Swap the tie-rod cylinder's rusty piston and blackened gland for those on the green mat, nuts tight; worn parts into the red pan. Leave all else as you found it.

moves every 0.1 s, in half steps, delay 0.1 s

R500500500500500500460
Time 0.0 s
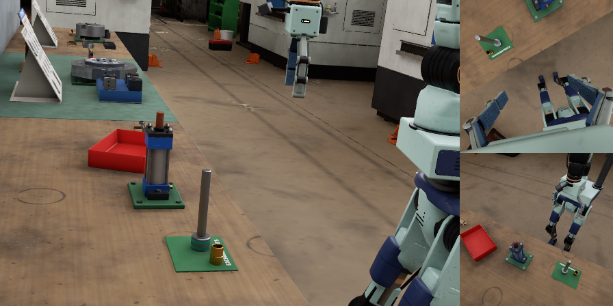C515 R539554590501600500499500600138e615448613

R489498504500500500460
R468494510500500500460
R440492517499500502460
R414488524499500502460
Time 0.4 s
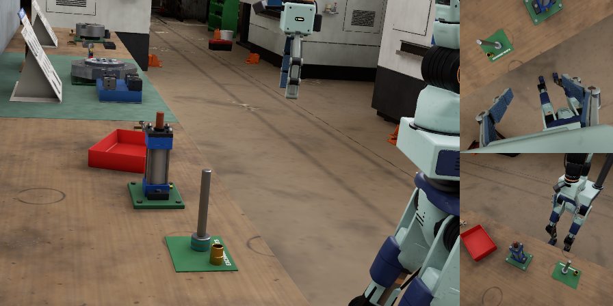C515 R534553591501600500499500600111e613449612

R393482529500500500460
R384482534500500500460
R386484534502500501460
R395484531500500503461
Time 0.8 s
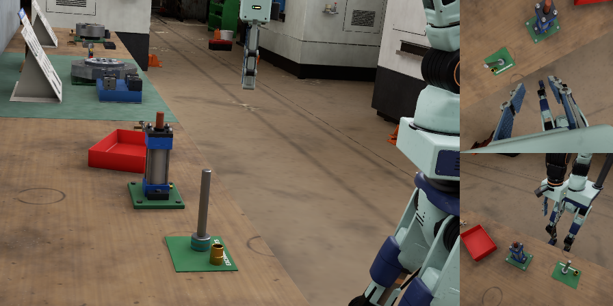C515 R511549598501600500499500600053e597454609

R417486523
R440492517
R469496508
R487496502
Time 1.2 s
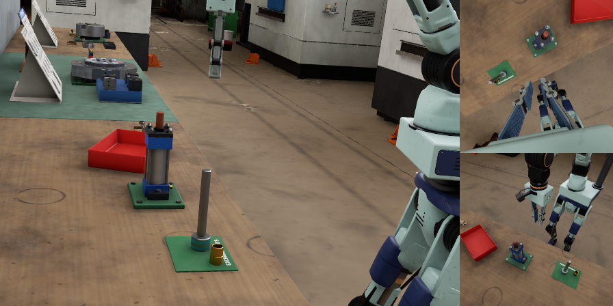C515 R494547603501600500499500600021e582463609

hold
hold
hold
hold
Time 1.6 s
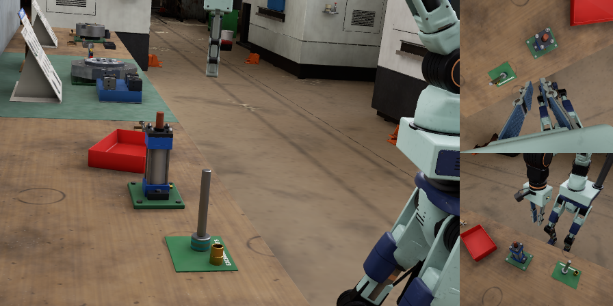C515 R494547603500600500499500600021e581463609

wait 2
B503497502
B509492504
B515487507
B520482510
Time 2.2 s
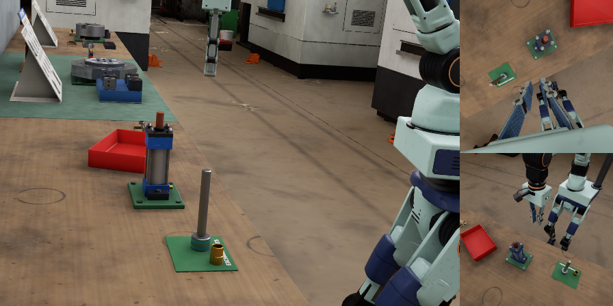C515 R492546603499600500498500600021e579463610

B524478513
B529474515
B533471516
B536468518
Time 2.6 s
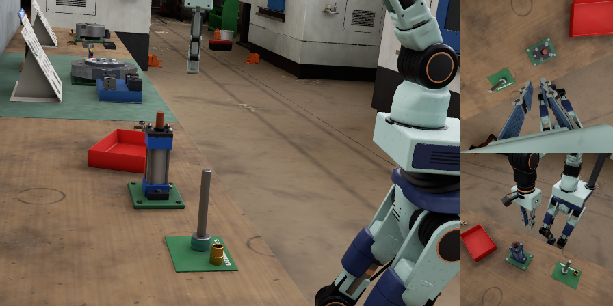C515 R481546608500600500494500600021e569463617

B539466519
B540464520
B541464520
B541464521
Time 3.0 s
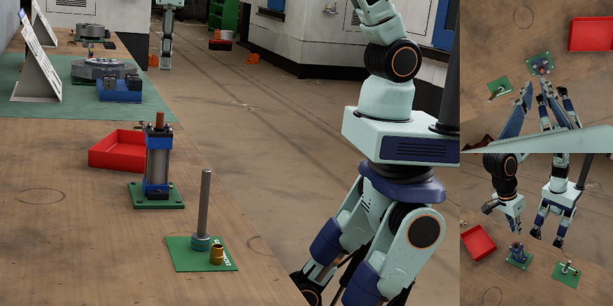C515 R464547613500600500488500599021e553463627

B539466520
B537467519
B536468518
B532472516
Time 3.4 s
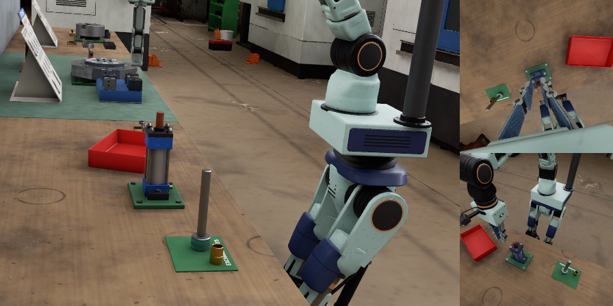C515 R448546617500600500482500598021e535463637

B528475514
B524479512
B519483510
B513488507
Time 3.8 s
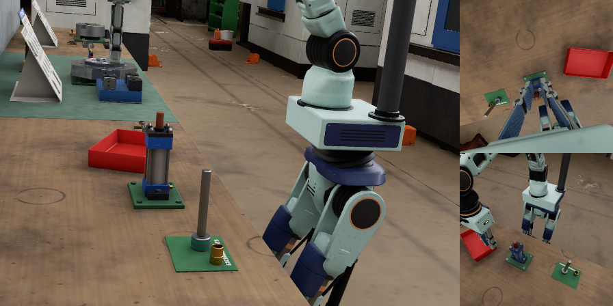C515 R436547620500600500478500598021e521463643

B508493504
hold
hold
hold
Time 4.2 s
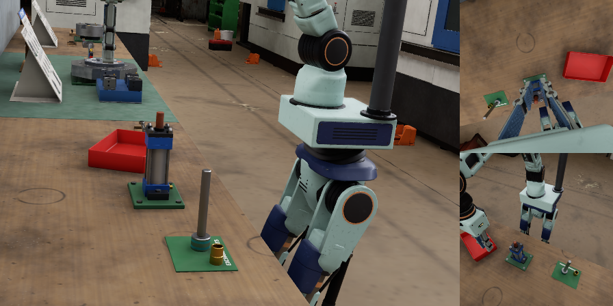C515 R433547620500600500477500597021e517463645

hold
hold
R511510496
R526522491
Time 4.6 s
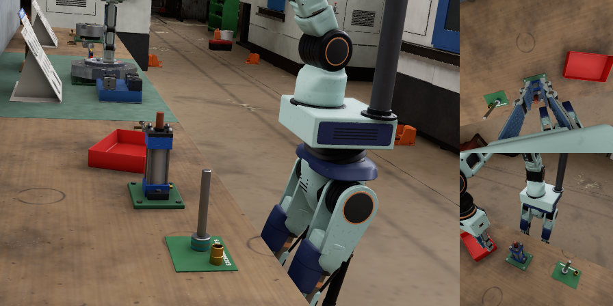C515 R433547620500600500477500597021e517463645

R543536487
R557548480
R568556476
R573564476
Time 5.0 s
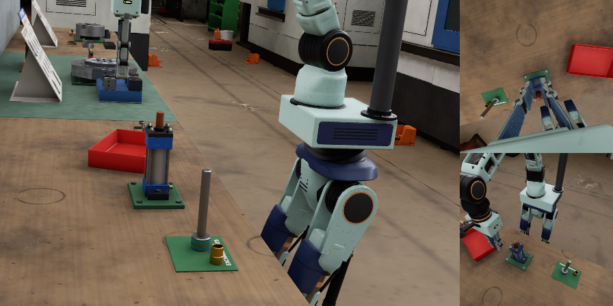C515 R444556617500600500477500597021e522460645

R571560479
R558548481
R541534485
R529524491
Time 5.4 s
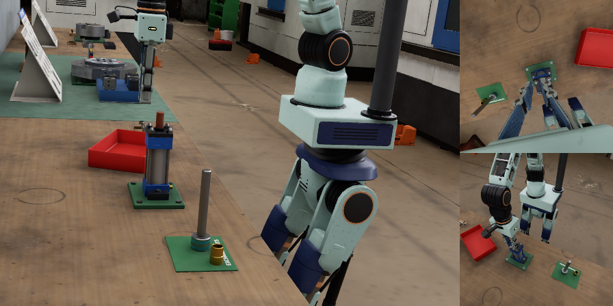C515 R458568612499600500477500597021e529457644

R515512495
R504504498
hold
hold
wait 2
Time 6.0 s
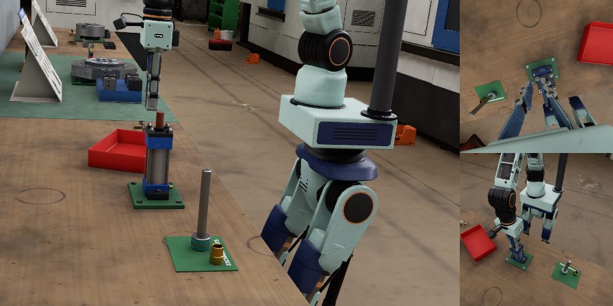C515 R460570611500600500477500597021e530457644

hold
R499514502500498500500
R497528500
R497538500
R497540500
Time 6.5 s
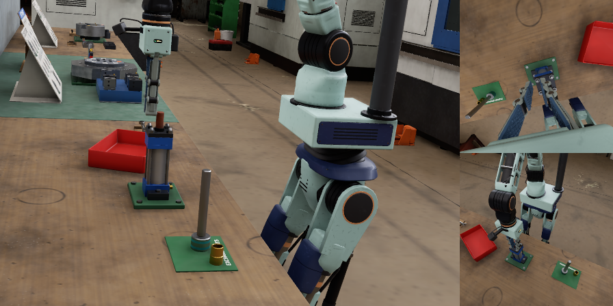C515 R460574611500600500477500597021e528457643

R499534502
R500528500
R500516500
hold
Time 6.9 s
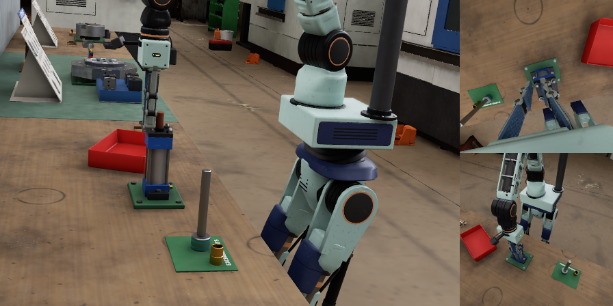C515 R460581611500600500476500597021e525460641

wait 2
R500500500
R500504500
R500508500
R500508500
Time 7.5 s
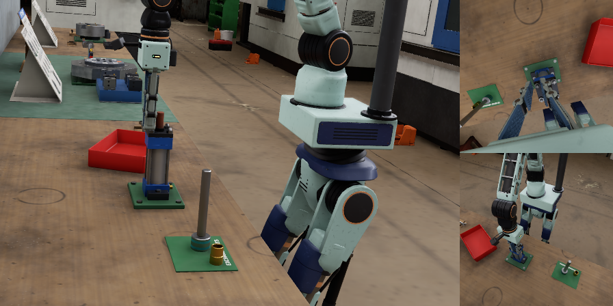C515 R460582611500600500476500597021e525460641

R500508500
R500508500
R500508500
R500508500
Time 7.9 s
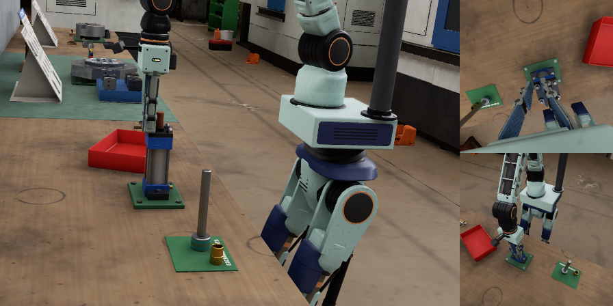C515 R460584611500600500476500597021e524460641

R500508500
R500500500
hold
hold
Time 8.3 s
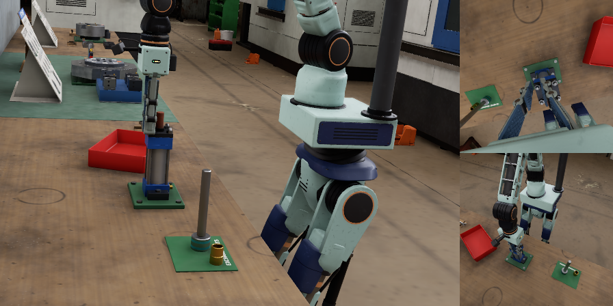C515 R460584611500600500476500597021e524461641

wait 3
R498500499
R497498500500500500486
hold
hold
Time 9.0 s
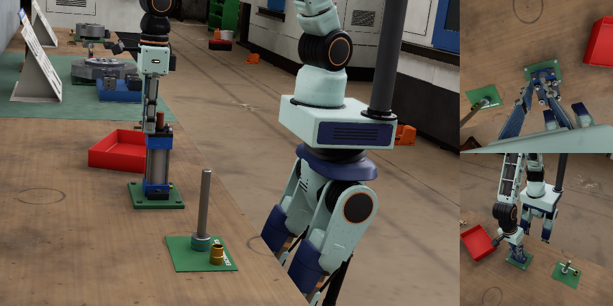C515 R459584611500600500476500597019e524461641

hold
hold
hold
R500500500500498500500
R500500497500484500500
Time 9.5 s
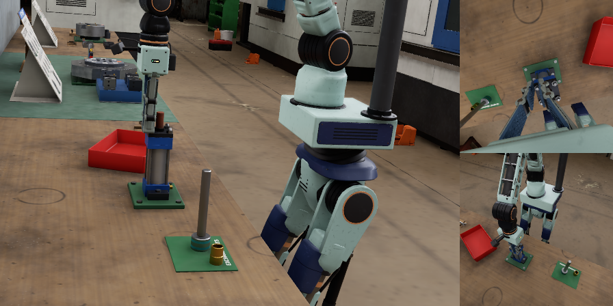C515 R459584611500600500476500597012e524461641

R500500497500466500500
R501500496500438500500
R502500494500414500500
R505500494500402500500
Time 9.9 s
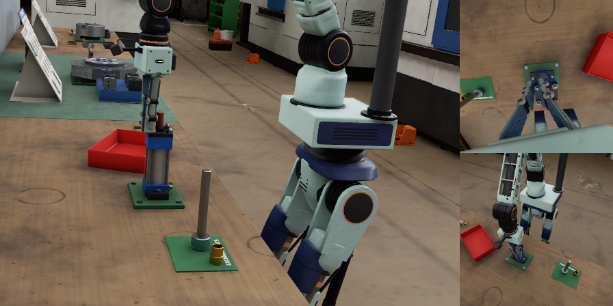C515 R460584611500600500452500588012e523461642

R504500495500402500500
R505500497500404500500
R507500498500404500500
R507500498500402500500
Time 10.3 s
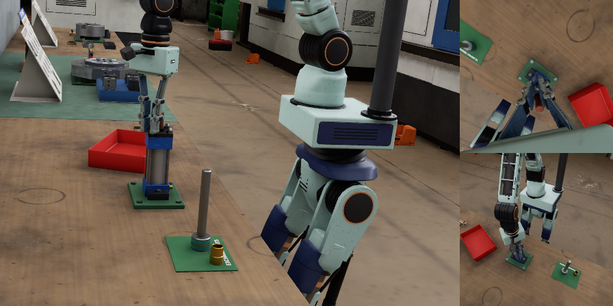C515 R461584610500600500406500533012e521461646

R506500500500404500500
R504500501500420500500
R503500500500442500500
R502500501500468500500
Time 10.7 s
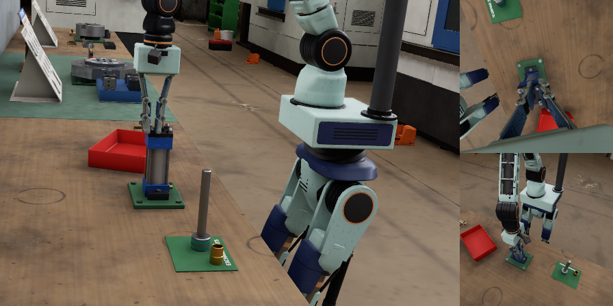C515 R462584610500600500406500465012e519460651

hold
hold
R498500499500516500510
R496500499500536500507
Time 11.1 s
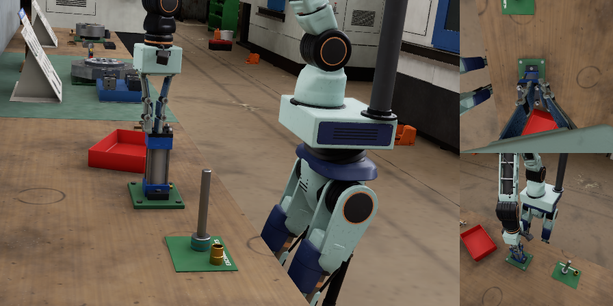C515 R462584610500600500412500452012e519460652

R494500498500570500500
R496500499498600499500
R494500500500614500500
R492500503500612500500
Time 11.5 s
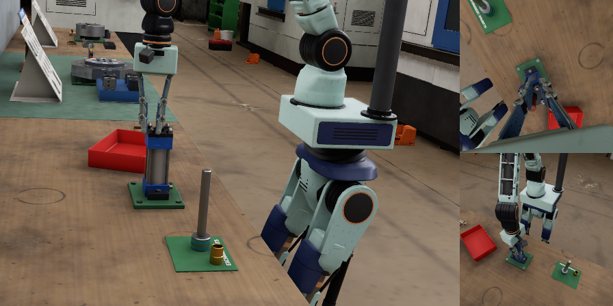C515 R461584610500600500400500500019e520460649

R492500503500614500500
R493500505498616499500
R496500505498616499500
R498500506500610500500
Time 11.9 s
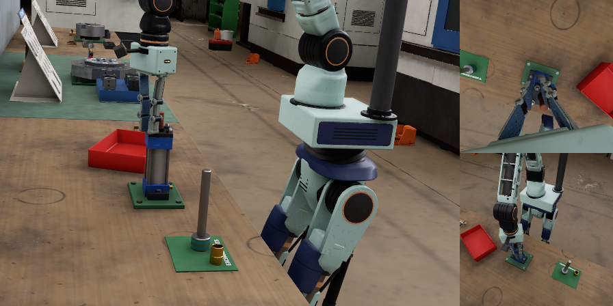C515 R460584611500600500436500576019e522461644

R498500506500588500500
R499500504500562500490
R500500503500518500500
R501500498500476500500
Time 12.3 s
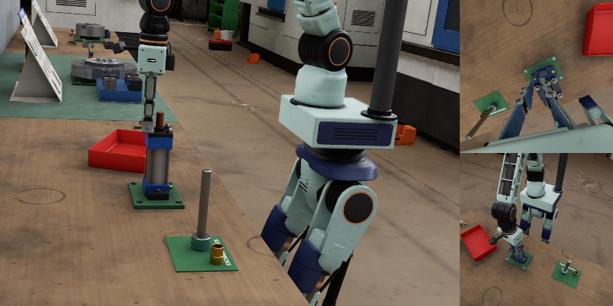C515 R459584612500600500497500600016e524461640

R502500494500432500500
R504500493500400500500
R504500493500386500496
R505500494500384500500e493500515
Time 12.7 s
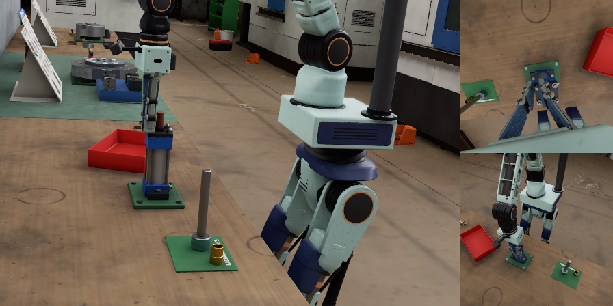C515 R459584611500600500455500589012e522461643

R507500495500382500500e494498516
R508500497500386500500
R508500499500384500500
R507500501500388500500
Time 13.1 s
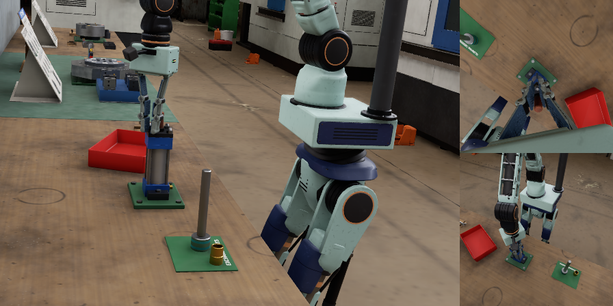C515 R461584610500600500403500523012e521460647

R504500501500410500500
R504500501500440500510
R500500500500482500506
R498500499500524500500
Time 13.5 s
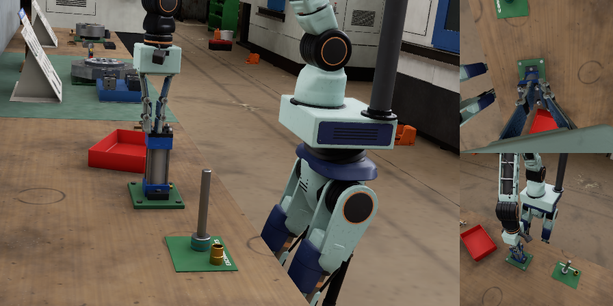C515 R462584610500600500410500457014e519460651

R496500499500568500500
R493500499500600500500
R493500499498612499500
R493500502498614499500
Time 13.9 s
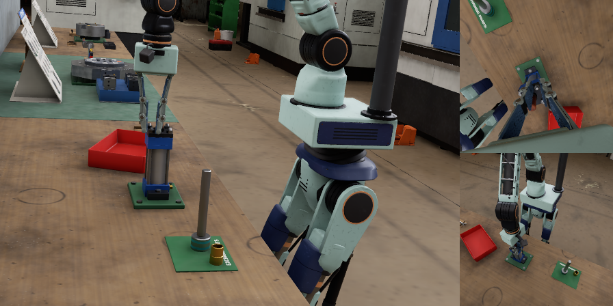C515 R461584610500600500400500500018e520460648

R492498503500616500500
R493500505500616500500
R495500506500614500500
R496500507501610498500
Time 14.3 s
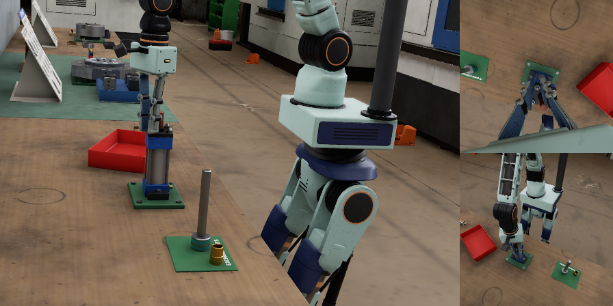C515 R460584610500600500435500576018e522461643

R498500506500590500500
R499500504500562500491
R502500501500520500500
R501500498500476500500
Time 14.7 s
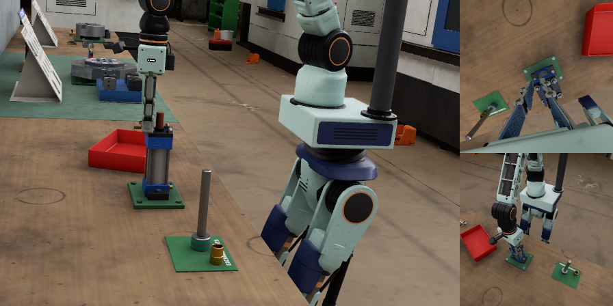C515 R459584612500600500497500600016e524461640

R501500496500432500500
R504500493500398500500
R504500493500388500496
R505500494500386500500
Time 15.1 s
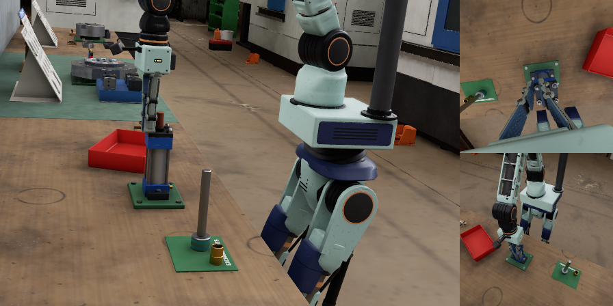C515 R460584611500600500454500589013e522461642

R507500495500386500500
R508500497500384500500
R507500498500386500500
R507500501500390500500
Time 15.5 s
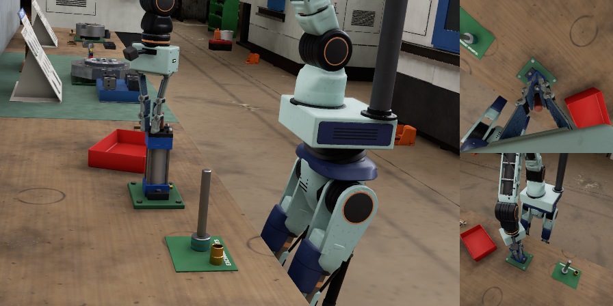C515 R461584610500600500402500522012e520460647

R504500501500410500500
R504500501500440500510
R500500500500482500506
R497500500498524499500
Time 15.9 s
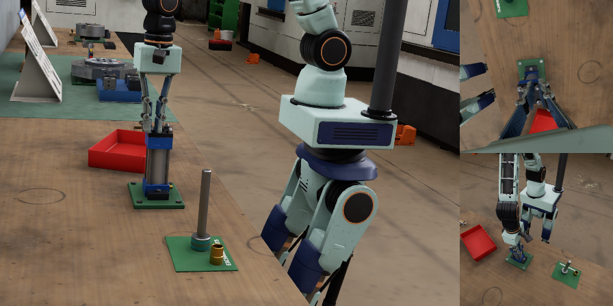C515 R462584610500600500410500457014e519460652

R496500499498568499500
R493500499500600500500
R493500499500612500500
R493500502498614499500e512502471
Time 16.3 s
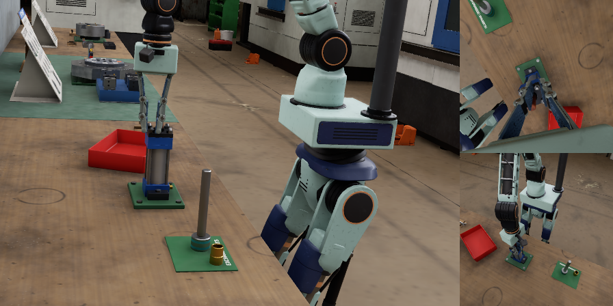C515 R461584610500600500400500500019e520460649

R492500503498616499500
R495500503501616498500
R495500506501616498500
R496500507500612500500
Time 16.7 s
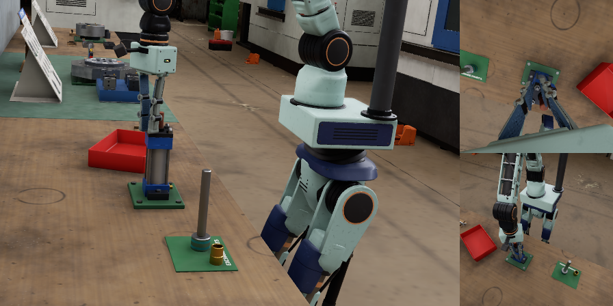C515 R460584611501600500435500576019e522461643

R499500507500590500500
R500500503500560500491
R500500500500518500500
R500500500500476500500
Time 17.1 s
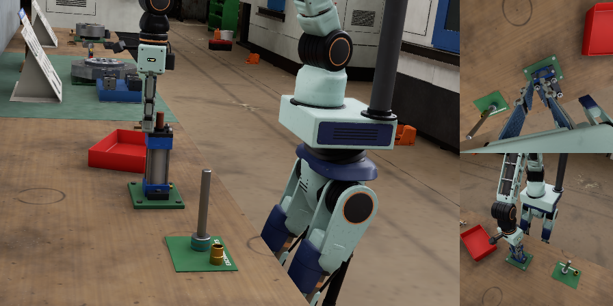C515 R459583612500600500497500600017e524461640

R501500496500432500500
R504500493500400500500
R504500493500386500496
R505500494500384500500
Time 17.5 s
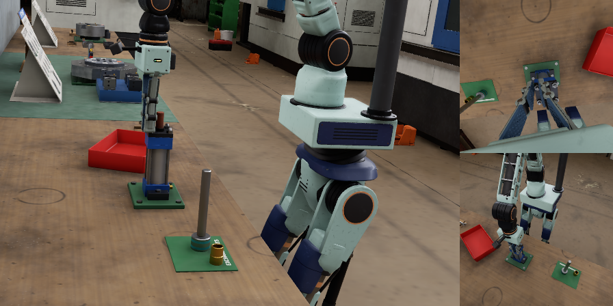C515 R460583611500600500455500589013e523461642

R507500495500388500500
R508500497500384500500
R507500498500386500500
R507500501500388500500
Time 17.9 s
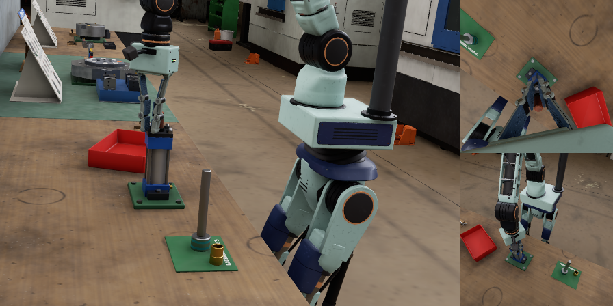C515 R461583610500600501403500523012e521460647

R504500501498412499500
R504500501500436500500
R502500501500466500500
R500500500
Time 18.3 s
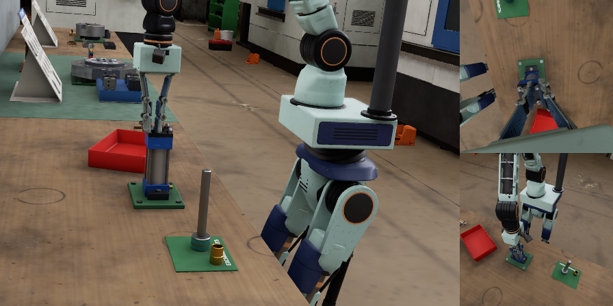C515 R462583610500600500410500457012e519460652

hold
hold
R498500499500516500510
R496500499500536500506
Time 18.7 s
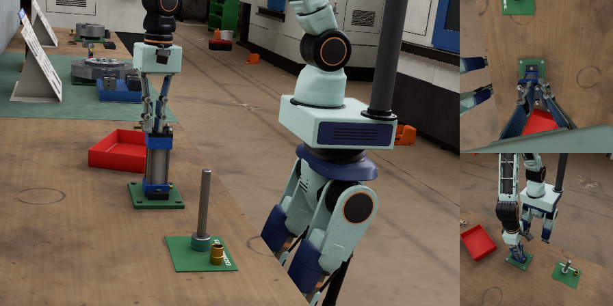C515 R462583610500600500412500452012e519460652

R494500498500568500500
R494500500500598500500
R494500500500614500500
R493500502500616500500
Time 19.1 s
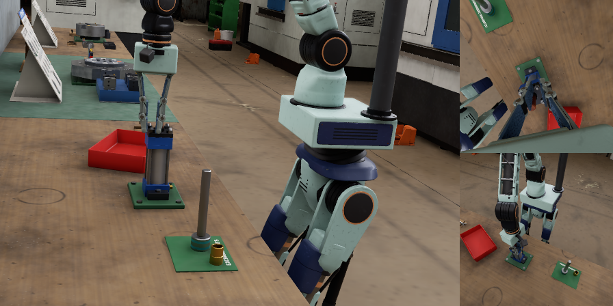C515 R461583610500600500400500499019e520460649

R492500503500614500500
R493500505498614499500
R495500506498618499500
R498500506500610500500
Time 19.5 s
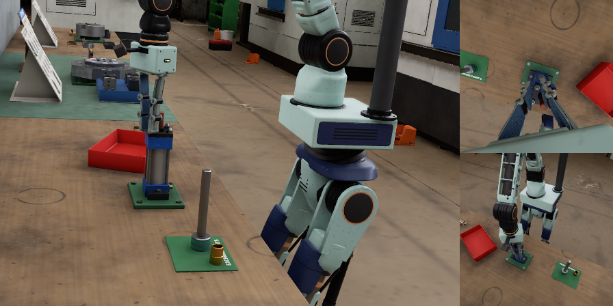C515 R460583611500600500436500577019e522461644

R499500504500588500500e512500476
R500500503500562500491
R499500502500518500500
R500500500500476500500
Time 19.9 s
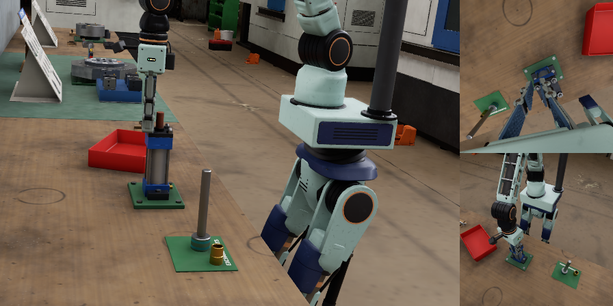C515 R459583612500600500497500600016e524461640

R502500494500432500500
R504500493500400500500
R504500493500388500496
R505500494500386500500
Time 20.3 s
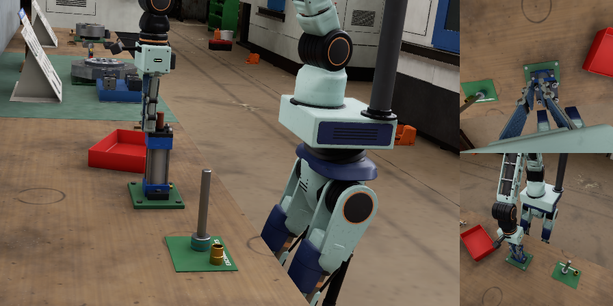C515 R459583611500600500454500589013e523461642

R507500495500384500500
R508500497500384500500
R508500499500384500500
R507500501500386500500
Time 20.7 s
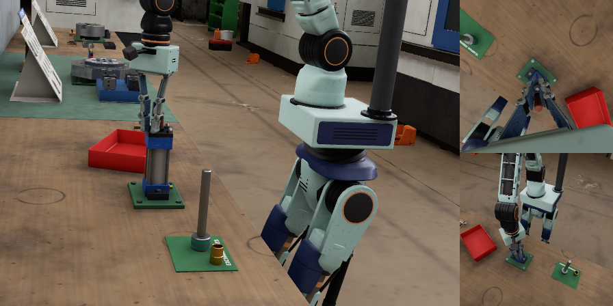C515 R461583610500600500403500523012e521460647

R504500501500410500500
R503500503500440500510
R500500500500482500506
R498500499498524499500
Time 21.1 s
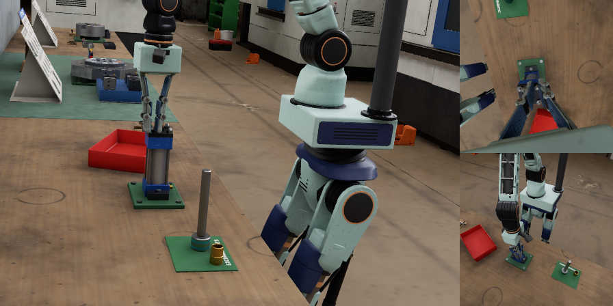C515 R462583610500600500410500457014e519460651

R496500499498568499500
R493500499500600500500
R493500499500614500500
R493500502500614500500
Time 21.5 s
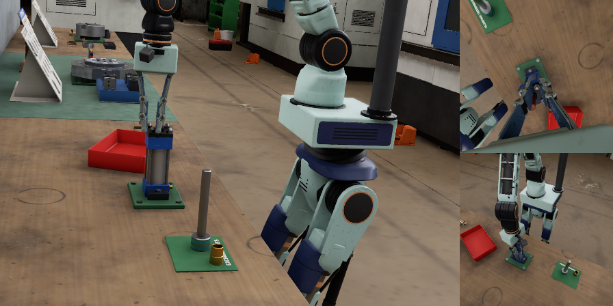C515 R461583610500600500400500500019e520460649

R492500503500614500500
R493500505498614499500
R495500506498616499500
R498500506500610500500
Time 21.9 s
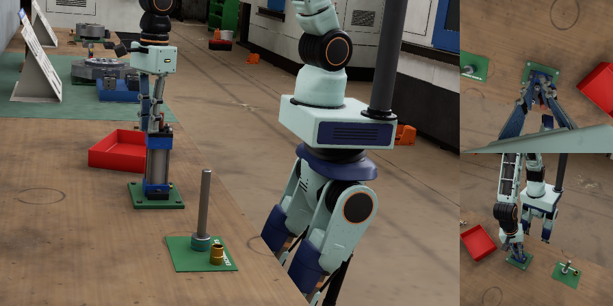C515 R460583611500600500436500576019e522460644

R499500504500590500500
R499500504500562500491
R500500503500518500500
R501500498500476500500
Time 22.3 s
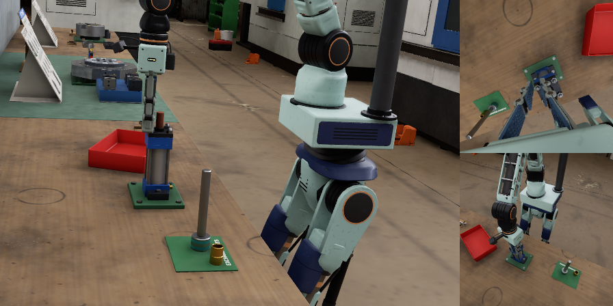C515 R459583612500600500497500600018e524461640

R502500494500432500500
R501500493500400500500
R504500493500386500496e493500515
R505500494500384500500
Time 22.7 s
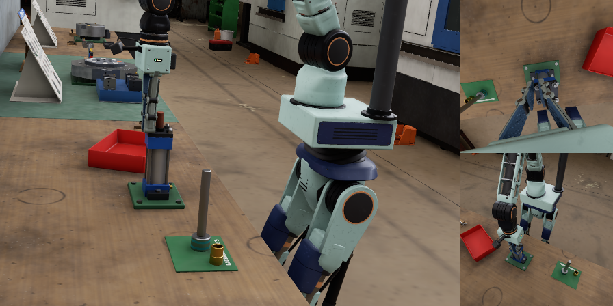C515 R460583611500600500455500589013e522461643

R507500495500386500500
R507500495500386500500
R507500498500384500500
R507500501500388500500
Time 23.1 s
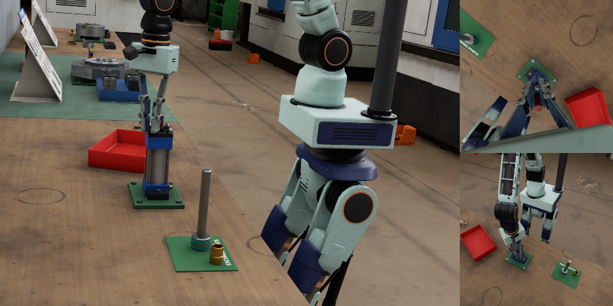C515 R461583610500600500403500523012e521460647

R504500501500412500500
R503500500500442500510
R500500500500482500506
R498500499500524500500
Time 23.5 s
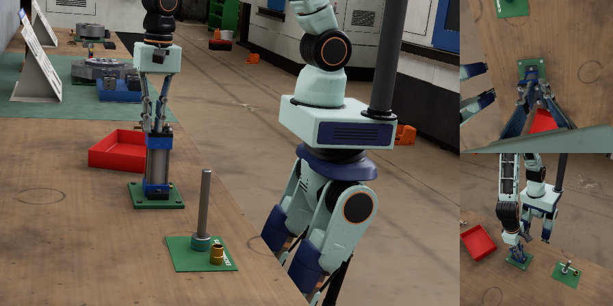C515 R462583610500600500410500457013e519460651

R496500499498568499500
R493500499498600499500
R492500501500612500500
R493500502500614500500
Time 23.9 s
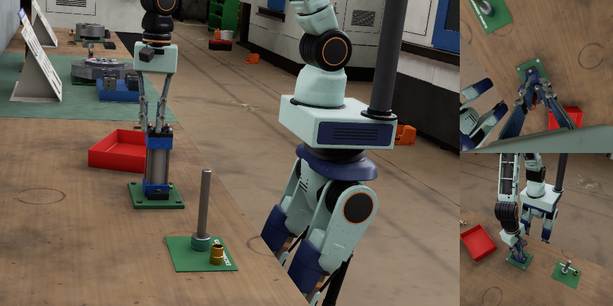C515 R461583610501600500400501500019e520460649

R495500503500614500500
R493500505500614500500
R495500506500614500500
R496500507498612499500
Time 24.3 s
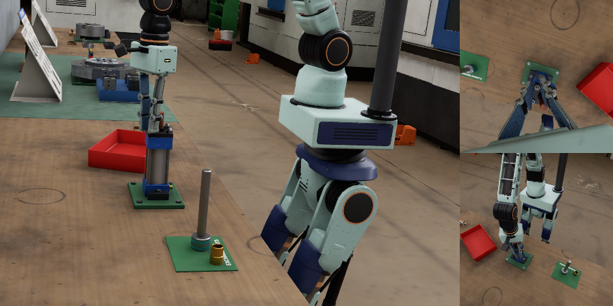C515 R460583611500600500435500576019e522461644

R500500506498588499500
R499500504500562500491
R500500500500518500500
R500500497500476500500
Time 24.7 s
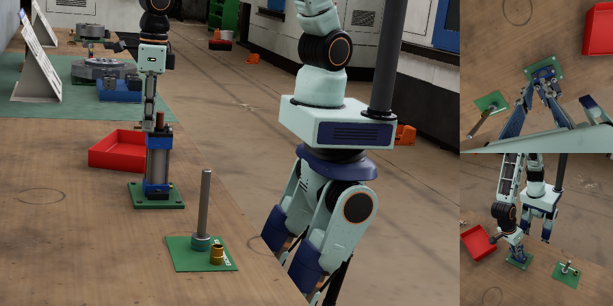C515 R459583612500600500497500600019e524461640

R500500497502432501500
R502500494502400501500
R505500494500388500500
R505500494500386500500
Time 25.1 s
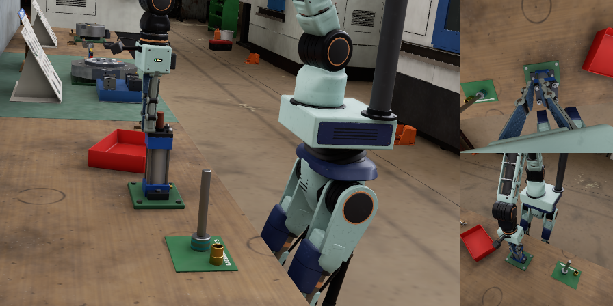C515 R459583611500600500454500589015e523460643

R507500495500384500500
R508498497500384500494
R508498499500384500500
R507498501500390500504
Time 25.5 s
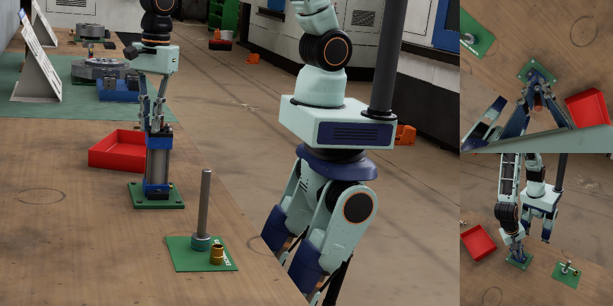C515 R461583610500600500402500522014e520460648

R506498502500410500500e497500513
R503498503500438500500
R502500501502466501500
hold
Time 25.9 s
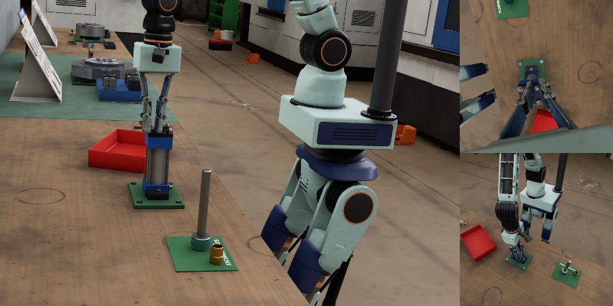C515 R462583610501600500410500457014e519460651

hold
R497498500500516500510
R496500499500536500505
R494500498500570500500
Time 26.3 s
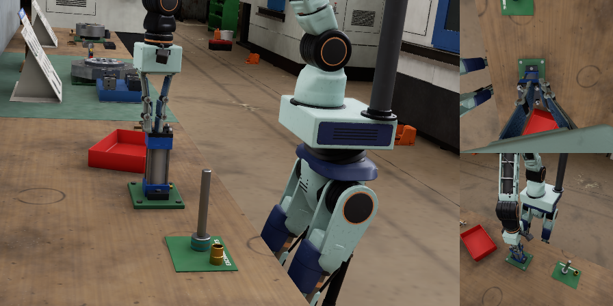C515 R462583610500600500410500456015e519460651

R496500499500600500500
R494500500498614499500
R493500502498614499500
R492500503500616500500
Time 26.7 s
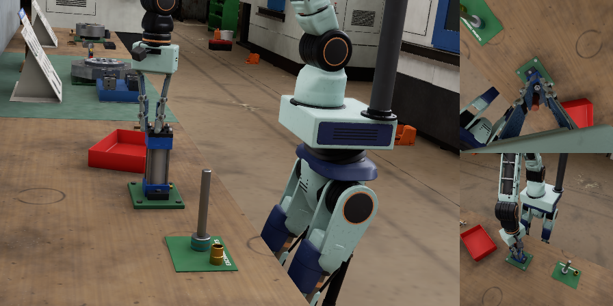C515 R461583610500600500402500521019e521460647

R493500505500616500500
R496500505500614500500
R496500507500610500500
R498500506500588500500
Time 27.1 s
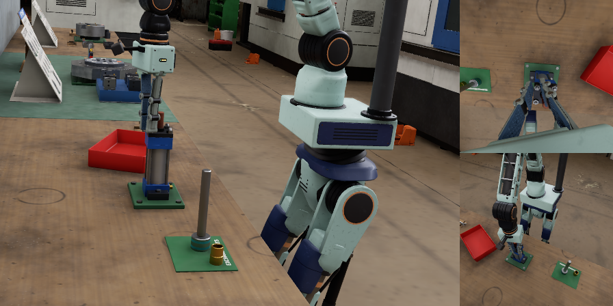C515 R460583611500600500454500589019e523461642

R499500504500560500490
R502500501500518500500
R501500498500476500500
R502500494500432500500
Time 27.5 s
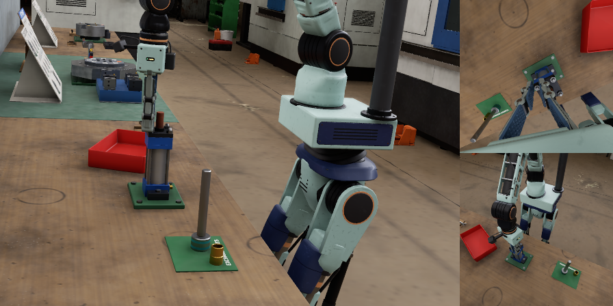C515 R459583612500600500497500600014e524461640

R504500493500398500500
R505500494500384500494
R505500494500384500500
R507500495500384500504
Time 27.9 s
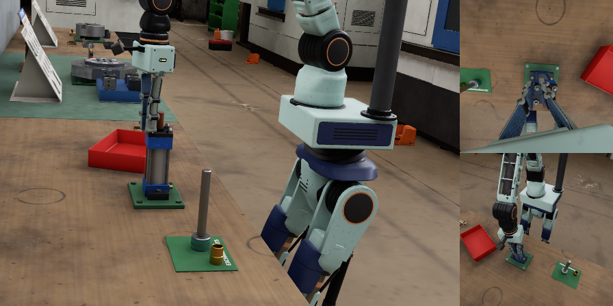C515 R460583611500600500437500577014e522460644

R508500497500386500500
R508500499500386500500
R507500501500390500500
R506500502500410500500
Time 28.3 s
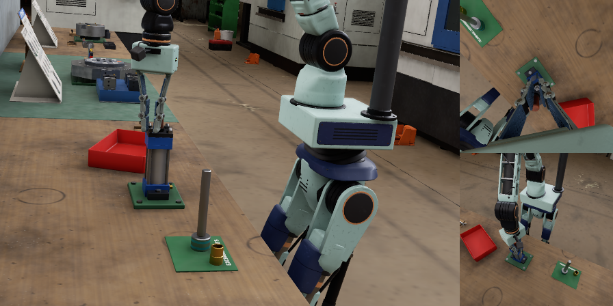C515 R461583610500600500400500501014e520460649

R503500503500440500510
R500500500502482501505
R498500499500524500500
R497500497500566500500
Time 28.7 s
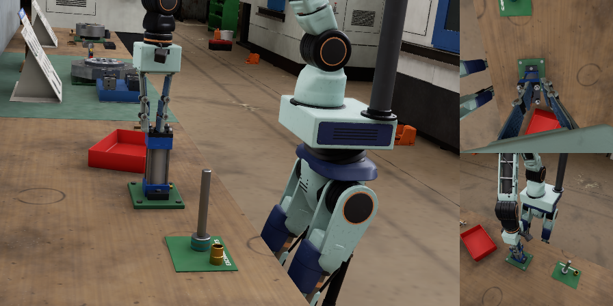C515 R462583610500600500410500457023e519460652

R493500499500600500500
R493500499500614500500
R492500501498616499500e512500471
R492500503498614499500
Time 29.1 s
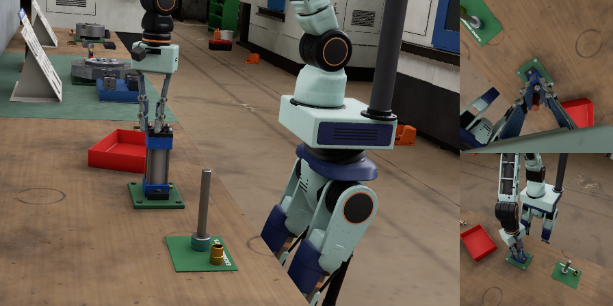C515 R461583610500600500402500522019e521460648

R493500505500616500500
R496500507500614500500
R496500507500610500500
R498500506500590500500
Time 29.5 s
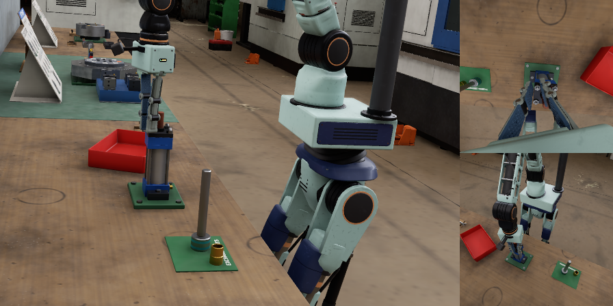C515 R460583611500600500454500589019e523461642

R499500504500562500490
R502500501500516500500
R501500498500476500500
R501500496500432500500
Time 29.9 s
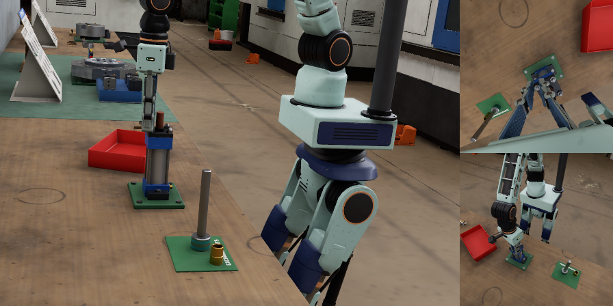C515 R459583612500600500497500600014e524461640

R501500493500400500500
R504500493500386500495
R505498494500386500500
R507498495500386500500
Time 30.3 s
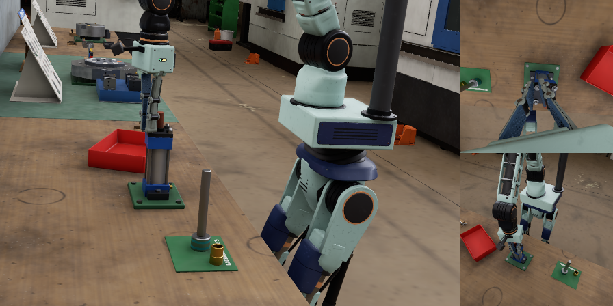C515 R460583611500600500436500577014e522461644

R508500497500384500500
R508500499500384500504
R507500501500390500500
R504500501500412500500
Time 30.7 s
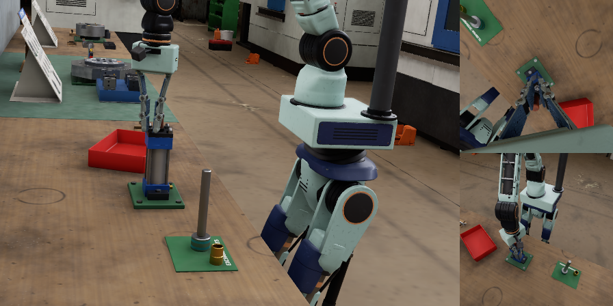C515 R461583610500600500400500500012e520460649

R503500503500440500510
R500500500500482500506
R497500500500524500500
R496500499500568500500
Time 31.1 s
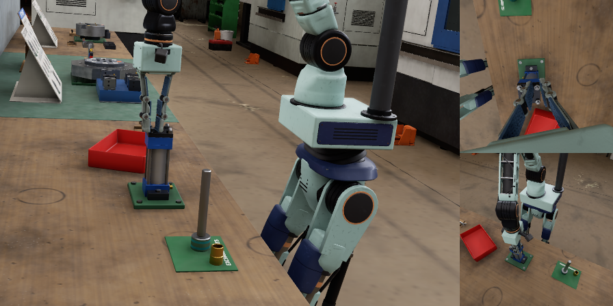C515 R462583610500600500410500457022e519460652

R494500498498600499500
R493500499498614499500
R493500502500616500500
R492500503500616500500
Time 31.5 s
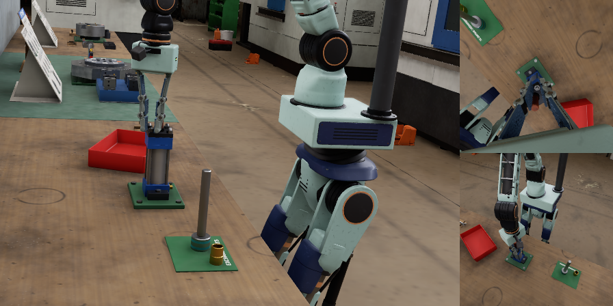C515 R461583610500600500402501521018e520460648

R493498505500616500500
R495500506500614500500
R498500506498612499500
R500500506498590499500
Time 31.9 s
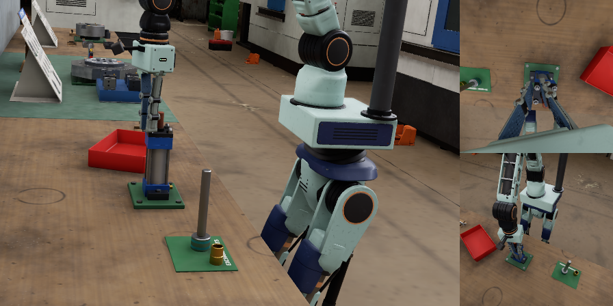C515 R459583611500600500454500589018e523460643

R499500504500560500491
R499500502500516500500
R500500497500476500500
R502500494500432500500e496500505
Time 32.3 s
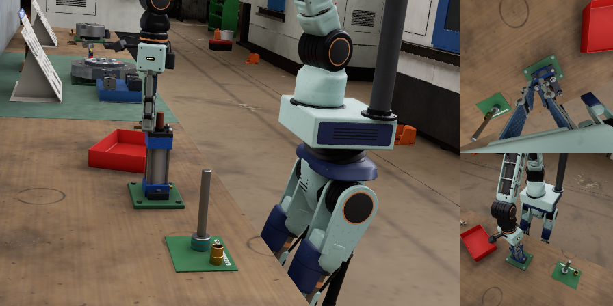C515 R459583612500600500497500600013e524460641

R504500493500400500500
R504500493502386501496
R505500494500384500500
R507500495500388500500
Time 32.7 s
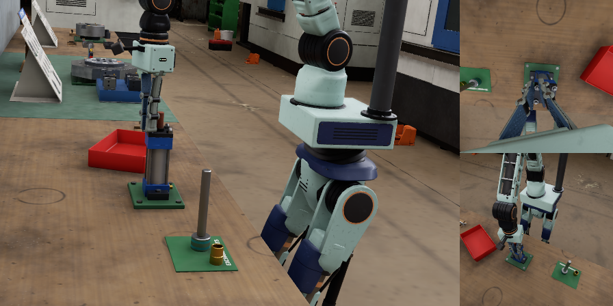C515 R460583611500600500436500576012e523460643

R508500497500386500500
R507500498500386500500
R507500501500388500500
R504500501500410500500
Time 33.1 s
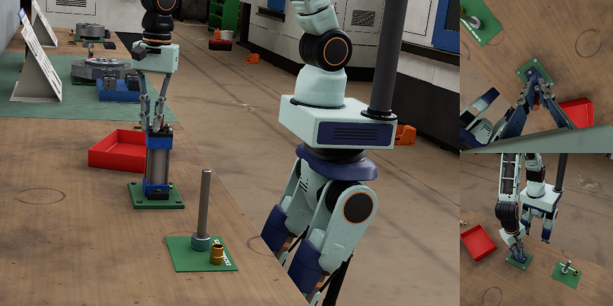C515 R461583610500600500400500500012e521460648

R504500501500436500500
R502500501500466500500
hold
hold
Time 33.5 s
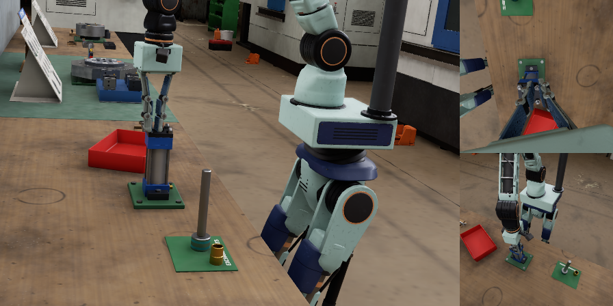C515 R462583610500600500412500452012e519460652

R498500499500516500510
R496500499500536500506
R494500498500568500500
R493500499500600500500
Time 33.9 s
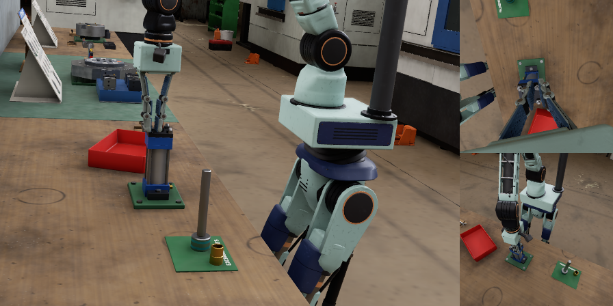C515 R462583610500600500407500464012e520460651

R492500501500612500500
R492500503500616500500
R495500503500616500500
R495500503500616500500
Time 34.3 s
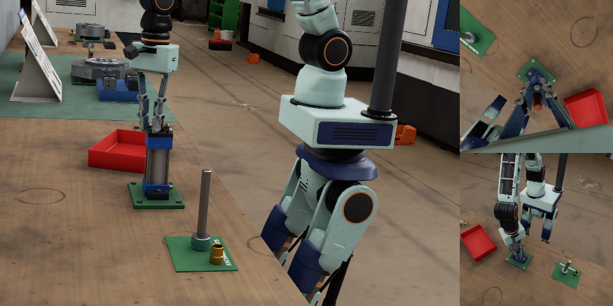C515 R460583610500600500409500541019e521460646

R495500506498616499500
R496500507498610499500
R499500507500592500500
R500500503500560500491
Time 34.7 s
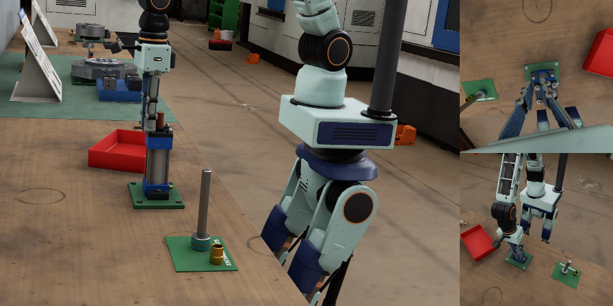C515 R459583611501600500473501596019e523461642

R500500500500518500500
R500500500500476500500
R501500496500432500500
R502500491502400501500
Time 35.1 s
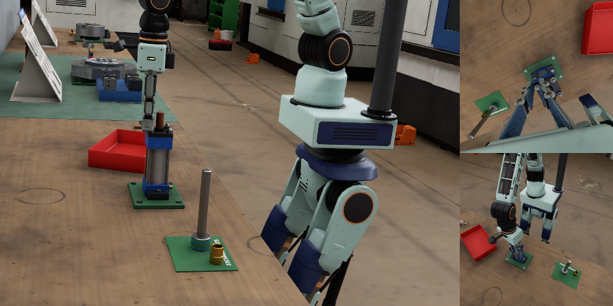C515 R459583612501600500490500600014e524461641

R504500493502386501494
R505500494500382500500
R507500495498384499500
R508500497500384500504
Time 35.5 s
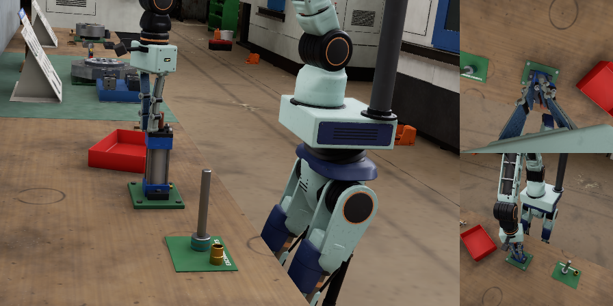C515 R460583610500600501421500561014e522460645

R507500498500384500500e494498519
R506500500500392500500
R504500501500412500500
R503500500498440499510
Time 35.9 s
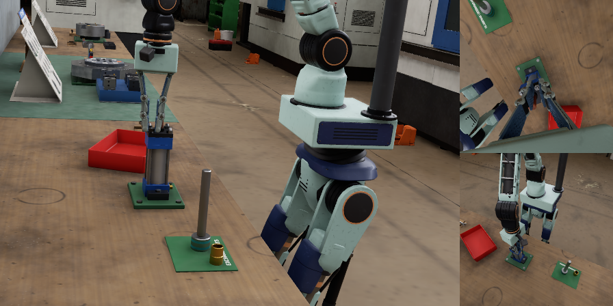C515 R462583610500600500402500480014e520460650

R500500500500480500505
R500500500500524500500
R497500500500568500500
R493500499498600499500
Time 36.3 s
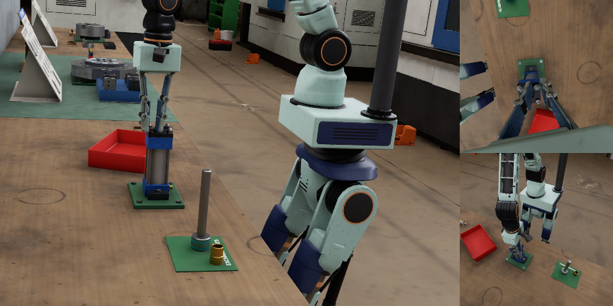C515 R462583610500600500407500464019e520460651

R492500501498614499500
R493500502500614500500
R493500502500616500500
R495500503500614500500
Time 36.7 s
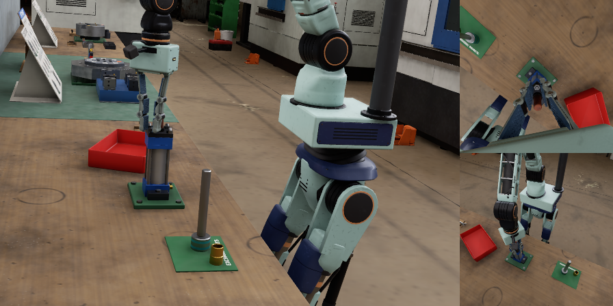C515 R461583610500600500409500542019e521460646

R495500506501614498500
R496500507498612499500
R498500506500590500500
R499500504500562500490
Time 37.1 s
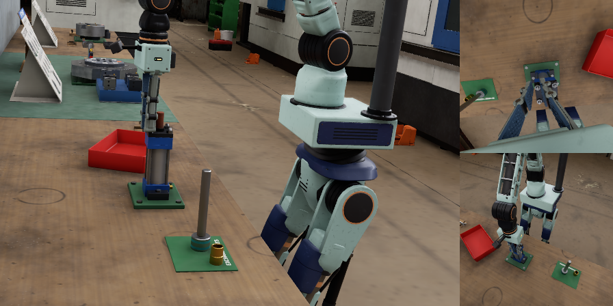C515 R459583611500600500472500596019e523460642

R500500500500518500500
R501500498500476500500
R502500494500432500500
R502500494500400500500
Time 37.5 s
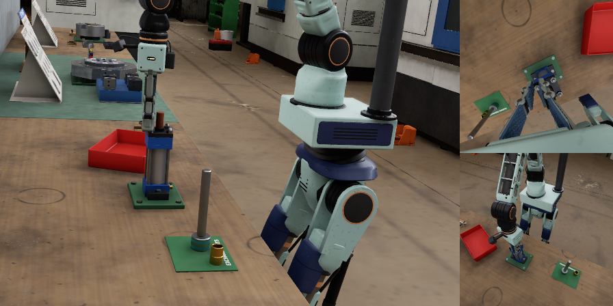C515 R459583612500600500490500599014e524460641

R504500493500386500496
R505500494500384500500
R505500494500384500500
R507500495500384500500
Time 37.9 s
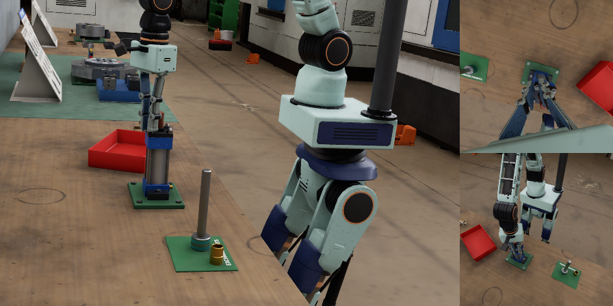C515 R460583610500600501421500562012e522460645

R507500498500382500500e496498520
R506500500498390499500
R506500500500410500500
R503500500500440500510
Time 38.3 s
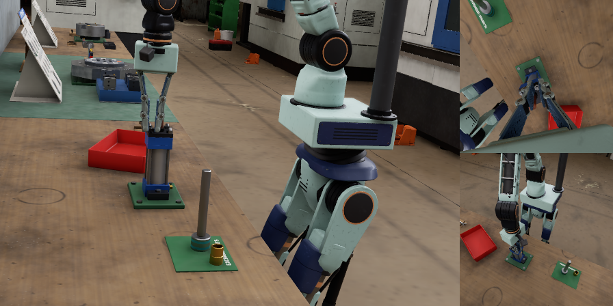C515 R462583610500600500402500480012e520460650

R500500500500482500506
R498500499498524499500
R494500498498568499500
R493500499500600500500
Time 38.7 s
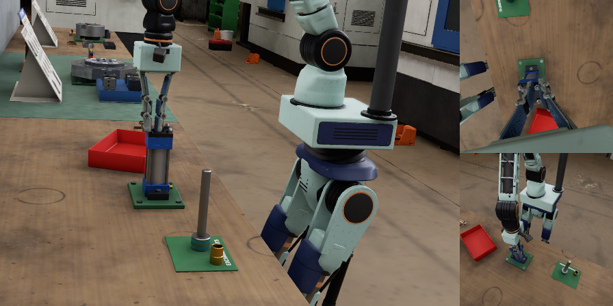C515 R462583610500600500407501463012e520460651

R493500499500612500500
R492500501500616500500
R493500505500614500500
R495500506500616500500
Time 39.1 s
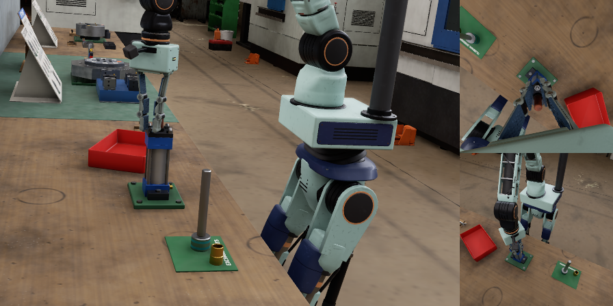C515 R460583610501600500409501542019e521460646

R495500506500614500500
R496500507500610500500
R498500506500590500500
R500500503500560500491
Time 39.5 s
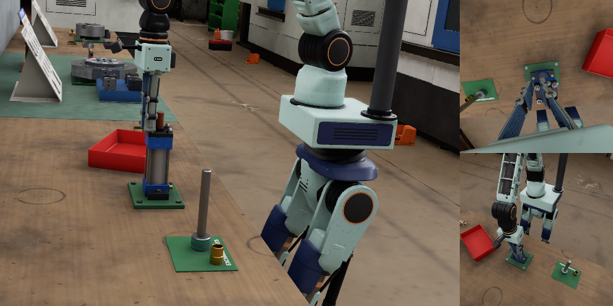C515 R459583611500600500473500596019e523460642

R502500501500518500500
R501500498500476500500
R501498496500432500500
R501498493500400500500
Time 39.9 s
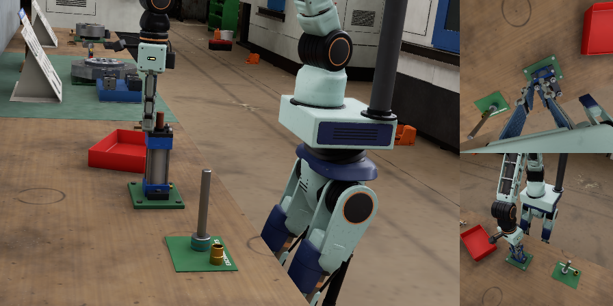C515 R459583612500600500490500600014e524460641

R504496493500386500494
R505496494500386500500
R507496495500386500500
R508494497500384500504
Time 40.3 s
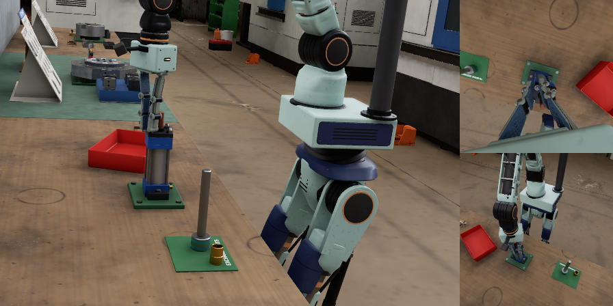C515 R460583610500600500421500561014e522460645

R507494498500386500500
R507494501500390500500e496498517
R504494501500412500500
R504494501500436500500
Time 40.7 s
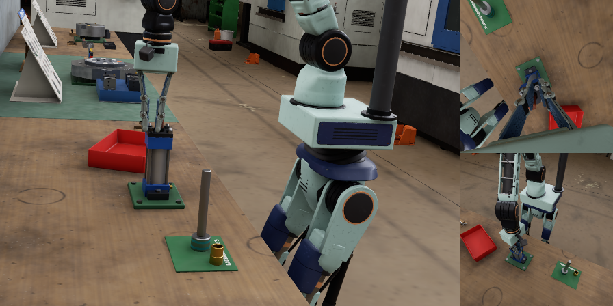C515 R462583610500600500402500481014e520460650

R502494501500464500500
hold
hold
R498498499499516502510
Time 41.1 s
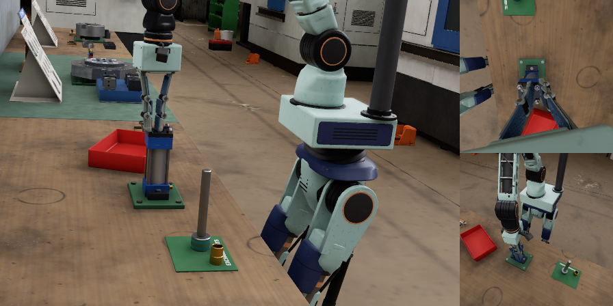C515 R462583610501600500412501452014e519460652

R497500497499536502505
R496502499500570500500
R494504500501600498500
R494502500501612498500
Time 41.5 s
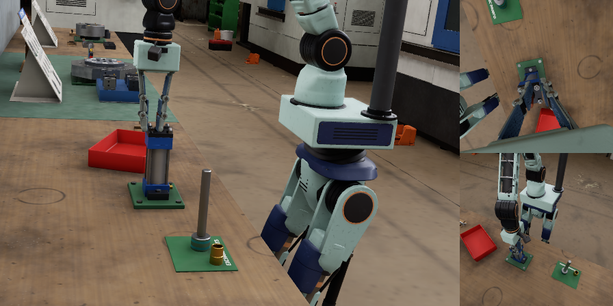C515 R461582610500600499402500479019e520460650

R493500502500616500500
R495500503500616500500
R493500505500614500500
R495500506498616499500
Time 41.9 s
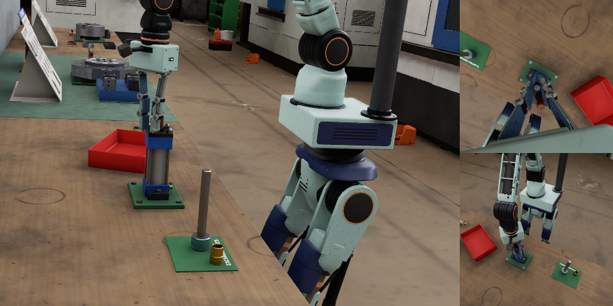C515 R460583610500600500420500560019e522460645

R496500507498612499500
R499500507500588500500
R499500504500562500490
R500500500500520500500
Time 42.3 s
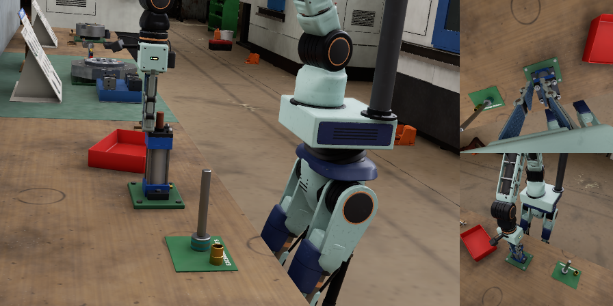C515 R459583612500600500487500599019e524460641

R501500498500476500500
R502500494500432500500
R504498493500400500500
R504498493502388501494
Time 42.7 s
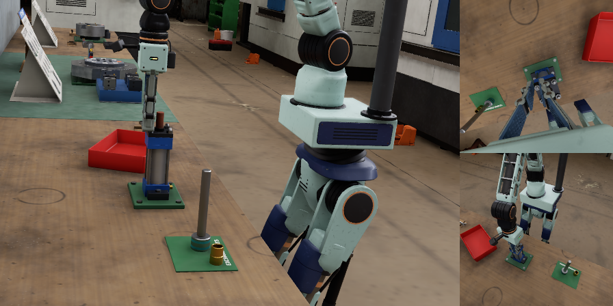C515 R459583611500600500474500597014e523460642

R505496494502384501500
R507496495500386500500
R508496497500386500504
R508498499500386500500
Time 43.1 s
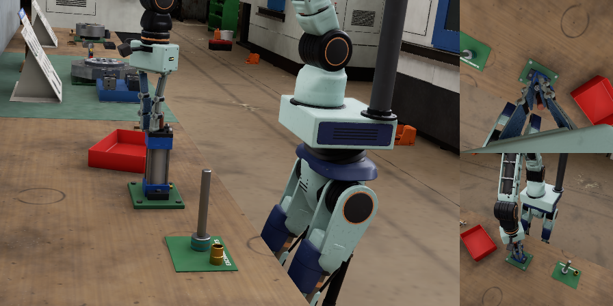C515 R460582610500600500409500543014e522460646

R507500501500388500500
R506500502500410500500
R504500501500436500500e498500506
R503500500500466500500
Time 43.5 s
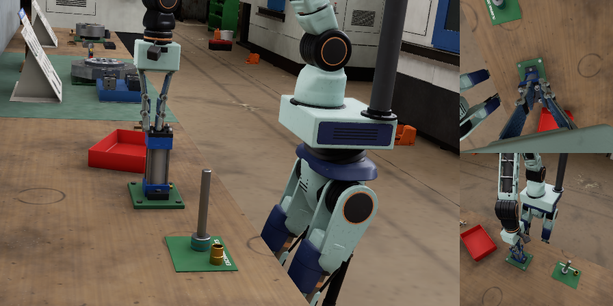C515 R462582610500600500406500466014e520460651

hold
hold
hold
R497486495
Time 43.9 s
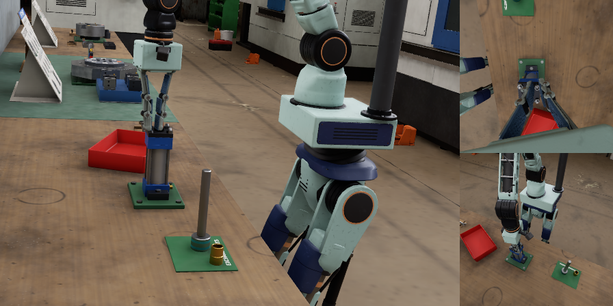C515 R462582610500600500412500452014e520460651

R493474486
R481480460
R471502438
R466536423
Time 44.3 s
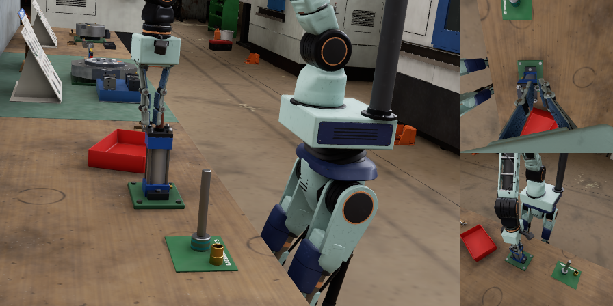C515 R461578606500600499412500452014e520460650

R465562418
R469582423
R475594431
R479602442
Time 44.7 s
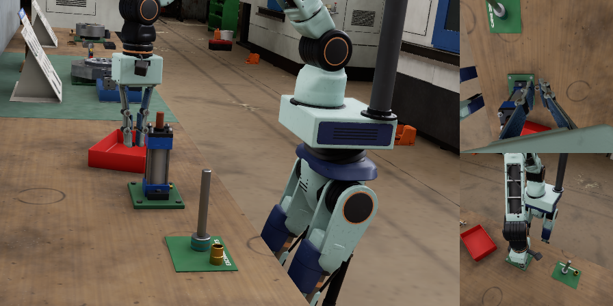C515 R453590589501600501412502452014e508473639

R482606456
R488602468
R491592479
R495574490
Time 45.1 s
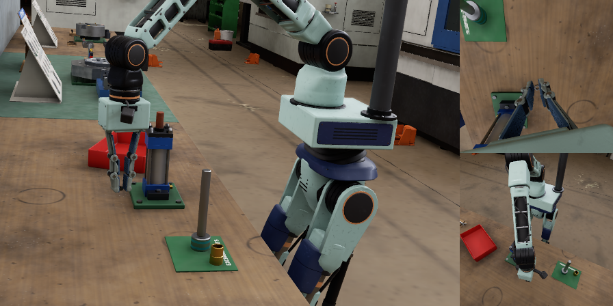C515 R450613579501600501412501452014e498489628

R498550496
R500532500
R500524500
R500514503
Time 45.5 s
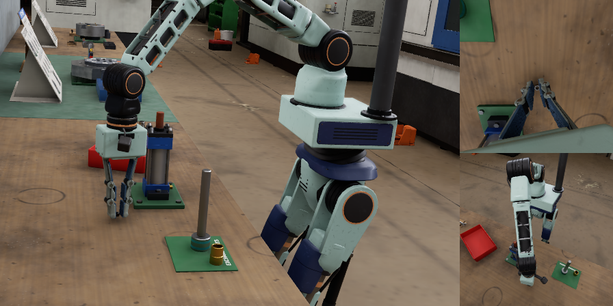C515 R449625578500600500412500452014e495497625

hold
hold
R499504502501500498510
R499504502500500500506
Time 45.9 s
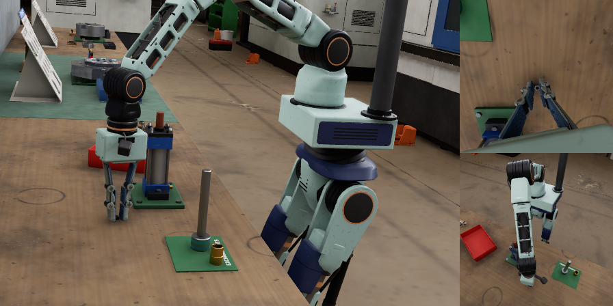C515 R449627578500600500412500452014e495498625

R500504500500500500500
R502502501
hold
hold
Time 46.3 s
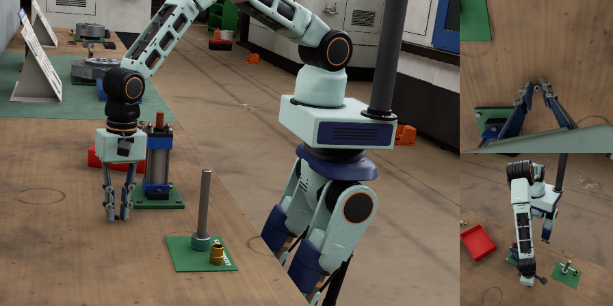C515 R449627578500600500412500452020e495498625

R502482501
R502458501500504500503
R502426504500518500500
R503406508500532500500
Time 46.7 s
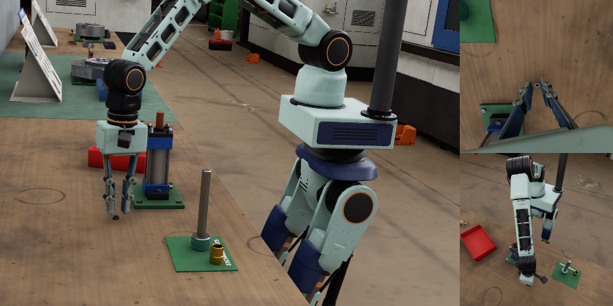C515 R449621578500600500411500455023e496495626

R507388516500546500500
R512384526500556497500
R518386537500562497500
R522392548501568498500
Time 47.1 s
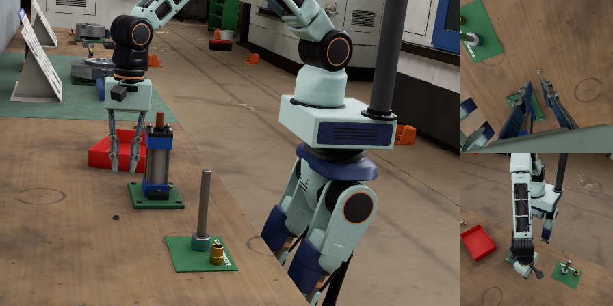C515 R451597582500600499401500490023e505480631

R530400557501572498500
R534406568500576497500
R539416581500576497500
R544428590503576497500
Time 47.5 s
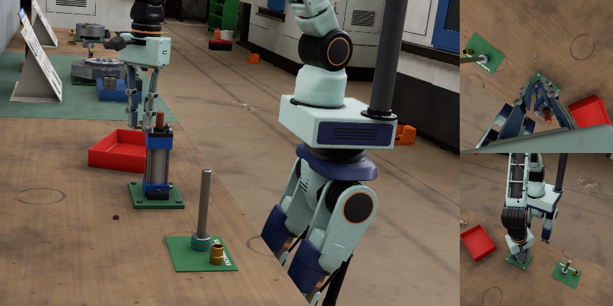C515 R458575596499600499410500544023e519464639

R546448594503572497500
R549464600501572498500
R546492597501562498500
R539522586501550496500
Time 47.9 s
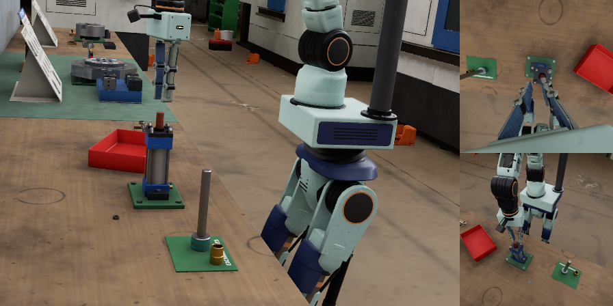C515 R468565616499600499445500584023e536453650

R521552555501542496500
R506570526501534498500
R499566502503522500500
R497552492503514500500
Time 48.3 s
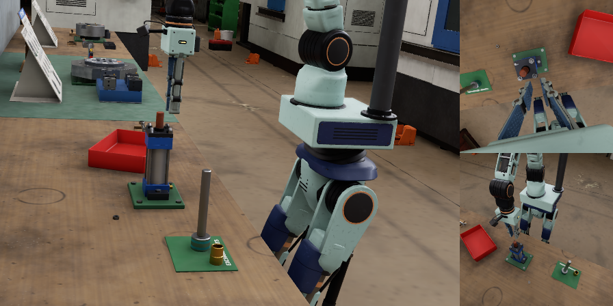C515 R472576627500600500472501596023e538452653

R495538493500508500500
R497528497
R500514500
hold
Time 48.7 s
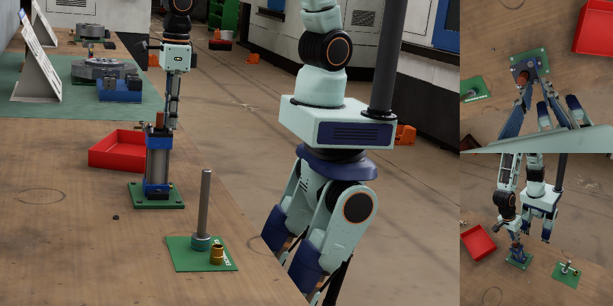C515 R471584625501600500477500597023e532454649

R500500500
hold
hold
hold
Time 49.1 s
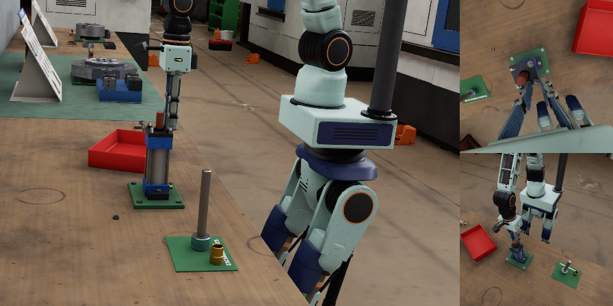C515 R471584625500600500476500597023e532455649

R500498500500500500484
R500498500500496500500
R499500502500484500500
R499500502500466500500
R497500503502438501500
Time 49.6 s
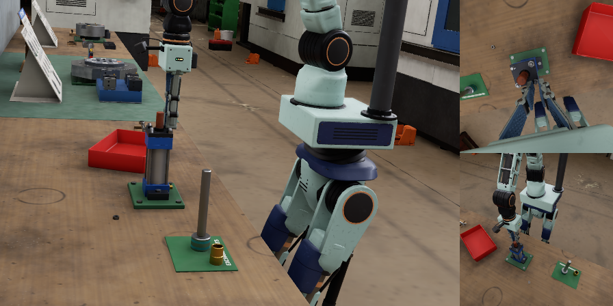C515 R471584626500600500468500595013e532454649

R496500505502416501500
R496500505500406500500
R495500503500402500500
R493500502500402500500
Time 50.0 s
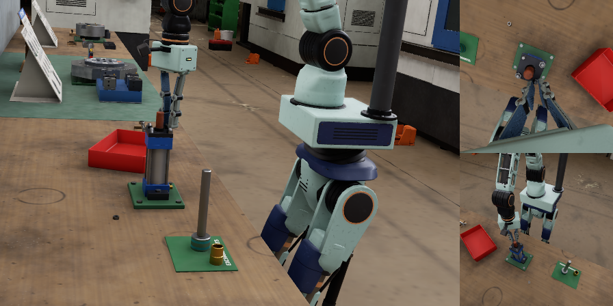C515 R470584627501600500418500557012e530455652

R493500502502402501500e493502508
R493500499500400503500
R493500499499406502500
R494500498500420500500
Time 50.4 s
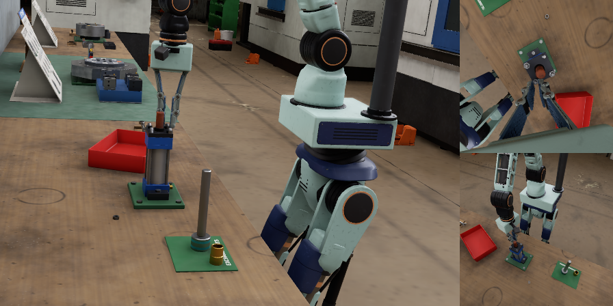C515 R469584627500600500401500487012e528455655

R496500499500440500500
R498500499502466501500
R498500499
hold
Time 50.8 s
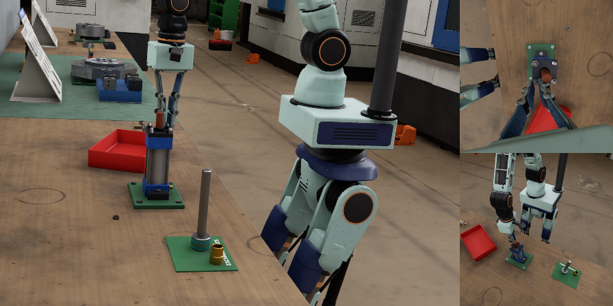C515 R468584627500600501412501452012e527455657

hold
R500500500497516500510
R502500501497536500507
R504500501500570500500
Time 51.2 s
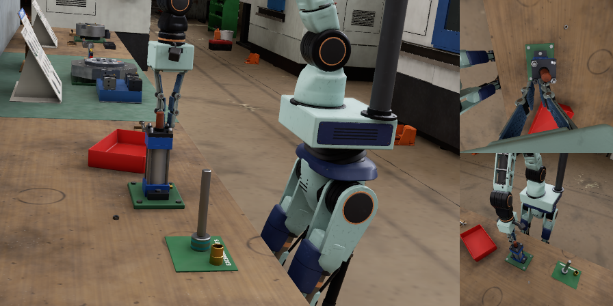C515 R468584627500600500409500459017e527455657

R508500499501600498500
R508500499500614500500
R508500499500614500500
R507500498500616500500
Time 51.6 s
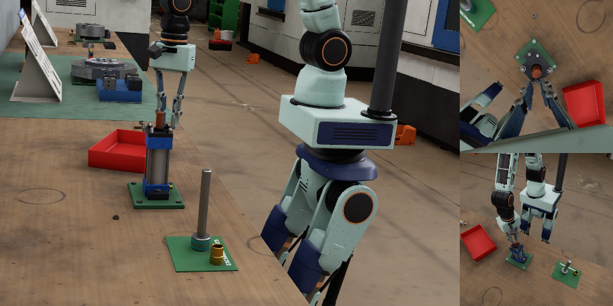C515 R470584627500600500405500531019e529455654

R505500494498616499500
R504500493498614499500
R502500494500610500500
R502502494500590500500
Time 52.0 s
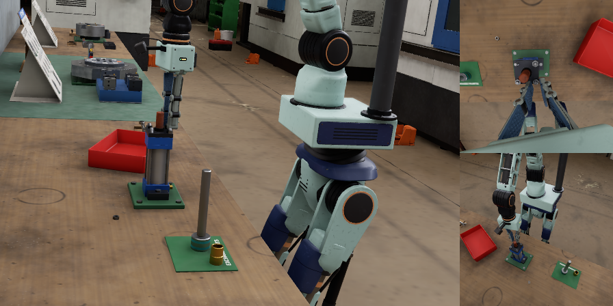C515 R471584626500600500464500593019e531454650

R501502496500560500490
R500500500500518500500
R500500503500476500500
R499498504500432500500
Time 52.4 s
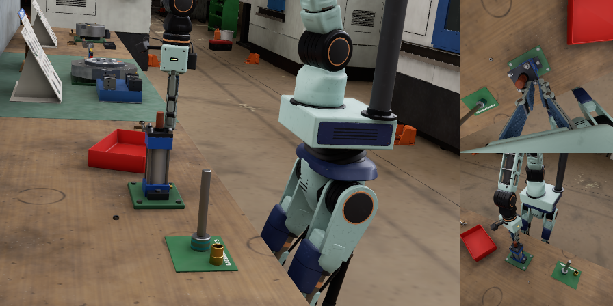C515 R471584625500600500494500600013e532455648

R498498506500400500500
R498498506500386500496
R495498506502384501500
R493498505502384501500
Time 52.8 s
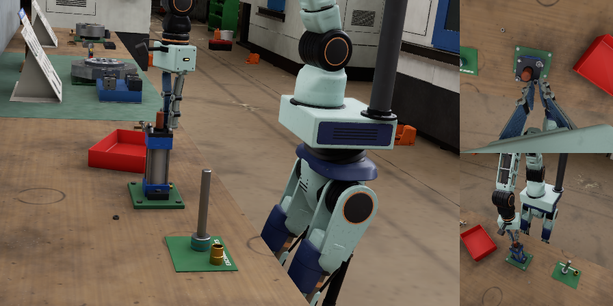C515 R470584626500600500429501570012e531455651

R492498503502384501500
R493498502502386501500
R492498501500390500500
R493498499500410500500e493502508
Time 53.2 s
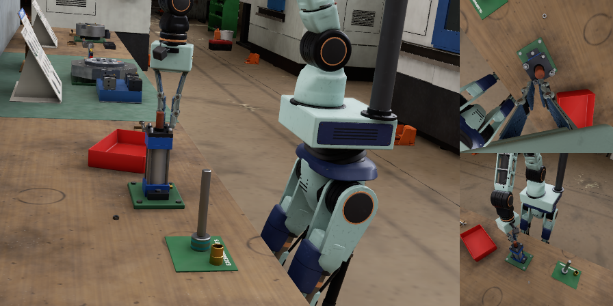C515 R469584627501600500401501490012e528455655

R496500499499440502510
R497500500500482503506
R502500501502524501500
R507500501500568500500
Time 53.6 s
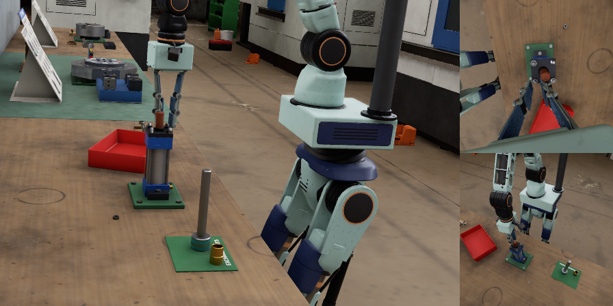C515 R468584627500600500408500460019e527455657

R509500502498600499500
R508500499500612500500
R507500498500616500500
R507500495500616500500
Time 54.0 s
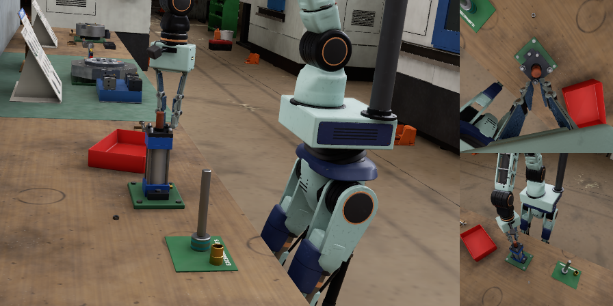C515 R470584627500600500405500531019e529455654

R507500495498616499500
R505500494498616499500
R502500494500612500500
R501500493500592500500
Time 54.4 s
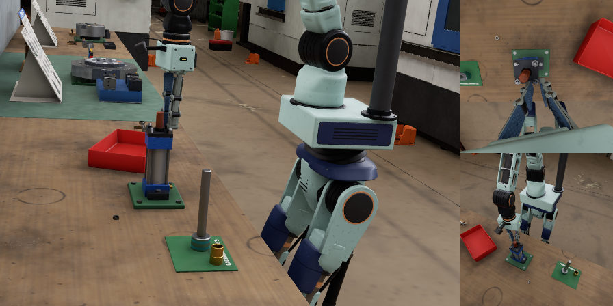C515 R471584626500600500462500593019e532454650

R501500496500562500491
R500500500500518500500
R502500501500476500500
R499500504500432500500
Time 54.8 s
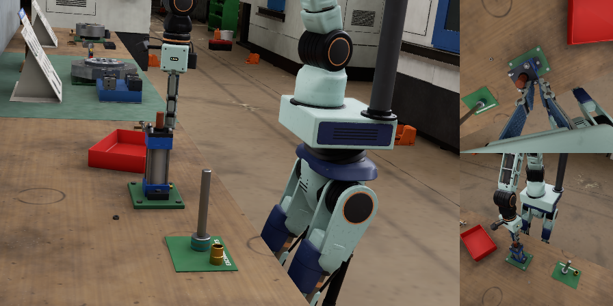C515 R471584625500600500495500600013e533455648

R498500506500398500500
R495500506500386500496
R495500506500386500500
R493500505502386501500
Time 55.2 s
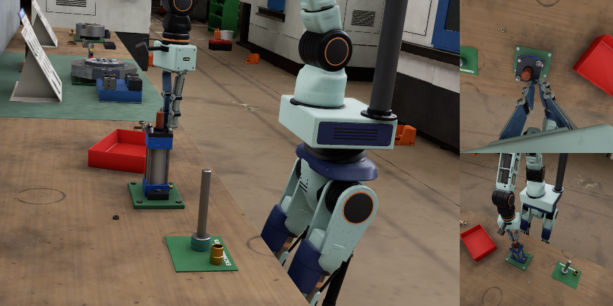C515 R471584626500600500428501570012e531454651

R493500502502384501500
R492500501502382501500
R493500499502390501500
R493500499499412502500
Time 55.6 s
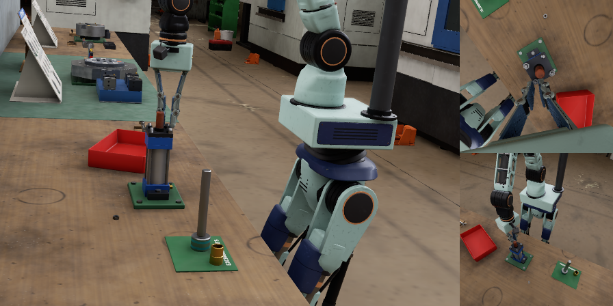C515 R469583627501600500401501490012e528455655

R496500499499438502510
R498500499500482500506
R502500501500524500500
R504500501500568500500
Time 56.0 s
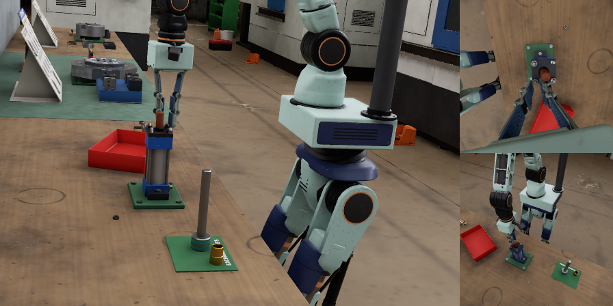C515 R468583627501600500409501459019e527455657

R507500501500600500500
R508500499500614500500
R507500498500616500500
R507500495500618500500e514498475
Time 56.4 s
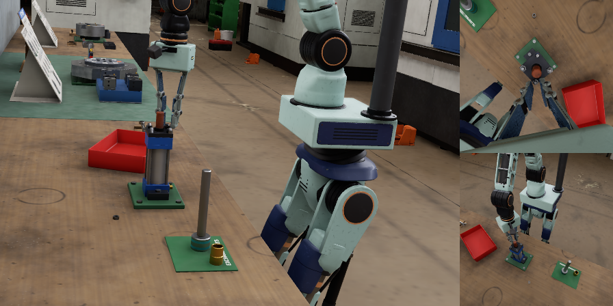C515 R470583627500600500405500532019e529455655

R507500495500616500500e514498475
R505500494498616499500e511500478
R502500494498608499500
R502500494500590500500
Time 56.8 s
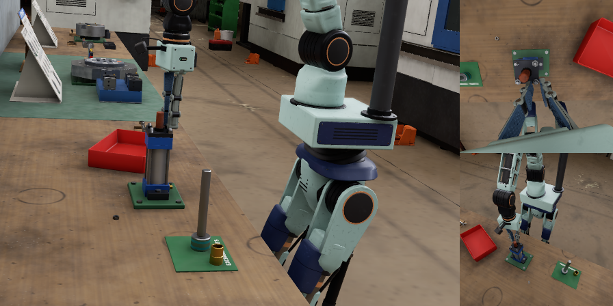C515 R471583626500600500463500593019e532454650

R501500496500560500491
R501500498500518500500
R499500502500476500500
R499500504500432500496
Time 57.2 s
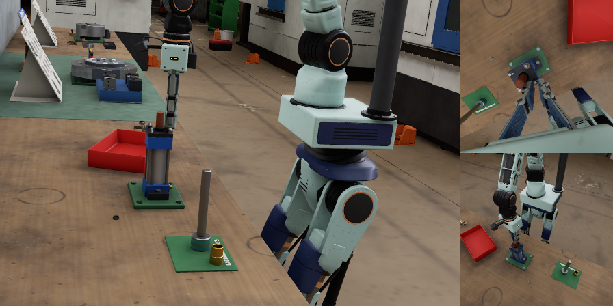C515 R471583625500600500494500600013e533455647

R498500506500400500500
R495500506500386500496
R495500506502384501500
R493500505502384501500
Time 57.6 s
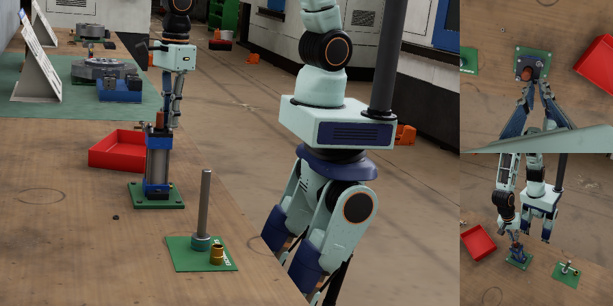C515 R471583626501600500428501570012e531454651

R493500502502384501500
R492500501500386500500
R493500499500390500500
R493500499499410502500
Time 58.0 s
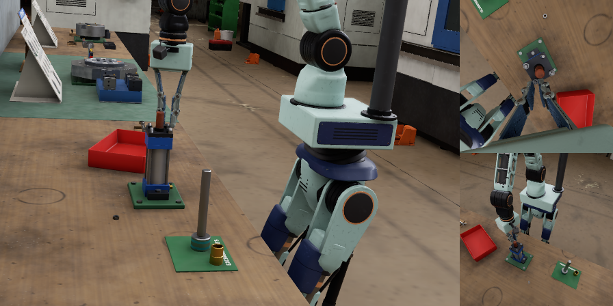C515 R469583627501600500400501491012e528455655

R496500499500434503500
R497500500500466503500
R498500499
hold
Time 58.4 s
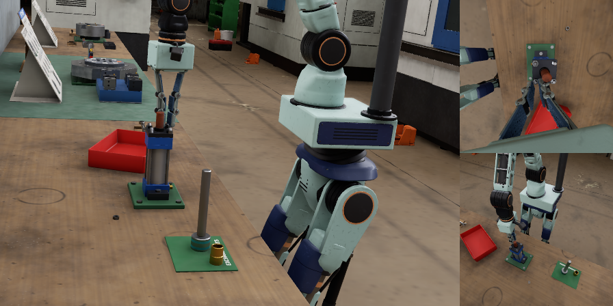C515 R468583627500600500412500452012e527455657

hold
R500500500500516500510
R502500501500536500506
R504500501498570499500
R507500501498600499500
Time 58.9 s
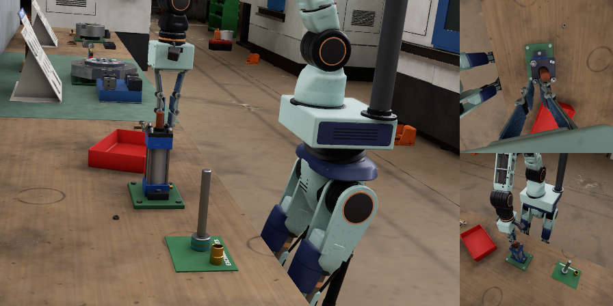C515 R468583627500600500407500463019e528455656

R508500499500614500500
R508500497500618500500
R507500495498618499500
R505500497498616499500
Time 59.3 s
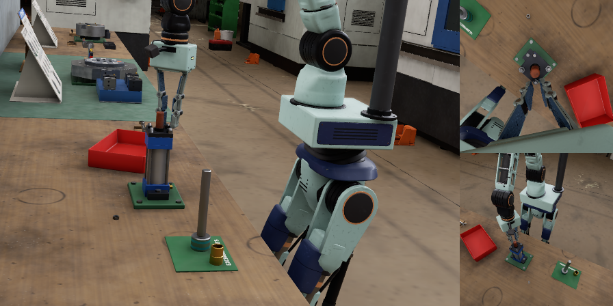C515 R470583626500600500409500541019e530454653

R505502494500616500500
R504502493500610500500
R502500494498588499500
R500500497498562499491
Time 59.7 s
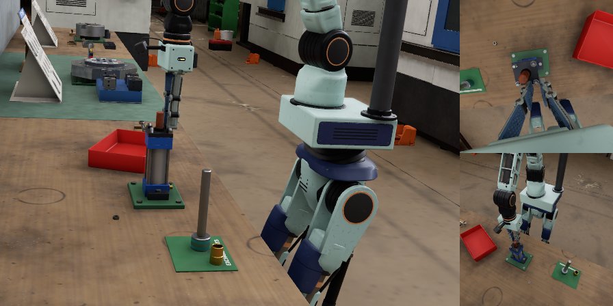C515 R471583625500600500472500596019e532454649

R500500500500518500500
R500500503500476500500
R499500504500432500500
R498500506502400501500
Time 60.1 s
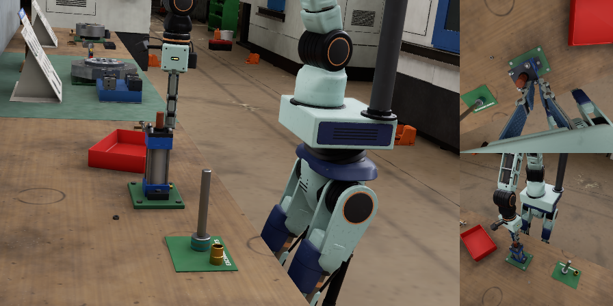C515 R471583625500600500490500599013e532454649

R498500506502386501496
R495500506502384501500
R493500505502386501500
R492500503502384501500
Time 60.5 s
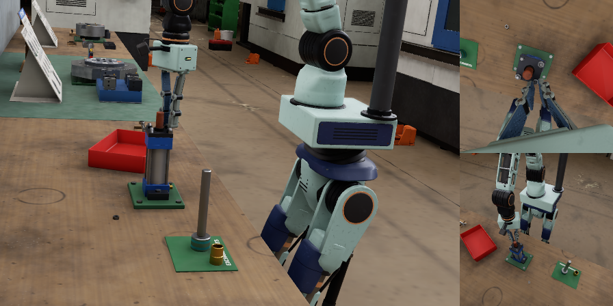C515 R470583626500600500421500562012e530454653

R492500501502384501500e489502509
R492500501502388501500
R493500499502410501500
R496500499500440500510
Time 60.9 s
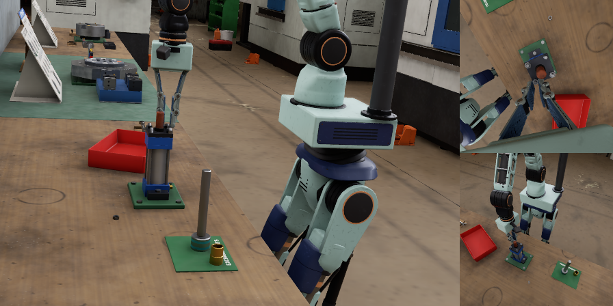C515 R469583627501600500402501480012e528455656

R497500500499482502506
R502500501499524502500
R507500501500568500500
R508500499500598500500
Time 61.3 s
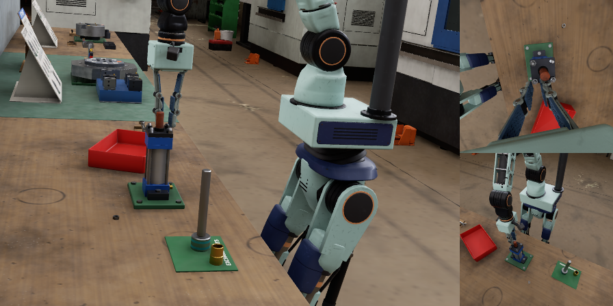C515 R468583627500600500407500464019e527455657

R507500498500612500500
R507500498500616500500
R505500497498614499500
R507500495498614499500
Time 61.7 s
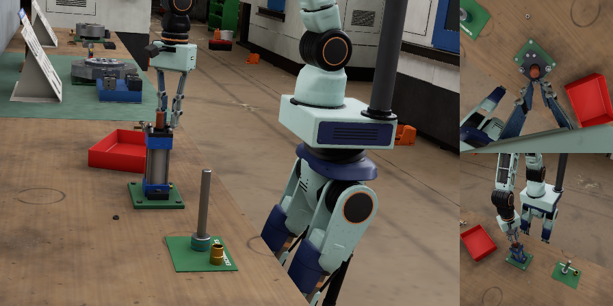C515 R470583627500600500409500542019e530454653

R505500494498614499500
R504500493500612500500
R502500494501590498500
R501500496500564500491
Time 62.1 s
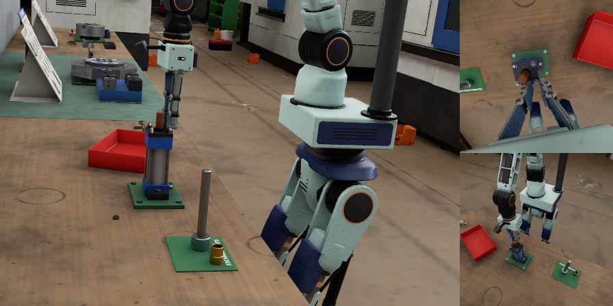C515 R471583625500600500472500596019e532454649

R500500500500518500500
R500500503500476500500
R499500504500432500500
R498500506500400500500
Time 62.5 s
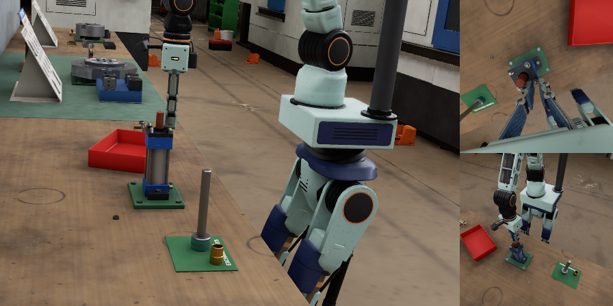C515 R471583625500600500490500599013e532454648

R495500506500388500496
R493500505500384500500
R493500505502386501500
R493500502502386501500
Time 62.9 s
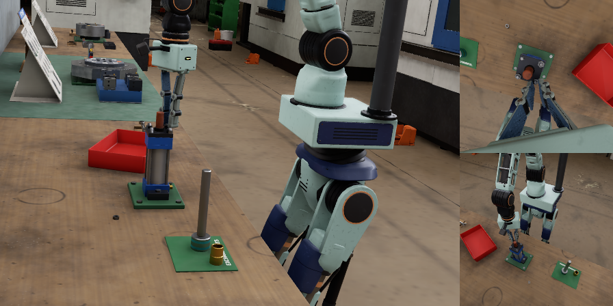C515 R470583626501600500421501561012e530454653

R492500501502386501500
R493500499499388502500
R493500499499410502500
R496500499502438501510e499502502
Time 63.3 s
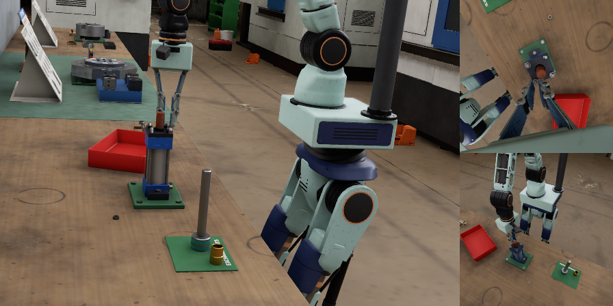C515 R469583627501600500402501481012e528455656

R498500499502482501506
R500500500499524502500
R504500501499568502500
R509500502500602500500
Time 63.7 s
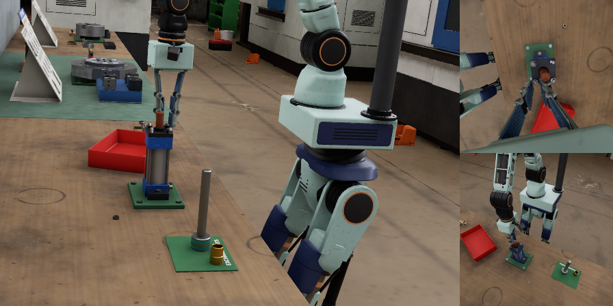C515 R468583627500600500407500463019e528455656

R508500499498612499500
R507500498498614499500
R505500497500616500500
R507500495500616500500
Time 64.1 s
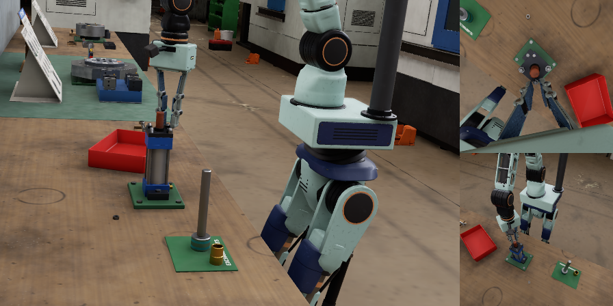C515 R470583627500600500409500542019e530455653

R507500492498616499500
R504500493498612499500
R502500494500590500500
R501500496500562500491
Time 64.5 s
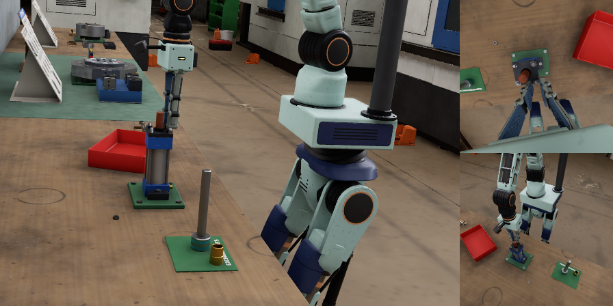C515 R471583625500600500472500596019e532454649

R500500500500518500500
R499500502500476500500
R499500504500432500500
R498500506500400500500
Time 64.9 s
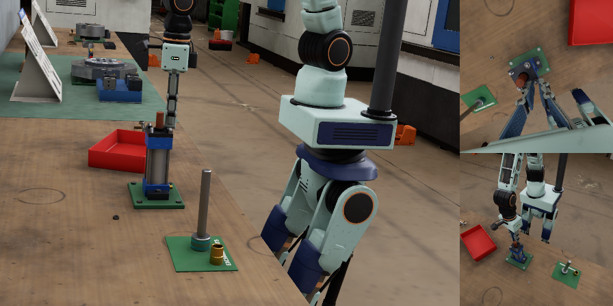C515 R471583625500600500490500599013e533454648

R495500506500386500496
R495500506502384501500
R493500505502384501500
R493500502502384501500
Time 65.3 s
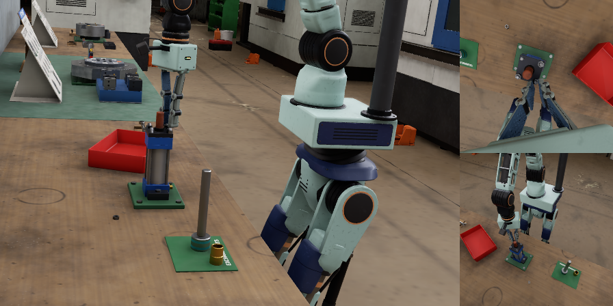C515 R470583626500600500422501562012e531454653

R492500501502386501500
R493500499502386501500
R493500499500410500500
R496500499499438502500
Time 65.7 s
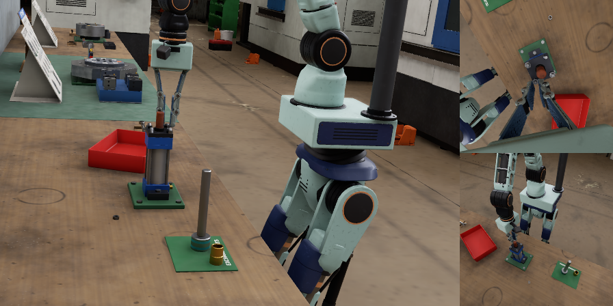C515 R469583627500600500402501480012e528455656

R498500499499466502500
R498500499
hold
hold
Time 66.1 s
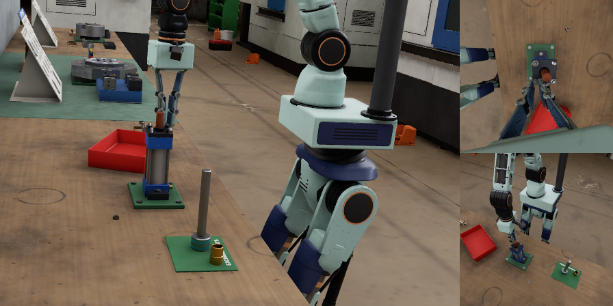C515 R468583627500600500412500452012e527455658

R500500500500516500510
R502500501500536500506
R504500501500570500500
R507500501500600500500
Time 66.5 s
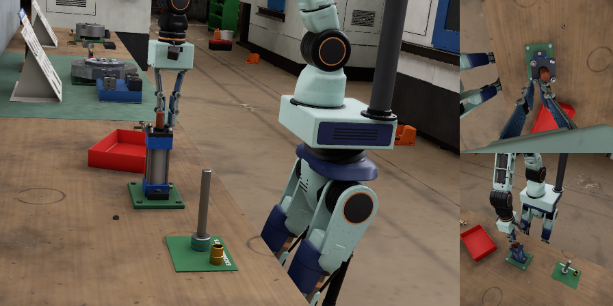C515 R468583627500600500407500463018e527455657

R508500499500614500500
R508500499498616499500e514498475
R505500497498614499500
R505500494500614500500
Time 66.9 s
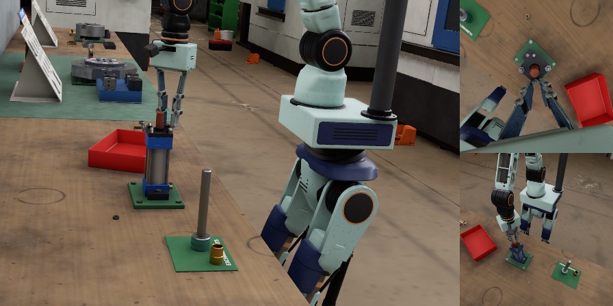C515 R470583627500600500409500543019e530454653

R505502494501616498500
R504500493498612499500
R502500494500590500500
R503500497500562500491
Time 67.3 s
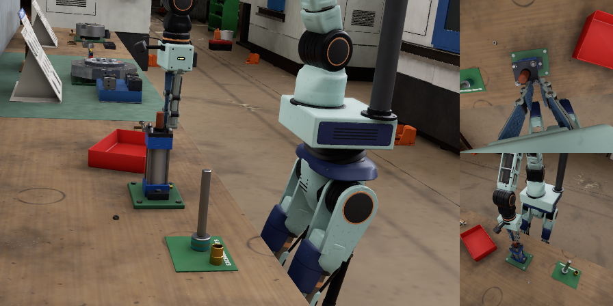C515 R471583625500600500472500596019e532454649

R501500498500518500500
R499500502500476500500
R497500503500432500500
R498500506500400500500
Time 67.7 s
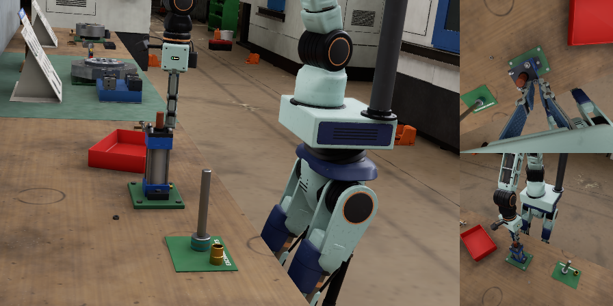C515 R471583625500600500490500599013e533454648

R495500506500386500496
R493500505500384500500
R492500503502384501500
R493500502502386501500
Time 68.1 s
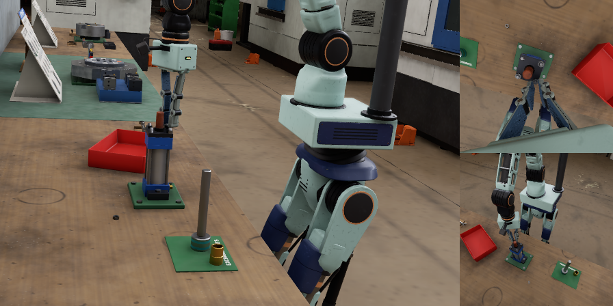C515 R470583627501600500421501561012e531454652

R492500501499386502500
R493500499499388502500
R494500498500412503500
R494500498502438501510
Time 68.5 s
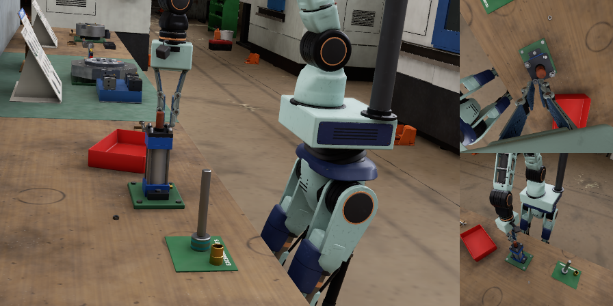C515 R469583627501600500402501481012e528455656

R498500499500480500506
R502500501500524500500
R506500502499568502500
R508500499499600502500
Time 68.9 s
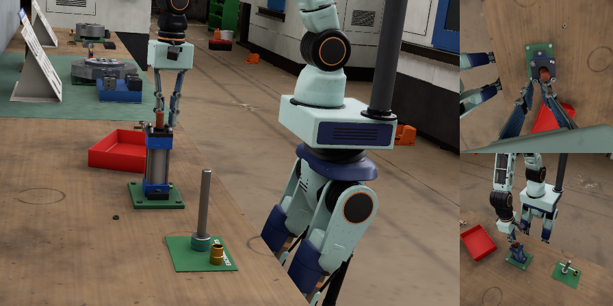C515 R468583627500600500407501464019e527455656

R508500499498612499500
R507500498498616499500
R505500497500614500500
R507500495500616500500
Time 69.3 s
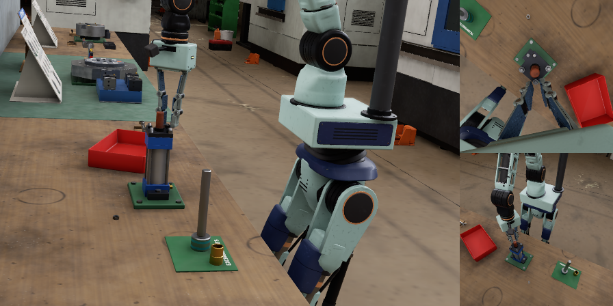C515 R470583627500600500409500542019e530454653

R505500494498614499500
R502500494498612499500
R502500494500592497500
R501500496501562498491
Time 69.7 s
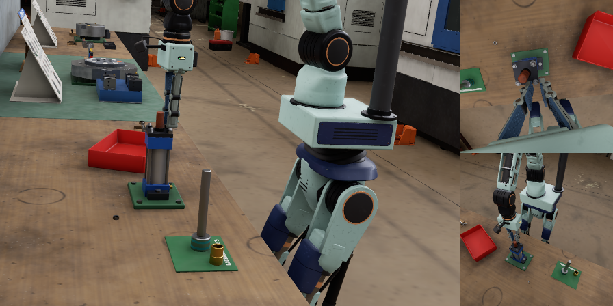C515 R471583625500600500472500596019e532454650

R500500500500516500500
R499500502500476500500
R499500504500434500500
R498500506502400501500
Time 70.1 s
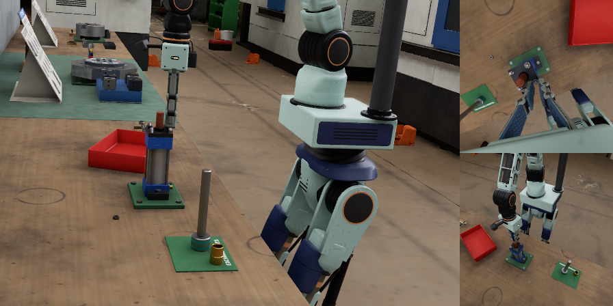C515 R471583625501600500489500599013e532454649

R495500506502386501496
R495500506500384500500
R493500505500384500500
R493500502502386501500e492502509
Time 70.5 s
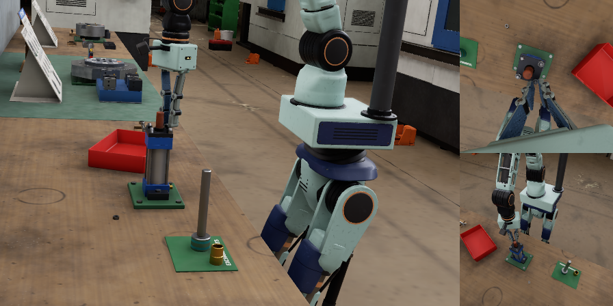C515 R470583626501600500421500561012e530454653

R492500501502384501500
R493500499499388502500
R493500499499408502500
R496500499500438500510
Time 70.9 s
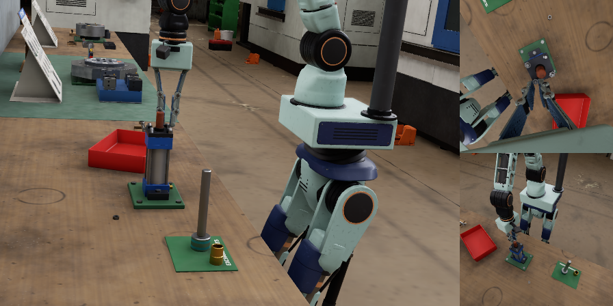C515 R469583627501600500402501481012e528455656

R498500499502482501506
R501500498499524502500
R504500501499568502500
R507500501500600500500
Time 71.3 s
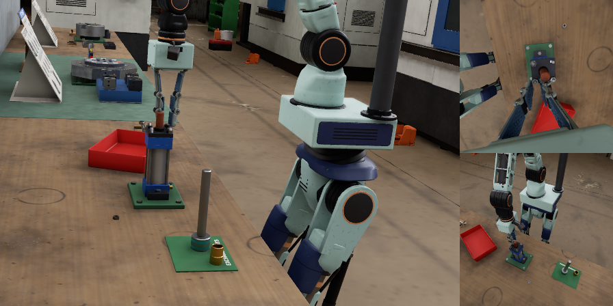C515 R468583627500600500407500463019e528455656

R508500499500612500500
R508500499498616499500
R507500498498614499500
R505500494500614500500
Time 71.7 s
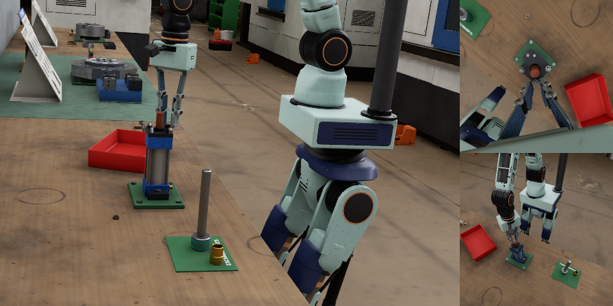C515 R470583627500600500409500542019e530454653

R504500493500616500500
R504500493498612499500
R502500494498592499500
R501500496500560500491
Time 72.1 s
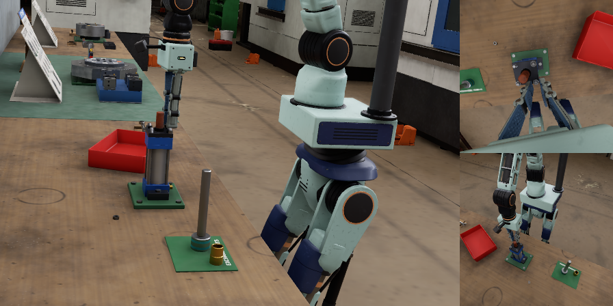C515 R471583625500600500473500596019e532454649

R500500500500518500500
R500500503500476500500
R499500504500432500500
R498500506500400500500
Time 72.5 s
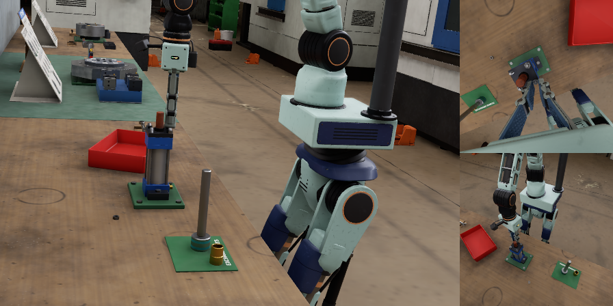C515 R471583625500600500490500599013e533454649

R498500506500386500496
R495500506502386501500
R493500505502386501500
R493500502502386501500
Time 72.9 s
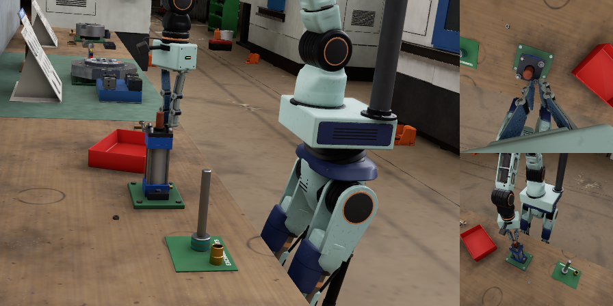C515 R470583626500600500421501561012e531454653

R492500501502386501500
R493500499502390501500
R493500499499408502500e495502506
R496500499499434502500
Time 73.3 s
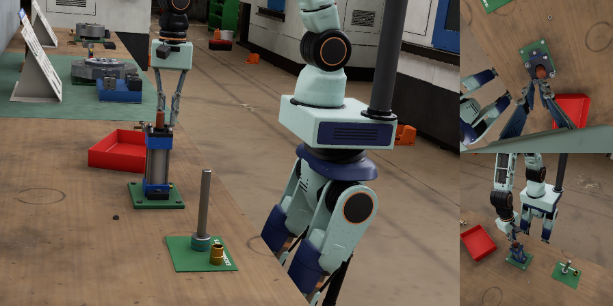C515 R469583627501600500402501481012e528455656

R497500500502466501500
hold
hold
hold
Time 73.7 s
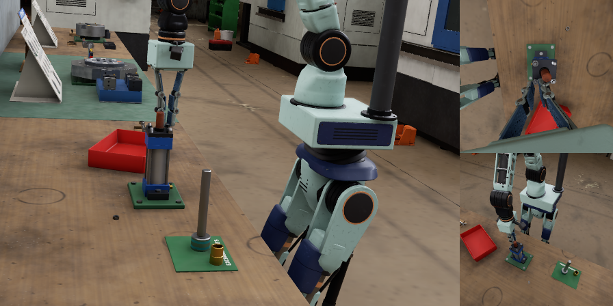C515 R468583627500600500412500452012e528455656

hold
R500500500500516500510
R502500501500536500506
R504500501499570502500
R507500501500600500500
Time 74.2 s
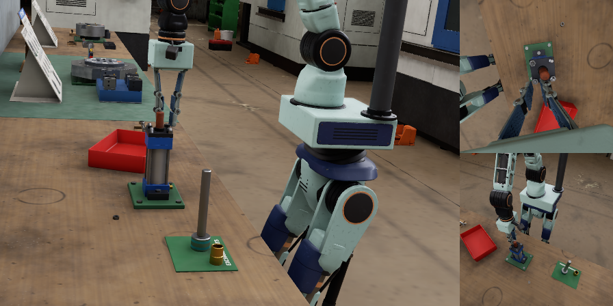C515 R468583627500600500405500470019e528455656

R508500499498612499500
R507500498498614499500
R508500497500614500500
R507500495500614500500
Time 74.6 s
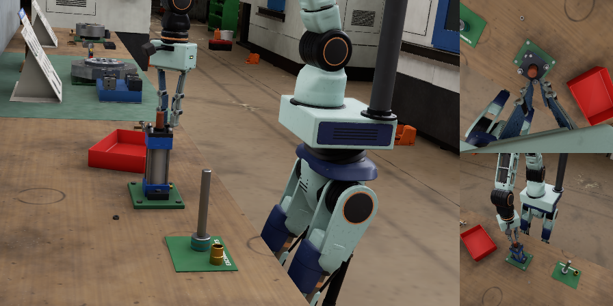C515 R470583627500600500414500552019e531454653

R504500493500614500500
R504500493498612499500
R502500494498590499500
R501500496500562500491
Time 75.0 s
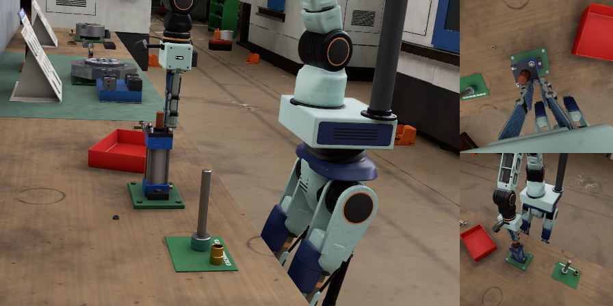C515 R471583625500600500481500598019e533454649

R500500500500518500500
R499500502500476500500
R499500504500432500500
R498500506500400500500
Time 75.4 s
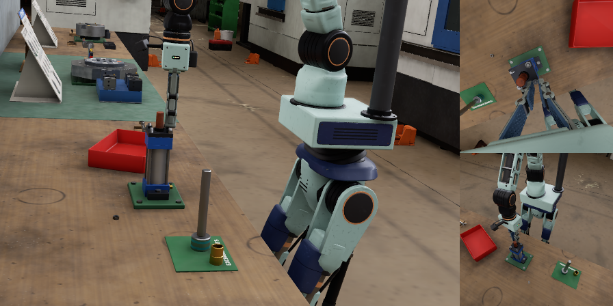C515 R471583625500600500483500598013e533454648

R496500505500388500496
R495500506502384501500
R493500505502384501500
R493500502502386501500
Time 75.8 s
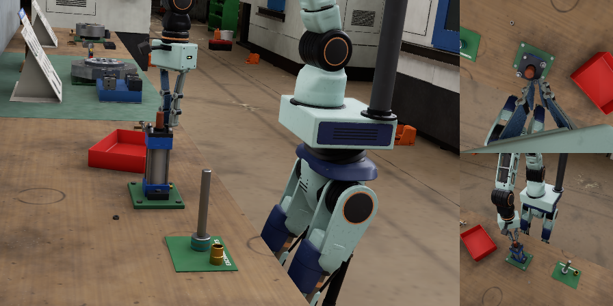C515 R470583627500600500415500552012e531454652

R492500501502386501500
R493500499502392501500
R493500499499410502500
R496500499499436502510
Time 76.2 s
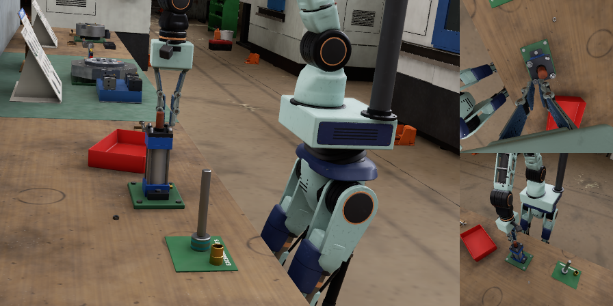C515 R469583627501600500404501472012e528455656

R498500499500482500506
R502500501500524500500
R504500501500568500500
R507500501500602500500
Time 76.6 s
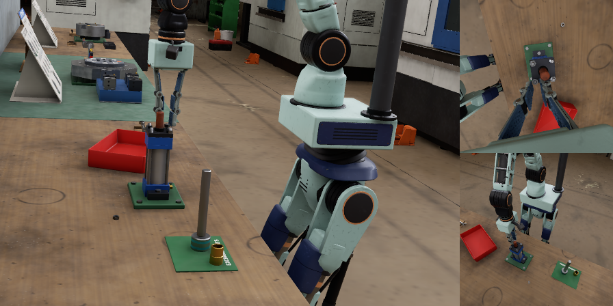C515 R468583627500600500405500469019e528455657

R508500499500616500500
R507500498500616500500
R507500498500614500500
R507500495498616499500
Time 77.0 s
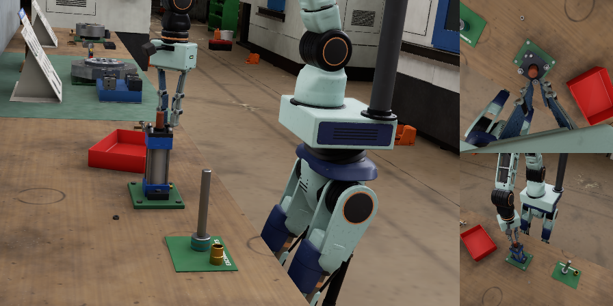C515 R470583626500600500414500552019e530454653

R505500494498614499500
R504500493500612500500
R502500494500590500500
R501500496500562500491e506502481
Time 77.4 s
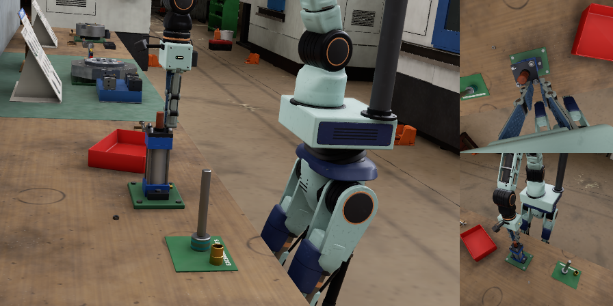C515 R471583625500600500480500598019e532454650

R500500500500518500500
R499500502500476500500
R499500504500432500500
R498500506500400500500
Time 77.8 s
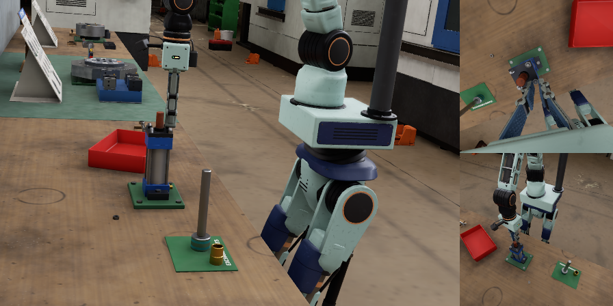C515 R471583625500600500483500599013e533454648

R495500506500388500496
R495500506502384501500
R493500505502386501500
R493500502502382501500
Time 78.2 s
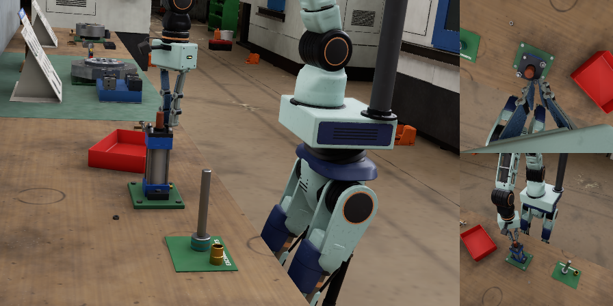C515 R470583627500600500415500553012e531454652

R492500501502384501500
R493500499500388500500
R493500499500410500500
R496500499499440502510
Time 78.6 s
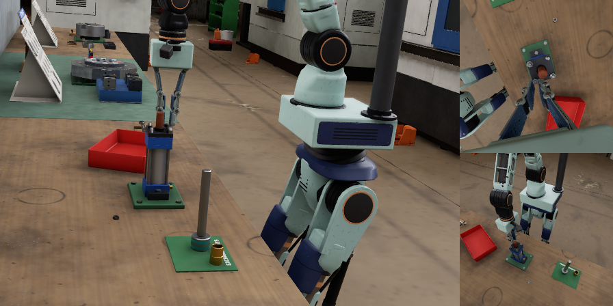C515 R469583627501600500404501472012e528455656

R498500499499482502506
R503500500500522500500
R504500501500568500500
R507500501500600500500
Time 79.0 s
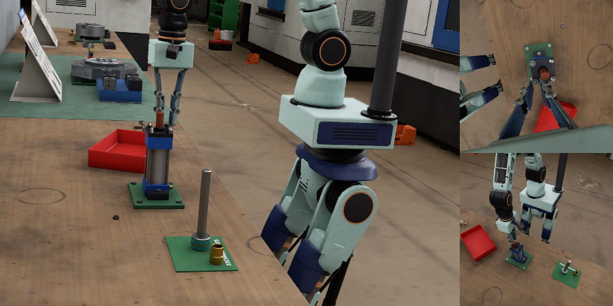C515 R469583627501600500405500469019e528455657

R508500499500614500500
R507500498500614500500
R505500497500616500500
R507500495498616499500
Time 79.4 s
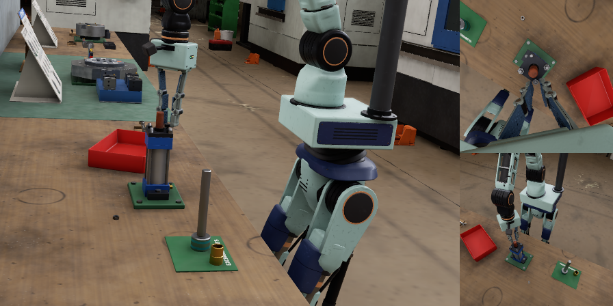C515 R470583626500600500414500552019e531454653

R505500494498614499500
R502500494500612500500
R502500494500590500500
R501500496498560499491
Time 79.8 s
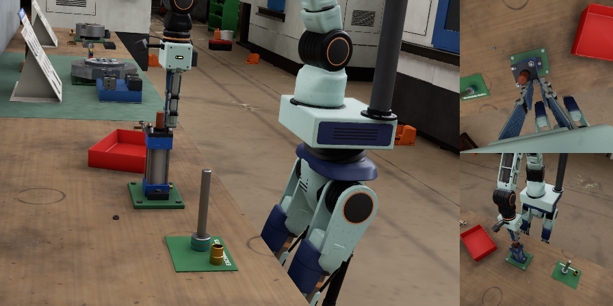C515 R471582625500600500480500598019e533454650

R500500500498518499500
R500500503500476500500
R499500504502432501500
R498498506502400501500
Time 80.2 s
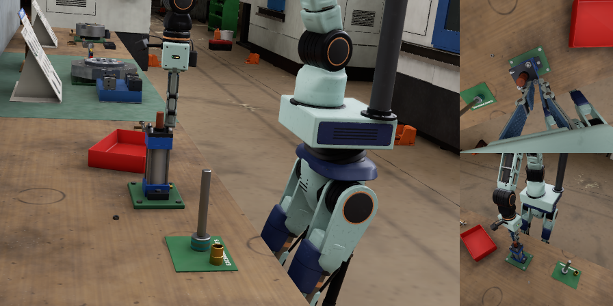C515 R471582625500600500483500599013e533454649

R498498506500388500496
R495498506500384500500
R493498505502384501500
R492498503502384501500
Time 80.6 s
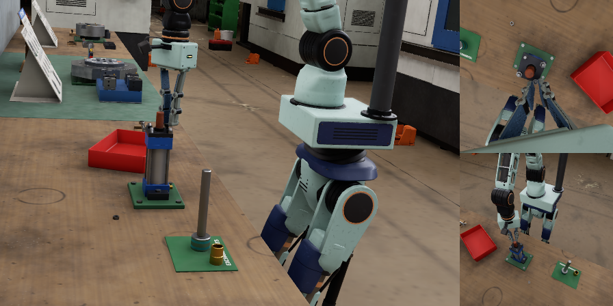C515 R470582627500600500415500553012e531454653

R492498501502384501500
R492500501500390500500e491502508
R496502499500412500500
R496500499500436500500
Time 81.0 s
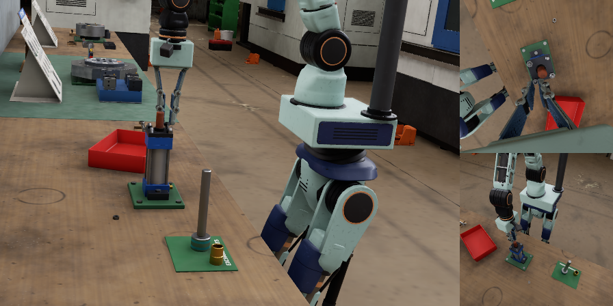C515 R469582627500600500404500473012e529454656

R497500500502466501500
hold
R500500500500498500500
hold
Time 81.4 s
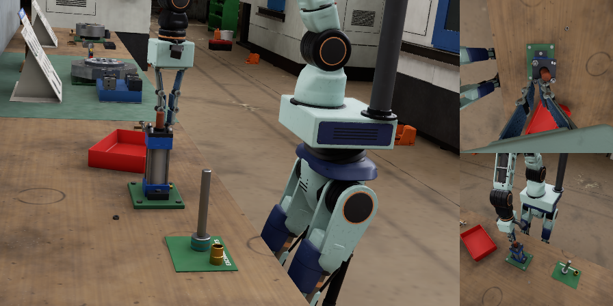C515 R468582627500600500412500452012e528455656

hold
R503486503
R510472503
R535468499
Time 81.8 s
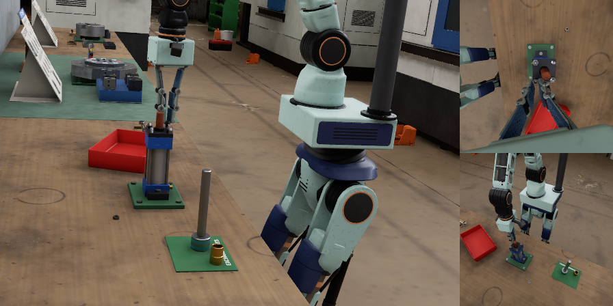C515 R468580627500600500412500452012e529454657

R562476490
R583496471
R593522456
R589550452
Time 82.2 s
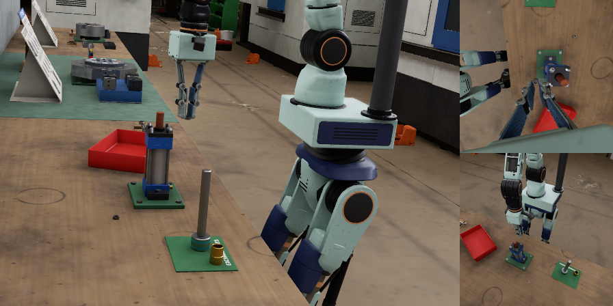C515 R483577623499600500412500452012e540450658

R580568453
R566584459
R554596465
R543604471
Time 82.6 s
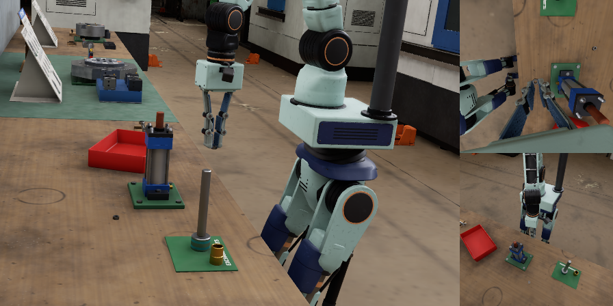C515 R499593613500600501412501452012e538452652

R532608478
R520602486
R511592493
R504568498
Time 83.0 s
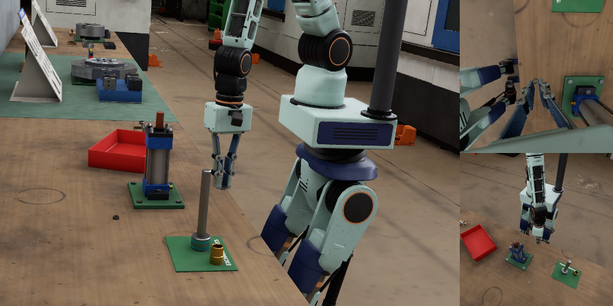C515 R505616609501600501412501452012e524462637

R501546498
R500532500
R500522500
R500512500
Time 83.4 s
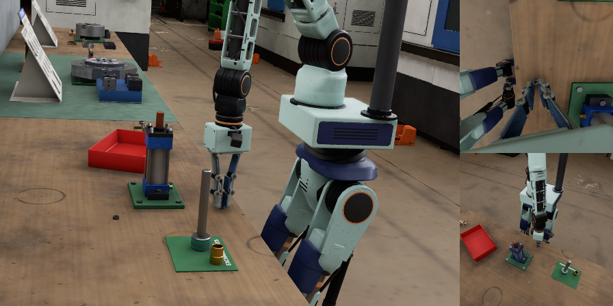C515 R506626609500600500412500452012e518470627

hold
R500504500
hold
R500500500
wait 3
R500500500500500500510
R500500500500500500507
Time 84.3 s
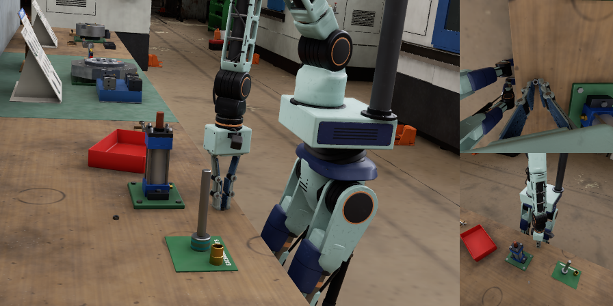C515 R506626609500600500412500452012e518471626

hold
hold
hold
hold
R500480500500506500500
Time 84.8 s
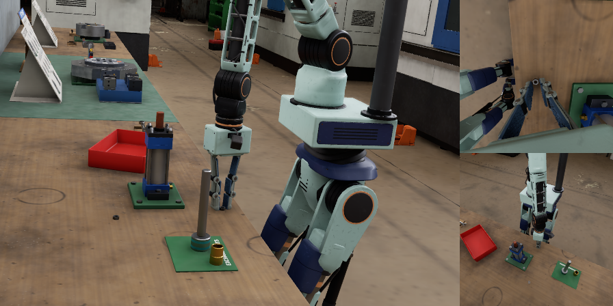C515 R506626609500600500412500452020e518471626

R497460500500514500503
R493442502500540500500
R487432502498568499500
R483432501498584499500
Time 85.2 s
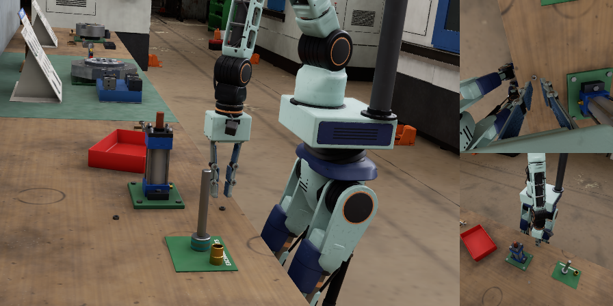C515 R505616609500600500404500473023e522465632

R480438502501588498500
R476444500501592498500
R475450502500590500500
R472452502500590500500
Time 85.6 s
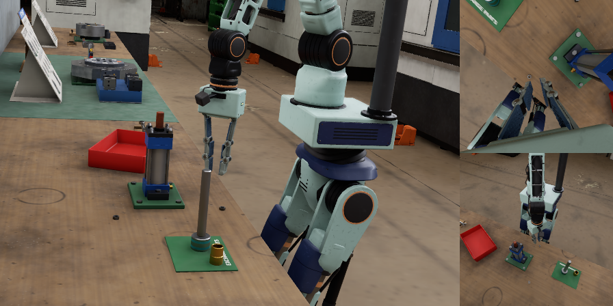C515 R500603609500600500408500539023e532457638

R470452501498592499500
R472456502500590497500
R469458502501590498500
R466460503500590500500
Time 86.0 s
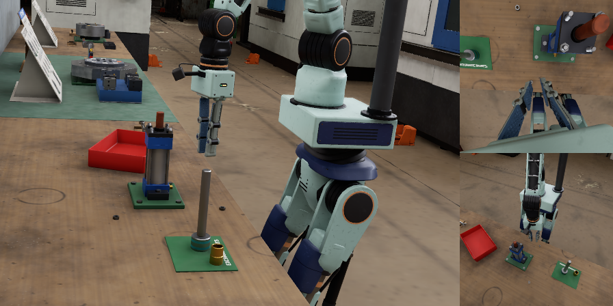C515 R494593610501600500455501589023e539454641

R463460503500592500500
R459458505500592500500
R456458505500590500500
R449464507500586500500
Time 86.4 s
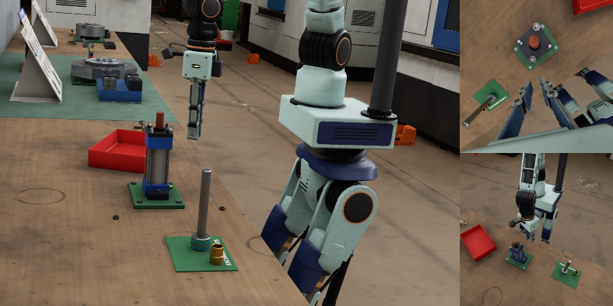C515 R485583611500600500522500598023e541453641

R444472510501580498500
R452494509501560498500e484514473
R464514508500540500500
R483526504500520503500
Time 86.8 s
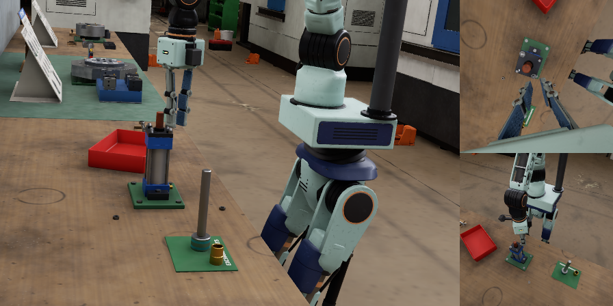C515 R475580612501600500568499573023e539455638

R493526505
R500516500500500500500
hold
hold
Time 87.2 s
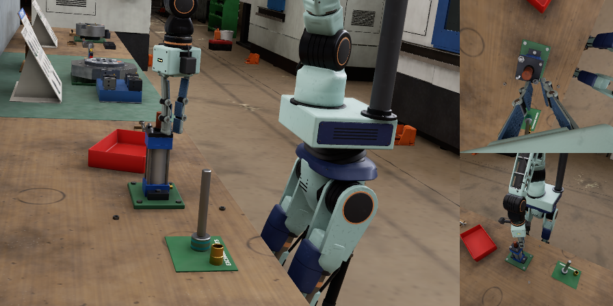C515 R473584613501600500573499569023e536457635

hold
R500500500500500500484
R500500500500496500500
R502500501500484500500
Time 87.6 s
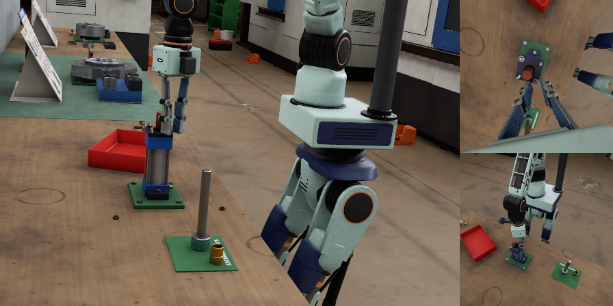C515 R473584613501600500572500569020e536457635

R502500501499468502500
R500498503499444502500
R502498504502424501500
R500498506502416501500
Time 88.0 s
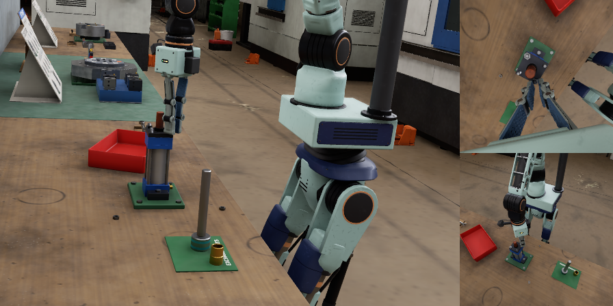C515 R474584614500600500547500588012e536456637

R499498504500416500500
R499498504500416500500
R498498506500418500500
R497498503500428500500
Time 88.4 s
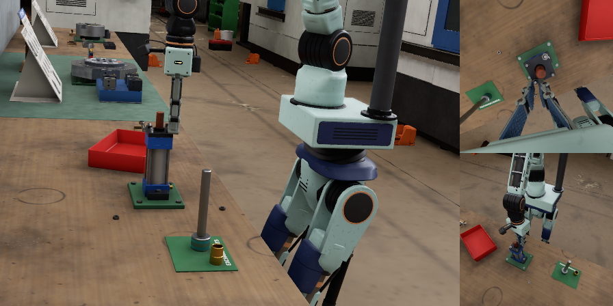C515 R474584615500600500485500599012e534456641

R497498503500442500500
R497498500499468502500
hold
hold
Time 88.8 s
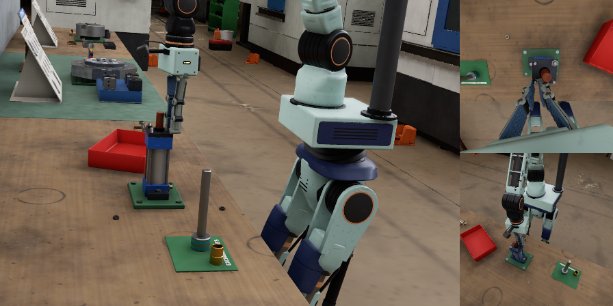C515 R474584616500600500452500588012e533455643

R500498497500516500510
R498498496500536500507
R501500496500570500500
R502502494500600500500
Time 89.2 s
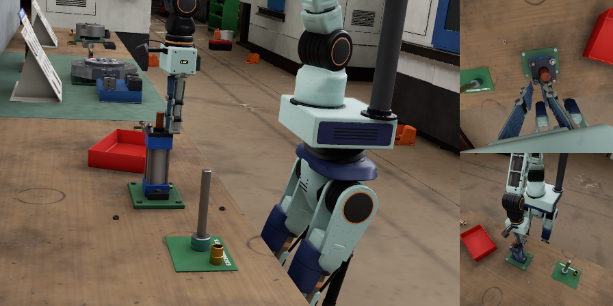C515 R473584615500600500469500595019e533455643

R502502491500614500500
R499500492498614499500e513506469
R497500495498614499500
R495500493500616500500
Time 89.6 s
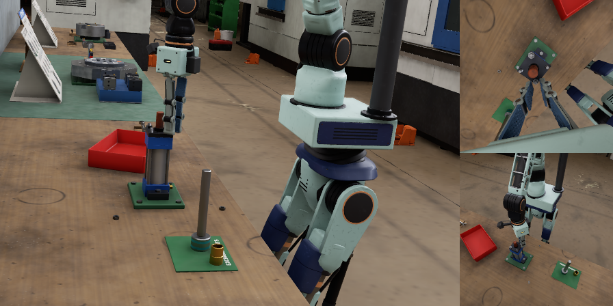C515 R473584613500600500551500586019e536456638

R494500495500616500500
R493500496500612500500
R493500499500590500500
R496500499500560500490
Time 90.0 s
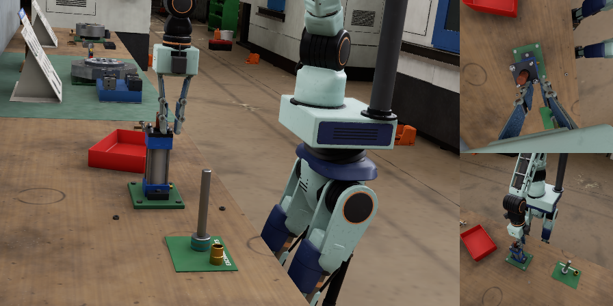C515 R472584613500600500598500519019e538458631

R500500500500518500500
R503500500500476500500
R504500501500432500500
R506500502500400500500
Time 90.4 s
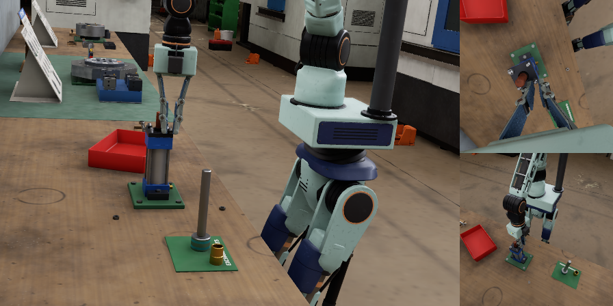C515 R472584612500600500599500517013e538459630

R505500504500388500496
R505500507500384500500
R503500505500384500500
R502500507500386500500
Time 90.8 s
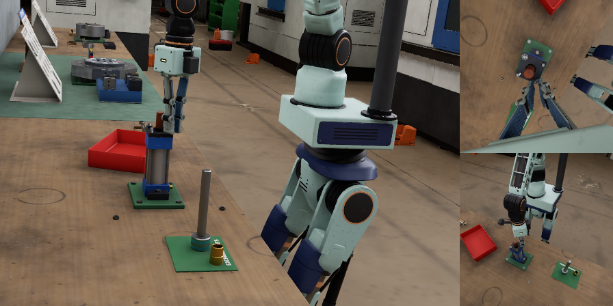C515 R474584613500600500552500585012e536456636

R499500507500386500500
R498500506502388501500
R496500505502408501500
R497500503500438500510
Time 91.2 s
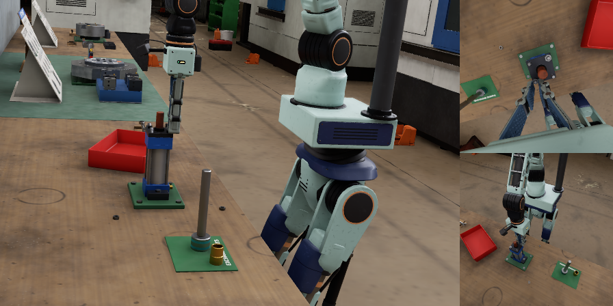C515 R474584615500600500472500596012e534455642

R497500500500482500506
R500500497500524500500
R502500494500568500500
R501500493500600500500e512502474
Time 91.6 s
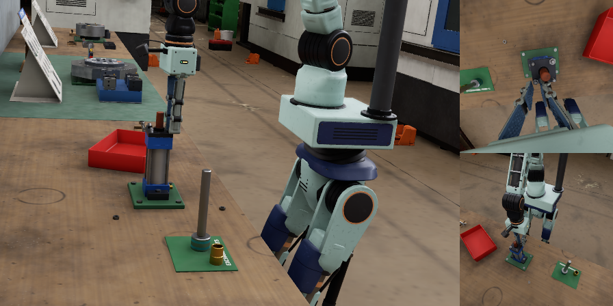C515 R473584615500600500469500595019e533455643

R501500493500614500500
R499500492500618500500
R495500493498616499500
R494500495498614499500
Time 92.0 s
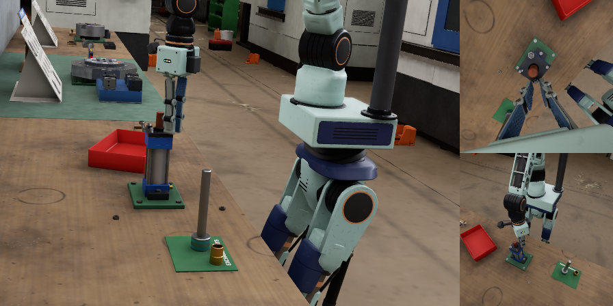C515 R474584613500600500551500586018e536456637

R494502495500616500500
R495502496500608500500
R496500499500590500500
R494500500500562500491
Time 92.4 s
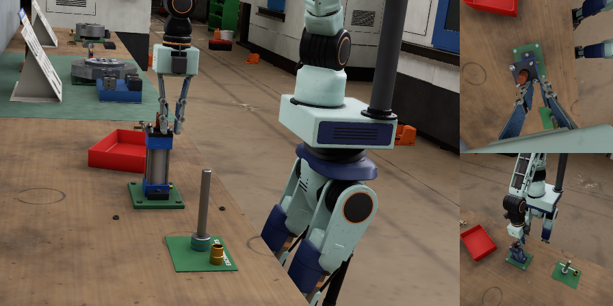C515 R472584612500600500598500519018e537458632

R497500500500518500500
R502500501500474500500
R504500501500432500500
R506500502500400500500
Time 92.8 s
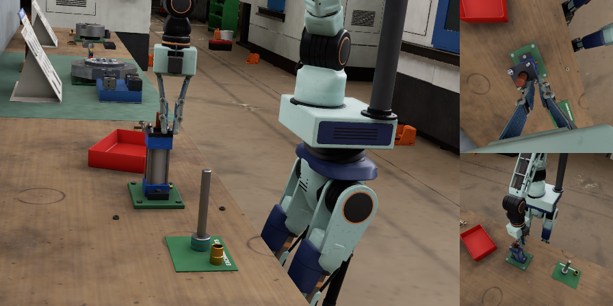C515 R472584612500600500598500518013e538458631

R506498505500388500496e495492525
R503498505500386500500
R502498507502384501500
R502498507500384503500
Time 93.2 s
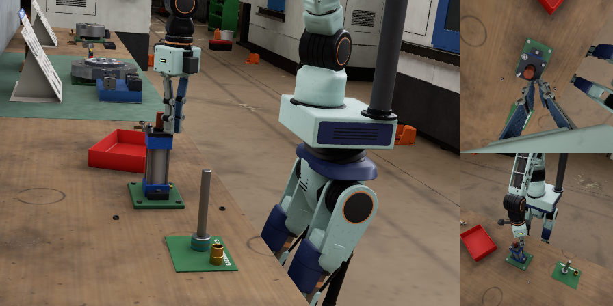C515 R474584613501600500553500585012e536457636

R499498507499384502500
R498498506500388500500
R496498505502410501500
R496498502502440501510
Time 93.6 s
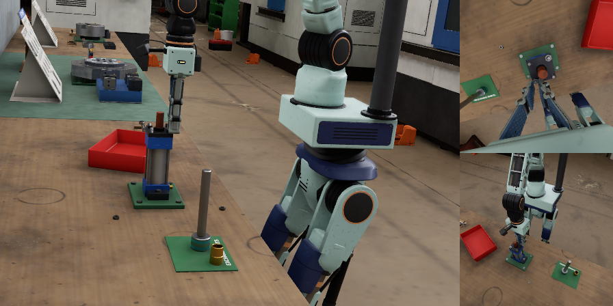C515 R474584615500600500472500596012e534455642

R497498500500480500506
R501500498500524500500
R501502496500568500500
R502502491500600500500
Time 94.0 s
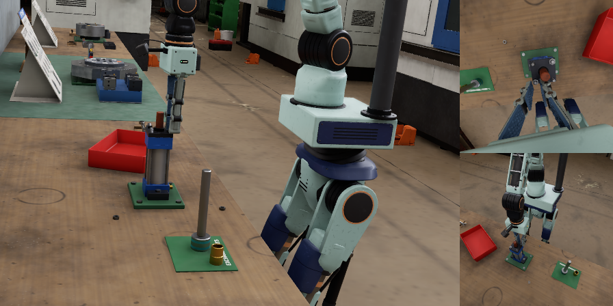C515 R473583615500600500470500595019e533455643

R501500493500614500500
R498500493498614499500
R495500493498616499500e512508468
R495500493500614500500
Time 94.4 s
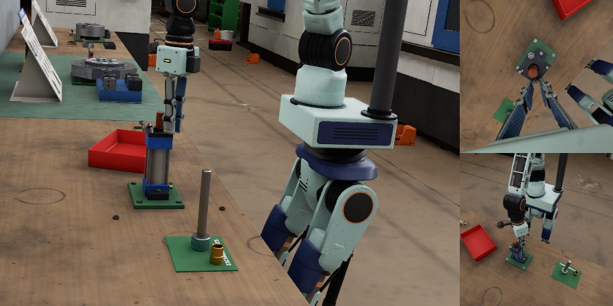C515 R473584614500600500552500585019e535456638

R495500493500614500500
R494500498500610500500
R494500500500590500500
R496500499500560500491
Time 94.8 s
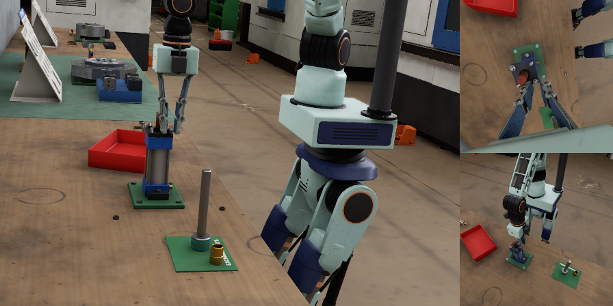C515 R472584613500600500598500519019e538458631

R498500499500518500500
R501500498500476500500
R504500501500432500500
R506500502500400500500
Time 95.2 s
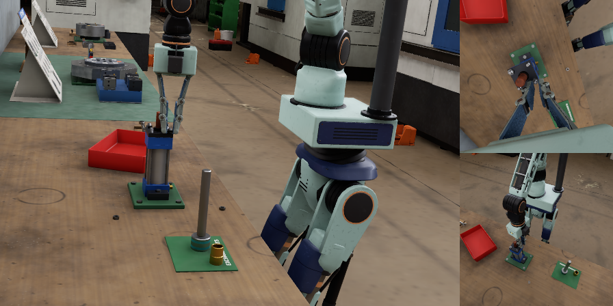C515 R472583612500600500599500517013e538458630

R505500504500386500496
R505500504500384500500
R503500505500386500500
R502500507500386500500
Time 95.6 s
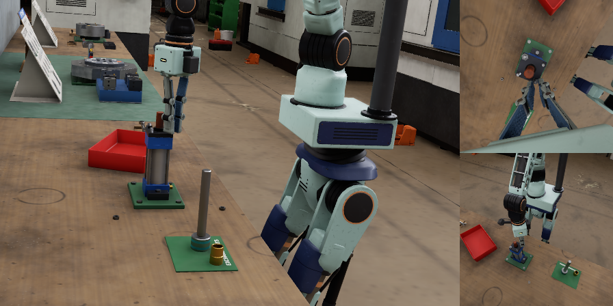C515 R474583613500600500552500585012e536456636

R499500507500386500500
R498500506500388500500
R496500505500410500500
R497500503502438501500
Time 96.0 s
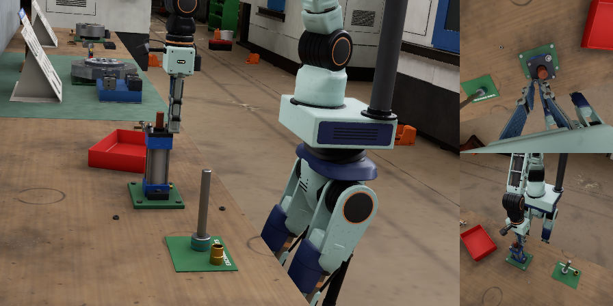C515 R474583615501600500471500596012e534455642

R497500500500468503500
R498500499499490502500
hold
hold
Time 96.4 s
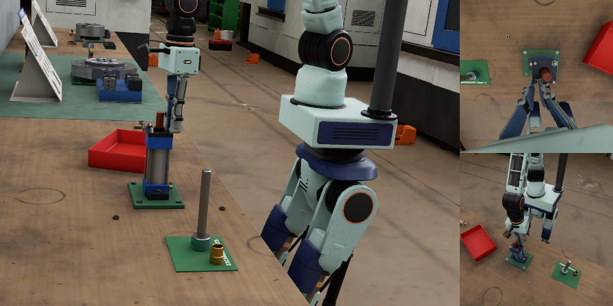C515 R474583616500600500452500587012e533455644

R500500497500516500510
R498500496500538500506
R500500494498572499500
R502500494498600499500e512504474
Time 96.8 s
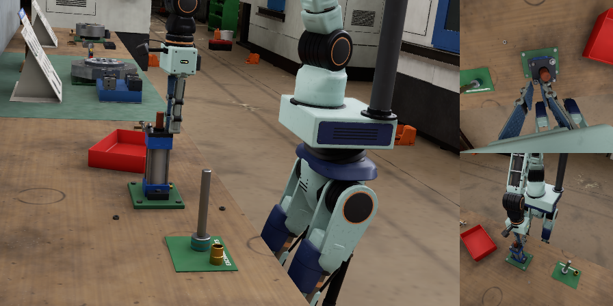C515 R473583615500600500470500595019e533455643

R501500493500612500500
R499500492500616500500
R495500493498616499500
R494500495498616499500
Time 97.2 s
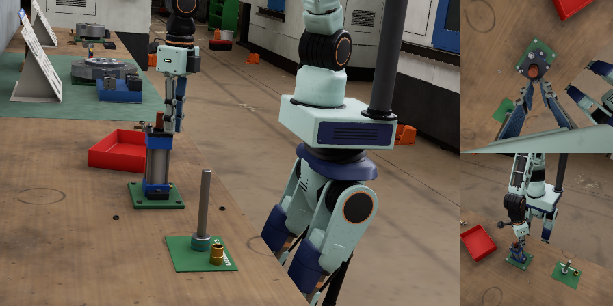C515 R473583613500600500552500586019e536456638

R494502495500614500500
R495502496500612500500
R496500499500590500500
R496500499500560500491
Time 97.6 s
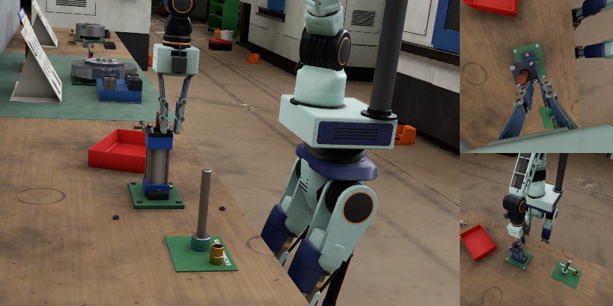C515 R472583612500600500598500519018e538458632

R498500499500516500500
R502500501500476500500
R503500503500432500500
R505498504500402500500
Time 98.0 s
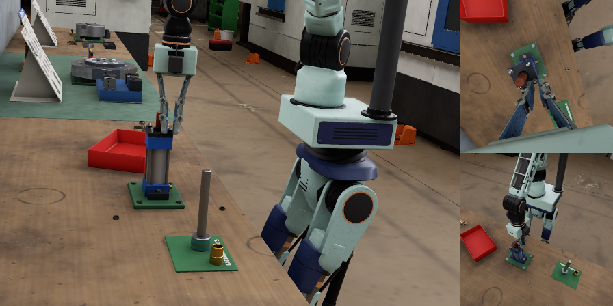C515 R472584612500600500598500518013e538458631

R506498505500388500496
R505498507502386501500
R502498507502386501500
R501498508500384500500
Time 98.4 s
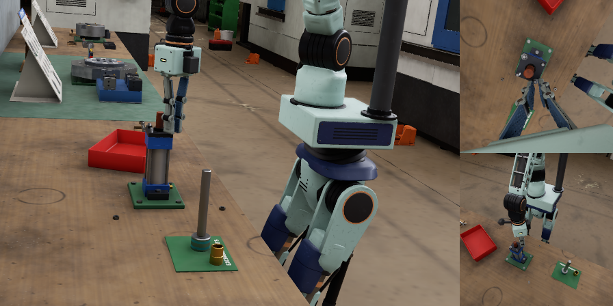C515 R474584613500600500553500585012e536456637

R499498507500382500500
R496498507502390501500
R496498505502410501500
R496498502502438501510
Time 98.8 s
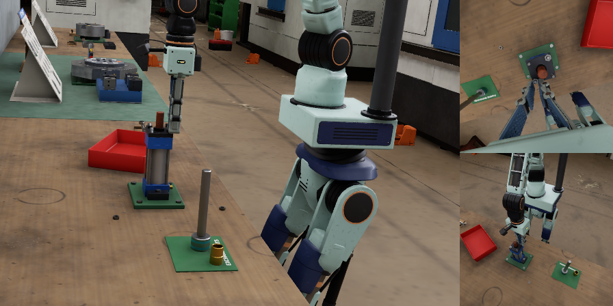C515 R474584615501600500472500596012e534455642

R497498500499482502506
R498498496499524502500
R498498493500568500500e510502479
R499500492500600500500
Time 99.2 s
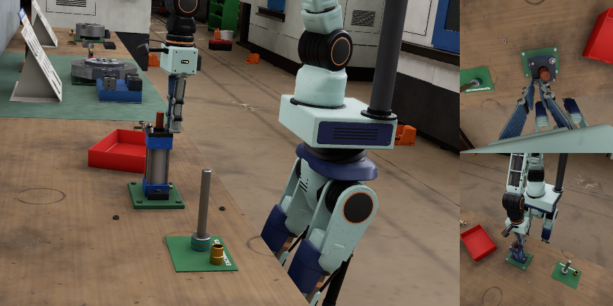C515 R474583615500600500470500595017e533455643

R501502490500612500500
R498500493498616499500
R497500495498614499500
R495500493500616500500
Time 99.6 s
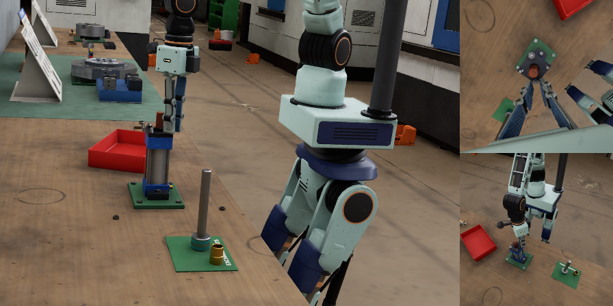C515 R473583613500600500551500586018e536456638

R494500495500616500500
R494500498500610500500
R496500499500590500500
R496500499500560500491
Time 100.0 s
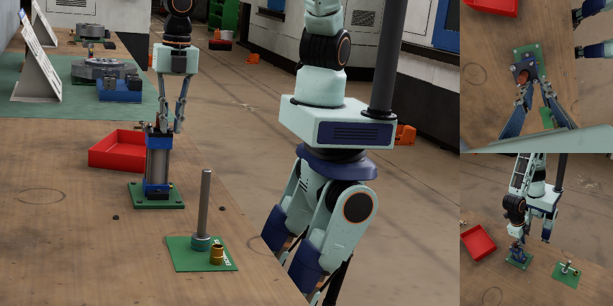C515 R472583613500600500598500520018e537458632

R497500500500518500500
R500500500500476500500
R504500501500432500500
R506500502500400500500
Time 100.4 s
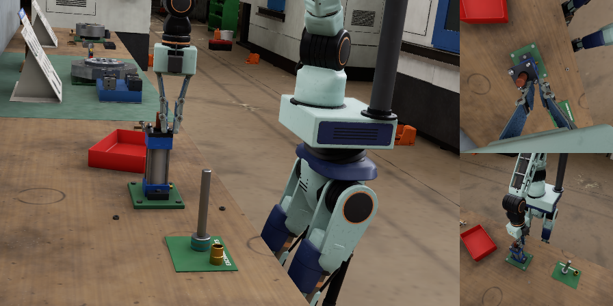C515 R472583613500600500599500517013e538458631

R506500502499388502496
R505500504499386502500
R503500505500386500500e494496519
R502500507502384501500
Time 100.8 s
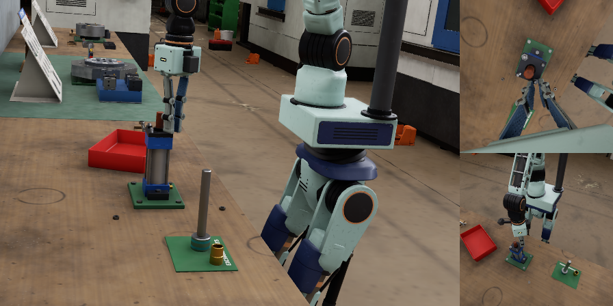C515 R474583614500600500552500585012e536456637

R500500506502386501500
R498500506502390501500
R498500506500410500500
R497500503500440500510
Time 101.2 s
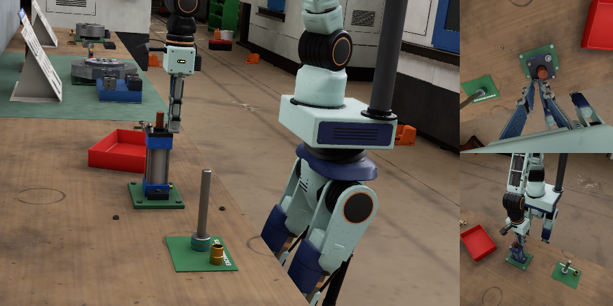C515 R474583615500600500472500596012e534455642

R498500499500482500506
R500500497500524500500
R503500497500568500500
R502500494501600498500
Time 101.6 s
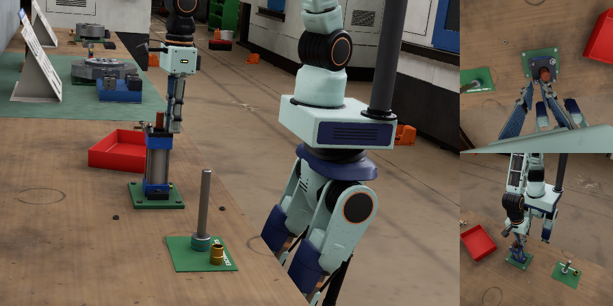C515 R473583615500600500470500595019e534455643

R501500493501612498500
R498500490500616500500
R495500493500616500500
R494500495498616499500
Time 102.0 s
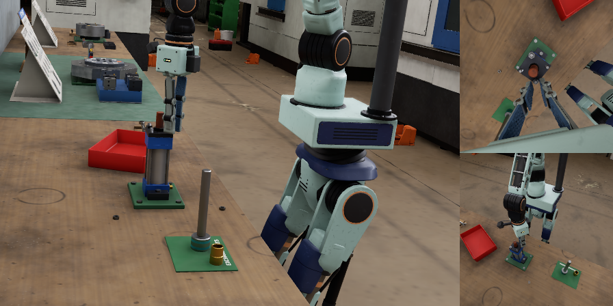C515 R473583613500600500551500586019e536456638

R494502495498616499500
R495502496500612500500e513508466
R494500498500590500500
R496500499500562500491
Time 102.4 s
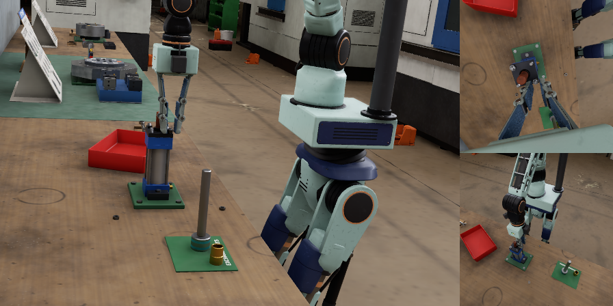C515 R472583612500600500598500519019e537458632

R499500502500518500500
R502500501502476501500
R504498501502432501500
R506498502500400500500
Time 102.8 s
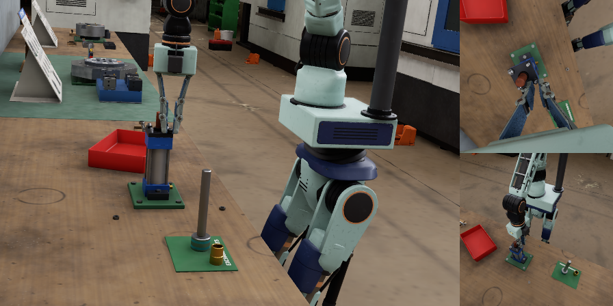C515 R472583612500600501599500517013e538458630

R505498504500386500496
R505498504500384500500
R503498505500384500500
R502498507500384500500
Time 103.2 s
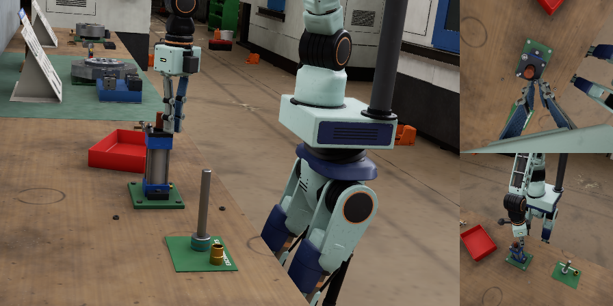C515 R474583613500600500552500585012e536456637

R499498507500386500500
R498498506500388500500
R498498506500410500500
R497498503500436503500
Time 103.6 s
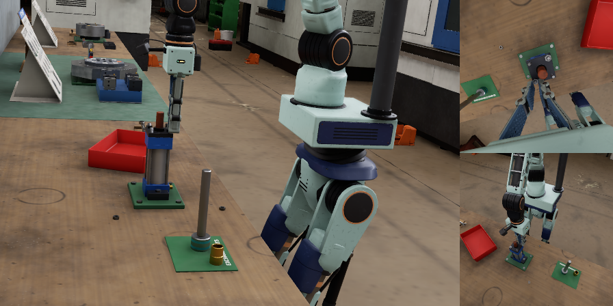C515 R474583615501600500472500596012e534455642

R497498500500466503500
hold
hold
R500498497500516500510
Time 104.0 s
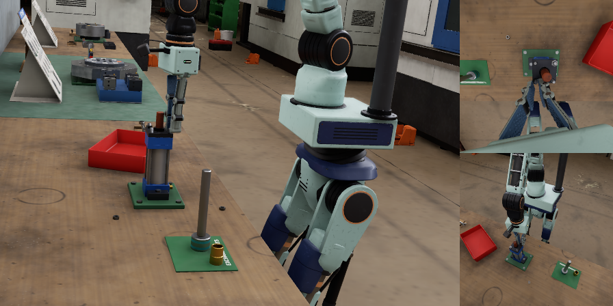C515 R474583616500600500451500587012e533455644

R498498496500538500506
R500500494498572499500
R502502494498600499500e512504476
R501500493500614500500
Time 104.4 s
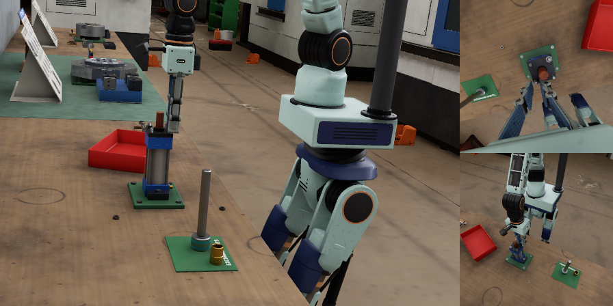C515 R473583615500600500489500599019e534455643

R499500492500614500500
R497500495500616500500
R494500495498614499500
R494500495498614499500
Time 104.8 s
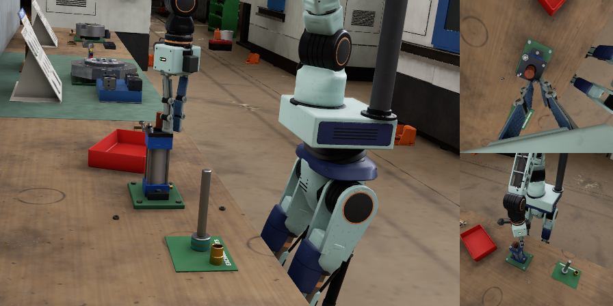C515 R473583613500600500569500572019e536456637

R495502496500610500500
R494500498500590500500
R496500499500562500491
R499500502500518500500
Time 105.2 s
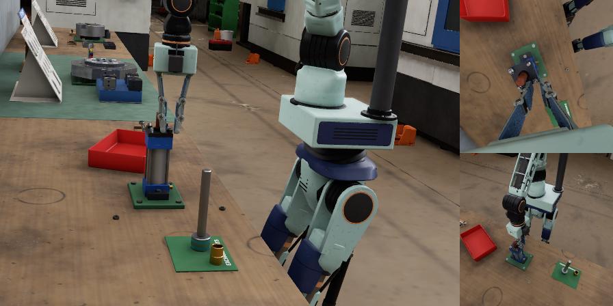C515 R472583612500600500600500507018e538458631

R503500500500476500500
R504500501500432500500
R506500502500400500500
R506500502502386501496
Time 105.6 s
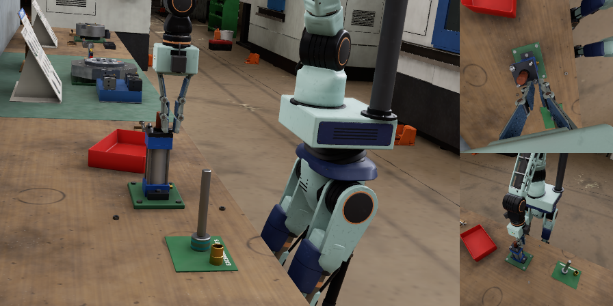C515 R473583613500600500593500536013e537458633

R505500504502386501500
R503500505500386500500
R502498507500384500500
R499498507500386500500e493496518
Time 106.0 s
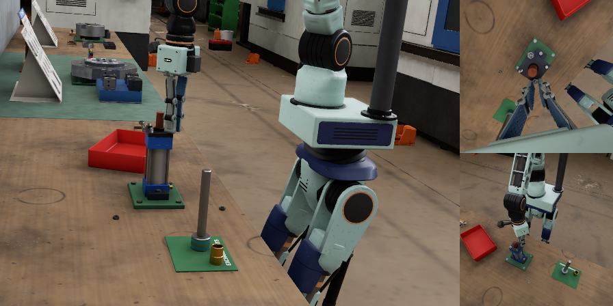C515 R474583614500600500533500595012e536456639

R498498506500390500500
R496498505502410501500
R497500503502438501510
R497500500500482500506
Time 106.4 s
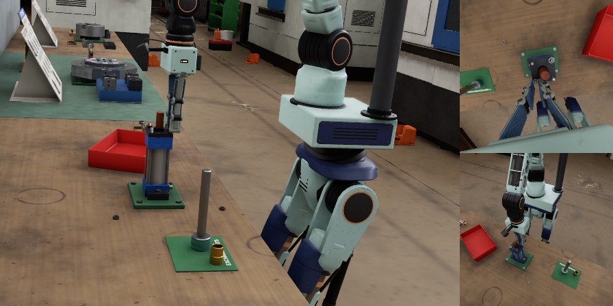C515 R474583615500600500461500592012e534455643

R500500497500524500500
R502500494500568500500
R502500494500600500500
R501500493500614500500
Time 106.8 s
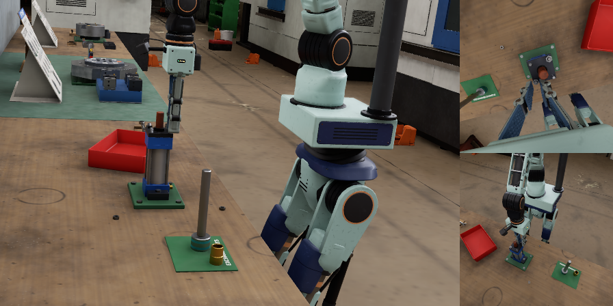C515 R474583615500600500489500599019e534455642

R498500493498614499500
R495500493498616499500
R494500495500614500500
R494500495500614500500
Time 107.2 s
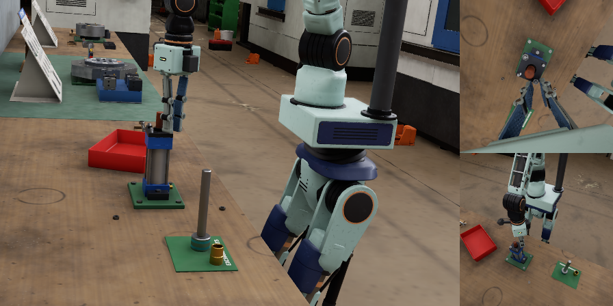C515 R473583613500600500569500572019e536456637

R495500496500612500500e510510467
R494500498500588500500
R496500499500560500491
R497500500500520500500
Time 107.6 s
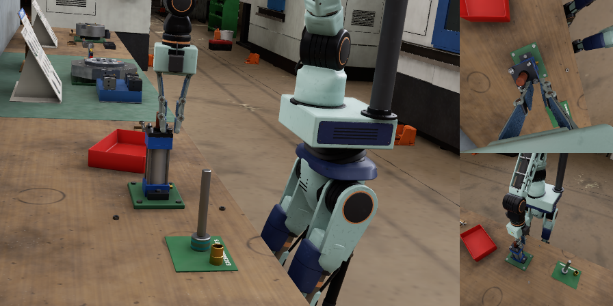C515 R472583612500600500600500507019e538458631

R502500501500474500500
R504500501500432500500
R506500502500400500500
R505500504500386500496
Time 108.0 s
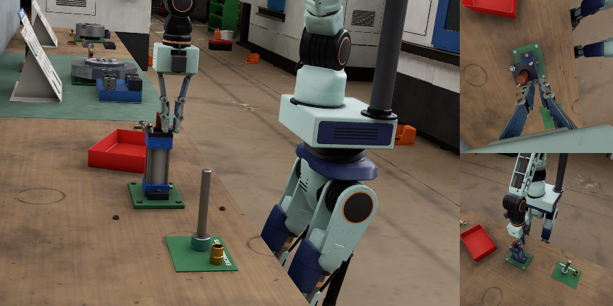C515 R473583613500600500593500536013e538458632

R505500504500386500500
R503500505500386500500
R502500507500384500500
R499500507500386500500
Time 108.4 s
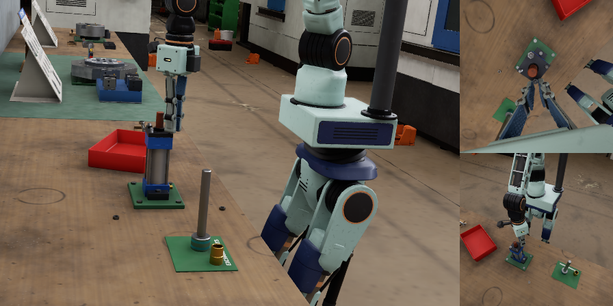C515 R474583614500600500532500595012e536456638

R498500506502390501500
R498500506500408503500
R497500503500438500510
R497500500500482500506
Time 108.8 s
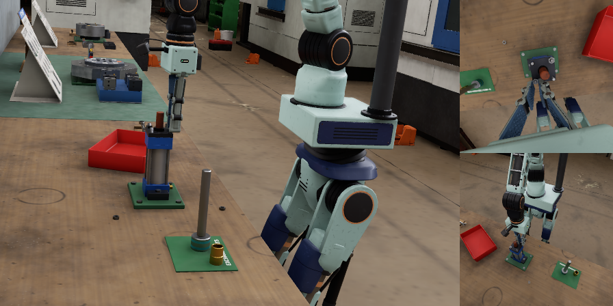C515 R474583615500600500461500592012e534455643

R500500497500524500500
R504500495500568500500
R502500494500600500500e514504475
R499500492500614500500
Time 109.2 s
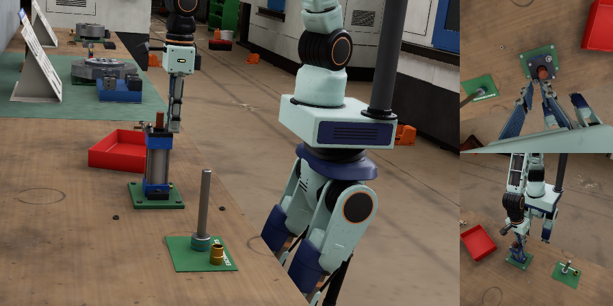C515 R474583615500600500489500599019e534455643

R498500490500614500500
R495500493498614499500
R494500495498614499500
R495500496500616500500
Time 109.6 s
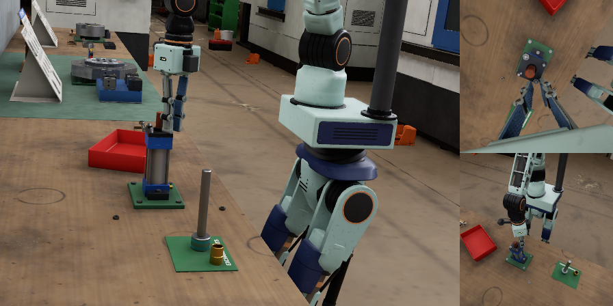C515 R473583613500600500569500573019e536456637

R495502496500610500500
R494500498500590500500
R494500500500560500491
R497500500500518500500
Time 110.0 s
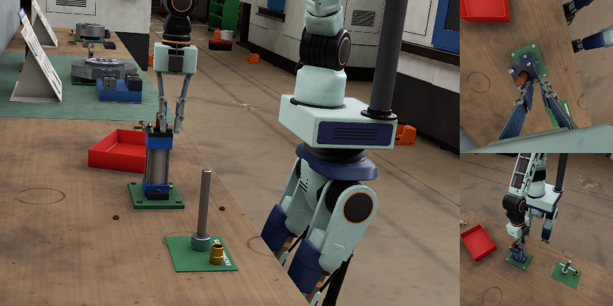C515 R472583612500600500600500507019e538458632

R503500500500476500500
R504500501500432500500
R506500502500400500500
R507500504500386500500
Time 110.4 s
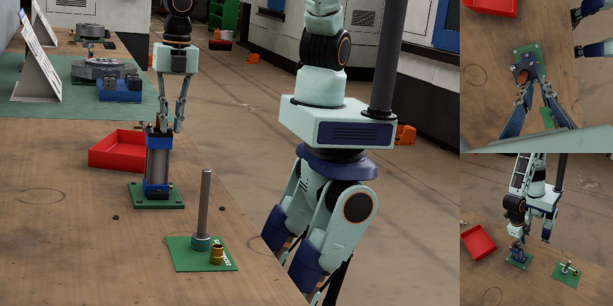C515 R472583613500600500593500536018e537458633

R506500505500386500500
R503498505500388500500
R502498507500386500500
R499498507499386502494e494496519
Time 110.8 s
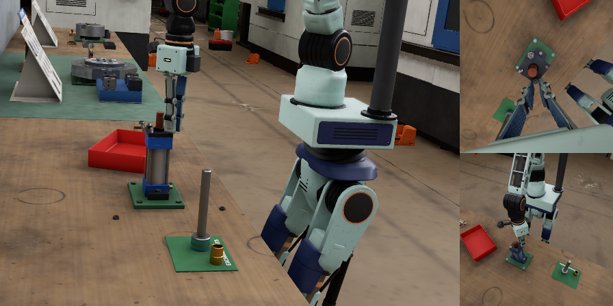C515 R474583614500600500532500595014e535456639

R498498506499390502500
R496498505502408501500
R497498503502434501504
R497498500500468500500
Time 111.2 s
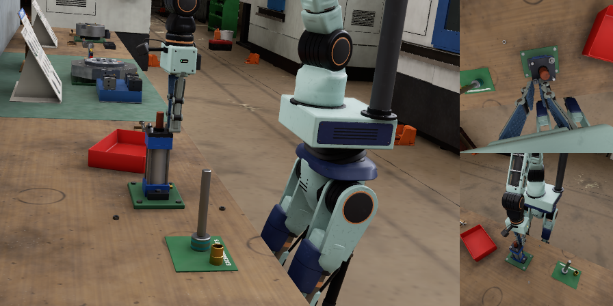C515 R474583615501600500460500592014e534455643

R498498499499490502500
hold
hold
hold
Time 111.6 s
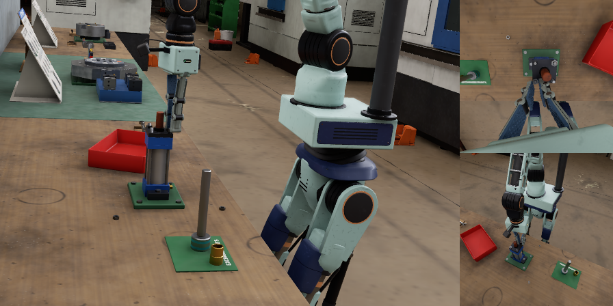C515 R474583616500600500452500587014e534455644

hold
R500498497500516500510
R498498496500538500505
R501500496500572500500
R502502494500600500500
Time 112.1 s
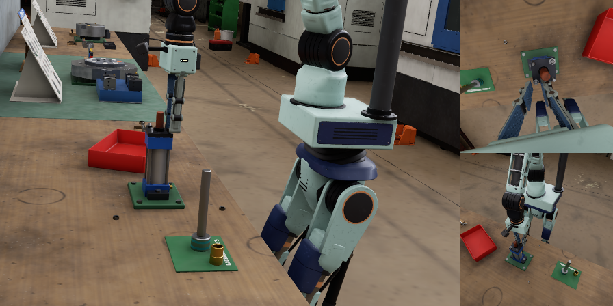C515 R473583615500600500470500595020e534455643

R502500491498614499500
R499500492498616499500
R495500493500614500500
R494500495500614500500
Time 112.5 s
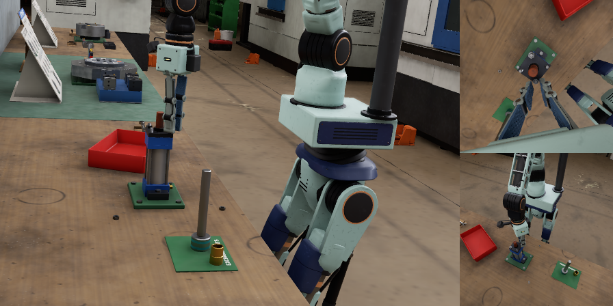C515 R473583613500600500551500586019e536456639

R494500495498616499500
R494502498498612499500e510510467
R494500498500592500500
R497500497500562500490
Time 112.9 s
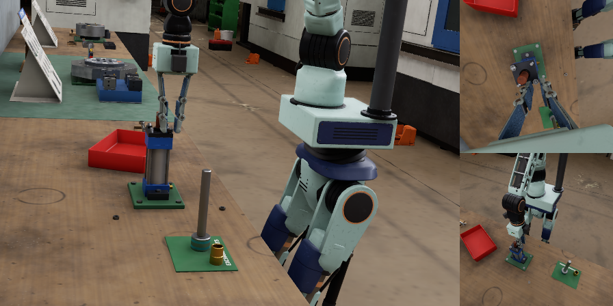C515 R472583613500600500598500519019e537457633

R500500500500518500500
R500500503500476500500
R504500501502432501500
R506500502502398501500
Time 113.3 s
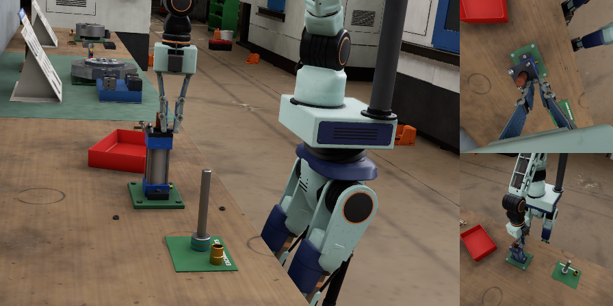C515 R472583612500600500599500517014e538458631

R505500504500388500494
R503498505500384500504
R502498507500386500500
R502498507500384500500
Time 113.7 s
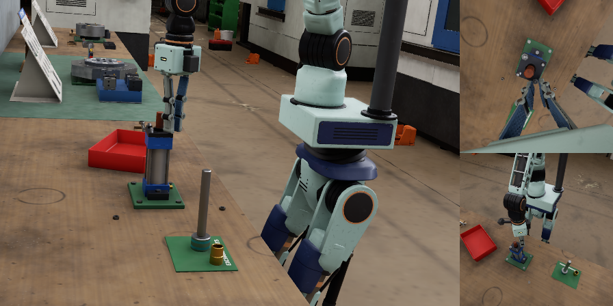C515 R474583613500600500553500585014e536456637

R499498507502384501500
R498498506502388501500
R499498504500410500500
R497498503500438500510
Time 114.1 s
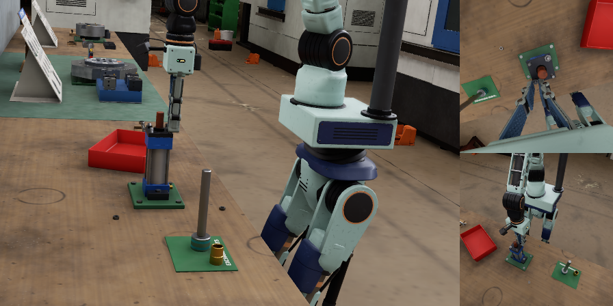C515 R474583615500600500472500596013e534455642

R500498500500480500506
R501500498500522500500
R501502496500568500500
R501500493500600500500
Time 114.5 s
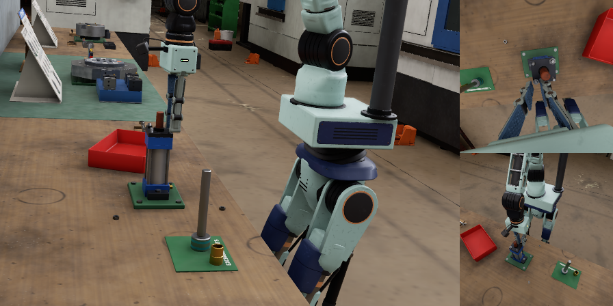C515 R474583615500600500470500595019e534455644

R501500493500612500500
R498500493500614500500e512506471
R495500493498616499500
R495500493498616499500
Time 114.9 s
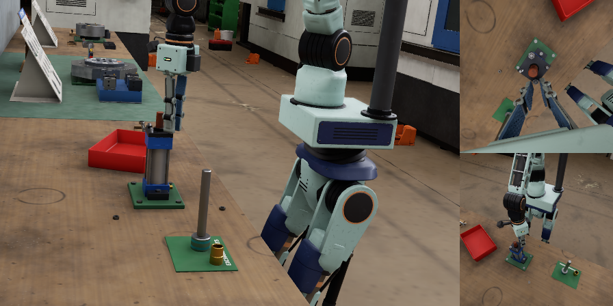C515 R473583613500600500552500586019e536456639

R495502496500614500500
R495502496500610500500
R494500498500590500500
R494500500500562500490
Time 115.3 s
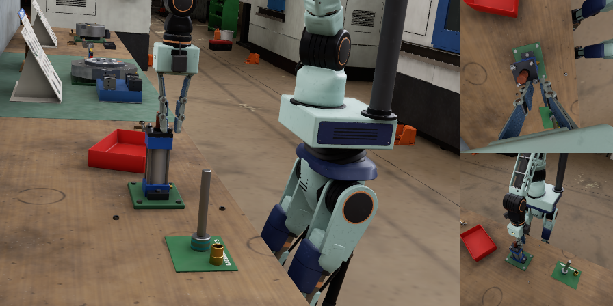C515 R472583612500600500598500519019e538457633

R499500502500518500500
R503500500500476500500
R503498500500432500500
R506498500500400500500
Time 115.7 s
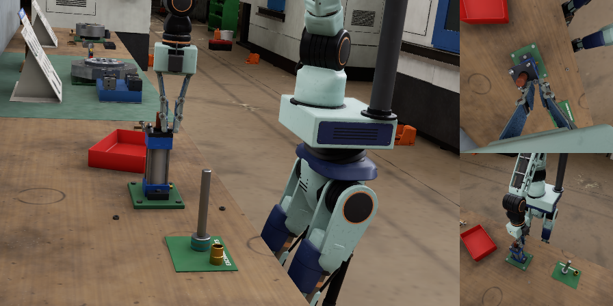C515 R472583613500600500598500517013e538458632

R506498502500388500500
R505498504500386500500
R503498505500386500500
R503498505500386500500
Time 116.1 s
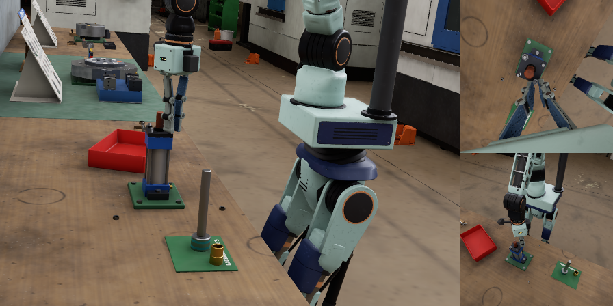C515 R473583614500600500553500585012e536456637

R500498506500382500500
R499498507500388500500
R499498504502412501500
R497498503502438501510e500498506
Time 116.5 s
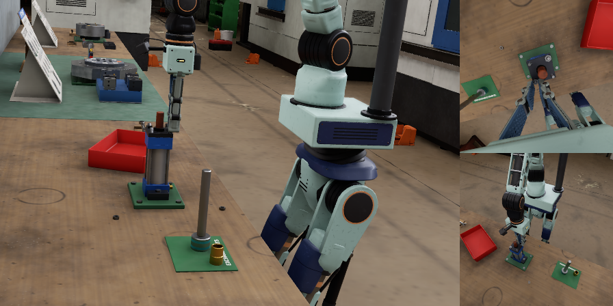C515 R474583615500600500473500596012e534455643

R500498500500480500506
R500498497500524500500
R501500496500568500500
R502502494500600500500
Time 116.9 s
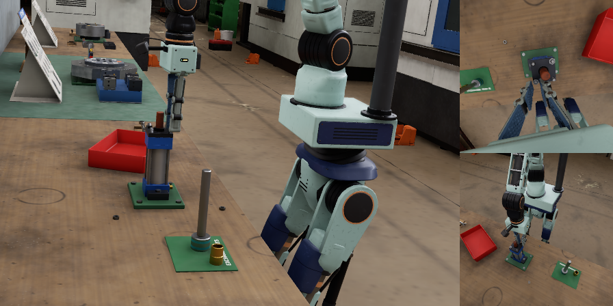C515 R473582615500600500470500595019e534455643

R501502493498614499500
R498500493498616499500
R495500493500614500500
R495500493500616500500
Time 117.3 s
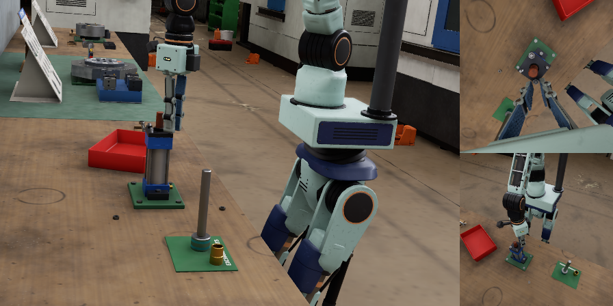C515 R473583613500600500552500586019e536456639

R495500496500614500500e512508468
R494500498500612500500
R494500498500590500500
R496500499500562500491
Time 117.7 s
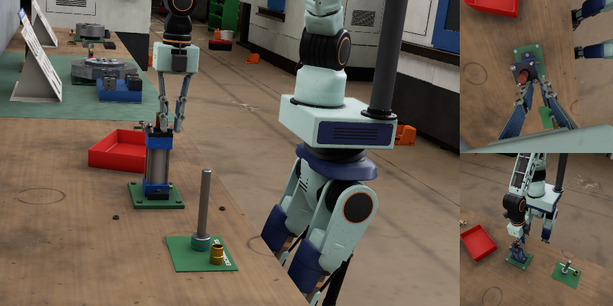C515 R472583612500600500598500520019e538457633

R499500502500518500500
R503500500500476500500
R504500501500432500500
R506498502500400500500
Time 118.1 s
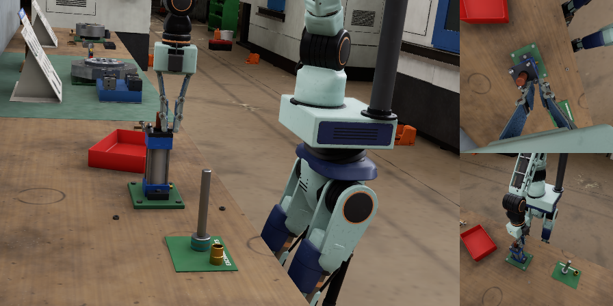C515 R472583612500600500599500517013e538458631

R505498504500386500496
R505496504500386500500
R503496505500386500500
R502496507500386500500
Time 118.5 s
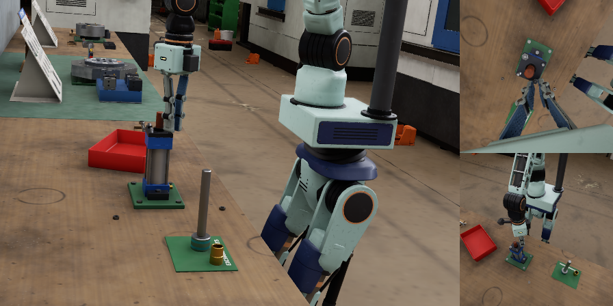C515 R474583613500600500553500585012e536456637

R499496507499384502500
R498496506500388503500
R496496505502410501500
R497496503502436501500
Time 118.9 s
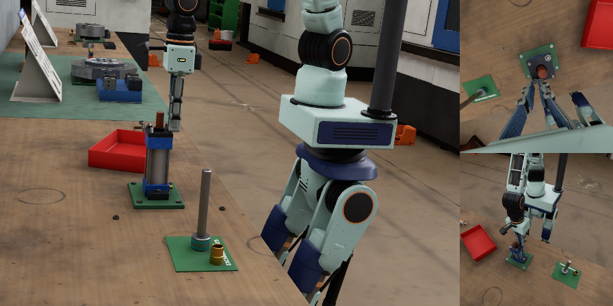C515 R474583615500600500472500596012e534455643

R497496500500466500500
hold
R500500500500498500500
hold
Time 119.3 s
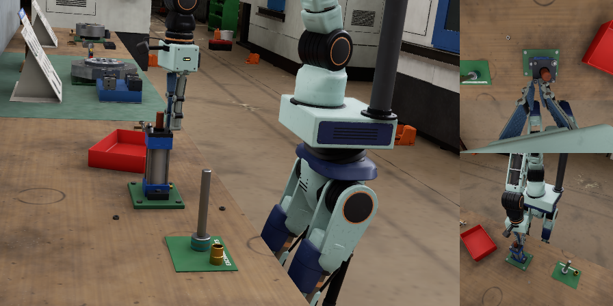C515 R473582615501600500452500588012e533455644

R501498498
R505486497
R513476490
R536482476
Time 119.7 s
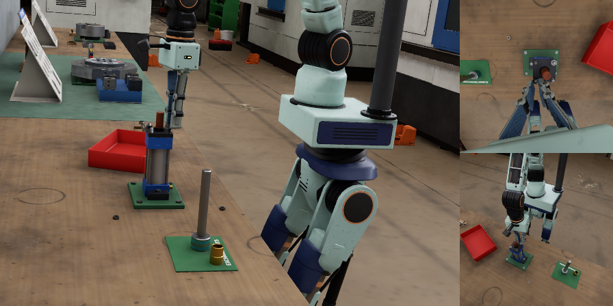C515 R474580615500600500452500588012e535454645

R558502466
R572534456
R577562453
R572584456
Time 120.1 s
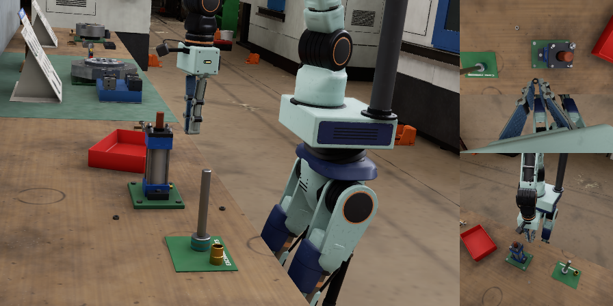C515 R487583607500600501452499588012e540453644

R562594461e483526440
R551600468e474536433
R541604474e466544432
R528602482
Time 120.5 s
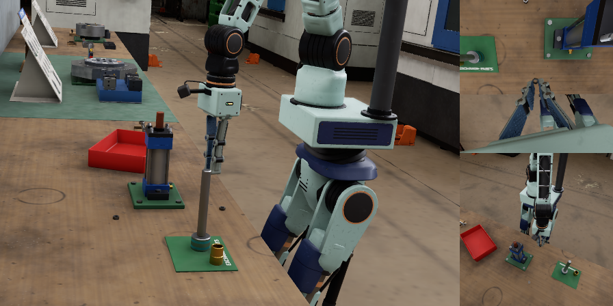C515 R500604599500600501452499588012e536459632

R518592489
R510572495
R503550500
R500532500
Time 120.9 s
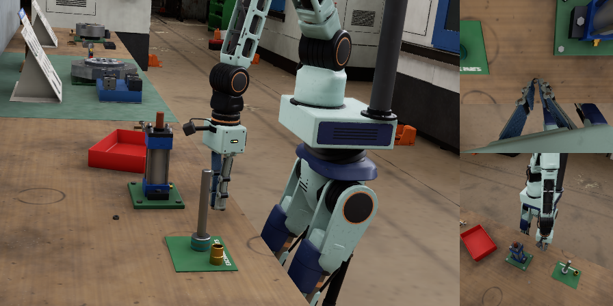C515 R503623597500600501452499588012e527470619

R500522500
R500512500
hold
hold
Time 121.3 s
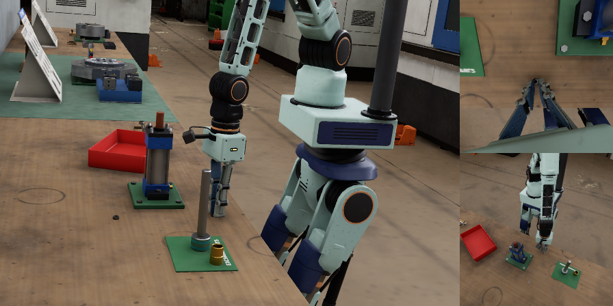C515 R503626597500600500452500588012e524473617

R500500500
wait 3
R500500500500500500510
R500500500500500500507
hold
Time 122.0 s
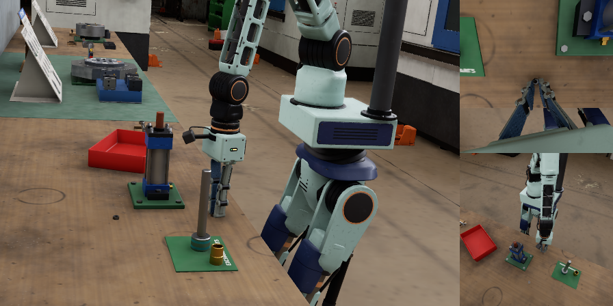C515 R503626597500600500452500588017e524473617

hold
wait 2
R500482500500502500500
R500460500500504500503
R497430503500512500500
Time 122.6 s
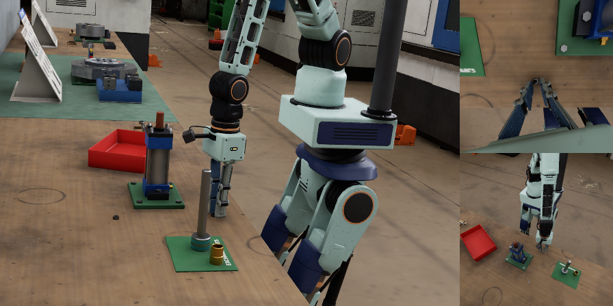C515 R503625597500600500452500588019e525472618

R492408503500522500500
R484392510500532500500
R476384516501540498500
R465386523501546498500
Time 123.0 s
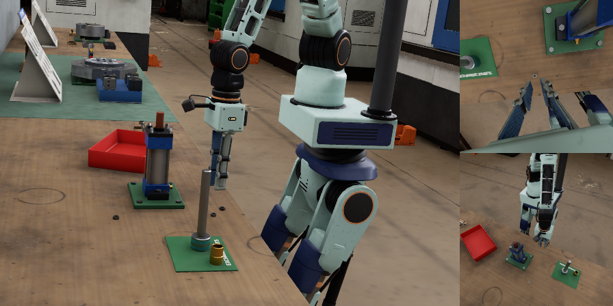C515 R501606598499600500466500594023e536460628

R454394526501548498500
R440400533501552498500
R432408539501554498500
R421418546500554500500
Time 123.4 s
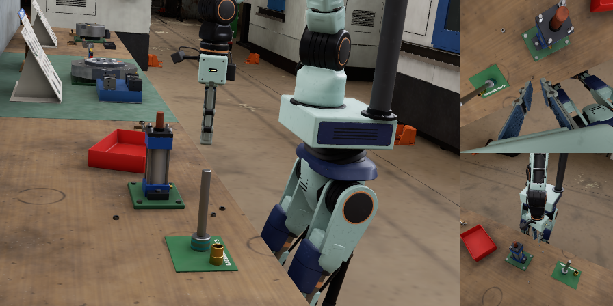C515 R492582604500600500502500600023e545452641

R413430552500554500500
R404444557503554500500
R402466559503550500500
R405494556502544501500
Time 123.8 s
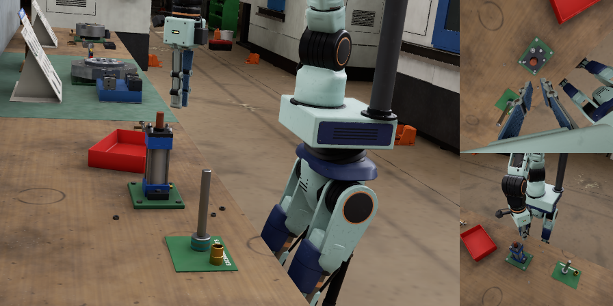C515 R474566614500600499541500591023e543452645

R419522549500536500500
R446550530500530500500
R477568512502524501500
R500564500500516503500
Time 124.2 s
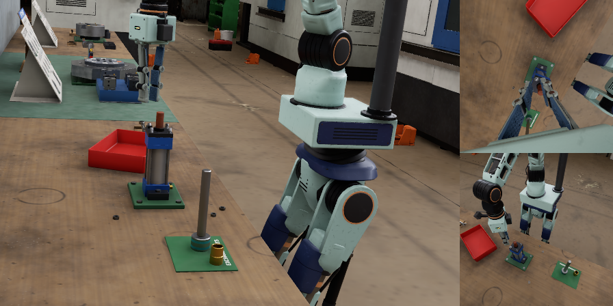C515 R457570624501600499566500575023e531457640

R510550495500510503500
R507538495
R503530497
R500516500
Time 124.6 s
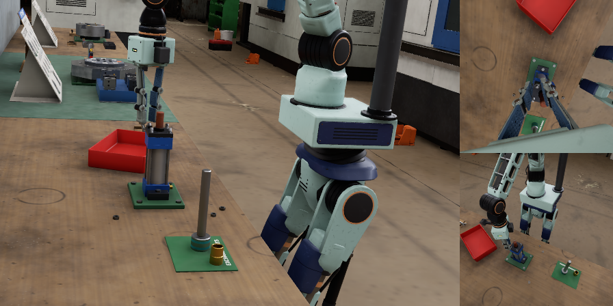C515 R457582624500600500572500569023e527460636

hold
hold
hold
R500500500500500500484
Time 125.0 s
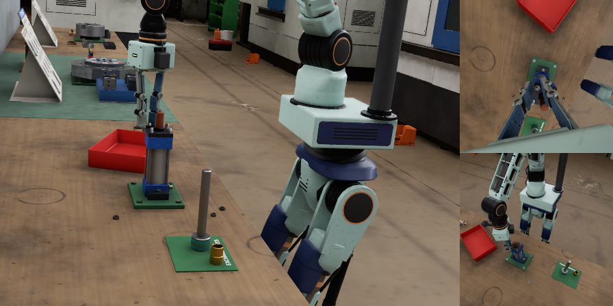C515 R457584624500600500572500569023e527461636

hold
hold
hold
hold
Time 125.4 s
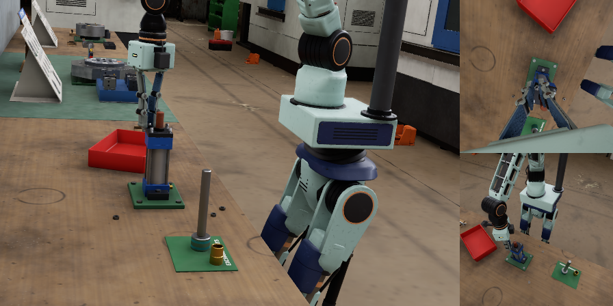C515 R457584624500600500572500569012e527461636

hold
R498500499500498500500
R500500497500484500500
R498498496500466500500
R498500496500444500500
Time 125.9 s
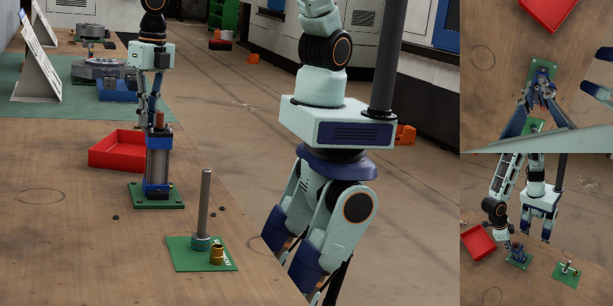C515 R457584624500600500569500573012e526461636

R497498495500426500500
R498498493500418500500
R500498494500416500500
R500498494500416500500
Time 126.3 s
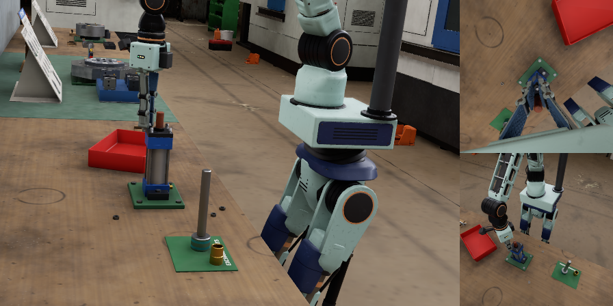C515 R457584623500600500525500597012e525461639

R501498493500418500500
R501498496499428502500
R501498496499444502500
R501498498500468500500
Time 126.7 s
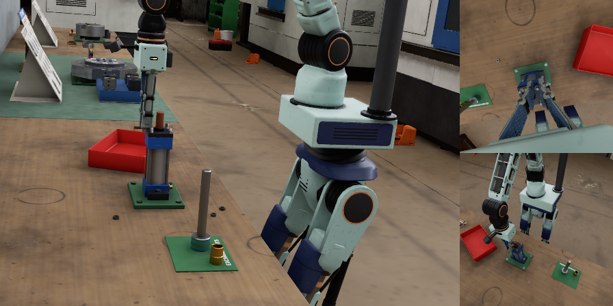C515 R457584622500600500465500594012e523460643

hold
hold
hold
hold
R500498500
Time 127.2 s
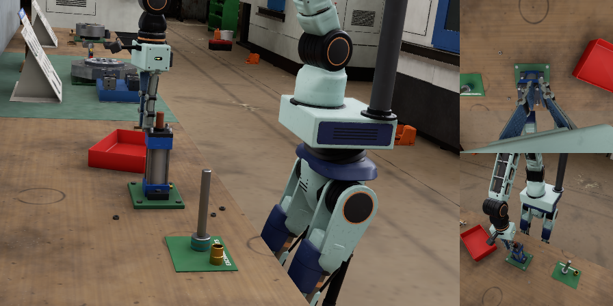C515 R457584621500600500452500588012e523460644

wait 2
R499498502500514500510e505500491
R500498503500536500507
R500498506500570500500
R499500507498600499500
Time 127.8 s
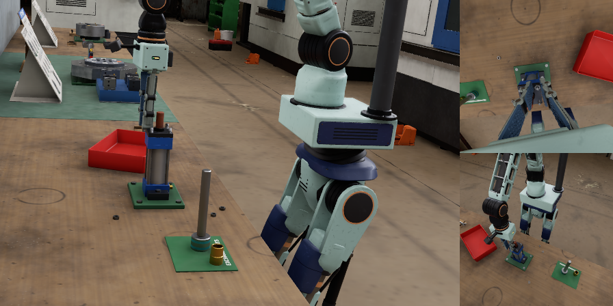C515 R457584622500600500470500596019e524460642

R499500507498612499500
R502500507500614500500
R505500507500612500500
R505500507500614500500
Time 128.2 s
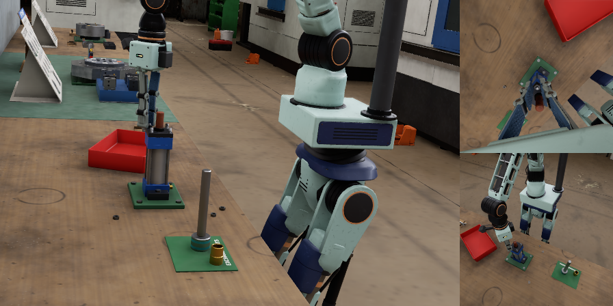C515 R457583623500600500551500586019e526460638

R506502505498616499500
R507502504498610499500e515506468
R506500502500588500500e515506470
R504500498500560500490
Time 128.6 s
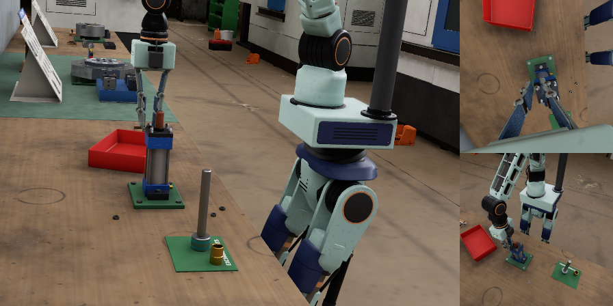C515 R458584624500600500598500519019e529461632

R502500501500518500500
R499500502500476500500
R496500499502432501500
R493500496502400501500
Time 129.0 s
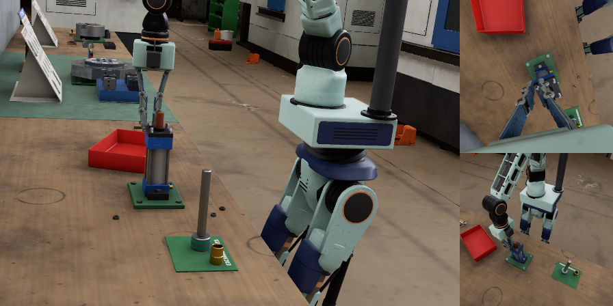C515 R458584624500600500599500517013e529462631

R493500496500388500496
R494500495500384500500
R495500493500386500500
R497500492500386500500
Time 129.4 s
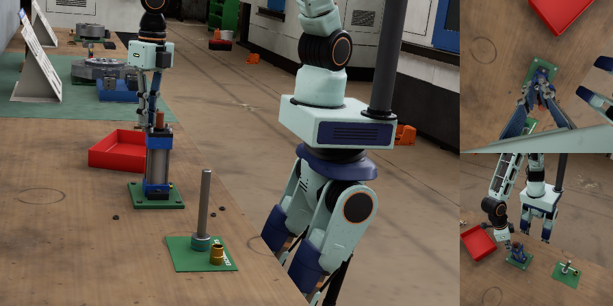C515 R457584623500600500553500585012e526461636

R499500492500384500500
R501500493499388502500
R502500494499410502500
R501500496500438500510
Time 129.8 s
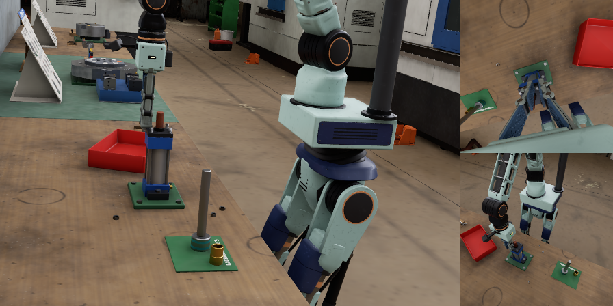C515 R457584622500600500472500596012e524460642

R500500500501482498506
R499500502500524500500
R499500504498568499500
R500500506498600499500
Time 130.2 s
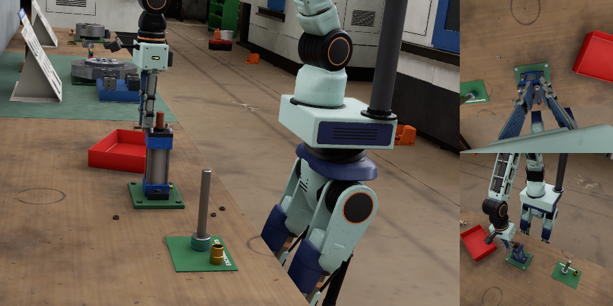C515 R457584622500600500470500595019e523460643

R499500507500612500500e513502472
R502500507500616500500
R505500507500616500500
R505500507500614500500
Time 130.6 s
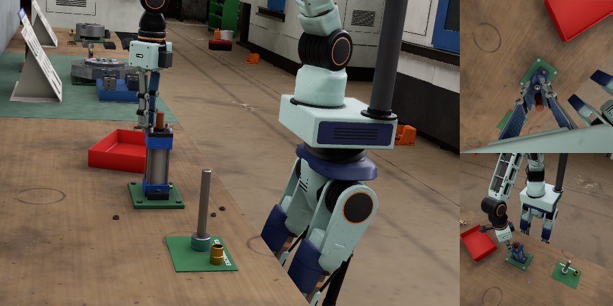C515 R457583623500600500552500586019e526460638

R506500505500614500500
R507500504500612500500
R506500502500588500500
R504500501500562500491
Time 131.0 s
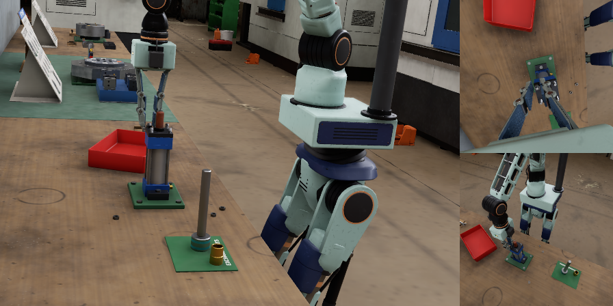C515 R458583624500600500598500519019e529461632

R500500500500518500500
R498500499500476500500
R496500499500432500500
R493500496500400500500
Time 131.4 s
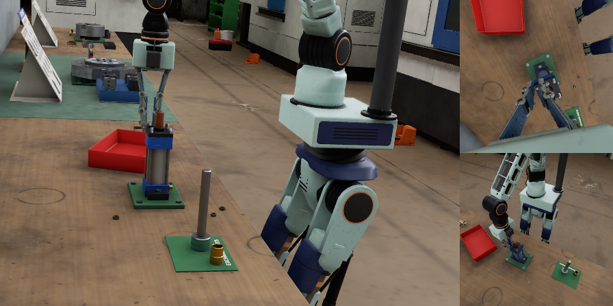C515 R458583624500600500599500517013e529461631

R493500496500386500496e487498521
R494500495500384500500
R495500493500386500500
R497500492499382502500
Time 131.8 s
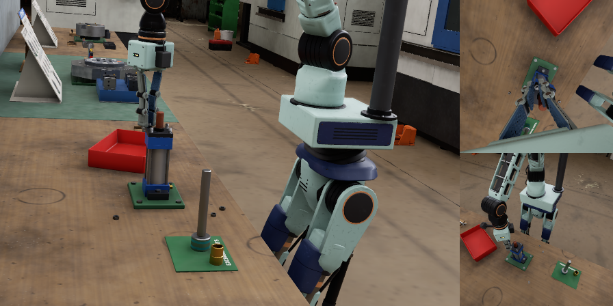C515 R457583623500600501553499585012e527461636

R499500492499382502500
R501500493500390500500
R502500494500410500500
R501500496500440500510
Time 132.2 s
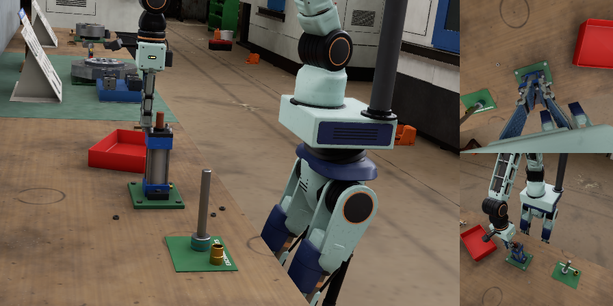C515 R457583622500600500472500596012e524460641

R500500500500482500506
R499500502498524499500
R499500504498568499500
R500500506500600500500
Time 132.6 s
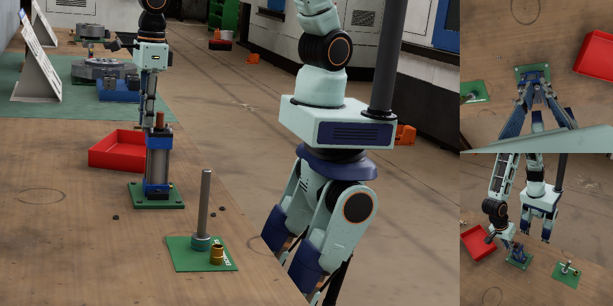C515 R457583622500600500470500595019e524460643

R502500507500614500500
R502500507500614500500
R502500507498614499500
R505500507498614499500e515504470
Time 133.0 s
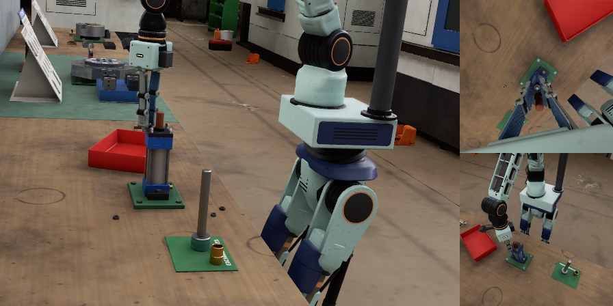C515 R457583623500600500552500585019e526460638

R506500505500614500500
R507500504500610500500
R506500502500590500500
R504500501500560500491
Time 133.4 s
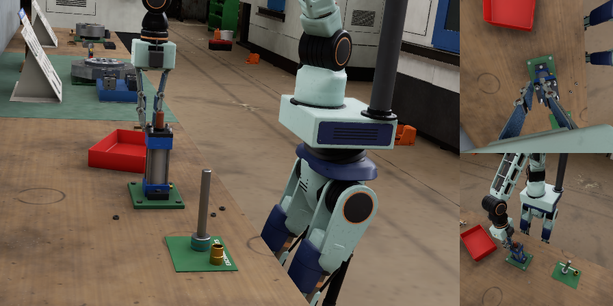C515 R458583624500600500598500519019e529461632

R501500498500518500500
R497500500500476500500
R494500500500432500500
R493500499502400501500
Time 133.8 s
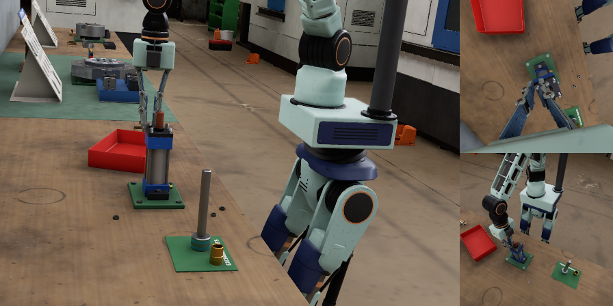C515 R458583624500600500598500517013e530461631

R493500496502388501496
R494500495500386500500
R494500495500384500500
R495500493500384500500
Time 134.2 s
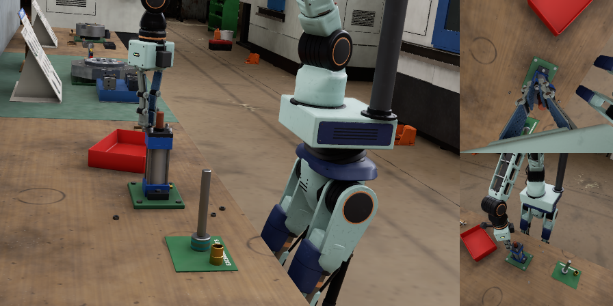C515 R457583623500600500553500585012e526461637

R498500493500384500500
R498500493499390502500
R500500494499410502500
R501500496500436500500
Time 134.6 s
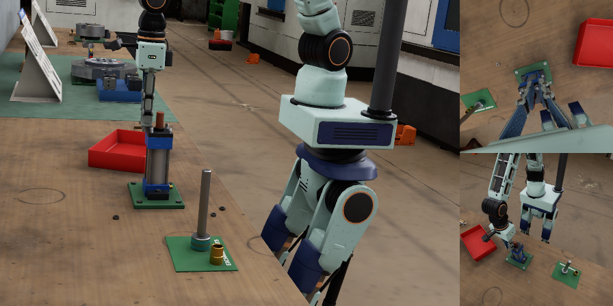C515 R457583622500600500472500596012e524460642

R500500497500466500500
hold
hold
R499500502500516500510
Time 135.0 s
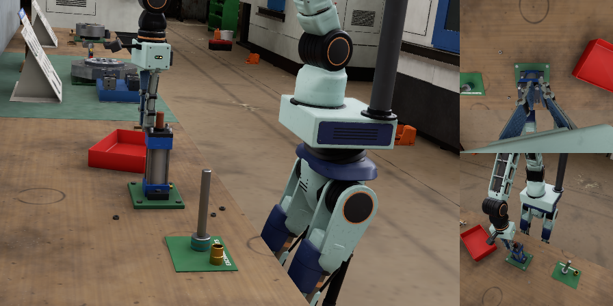C515 R457583621500600500452500588012e523460644

R497500503500538500506
R499500504500570500500e510502479
R500500506500598500500
R502500507500612500500
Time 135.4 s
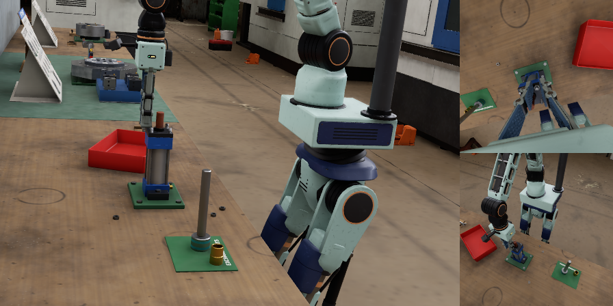C515 R457583622500600500489500599019e524460642

R502502507500614500500
R503502505498614499500
R506500505498616499500
R506500505500616500500
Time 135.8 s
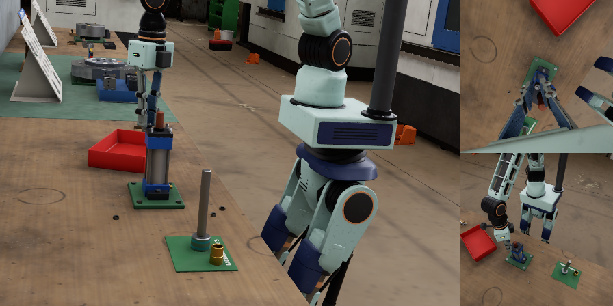C515 R457583623500600500569500573019e526461637

R507500504500610500500
R506500502500590500500
R504500501500562500491
R502500501500518500500
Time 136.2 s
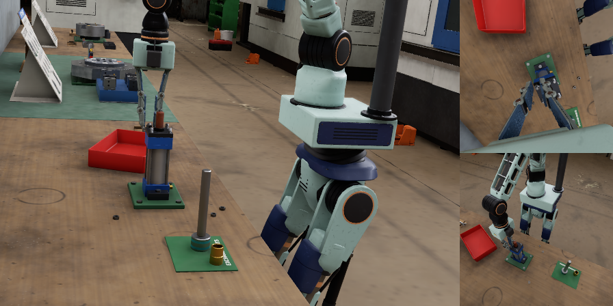C515 R459583624500600500600500507019e529461632

R497500500500476500500
R494500500500432500500
R494500498500400500500
R493498496502390501500e489496519
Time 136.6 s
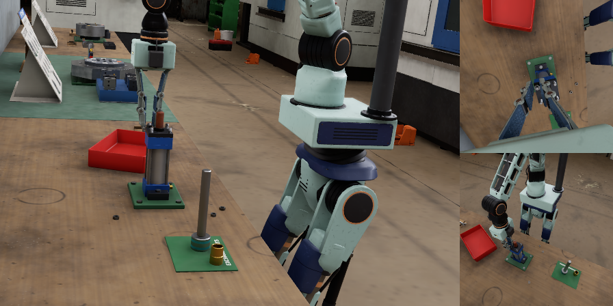C515 R458583624500600500593500537015e529461633

R494498495502388501500e490498518
R495498493500386500500e489496522
R497498492500382500494
R499498492500384500500
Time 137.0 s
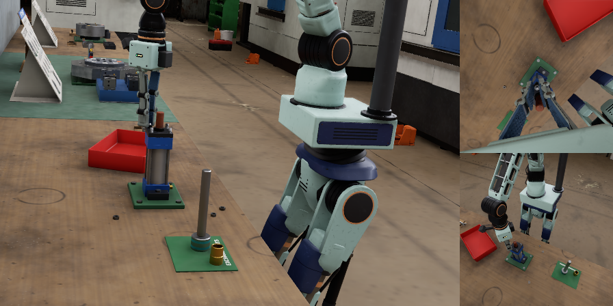C515 R457583623500600500532499595014e526461637

R501498493500390500504
R502498494500410500500
R501498496498440499510
R500498500498482499505
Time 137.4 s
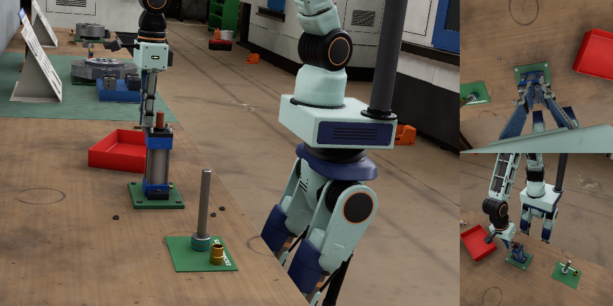C515 R457583621500600500460500592016e524460642

R499500502500524500500
R500502503500568500500
R500502506500600500500
R501500508498614499500
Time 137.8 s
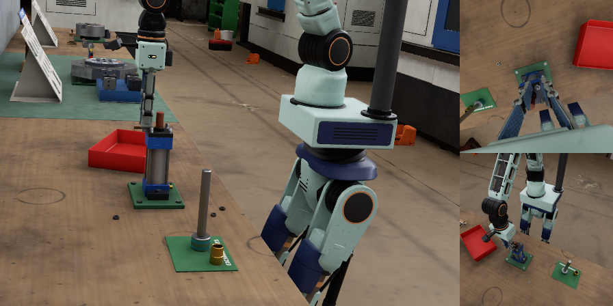C515 R457583622500600500489500599022e524460642

R502500510498616499500
R503500508500616500500
R505500504500614500500
R507500504500614500500e517506467
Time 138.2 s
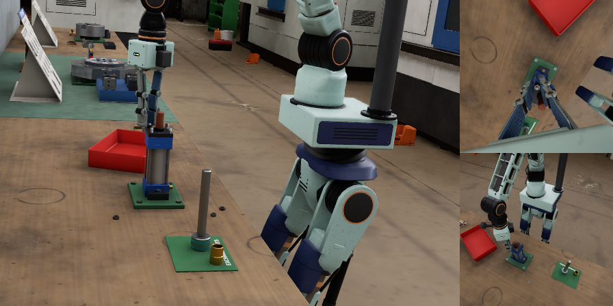C515 R457583624500600500569500573019e526460637

R506502505500612500500
R506500502500588500500
R504500501500558500490
R502500501500518500500
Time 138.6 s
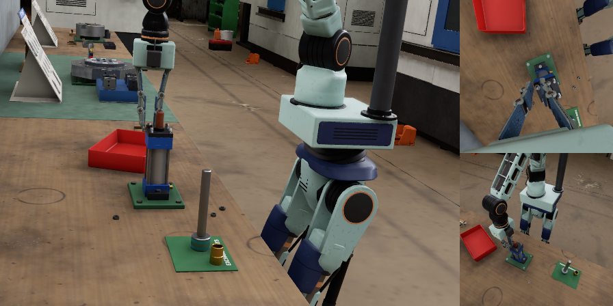C515 R459583624500600500600500507019e530461631

R498500499500476500500
R496500499500432500500
R493500496500400500500
R493500496500386500494
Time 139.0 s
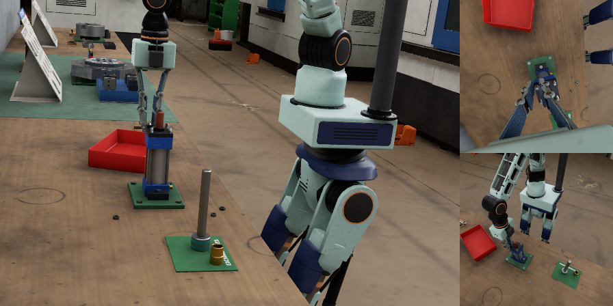C515 R458583624500600500594500535014e529461632

R494500495500384500500
R495500493502386501504
R497500492502386501500
R499500492500384500500
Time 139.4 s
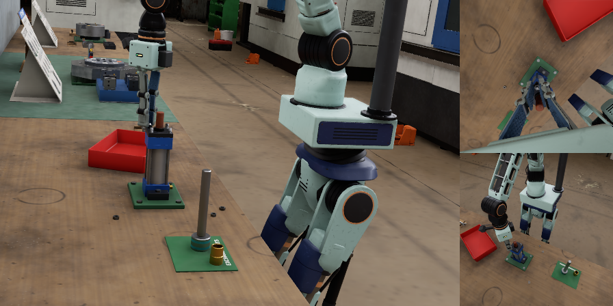C515 R457583623500600501532499595014e526460638

R501500493498390499500
R502498494500410500500
R501498496500438500510
R500500500498482499505
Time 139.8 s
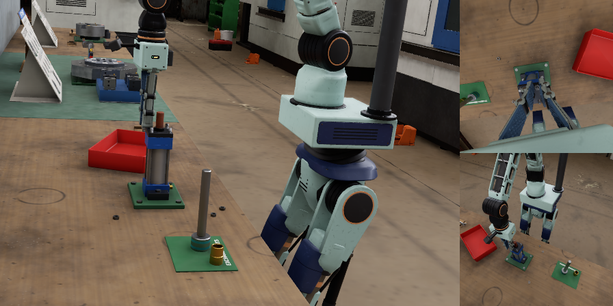C515 R457583621500600501461499592016e524460643

R497500503498524499500
R499500504500568500500
R500500506500602500500e512502474
R502502507500614500500
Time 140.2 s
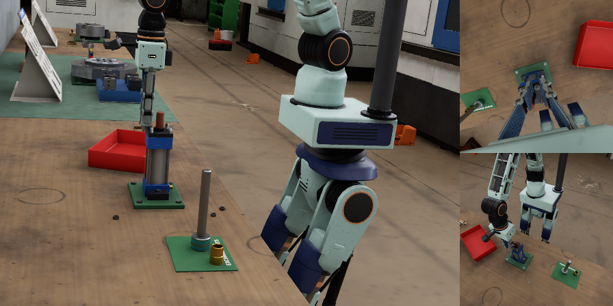C515 R457583622500600500489500599019e524460642

R502500507500614500500
R502500507500614500500
R505500507498614499500
R506500505498614499500
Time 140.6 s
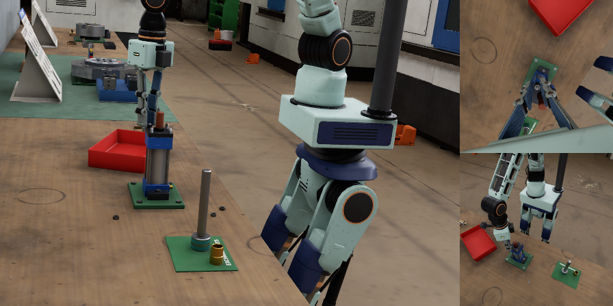C515 R457583624500600500569500572019e527460637

R507500504500610500500
R507500501500590500500
R504500501500560500490
R502500501500518500500
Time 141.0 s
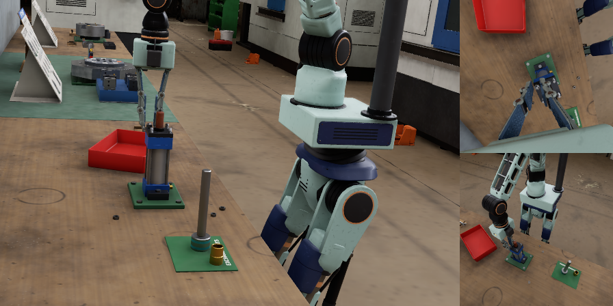C515 R459583624500600500600500507019e529461632

R497500500500476500500
R496500499500432500500
R494500498502400501500
R493500496502386501496e489498519
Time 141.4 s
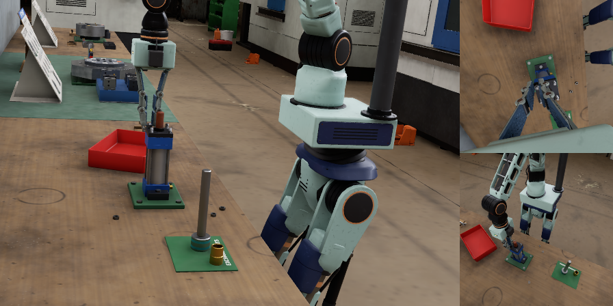C515 R458583624500600500594500535013e529461633

R494500495500384500504
R495500493500386500500
R497500492500384500500
R498500493500386500500
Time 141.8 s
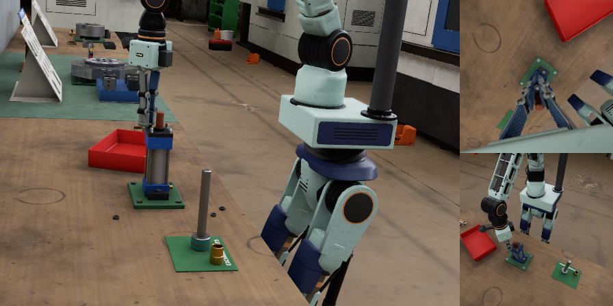C515 R457583623500600500533500594012e526460638

R501500493500388500500
R501500493499410502500
R501500496499436502500
R501500498500466500500
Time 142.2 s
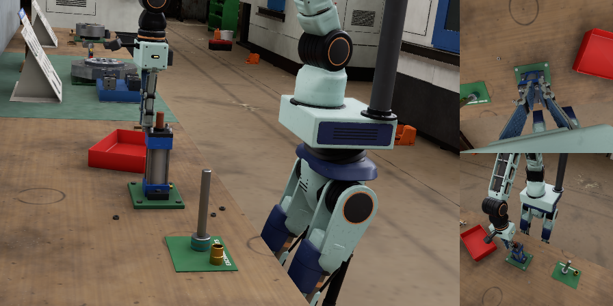C515 R457583622500600500461500592012e524460643

hold
R500500500
R500500500500500500500
hold
R500500500500502500510
R499500502500516500506
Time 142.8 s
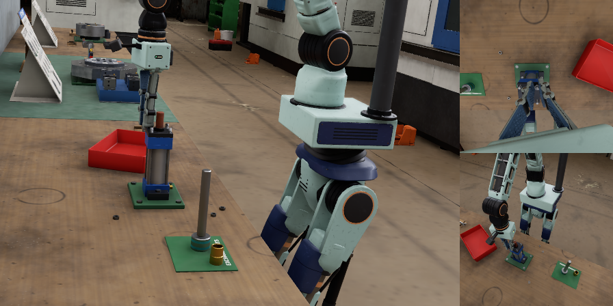C515 R457583621500600500452500588012e524460644

R499500502500536500500
R499500504500570500500
R499500507498600499500
R501500508498612499500
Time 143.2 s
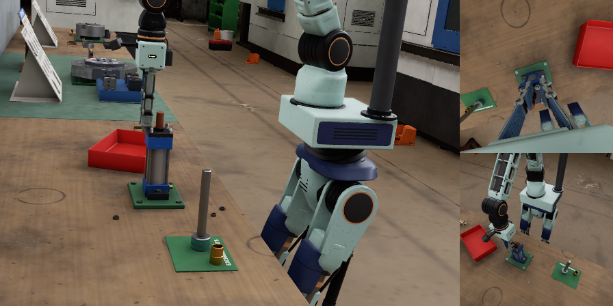C515 R457583622500600500490500599019e524460642

R502500507500612500500e513502472
R505500507500616500500
R506500505500616500500
R506500505500614500500
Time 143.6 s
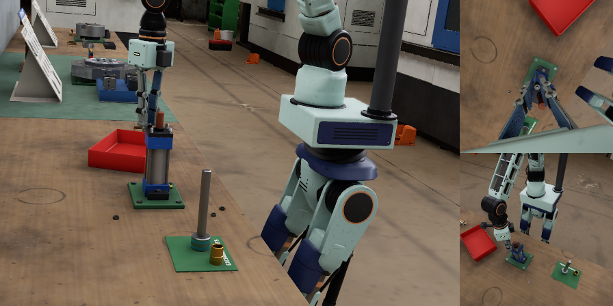C515 R457583624500600500569500572019e527460637

R507500504500610500500
R506500502500590500500
R503500500500560500491
R500500500500518500500
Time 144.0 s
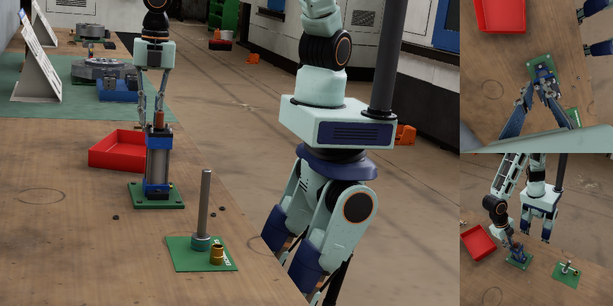C515 R459583624500600500600500508019e530461632

R497500500500476500500
R494500500500432500500
R493500499500400500500
R493500496500388500496
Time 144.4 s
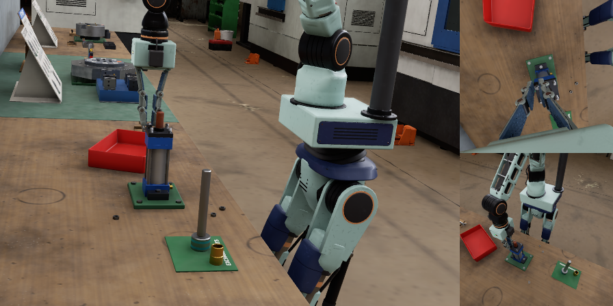C515 R458583624500600500594500535013e529461633

R494500495500384500500
R495500493500384500500e492498519
R495500493499384502500
R498500493499386502500
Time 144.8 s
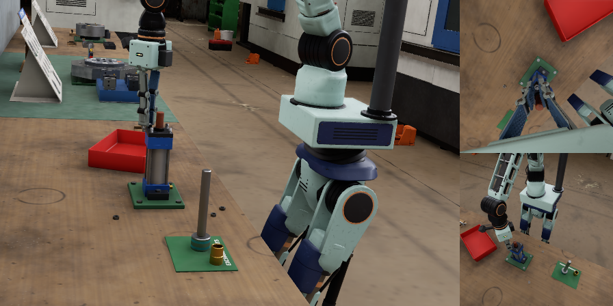C515 R457583623501600500533500595012e526460638

R499500492500390500500
R500500494500410500500
R501500496499440502510
R498500499499482502506
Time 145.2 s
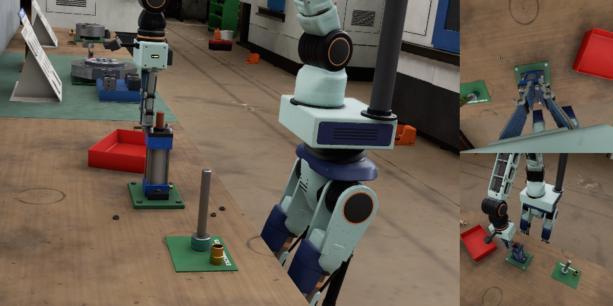C515 R457583622500600500461500592012e524460643

R499500502500524500500
R499500504500568500500
R500500506500600500500
R502500507498612499500
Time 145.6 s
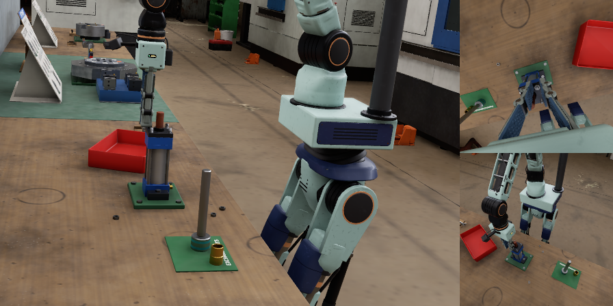C515 R457583622500600500489500599019e524460642

R502502507498616499500
R503500508500616500500
R505500507500616500500e516504469
R506500505500614500500
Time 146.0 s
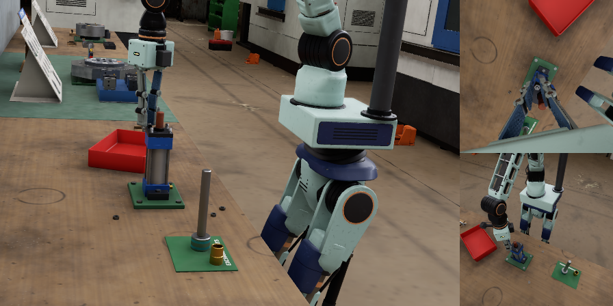C515 R457583624500600500568500573019e527460637

R507500504498612499500
R506500502498590499500
R504500501500560500491
R501500498502518501500
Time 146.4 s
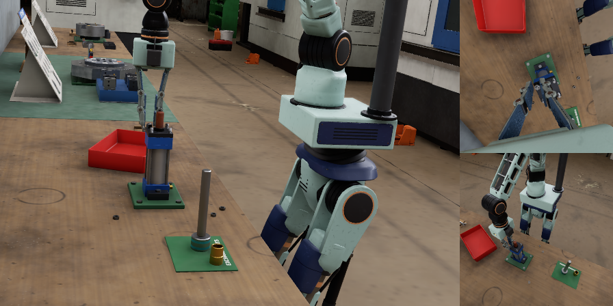C515 R459583624500600499600500508019e529461632

R498500499500478500500
R496500499500432500500
R493500499500400500496
R493500496502388501496
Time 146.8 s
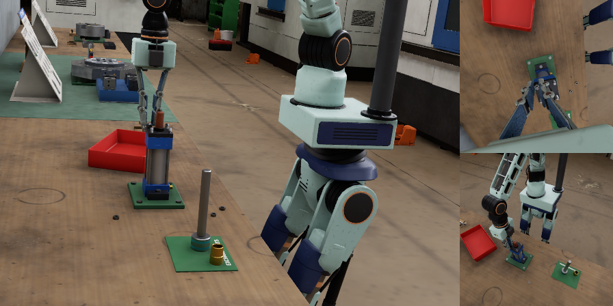C515 R458583624500600500593500536013e529461633

R493500496502384501500
R494500495500386500500
R495500493500386500500
R498500493500384500500
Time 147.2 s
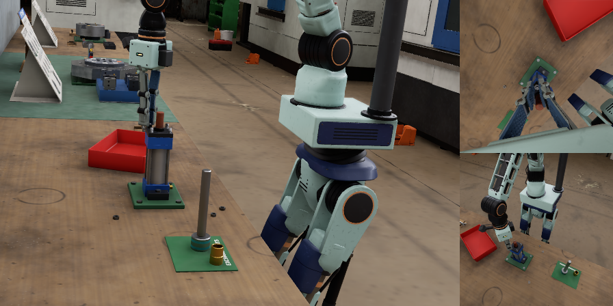C515 R457583623500600500533500595012e526460638

R498500493499390502500
R500500494499410502500
R500500497500440500510
R498500499500482500506
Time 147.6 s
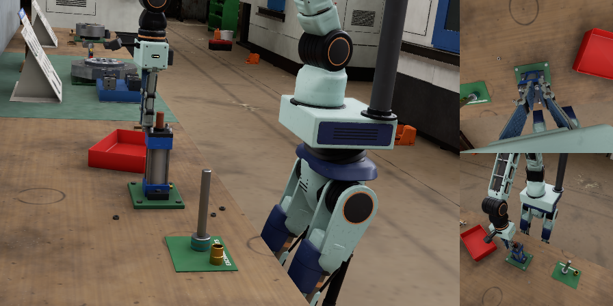C515 R457583622500600500461500592012e524460643

R499500502500524500500
R500500503500566500500e508500481
R500500506500600500500
R502502507498612499500
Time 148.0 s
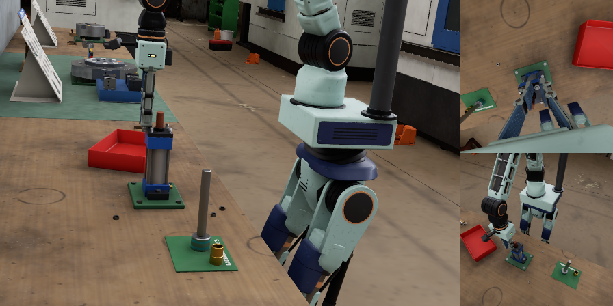C515 R457583622500600500488500599019e524460642

R502500510498618499500
R502500507500614500500
R505500504500616500500
R507500504500616500500
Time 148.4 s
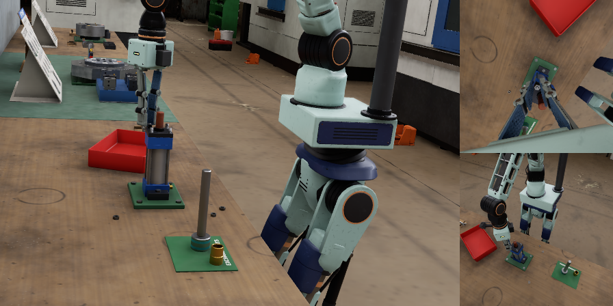C515 R457583624500600500568500573019e526460637

R509500505500612500500e516506469
R506500502500590500500
R503500500500560500491
R500500500500518500500
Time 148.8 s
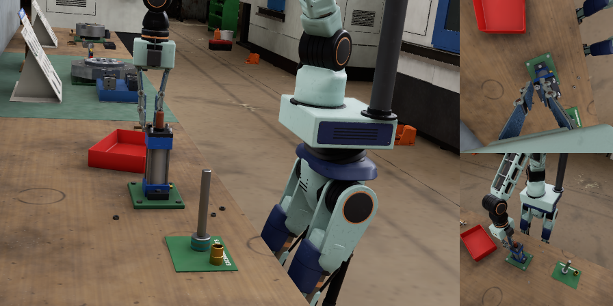C515 R459583624500600500600500507018e530461632

R499500502500476500500
R494500500500432500496
R493500499500400500500
R493500496502386501496
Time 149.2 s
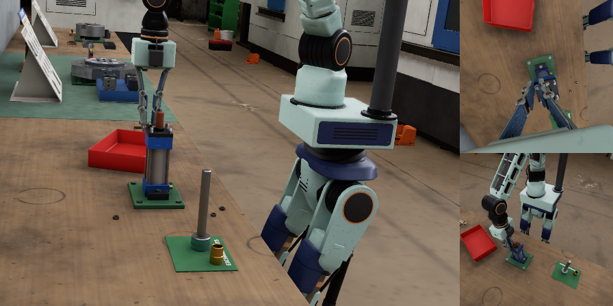C515 R458583624500600500593500536013e529461633

R494500495502386501500
R494500495500386500500
R495500493500386500500
R498500493499386502500
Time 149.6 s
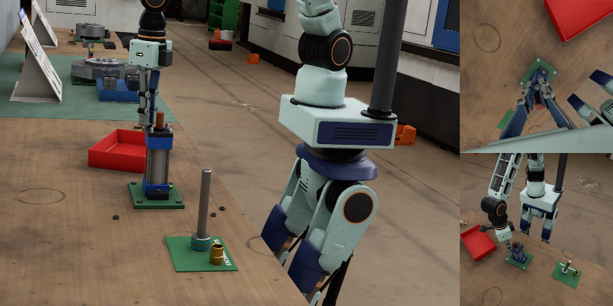C515 R457583623500600500532499595012e526460638

R498500493499390502500
R500500494500410500500
R501500496500436500500
R500500497500466500500
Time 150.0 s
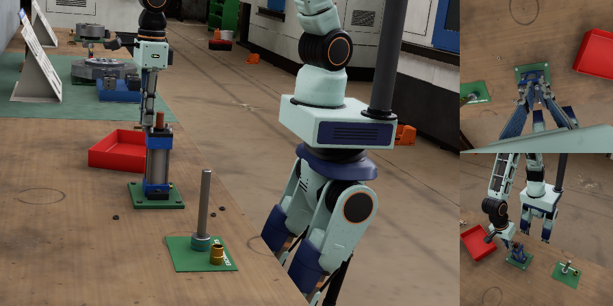C515 R457583622500600500460500592012e524460643

hold
hold
R499500502500516500510
R497500503500538500506
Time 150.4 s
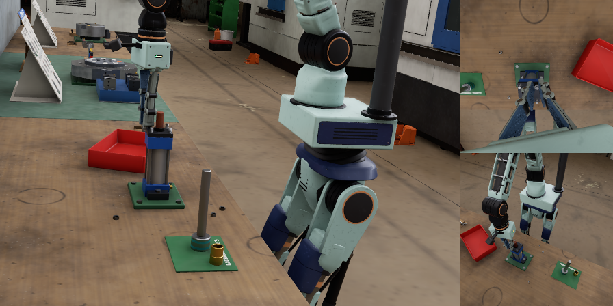C515 R457583621500600500453500588013e523460644

R499500504500570500500
R500500506500598500500e512502474
R502500507500612500500
R502500507500616500500
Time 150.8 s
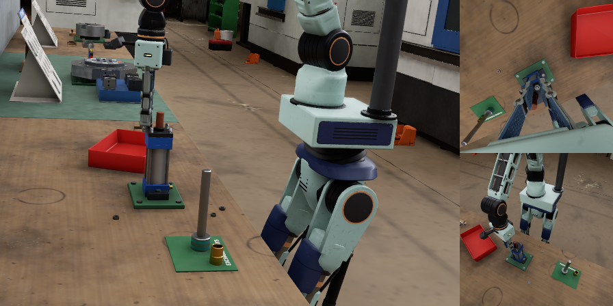C515 R457582623500600500510500600019e525460641

R503500508498616499500
R505500507498618499500
R507500504500616500500
R509502502500610500500
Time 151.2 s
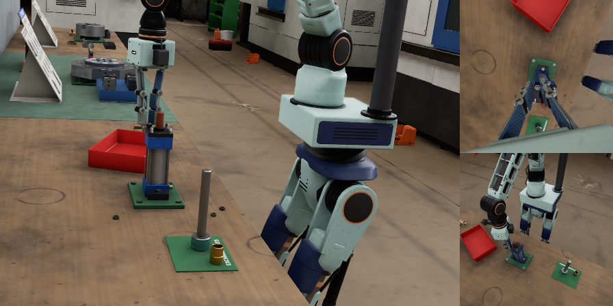C515 R457582624500600500583500556019e527460636

R506502502500590500500
R503500503500562500491
R500500500500518500500
R498500499500476500500
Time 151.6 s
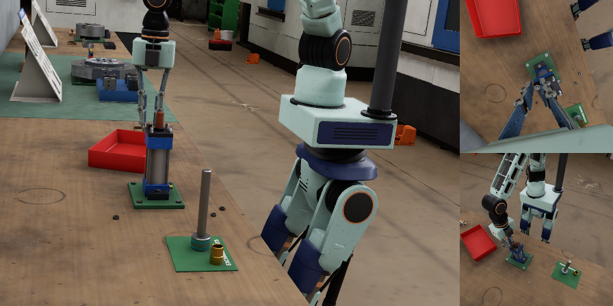C515 R459583624500600500600500502016e530461632

R496500499500432500500
R493500499502400501500
R493500496502386501496
R494500495500384500500
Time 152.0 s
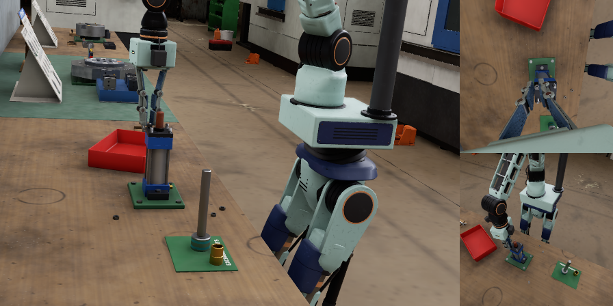C515 R458583624500600500584500555013e528460635

R495500493500384500500e490498521
R495500493500386500500e493498518
R498500493500386500500
R501498493499390502500
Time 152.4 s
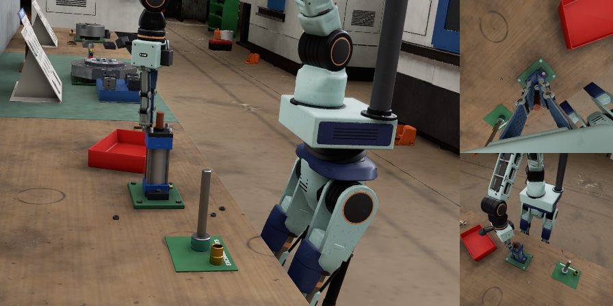C515 R457583623500600500511499599012e525460639

R500498494499412502500
R501500496500440500510
R498500499500482500506
R499500502500524500500
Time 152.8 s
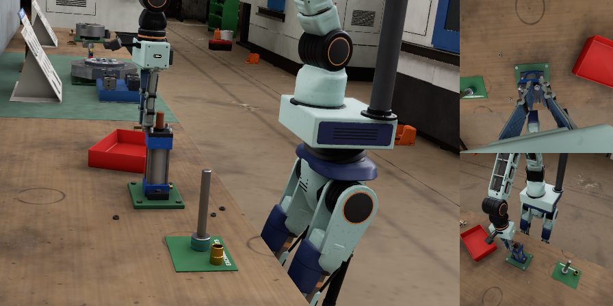C515 R457582621500600500456500590019e524460643

R500500506498568499500
R500500506498600499500
R501500508500612500500
R502500507500614500500
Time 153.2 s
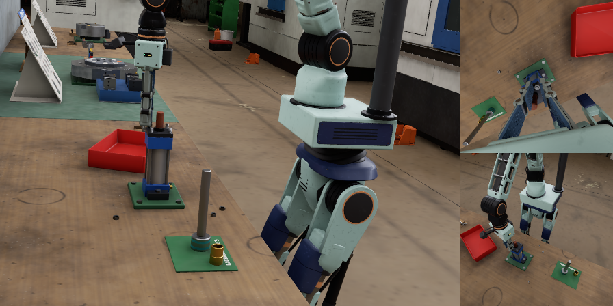C515 R457582623500600500510500599019e525460641

R505500507498616499500
R505500507498614499500
R506500505500616500500e515506468
R507500504500610500500
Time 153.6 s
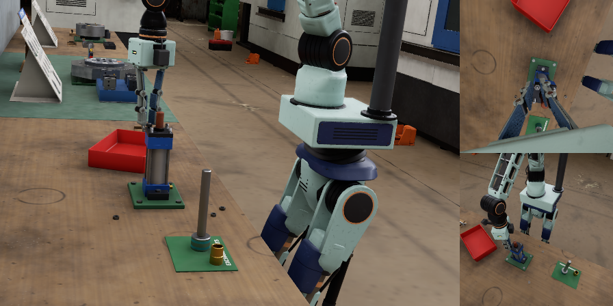C515 R457582624500600500583500556019e527460637

R507502501500590500500
R504502501500562500491
R500500500501518498500
R498498499500476500500
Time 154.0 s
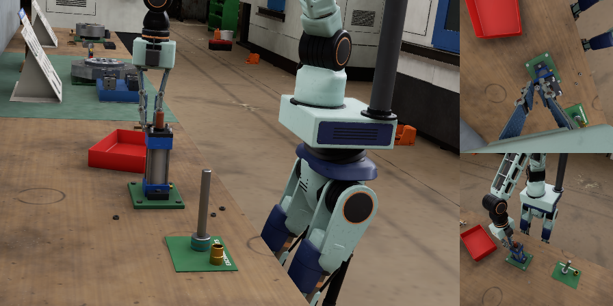C515 R459583624500600500600500501013e530461631

R496498499500432500500
R494498498500400500496
R493498496500386500496
R494498495500384500500
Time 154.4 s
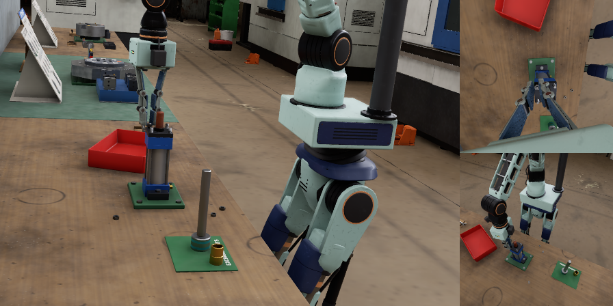C515 R458583624500600500584499554013e528461634

R495498493499384502500
R498498493499386502500
R498498493500384500500
R501498493500388500500
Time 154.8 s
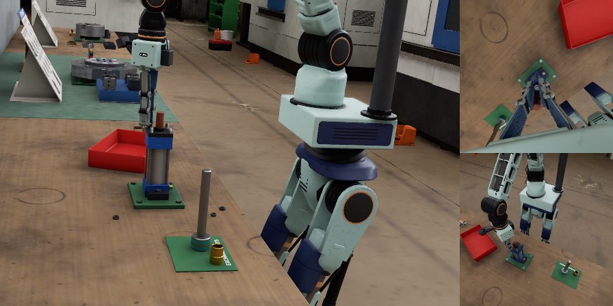C515 R457582623500600500511500599012e525460640

R501498493500412500500
R501498496500438500510
R500498500500482500506
R499500502499524502500
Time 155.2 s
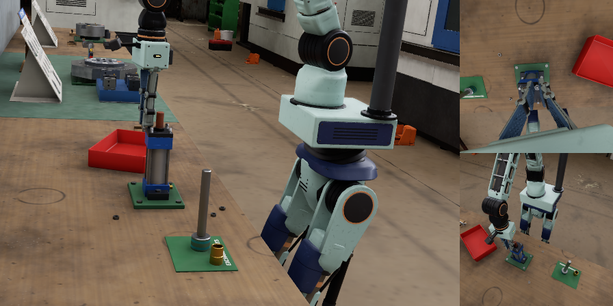C515 R457582621500600500456500590016e524460644

R500502503498568499500
R499500507498600499500e509504474
R501500508500612500500
R503500508500616500500
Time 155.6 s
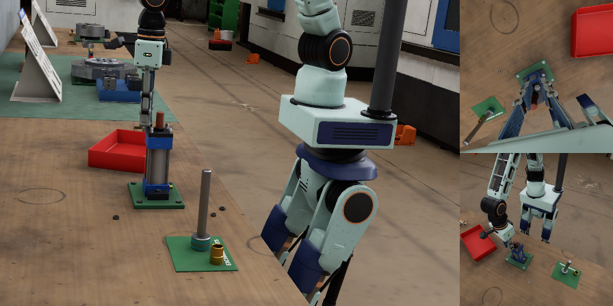C515 R457582623500600500510500600020e525460641

R505500507500616500500
R505500507498616499500
R506500505498616499500
R507500504500612500500
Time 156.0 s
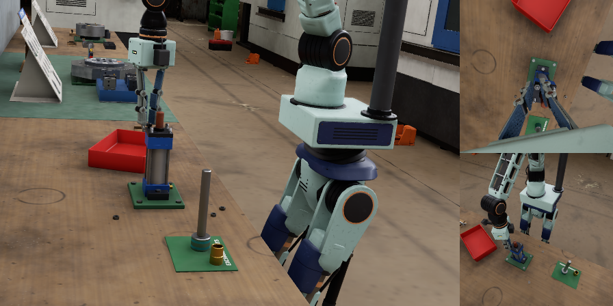C515 R458582624500600500583500556019e528460636

R507502501500592500500
R504502501500562500491
R500500500500518500500
R497498500500476500500
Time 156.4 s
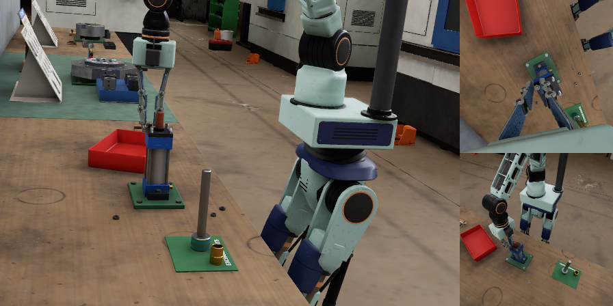C515 R459582624500600500600500502014e530461632

R496498499500432500500
R494498498502400501496
R493496496502386501496
R494496495500384500500
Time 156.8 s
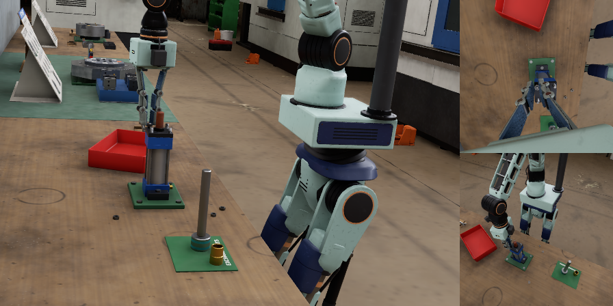C515 R458582624500600500584500555013e528460635

R495496493500384500500
R497494492500384500500
R499494492500386500500
R501494493500388500500e494496519
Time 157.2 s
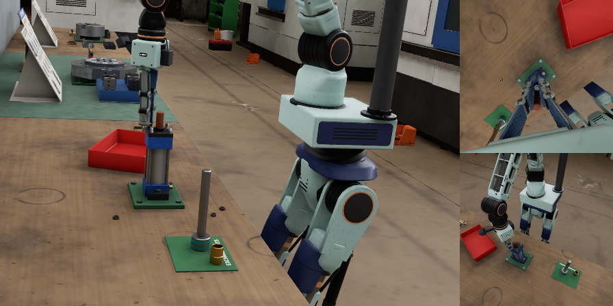C515 R457582623500600501511499599012e525460640

R501494496497412500500
R501494496498438499500
R501494498500466500500
hold
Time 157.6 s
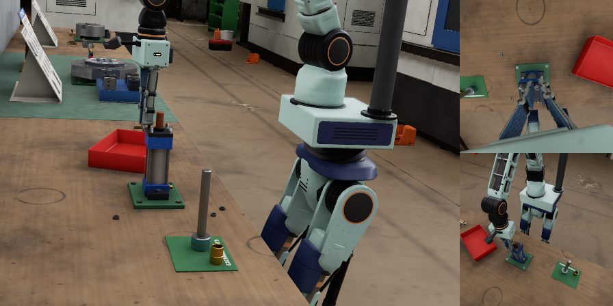C515 R457581621500600500454500589012e524459644

hold
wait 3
R500502500
hold
R500502500
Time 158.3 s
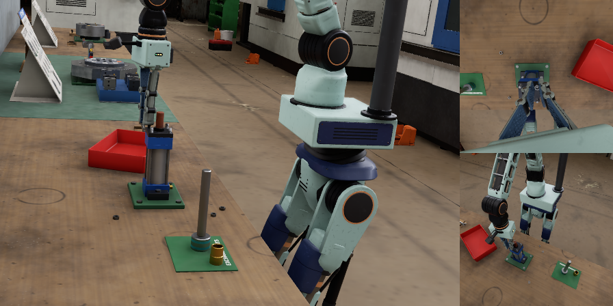C515 R457582621500600500452500588012e524459644

hold
hold
hold
R494486500
R485474503
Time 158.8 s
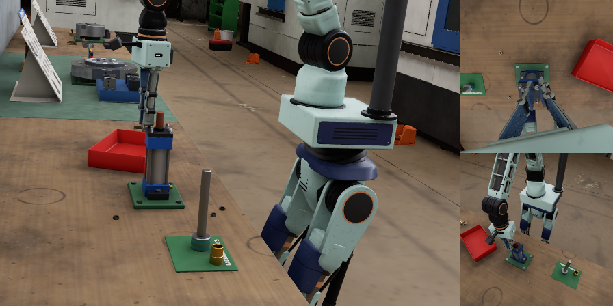C515 R457582621500600500452500588012e524459644

R458482506
R432502505
R415534498
R407562492
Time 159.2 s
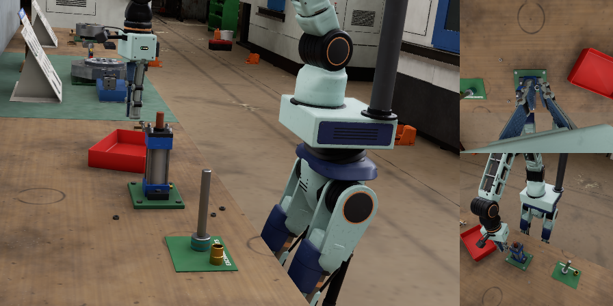C515 R446580622500600500452500588012e520462644

R414582487
R425592486
R435602489
R448606490
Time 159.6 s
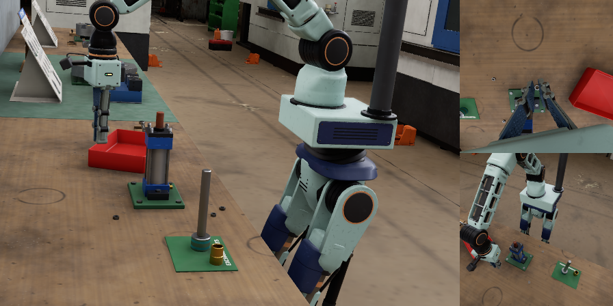C515 R429598620501600500452500588012e501478639

R462606492
R477596493
R488576495
R496552499
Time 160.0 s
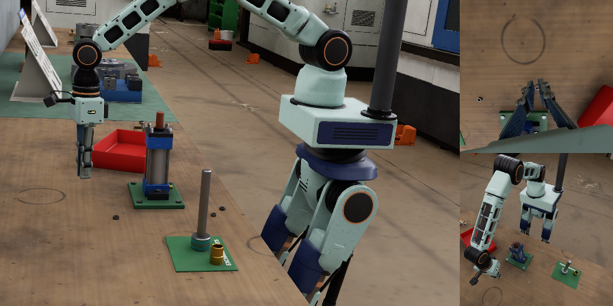C515 R421620618501600500452500588012e490496636

R500534500
R500526500
R500512500
R500506500
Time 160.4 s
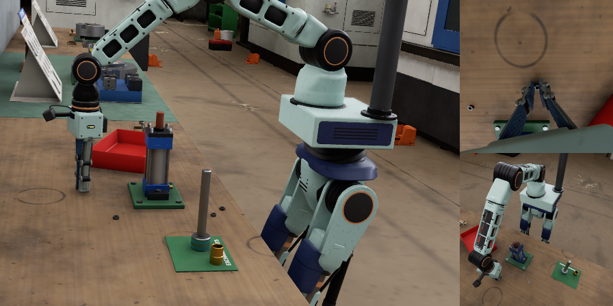C515 R421626618500600500452500588013e488501636

hold
hold
R500500500
hold
hold
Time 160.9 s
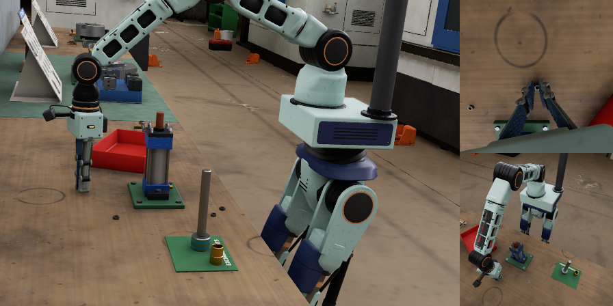C515 R421626618500600500452500588012e488501636

hold
R500500500500500500510
R500500500500500500507
hold
hold
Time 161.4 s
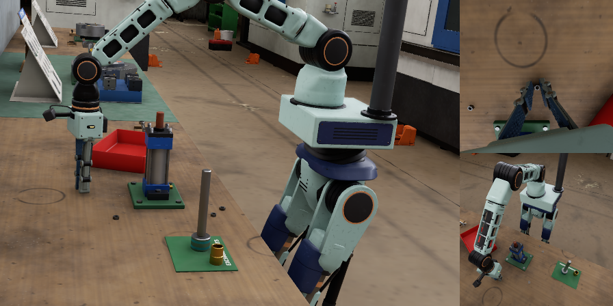C515 R421626618500600500452500588022e488501636

hold
hold
R500484500
R500464500500500500540
R503434500500504500540
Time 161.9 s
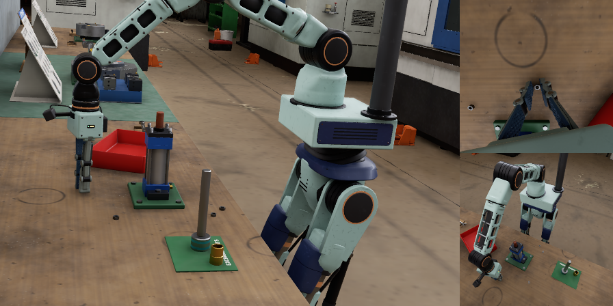C515 R421625618500600500452500588020e488500636

R510414501501506498540
R518396500500510500540
R533392499500512500537
R548394499501512498500
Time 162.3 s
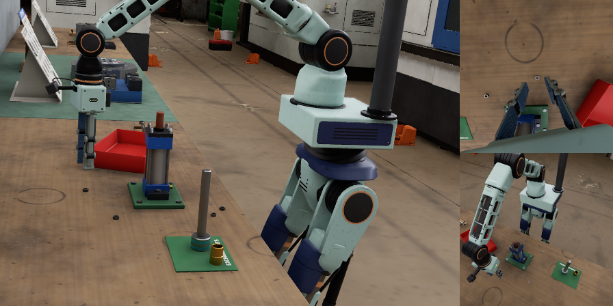C515 R423607618499600500456500590051e494488637

R561404500500514497500
R577414500500516497500
R591428502501514498500
R602448498501512498500
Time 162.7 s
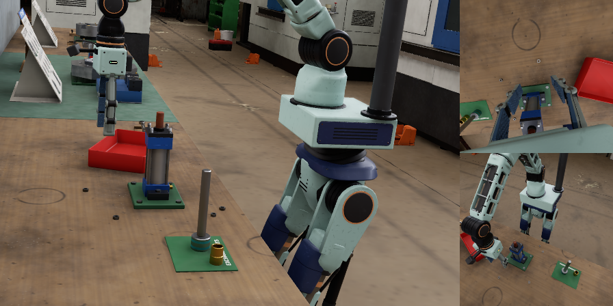C515 R436586618499600499466500594074e509471639

R609464499500512497500
R599486501500510497500
R581502501503508497500
R551520499
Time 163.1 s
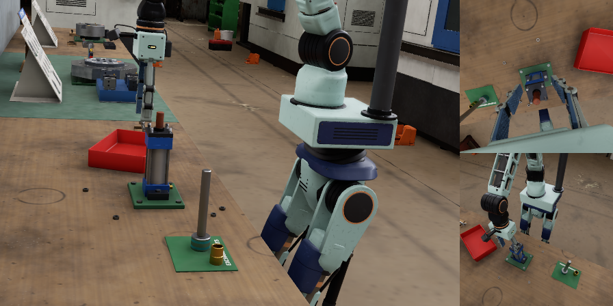C515 R458577618499600499474501597074e527458644

R525534498
R507538501
R502534501498500499474
R500520500
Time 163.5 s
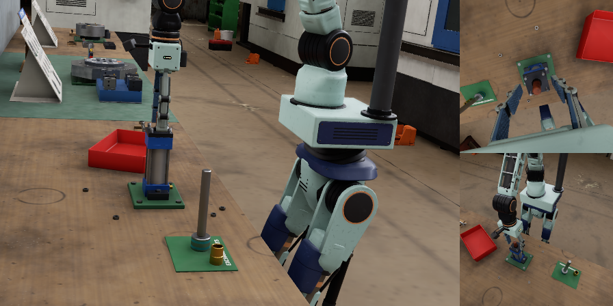C515 R465583618500600501476499597074e529457643

hold
hold
hold
hold
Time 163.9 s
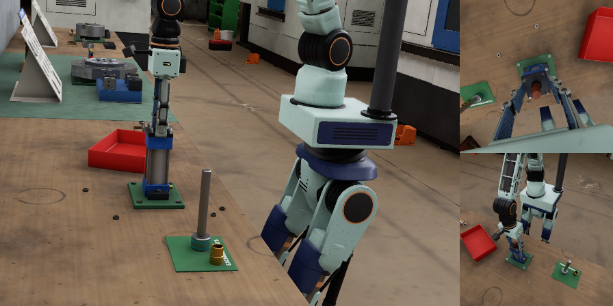C515 R465586618500600500476500597058e527458642

hold
hold
R500480500
R501460498
R500444500
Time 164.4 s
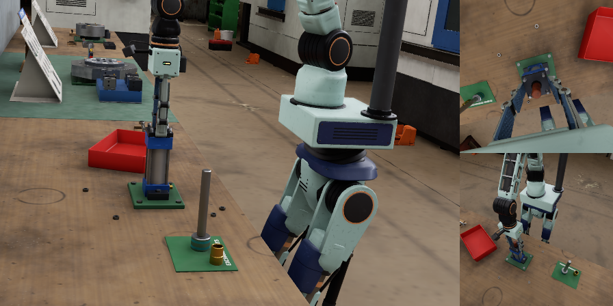C515 R465585618500600500476500597057e528458643

R500436500
R495432503
R487440510
R464464524
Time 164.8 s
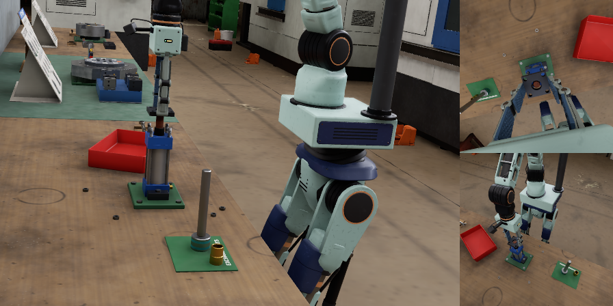C515 R465571618500600500476500597057e534454647

R438490539
R420524547
R415552551
R420574547
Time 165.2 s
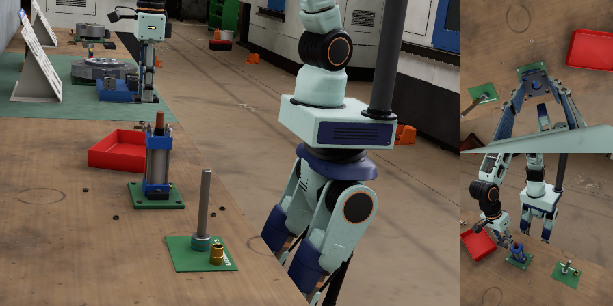C515 R453569626501600500476501597057e527457647

R428586544e422552486
R438598539
R449604532
R459610526
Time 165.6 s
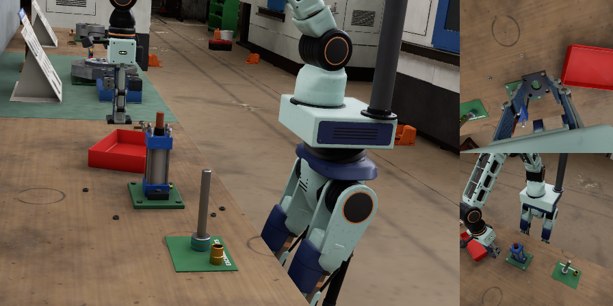C515 R437587635501600500476501597057e509469645

R467614520
R480608511
R489598507
R493576502
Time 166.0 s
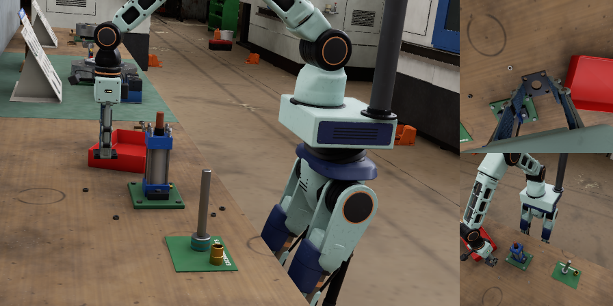C515 R430611640501600500476501597057e495483645

R497552500
R501534498
R501524498
R500512500
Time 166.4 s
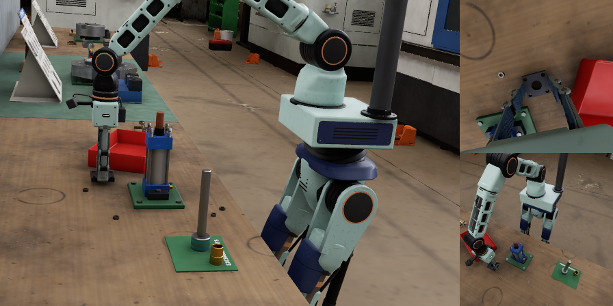C515 R429625641500600500476500597057e490491644

hold
hold
R500500500
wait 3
R500500500500500500516
hold
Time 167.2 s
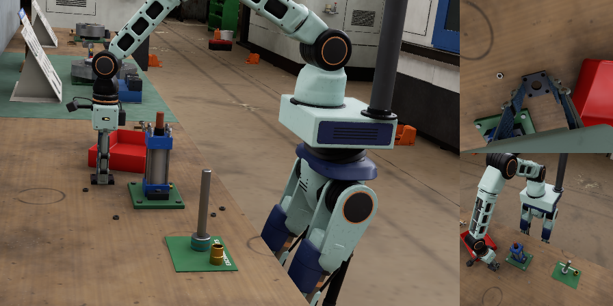C515 R429626641500600500476500597057e489492644

hold
hold
hold
hold
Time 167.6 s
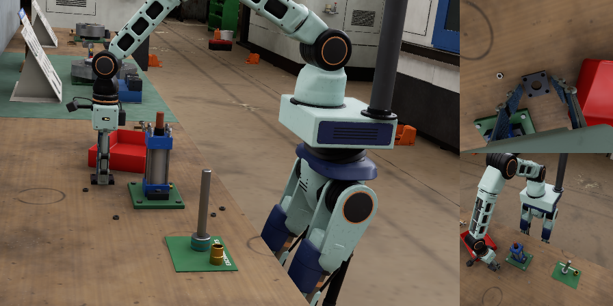C515 R429626641500600500476500597074e489492644

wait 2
R500482500
R501460498
R510434495
R519418490500500500464
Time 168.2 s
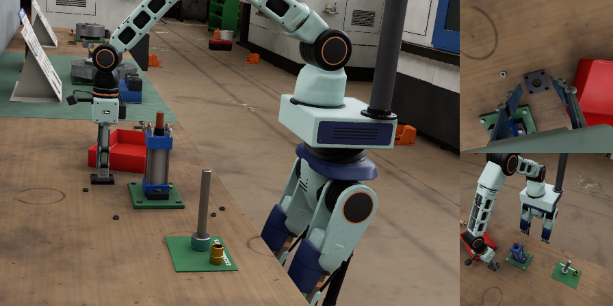C515 R429620640500600499476500597074e491489645

R527400484
R537390479501500498500
R543388474
R546390471
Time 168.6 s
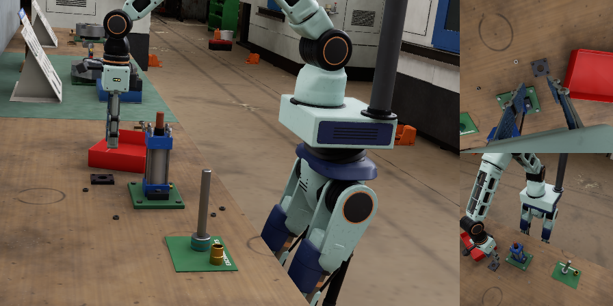C515 R436598636499600500476500597048e503475644

R549392471
R550392469
R556394466
R560402464
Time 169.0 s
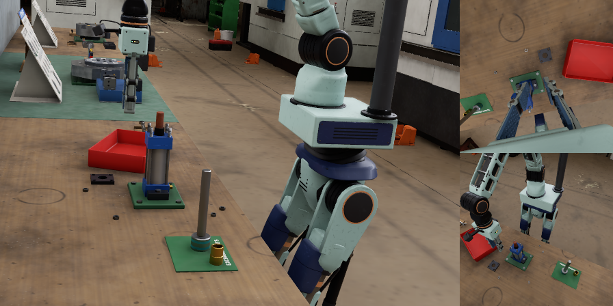C515 R446574630499600500476500597038e519461646

R561422463
R561446463
R553490466
R543530471
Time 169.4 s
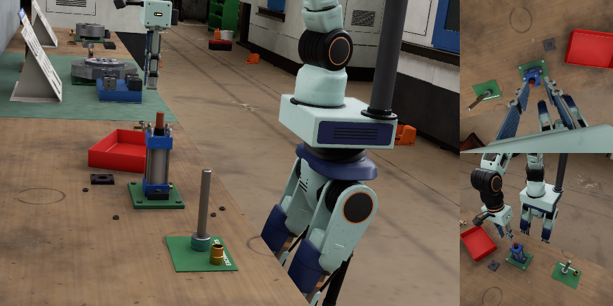C515 R459559622499600500476500597038e534453649

R527570481
R516590490
R508584497
R503568497
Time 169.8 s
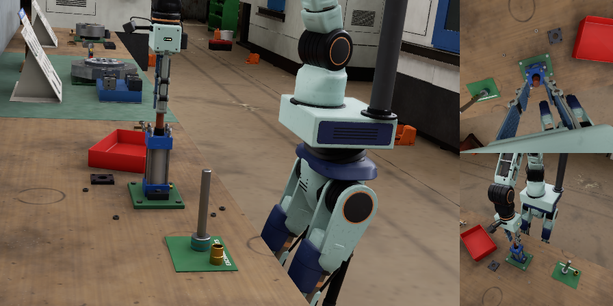C515 R465575619500600501476500597038e533454646

R501552498
R500540500499500502477
R499520502
R500506500500500500500
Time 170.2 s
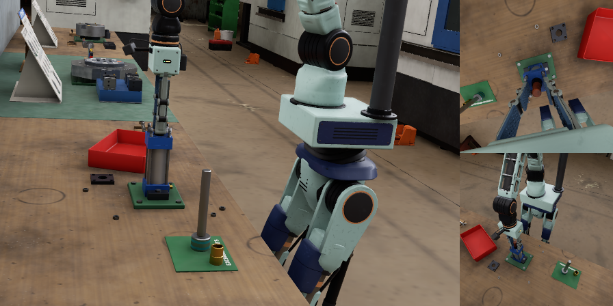C515 R465585618500600500476500597031e528457643

hold
R500500500
hold
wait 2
R500480500
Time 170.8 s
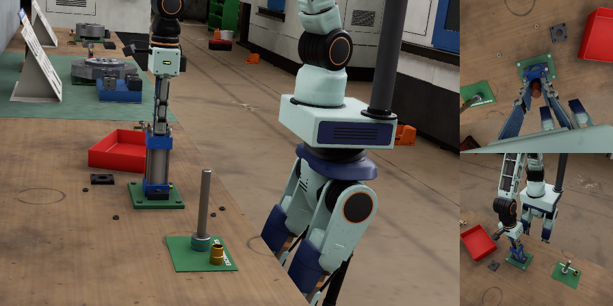C515 R465585618500600500476500597023e527458643

R500458500
R500442500
R500438500
R500434500
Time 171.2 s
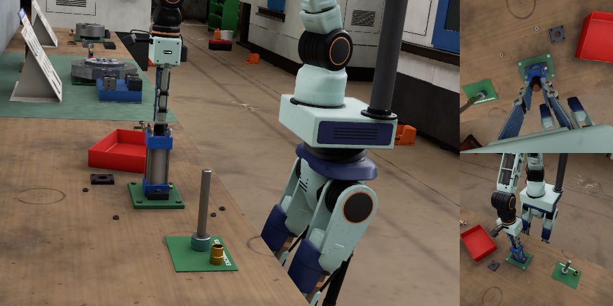C515 R465578618500600500476500597023e531455645

R499436502
R493452515500494500500
R482474530500488500500
R466504552500480500500
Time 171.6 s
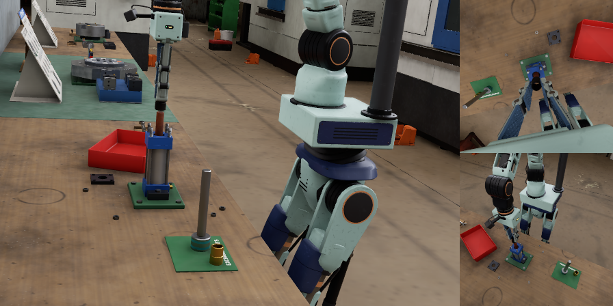C515 R465565620500600500475500597023e536453649

R453528570500470500500
R445546582500458500500
R442556590502450501500e441524507
R442562590502446501500
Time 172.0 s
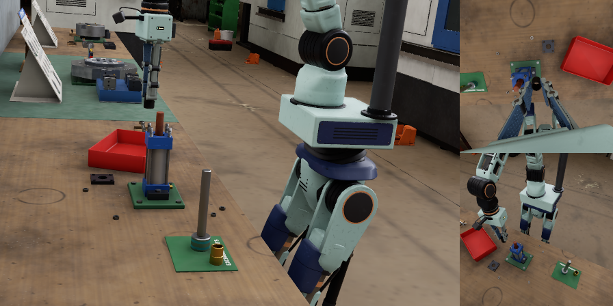C515 R455569634501600499453501588023e529455651

R443566588502442501500
R446568588502440501500
R444568587500440503500
R444568587500444503500
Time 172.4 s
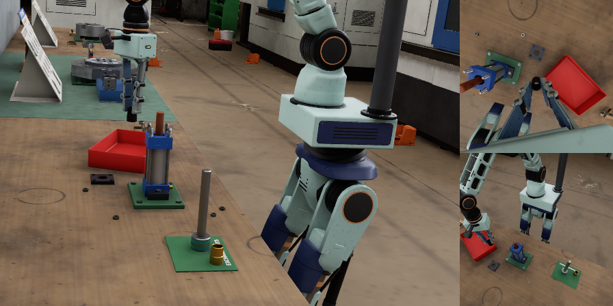C515 R443584653501600500421501561023e514462656

R447568584500448503500
R451566579500456503500
R457558569500466503500
R470540548502478501500
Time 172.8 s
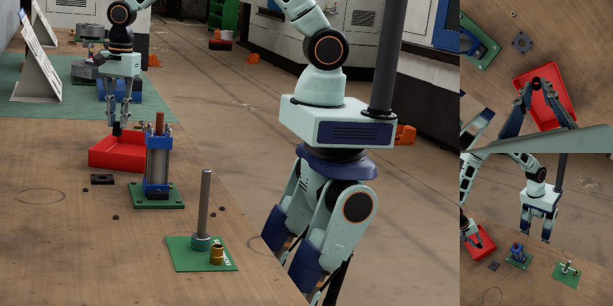C515 R431599672501600499404501526023e499474667

R480526530502486501500
R490512515
R496504505
R500500500
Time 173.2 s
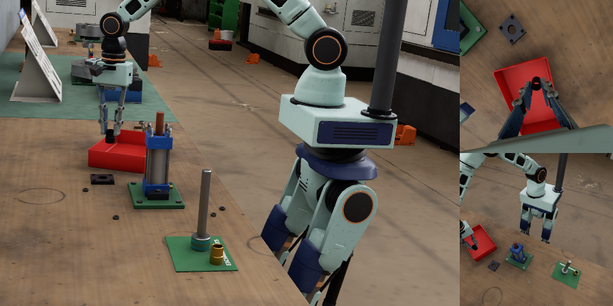C515 R426606679501600500401501514023e494480672

R500500500
hold
R500500500
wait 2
R500520497
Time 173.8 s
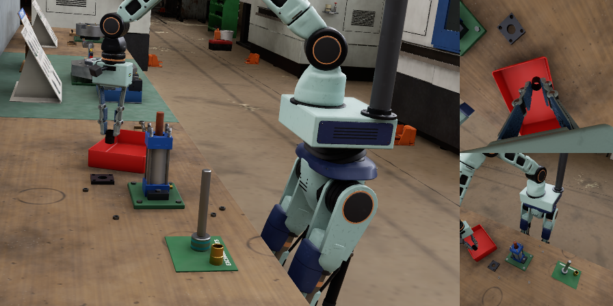C515 R426606679500600500401500515023e494480672

R500542497
R498554499
R498554499
R500544500
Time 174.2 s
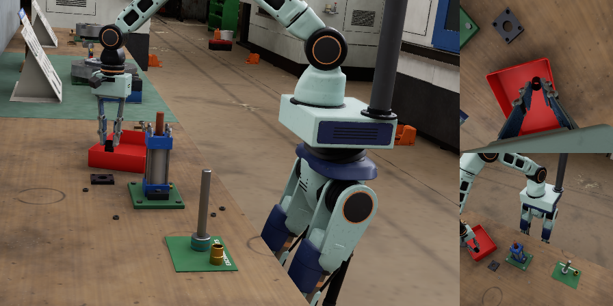C515 R426615679501600500401501515023e491484672

R500528500
R500514500
hold
hold
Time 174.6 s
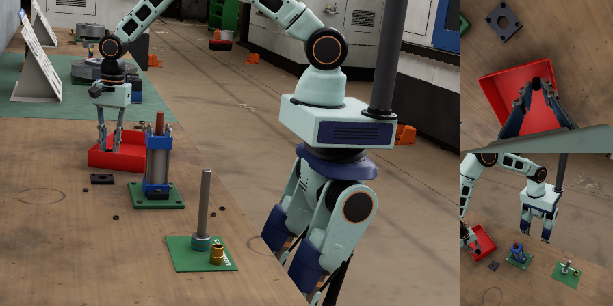C515 R426620679501600500401501515023e488488673

R500500500
hold
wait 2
R500500500500500500515
hold
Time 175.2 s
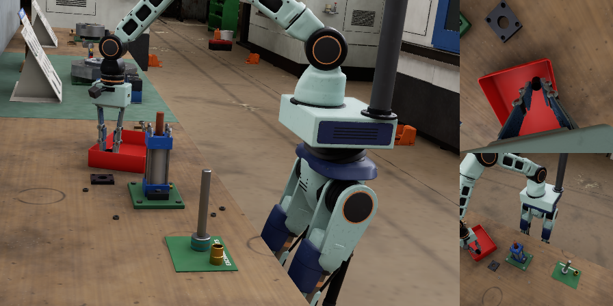C515 R426620679500600500401501515024e488488673

hold
hold
hold
hold
R500482500
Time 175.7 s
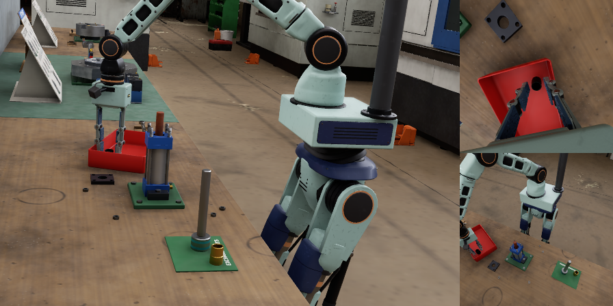C515 R426620679500600500401501515038e488488673

R500460497
R506440490502504501500
R517430477500512500536
R527418460500520500500
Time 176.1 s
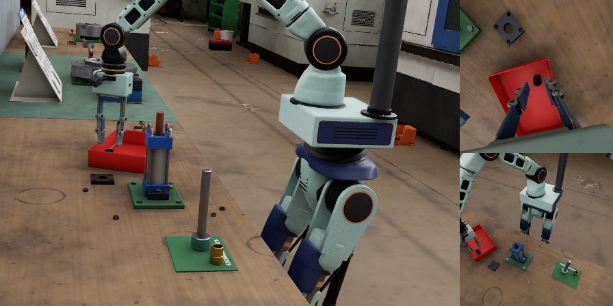C515 R427610677500600500401500517038e492483672

R536406446498528499500
R539404439498534499500
R543404434500538497500
R546410431500540497500
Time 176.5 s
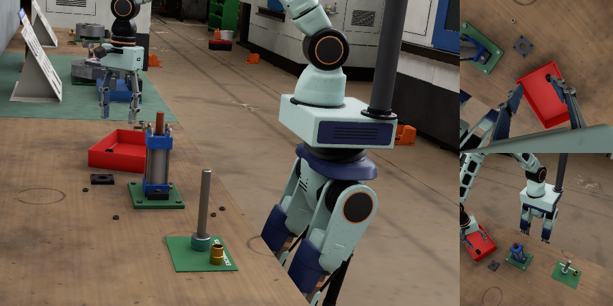C515 R435590666499600500408499539074e504469665

R547412427500544497500
R548414425500546497500
R548420423500544497500
R552426418498544499500
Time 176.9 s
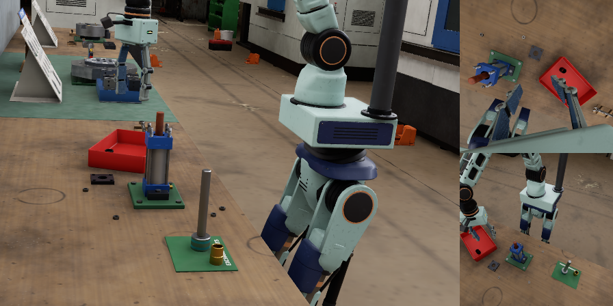C515 R445571650499600500425499567074e520458657

R557434412498546499500
R558454410500542497500
R558478410500538497500
R549518421500534497500
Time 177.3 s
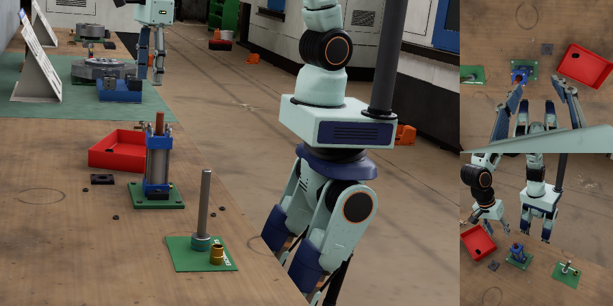C515 R457558631499600500451499587074e534452654

R538554440498530499500
R524584460498526499500
R513594479498522499500
R505582491498514499500
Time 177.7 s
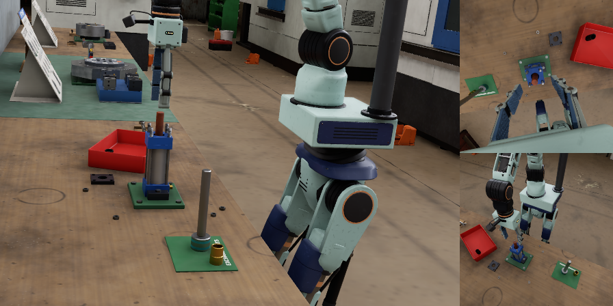C515 R465571619500600501471499596074e534453649

R503564497499508502500
R500552500
R502548501
R500544500
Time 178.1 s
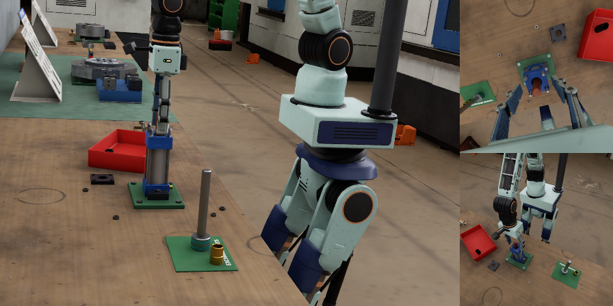C515 R465585618500600500477499597074e528457644

R500536500498500499474
R500520500
hold
hold
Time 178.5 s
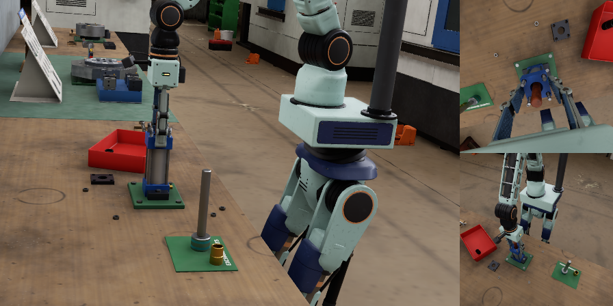C515 R465592618501600500477500597058e523460642

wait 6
R500496500
hold
hold
R500476500
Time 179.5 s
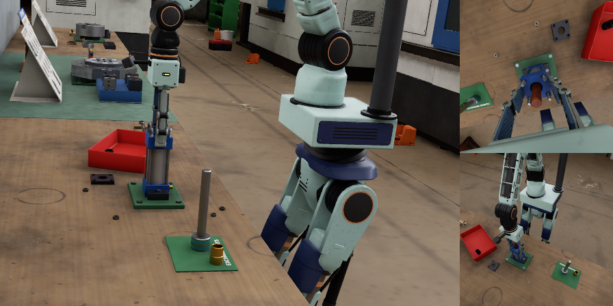C515 R465592618500600500477500597058e523460642

R500456500
R501438498
R501430498
R500426500
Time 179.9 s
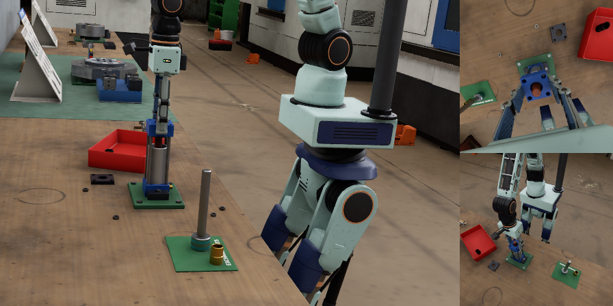C515 R465582618500600500477500597058e527457644

R500430500
R502432504
R504436514
R510454538
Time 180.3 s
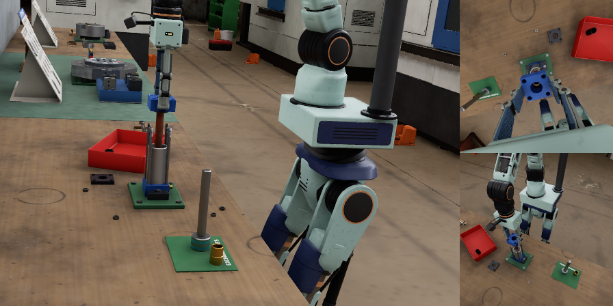C515 R466568619500600500476500597058e534453649

R518480565
R524516589
R525544597
R526568593
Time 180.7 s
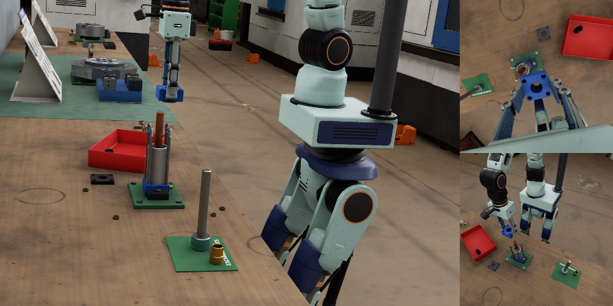C515 R470567634500600499476501597058e541450655

R523582583503500500500
R520594569
R516602561e439522488
R512608550e424532485
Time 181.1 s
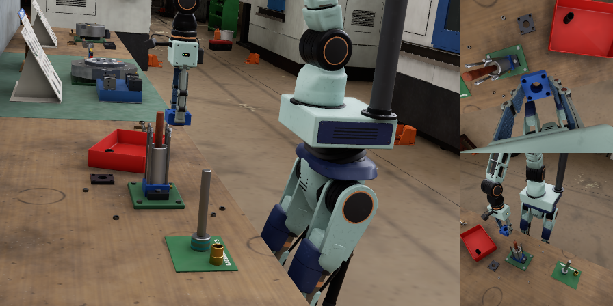C515 R474587651500600500476500597058e536451657

R510608538
R509606526
R505598515
R502574507
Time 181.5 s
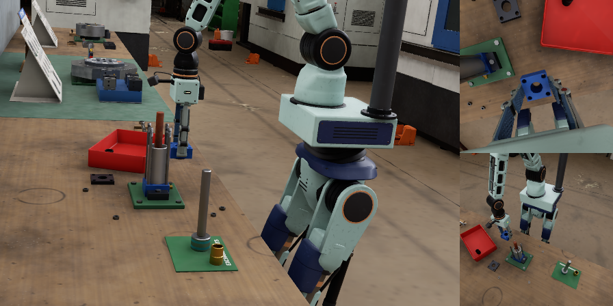C515 R476611659500600500476500597058e517460656

R500548503
R500532500
R500522500
R501510498
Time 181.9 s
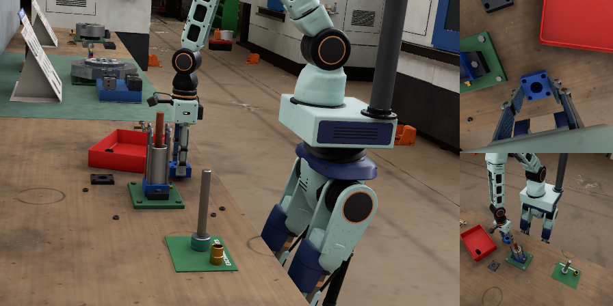C515 R476623660500600500476500597058e505469657

hold
hold
R500496500
hold
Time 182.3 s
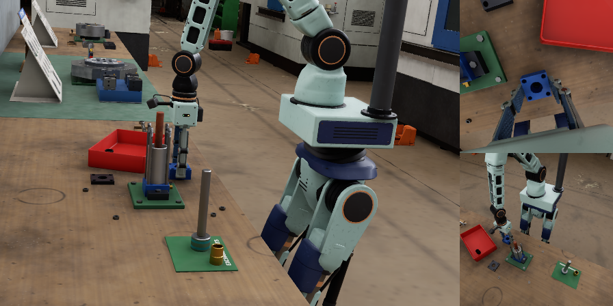C515 R476623659500600500476500597058e504470657

hold
hold
R500500500500500500516
hold
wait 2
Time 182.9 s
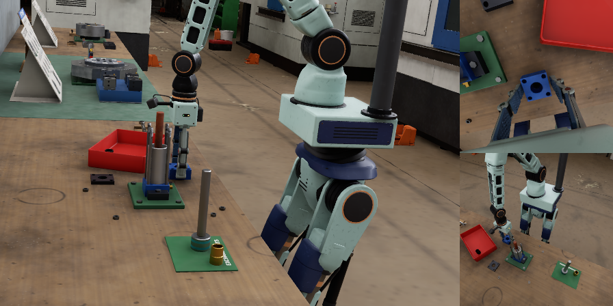C515 R476623659500600500476500597073e504470657

hold
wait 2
R500482500
R500460500
R501436498
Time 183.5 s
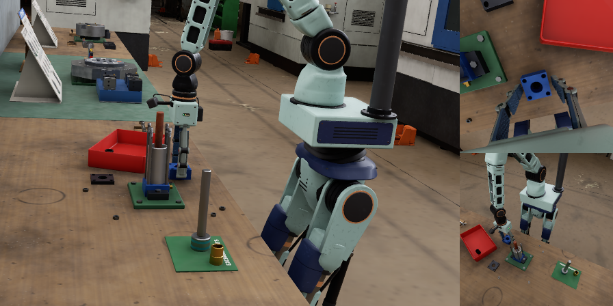C515 R476622660500600500476500597074e505469657

R500418494500500500460
R498400487
R494388479
R490388468
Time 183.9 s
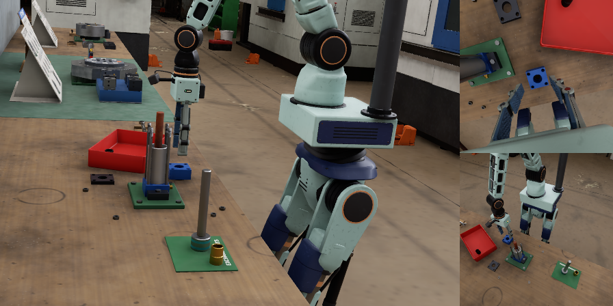C515 R476604658500600500476500597061e521458656

R488390456
R486398443
R480404428
R477420417
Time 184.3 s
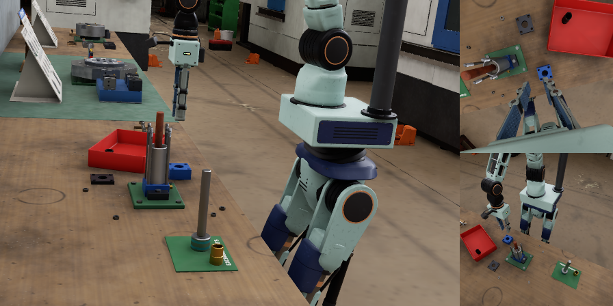C515 R474580649499600500476500597034e538450657

R473434406
R472460400
R474486401
R479516424
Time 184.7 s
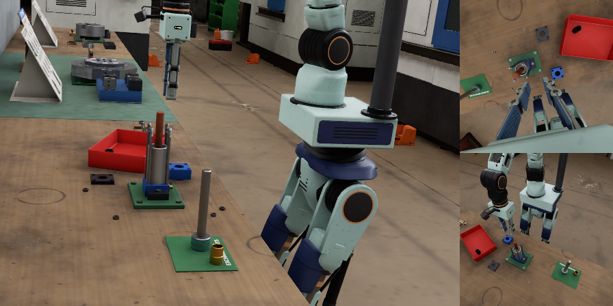C515 R468566630500600501476499597034e540450653

R488538453
R494548479
R498548493
R500544500
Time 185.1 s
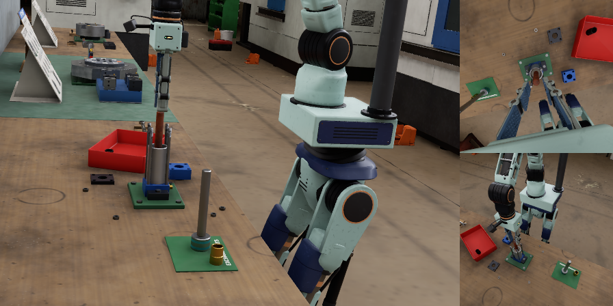C515 R465572618500600501476499597034e533454646

R502534501499500502475
R500520500
R500506500
hold
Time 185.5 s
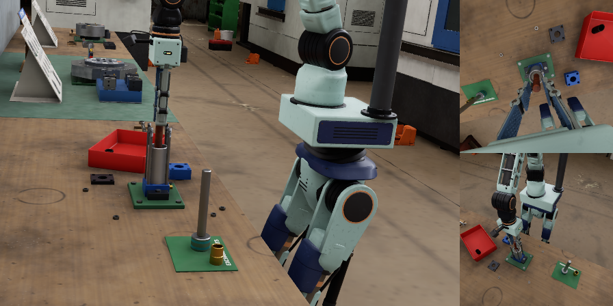C515 R465580618500600500476500597026e530456645

hold
hold
hold
hold
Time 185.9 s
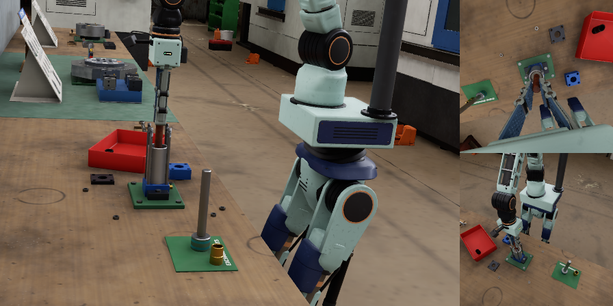C515 R465580618500600500476500597017e530456645

R500478500
R500458500
R500438500
R500428500
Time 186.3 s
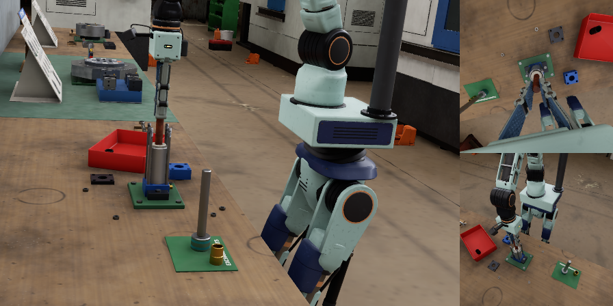C515 R465575618500600500476500597017e532455646

R500426500
R500428500
R500432500
R500430500
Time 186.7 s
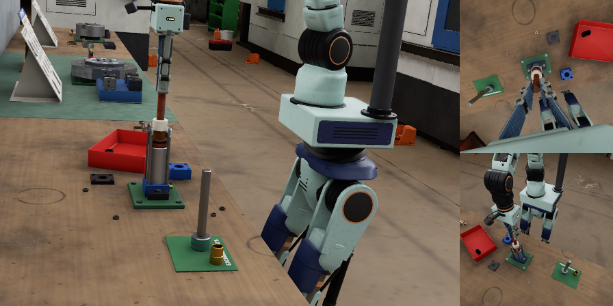C515 R465559618500600500476500597017e538452650

R500428500
R501430498
R507436482
R517444462
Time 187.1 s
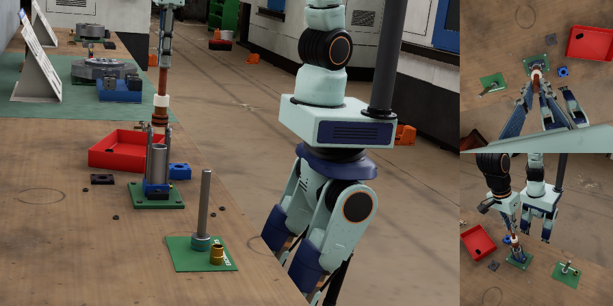C515 R465545618500600500477500597017e542450653

R533472431
R543504407
R546538400498500499500
R544562406
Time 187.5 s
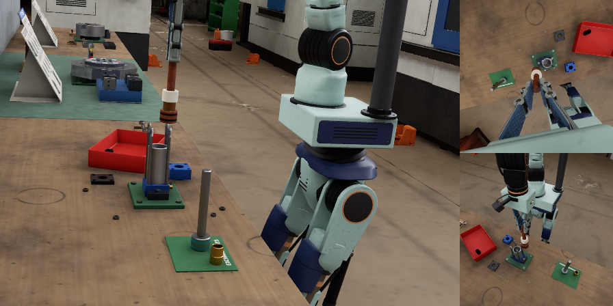C515 R473542602499600501476499597017e544450651

R536582421
R530594434
R525604450
R518608460e474528444
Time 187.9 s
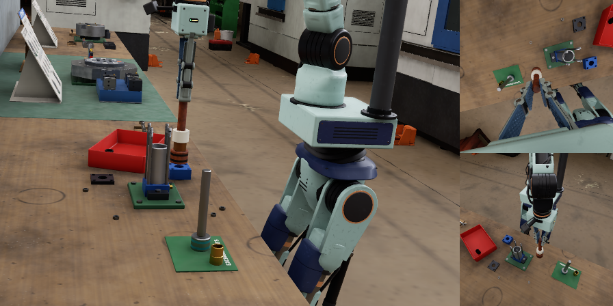C515 R480561585500600500477500597017e539453641

R512608474
R507600485
R503576497
R502554501
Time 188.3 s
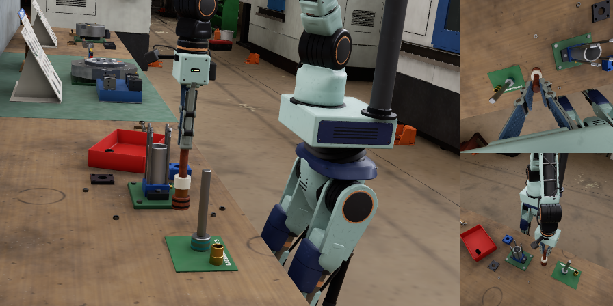C515 R483585579500600500477500597017e533460630

R500534500
R502522501
hold
R500500503
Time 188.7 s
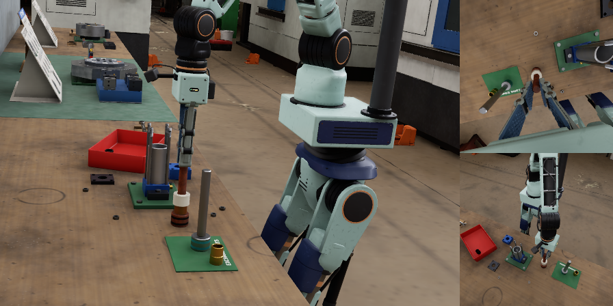C515 R483592579500600500476500597017e530463626

hold
hold
R500496500
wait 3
R500500500500500500535
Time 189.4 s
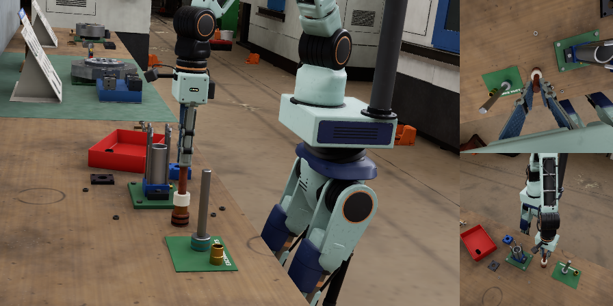C515 R483592579500600500476500597017e530463626

hold
hold
hold
hold
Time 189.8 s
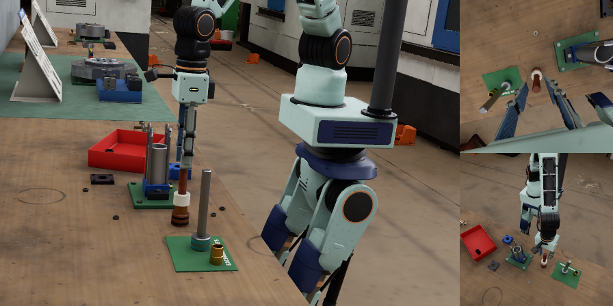C515 R483592579500600500476500597051e530463626

hold
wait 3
R503518500
R503536500
R503552500
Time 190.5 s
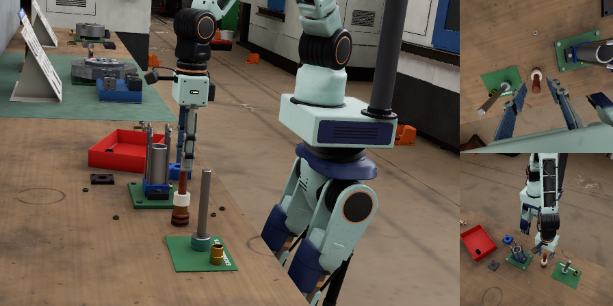C515 R483595580500600500476500597052e529464625

R500558500
R500560500
R500556500
R500542500
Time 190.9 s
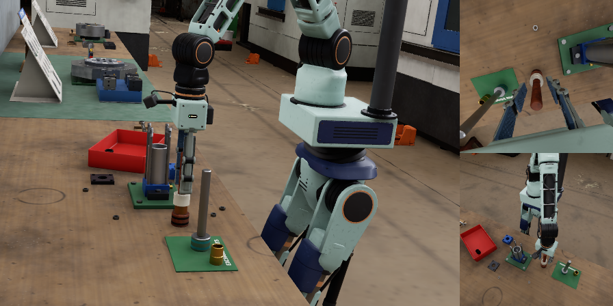C515 R483607579500600500476500597052e525470620

R499530502
hold
R500504500
hold
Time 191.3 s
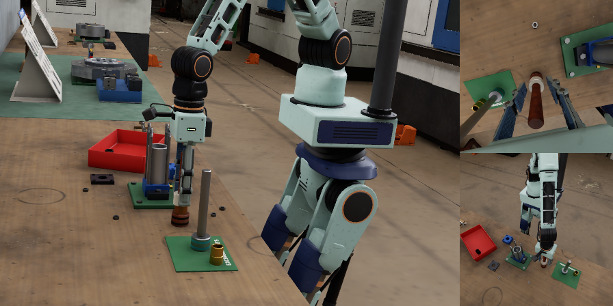C515 R483613579500600500476500597052e522473618

R500500500500500500475
R500500500
hold
hold
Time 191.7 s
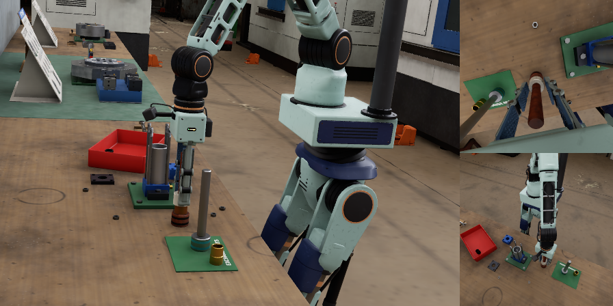C515 R483613580500600500476500597036e522473618

hold
hold
hold
R500500500500500500490
hold
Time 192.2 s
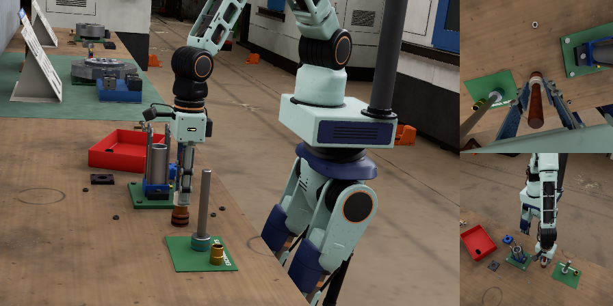C515 R483613580500600500476500597035e522473618

hold
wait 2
R500478500
R500456500
R500436500
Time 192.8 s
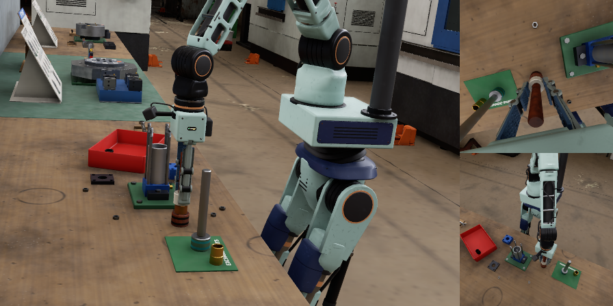C515 R483611579500600500476500597035e523472618

R500424500
R500418500
R500418500
R500422500
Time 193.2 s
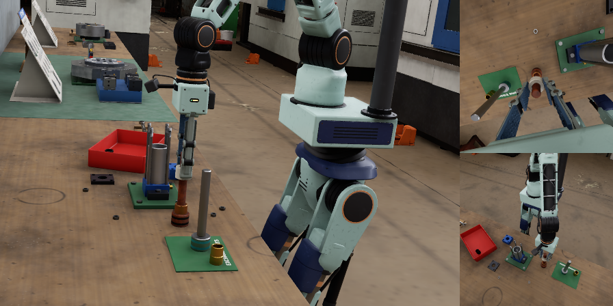C515 R483595579500600500476500597035e529465625

R498428499
R487442484
R473468467
R454504443
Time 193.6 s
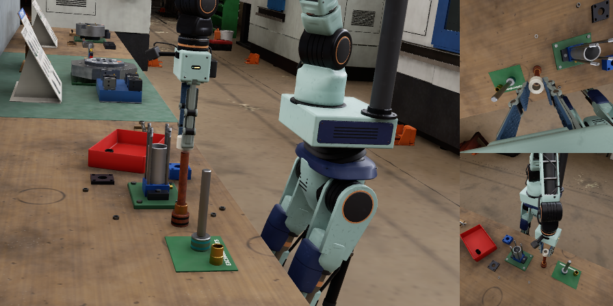C515 R482580578500600500477500597035e533460630

R441536428
R438566425
R444586431
R455602445
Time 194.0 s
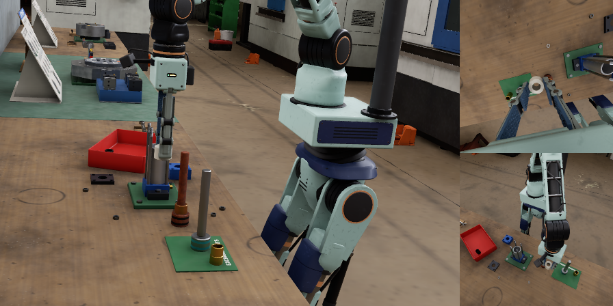C515 R471586564501600501476499597035e523472618

R466610457
R475614471
R484608481
R492584491
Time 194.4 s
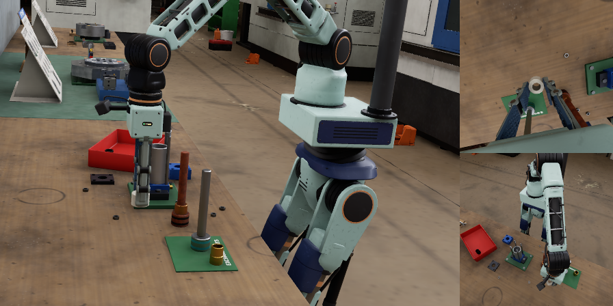C515 R463609555501600501476499597035e513491607

R497560497
R498540499
R500528500
hold
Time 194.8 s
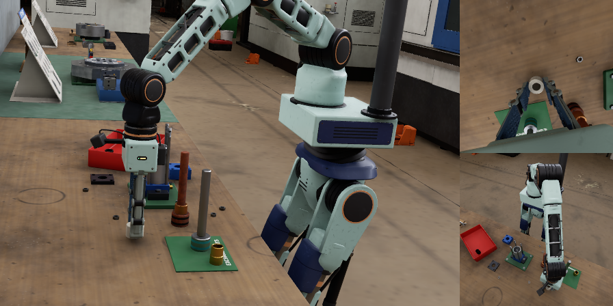C515 R462623553500600500476500597035e510500604

R502504501
hold
hold
R500502500500500500517
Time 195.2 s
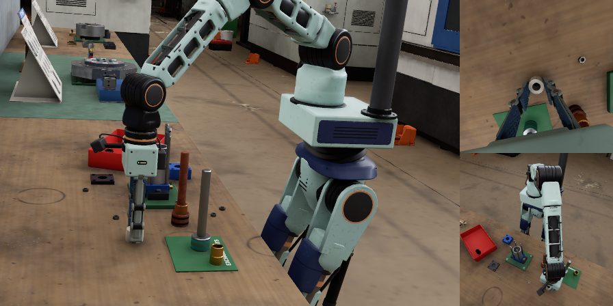C515 R462625553500600500476500597035e510501604

hold
hold
hold
hold
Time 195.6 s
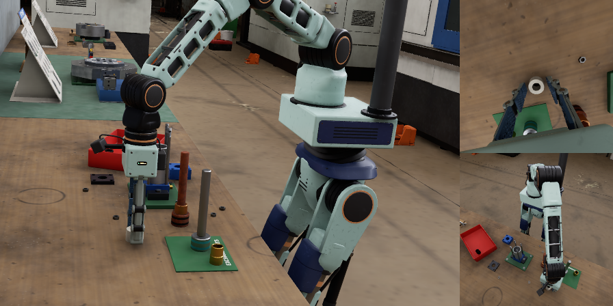C515 R462625553500600500476500597052e510501604

hold
R500480500
R500460500
R502438501
R505424504500500500490
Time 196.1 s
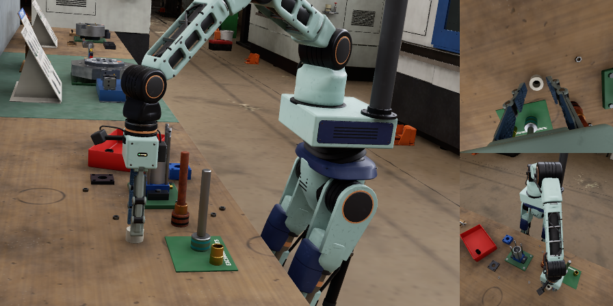C515 R462619553500600500476500597052e511498605

R508406509
R514394517
R525392532
R538398545
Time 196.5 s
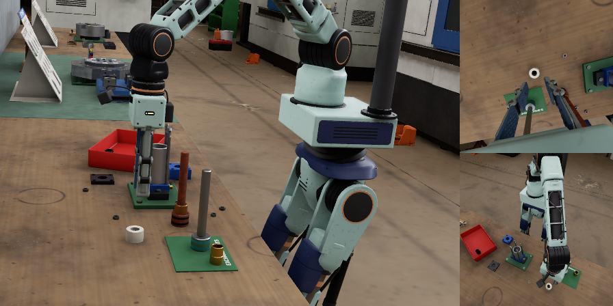C515 R464598556499600499477501597042e516485610

R549412560
R556428569
R559452572
R556474569
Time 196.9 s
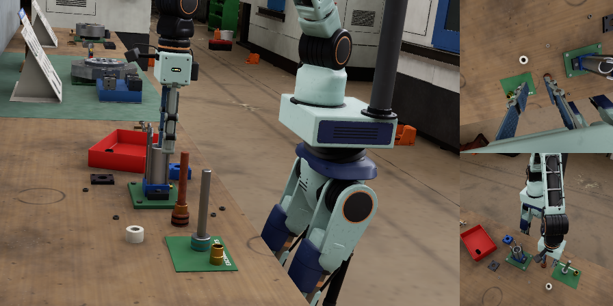C515 R475580569499600499477501597042e527467623

R541496554
R524508534
R511510515
hold
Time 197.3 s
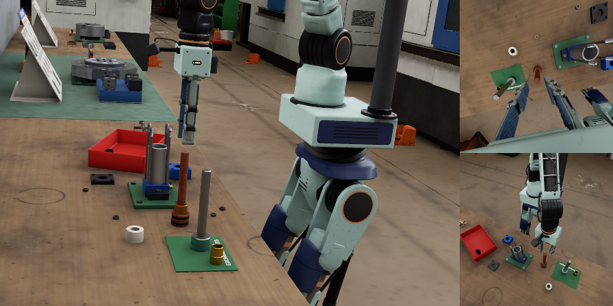C515 R483579579499600499477501597042e534459632

R500502500
hold
R500502500
hold
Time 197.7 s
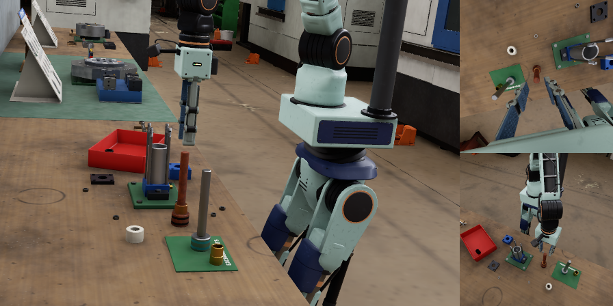C515 R483579579500600500477500597042e534459631

hold
hold
hold
R500502500
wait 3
R499516502
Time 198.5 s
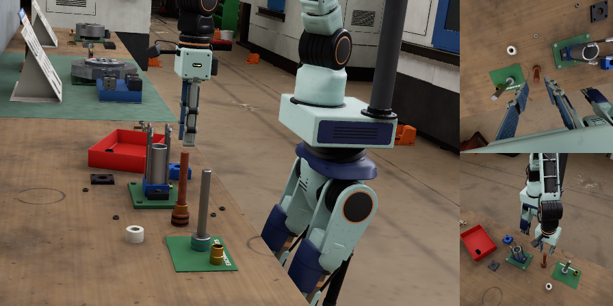C515 R483580579500600500477500597042e534459631

R497536500
R498548499
R498552499
R500556500
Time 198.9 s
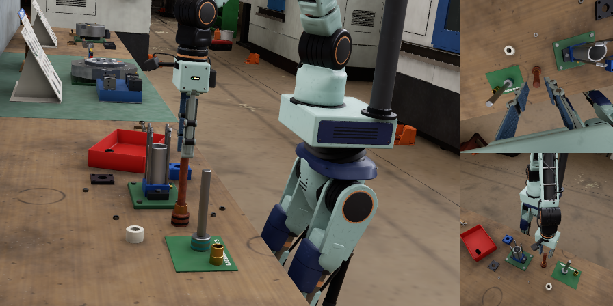C515 R483588579500600500477500597042e531461629

R500556500
R500556500
R502554501
R502556501
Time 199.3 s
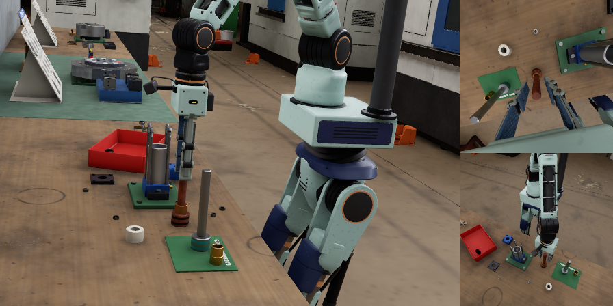C515 R483600579500600500477500597042e527466624

R501556498
R500554497
R500550500
R499540502
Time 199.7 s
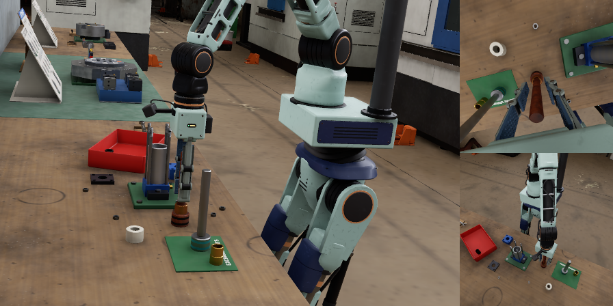C515 R483612579500600500476500597042e522472619

R500530500
R500516500
hold
hold
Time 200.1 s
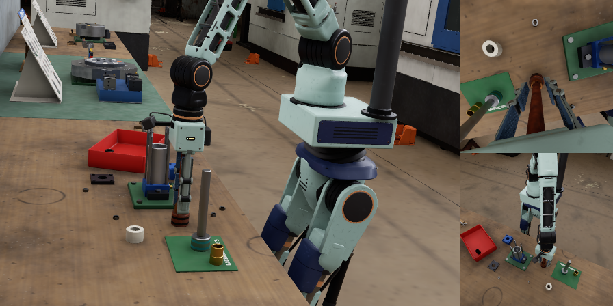C515 R483618579500600500476500597042e520476616

R500498500500500500477
hold
hold
hold
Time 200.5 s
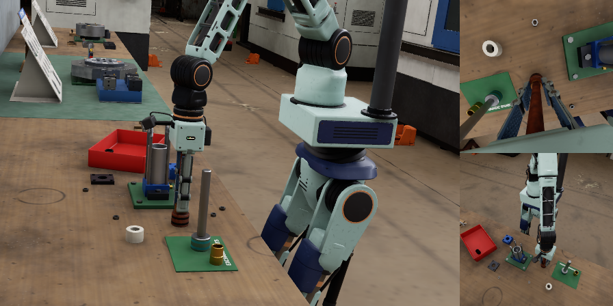C515 R483617580500600500476500597028e520476616

hold
hold
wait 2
R500482500
R500460500
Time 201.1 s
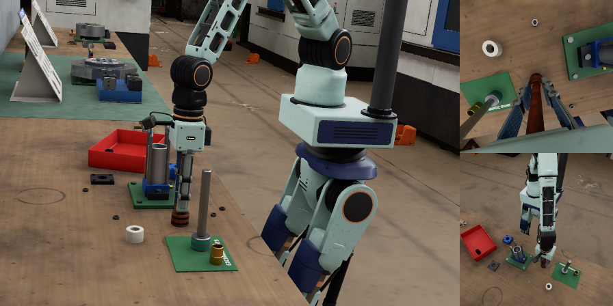C515 R483617580500600500476500597027e520476616

R500440500
R500430500
R500424500
R500424500
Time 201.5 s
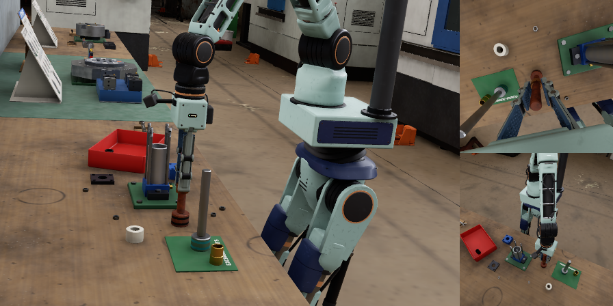C515 R483603580500600500477500597027e524469621

R500426500
R500426500
R501428498
R502432494
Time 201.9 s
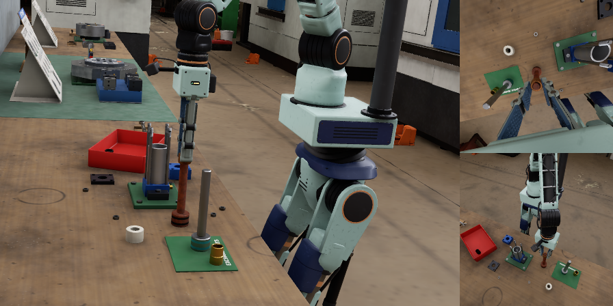C515 R483587580500600500476500597027e531462628

R507442474
R515452449
R524470420
R531482400
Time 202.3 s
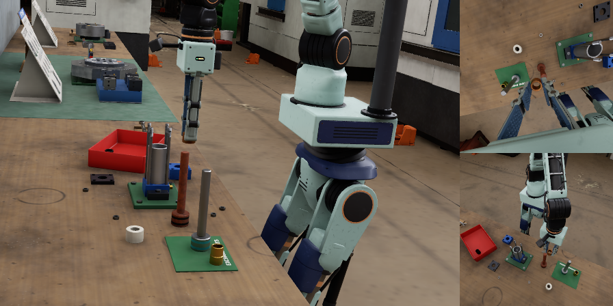C515 R485575572500600500477500597027e535459630

R529492398
R527498410
R520500433
R512500458e507516474
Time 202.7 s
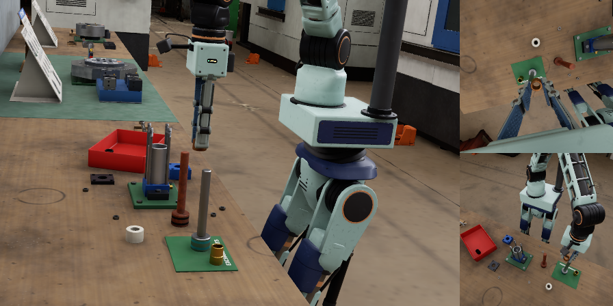C515 R492573551500600501477499597027e535465619

R505500478
hold
R500500500
hold
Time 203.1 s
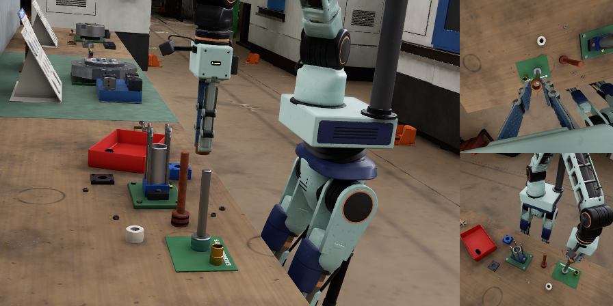C515 R493573547500600500477500597027e536468615

hold
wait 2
R506514502
R515528505
R515534505
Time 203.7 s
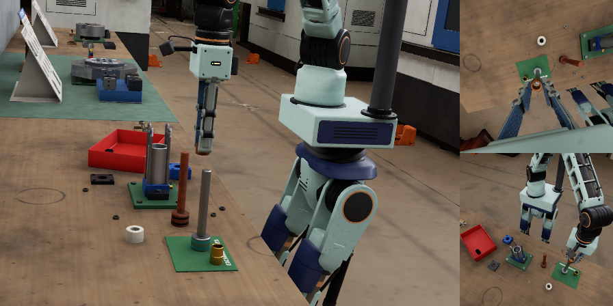C515 R493574547500600500477500597027e536468615

R510532503
R506528502
R501522498
R500512500
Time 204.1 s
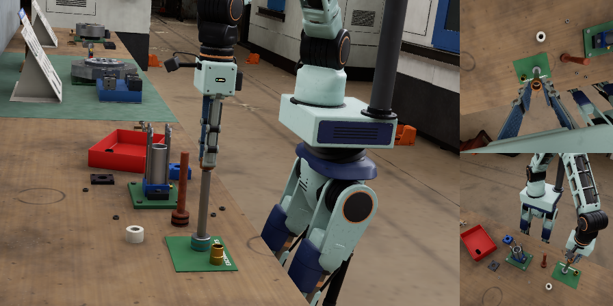C515 R495582548500600500476500597027e536469614

hold
hold
R500520500
R500542500
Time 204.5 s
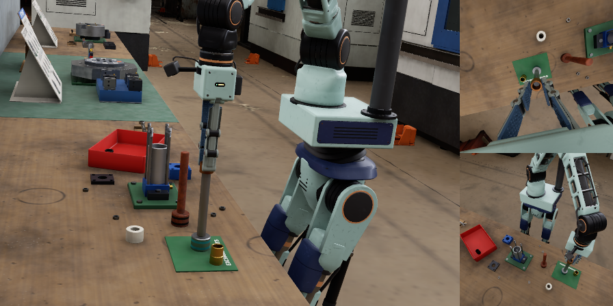C515 R495583548500600500476500597027e535469614

R500556500
R500558500
R500560500
R500564500
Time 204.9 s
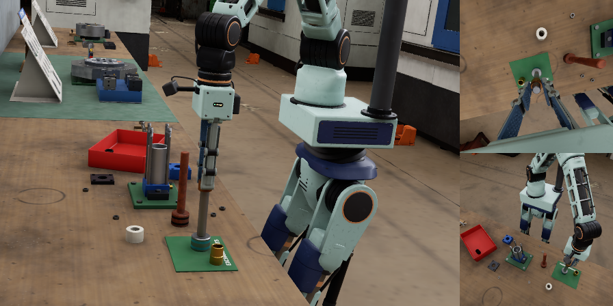C515 R495594548500600500476500597027e533473610

R500562500
R500562500
R500556500
R500548500
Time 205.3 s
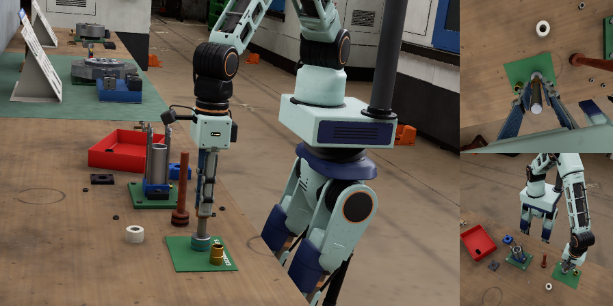C515 R496608548500600500476500597027e530480605

R500538500
R500528500
R500514500
hold
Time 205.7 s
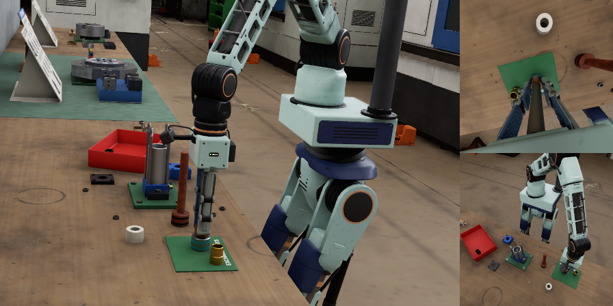C515 R496617548500600500476500597027e528485602

hold
R500500500
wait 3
R500500500500500500515
hold
hold
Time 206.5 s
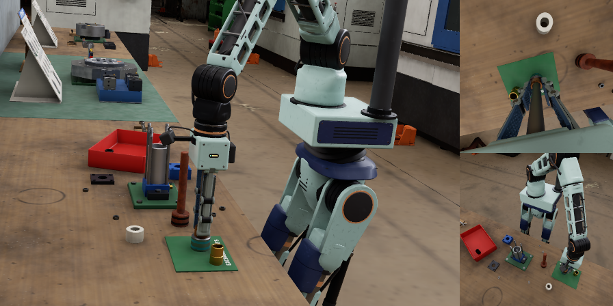C515 R496617548500600500476500597027e528485602

hold
hold
hold
R500484500
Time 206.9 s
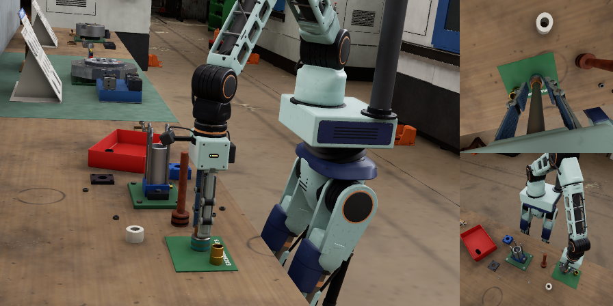C515 R496617548500600500476500597042e528485602

R500464500
R500440500
R500424500
R500416500
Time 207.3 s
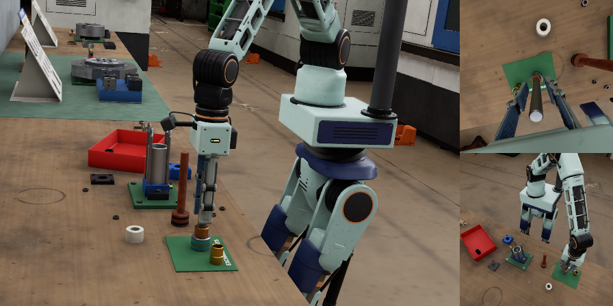C515 R495607548500600500476500597042e530481604

R500418500
R498416499
R497420500501500498510
R487430502
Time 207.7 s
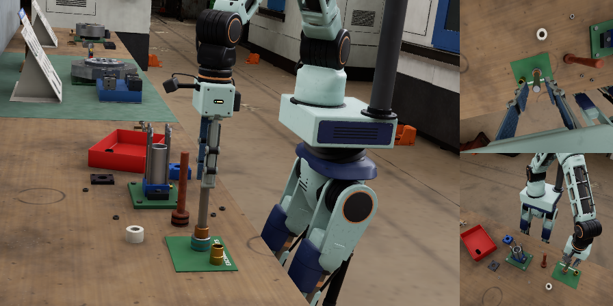C515 R495589548500600500476500597042e534472611

R475452505
R452488507
R434522509
R423556510
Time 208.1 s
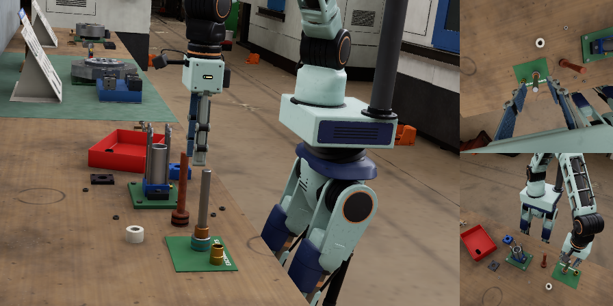C515 R488581549500600500476500597052e533470614

R419576512
R421588512
R430590511
R443588509
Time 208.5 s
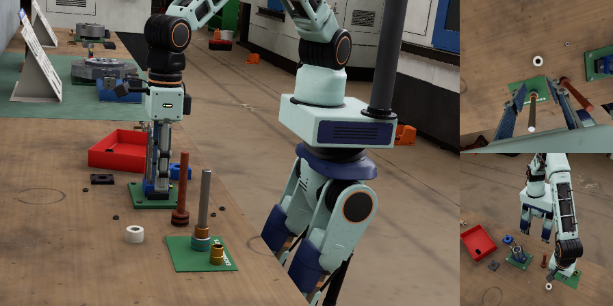C515 R471598552501600501476500597052e521481610

R454580508
R470560504
R485540503
R496520499
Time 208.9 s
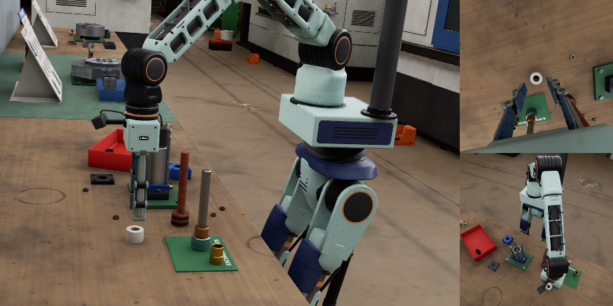C515 R462613553501600500476500597052e512494607

R498508499
hold
hold
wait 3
R500512500
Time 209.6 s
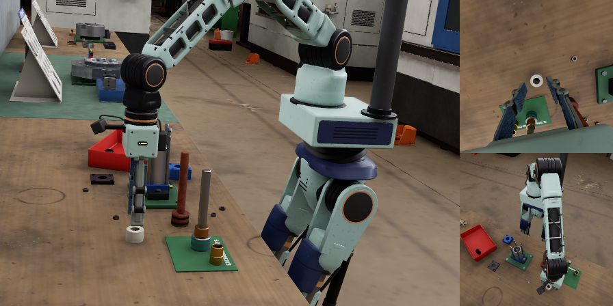C515 R462615553500600500476500597052e511495606

R500526500
R500536500
R500536500
R500530500
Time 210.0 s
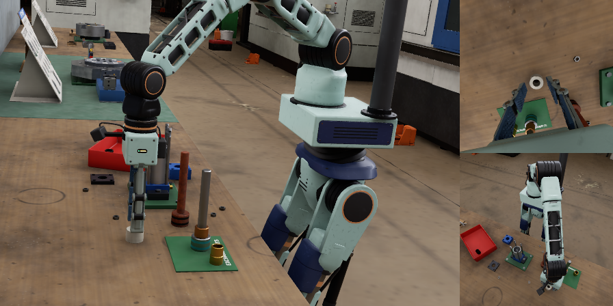C515 R462620553500600500476500597052e510498605

R500524500
hold
R500504500
R500500500500500500475
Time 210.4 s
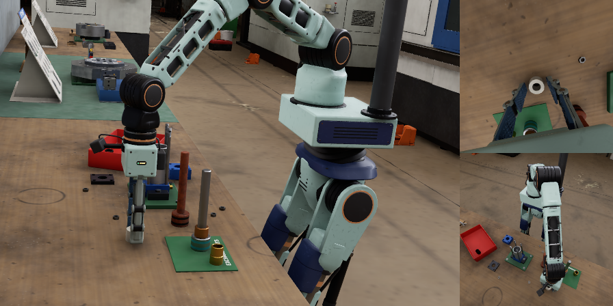C515 R462625553500600500476500597052e509501604

hold
hold
hold
hold
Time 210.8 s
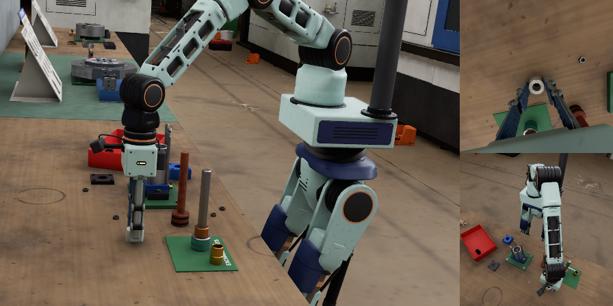C515 R462625553500600500476500597035e509501604

hold
hold
R500500500500500500490
hold
hold
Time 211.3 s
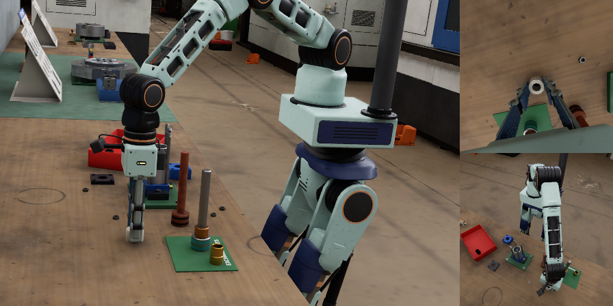C515 R462625553500600500476500597035e509501604

hold
hold
R500482500
R500462500
R503436500
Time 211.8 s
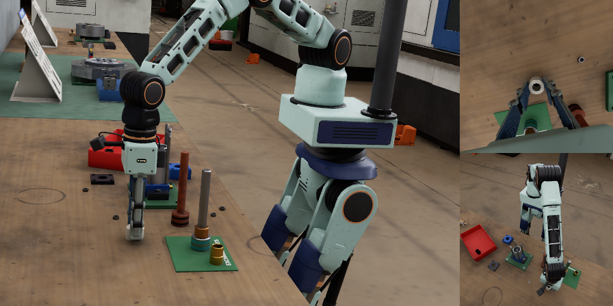C515 R462622553500600500476500597035e510501605

R508418499
R517402496
R528396495
R539398494
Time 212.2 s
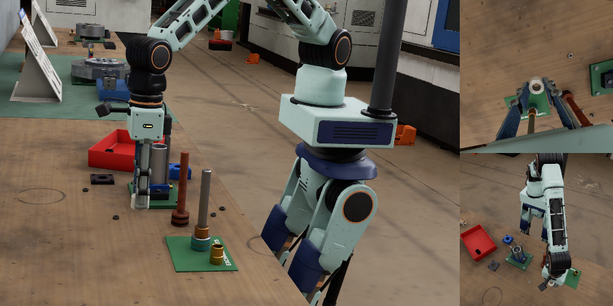C515 R464604553500600499476500597035e514490608

R552402492
R567412486
R574424484
R577440484
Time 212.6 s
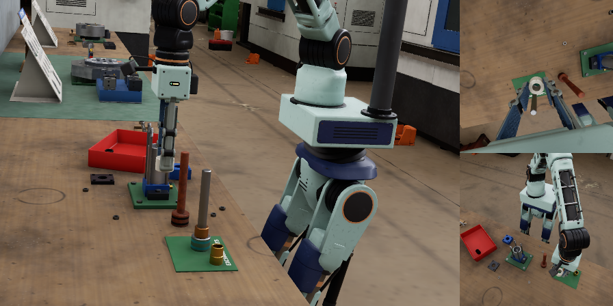C515 R477583550500600500476500597035e524476613

R573454486
R554474489
R536486492
R517496496
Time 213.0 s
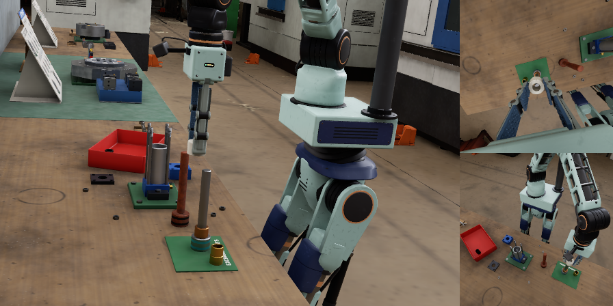C515 R491574548500600500477500597035e533469615

hold
R500498500
hold
hold
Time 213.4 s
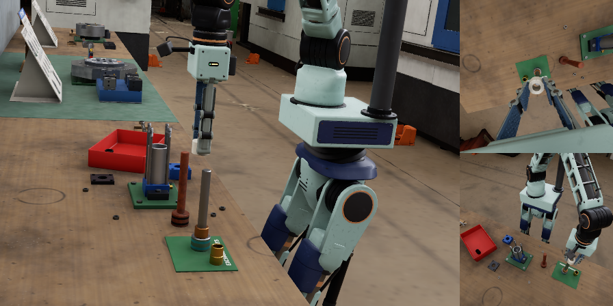C515 R492574547500600500477500597035e534468615

hold
hold
R509514502
R517526504
R519534503
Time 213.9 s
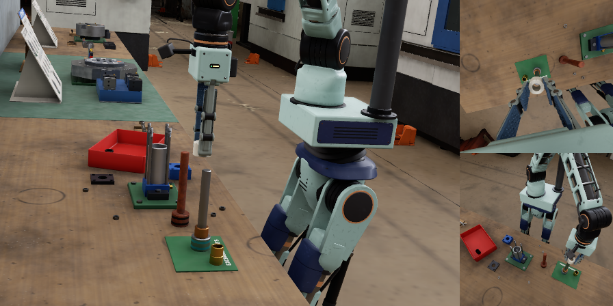C515 R493576548500600500476500597035e535468615

R511532502
R506530502
R502522501
R500512500
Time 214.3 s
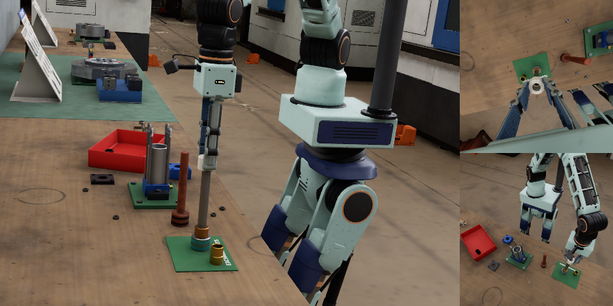C515 R495583548500600500476500597035e535469614

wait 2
R500500500
R500502500
R500516500
R500534500
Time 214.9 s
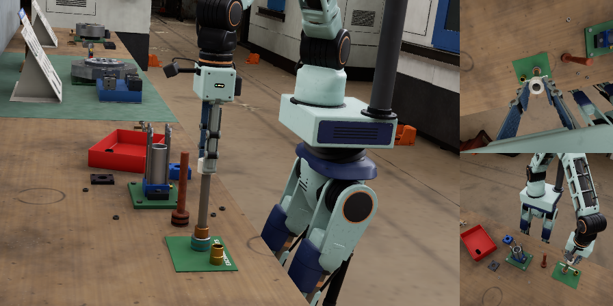C515 R495584548500600500476500597035e534470614

R500546500
R500552500
R500556500
R500556500
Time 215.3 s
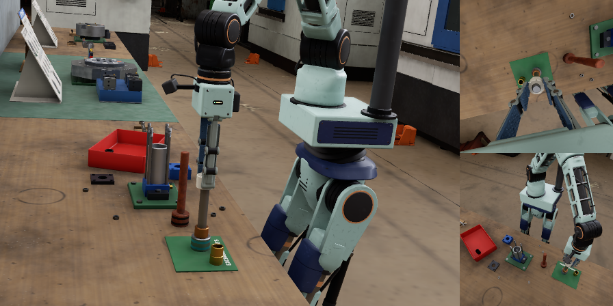C515 R495593548500600500476500597035e533473610

R500554500
R500552500
R500548500
R500540500
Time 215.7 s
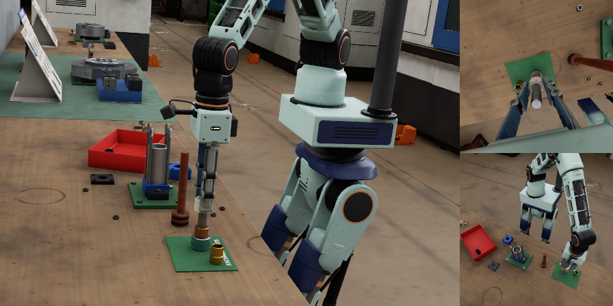C515 R495605548500600500476500597035e530479606

R500530500
R500520500
R500512500
hold
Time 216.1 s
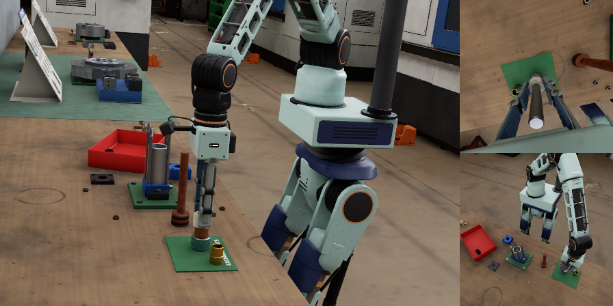C515 R495612548500600500476500597035e529482604

hold
R500500500
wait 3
R500500500500500500517
hold
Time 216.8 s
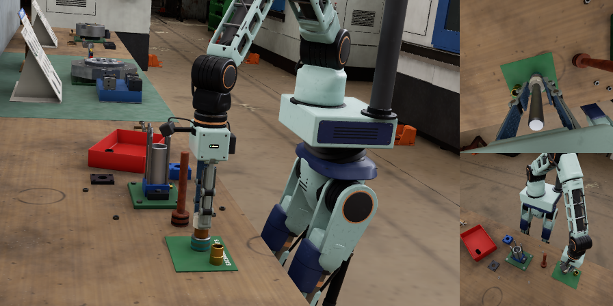C515 R495612548500600500476500597035e529482604

hold
hold
hold
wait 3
R500480500500500500482
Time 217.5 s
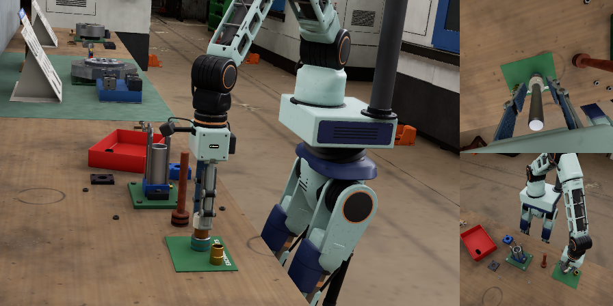C515 R495612548500600500476500597052e529482604

R500456500
R500430500
R500418500
R500430500
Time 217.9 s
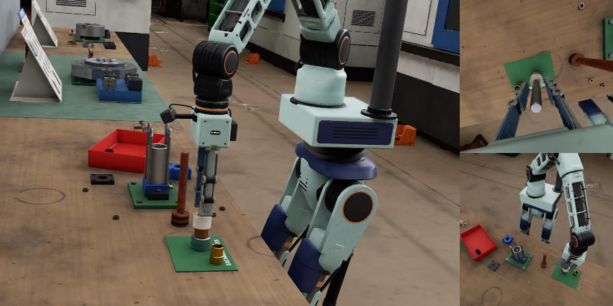C515 R495603548500600500476500597034e530478607

R500450500
R500474500
hold
R500500500
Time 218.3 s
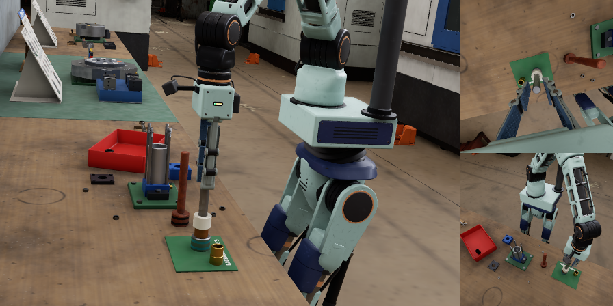C515 R495592548500600500476500597034e533473611

hold
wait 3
R500500500500500500475
hold
hold
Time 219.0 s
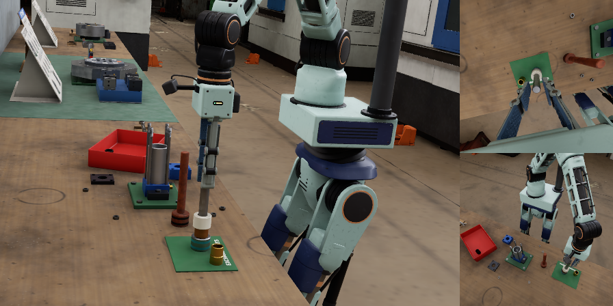C515 R495592548500600500476500597027e533473611

hold
hold
hold
hold
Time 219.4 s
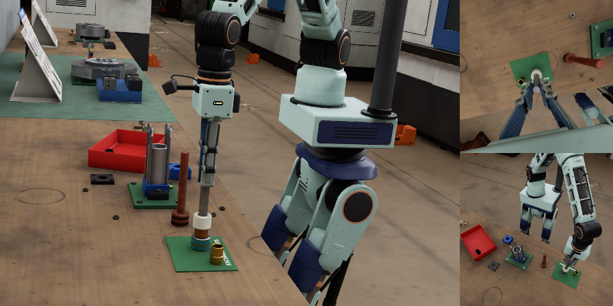C515 R495592548500600500476500597017e533473611

hold
R500478500
R500452500
R497418503
R495394512
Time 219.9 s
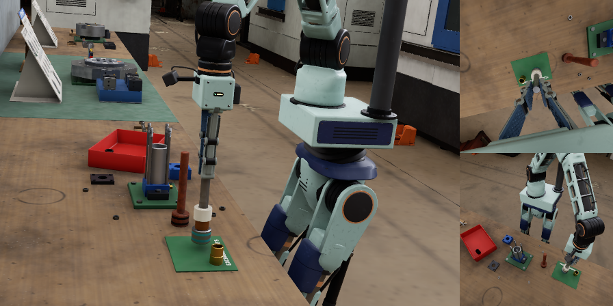C515 R495585548501600501476500597017e534471612

R490382523
R484378537
R477386554
R470396569
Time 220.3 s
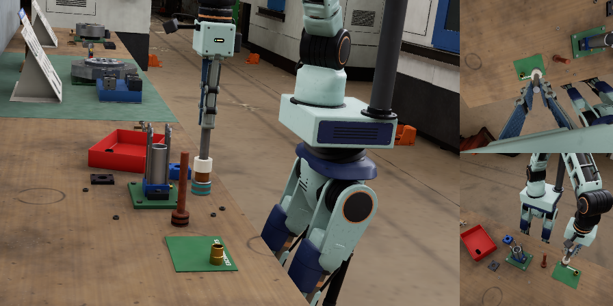C515 R493561554500600500476500597017e538462622

R464412582
R460426592
R456440604
R454456608
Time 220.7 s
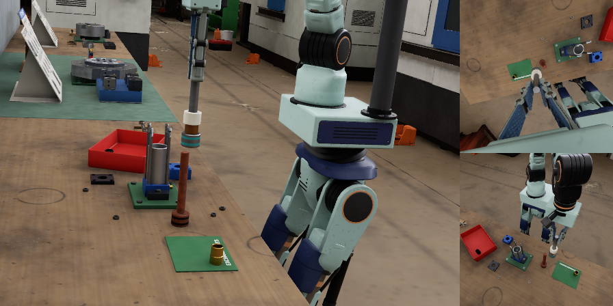C515 R485543573500600500477501597017e541455636

R452470614502500501500
R451480616
R452494611
R452508611
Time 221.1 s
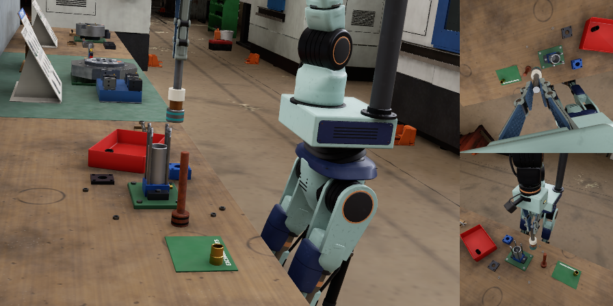C515 R474538598500600499476501597017e544450648

R458520598
R466528579
R478538547
R492544519
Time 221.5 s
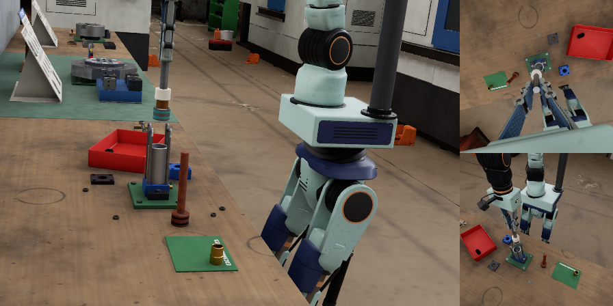C515 R466543617500600499477501597017e543450653

R500540503
R503532500
R501516498
R500504500
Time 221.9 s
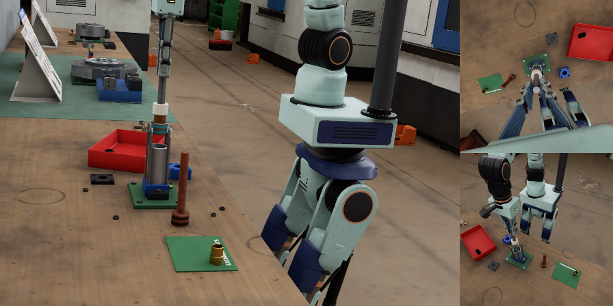C515 R465552618500600500476500597017e541450652

R500498500
hold
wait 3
R502510501
R502522501
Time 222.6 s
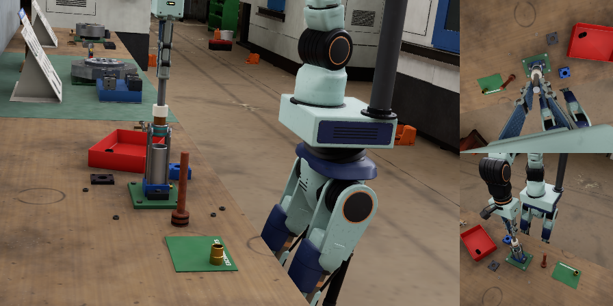C515 R465553618500600500476500597017e540451652

R502526501
R500520500
R500514500
R500512500
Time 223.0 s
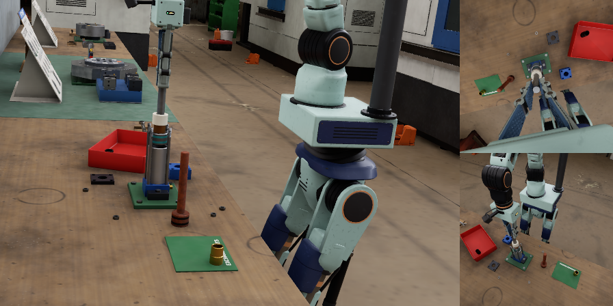C515 R465558618500600500476500597017e538451651

hold
hold
hold
R502516501
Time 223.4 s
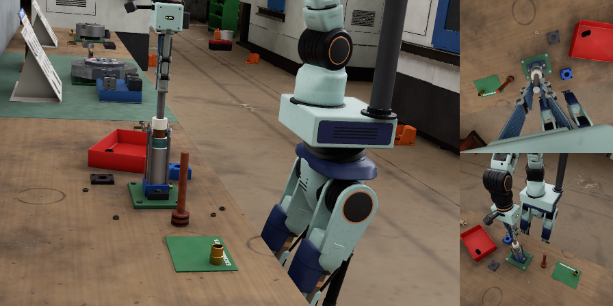C515 R465560618500600500476500597017e538452650

R500538500
R500552500
R500554500
R502554501
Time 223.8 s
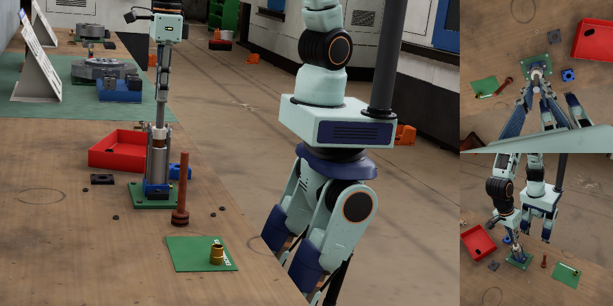C515 R465568618500600500476500597017e535453648

R500546500
R502536501
R502524501
R502508501
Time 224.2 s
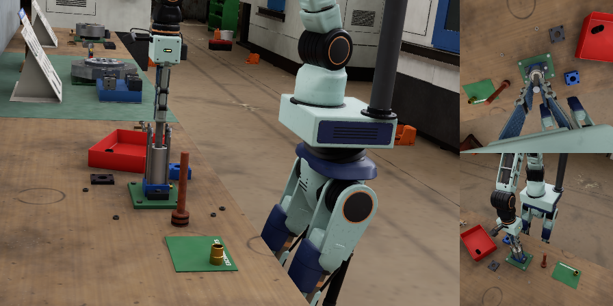C515 R465579618500600500476500597017e530456645

hold
hold
R500496500500500500500
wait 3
R500500500500500500517
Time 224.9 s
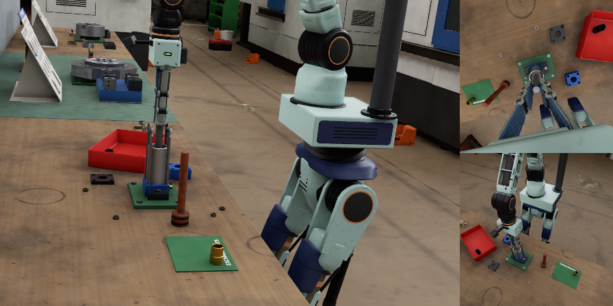C515 R465580618500600500476500597017e529456645

hold
hold
hold
hold
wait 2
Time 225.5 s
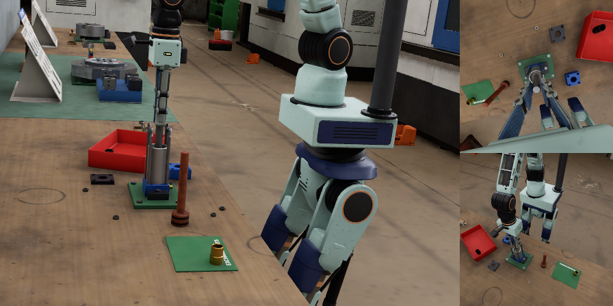C515 R465580618500600500476500597026e529456645

hold
hold
hold
R500484500
R500468500
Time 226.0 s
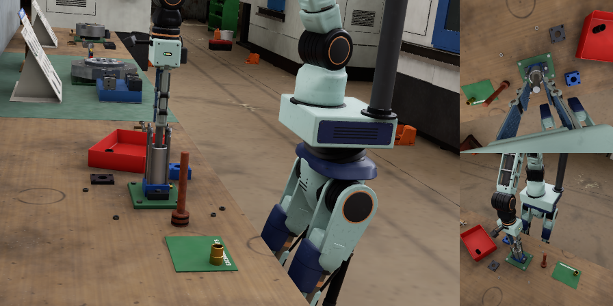C515 R465580618500600500476500597034e529456645

R501456498
R504452493
R512464474
R523482451
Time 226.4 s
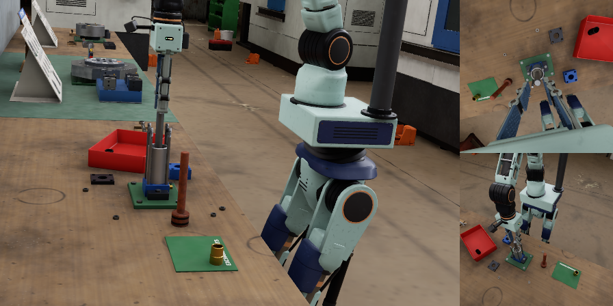C515 R466571617500600500477500597034e533454647

R534502426
R541516409
R545526402
R542530405
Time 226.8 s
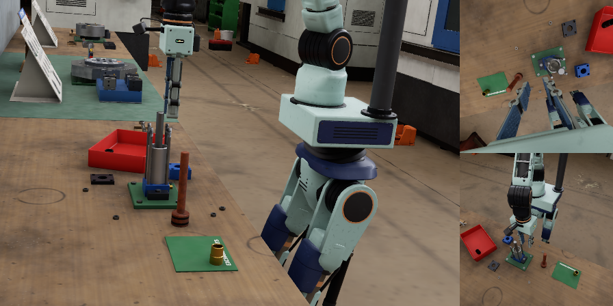C515 R474572600500600500476500597034e535454643

R540532413
R534530426
R524522447
R516512466
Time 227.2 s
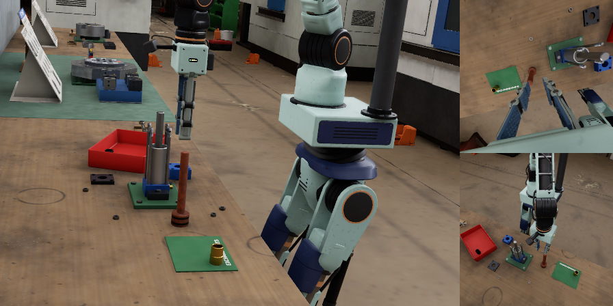C515 R482578583500600501476499597034e534458634

R507506482
hold
hold
hold
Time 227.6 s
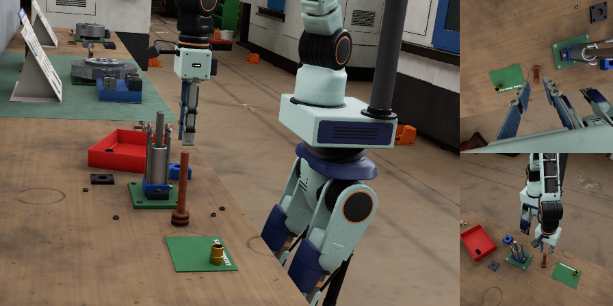C515 R483580579500600500476500597034e534459631

hold
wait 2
R500516500
R500534500
R500544500
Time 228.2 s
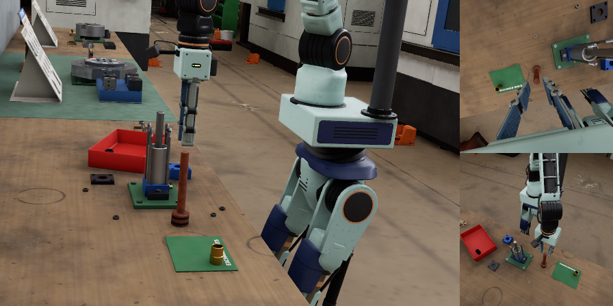C515 R483581579500600500476500597034e533459631

R500544500
R500538500
R500528500
R500516500
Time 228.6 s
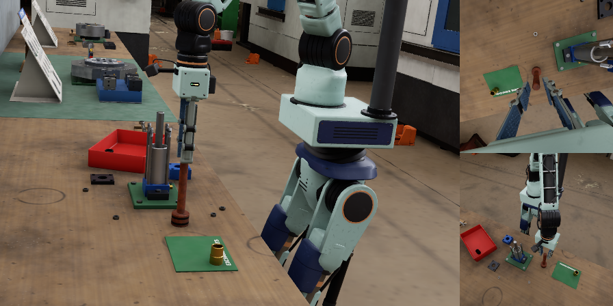C515 R483590579500600500476500597034e530463627

hold
hold
R500500500500500500475
hold
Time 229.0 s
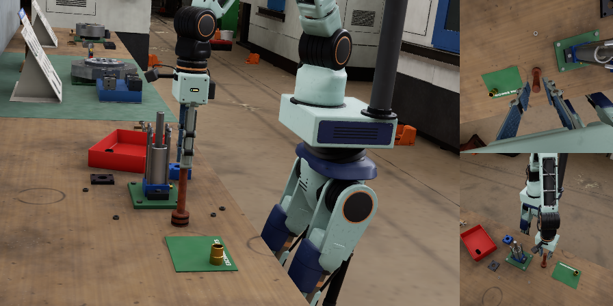C515 R483592579500600500476500597034e529463626

hold
hold
hold
hold
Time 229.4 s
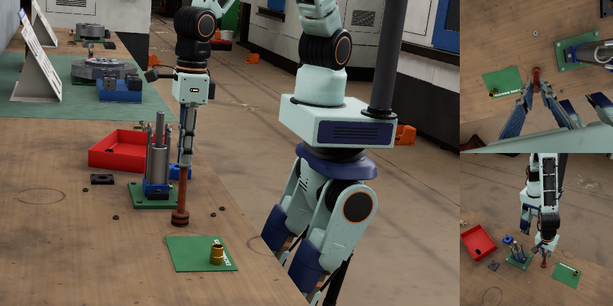C515 R483592579500600500476500597017e529464626

hold
hold
R500478500
R499452502500498500500
R497420503499494502500
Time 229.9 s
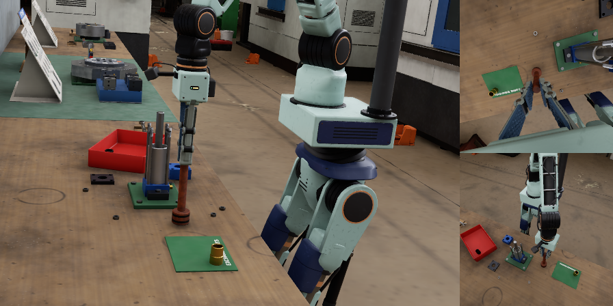C515 R483590579500600500476500597017e530463627

R496396507500488500500
R493382518500484500500
R488380526500480500500
R482382540498476499500
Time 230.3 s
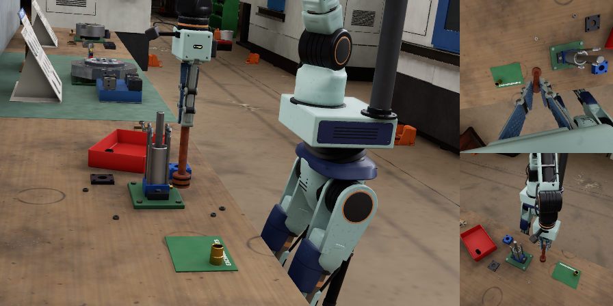C515 R482567582500600500467499594017e536456635

R474386552500474500500
R470398566500474500500
R463404577500472500500
R460420587500472500500
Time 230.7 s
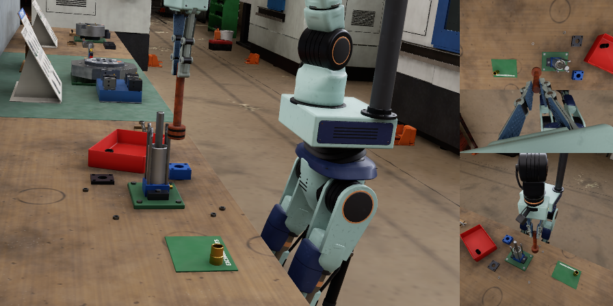C515 R476544594501600500449500586017e542451647

R455432596502470501500
R451448603502468501500
R449464606502468501500
R448480613502468501500
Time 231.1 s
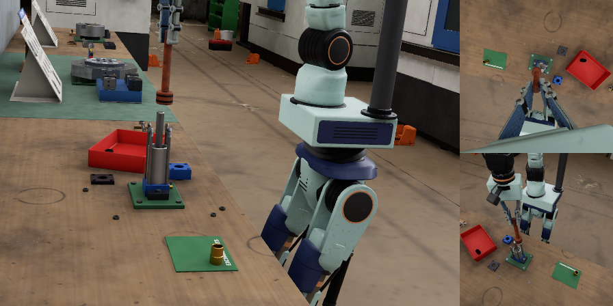C515 R466531616501600500430501572017e544449654

R448494613502468501500
R447510610502468501500
R449524609502470501500
R451540606502470501500
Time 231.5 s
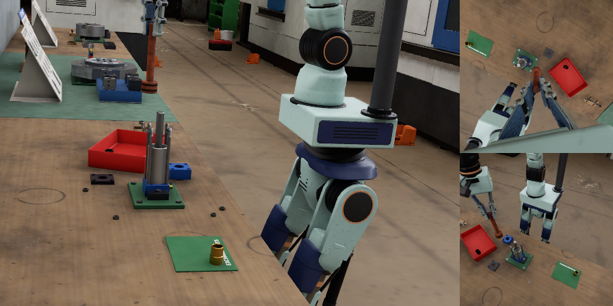C515 R454532640501600500415501553017e540450658

R452554602502470501500
R457568590502472501500
R462584581502474501500e448520505
R470596566502476501500
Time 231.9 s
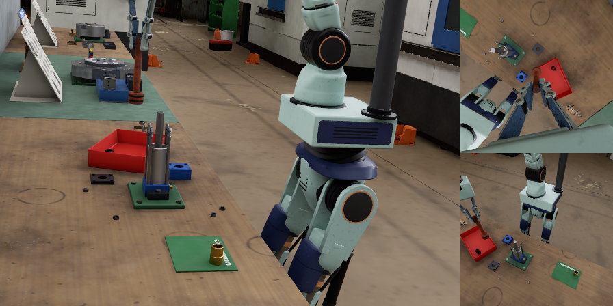C515 R444545661500600499406500534017e531452661

R476602553503478500500
R484600534503482500500
R490592521500486500500
R498568509500490500500
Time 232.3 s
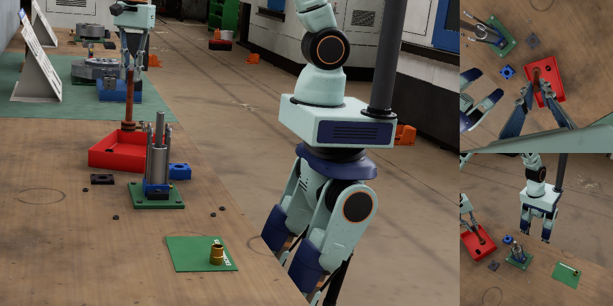C515 R440568672500600500402500519017e519458663

R499542502500494500500
R501518498
R501506498500498500500
R500498500
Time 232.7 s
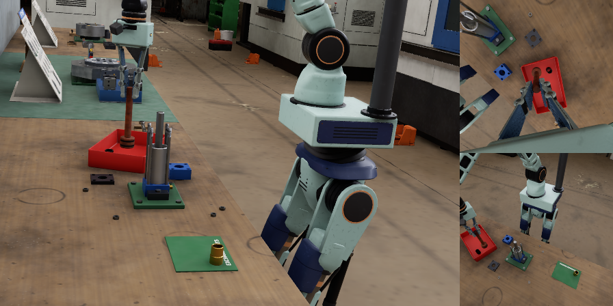C515 R439577672500600500401500515017e514461664

hold
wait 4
R501516498
R501538498
R503552500
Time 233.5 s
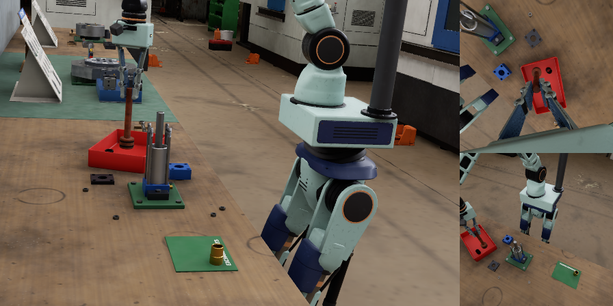C515 R439579672500600500401500514017e514462664

R502550501
R500538500
R501526498
R503510500
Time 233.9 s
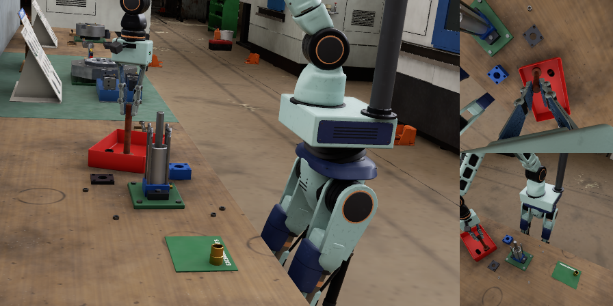C515 R439590672500600500401500514017e508465664

R502500501
hold
hold
R500500500502500501505
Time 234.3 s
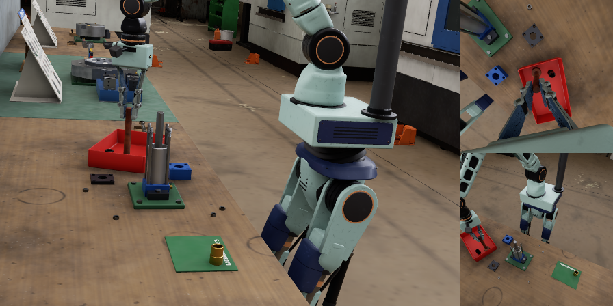C515 R440591672500600499401500514017e508466664

hold
R502500501
R502496510500500500500
R503494521
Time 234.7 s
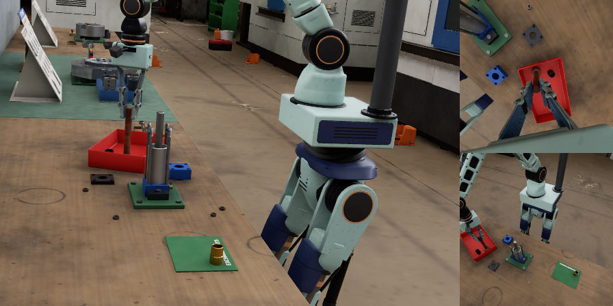C515 R440591672500600500401500514017e508466664

R504494535
R505496544
R507502553
R509506560
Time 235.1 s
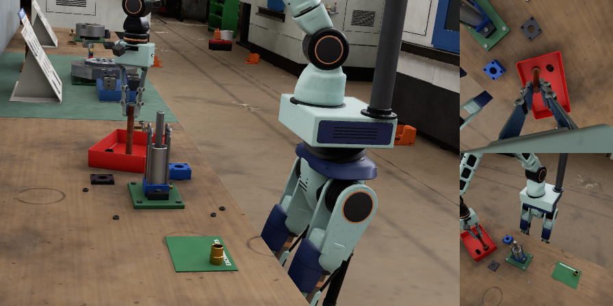C515 R440591679500600500401500514017e508466667

R511516564
R511530567
R512542563e478522523
R513554556e472528523
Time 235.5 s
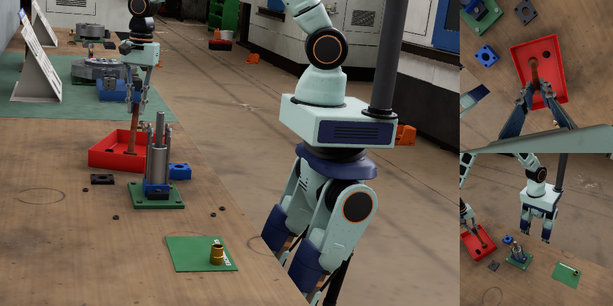C515 R442592693499600500401499515018e507466673

R509558545500500497500e471530528
R506556542
R506550539
R507550532
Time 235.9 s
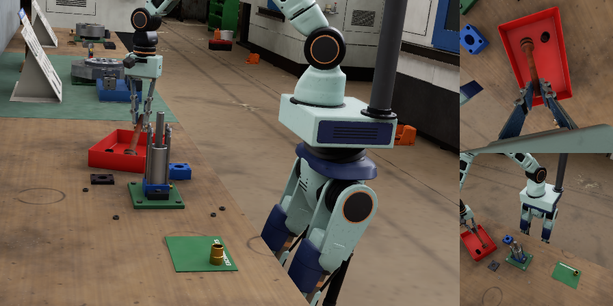C515 R444604705501600500401501515018e502472679

R503550527
R502546523
R503542518
R501538514
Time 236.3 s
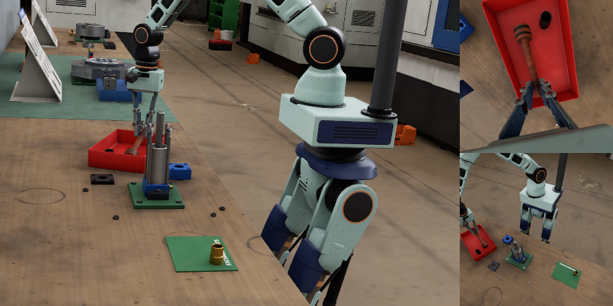C515 R445615711500600499401501514017e497479685

R502532510
R502526507
R502520504
R500512503
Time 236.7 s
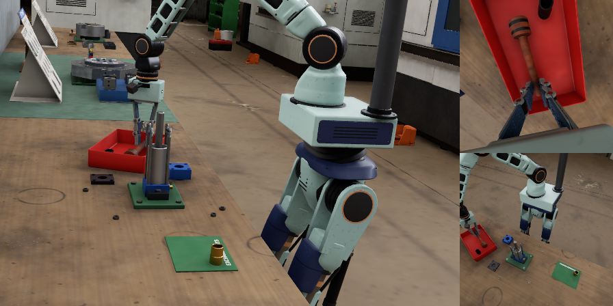C515 R445622713500600499401500515018e495483688

R500506503
hold
hold
R500502500503500500516
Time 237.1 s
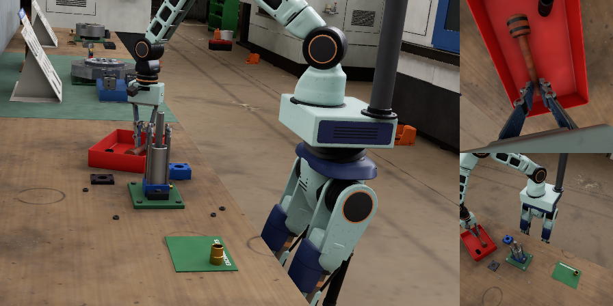C515 R445624713500600499401500515017e494484689

hold
hold
R500500500500500500500
hold
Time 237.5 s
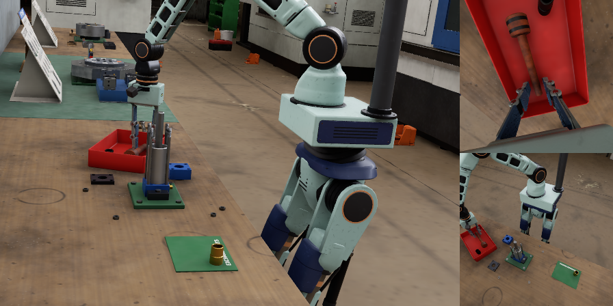C515 R445624713500600500401500515034e494484688

hold
hold
R501480498
R501460498
R501442498500502500500
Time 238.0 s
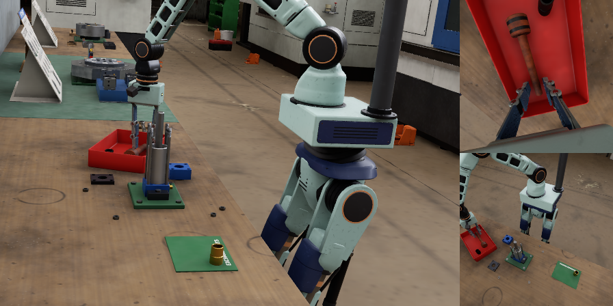C515 R446622713500600500401500515034e494483688

R505440494500508500540
R518444470500520500500
R532456441498532499500
R545470417498548499500e530458431
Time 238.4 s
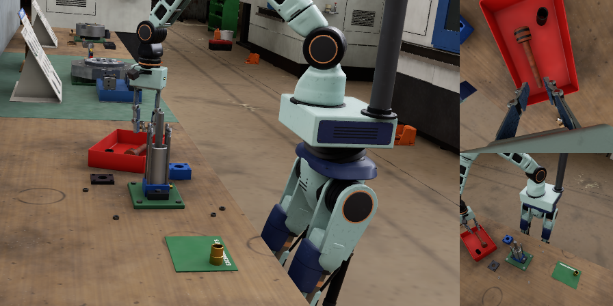C515 R447610710499600500402499522044e501474684

R555486405498562499500
R559496395498570499500
R561504395498574499500
R560512396498574499500
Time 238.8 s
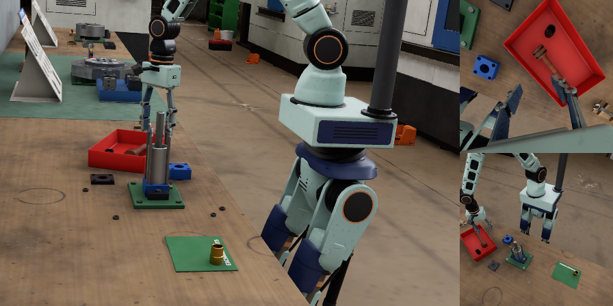C515 R459606690499600500421499562074e508466668

R559516398500570497500
R553518408500556497500
R546522418498544499500
R533522444498530499500
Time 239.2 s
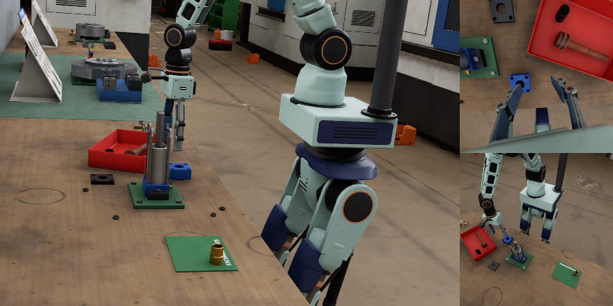C515 R471609668500600501462499592074e514463653

R520518464498518499500
R509510484
R502506494
hold
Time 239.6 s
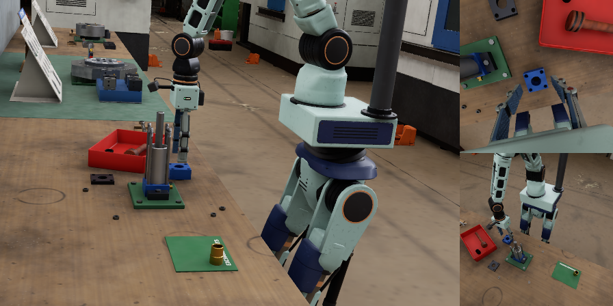C515 R476612659500600501476499597074e514464647

hold
hold
hold
hold
R500514500
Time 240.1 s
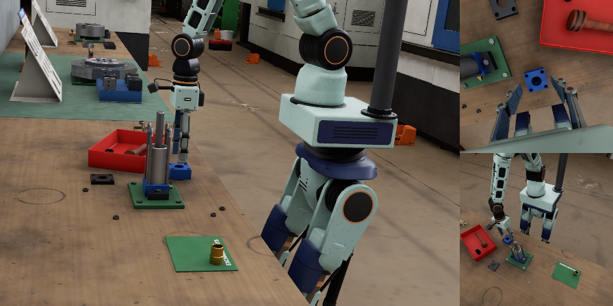C515 R476613659500600500476500597074e514464648

R500526500
R500536500
R500536500
R500532500
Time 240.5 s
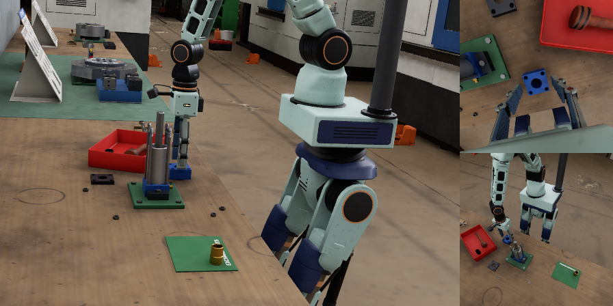C515 R476618659500600500476500597074e509467648

R500522500
R502512501
hold
hold
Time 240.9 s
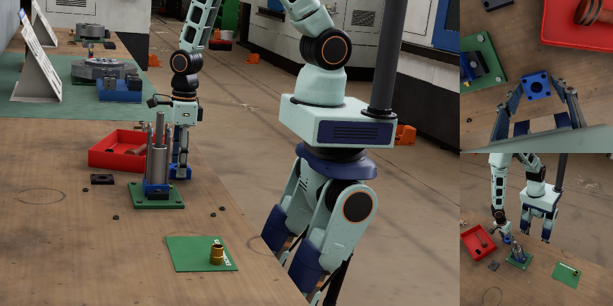C515 R476623659500600500476500597074e505470650

R500500500500500500474
hold
hold
hold
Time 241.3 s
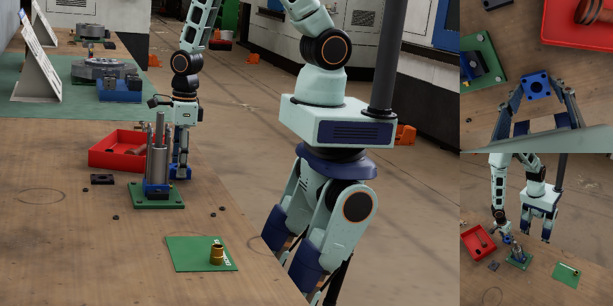C515 R477623659500600500476500597062e505470650

hold
hold
hold
hold
R500480500e518488489
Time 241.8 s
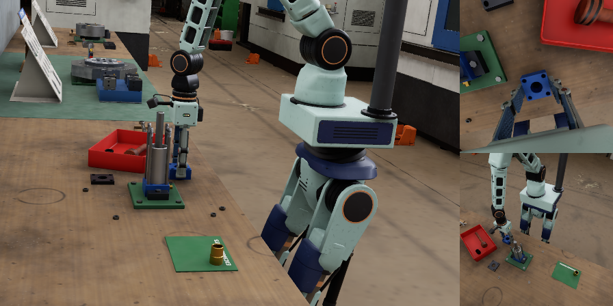C515 R477623659500600500476500597058e505470650

R498454499e538472483
R498424493e564454481
R498398490e585446481
R496384483e597444488
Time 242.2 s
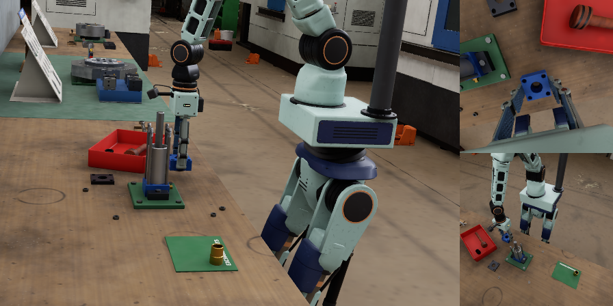C515 R476614659500600500476500597058e513465647

R492380472e598450500
R488382458e590458509
R486386449e576468515
R481390436
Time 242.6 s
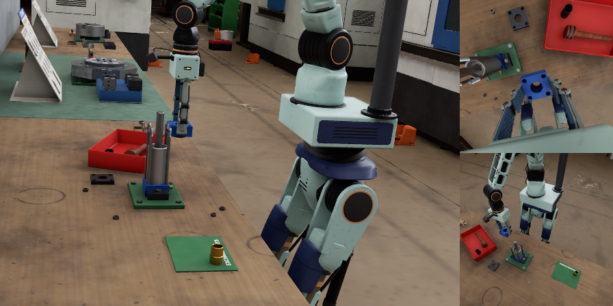C515 R475590653500600500476500597058e533454647

R480400425499502502500
R478412415
R474424407
R474446407
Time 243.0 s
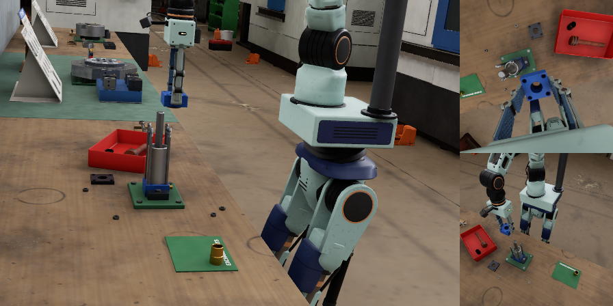C515 R471568638500600501477499597058e544450649

R476468414
R483492440
R492508464
R496510486
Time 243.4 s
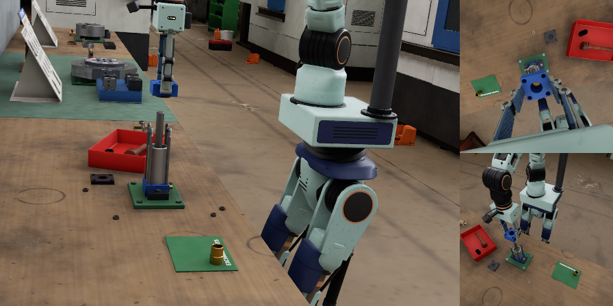C515 R466561620500600501477499597058e542452643

R498502496
hold
R502498501
hold
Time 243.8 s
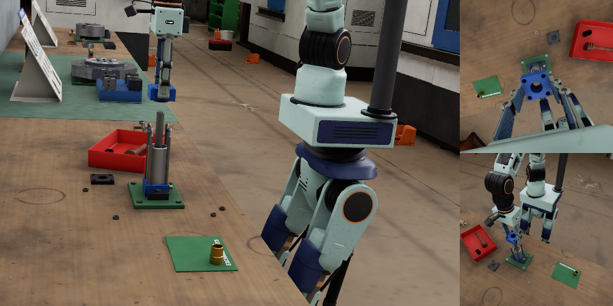C515 R465563618500600500477500597058e541453641

hold
hold
R502508501500498500500
R502520501
R502524501
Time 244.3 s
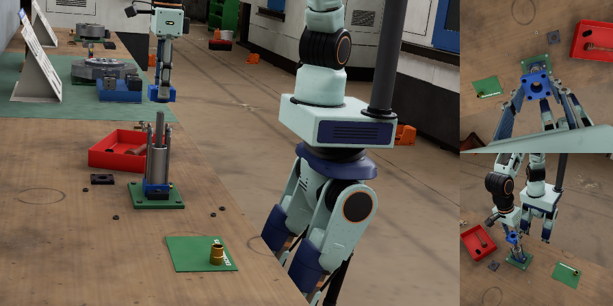C515 R465564618500600500476500597058e540453641

R500520500
R500516500
R500512500
hold
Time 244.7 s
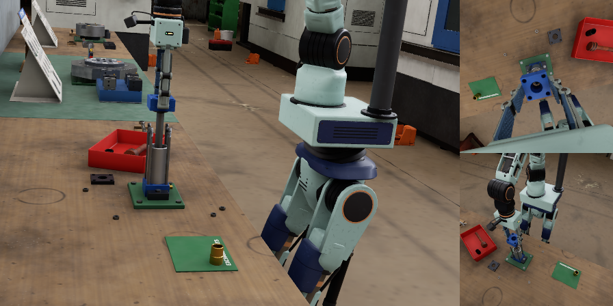C515 R465569618500600500476500597058e538454639

hold
hold
hold
R502512501
R502528501
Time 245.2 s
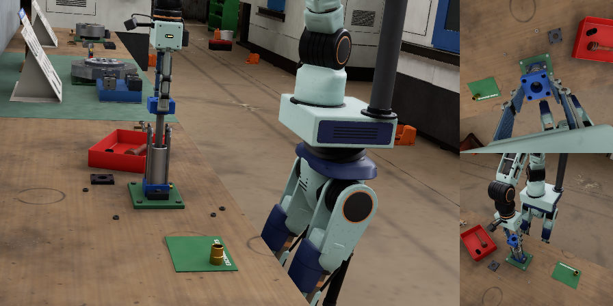C515 R465570618500600500476500597058e538454639

R500534500e487512481
R498528499e489512482
R502522501e490510487
R502514501e492506493
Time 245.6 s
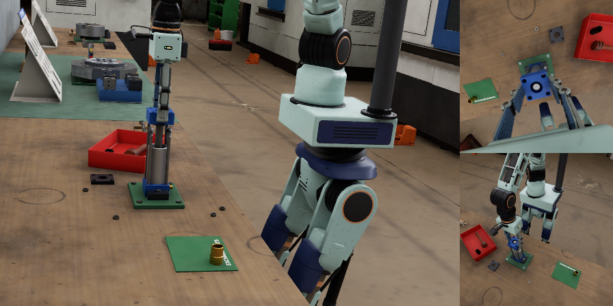C515 R465578618500600500476500597058e535457635

R502506501
hold
hold
hold
hold
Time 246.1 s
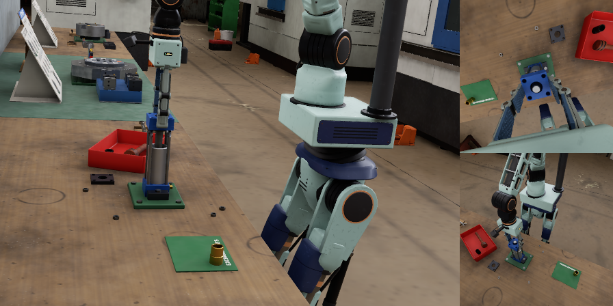C515 R465580619500600500476500597058e534457634

R500514500
R500530500
R500540500
R500538500
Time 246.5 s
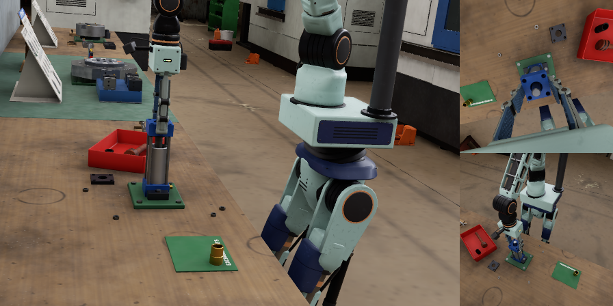C515 R465585618500600500476500597058e533459633

R502532501
R502522501
R501508498
hold
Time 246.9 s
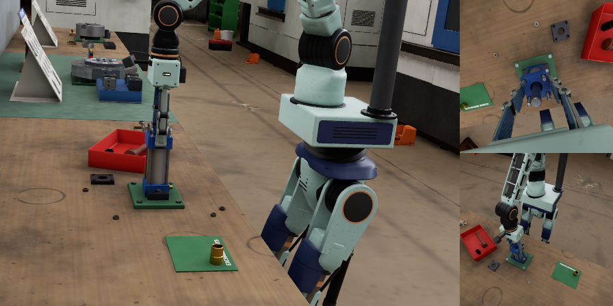C515 R465592619500600500476500597057e529461631

hold
R500496500
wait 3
R500500500500500500516
hold
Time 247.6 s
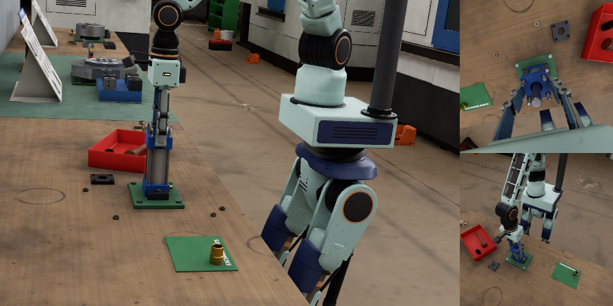C515 R465592618500600500476500597058e529461631

hold
hold
hold
hold
R502482501
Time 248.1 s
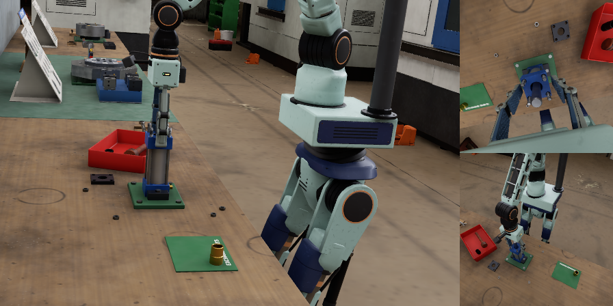C515 R465592618500600500476500597074e529462630

R502460501
R500440500
R501428498500500500466
R502412494
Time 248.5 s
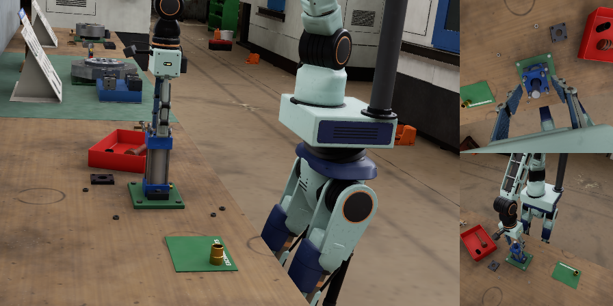C515 R465584618499600500476500597074e533458634

R506398487
R512390471
R521400454
R531430429
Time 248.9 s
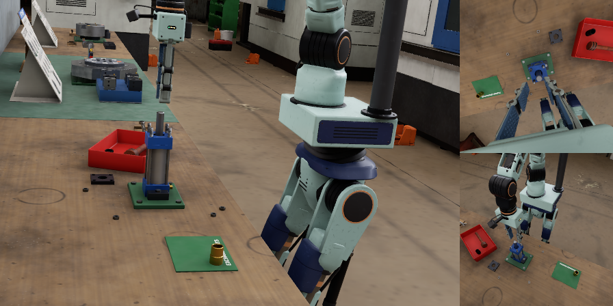C515 R467562615499600500476500597040e542453641

R541464409500498497500
R546502394
R544532393e504518446
R544552396
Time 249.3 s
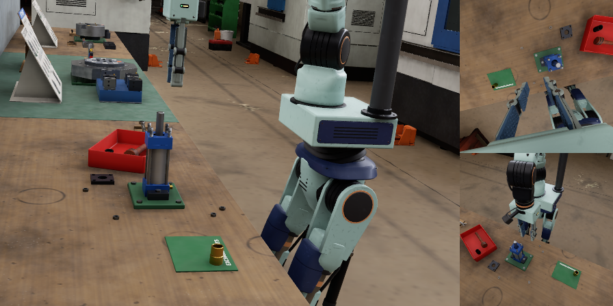C515 R475553597500600500475500597040e546452639

R545562399
R542570405
R540576408
R540580410
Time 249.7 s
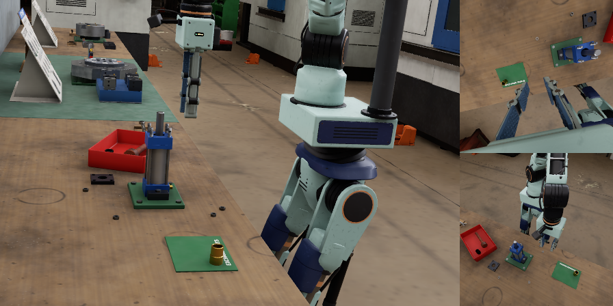C515 R484566575500600501476499597040e546458625

R537580413
R538584416
R536584418
R535586419
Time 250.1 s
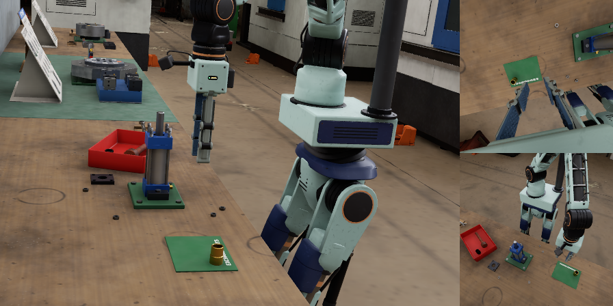C515 R493584556500600501475499597040e545469610

R534586421
R530582428
R528574437e506564450
R519556453
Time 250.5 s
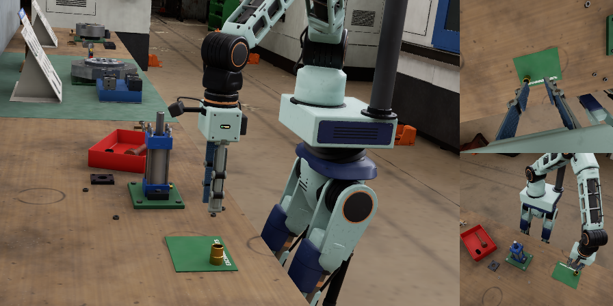C515 R500603539500600501475499597040e544483596

R510534469
R505516485
hold
hold
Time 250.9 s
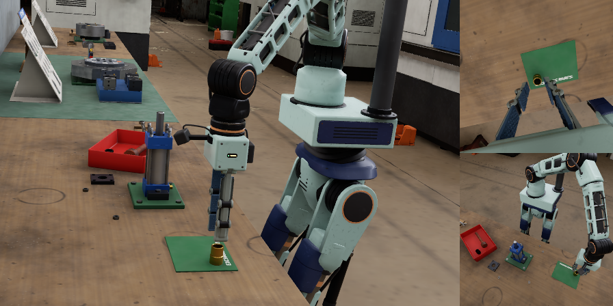C515 R503612532500600501475499597040e545491591

R500500500
hold
hold
hold
R502518504
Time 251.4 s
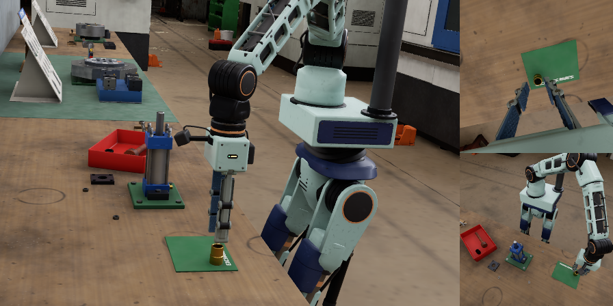C515 R504612532500600500475500597040e545491591

R503534505
R502540504
R502532501
R502520501
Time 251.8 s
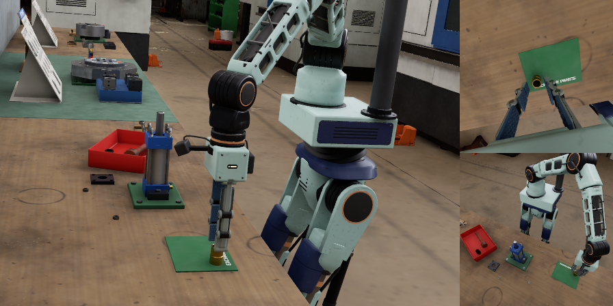C515 R504617533500600500475500597040e545494589

hold
hold
R500498500500502500475
hold
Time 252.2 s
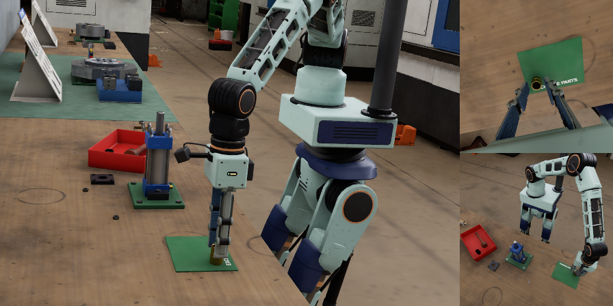C515 R504620533500600500476500597040e544495589

R500500500500500500500
hold
hold
hold
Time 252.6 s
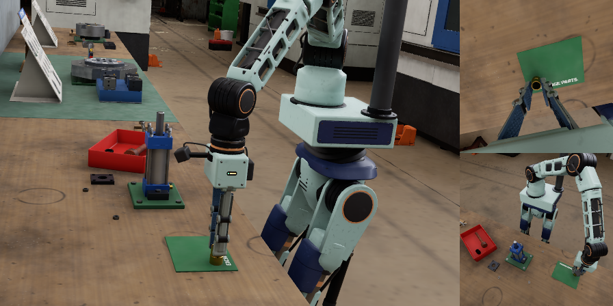C515 R504620533500600500476500597023e544495589

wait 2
R499480502
R498456506
R489430522
R481416544
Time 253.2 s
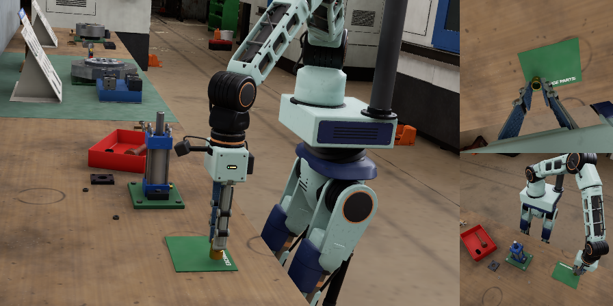C515 R504615533500600500476500597023e545492590

R468410568
R462416584
R457422593
R456428597e498442561
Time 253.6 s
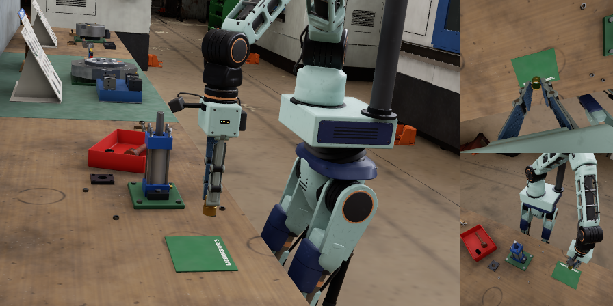C515 R498597547499600499476501597023e544476602

R454434600
R455440598
R452442602
R451442603
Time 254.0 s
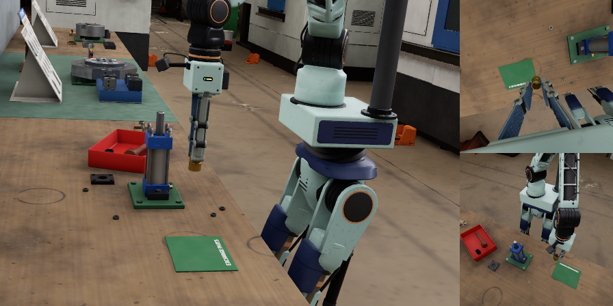C515 R488582568500600499476501597023e544464617

R451446603
R451446606
R451450606
R453454604
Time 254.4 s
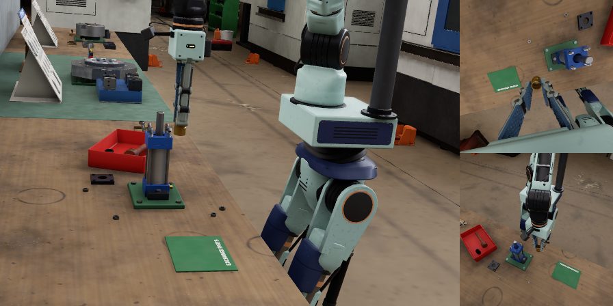C515 R478570591500600499476501597023e543456631

R452460602
R459466591
R470480566e497496513
R480494541502502501500
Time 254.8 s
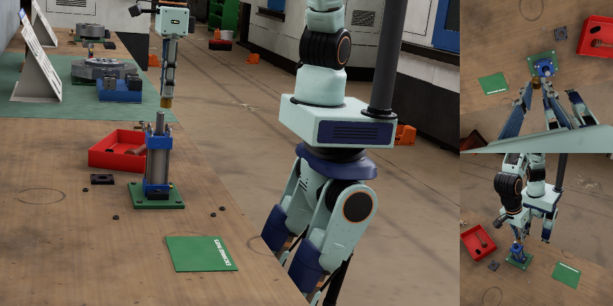C515 R468561613500600499476501597023e542452642

R492500519
R495500509
hold
hold
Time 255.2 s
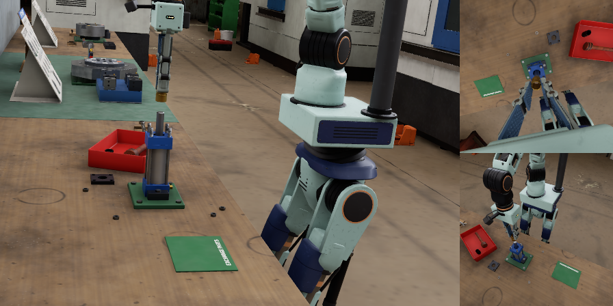C515 R465560618500600500477500597023e541452642

hold
hold
hold
R501512498
R501526498
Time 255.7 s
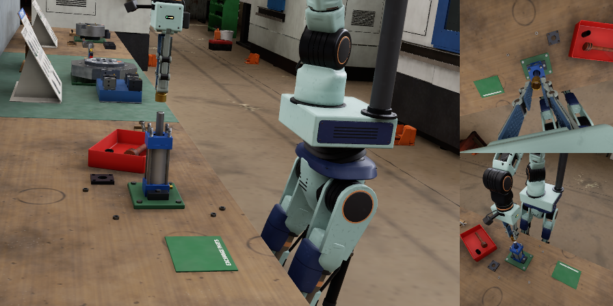C515 R465560618500600500477500597023e541452642

R500528500
R500522500
R500518500
R500516500
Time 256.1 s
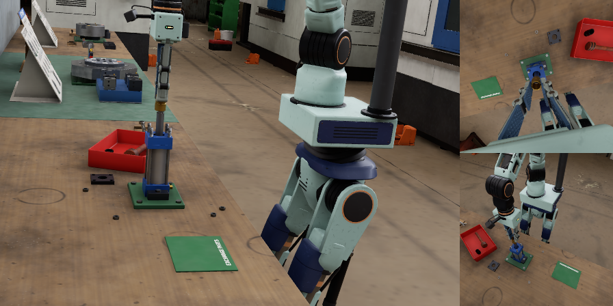C515 R465566618500600500477500597023e539453640

R500510500
hold
hold
hold
R500516500
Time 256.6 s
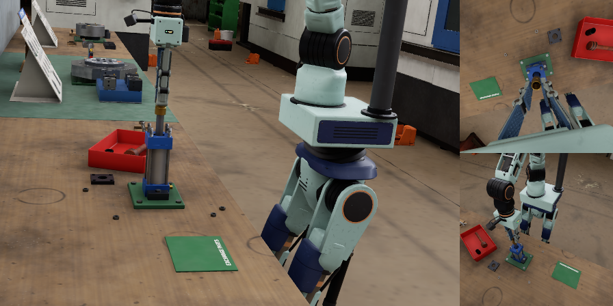C515 R465568618500600500477500597023e539454639

R500534500
R500548500
R500552500
R500550500
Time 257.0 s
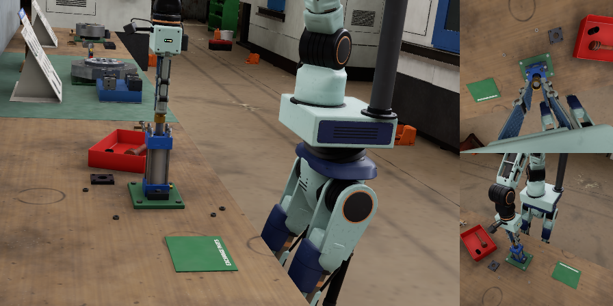C515 R465574618500600500477500597023e536456637

R498542499
R500532500
R500524500
R500512500
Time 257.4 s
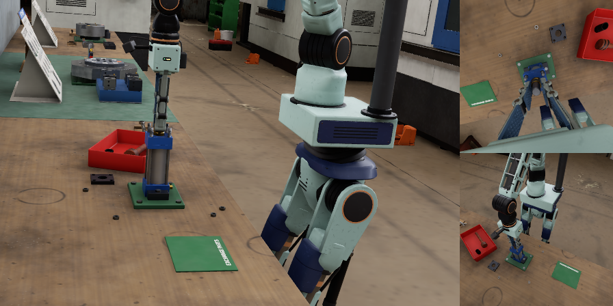C515 R465584618500600500477500597023e532458634

R500504500
hold
R500504500500500500490
R500500500
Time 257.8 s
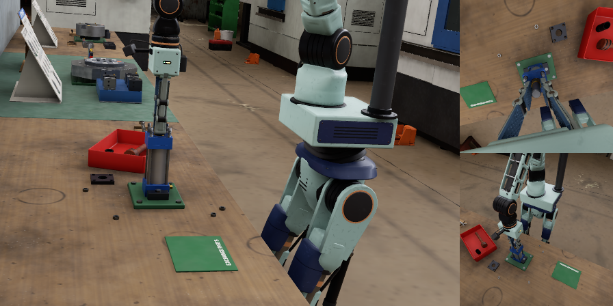C515 R465585618500600500477500597023e531459634

hold
hold
hold
R498500499500500500517
hold
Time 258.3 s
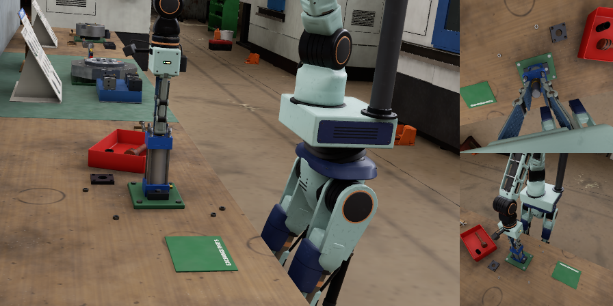C515 R465585618500600500477500597022e531459634

hold
hold
hold
hold
R502482501
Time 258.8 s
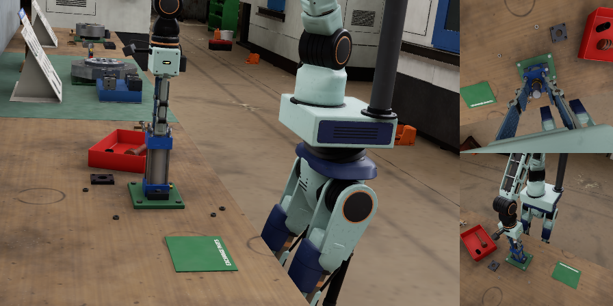C515 R465585618500600500477500597040e531459633

R502460501
R500434500
R498416499501500498534
R495400503
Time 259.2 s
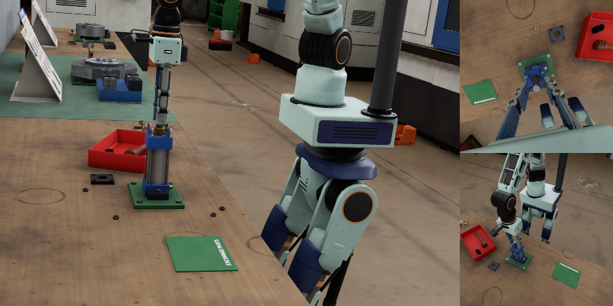C515 R465577618499600500477500597040e535456637

R488390508
R480404514
R470436519
R457484526
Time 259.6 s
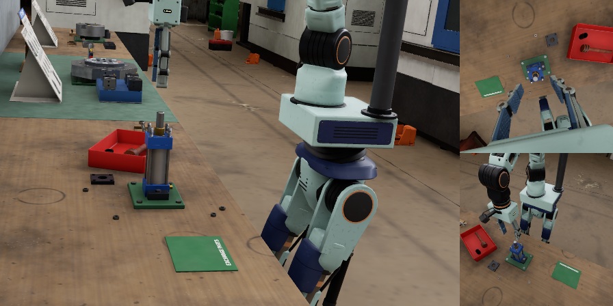C515 R463555620500600500477500597074e541452644

R447528531
R442568534
R443592536
R444608534e429544469
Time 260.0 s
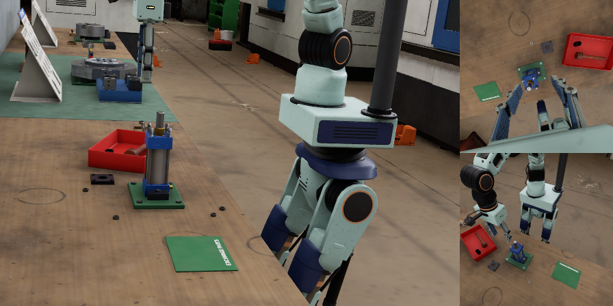C515 R452559626501600500477500597074e532456641

R450612531500498503500e430550471
R454616529
R457614526
R457614526
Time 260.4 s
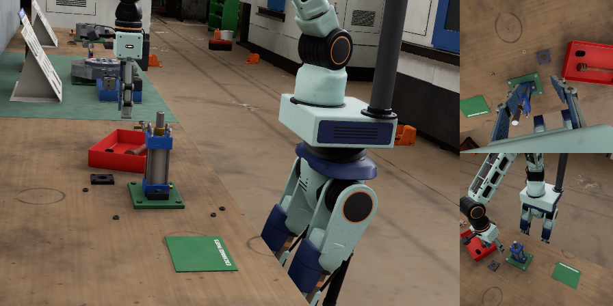C515 R441583633501600500476500597074e516467635

R459616526
R463612521
R469596518
R477572515
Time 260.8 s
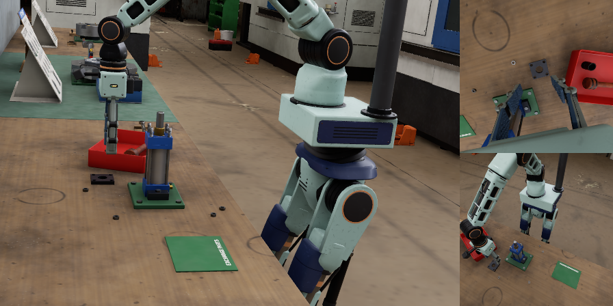C515 R432607638501600500476500597074e500482635

R485544508
R493522505
hold
R500502500
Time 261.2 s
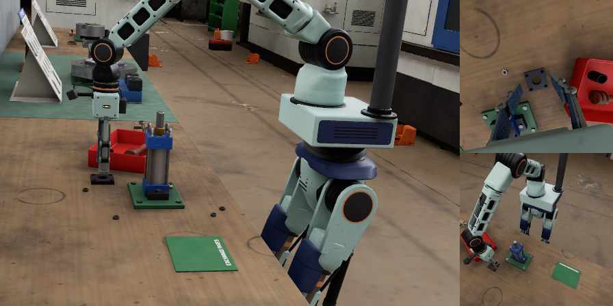C515 R429619641500600500476500597074e494489636

hold
hold
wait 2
R500516500
R500530500
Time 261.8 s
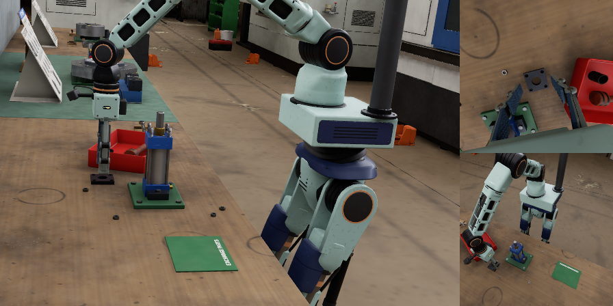C515 R429619641500600500476500597074e494489636

R498534499e488524492
R500528500
R500516500
hold
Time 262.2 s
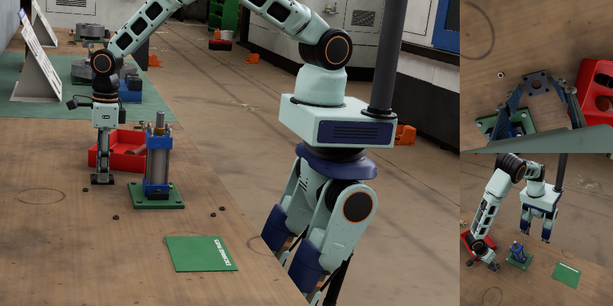C515 R429625640500600500476500597074e492494635

hold
R500498500500500500474
hold
hold
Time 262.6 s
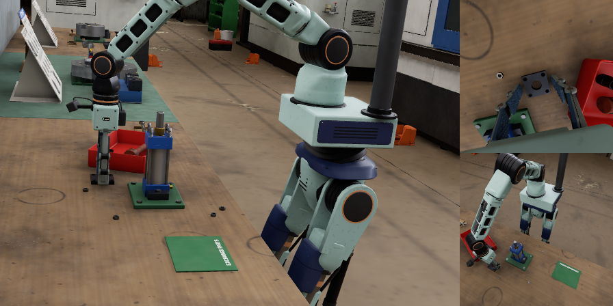C515 R429626641500600500476500597072e491494635

hold
hold
hold
hold
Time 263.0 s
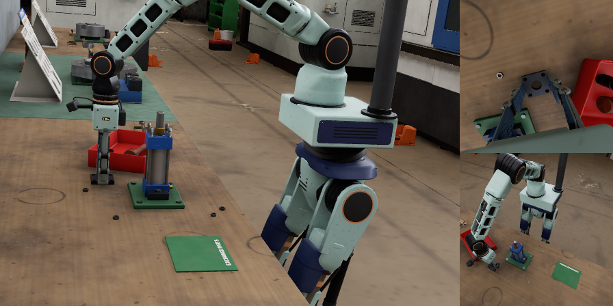C515 R429626641500600500476500597057e491494635

hold
R500480500
R501456498
R503424497
R510402495
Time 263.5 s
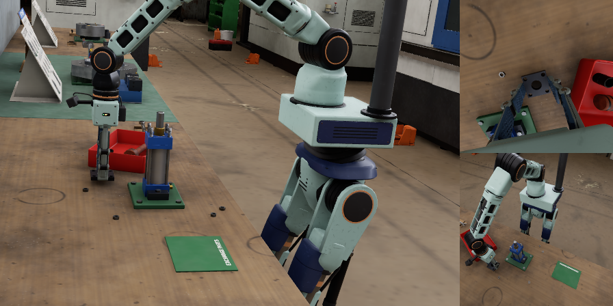C515 R429621641500600500476500597057e493491635

R516388490
R526382485
R537384479e566434496
R545388472e574436497
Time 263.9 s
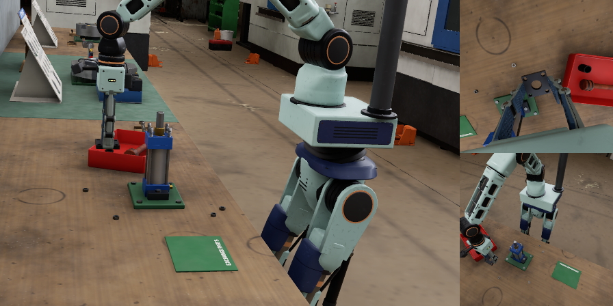C515 R432598638499600500476500597057e504477636

R556394466e578440501
R565402461
R576414454
R581426448
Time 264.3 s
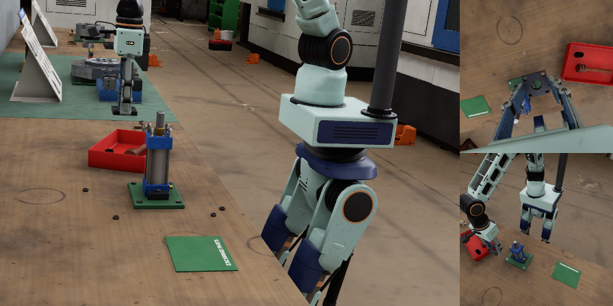C515 R444575631499600500476500597057e521463636

R584446448
R577470453
R556494466
R530510481
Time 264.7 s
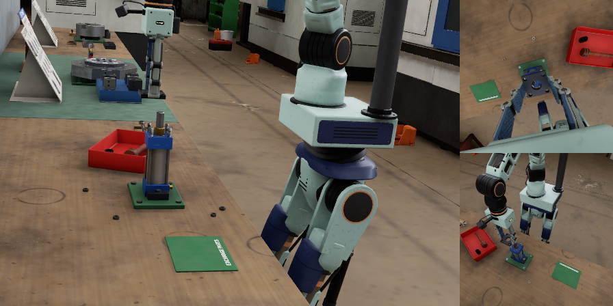C515 R461563621499600500476499597057e538454640

R513514490
hold
hold
R500500500
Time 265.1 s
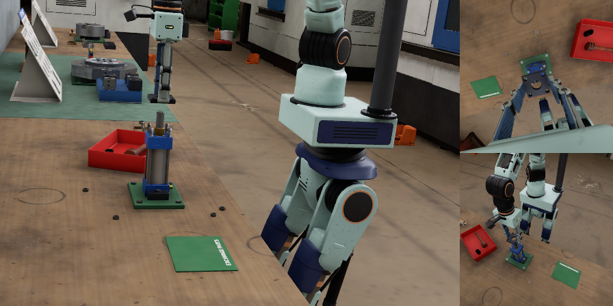C515 R465565618500600501476499597057e539453640

hold
hold
hold
R500516500
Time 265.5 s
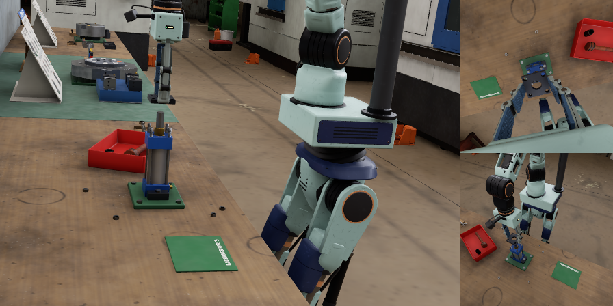C515 R465566618500600500476500597057e539453640

R500534500
R499546502
R499548502
R500544500
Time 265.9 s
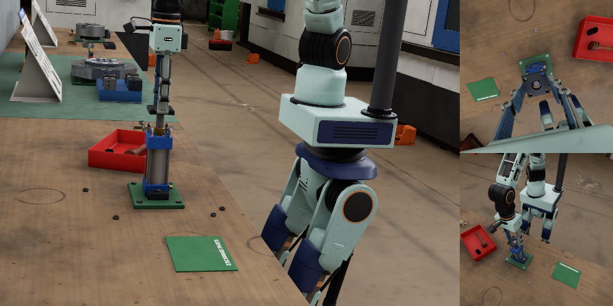C515 R465573618500600501476499597057e537455638

R500538500
R500530500
R500522500
hold
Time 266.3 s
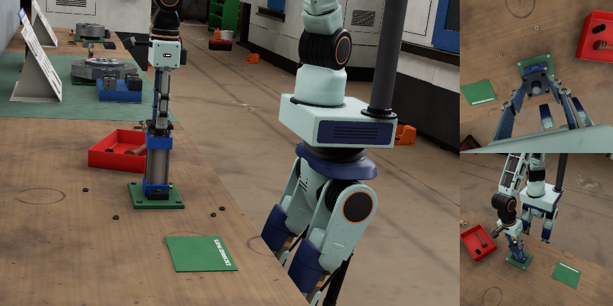C515 R465582618500600500476500597057e533458635

hold
hold
hold
R500508500
R500516500
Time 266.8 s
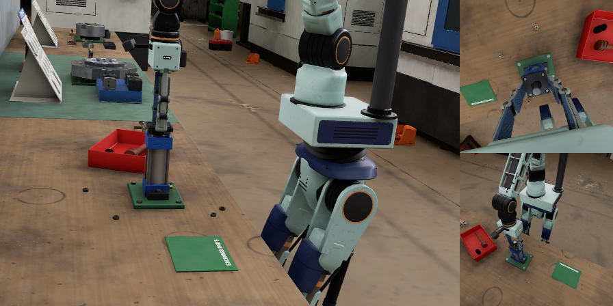C515 R465582618500600500476500597057e532458635

R500518500
R500514500
hold
R500502500
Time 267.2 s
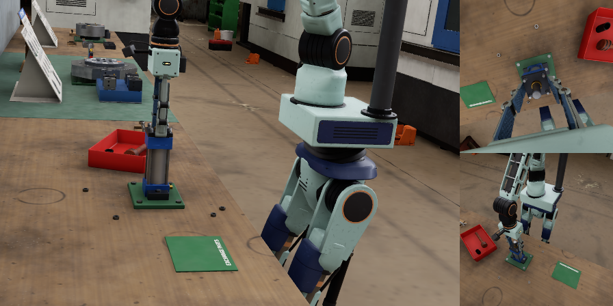C515 R465586618500600500476500597057e531459633

hold
hold
R500498500
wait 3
R500500500500500500516
hold
hold
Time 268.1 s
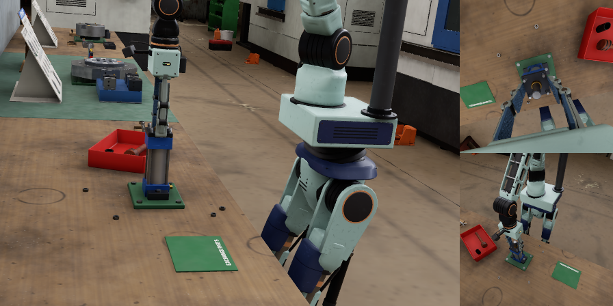C515 R465586618500600500476500597062e531459633

hold
hold
hold
R500482500
R500460500
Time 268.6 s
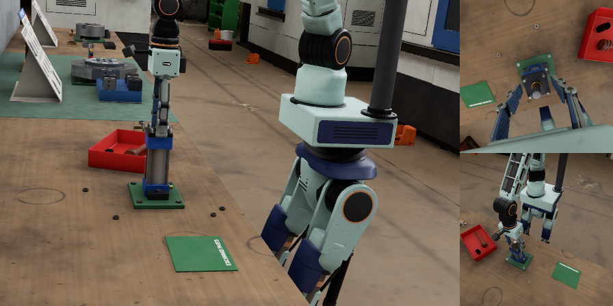C515 R465585618500600500476500597074e531459633

R500434500
R500418500500498500460
R494400500500494500460
R486390501500494500460
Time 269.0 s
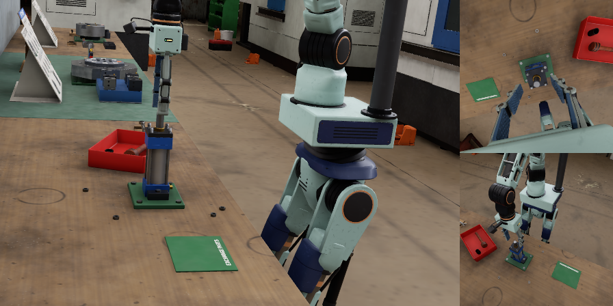C515 R465570618499600500475500597068e537455639

R473406501501494498461
R460436500501494498500
R448486500501494498500
R438530499500494500500
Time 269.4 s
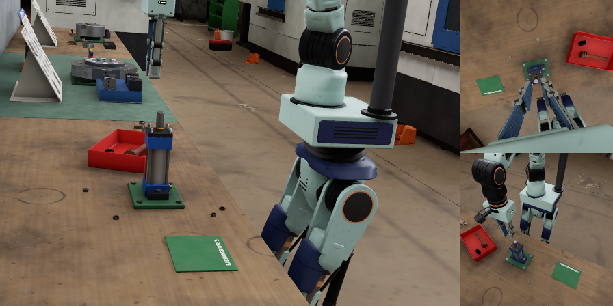C515 R458552618499600500471500596023e539453643

R429570500500492500500
R431596501500490500500
R435610499500490500500e423558461
R439614500499490502500e426562466
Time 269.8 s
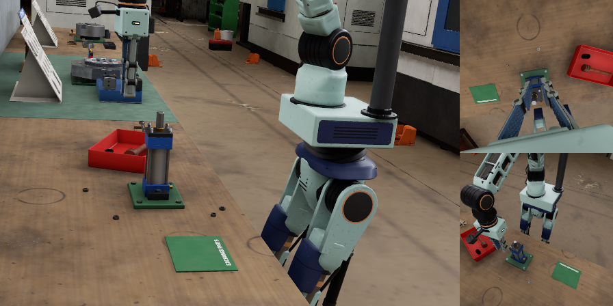C515 R444568618501600501465500594023e525461635

R443614499499488502500
R446614501500490503500
R448618500499492504500
R450616500497492503500
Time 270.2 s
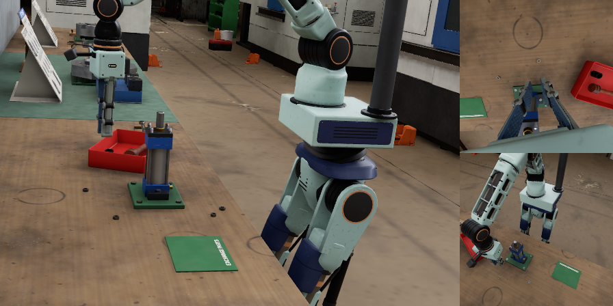C515 R432593618501600501458500591023e508476629

R457608500499492502500
R463596500500494503500
R472574499500496503500
R482546500
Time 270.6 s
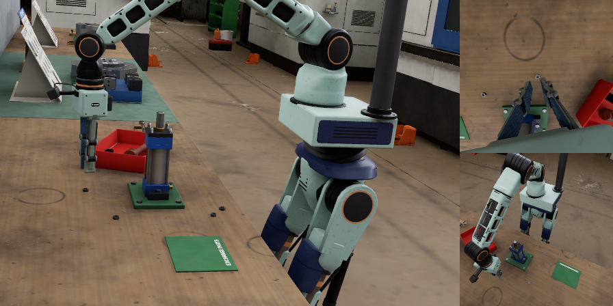C515 R423615618501600501453500588023e495493628

R490522499
R497510500
hold
hold
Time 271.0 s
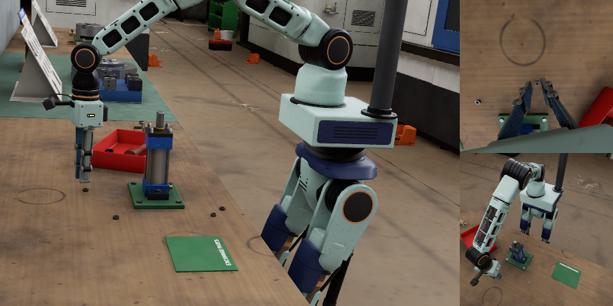C515 R421620618500600500453500588023e492499628

hold
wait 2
R500514500
R498528499
R498534499
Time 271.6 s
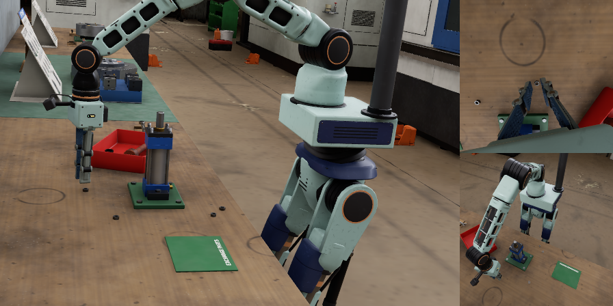C515 R421621618500600500453500588024e492499628

R500526500e495518493
R502514501
R501504498
hold
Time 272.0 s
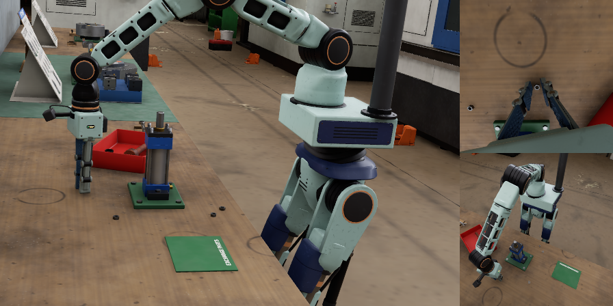C515 R421626618500600500453500588023e491503627

R500500500500500500486
hold
hold
hold
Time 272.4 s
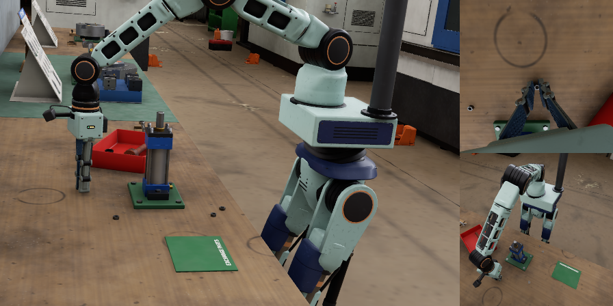C515 R421626618500600500453500588013e491503627

hold
R500500500500500500496
hold
hold
R500480500
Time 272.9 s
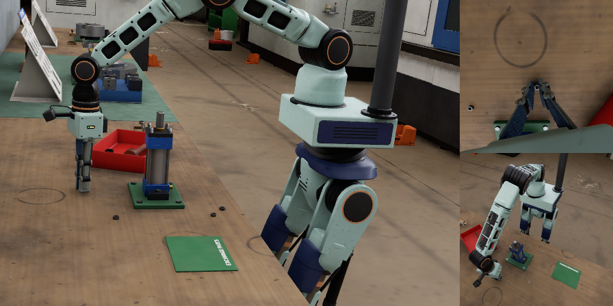C515 R421626618500600500453500588012e491503627

R500458500
R507432501500504500500
R516414503500510500500
R529400506500512500500
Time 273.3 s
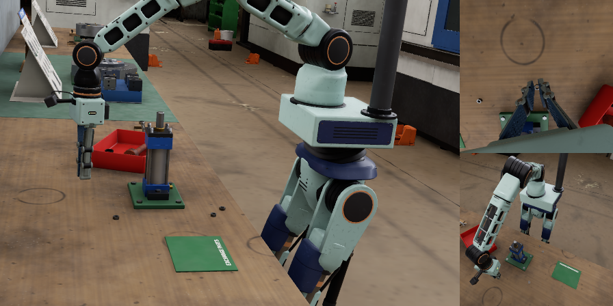C515 R422615619499600500455500589012e493497628

R543396508500514497500
R555396510500518497500
R565404511500518497500e570424505
R575412511501518498500
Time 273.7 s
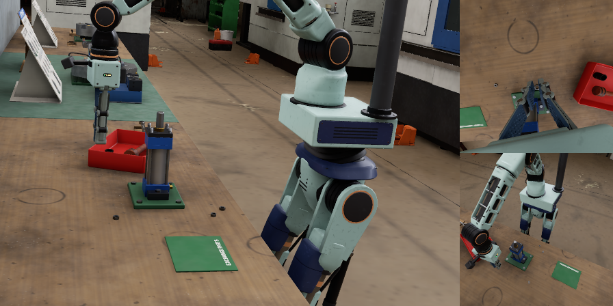C515 R432593620499600499465500594012e505479630

R583422511501516498500
R584444509503514497500
R583466505501512496500
R562492498
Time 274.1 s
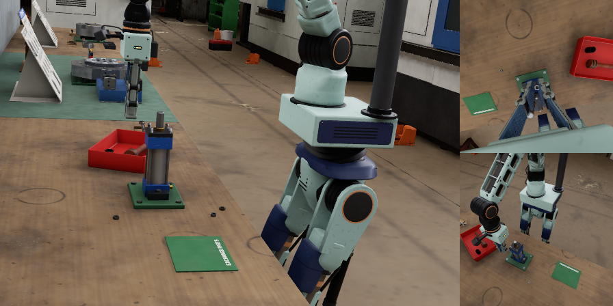C515 R450578622499600500477500597012e523463633

R538508496501504498500
R515512497
R504506498
hold
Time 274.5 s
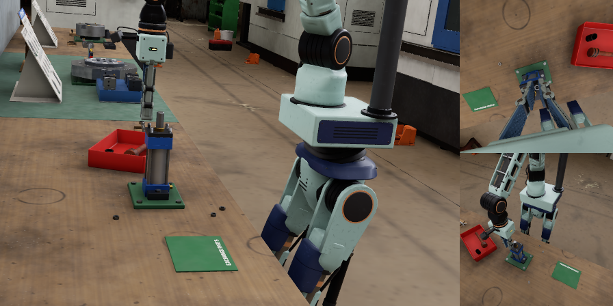C515 R457579622500600500479500598012e529460634

R500502500
hold
hold
hold
R501510498
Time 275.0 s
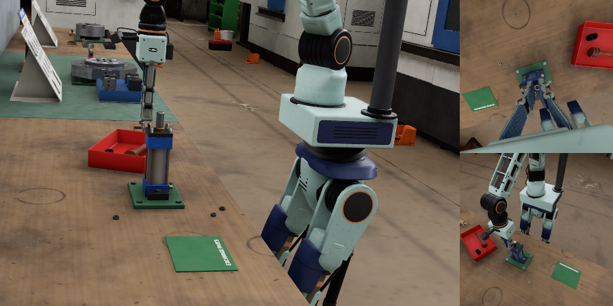C515 R457579622500600500479500598012e529460634

R501520498
R500516500
R500506500
hold
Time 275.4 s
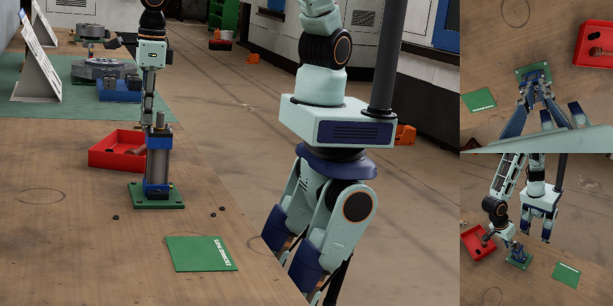C515 R457582622500600500479500598012e528461633

hold
R500502500
R499504502500506500500
R499504502500516500500
R499502502500532500500
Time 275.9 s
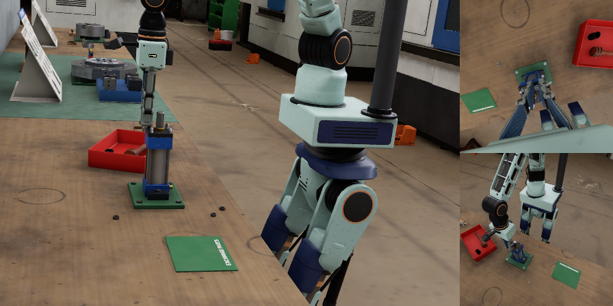C515 R457582622500600500481500598013e527461633

R499502504500558500500
R500502506498582499500
R500502506498592499500e509510471
R502502507500596500500
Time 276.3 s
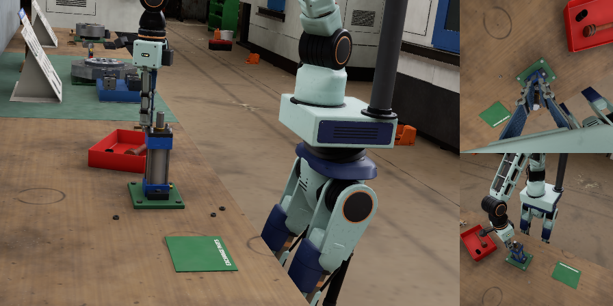C515 R457582623500600500522500597012e528462631

R503502505503596500500
R503502505501598498500
R505502504500596500500
R505502504500594500500
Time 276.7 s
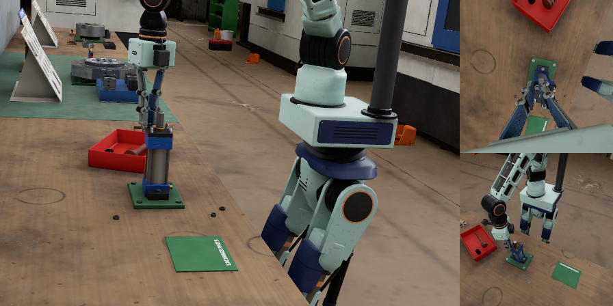C515 R458583624500600500582500558012e531464625

R504502501500578500500
R504502501501558498510e509514474
R500502500501518498506
R497500500500476500500
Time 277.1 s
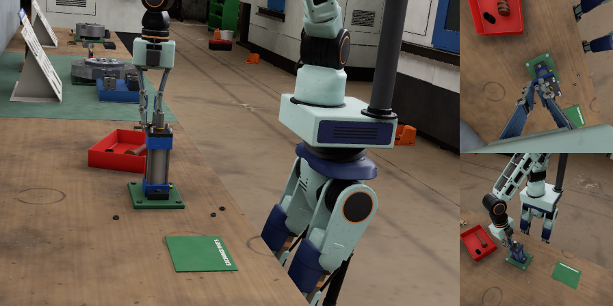C515 R459583624500600500600500503013e533466619

R494498500502432501500
R494500498502400501500
R494500495500384500500
R494498495500386500500
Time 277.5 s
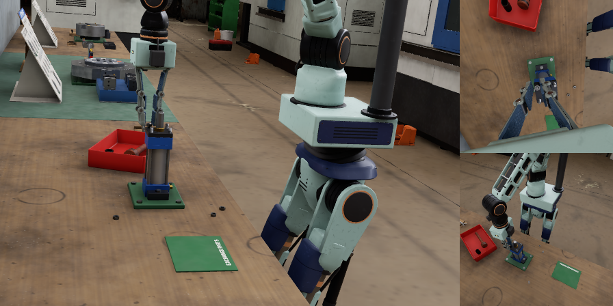C515 R458583624500600500589500545019e531464623

R494498495500384500500e488490526
R498500493500386500500
R499502492500384500500
R499500492502388501500
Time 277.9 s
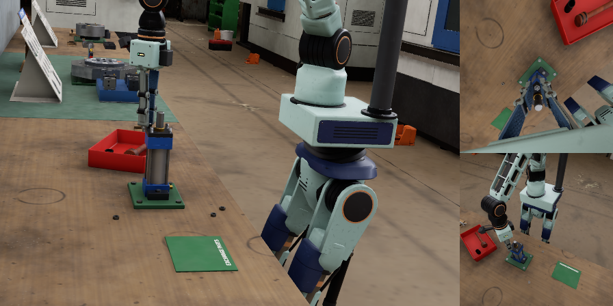C515 R457583623500600500523500597019e528462630

R500498494502408501500
R501500496500438500491
R500500500498482499500
R500500503498526499500
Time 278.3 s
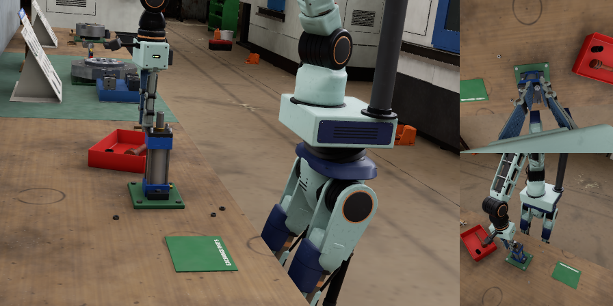C515 R457583621500600500457500590016e526461635

R500500506500568500500
R499500507500600500500e512508471
R501500508500614500496
R503500508500614500500
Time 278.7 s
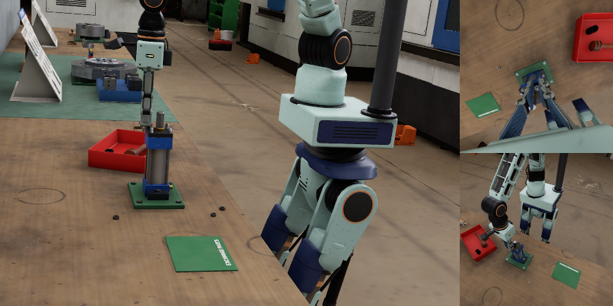C515 R457583622500600500500500600013e527461632

R505500507500614500500
R506500505501616498500
R507500504500616497500e515516461
R507500504498612499500e517516459
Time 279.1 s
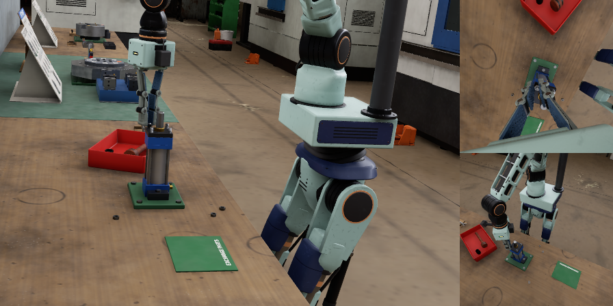C515 R457583624500600500576500565012e530463626

R506500500500590500500
R504500498501560498510
R501500498500518500506
R497500500502474501500
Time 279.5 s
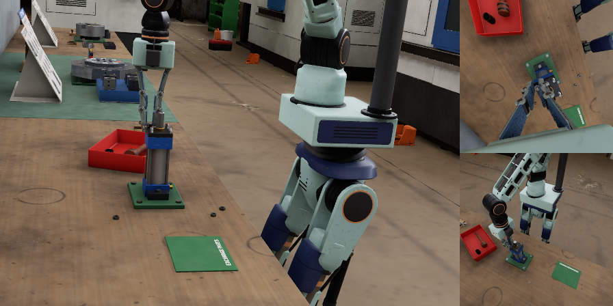C515 R459583624500600500600500502015e533466619

R494500500502432501500
R494500498500400500500
R494500498500386500500
R493498496500384500500
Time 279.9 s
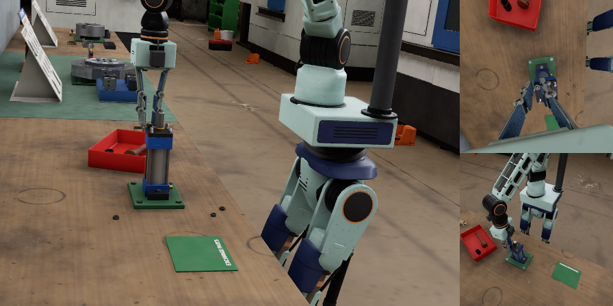C515 R458583624500600500589500545019e531464623

R495500493502386501500
R497500492502386501500e490494523
R499500492500384500500e490494523
R499498492500388500500
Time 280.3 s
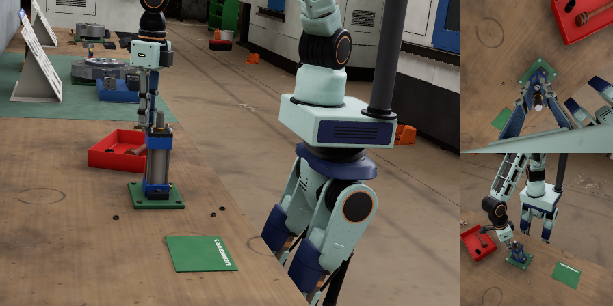C515 R457583623500600500523500597019e528462630

R500500494500410500500
R501500496500440500491
R501500498500482500500
R500500503500524500500
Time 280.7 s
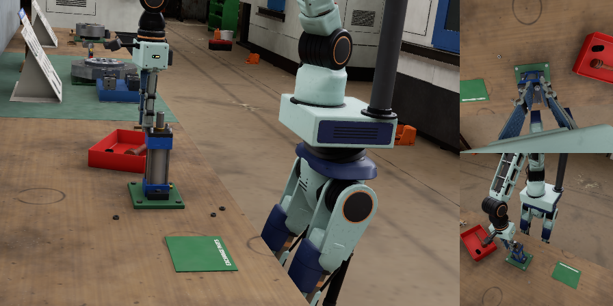C515 R457583621500600500457500590017e526461635

R500500506500568500500
R501500508500600500500
R503500508498614499496e512510468
R503500508498616499500
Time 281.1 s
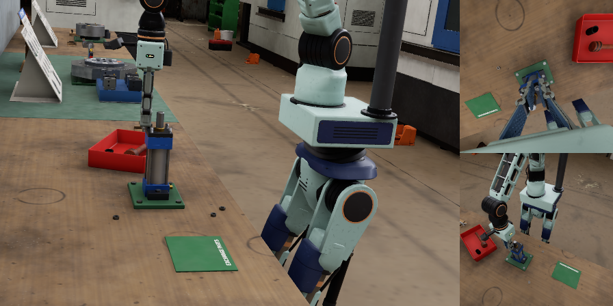C515 R457583622500600500500500600013e527461632

R505500507501614498500
R506500505501614498500
R507500504501616498500
R507500501500610500500e515516461
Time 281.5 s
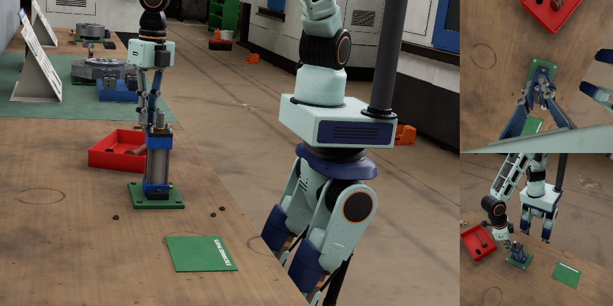C515 R457583624500600500577500564012e530463626

R506500500500590500500
R504500498500562500500
R501500498500536500500
hold
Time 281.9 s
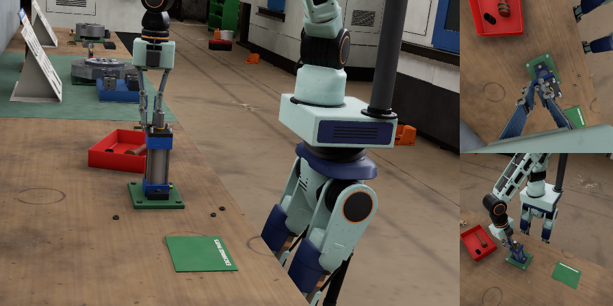C515 R459583625500600500600500502012e533466619

hold
R498500499500482500510
R497500497500462500506
R494500498500430500500
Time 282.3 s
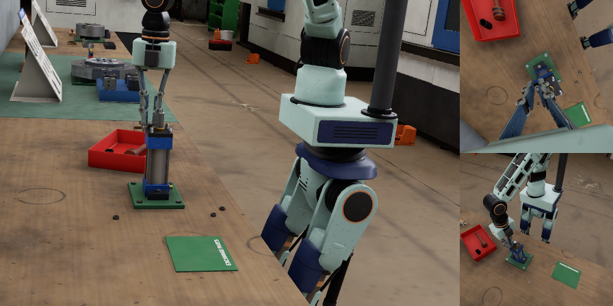C515 R459583624500600500600500501014e533466619

R491500498500398500500
R491500498500386500500
R494500495500386500500e487490531
R497500495500384500500e489490528
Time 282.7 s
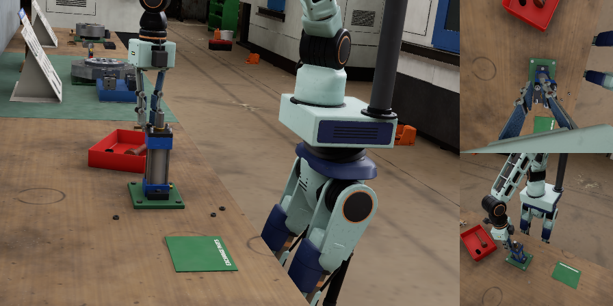C515 R457583624500600500577500563018e530463625

R498498493500384500500
R498498493500384500500
R499500492499388502500
R501500493499408502500
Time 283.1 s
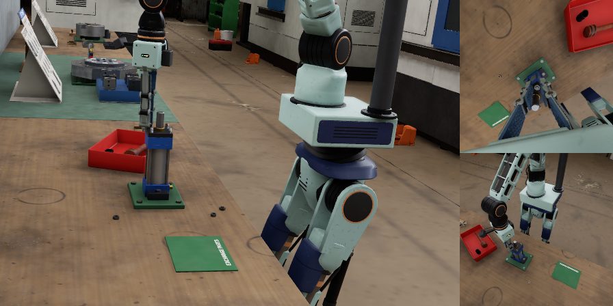C515 R457583622500600500502500600018e527461632

R503500497502440501491
R501500498500484500500
R499500502500524500500
R499500504500568500500e507506477
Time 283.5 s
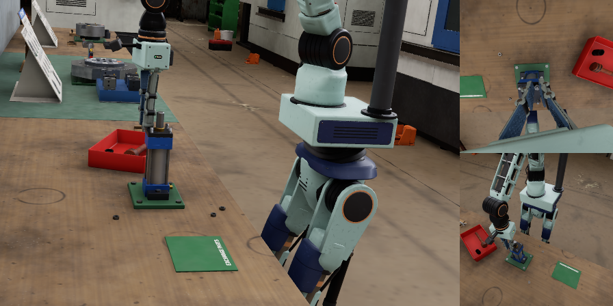C515 R457583621500600500457500590013e526460635

R498500506500600500500
R499500507498614499496
R501500508498614499500
R502500507500614500500
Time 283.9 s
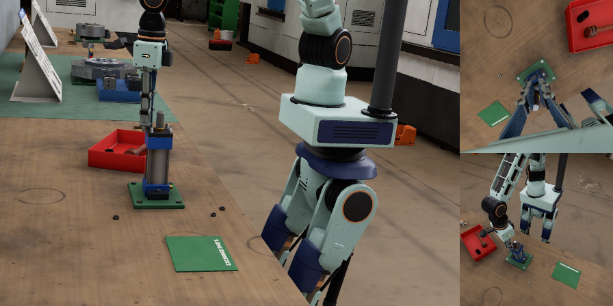C515 R457583623500600500522500597013e528462630

R505500507500616500500e517514462
R506500505501616498500
R506500502501608498500
R506500502501590498500
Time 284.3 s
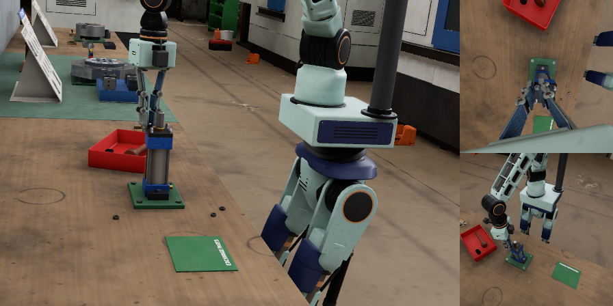C515 R458583624500600499588500547012e531464623

R504500501500560500510
R500500500500520500506
R497500500502476501500
R496500499502432501500
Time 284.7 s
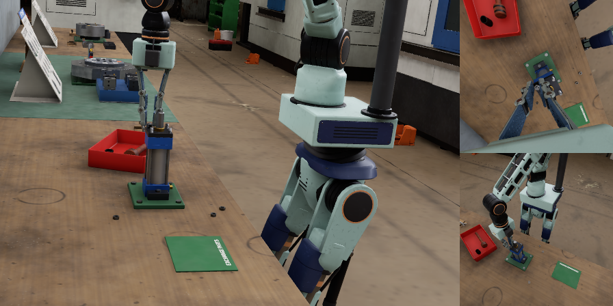C515 R459583624500600499600500502019e533466619

R494500498500400500500
R493500496501386498500e484490531
R494500495502386501500e487492528
R498500493500384500500e488490529
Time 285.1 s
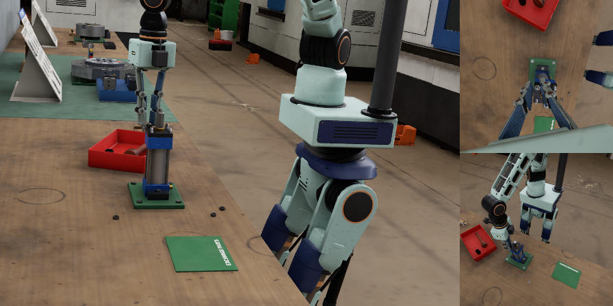C515 R457583624500600500577500563019e530464625

R498498493500382500500
R498500493500386500500
R499500492502390501500
R500500494502410501500
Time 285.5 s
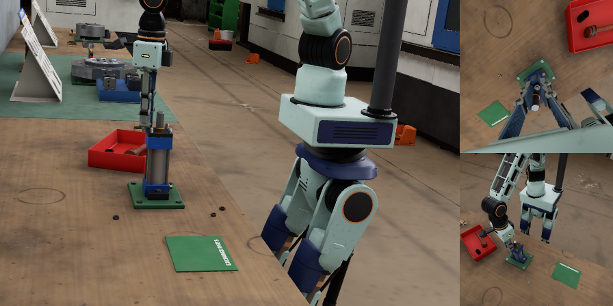C515 R457583622500600500501500600019e527462632

R501500496500438500491
R500500500498484499500
R500500503500526500500
R499500504500568500500
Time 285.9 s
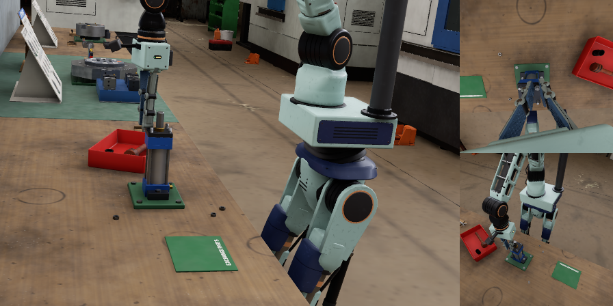C515 R457583621500600500457500590013e526461635

R499500507500598500496e511508472
R501500508498612499500
R503500508500618500500
R505500507500614500500
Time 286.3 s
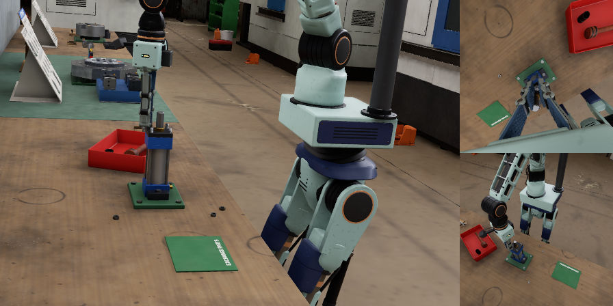C515 R457583623500600500522500598012e528462631

R506500505500612500500e514512462
R507500504500614497500e515516458
R506500502501614498500
R506500500501590498500
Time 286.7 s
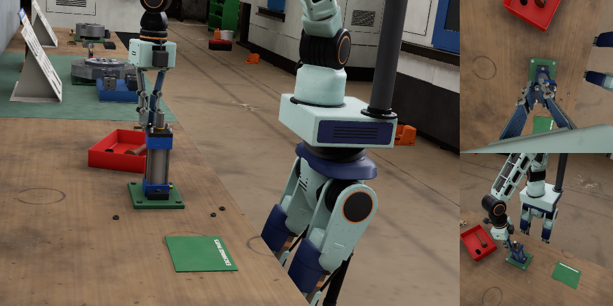C515 R458583624500600499589500546012e531464623

R503500500500560500510
R501500498500518500506
R498500499500476500500
R494500500500432500500
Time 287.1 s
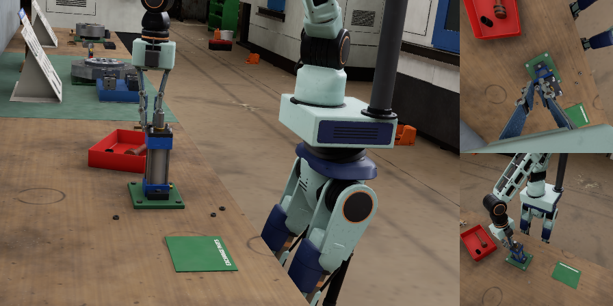C515 R459583624500600500600500503018e533466619

R493500499500400500500
R493500496500388500500
R494500495502386501500e488490529
R497500495502386501500e491490526
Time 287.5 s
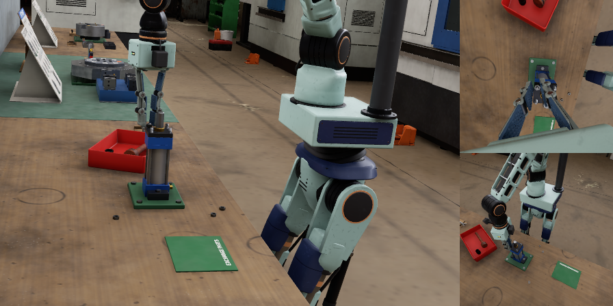C515 R457583624500600500577500564019e530464626

R498498493500384500500
R498498493500384500500
R498500493500390500500
R501500493500410500500
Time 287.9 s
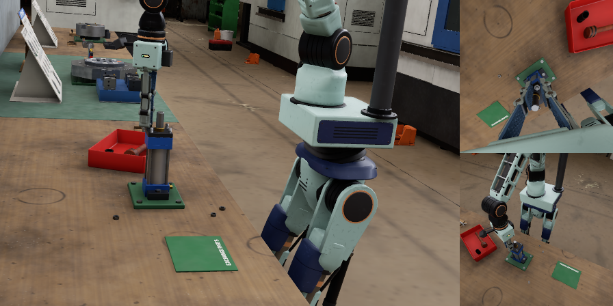C515 R457583622500600500501500600019e527461632

R501500496500440500491
R501500498500484500500
R500500500500524500500e505502488
R499500504500568500500
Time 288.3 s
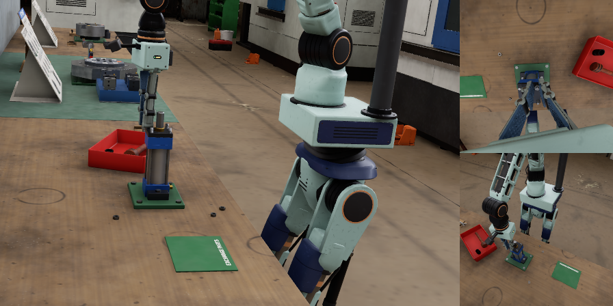C515 R457583621500600500457500590013e526461635

R499500507498600499500
R501500508498614499496
R503500508500614500500e515510468
R505500507502614501500e517512462
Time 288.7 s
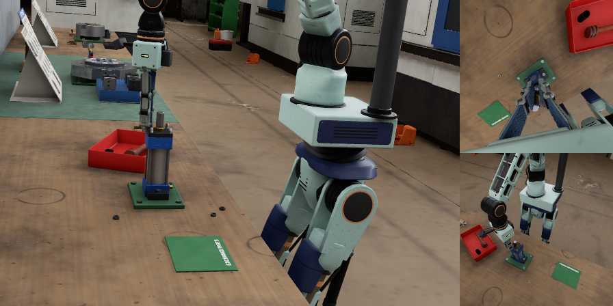C515 R457583623501600499522501597012e528462631

R506500505500616500500e516512463
R507502504501616498500
R506502502501608498500
R506500500500590500500
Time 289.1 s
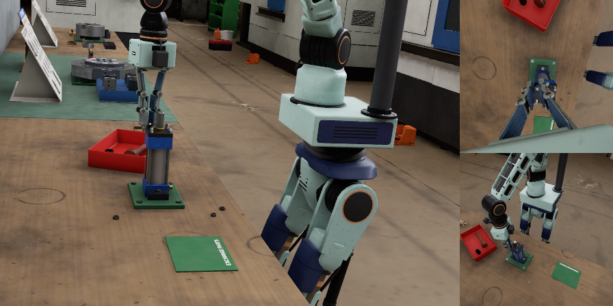C515 R458583624500600500589500546012e531464623

R503500500500562500500
R501500498500534500500
hold
hold
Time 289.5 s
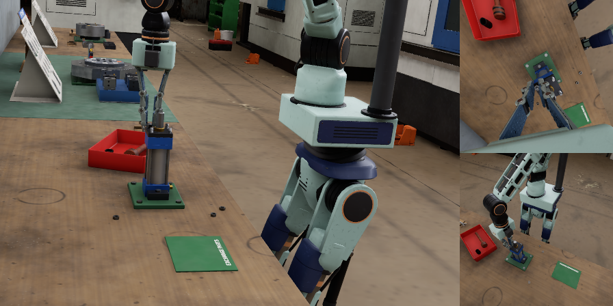C515 R459583624500600500600500498012e533466619

R498500499500482500510
R496500499500462500506
R494500500500430500500
R493500499500400500500e487488528
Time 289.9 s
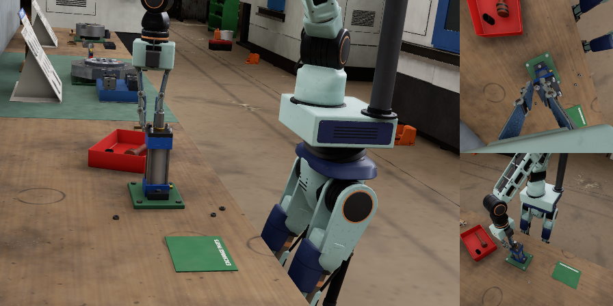C515 R459583624500600500600500510019e532466620

R493500496500388500500
R495500493500384500500
R497500495500384500500
R497498495500386500500
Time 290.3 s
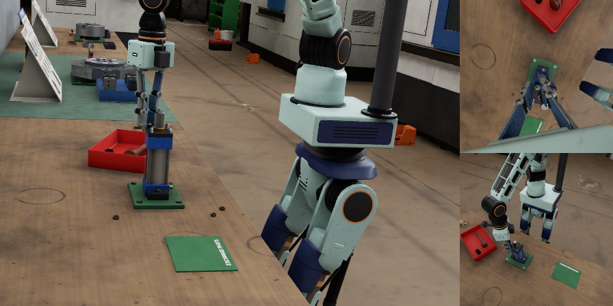C515 R457583623500600500561500579019e529463627

R498500493500384500500
R499500492499388502500e493494523
R501500493499412502500
R502500494502438501491
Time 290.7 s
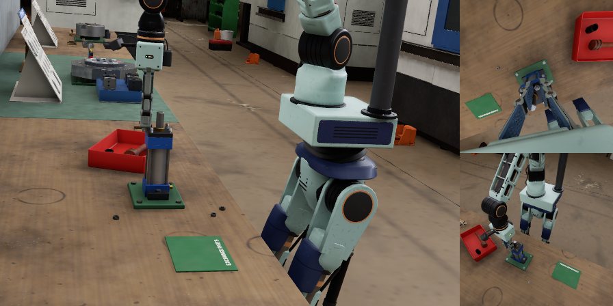C515 R457583622500600500481500598019e527461633

R500500500502482501500
R499500502500524500500
R499500504498568499500
R499500507498600499500
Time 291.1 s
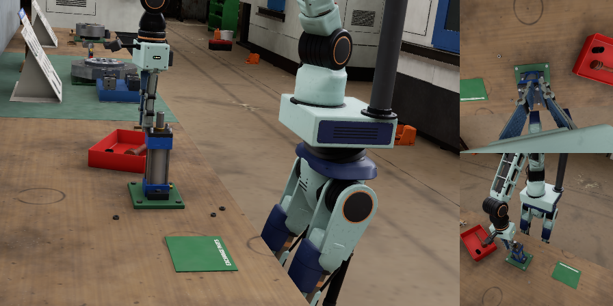C515 R457583622500600500464500593013e527461634

R501500508500614500496
R503500508500618500500
R505500507500616500500e514512465
R506500505498616499500e515514461
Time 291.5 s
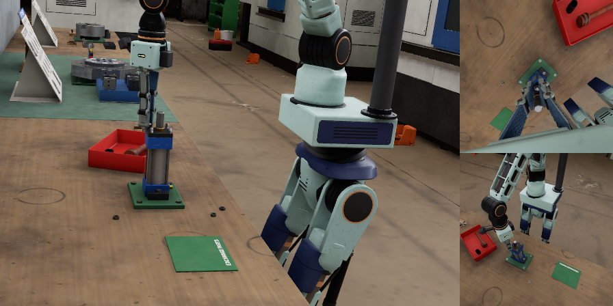C515 R457583623500600500542500591012e529462629

R507500504501614498500
R506500502501612498500
R506500500500588500500
R503500500500560500510
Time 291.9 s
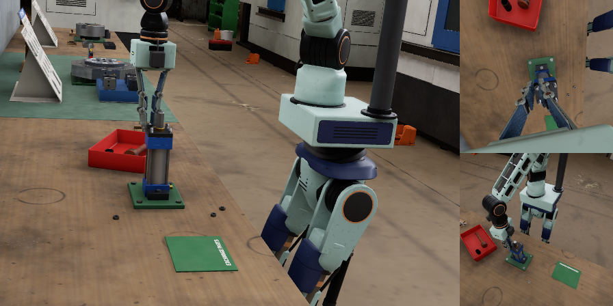C515 R458583624500600500596500526012e532465621

R501500498500516500506
R498500499500474500500
R494500500500432500500
R493500499500400500500
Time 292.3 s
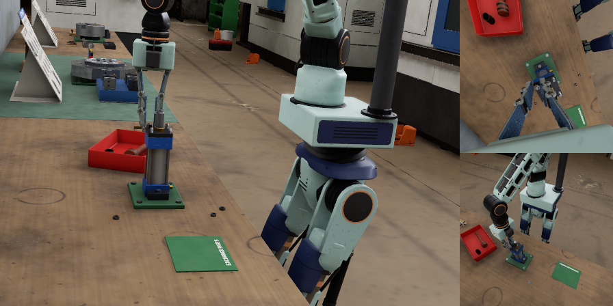C515 R459583624500600500599500510019e533466620

R493500496500390500500
R494498495502388501500e487490528
R497500495502384501500e489492525
R498500493500382500500
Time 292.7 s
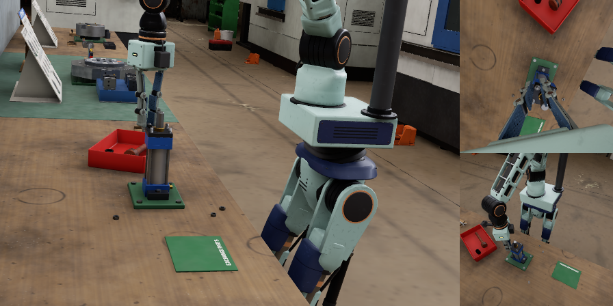C515 R457583623500600500562500578018e529463627

R498500493500384500500
R498498493500390500500
R501500493500410500500
R501500496500438500491
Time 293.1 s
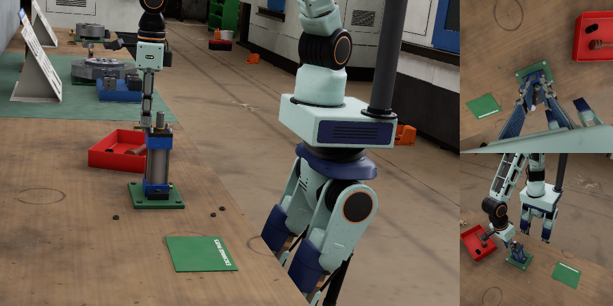C515 R457583622500600500481500598019e527461634

R501500498500480500500
R499500502500524500500
R499500504500568500500
R499500507500600500500e512508471
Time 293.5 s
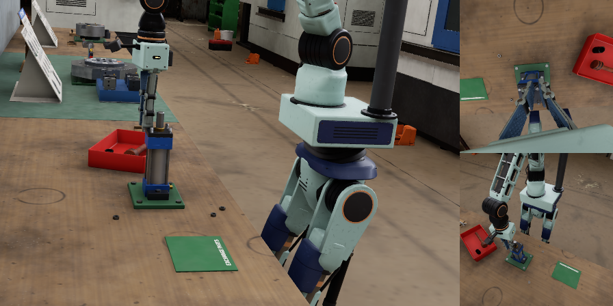C515 R457583622500600500463500593013e526461635

R501500508500614500496
R502500507500618500500
R505500507500616500500
R506500505500614500500
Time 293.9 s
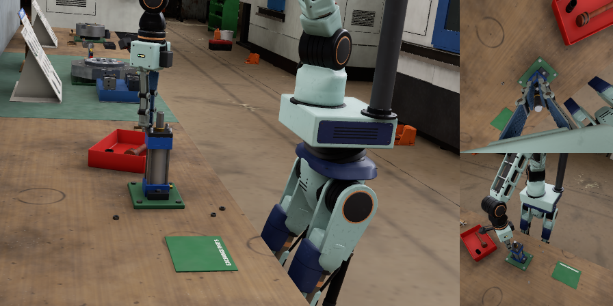C515 R457583623500600500543500590012e529462629

R507500504498612499500e515514461
R506500502498608499500e514518459
R506500500501590498500
R503500500501562498510
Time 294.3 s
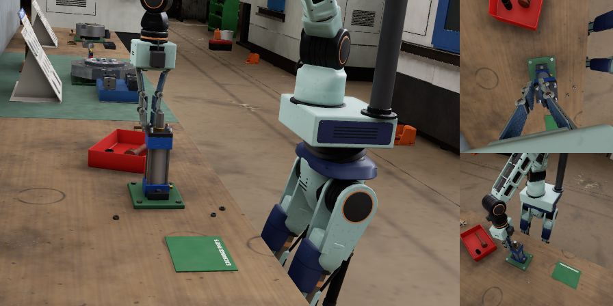C515 R458583624500600499596500527012e532465622

R501500498500520500506
R498500499500476500500
R494500500502432501500
R493500499502400501500
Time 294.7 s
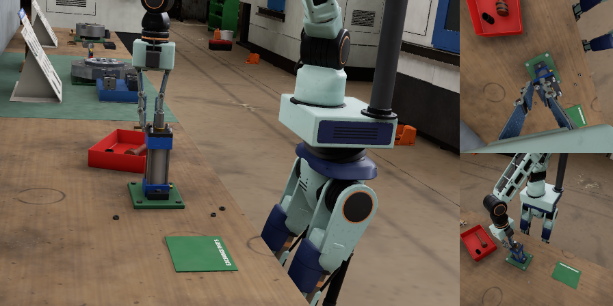C515 R459583624500600500600500510019e532466620

R494500498500384500500
R494500495500386500500
R495500493500386500500
R498500493502384501500e489492525
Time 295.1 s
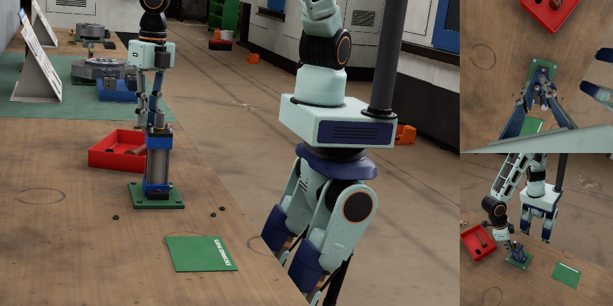C515 R457583624500600500562500579019e529463628

R498498493502386501500
R499498492500390500500
R500500494500410500500
R501500496500440500491
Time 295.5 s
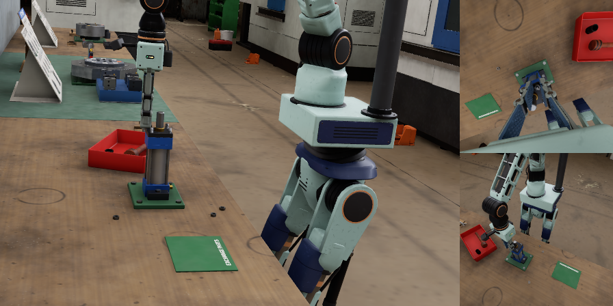C515 R457583622500600500480500598019e527461634

R503500497500482500500
R499500502500524500500
R499500504500568500500
R499500507500600500500e509508471
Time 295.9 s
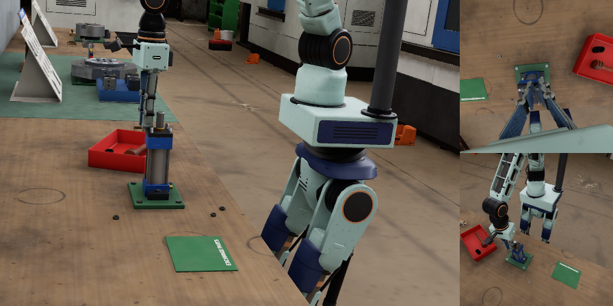C515 R457583622500600500464500593013e526461635

R501500508498614499496
R503500508498614499500
R505500507500612500500
R506502505501614498500e515514461
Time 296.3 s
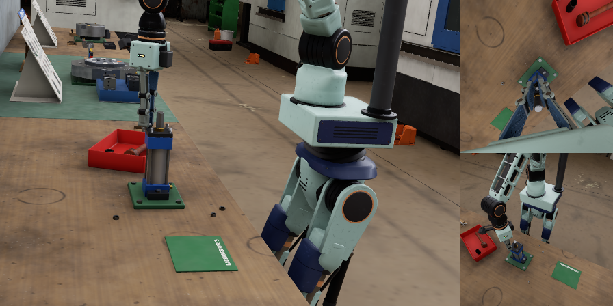C515 R457583623500600499542501591012e528462629

R507502504501614498500e515518458
R506502502501610498500e517516462
R506502500500590500500
R504500498500564500500
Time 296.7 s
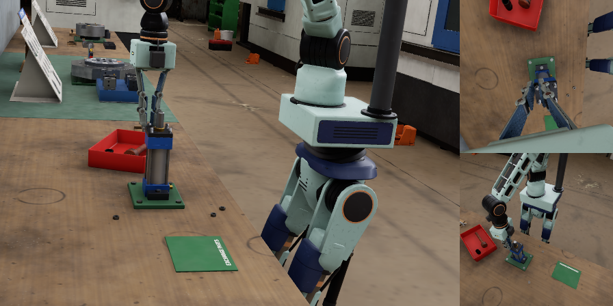C515 R458583624500600500596500528012e532465622

R501500498500532500500
R500500500500512500500
hold
hold
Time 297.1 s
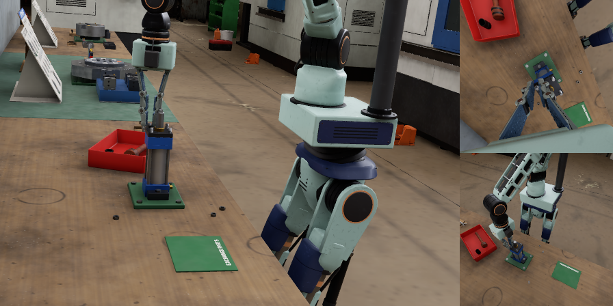C515 R459583624500600500600500497012e533466619

R498500499500484500510
R497500497500462500506
R496500499500430500500
R493500499500400500500
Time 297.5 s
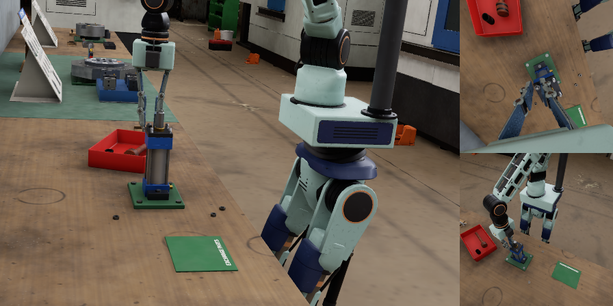C515 R459583624500600500599500510020e532466620

R493500496500386500500e485488530
R494500495502384501500
R497500495502386501500
R497500495500388500500
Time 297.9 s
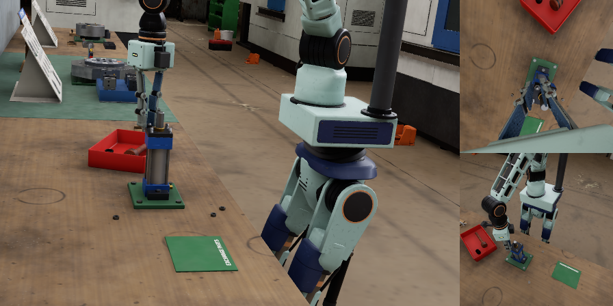C515 R457584623500600500561500579018e529463627

R498500493500384500500
R499498492500388500500
R501498493500412500500
R501500496500438500491
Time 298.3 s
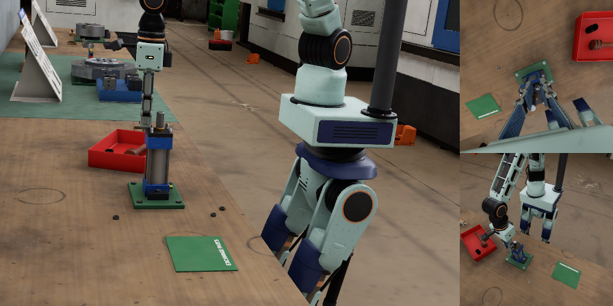C515 R457583622500600500481500598019e526461634

R500500500500482500500
R499500502500524500500e505502488
R499500504500568500500
R499500507500600500500
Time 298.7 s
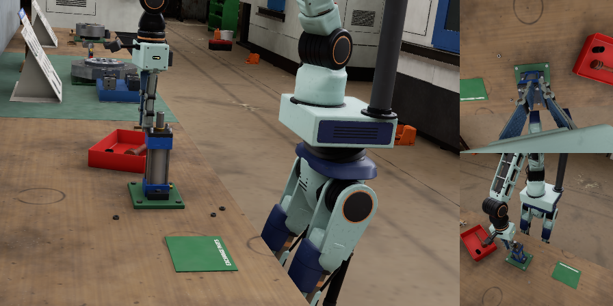C515 R457583622500600500464500593013e526461635

R501500508500612500496
R503502508500616500500e515510468
R505502507500614500500e514512465
R506502505500614500500e514512465
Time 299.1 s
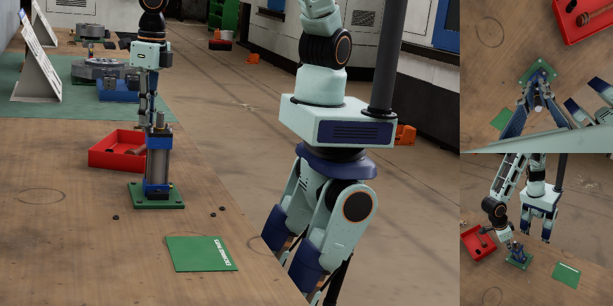C515 R457583623500600500543500591012e528462629

R507502504500614500500e516514463
R506502502500612500500e516516463
R506502500498588499500
R503502500500560500510
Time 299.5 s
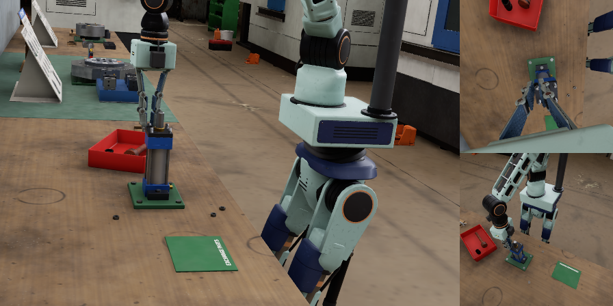C515 R458583624500600500596501527012e532465622

R501500498501518498506
R498500499501476498500
R494500500500432500500
R493500499500400500500
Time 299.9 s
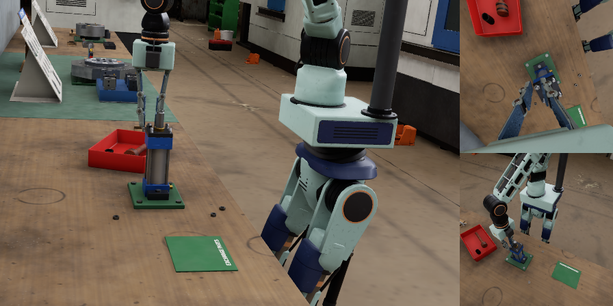C515 R459584624500600500599500510022e532466620

R493500496500386500500
R494500495502386501500e488490529
R495500493500384500500e491490526
R497498492500386500500e489490528
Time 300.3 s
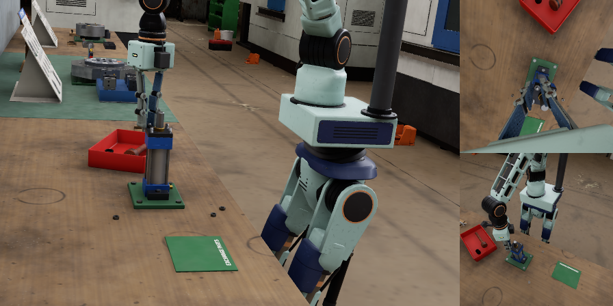C515 R457584624500600500562500579019e529463627

R498500493500388500500e491490529
R501500493500390500500
R501500493500412500500
R501500496500440500491
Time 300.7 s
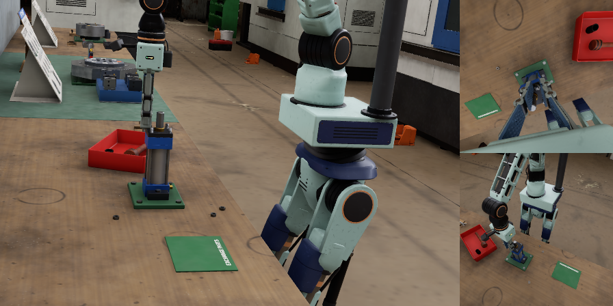C515 R457584622500600500480500598019e527461633

R501500498500480500500
R500500503500524500500
R499500504500568500500
R499500507500600500500
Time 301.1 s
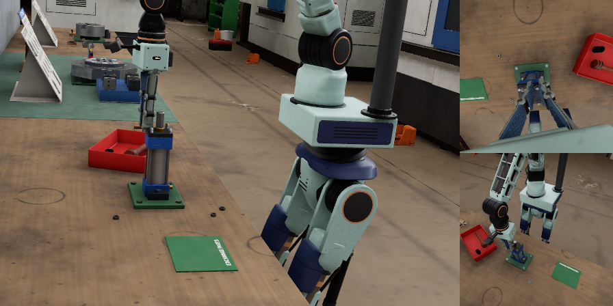C515 R457584622500600500464500593013e526461635

R501500508500612500496e512508468
R502500507500616500500
R503500508500616500500
R505500507500614500500
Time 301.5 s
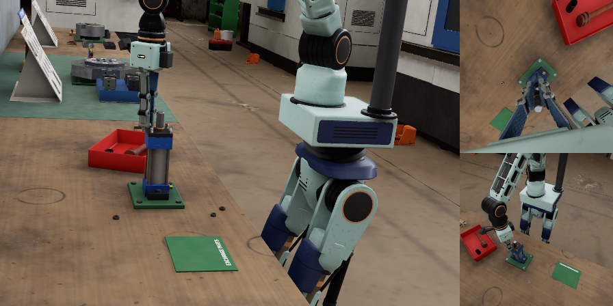C515 R457584623500600500542500591012e528462629

R506500505500616500500e517516462
R506500502500610500500e517518459
R506500502500590500500
R503500500500562500510
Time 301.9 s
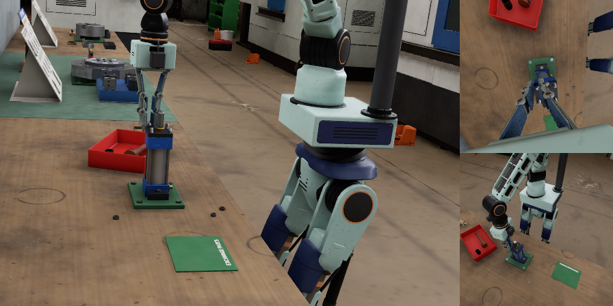C515 R458584624500600500596500527012e532465622

R500500500501518498506
R498500499501476498500
R496500499500432500500
R493500499500400500500
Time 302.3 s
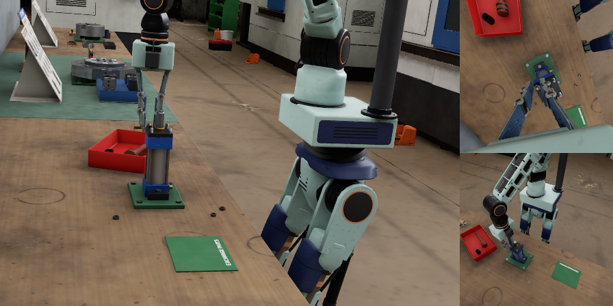C515 R459584624500600500599500510019e532466620

R494500498500388500500
R494500495500386500500
R497500495502386501500e491490526
R497498492500382503500
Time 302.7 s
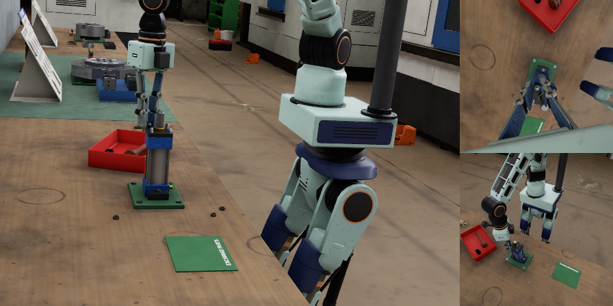C515 R457584624500600500562500578019e529463627

R499500492500384500500
R500500494500392500500
R500500494500410500500
R501498496500438500491
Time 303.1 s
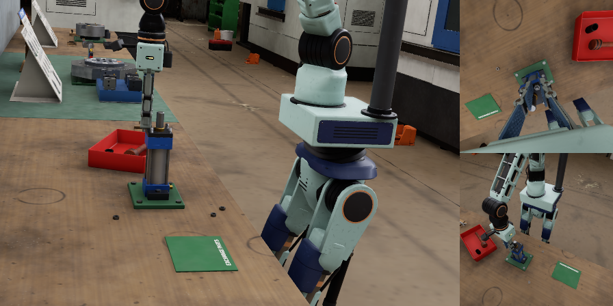C515 R457584622500600500481500598019e526461634

R500498497500482500500
R500500500500524500500
R499502504500568500500e508506478
R499502507500600500500
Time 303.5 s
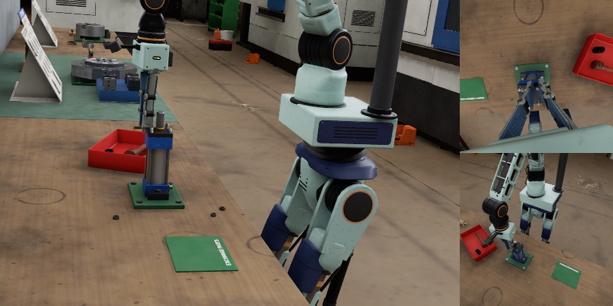C515 R457584622500600500463500593013e526461635

R501502508500612500496
R503502508498616499500
R505502507498618499500e513512464
R506502505501616498500
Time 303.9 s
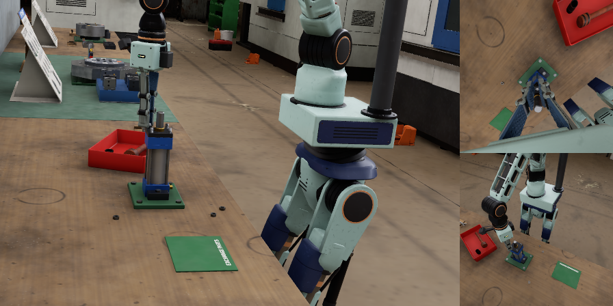C515 R457584623500600499542501591012e528462630

R507502504501616498500
R506502502500610500500
R506502500500588500500
R504502498501562498500
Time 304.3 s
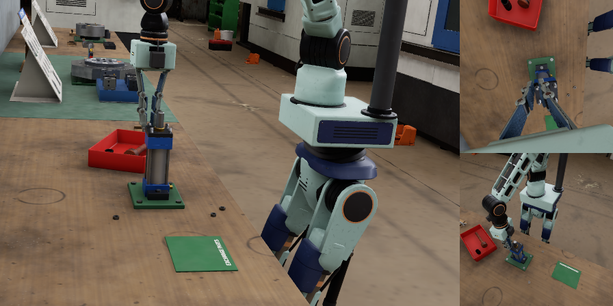C515 R458584624500600499596500527012e531465622

R501502498501534498500
hold
hold
R498502499500484500510
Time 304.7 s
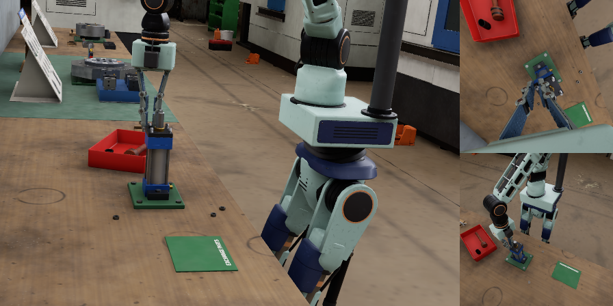C515 R459584624500600500600500497012e532466619

R497500497500462500506
R494500498500428500500e492492519
R493500499500400500500
R494500498500386500500
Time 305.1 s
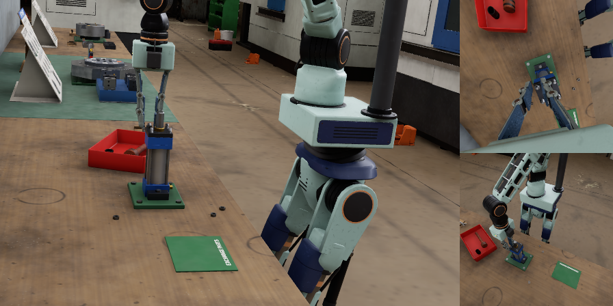C515 R458584624500600500597500525023e531465621

R494500495499384502500
R495500493499386502500
R497498495502386501500
R498498493502386501500e490494523
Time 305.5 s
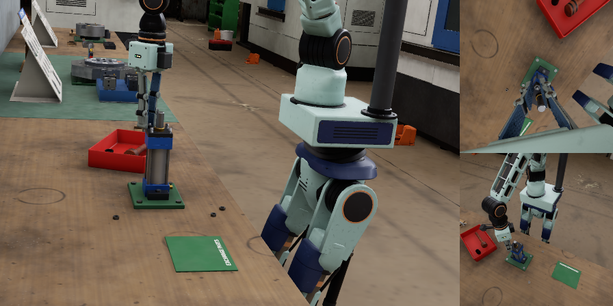C515 R457584623500600500542500591019e528462629

R499500492500388500500
R501500493500412500500
R501500496500436500500
R501500498500468500500
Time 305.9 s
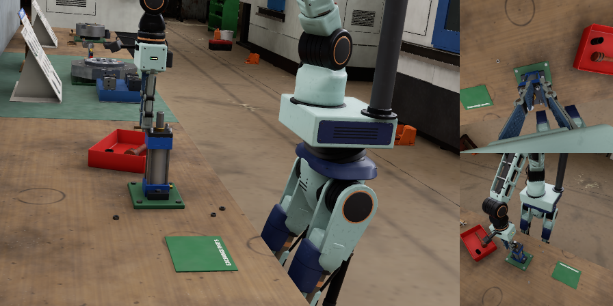C515 R457584622500600500466500594019e526461635

R500500500500490500500
hold
hold
R500500500500516500488
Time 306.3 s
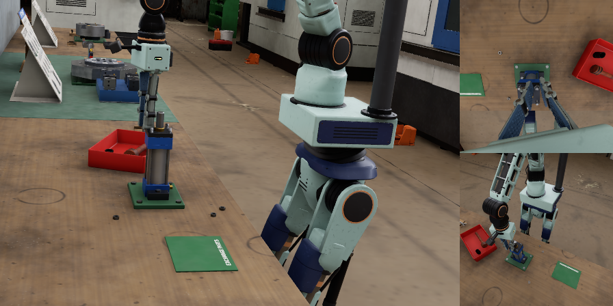C515 R457584621500600500452500588019e526461636

R499500502500536500500
R499500504500568500500
R499500507500598500500
R501500508498614499500e512508468
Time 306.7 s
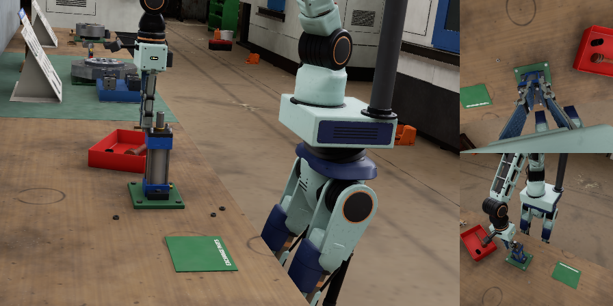C515 R457584622500600500479500598013e526461634

R502500507498612499500
R500500500500500500500
hold
hold
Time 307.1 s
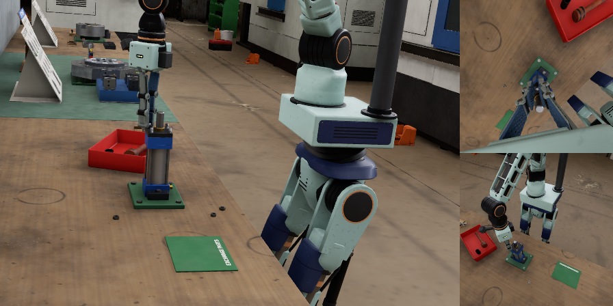C515 R457584623500600500530500595012e528462630

hold
hold
hold
R500500500500496500500
R500500500500494500510
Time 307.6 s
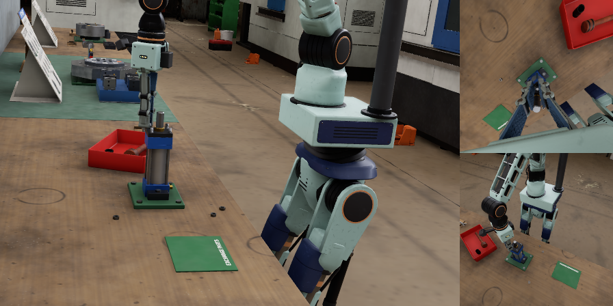C515 R457584623500600500521500598012e527462631

R500500500500494500508
hold
R500500500500500500500
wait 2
R499482502
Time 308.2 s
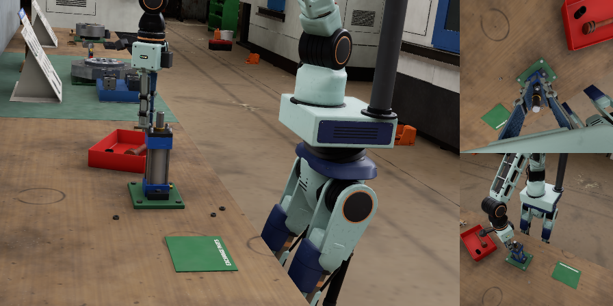C515 R457584623500600500518500598020e527462631

R495464503500500500504
R487442510500502500500
R485430511500506500500
R505430497500506500500
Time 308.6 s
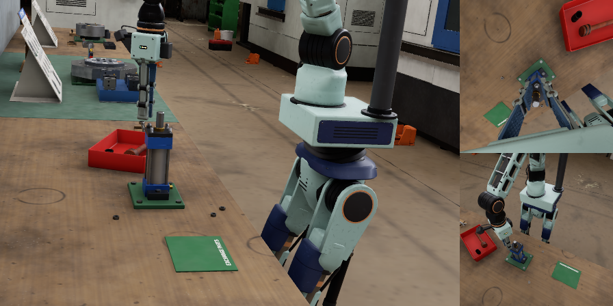C515 R455576624500600500519500598024e529460633

R537442479500506500500
R571466458500510500500
R596494443501512498500
R604522437501514498500
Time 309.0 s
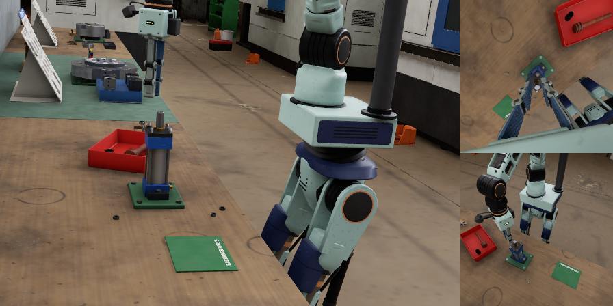C515 R462564620499600499525501597024e539454638

R599544440500514497500
R592564445498516499500
R585576449498516499500
R577590453498514499500e510518448
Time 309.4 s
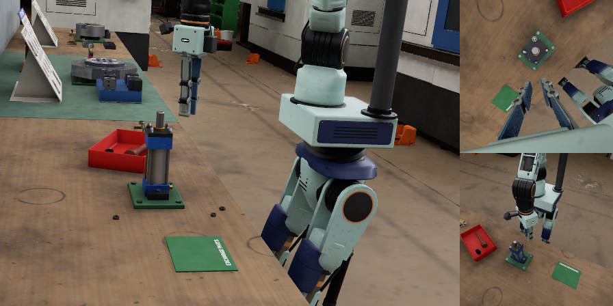C515 R484573607499600500535500594024e548452639

R566600459498514499500
R554610467498514499500
R539614476498514499500
R524612484500510500500
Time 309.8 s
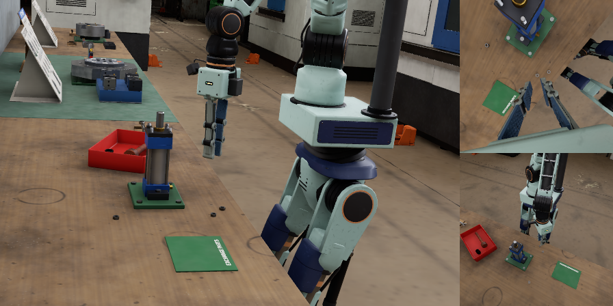C515 R499595598500600500545500589024e549457625

R516604490500508500500
R510578495497506500500
R501548498
R500522500
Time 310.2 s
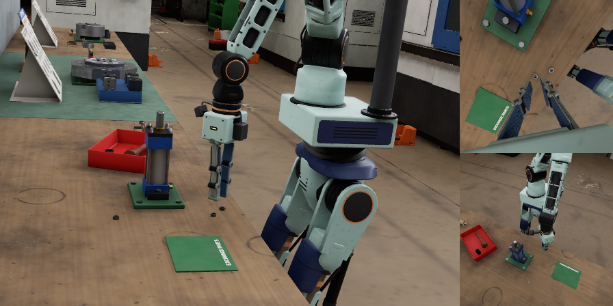C515 R503616595500600501551500586024e540468612

R498508499
R498502499500500500500
hold
hold
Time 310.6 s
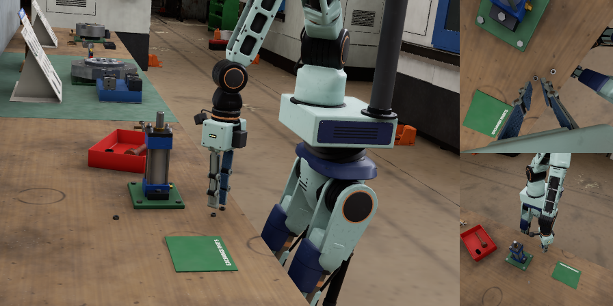C515 R503620595500600500552500586024e538470611

hold
hold
R500514500500502500500
R500528500
R500532500
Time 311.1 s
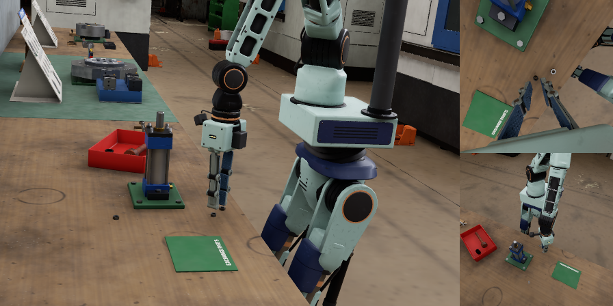C515 R503621595500600500552500585024e537471610

R500526500
R500514500
hold
R500500500
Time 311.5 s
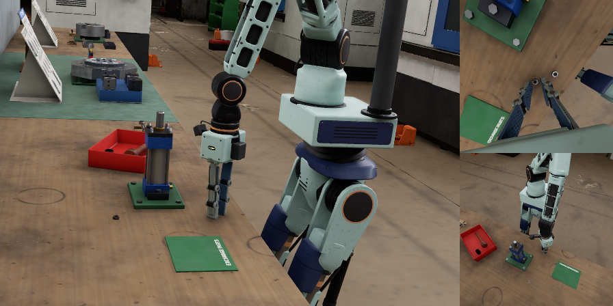C515 R503626595500600500552500585024e533474608

R500500500500500500485
hold
hold
hold
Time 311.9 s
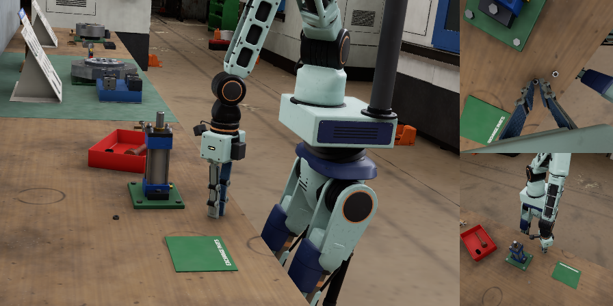C515 R503626595500600500552500585013e533474608

hold
hold
R500500500500500500496
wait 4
R500482500
R499460502500498500500
R497434503500492500500
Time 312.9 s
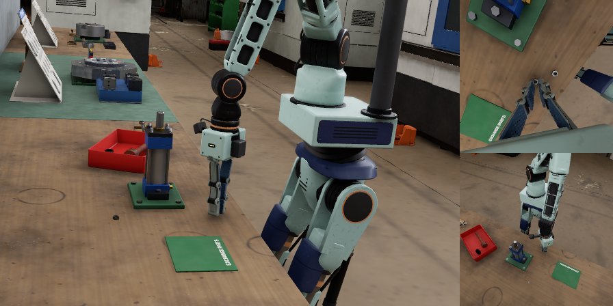C515 R503623595500600500552500585012e534473609

R492414506500484500500
R482400511500478500500
R473394519501472498500
R459398526503470500500
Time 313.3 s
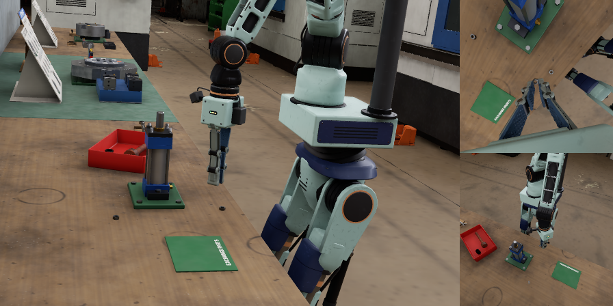C515 R501604597500600499540501591012e543462619

R447402534503468500500
R437414543503468500500
R426426550500470500500
R423448550500474500500
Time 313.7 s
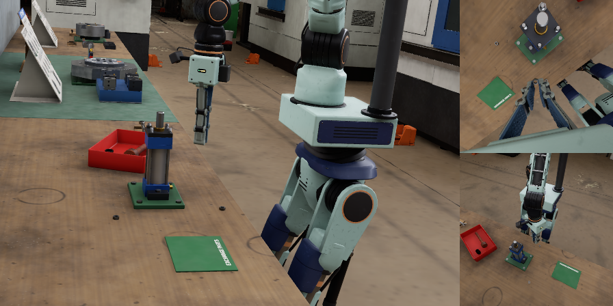C515 R489584605500600499518501598012e546454634

R426468547502480501500
R446490535502488501500
R465502523502492501500
R484506510
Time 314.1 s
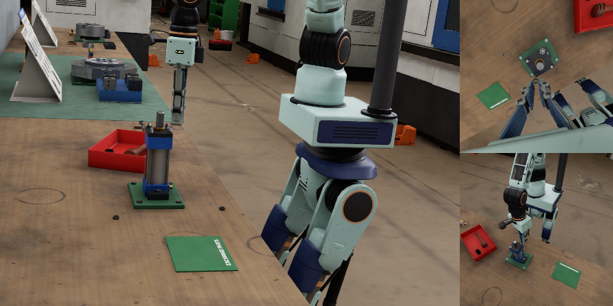C515 R475578614501600499505501600012e541454638

hold
R499500502
R500500500
hold
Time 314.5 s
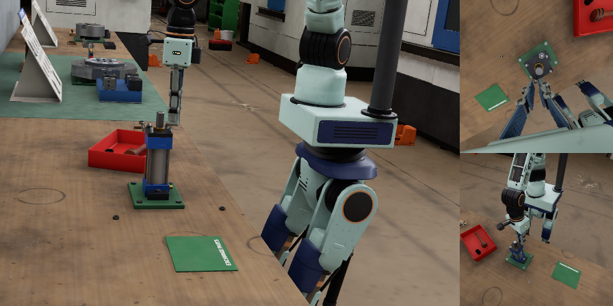C515 R474579614500600500504500600012e539454637

hold
R500500500
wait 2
R499512502
R499522502
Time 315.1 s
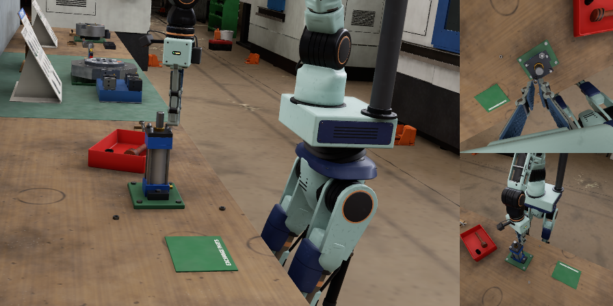C515 R474579614500600500504500600012e539454637

R499516502
R500504500
Re504502493
hold
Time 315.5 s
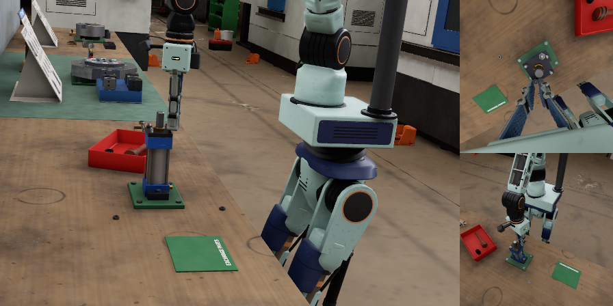C515 R474582615500600500504500600012e538455636

hold
R500504500500502500500
R500506500500506500500
R498504499500516500500
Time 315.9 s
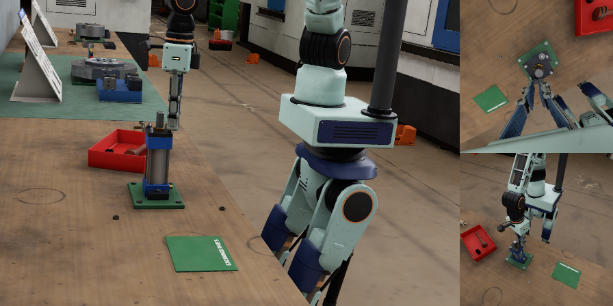C515 R474582615500600499505501600013e538456635

R498502499500532500500
R497502497500564500500
R497502495500590500500
R494502495500604500500
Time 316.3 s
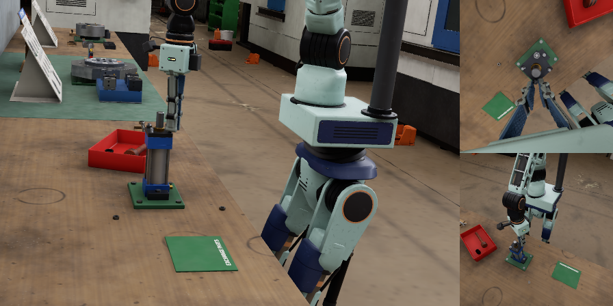C515 R474582614500600500531500595012e539456633

R494502495498608499500
R493502496498610499500
R491502498500602500500e513518461
R493502499500586500500
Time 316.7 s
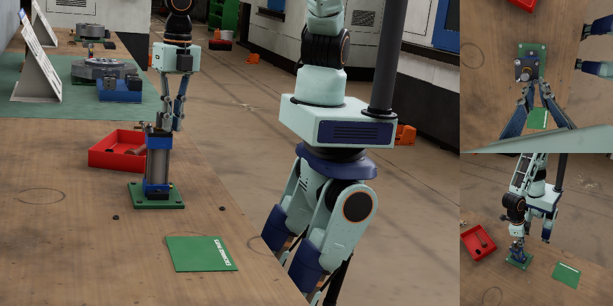C515 R473582613501600499589500545012e540459627

R493502499502560501510
R496502499502520501506
R500502500500476500500
R502502501499432502500
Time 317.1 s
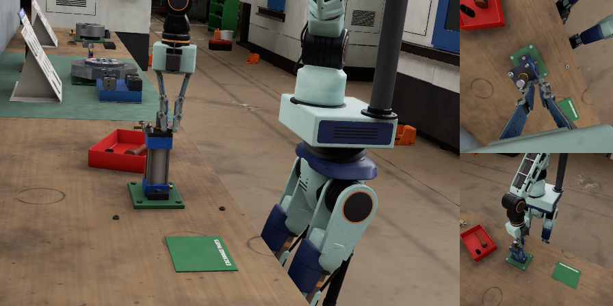C515 R472582613500600500600500503012e542461621

R503502503500400503500
R505502504502388501500
R505500504500386500500
R505498507500382500500
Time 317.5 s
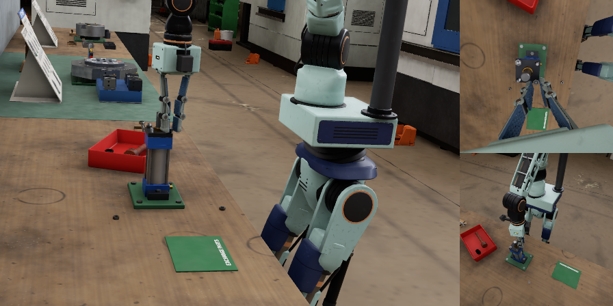C515 R473583613500600500578500563019e540458628

R503498508500382500500e491490529
R502500507500386500500e490492523
R500500506500390500500
R499500507500412500500
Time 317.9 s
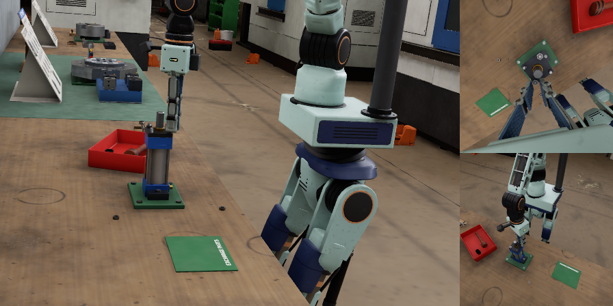C515 R473583615500600500501500600019e538456635

R499500504500440500491
R500500500500482500500
R500500497500524500500
R500500497500568500500
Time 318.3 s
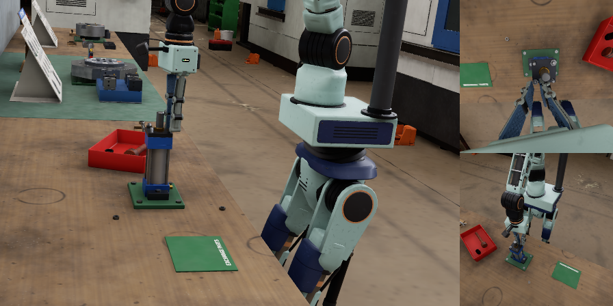C515 R473583615501600500457501590015e536455638

R500500494500602500500
R498500493500614500494
R498500493500616500500e516510466
R495500493500614500500
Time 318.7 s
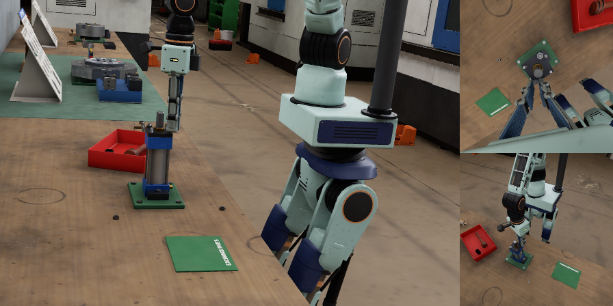C515 R474583614500600500522500598014e538456634

R494500495500614500504
R493500496498614499500
R491500498500610500500
R493500499500590500500e514514465
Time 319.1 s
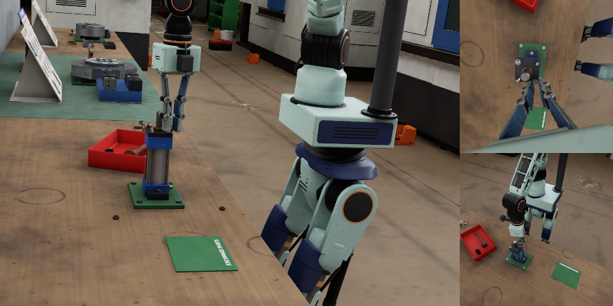C515 R473583613501600500589499547014e540459627

R493500499502562501510
R497500500502518501505
R503502500502476501500
R506500502499434502500
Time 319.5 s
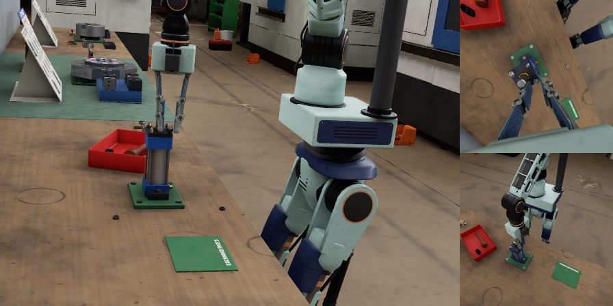C515 R471583613500600500600500503024e542461621

R506500502500402500500
R507500504502384501500
R506500505502382501500
R505498507500386500500
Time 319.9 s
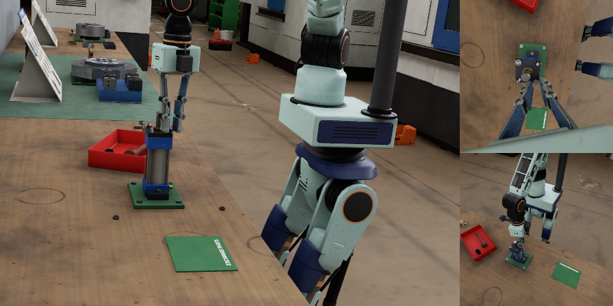C515 R473583613500600500577500564019e540458628

R502500507500386500500
R502500507500386500500
R502500507500390500500
R499500507500412500500e493496515
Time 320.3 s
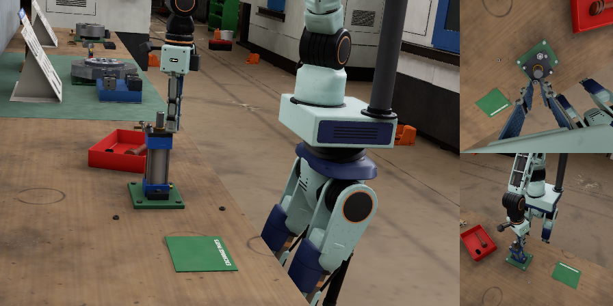C515 R473583615500600500501500600019e537456636

R499500504500440500490
R500500500500482500500
R500500497500524500500
R500500497500568500500
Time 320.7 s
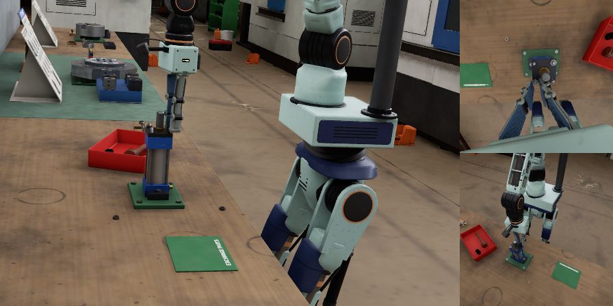C515 R473583615500600499457501590015e536455638

R500500494500600500500
R498500493500616500494
R497500492500616500504
R495500493498616499500e514512465
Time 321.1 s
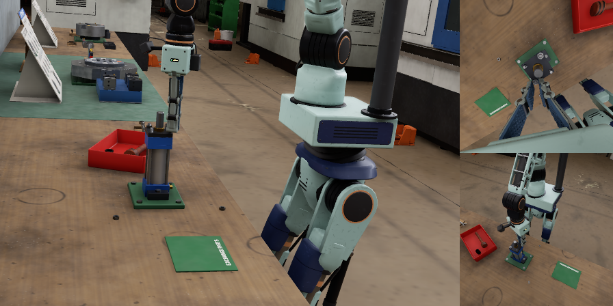C515 R474583614500600500521500598014e538456634

R494500495498614499500
R493500496500616500500
R493500496502612501500
R494500498502590501500
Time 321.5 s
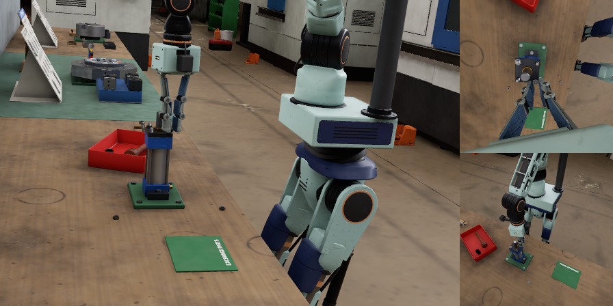C515 R473583613501600500589499546014e540459626

R494500498499560502510
R497500497499518502506
R498500499500476500500
R504502501500432500500
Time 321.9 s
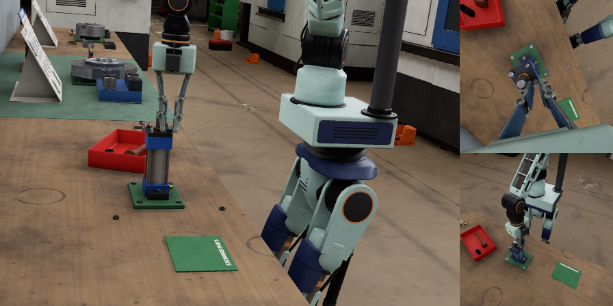C515 R471583613500600500600500502019e542461622

R507500504500400503500
R509498505500388503500e494486532
R506500505500386500500
R503502505501386498500
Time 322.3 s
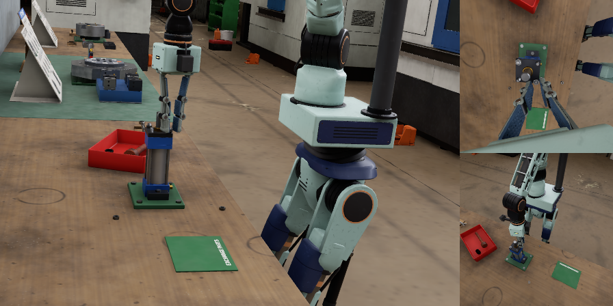C515 R473583613499600500577501564019e540458628

R502500507502386501500
R503498508502384501500
R502498507500388500500
R498500506500408500500
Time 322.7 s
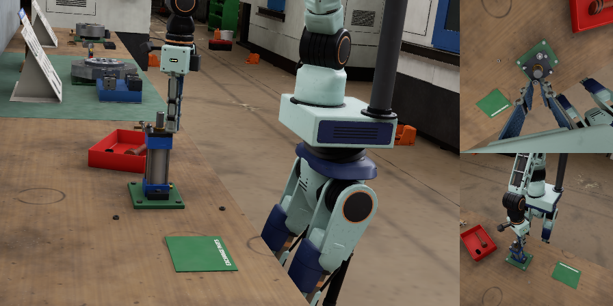C515 R474583615500600500502500600019e538456635

R499500504500436500500
R500500503500466500500
hold
hold
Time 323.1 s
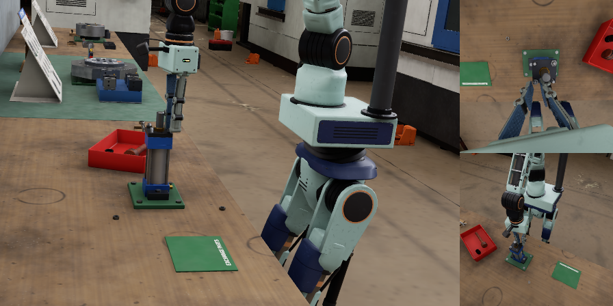C515 R473583616500600500452500588019e536455639

hold
R500500497500516500490
R500500497500536500500
R501500496500570500500e510504479
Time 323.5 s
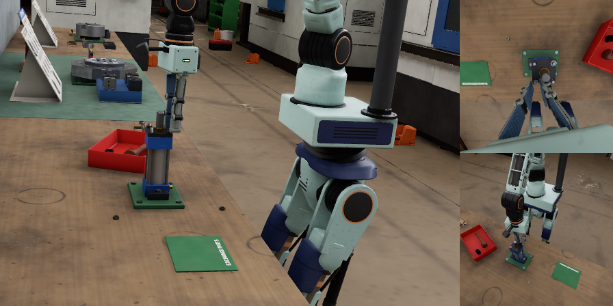C515 R473583616500600500456500590018e536455639

R501500496500600500500
R501500493498612499500
R498500493498614499500
R498500493498616499500
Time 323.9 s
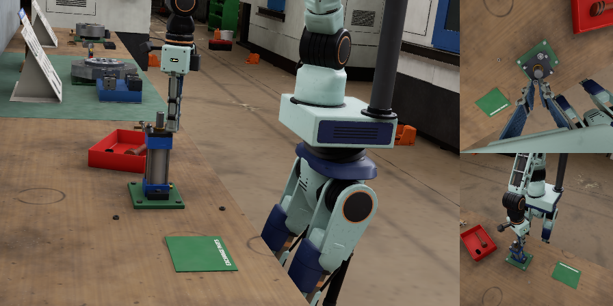C515 R473583614500600500521500598012e538456634

R495500493500614500500e514514462
R494500495500616500500e514518456
R493500496500612500500
R493500496500592500500
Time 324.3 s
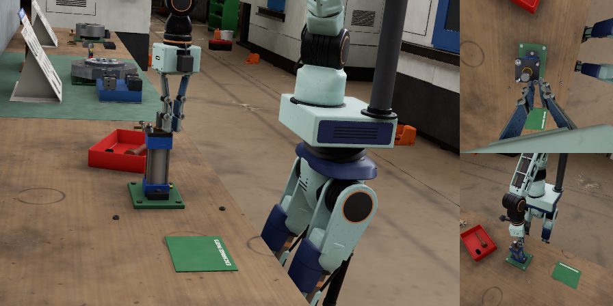C515 R473583613500600500588500547012e541459626

R494500498500560500510
R497500497499516502506
R501500498499476502500
R505500504500432500500
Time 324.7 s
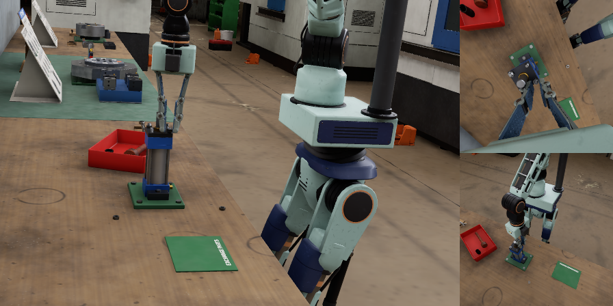C515 R472583612500600500600500503020e542461622

R507502504502400501500
R507500504502386501500
R506500505500384500500
R503500505500384500500
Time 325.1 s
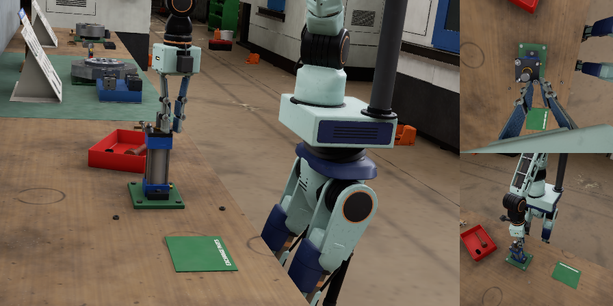C515 R473583613500600500577500563019e540458628

R502500507500386500500e492492528
R502498507500388500500
R500498506500390500500
R499500507502408501500
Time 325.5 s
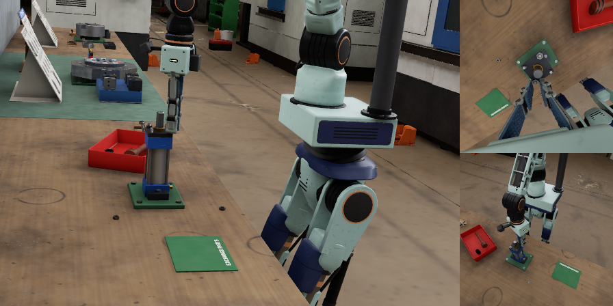C515 R474583614500600500501500600019e537456635

R499502504500440500491
R499500502500484500500
R498500499500524500500
R500500497500568500500
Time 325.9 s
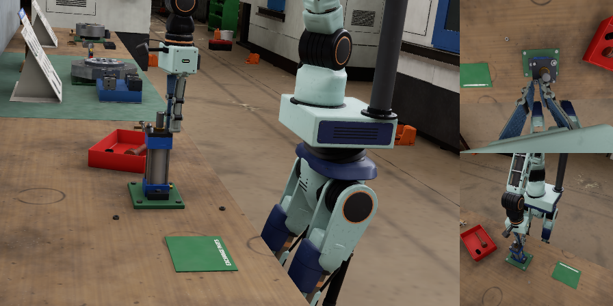C515 R473583615500600500457500590013e536455638

R500500494500600500500
R500500494500614500496e515506468
R498500493498616499500
R495500493498614499500
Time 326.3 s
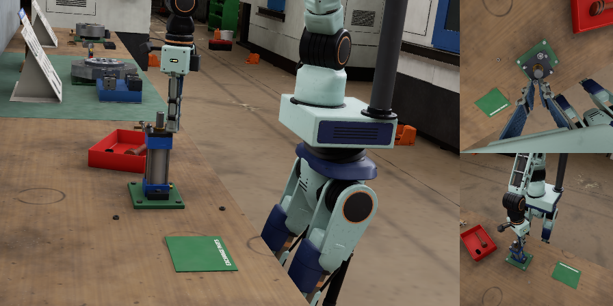C515 R473583614500600500522500598013e538456633

R494500495500614500500
R494500495500616500500
R493500496500610500500e517516462
R493500496500592500500
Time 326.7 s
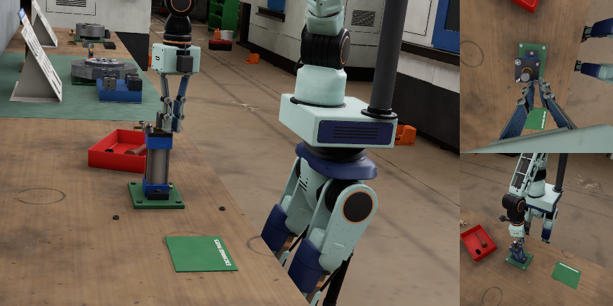C515 R473583613501600500588499547012e540459627

R494500498502560501510
R496500499500518503506
R500500500500476503500
R506500502500432500500
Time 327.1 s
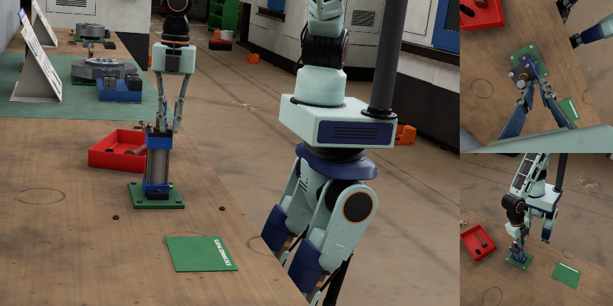C515 R471583613500600500600500502020e542461622

R509500502500400500500
R507500504500388500500
R506500505502386501500
R505500507502384501500
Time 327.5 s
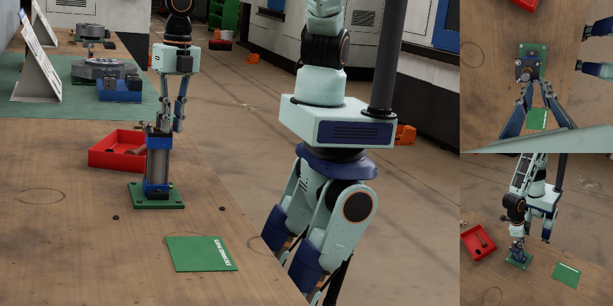C515 R473583613500600500577500563019e540458629

R502500507500386500500
R502500507500388500500e490492523
R499500507500390500500
R500500506500408500500
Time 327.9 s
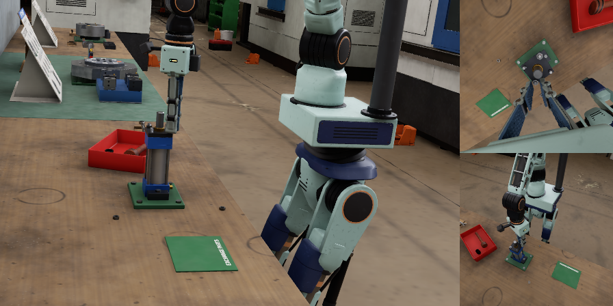C515 R473583615500600500502500600019e537456635

R499500504500440500491
R499500502500482500500
R500500497500524500500
R500500497500568500500
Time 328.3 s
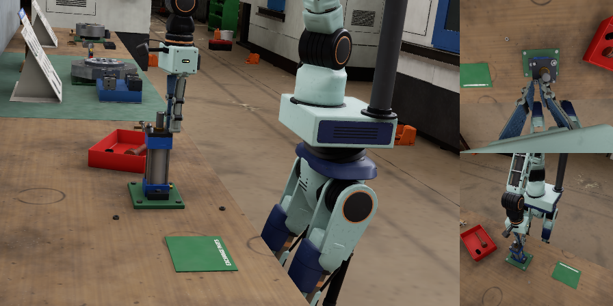C515 R473583615500600500457501590013e536455638

R500500494500600500500
R498500493500612500496
R498500493498618499500e514510465
R495500493498616499500
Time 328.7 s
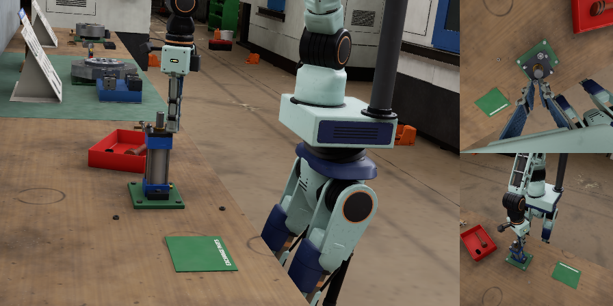C515 R474583614500600500521500598013e538456634

R494500495500616500500
R494500495500616500500
R493500496500610500500
R493500496500588500500
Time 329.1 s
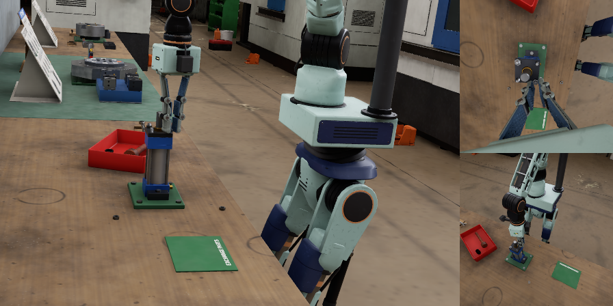C515 R473583613501600500589500546012e540459626

R494500498500562500510
R496500499502518501506
R502500501502476501500
R506500502499432502500
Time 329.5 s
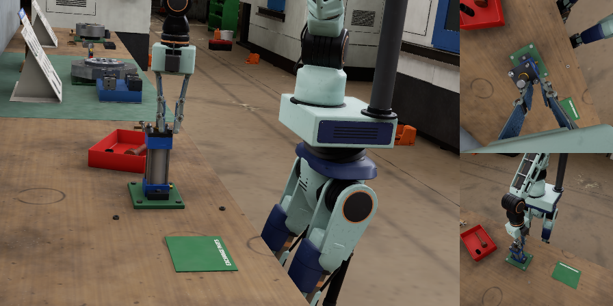C515 R471583613500600500600500503022e541461622

R507500504500400500500
R507500504502388501500e492488530
R507500504502384501500e492488530
R505500507500384500500e488488532
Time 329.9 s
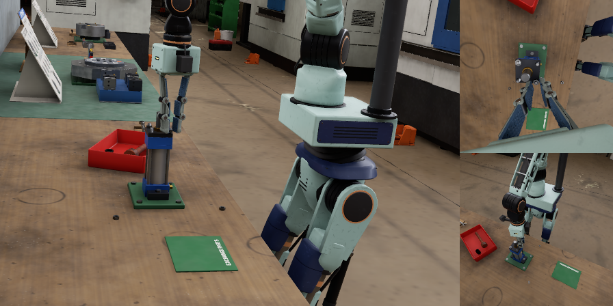C515 R473583613500600500577500563019e540458628

R502500507500386500500e487490531
R501500508500384500500
R499498507500390500500
R499500507500412500500
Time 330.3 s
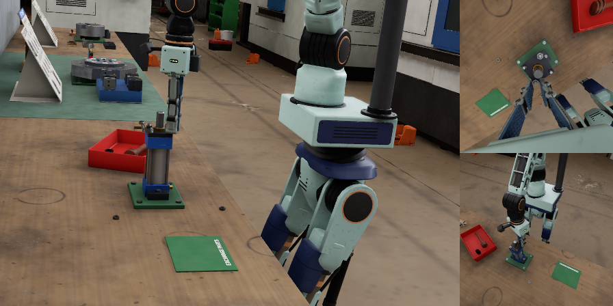C515 R473583615500600500501500600019e537456635

R499500504502438501500
R499500502502466501500
R500500500500488500500
hold
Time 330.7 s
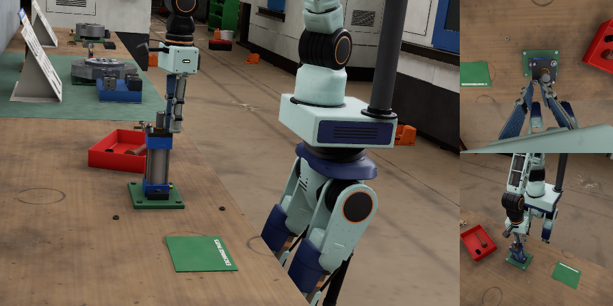C515 R473583616500600500453500588019e536455639

hold
R501500498500516500491
R500500497500538500500
R501500496498570499500
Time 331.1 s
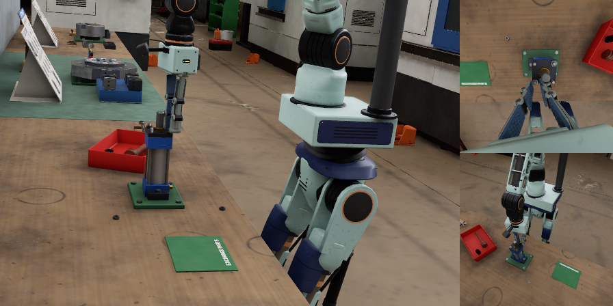C515 R473583616500600500456500590018e536455638

R500500494498600499500e512506474
R500500494500612500500
R498500493500614500500
R497500495498616499496
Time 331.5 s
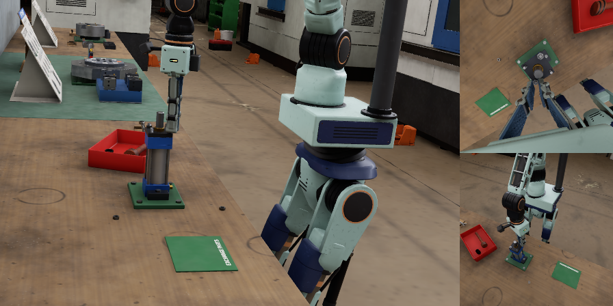C515 R473583614500600500521500598013e538456634

R495500493498616499500
R494502495500614500500
R493502496500612500500e514518459
R493500496500592500500e513516464
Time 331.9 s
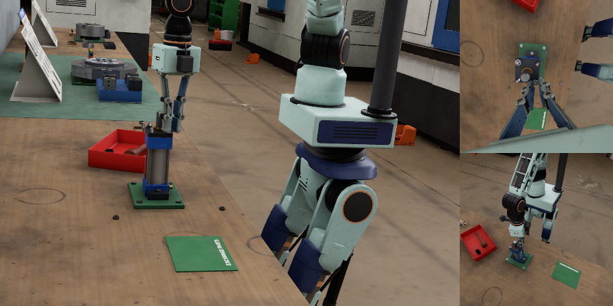C515 R473583613500600500588500547012e540459627

R494500498500560500510e508512475
R497500497500516500506
R501500498502474501500
R504500501500432503500
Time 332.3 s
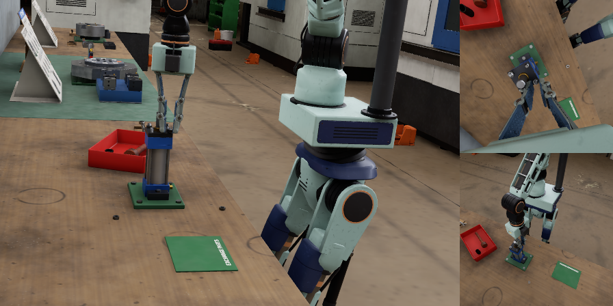C515 R472583613501600500600499503022e542461621

R507500504499400502500
R506500505500388500500
R506500505502386501500
R505500507502384501500
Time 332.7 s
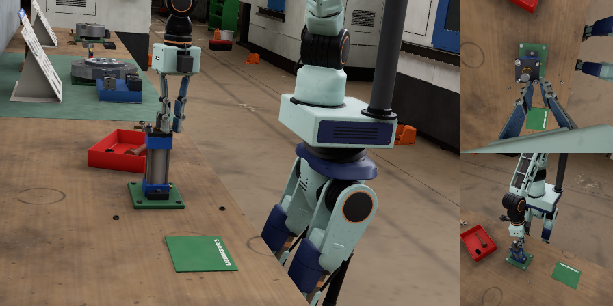C515 R473583613500600500577500564019e540458628

R503500508500386500500
R501500508500386500500
R499500507500390500500
R499500504500412500500
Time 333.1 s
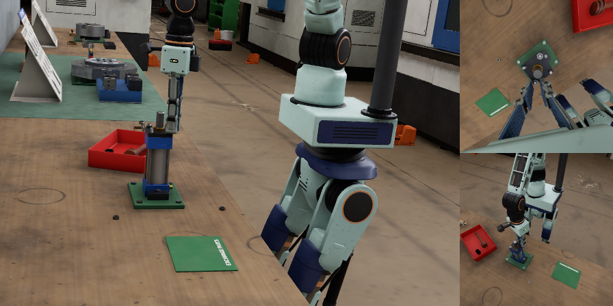C515 R473583615500600500500500600019e537456636

R499500502500438500491
R500500500500482500500
R501500498500524500500e508502488
R503500497500568500500
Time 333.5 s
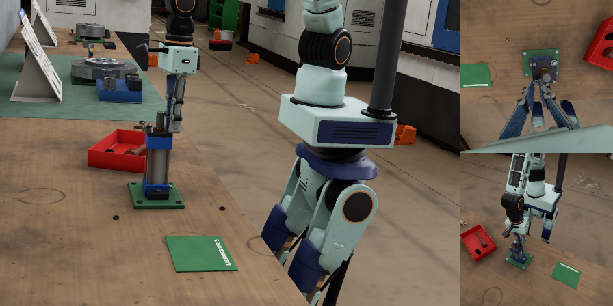C515 R473583615500600499457501590013e535455639

R501500496500600500496
R500500494498612499496
R498500493498616499500
R498500493498614499500
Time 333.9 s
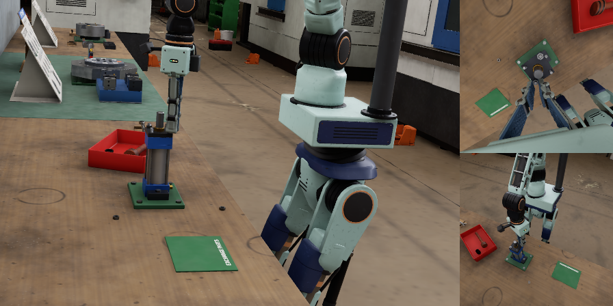C515 R473583614500600500522500598012e538456634

R495500493500616500500e513514461
R494500495500614500500e514516456
R494500495500610500500
R493500496500592500500
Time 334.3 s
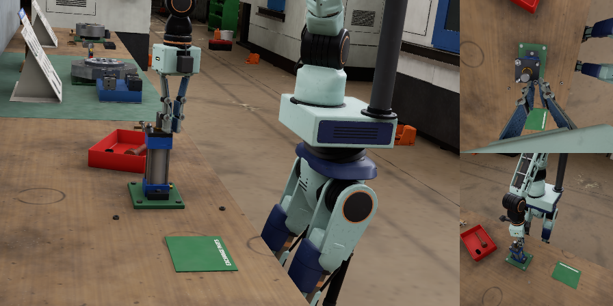C515 R473583613500600500588500547012e540459626

R494500498500562500510
R497500497499518502506
R500500497499476502500
R506500502500432500500
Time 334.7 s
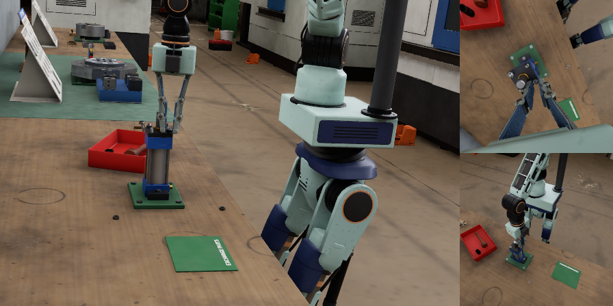C515 R471583613500600500600500503019e542461622

R507500504502400501500
R506500505502388501500
R506500505500386500500
R503500505500386500500
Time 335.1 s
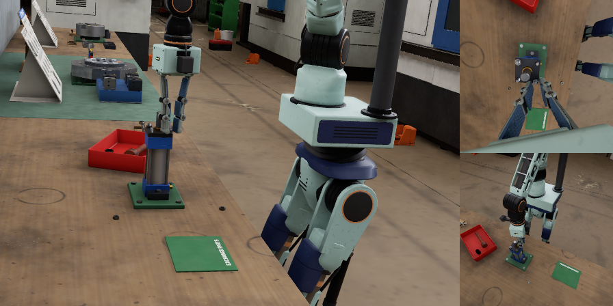C515 R473583613500600500577500564019e540458628

R502500507500386500500e491492526
R502500507500386500500
R499500507502388501500
R499498507502410501500
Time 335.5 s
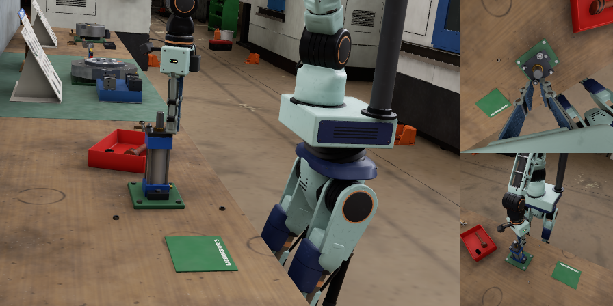C515 R474583614500600500501500600019e537456635

R499500504500440500491
R499500502500482500500
R501500498500524500500
R501500498500568500500
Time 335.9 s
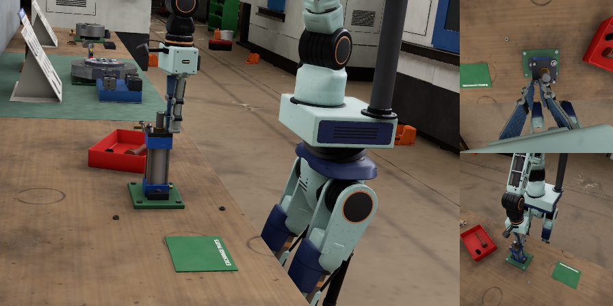C515 R473583615500600500456500590013e536455638

R501500496498602499496
R500500494498614499496e513508469
R498500493498618499500
R497500495500614500500
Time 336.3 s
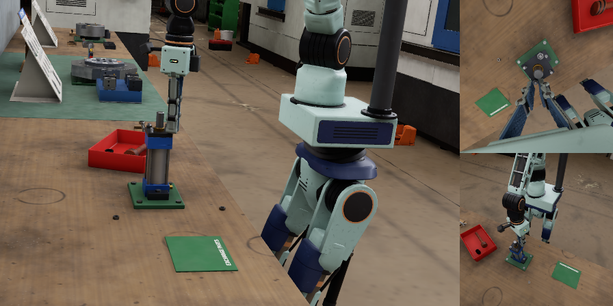C515 R473583614500600499522500598012e538456634

R495500493500614500500
R494500495498614499500
R493500496498610499500
R493500496500588500500e511516465
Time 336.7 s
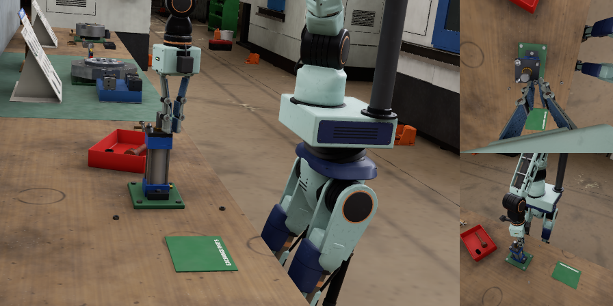C515 R473583613500600500589500546012e540459627

R494500498502560501510
R497500497502520501506
R500500500500476500500
R504500501499432502500
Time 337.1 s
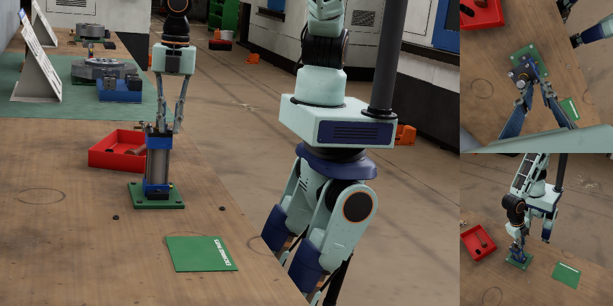C515 R472583613500600500600500502019e542461622

R507500504500400503500
R509500505502386501500
R506500505500382500500
R503500505500386500500
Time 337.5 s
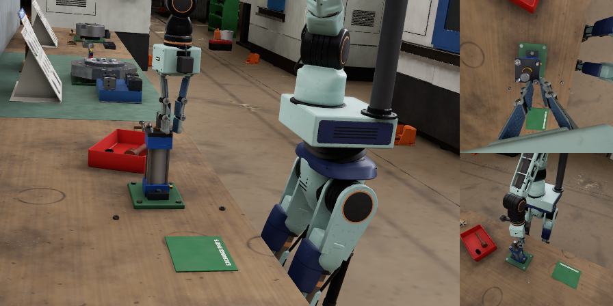C515 R473583613500600500577500564019e540458629

R503500508502384501500
R502500507502384501500
R499498507500392500500e490496521
R499500507500410500500
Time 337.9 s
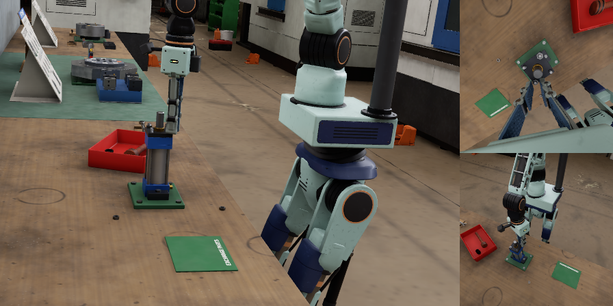C515 R473583615500600500501500600019e537456636

R499500504500436500500
R499500502500466500500
R500500500
hold
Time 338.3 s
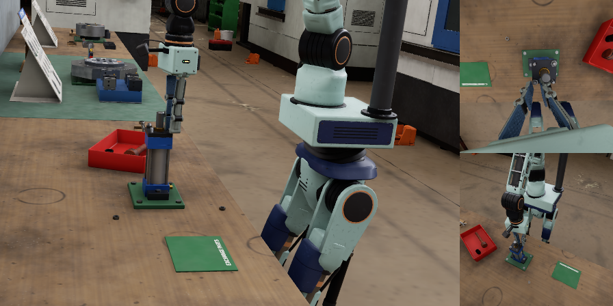C515 R473583616500600500453500588019e535455639

hold
R501500498500516500491
R500500497500536500500
R501500496500570500500
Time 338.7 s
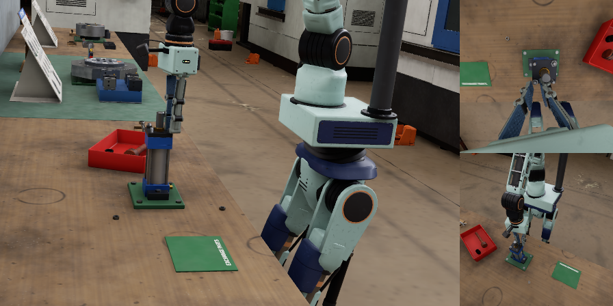C515 R473583615500600499456500590017e536455638

R501500496500600500500
R500500494498614499496
R498500493498616499496
R498500493498616499500e513512461
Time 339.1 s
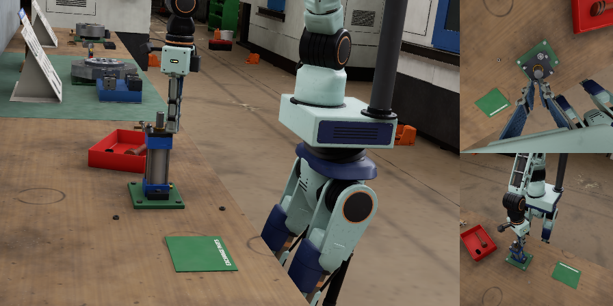C515 R473583614500600500521500598013e538456634

R495500493500616500500
R494502495500614500500
R493502496500608500500
R493502496500588500500
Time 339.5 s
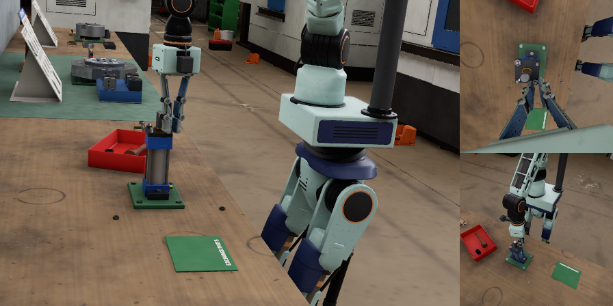C515 R473583613500600500589500546012e540459626

R494500498500560500510
R497500497499518502506
R498500499499476502500
R506502502500432500500
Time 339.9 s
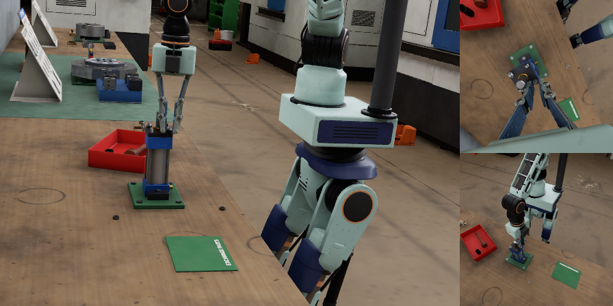C515 R471583613500600500600500503018e541461622

R507500504502400501500
R507500504502388501500
R506500505500384500500
R503500505500386500500
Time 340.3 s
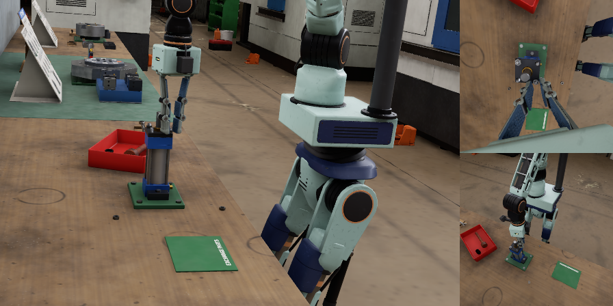C515 R473584613500600500577500564019e539458629

R502498507500384500500e492492528
R502500507500386500500
R501500508500390500500
R499500507502410501500
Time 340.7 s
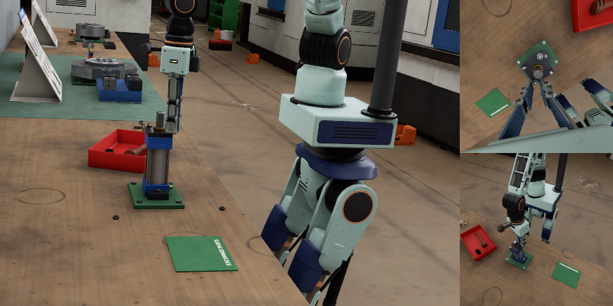C515 R474584614500600500501500600019e537456635

R499500504500436500491
R500500500500482500500
R498500499500526500500
R500500497500570500500
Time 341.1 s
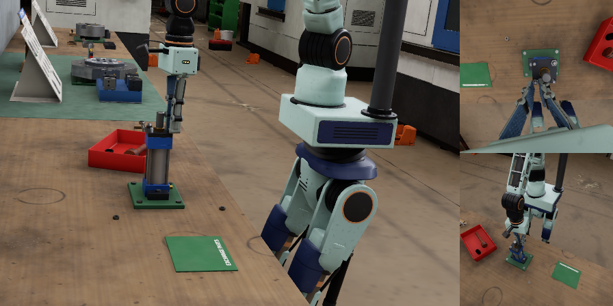C515 R473584615500600500456500590013e535455638

R500500494500602500500
R500500494498612499496
R498500493498616499500e514510465
R495500493500616500500
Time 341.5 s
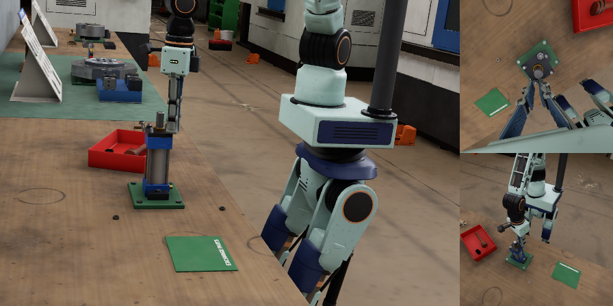C515 R473584614500600500521500598013e537456634

R495500493500616500500
R494500495500616500500
R493500496500610500500
R493500496500590500500
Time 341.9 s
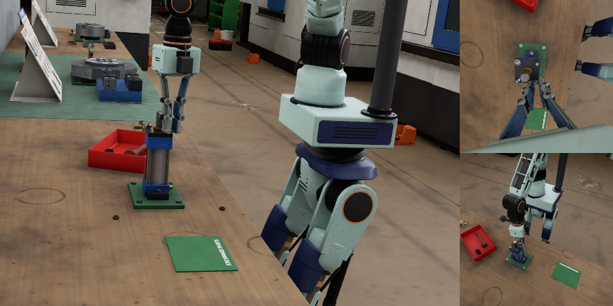C515 R473584613501600500589500546012e540459626

R494500498500562500510
R496500499499518502506
R500500500500474503500
R506500502502432501500
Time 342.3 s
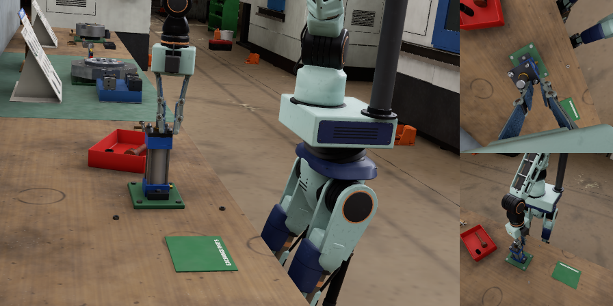C515 R471584612500600499600500503020e541461623

R509500502500400500500
R507500504500388500500e490486531
R508500507502384501500e491488529
R505500507502384501500e490490531
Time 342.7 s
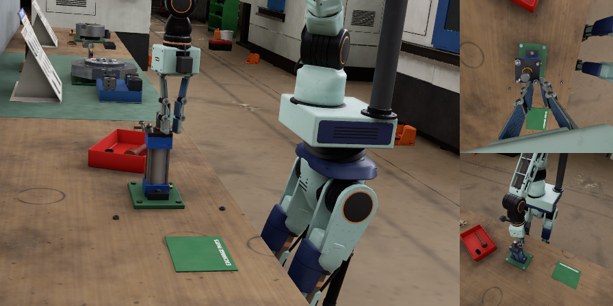C515 R473584613500600500577500563019e539458628

R502500507500384500500e488492532
R501500508500386500500
R499500507500388500500
R499498507500408500500
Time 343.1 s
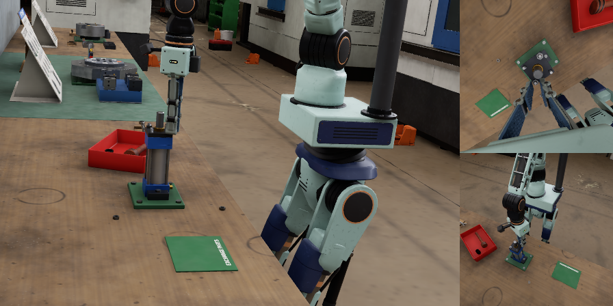C515 R473584615500600500501500600019e537456635

R499500504500440500491
R500500500500484500500
R501500498500524500500
R500500497500568500500
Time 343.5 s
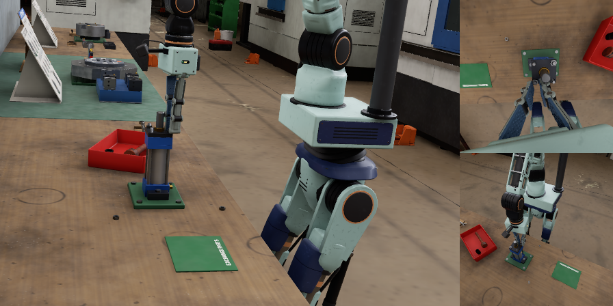C515 R473584615500600499457501590014e535456639

R501500496500600500500
R500500494500616500496e513506466
R498500493498616499500
R495500493498616499500
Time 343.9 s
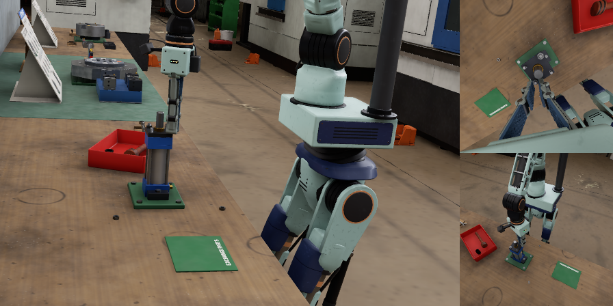C515 R473584614500600500521500598013e537456634

R495500493500616500500
R494500495500614500500
R493500496500612500500e513518461
R493500496500588500500e513516466
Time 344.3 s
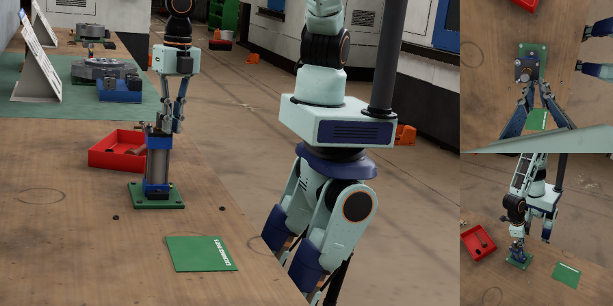C515 R473584613500600500589500546012e540459627

R494500498500560500510e508512478
R497500497499516502506
R502502501500476500500
R506500502502434501500
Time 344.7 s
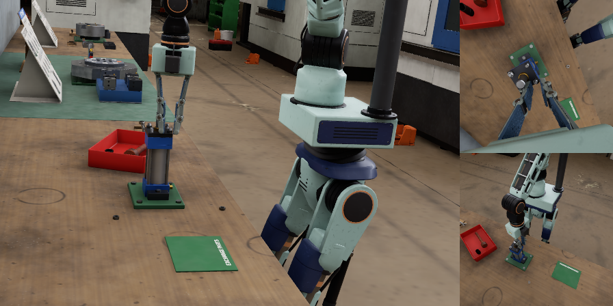C515 R471584612500600499600500503022e541461622

R506500502502402501500
R507500504500386500500
R506500505500382500500
R505498507499386502500
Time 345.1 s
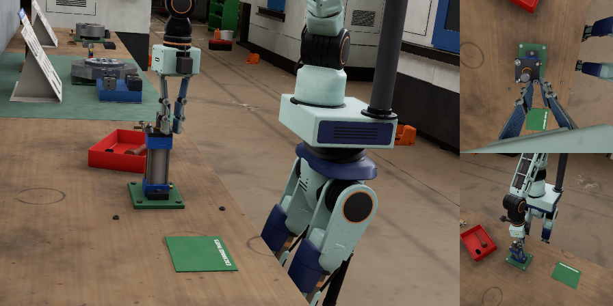C515 R473584613500600500577500564019e539458628

R503500508500388500500
R501500508502384501500
R498500506502388501500e490494521
R500500506500410500500
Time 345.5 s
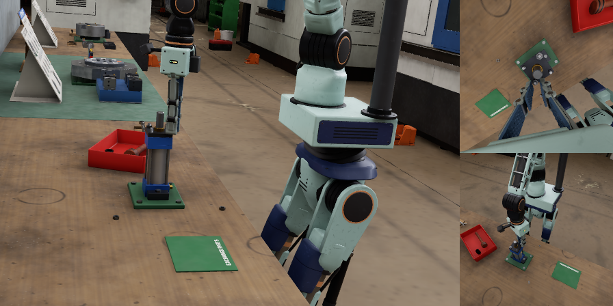C515 R473584615500600500501500600019e537456636

R500500503500436500500
R500500503500466500500
hold
hold
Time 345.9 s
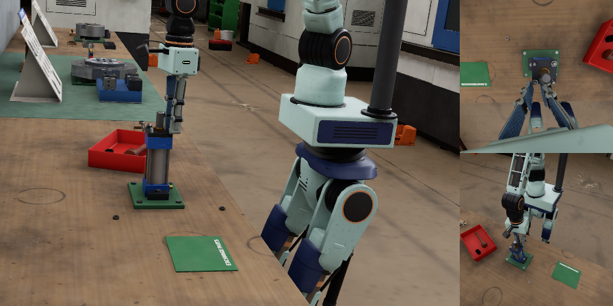C515 R473584616500600500452500588019e535455639

hold
R500500500500516500488
R500500497500536500500
R502500494500570500500
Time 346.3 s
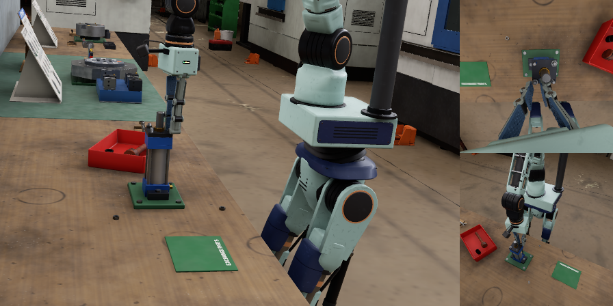C515 R473584616500600500456500590019e535455639

R500500494500600500500
R498500493498614499500e512508468
R498500493498616499500
R495500493498614499500
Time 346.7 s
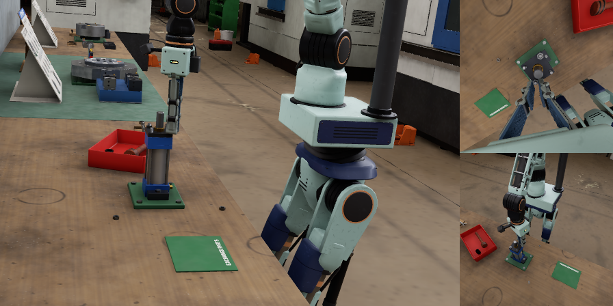C515 R473584614500600500522500598012e537456634

R495500493500608500500
R495500496500584500500
R497500497500554500500
R496500499500542500500
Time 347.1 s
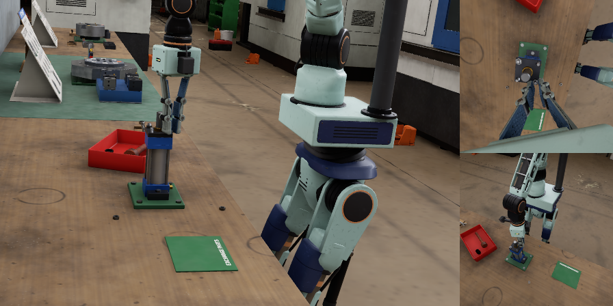C515 R473584613500600500583500555012e539459628

R500500500500492500500
hold
hold
hold
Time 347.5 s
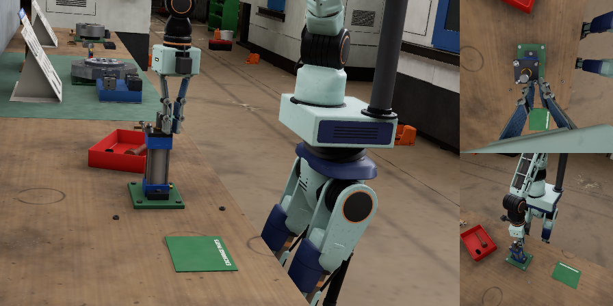C515 R473584613500600500586500551012e539459627

hold
R500500500500496500500
R500500500500494500510
R500500500500496500508
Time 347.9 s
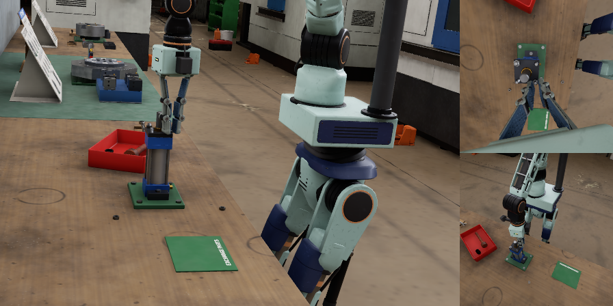C515 R473584613500600500585500552012e539459627

hold
hold
hold
hold
R501486498500498500500
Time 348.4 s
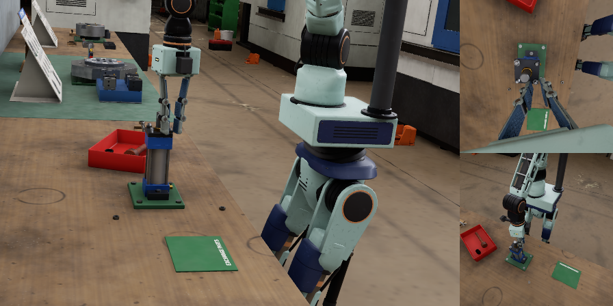C515 R473584613500600500585500553020e539459627

R507472498500494500504
R523472491500482500500
R541484485500466500500
R553510485500446500500
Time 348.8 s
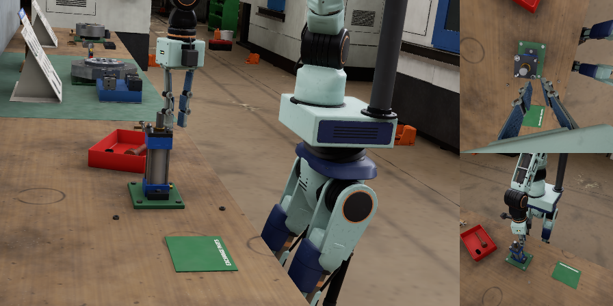C515 R476579612500600500579500562024e542456631

R554534489500434500500
R552548492500424500500
R549552495500420500500
R544556498500416500500
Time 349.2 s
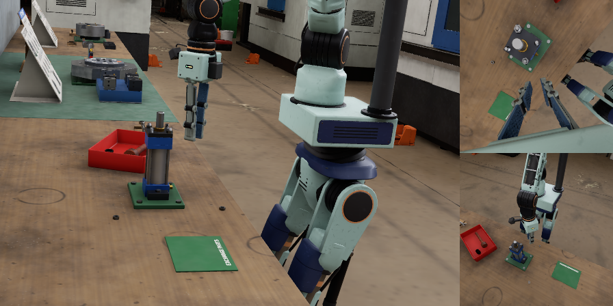C515 R488587609500600500537500593024e545454634

R538554498500418500500
R538556498500418500500
R538558498500416500500
R537558500500418500500
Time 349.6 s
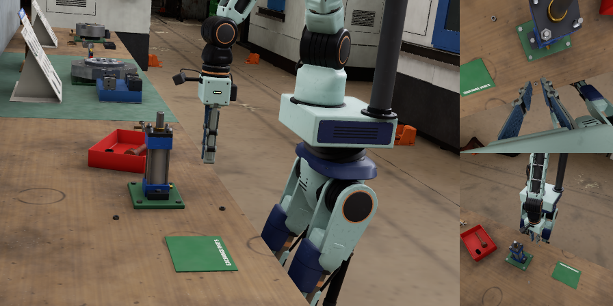C515 R497599609500600500475500597024e541456633

R537562500500418500500
R536564502500424500500
R534562500500436500500
R527550499498454499500
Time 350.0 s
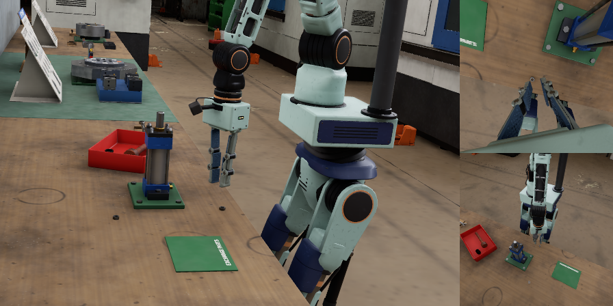C515 R504613609500600501426500567024e532460629

R520534501498472499500
R509516502500486500500
R504506501
hold
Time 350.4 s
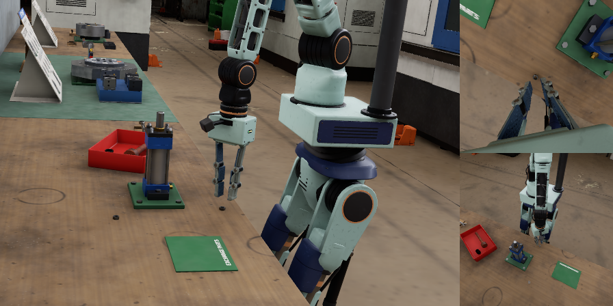C515 R508619609500600500414500551024e527465626

hold
hold
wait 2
R497516497500502500500
R497530497500504500500
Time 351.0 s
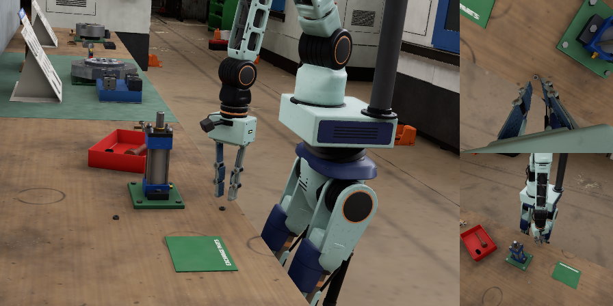C515 R508620609500600500414500552024e527465626

R498532499
R500526500
R500514500
hold
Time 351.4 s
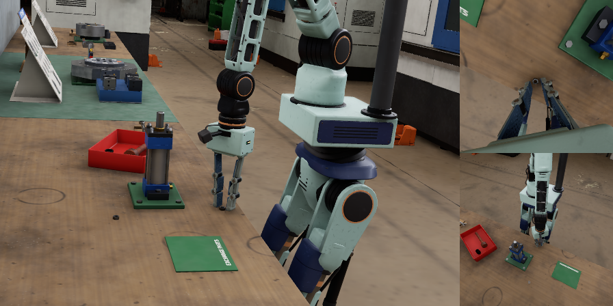C515 R508626609501600501415500553024e522470622

hold
R501500498500500500485
hold
R500500500
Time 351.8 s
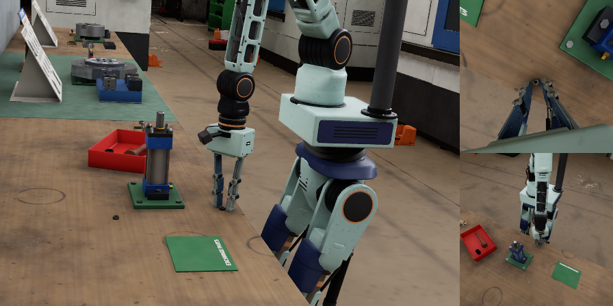C515 R508626609500600500415500553020e522470622

hold
hold
hold
R500482500500500500496
R500460500
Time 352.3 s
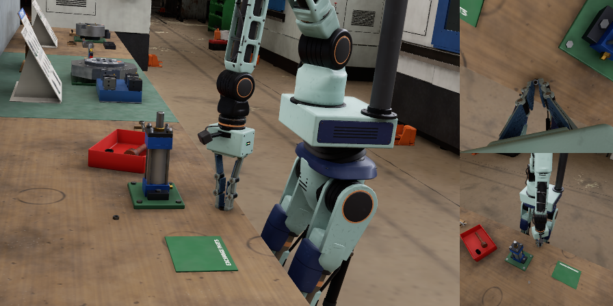C515 R508626609500600500415500553013e522470622

R497436503
R493416505500498500500
R485400508e567440563
R477394515500498500500e568446569
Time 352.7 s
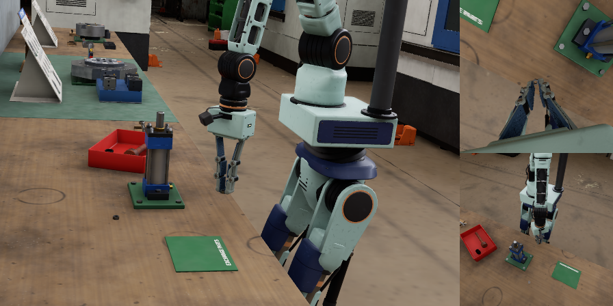C515 R507613609500600500415500552012e531461630

R468398522501496498500
R454400529
R442410537501498498500
R429420539502496501500
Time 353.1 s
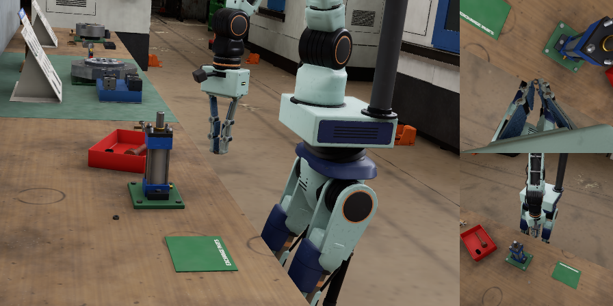C515 R500591614500600500414501551012e543451645

R417436545
R410454547
R411480542501498498500
R417502532
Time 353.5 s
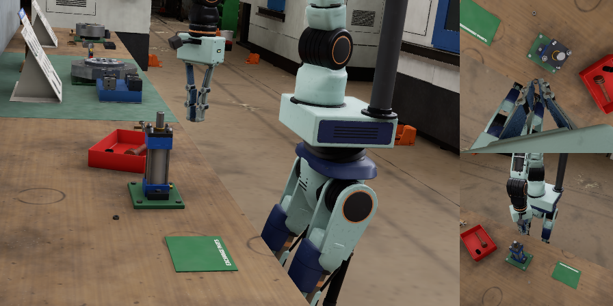C515 R483576623500600500413500549012e544449652

R443516514
R467520501500500503500
R487514497
hold
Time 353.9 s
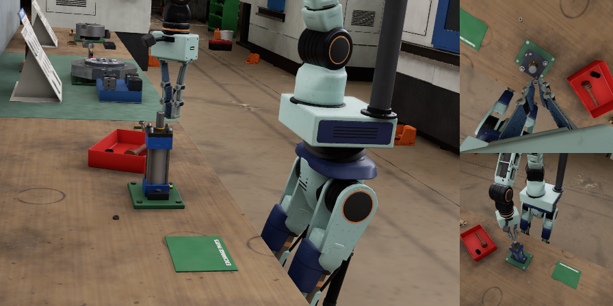C515 R470578627501600500412501548012e535453648

hold
hold
R500502500
hold
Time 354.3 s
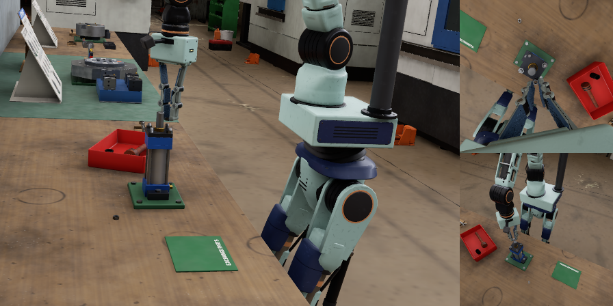C515 R470579627500600500412500548012e534453648

hold
hold
R501510498
R501520498
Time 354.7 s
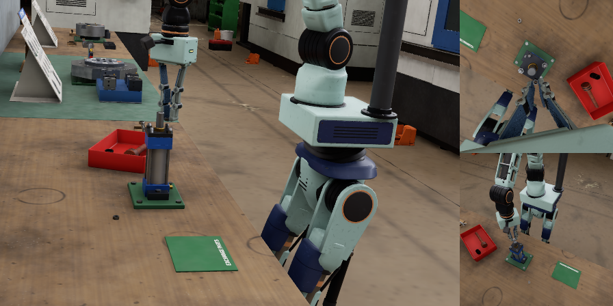C515 R470579627500600500412500548012e534453648

R500516500
hold
hold
hold
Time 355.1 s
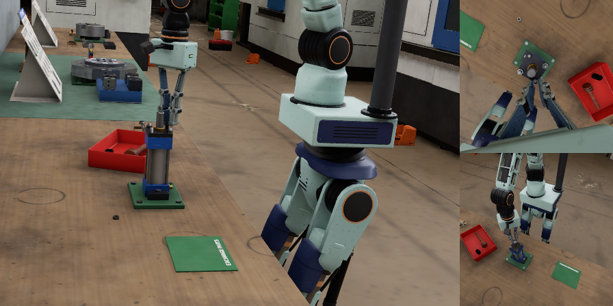C515 R470582627500600500412500548012e533454647

R500504500
R500506500500504500500
R500504500500516500500
R501500498500532500500
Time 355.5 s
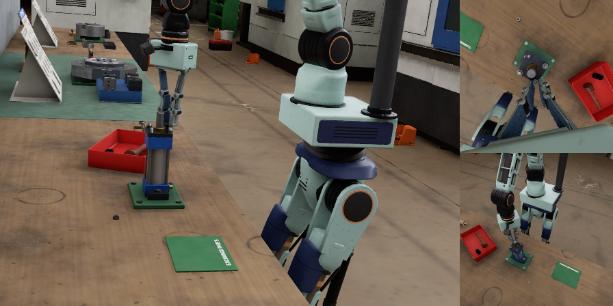C515 R470583627500600500414500551013e532454647

R503500497500560500500
R504500495500584500500
R504500495500596500500
R502500494498598499500e511504475
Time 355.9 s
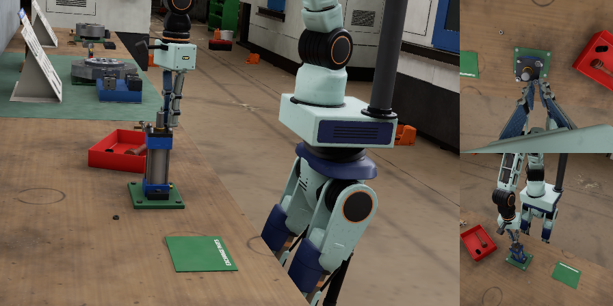C515 R471583626500600500449500586012e533454645

R501500496498580499500
R501500496500556500510
R501500498500518500506
R502500501500476500500
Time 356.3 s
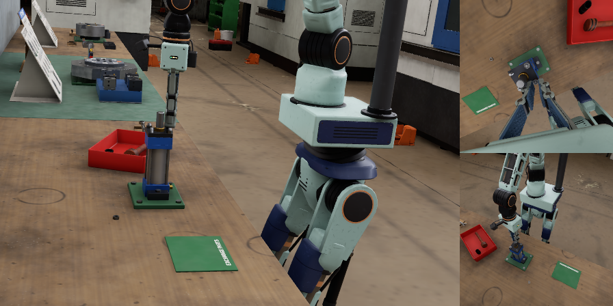C515 R471583625500600500499500600015e535455641

R498500506500432500500
R496500507500398500500
R496498507500386500500
R495498506500386500500
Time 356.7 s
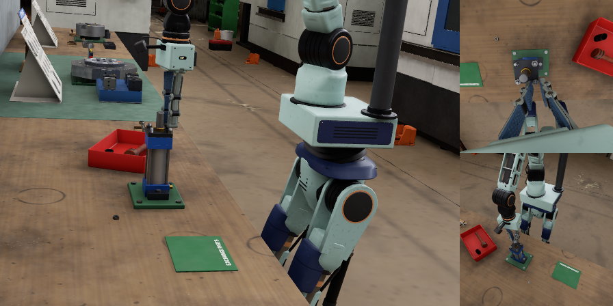C515 R471583626500600500445500584019e534454643

R493500505500386500500
R492500503500384500500
R492500501500382500500
R493500499500388503500
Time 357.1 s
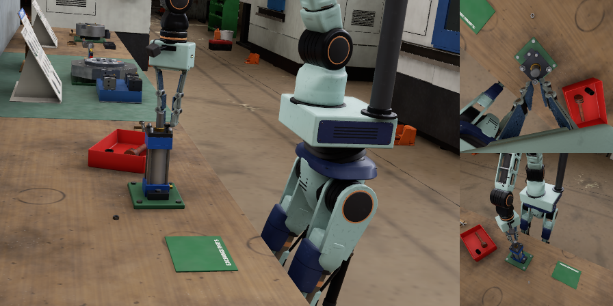C515 R469583627501600500401501512019e531454648

R496500499500412503500
R497500500500440500491
R498500499500482500500
R502500501500524500500
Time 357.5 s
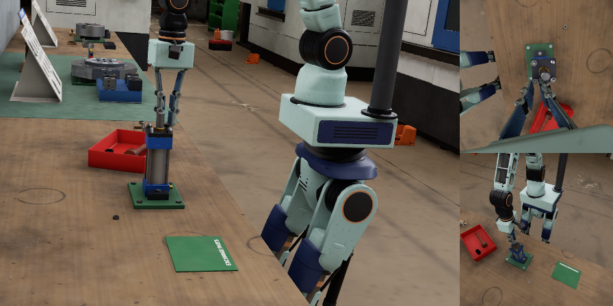C515 R468583627500600500410500456013e529454651

R504500501500568500500e510498482
R506500500500600500500
R507500498500614500496
R505500497498614499500
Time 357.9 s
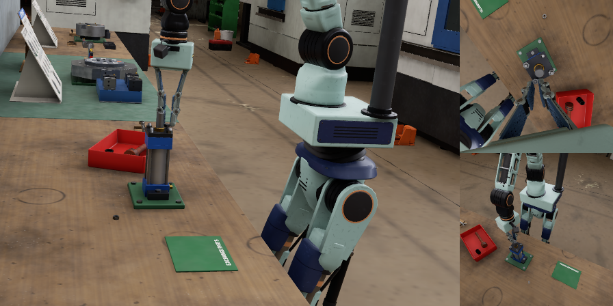C515 R469583627500600500401500510012e531454649

R507500495498618499500
R505500494498618499500
R504500493498616499500
R502500491500612500500
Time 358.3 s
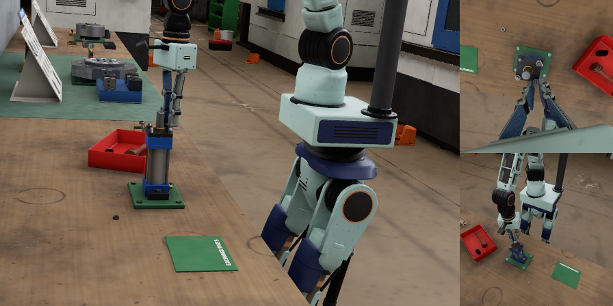C515 R471583626500600500444500583012e533454645

R501500493500590500500
R498500496497560500510
R498500499499518502506
R499500502500476500500
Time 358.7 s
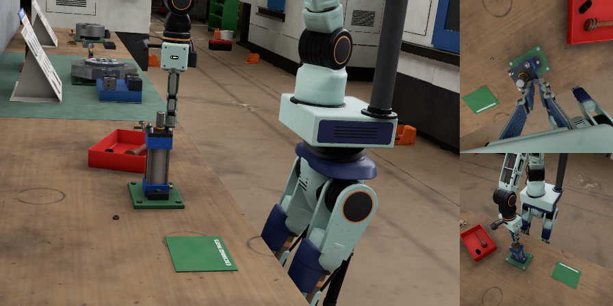C515 R471583625500600500499500600016e535454642

R500502506500432500500e496500507
R498500506500400500500
R496500507500388500500
R495500506500384500500
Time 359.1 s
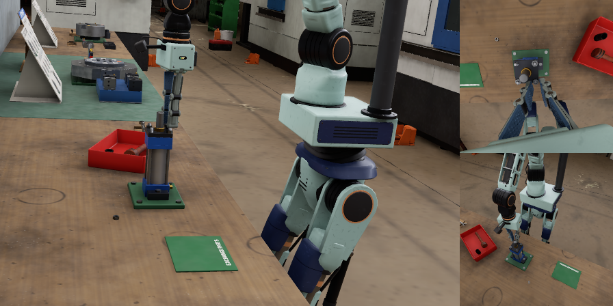C515 R471583626500600500445500584019e534454643

R493500505502384501500
R493500502502384501500
R492500501500386500500
R492500501500390500500
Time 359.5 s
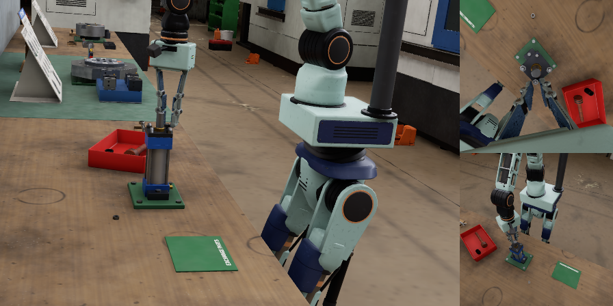C515 R469583627500600500401500512019e531454648

R494500500500412500500
R498500499500440500491
R500500500500482500500
R502500501500524500500
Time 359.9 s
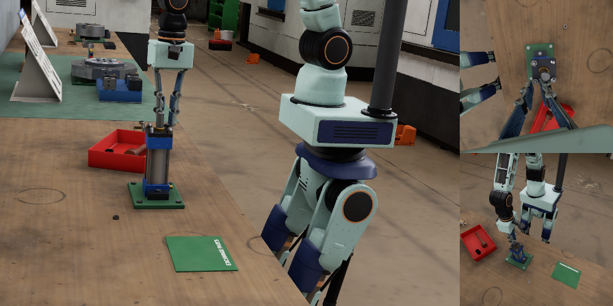C515 R468583627501600500410500456015e529454651

R504500501500568500500
R506500500500600500500
R507500498500614500496e515498476
R507500498500616500500
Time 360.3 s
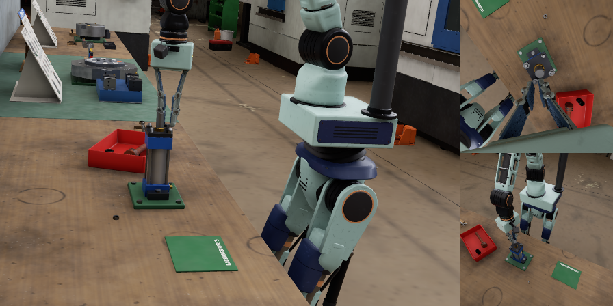C515 R469583627500600500401500510013e531454650

R507500495500616500500
R505500494498616499500
R504500493498616499500
R502500494498610499500
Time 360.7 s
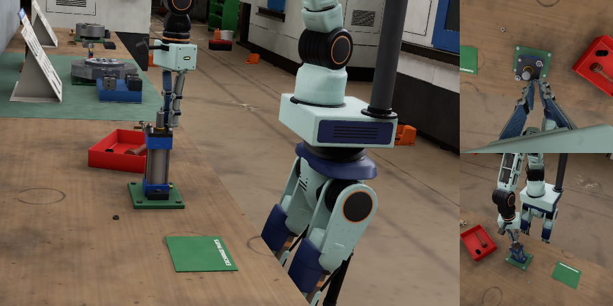C515 R471583626500600500445500583012e533454645

R501500493499590502500
R500500494500562500510
R498500499500520500506
R500500503500476500500
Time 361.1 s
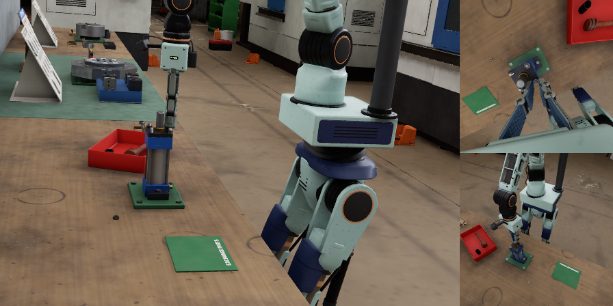C515 R471583625500600501499499600018e535454641

R500500506500432500500
R499500507500398500500e494498516
R496500507500386500500
R495500506500386500500
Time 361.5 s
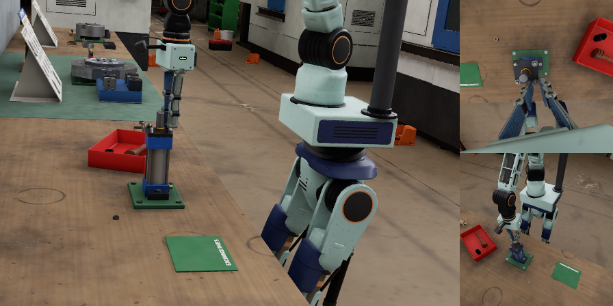C515 R471583626500600500445500584019e534454643

R493500505500386500500
R492500503500384500500
R492500501500384500500
R493500499500388500500
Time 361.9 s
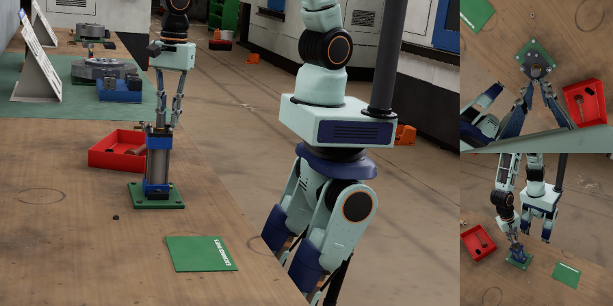C515 R469583627500600500401500512019e531454648

R494500500500412500500
R496500499500436500500
R498500499500466500500
hold
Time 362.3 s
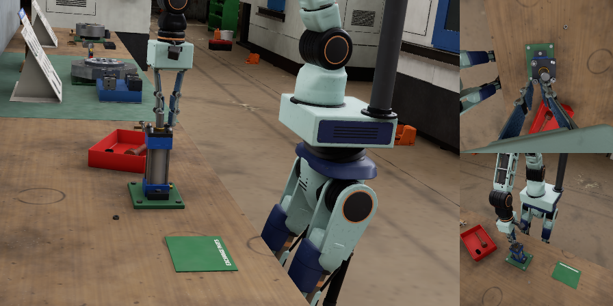C515 R468583627501600500411501454019e529454651

hold
R500500500499500502500
hold
hold
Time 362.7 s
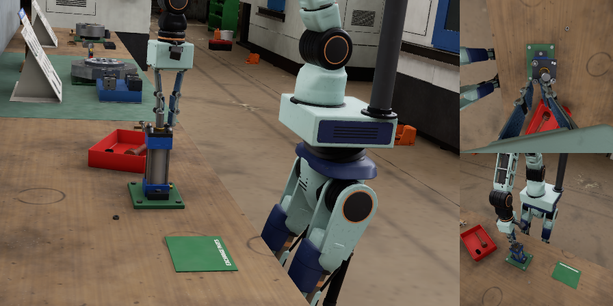C515 R468583627500600500412500452019e529454652

R500500500500516500491
R503500500500536500500
R506500500500570500500
R506500500500600500500e514500478
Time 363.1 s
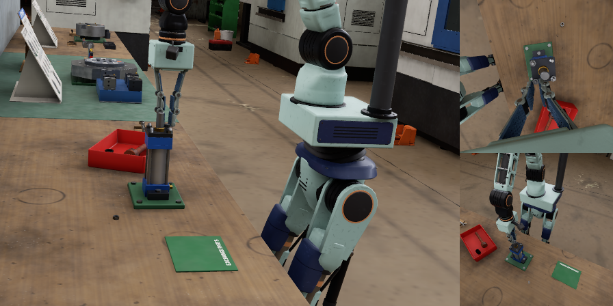C515 R469583627500600500405500470014e529454651

R506500500500614500500
R507500498498614499496
R505500497498614499500
R505500494498614499500
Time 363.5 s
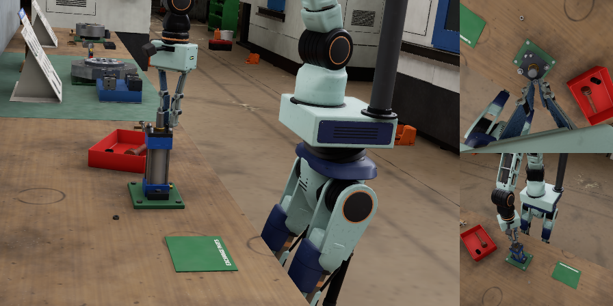C515 R470583627500600500415500552013e532454647

R504500493498614499500
R502500494498610499500
R501500493498590499500
R501500496500560500510
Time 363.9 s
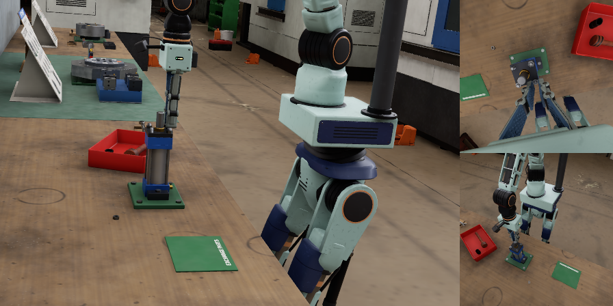C515 R471583625500600500481500598012e534454643

R498498499500518500506
R500500503500476500500
R500500506500432500500e495498509
R499500507500400500500
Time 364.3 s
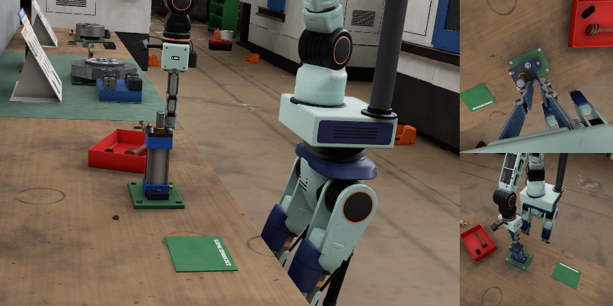C515 R471583625500600500483500599019e535454642

R496500507500388500500
R495500506500386500500
R493500505500384500500
R493500502500386500500
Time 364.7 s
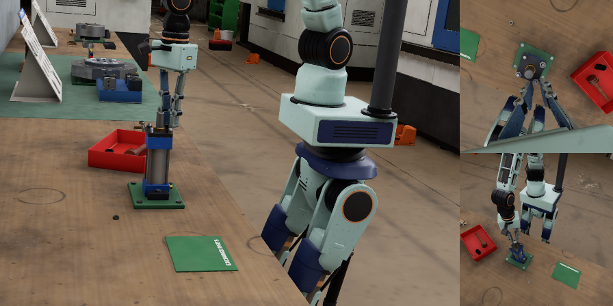C515 R470583627500600500415500553019e533454646

R492500501502384501500
R492500501502388501500
R493500499500410500500
R496500499500440500491
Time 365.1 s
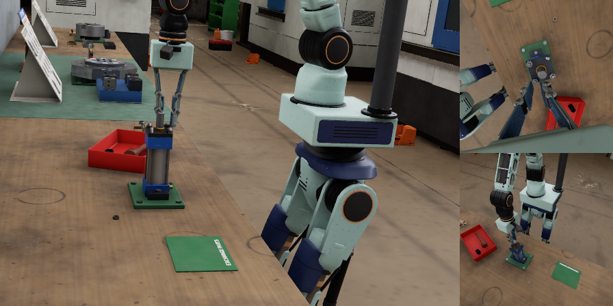C515 R468583627500600500404500472019e530454650

R500500500500482500500
R503500500500524500500
R504500498500568500500e511500484
R506500500500600500500
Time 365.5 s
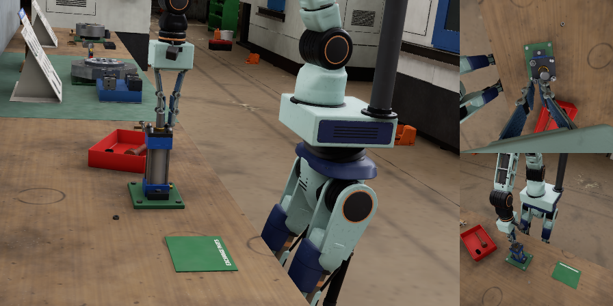C515 R469583627500600500405500469013e529454651

R507500498500616500496
R505500497498616499500
R505500494497614500500
R505500494500616500500
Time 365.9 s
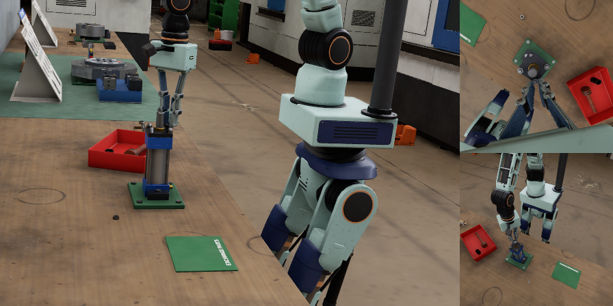C515 R470583627501600500414500551012e532454647

R504500493500616500500
R501500493498612499500e512502474
R500500494497590500500
R498500496500560500510
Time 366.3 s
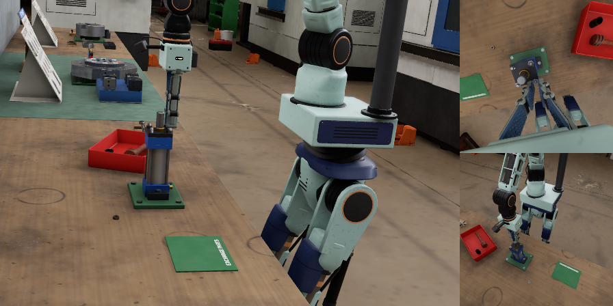C515 R471583625501600500481500598012e534454642

R498500499500520500506
R499500502500476500500
R499500504499432502500
R499500507500400500500
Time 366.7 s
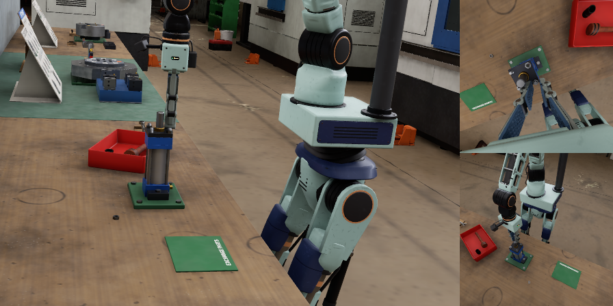C515 R471583625500600500483500599019e535455641

R496500507500388500500
R495500506500384500500
R493500505502386501500
R493500502502384501500
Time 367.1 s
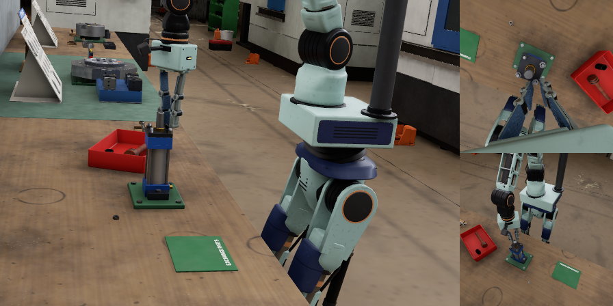C515 R470583627501600500415500553019e532454646

R492498501500386500500
R492500501500388500500
R494500500500410500500
R497500497500438500491
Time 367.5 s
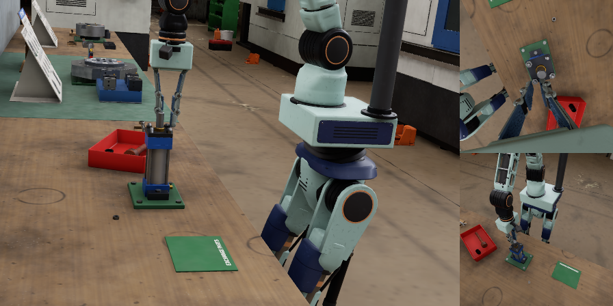C515 R468583627500600500404500473019e530454650

R500500497500480500500
R502500501500524500500
R504500501500568500500e511498484
R507500501500600500500
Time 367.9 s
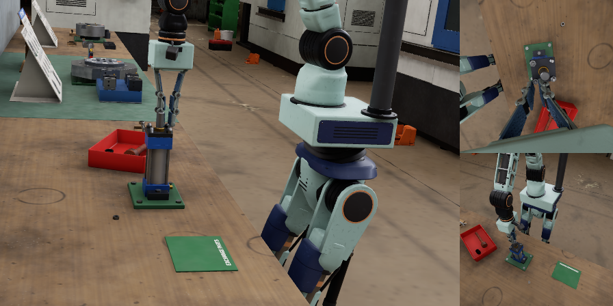C515 R469583627501600500405501470013e529454651

R506500500500614500496
R507500498500618500500
R505500497500614500500
R505500494498616499500
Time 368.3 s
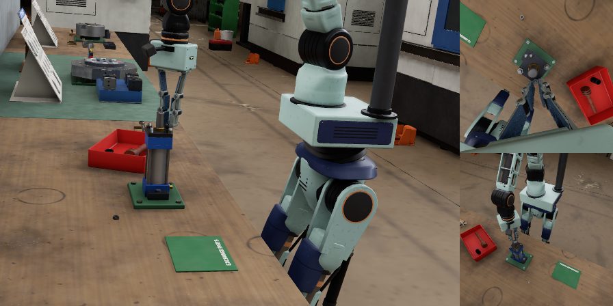C515 R470583627500600501415500552012e532454647

R504500493497614500500
R502500494500608500500
R501500493500588500500e508504475
R500500494498564499510
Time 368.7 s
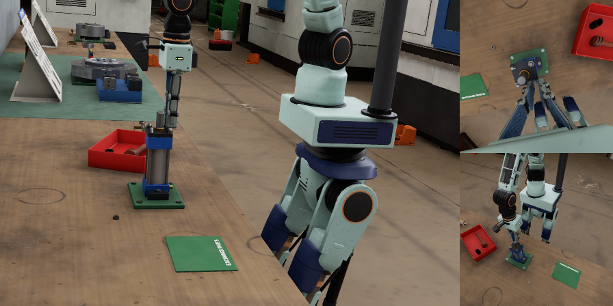C515 R471583625500600501480499598012e534454643

R498500499499520502506
R500502503500476500500
R500500506500432500500
R499500507500400500500
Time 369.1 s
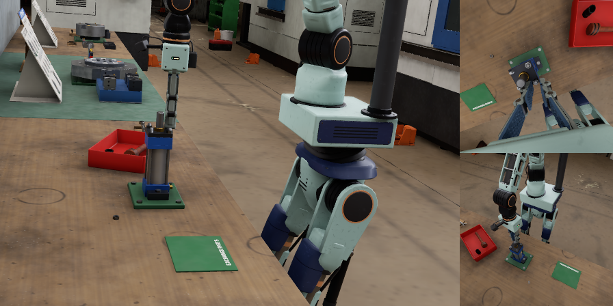C515 R471583625500600500484500599019e535455641

R496500507500386500500
R495500506500386500500
R493500505502386501500
R493500502502384501500
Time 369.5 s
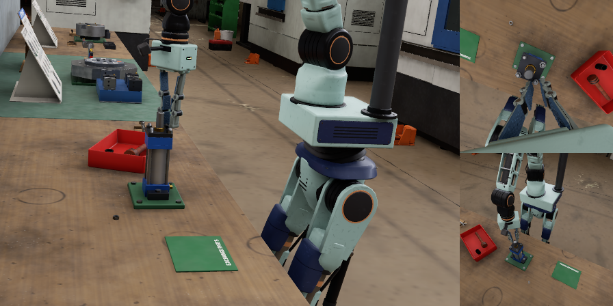C515 R470583627500600500415500553019e532454646

R492500501500384500500
R492500501500388500500
R494500500500412500500e493502508
R497500497500436500500
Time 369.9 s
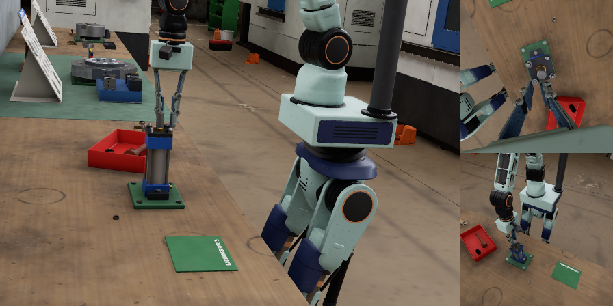C515 R468583627500600500404500472019e530454650

R500500497500466500500
hold
hold
hold
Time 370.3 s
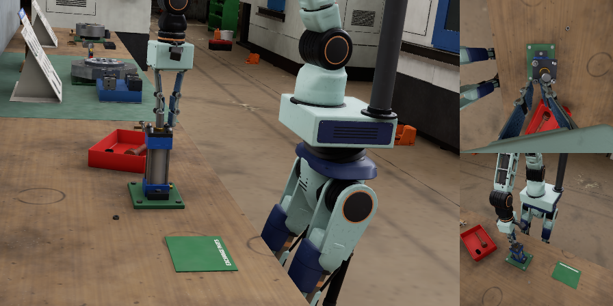C515 R468583627500600500412500452019e529454651

R500500500500516500491
R502500501500536500500
R504500501500570500500
R506500500500600500500
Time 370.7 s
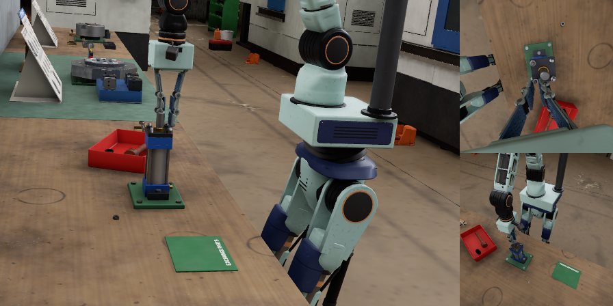C515 R469583627500600500404500471013e529454650

R507500498500612500500
R507500498500614500496
R507500495500616500500
R505500494498616499500
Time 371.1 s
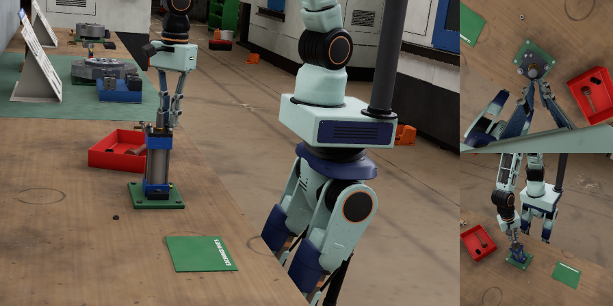C515 R470583627500600501415500552013e532454647

R504500493497614500500e511502475
R501500493498610499500
R501500493500592500500
R498500496500560500510
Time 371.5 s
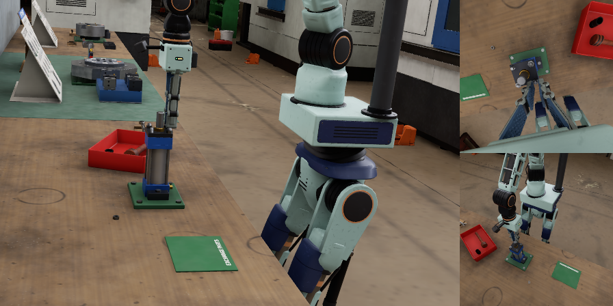C515 R471583625501600500481500598012e534454642

R498500499499518502506
R502500501500476500500
R500500506500432500500
R498500509500400500500
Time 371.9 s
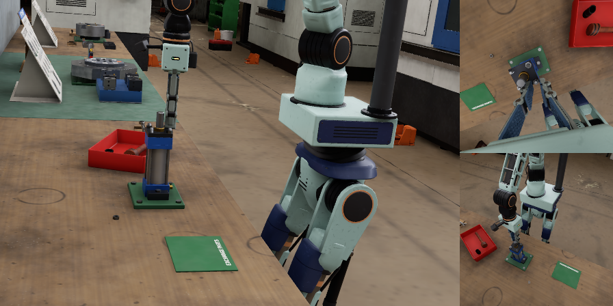C515 R471583625500600500484500599019e535455641

R496500507500386500500
R495500506500384500500
R493500505500384500500
R492500503500384500500
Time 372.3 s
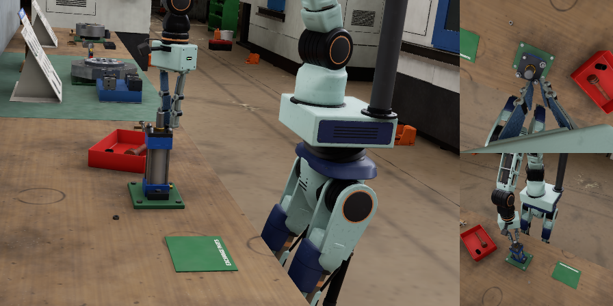C515 R470583627500600500415500553019e532454646

R492500501502384501500
R493500499502388501500e492502512
R494500498500410500500
R496500499500440500491
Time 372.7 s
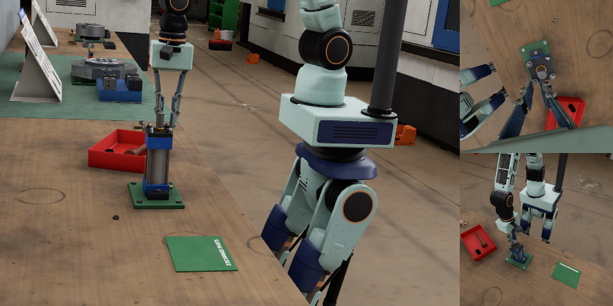C515 R468583627500600501404500473019e530454650

R499500502500482500500
R503500500500524500500
R504500501499568502500
R506500500498600499496
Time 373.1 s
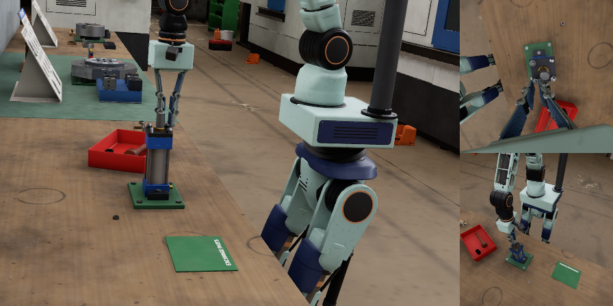C515 R469583627500600500404500471013e529454651

R507500498498612499496
R505500497500614500500
R505500494500614500500e514500475
R505500494498616499500e513502472
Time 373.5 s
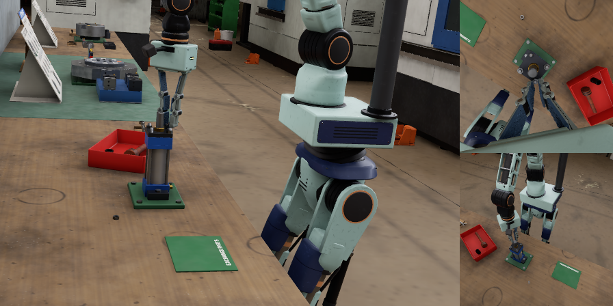C515 R470583627500600500414500551012e532454648

R504500493498616499500e511502475
R502500491500612500500
R500500494500588500500
R498500496500562500510
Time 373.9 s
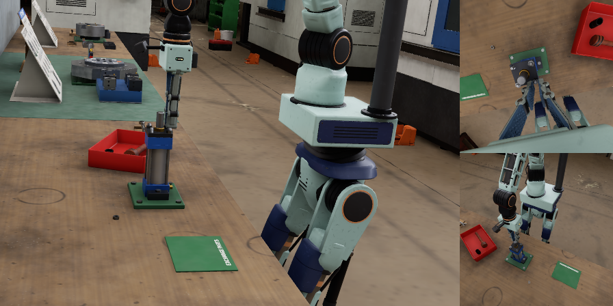C515 R471583625500600501481499598012e534454642

R498500499499520502506
R499500502499476502500
R500500506500432500500
R499500507500400500500
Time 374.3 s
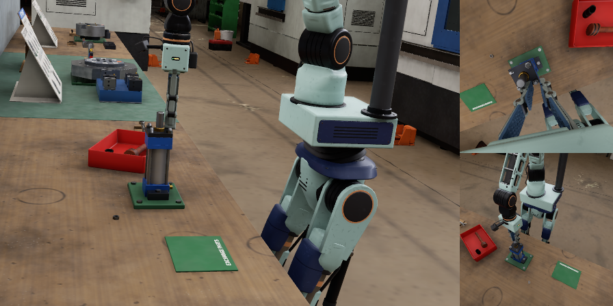C515 R471583625500600500484500599019e535455641

R496500507500386500500
R495500506500386500500
R492500503500384500500
R492500503502384501500
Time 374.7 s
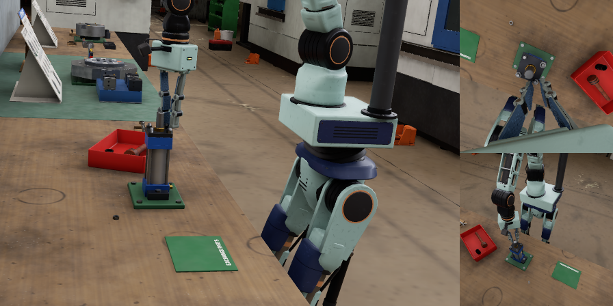C515 R470583627500600500415500553019e532454646

R493500502502384501500
R493498499500388500500
R493500499500412500500
R496500499500440500491
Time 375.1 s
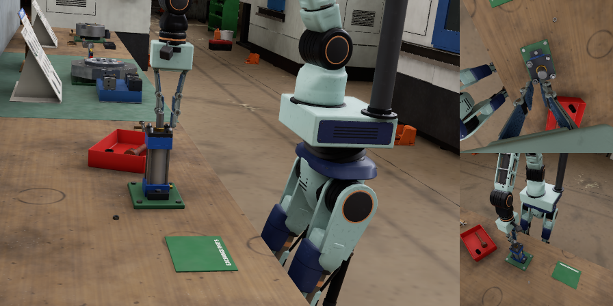C515 R468583627500600500404500473019e530454650

R500500500500482500500e501500496
R503500500500524500500
R503500500500568500500
R506500500500600500500
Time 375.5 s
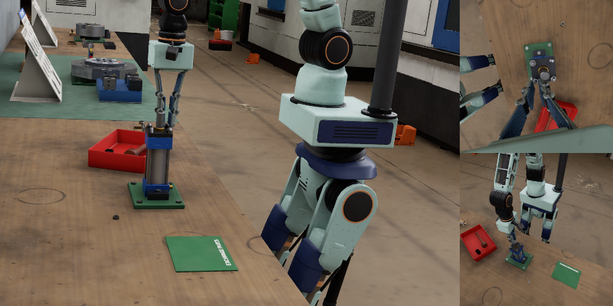C515 R469583627500600500405500470013e529454650

R507500498500614500496
R507500495500616500500
R507500495500616500500
R505500494498616499500
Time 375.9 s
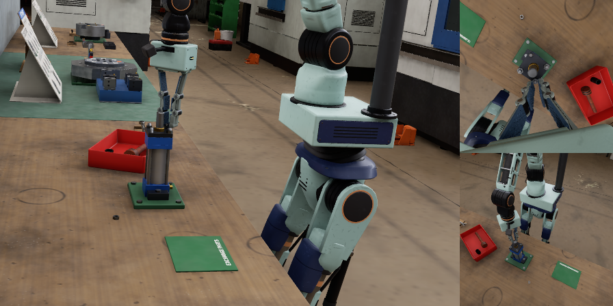C515 R470583627500600501414500552012e532454647

R504500493497616500500
R501502493497610500500e512504474
R500500494500588500500
R498500496500562500510
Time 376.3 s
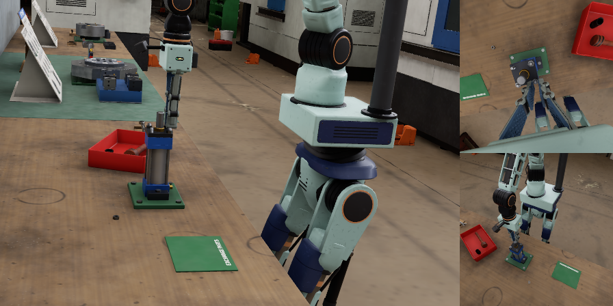C515 R471583625500600500480500598012e534454642

R498500499500520500506
R499500502500476500500
R499502504500432500500
R498500506500400500500
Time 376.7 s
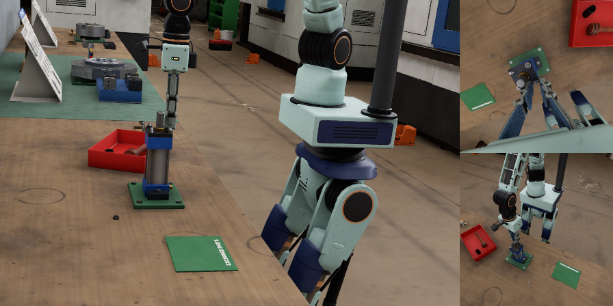C515 R471583625500600500483500599019e535455641

R496500507500386500500
R495500506500386500500
R493500505500386500500
R492500503500384500500
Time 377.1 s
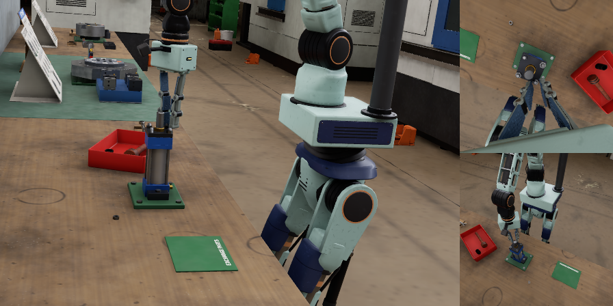C515 R470583627501600500416500554019e532454646

R493500502500384500500
R493500499500388503500
R496500499500410503500
R496500499500436500500
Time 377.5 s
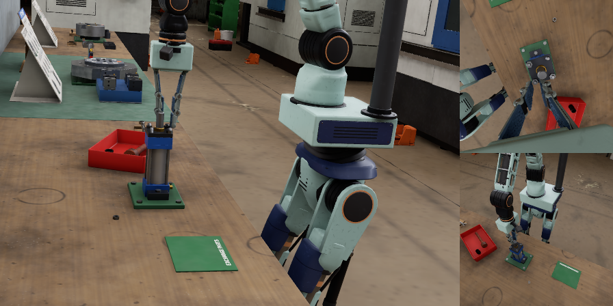C515 R469583627500600500404500472019e530454650

R497500500500468500500
R500500500500490500500
hold
hold
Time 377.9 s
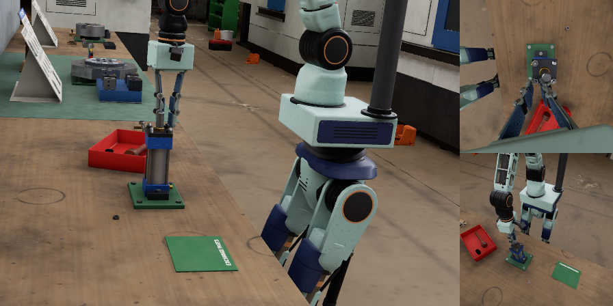C515 R468583627500600500412500452019e529454652

R500500500500516500491
R502500501500536500500
R504500501500570500500
R506500500500600500500e513498479
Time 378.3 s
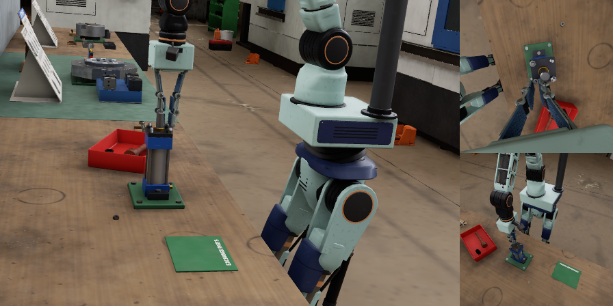C515 R469583627500600500404500471013e529454651

R506500500498612499500
R507500498498614499496
R507500495500616500500
R505500494500614500500
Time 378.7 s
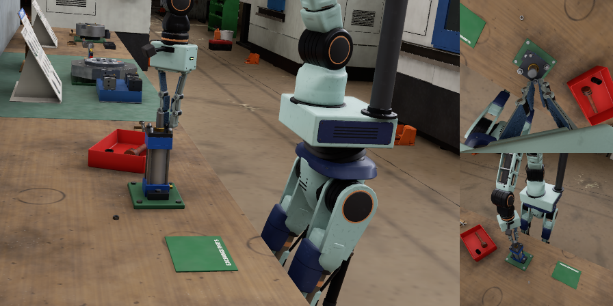C515 R470583627500600500414500551012e532454647

R504500493498616499500
R501500493498610499500e509504474
R501500493498592499500
R500500494500564500510
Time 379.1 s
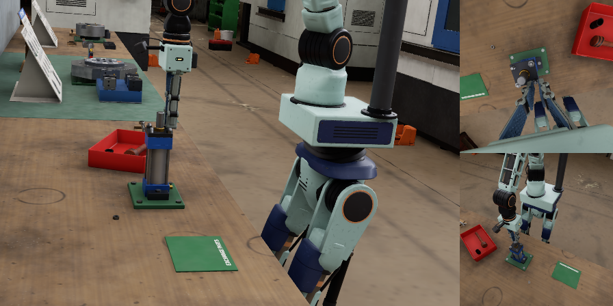C515 R471583625500600500481500598012e534454642

R498500499500518500506
R499500502499474502500
R500500506499432502500
R499500507500400500500
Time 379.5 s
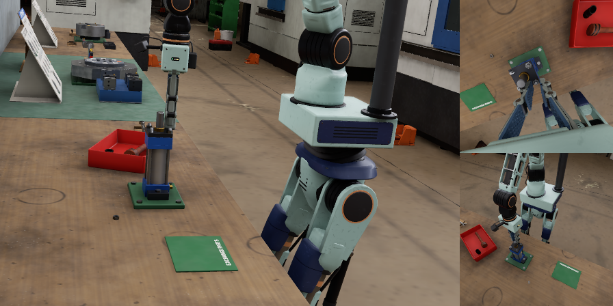C515 R471583625500600500483500599019e534455641

R496500507501386498500
R495500506500386500500
R493500505500386500500
R493500505502382501500
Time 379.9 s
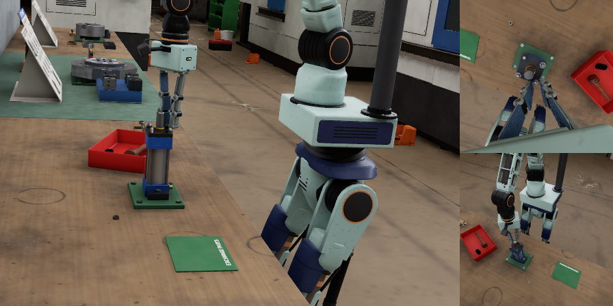C515 R470584627500600500415500553019e532454646

R492500501502386501500
R493500499500388500500e490502512
R493500499500410500500
R496500499500440500491
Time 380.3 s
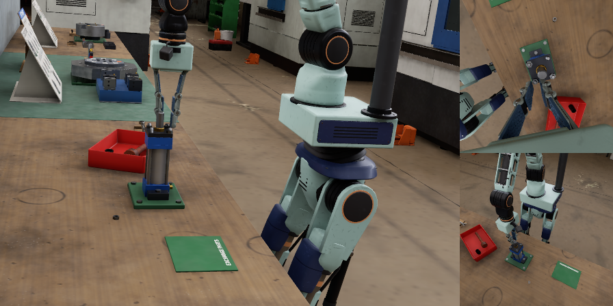C515 R468584627500600500404500473019e530454650

R500500500500482500500
R503500500500524500500
R504500501500568500500
R506500500500600500496
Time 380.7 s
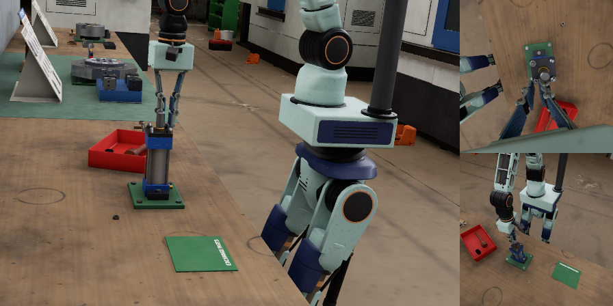C515 R469584627500600500405500470013e529454651

R507500498500614500496
R507500498500614500500
R507500495498616499500
R505500494497616500500e512502476
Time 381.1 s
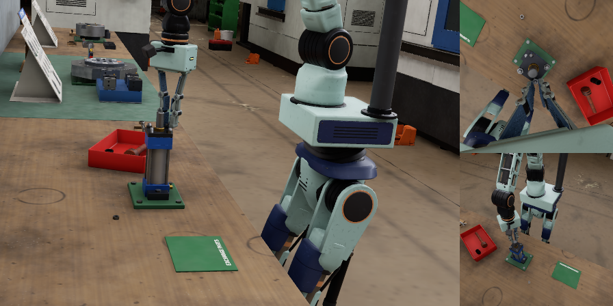C515 R470584627500600501415500552012e532454647

R504500493500614500500
R502500491500614500500
R500500494498588499500
R498500496497562500510
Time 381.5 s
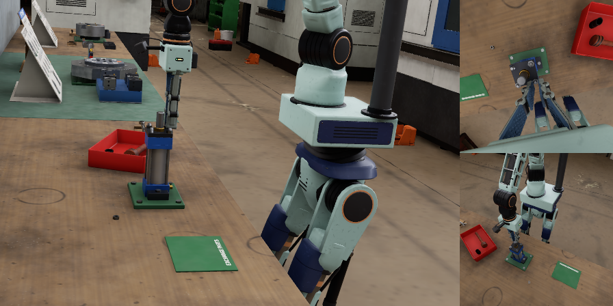C515 R471584625500600501481499598012e534455642

R498500499499518502506
R499500502500476500500
R500502506500432500500
R499502507500400500500
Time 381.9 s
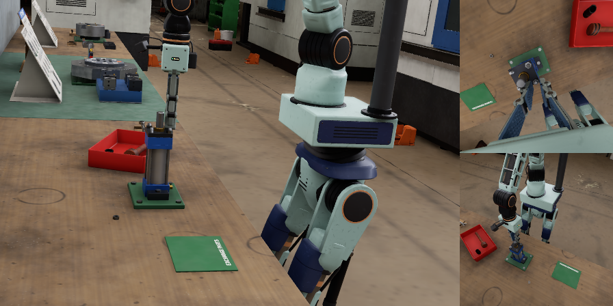C515 R471584625500600500483500599019e534455641

R496500507500388500500
R495500506502384501500
R493500505502386501500
R493498502500386500500
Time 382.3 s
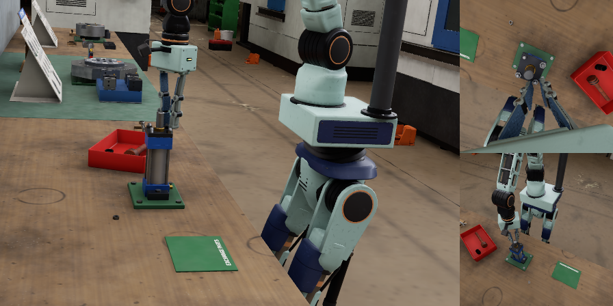C515 R470584627500600500415500552019e532454646

R492498501500386500500e490502512
R492500501500388500500
R496500499500412500500
R497500500500440500491
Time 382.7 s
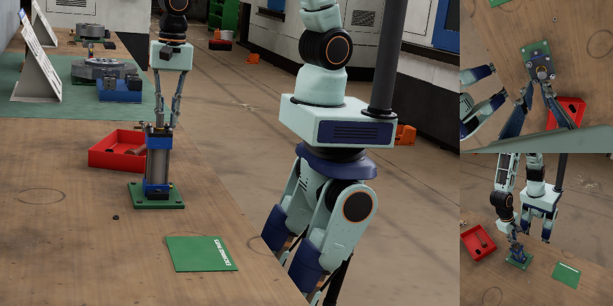C515 R468584627500600500404500472019e530454650

R500500500500482500500
R501502498500522500500
R504502501500568500500
R507500501500600500500
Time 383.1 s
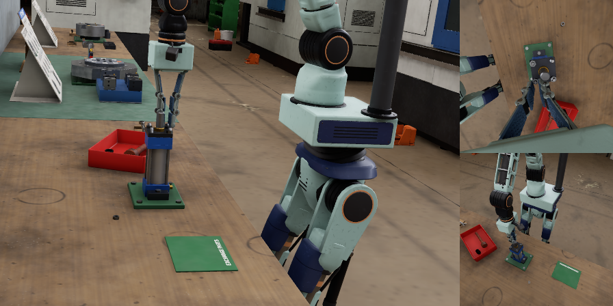C515 R469584627501600500404501470013e529455651

R507500498500612500496
R507500498500616500504
R505500497500616500500
R505500494498616499500
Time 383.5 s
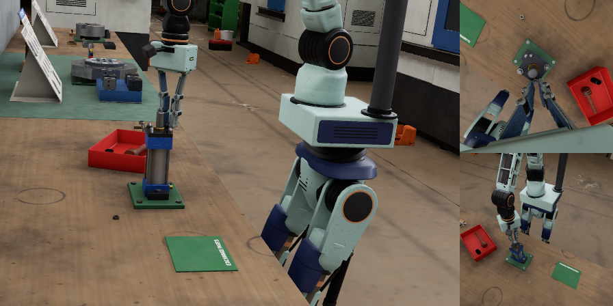C515 R470584627500600500414500551012e532454647

R504500493498616499500e511502472
R502502494498610499500
R501500493500588500500
R500500494500562500510
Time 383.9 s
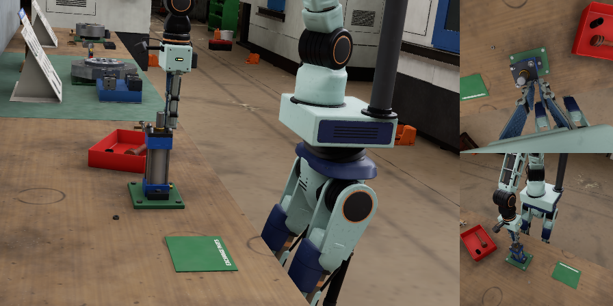C515 R471584625500600500481500598012e534454642

R498500499500518500506
R500502503500476500500
R500500506500432500500
R499500507500402500500
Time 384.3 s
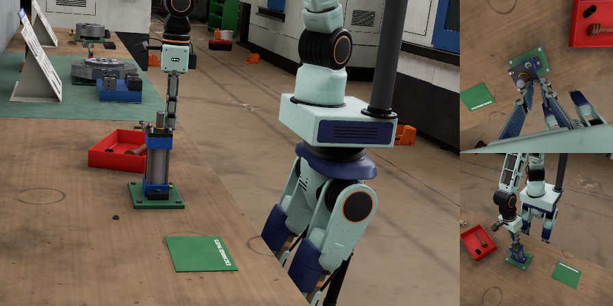C515 R471584625500600501483500598019e534455641

R496500507500388500500
R495500506500386500500
R493500505500386500500
R492500503500386500500
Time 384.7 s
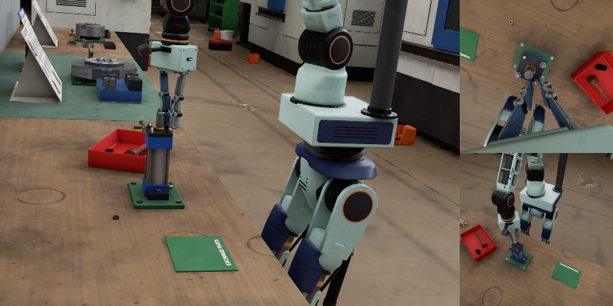C515 R470584627500600500415500553019e532454646

R492500501500384500500
R493500499500388500500e492502512
R494500498499408502500
R496500499499434502500
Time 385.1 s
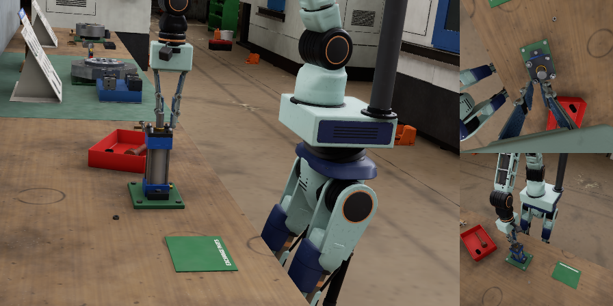C515 R469584627501600500404501472019e529454650

R497500500502468501500
R500500500500490500500
hold
hold
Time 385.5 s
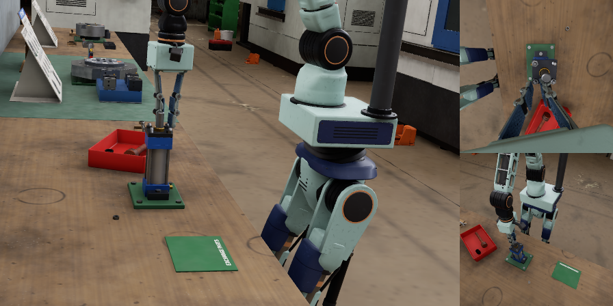C515 R468584627500600500412500452019e529455651

R500500500500516500488
R503500500500538500500
R504500501500570500500
R506500500500600500500
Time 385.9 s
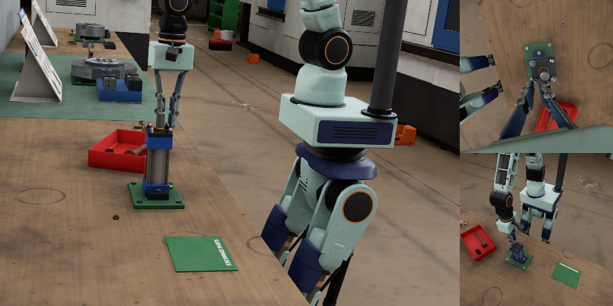C515 R469584627500600500404500471014e529455651

R507500498500612500500
R507500498500614500500
R507500495498616499500
R505500494498616499500
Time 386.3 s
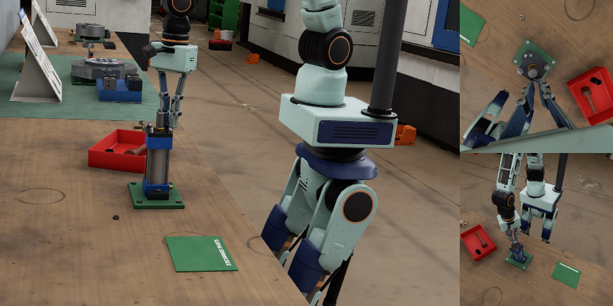C515 R470584627500600500414500551012e532454647

R504500493498616499500e511502472
R500500500500486500500e499500502
hold
R499500502
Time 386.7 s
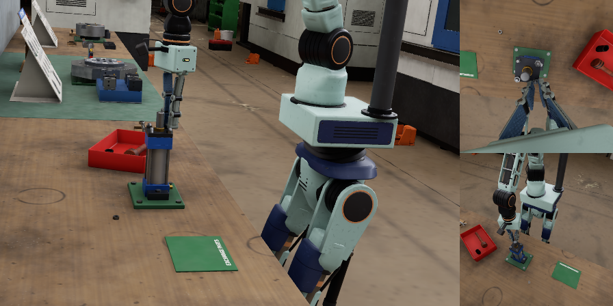C515 R471584626500600500433500574012e533454644

hold
hold
R500500500500494500500
R500500500500492500510
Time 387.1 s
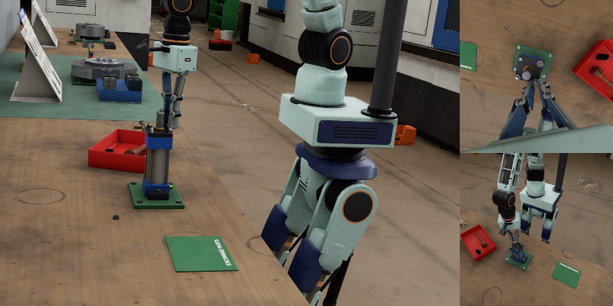C515 R471584626500600500431500573012e533454645

R500500500500494500508
hold
hold
hold
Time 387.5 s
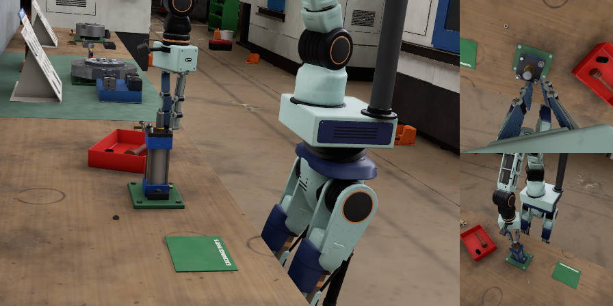C515 R471584626500600500429500570022e533454646

hold
hold
hold
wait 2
R502484501
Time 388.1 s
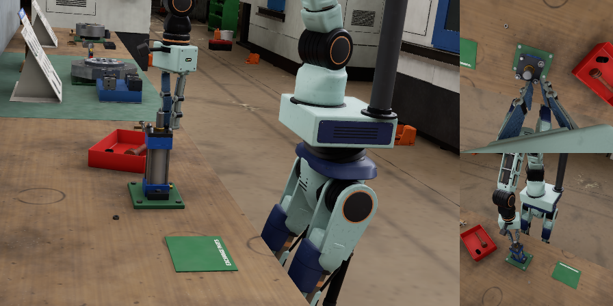C515 R471584626500600500429500570020e533454646

R503464505500498500504
R510442513500494500500
R511430515500490500500
R501430493500488500500
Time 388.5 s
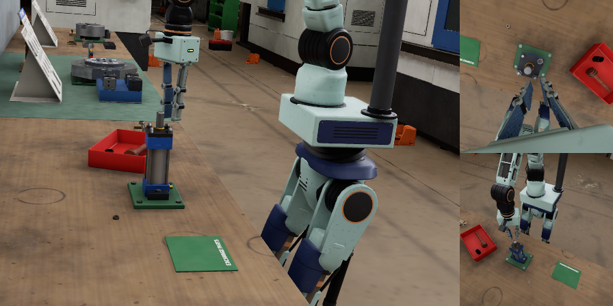C515 R472577628500600500427500569024e537452649

R487440460501486498500
R469466423501480498500
R455496398501474498500
R448526389500470500500
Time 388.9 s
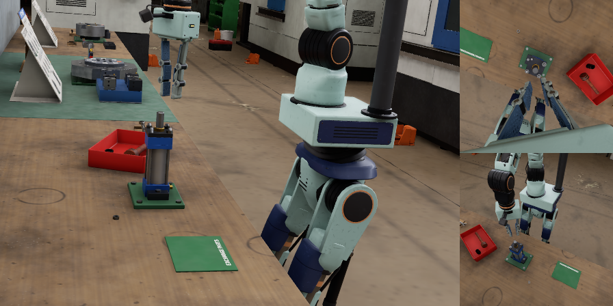C515 R469564620500600500420500560024e540451650

R449548393500468500500
R454566400499468502500
R456580407499468502500
R460594418499466502500
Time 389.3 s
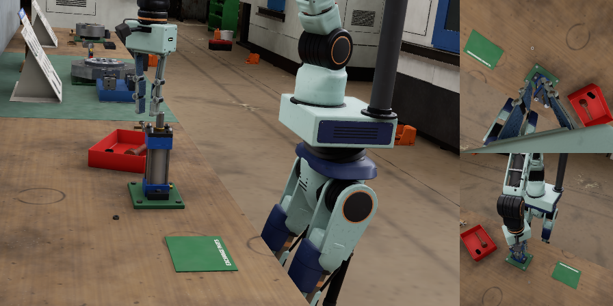C515 R458573597501600501408500540024e525461635

R466604429499468502500
R473614443496470502500
R478620455496472502500
R485616471497476503500e460570463
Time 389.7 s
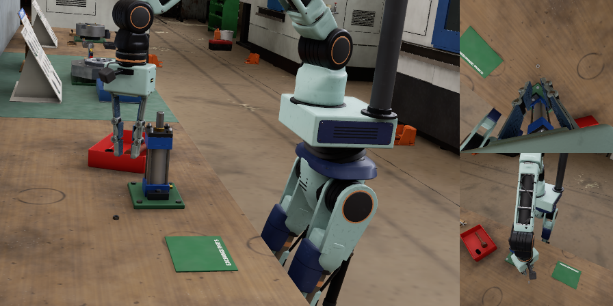C515 R451594582501600501401501517024e511477624

R490604484497482503500e471562470
R497580492499488502500e479546482
R498552496499492502500
R498526499
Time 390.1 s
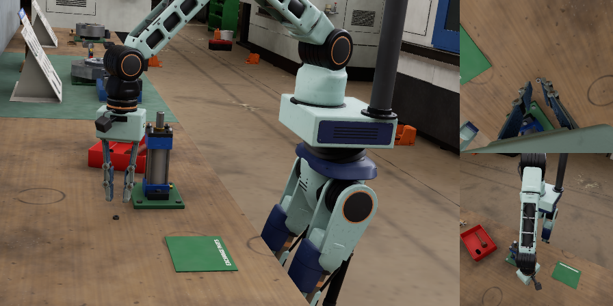C515 R449617577501600501400501503024e504491617

R500510500
hold
hold
hold
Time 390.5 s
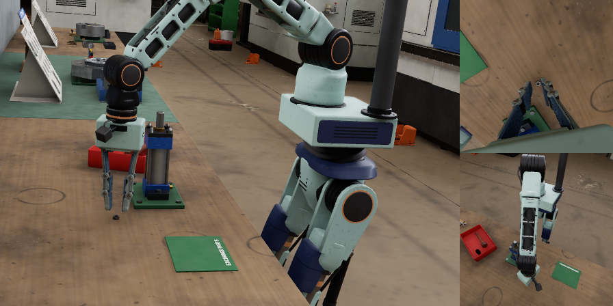C515 R449620577500600500400500501024e503493617

hold
hold
R496516502500506500500
R495530503500508500500
R496532502500506500500
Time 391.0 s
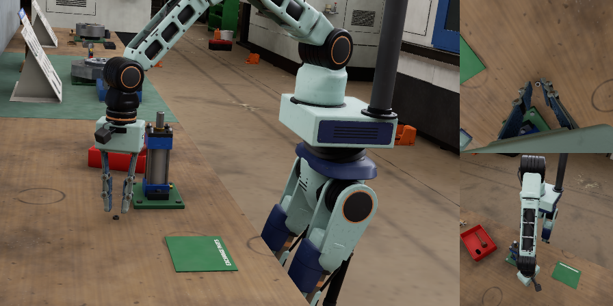C515 R448622577500600501400500504024e502494616

R498524499
R500514500
hold
R500500500
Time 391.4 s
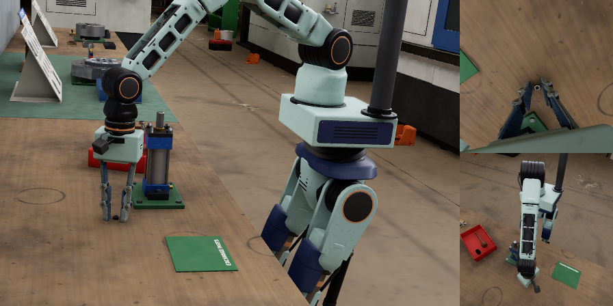C515 R448627578500600500400500506024e501497615

R500500500500500500485
hold
hold
hold
hold
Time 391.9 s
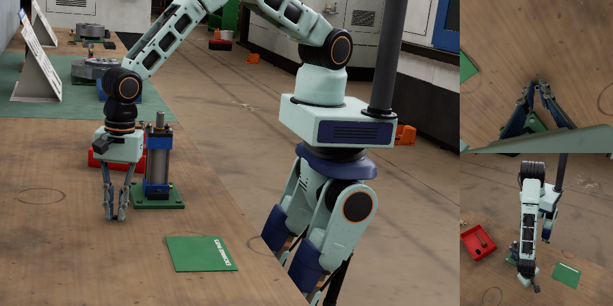C515 R448627578500600500400500506013e501498616

R500500500500500500496
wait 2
R500482500
R502460501500498500500
R503432505500494500500
R507412514500492500500
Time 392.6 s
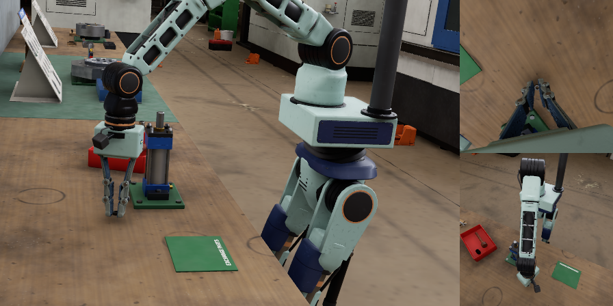C515 R448623578500600500400500505012e502495616

R509398526500490500500
R514396539501486498500
R519398548501484498500
R523404559501484498500
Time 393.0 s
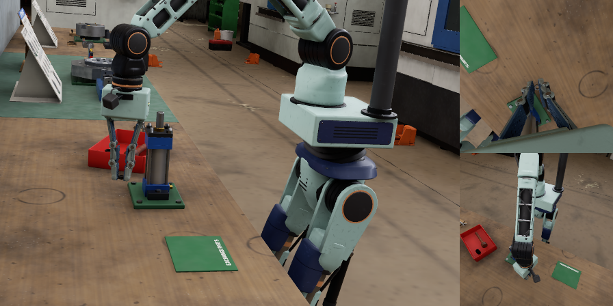C515 R450601583499600500400499497012e508479625

R528412569501484498500
R531422577501484498500
R533442578503486497500
R531466574503490497500
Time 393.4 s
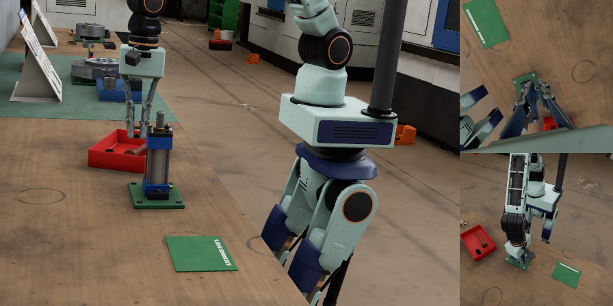C515 R456582597499600499401499485012e519464638

R524494555501494498500
R515510534
R508512515501498498500
R502506504
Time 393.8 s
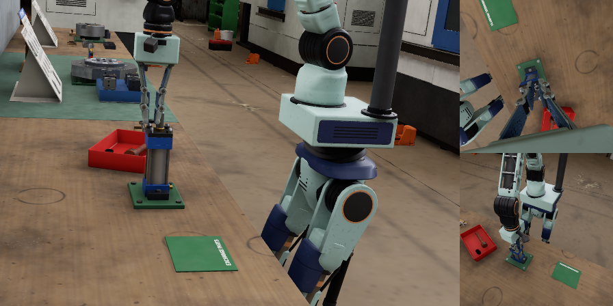C515 R461578610500600500402499480012e525458645

hold
hold
hold
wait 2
R500512500
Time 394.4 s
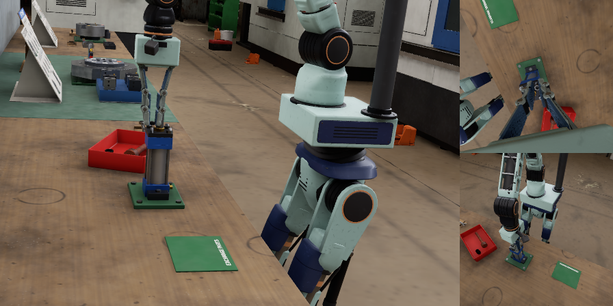C515 R462579610500600500402500479012e524458645

R500520500
R500516500
hold
R502500501
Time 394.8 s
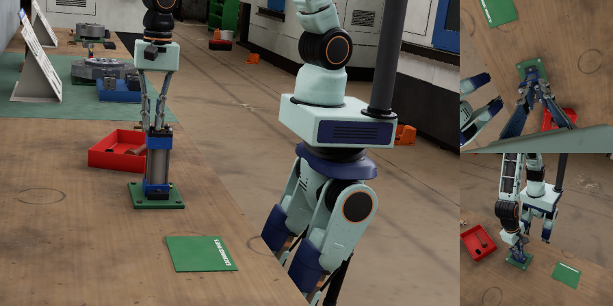C515 R462582610500600500402500479012e523459645

hold
hold
R500502500500502500500
R500506497500506500500
R500506497500516500500e503504487
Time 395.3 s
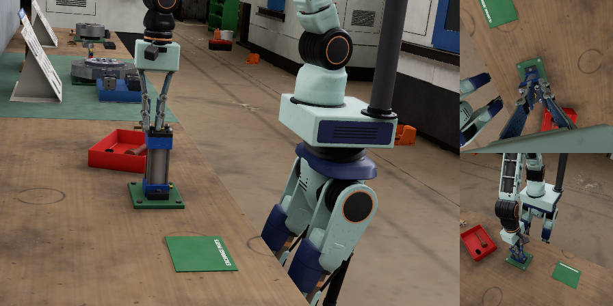C515 R462582610500600500402500480012e523459645

R498502499500532500500
R496500499500558500500
R494500500500584500500
R494500500500594500500
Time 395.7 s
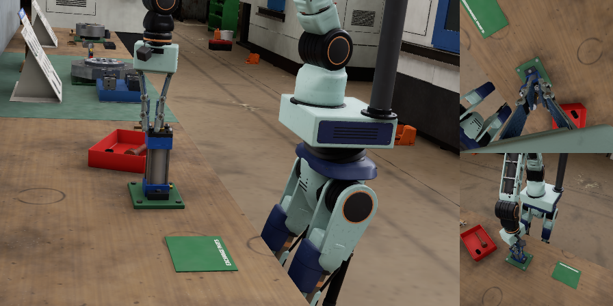C515 R461583610500600500400500505012e524459642

R493500502500596500500
R495500503500596500500
R496500505500598500500
R496500505500596500500
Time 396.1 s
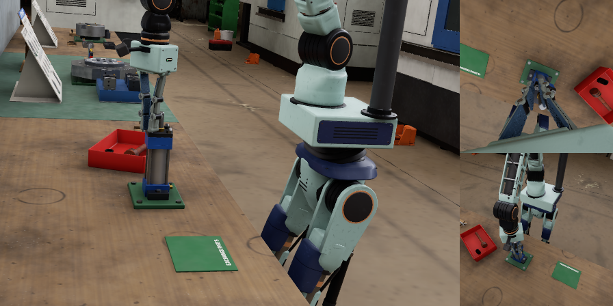C515 R460583611500600500429500570012e525460638

R498500506500594500500
R498500506499580502500
R499500504500556500510e509502484
R499500502500518500506
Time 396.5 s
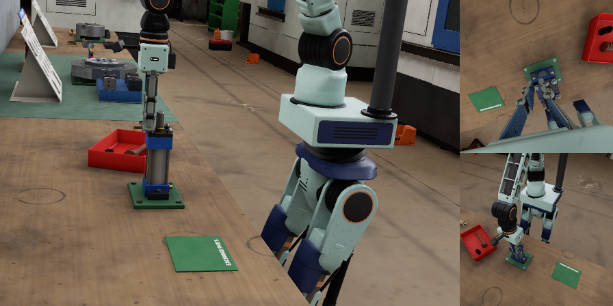C515 R460583612500600500488500599012e527461634

R500500497500476500500
R501498496500432500500
R502498494500400500500
R504500495502388501500
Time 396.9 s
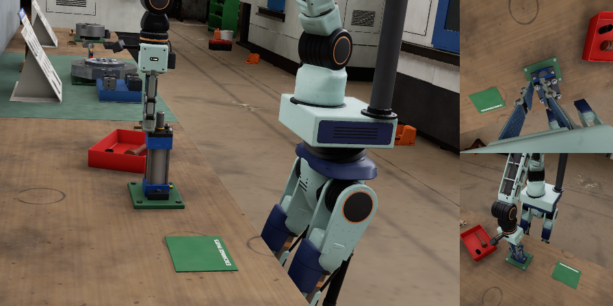C515 R460583611500600500474500597019e526461635

R505502494502384501500
R505500494500386500500
R505500497500384500500
R508500499500384500500
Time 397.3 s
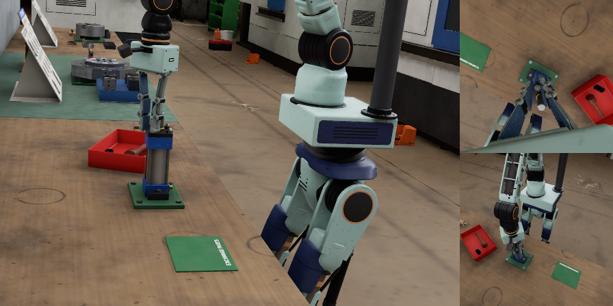C515 R461583610500600500410500544019e524460640

R508500499500388500500e496496517
R507500501500412500500
R504500501500438500491
R502500501500480500500
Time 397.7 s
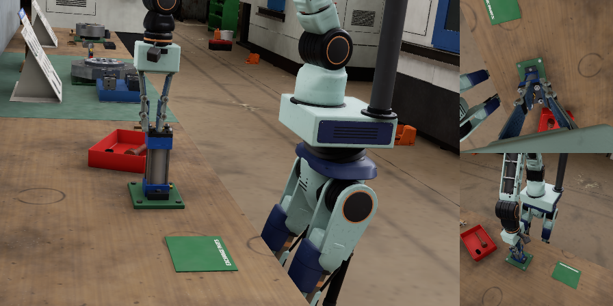C515 R462583610500600500406500466019e523459644

R497500500500524500500
R496500499500568500500
R493500499500600500500
R493500499500612500496
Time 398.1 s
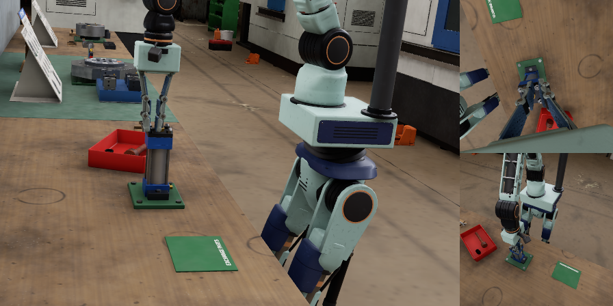C515 R462583610500600500402500479013e523459644

R493500502500616500500
R493500502500614500500
R493500505500616500500
R495500506499616502500
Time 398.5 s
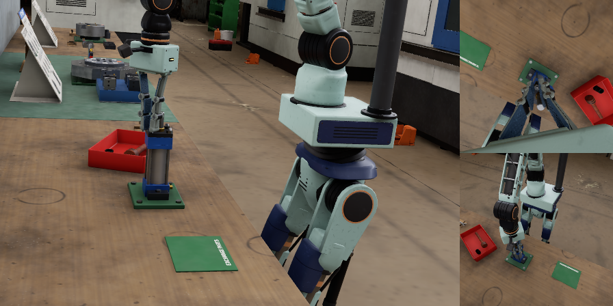C515 R460583610500600500420500561012e525460639

R496500507499610502500e515504473
R498500506500590500500
R499500504500562500510
R499500502500518500506
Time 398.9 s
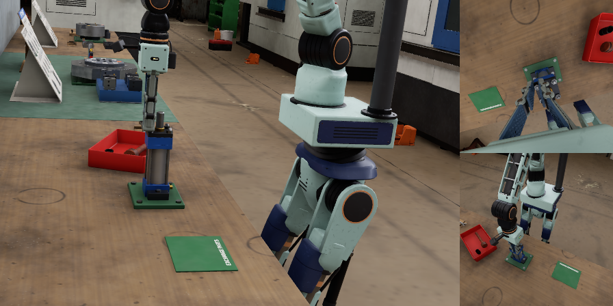C515 R459583612500600500488500599012e527461634

R500500497500476500500
R501500496503432500500
R502500494502398501500
R505500494500386500500
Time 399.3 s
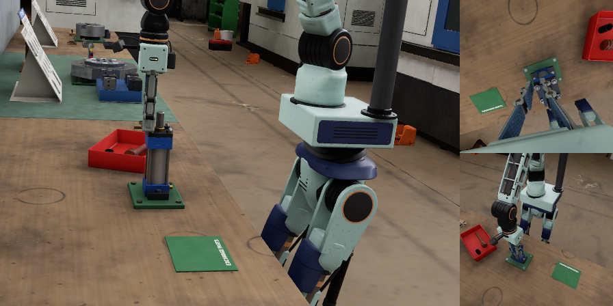C515 R459583611500600500475500597019e527461634

R505500494500386500500
R505500494502384501500
R505500497502384501500
R508500499500386500500
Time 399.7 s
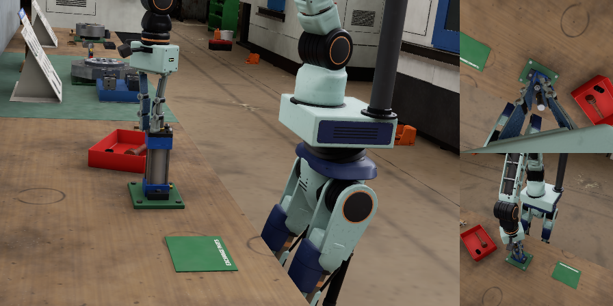C515 R461583610500600500410500543019e524460640

R509500502500390500500
R507500501500410500500
R504500501501440498491e498500506
R500500500501484498500
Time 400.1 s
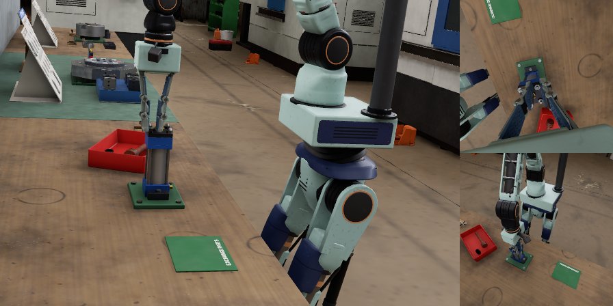C515 R462583610500600500406500465019e523459645

R498500499500524500500
R496500499499568502500
R494500498500600500496
R493500499500614500496
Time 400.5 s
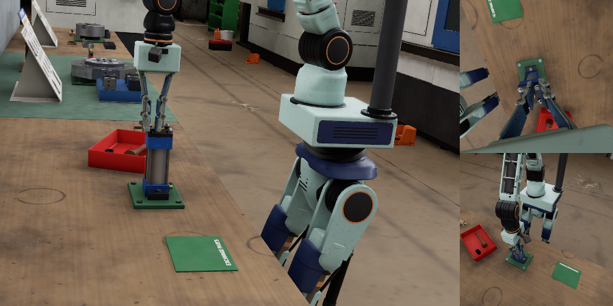C515 R462583610500600500402500479013e523459644

R493500502500616500500
R493500502499614502500
R493500505499616502500
R495500506500614500500
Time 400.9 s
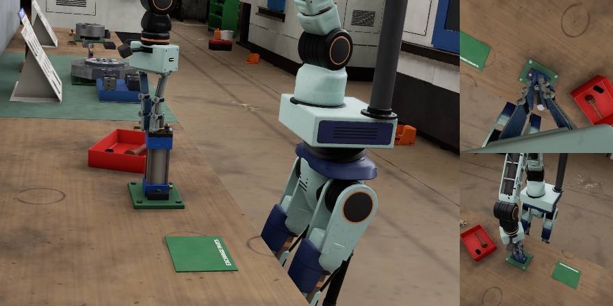C515 R460583610500600500421500561012e525460639

R496500507500610500500e512504471
R498500506500590500500e511504475
R499500504500564500500
R499500502500534500500
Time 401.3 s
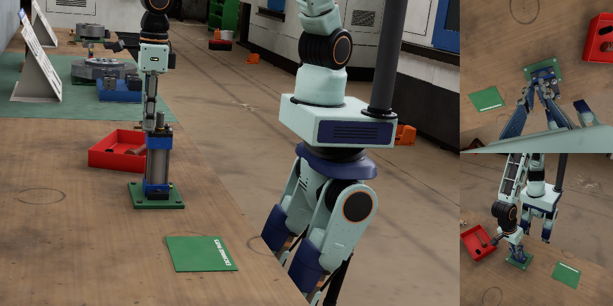C515 R460583612500600500488500599012e527461634

hold
hold
R498500499500484500510
R500500497500462500506
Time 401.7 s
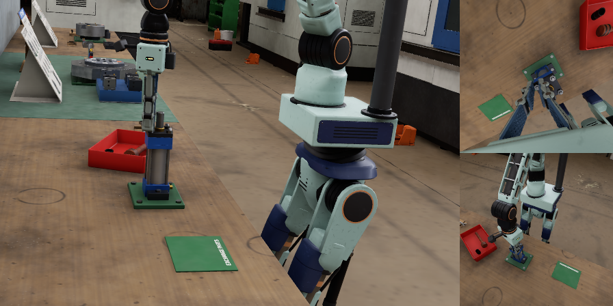C515 R459583612500600500503500600012e527461633

R501500496500430500500
R504500493500400500500
R505500494500386500500
R505500494502386501500
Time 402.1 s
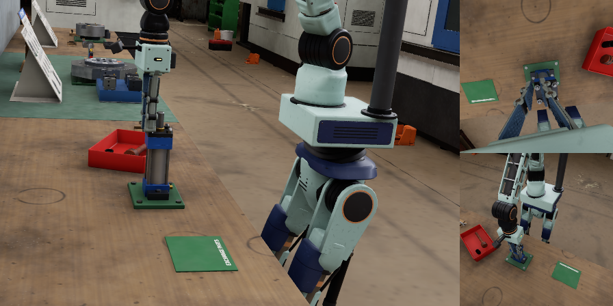C515 R460583611500600500455500589019e526461636

R505500497500384500500
R507500498500384500500
R507500498500386500500e496496520
R508500499500390500500
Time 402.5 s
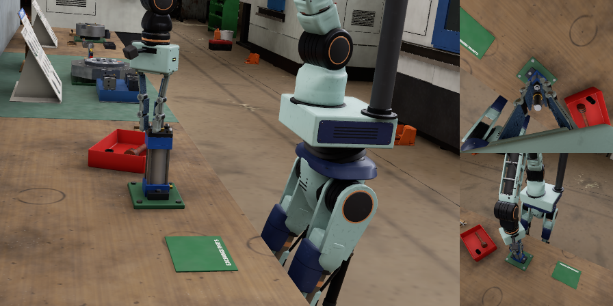C515 R461583610500600500403500523019e523460642

R507500501500410500500
R503500503500438500491
R502500501500480500500
R500502497500524500500
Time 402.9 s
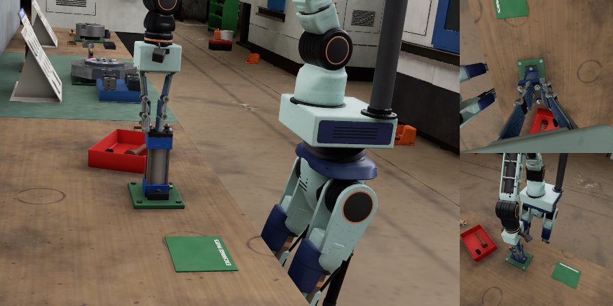C515 R462583610500600500409500458018e523459645

R496502499500568500500
R493502499500600500500
R493502499500612500496
R493502502498614499500
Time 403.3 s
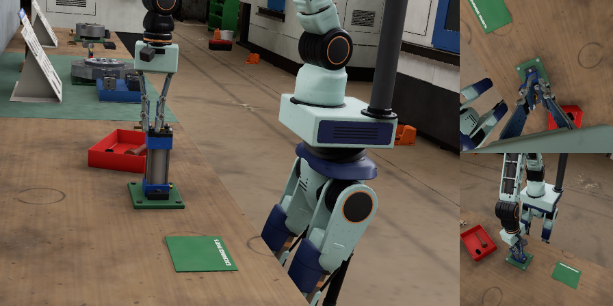C515 R461583610500600500400500500013e523459643

R493502502497614500500
R493502505500614500500e513504469
R495502506500614500500
R496502507500610500500
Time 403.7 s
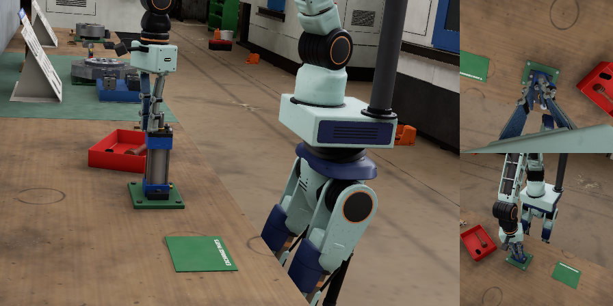C515 R460583611500600500436500577012e525460637

R498502506500588500500
R499502504500560500510
R499502502502520501506
R500500497502476501500
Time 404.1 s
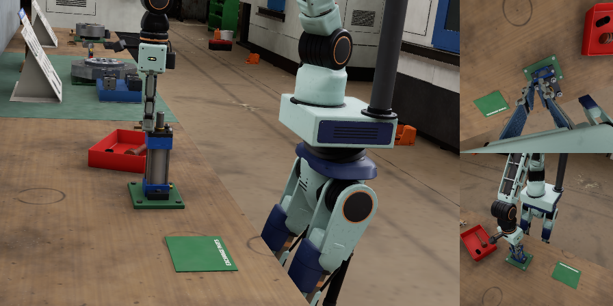C515 R459583612500600500497500600013e527461633

R502498494500432500500
R502498494500400500500
R502500494502386501500
R504500493502386501500
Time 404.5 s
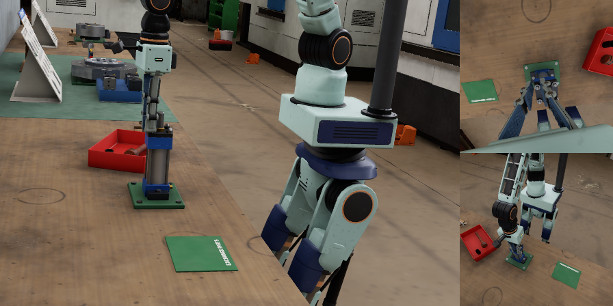C515 R460583611500600500454500589019e526460636

R507500495500384500500
R507500498500384500500
R508500499500384500500e494498519
R508500499502390501500
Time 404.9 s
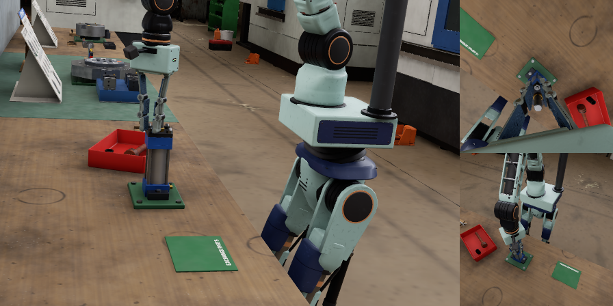C515 R461583610500600500403500522019e524459642

R507500501502412501500
R503500503501438498491
R500500500501482498500
R498502499500524500500
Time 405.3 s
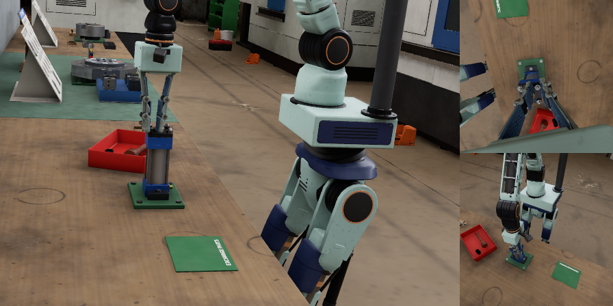C515 R462583610500600500410500457018e523459645

R497500497499568502500
R494500498498600499500
R493500499498614499496
R492500501500614500500
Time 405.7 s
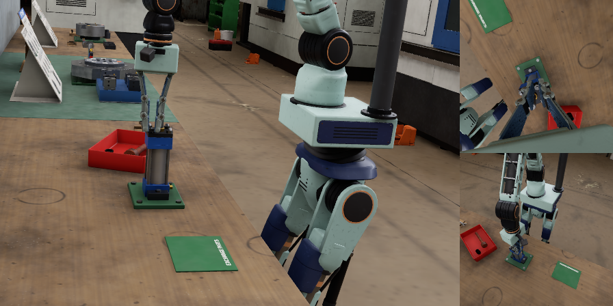C515 R461583610500600500400500500013e523460643

R493502502500614500500
R493502505499616502500
R495502506499616502500e515502470
R495502506500610500500
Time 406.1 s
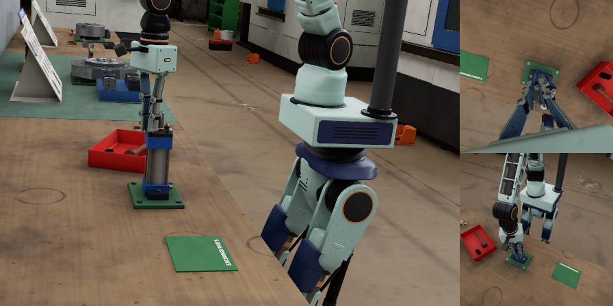C515 R460583611500600500436500577012e525460638

R498502506500588500500
R499500504500560500510
R499500502500518500506
R500500497502476501500
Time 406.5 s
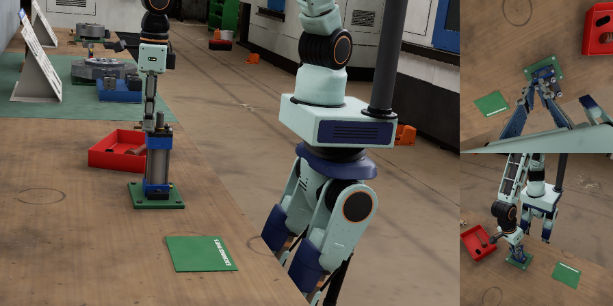C515 R460583612500600500498500600014e527461633

R501500496502432501500
R502500494500400500500
R502500494500388500500
R505500494502386501500
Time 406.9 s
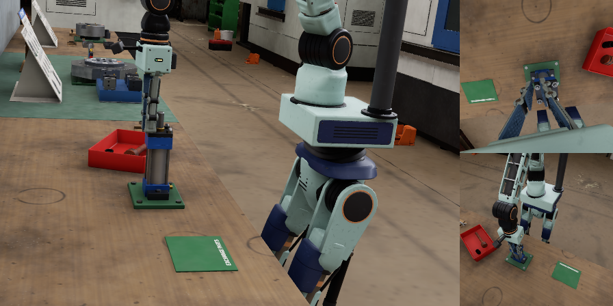C515 R460583611500600500455500589019e526460636

R507500495502384501500
R507500498500384500500
R507500498500386500500
R508500499500392500500
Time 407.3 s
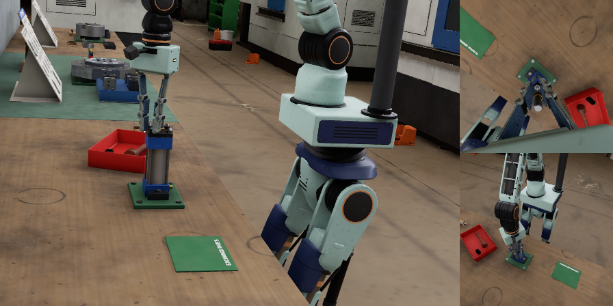C515 R461583610500600500402500522019e523459642

R507500501502408501500e497498513
R503500503500438500491
R501500498500482500500
R498500499500524500500
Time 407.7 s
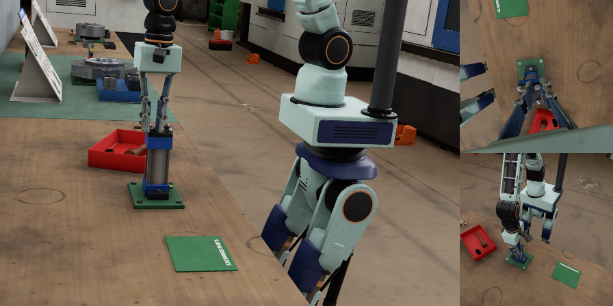C515 R462583610500600500410500457019e523459645

R496500499500568500500
R493500499500600500496
R492500501498612499496
R493500502498616499500
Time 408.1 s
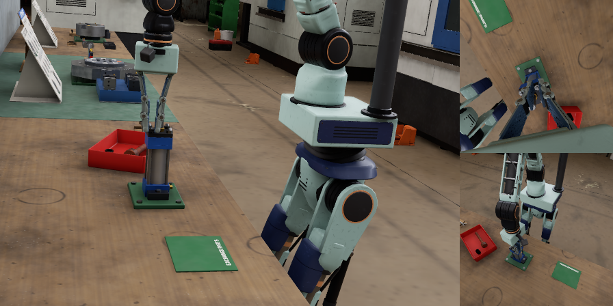C515 R461583610500600500400500499013e523459642

R493500505500616500500
R493500505500614500500
R495500506500614500500e515506470
R496500507500610500500
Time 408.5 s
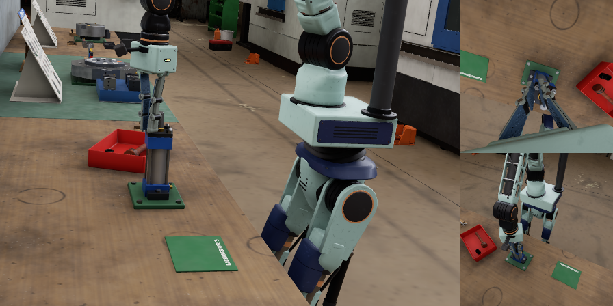C515 R460583611500600500436500577012e525460638

R498500506500590500500
R499500504500562500500
R500500503500536500500
hold
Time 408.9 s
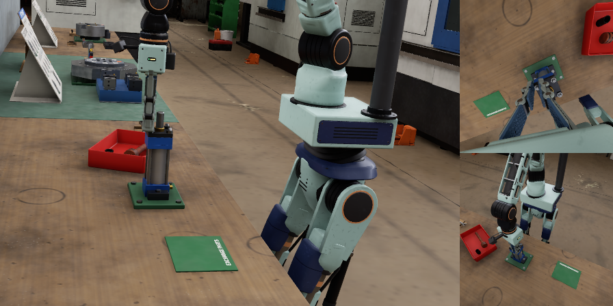C515 R459583612500600500498500600012e527461633

hold
R501500498502484501510
R500500497502462501506
R501500496500430500500
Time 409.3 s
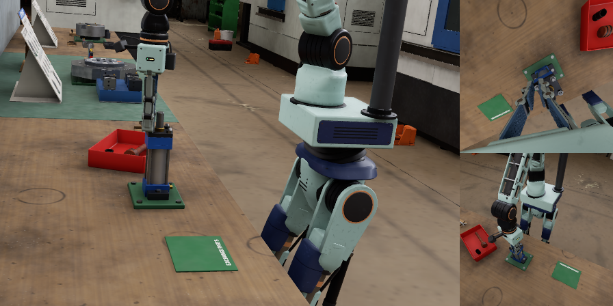C515 R459583612500600500499500600012e527461633

R501500493500400500500
R504500493500388500500
R505500494501386498500
R505500497502386501500
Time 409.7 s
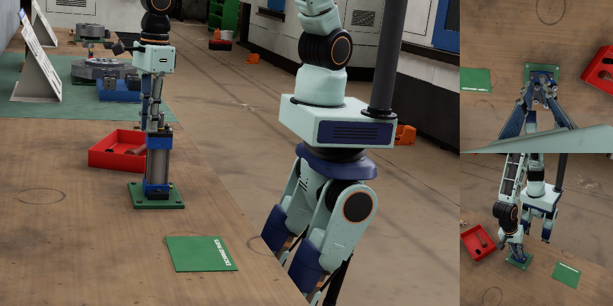C515 R460583611500600500436500577019e525460638

R505500497502384501500
R508500499500388500500
R508500499500388500500e494496519
R507500501500410500500
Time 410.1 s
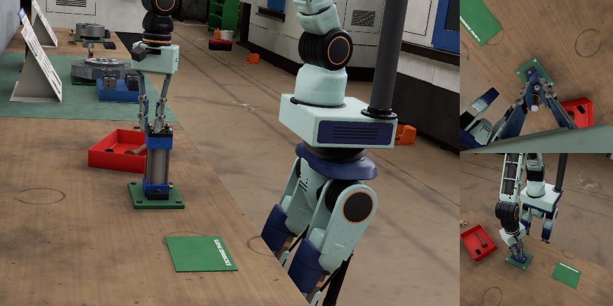C515 R461583610500600500400500501019e523460643

R506500500500440500491
R502500501500482500500
R497500500500524500500
R496500499500568500500
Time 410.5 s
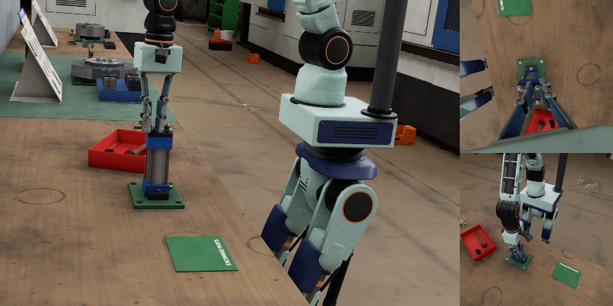C515 R462583610500600500410500457013e523459645

R493500499500600500500
R493500499498612499496
R493500502498614499500
R493500502500614500500
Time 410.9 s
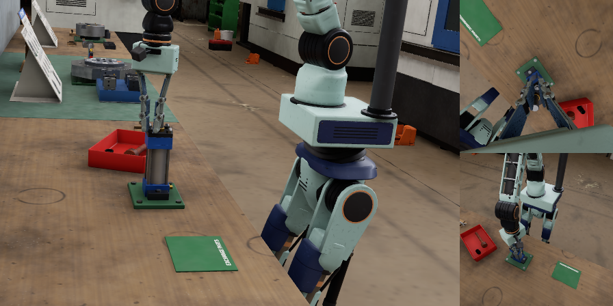C515 R461583610500600500402500522013e524460641

R493500505500614500500
R495500506500618500500e513504469
R496500507500610500500
R498500506500588500500
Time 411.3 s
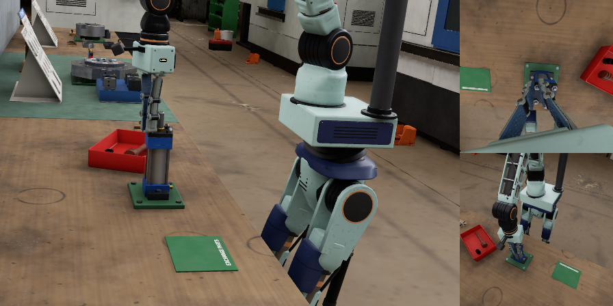C515 R460583611500600500454500589012e526460636

R499500504500560500510
R499500502500518500506
R500500497502476501500
R501500496502432501500
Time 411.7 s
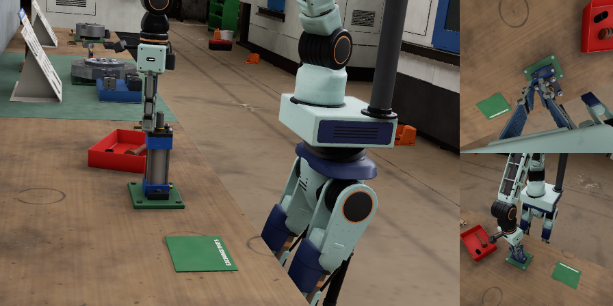C515 R459583612500600500497500600012e527461633

R502500494500400500500
R502500494500388500500
R505500494500384500500
R507500495502382501500
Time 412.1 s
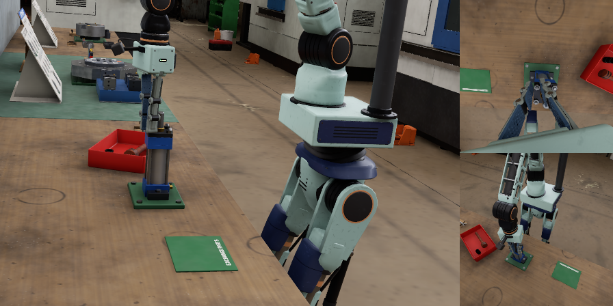C515 R460583611500600500437500578019e525460637

R508500497502384501500
R508500499500384500500
R507500501501388498500e494498519
R504500501500412500500
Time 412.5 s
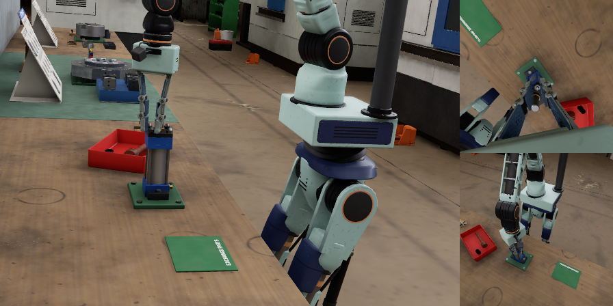C515 R461583610500600500400500501019e523459643

R504500498500440500491
R502500501500482500500
R500500500500524500500
R496500499500568500500
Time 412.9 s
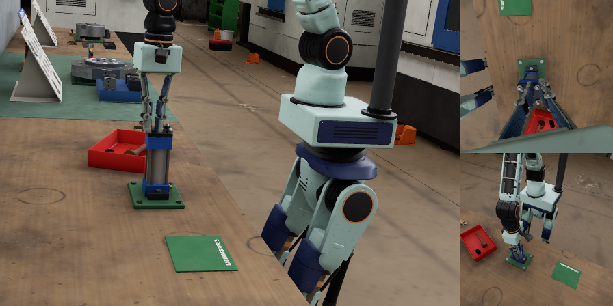C515 R462583610500600500410500457014e522459645

R493500499500600500500
R492500501500614500496
R493500502498616499504
R493500505500616500500
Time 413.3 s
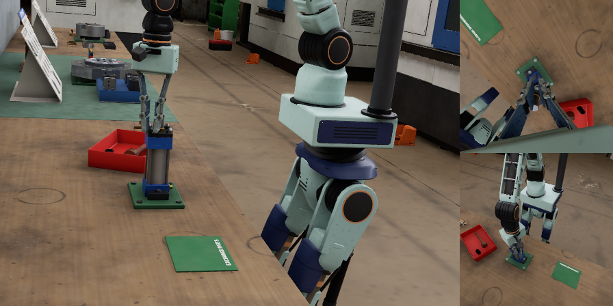C515 R461583610500600500402500521013e524460641

R493502505500616500500
R495502506500614500500e513504469
R496502507500610500500
R498500506500590500500
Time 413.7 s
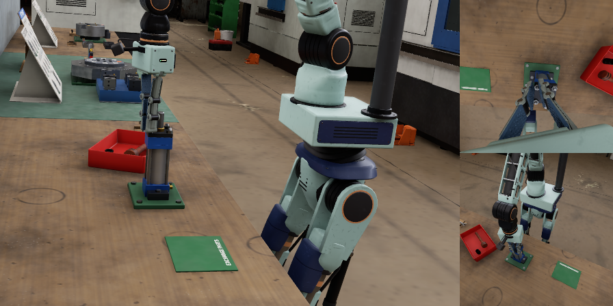C515 R460583611500600500454500589012e525461636

R499500504500560500510
R500500500500518500506
R501500498502476501500
R501500496502432501500
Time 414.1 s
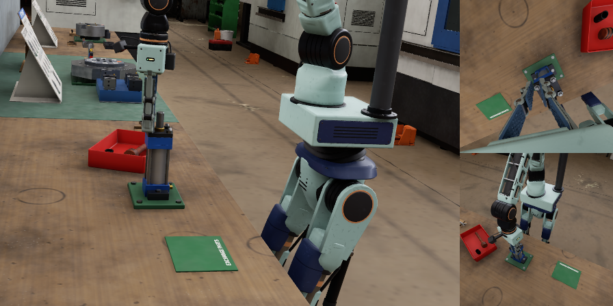C515 R459583612500600500498500600019e527461633

R502500494500400500500
R502500494500386500500
R505500494502386501500
R507500495502384501500
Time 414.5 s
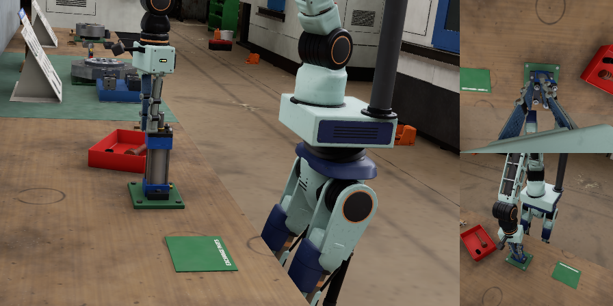C515 R460583611500600500437500577019e525460637

R507500495500386500500
R507500498500386500500
R507500501500392500500e496498517
R507500501500410500500
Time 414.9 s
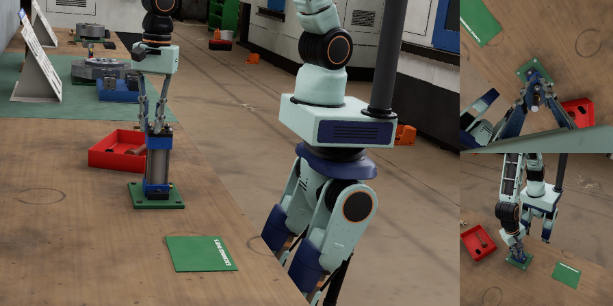C515 R461583610500600500400500502019e523459643

R504500501502438501491
R502500501500482500500
R498500499500522500500
R496500499500568500500
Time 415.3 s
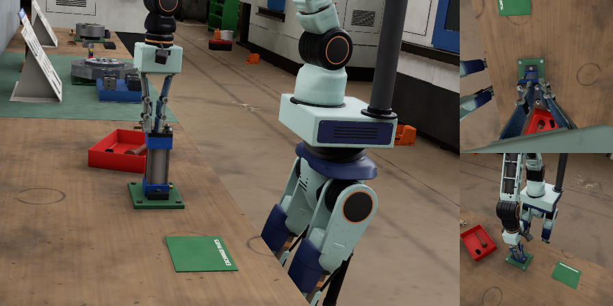C515 R462583610500600500410500457013e523459645

R493500499498600499500
R492500501498612499496
R493500502500614500500
R493500502500616500500
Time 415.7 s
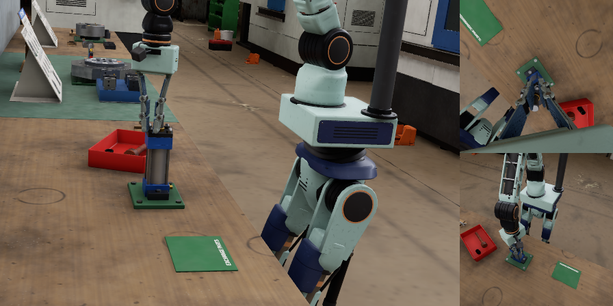C515 R461583610500600500402500521013e523460641

R493500505500614500500
R495500506500614500500
R496500507500612500500
R498500506500590500500e514504475
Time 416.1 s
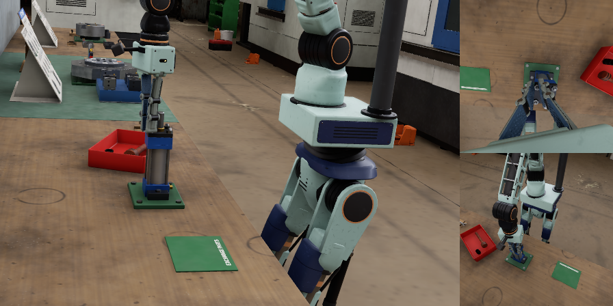C515 R460583611500600500453500589012e525461636

R499500504500564500500
R499500502500534500500
hold
R500500500
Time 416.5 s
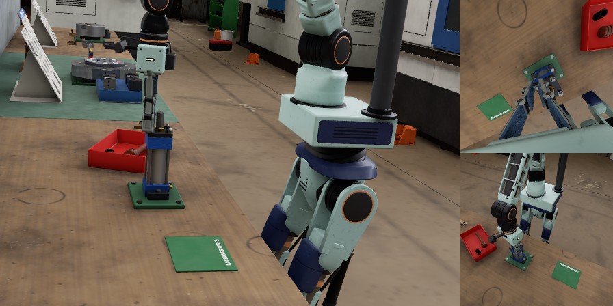C515 R459583612500600500502500600012e527461633

hold
R500500500502498501510
R498500499502484501506
R500500497500464500500
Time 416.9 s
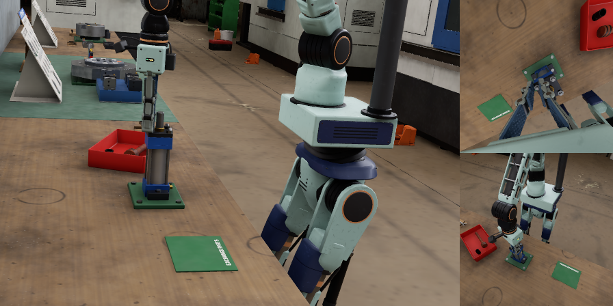C515 R459583612500600501501499600017e527461632

R501500496500432500500
R502500494500402500500
R505500494500388500500
R505500494500386500500
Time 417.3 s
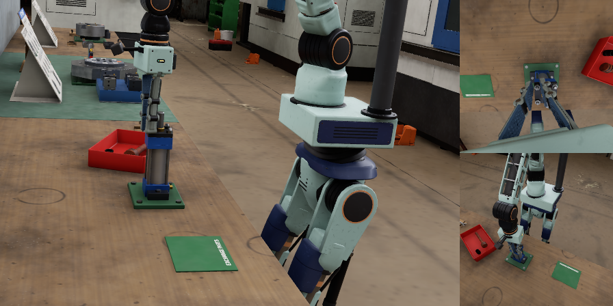C515 R460583611500600500446500584019e526461636

R507500495502384501500
R507500498502386501500
R508500499500386500500
R507500501501390498500
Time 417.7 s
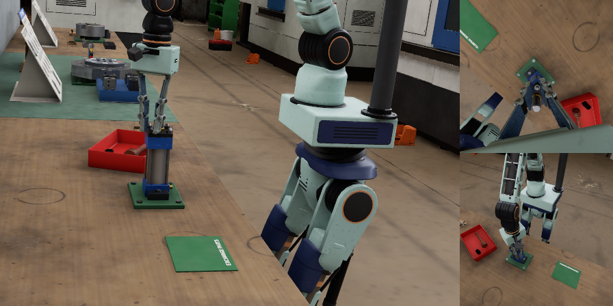C515 R461584610499600500401499512019e524460641

R506500500501410498500
R506500500500440500491
R503500500500482500500
R497500500500524500500e505500488
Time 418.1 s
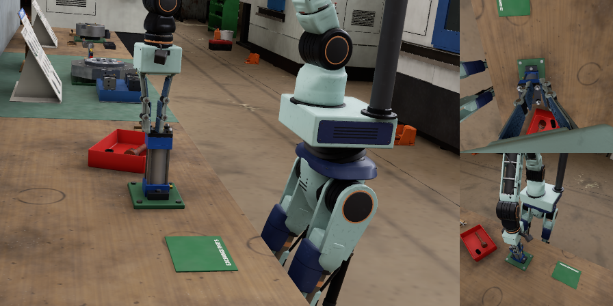C515 R462584610500600500410500456015e522459646

R496500499500568500500
R493500499500600500500
R492500501498612499496
R493500502500616500500
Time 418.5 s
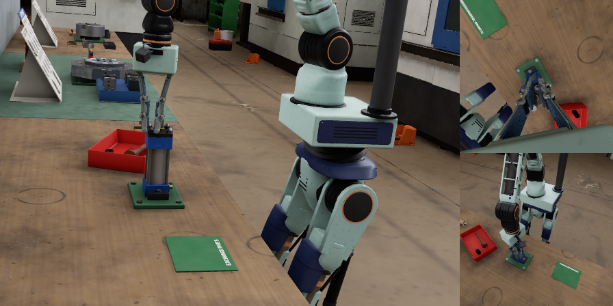C515 R461583610500600500401500510013e523460642

R493502505500616500500
R493502505500616500500
R495502506500616500500
R498502506500610500500e516504472
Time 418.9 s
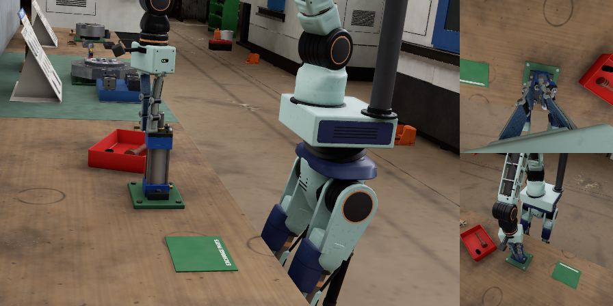C515 R460584611501600500445500583012e524460638

R498502506500588500500
R499500504502562501510
R500500500502518501506
R501500498500476500500
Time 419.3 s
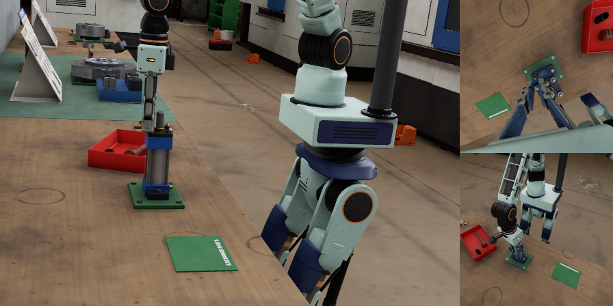C515 R459584612500600500499500600016e527461633

R500500497500432500500
R501500493502400501500
R504500493502388501500
R505500494500386500500
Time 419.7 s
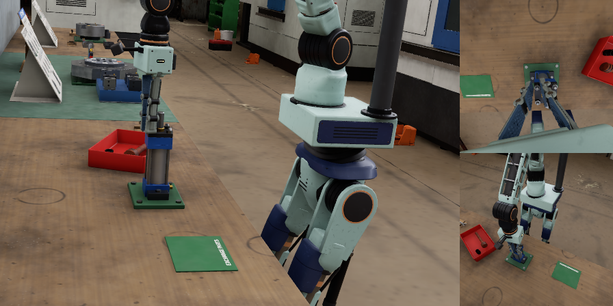C515 R460584611500600500445500583019e526461636

R505500497500386500500
R507500498500386500500
R510500498502384501500
R508500499502388501500
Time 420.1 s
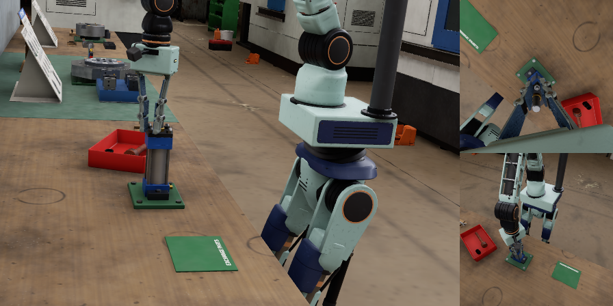C515 R461584610500600500401500513019e523460642

R507500501500408500500e497498513
R503500503500438500491
R501500498500482500500
R498500499500524500500
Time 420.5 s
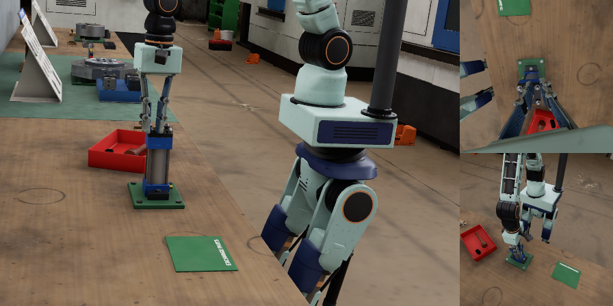C515 R462584610499600500410500456016e523459645

R496500499500568500500
R493500499498600499500
R492500501498612499496
R493500502500616500500
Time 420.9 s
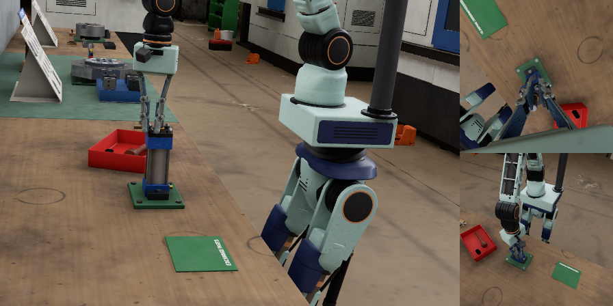C515 R461584610500600500401500511013e523460642

R493500502500614500500
R493500505500616500500
R495500506500614500500
R496500507500612500500
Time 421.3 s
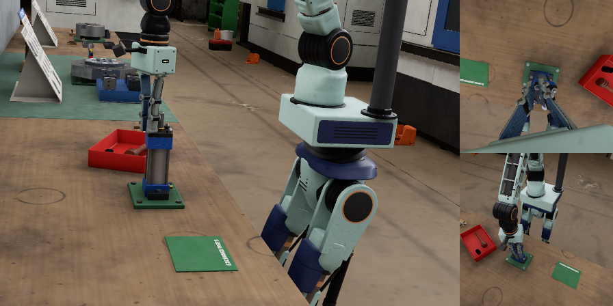C515 R460584611500600500444500583012e525460637

R498500506500590500500
R499500504500560500510e511502481
R499500502500518500506
R501500498502476501500
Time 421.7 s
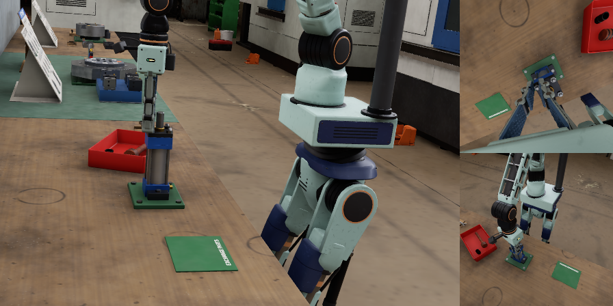C515 R459584612500600500499500600017e527461633

R501500496502432501500
R504500493500400500500
R502500494500386500500
R504500495500386500500
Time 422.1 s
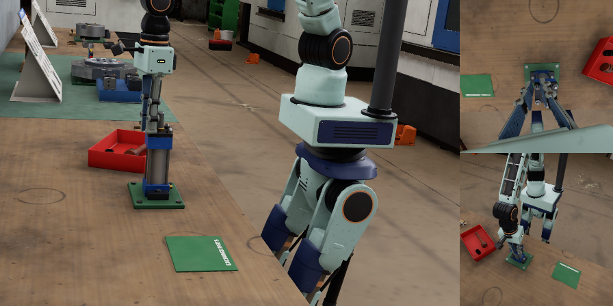C515 R460584611500600500445500583019e526461636

R507500495502386501500
R508500497502386501500
R508500499500386500500
R507500501500390500500
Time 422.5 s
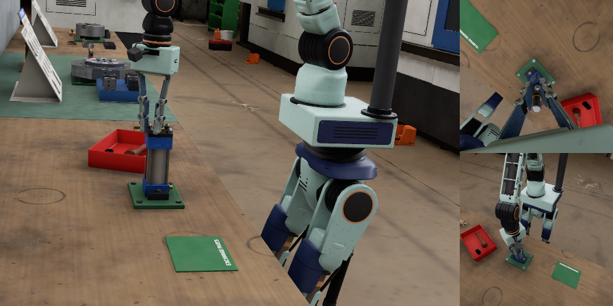C515 R461584610500600500401500512019e523460641

R506500500500410500500
R504500501500440500491
R502500501500482500500
R498500499500524500500
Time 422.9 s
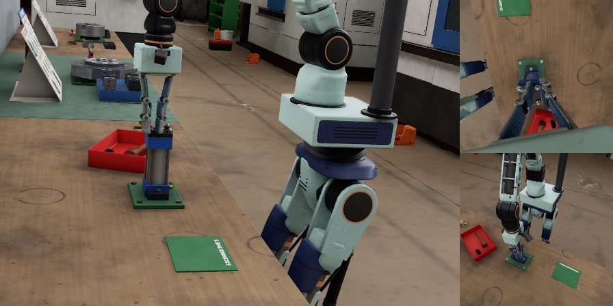C515 R462584610500600500410500456014e522459646

R496500499500568500500e507502477
R493500499500600500496
R493500499500614500496
R493500502498618499500
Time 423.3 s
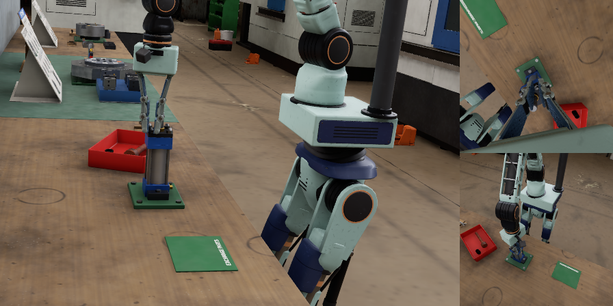C515 R461584610500600500400500510013e523459642

R492500503498616499500
R493500505500616500500
R495500506500614500500
R498500506500610500500
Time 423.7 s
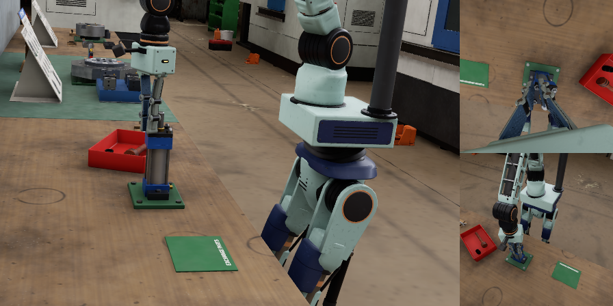C515 R460584611500600500444500583012e525460637

R498500506500590500500e514506475
R499500504500562500500
R499500502502534501500
hold
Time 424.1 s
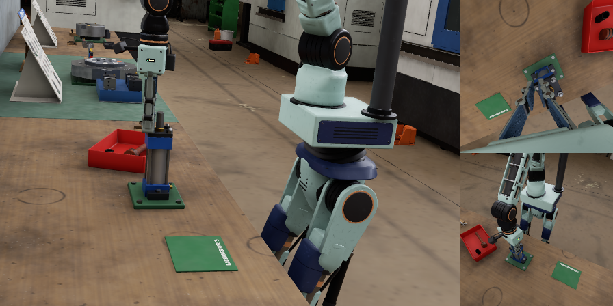C515 R459584612500600500501500600012e527461633

hold
R498500499500484500510
R500500497500462500506
R501500496500430500500
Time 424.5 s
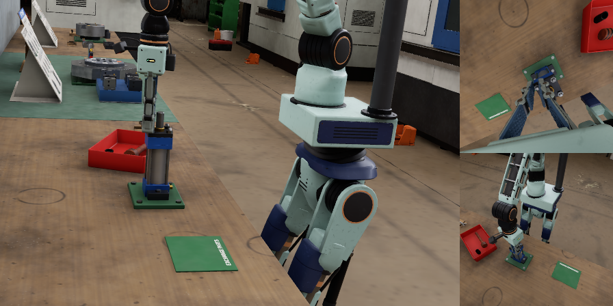C515 R459584612500600500495500600016e527461633

R504500493500400500500
R502500494500390500500
R504500495500384500500
R507500495502384501500
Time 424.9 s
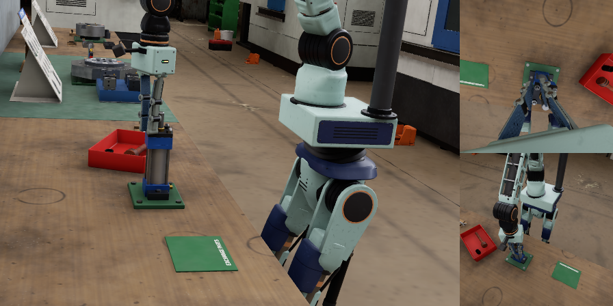C515 R460584611500600500429500570019e525461637

R508500497502384501500
R508500499500386500500
R507500501501390498500
R507500501500412500500
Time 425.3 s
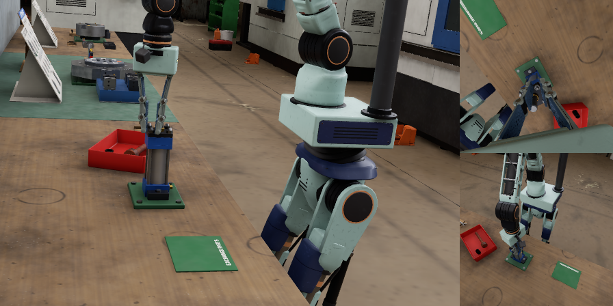C515 R461584610500600500401500490019e523460643

R506500500500438500500
R502500501500466500500
R500500500
hold
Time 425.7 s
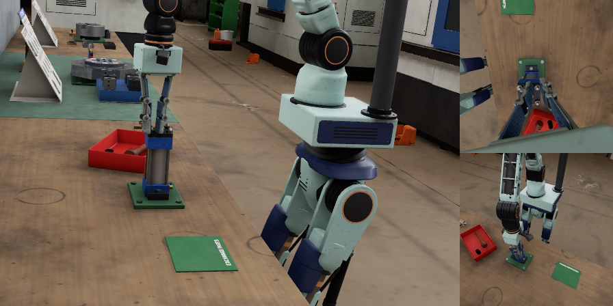C515 R462584610500600500412500452019e522459646

hold
R500500500500516500488e505500488
R497500500500536500500
R494500498500570500500
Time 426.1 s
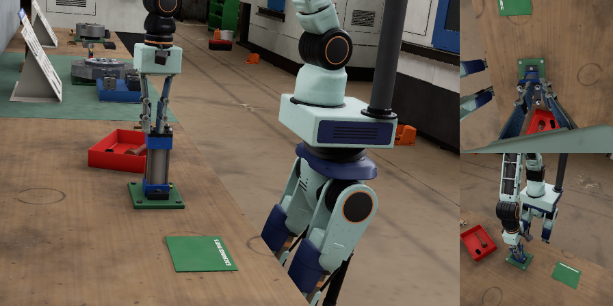C515 R462584610500600500408500460016e522459645

R493500499500600500500
R493500499500612500500
R493500502500612500500
R503500500500476500500
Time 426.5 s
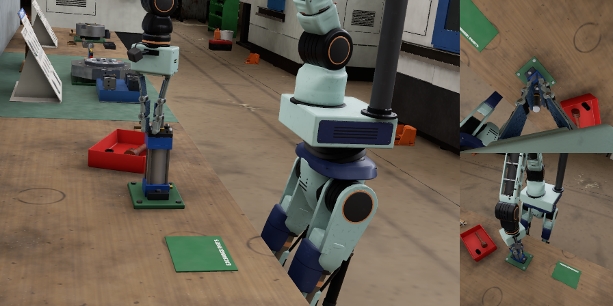C515 R461584610500600500405500530013e523460641

hold
hold
hold
hold
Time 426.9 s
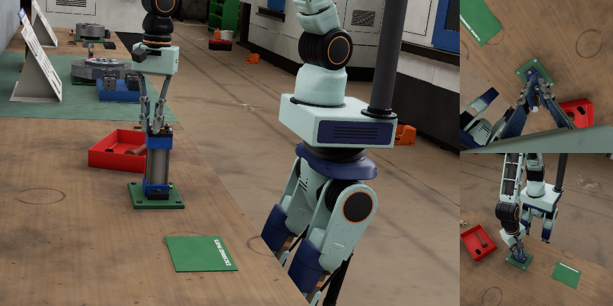C515 R461584610500600500401500510012e523460642

R500500500500496500500
R500500500500494500510
R500500500500494500508
hold
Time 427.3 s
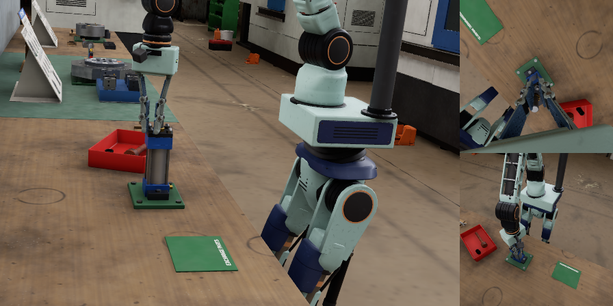C515 R461584610500600500400500508018e523460642

R500500500
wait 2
R497482497500502500500
R494460492500506500516
R483442486500512500500
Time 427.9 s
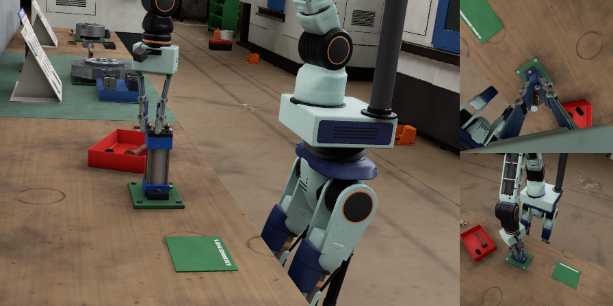C515 R461583610500600500400500508020e523459642

R472432487500520500500
R464436514500526500500
R463448550500530500500
R466470586500536500500
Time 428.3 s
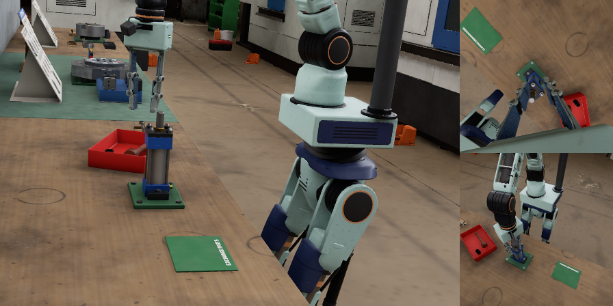C515 R456569609499600500402499522036e526458644

R467488612500544500500
R474506623498552499500
R480516622500556500500
R484524623501558498500
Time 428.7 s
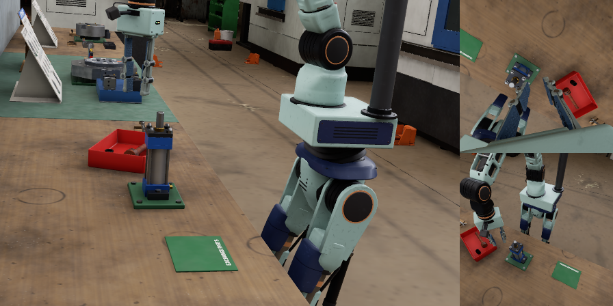C515 R449565631500600500415500552036e526456650

R487526623500560500500e484506515
R487530626502564501500
R488532624502566501500
R489534620500566500500
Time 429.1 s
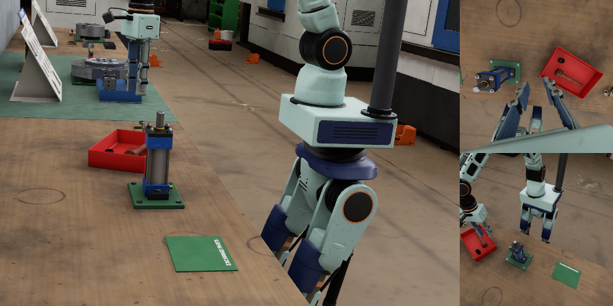C515 R446571658500600500447500585036e522457655

R492536623500568500500
R491536621502568501500
R492538620502568501500
R492540620500568500500
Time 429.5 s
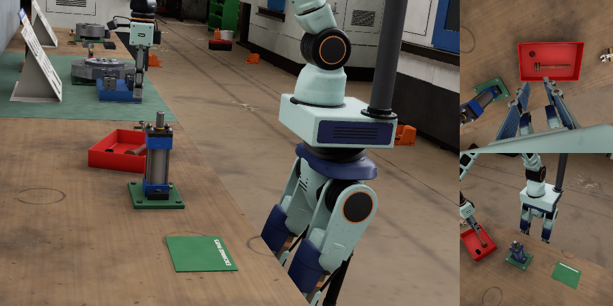C515 R444579684500600500496500600036e514462660

R493540618500566500500
R495540620502566501500
R495540617502564501500
R495542617502562501500
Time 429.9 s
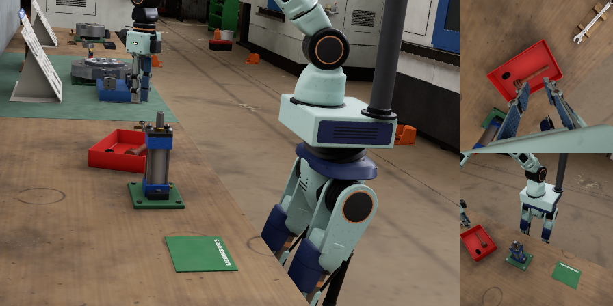C515 R442588711500600500546500589036e503470669

R495544620502560501500
R495544617502556501500e456564554
R495544617502554501500
R496544615502548501500
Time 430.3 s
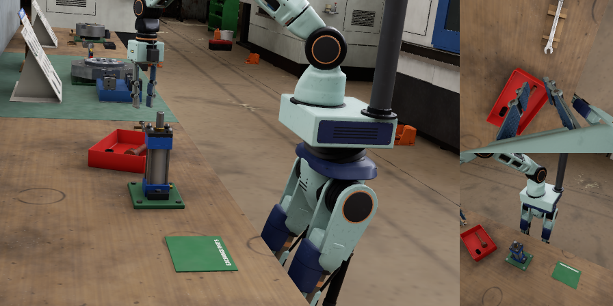C515 R441597737501600500581500559036e493483681

R498544616502544501500
R498542607500538503500
R498538598502532504500
R497528571503520503500
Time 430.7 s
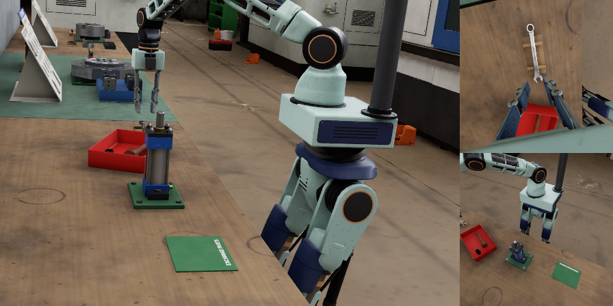C515 R441607761501600499596499528036e488500698

R498516546502512501500
R497508521
hold
hold
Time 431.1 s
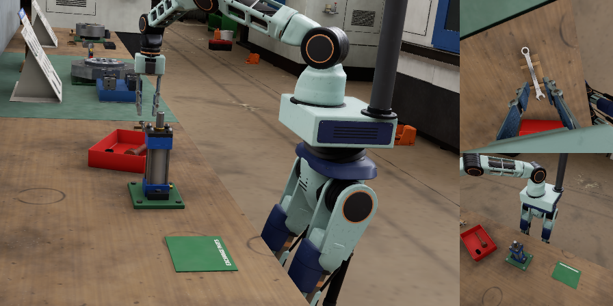C515 R440611773500600500598500517036e488509707

hold
R500500500
hold
hold
R492514506
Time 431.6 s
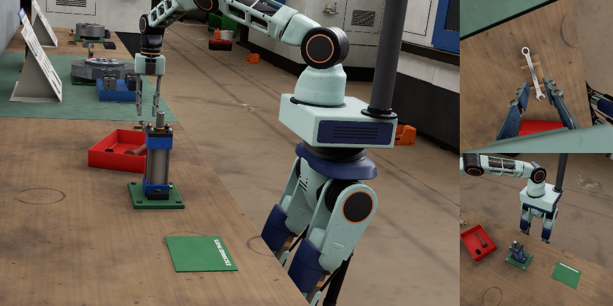C515 R440611773500600500598500518036e488509706

R487530510500498500500
R491544508
R497548503
R500544500
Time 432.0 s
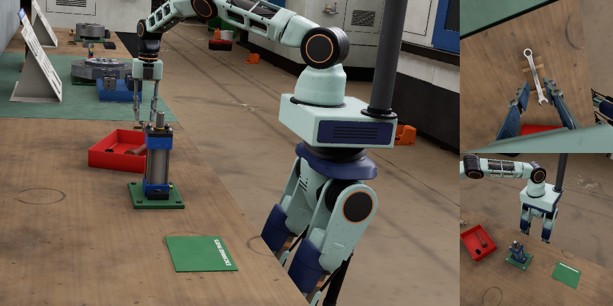C515 R438617774500600500598500519036e488515709

R499534502
R500518500
hold
R500500500
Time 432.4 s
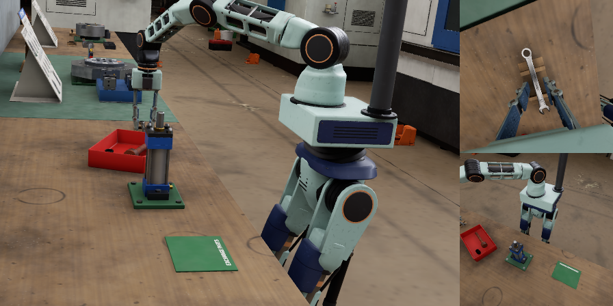C515 R438624774500600500598500519036e487519710

R500500500500500500464
R500500500
hold
hold
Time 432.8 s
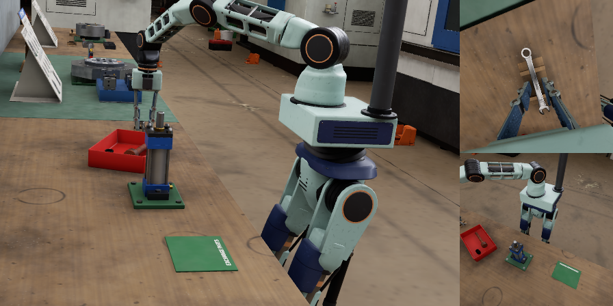C515 R438624774500600500598500519024e487519710

hold
hold
hold
hold
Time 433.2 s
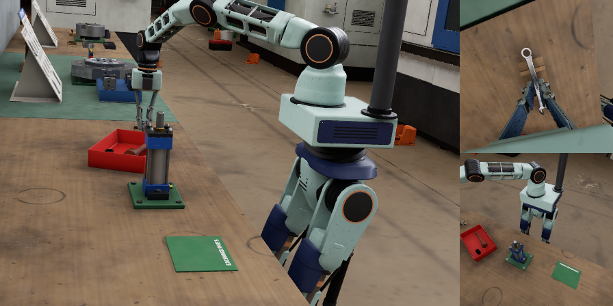C515 R438624774500600500598500519012e487519710

R500480500
R500460497
R503448479500496500500
R504444456500494500500e493440452
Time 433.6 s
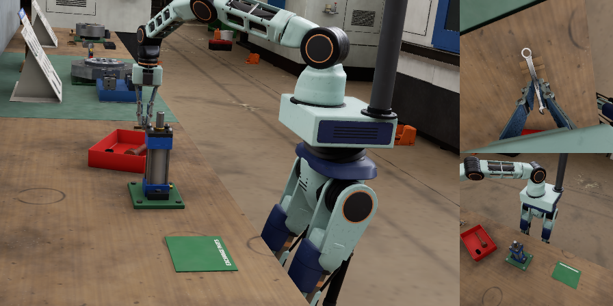C515 R439619774500600500598500519012e487516709

R504442425500490500500
R505444402500486497500
R507446387500484497500
R510450384500482497500
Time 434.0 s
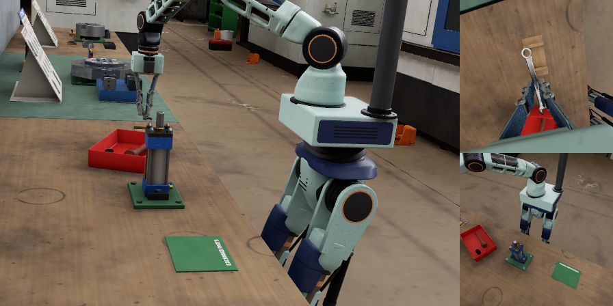C515 R440607756499600501596501527012e487499695

R509454382498480499500
R509458382497478497500
R508462383497476497500
R508462377500476497500e535450425
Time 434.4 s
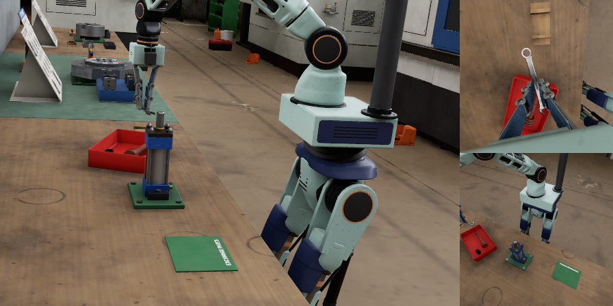C515 R442597731499600500591501542012e492483678

R508464380500476497500e538456428
R508466380498476499500e541458437
R509468382498476499500
R509470382498476499500
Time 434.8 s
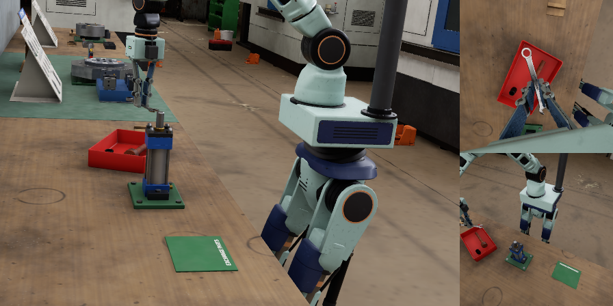C515 R444589705499600501582500558012e502472662

R508470377498476499500
R508472380498478499500
R508476380498478499500
R509478376498478499500
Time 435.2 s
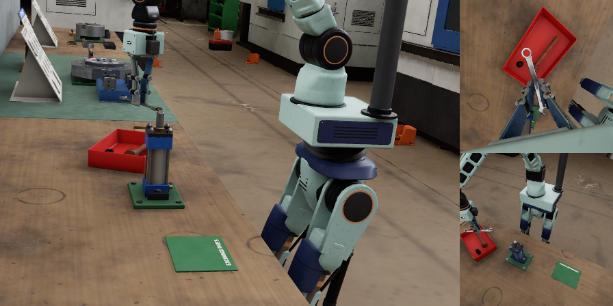C515 R445583678499600500570500571012e512464651

R509480379498480499500
R508484380498482499500
R508490380500484500500
R508500389500488500500e518506457
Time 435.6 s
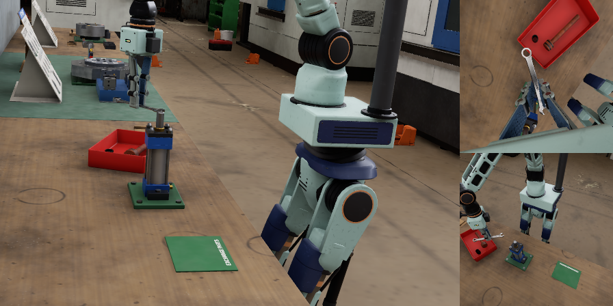C515 R447579652500600500559500581012e520461643

R505512420498492499500
R503524453498494499500
R501528477
R501524493
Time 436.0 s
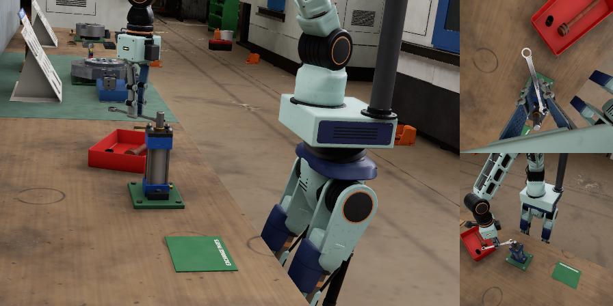C515 R449583636501600501554499584012e522463636

R500514500
hold
R499502502
hold
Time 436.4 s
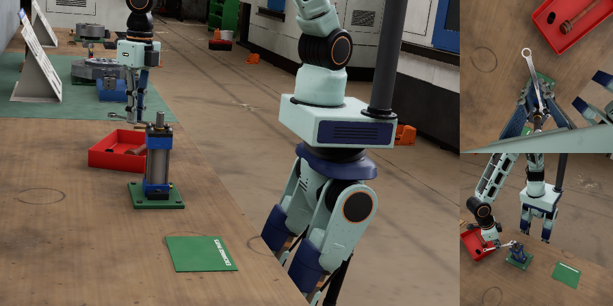C515 R449585636500600500554500584012e520464635

hold
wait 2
R503498500
R504496498
R506494500
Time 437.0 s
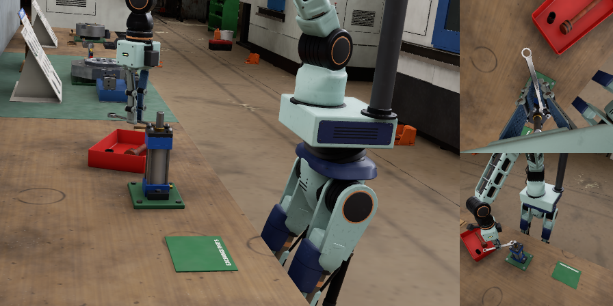C515 R449585636501600500554500584012e520464635

R506496502
R504500498
R502500494
R507500495
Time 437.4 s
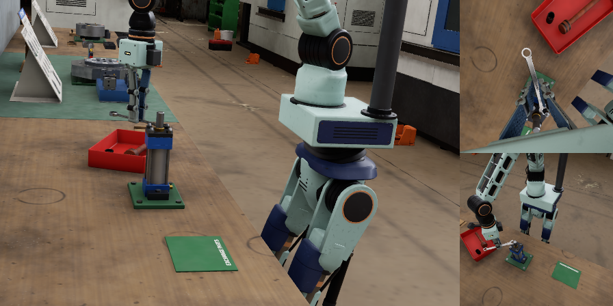C515 R450584636500600500554500584012e521463635

R507500498
hold
hold
hold
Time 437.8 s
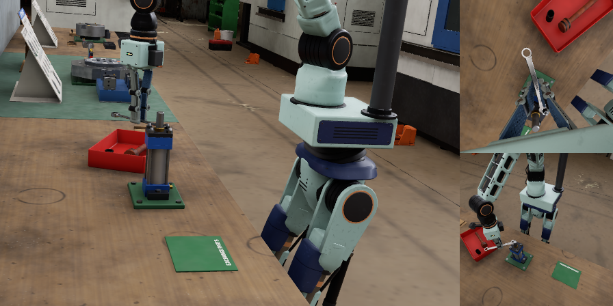C515 R451585635500600500554500584012e522463635

R506500500
R510502498
R511502499500502500500
R510500501500504500500
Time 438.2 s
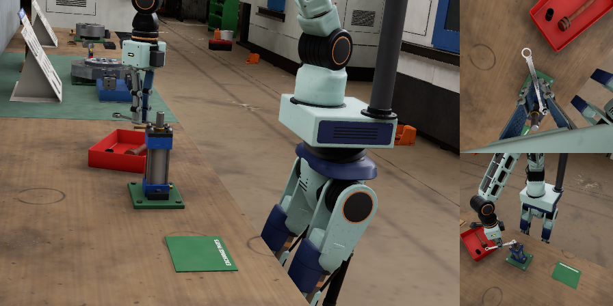C515 R452585635500600500554500584012e522463635

R508500507500512500500
R509500511500520500500
R516500519500536500500
R525500524500550500500
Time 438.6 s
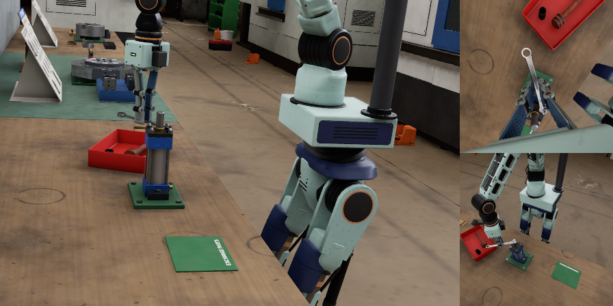C515 R454585636500600500563500577012e524462636

R529500525500554500500
R531502522500556497500
R534502519500556497500
R537502516500556497500
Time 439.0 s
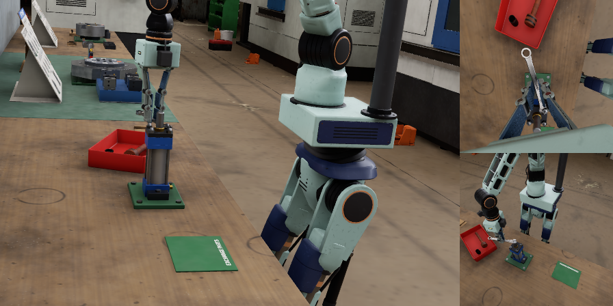C515 R460585641499600500589501546012e528460636

R538500511500556497500
R540502508500556497500e523496485
R543502502498558496500
R543502500498556496500
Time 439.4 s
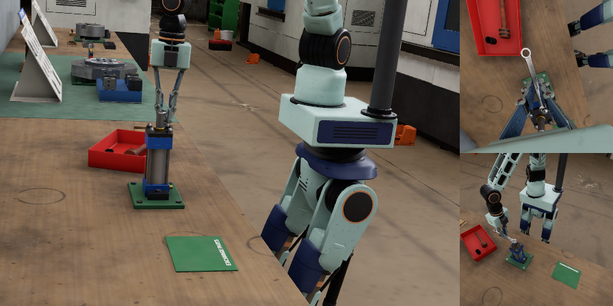C515 R467585644498600500600502507012e534457635

R542502494498556496500
R543502490498558496500
R543502484498558496500
R541502480498558496500
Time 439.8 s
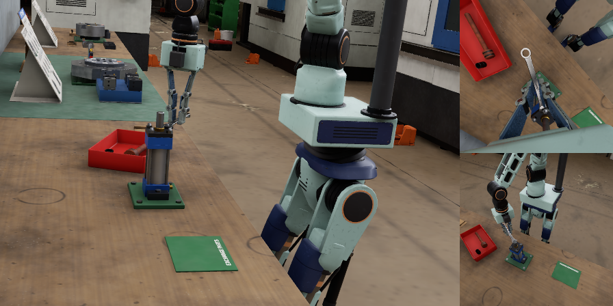C515 R475585643498600501594502466012e540456633

R538502474498556496500
R536502470497558495500
R533502468497558495500
R530502462497556497500
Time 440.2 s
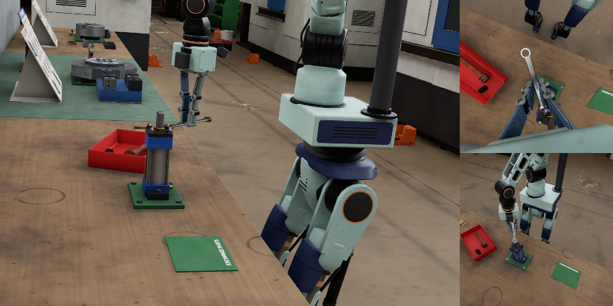C515 R482585640499600501572502431012e546456630

R527502460497556497500
R522502459497556497500
R516502463494546498500
R510502469494532498500
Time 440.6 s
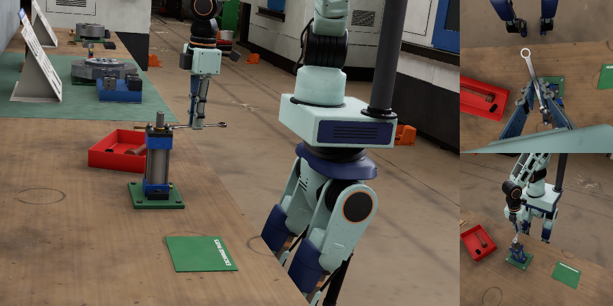C515 R486585634499600502541502409012e553457624

R505502478496518499500
hold
R502502486
hold
R502502483497506497500
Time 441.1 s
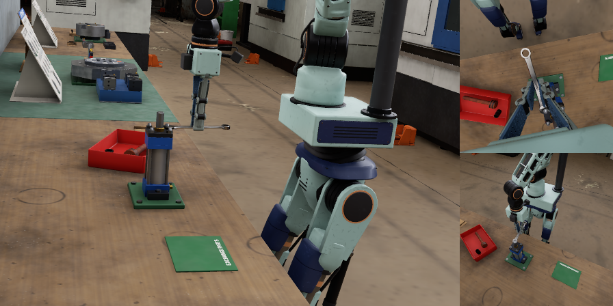C515 R487585632499600501532502405012e554458622

R502502476497516497500e507510482
R505502467497528500500e514514475
R504502464497532500500e513516472
R502502467496528499500e513518469
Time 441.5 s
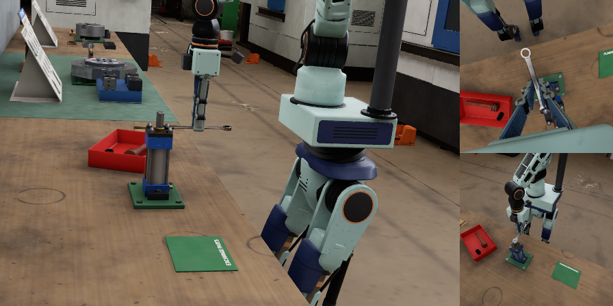C515 R488585630500600502522502402012e556460619

R499502473496518499500
hold
hold
hold
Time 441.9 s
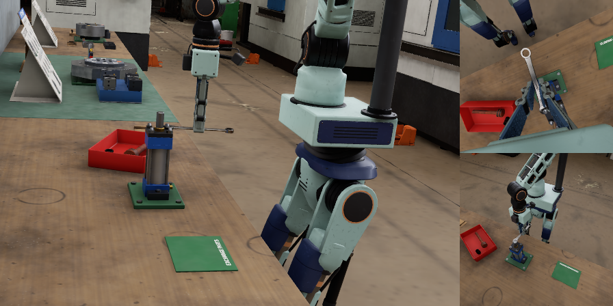C515 R488585628500600502509502400012e558463614

R497502495497494500500
R496502505497486500500
R501500508497488500500
R508500509
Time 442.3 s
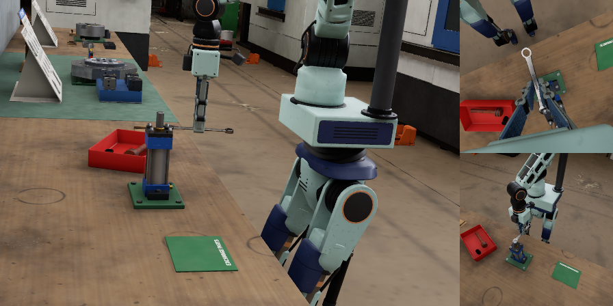C515 R488585628499600501514501401012e557462616

R518498510
R522498511501498498500
R513494516501488498500
R500492524500474500500
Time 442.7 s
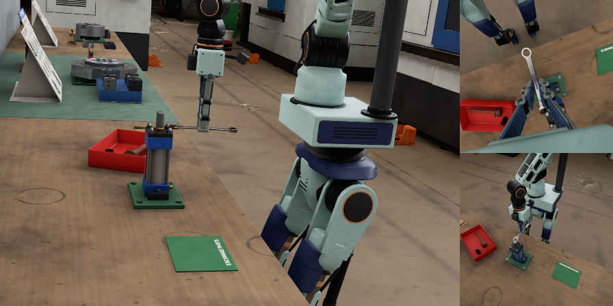C515 R491585630500600500517500401012e559460619

R489492535500458500500
R481494544500444500500
R470494548500432500500
R460494547502426501500
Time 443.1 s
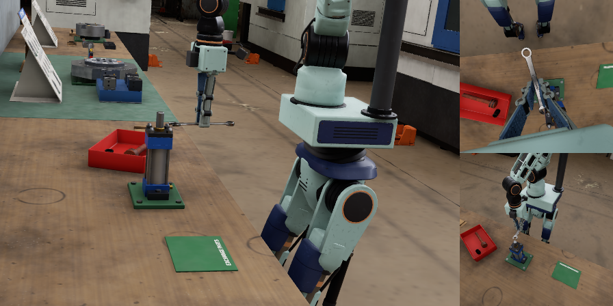C515 R489583638500600500545500411012e555456627

R452496541502426501500
R449498532502426501500
R443498527502424501500
R440498517502426501500
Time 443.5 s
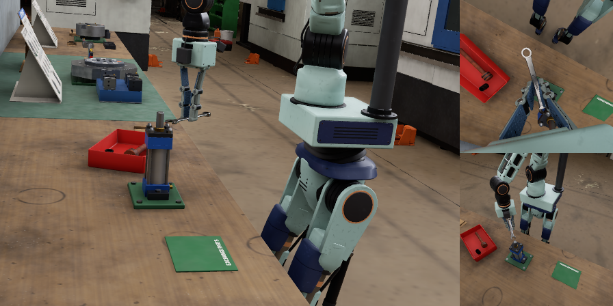C515 R480583647500600500586500449012e544454634

R438500508500426500500
R439500500500426500500
R440502490499426502500
R443502480499428502500
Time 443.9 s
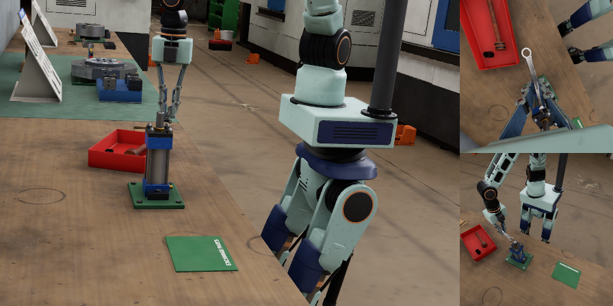C515 R466583649501600501600499504012e533458635

R450504475500432503500
R460506473500440503500
R473506477499454502500
R483504483500470500500
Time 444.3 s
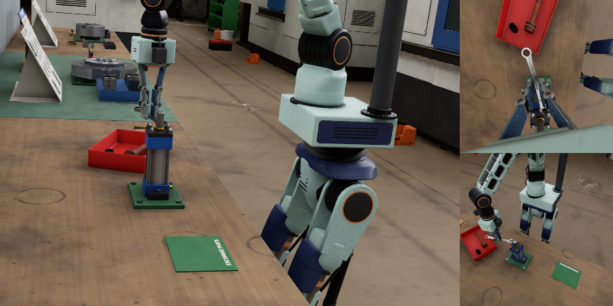C515 R455584644500600501585499552012e525461636

R494504492500486500500
hold
R500500500499500502500
hold
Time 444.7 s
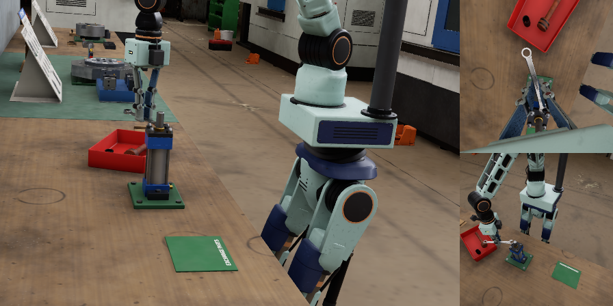C515 R453585642500600501577499564012e523462636

hold
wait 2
R501498498
R504498495
R505500497
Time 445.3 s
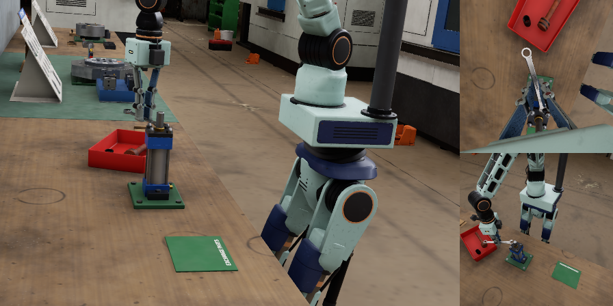C515 R453584641500600500577500564012e524462636

R507500498
R503500497
R501500496
R504500495
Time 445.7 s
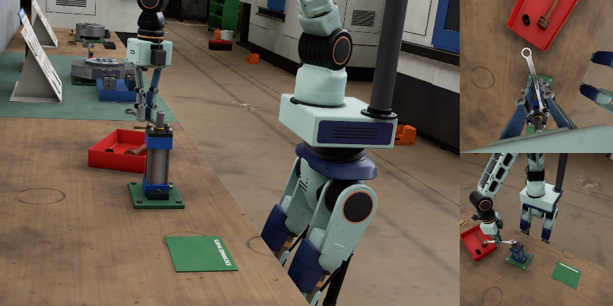C515 R454584641500600500577500564012e524461636

R505500497
hold
R501500498
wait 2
R505500497
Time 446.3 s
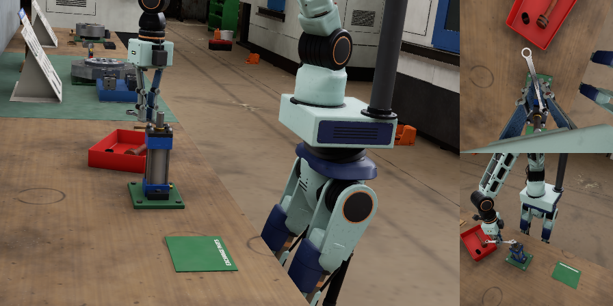C515 R455585640500600500577500564012e525461636

R510502495
R510500495500502500500
R508500499500504500500
R513500506500512500500e508498494
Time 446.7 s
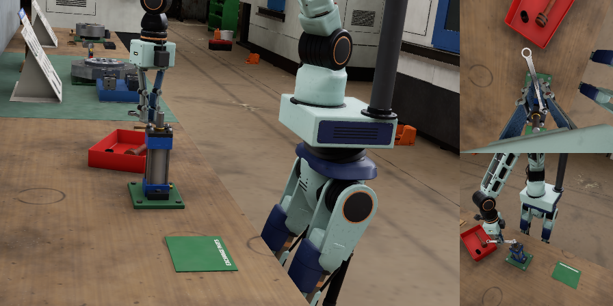C515 R456585639500600500577500563012e526461636

R521500513498520499500
R522500514500524497500
R528500516501528496500
R530500515501530496500
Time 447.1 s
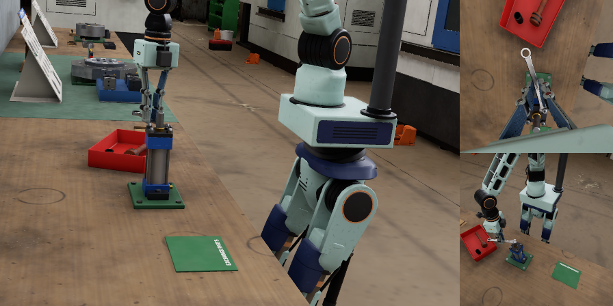C515 R458585640498600499584502555012e528459635

R530500515501528496500
R525500511502518494500
hold
hold
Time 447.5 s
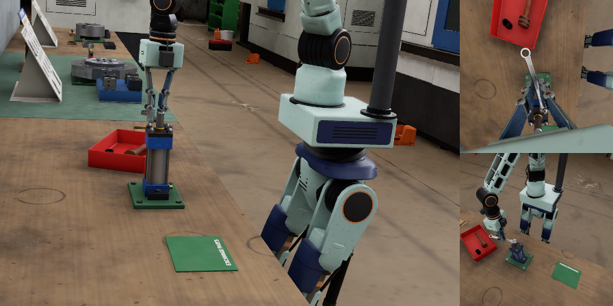C515 R460585642498600499591502541013e530459635

R523500510501516496500
R532500512501528496500
R535500511501530496500
R532500509500528494500
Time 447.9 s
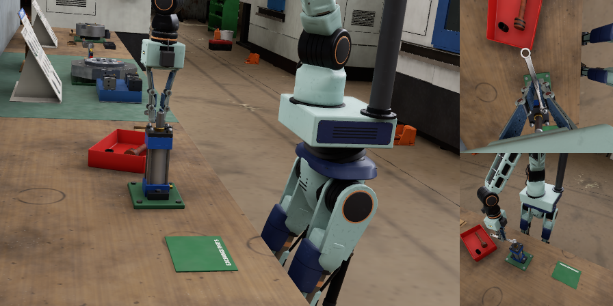C515 R462585642498600500594502533013e531458635

R528500508
R522500505501510493500
hold
hold
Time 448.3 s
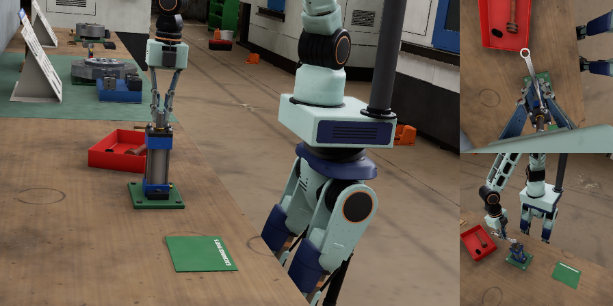C515 R463585643497600500597503524013e533458635

R529500506500516494500
R536500507500524494500
R542502507501528493500
R544502507501526490500
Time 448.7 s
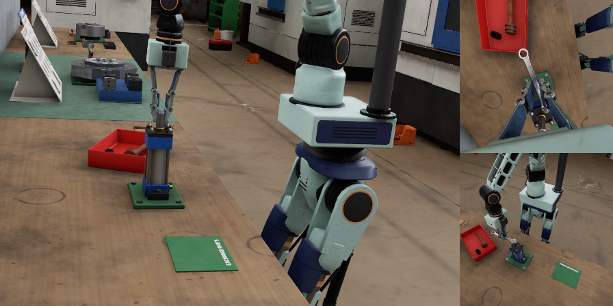C515 R464585643496600499598504518014e534457635

R546502505501518490500
hold
hold
hold
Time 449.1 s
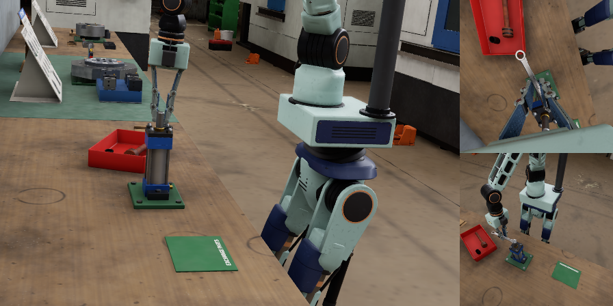C515 R464585643494600500599506509016e535457635

Re497498510
Re493492526
Re491490535
Re493492536
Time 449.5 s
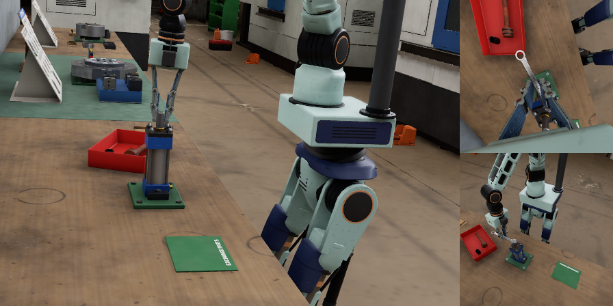C515 R464585643494600500599506509016e535456638

Re491494535
Re491494535
Re491496532
Re492496530
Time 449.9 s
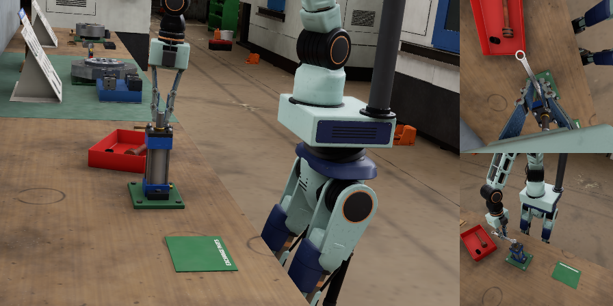C515 R464585643494600500599506509016e533454646

hold
hold
hold
hold
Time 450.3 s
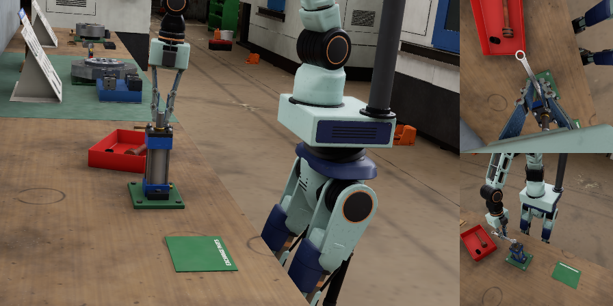C515 R464585643494600500599506509016e532453650

R516502500502476486500
R493502496503448487500
R484502500502460491500
R486502507
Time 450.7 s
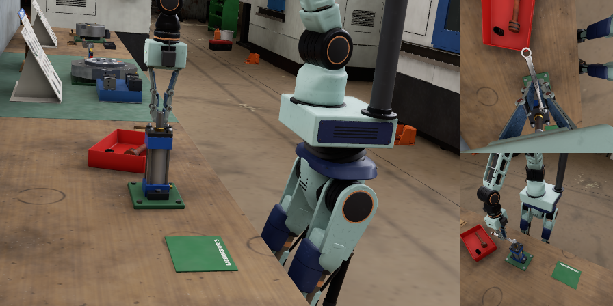C515 R462585643499600500595501533012e529455649

R489500516
R486496522
R488482514500498500500
R489472501500490500500
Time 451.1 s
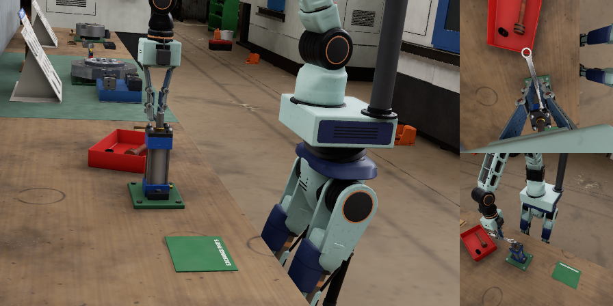C515 R460584646501600500594499534012e526456650

R471478488502468501500
R449490477500442500500
R433498461500420500500
R431500446500406500500
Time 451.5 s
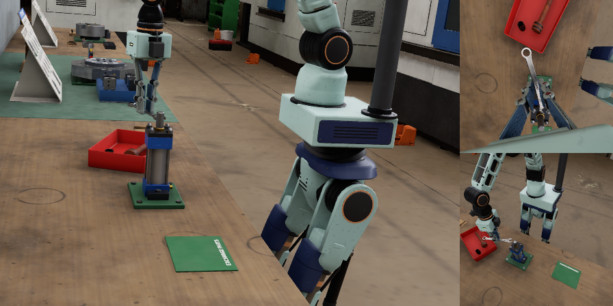C515 R451580642501600500578499562012e523457650

R439500429499400502500
R451500419499400502500
R469500413500400503500
R484500408500398503500
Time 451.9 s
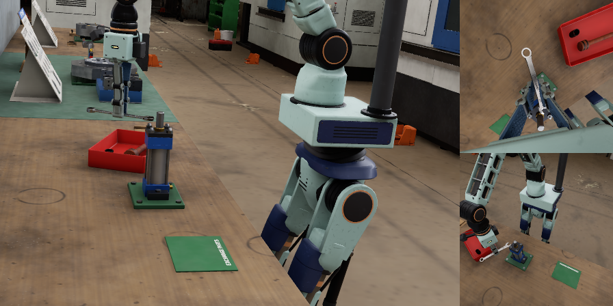C515 R439580627501600500514499599012e512465648

R504500406499400502500
R520498409500400500500
R538498416500400500500
R551498425500400500500
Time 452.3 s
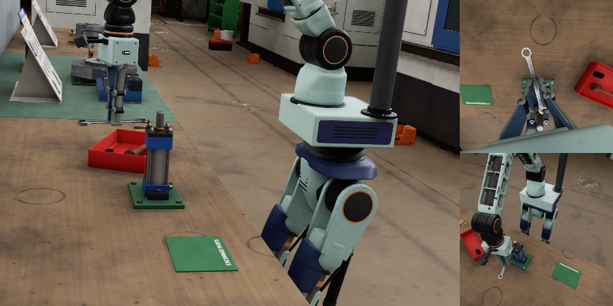C515 R441580607500600501441499581012e509469645

R566500435497398500500
R577500450498400499500
R585500465500400500500
R588500480500400500500
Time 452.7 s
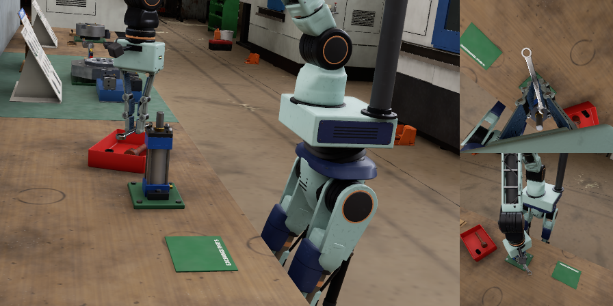C515 R456581594500600500401500517012e512466644

R586500498500402500500
R577498511501412498500
R561502515501432498500
R538508514501454498500
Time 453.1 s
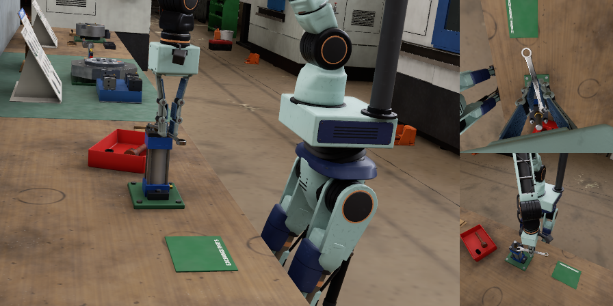C515 R474580594499600500414499449012e519460649

R519516508501476498500
R506520502
R500516500
hold
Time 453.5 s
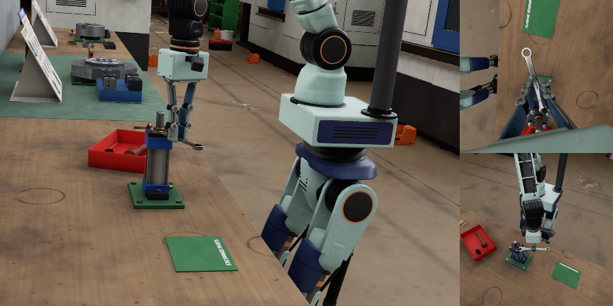C515 R478584595500600500423500436012e520459651

R500502500
hold
hold
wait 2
R496498502
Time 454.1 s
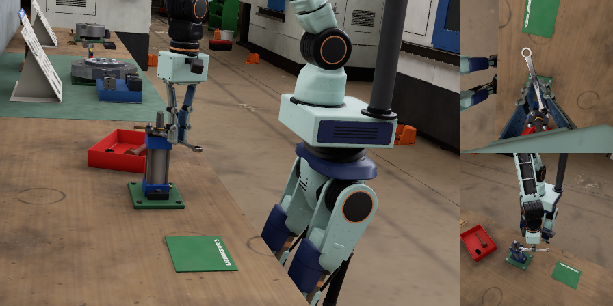C515 R478585595500600500423500437012e519460650

R495498503
R495500503
R496500502
R497500503
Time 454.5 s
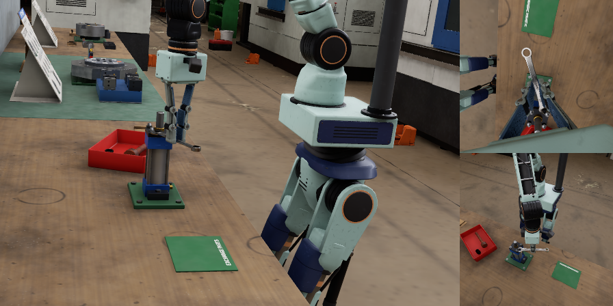C515 R477585596500600500423500437012e519460651

R498500506
R495500506
R495500503
hold
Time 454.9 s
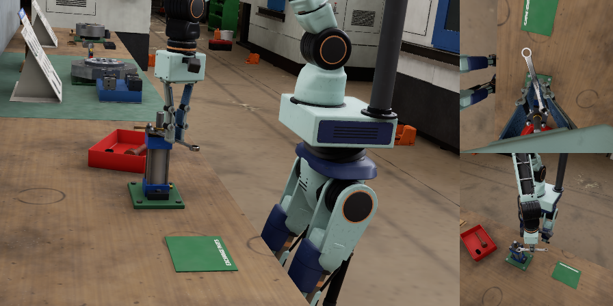C515 R476585596500600500423500437012e519460651

hold
R500498500
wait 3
R495502503
R491502508
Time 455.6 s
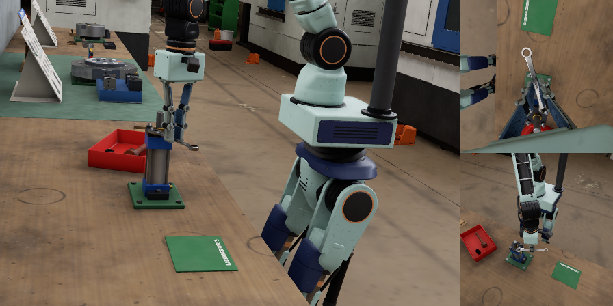C515 R476585596500600500422500437012e518460651

R489502507500502500500
R492500501500504500500
R493500496500512500500
R488500492498522499500
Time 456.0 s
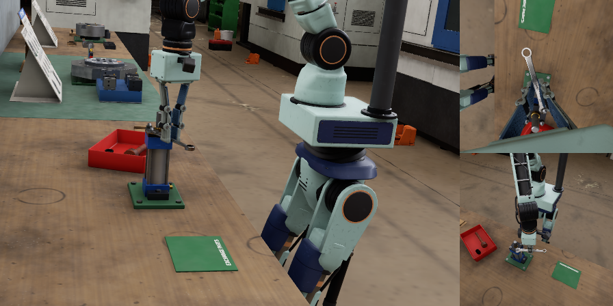C515 R473585597500600500421500439012e517460651

R479500487498536499500
R472500484499550502500
R463500484499558502500
R461500487499558502500
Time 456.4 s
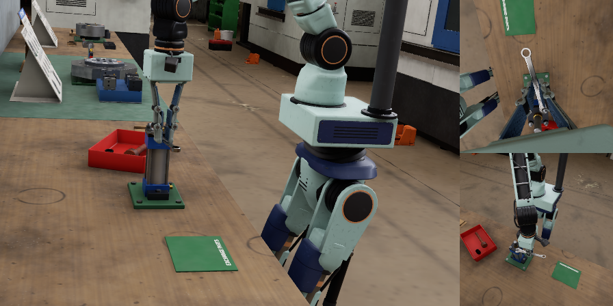C515 R469585595501600501407501464012e516462648

R460500492497558503500
R459500496497558503500
R457500500497558503500
R456500505499558504500
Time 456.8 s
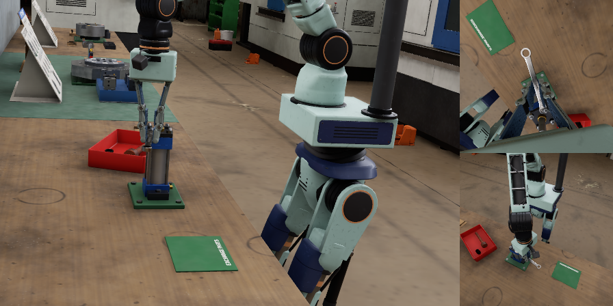C515 R462585593501600500400501504012e513465644

R457500510499560504500
R457500516500558503500
R459500520500560503500
R459500526500560503500
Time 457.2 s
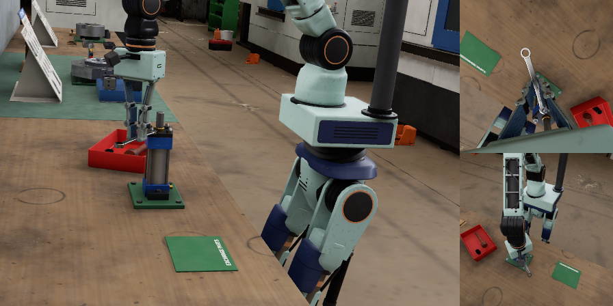C515 R454585594502600500410501543013e511468642

R461498530500562503500
R463498534500560503500
R466498539502560504500
R471498543503560503500
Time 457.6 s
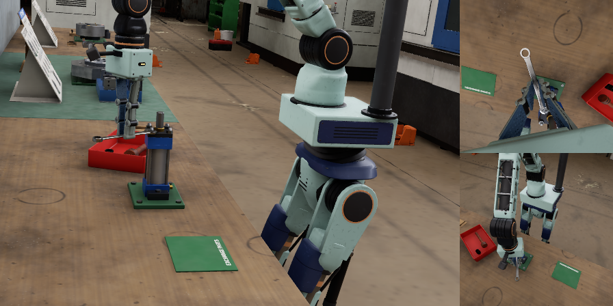C515 R448585599502600499435502576013e510469641

R474498546503562503500
R478498550503562503500
R484498552504562501500
R489498553504558501500
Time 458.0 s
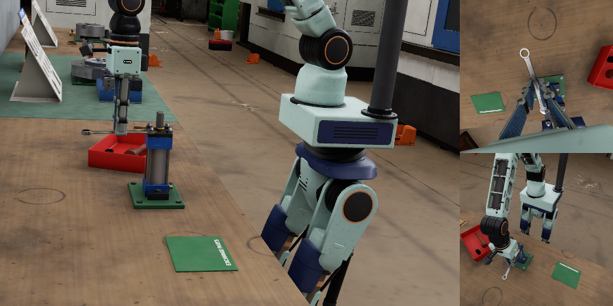C515 R444585605500600498471502596013e510469641

R492498549504548501500
R497498540504534501500
R500500531504520498500
hold
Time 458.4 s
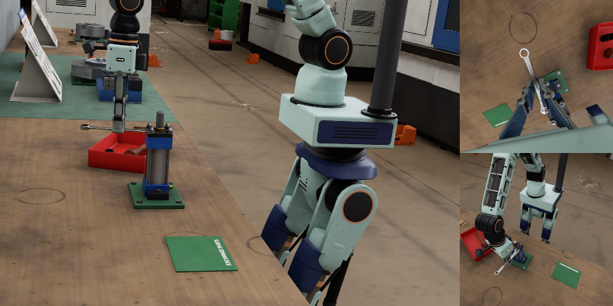C515 R443585610500600498497502600013e511468642

R500500524506508500500
hold
hold
R501500530504512498500
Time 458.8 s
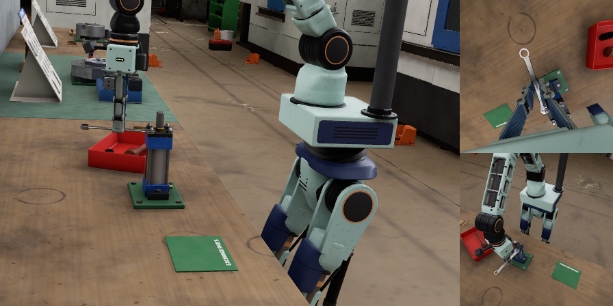C515 R443585610499600498499502600013e511468642

R501500535504518498500
R503500537504520498500
R504500535504518498500
R504500530504514498500
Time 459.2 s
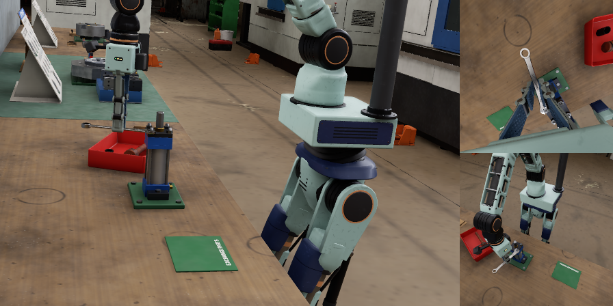C515 R442585612499600498507502600013e511467642

hold
hold
R505500528504514498500
R505500534504520498500
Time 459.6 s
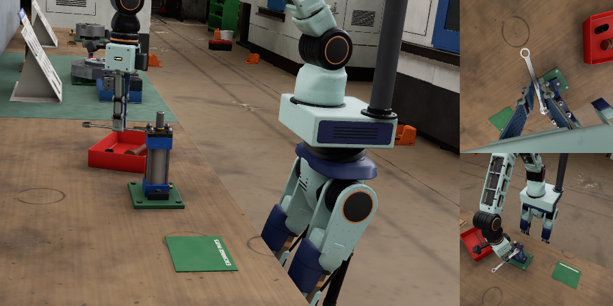C515 R442585613499600498510502599013e512467642

R507500535504522498500
R508500533506520500500
R508500531505514497500
hold
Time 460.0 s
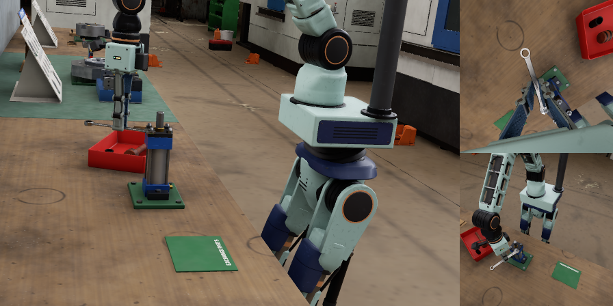C515 R443585615499600498521503598013e513466643

hold
R510500532505518497500
R513500540505532497500
R516500540504534498500
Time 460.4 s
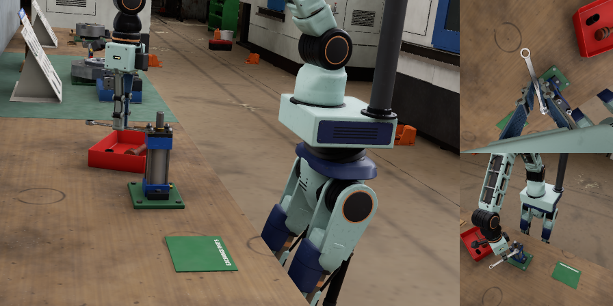C515 R443585616499600498528502596013e513466643

R516500537505530497500
R515500531505520497500
hold
hold
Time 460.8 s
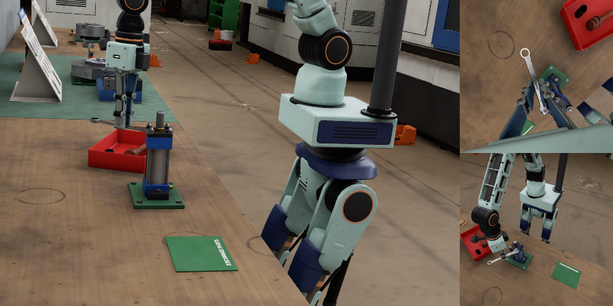C515 R444585618498600498541503591013e514465643

R516500530504518495500
R521500537504530495500
R523500538504532495500
R524500534505528494500
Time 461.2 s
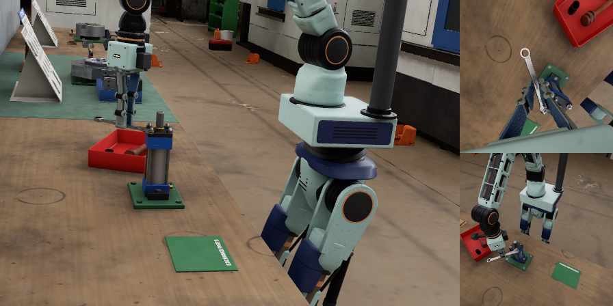C515 R445585620498600498551503586013e515464643

R521500531505520494500
hold
hold
R508500512507488495500
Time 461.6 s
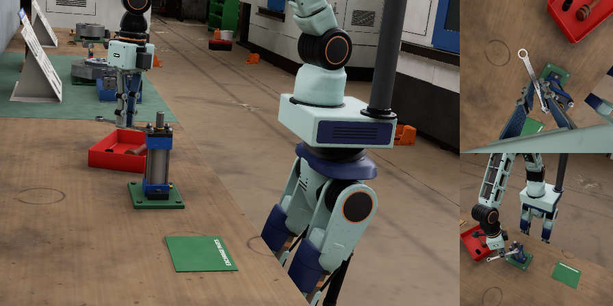C515 R445585621497600497557504582014e516463643

R500500497507470495500
R493500496504476495500
R487500500
R481498507
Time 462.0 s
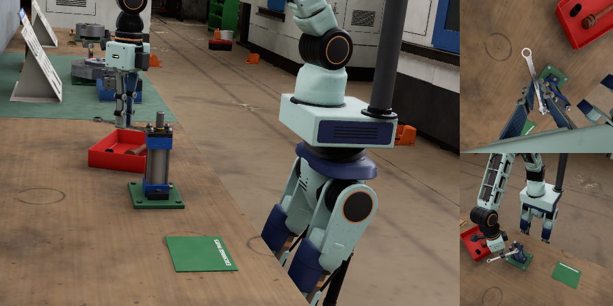C515 R443585620500600499544501590012e514465642

R479496506
R485484503502496501500
R494472495500490500500
R500476476500470500500
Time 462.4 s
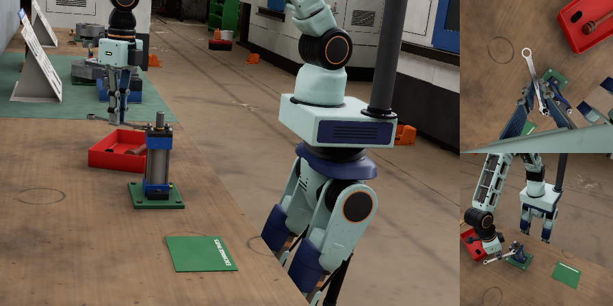C515 R440583620500600500543500590012e512467642

R500490457502446501500
R504498437502424501500
R514500425500410500500
R530500425500404500500
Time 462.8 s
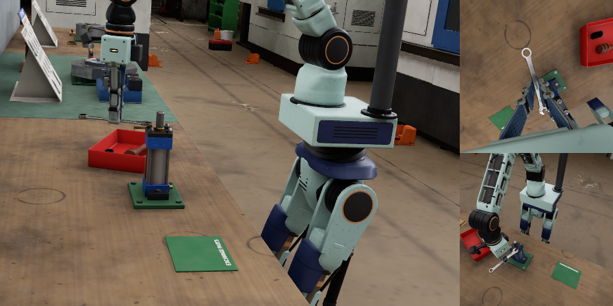C515 R440580610500600500498500600012e511467641

R541500430500404500500
R553498438500404500500
R564500447500402500500
R574500460500402500500
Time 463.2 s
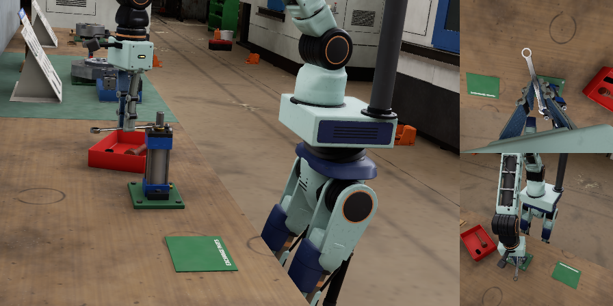C515 R450580595500600500431499572012e512467640

R580500471498402499500
R584498485498402499500
R585498499500404500500
R588500515500402500500
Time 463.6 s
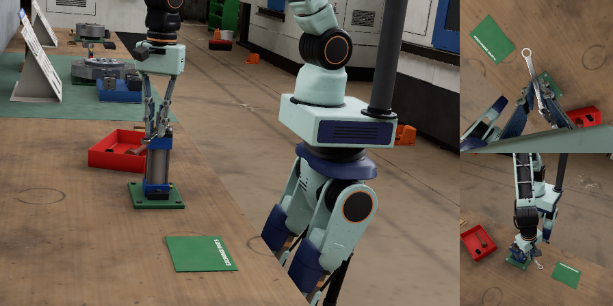C515 R468580590500600499400500506012e518462643

R583500529501400498500
R574500543501402498500
R568500553501404498500
R557500562503406500500
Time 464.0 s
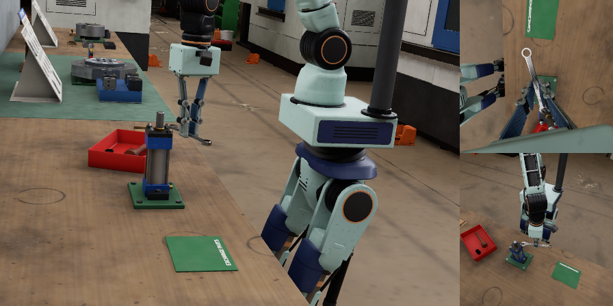C515 R486581597500600499423499436012e526456651

R543500563503416500500
R527502552501436498500
R514508536501456498500
R507516519501476498500
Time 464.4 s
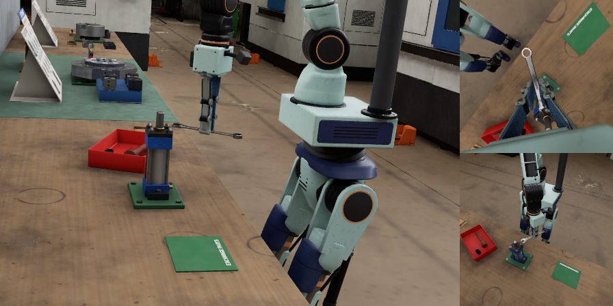C515 R494581609500600500469500405012e534451659

R502520507
R499514502
R498504499
hold
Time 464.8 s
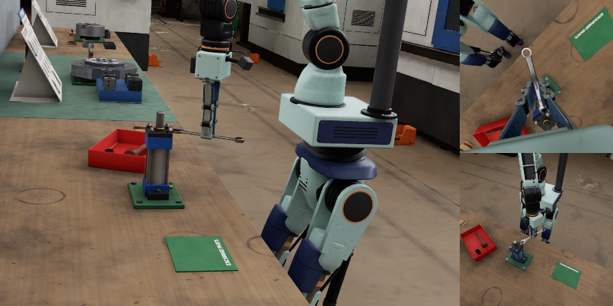C515 R494584611501600500475500403012e533452660

R500502500
hold
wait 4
R497498497
R495498496
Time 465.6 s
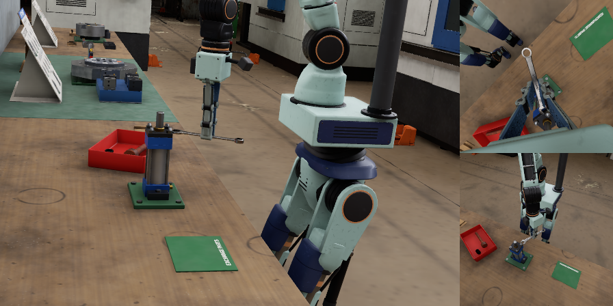C515 R494584611500600500475500403012e532452659

R494500500
R496500505499498502500
R493500502
R496500499500500500500
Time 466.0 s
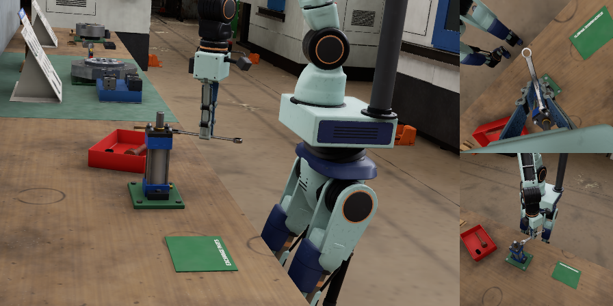C515 R493584611500600500476500403012e532452660

hold
R498498499
hold
hold
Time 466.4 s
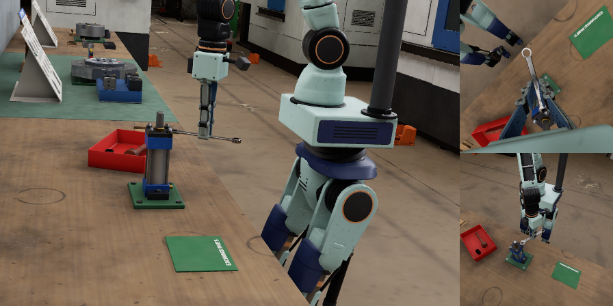C515 R493584611500600500476500403012e531452660

R494502500
R490504499
R489502498500502500500
R491500495500506500500
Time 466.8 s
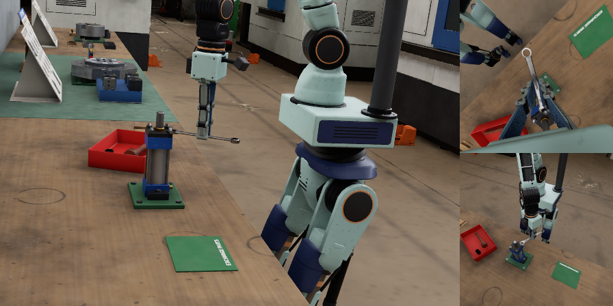C515 R492585611500600500476500403012e530453660

R494500492500512500500
R495500488499520502500
R491500479499532502500
R490500475498542499500
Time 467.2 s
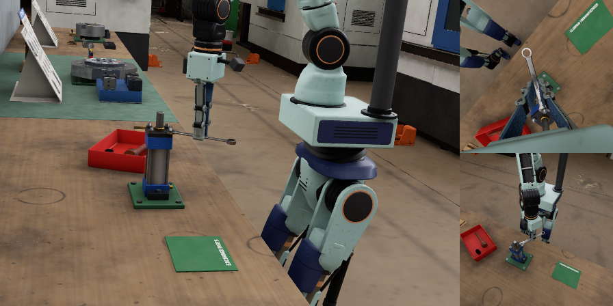C515 R490585609500600500467500406012e529453658

R490500478497536500500
R492500485497526500500
R497500492
R500500497500504500500
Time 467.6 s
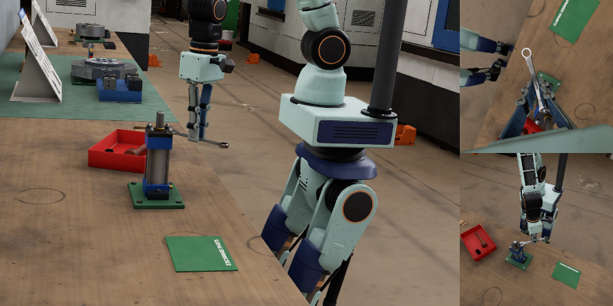C515 R488585604500600500443500418012e527454655

hold
R500500500
hold
R500500503500496500500
R503500503500492500500
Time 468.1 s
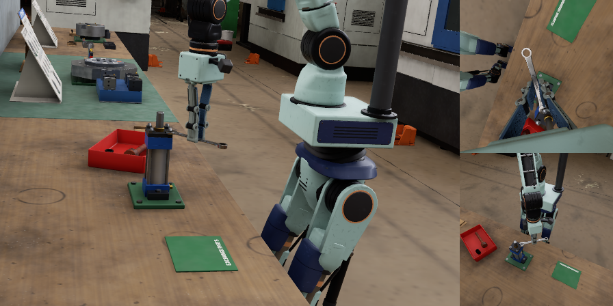C515 R488585604500600500442500419012e527455655

R507500501
R513500498
R519498493
R524496494500498500500
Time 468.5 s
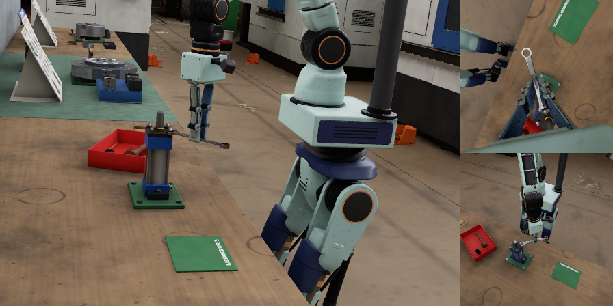C515 R489585604500600500444500417012e528454655

R520492504500486500500
R516490519500472500500
R514490536500454500500
R515492550500438500500
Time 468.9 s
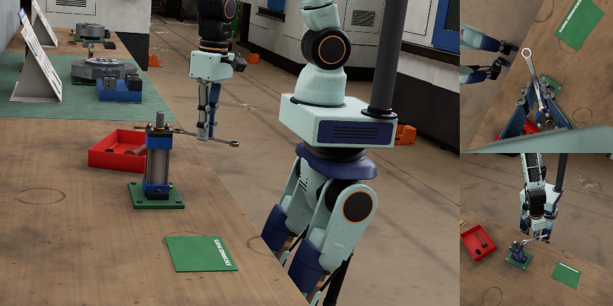C515 R494584605500600500454500411012e532452656

R509494560501428498500
R501498564501424498500
R490504560501428498500
R484508552502434501500
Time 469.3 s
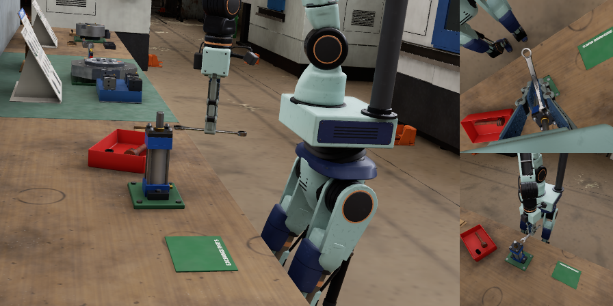C515 R495582617500600499504499400012e538450663

R483508535502448501500
R487508521502466501500
R492506509502484501500
hold
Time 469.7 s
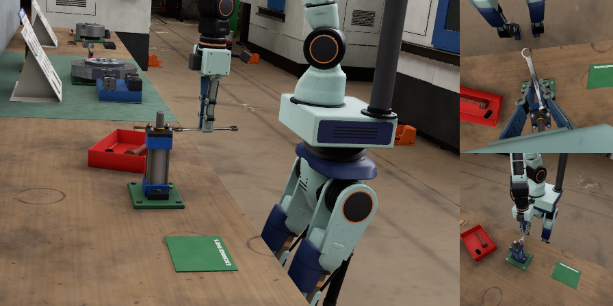C515 R492584626500600500541500409012e537450667

hold
hold
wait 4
R498500499
R498500496
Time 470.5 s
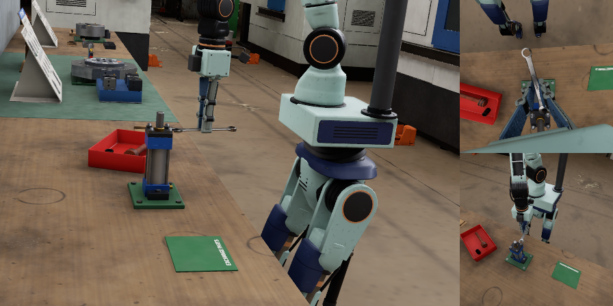C515 R492584626500600500543500410012e536450667

R497500495
R495500496
R494500500
R494498498
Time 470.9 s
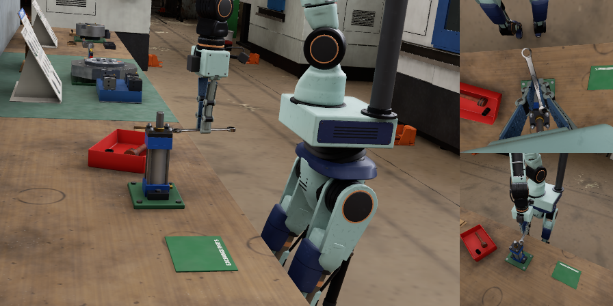C515 R491585625500600500543500410012e535451667

R495498496
hold
hold
hold
R495502496
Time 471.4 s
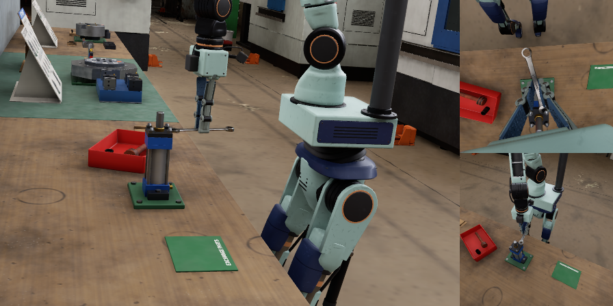C515 R490584625500600500543500410012e535451667

R492502491
R494502492500502500500
R495500493500504500500
R501500490498512499500
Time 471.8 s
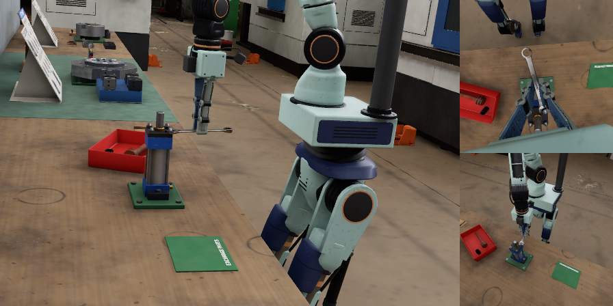C515 R489585623500600500542500409012e533451667

R505500485498522499500
R508500475500536500500
R507500467498548499500
R506500463497554500500
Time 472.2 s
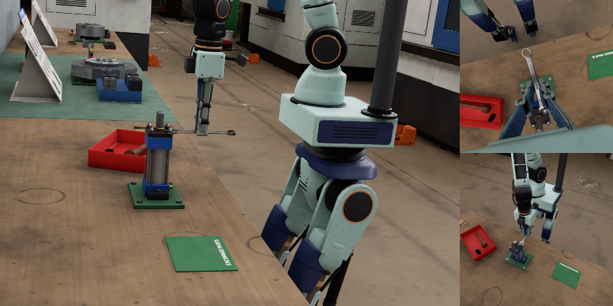C515 R490585619500600501521501402012e532452664

R501500462496556499500
R497500461496556499500
R494500461496554499500
R490500462497554500500
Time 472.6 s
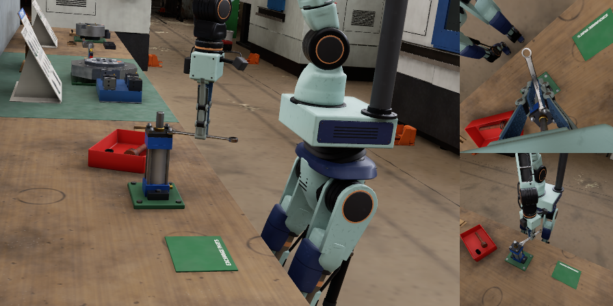C515 R490585611500600500478500402012e530453660

R484500463497556500500
R480500465497554500500
R478500468497554500500
R474500469497556500500
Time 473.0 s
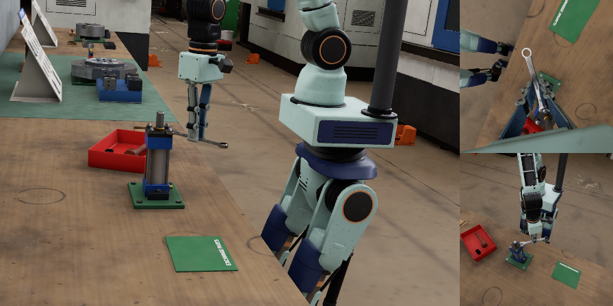C515 R487585604501600501440501420012e527455654

R469500471496556502500
R466500476496556502500
R463498479496556502500
R459498483496556502500
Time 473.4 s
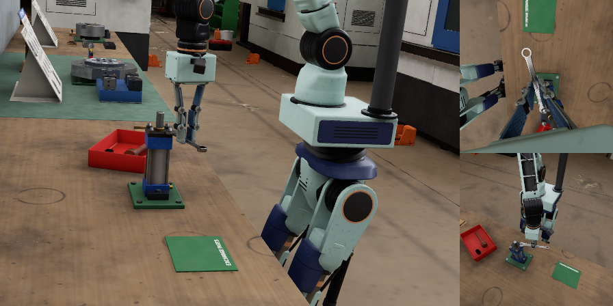C515 R481585598501600501412502453012e524457649

R461500487497554503500
R467500493497542503500
R474500496497528503500
R483500498497516503500
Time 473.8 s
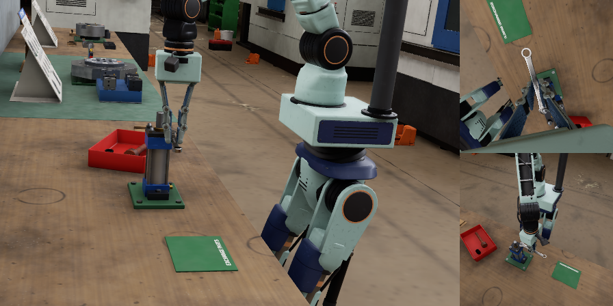C515 R475585596502600500401502486012e521460646

hold
R492500501
hold
R492500501499502502500
R484500500499514502500
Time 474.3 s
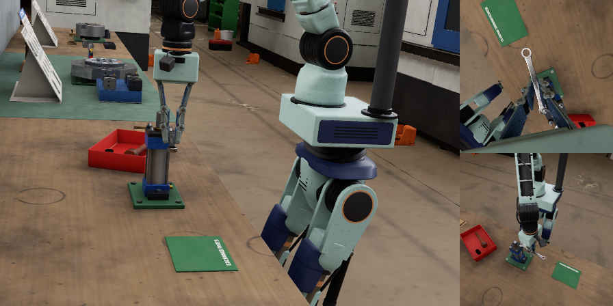C515 R474585596501600500400501491012e521460645

R476500500499526502500
R475498502499530502500
R476498503499526502500
R482498503499518504500
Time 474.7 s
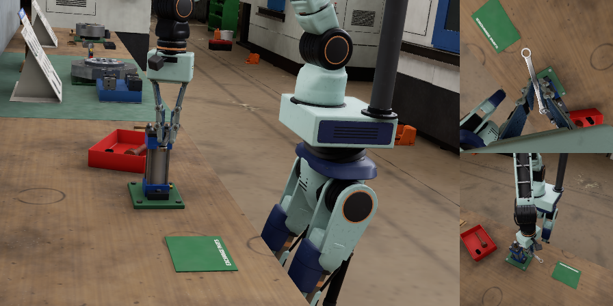C515 R472585596502600500400502506013e520461645

R482498503499512504500
hold
hold
R496500502499492504500
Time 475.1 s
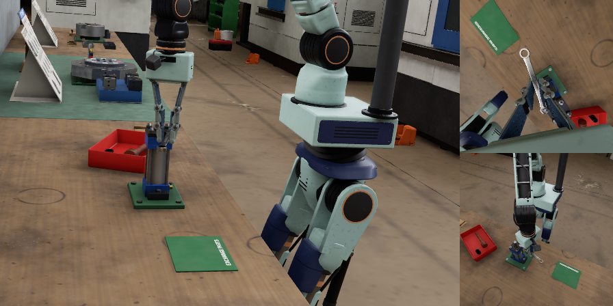C515 R472585596502600500401502510013e520461644

R507500501499478504500
R510500495499482504500
R509500489
R507498480
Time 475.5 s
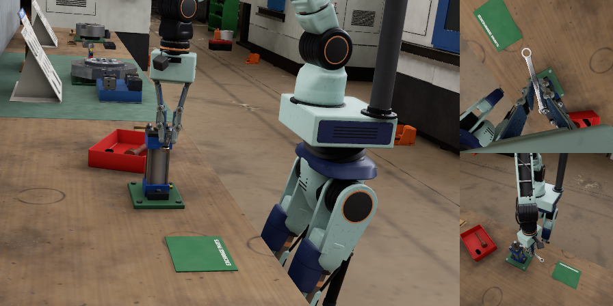C515 R473585595500600499400500500012e521460645

R505496478
R503482484
R497472495500504500500
R477478493501518498500
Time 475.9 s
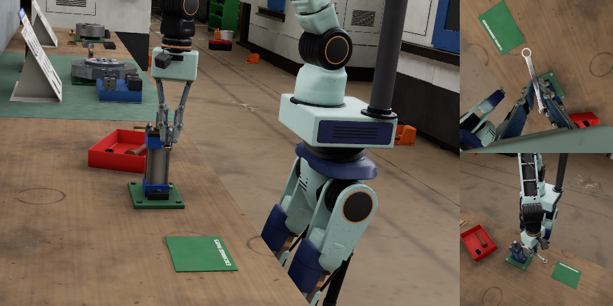C515 R473582591500600499400500500012e522460644

R451490490501532498500
R424500493501548498500
R406500509500562500500
R402500532499570502500
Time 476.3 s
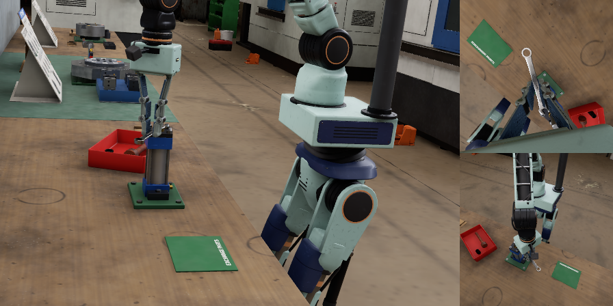C515 R461580590501600501404501529012e517463641

R406500554499572502500
R428498565499566502500
R449500569499560502500
R472504555500542503500
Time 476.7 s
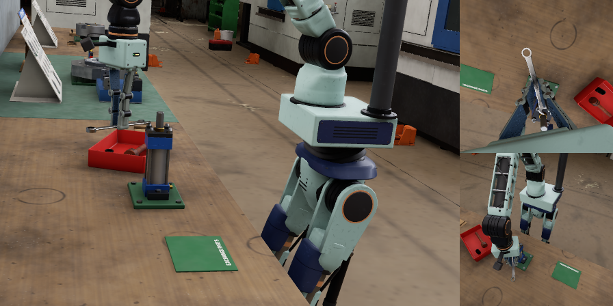C515 R443580602501600500431501572012e510469641

R487510536502526501500
R495516515502512501500
R499518504
R500514500500500500500
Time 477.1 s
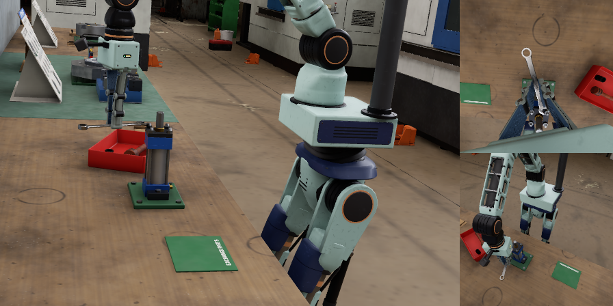C515 R440583608500600500445500583012e509469643

R501506498
R501502498
hold
hold
hold
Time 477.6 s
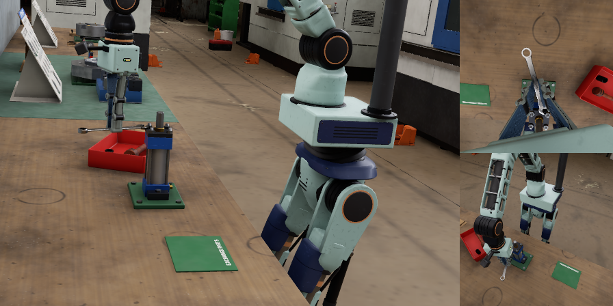C515 R440585608500600500445500583012e508470642

hold
R502500501
R503500503
R503498505
R503498505
R503500503
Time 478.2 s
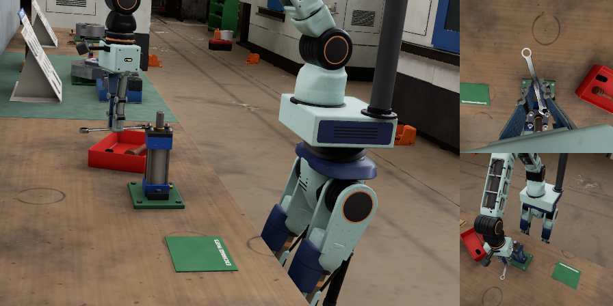C515 R441584609500600500445500583012e509469643

R506500502501500498500
R506500505
R505500504
hold
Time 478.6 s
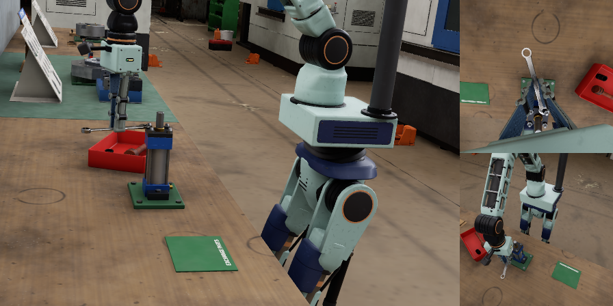C515 R442585610500600500445500583012e509469643

hold
hold
R503500505
R506502508
R505500510500502500500
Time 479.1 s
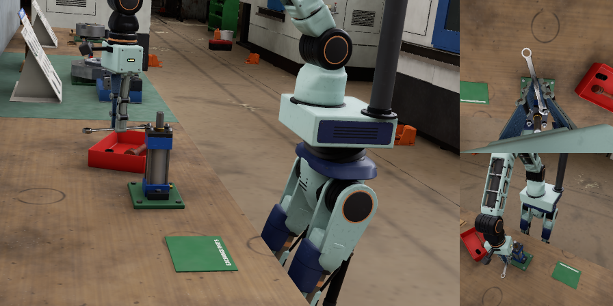C515 R443585610500600500445500583012e510468643

R503500508500506500500
R499500510500514500500
R494500513500522500500
R490500521500536500500
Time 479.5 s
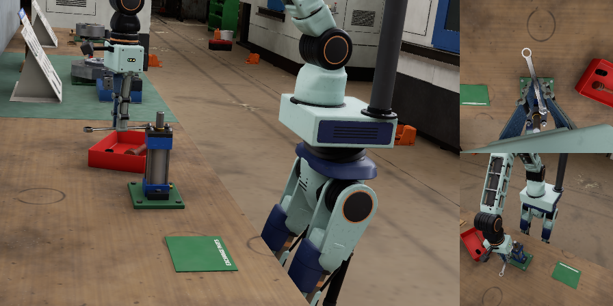C515 R443585612500600500451500587012e510467644

R488500529500548500500
R490500533501554498500
R493500536503554500500
R498500536502552501500
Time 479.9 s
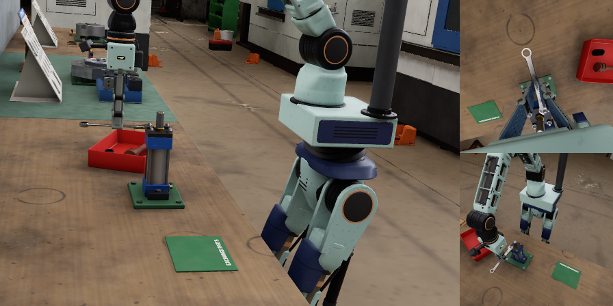C515 R440585619501600499486501599012e510468644

R502498538502554501500
R506500536501552498500
R508500536501552498500
R514500536501554498500
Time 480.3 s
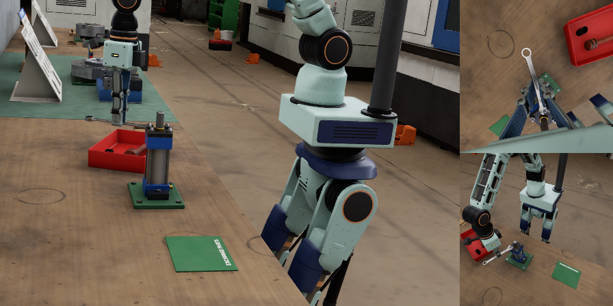C515 R440585627500600499527501596012e512466645

R517500536501554498500
R521500534501552498500
R525500532501552498500
R529500530501554496500
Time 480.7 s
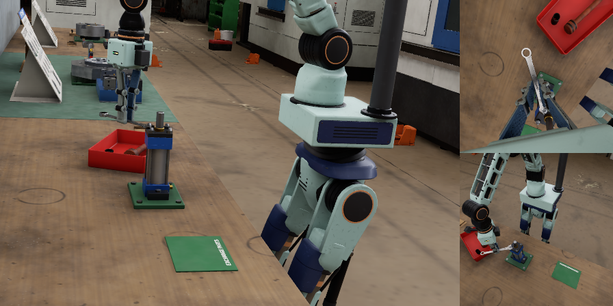C515 R444585634499600499563501578012e515464645

R532500527501554496500
R536500523501554496500
R538500520501554496500
R541500517501556496500
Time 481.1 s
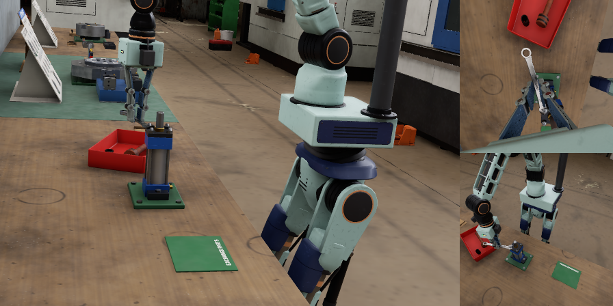C515 R449585639498600500589502546012e519461645

R542500512501554496500
R546500508500556494500
R544500504500554494500
R540500500500542494500
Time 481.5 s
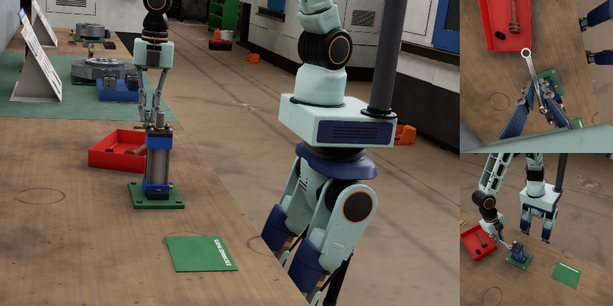C515 R457585641498600500600502507012e525458644

R531500498498528496500
R521500497498516496500
R515500497
hold
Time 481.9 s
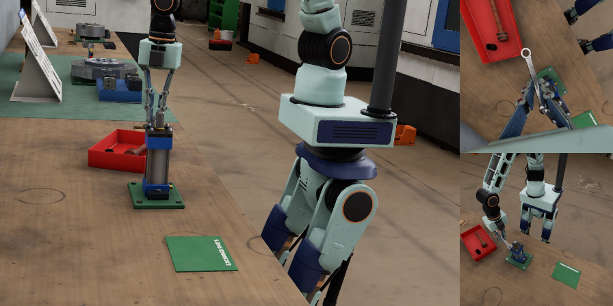C515 R460585641498600501599502489012e528457643

hold
R522500495498516496500
R529500493498528496500
R531500492498530496500
R529500491497528495500
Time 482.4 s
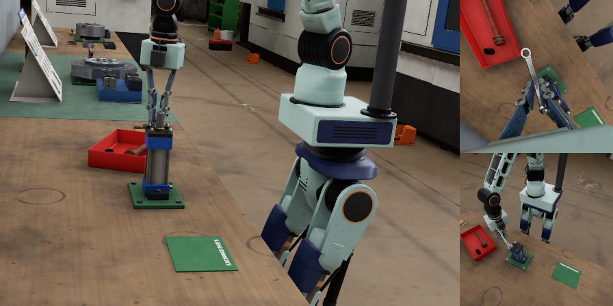C515 R462585641498600501598502479012e530456642

R523500491497518495500
hold
hold
R522500490498514496500
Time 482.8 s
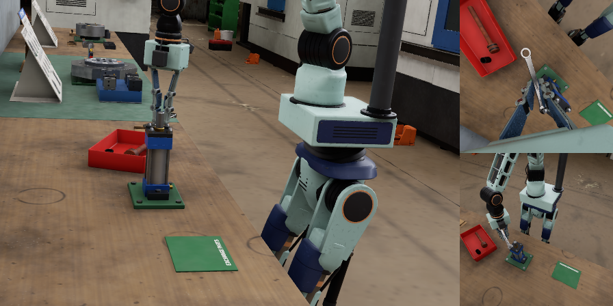C515 R464585640498600501594502467012e531456642

R527500487498526496500
R530500484498530496500
R527500484498526496500
R522500487498516496500
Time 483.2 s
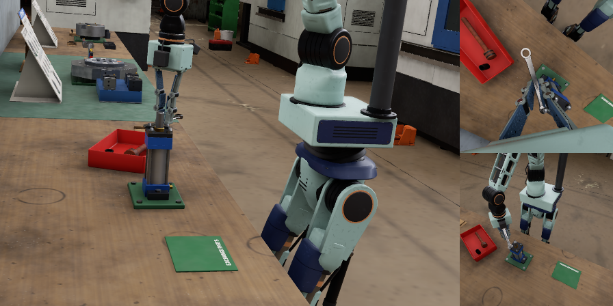C515 R467585639498600501589502454012e533455641

hold
hold
R520500486495514496500
R527500481495526496500
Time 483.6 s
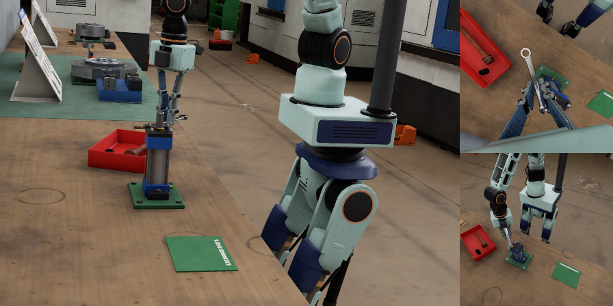C515 R468585639498600502586502449012e534455640

R527500478497528497500
R528500477497526495500
R528502477498518493500
R528502477
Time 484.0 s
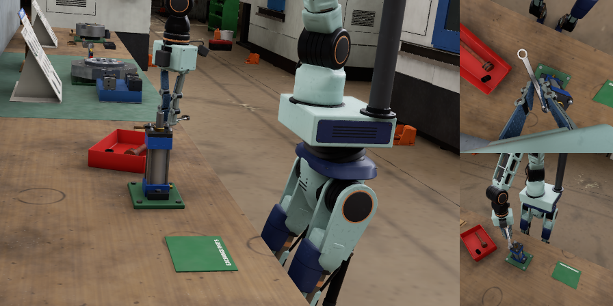C515 R469585638497600501576503435015e536455640

hold
hold
hold
Re496496520
Re493494533
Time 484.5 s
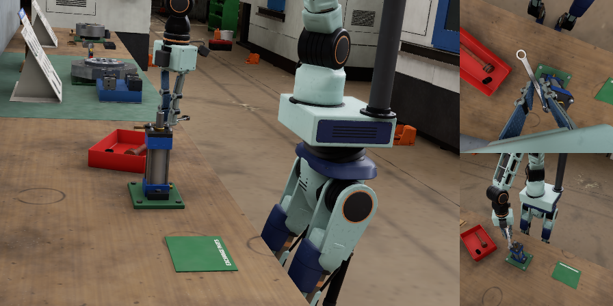C515 R469585638497600502575504434016e536455639

Re492494530
Re493494526
hold
R528500477e497498513
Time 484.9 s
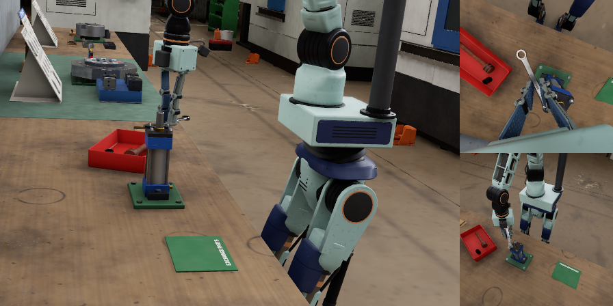C515 R469585638497600502575504434016e534454646

hold
hold
hold
R511500491495478493500
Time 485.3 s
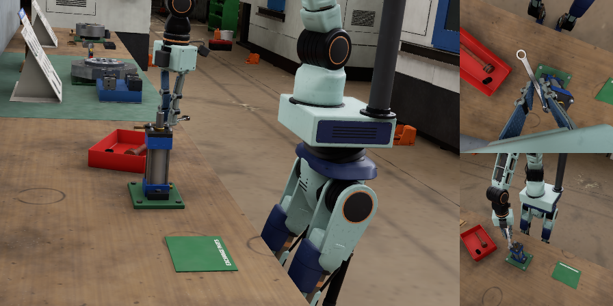C515 R469585638497600503575504434016e534453647

R495500503495456493500
R492500509497466495500
R497500510
R506500518
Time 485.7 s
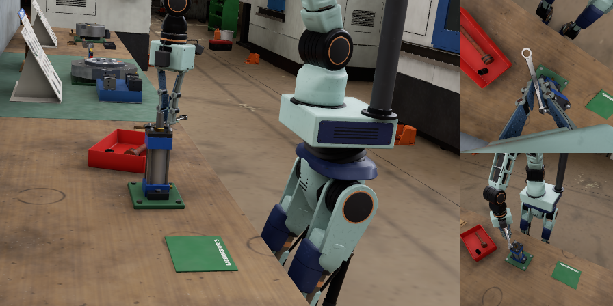C515 R468585639500600501587501451012e531454649

R507494522
R503482515500496500500
R495472506500490500500
R475478502500472500500
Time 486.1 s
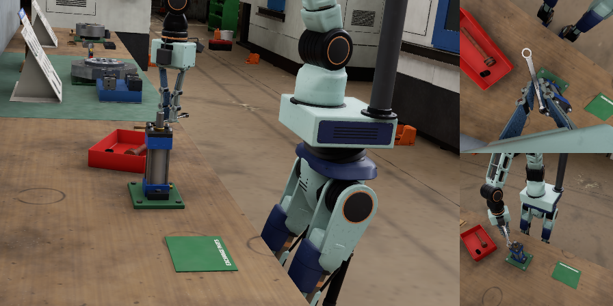C515 R469583643500600500588500452012e533453651

R453490499500448500500
R434498491501424498500
R425500480502410501500
R424500469500404503500
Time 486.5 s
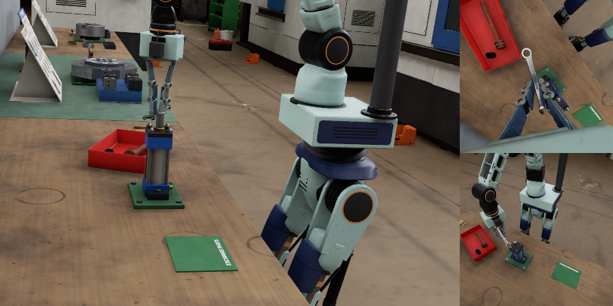C515 R460580643501600500599499487012e527455651

R430500456499404502500
R442500442499404502500
R451500431500404503500
R464498422500402503500
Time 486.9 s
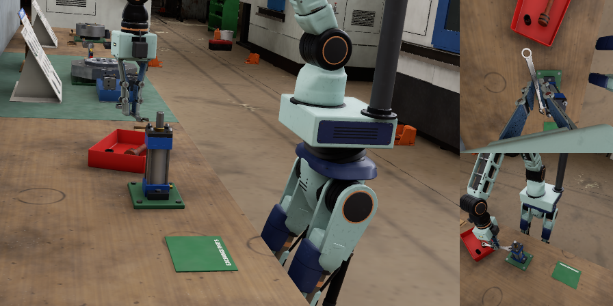C515 R444580633501600500582499557012e515462650

R478498418499404502500
R495500414500402500500
R509500413500402500500
R525500416499404502500
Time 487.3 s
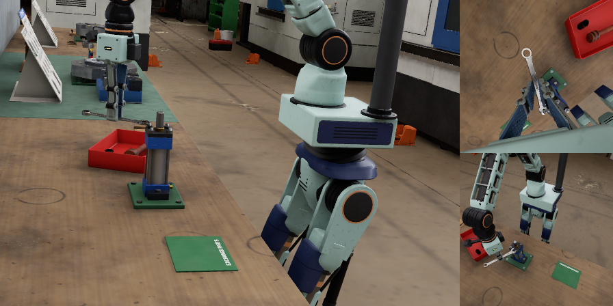C515 R439580616500600501522499598012e509468647

R539498420499402502500
R556498429500402500500
R568500439500402500500
R577500453498402499500
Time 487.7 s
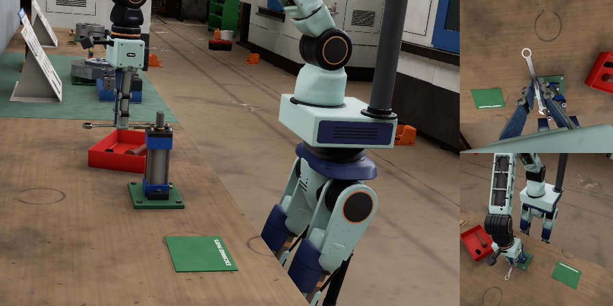C515 R447580598500600500450499587012e509468644

R583498468498404499500
R581500482500412500500e521478521
R578502495500418500500
R560504504501436498500
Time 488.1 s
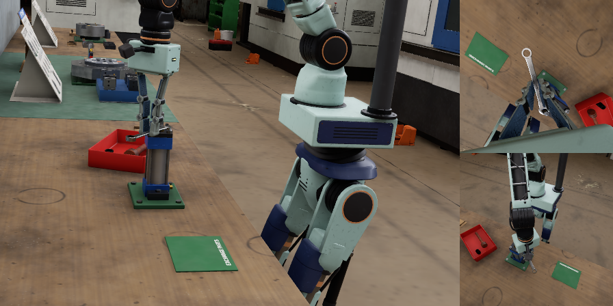C515 R464580591499600500406499533012e514464647

R539506507501458498500
R519514503501480498500
R506520502
R500516500
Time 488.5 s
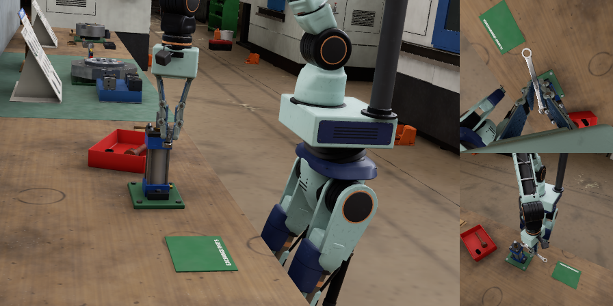C515 R474582592500600500400500498012e517461649

hold
R500500500500500500500
R500500500
hold
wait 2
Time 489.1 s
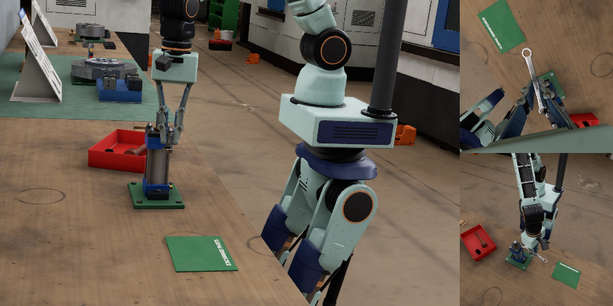C515 R474584591500600500400500498012e516462649

hold
R499500502
R497500503
R498500506
R500498506
R502498507
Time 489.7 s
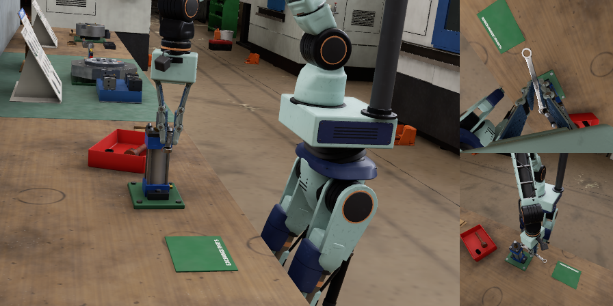C515 R473584592500600500400500498012e516462649

R499500507
R498500506
hold
hold
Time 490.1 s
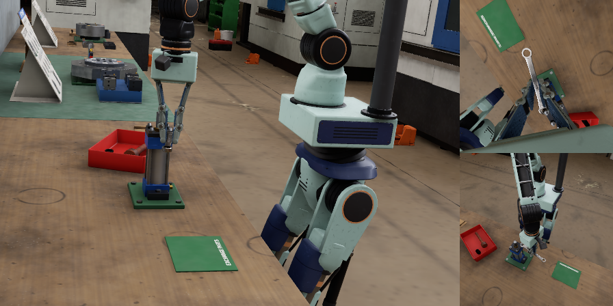C515 R473584593500600500400500498012e516462650

hold
R498502506
R497504510
R495502509
R492500506500504500500
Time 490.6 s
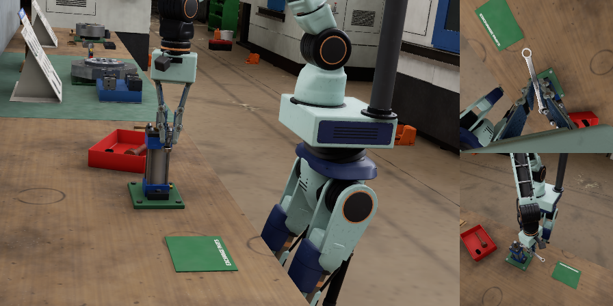C515 R473585595500600500400500498012e516462650

R480500504500514500500
R470500504500524500500
R468500504500528503500
R464498506498530506500
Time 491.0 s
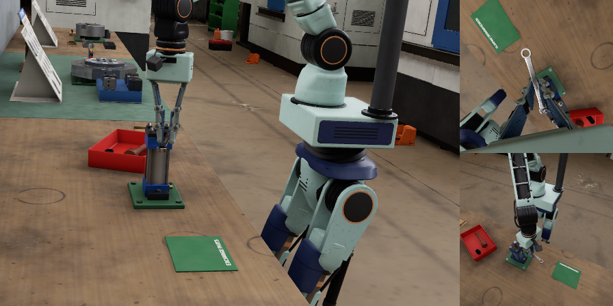C515 R471585595503600501400503508013e514463650

R462498504498522506500
R463498503499514507500
hold
hold
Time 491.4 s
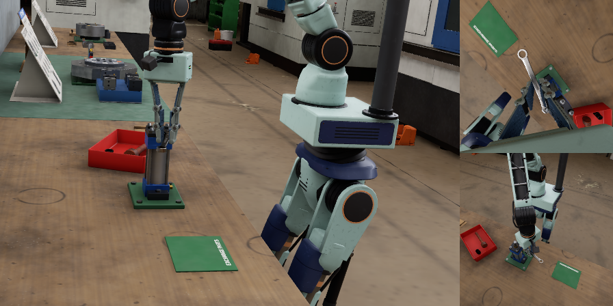C515 R471585596504600500401504517015e514464650

R486498501499484510500
R507498498499464510500
R511498493499472507500
R508498488
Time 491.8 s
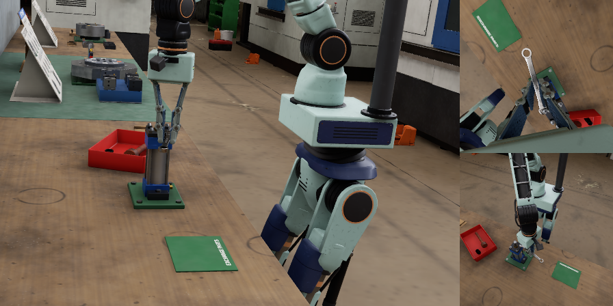C515 R472585595501600500400501500012e515462650

R505496478
R505494475
R503476484500502500500
R501456498500504500500
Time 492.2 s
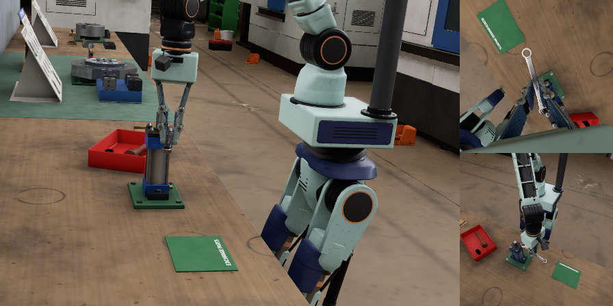C515 R474584591500600500400500499012e516462649

R498426511498512499500
R496404523498522499500
R492400546501530498500
R487406571501536498500
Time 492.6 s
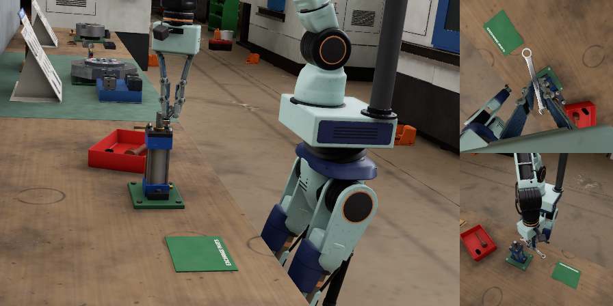C515 R473567595500600499401500511012e524457653

R482426595501538498500
R479452611501542498500
R477474620501546498500
R475490624501548498500
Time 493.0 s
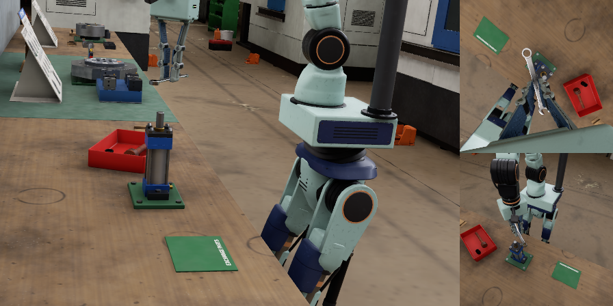C515 R469552616500600499409500541012e537451660

R475504624500550500500
R475512624502552501500
R477518622503554500500
R477524620503556500500
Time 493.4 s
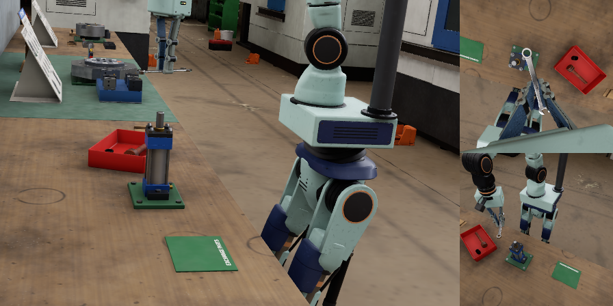C515 R464554643500600499431501572012e542449665

R477532622501558498500
R477536622500560500500
R477538620502560501500
R478540615502558501500
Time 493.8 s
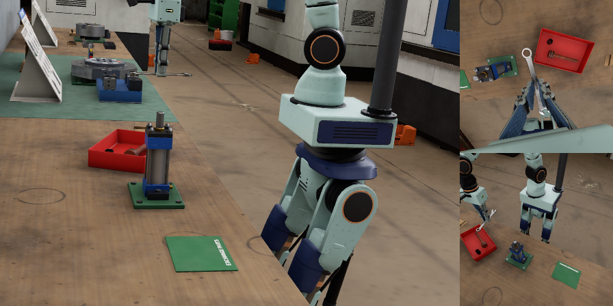C515 R459561670500600499469501595012e538450670

R476544617502560501500
R476546617502560501500
R478546615503560500500e452526541
R477548612502558501500
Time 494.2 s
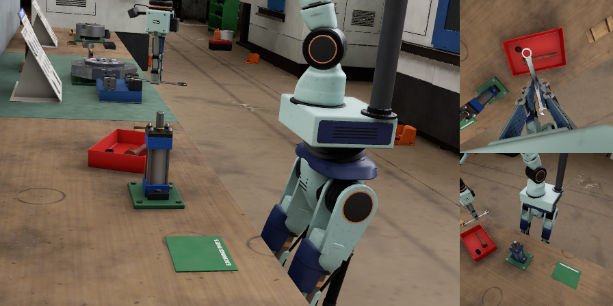C515 R454571695500600499515501599012e528454677

R477552612502556501500
R479554611502556501500
R479556611502556501500
R479556608502552501500
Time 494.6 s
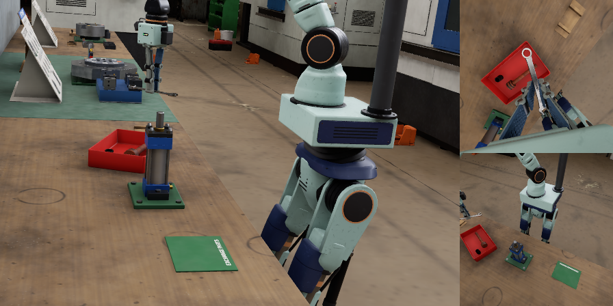C515 R449582719501600499555500584012e516462687

R479558611502552501500
R477562610502550501500
R479564608502546501500
R480564604502542501500
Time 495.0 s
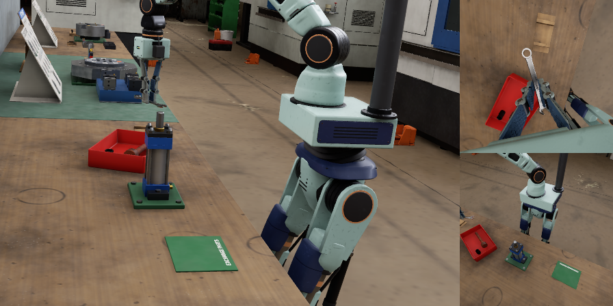C515 R445596744501600499583499556012e505476698

R478568602502540504500
R479570598502536504500
R481570589502530501500
R484566574502524501500
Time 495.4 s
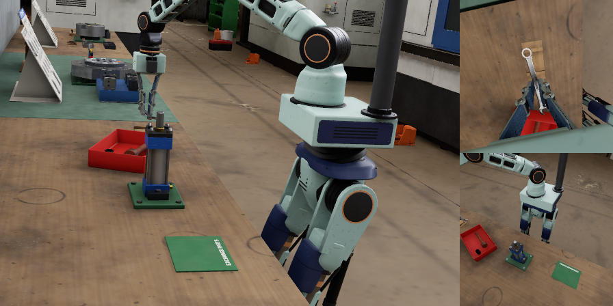C515 R441611766501600499595499530012e497496711

R488552545503516503500
R493540520503508503500
R495530506502504501500
R497524500
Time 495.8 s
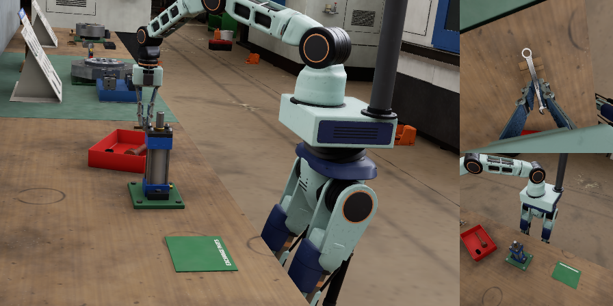C515 R439622774500600500598500519012e494512718

R500514500
hold
hold
hold
R498500499500500500520
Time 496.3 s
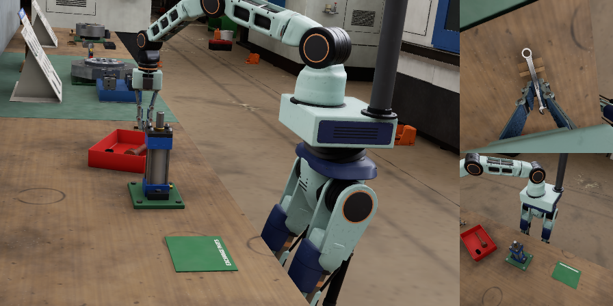C515 R439624775500600500598500519012e494514719

hold
hold
hold
hold
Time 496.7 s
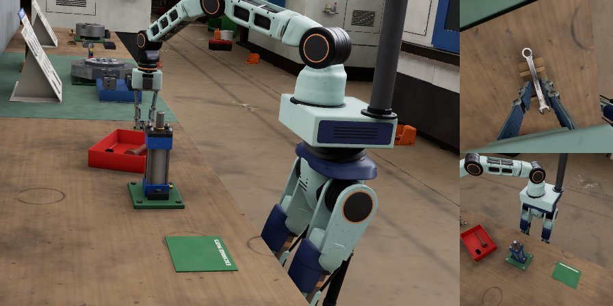C515 R438624774500600500598500519032e494514719

hold
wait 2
R500482500
R501462498
R503436497
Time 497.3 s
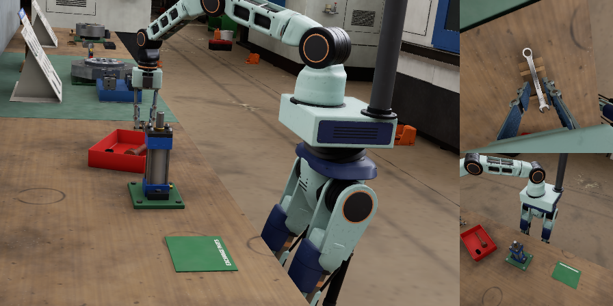C515 R438622774500600500598500519032e494514719

R507418495500498500537
R513404490
R521396484
R528392477
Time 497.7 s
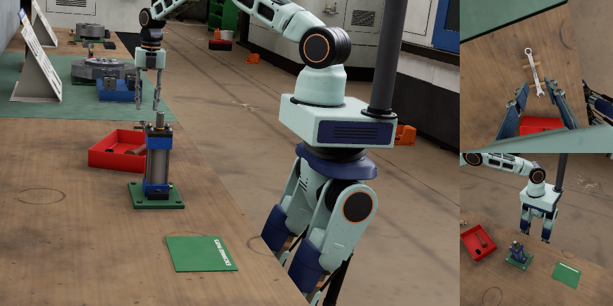C515 R441603773500600501598500520049e497501716

R534394469
R541400461
R545406460
R545418462
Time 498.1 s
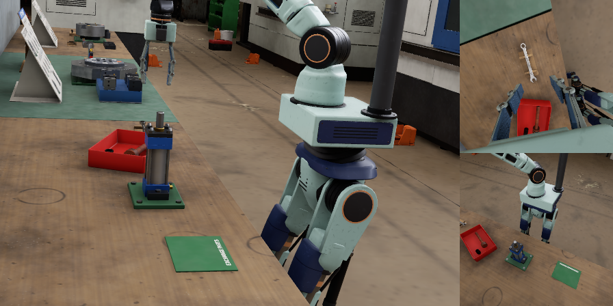C515 R449581766499600501598501520069e505481707

R541432464
R533452470
R523470480
R511486491
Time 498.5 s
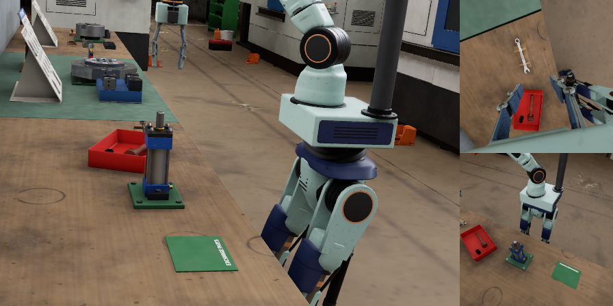C515 R457567759499600501598501520069e514469699

hold
hold
hold
hold
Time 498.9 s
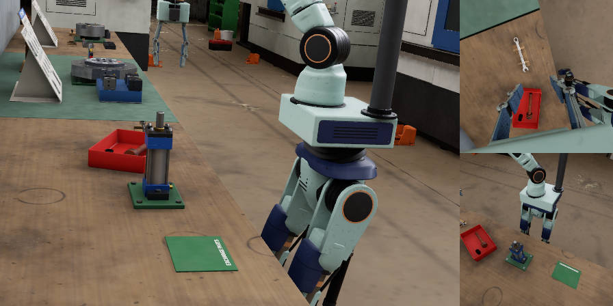C515 R457566758500600500598500520069e515467698

hold
R500500500
hold
hold
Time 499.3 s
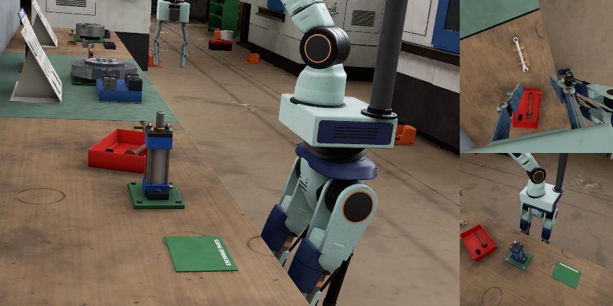C515 R458566758500600500598500520069e515467698

hold
hold
hold
hold
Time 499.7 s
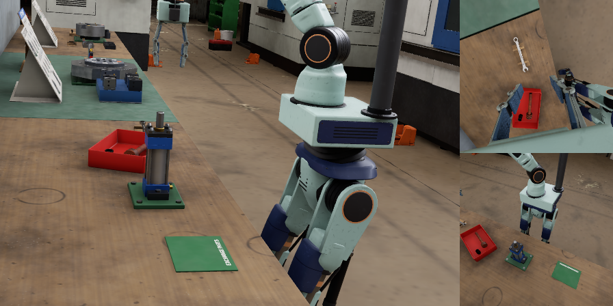C515 R458566758500600500598500520069e515467698

done
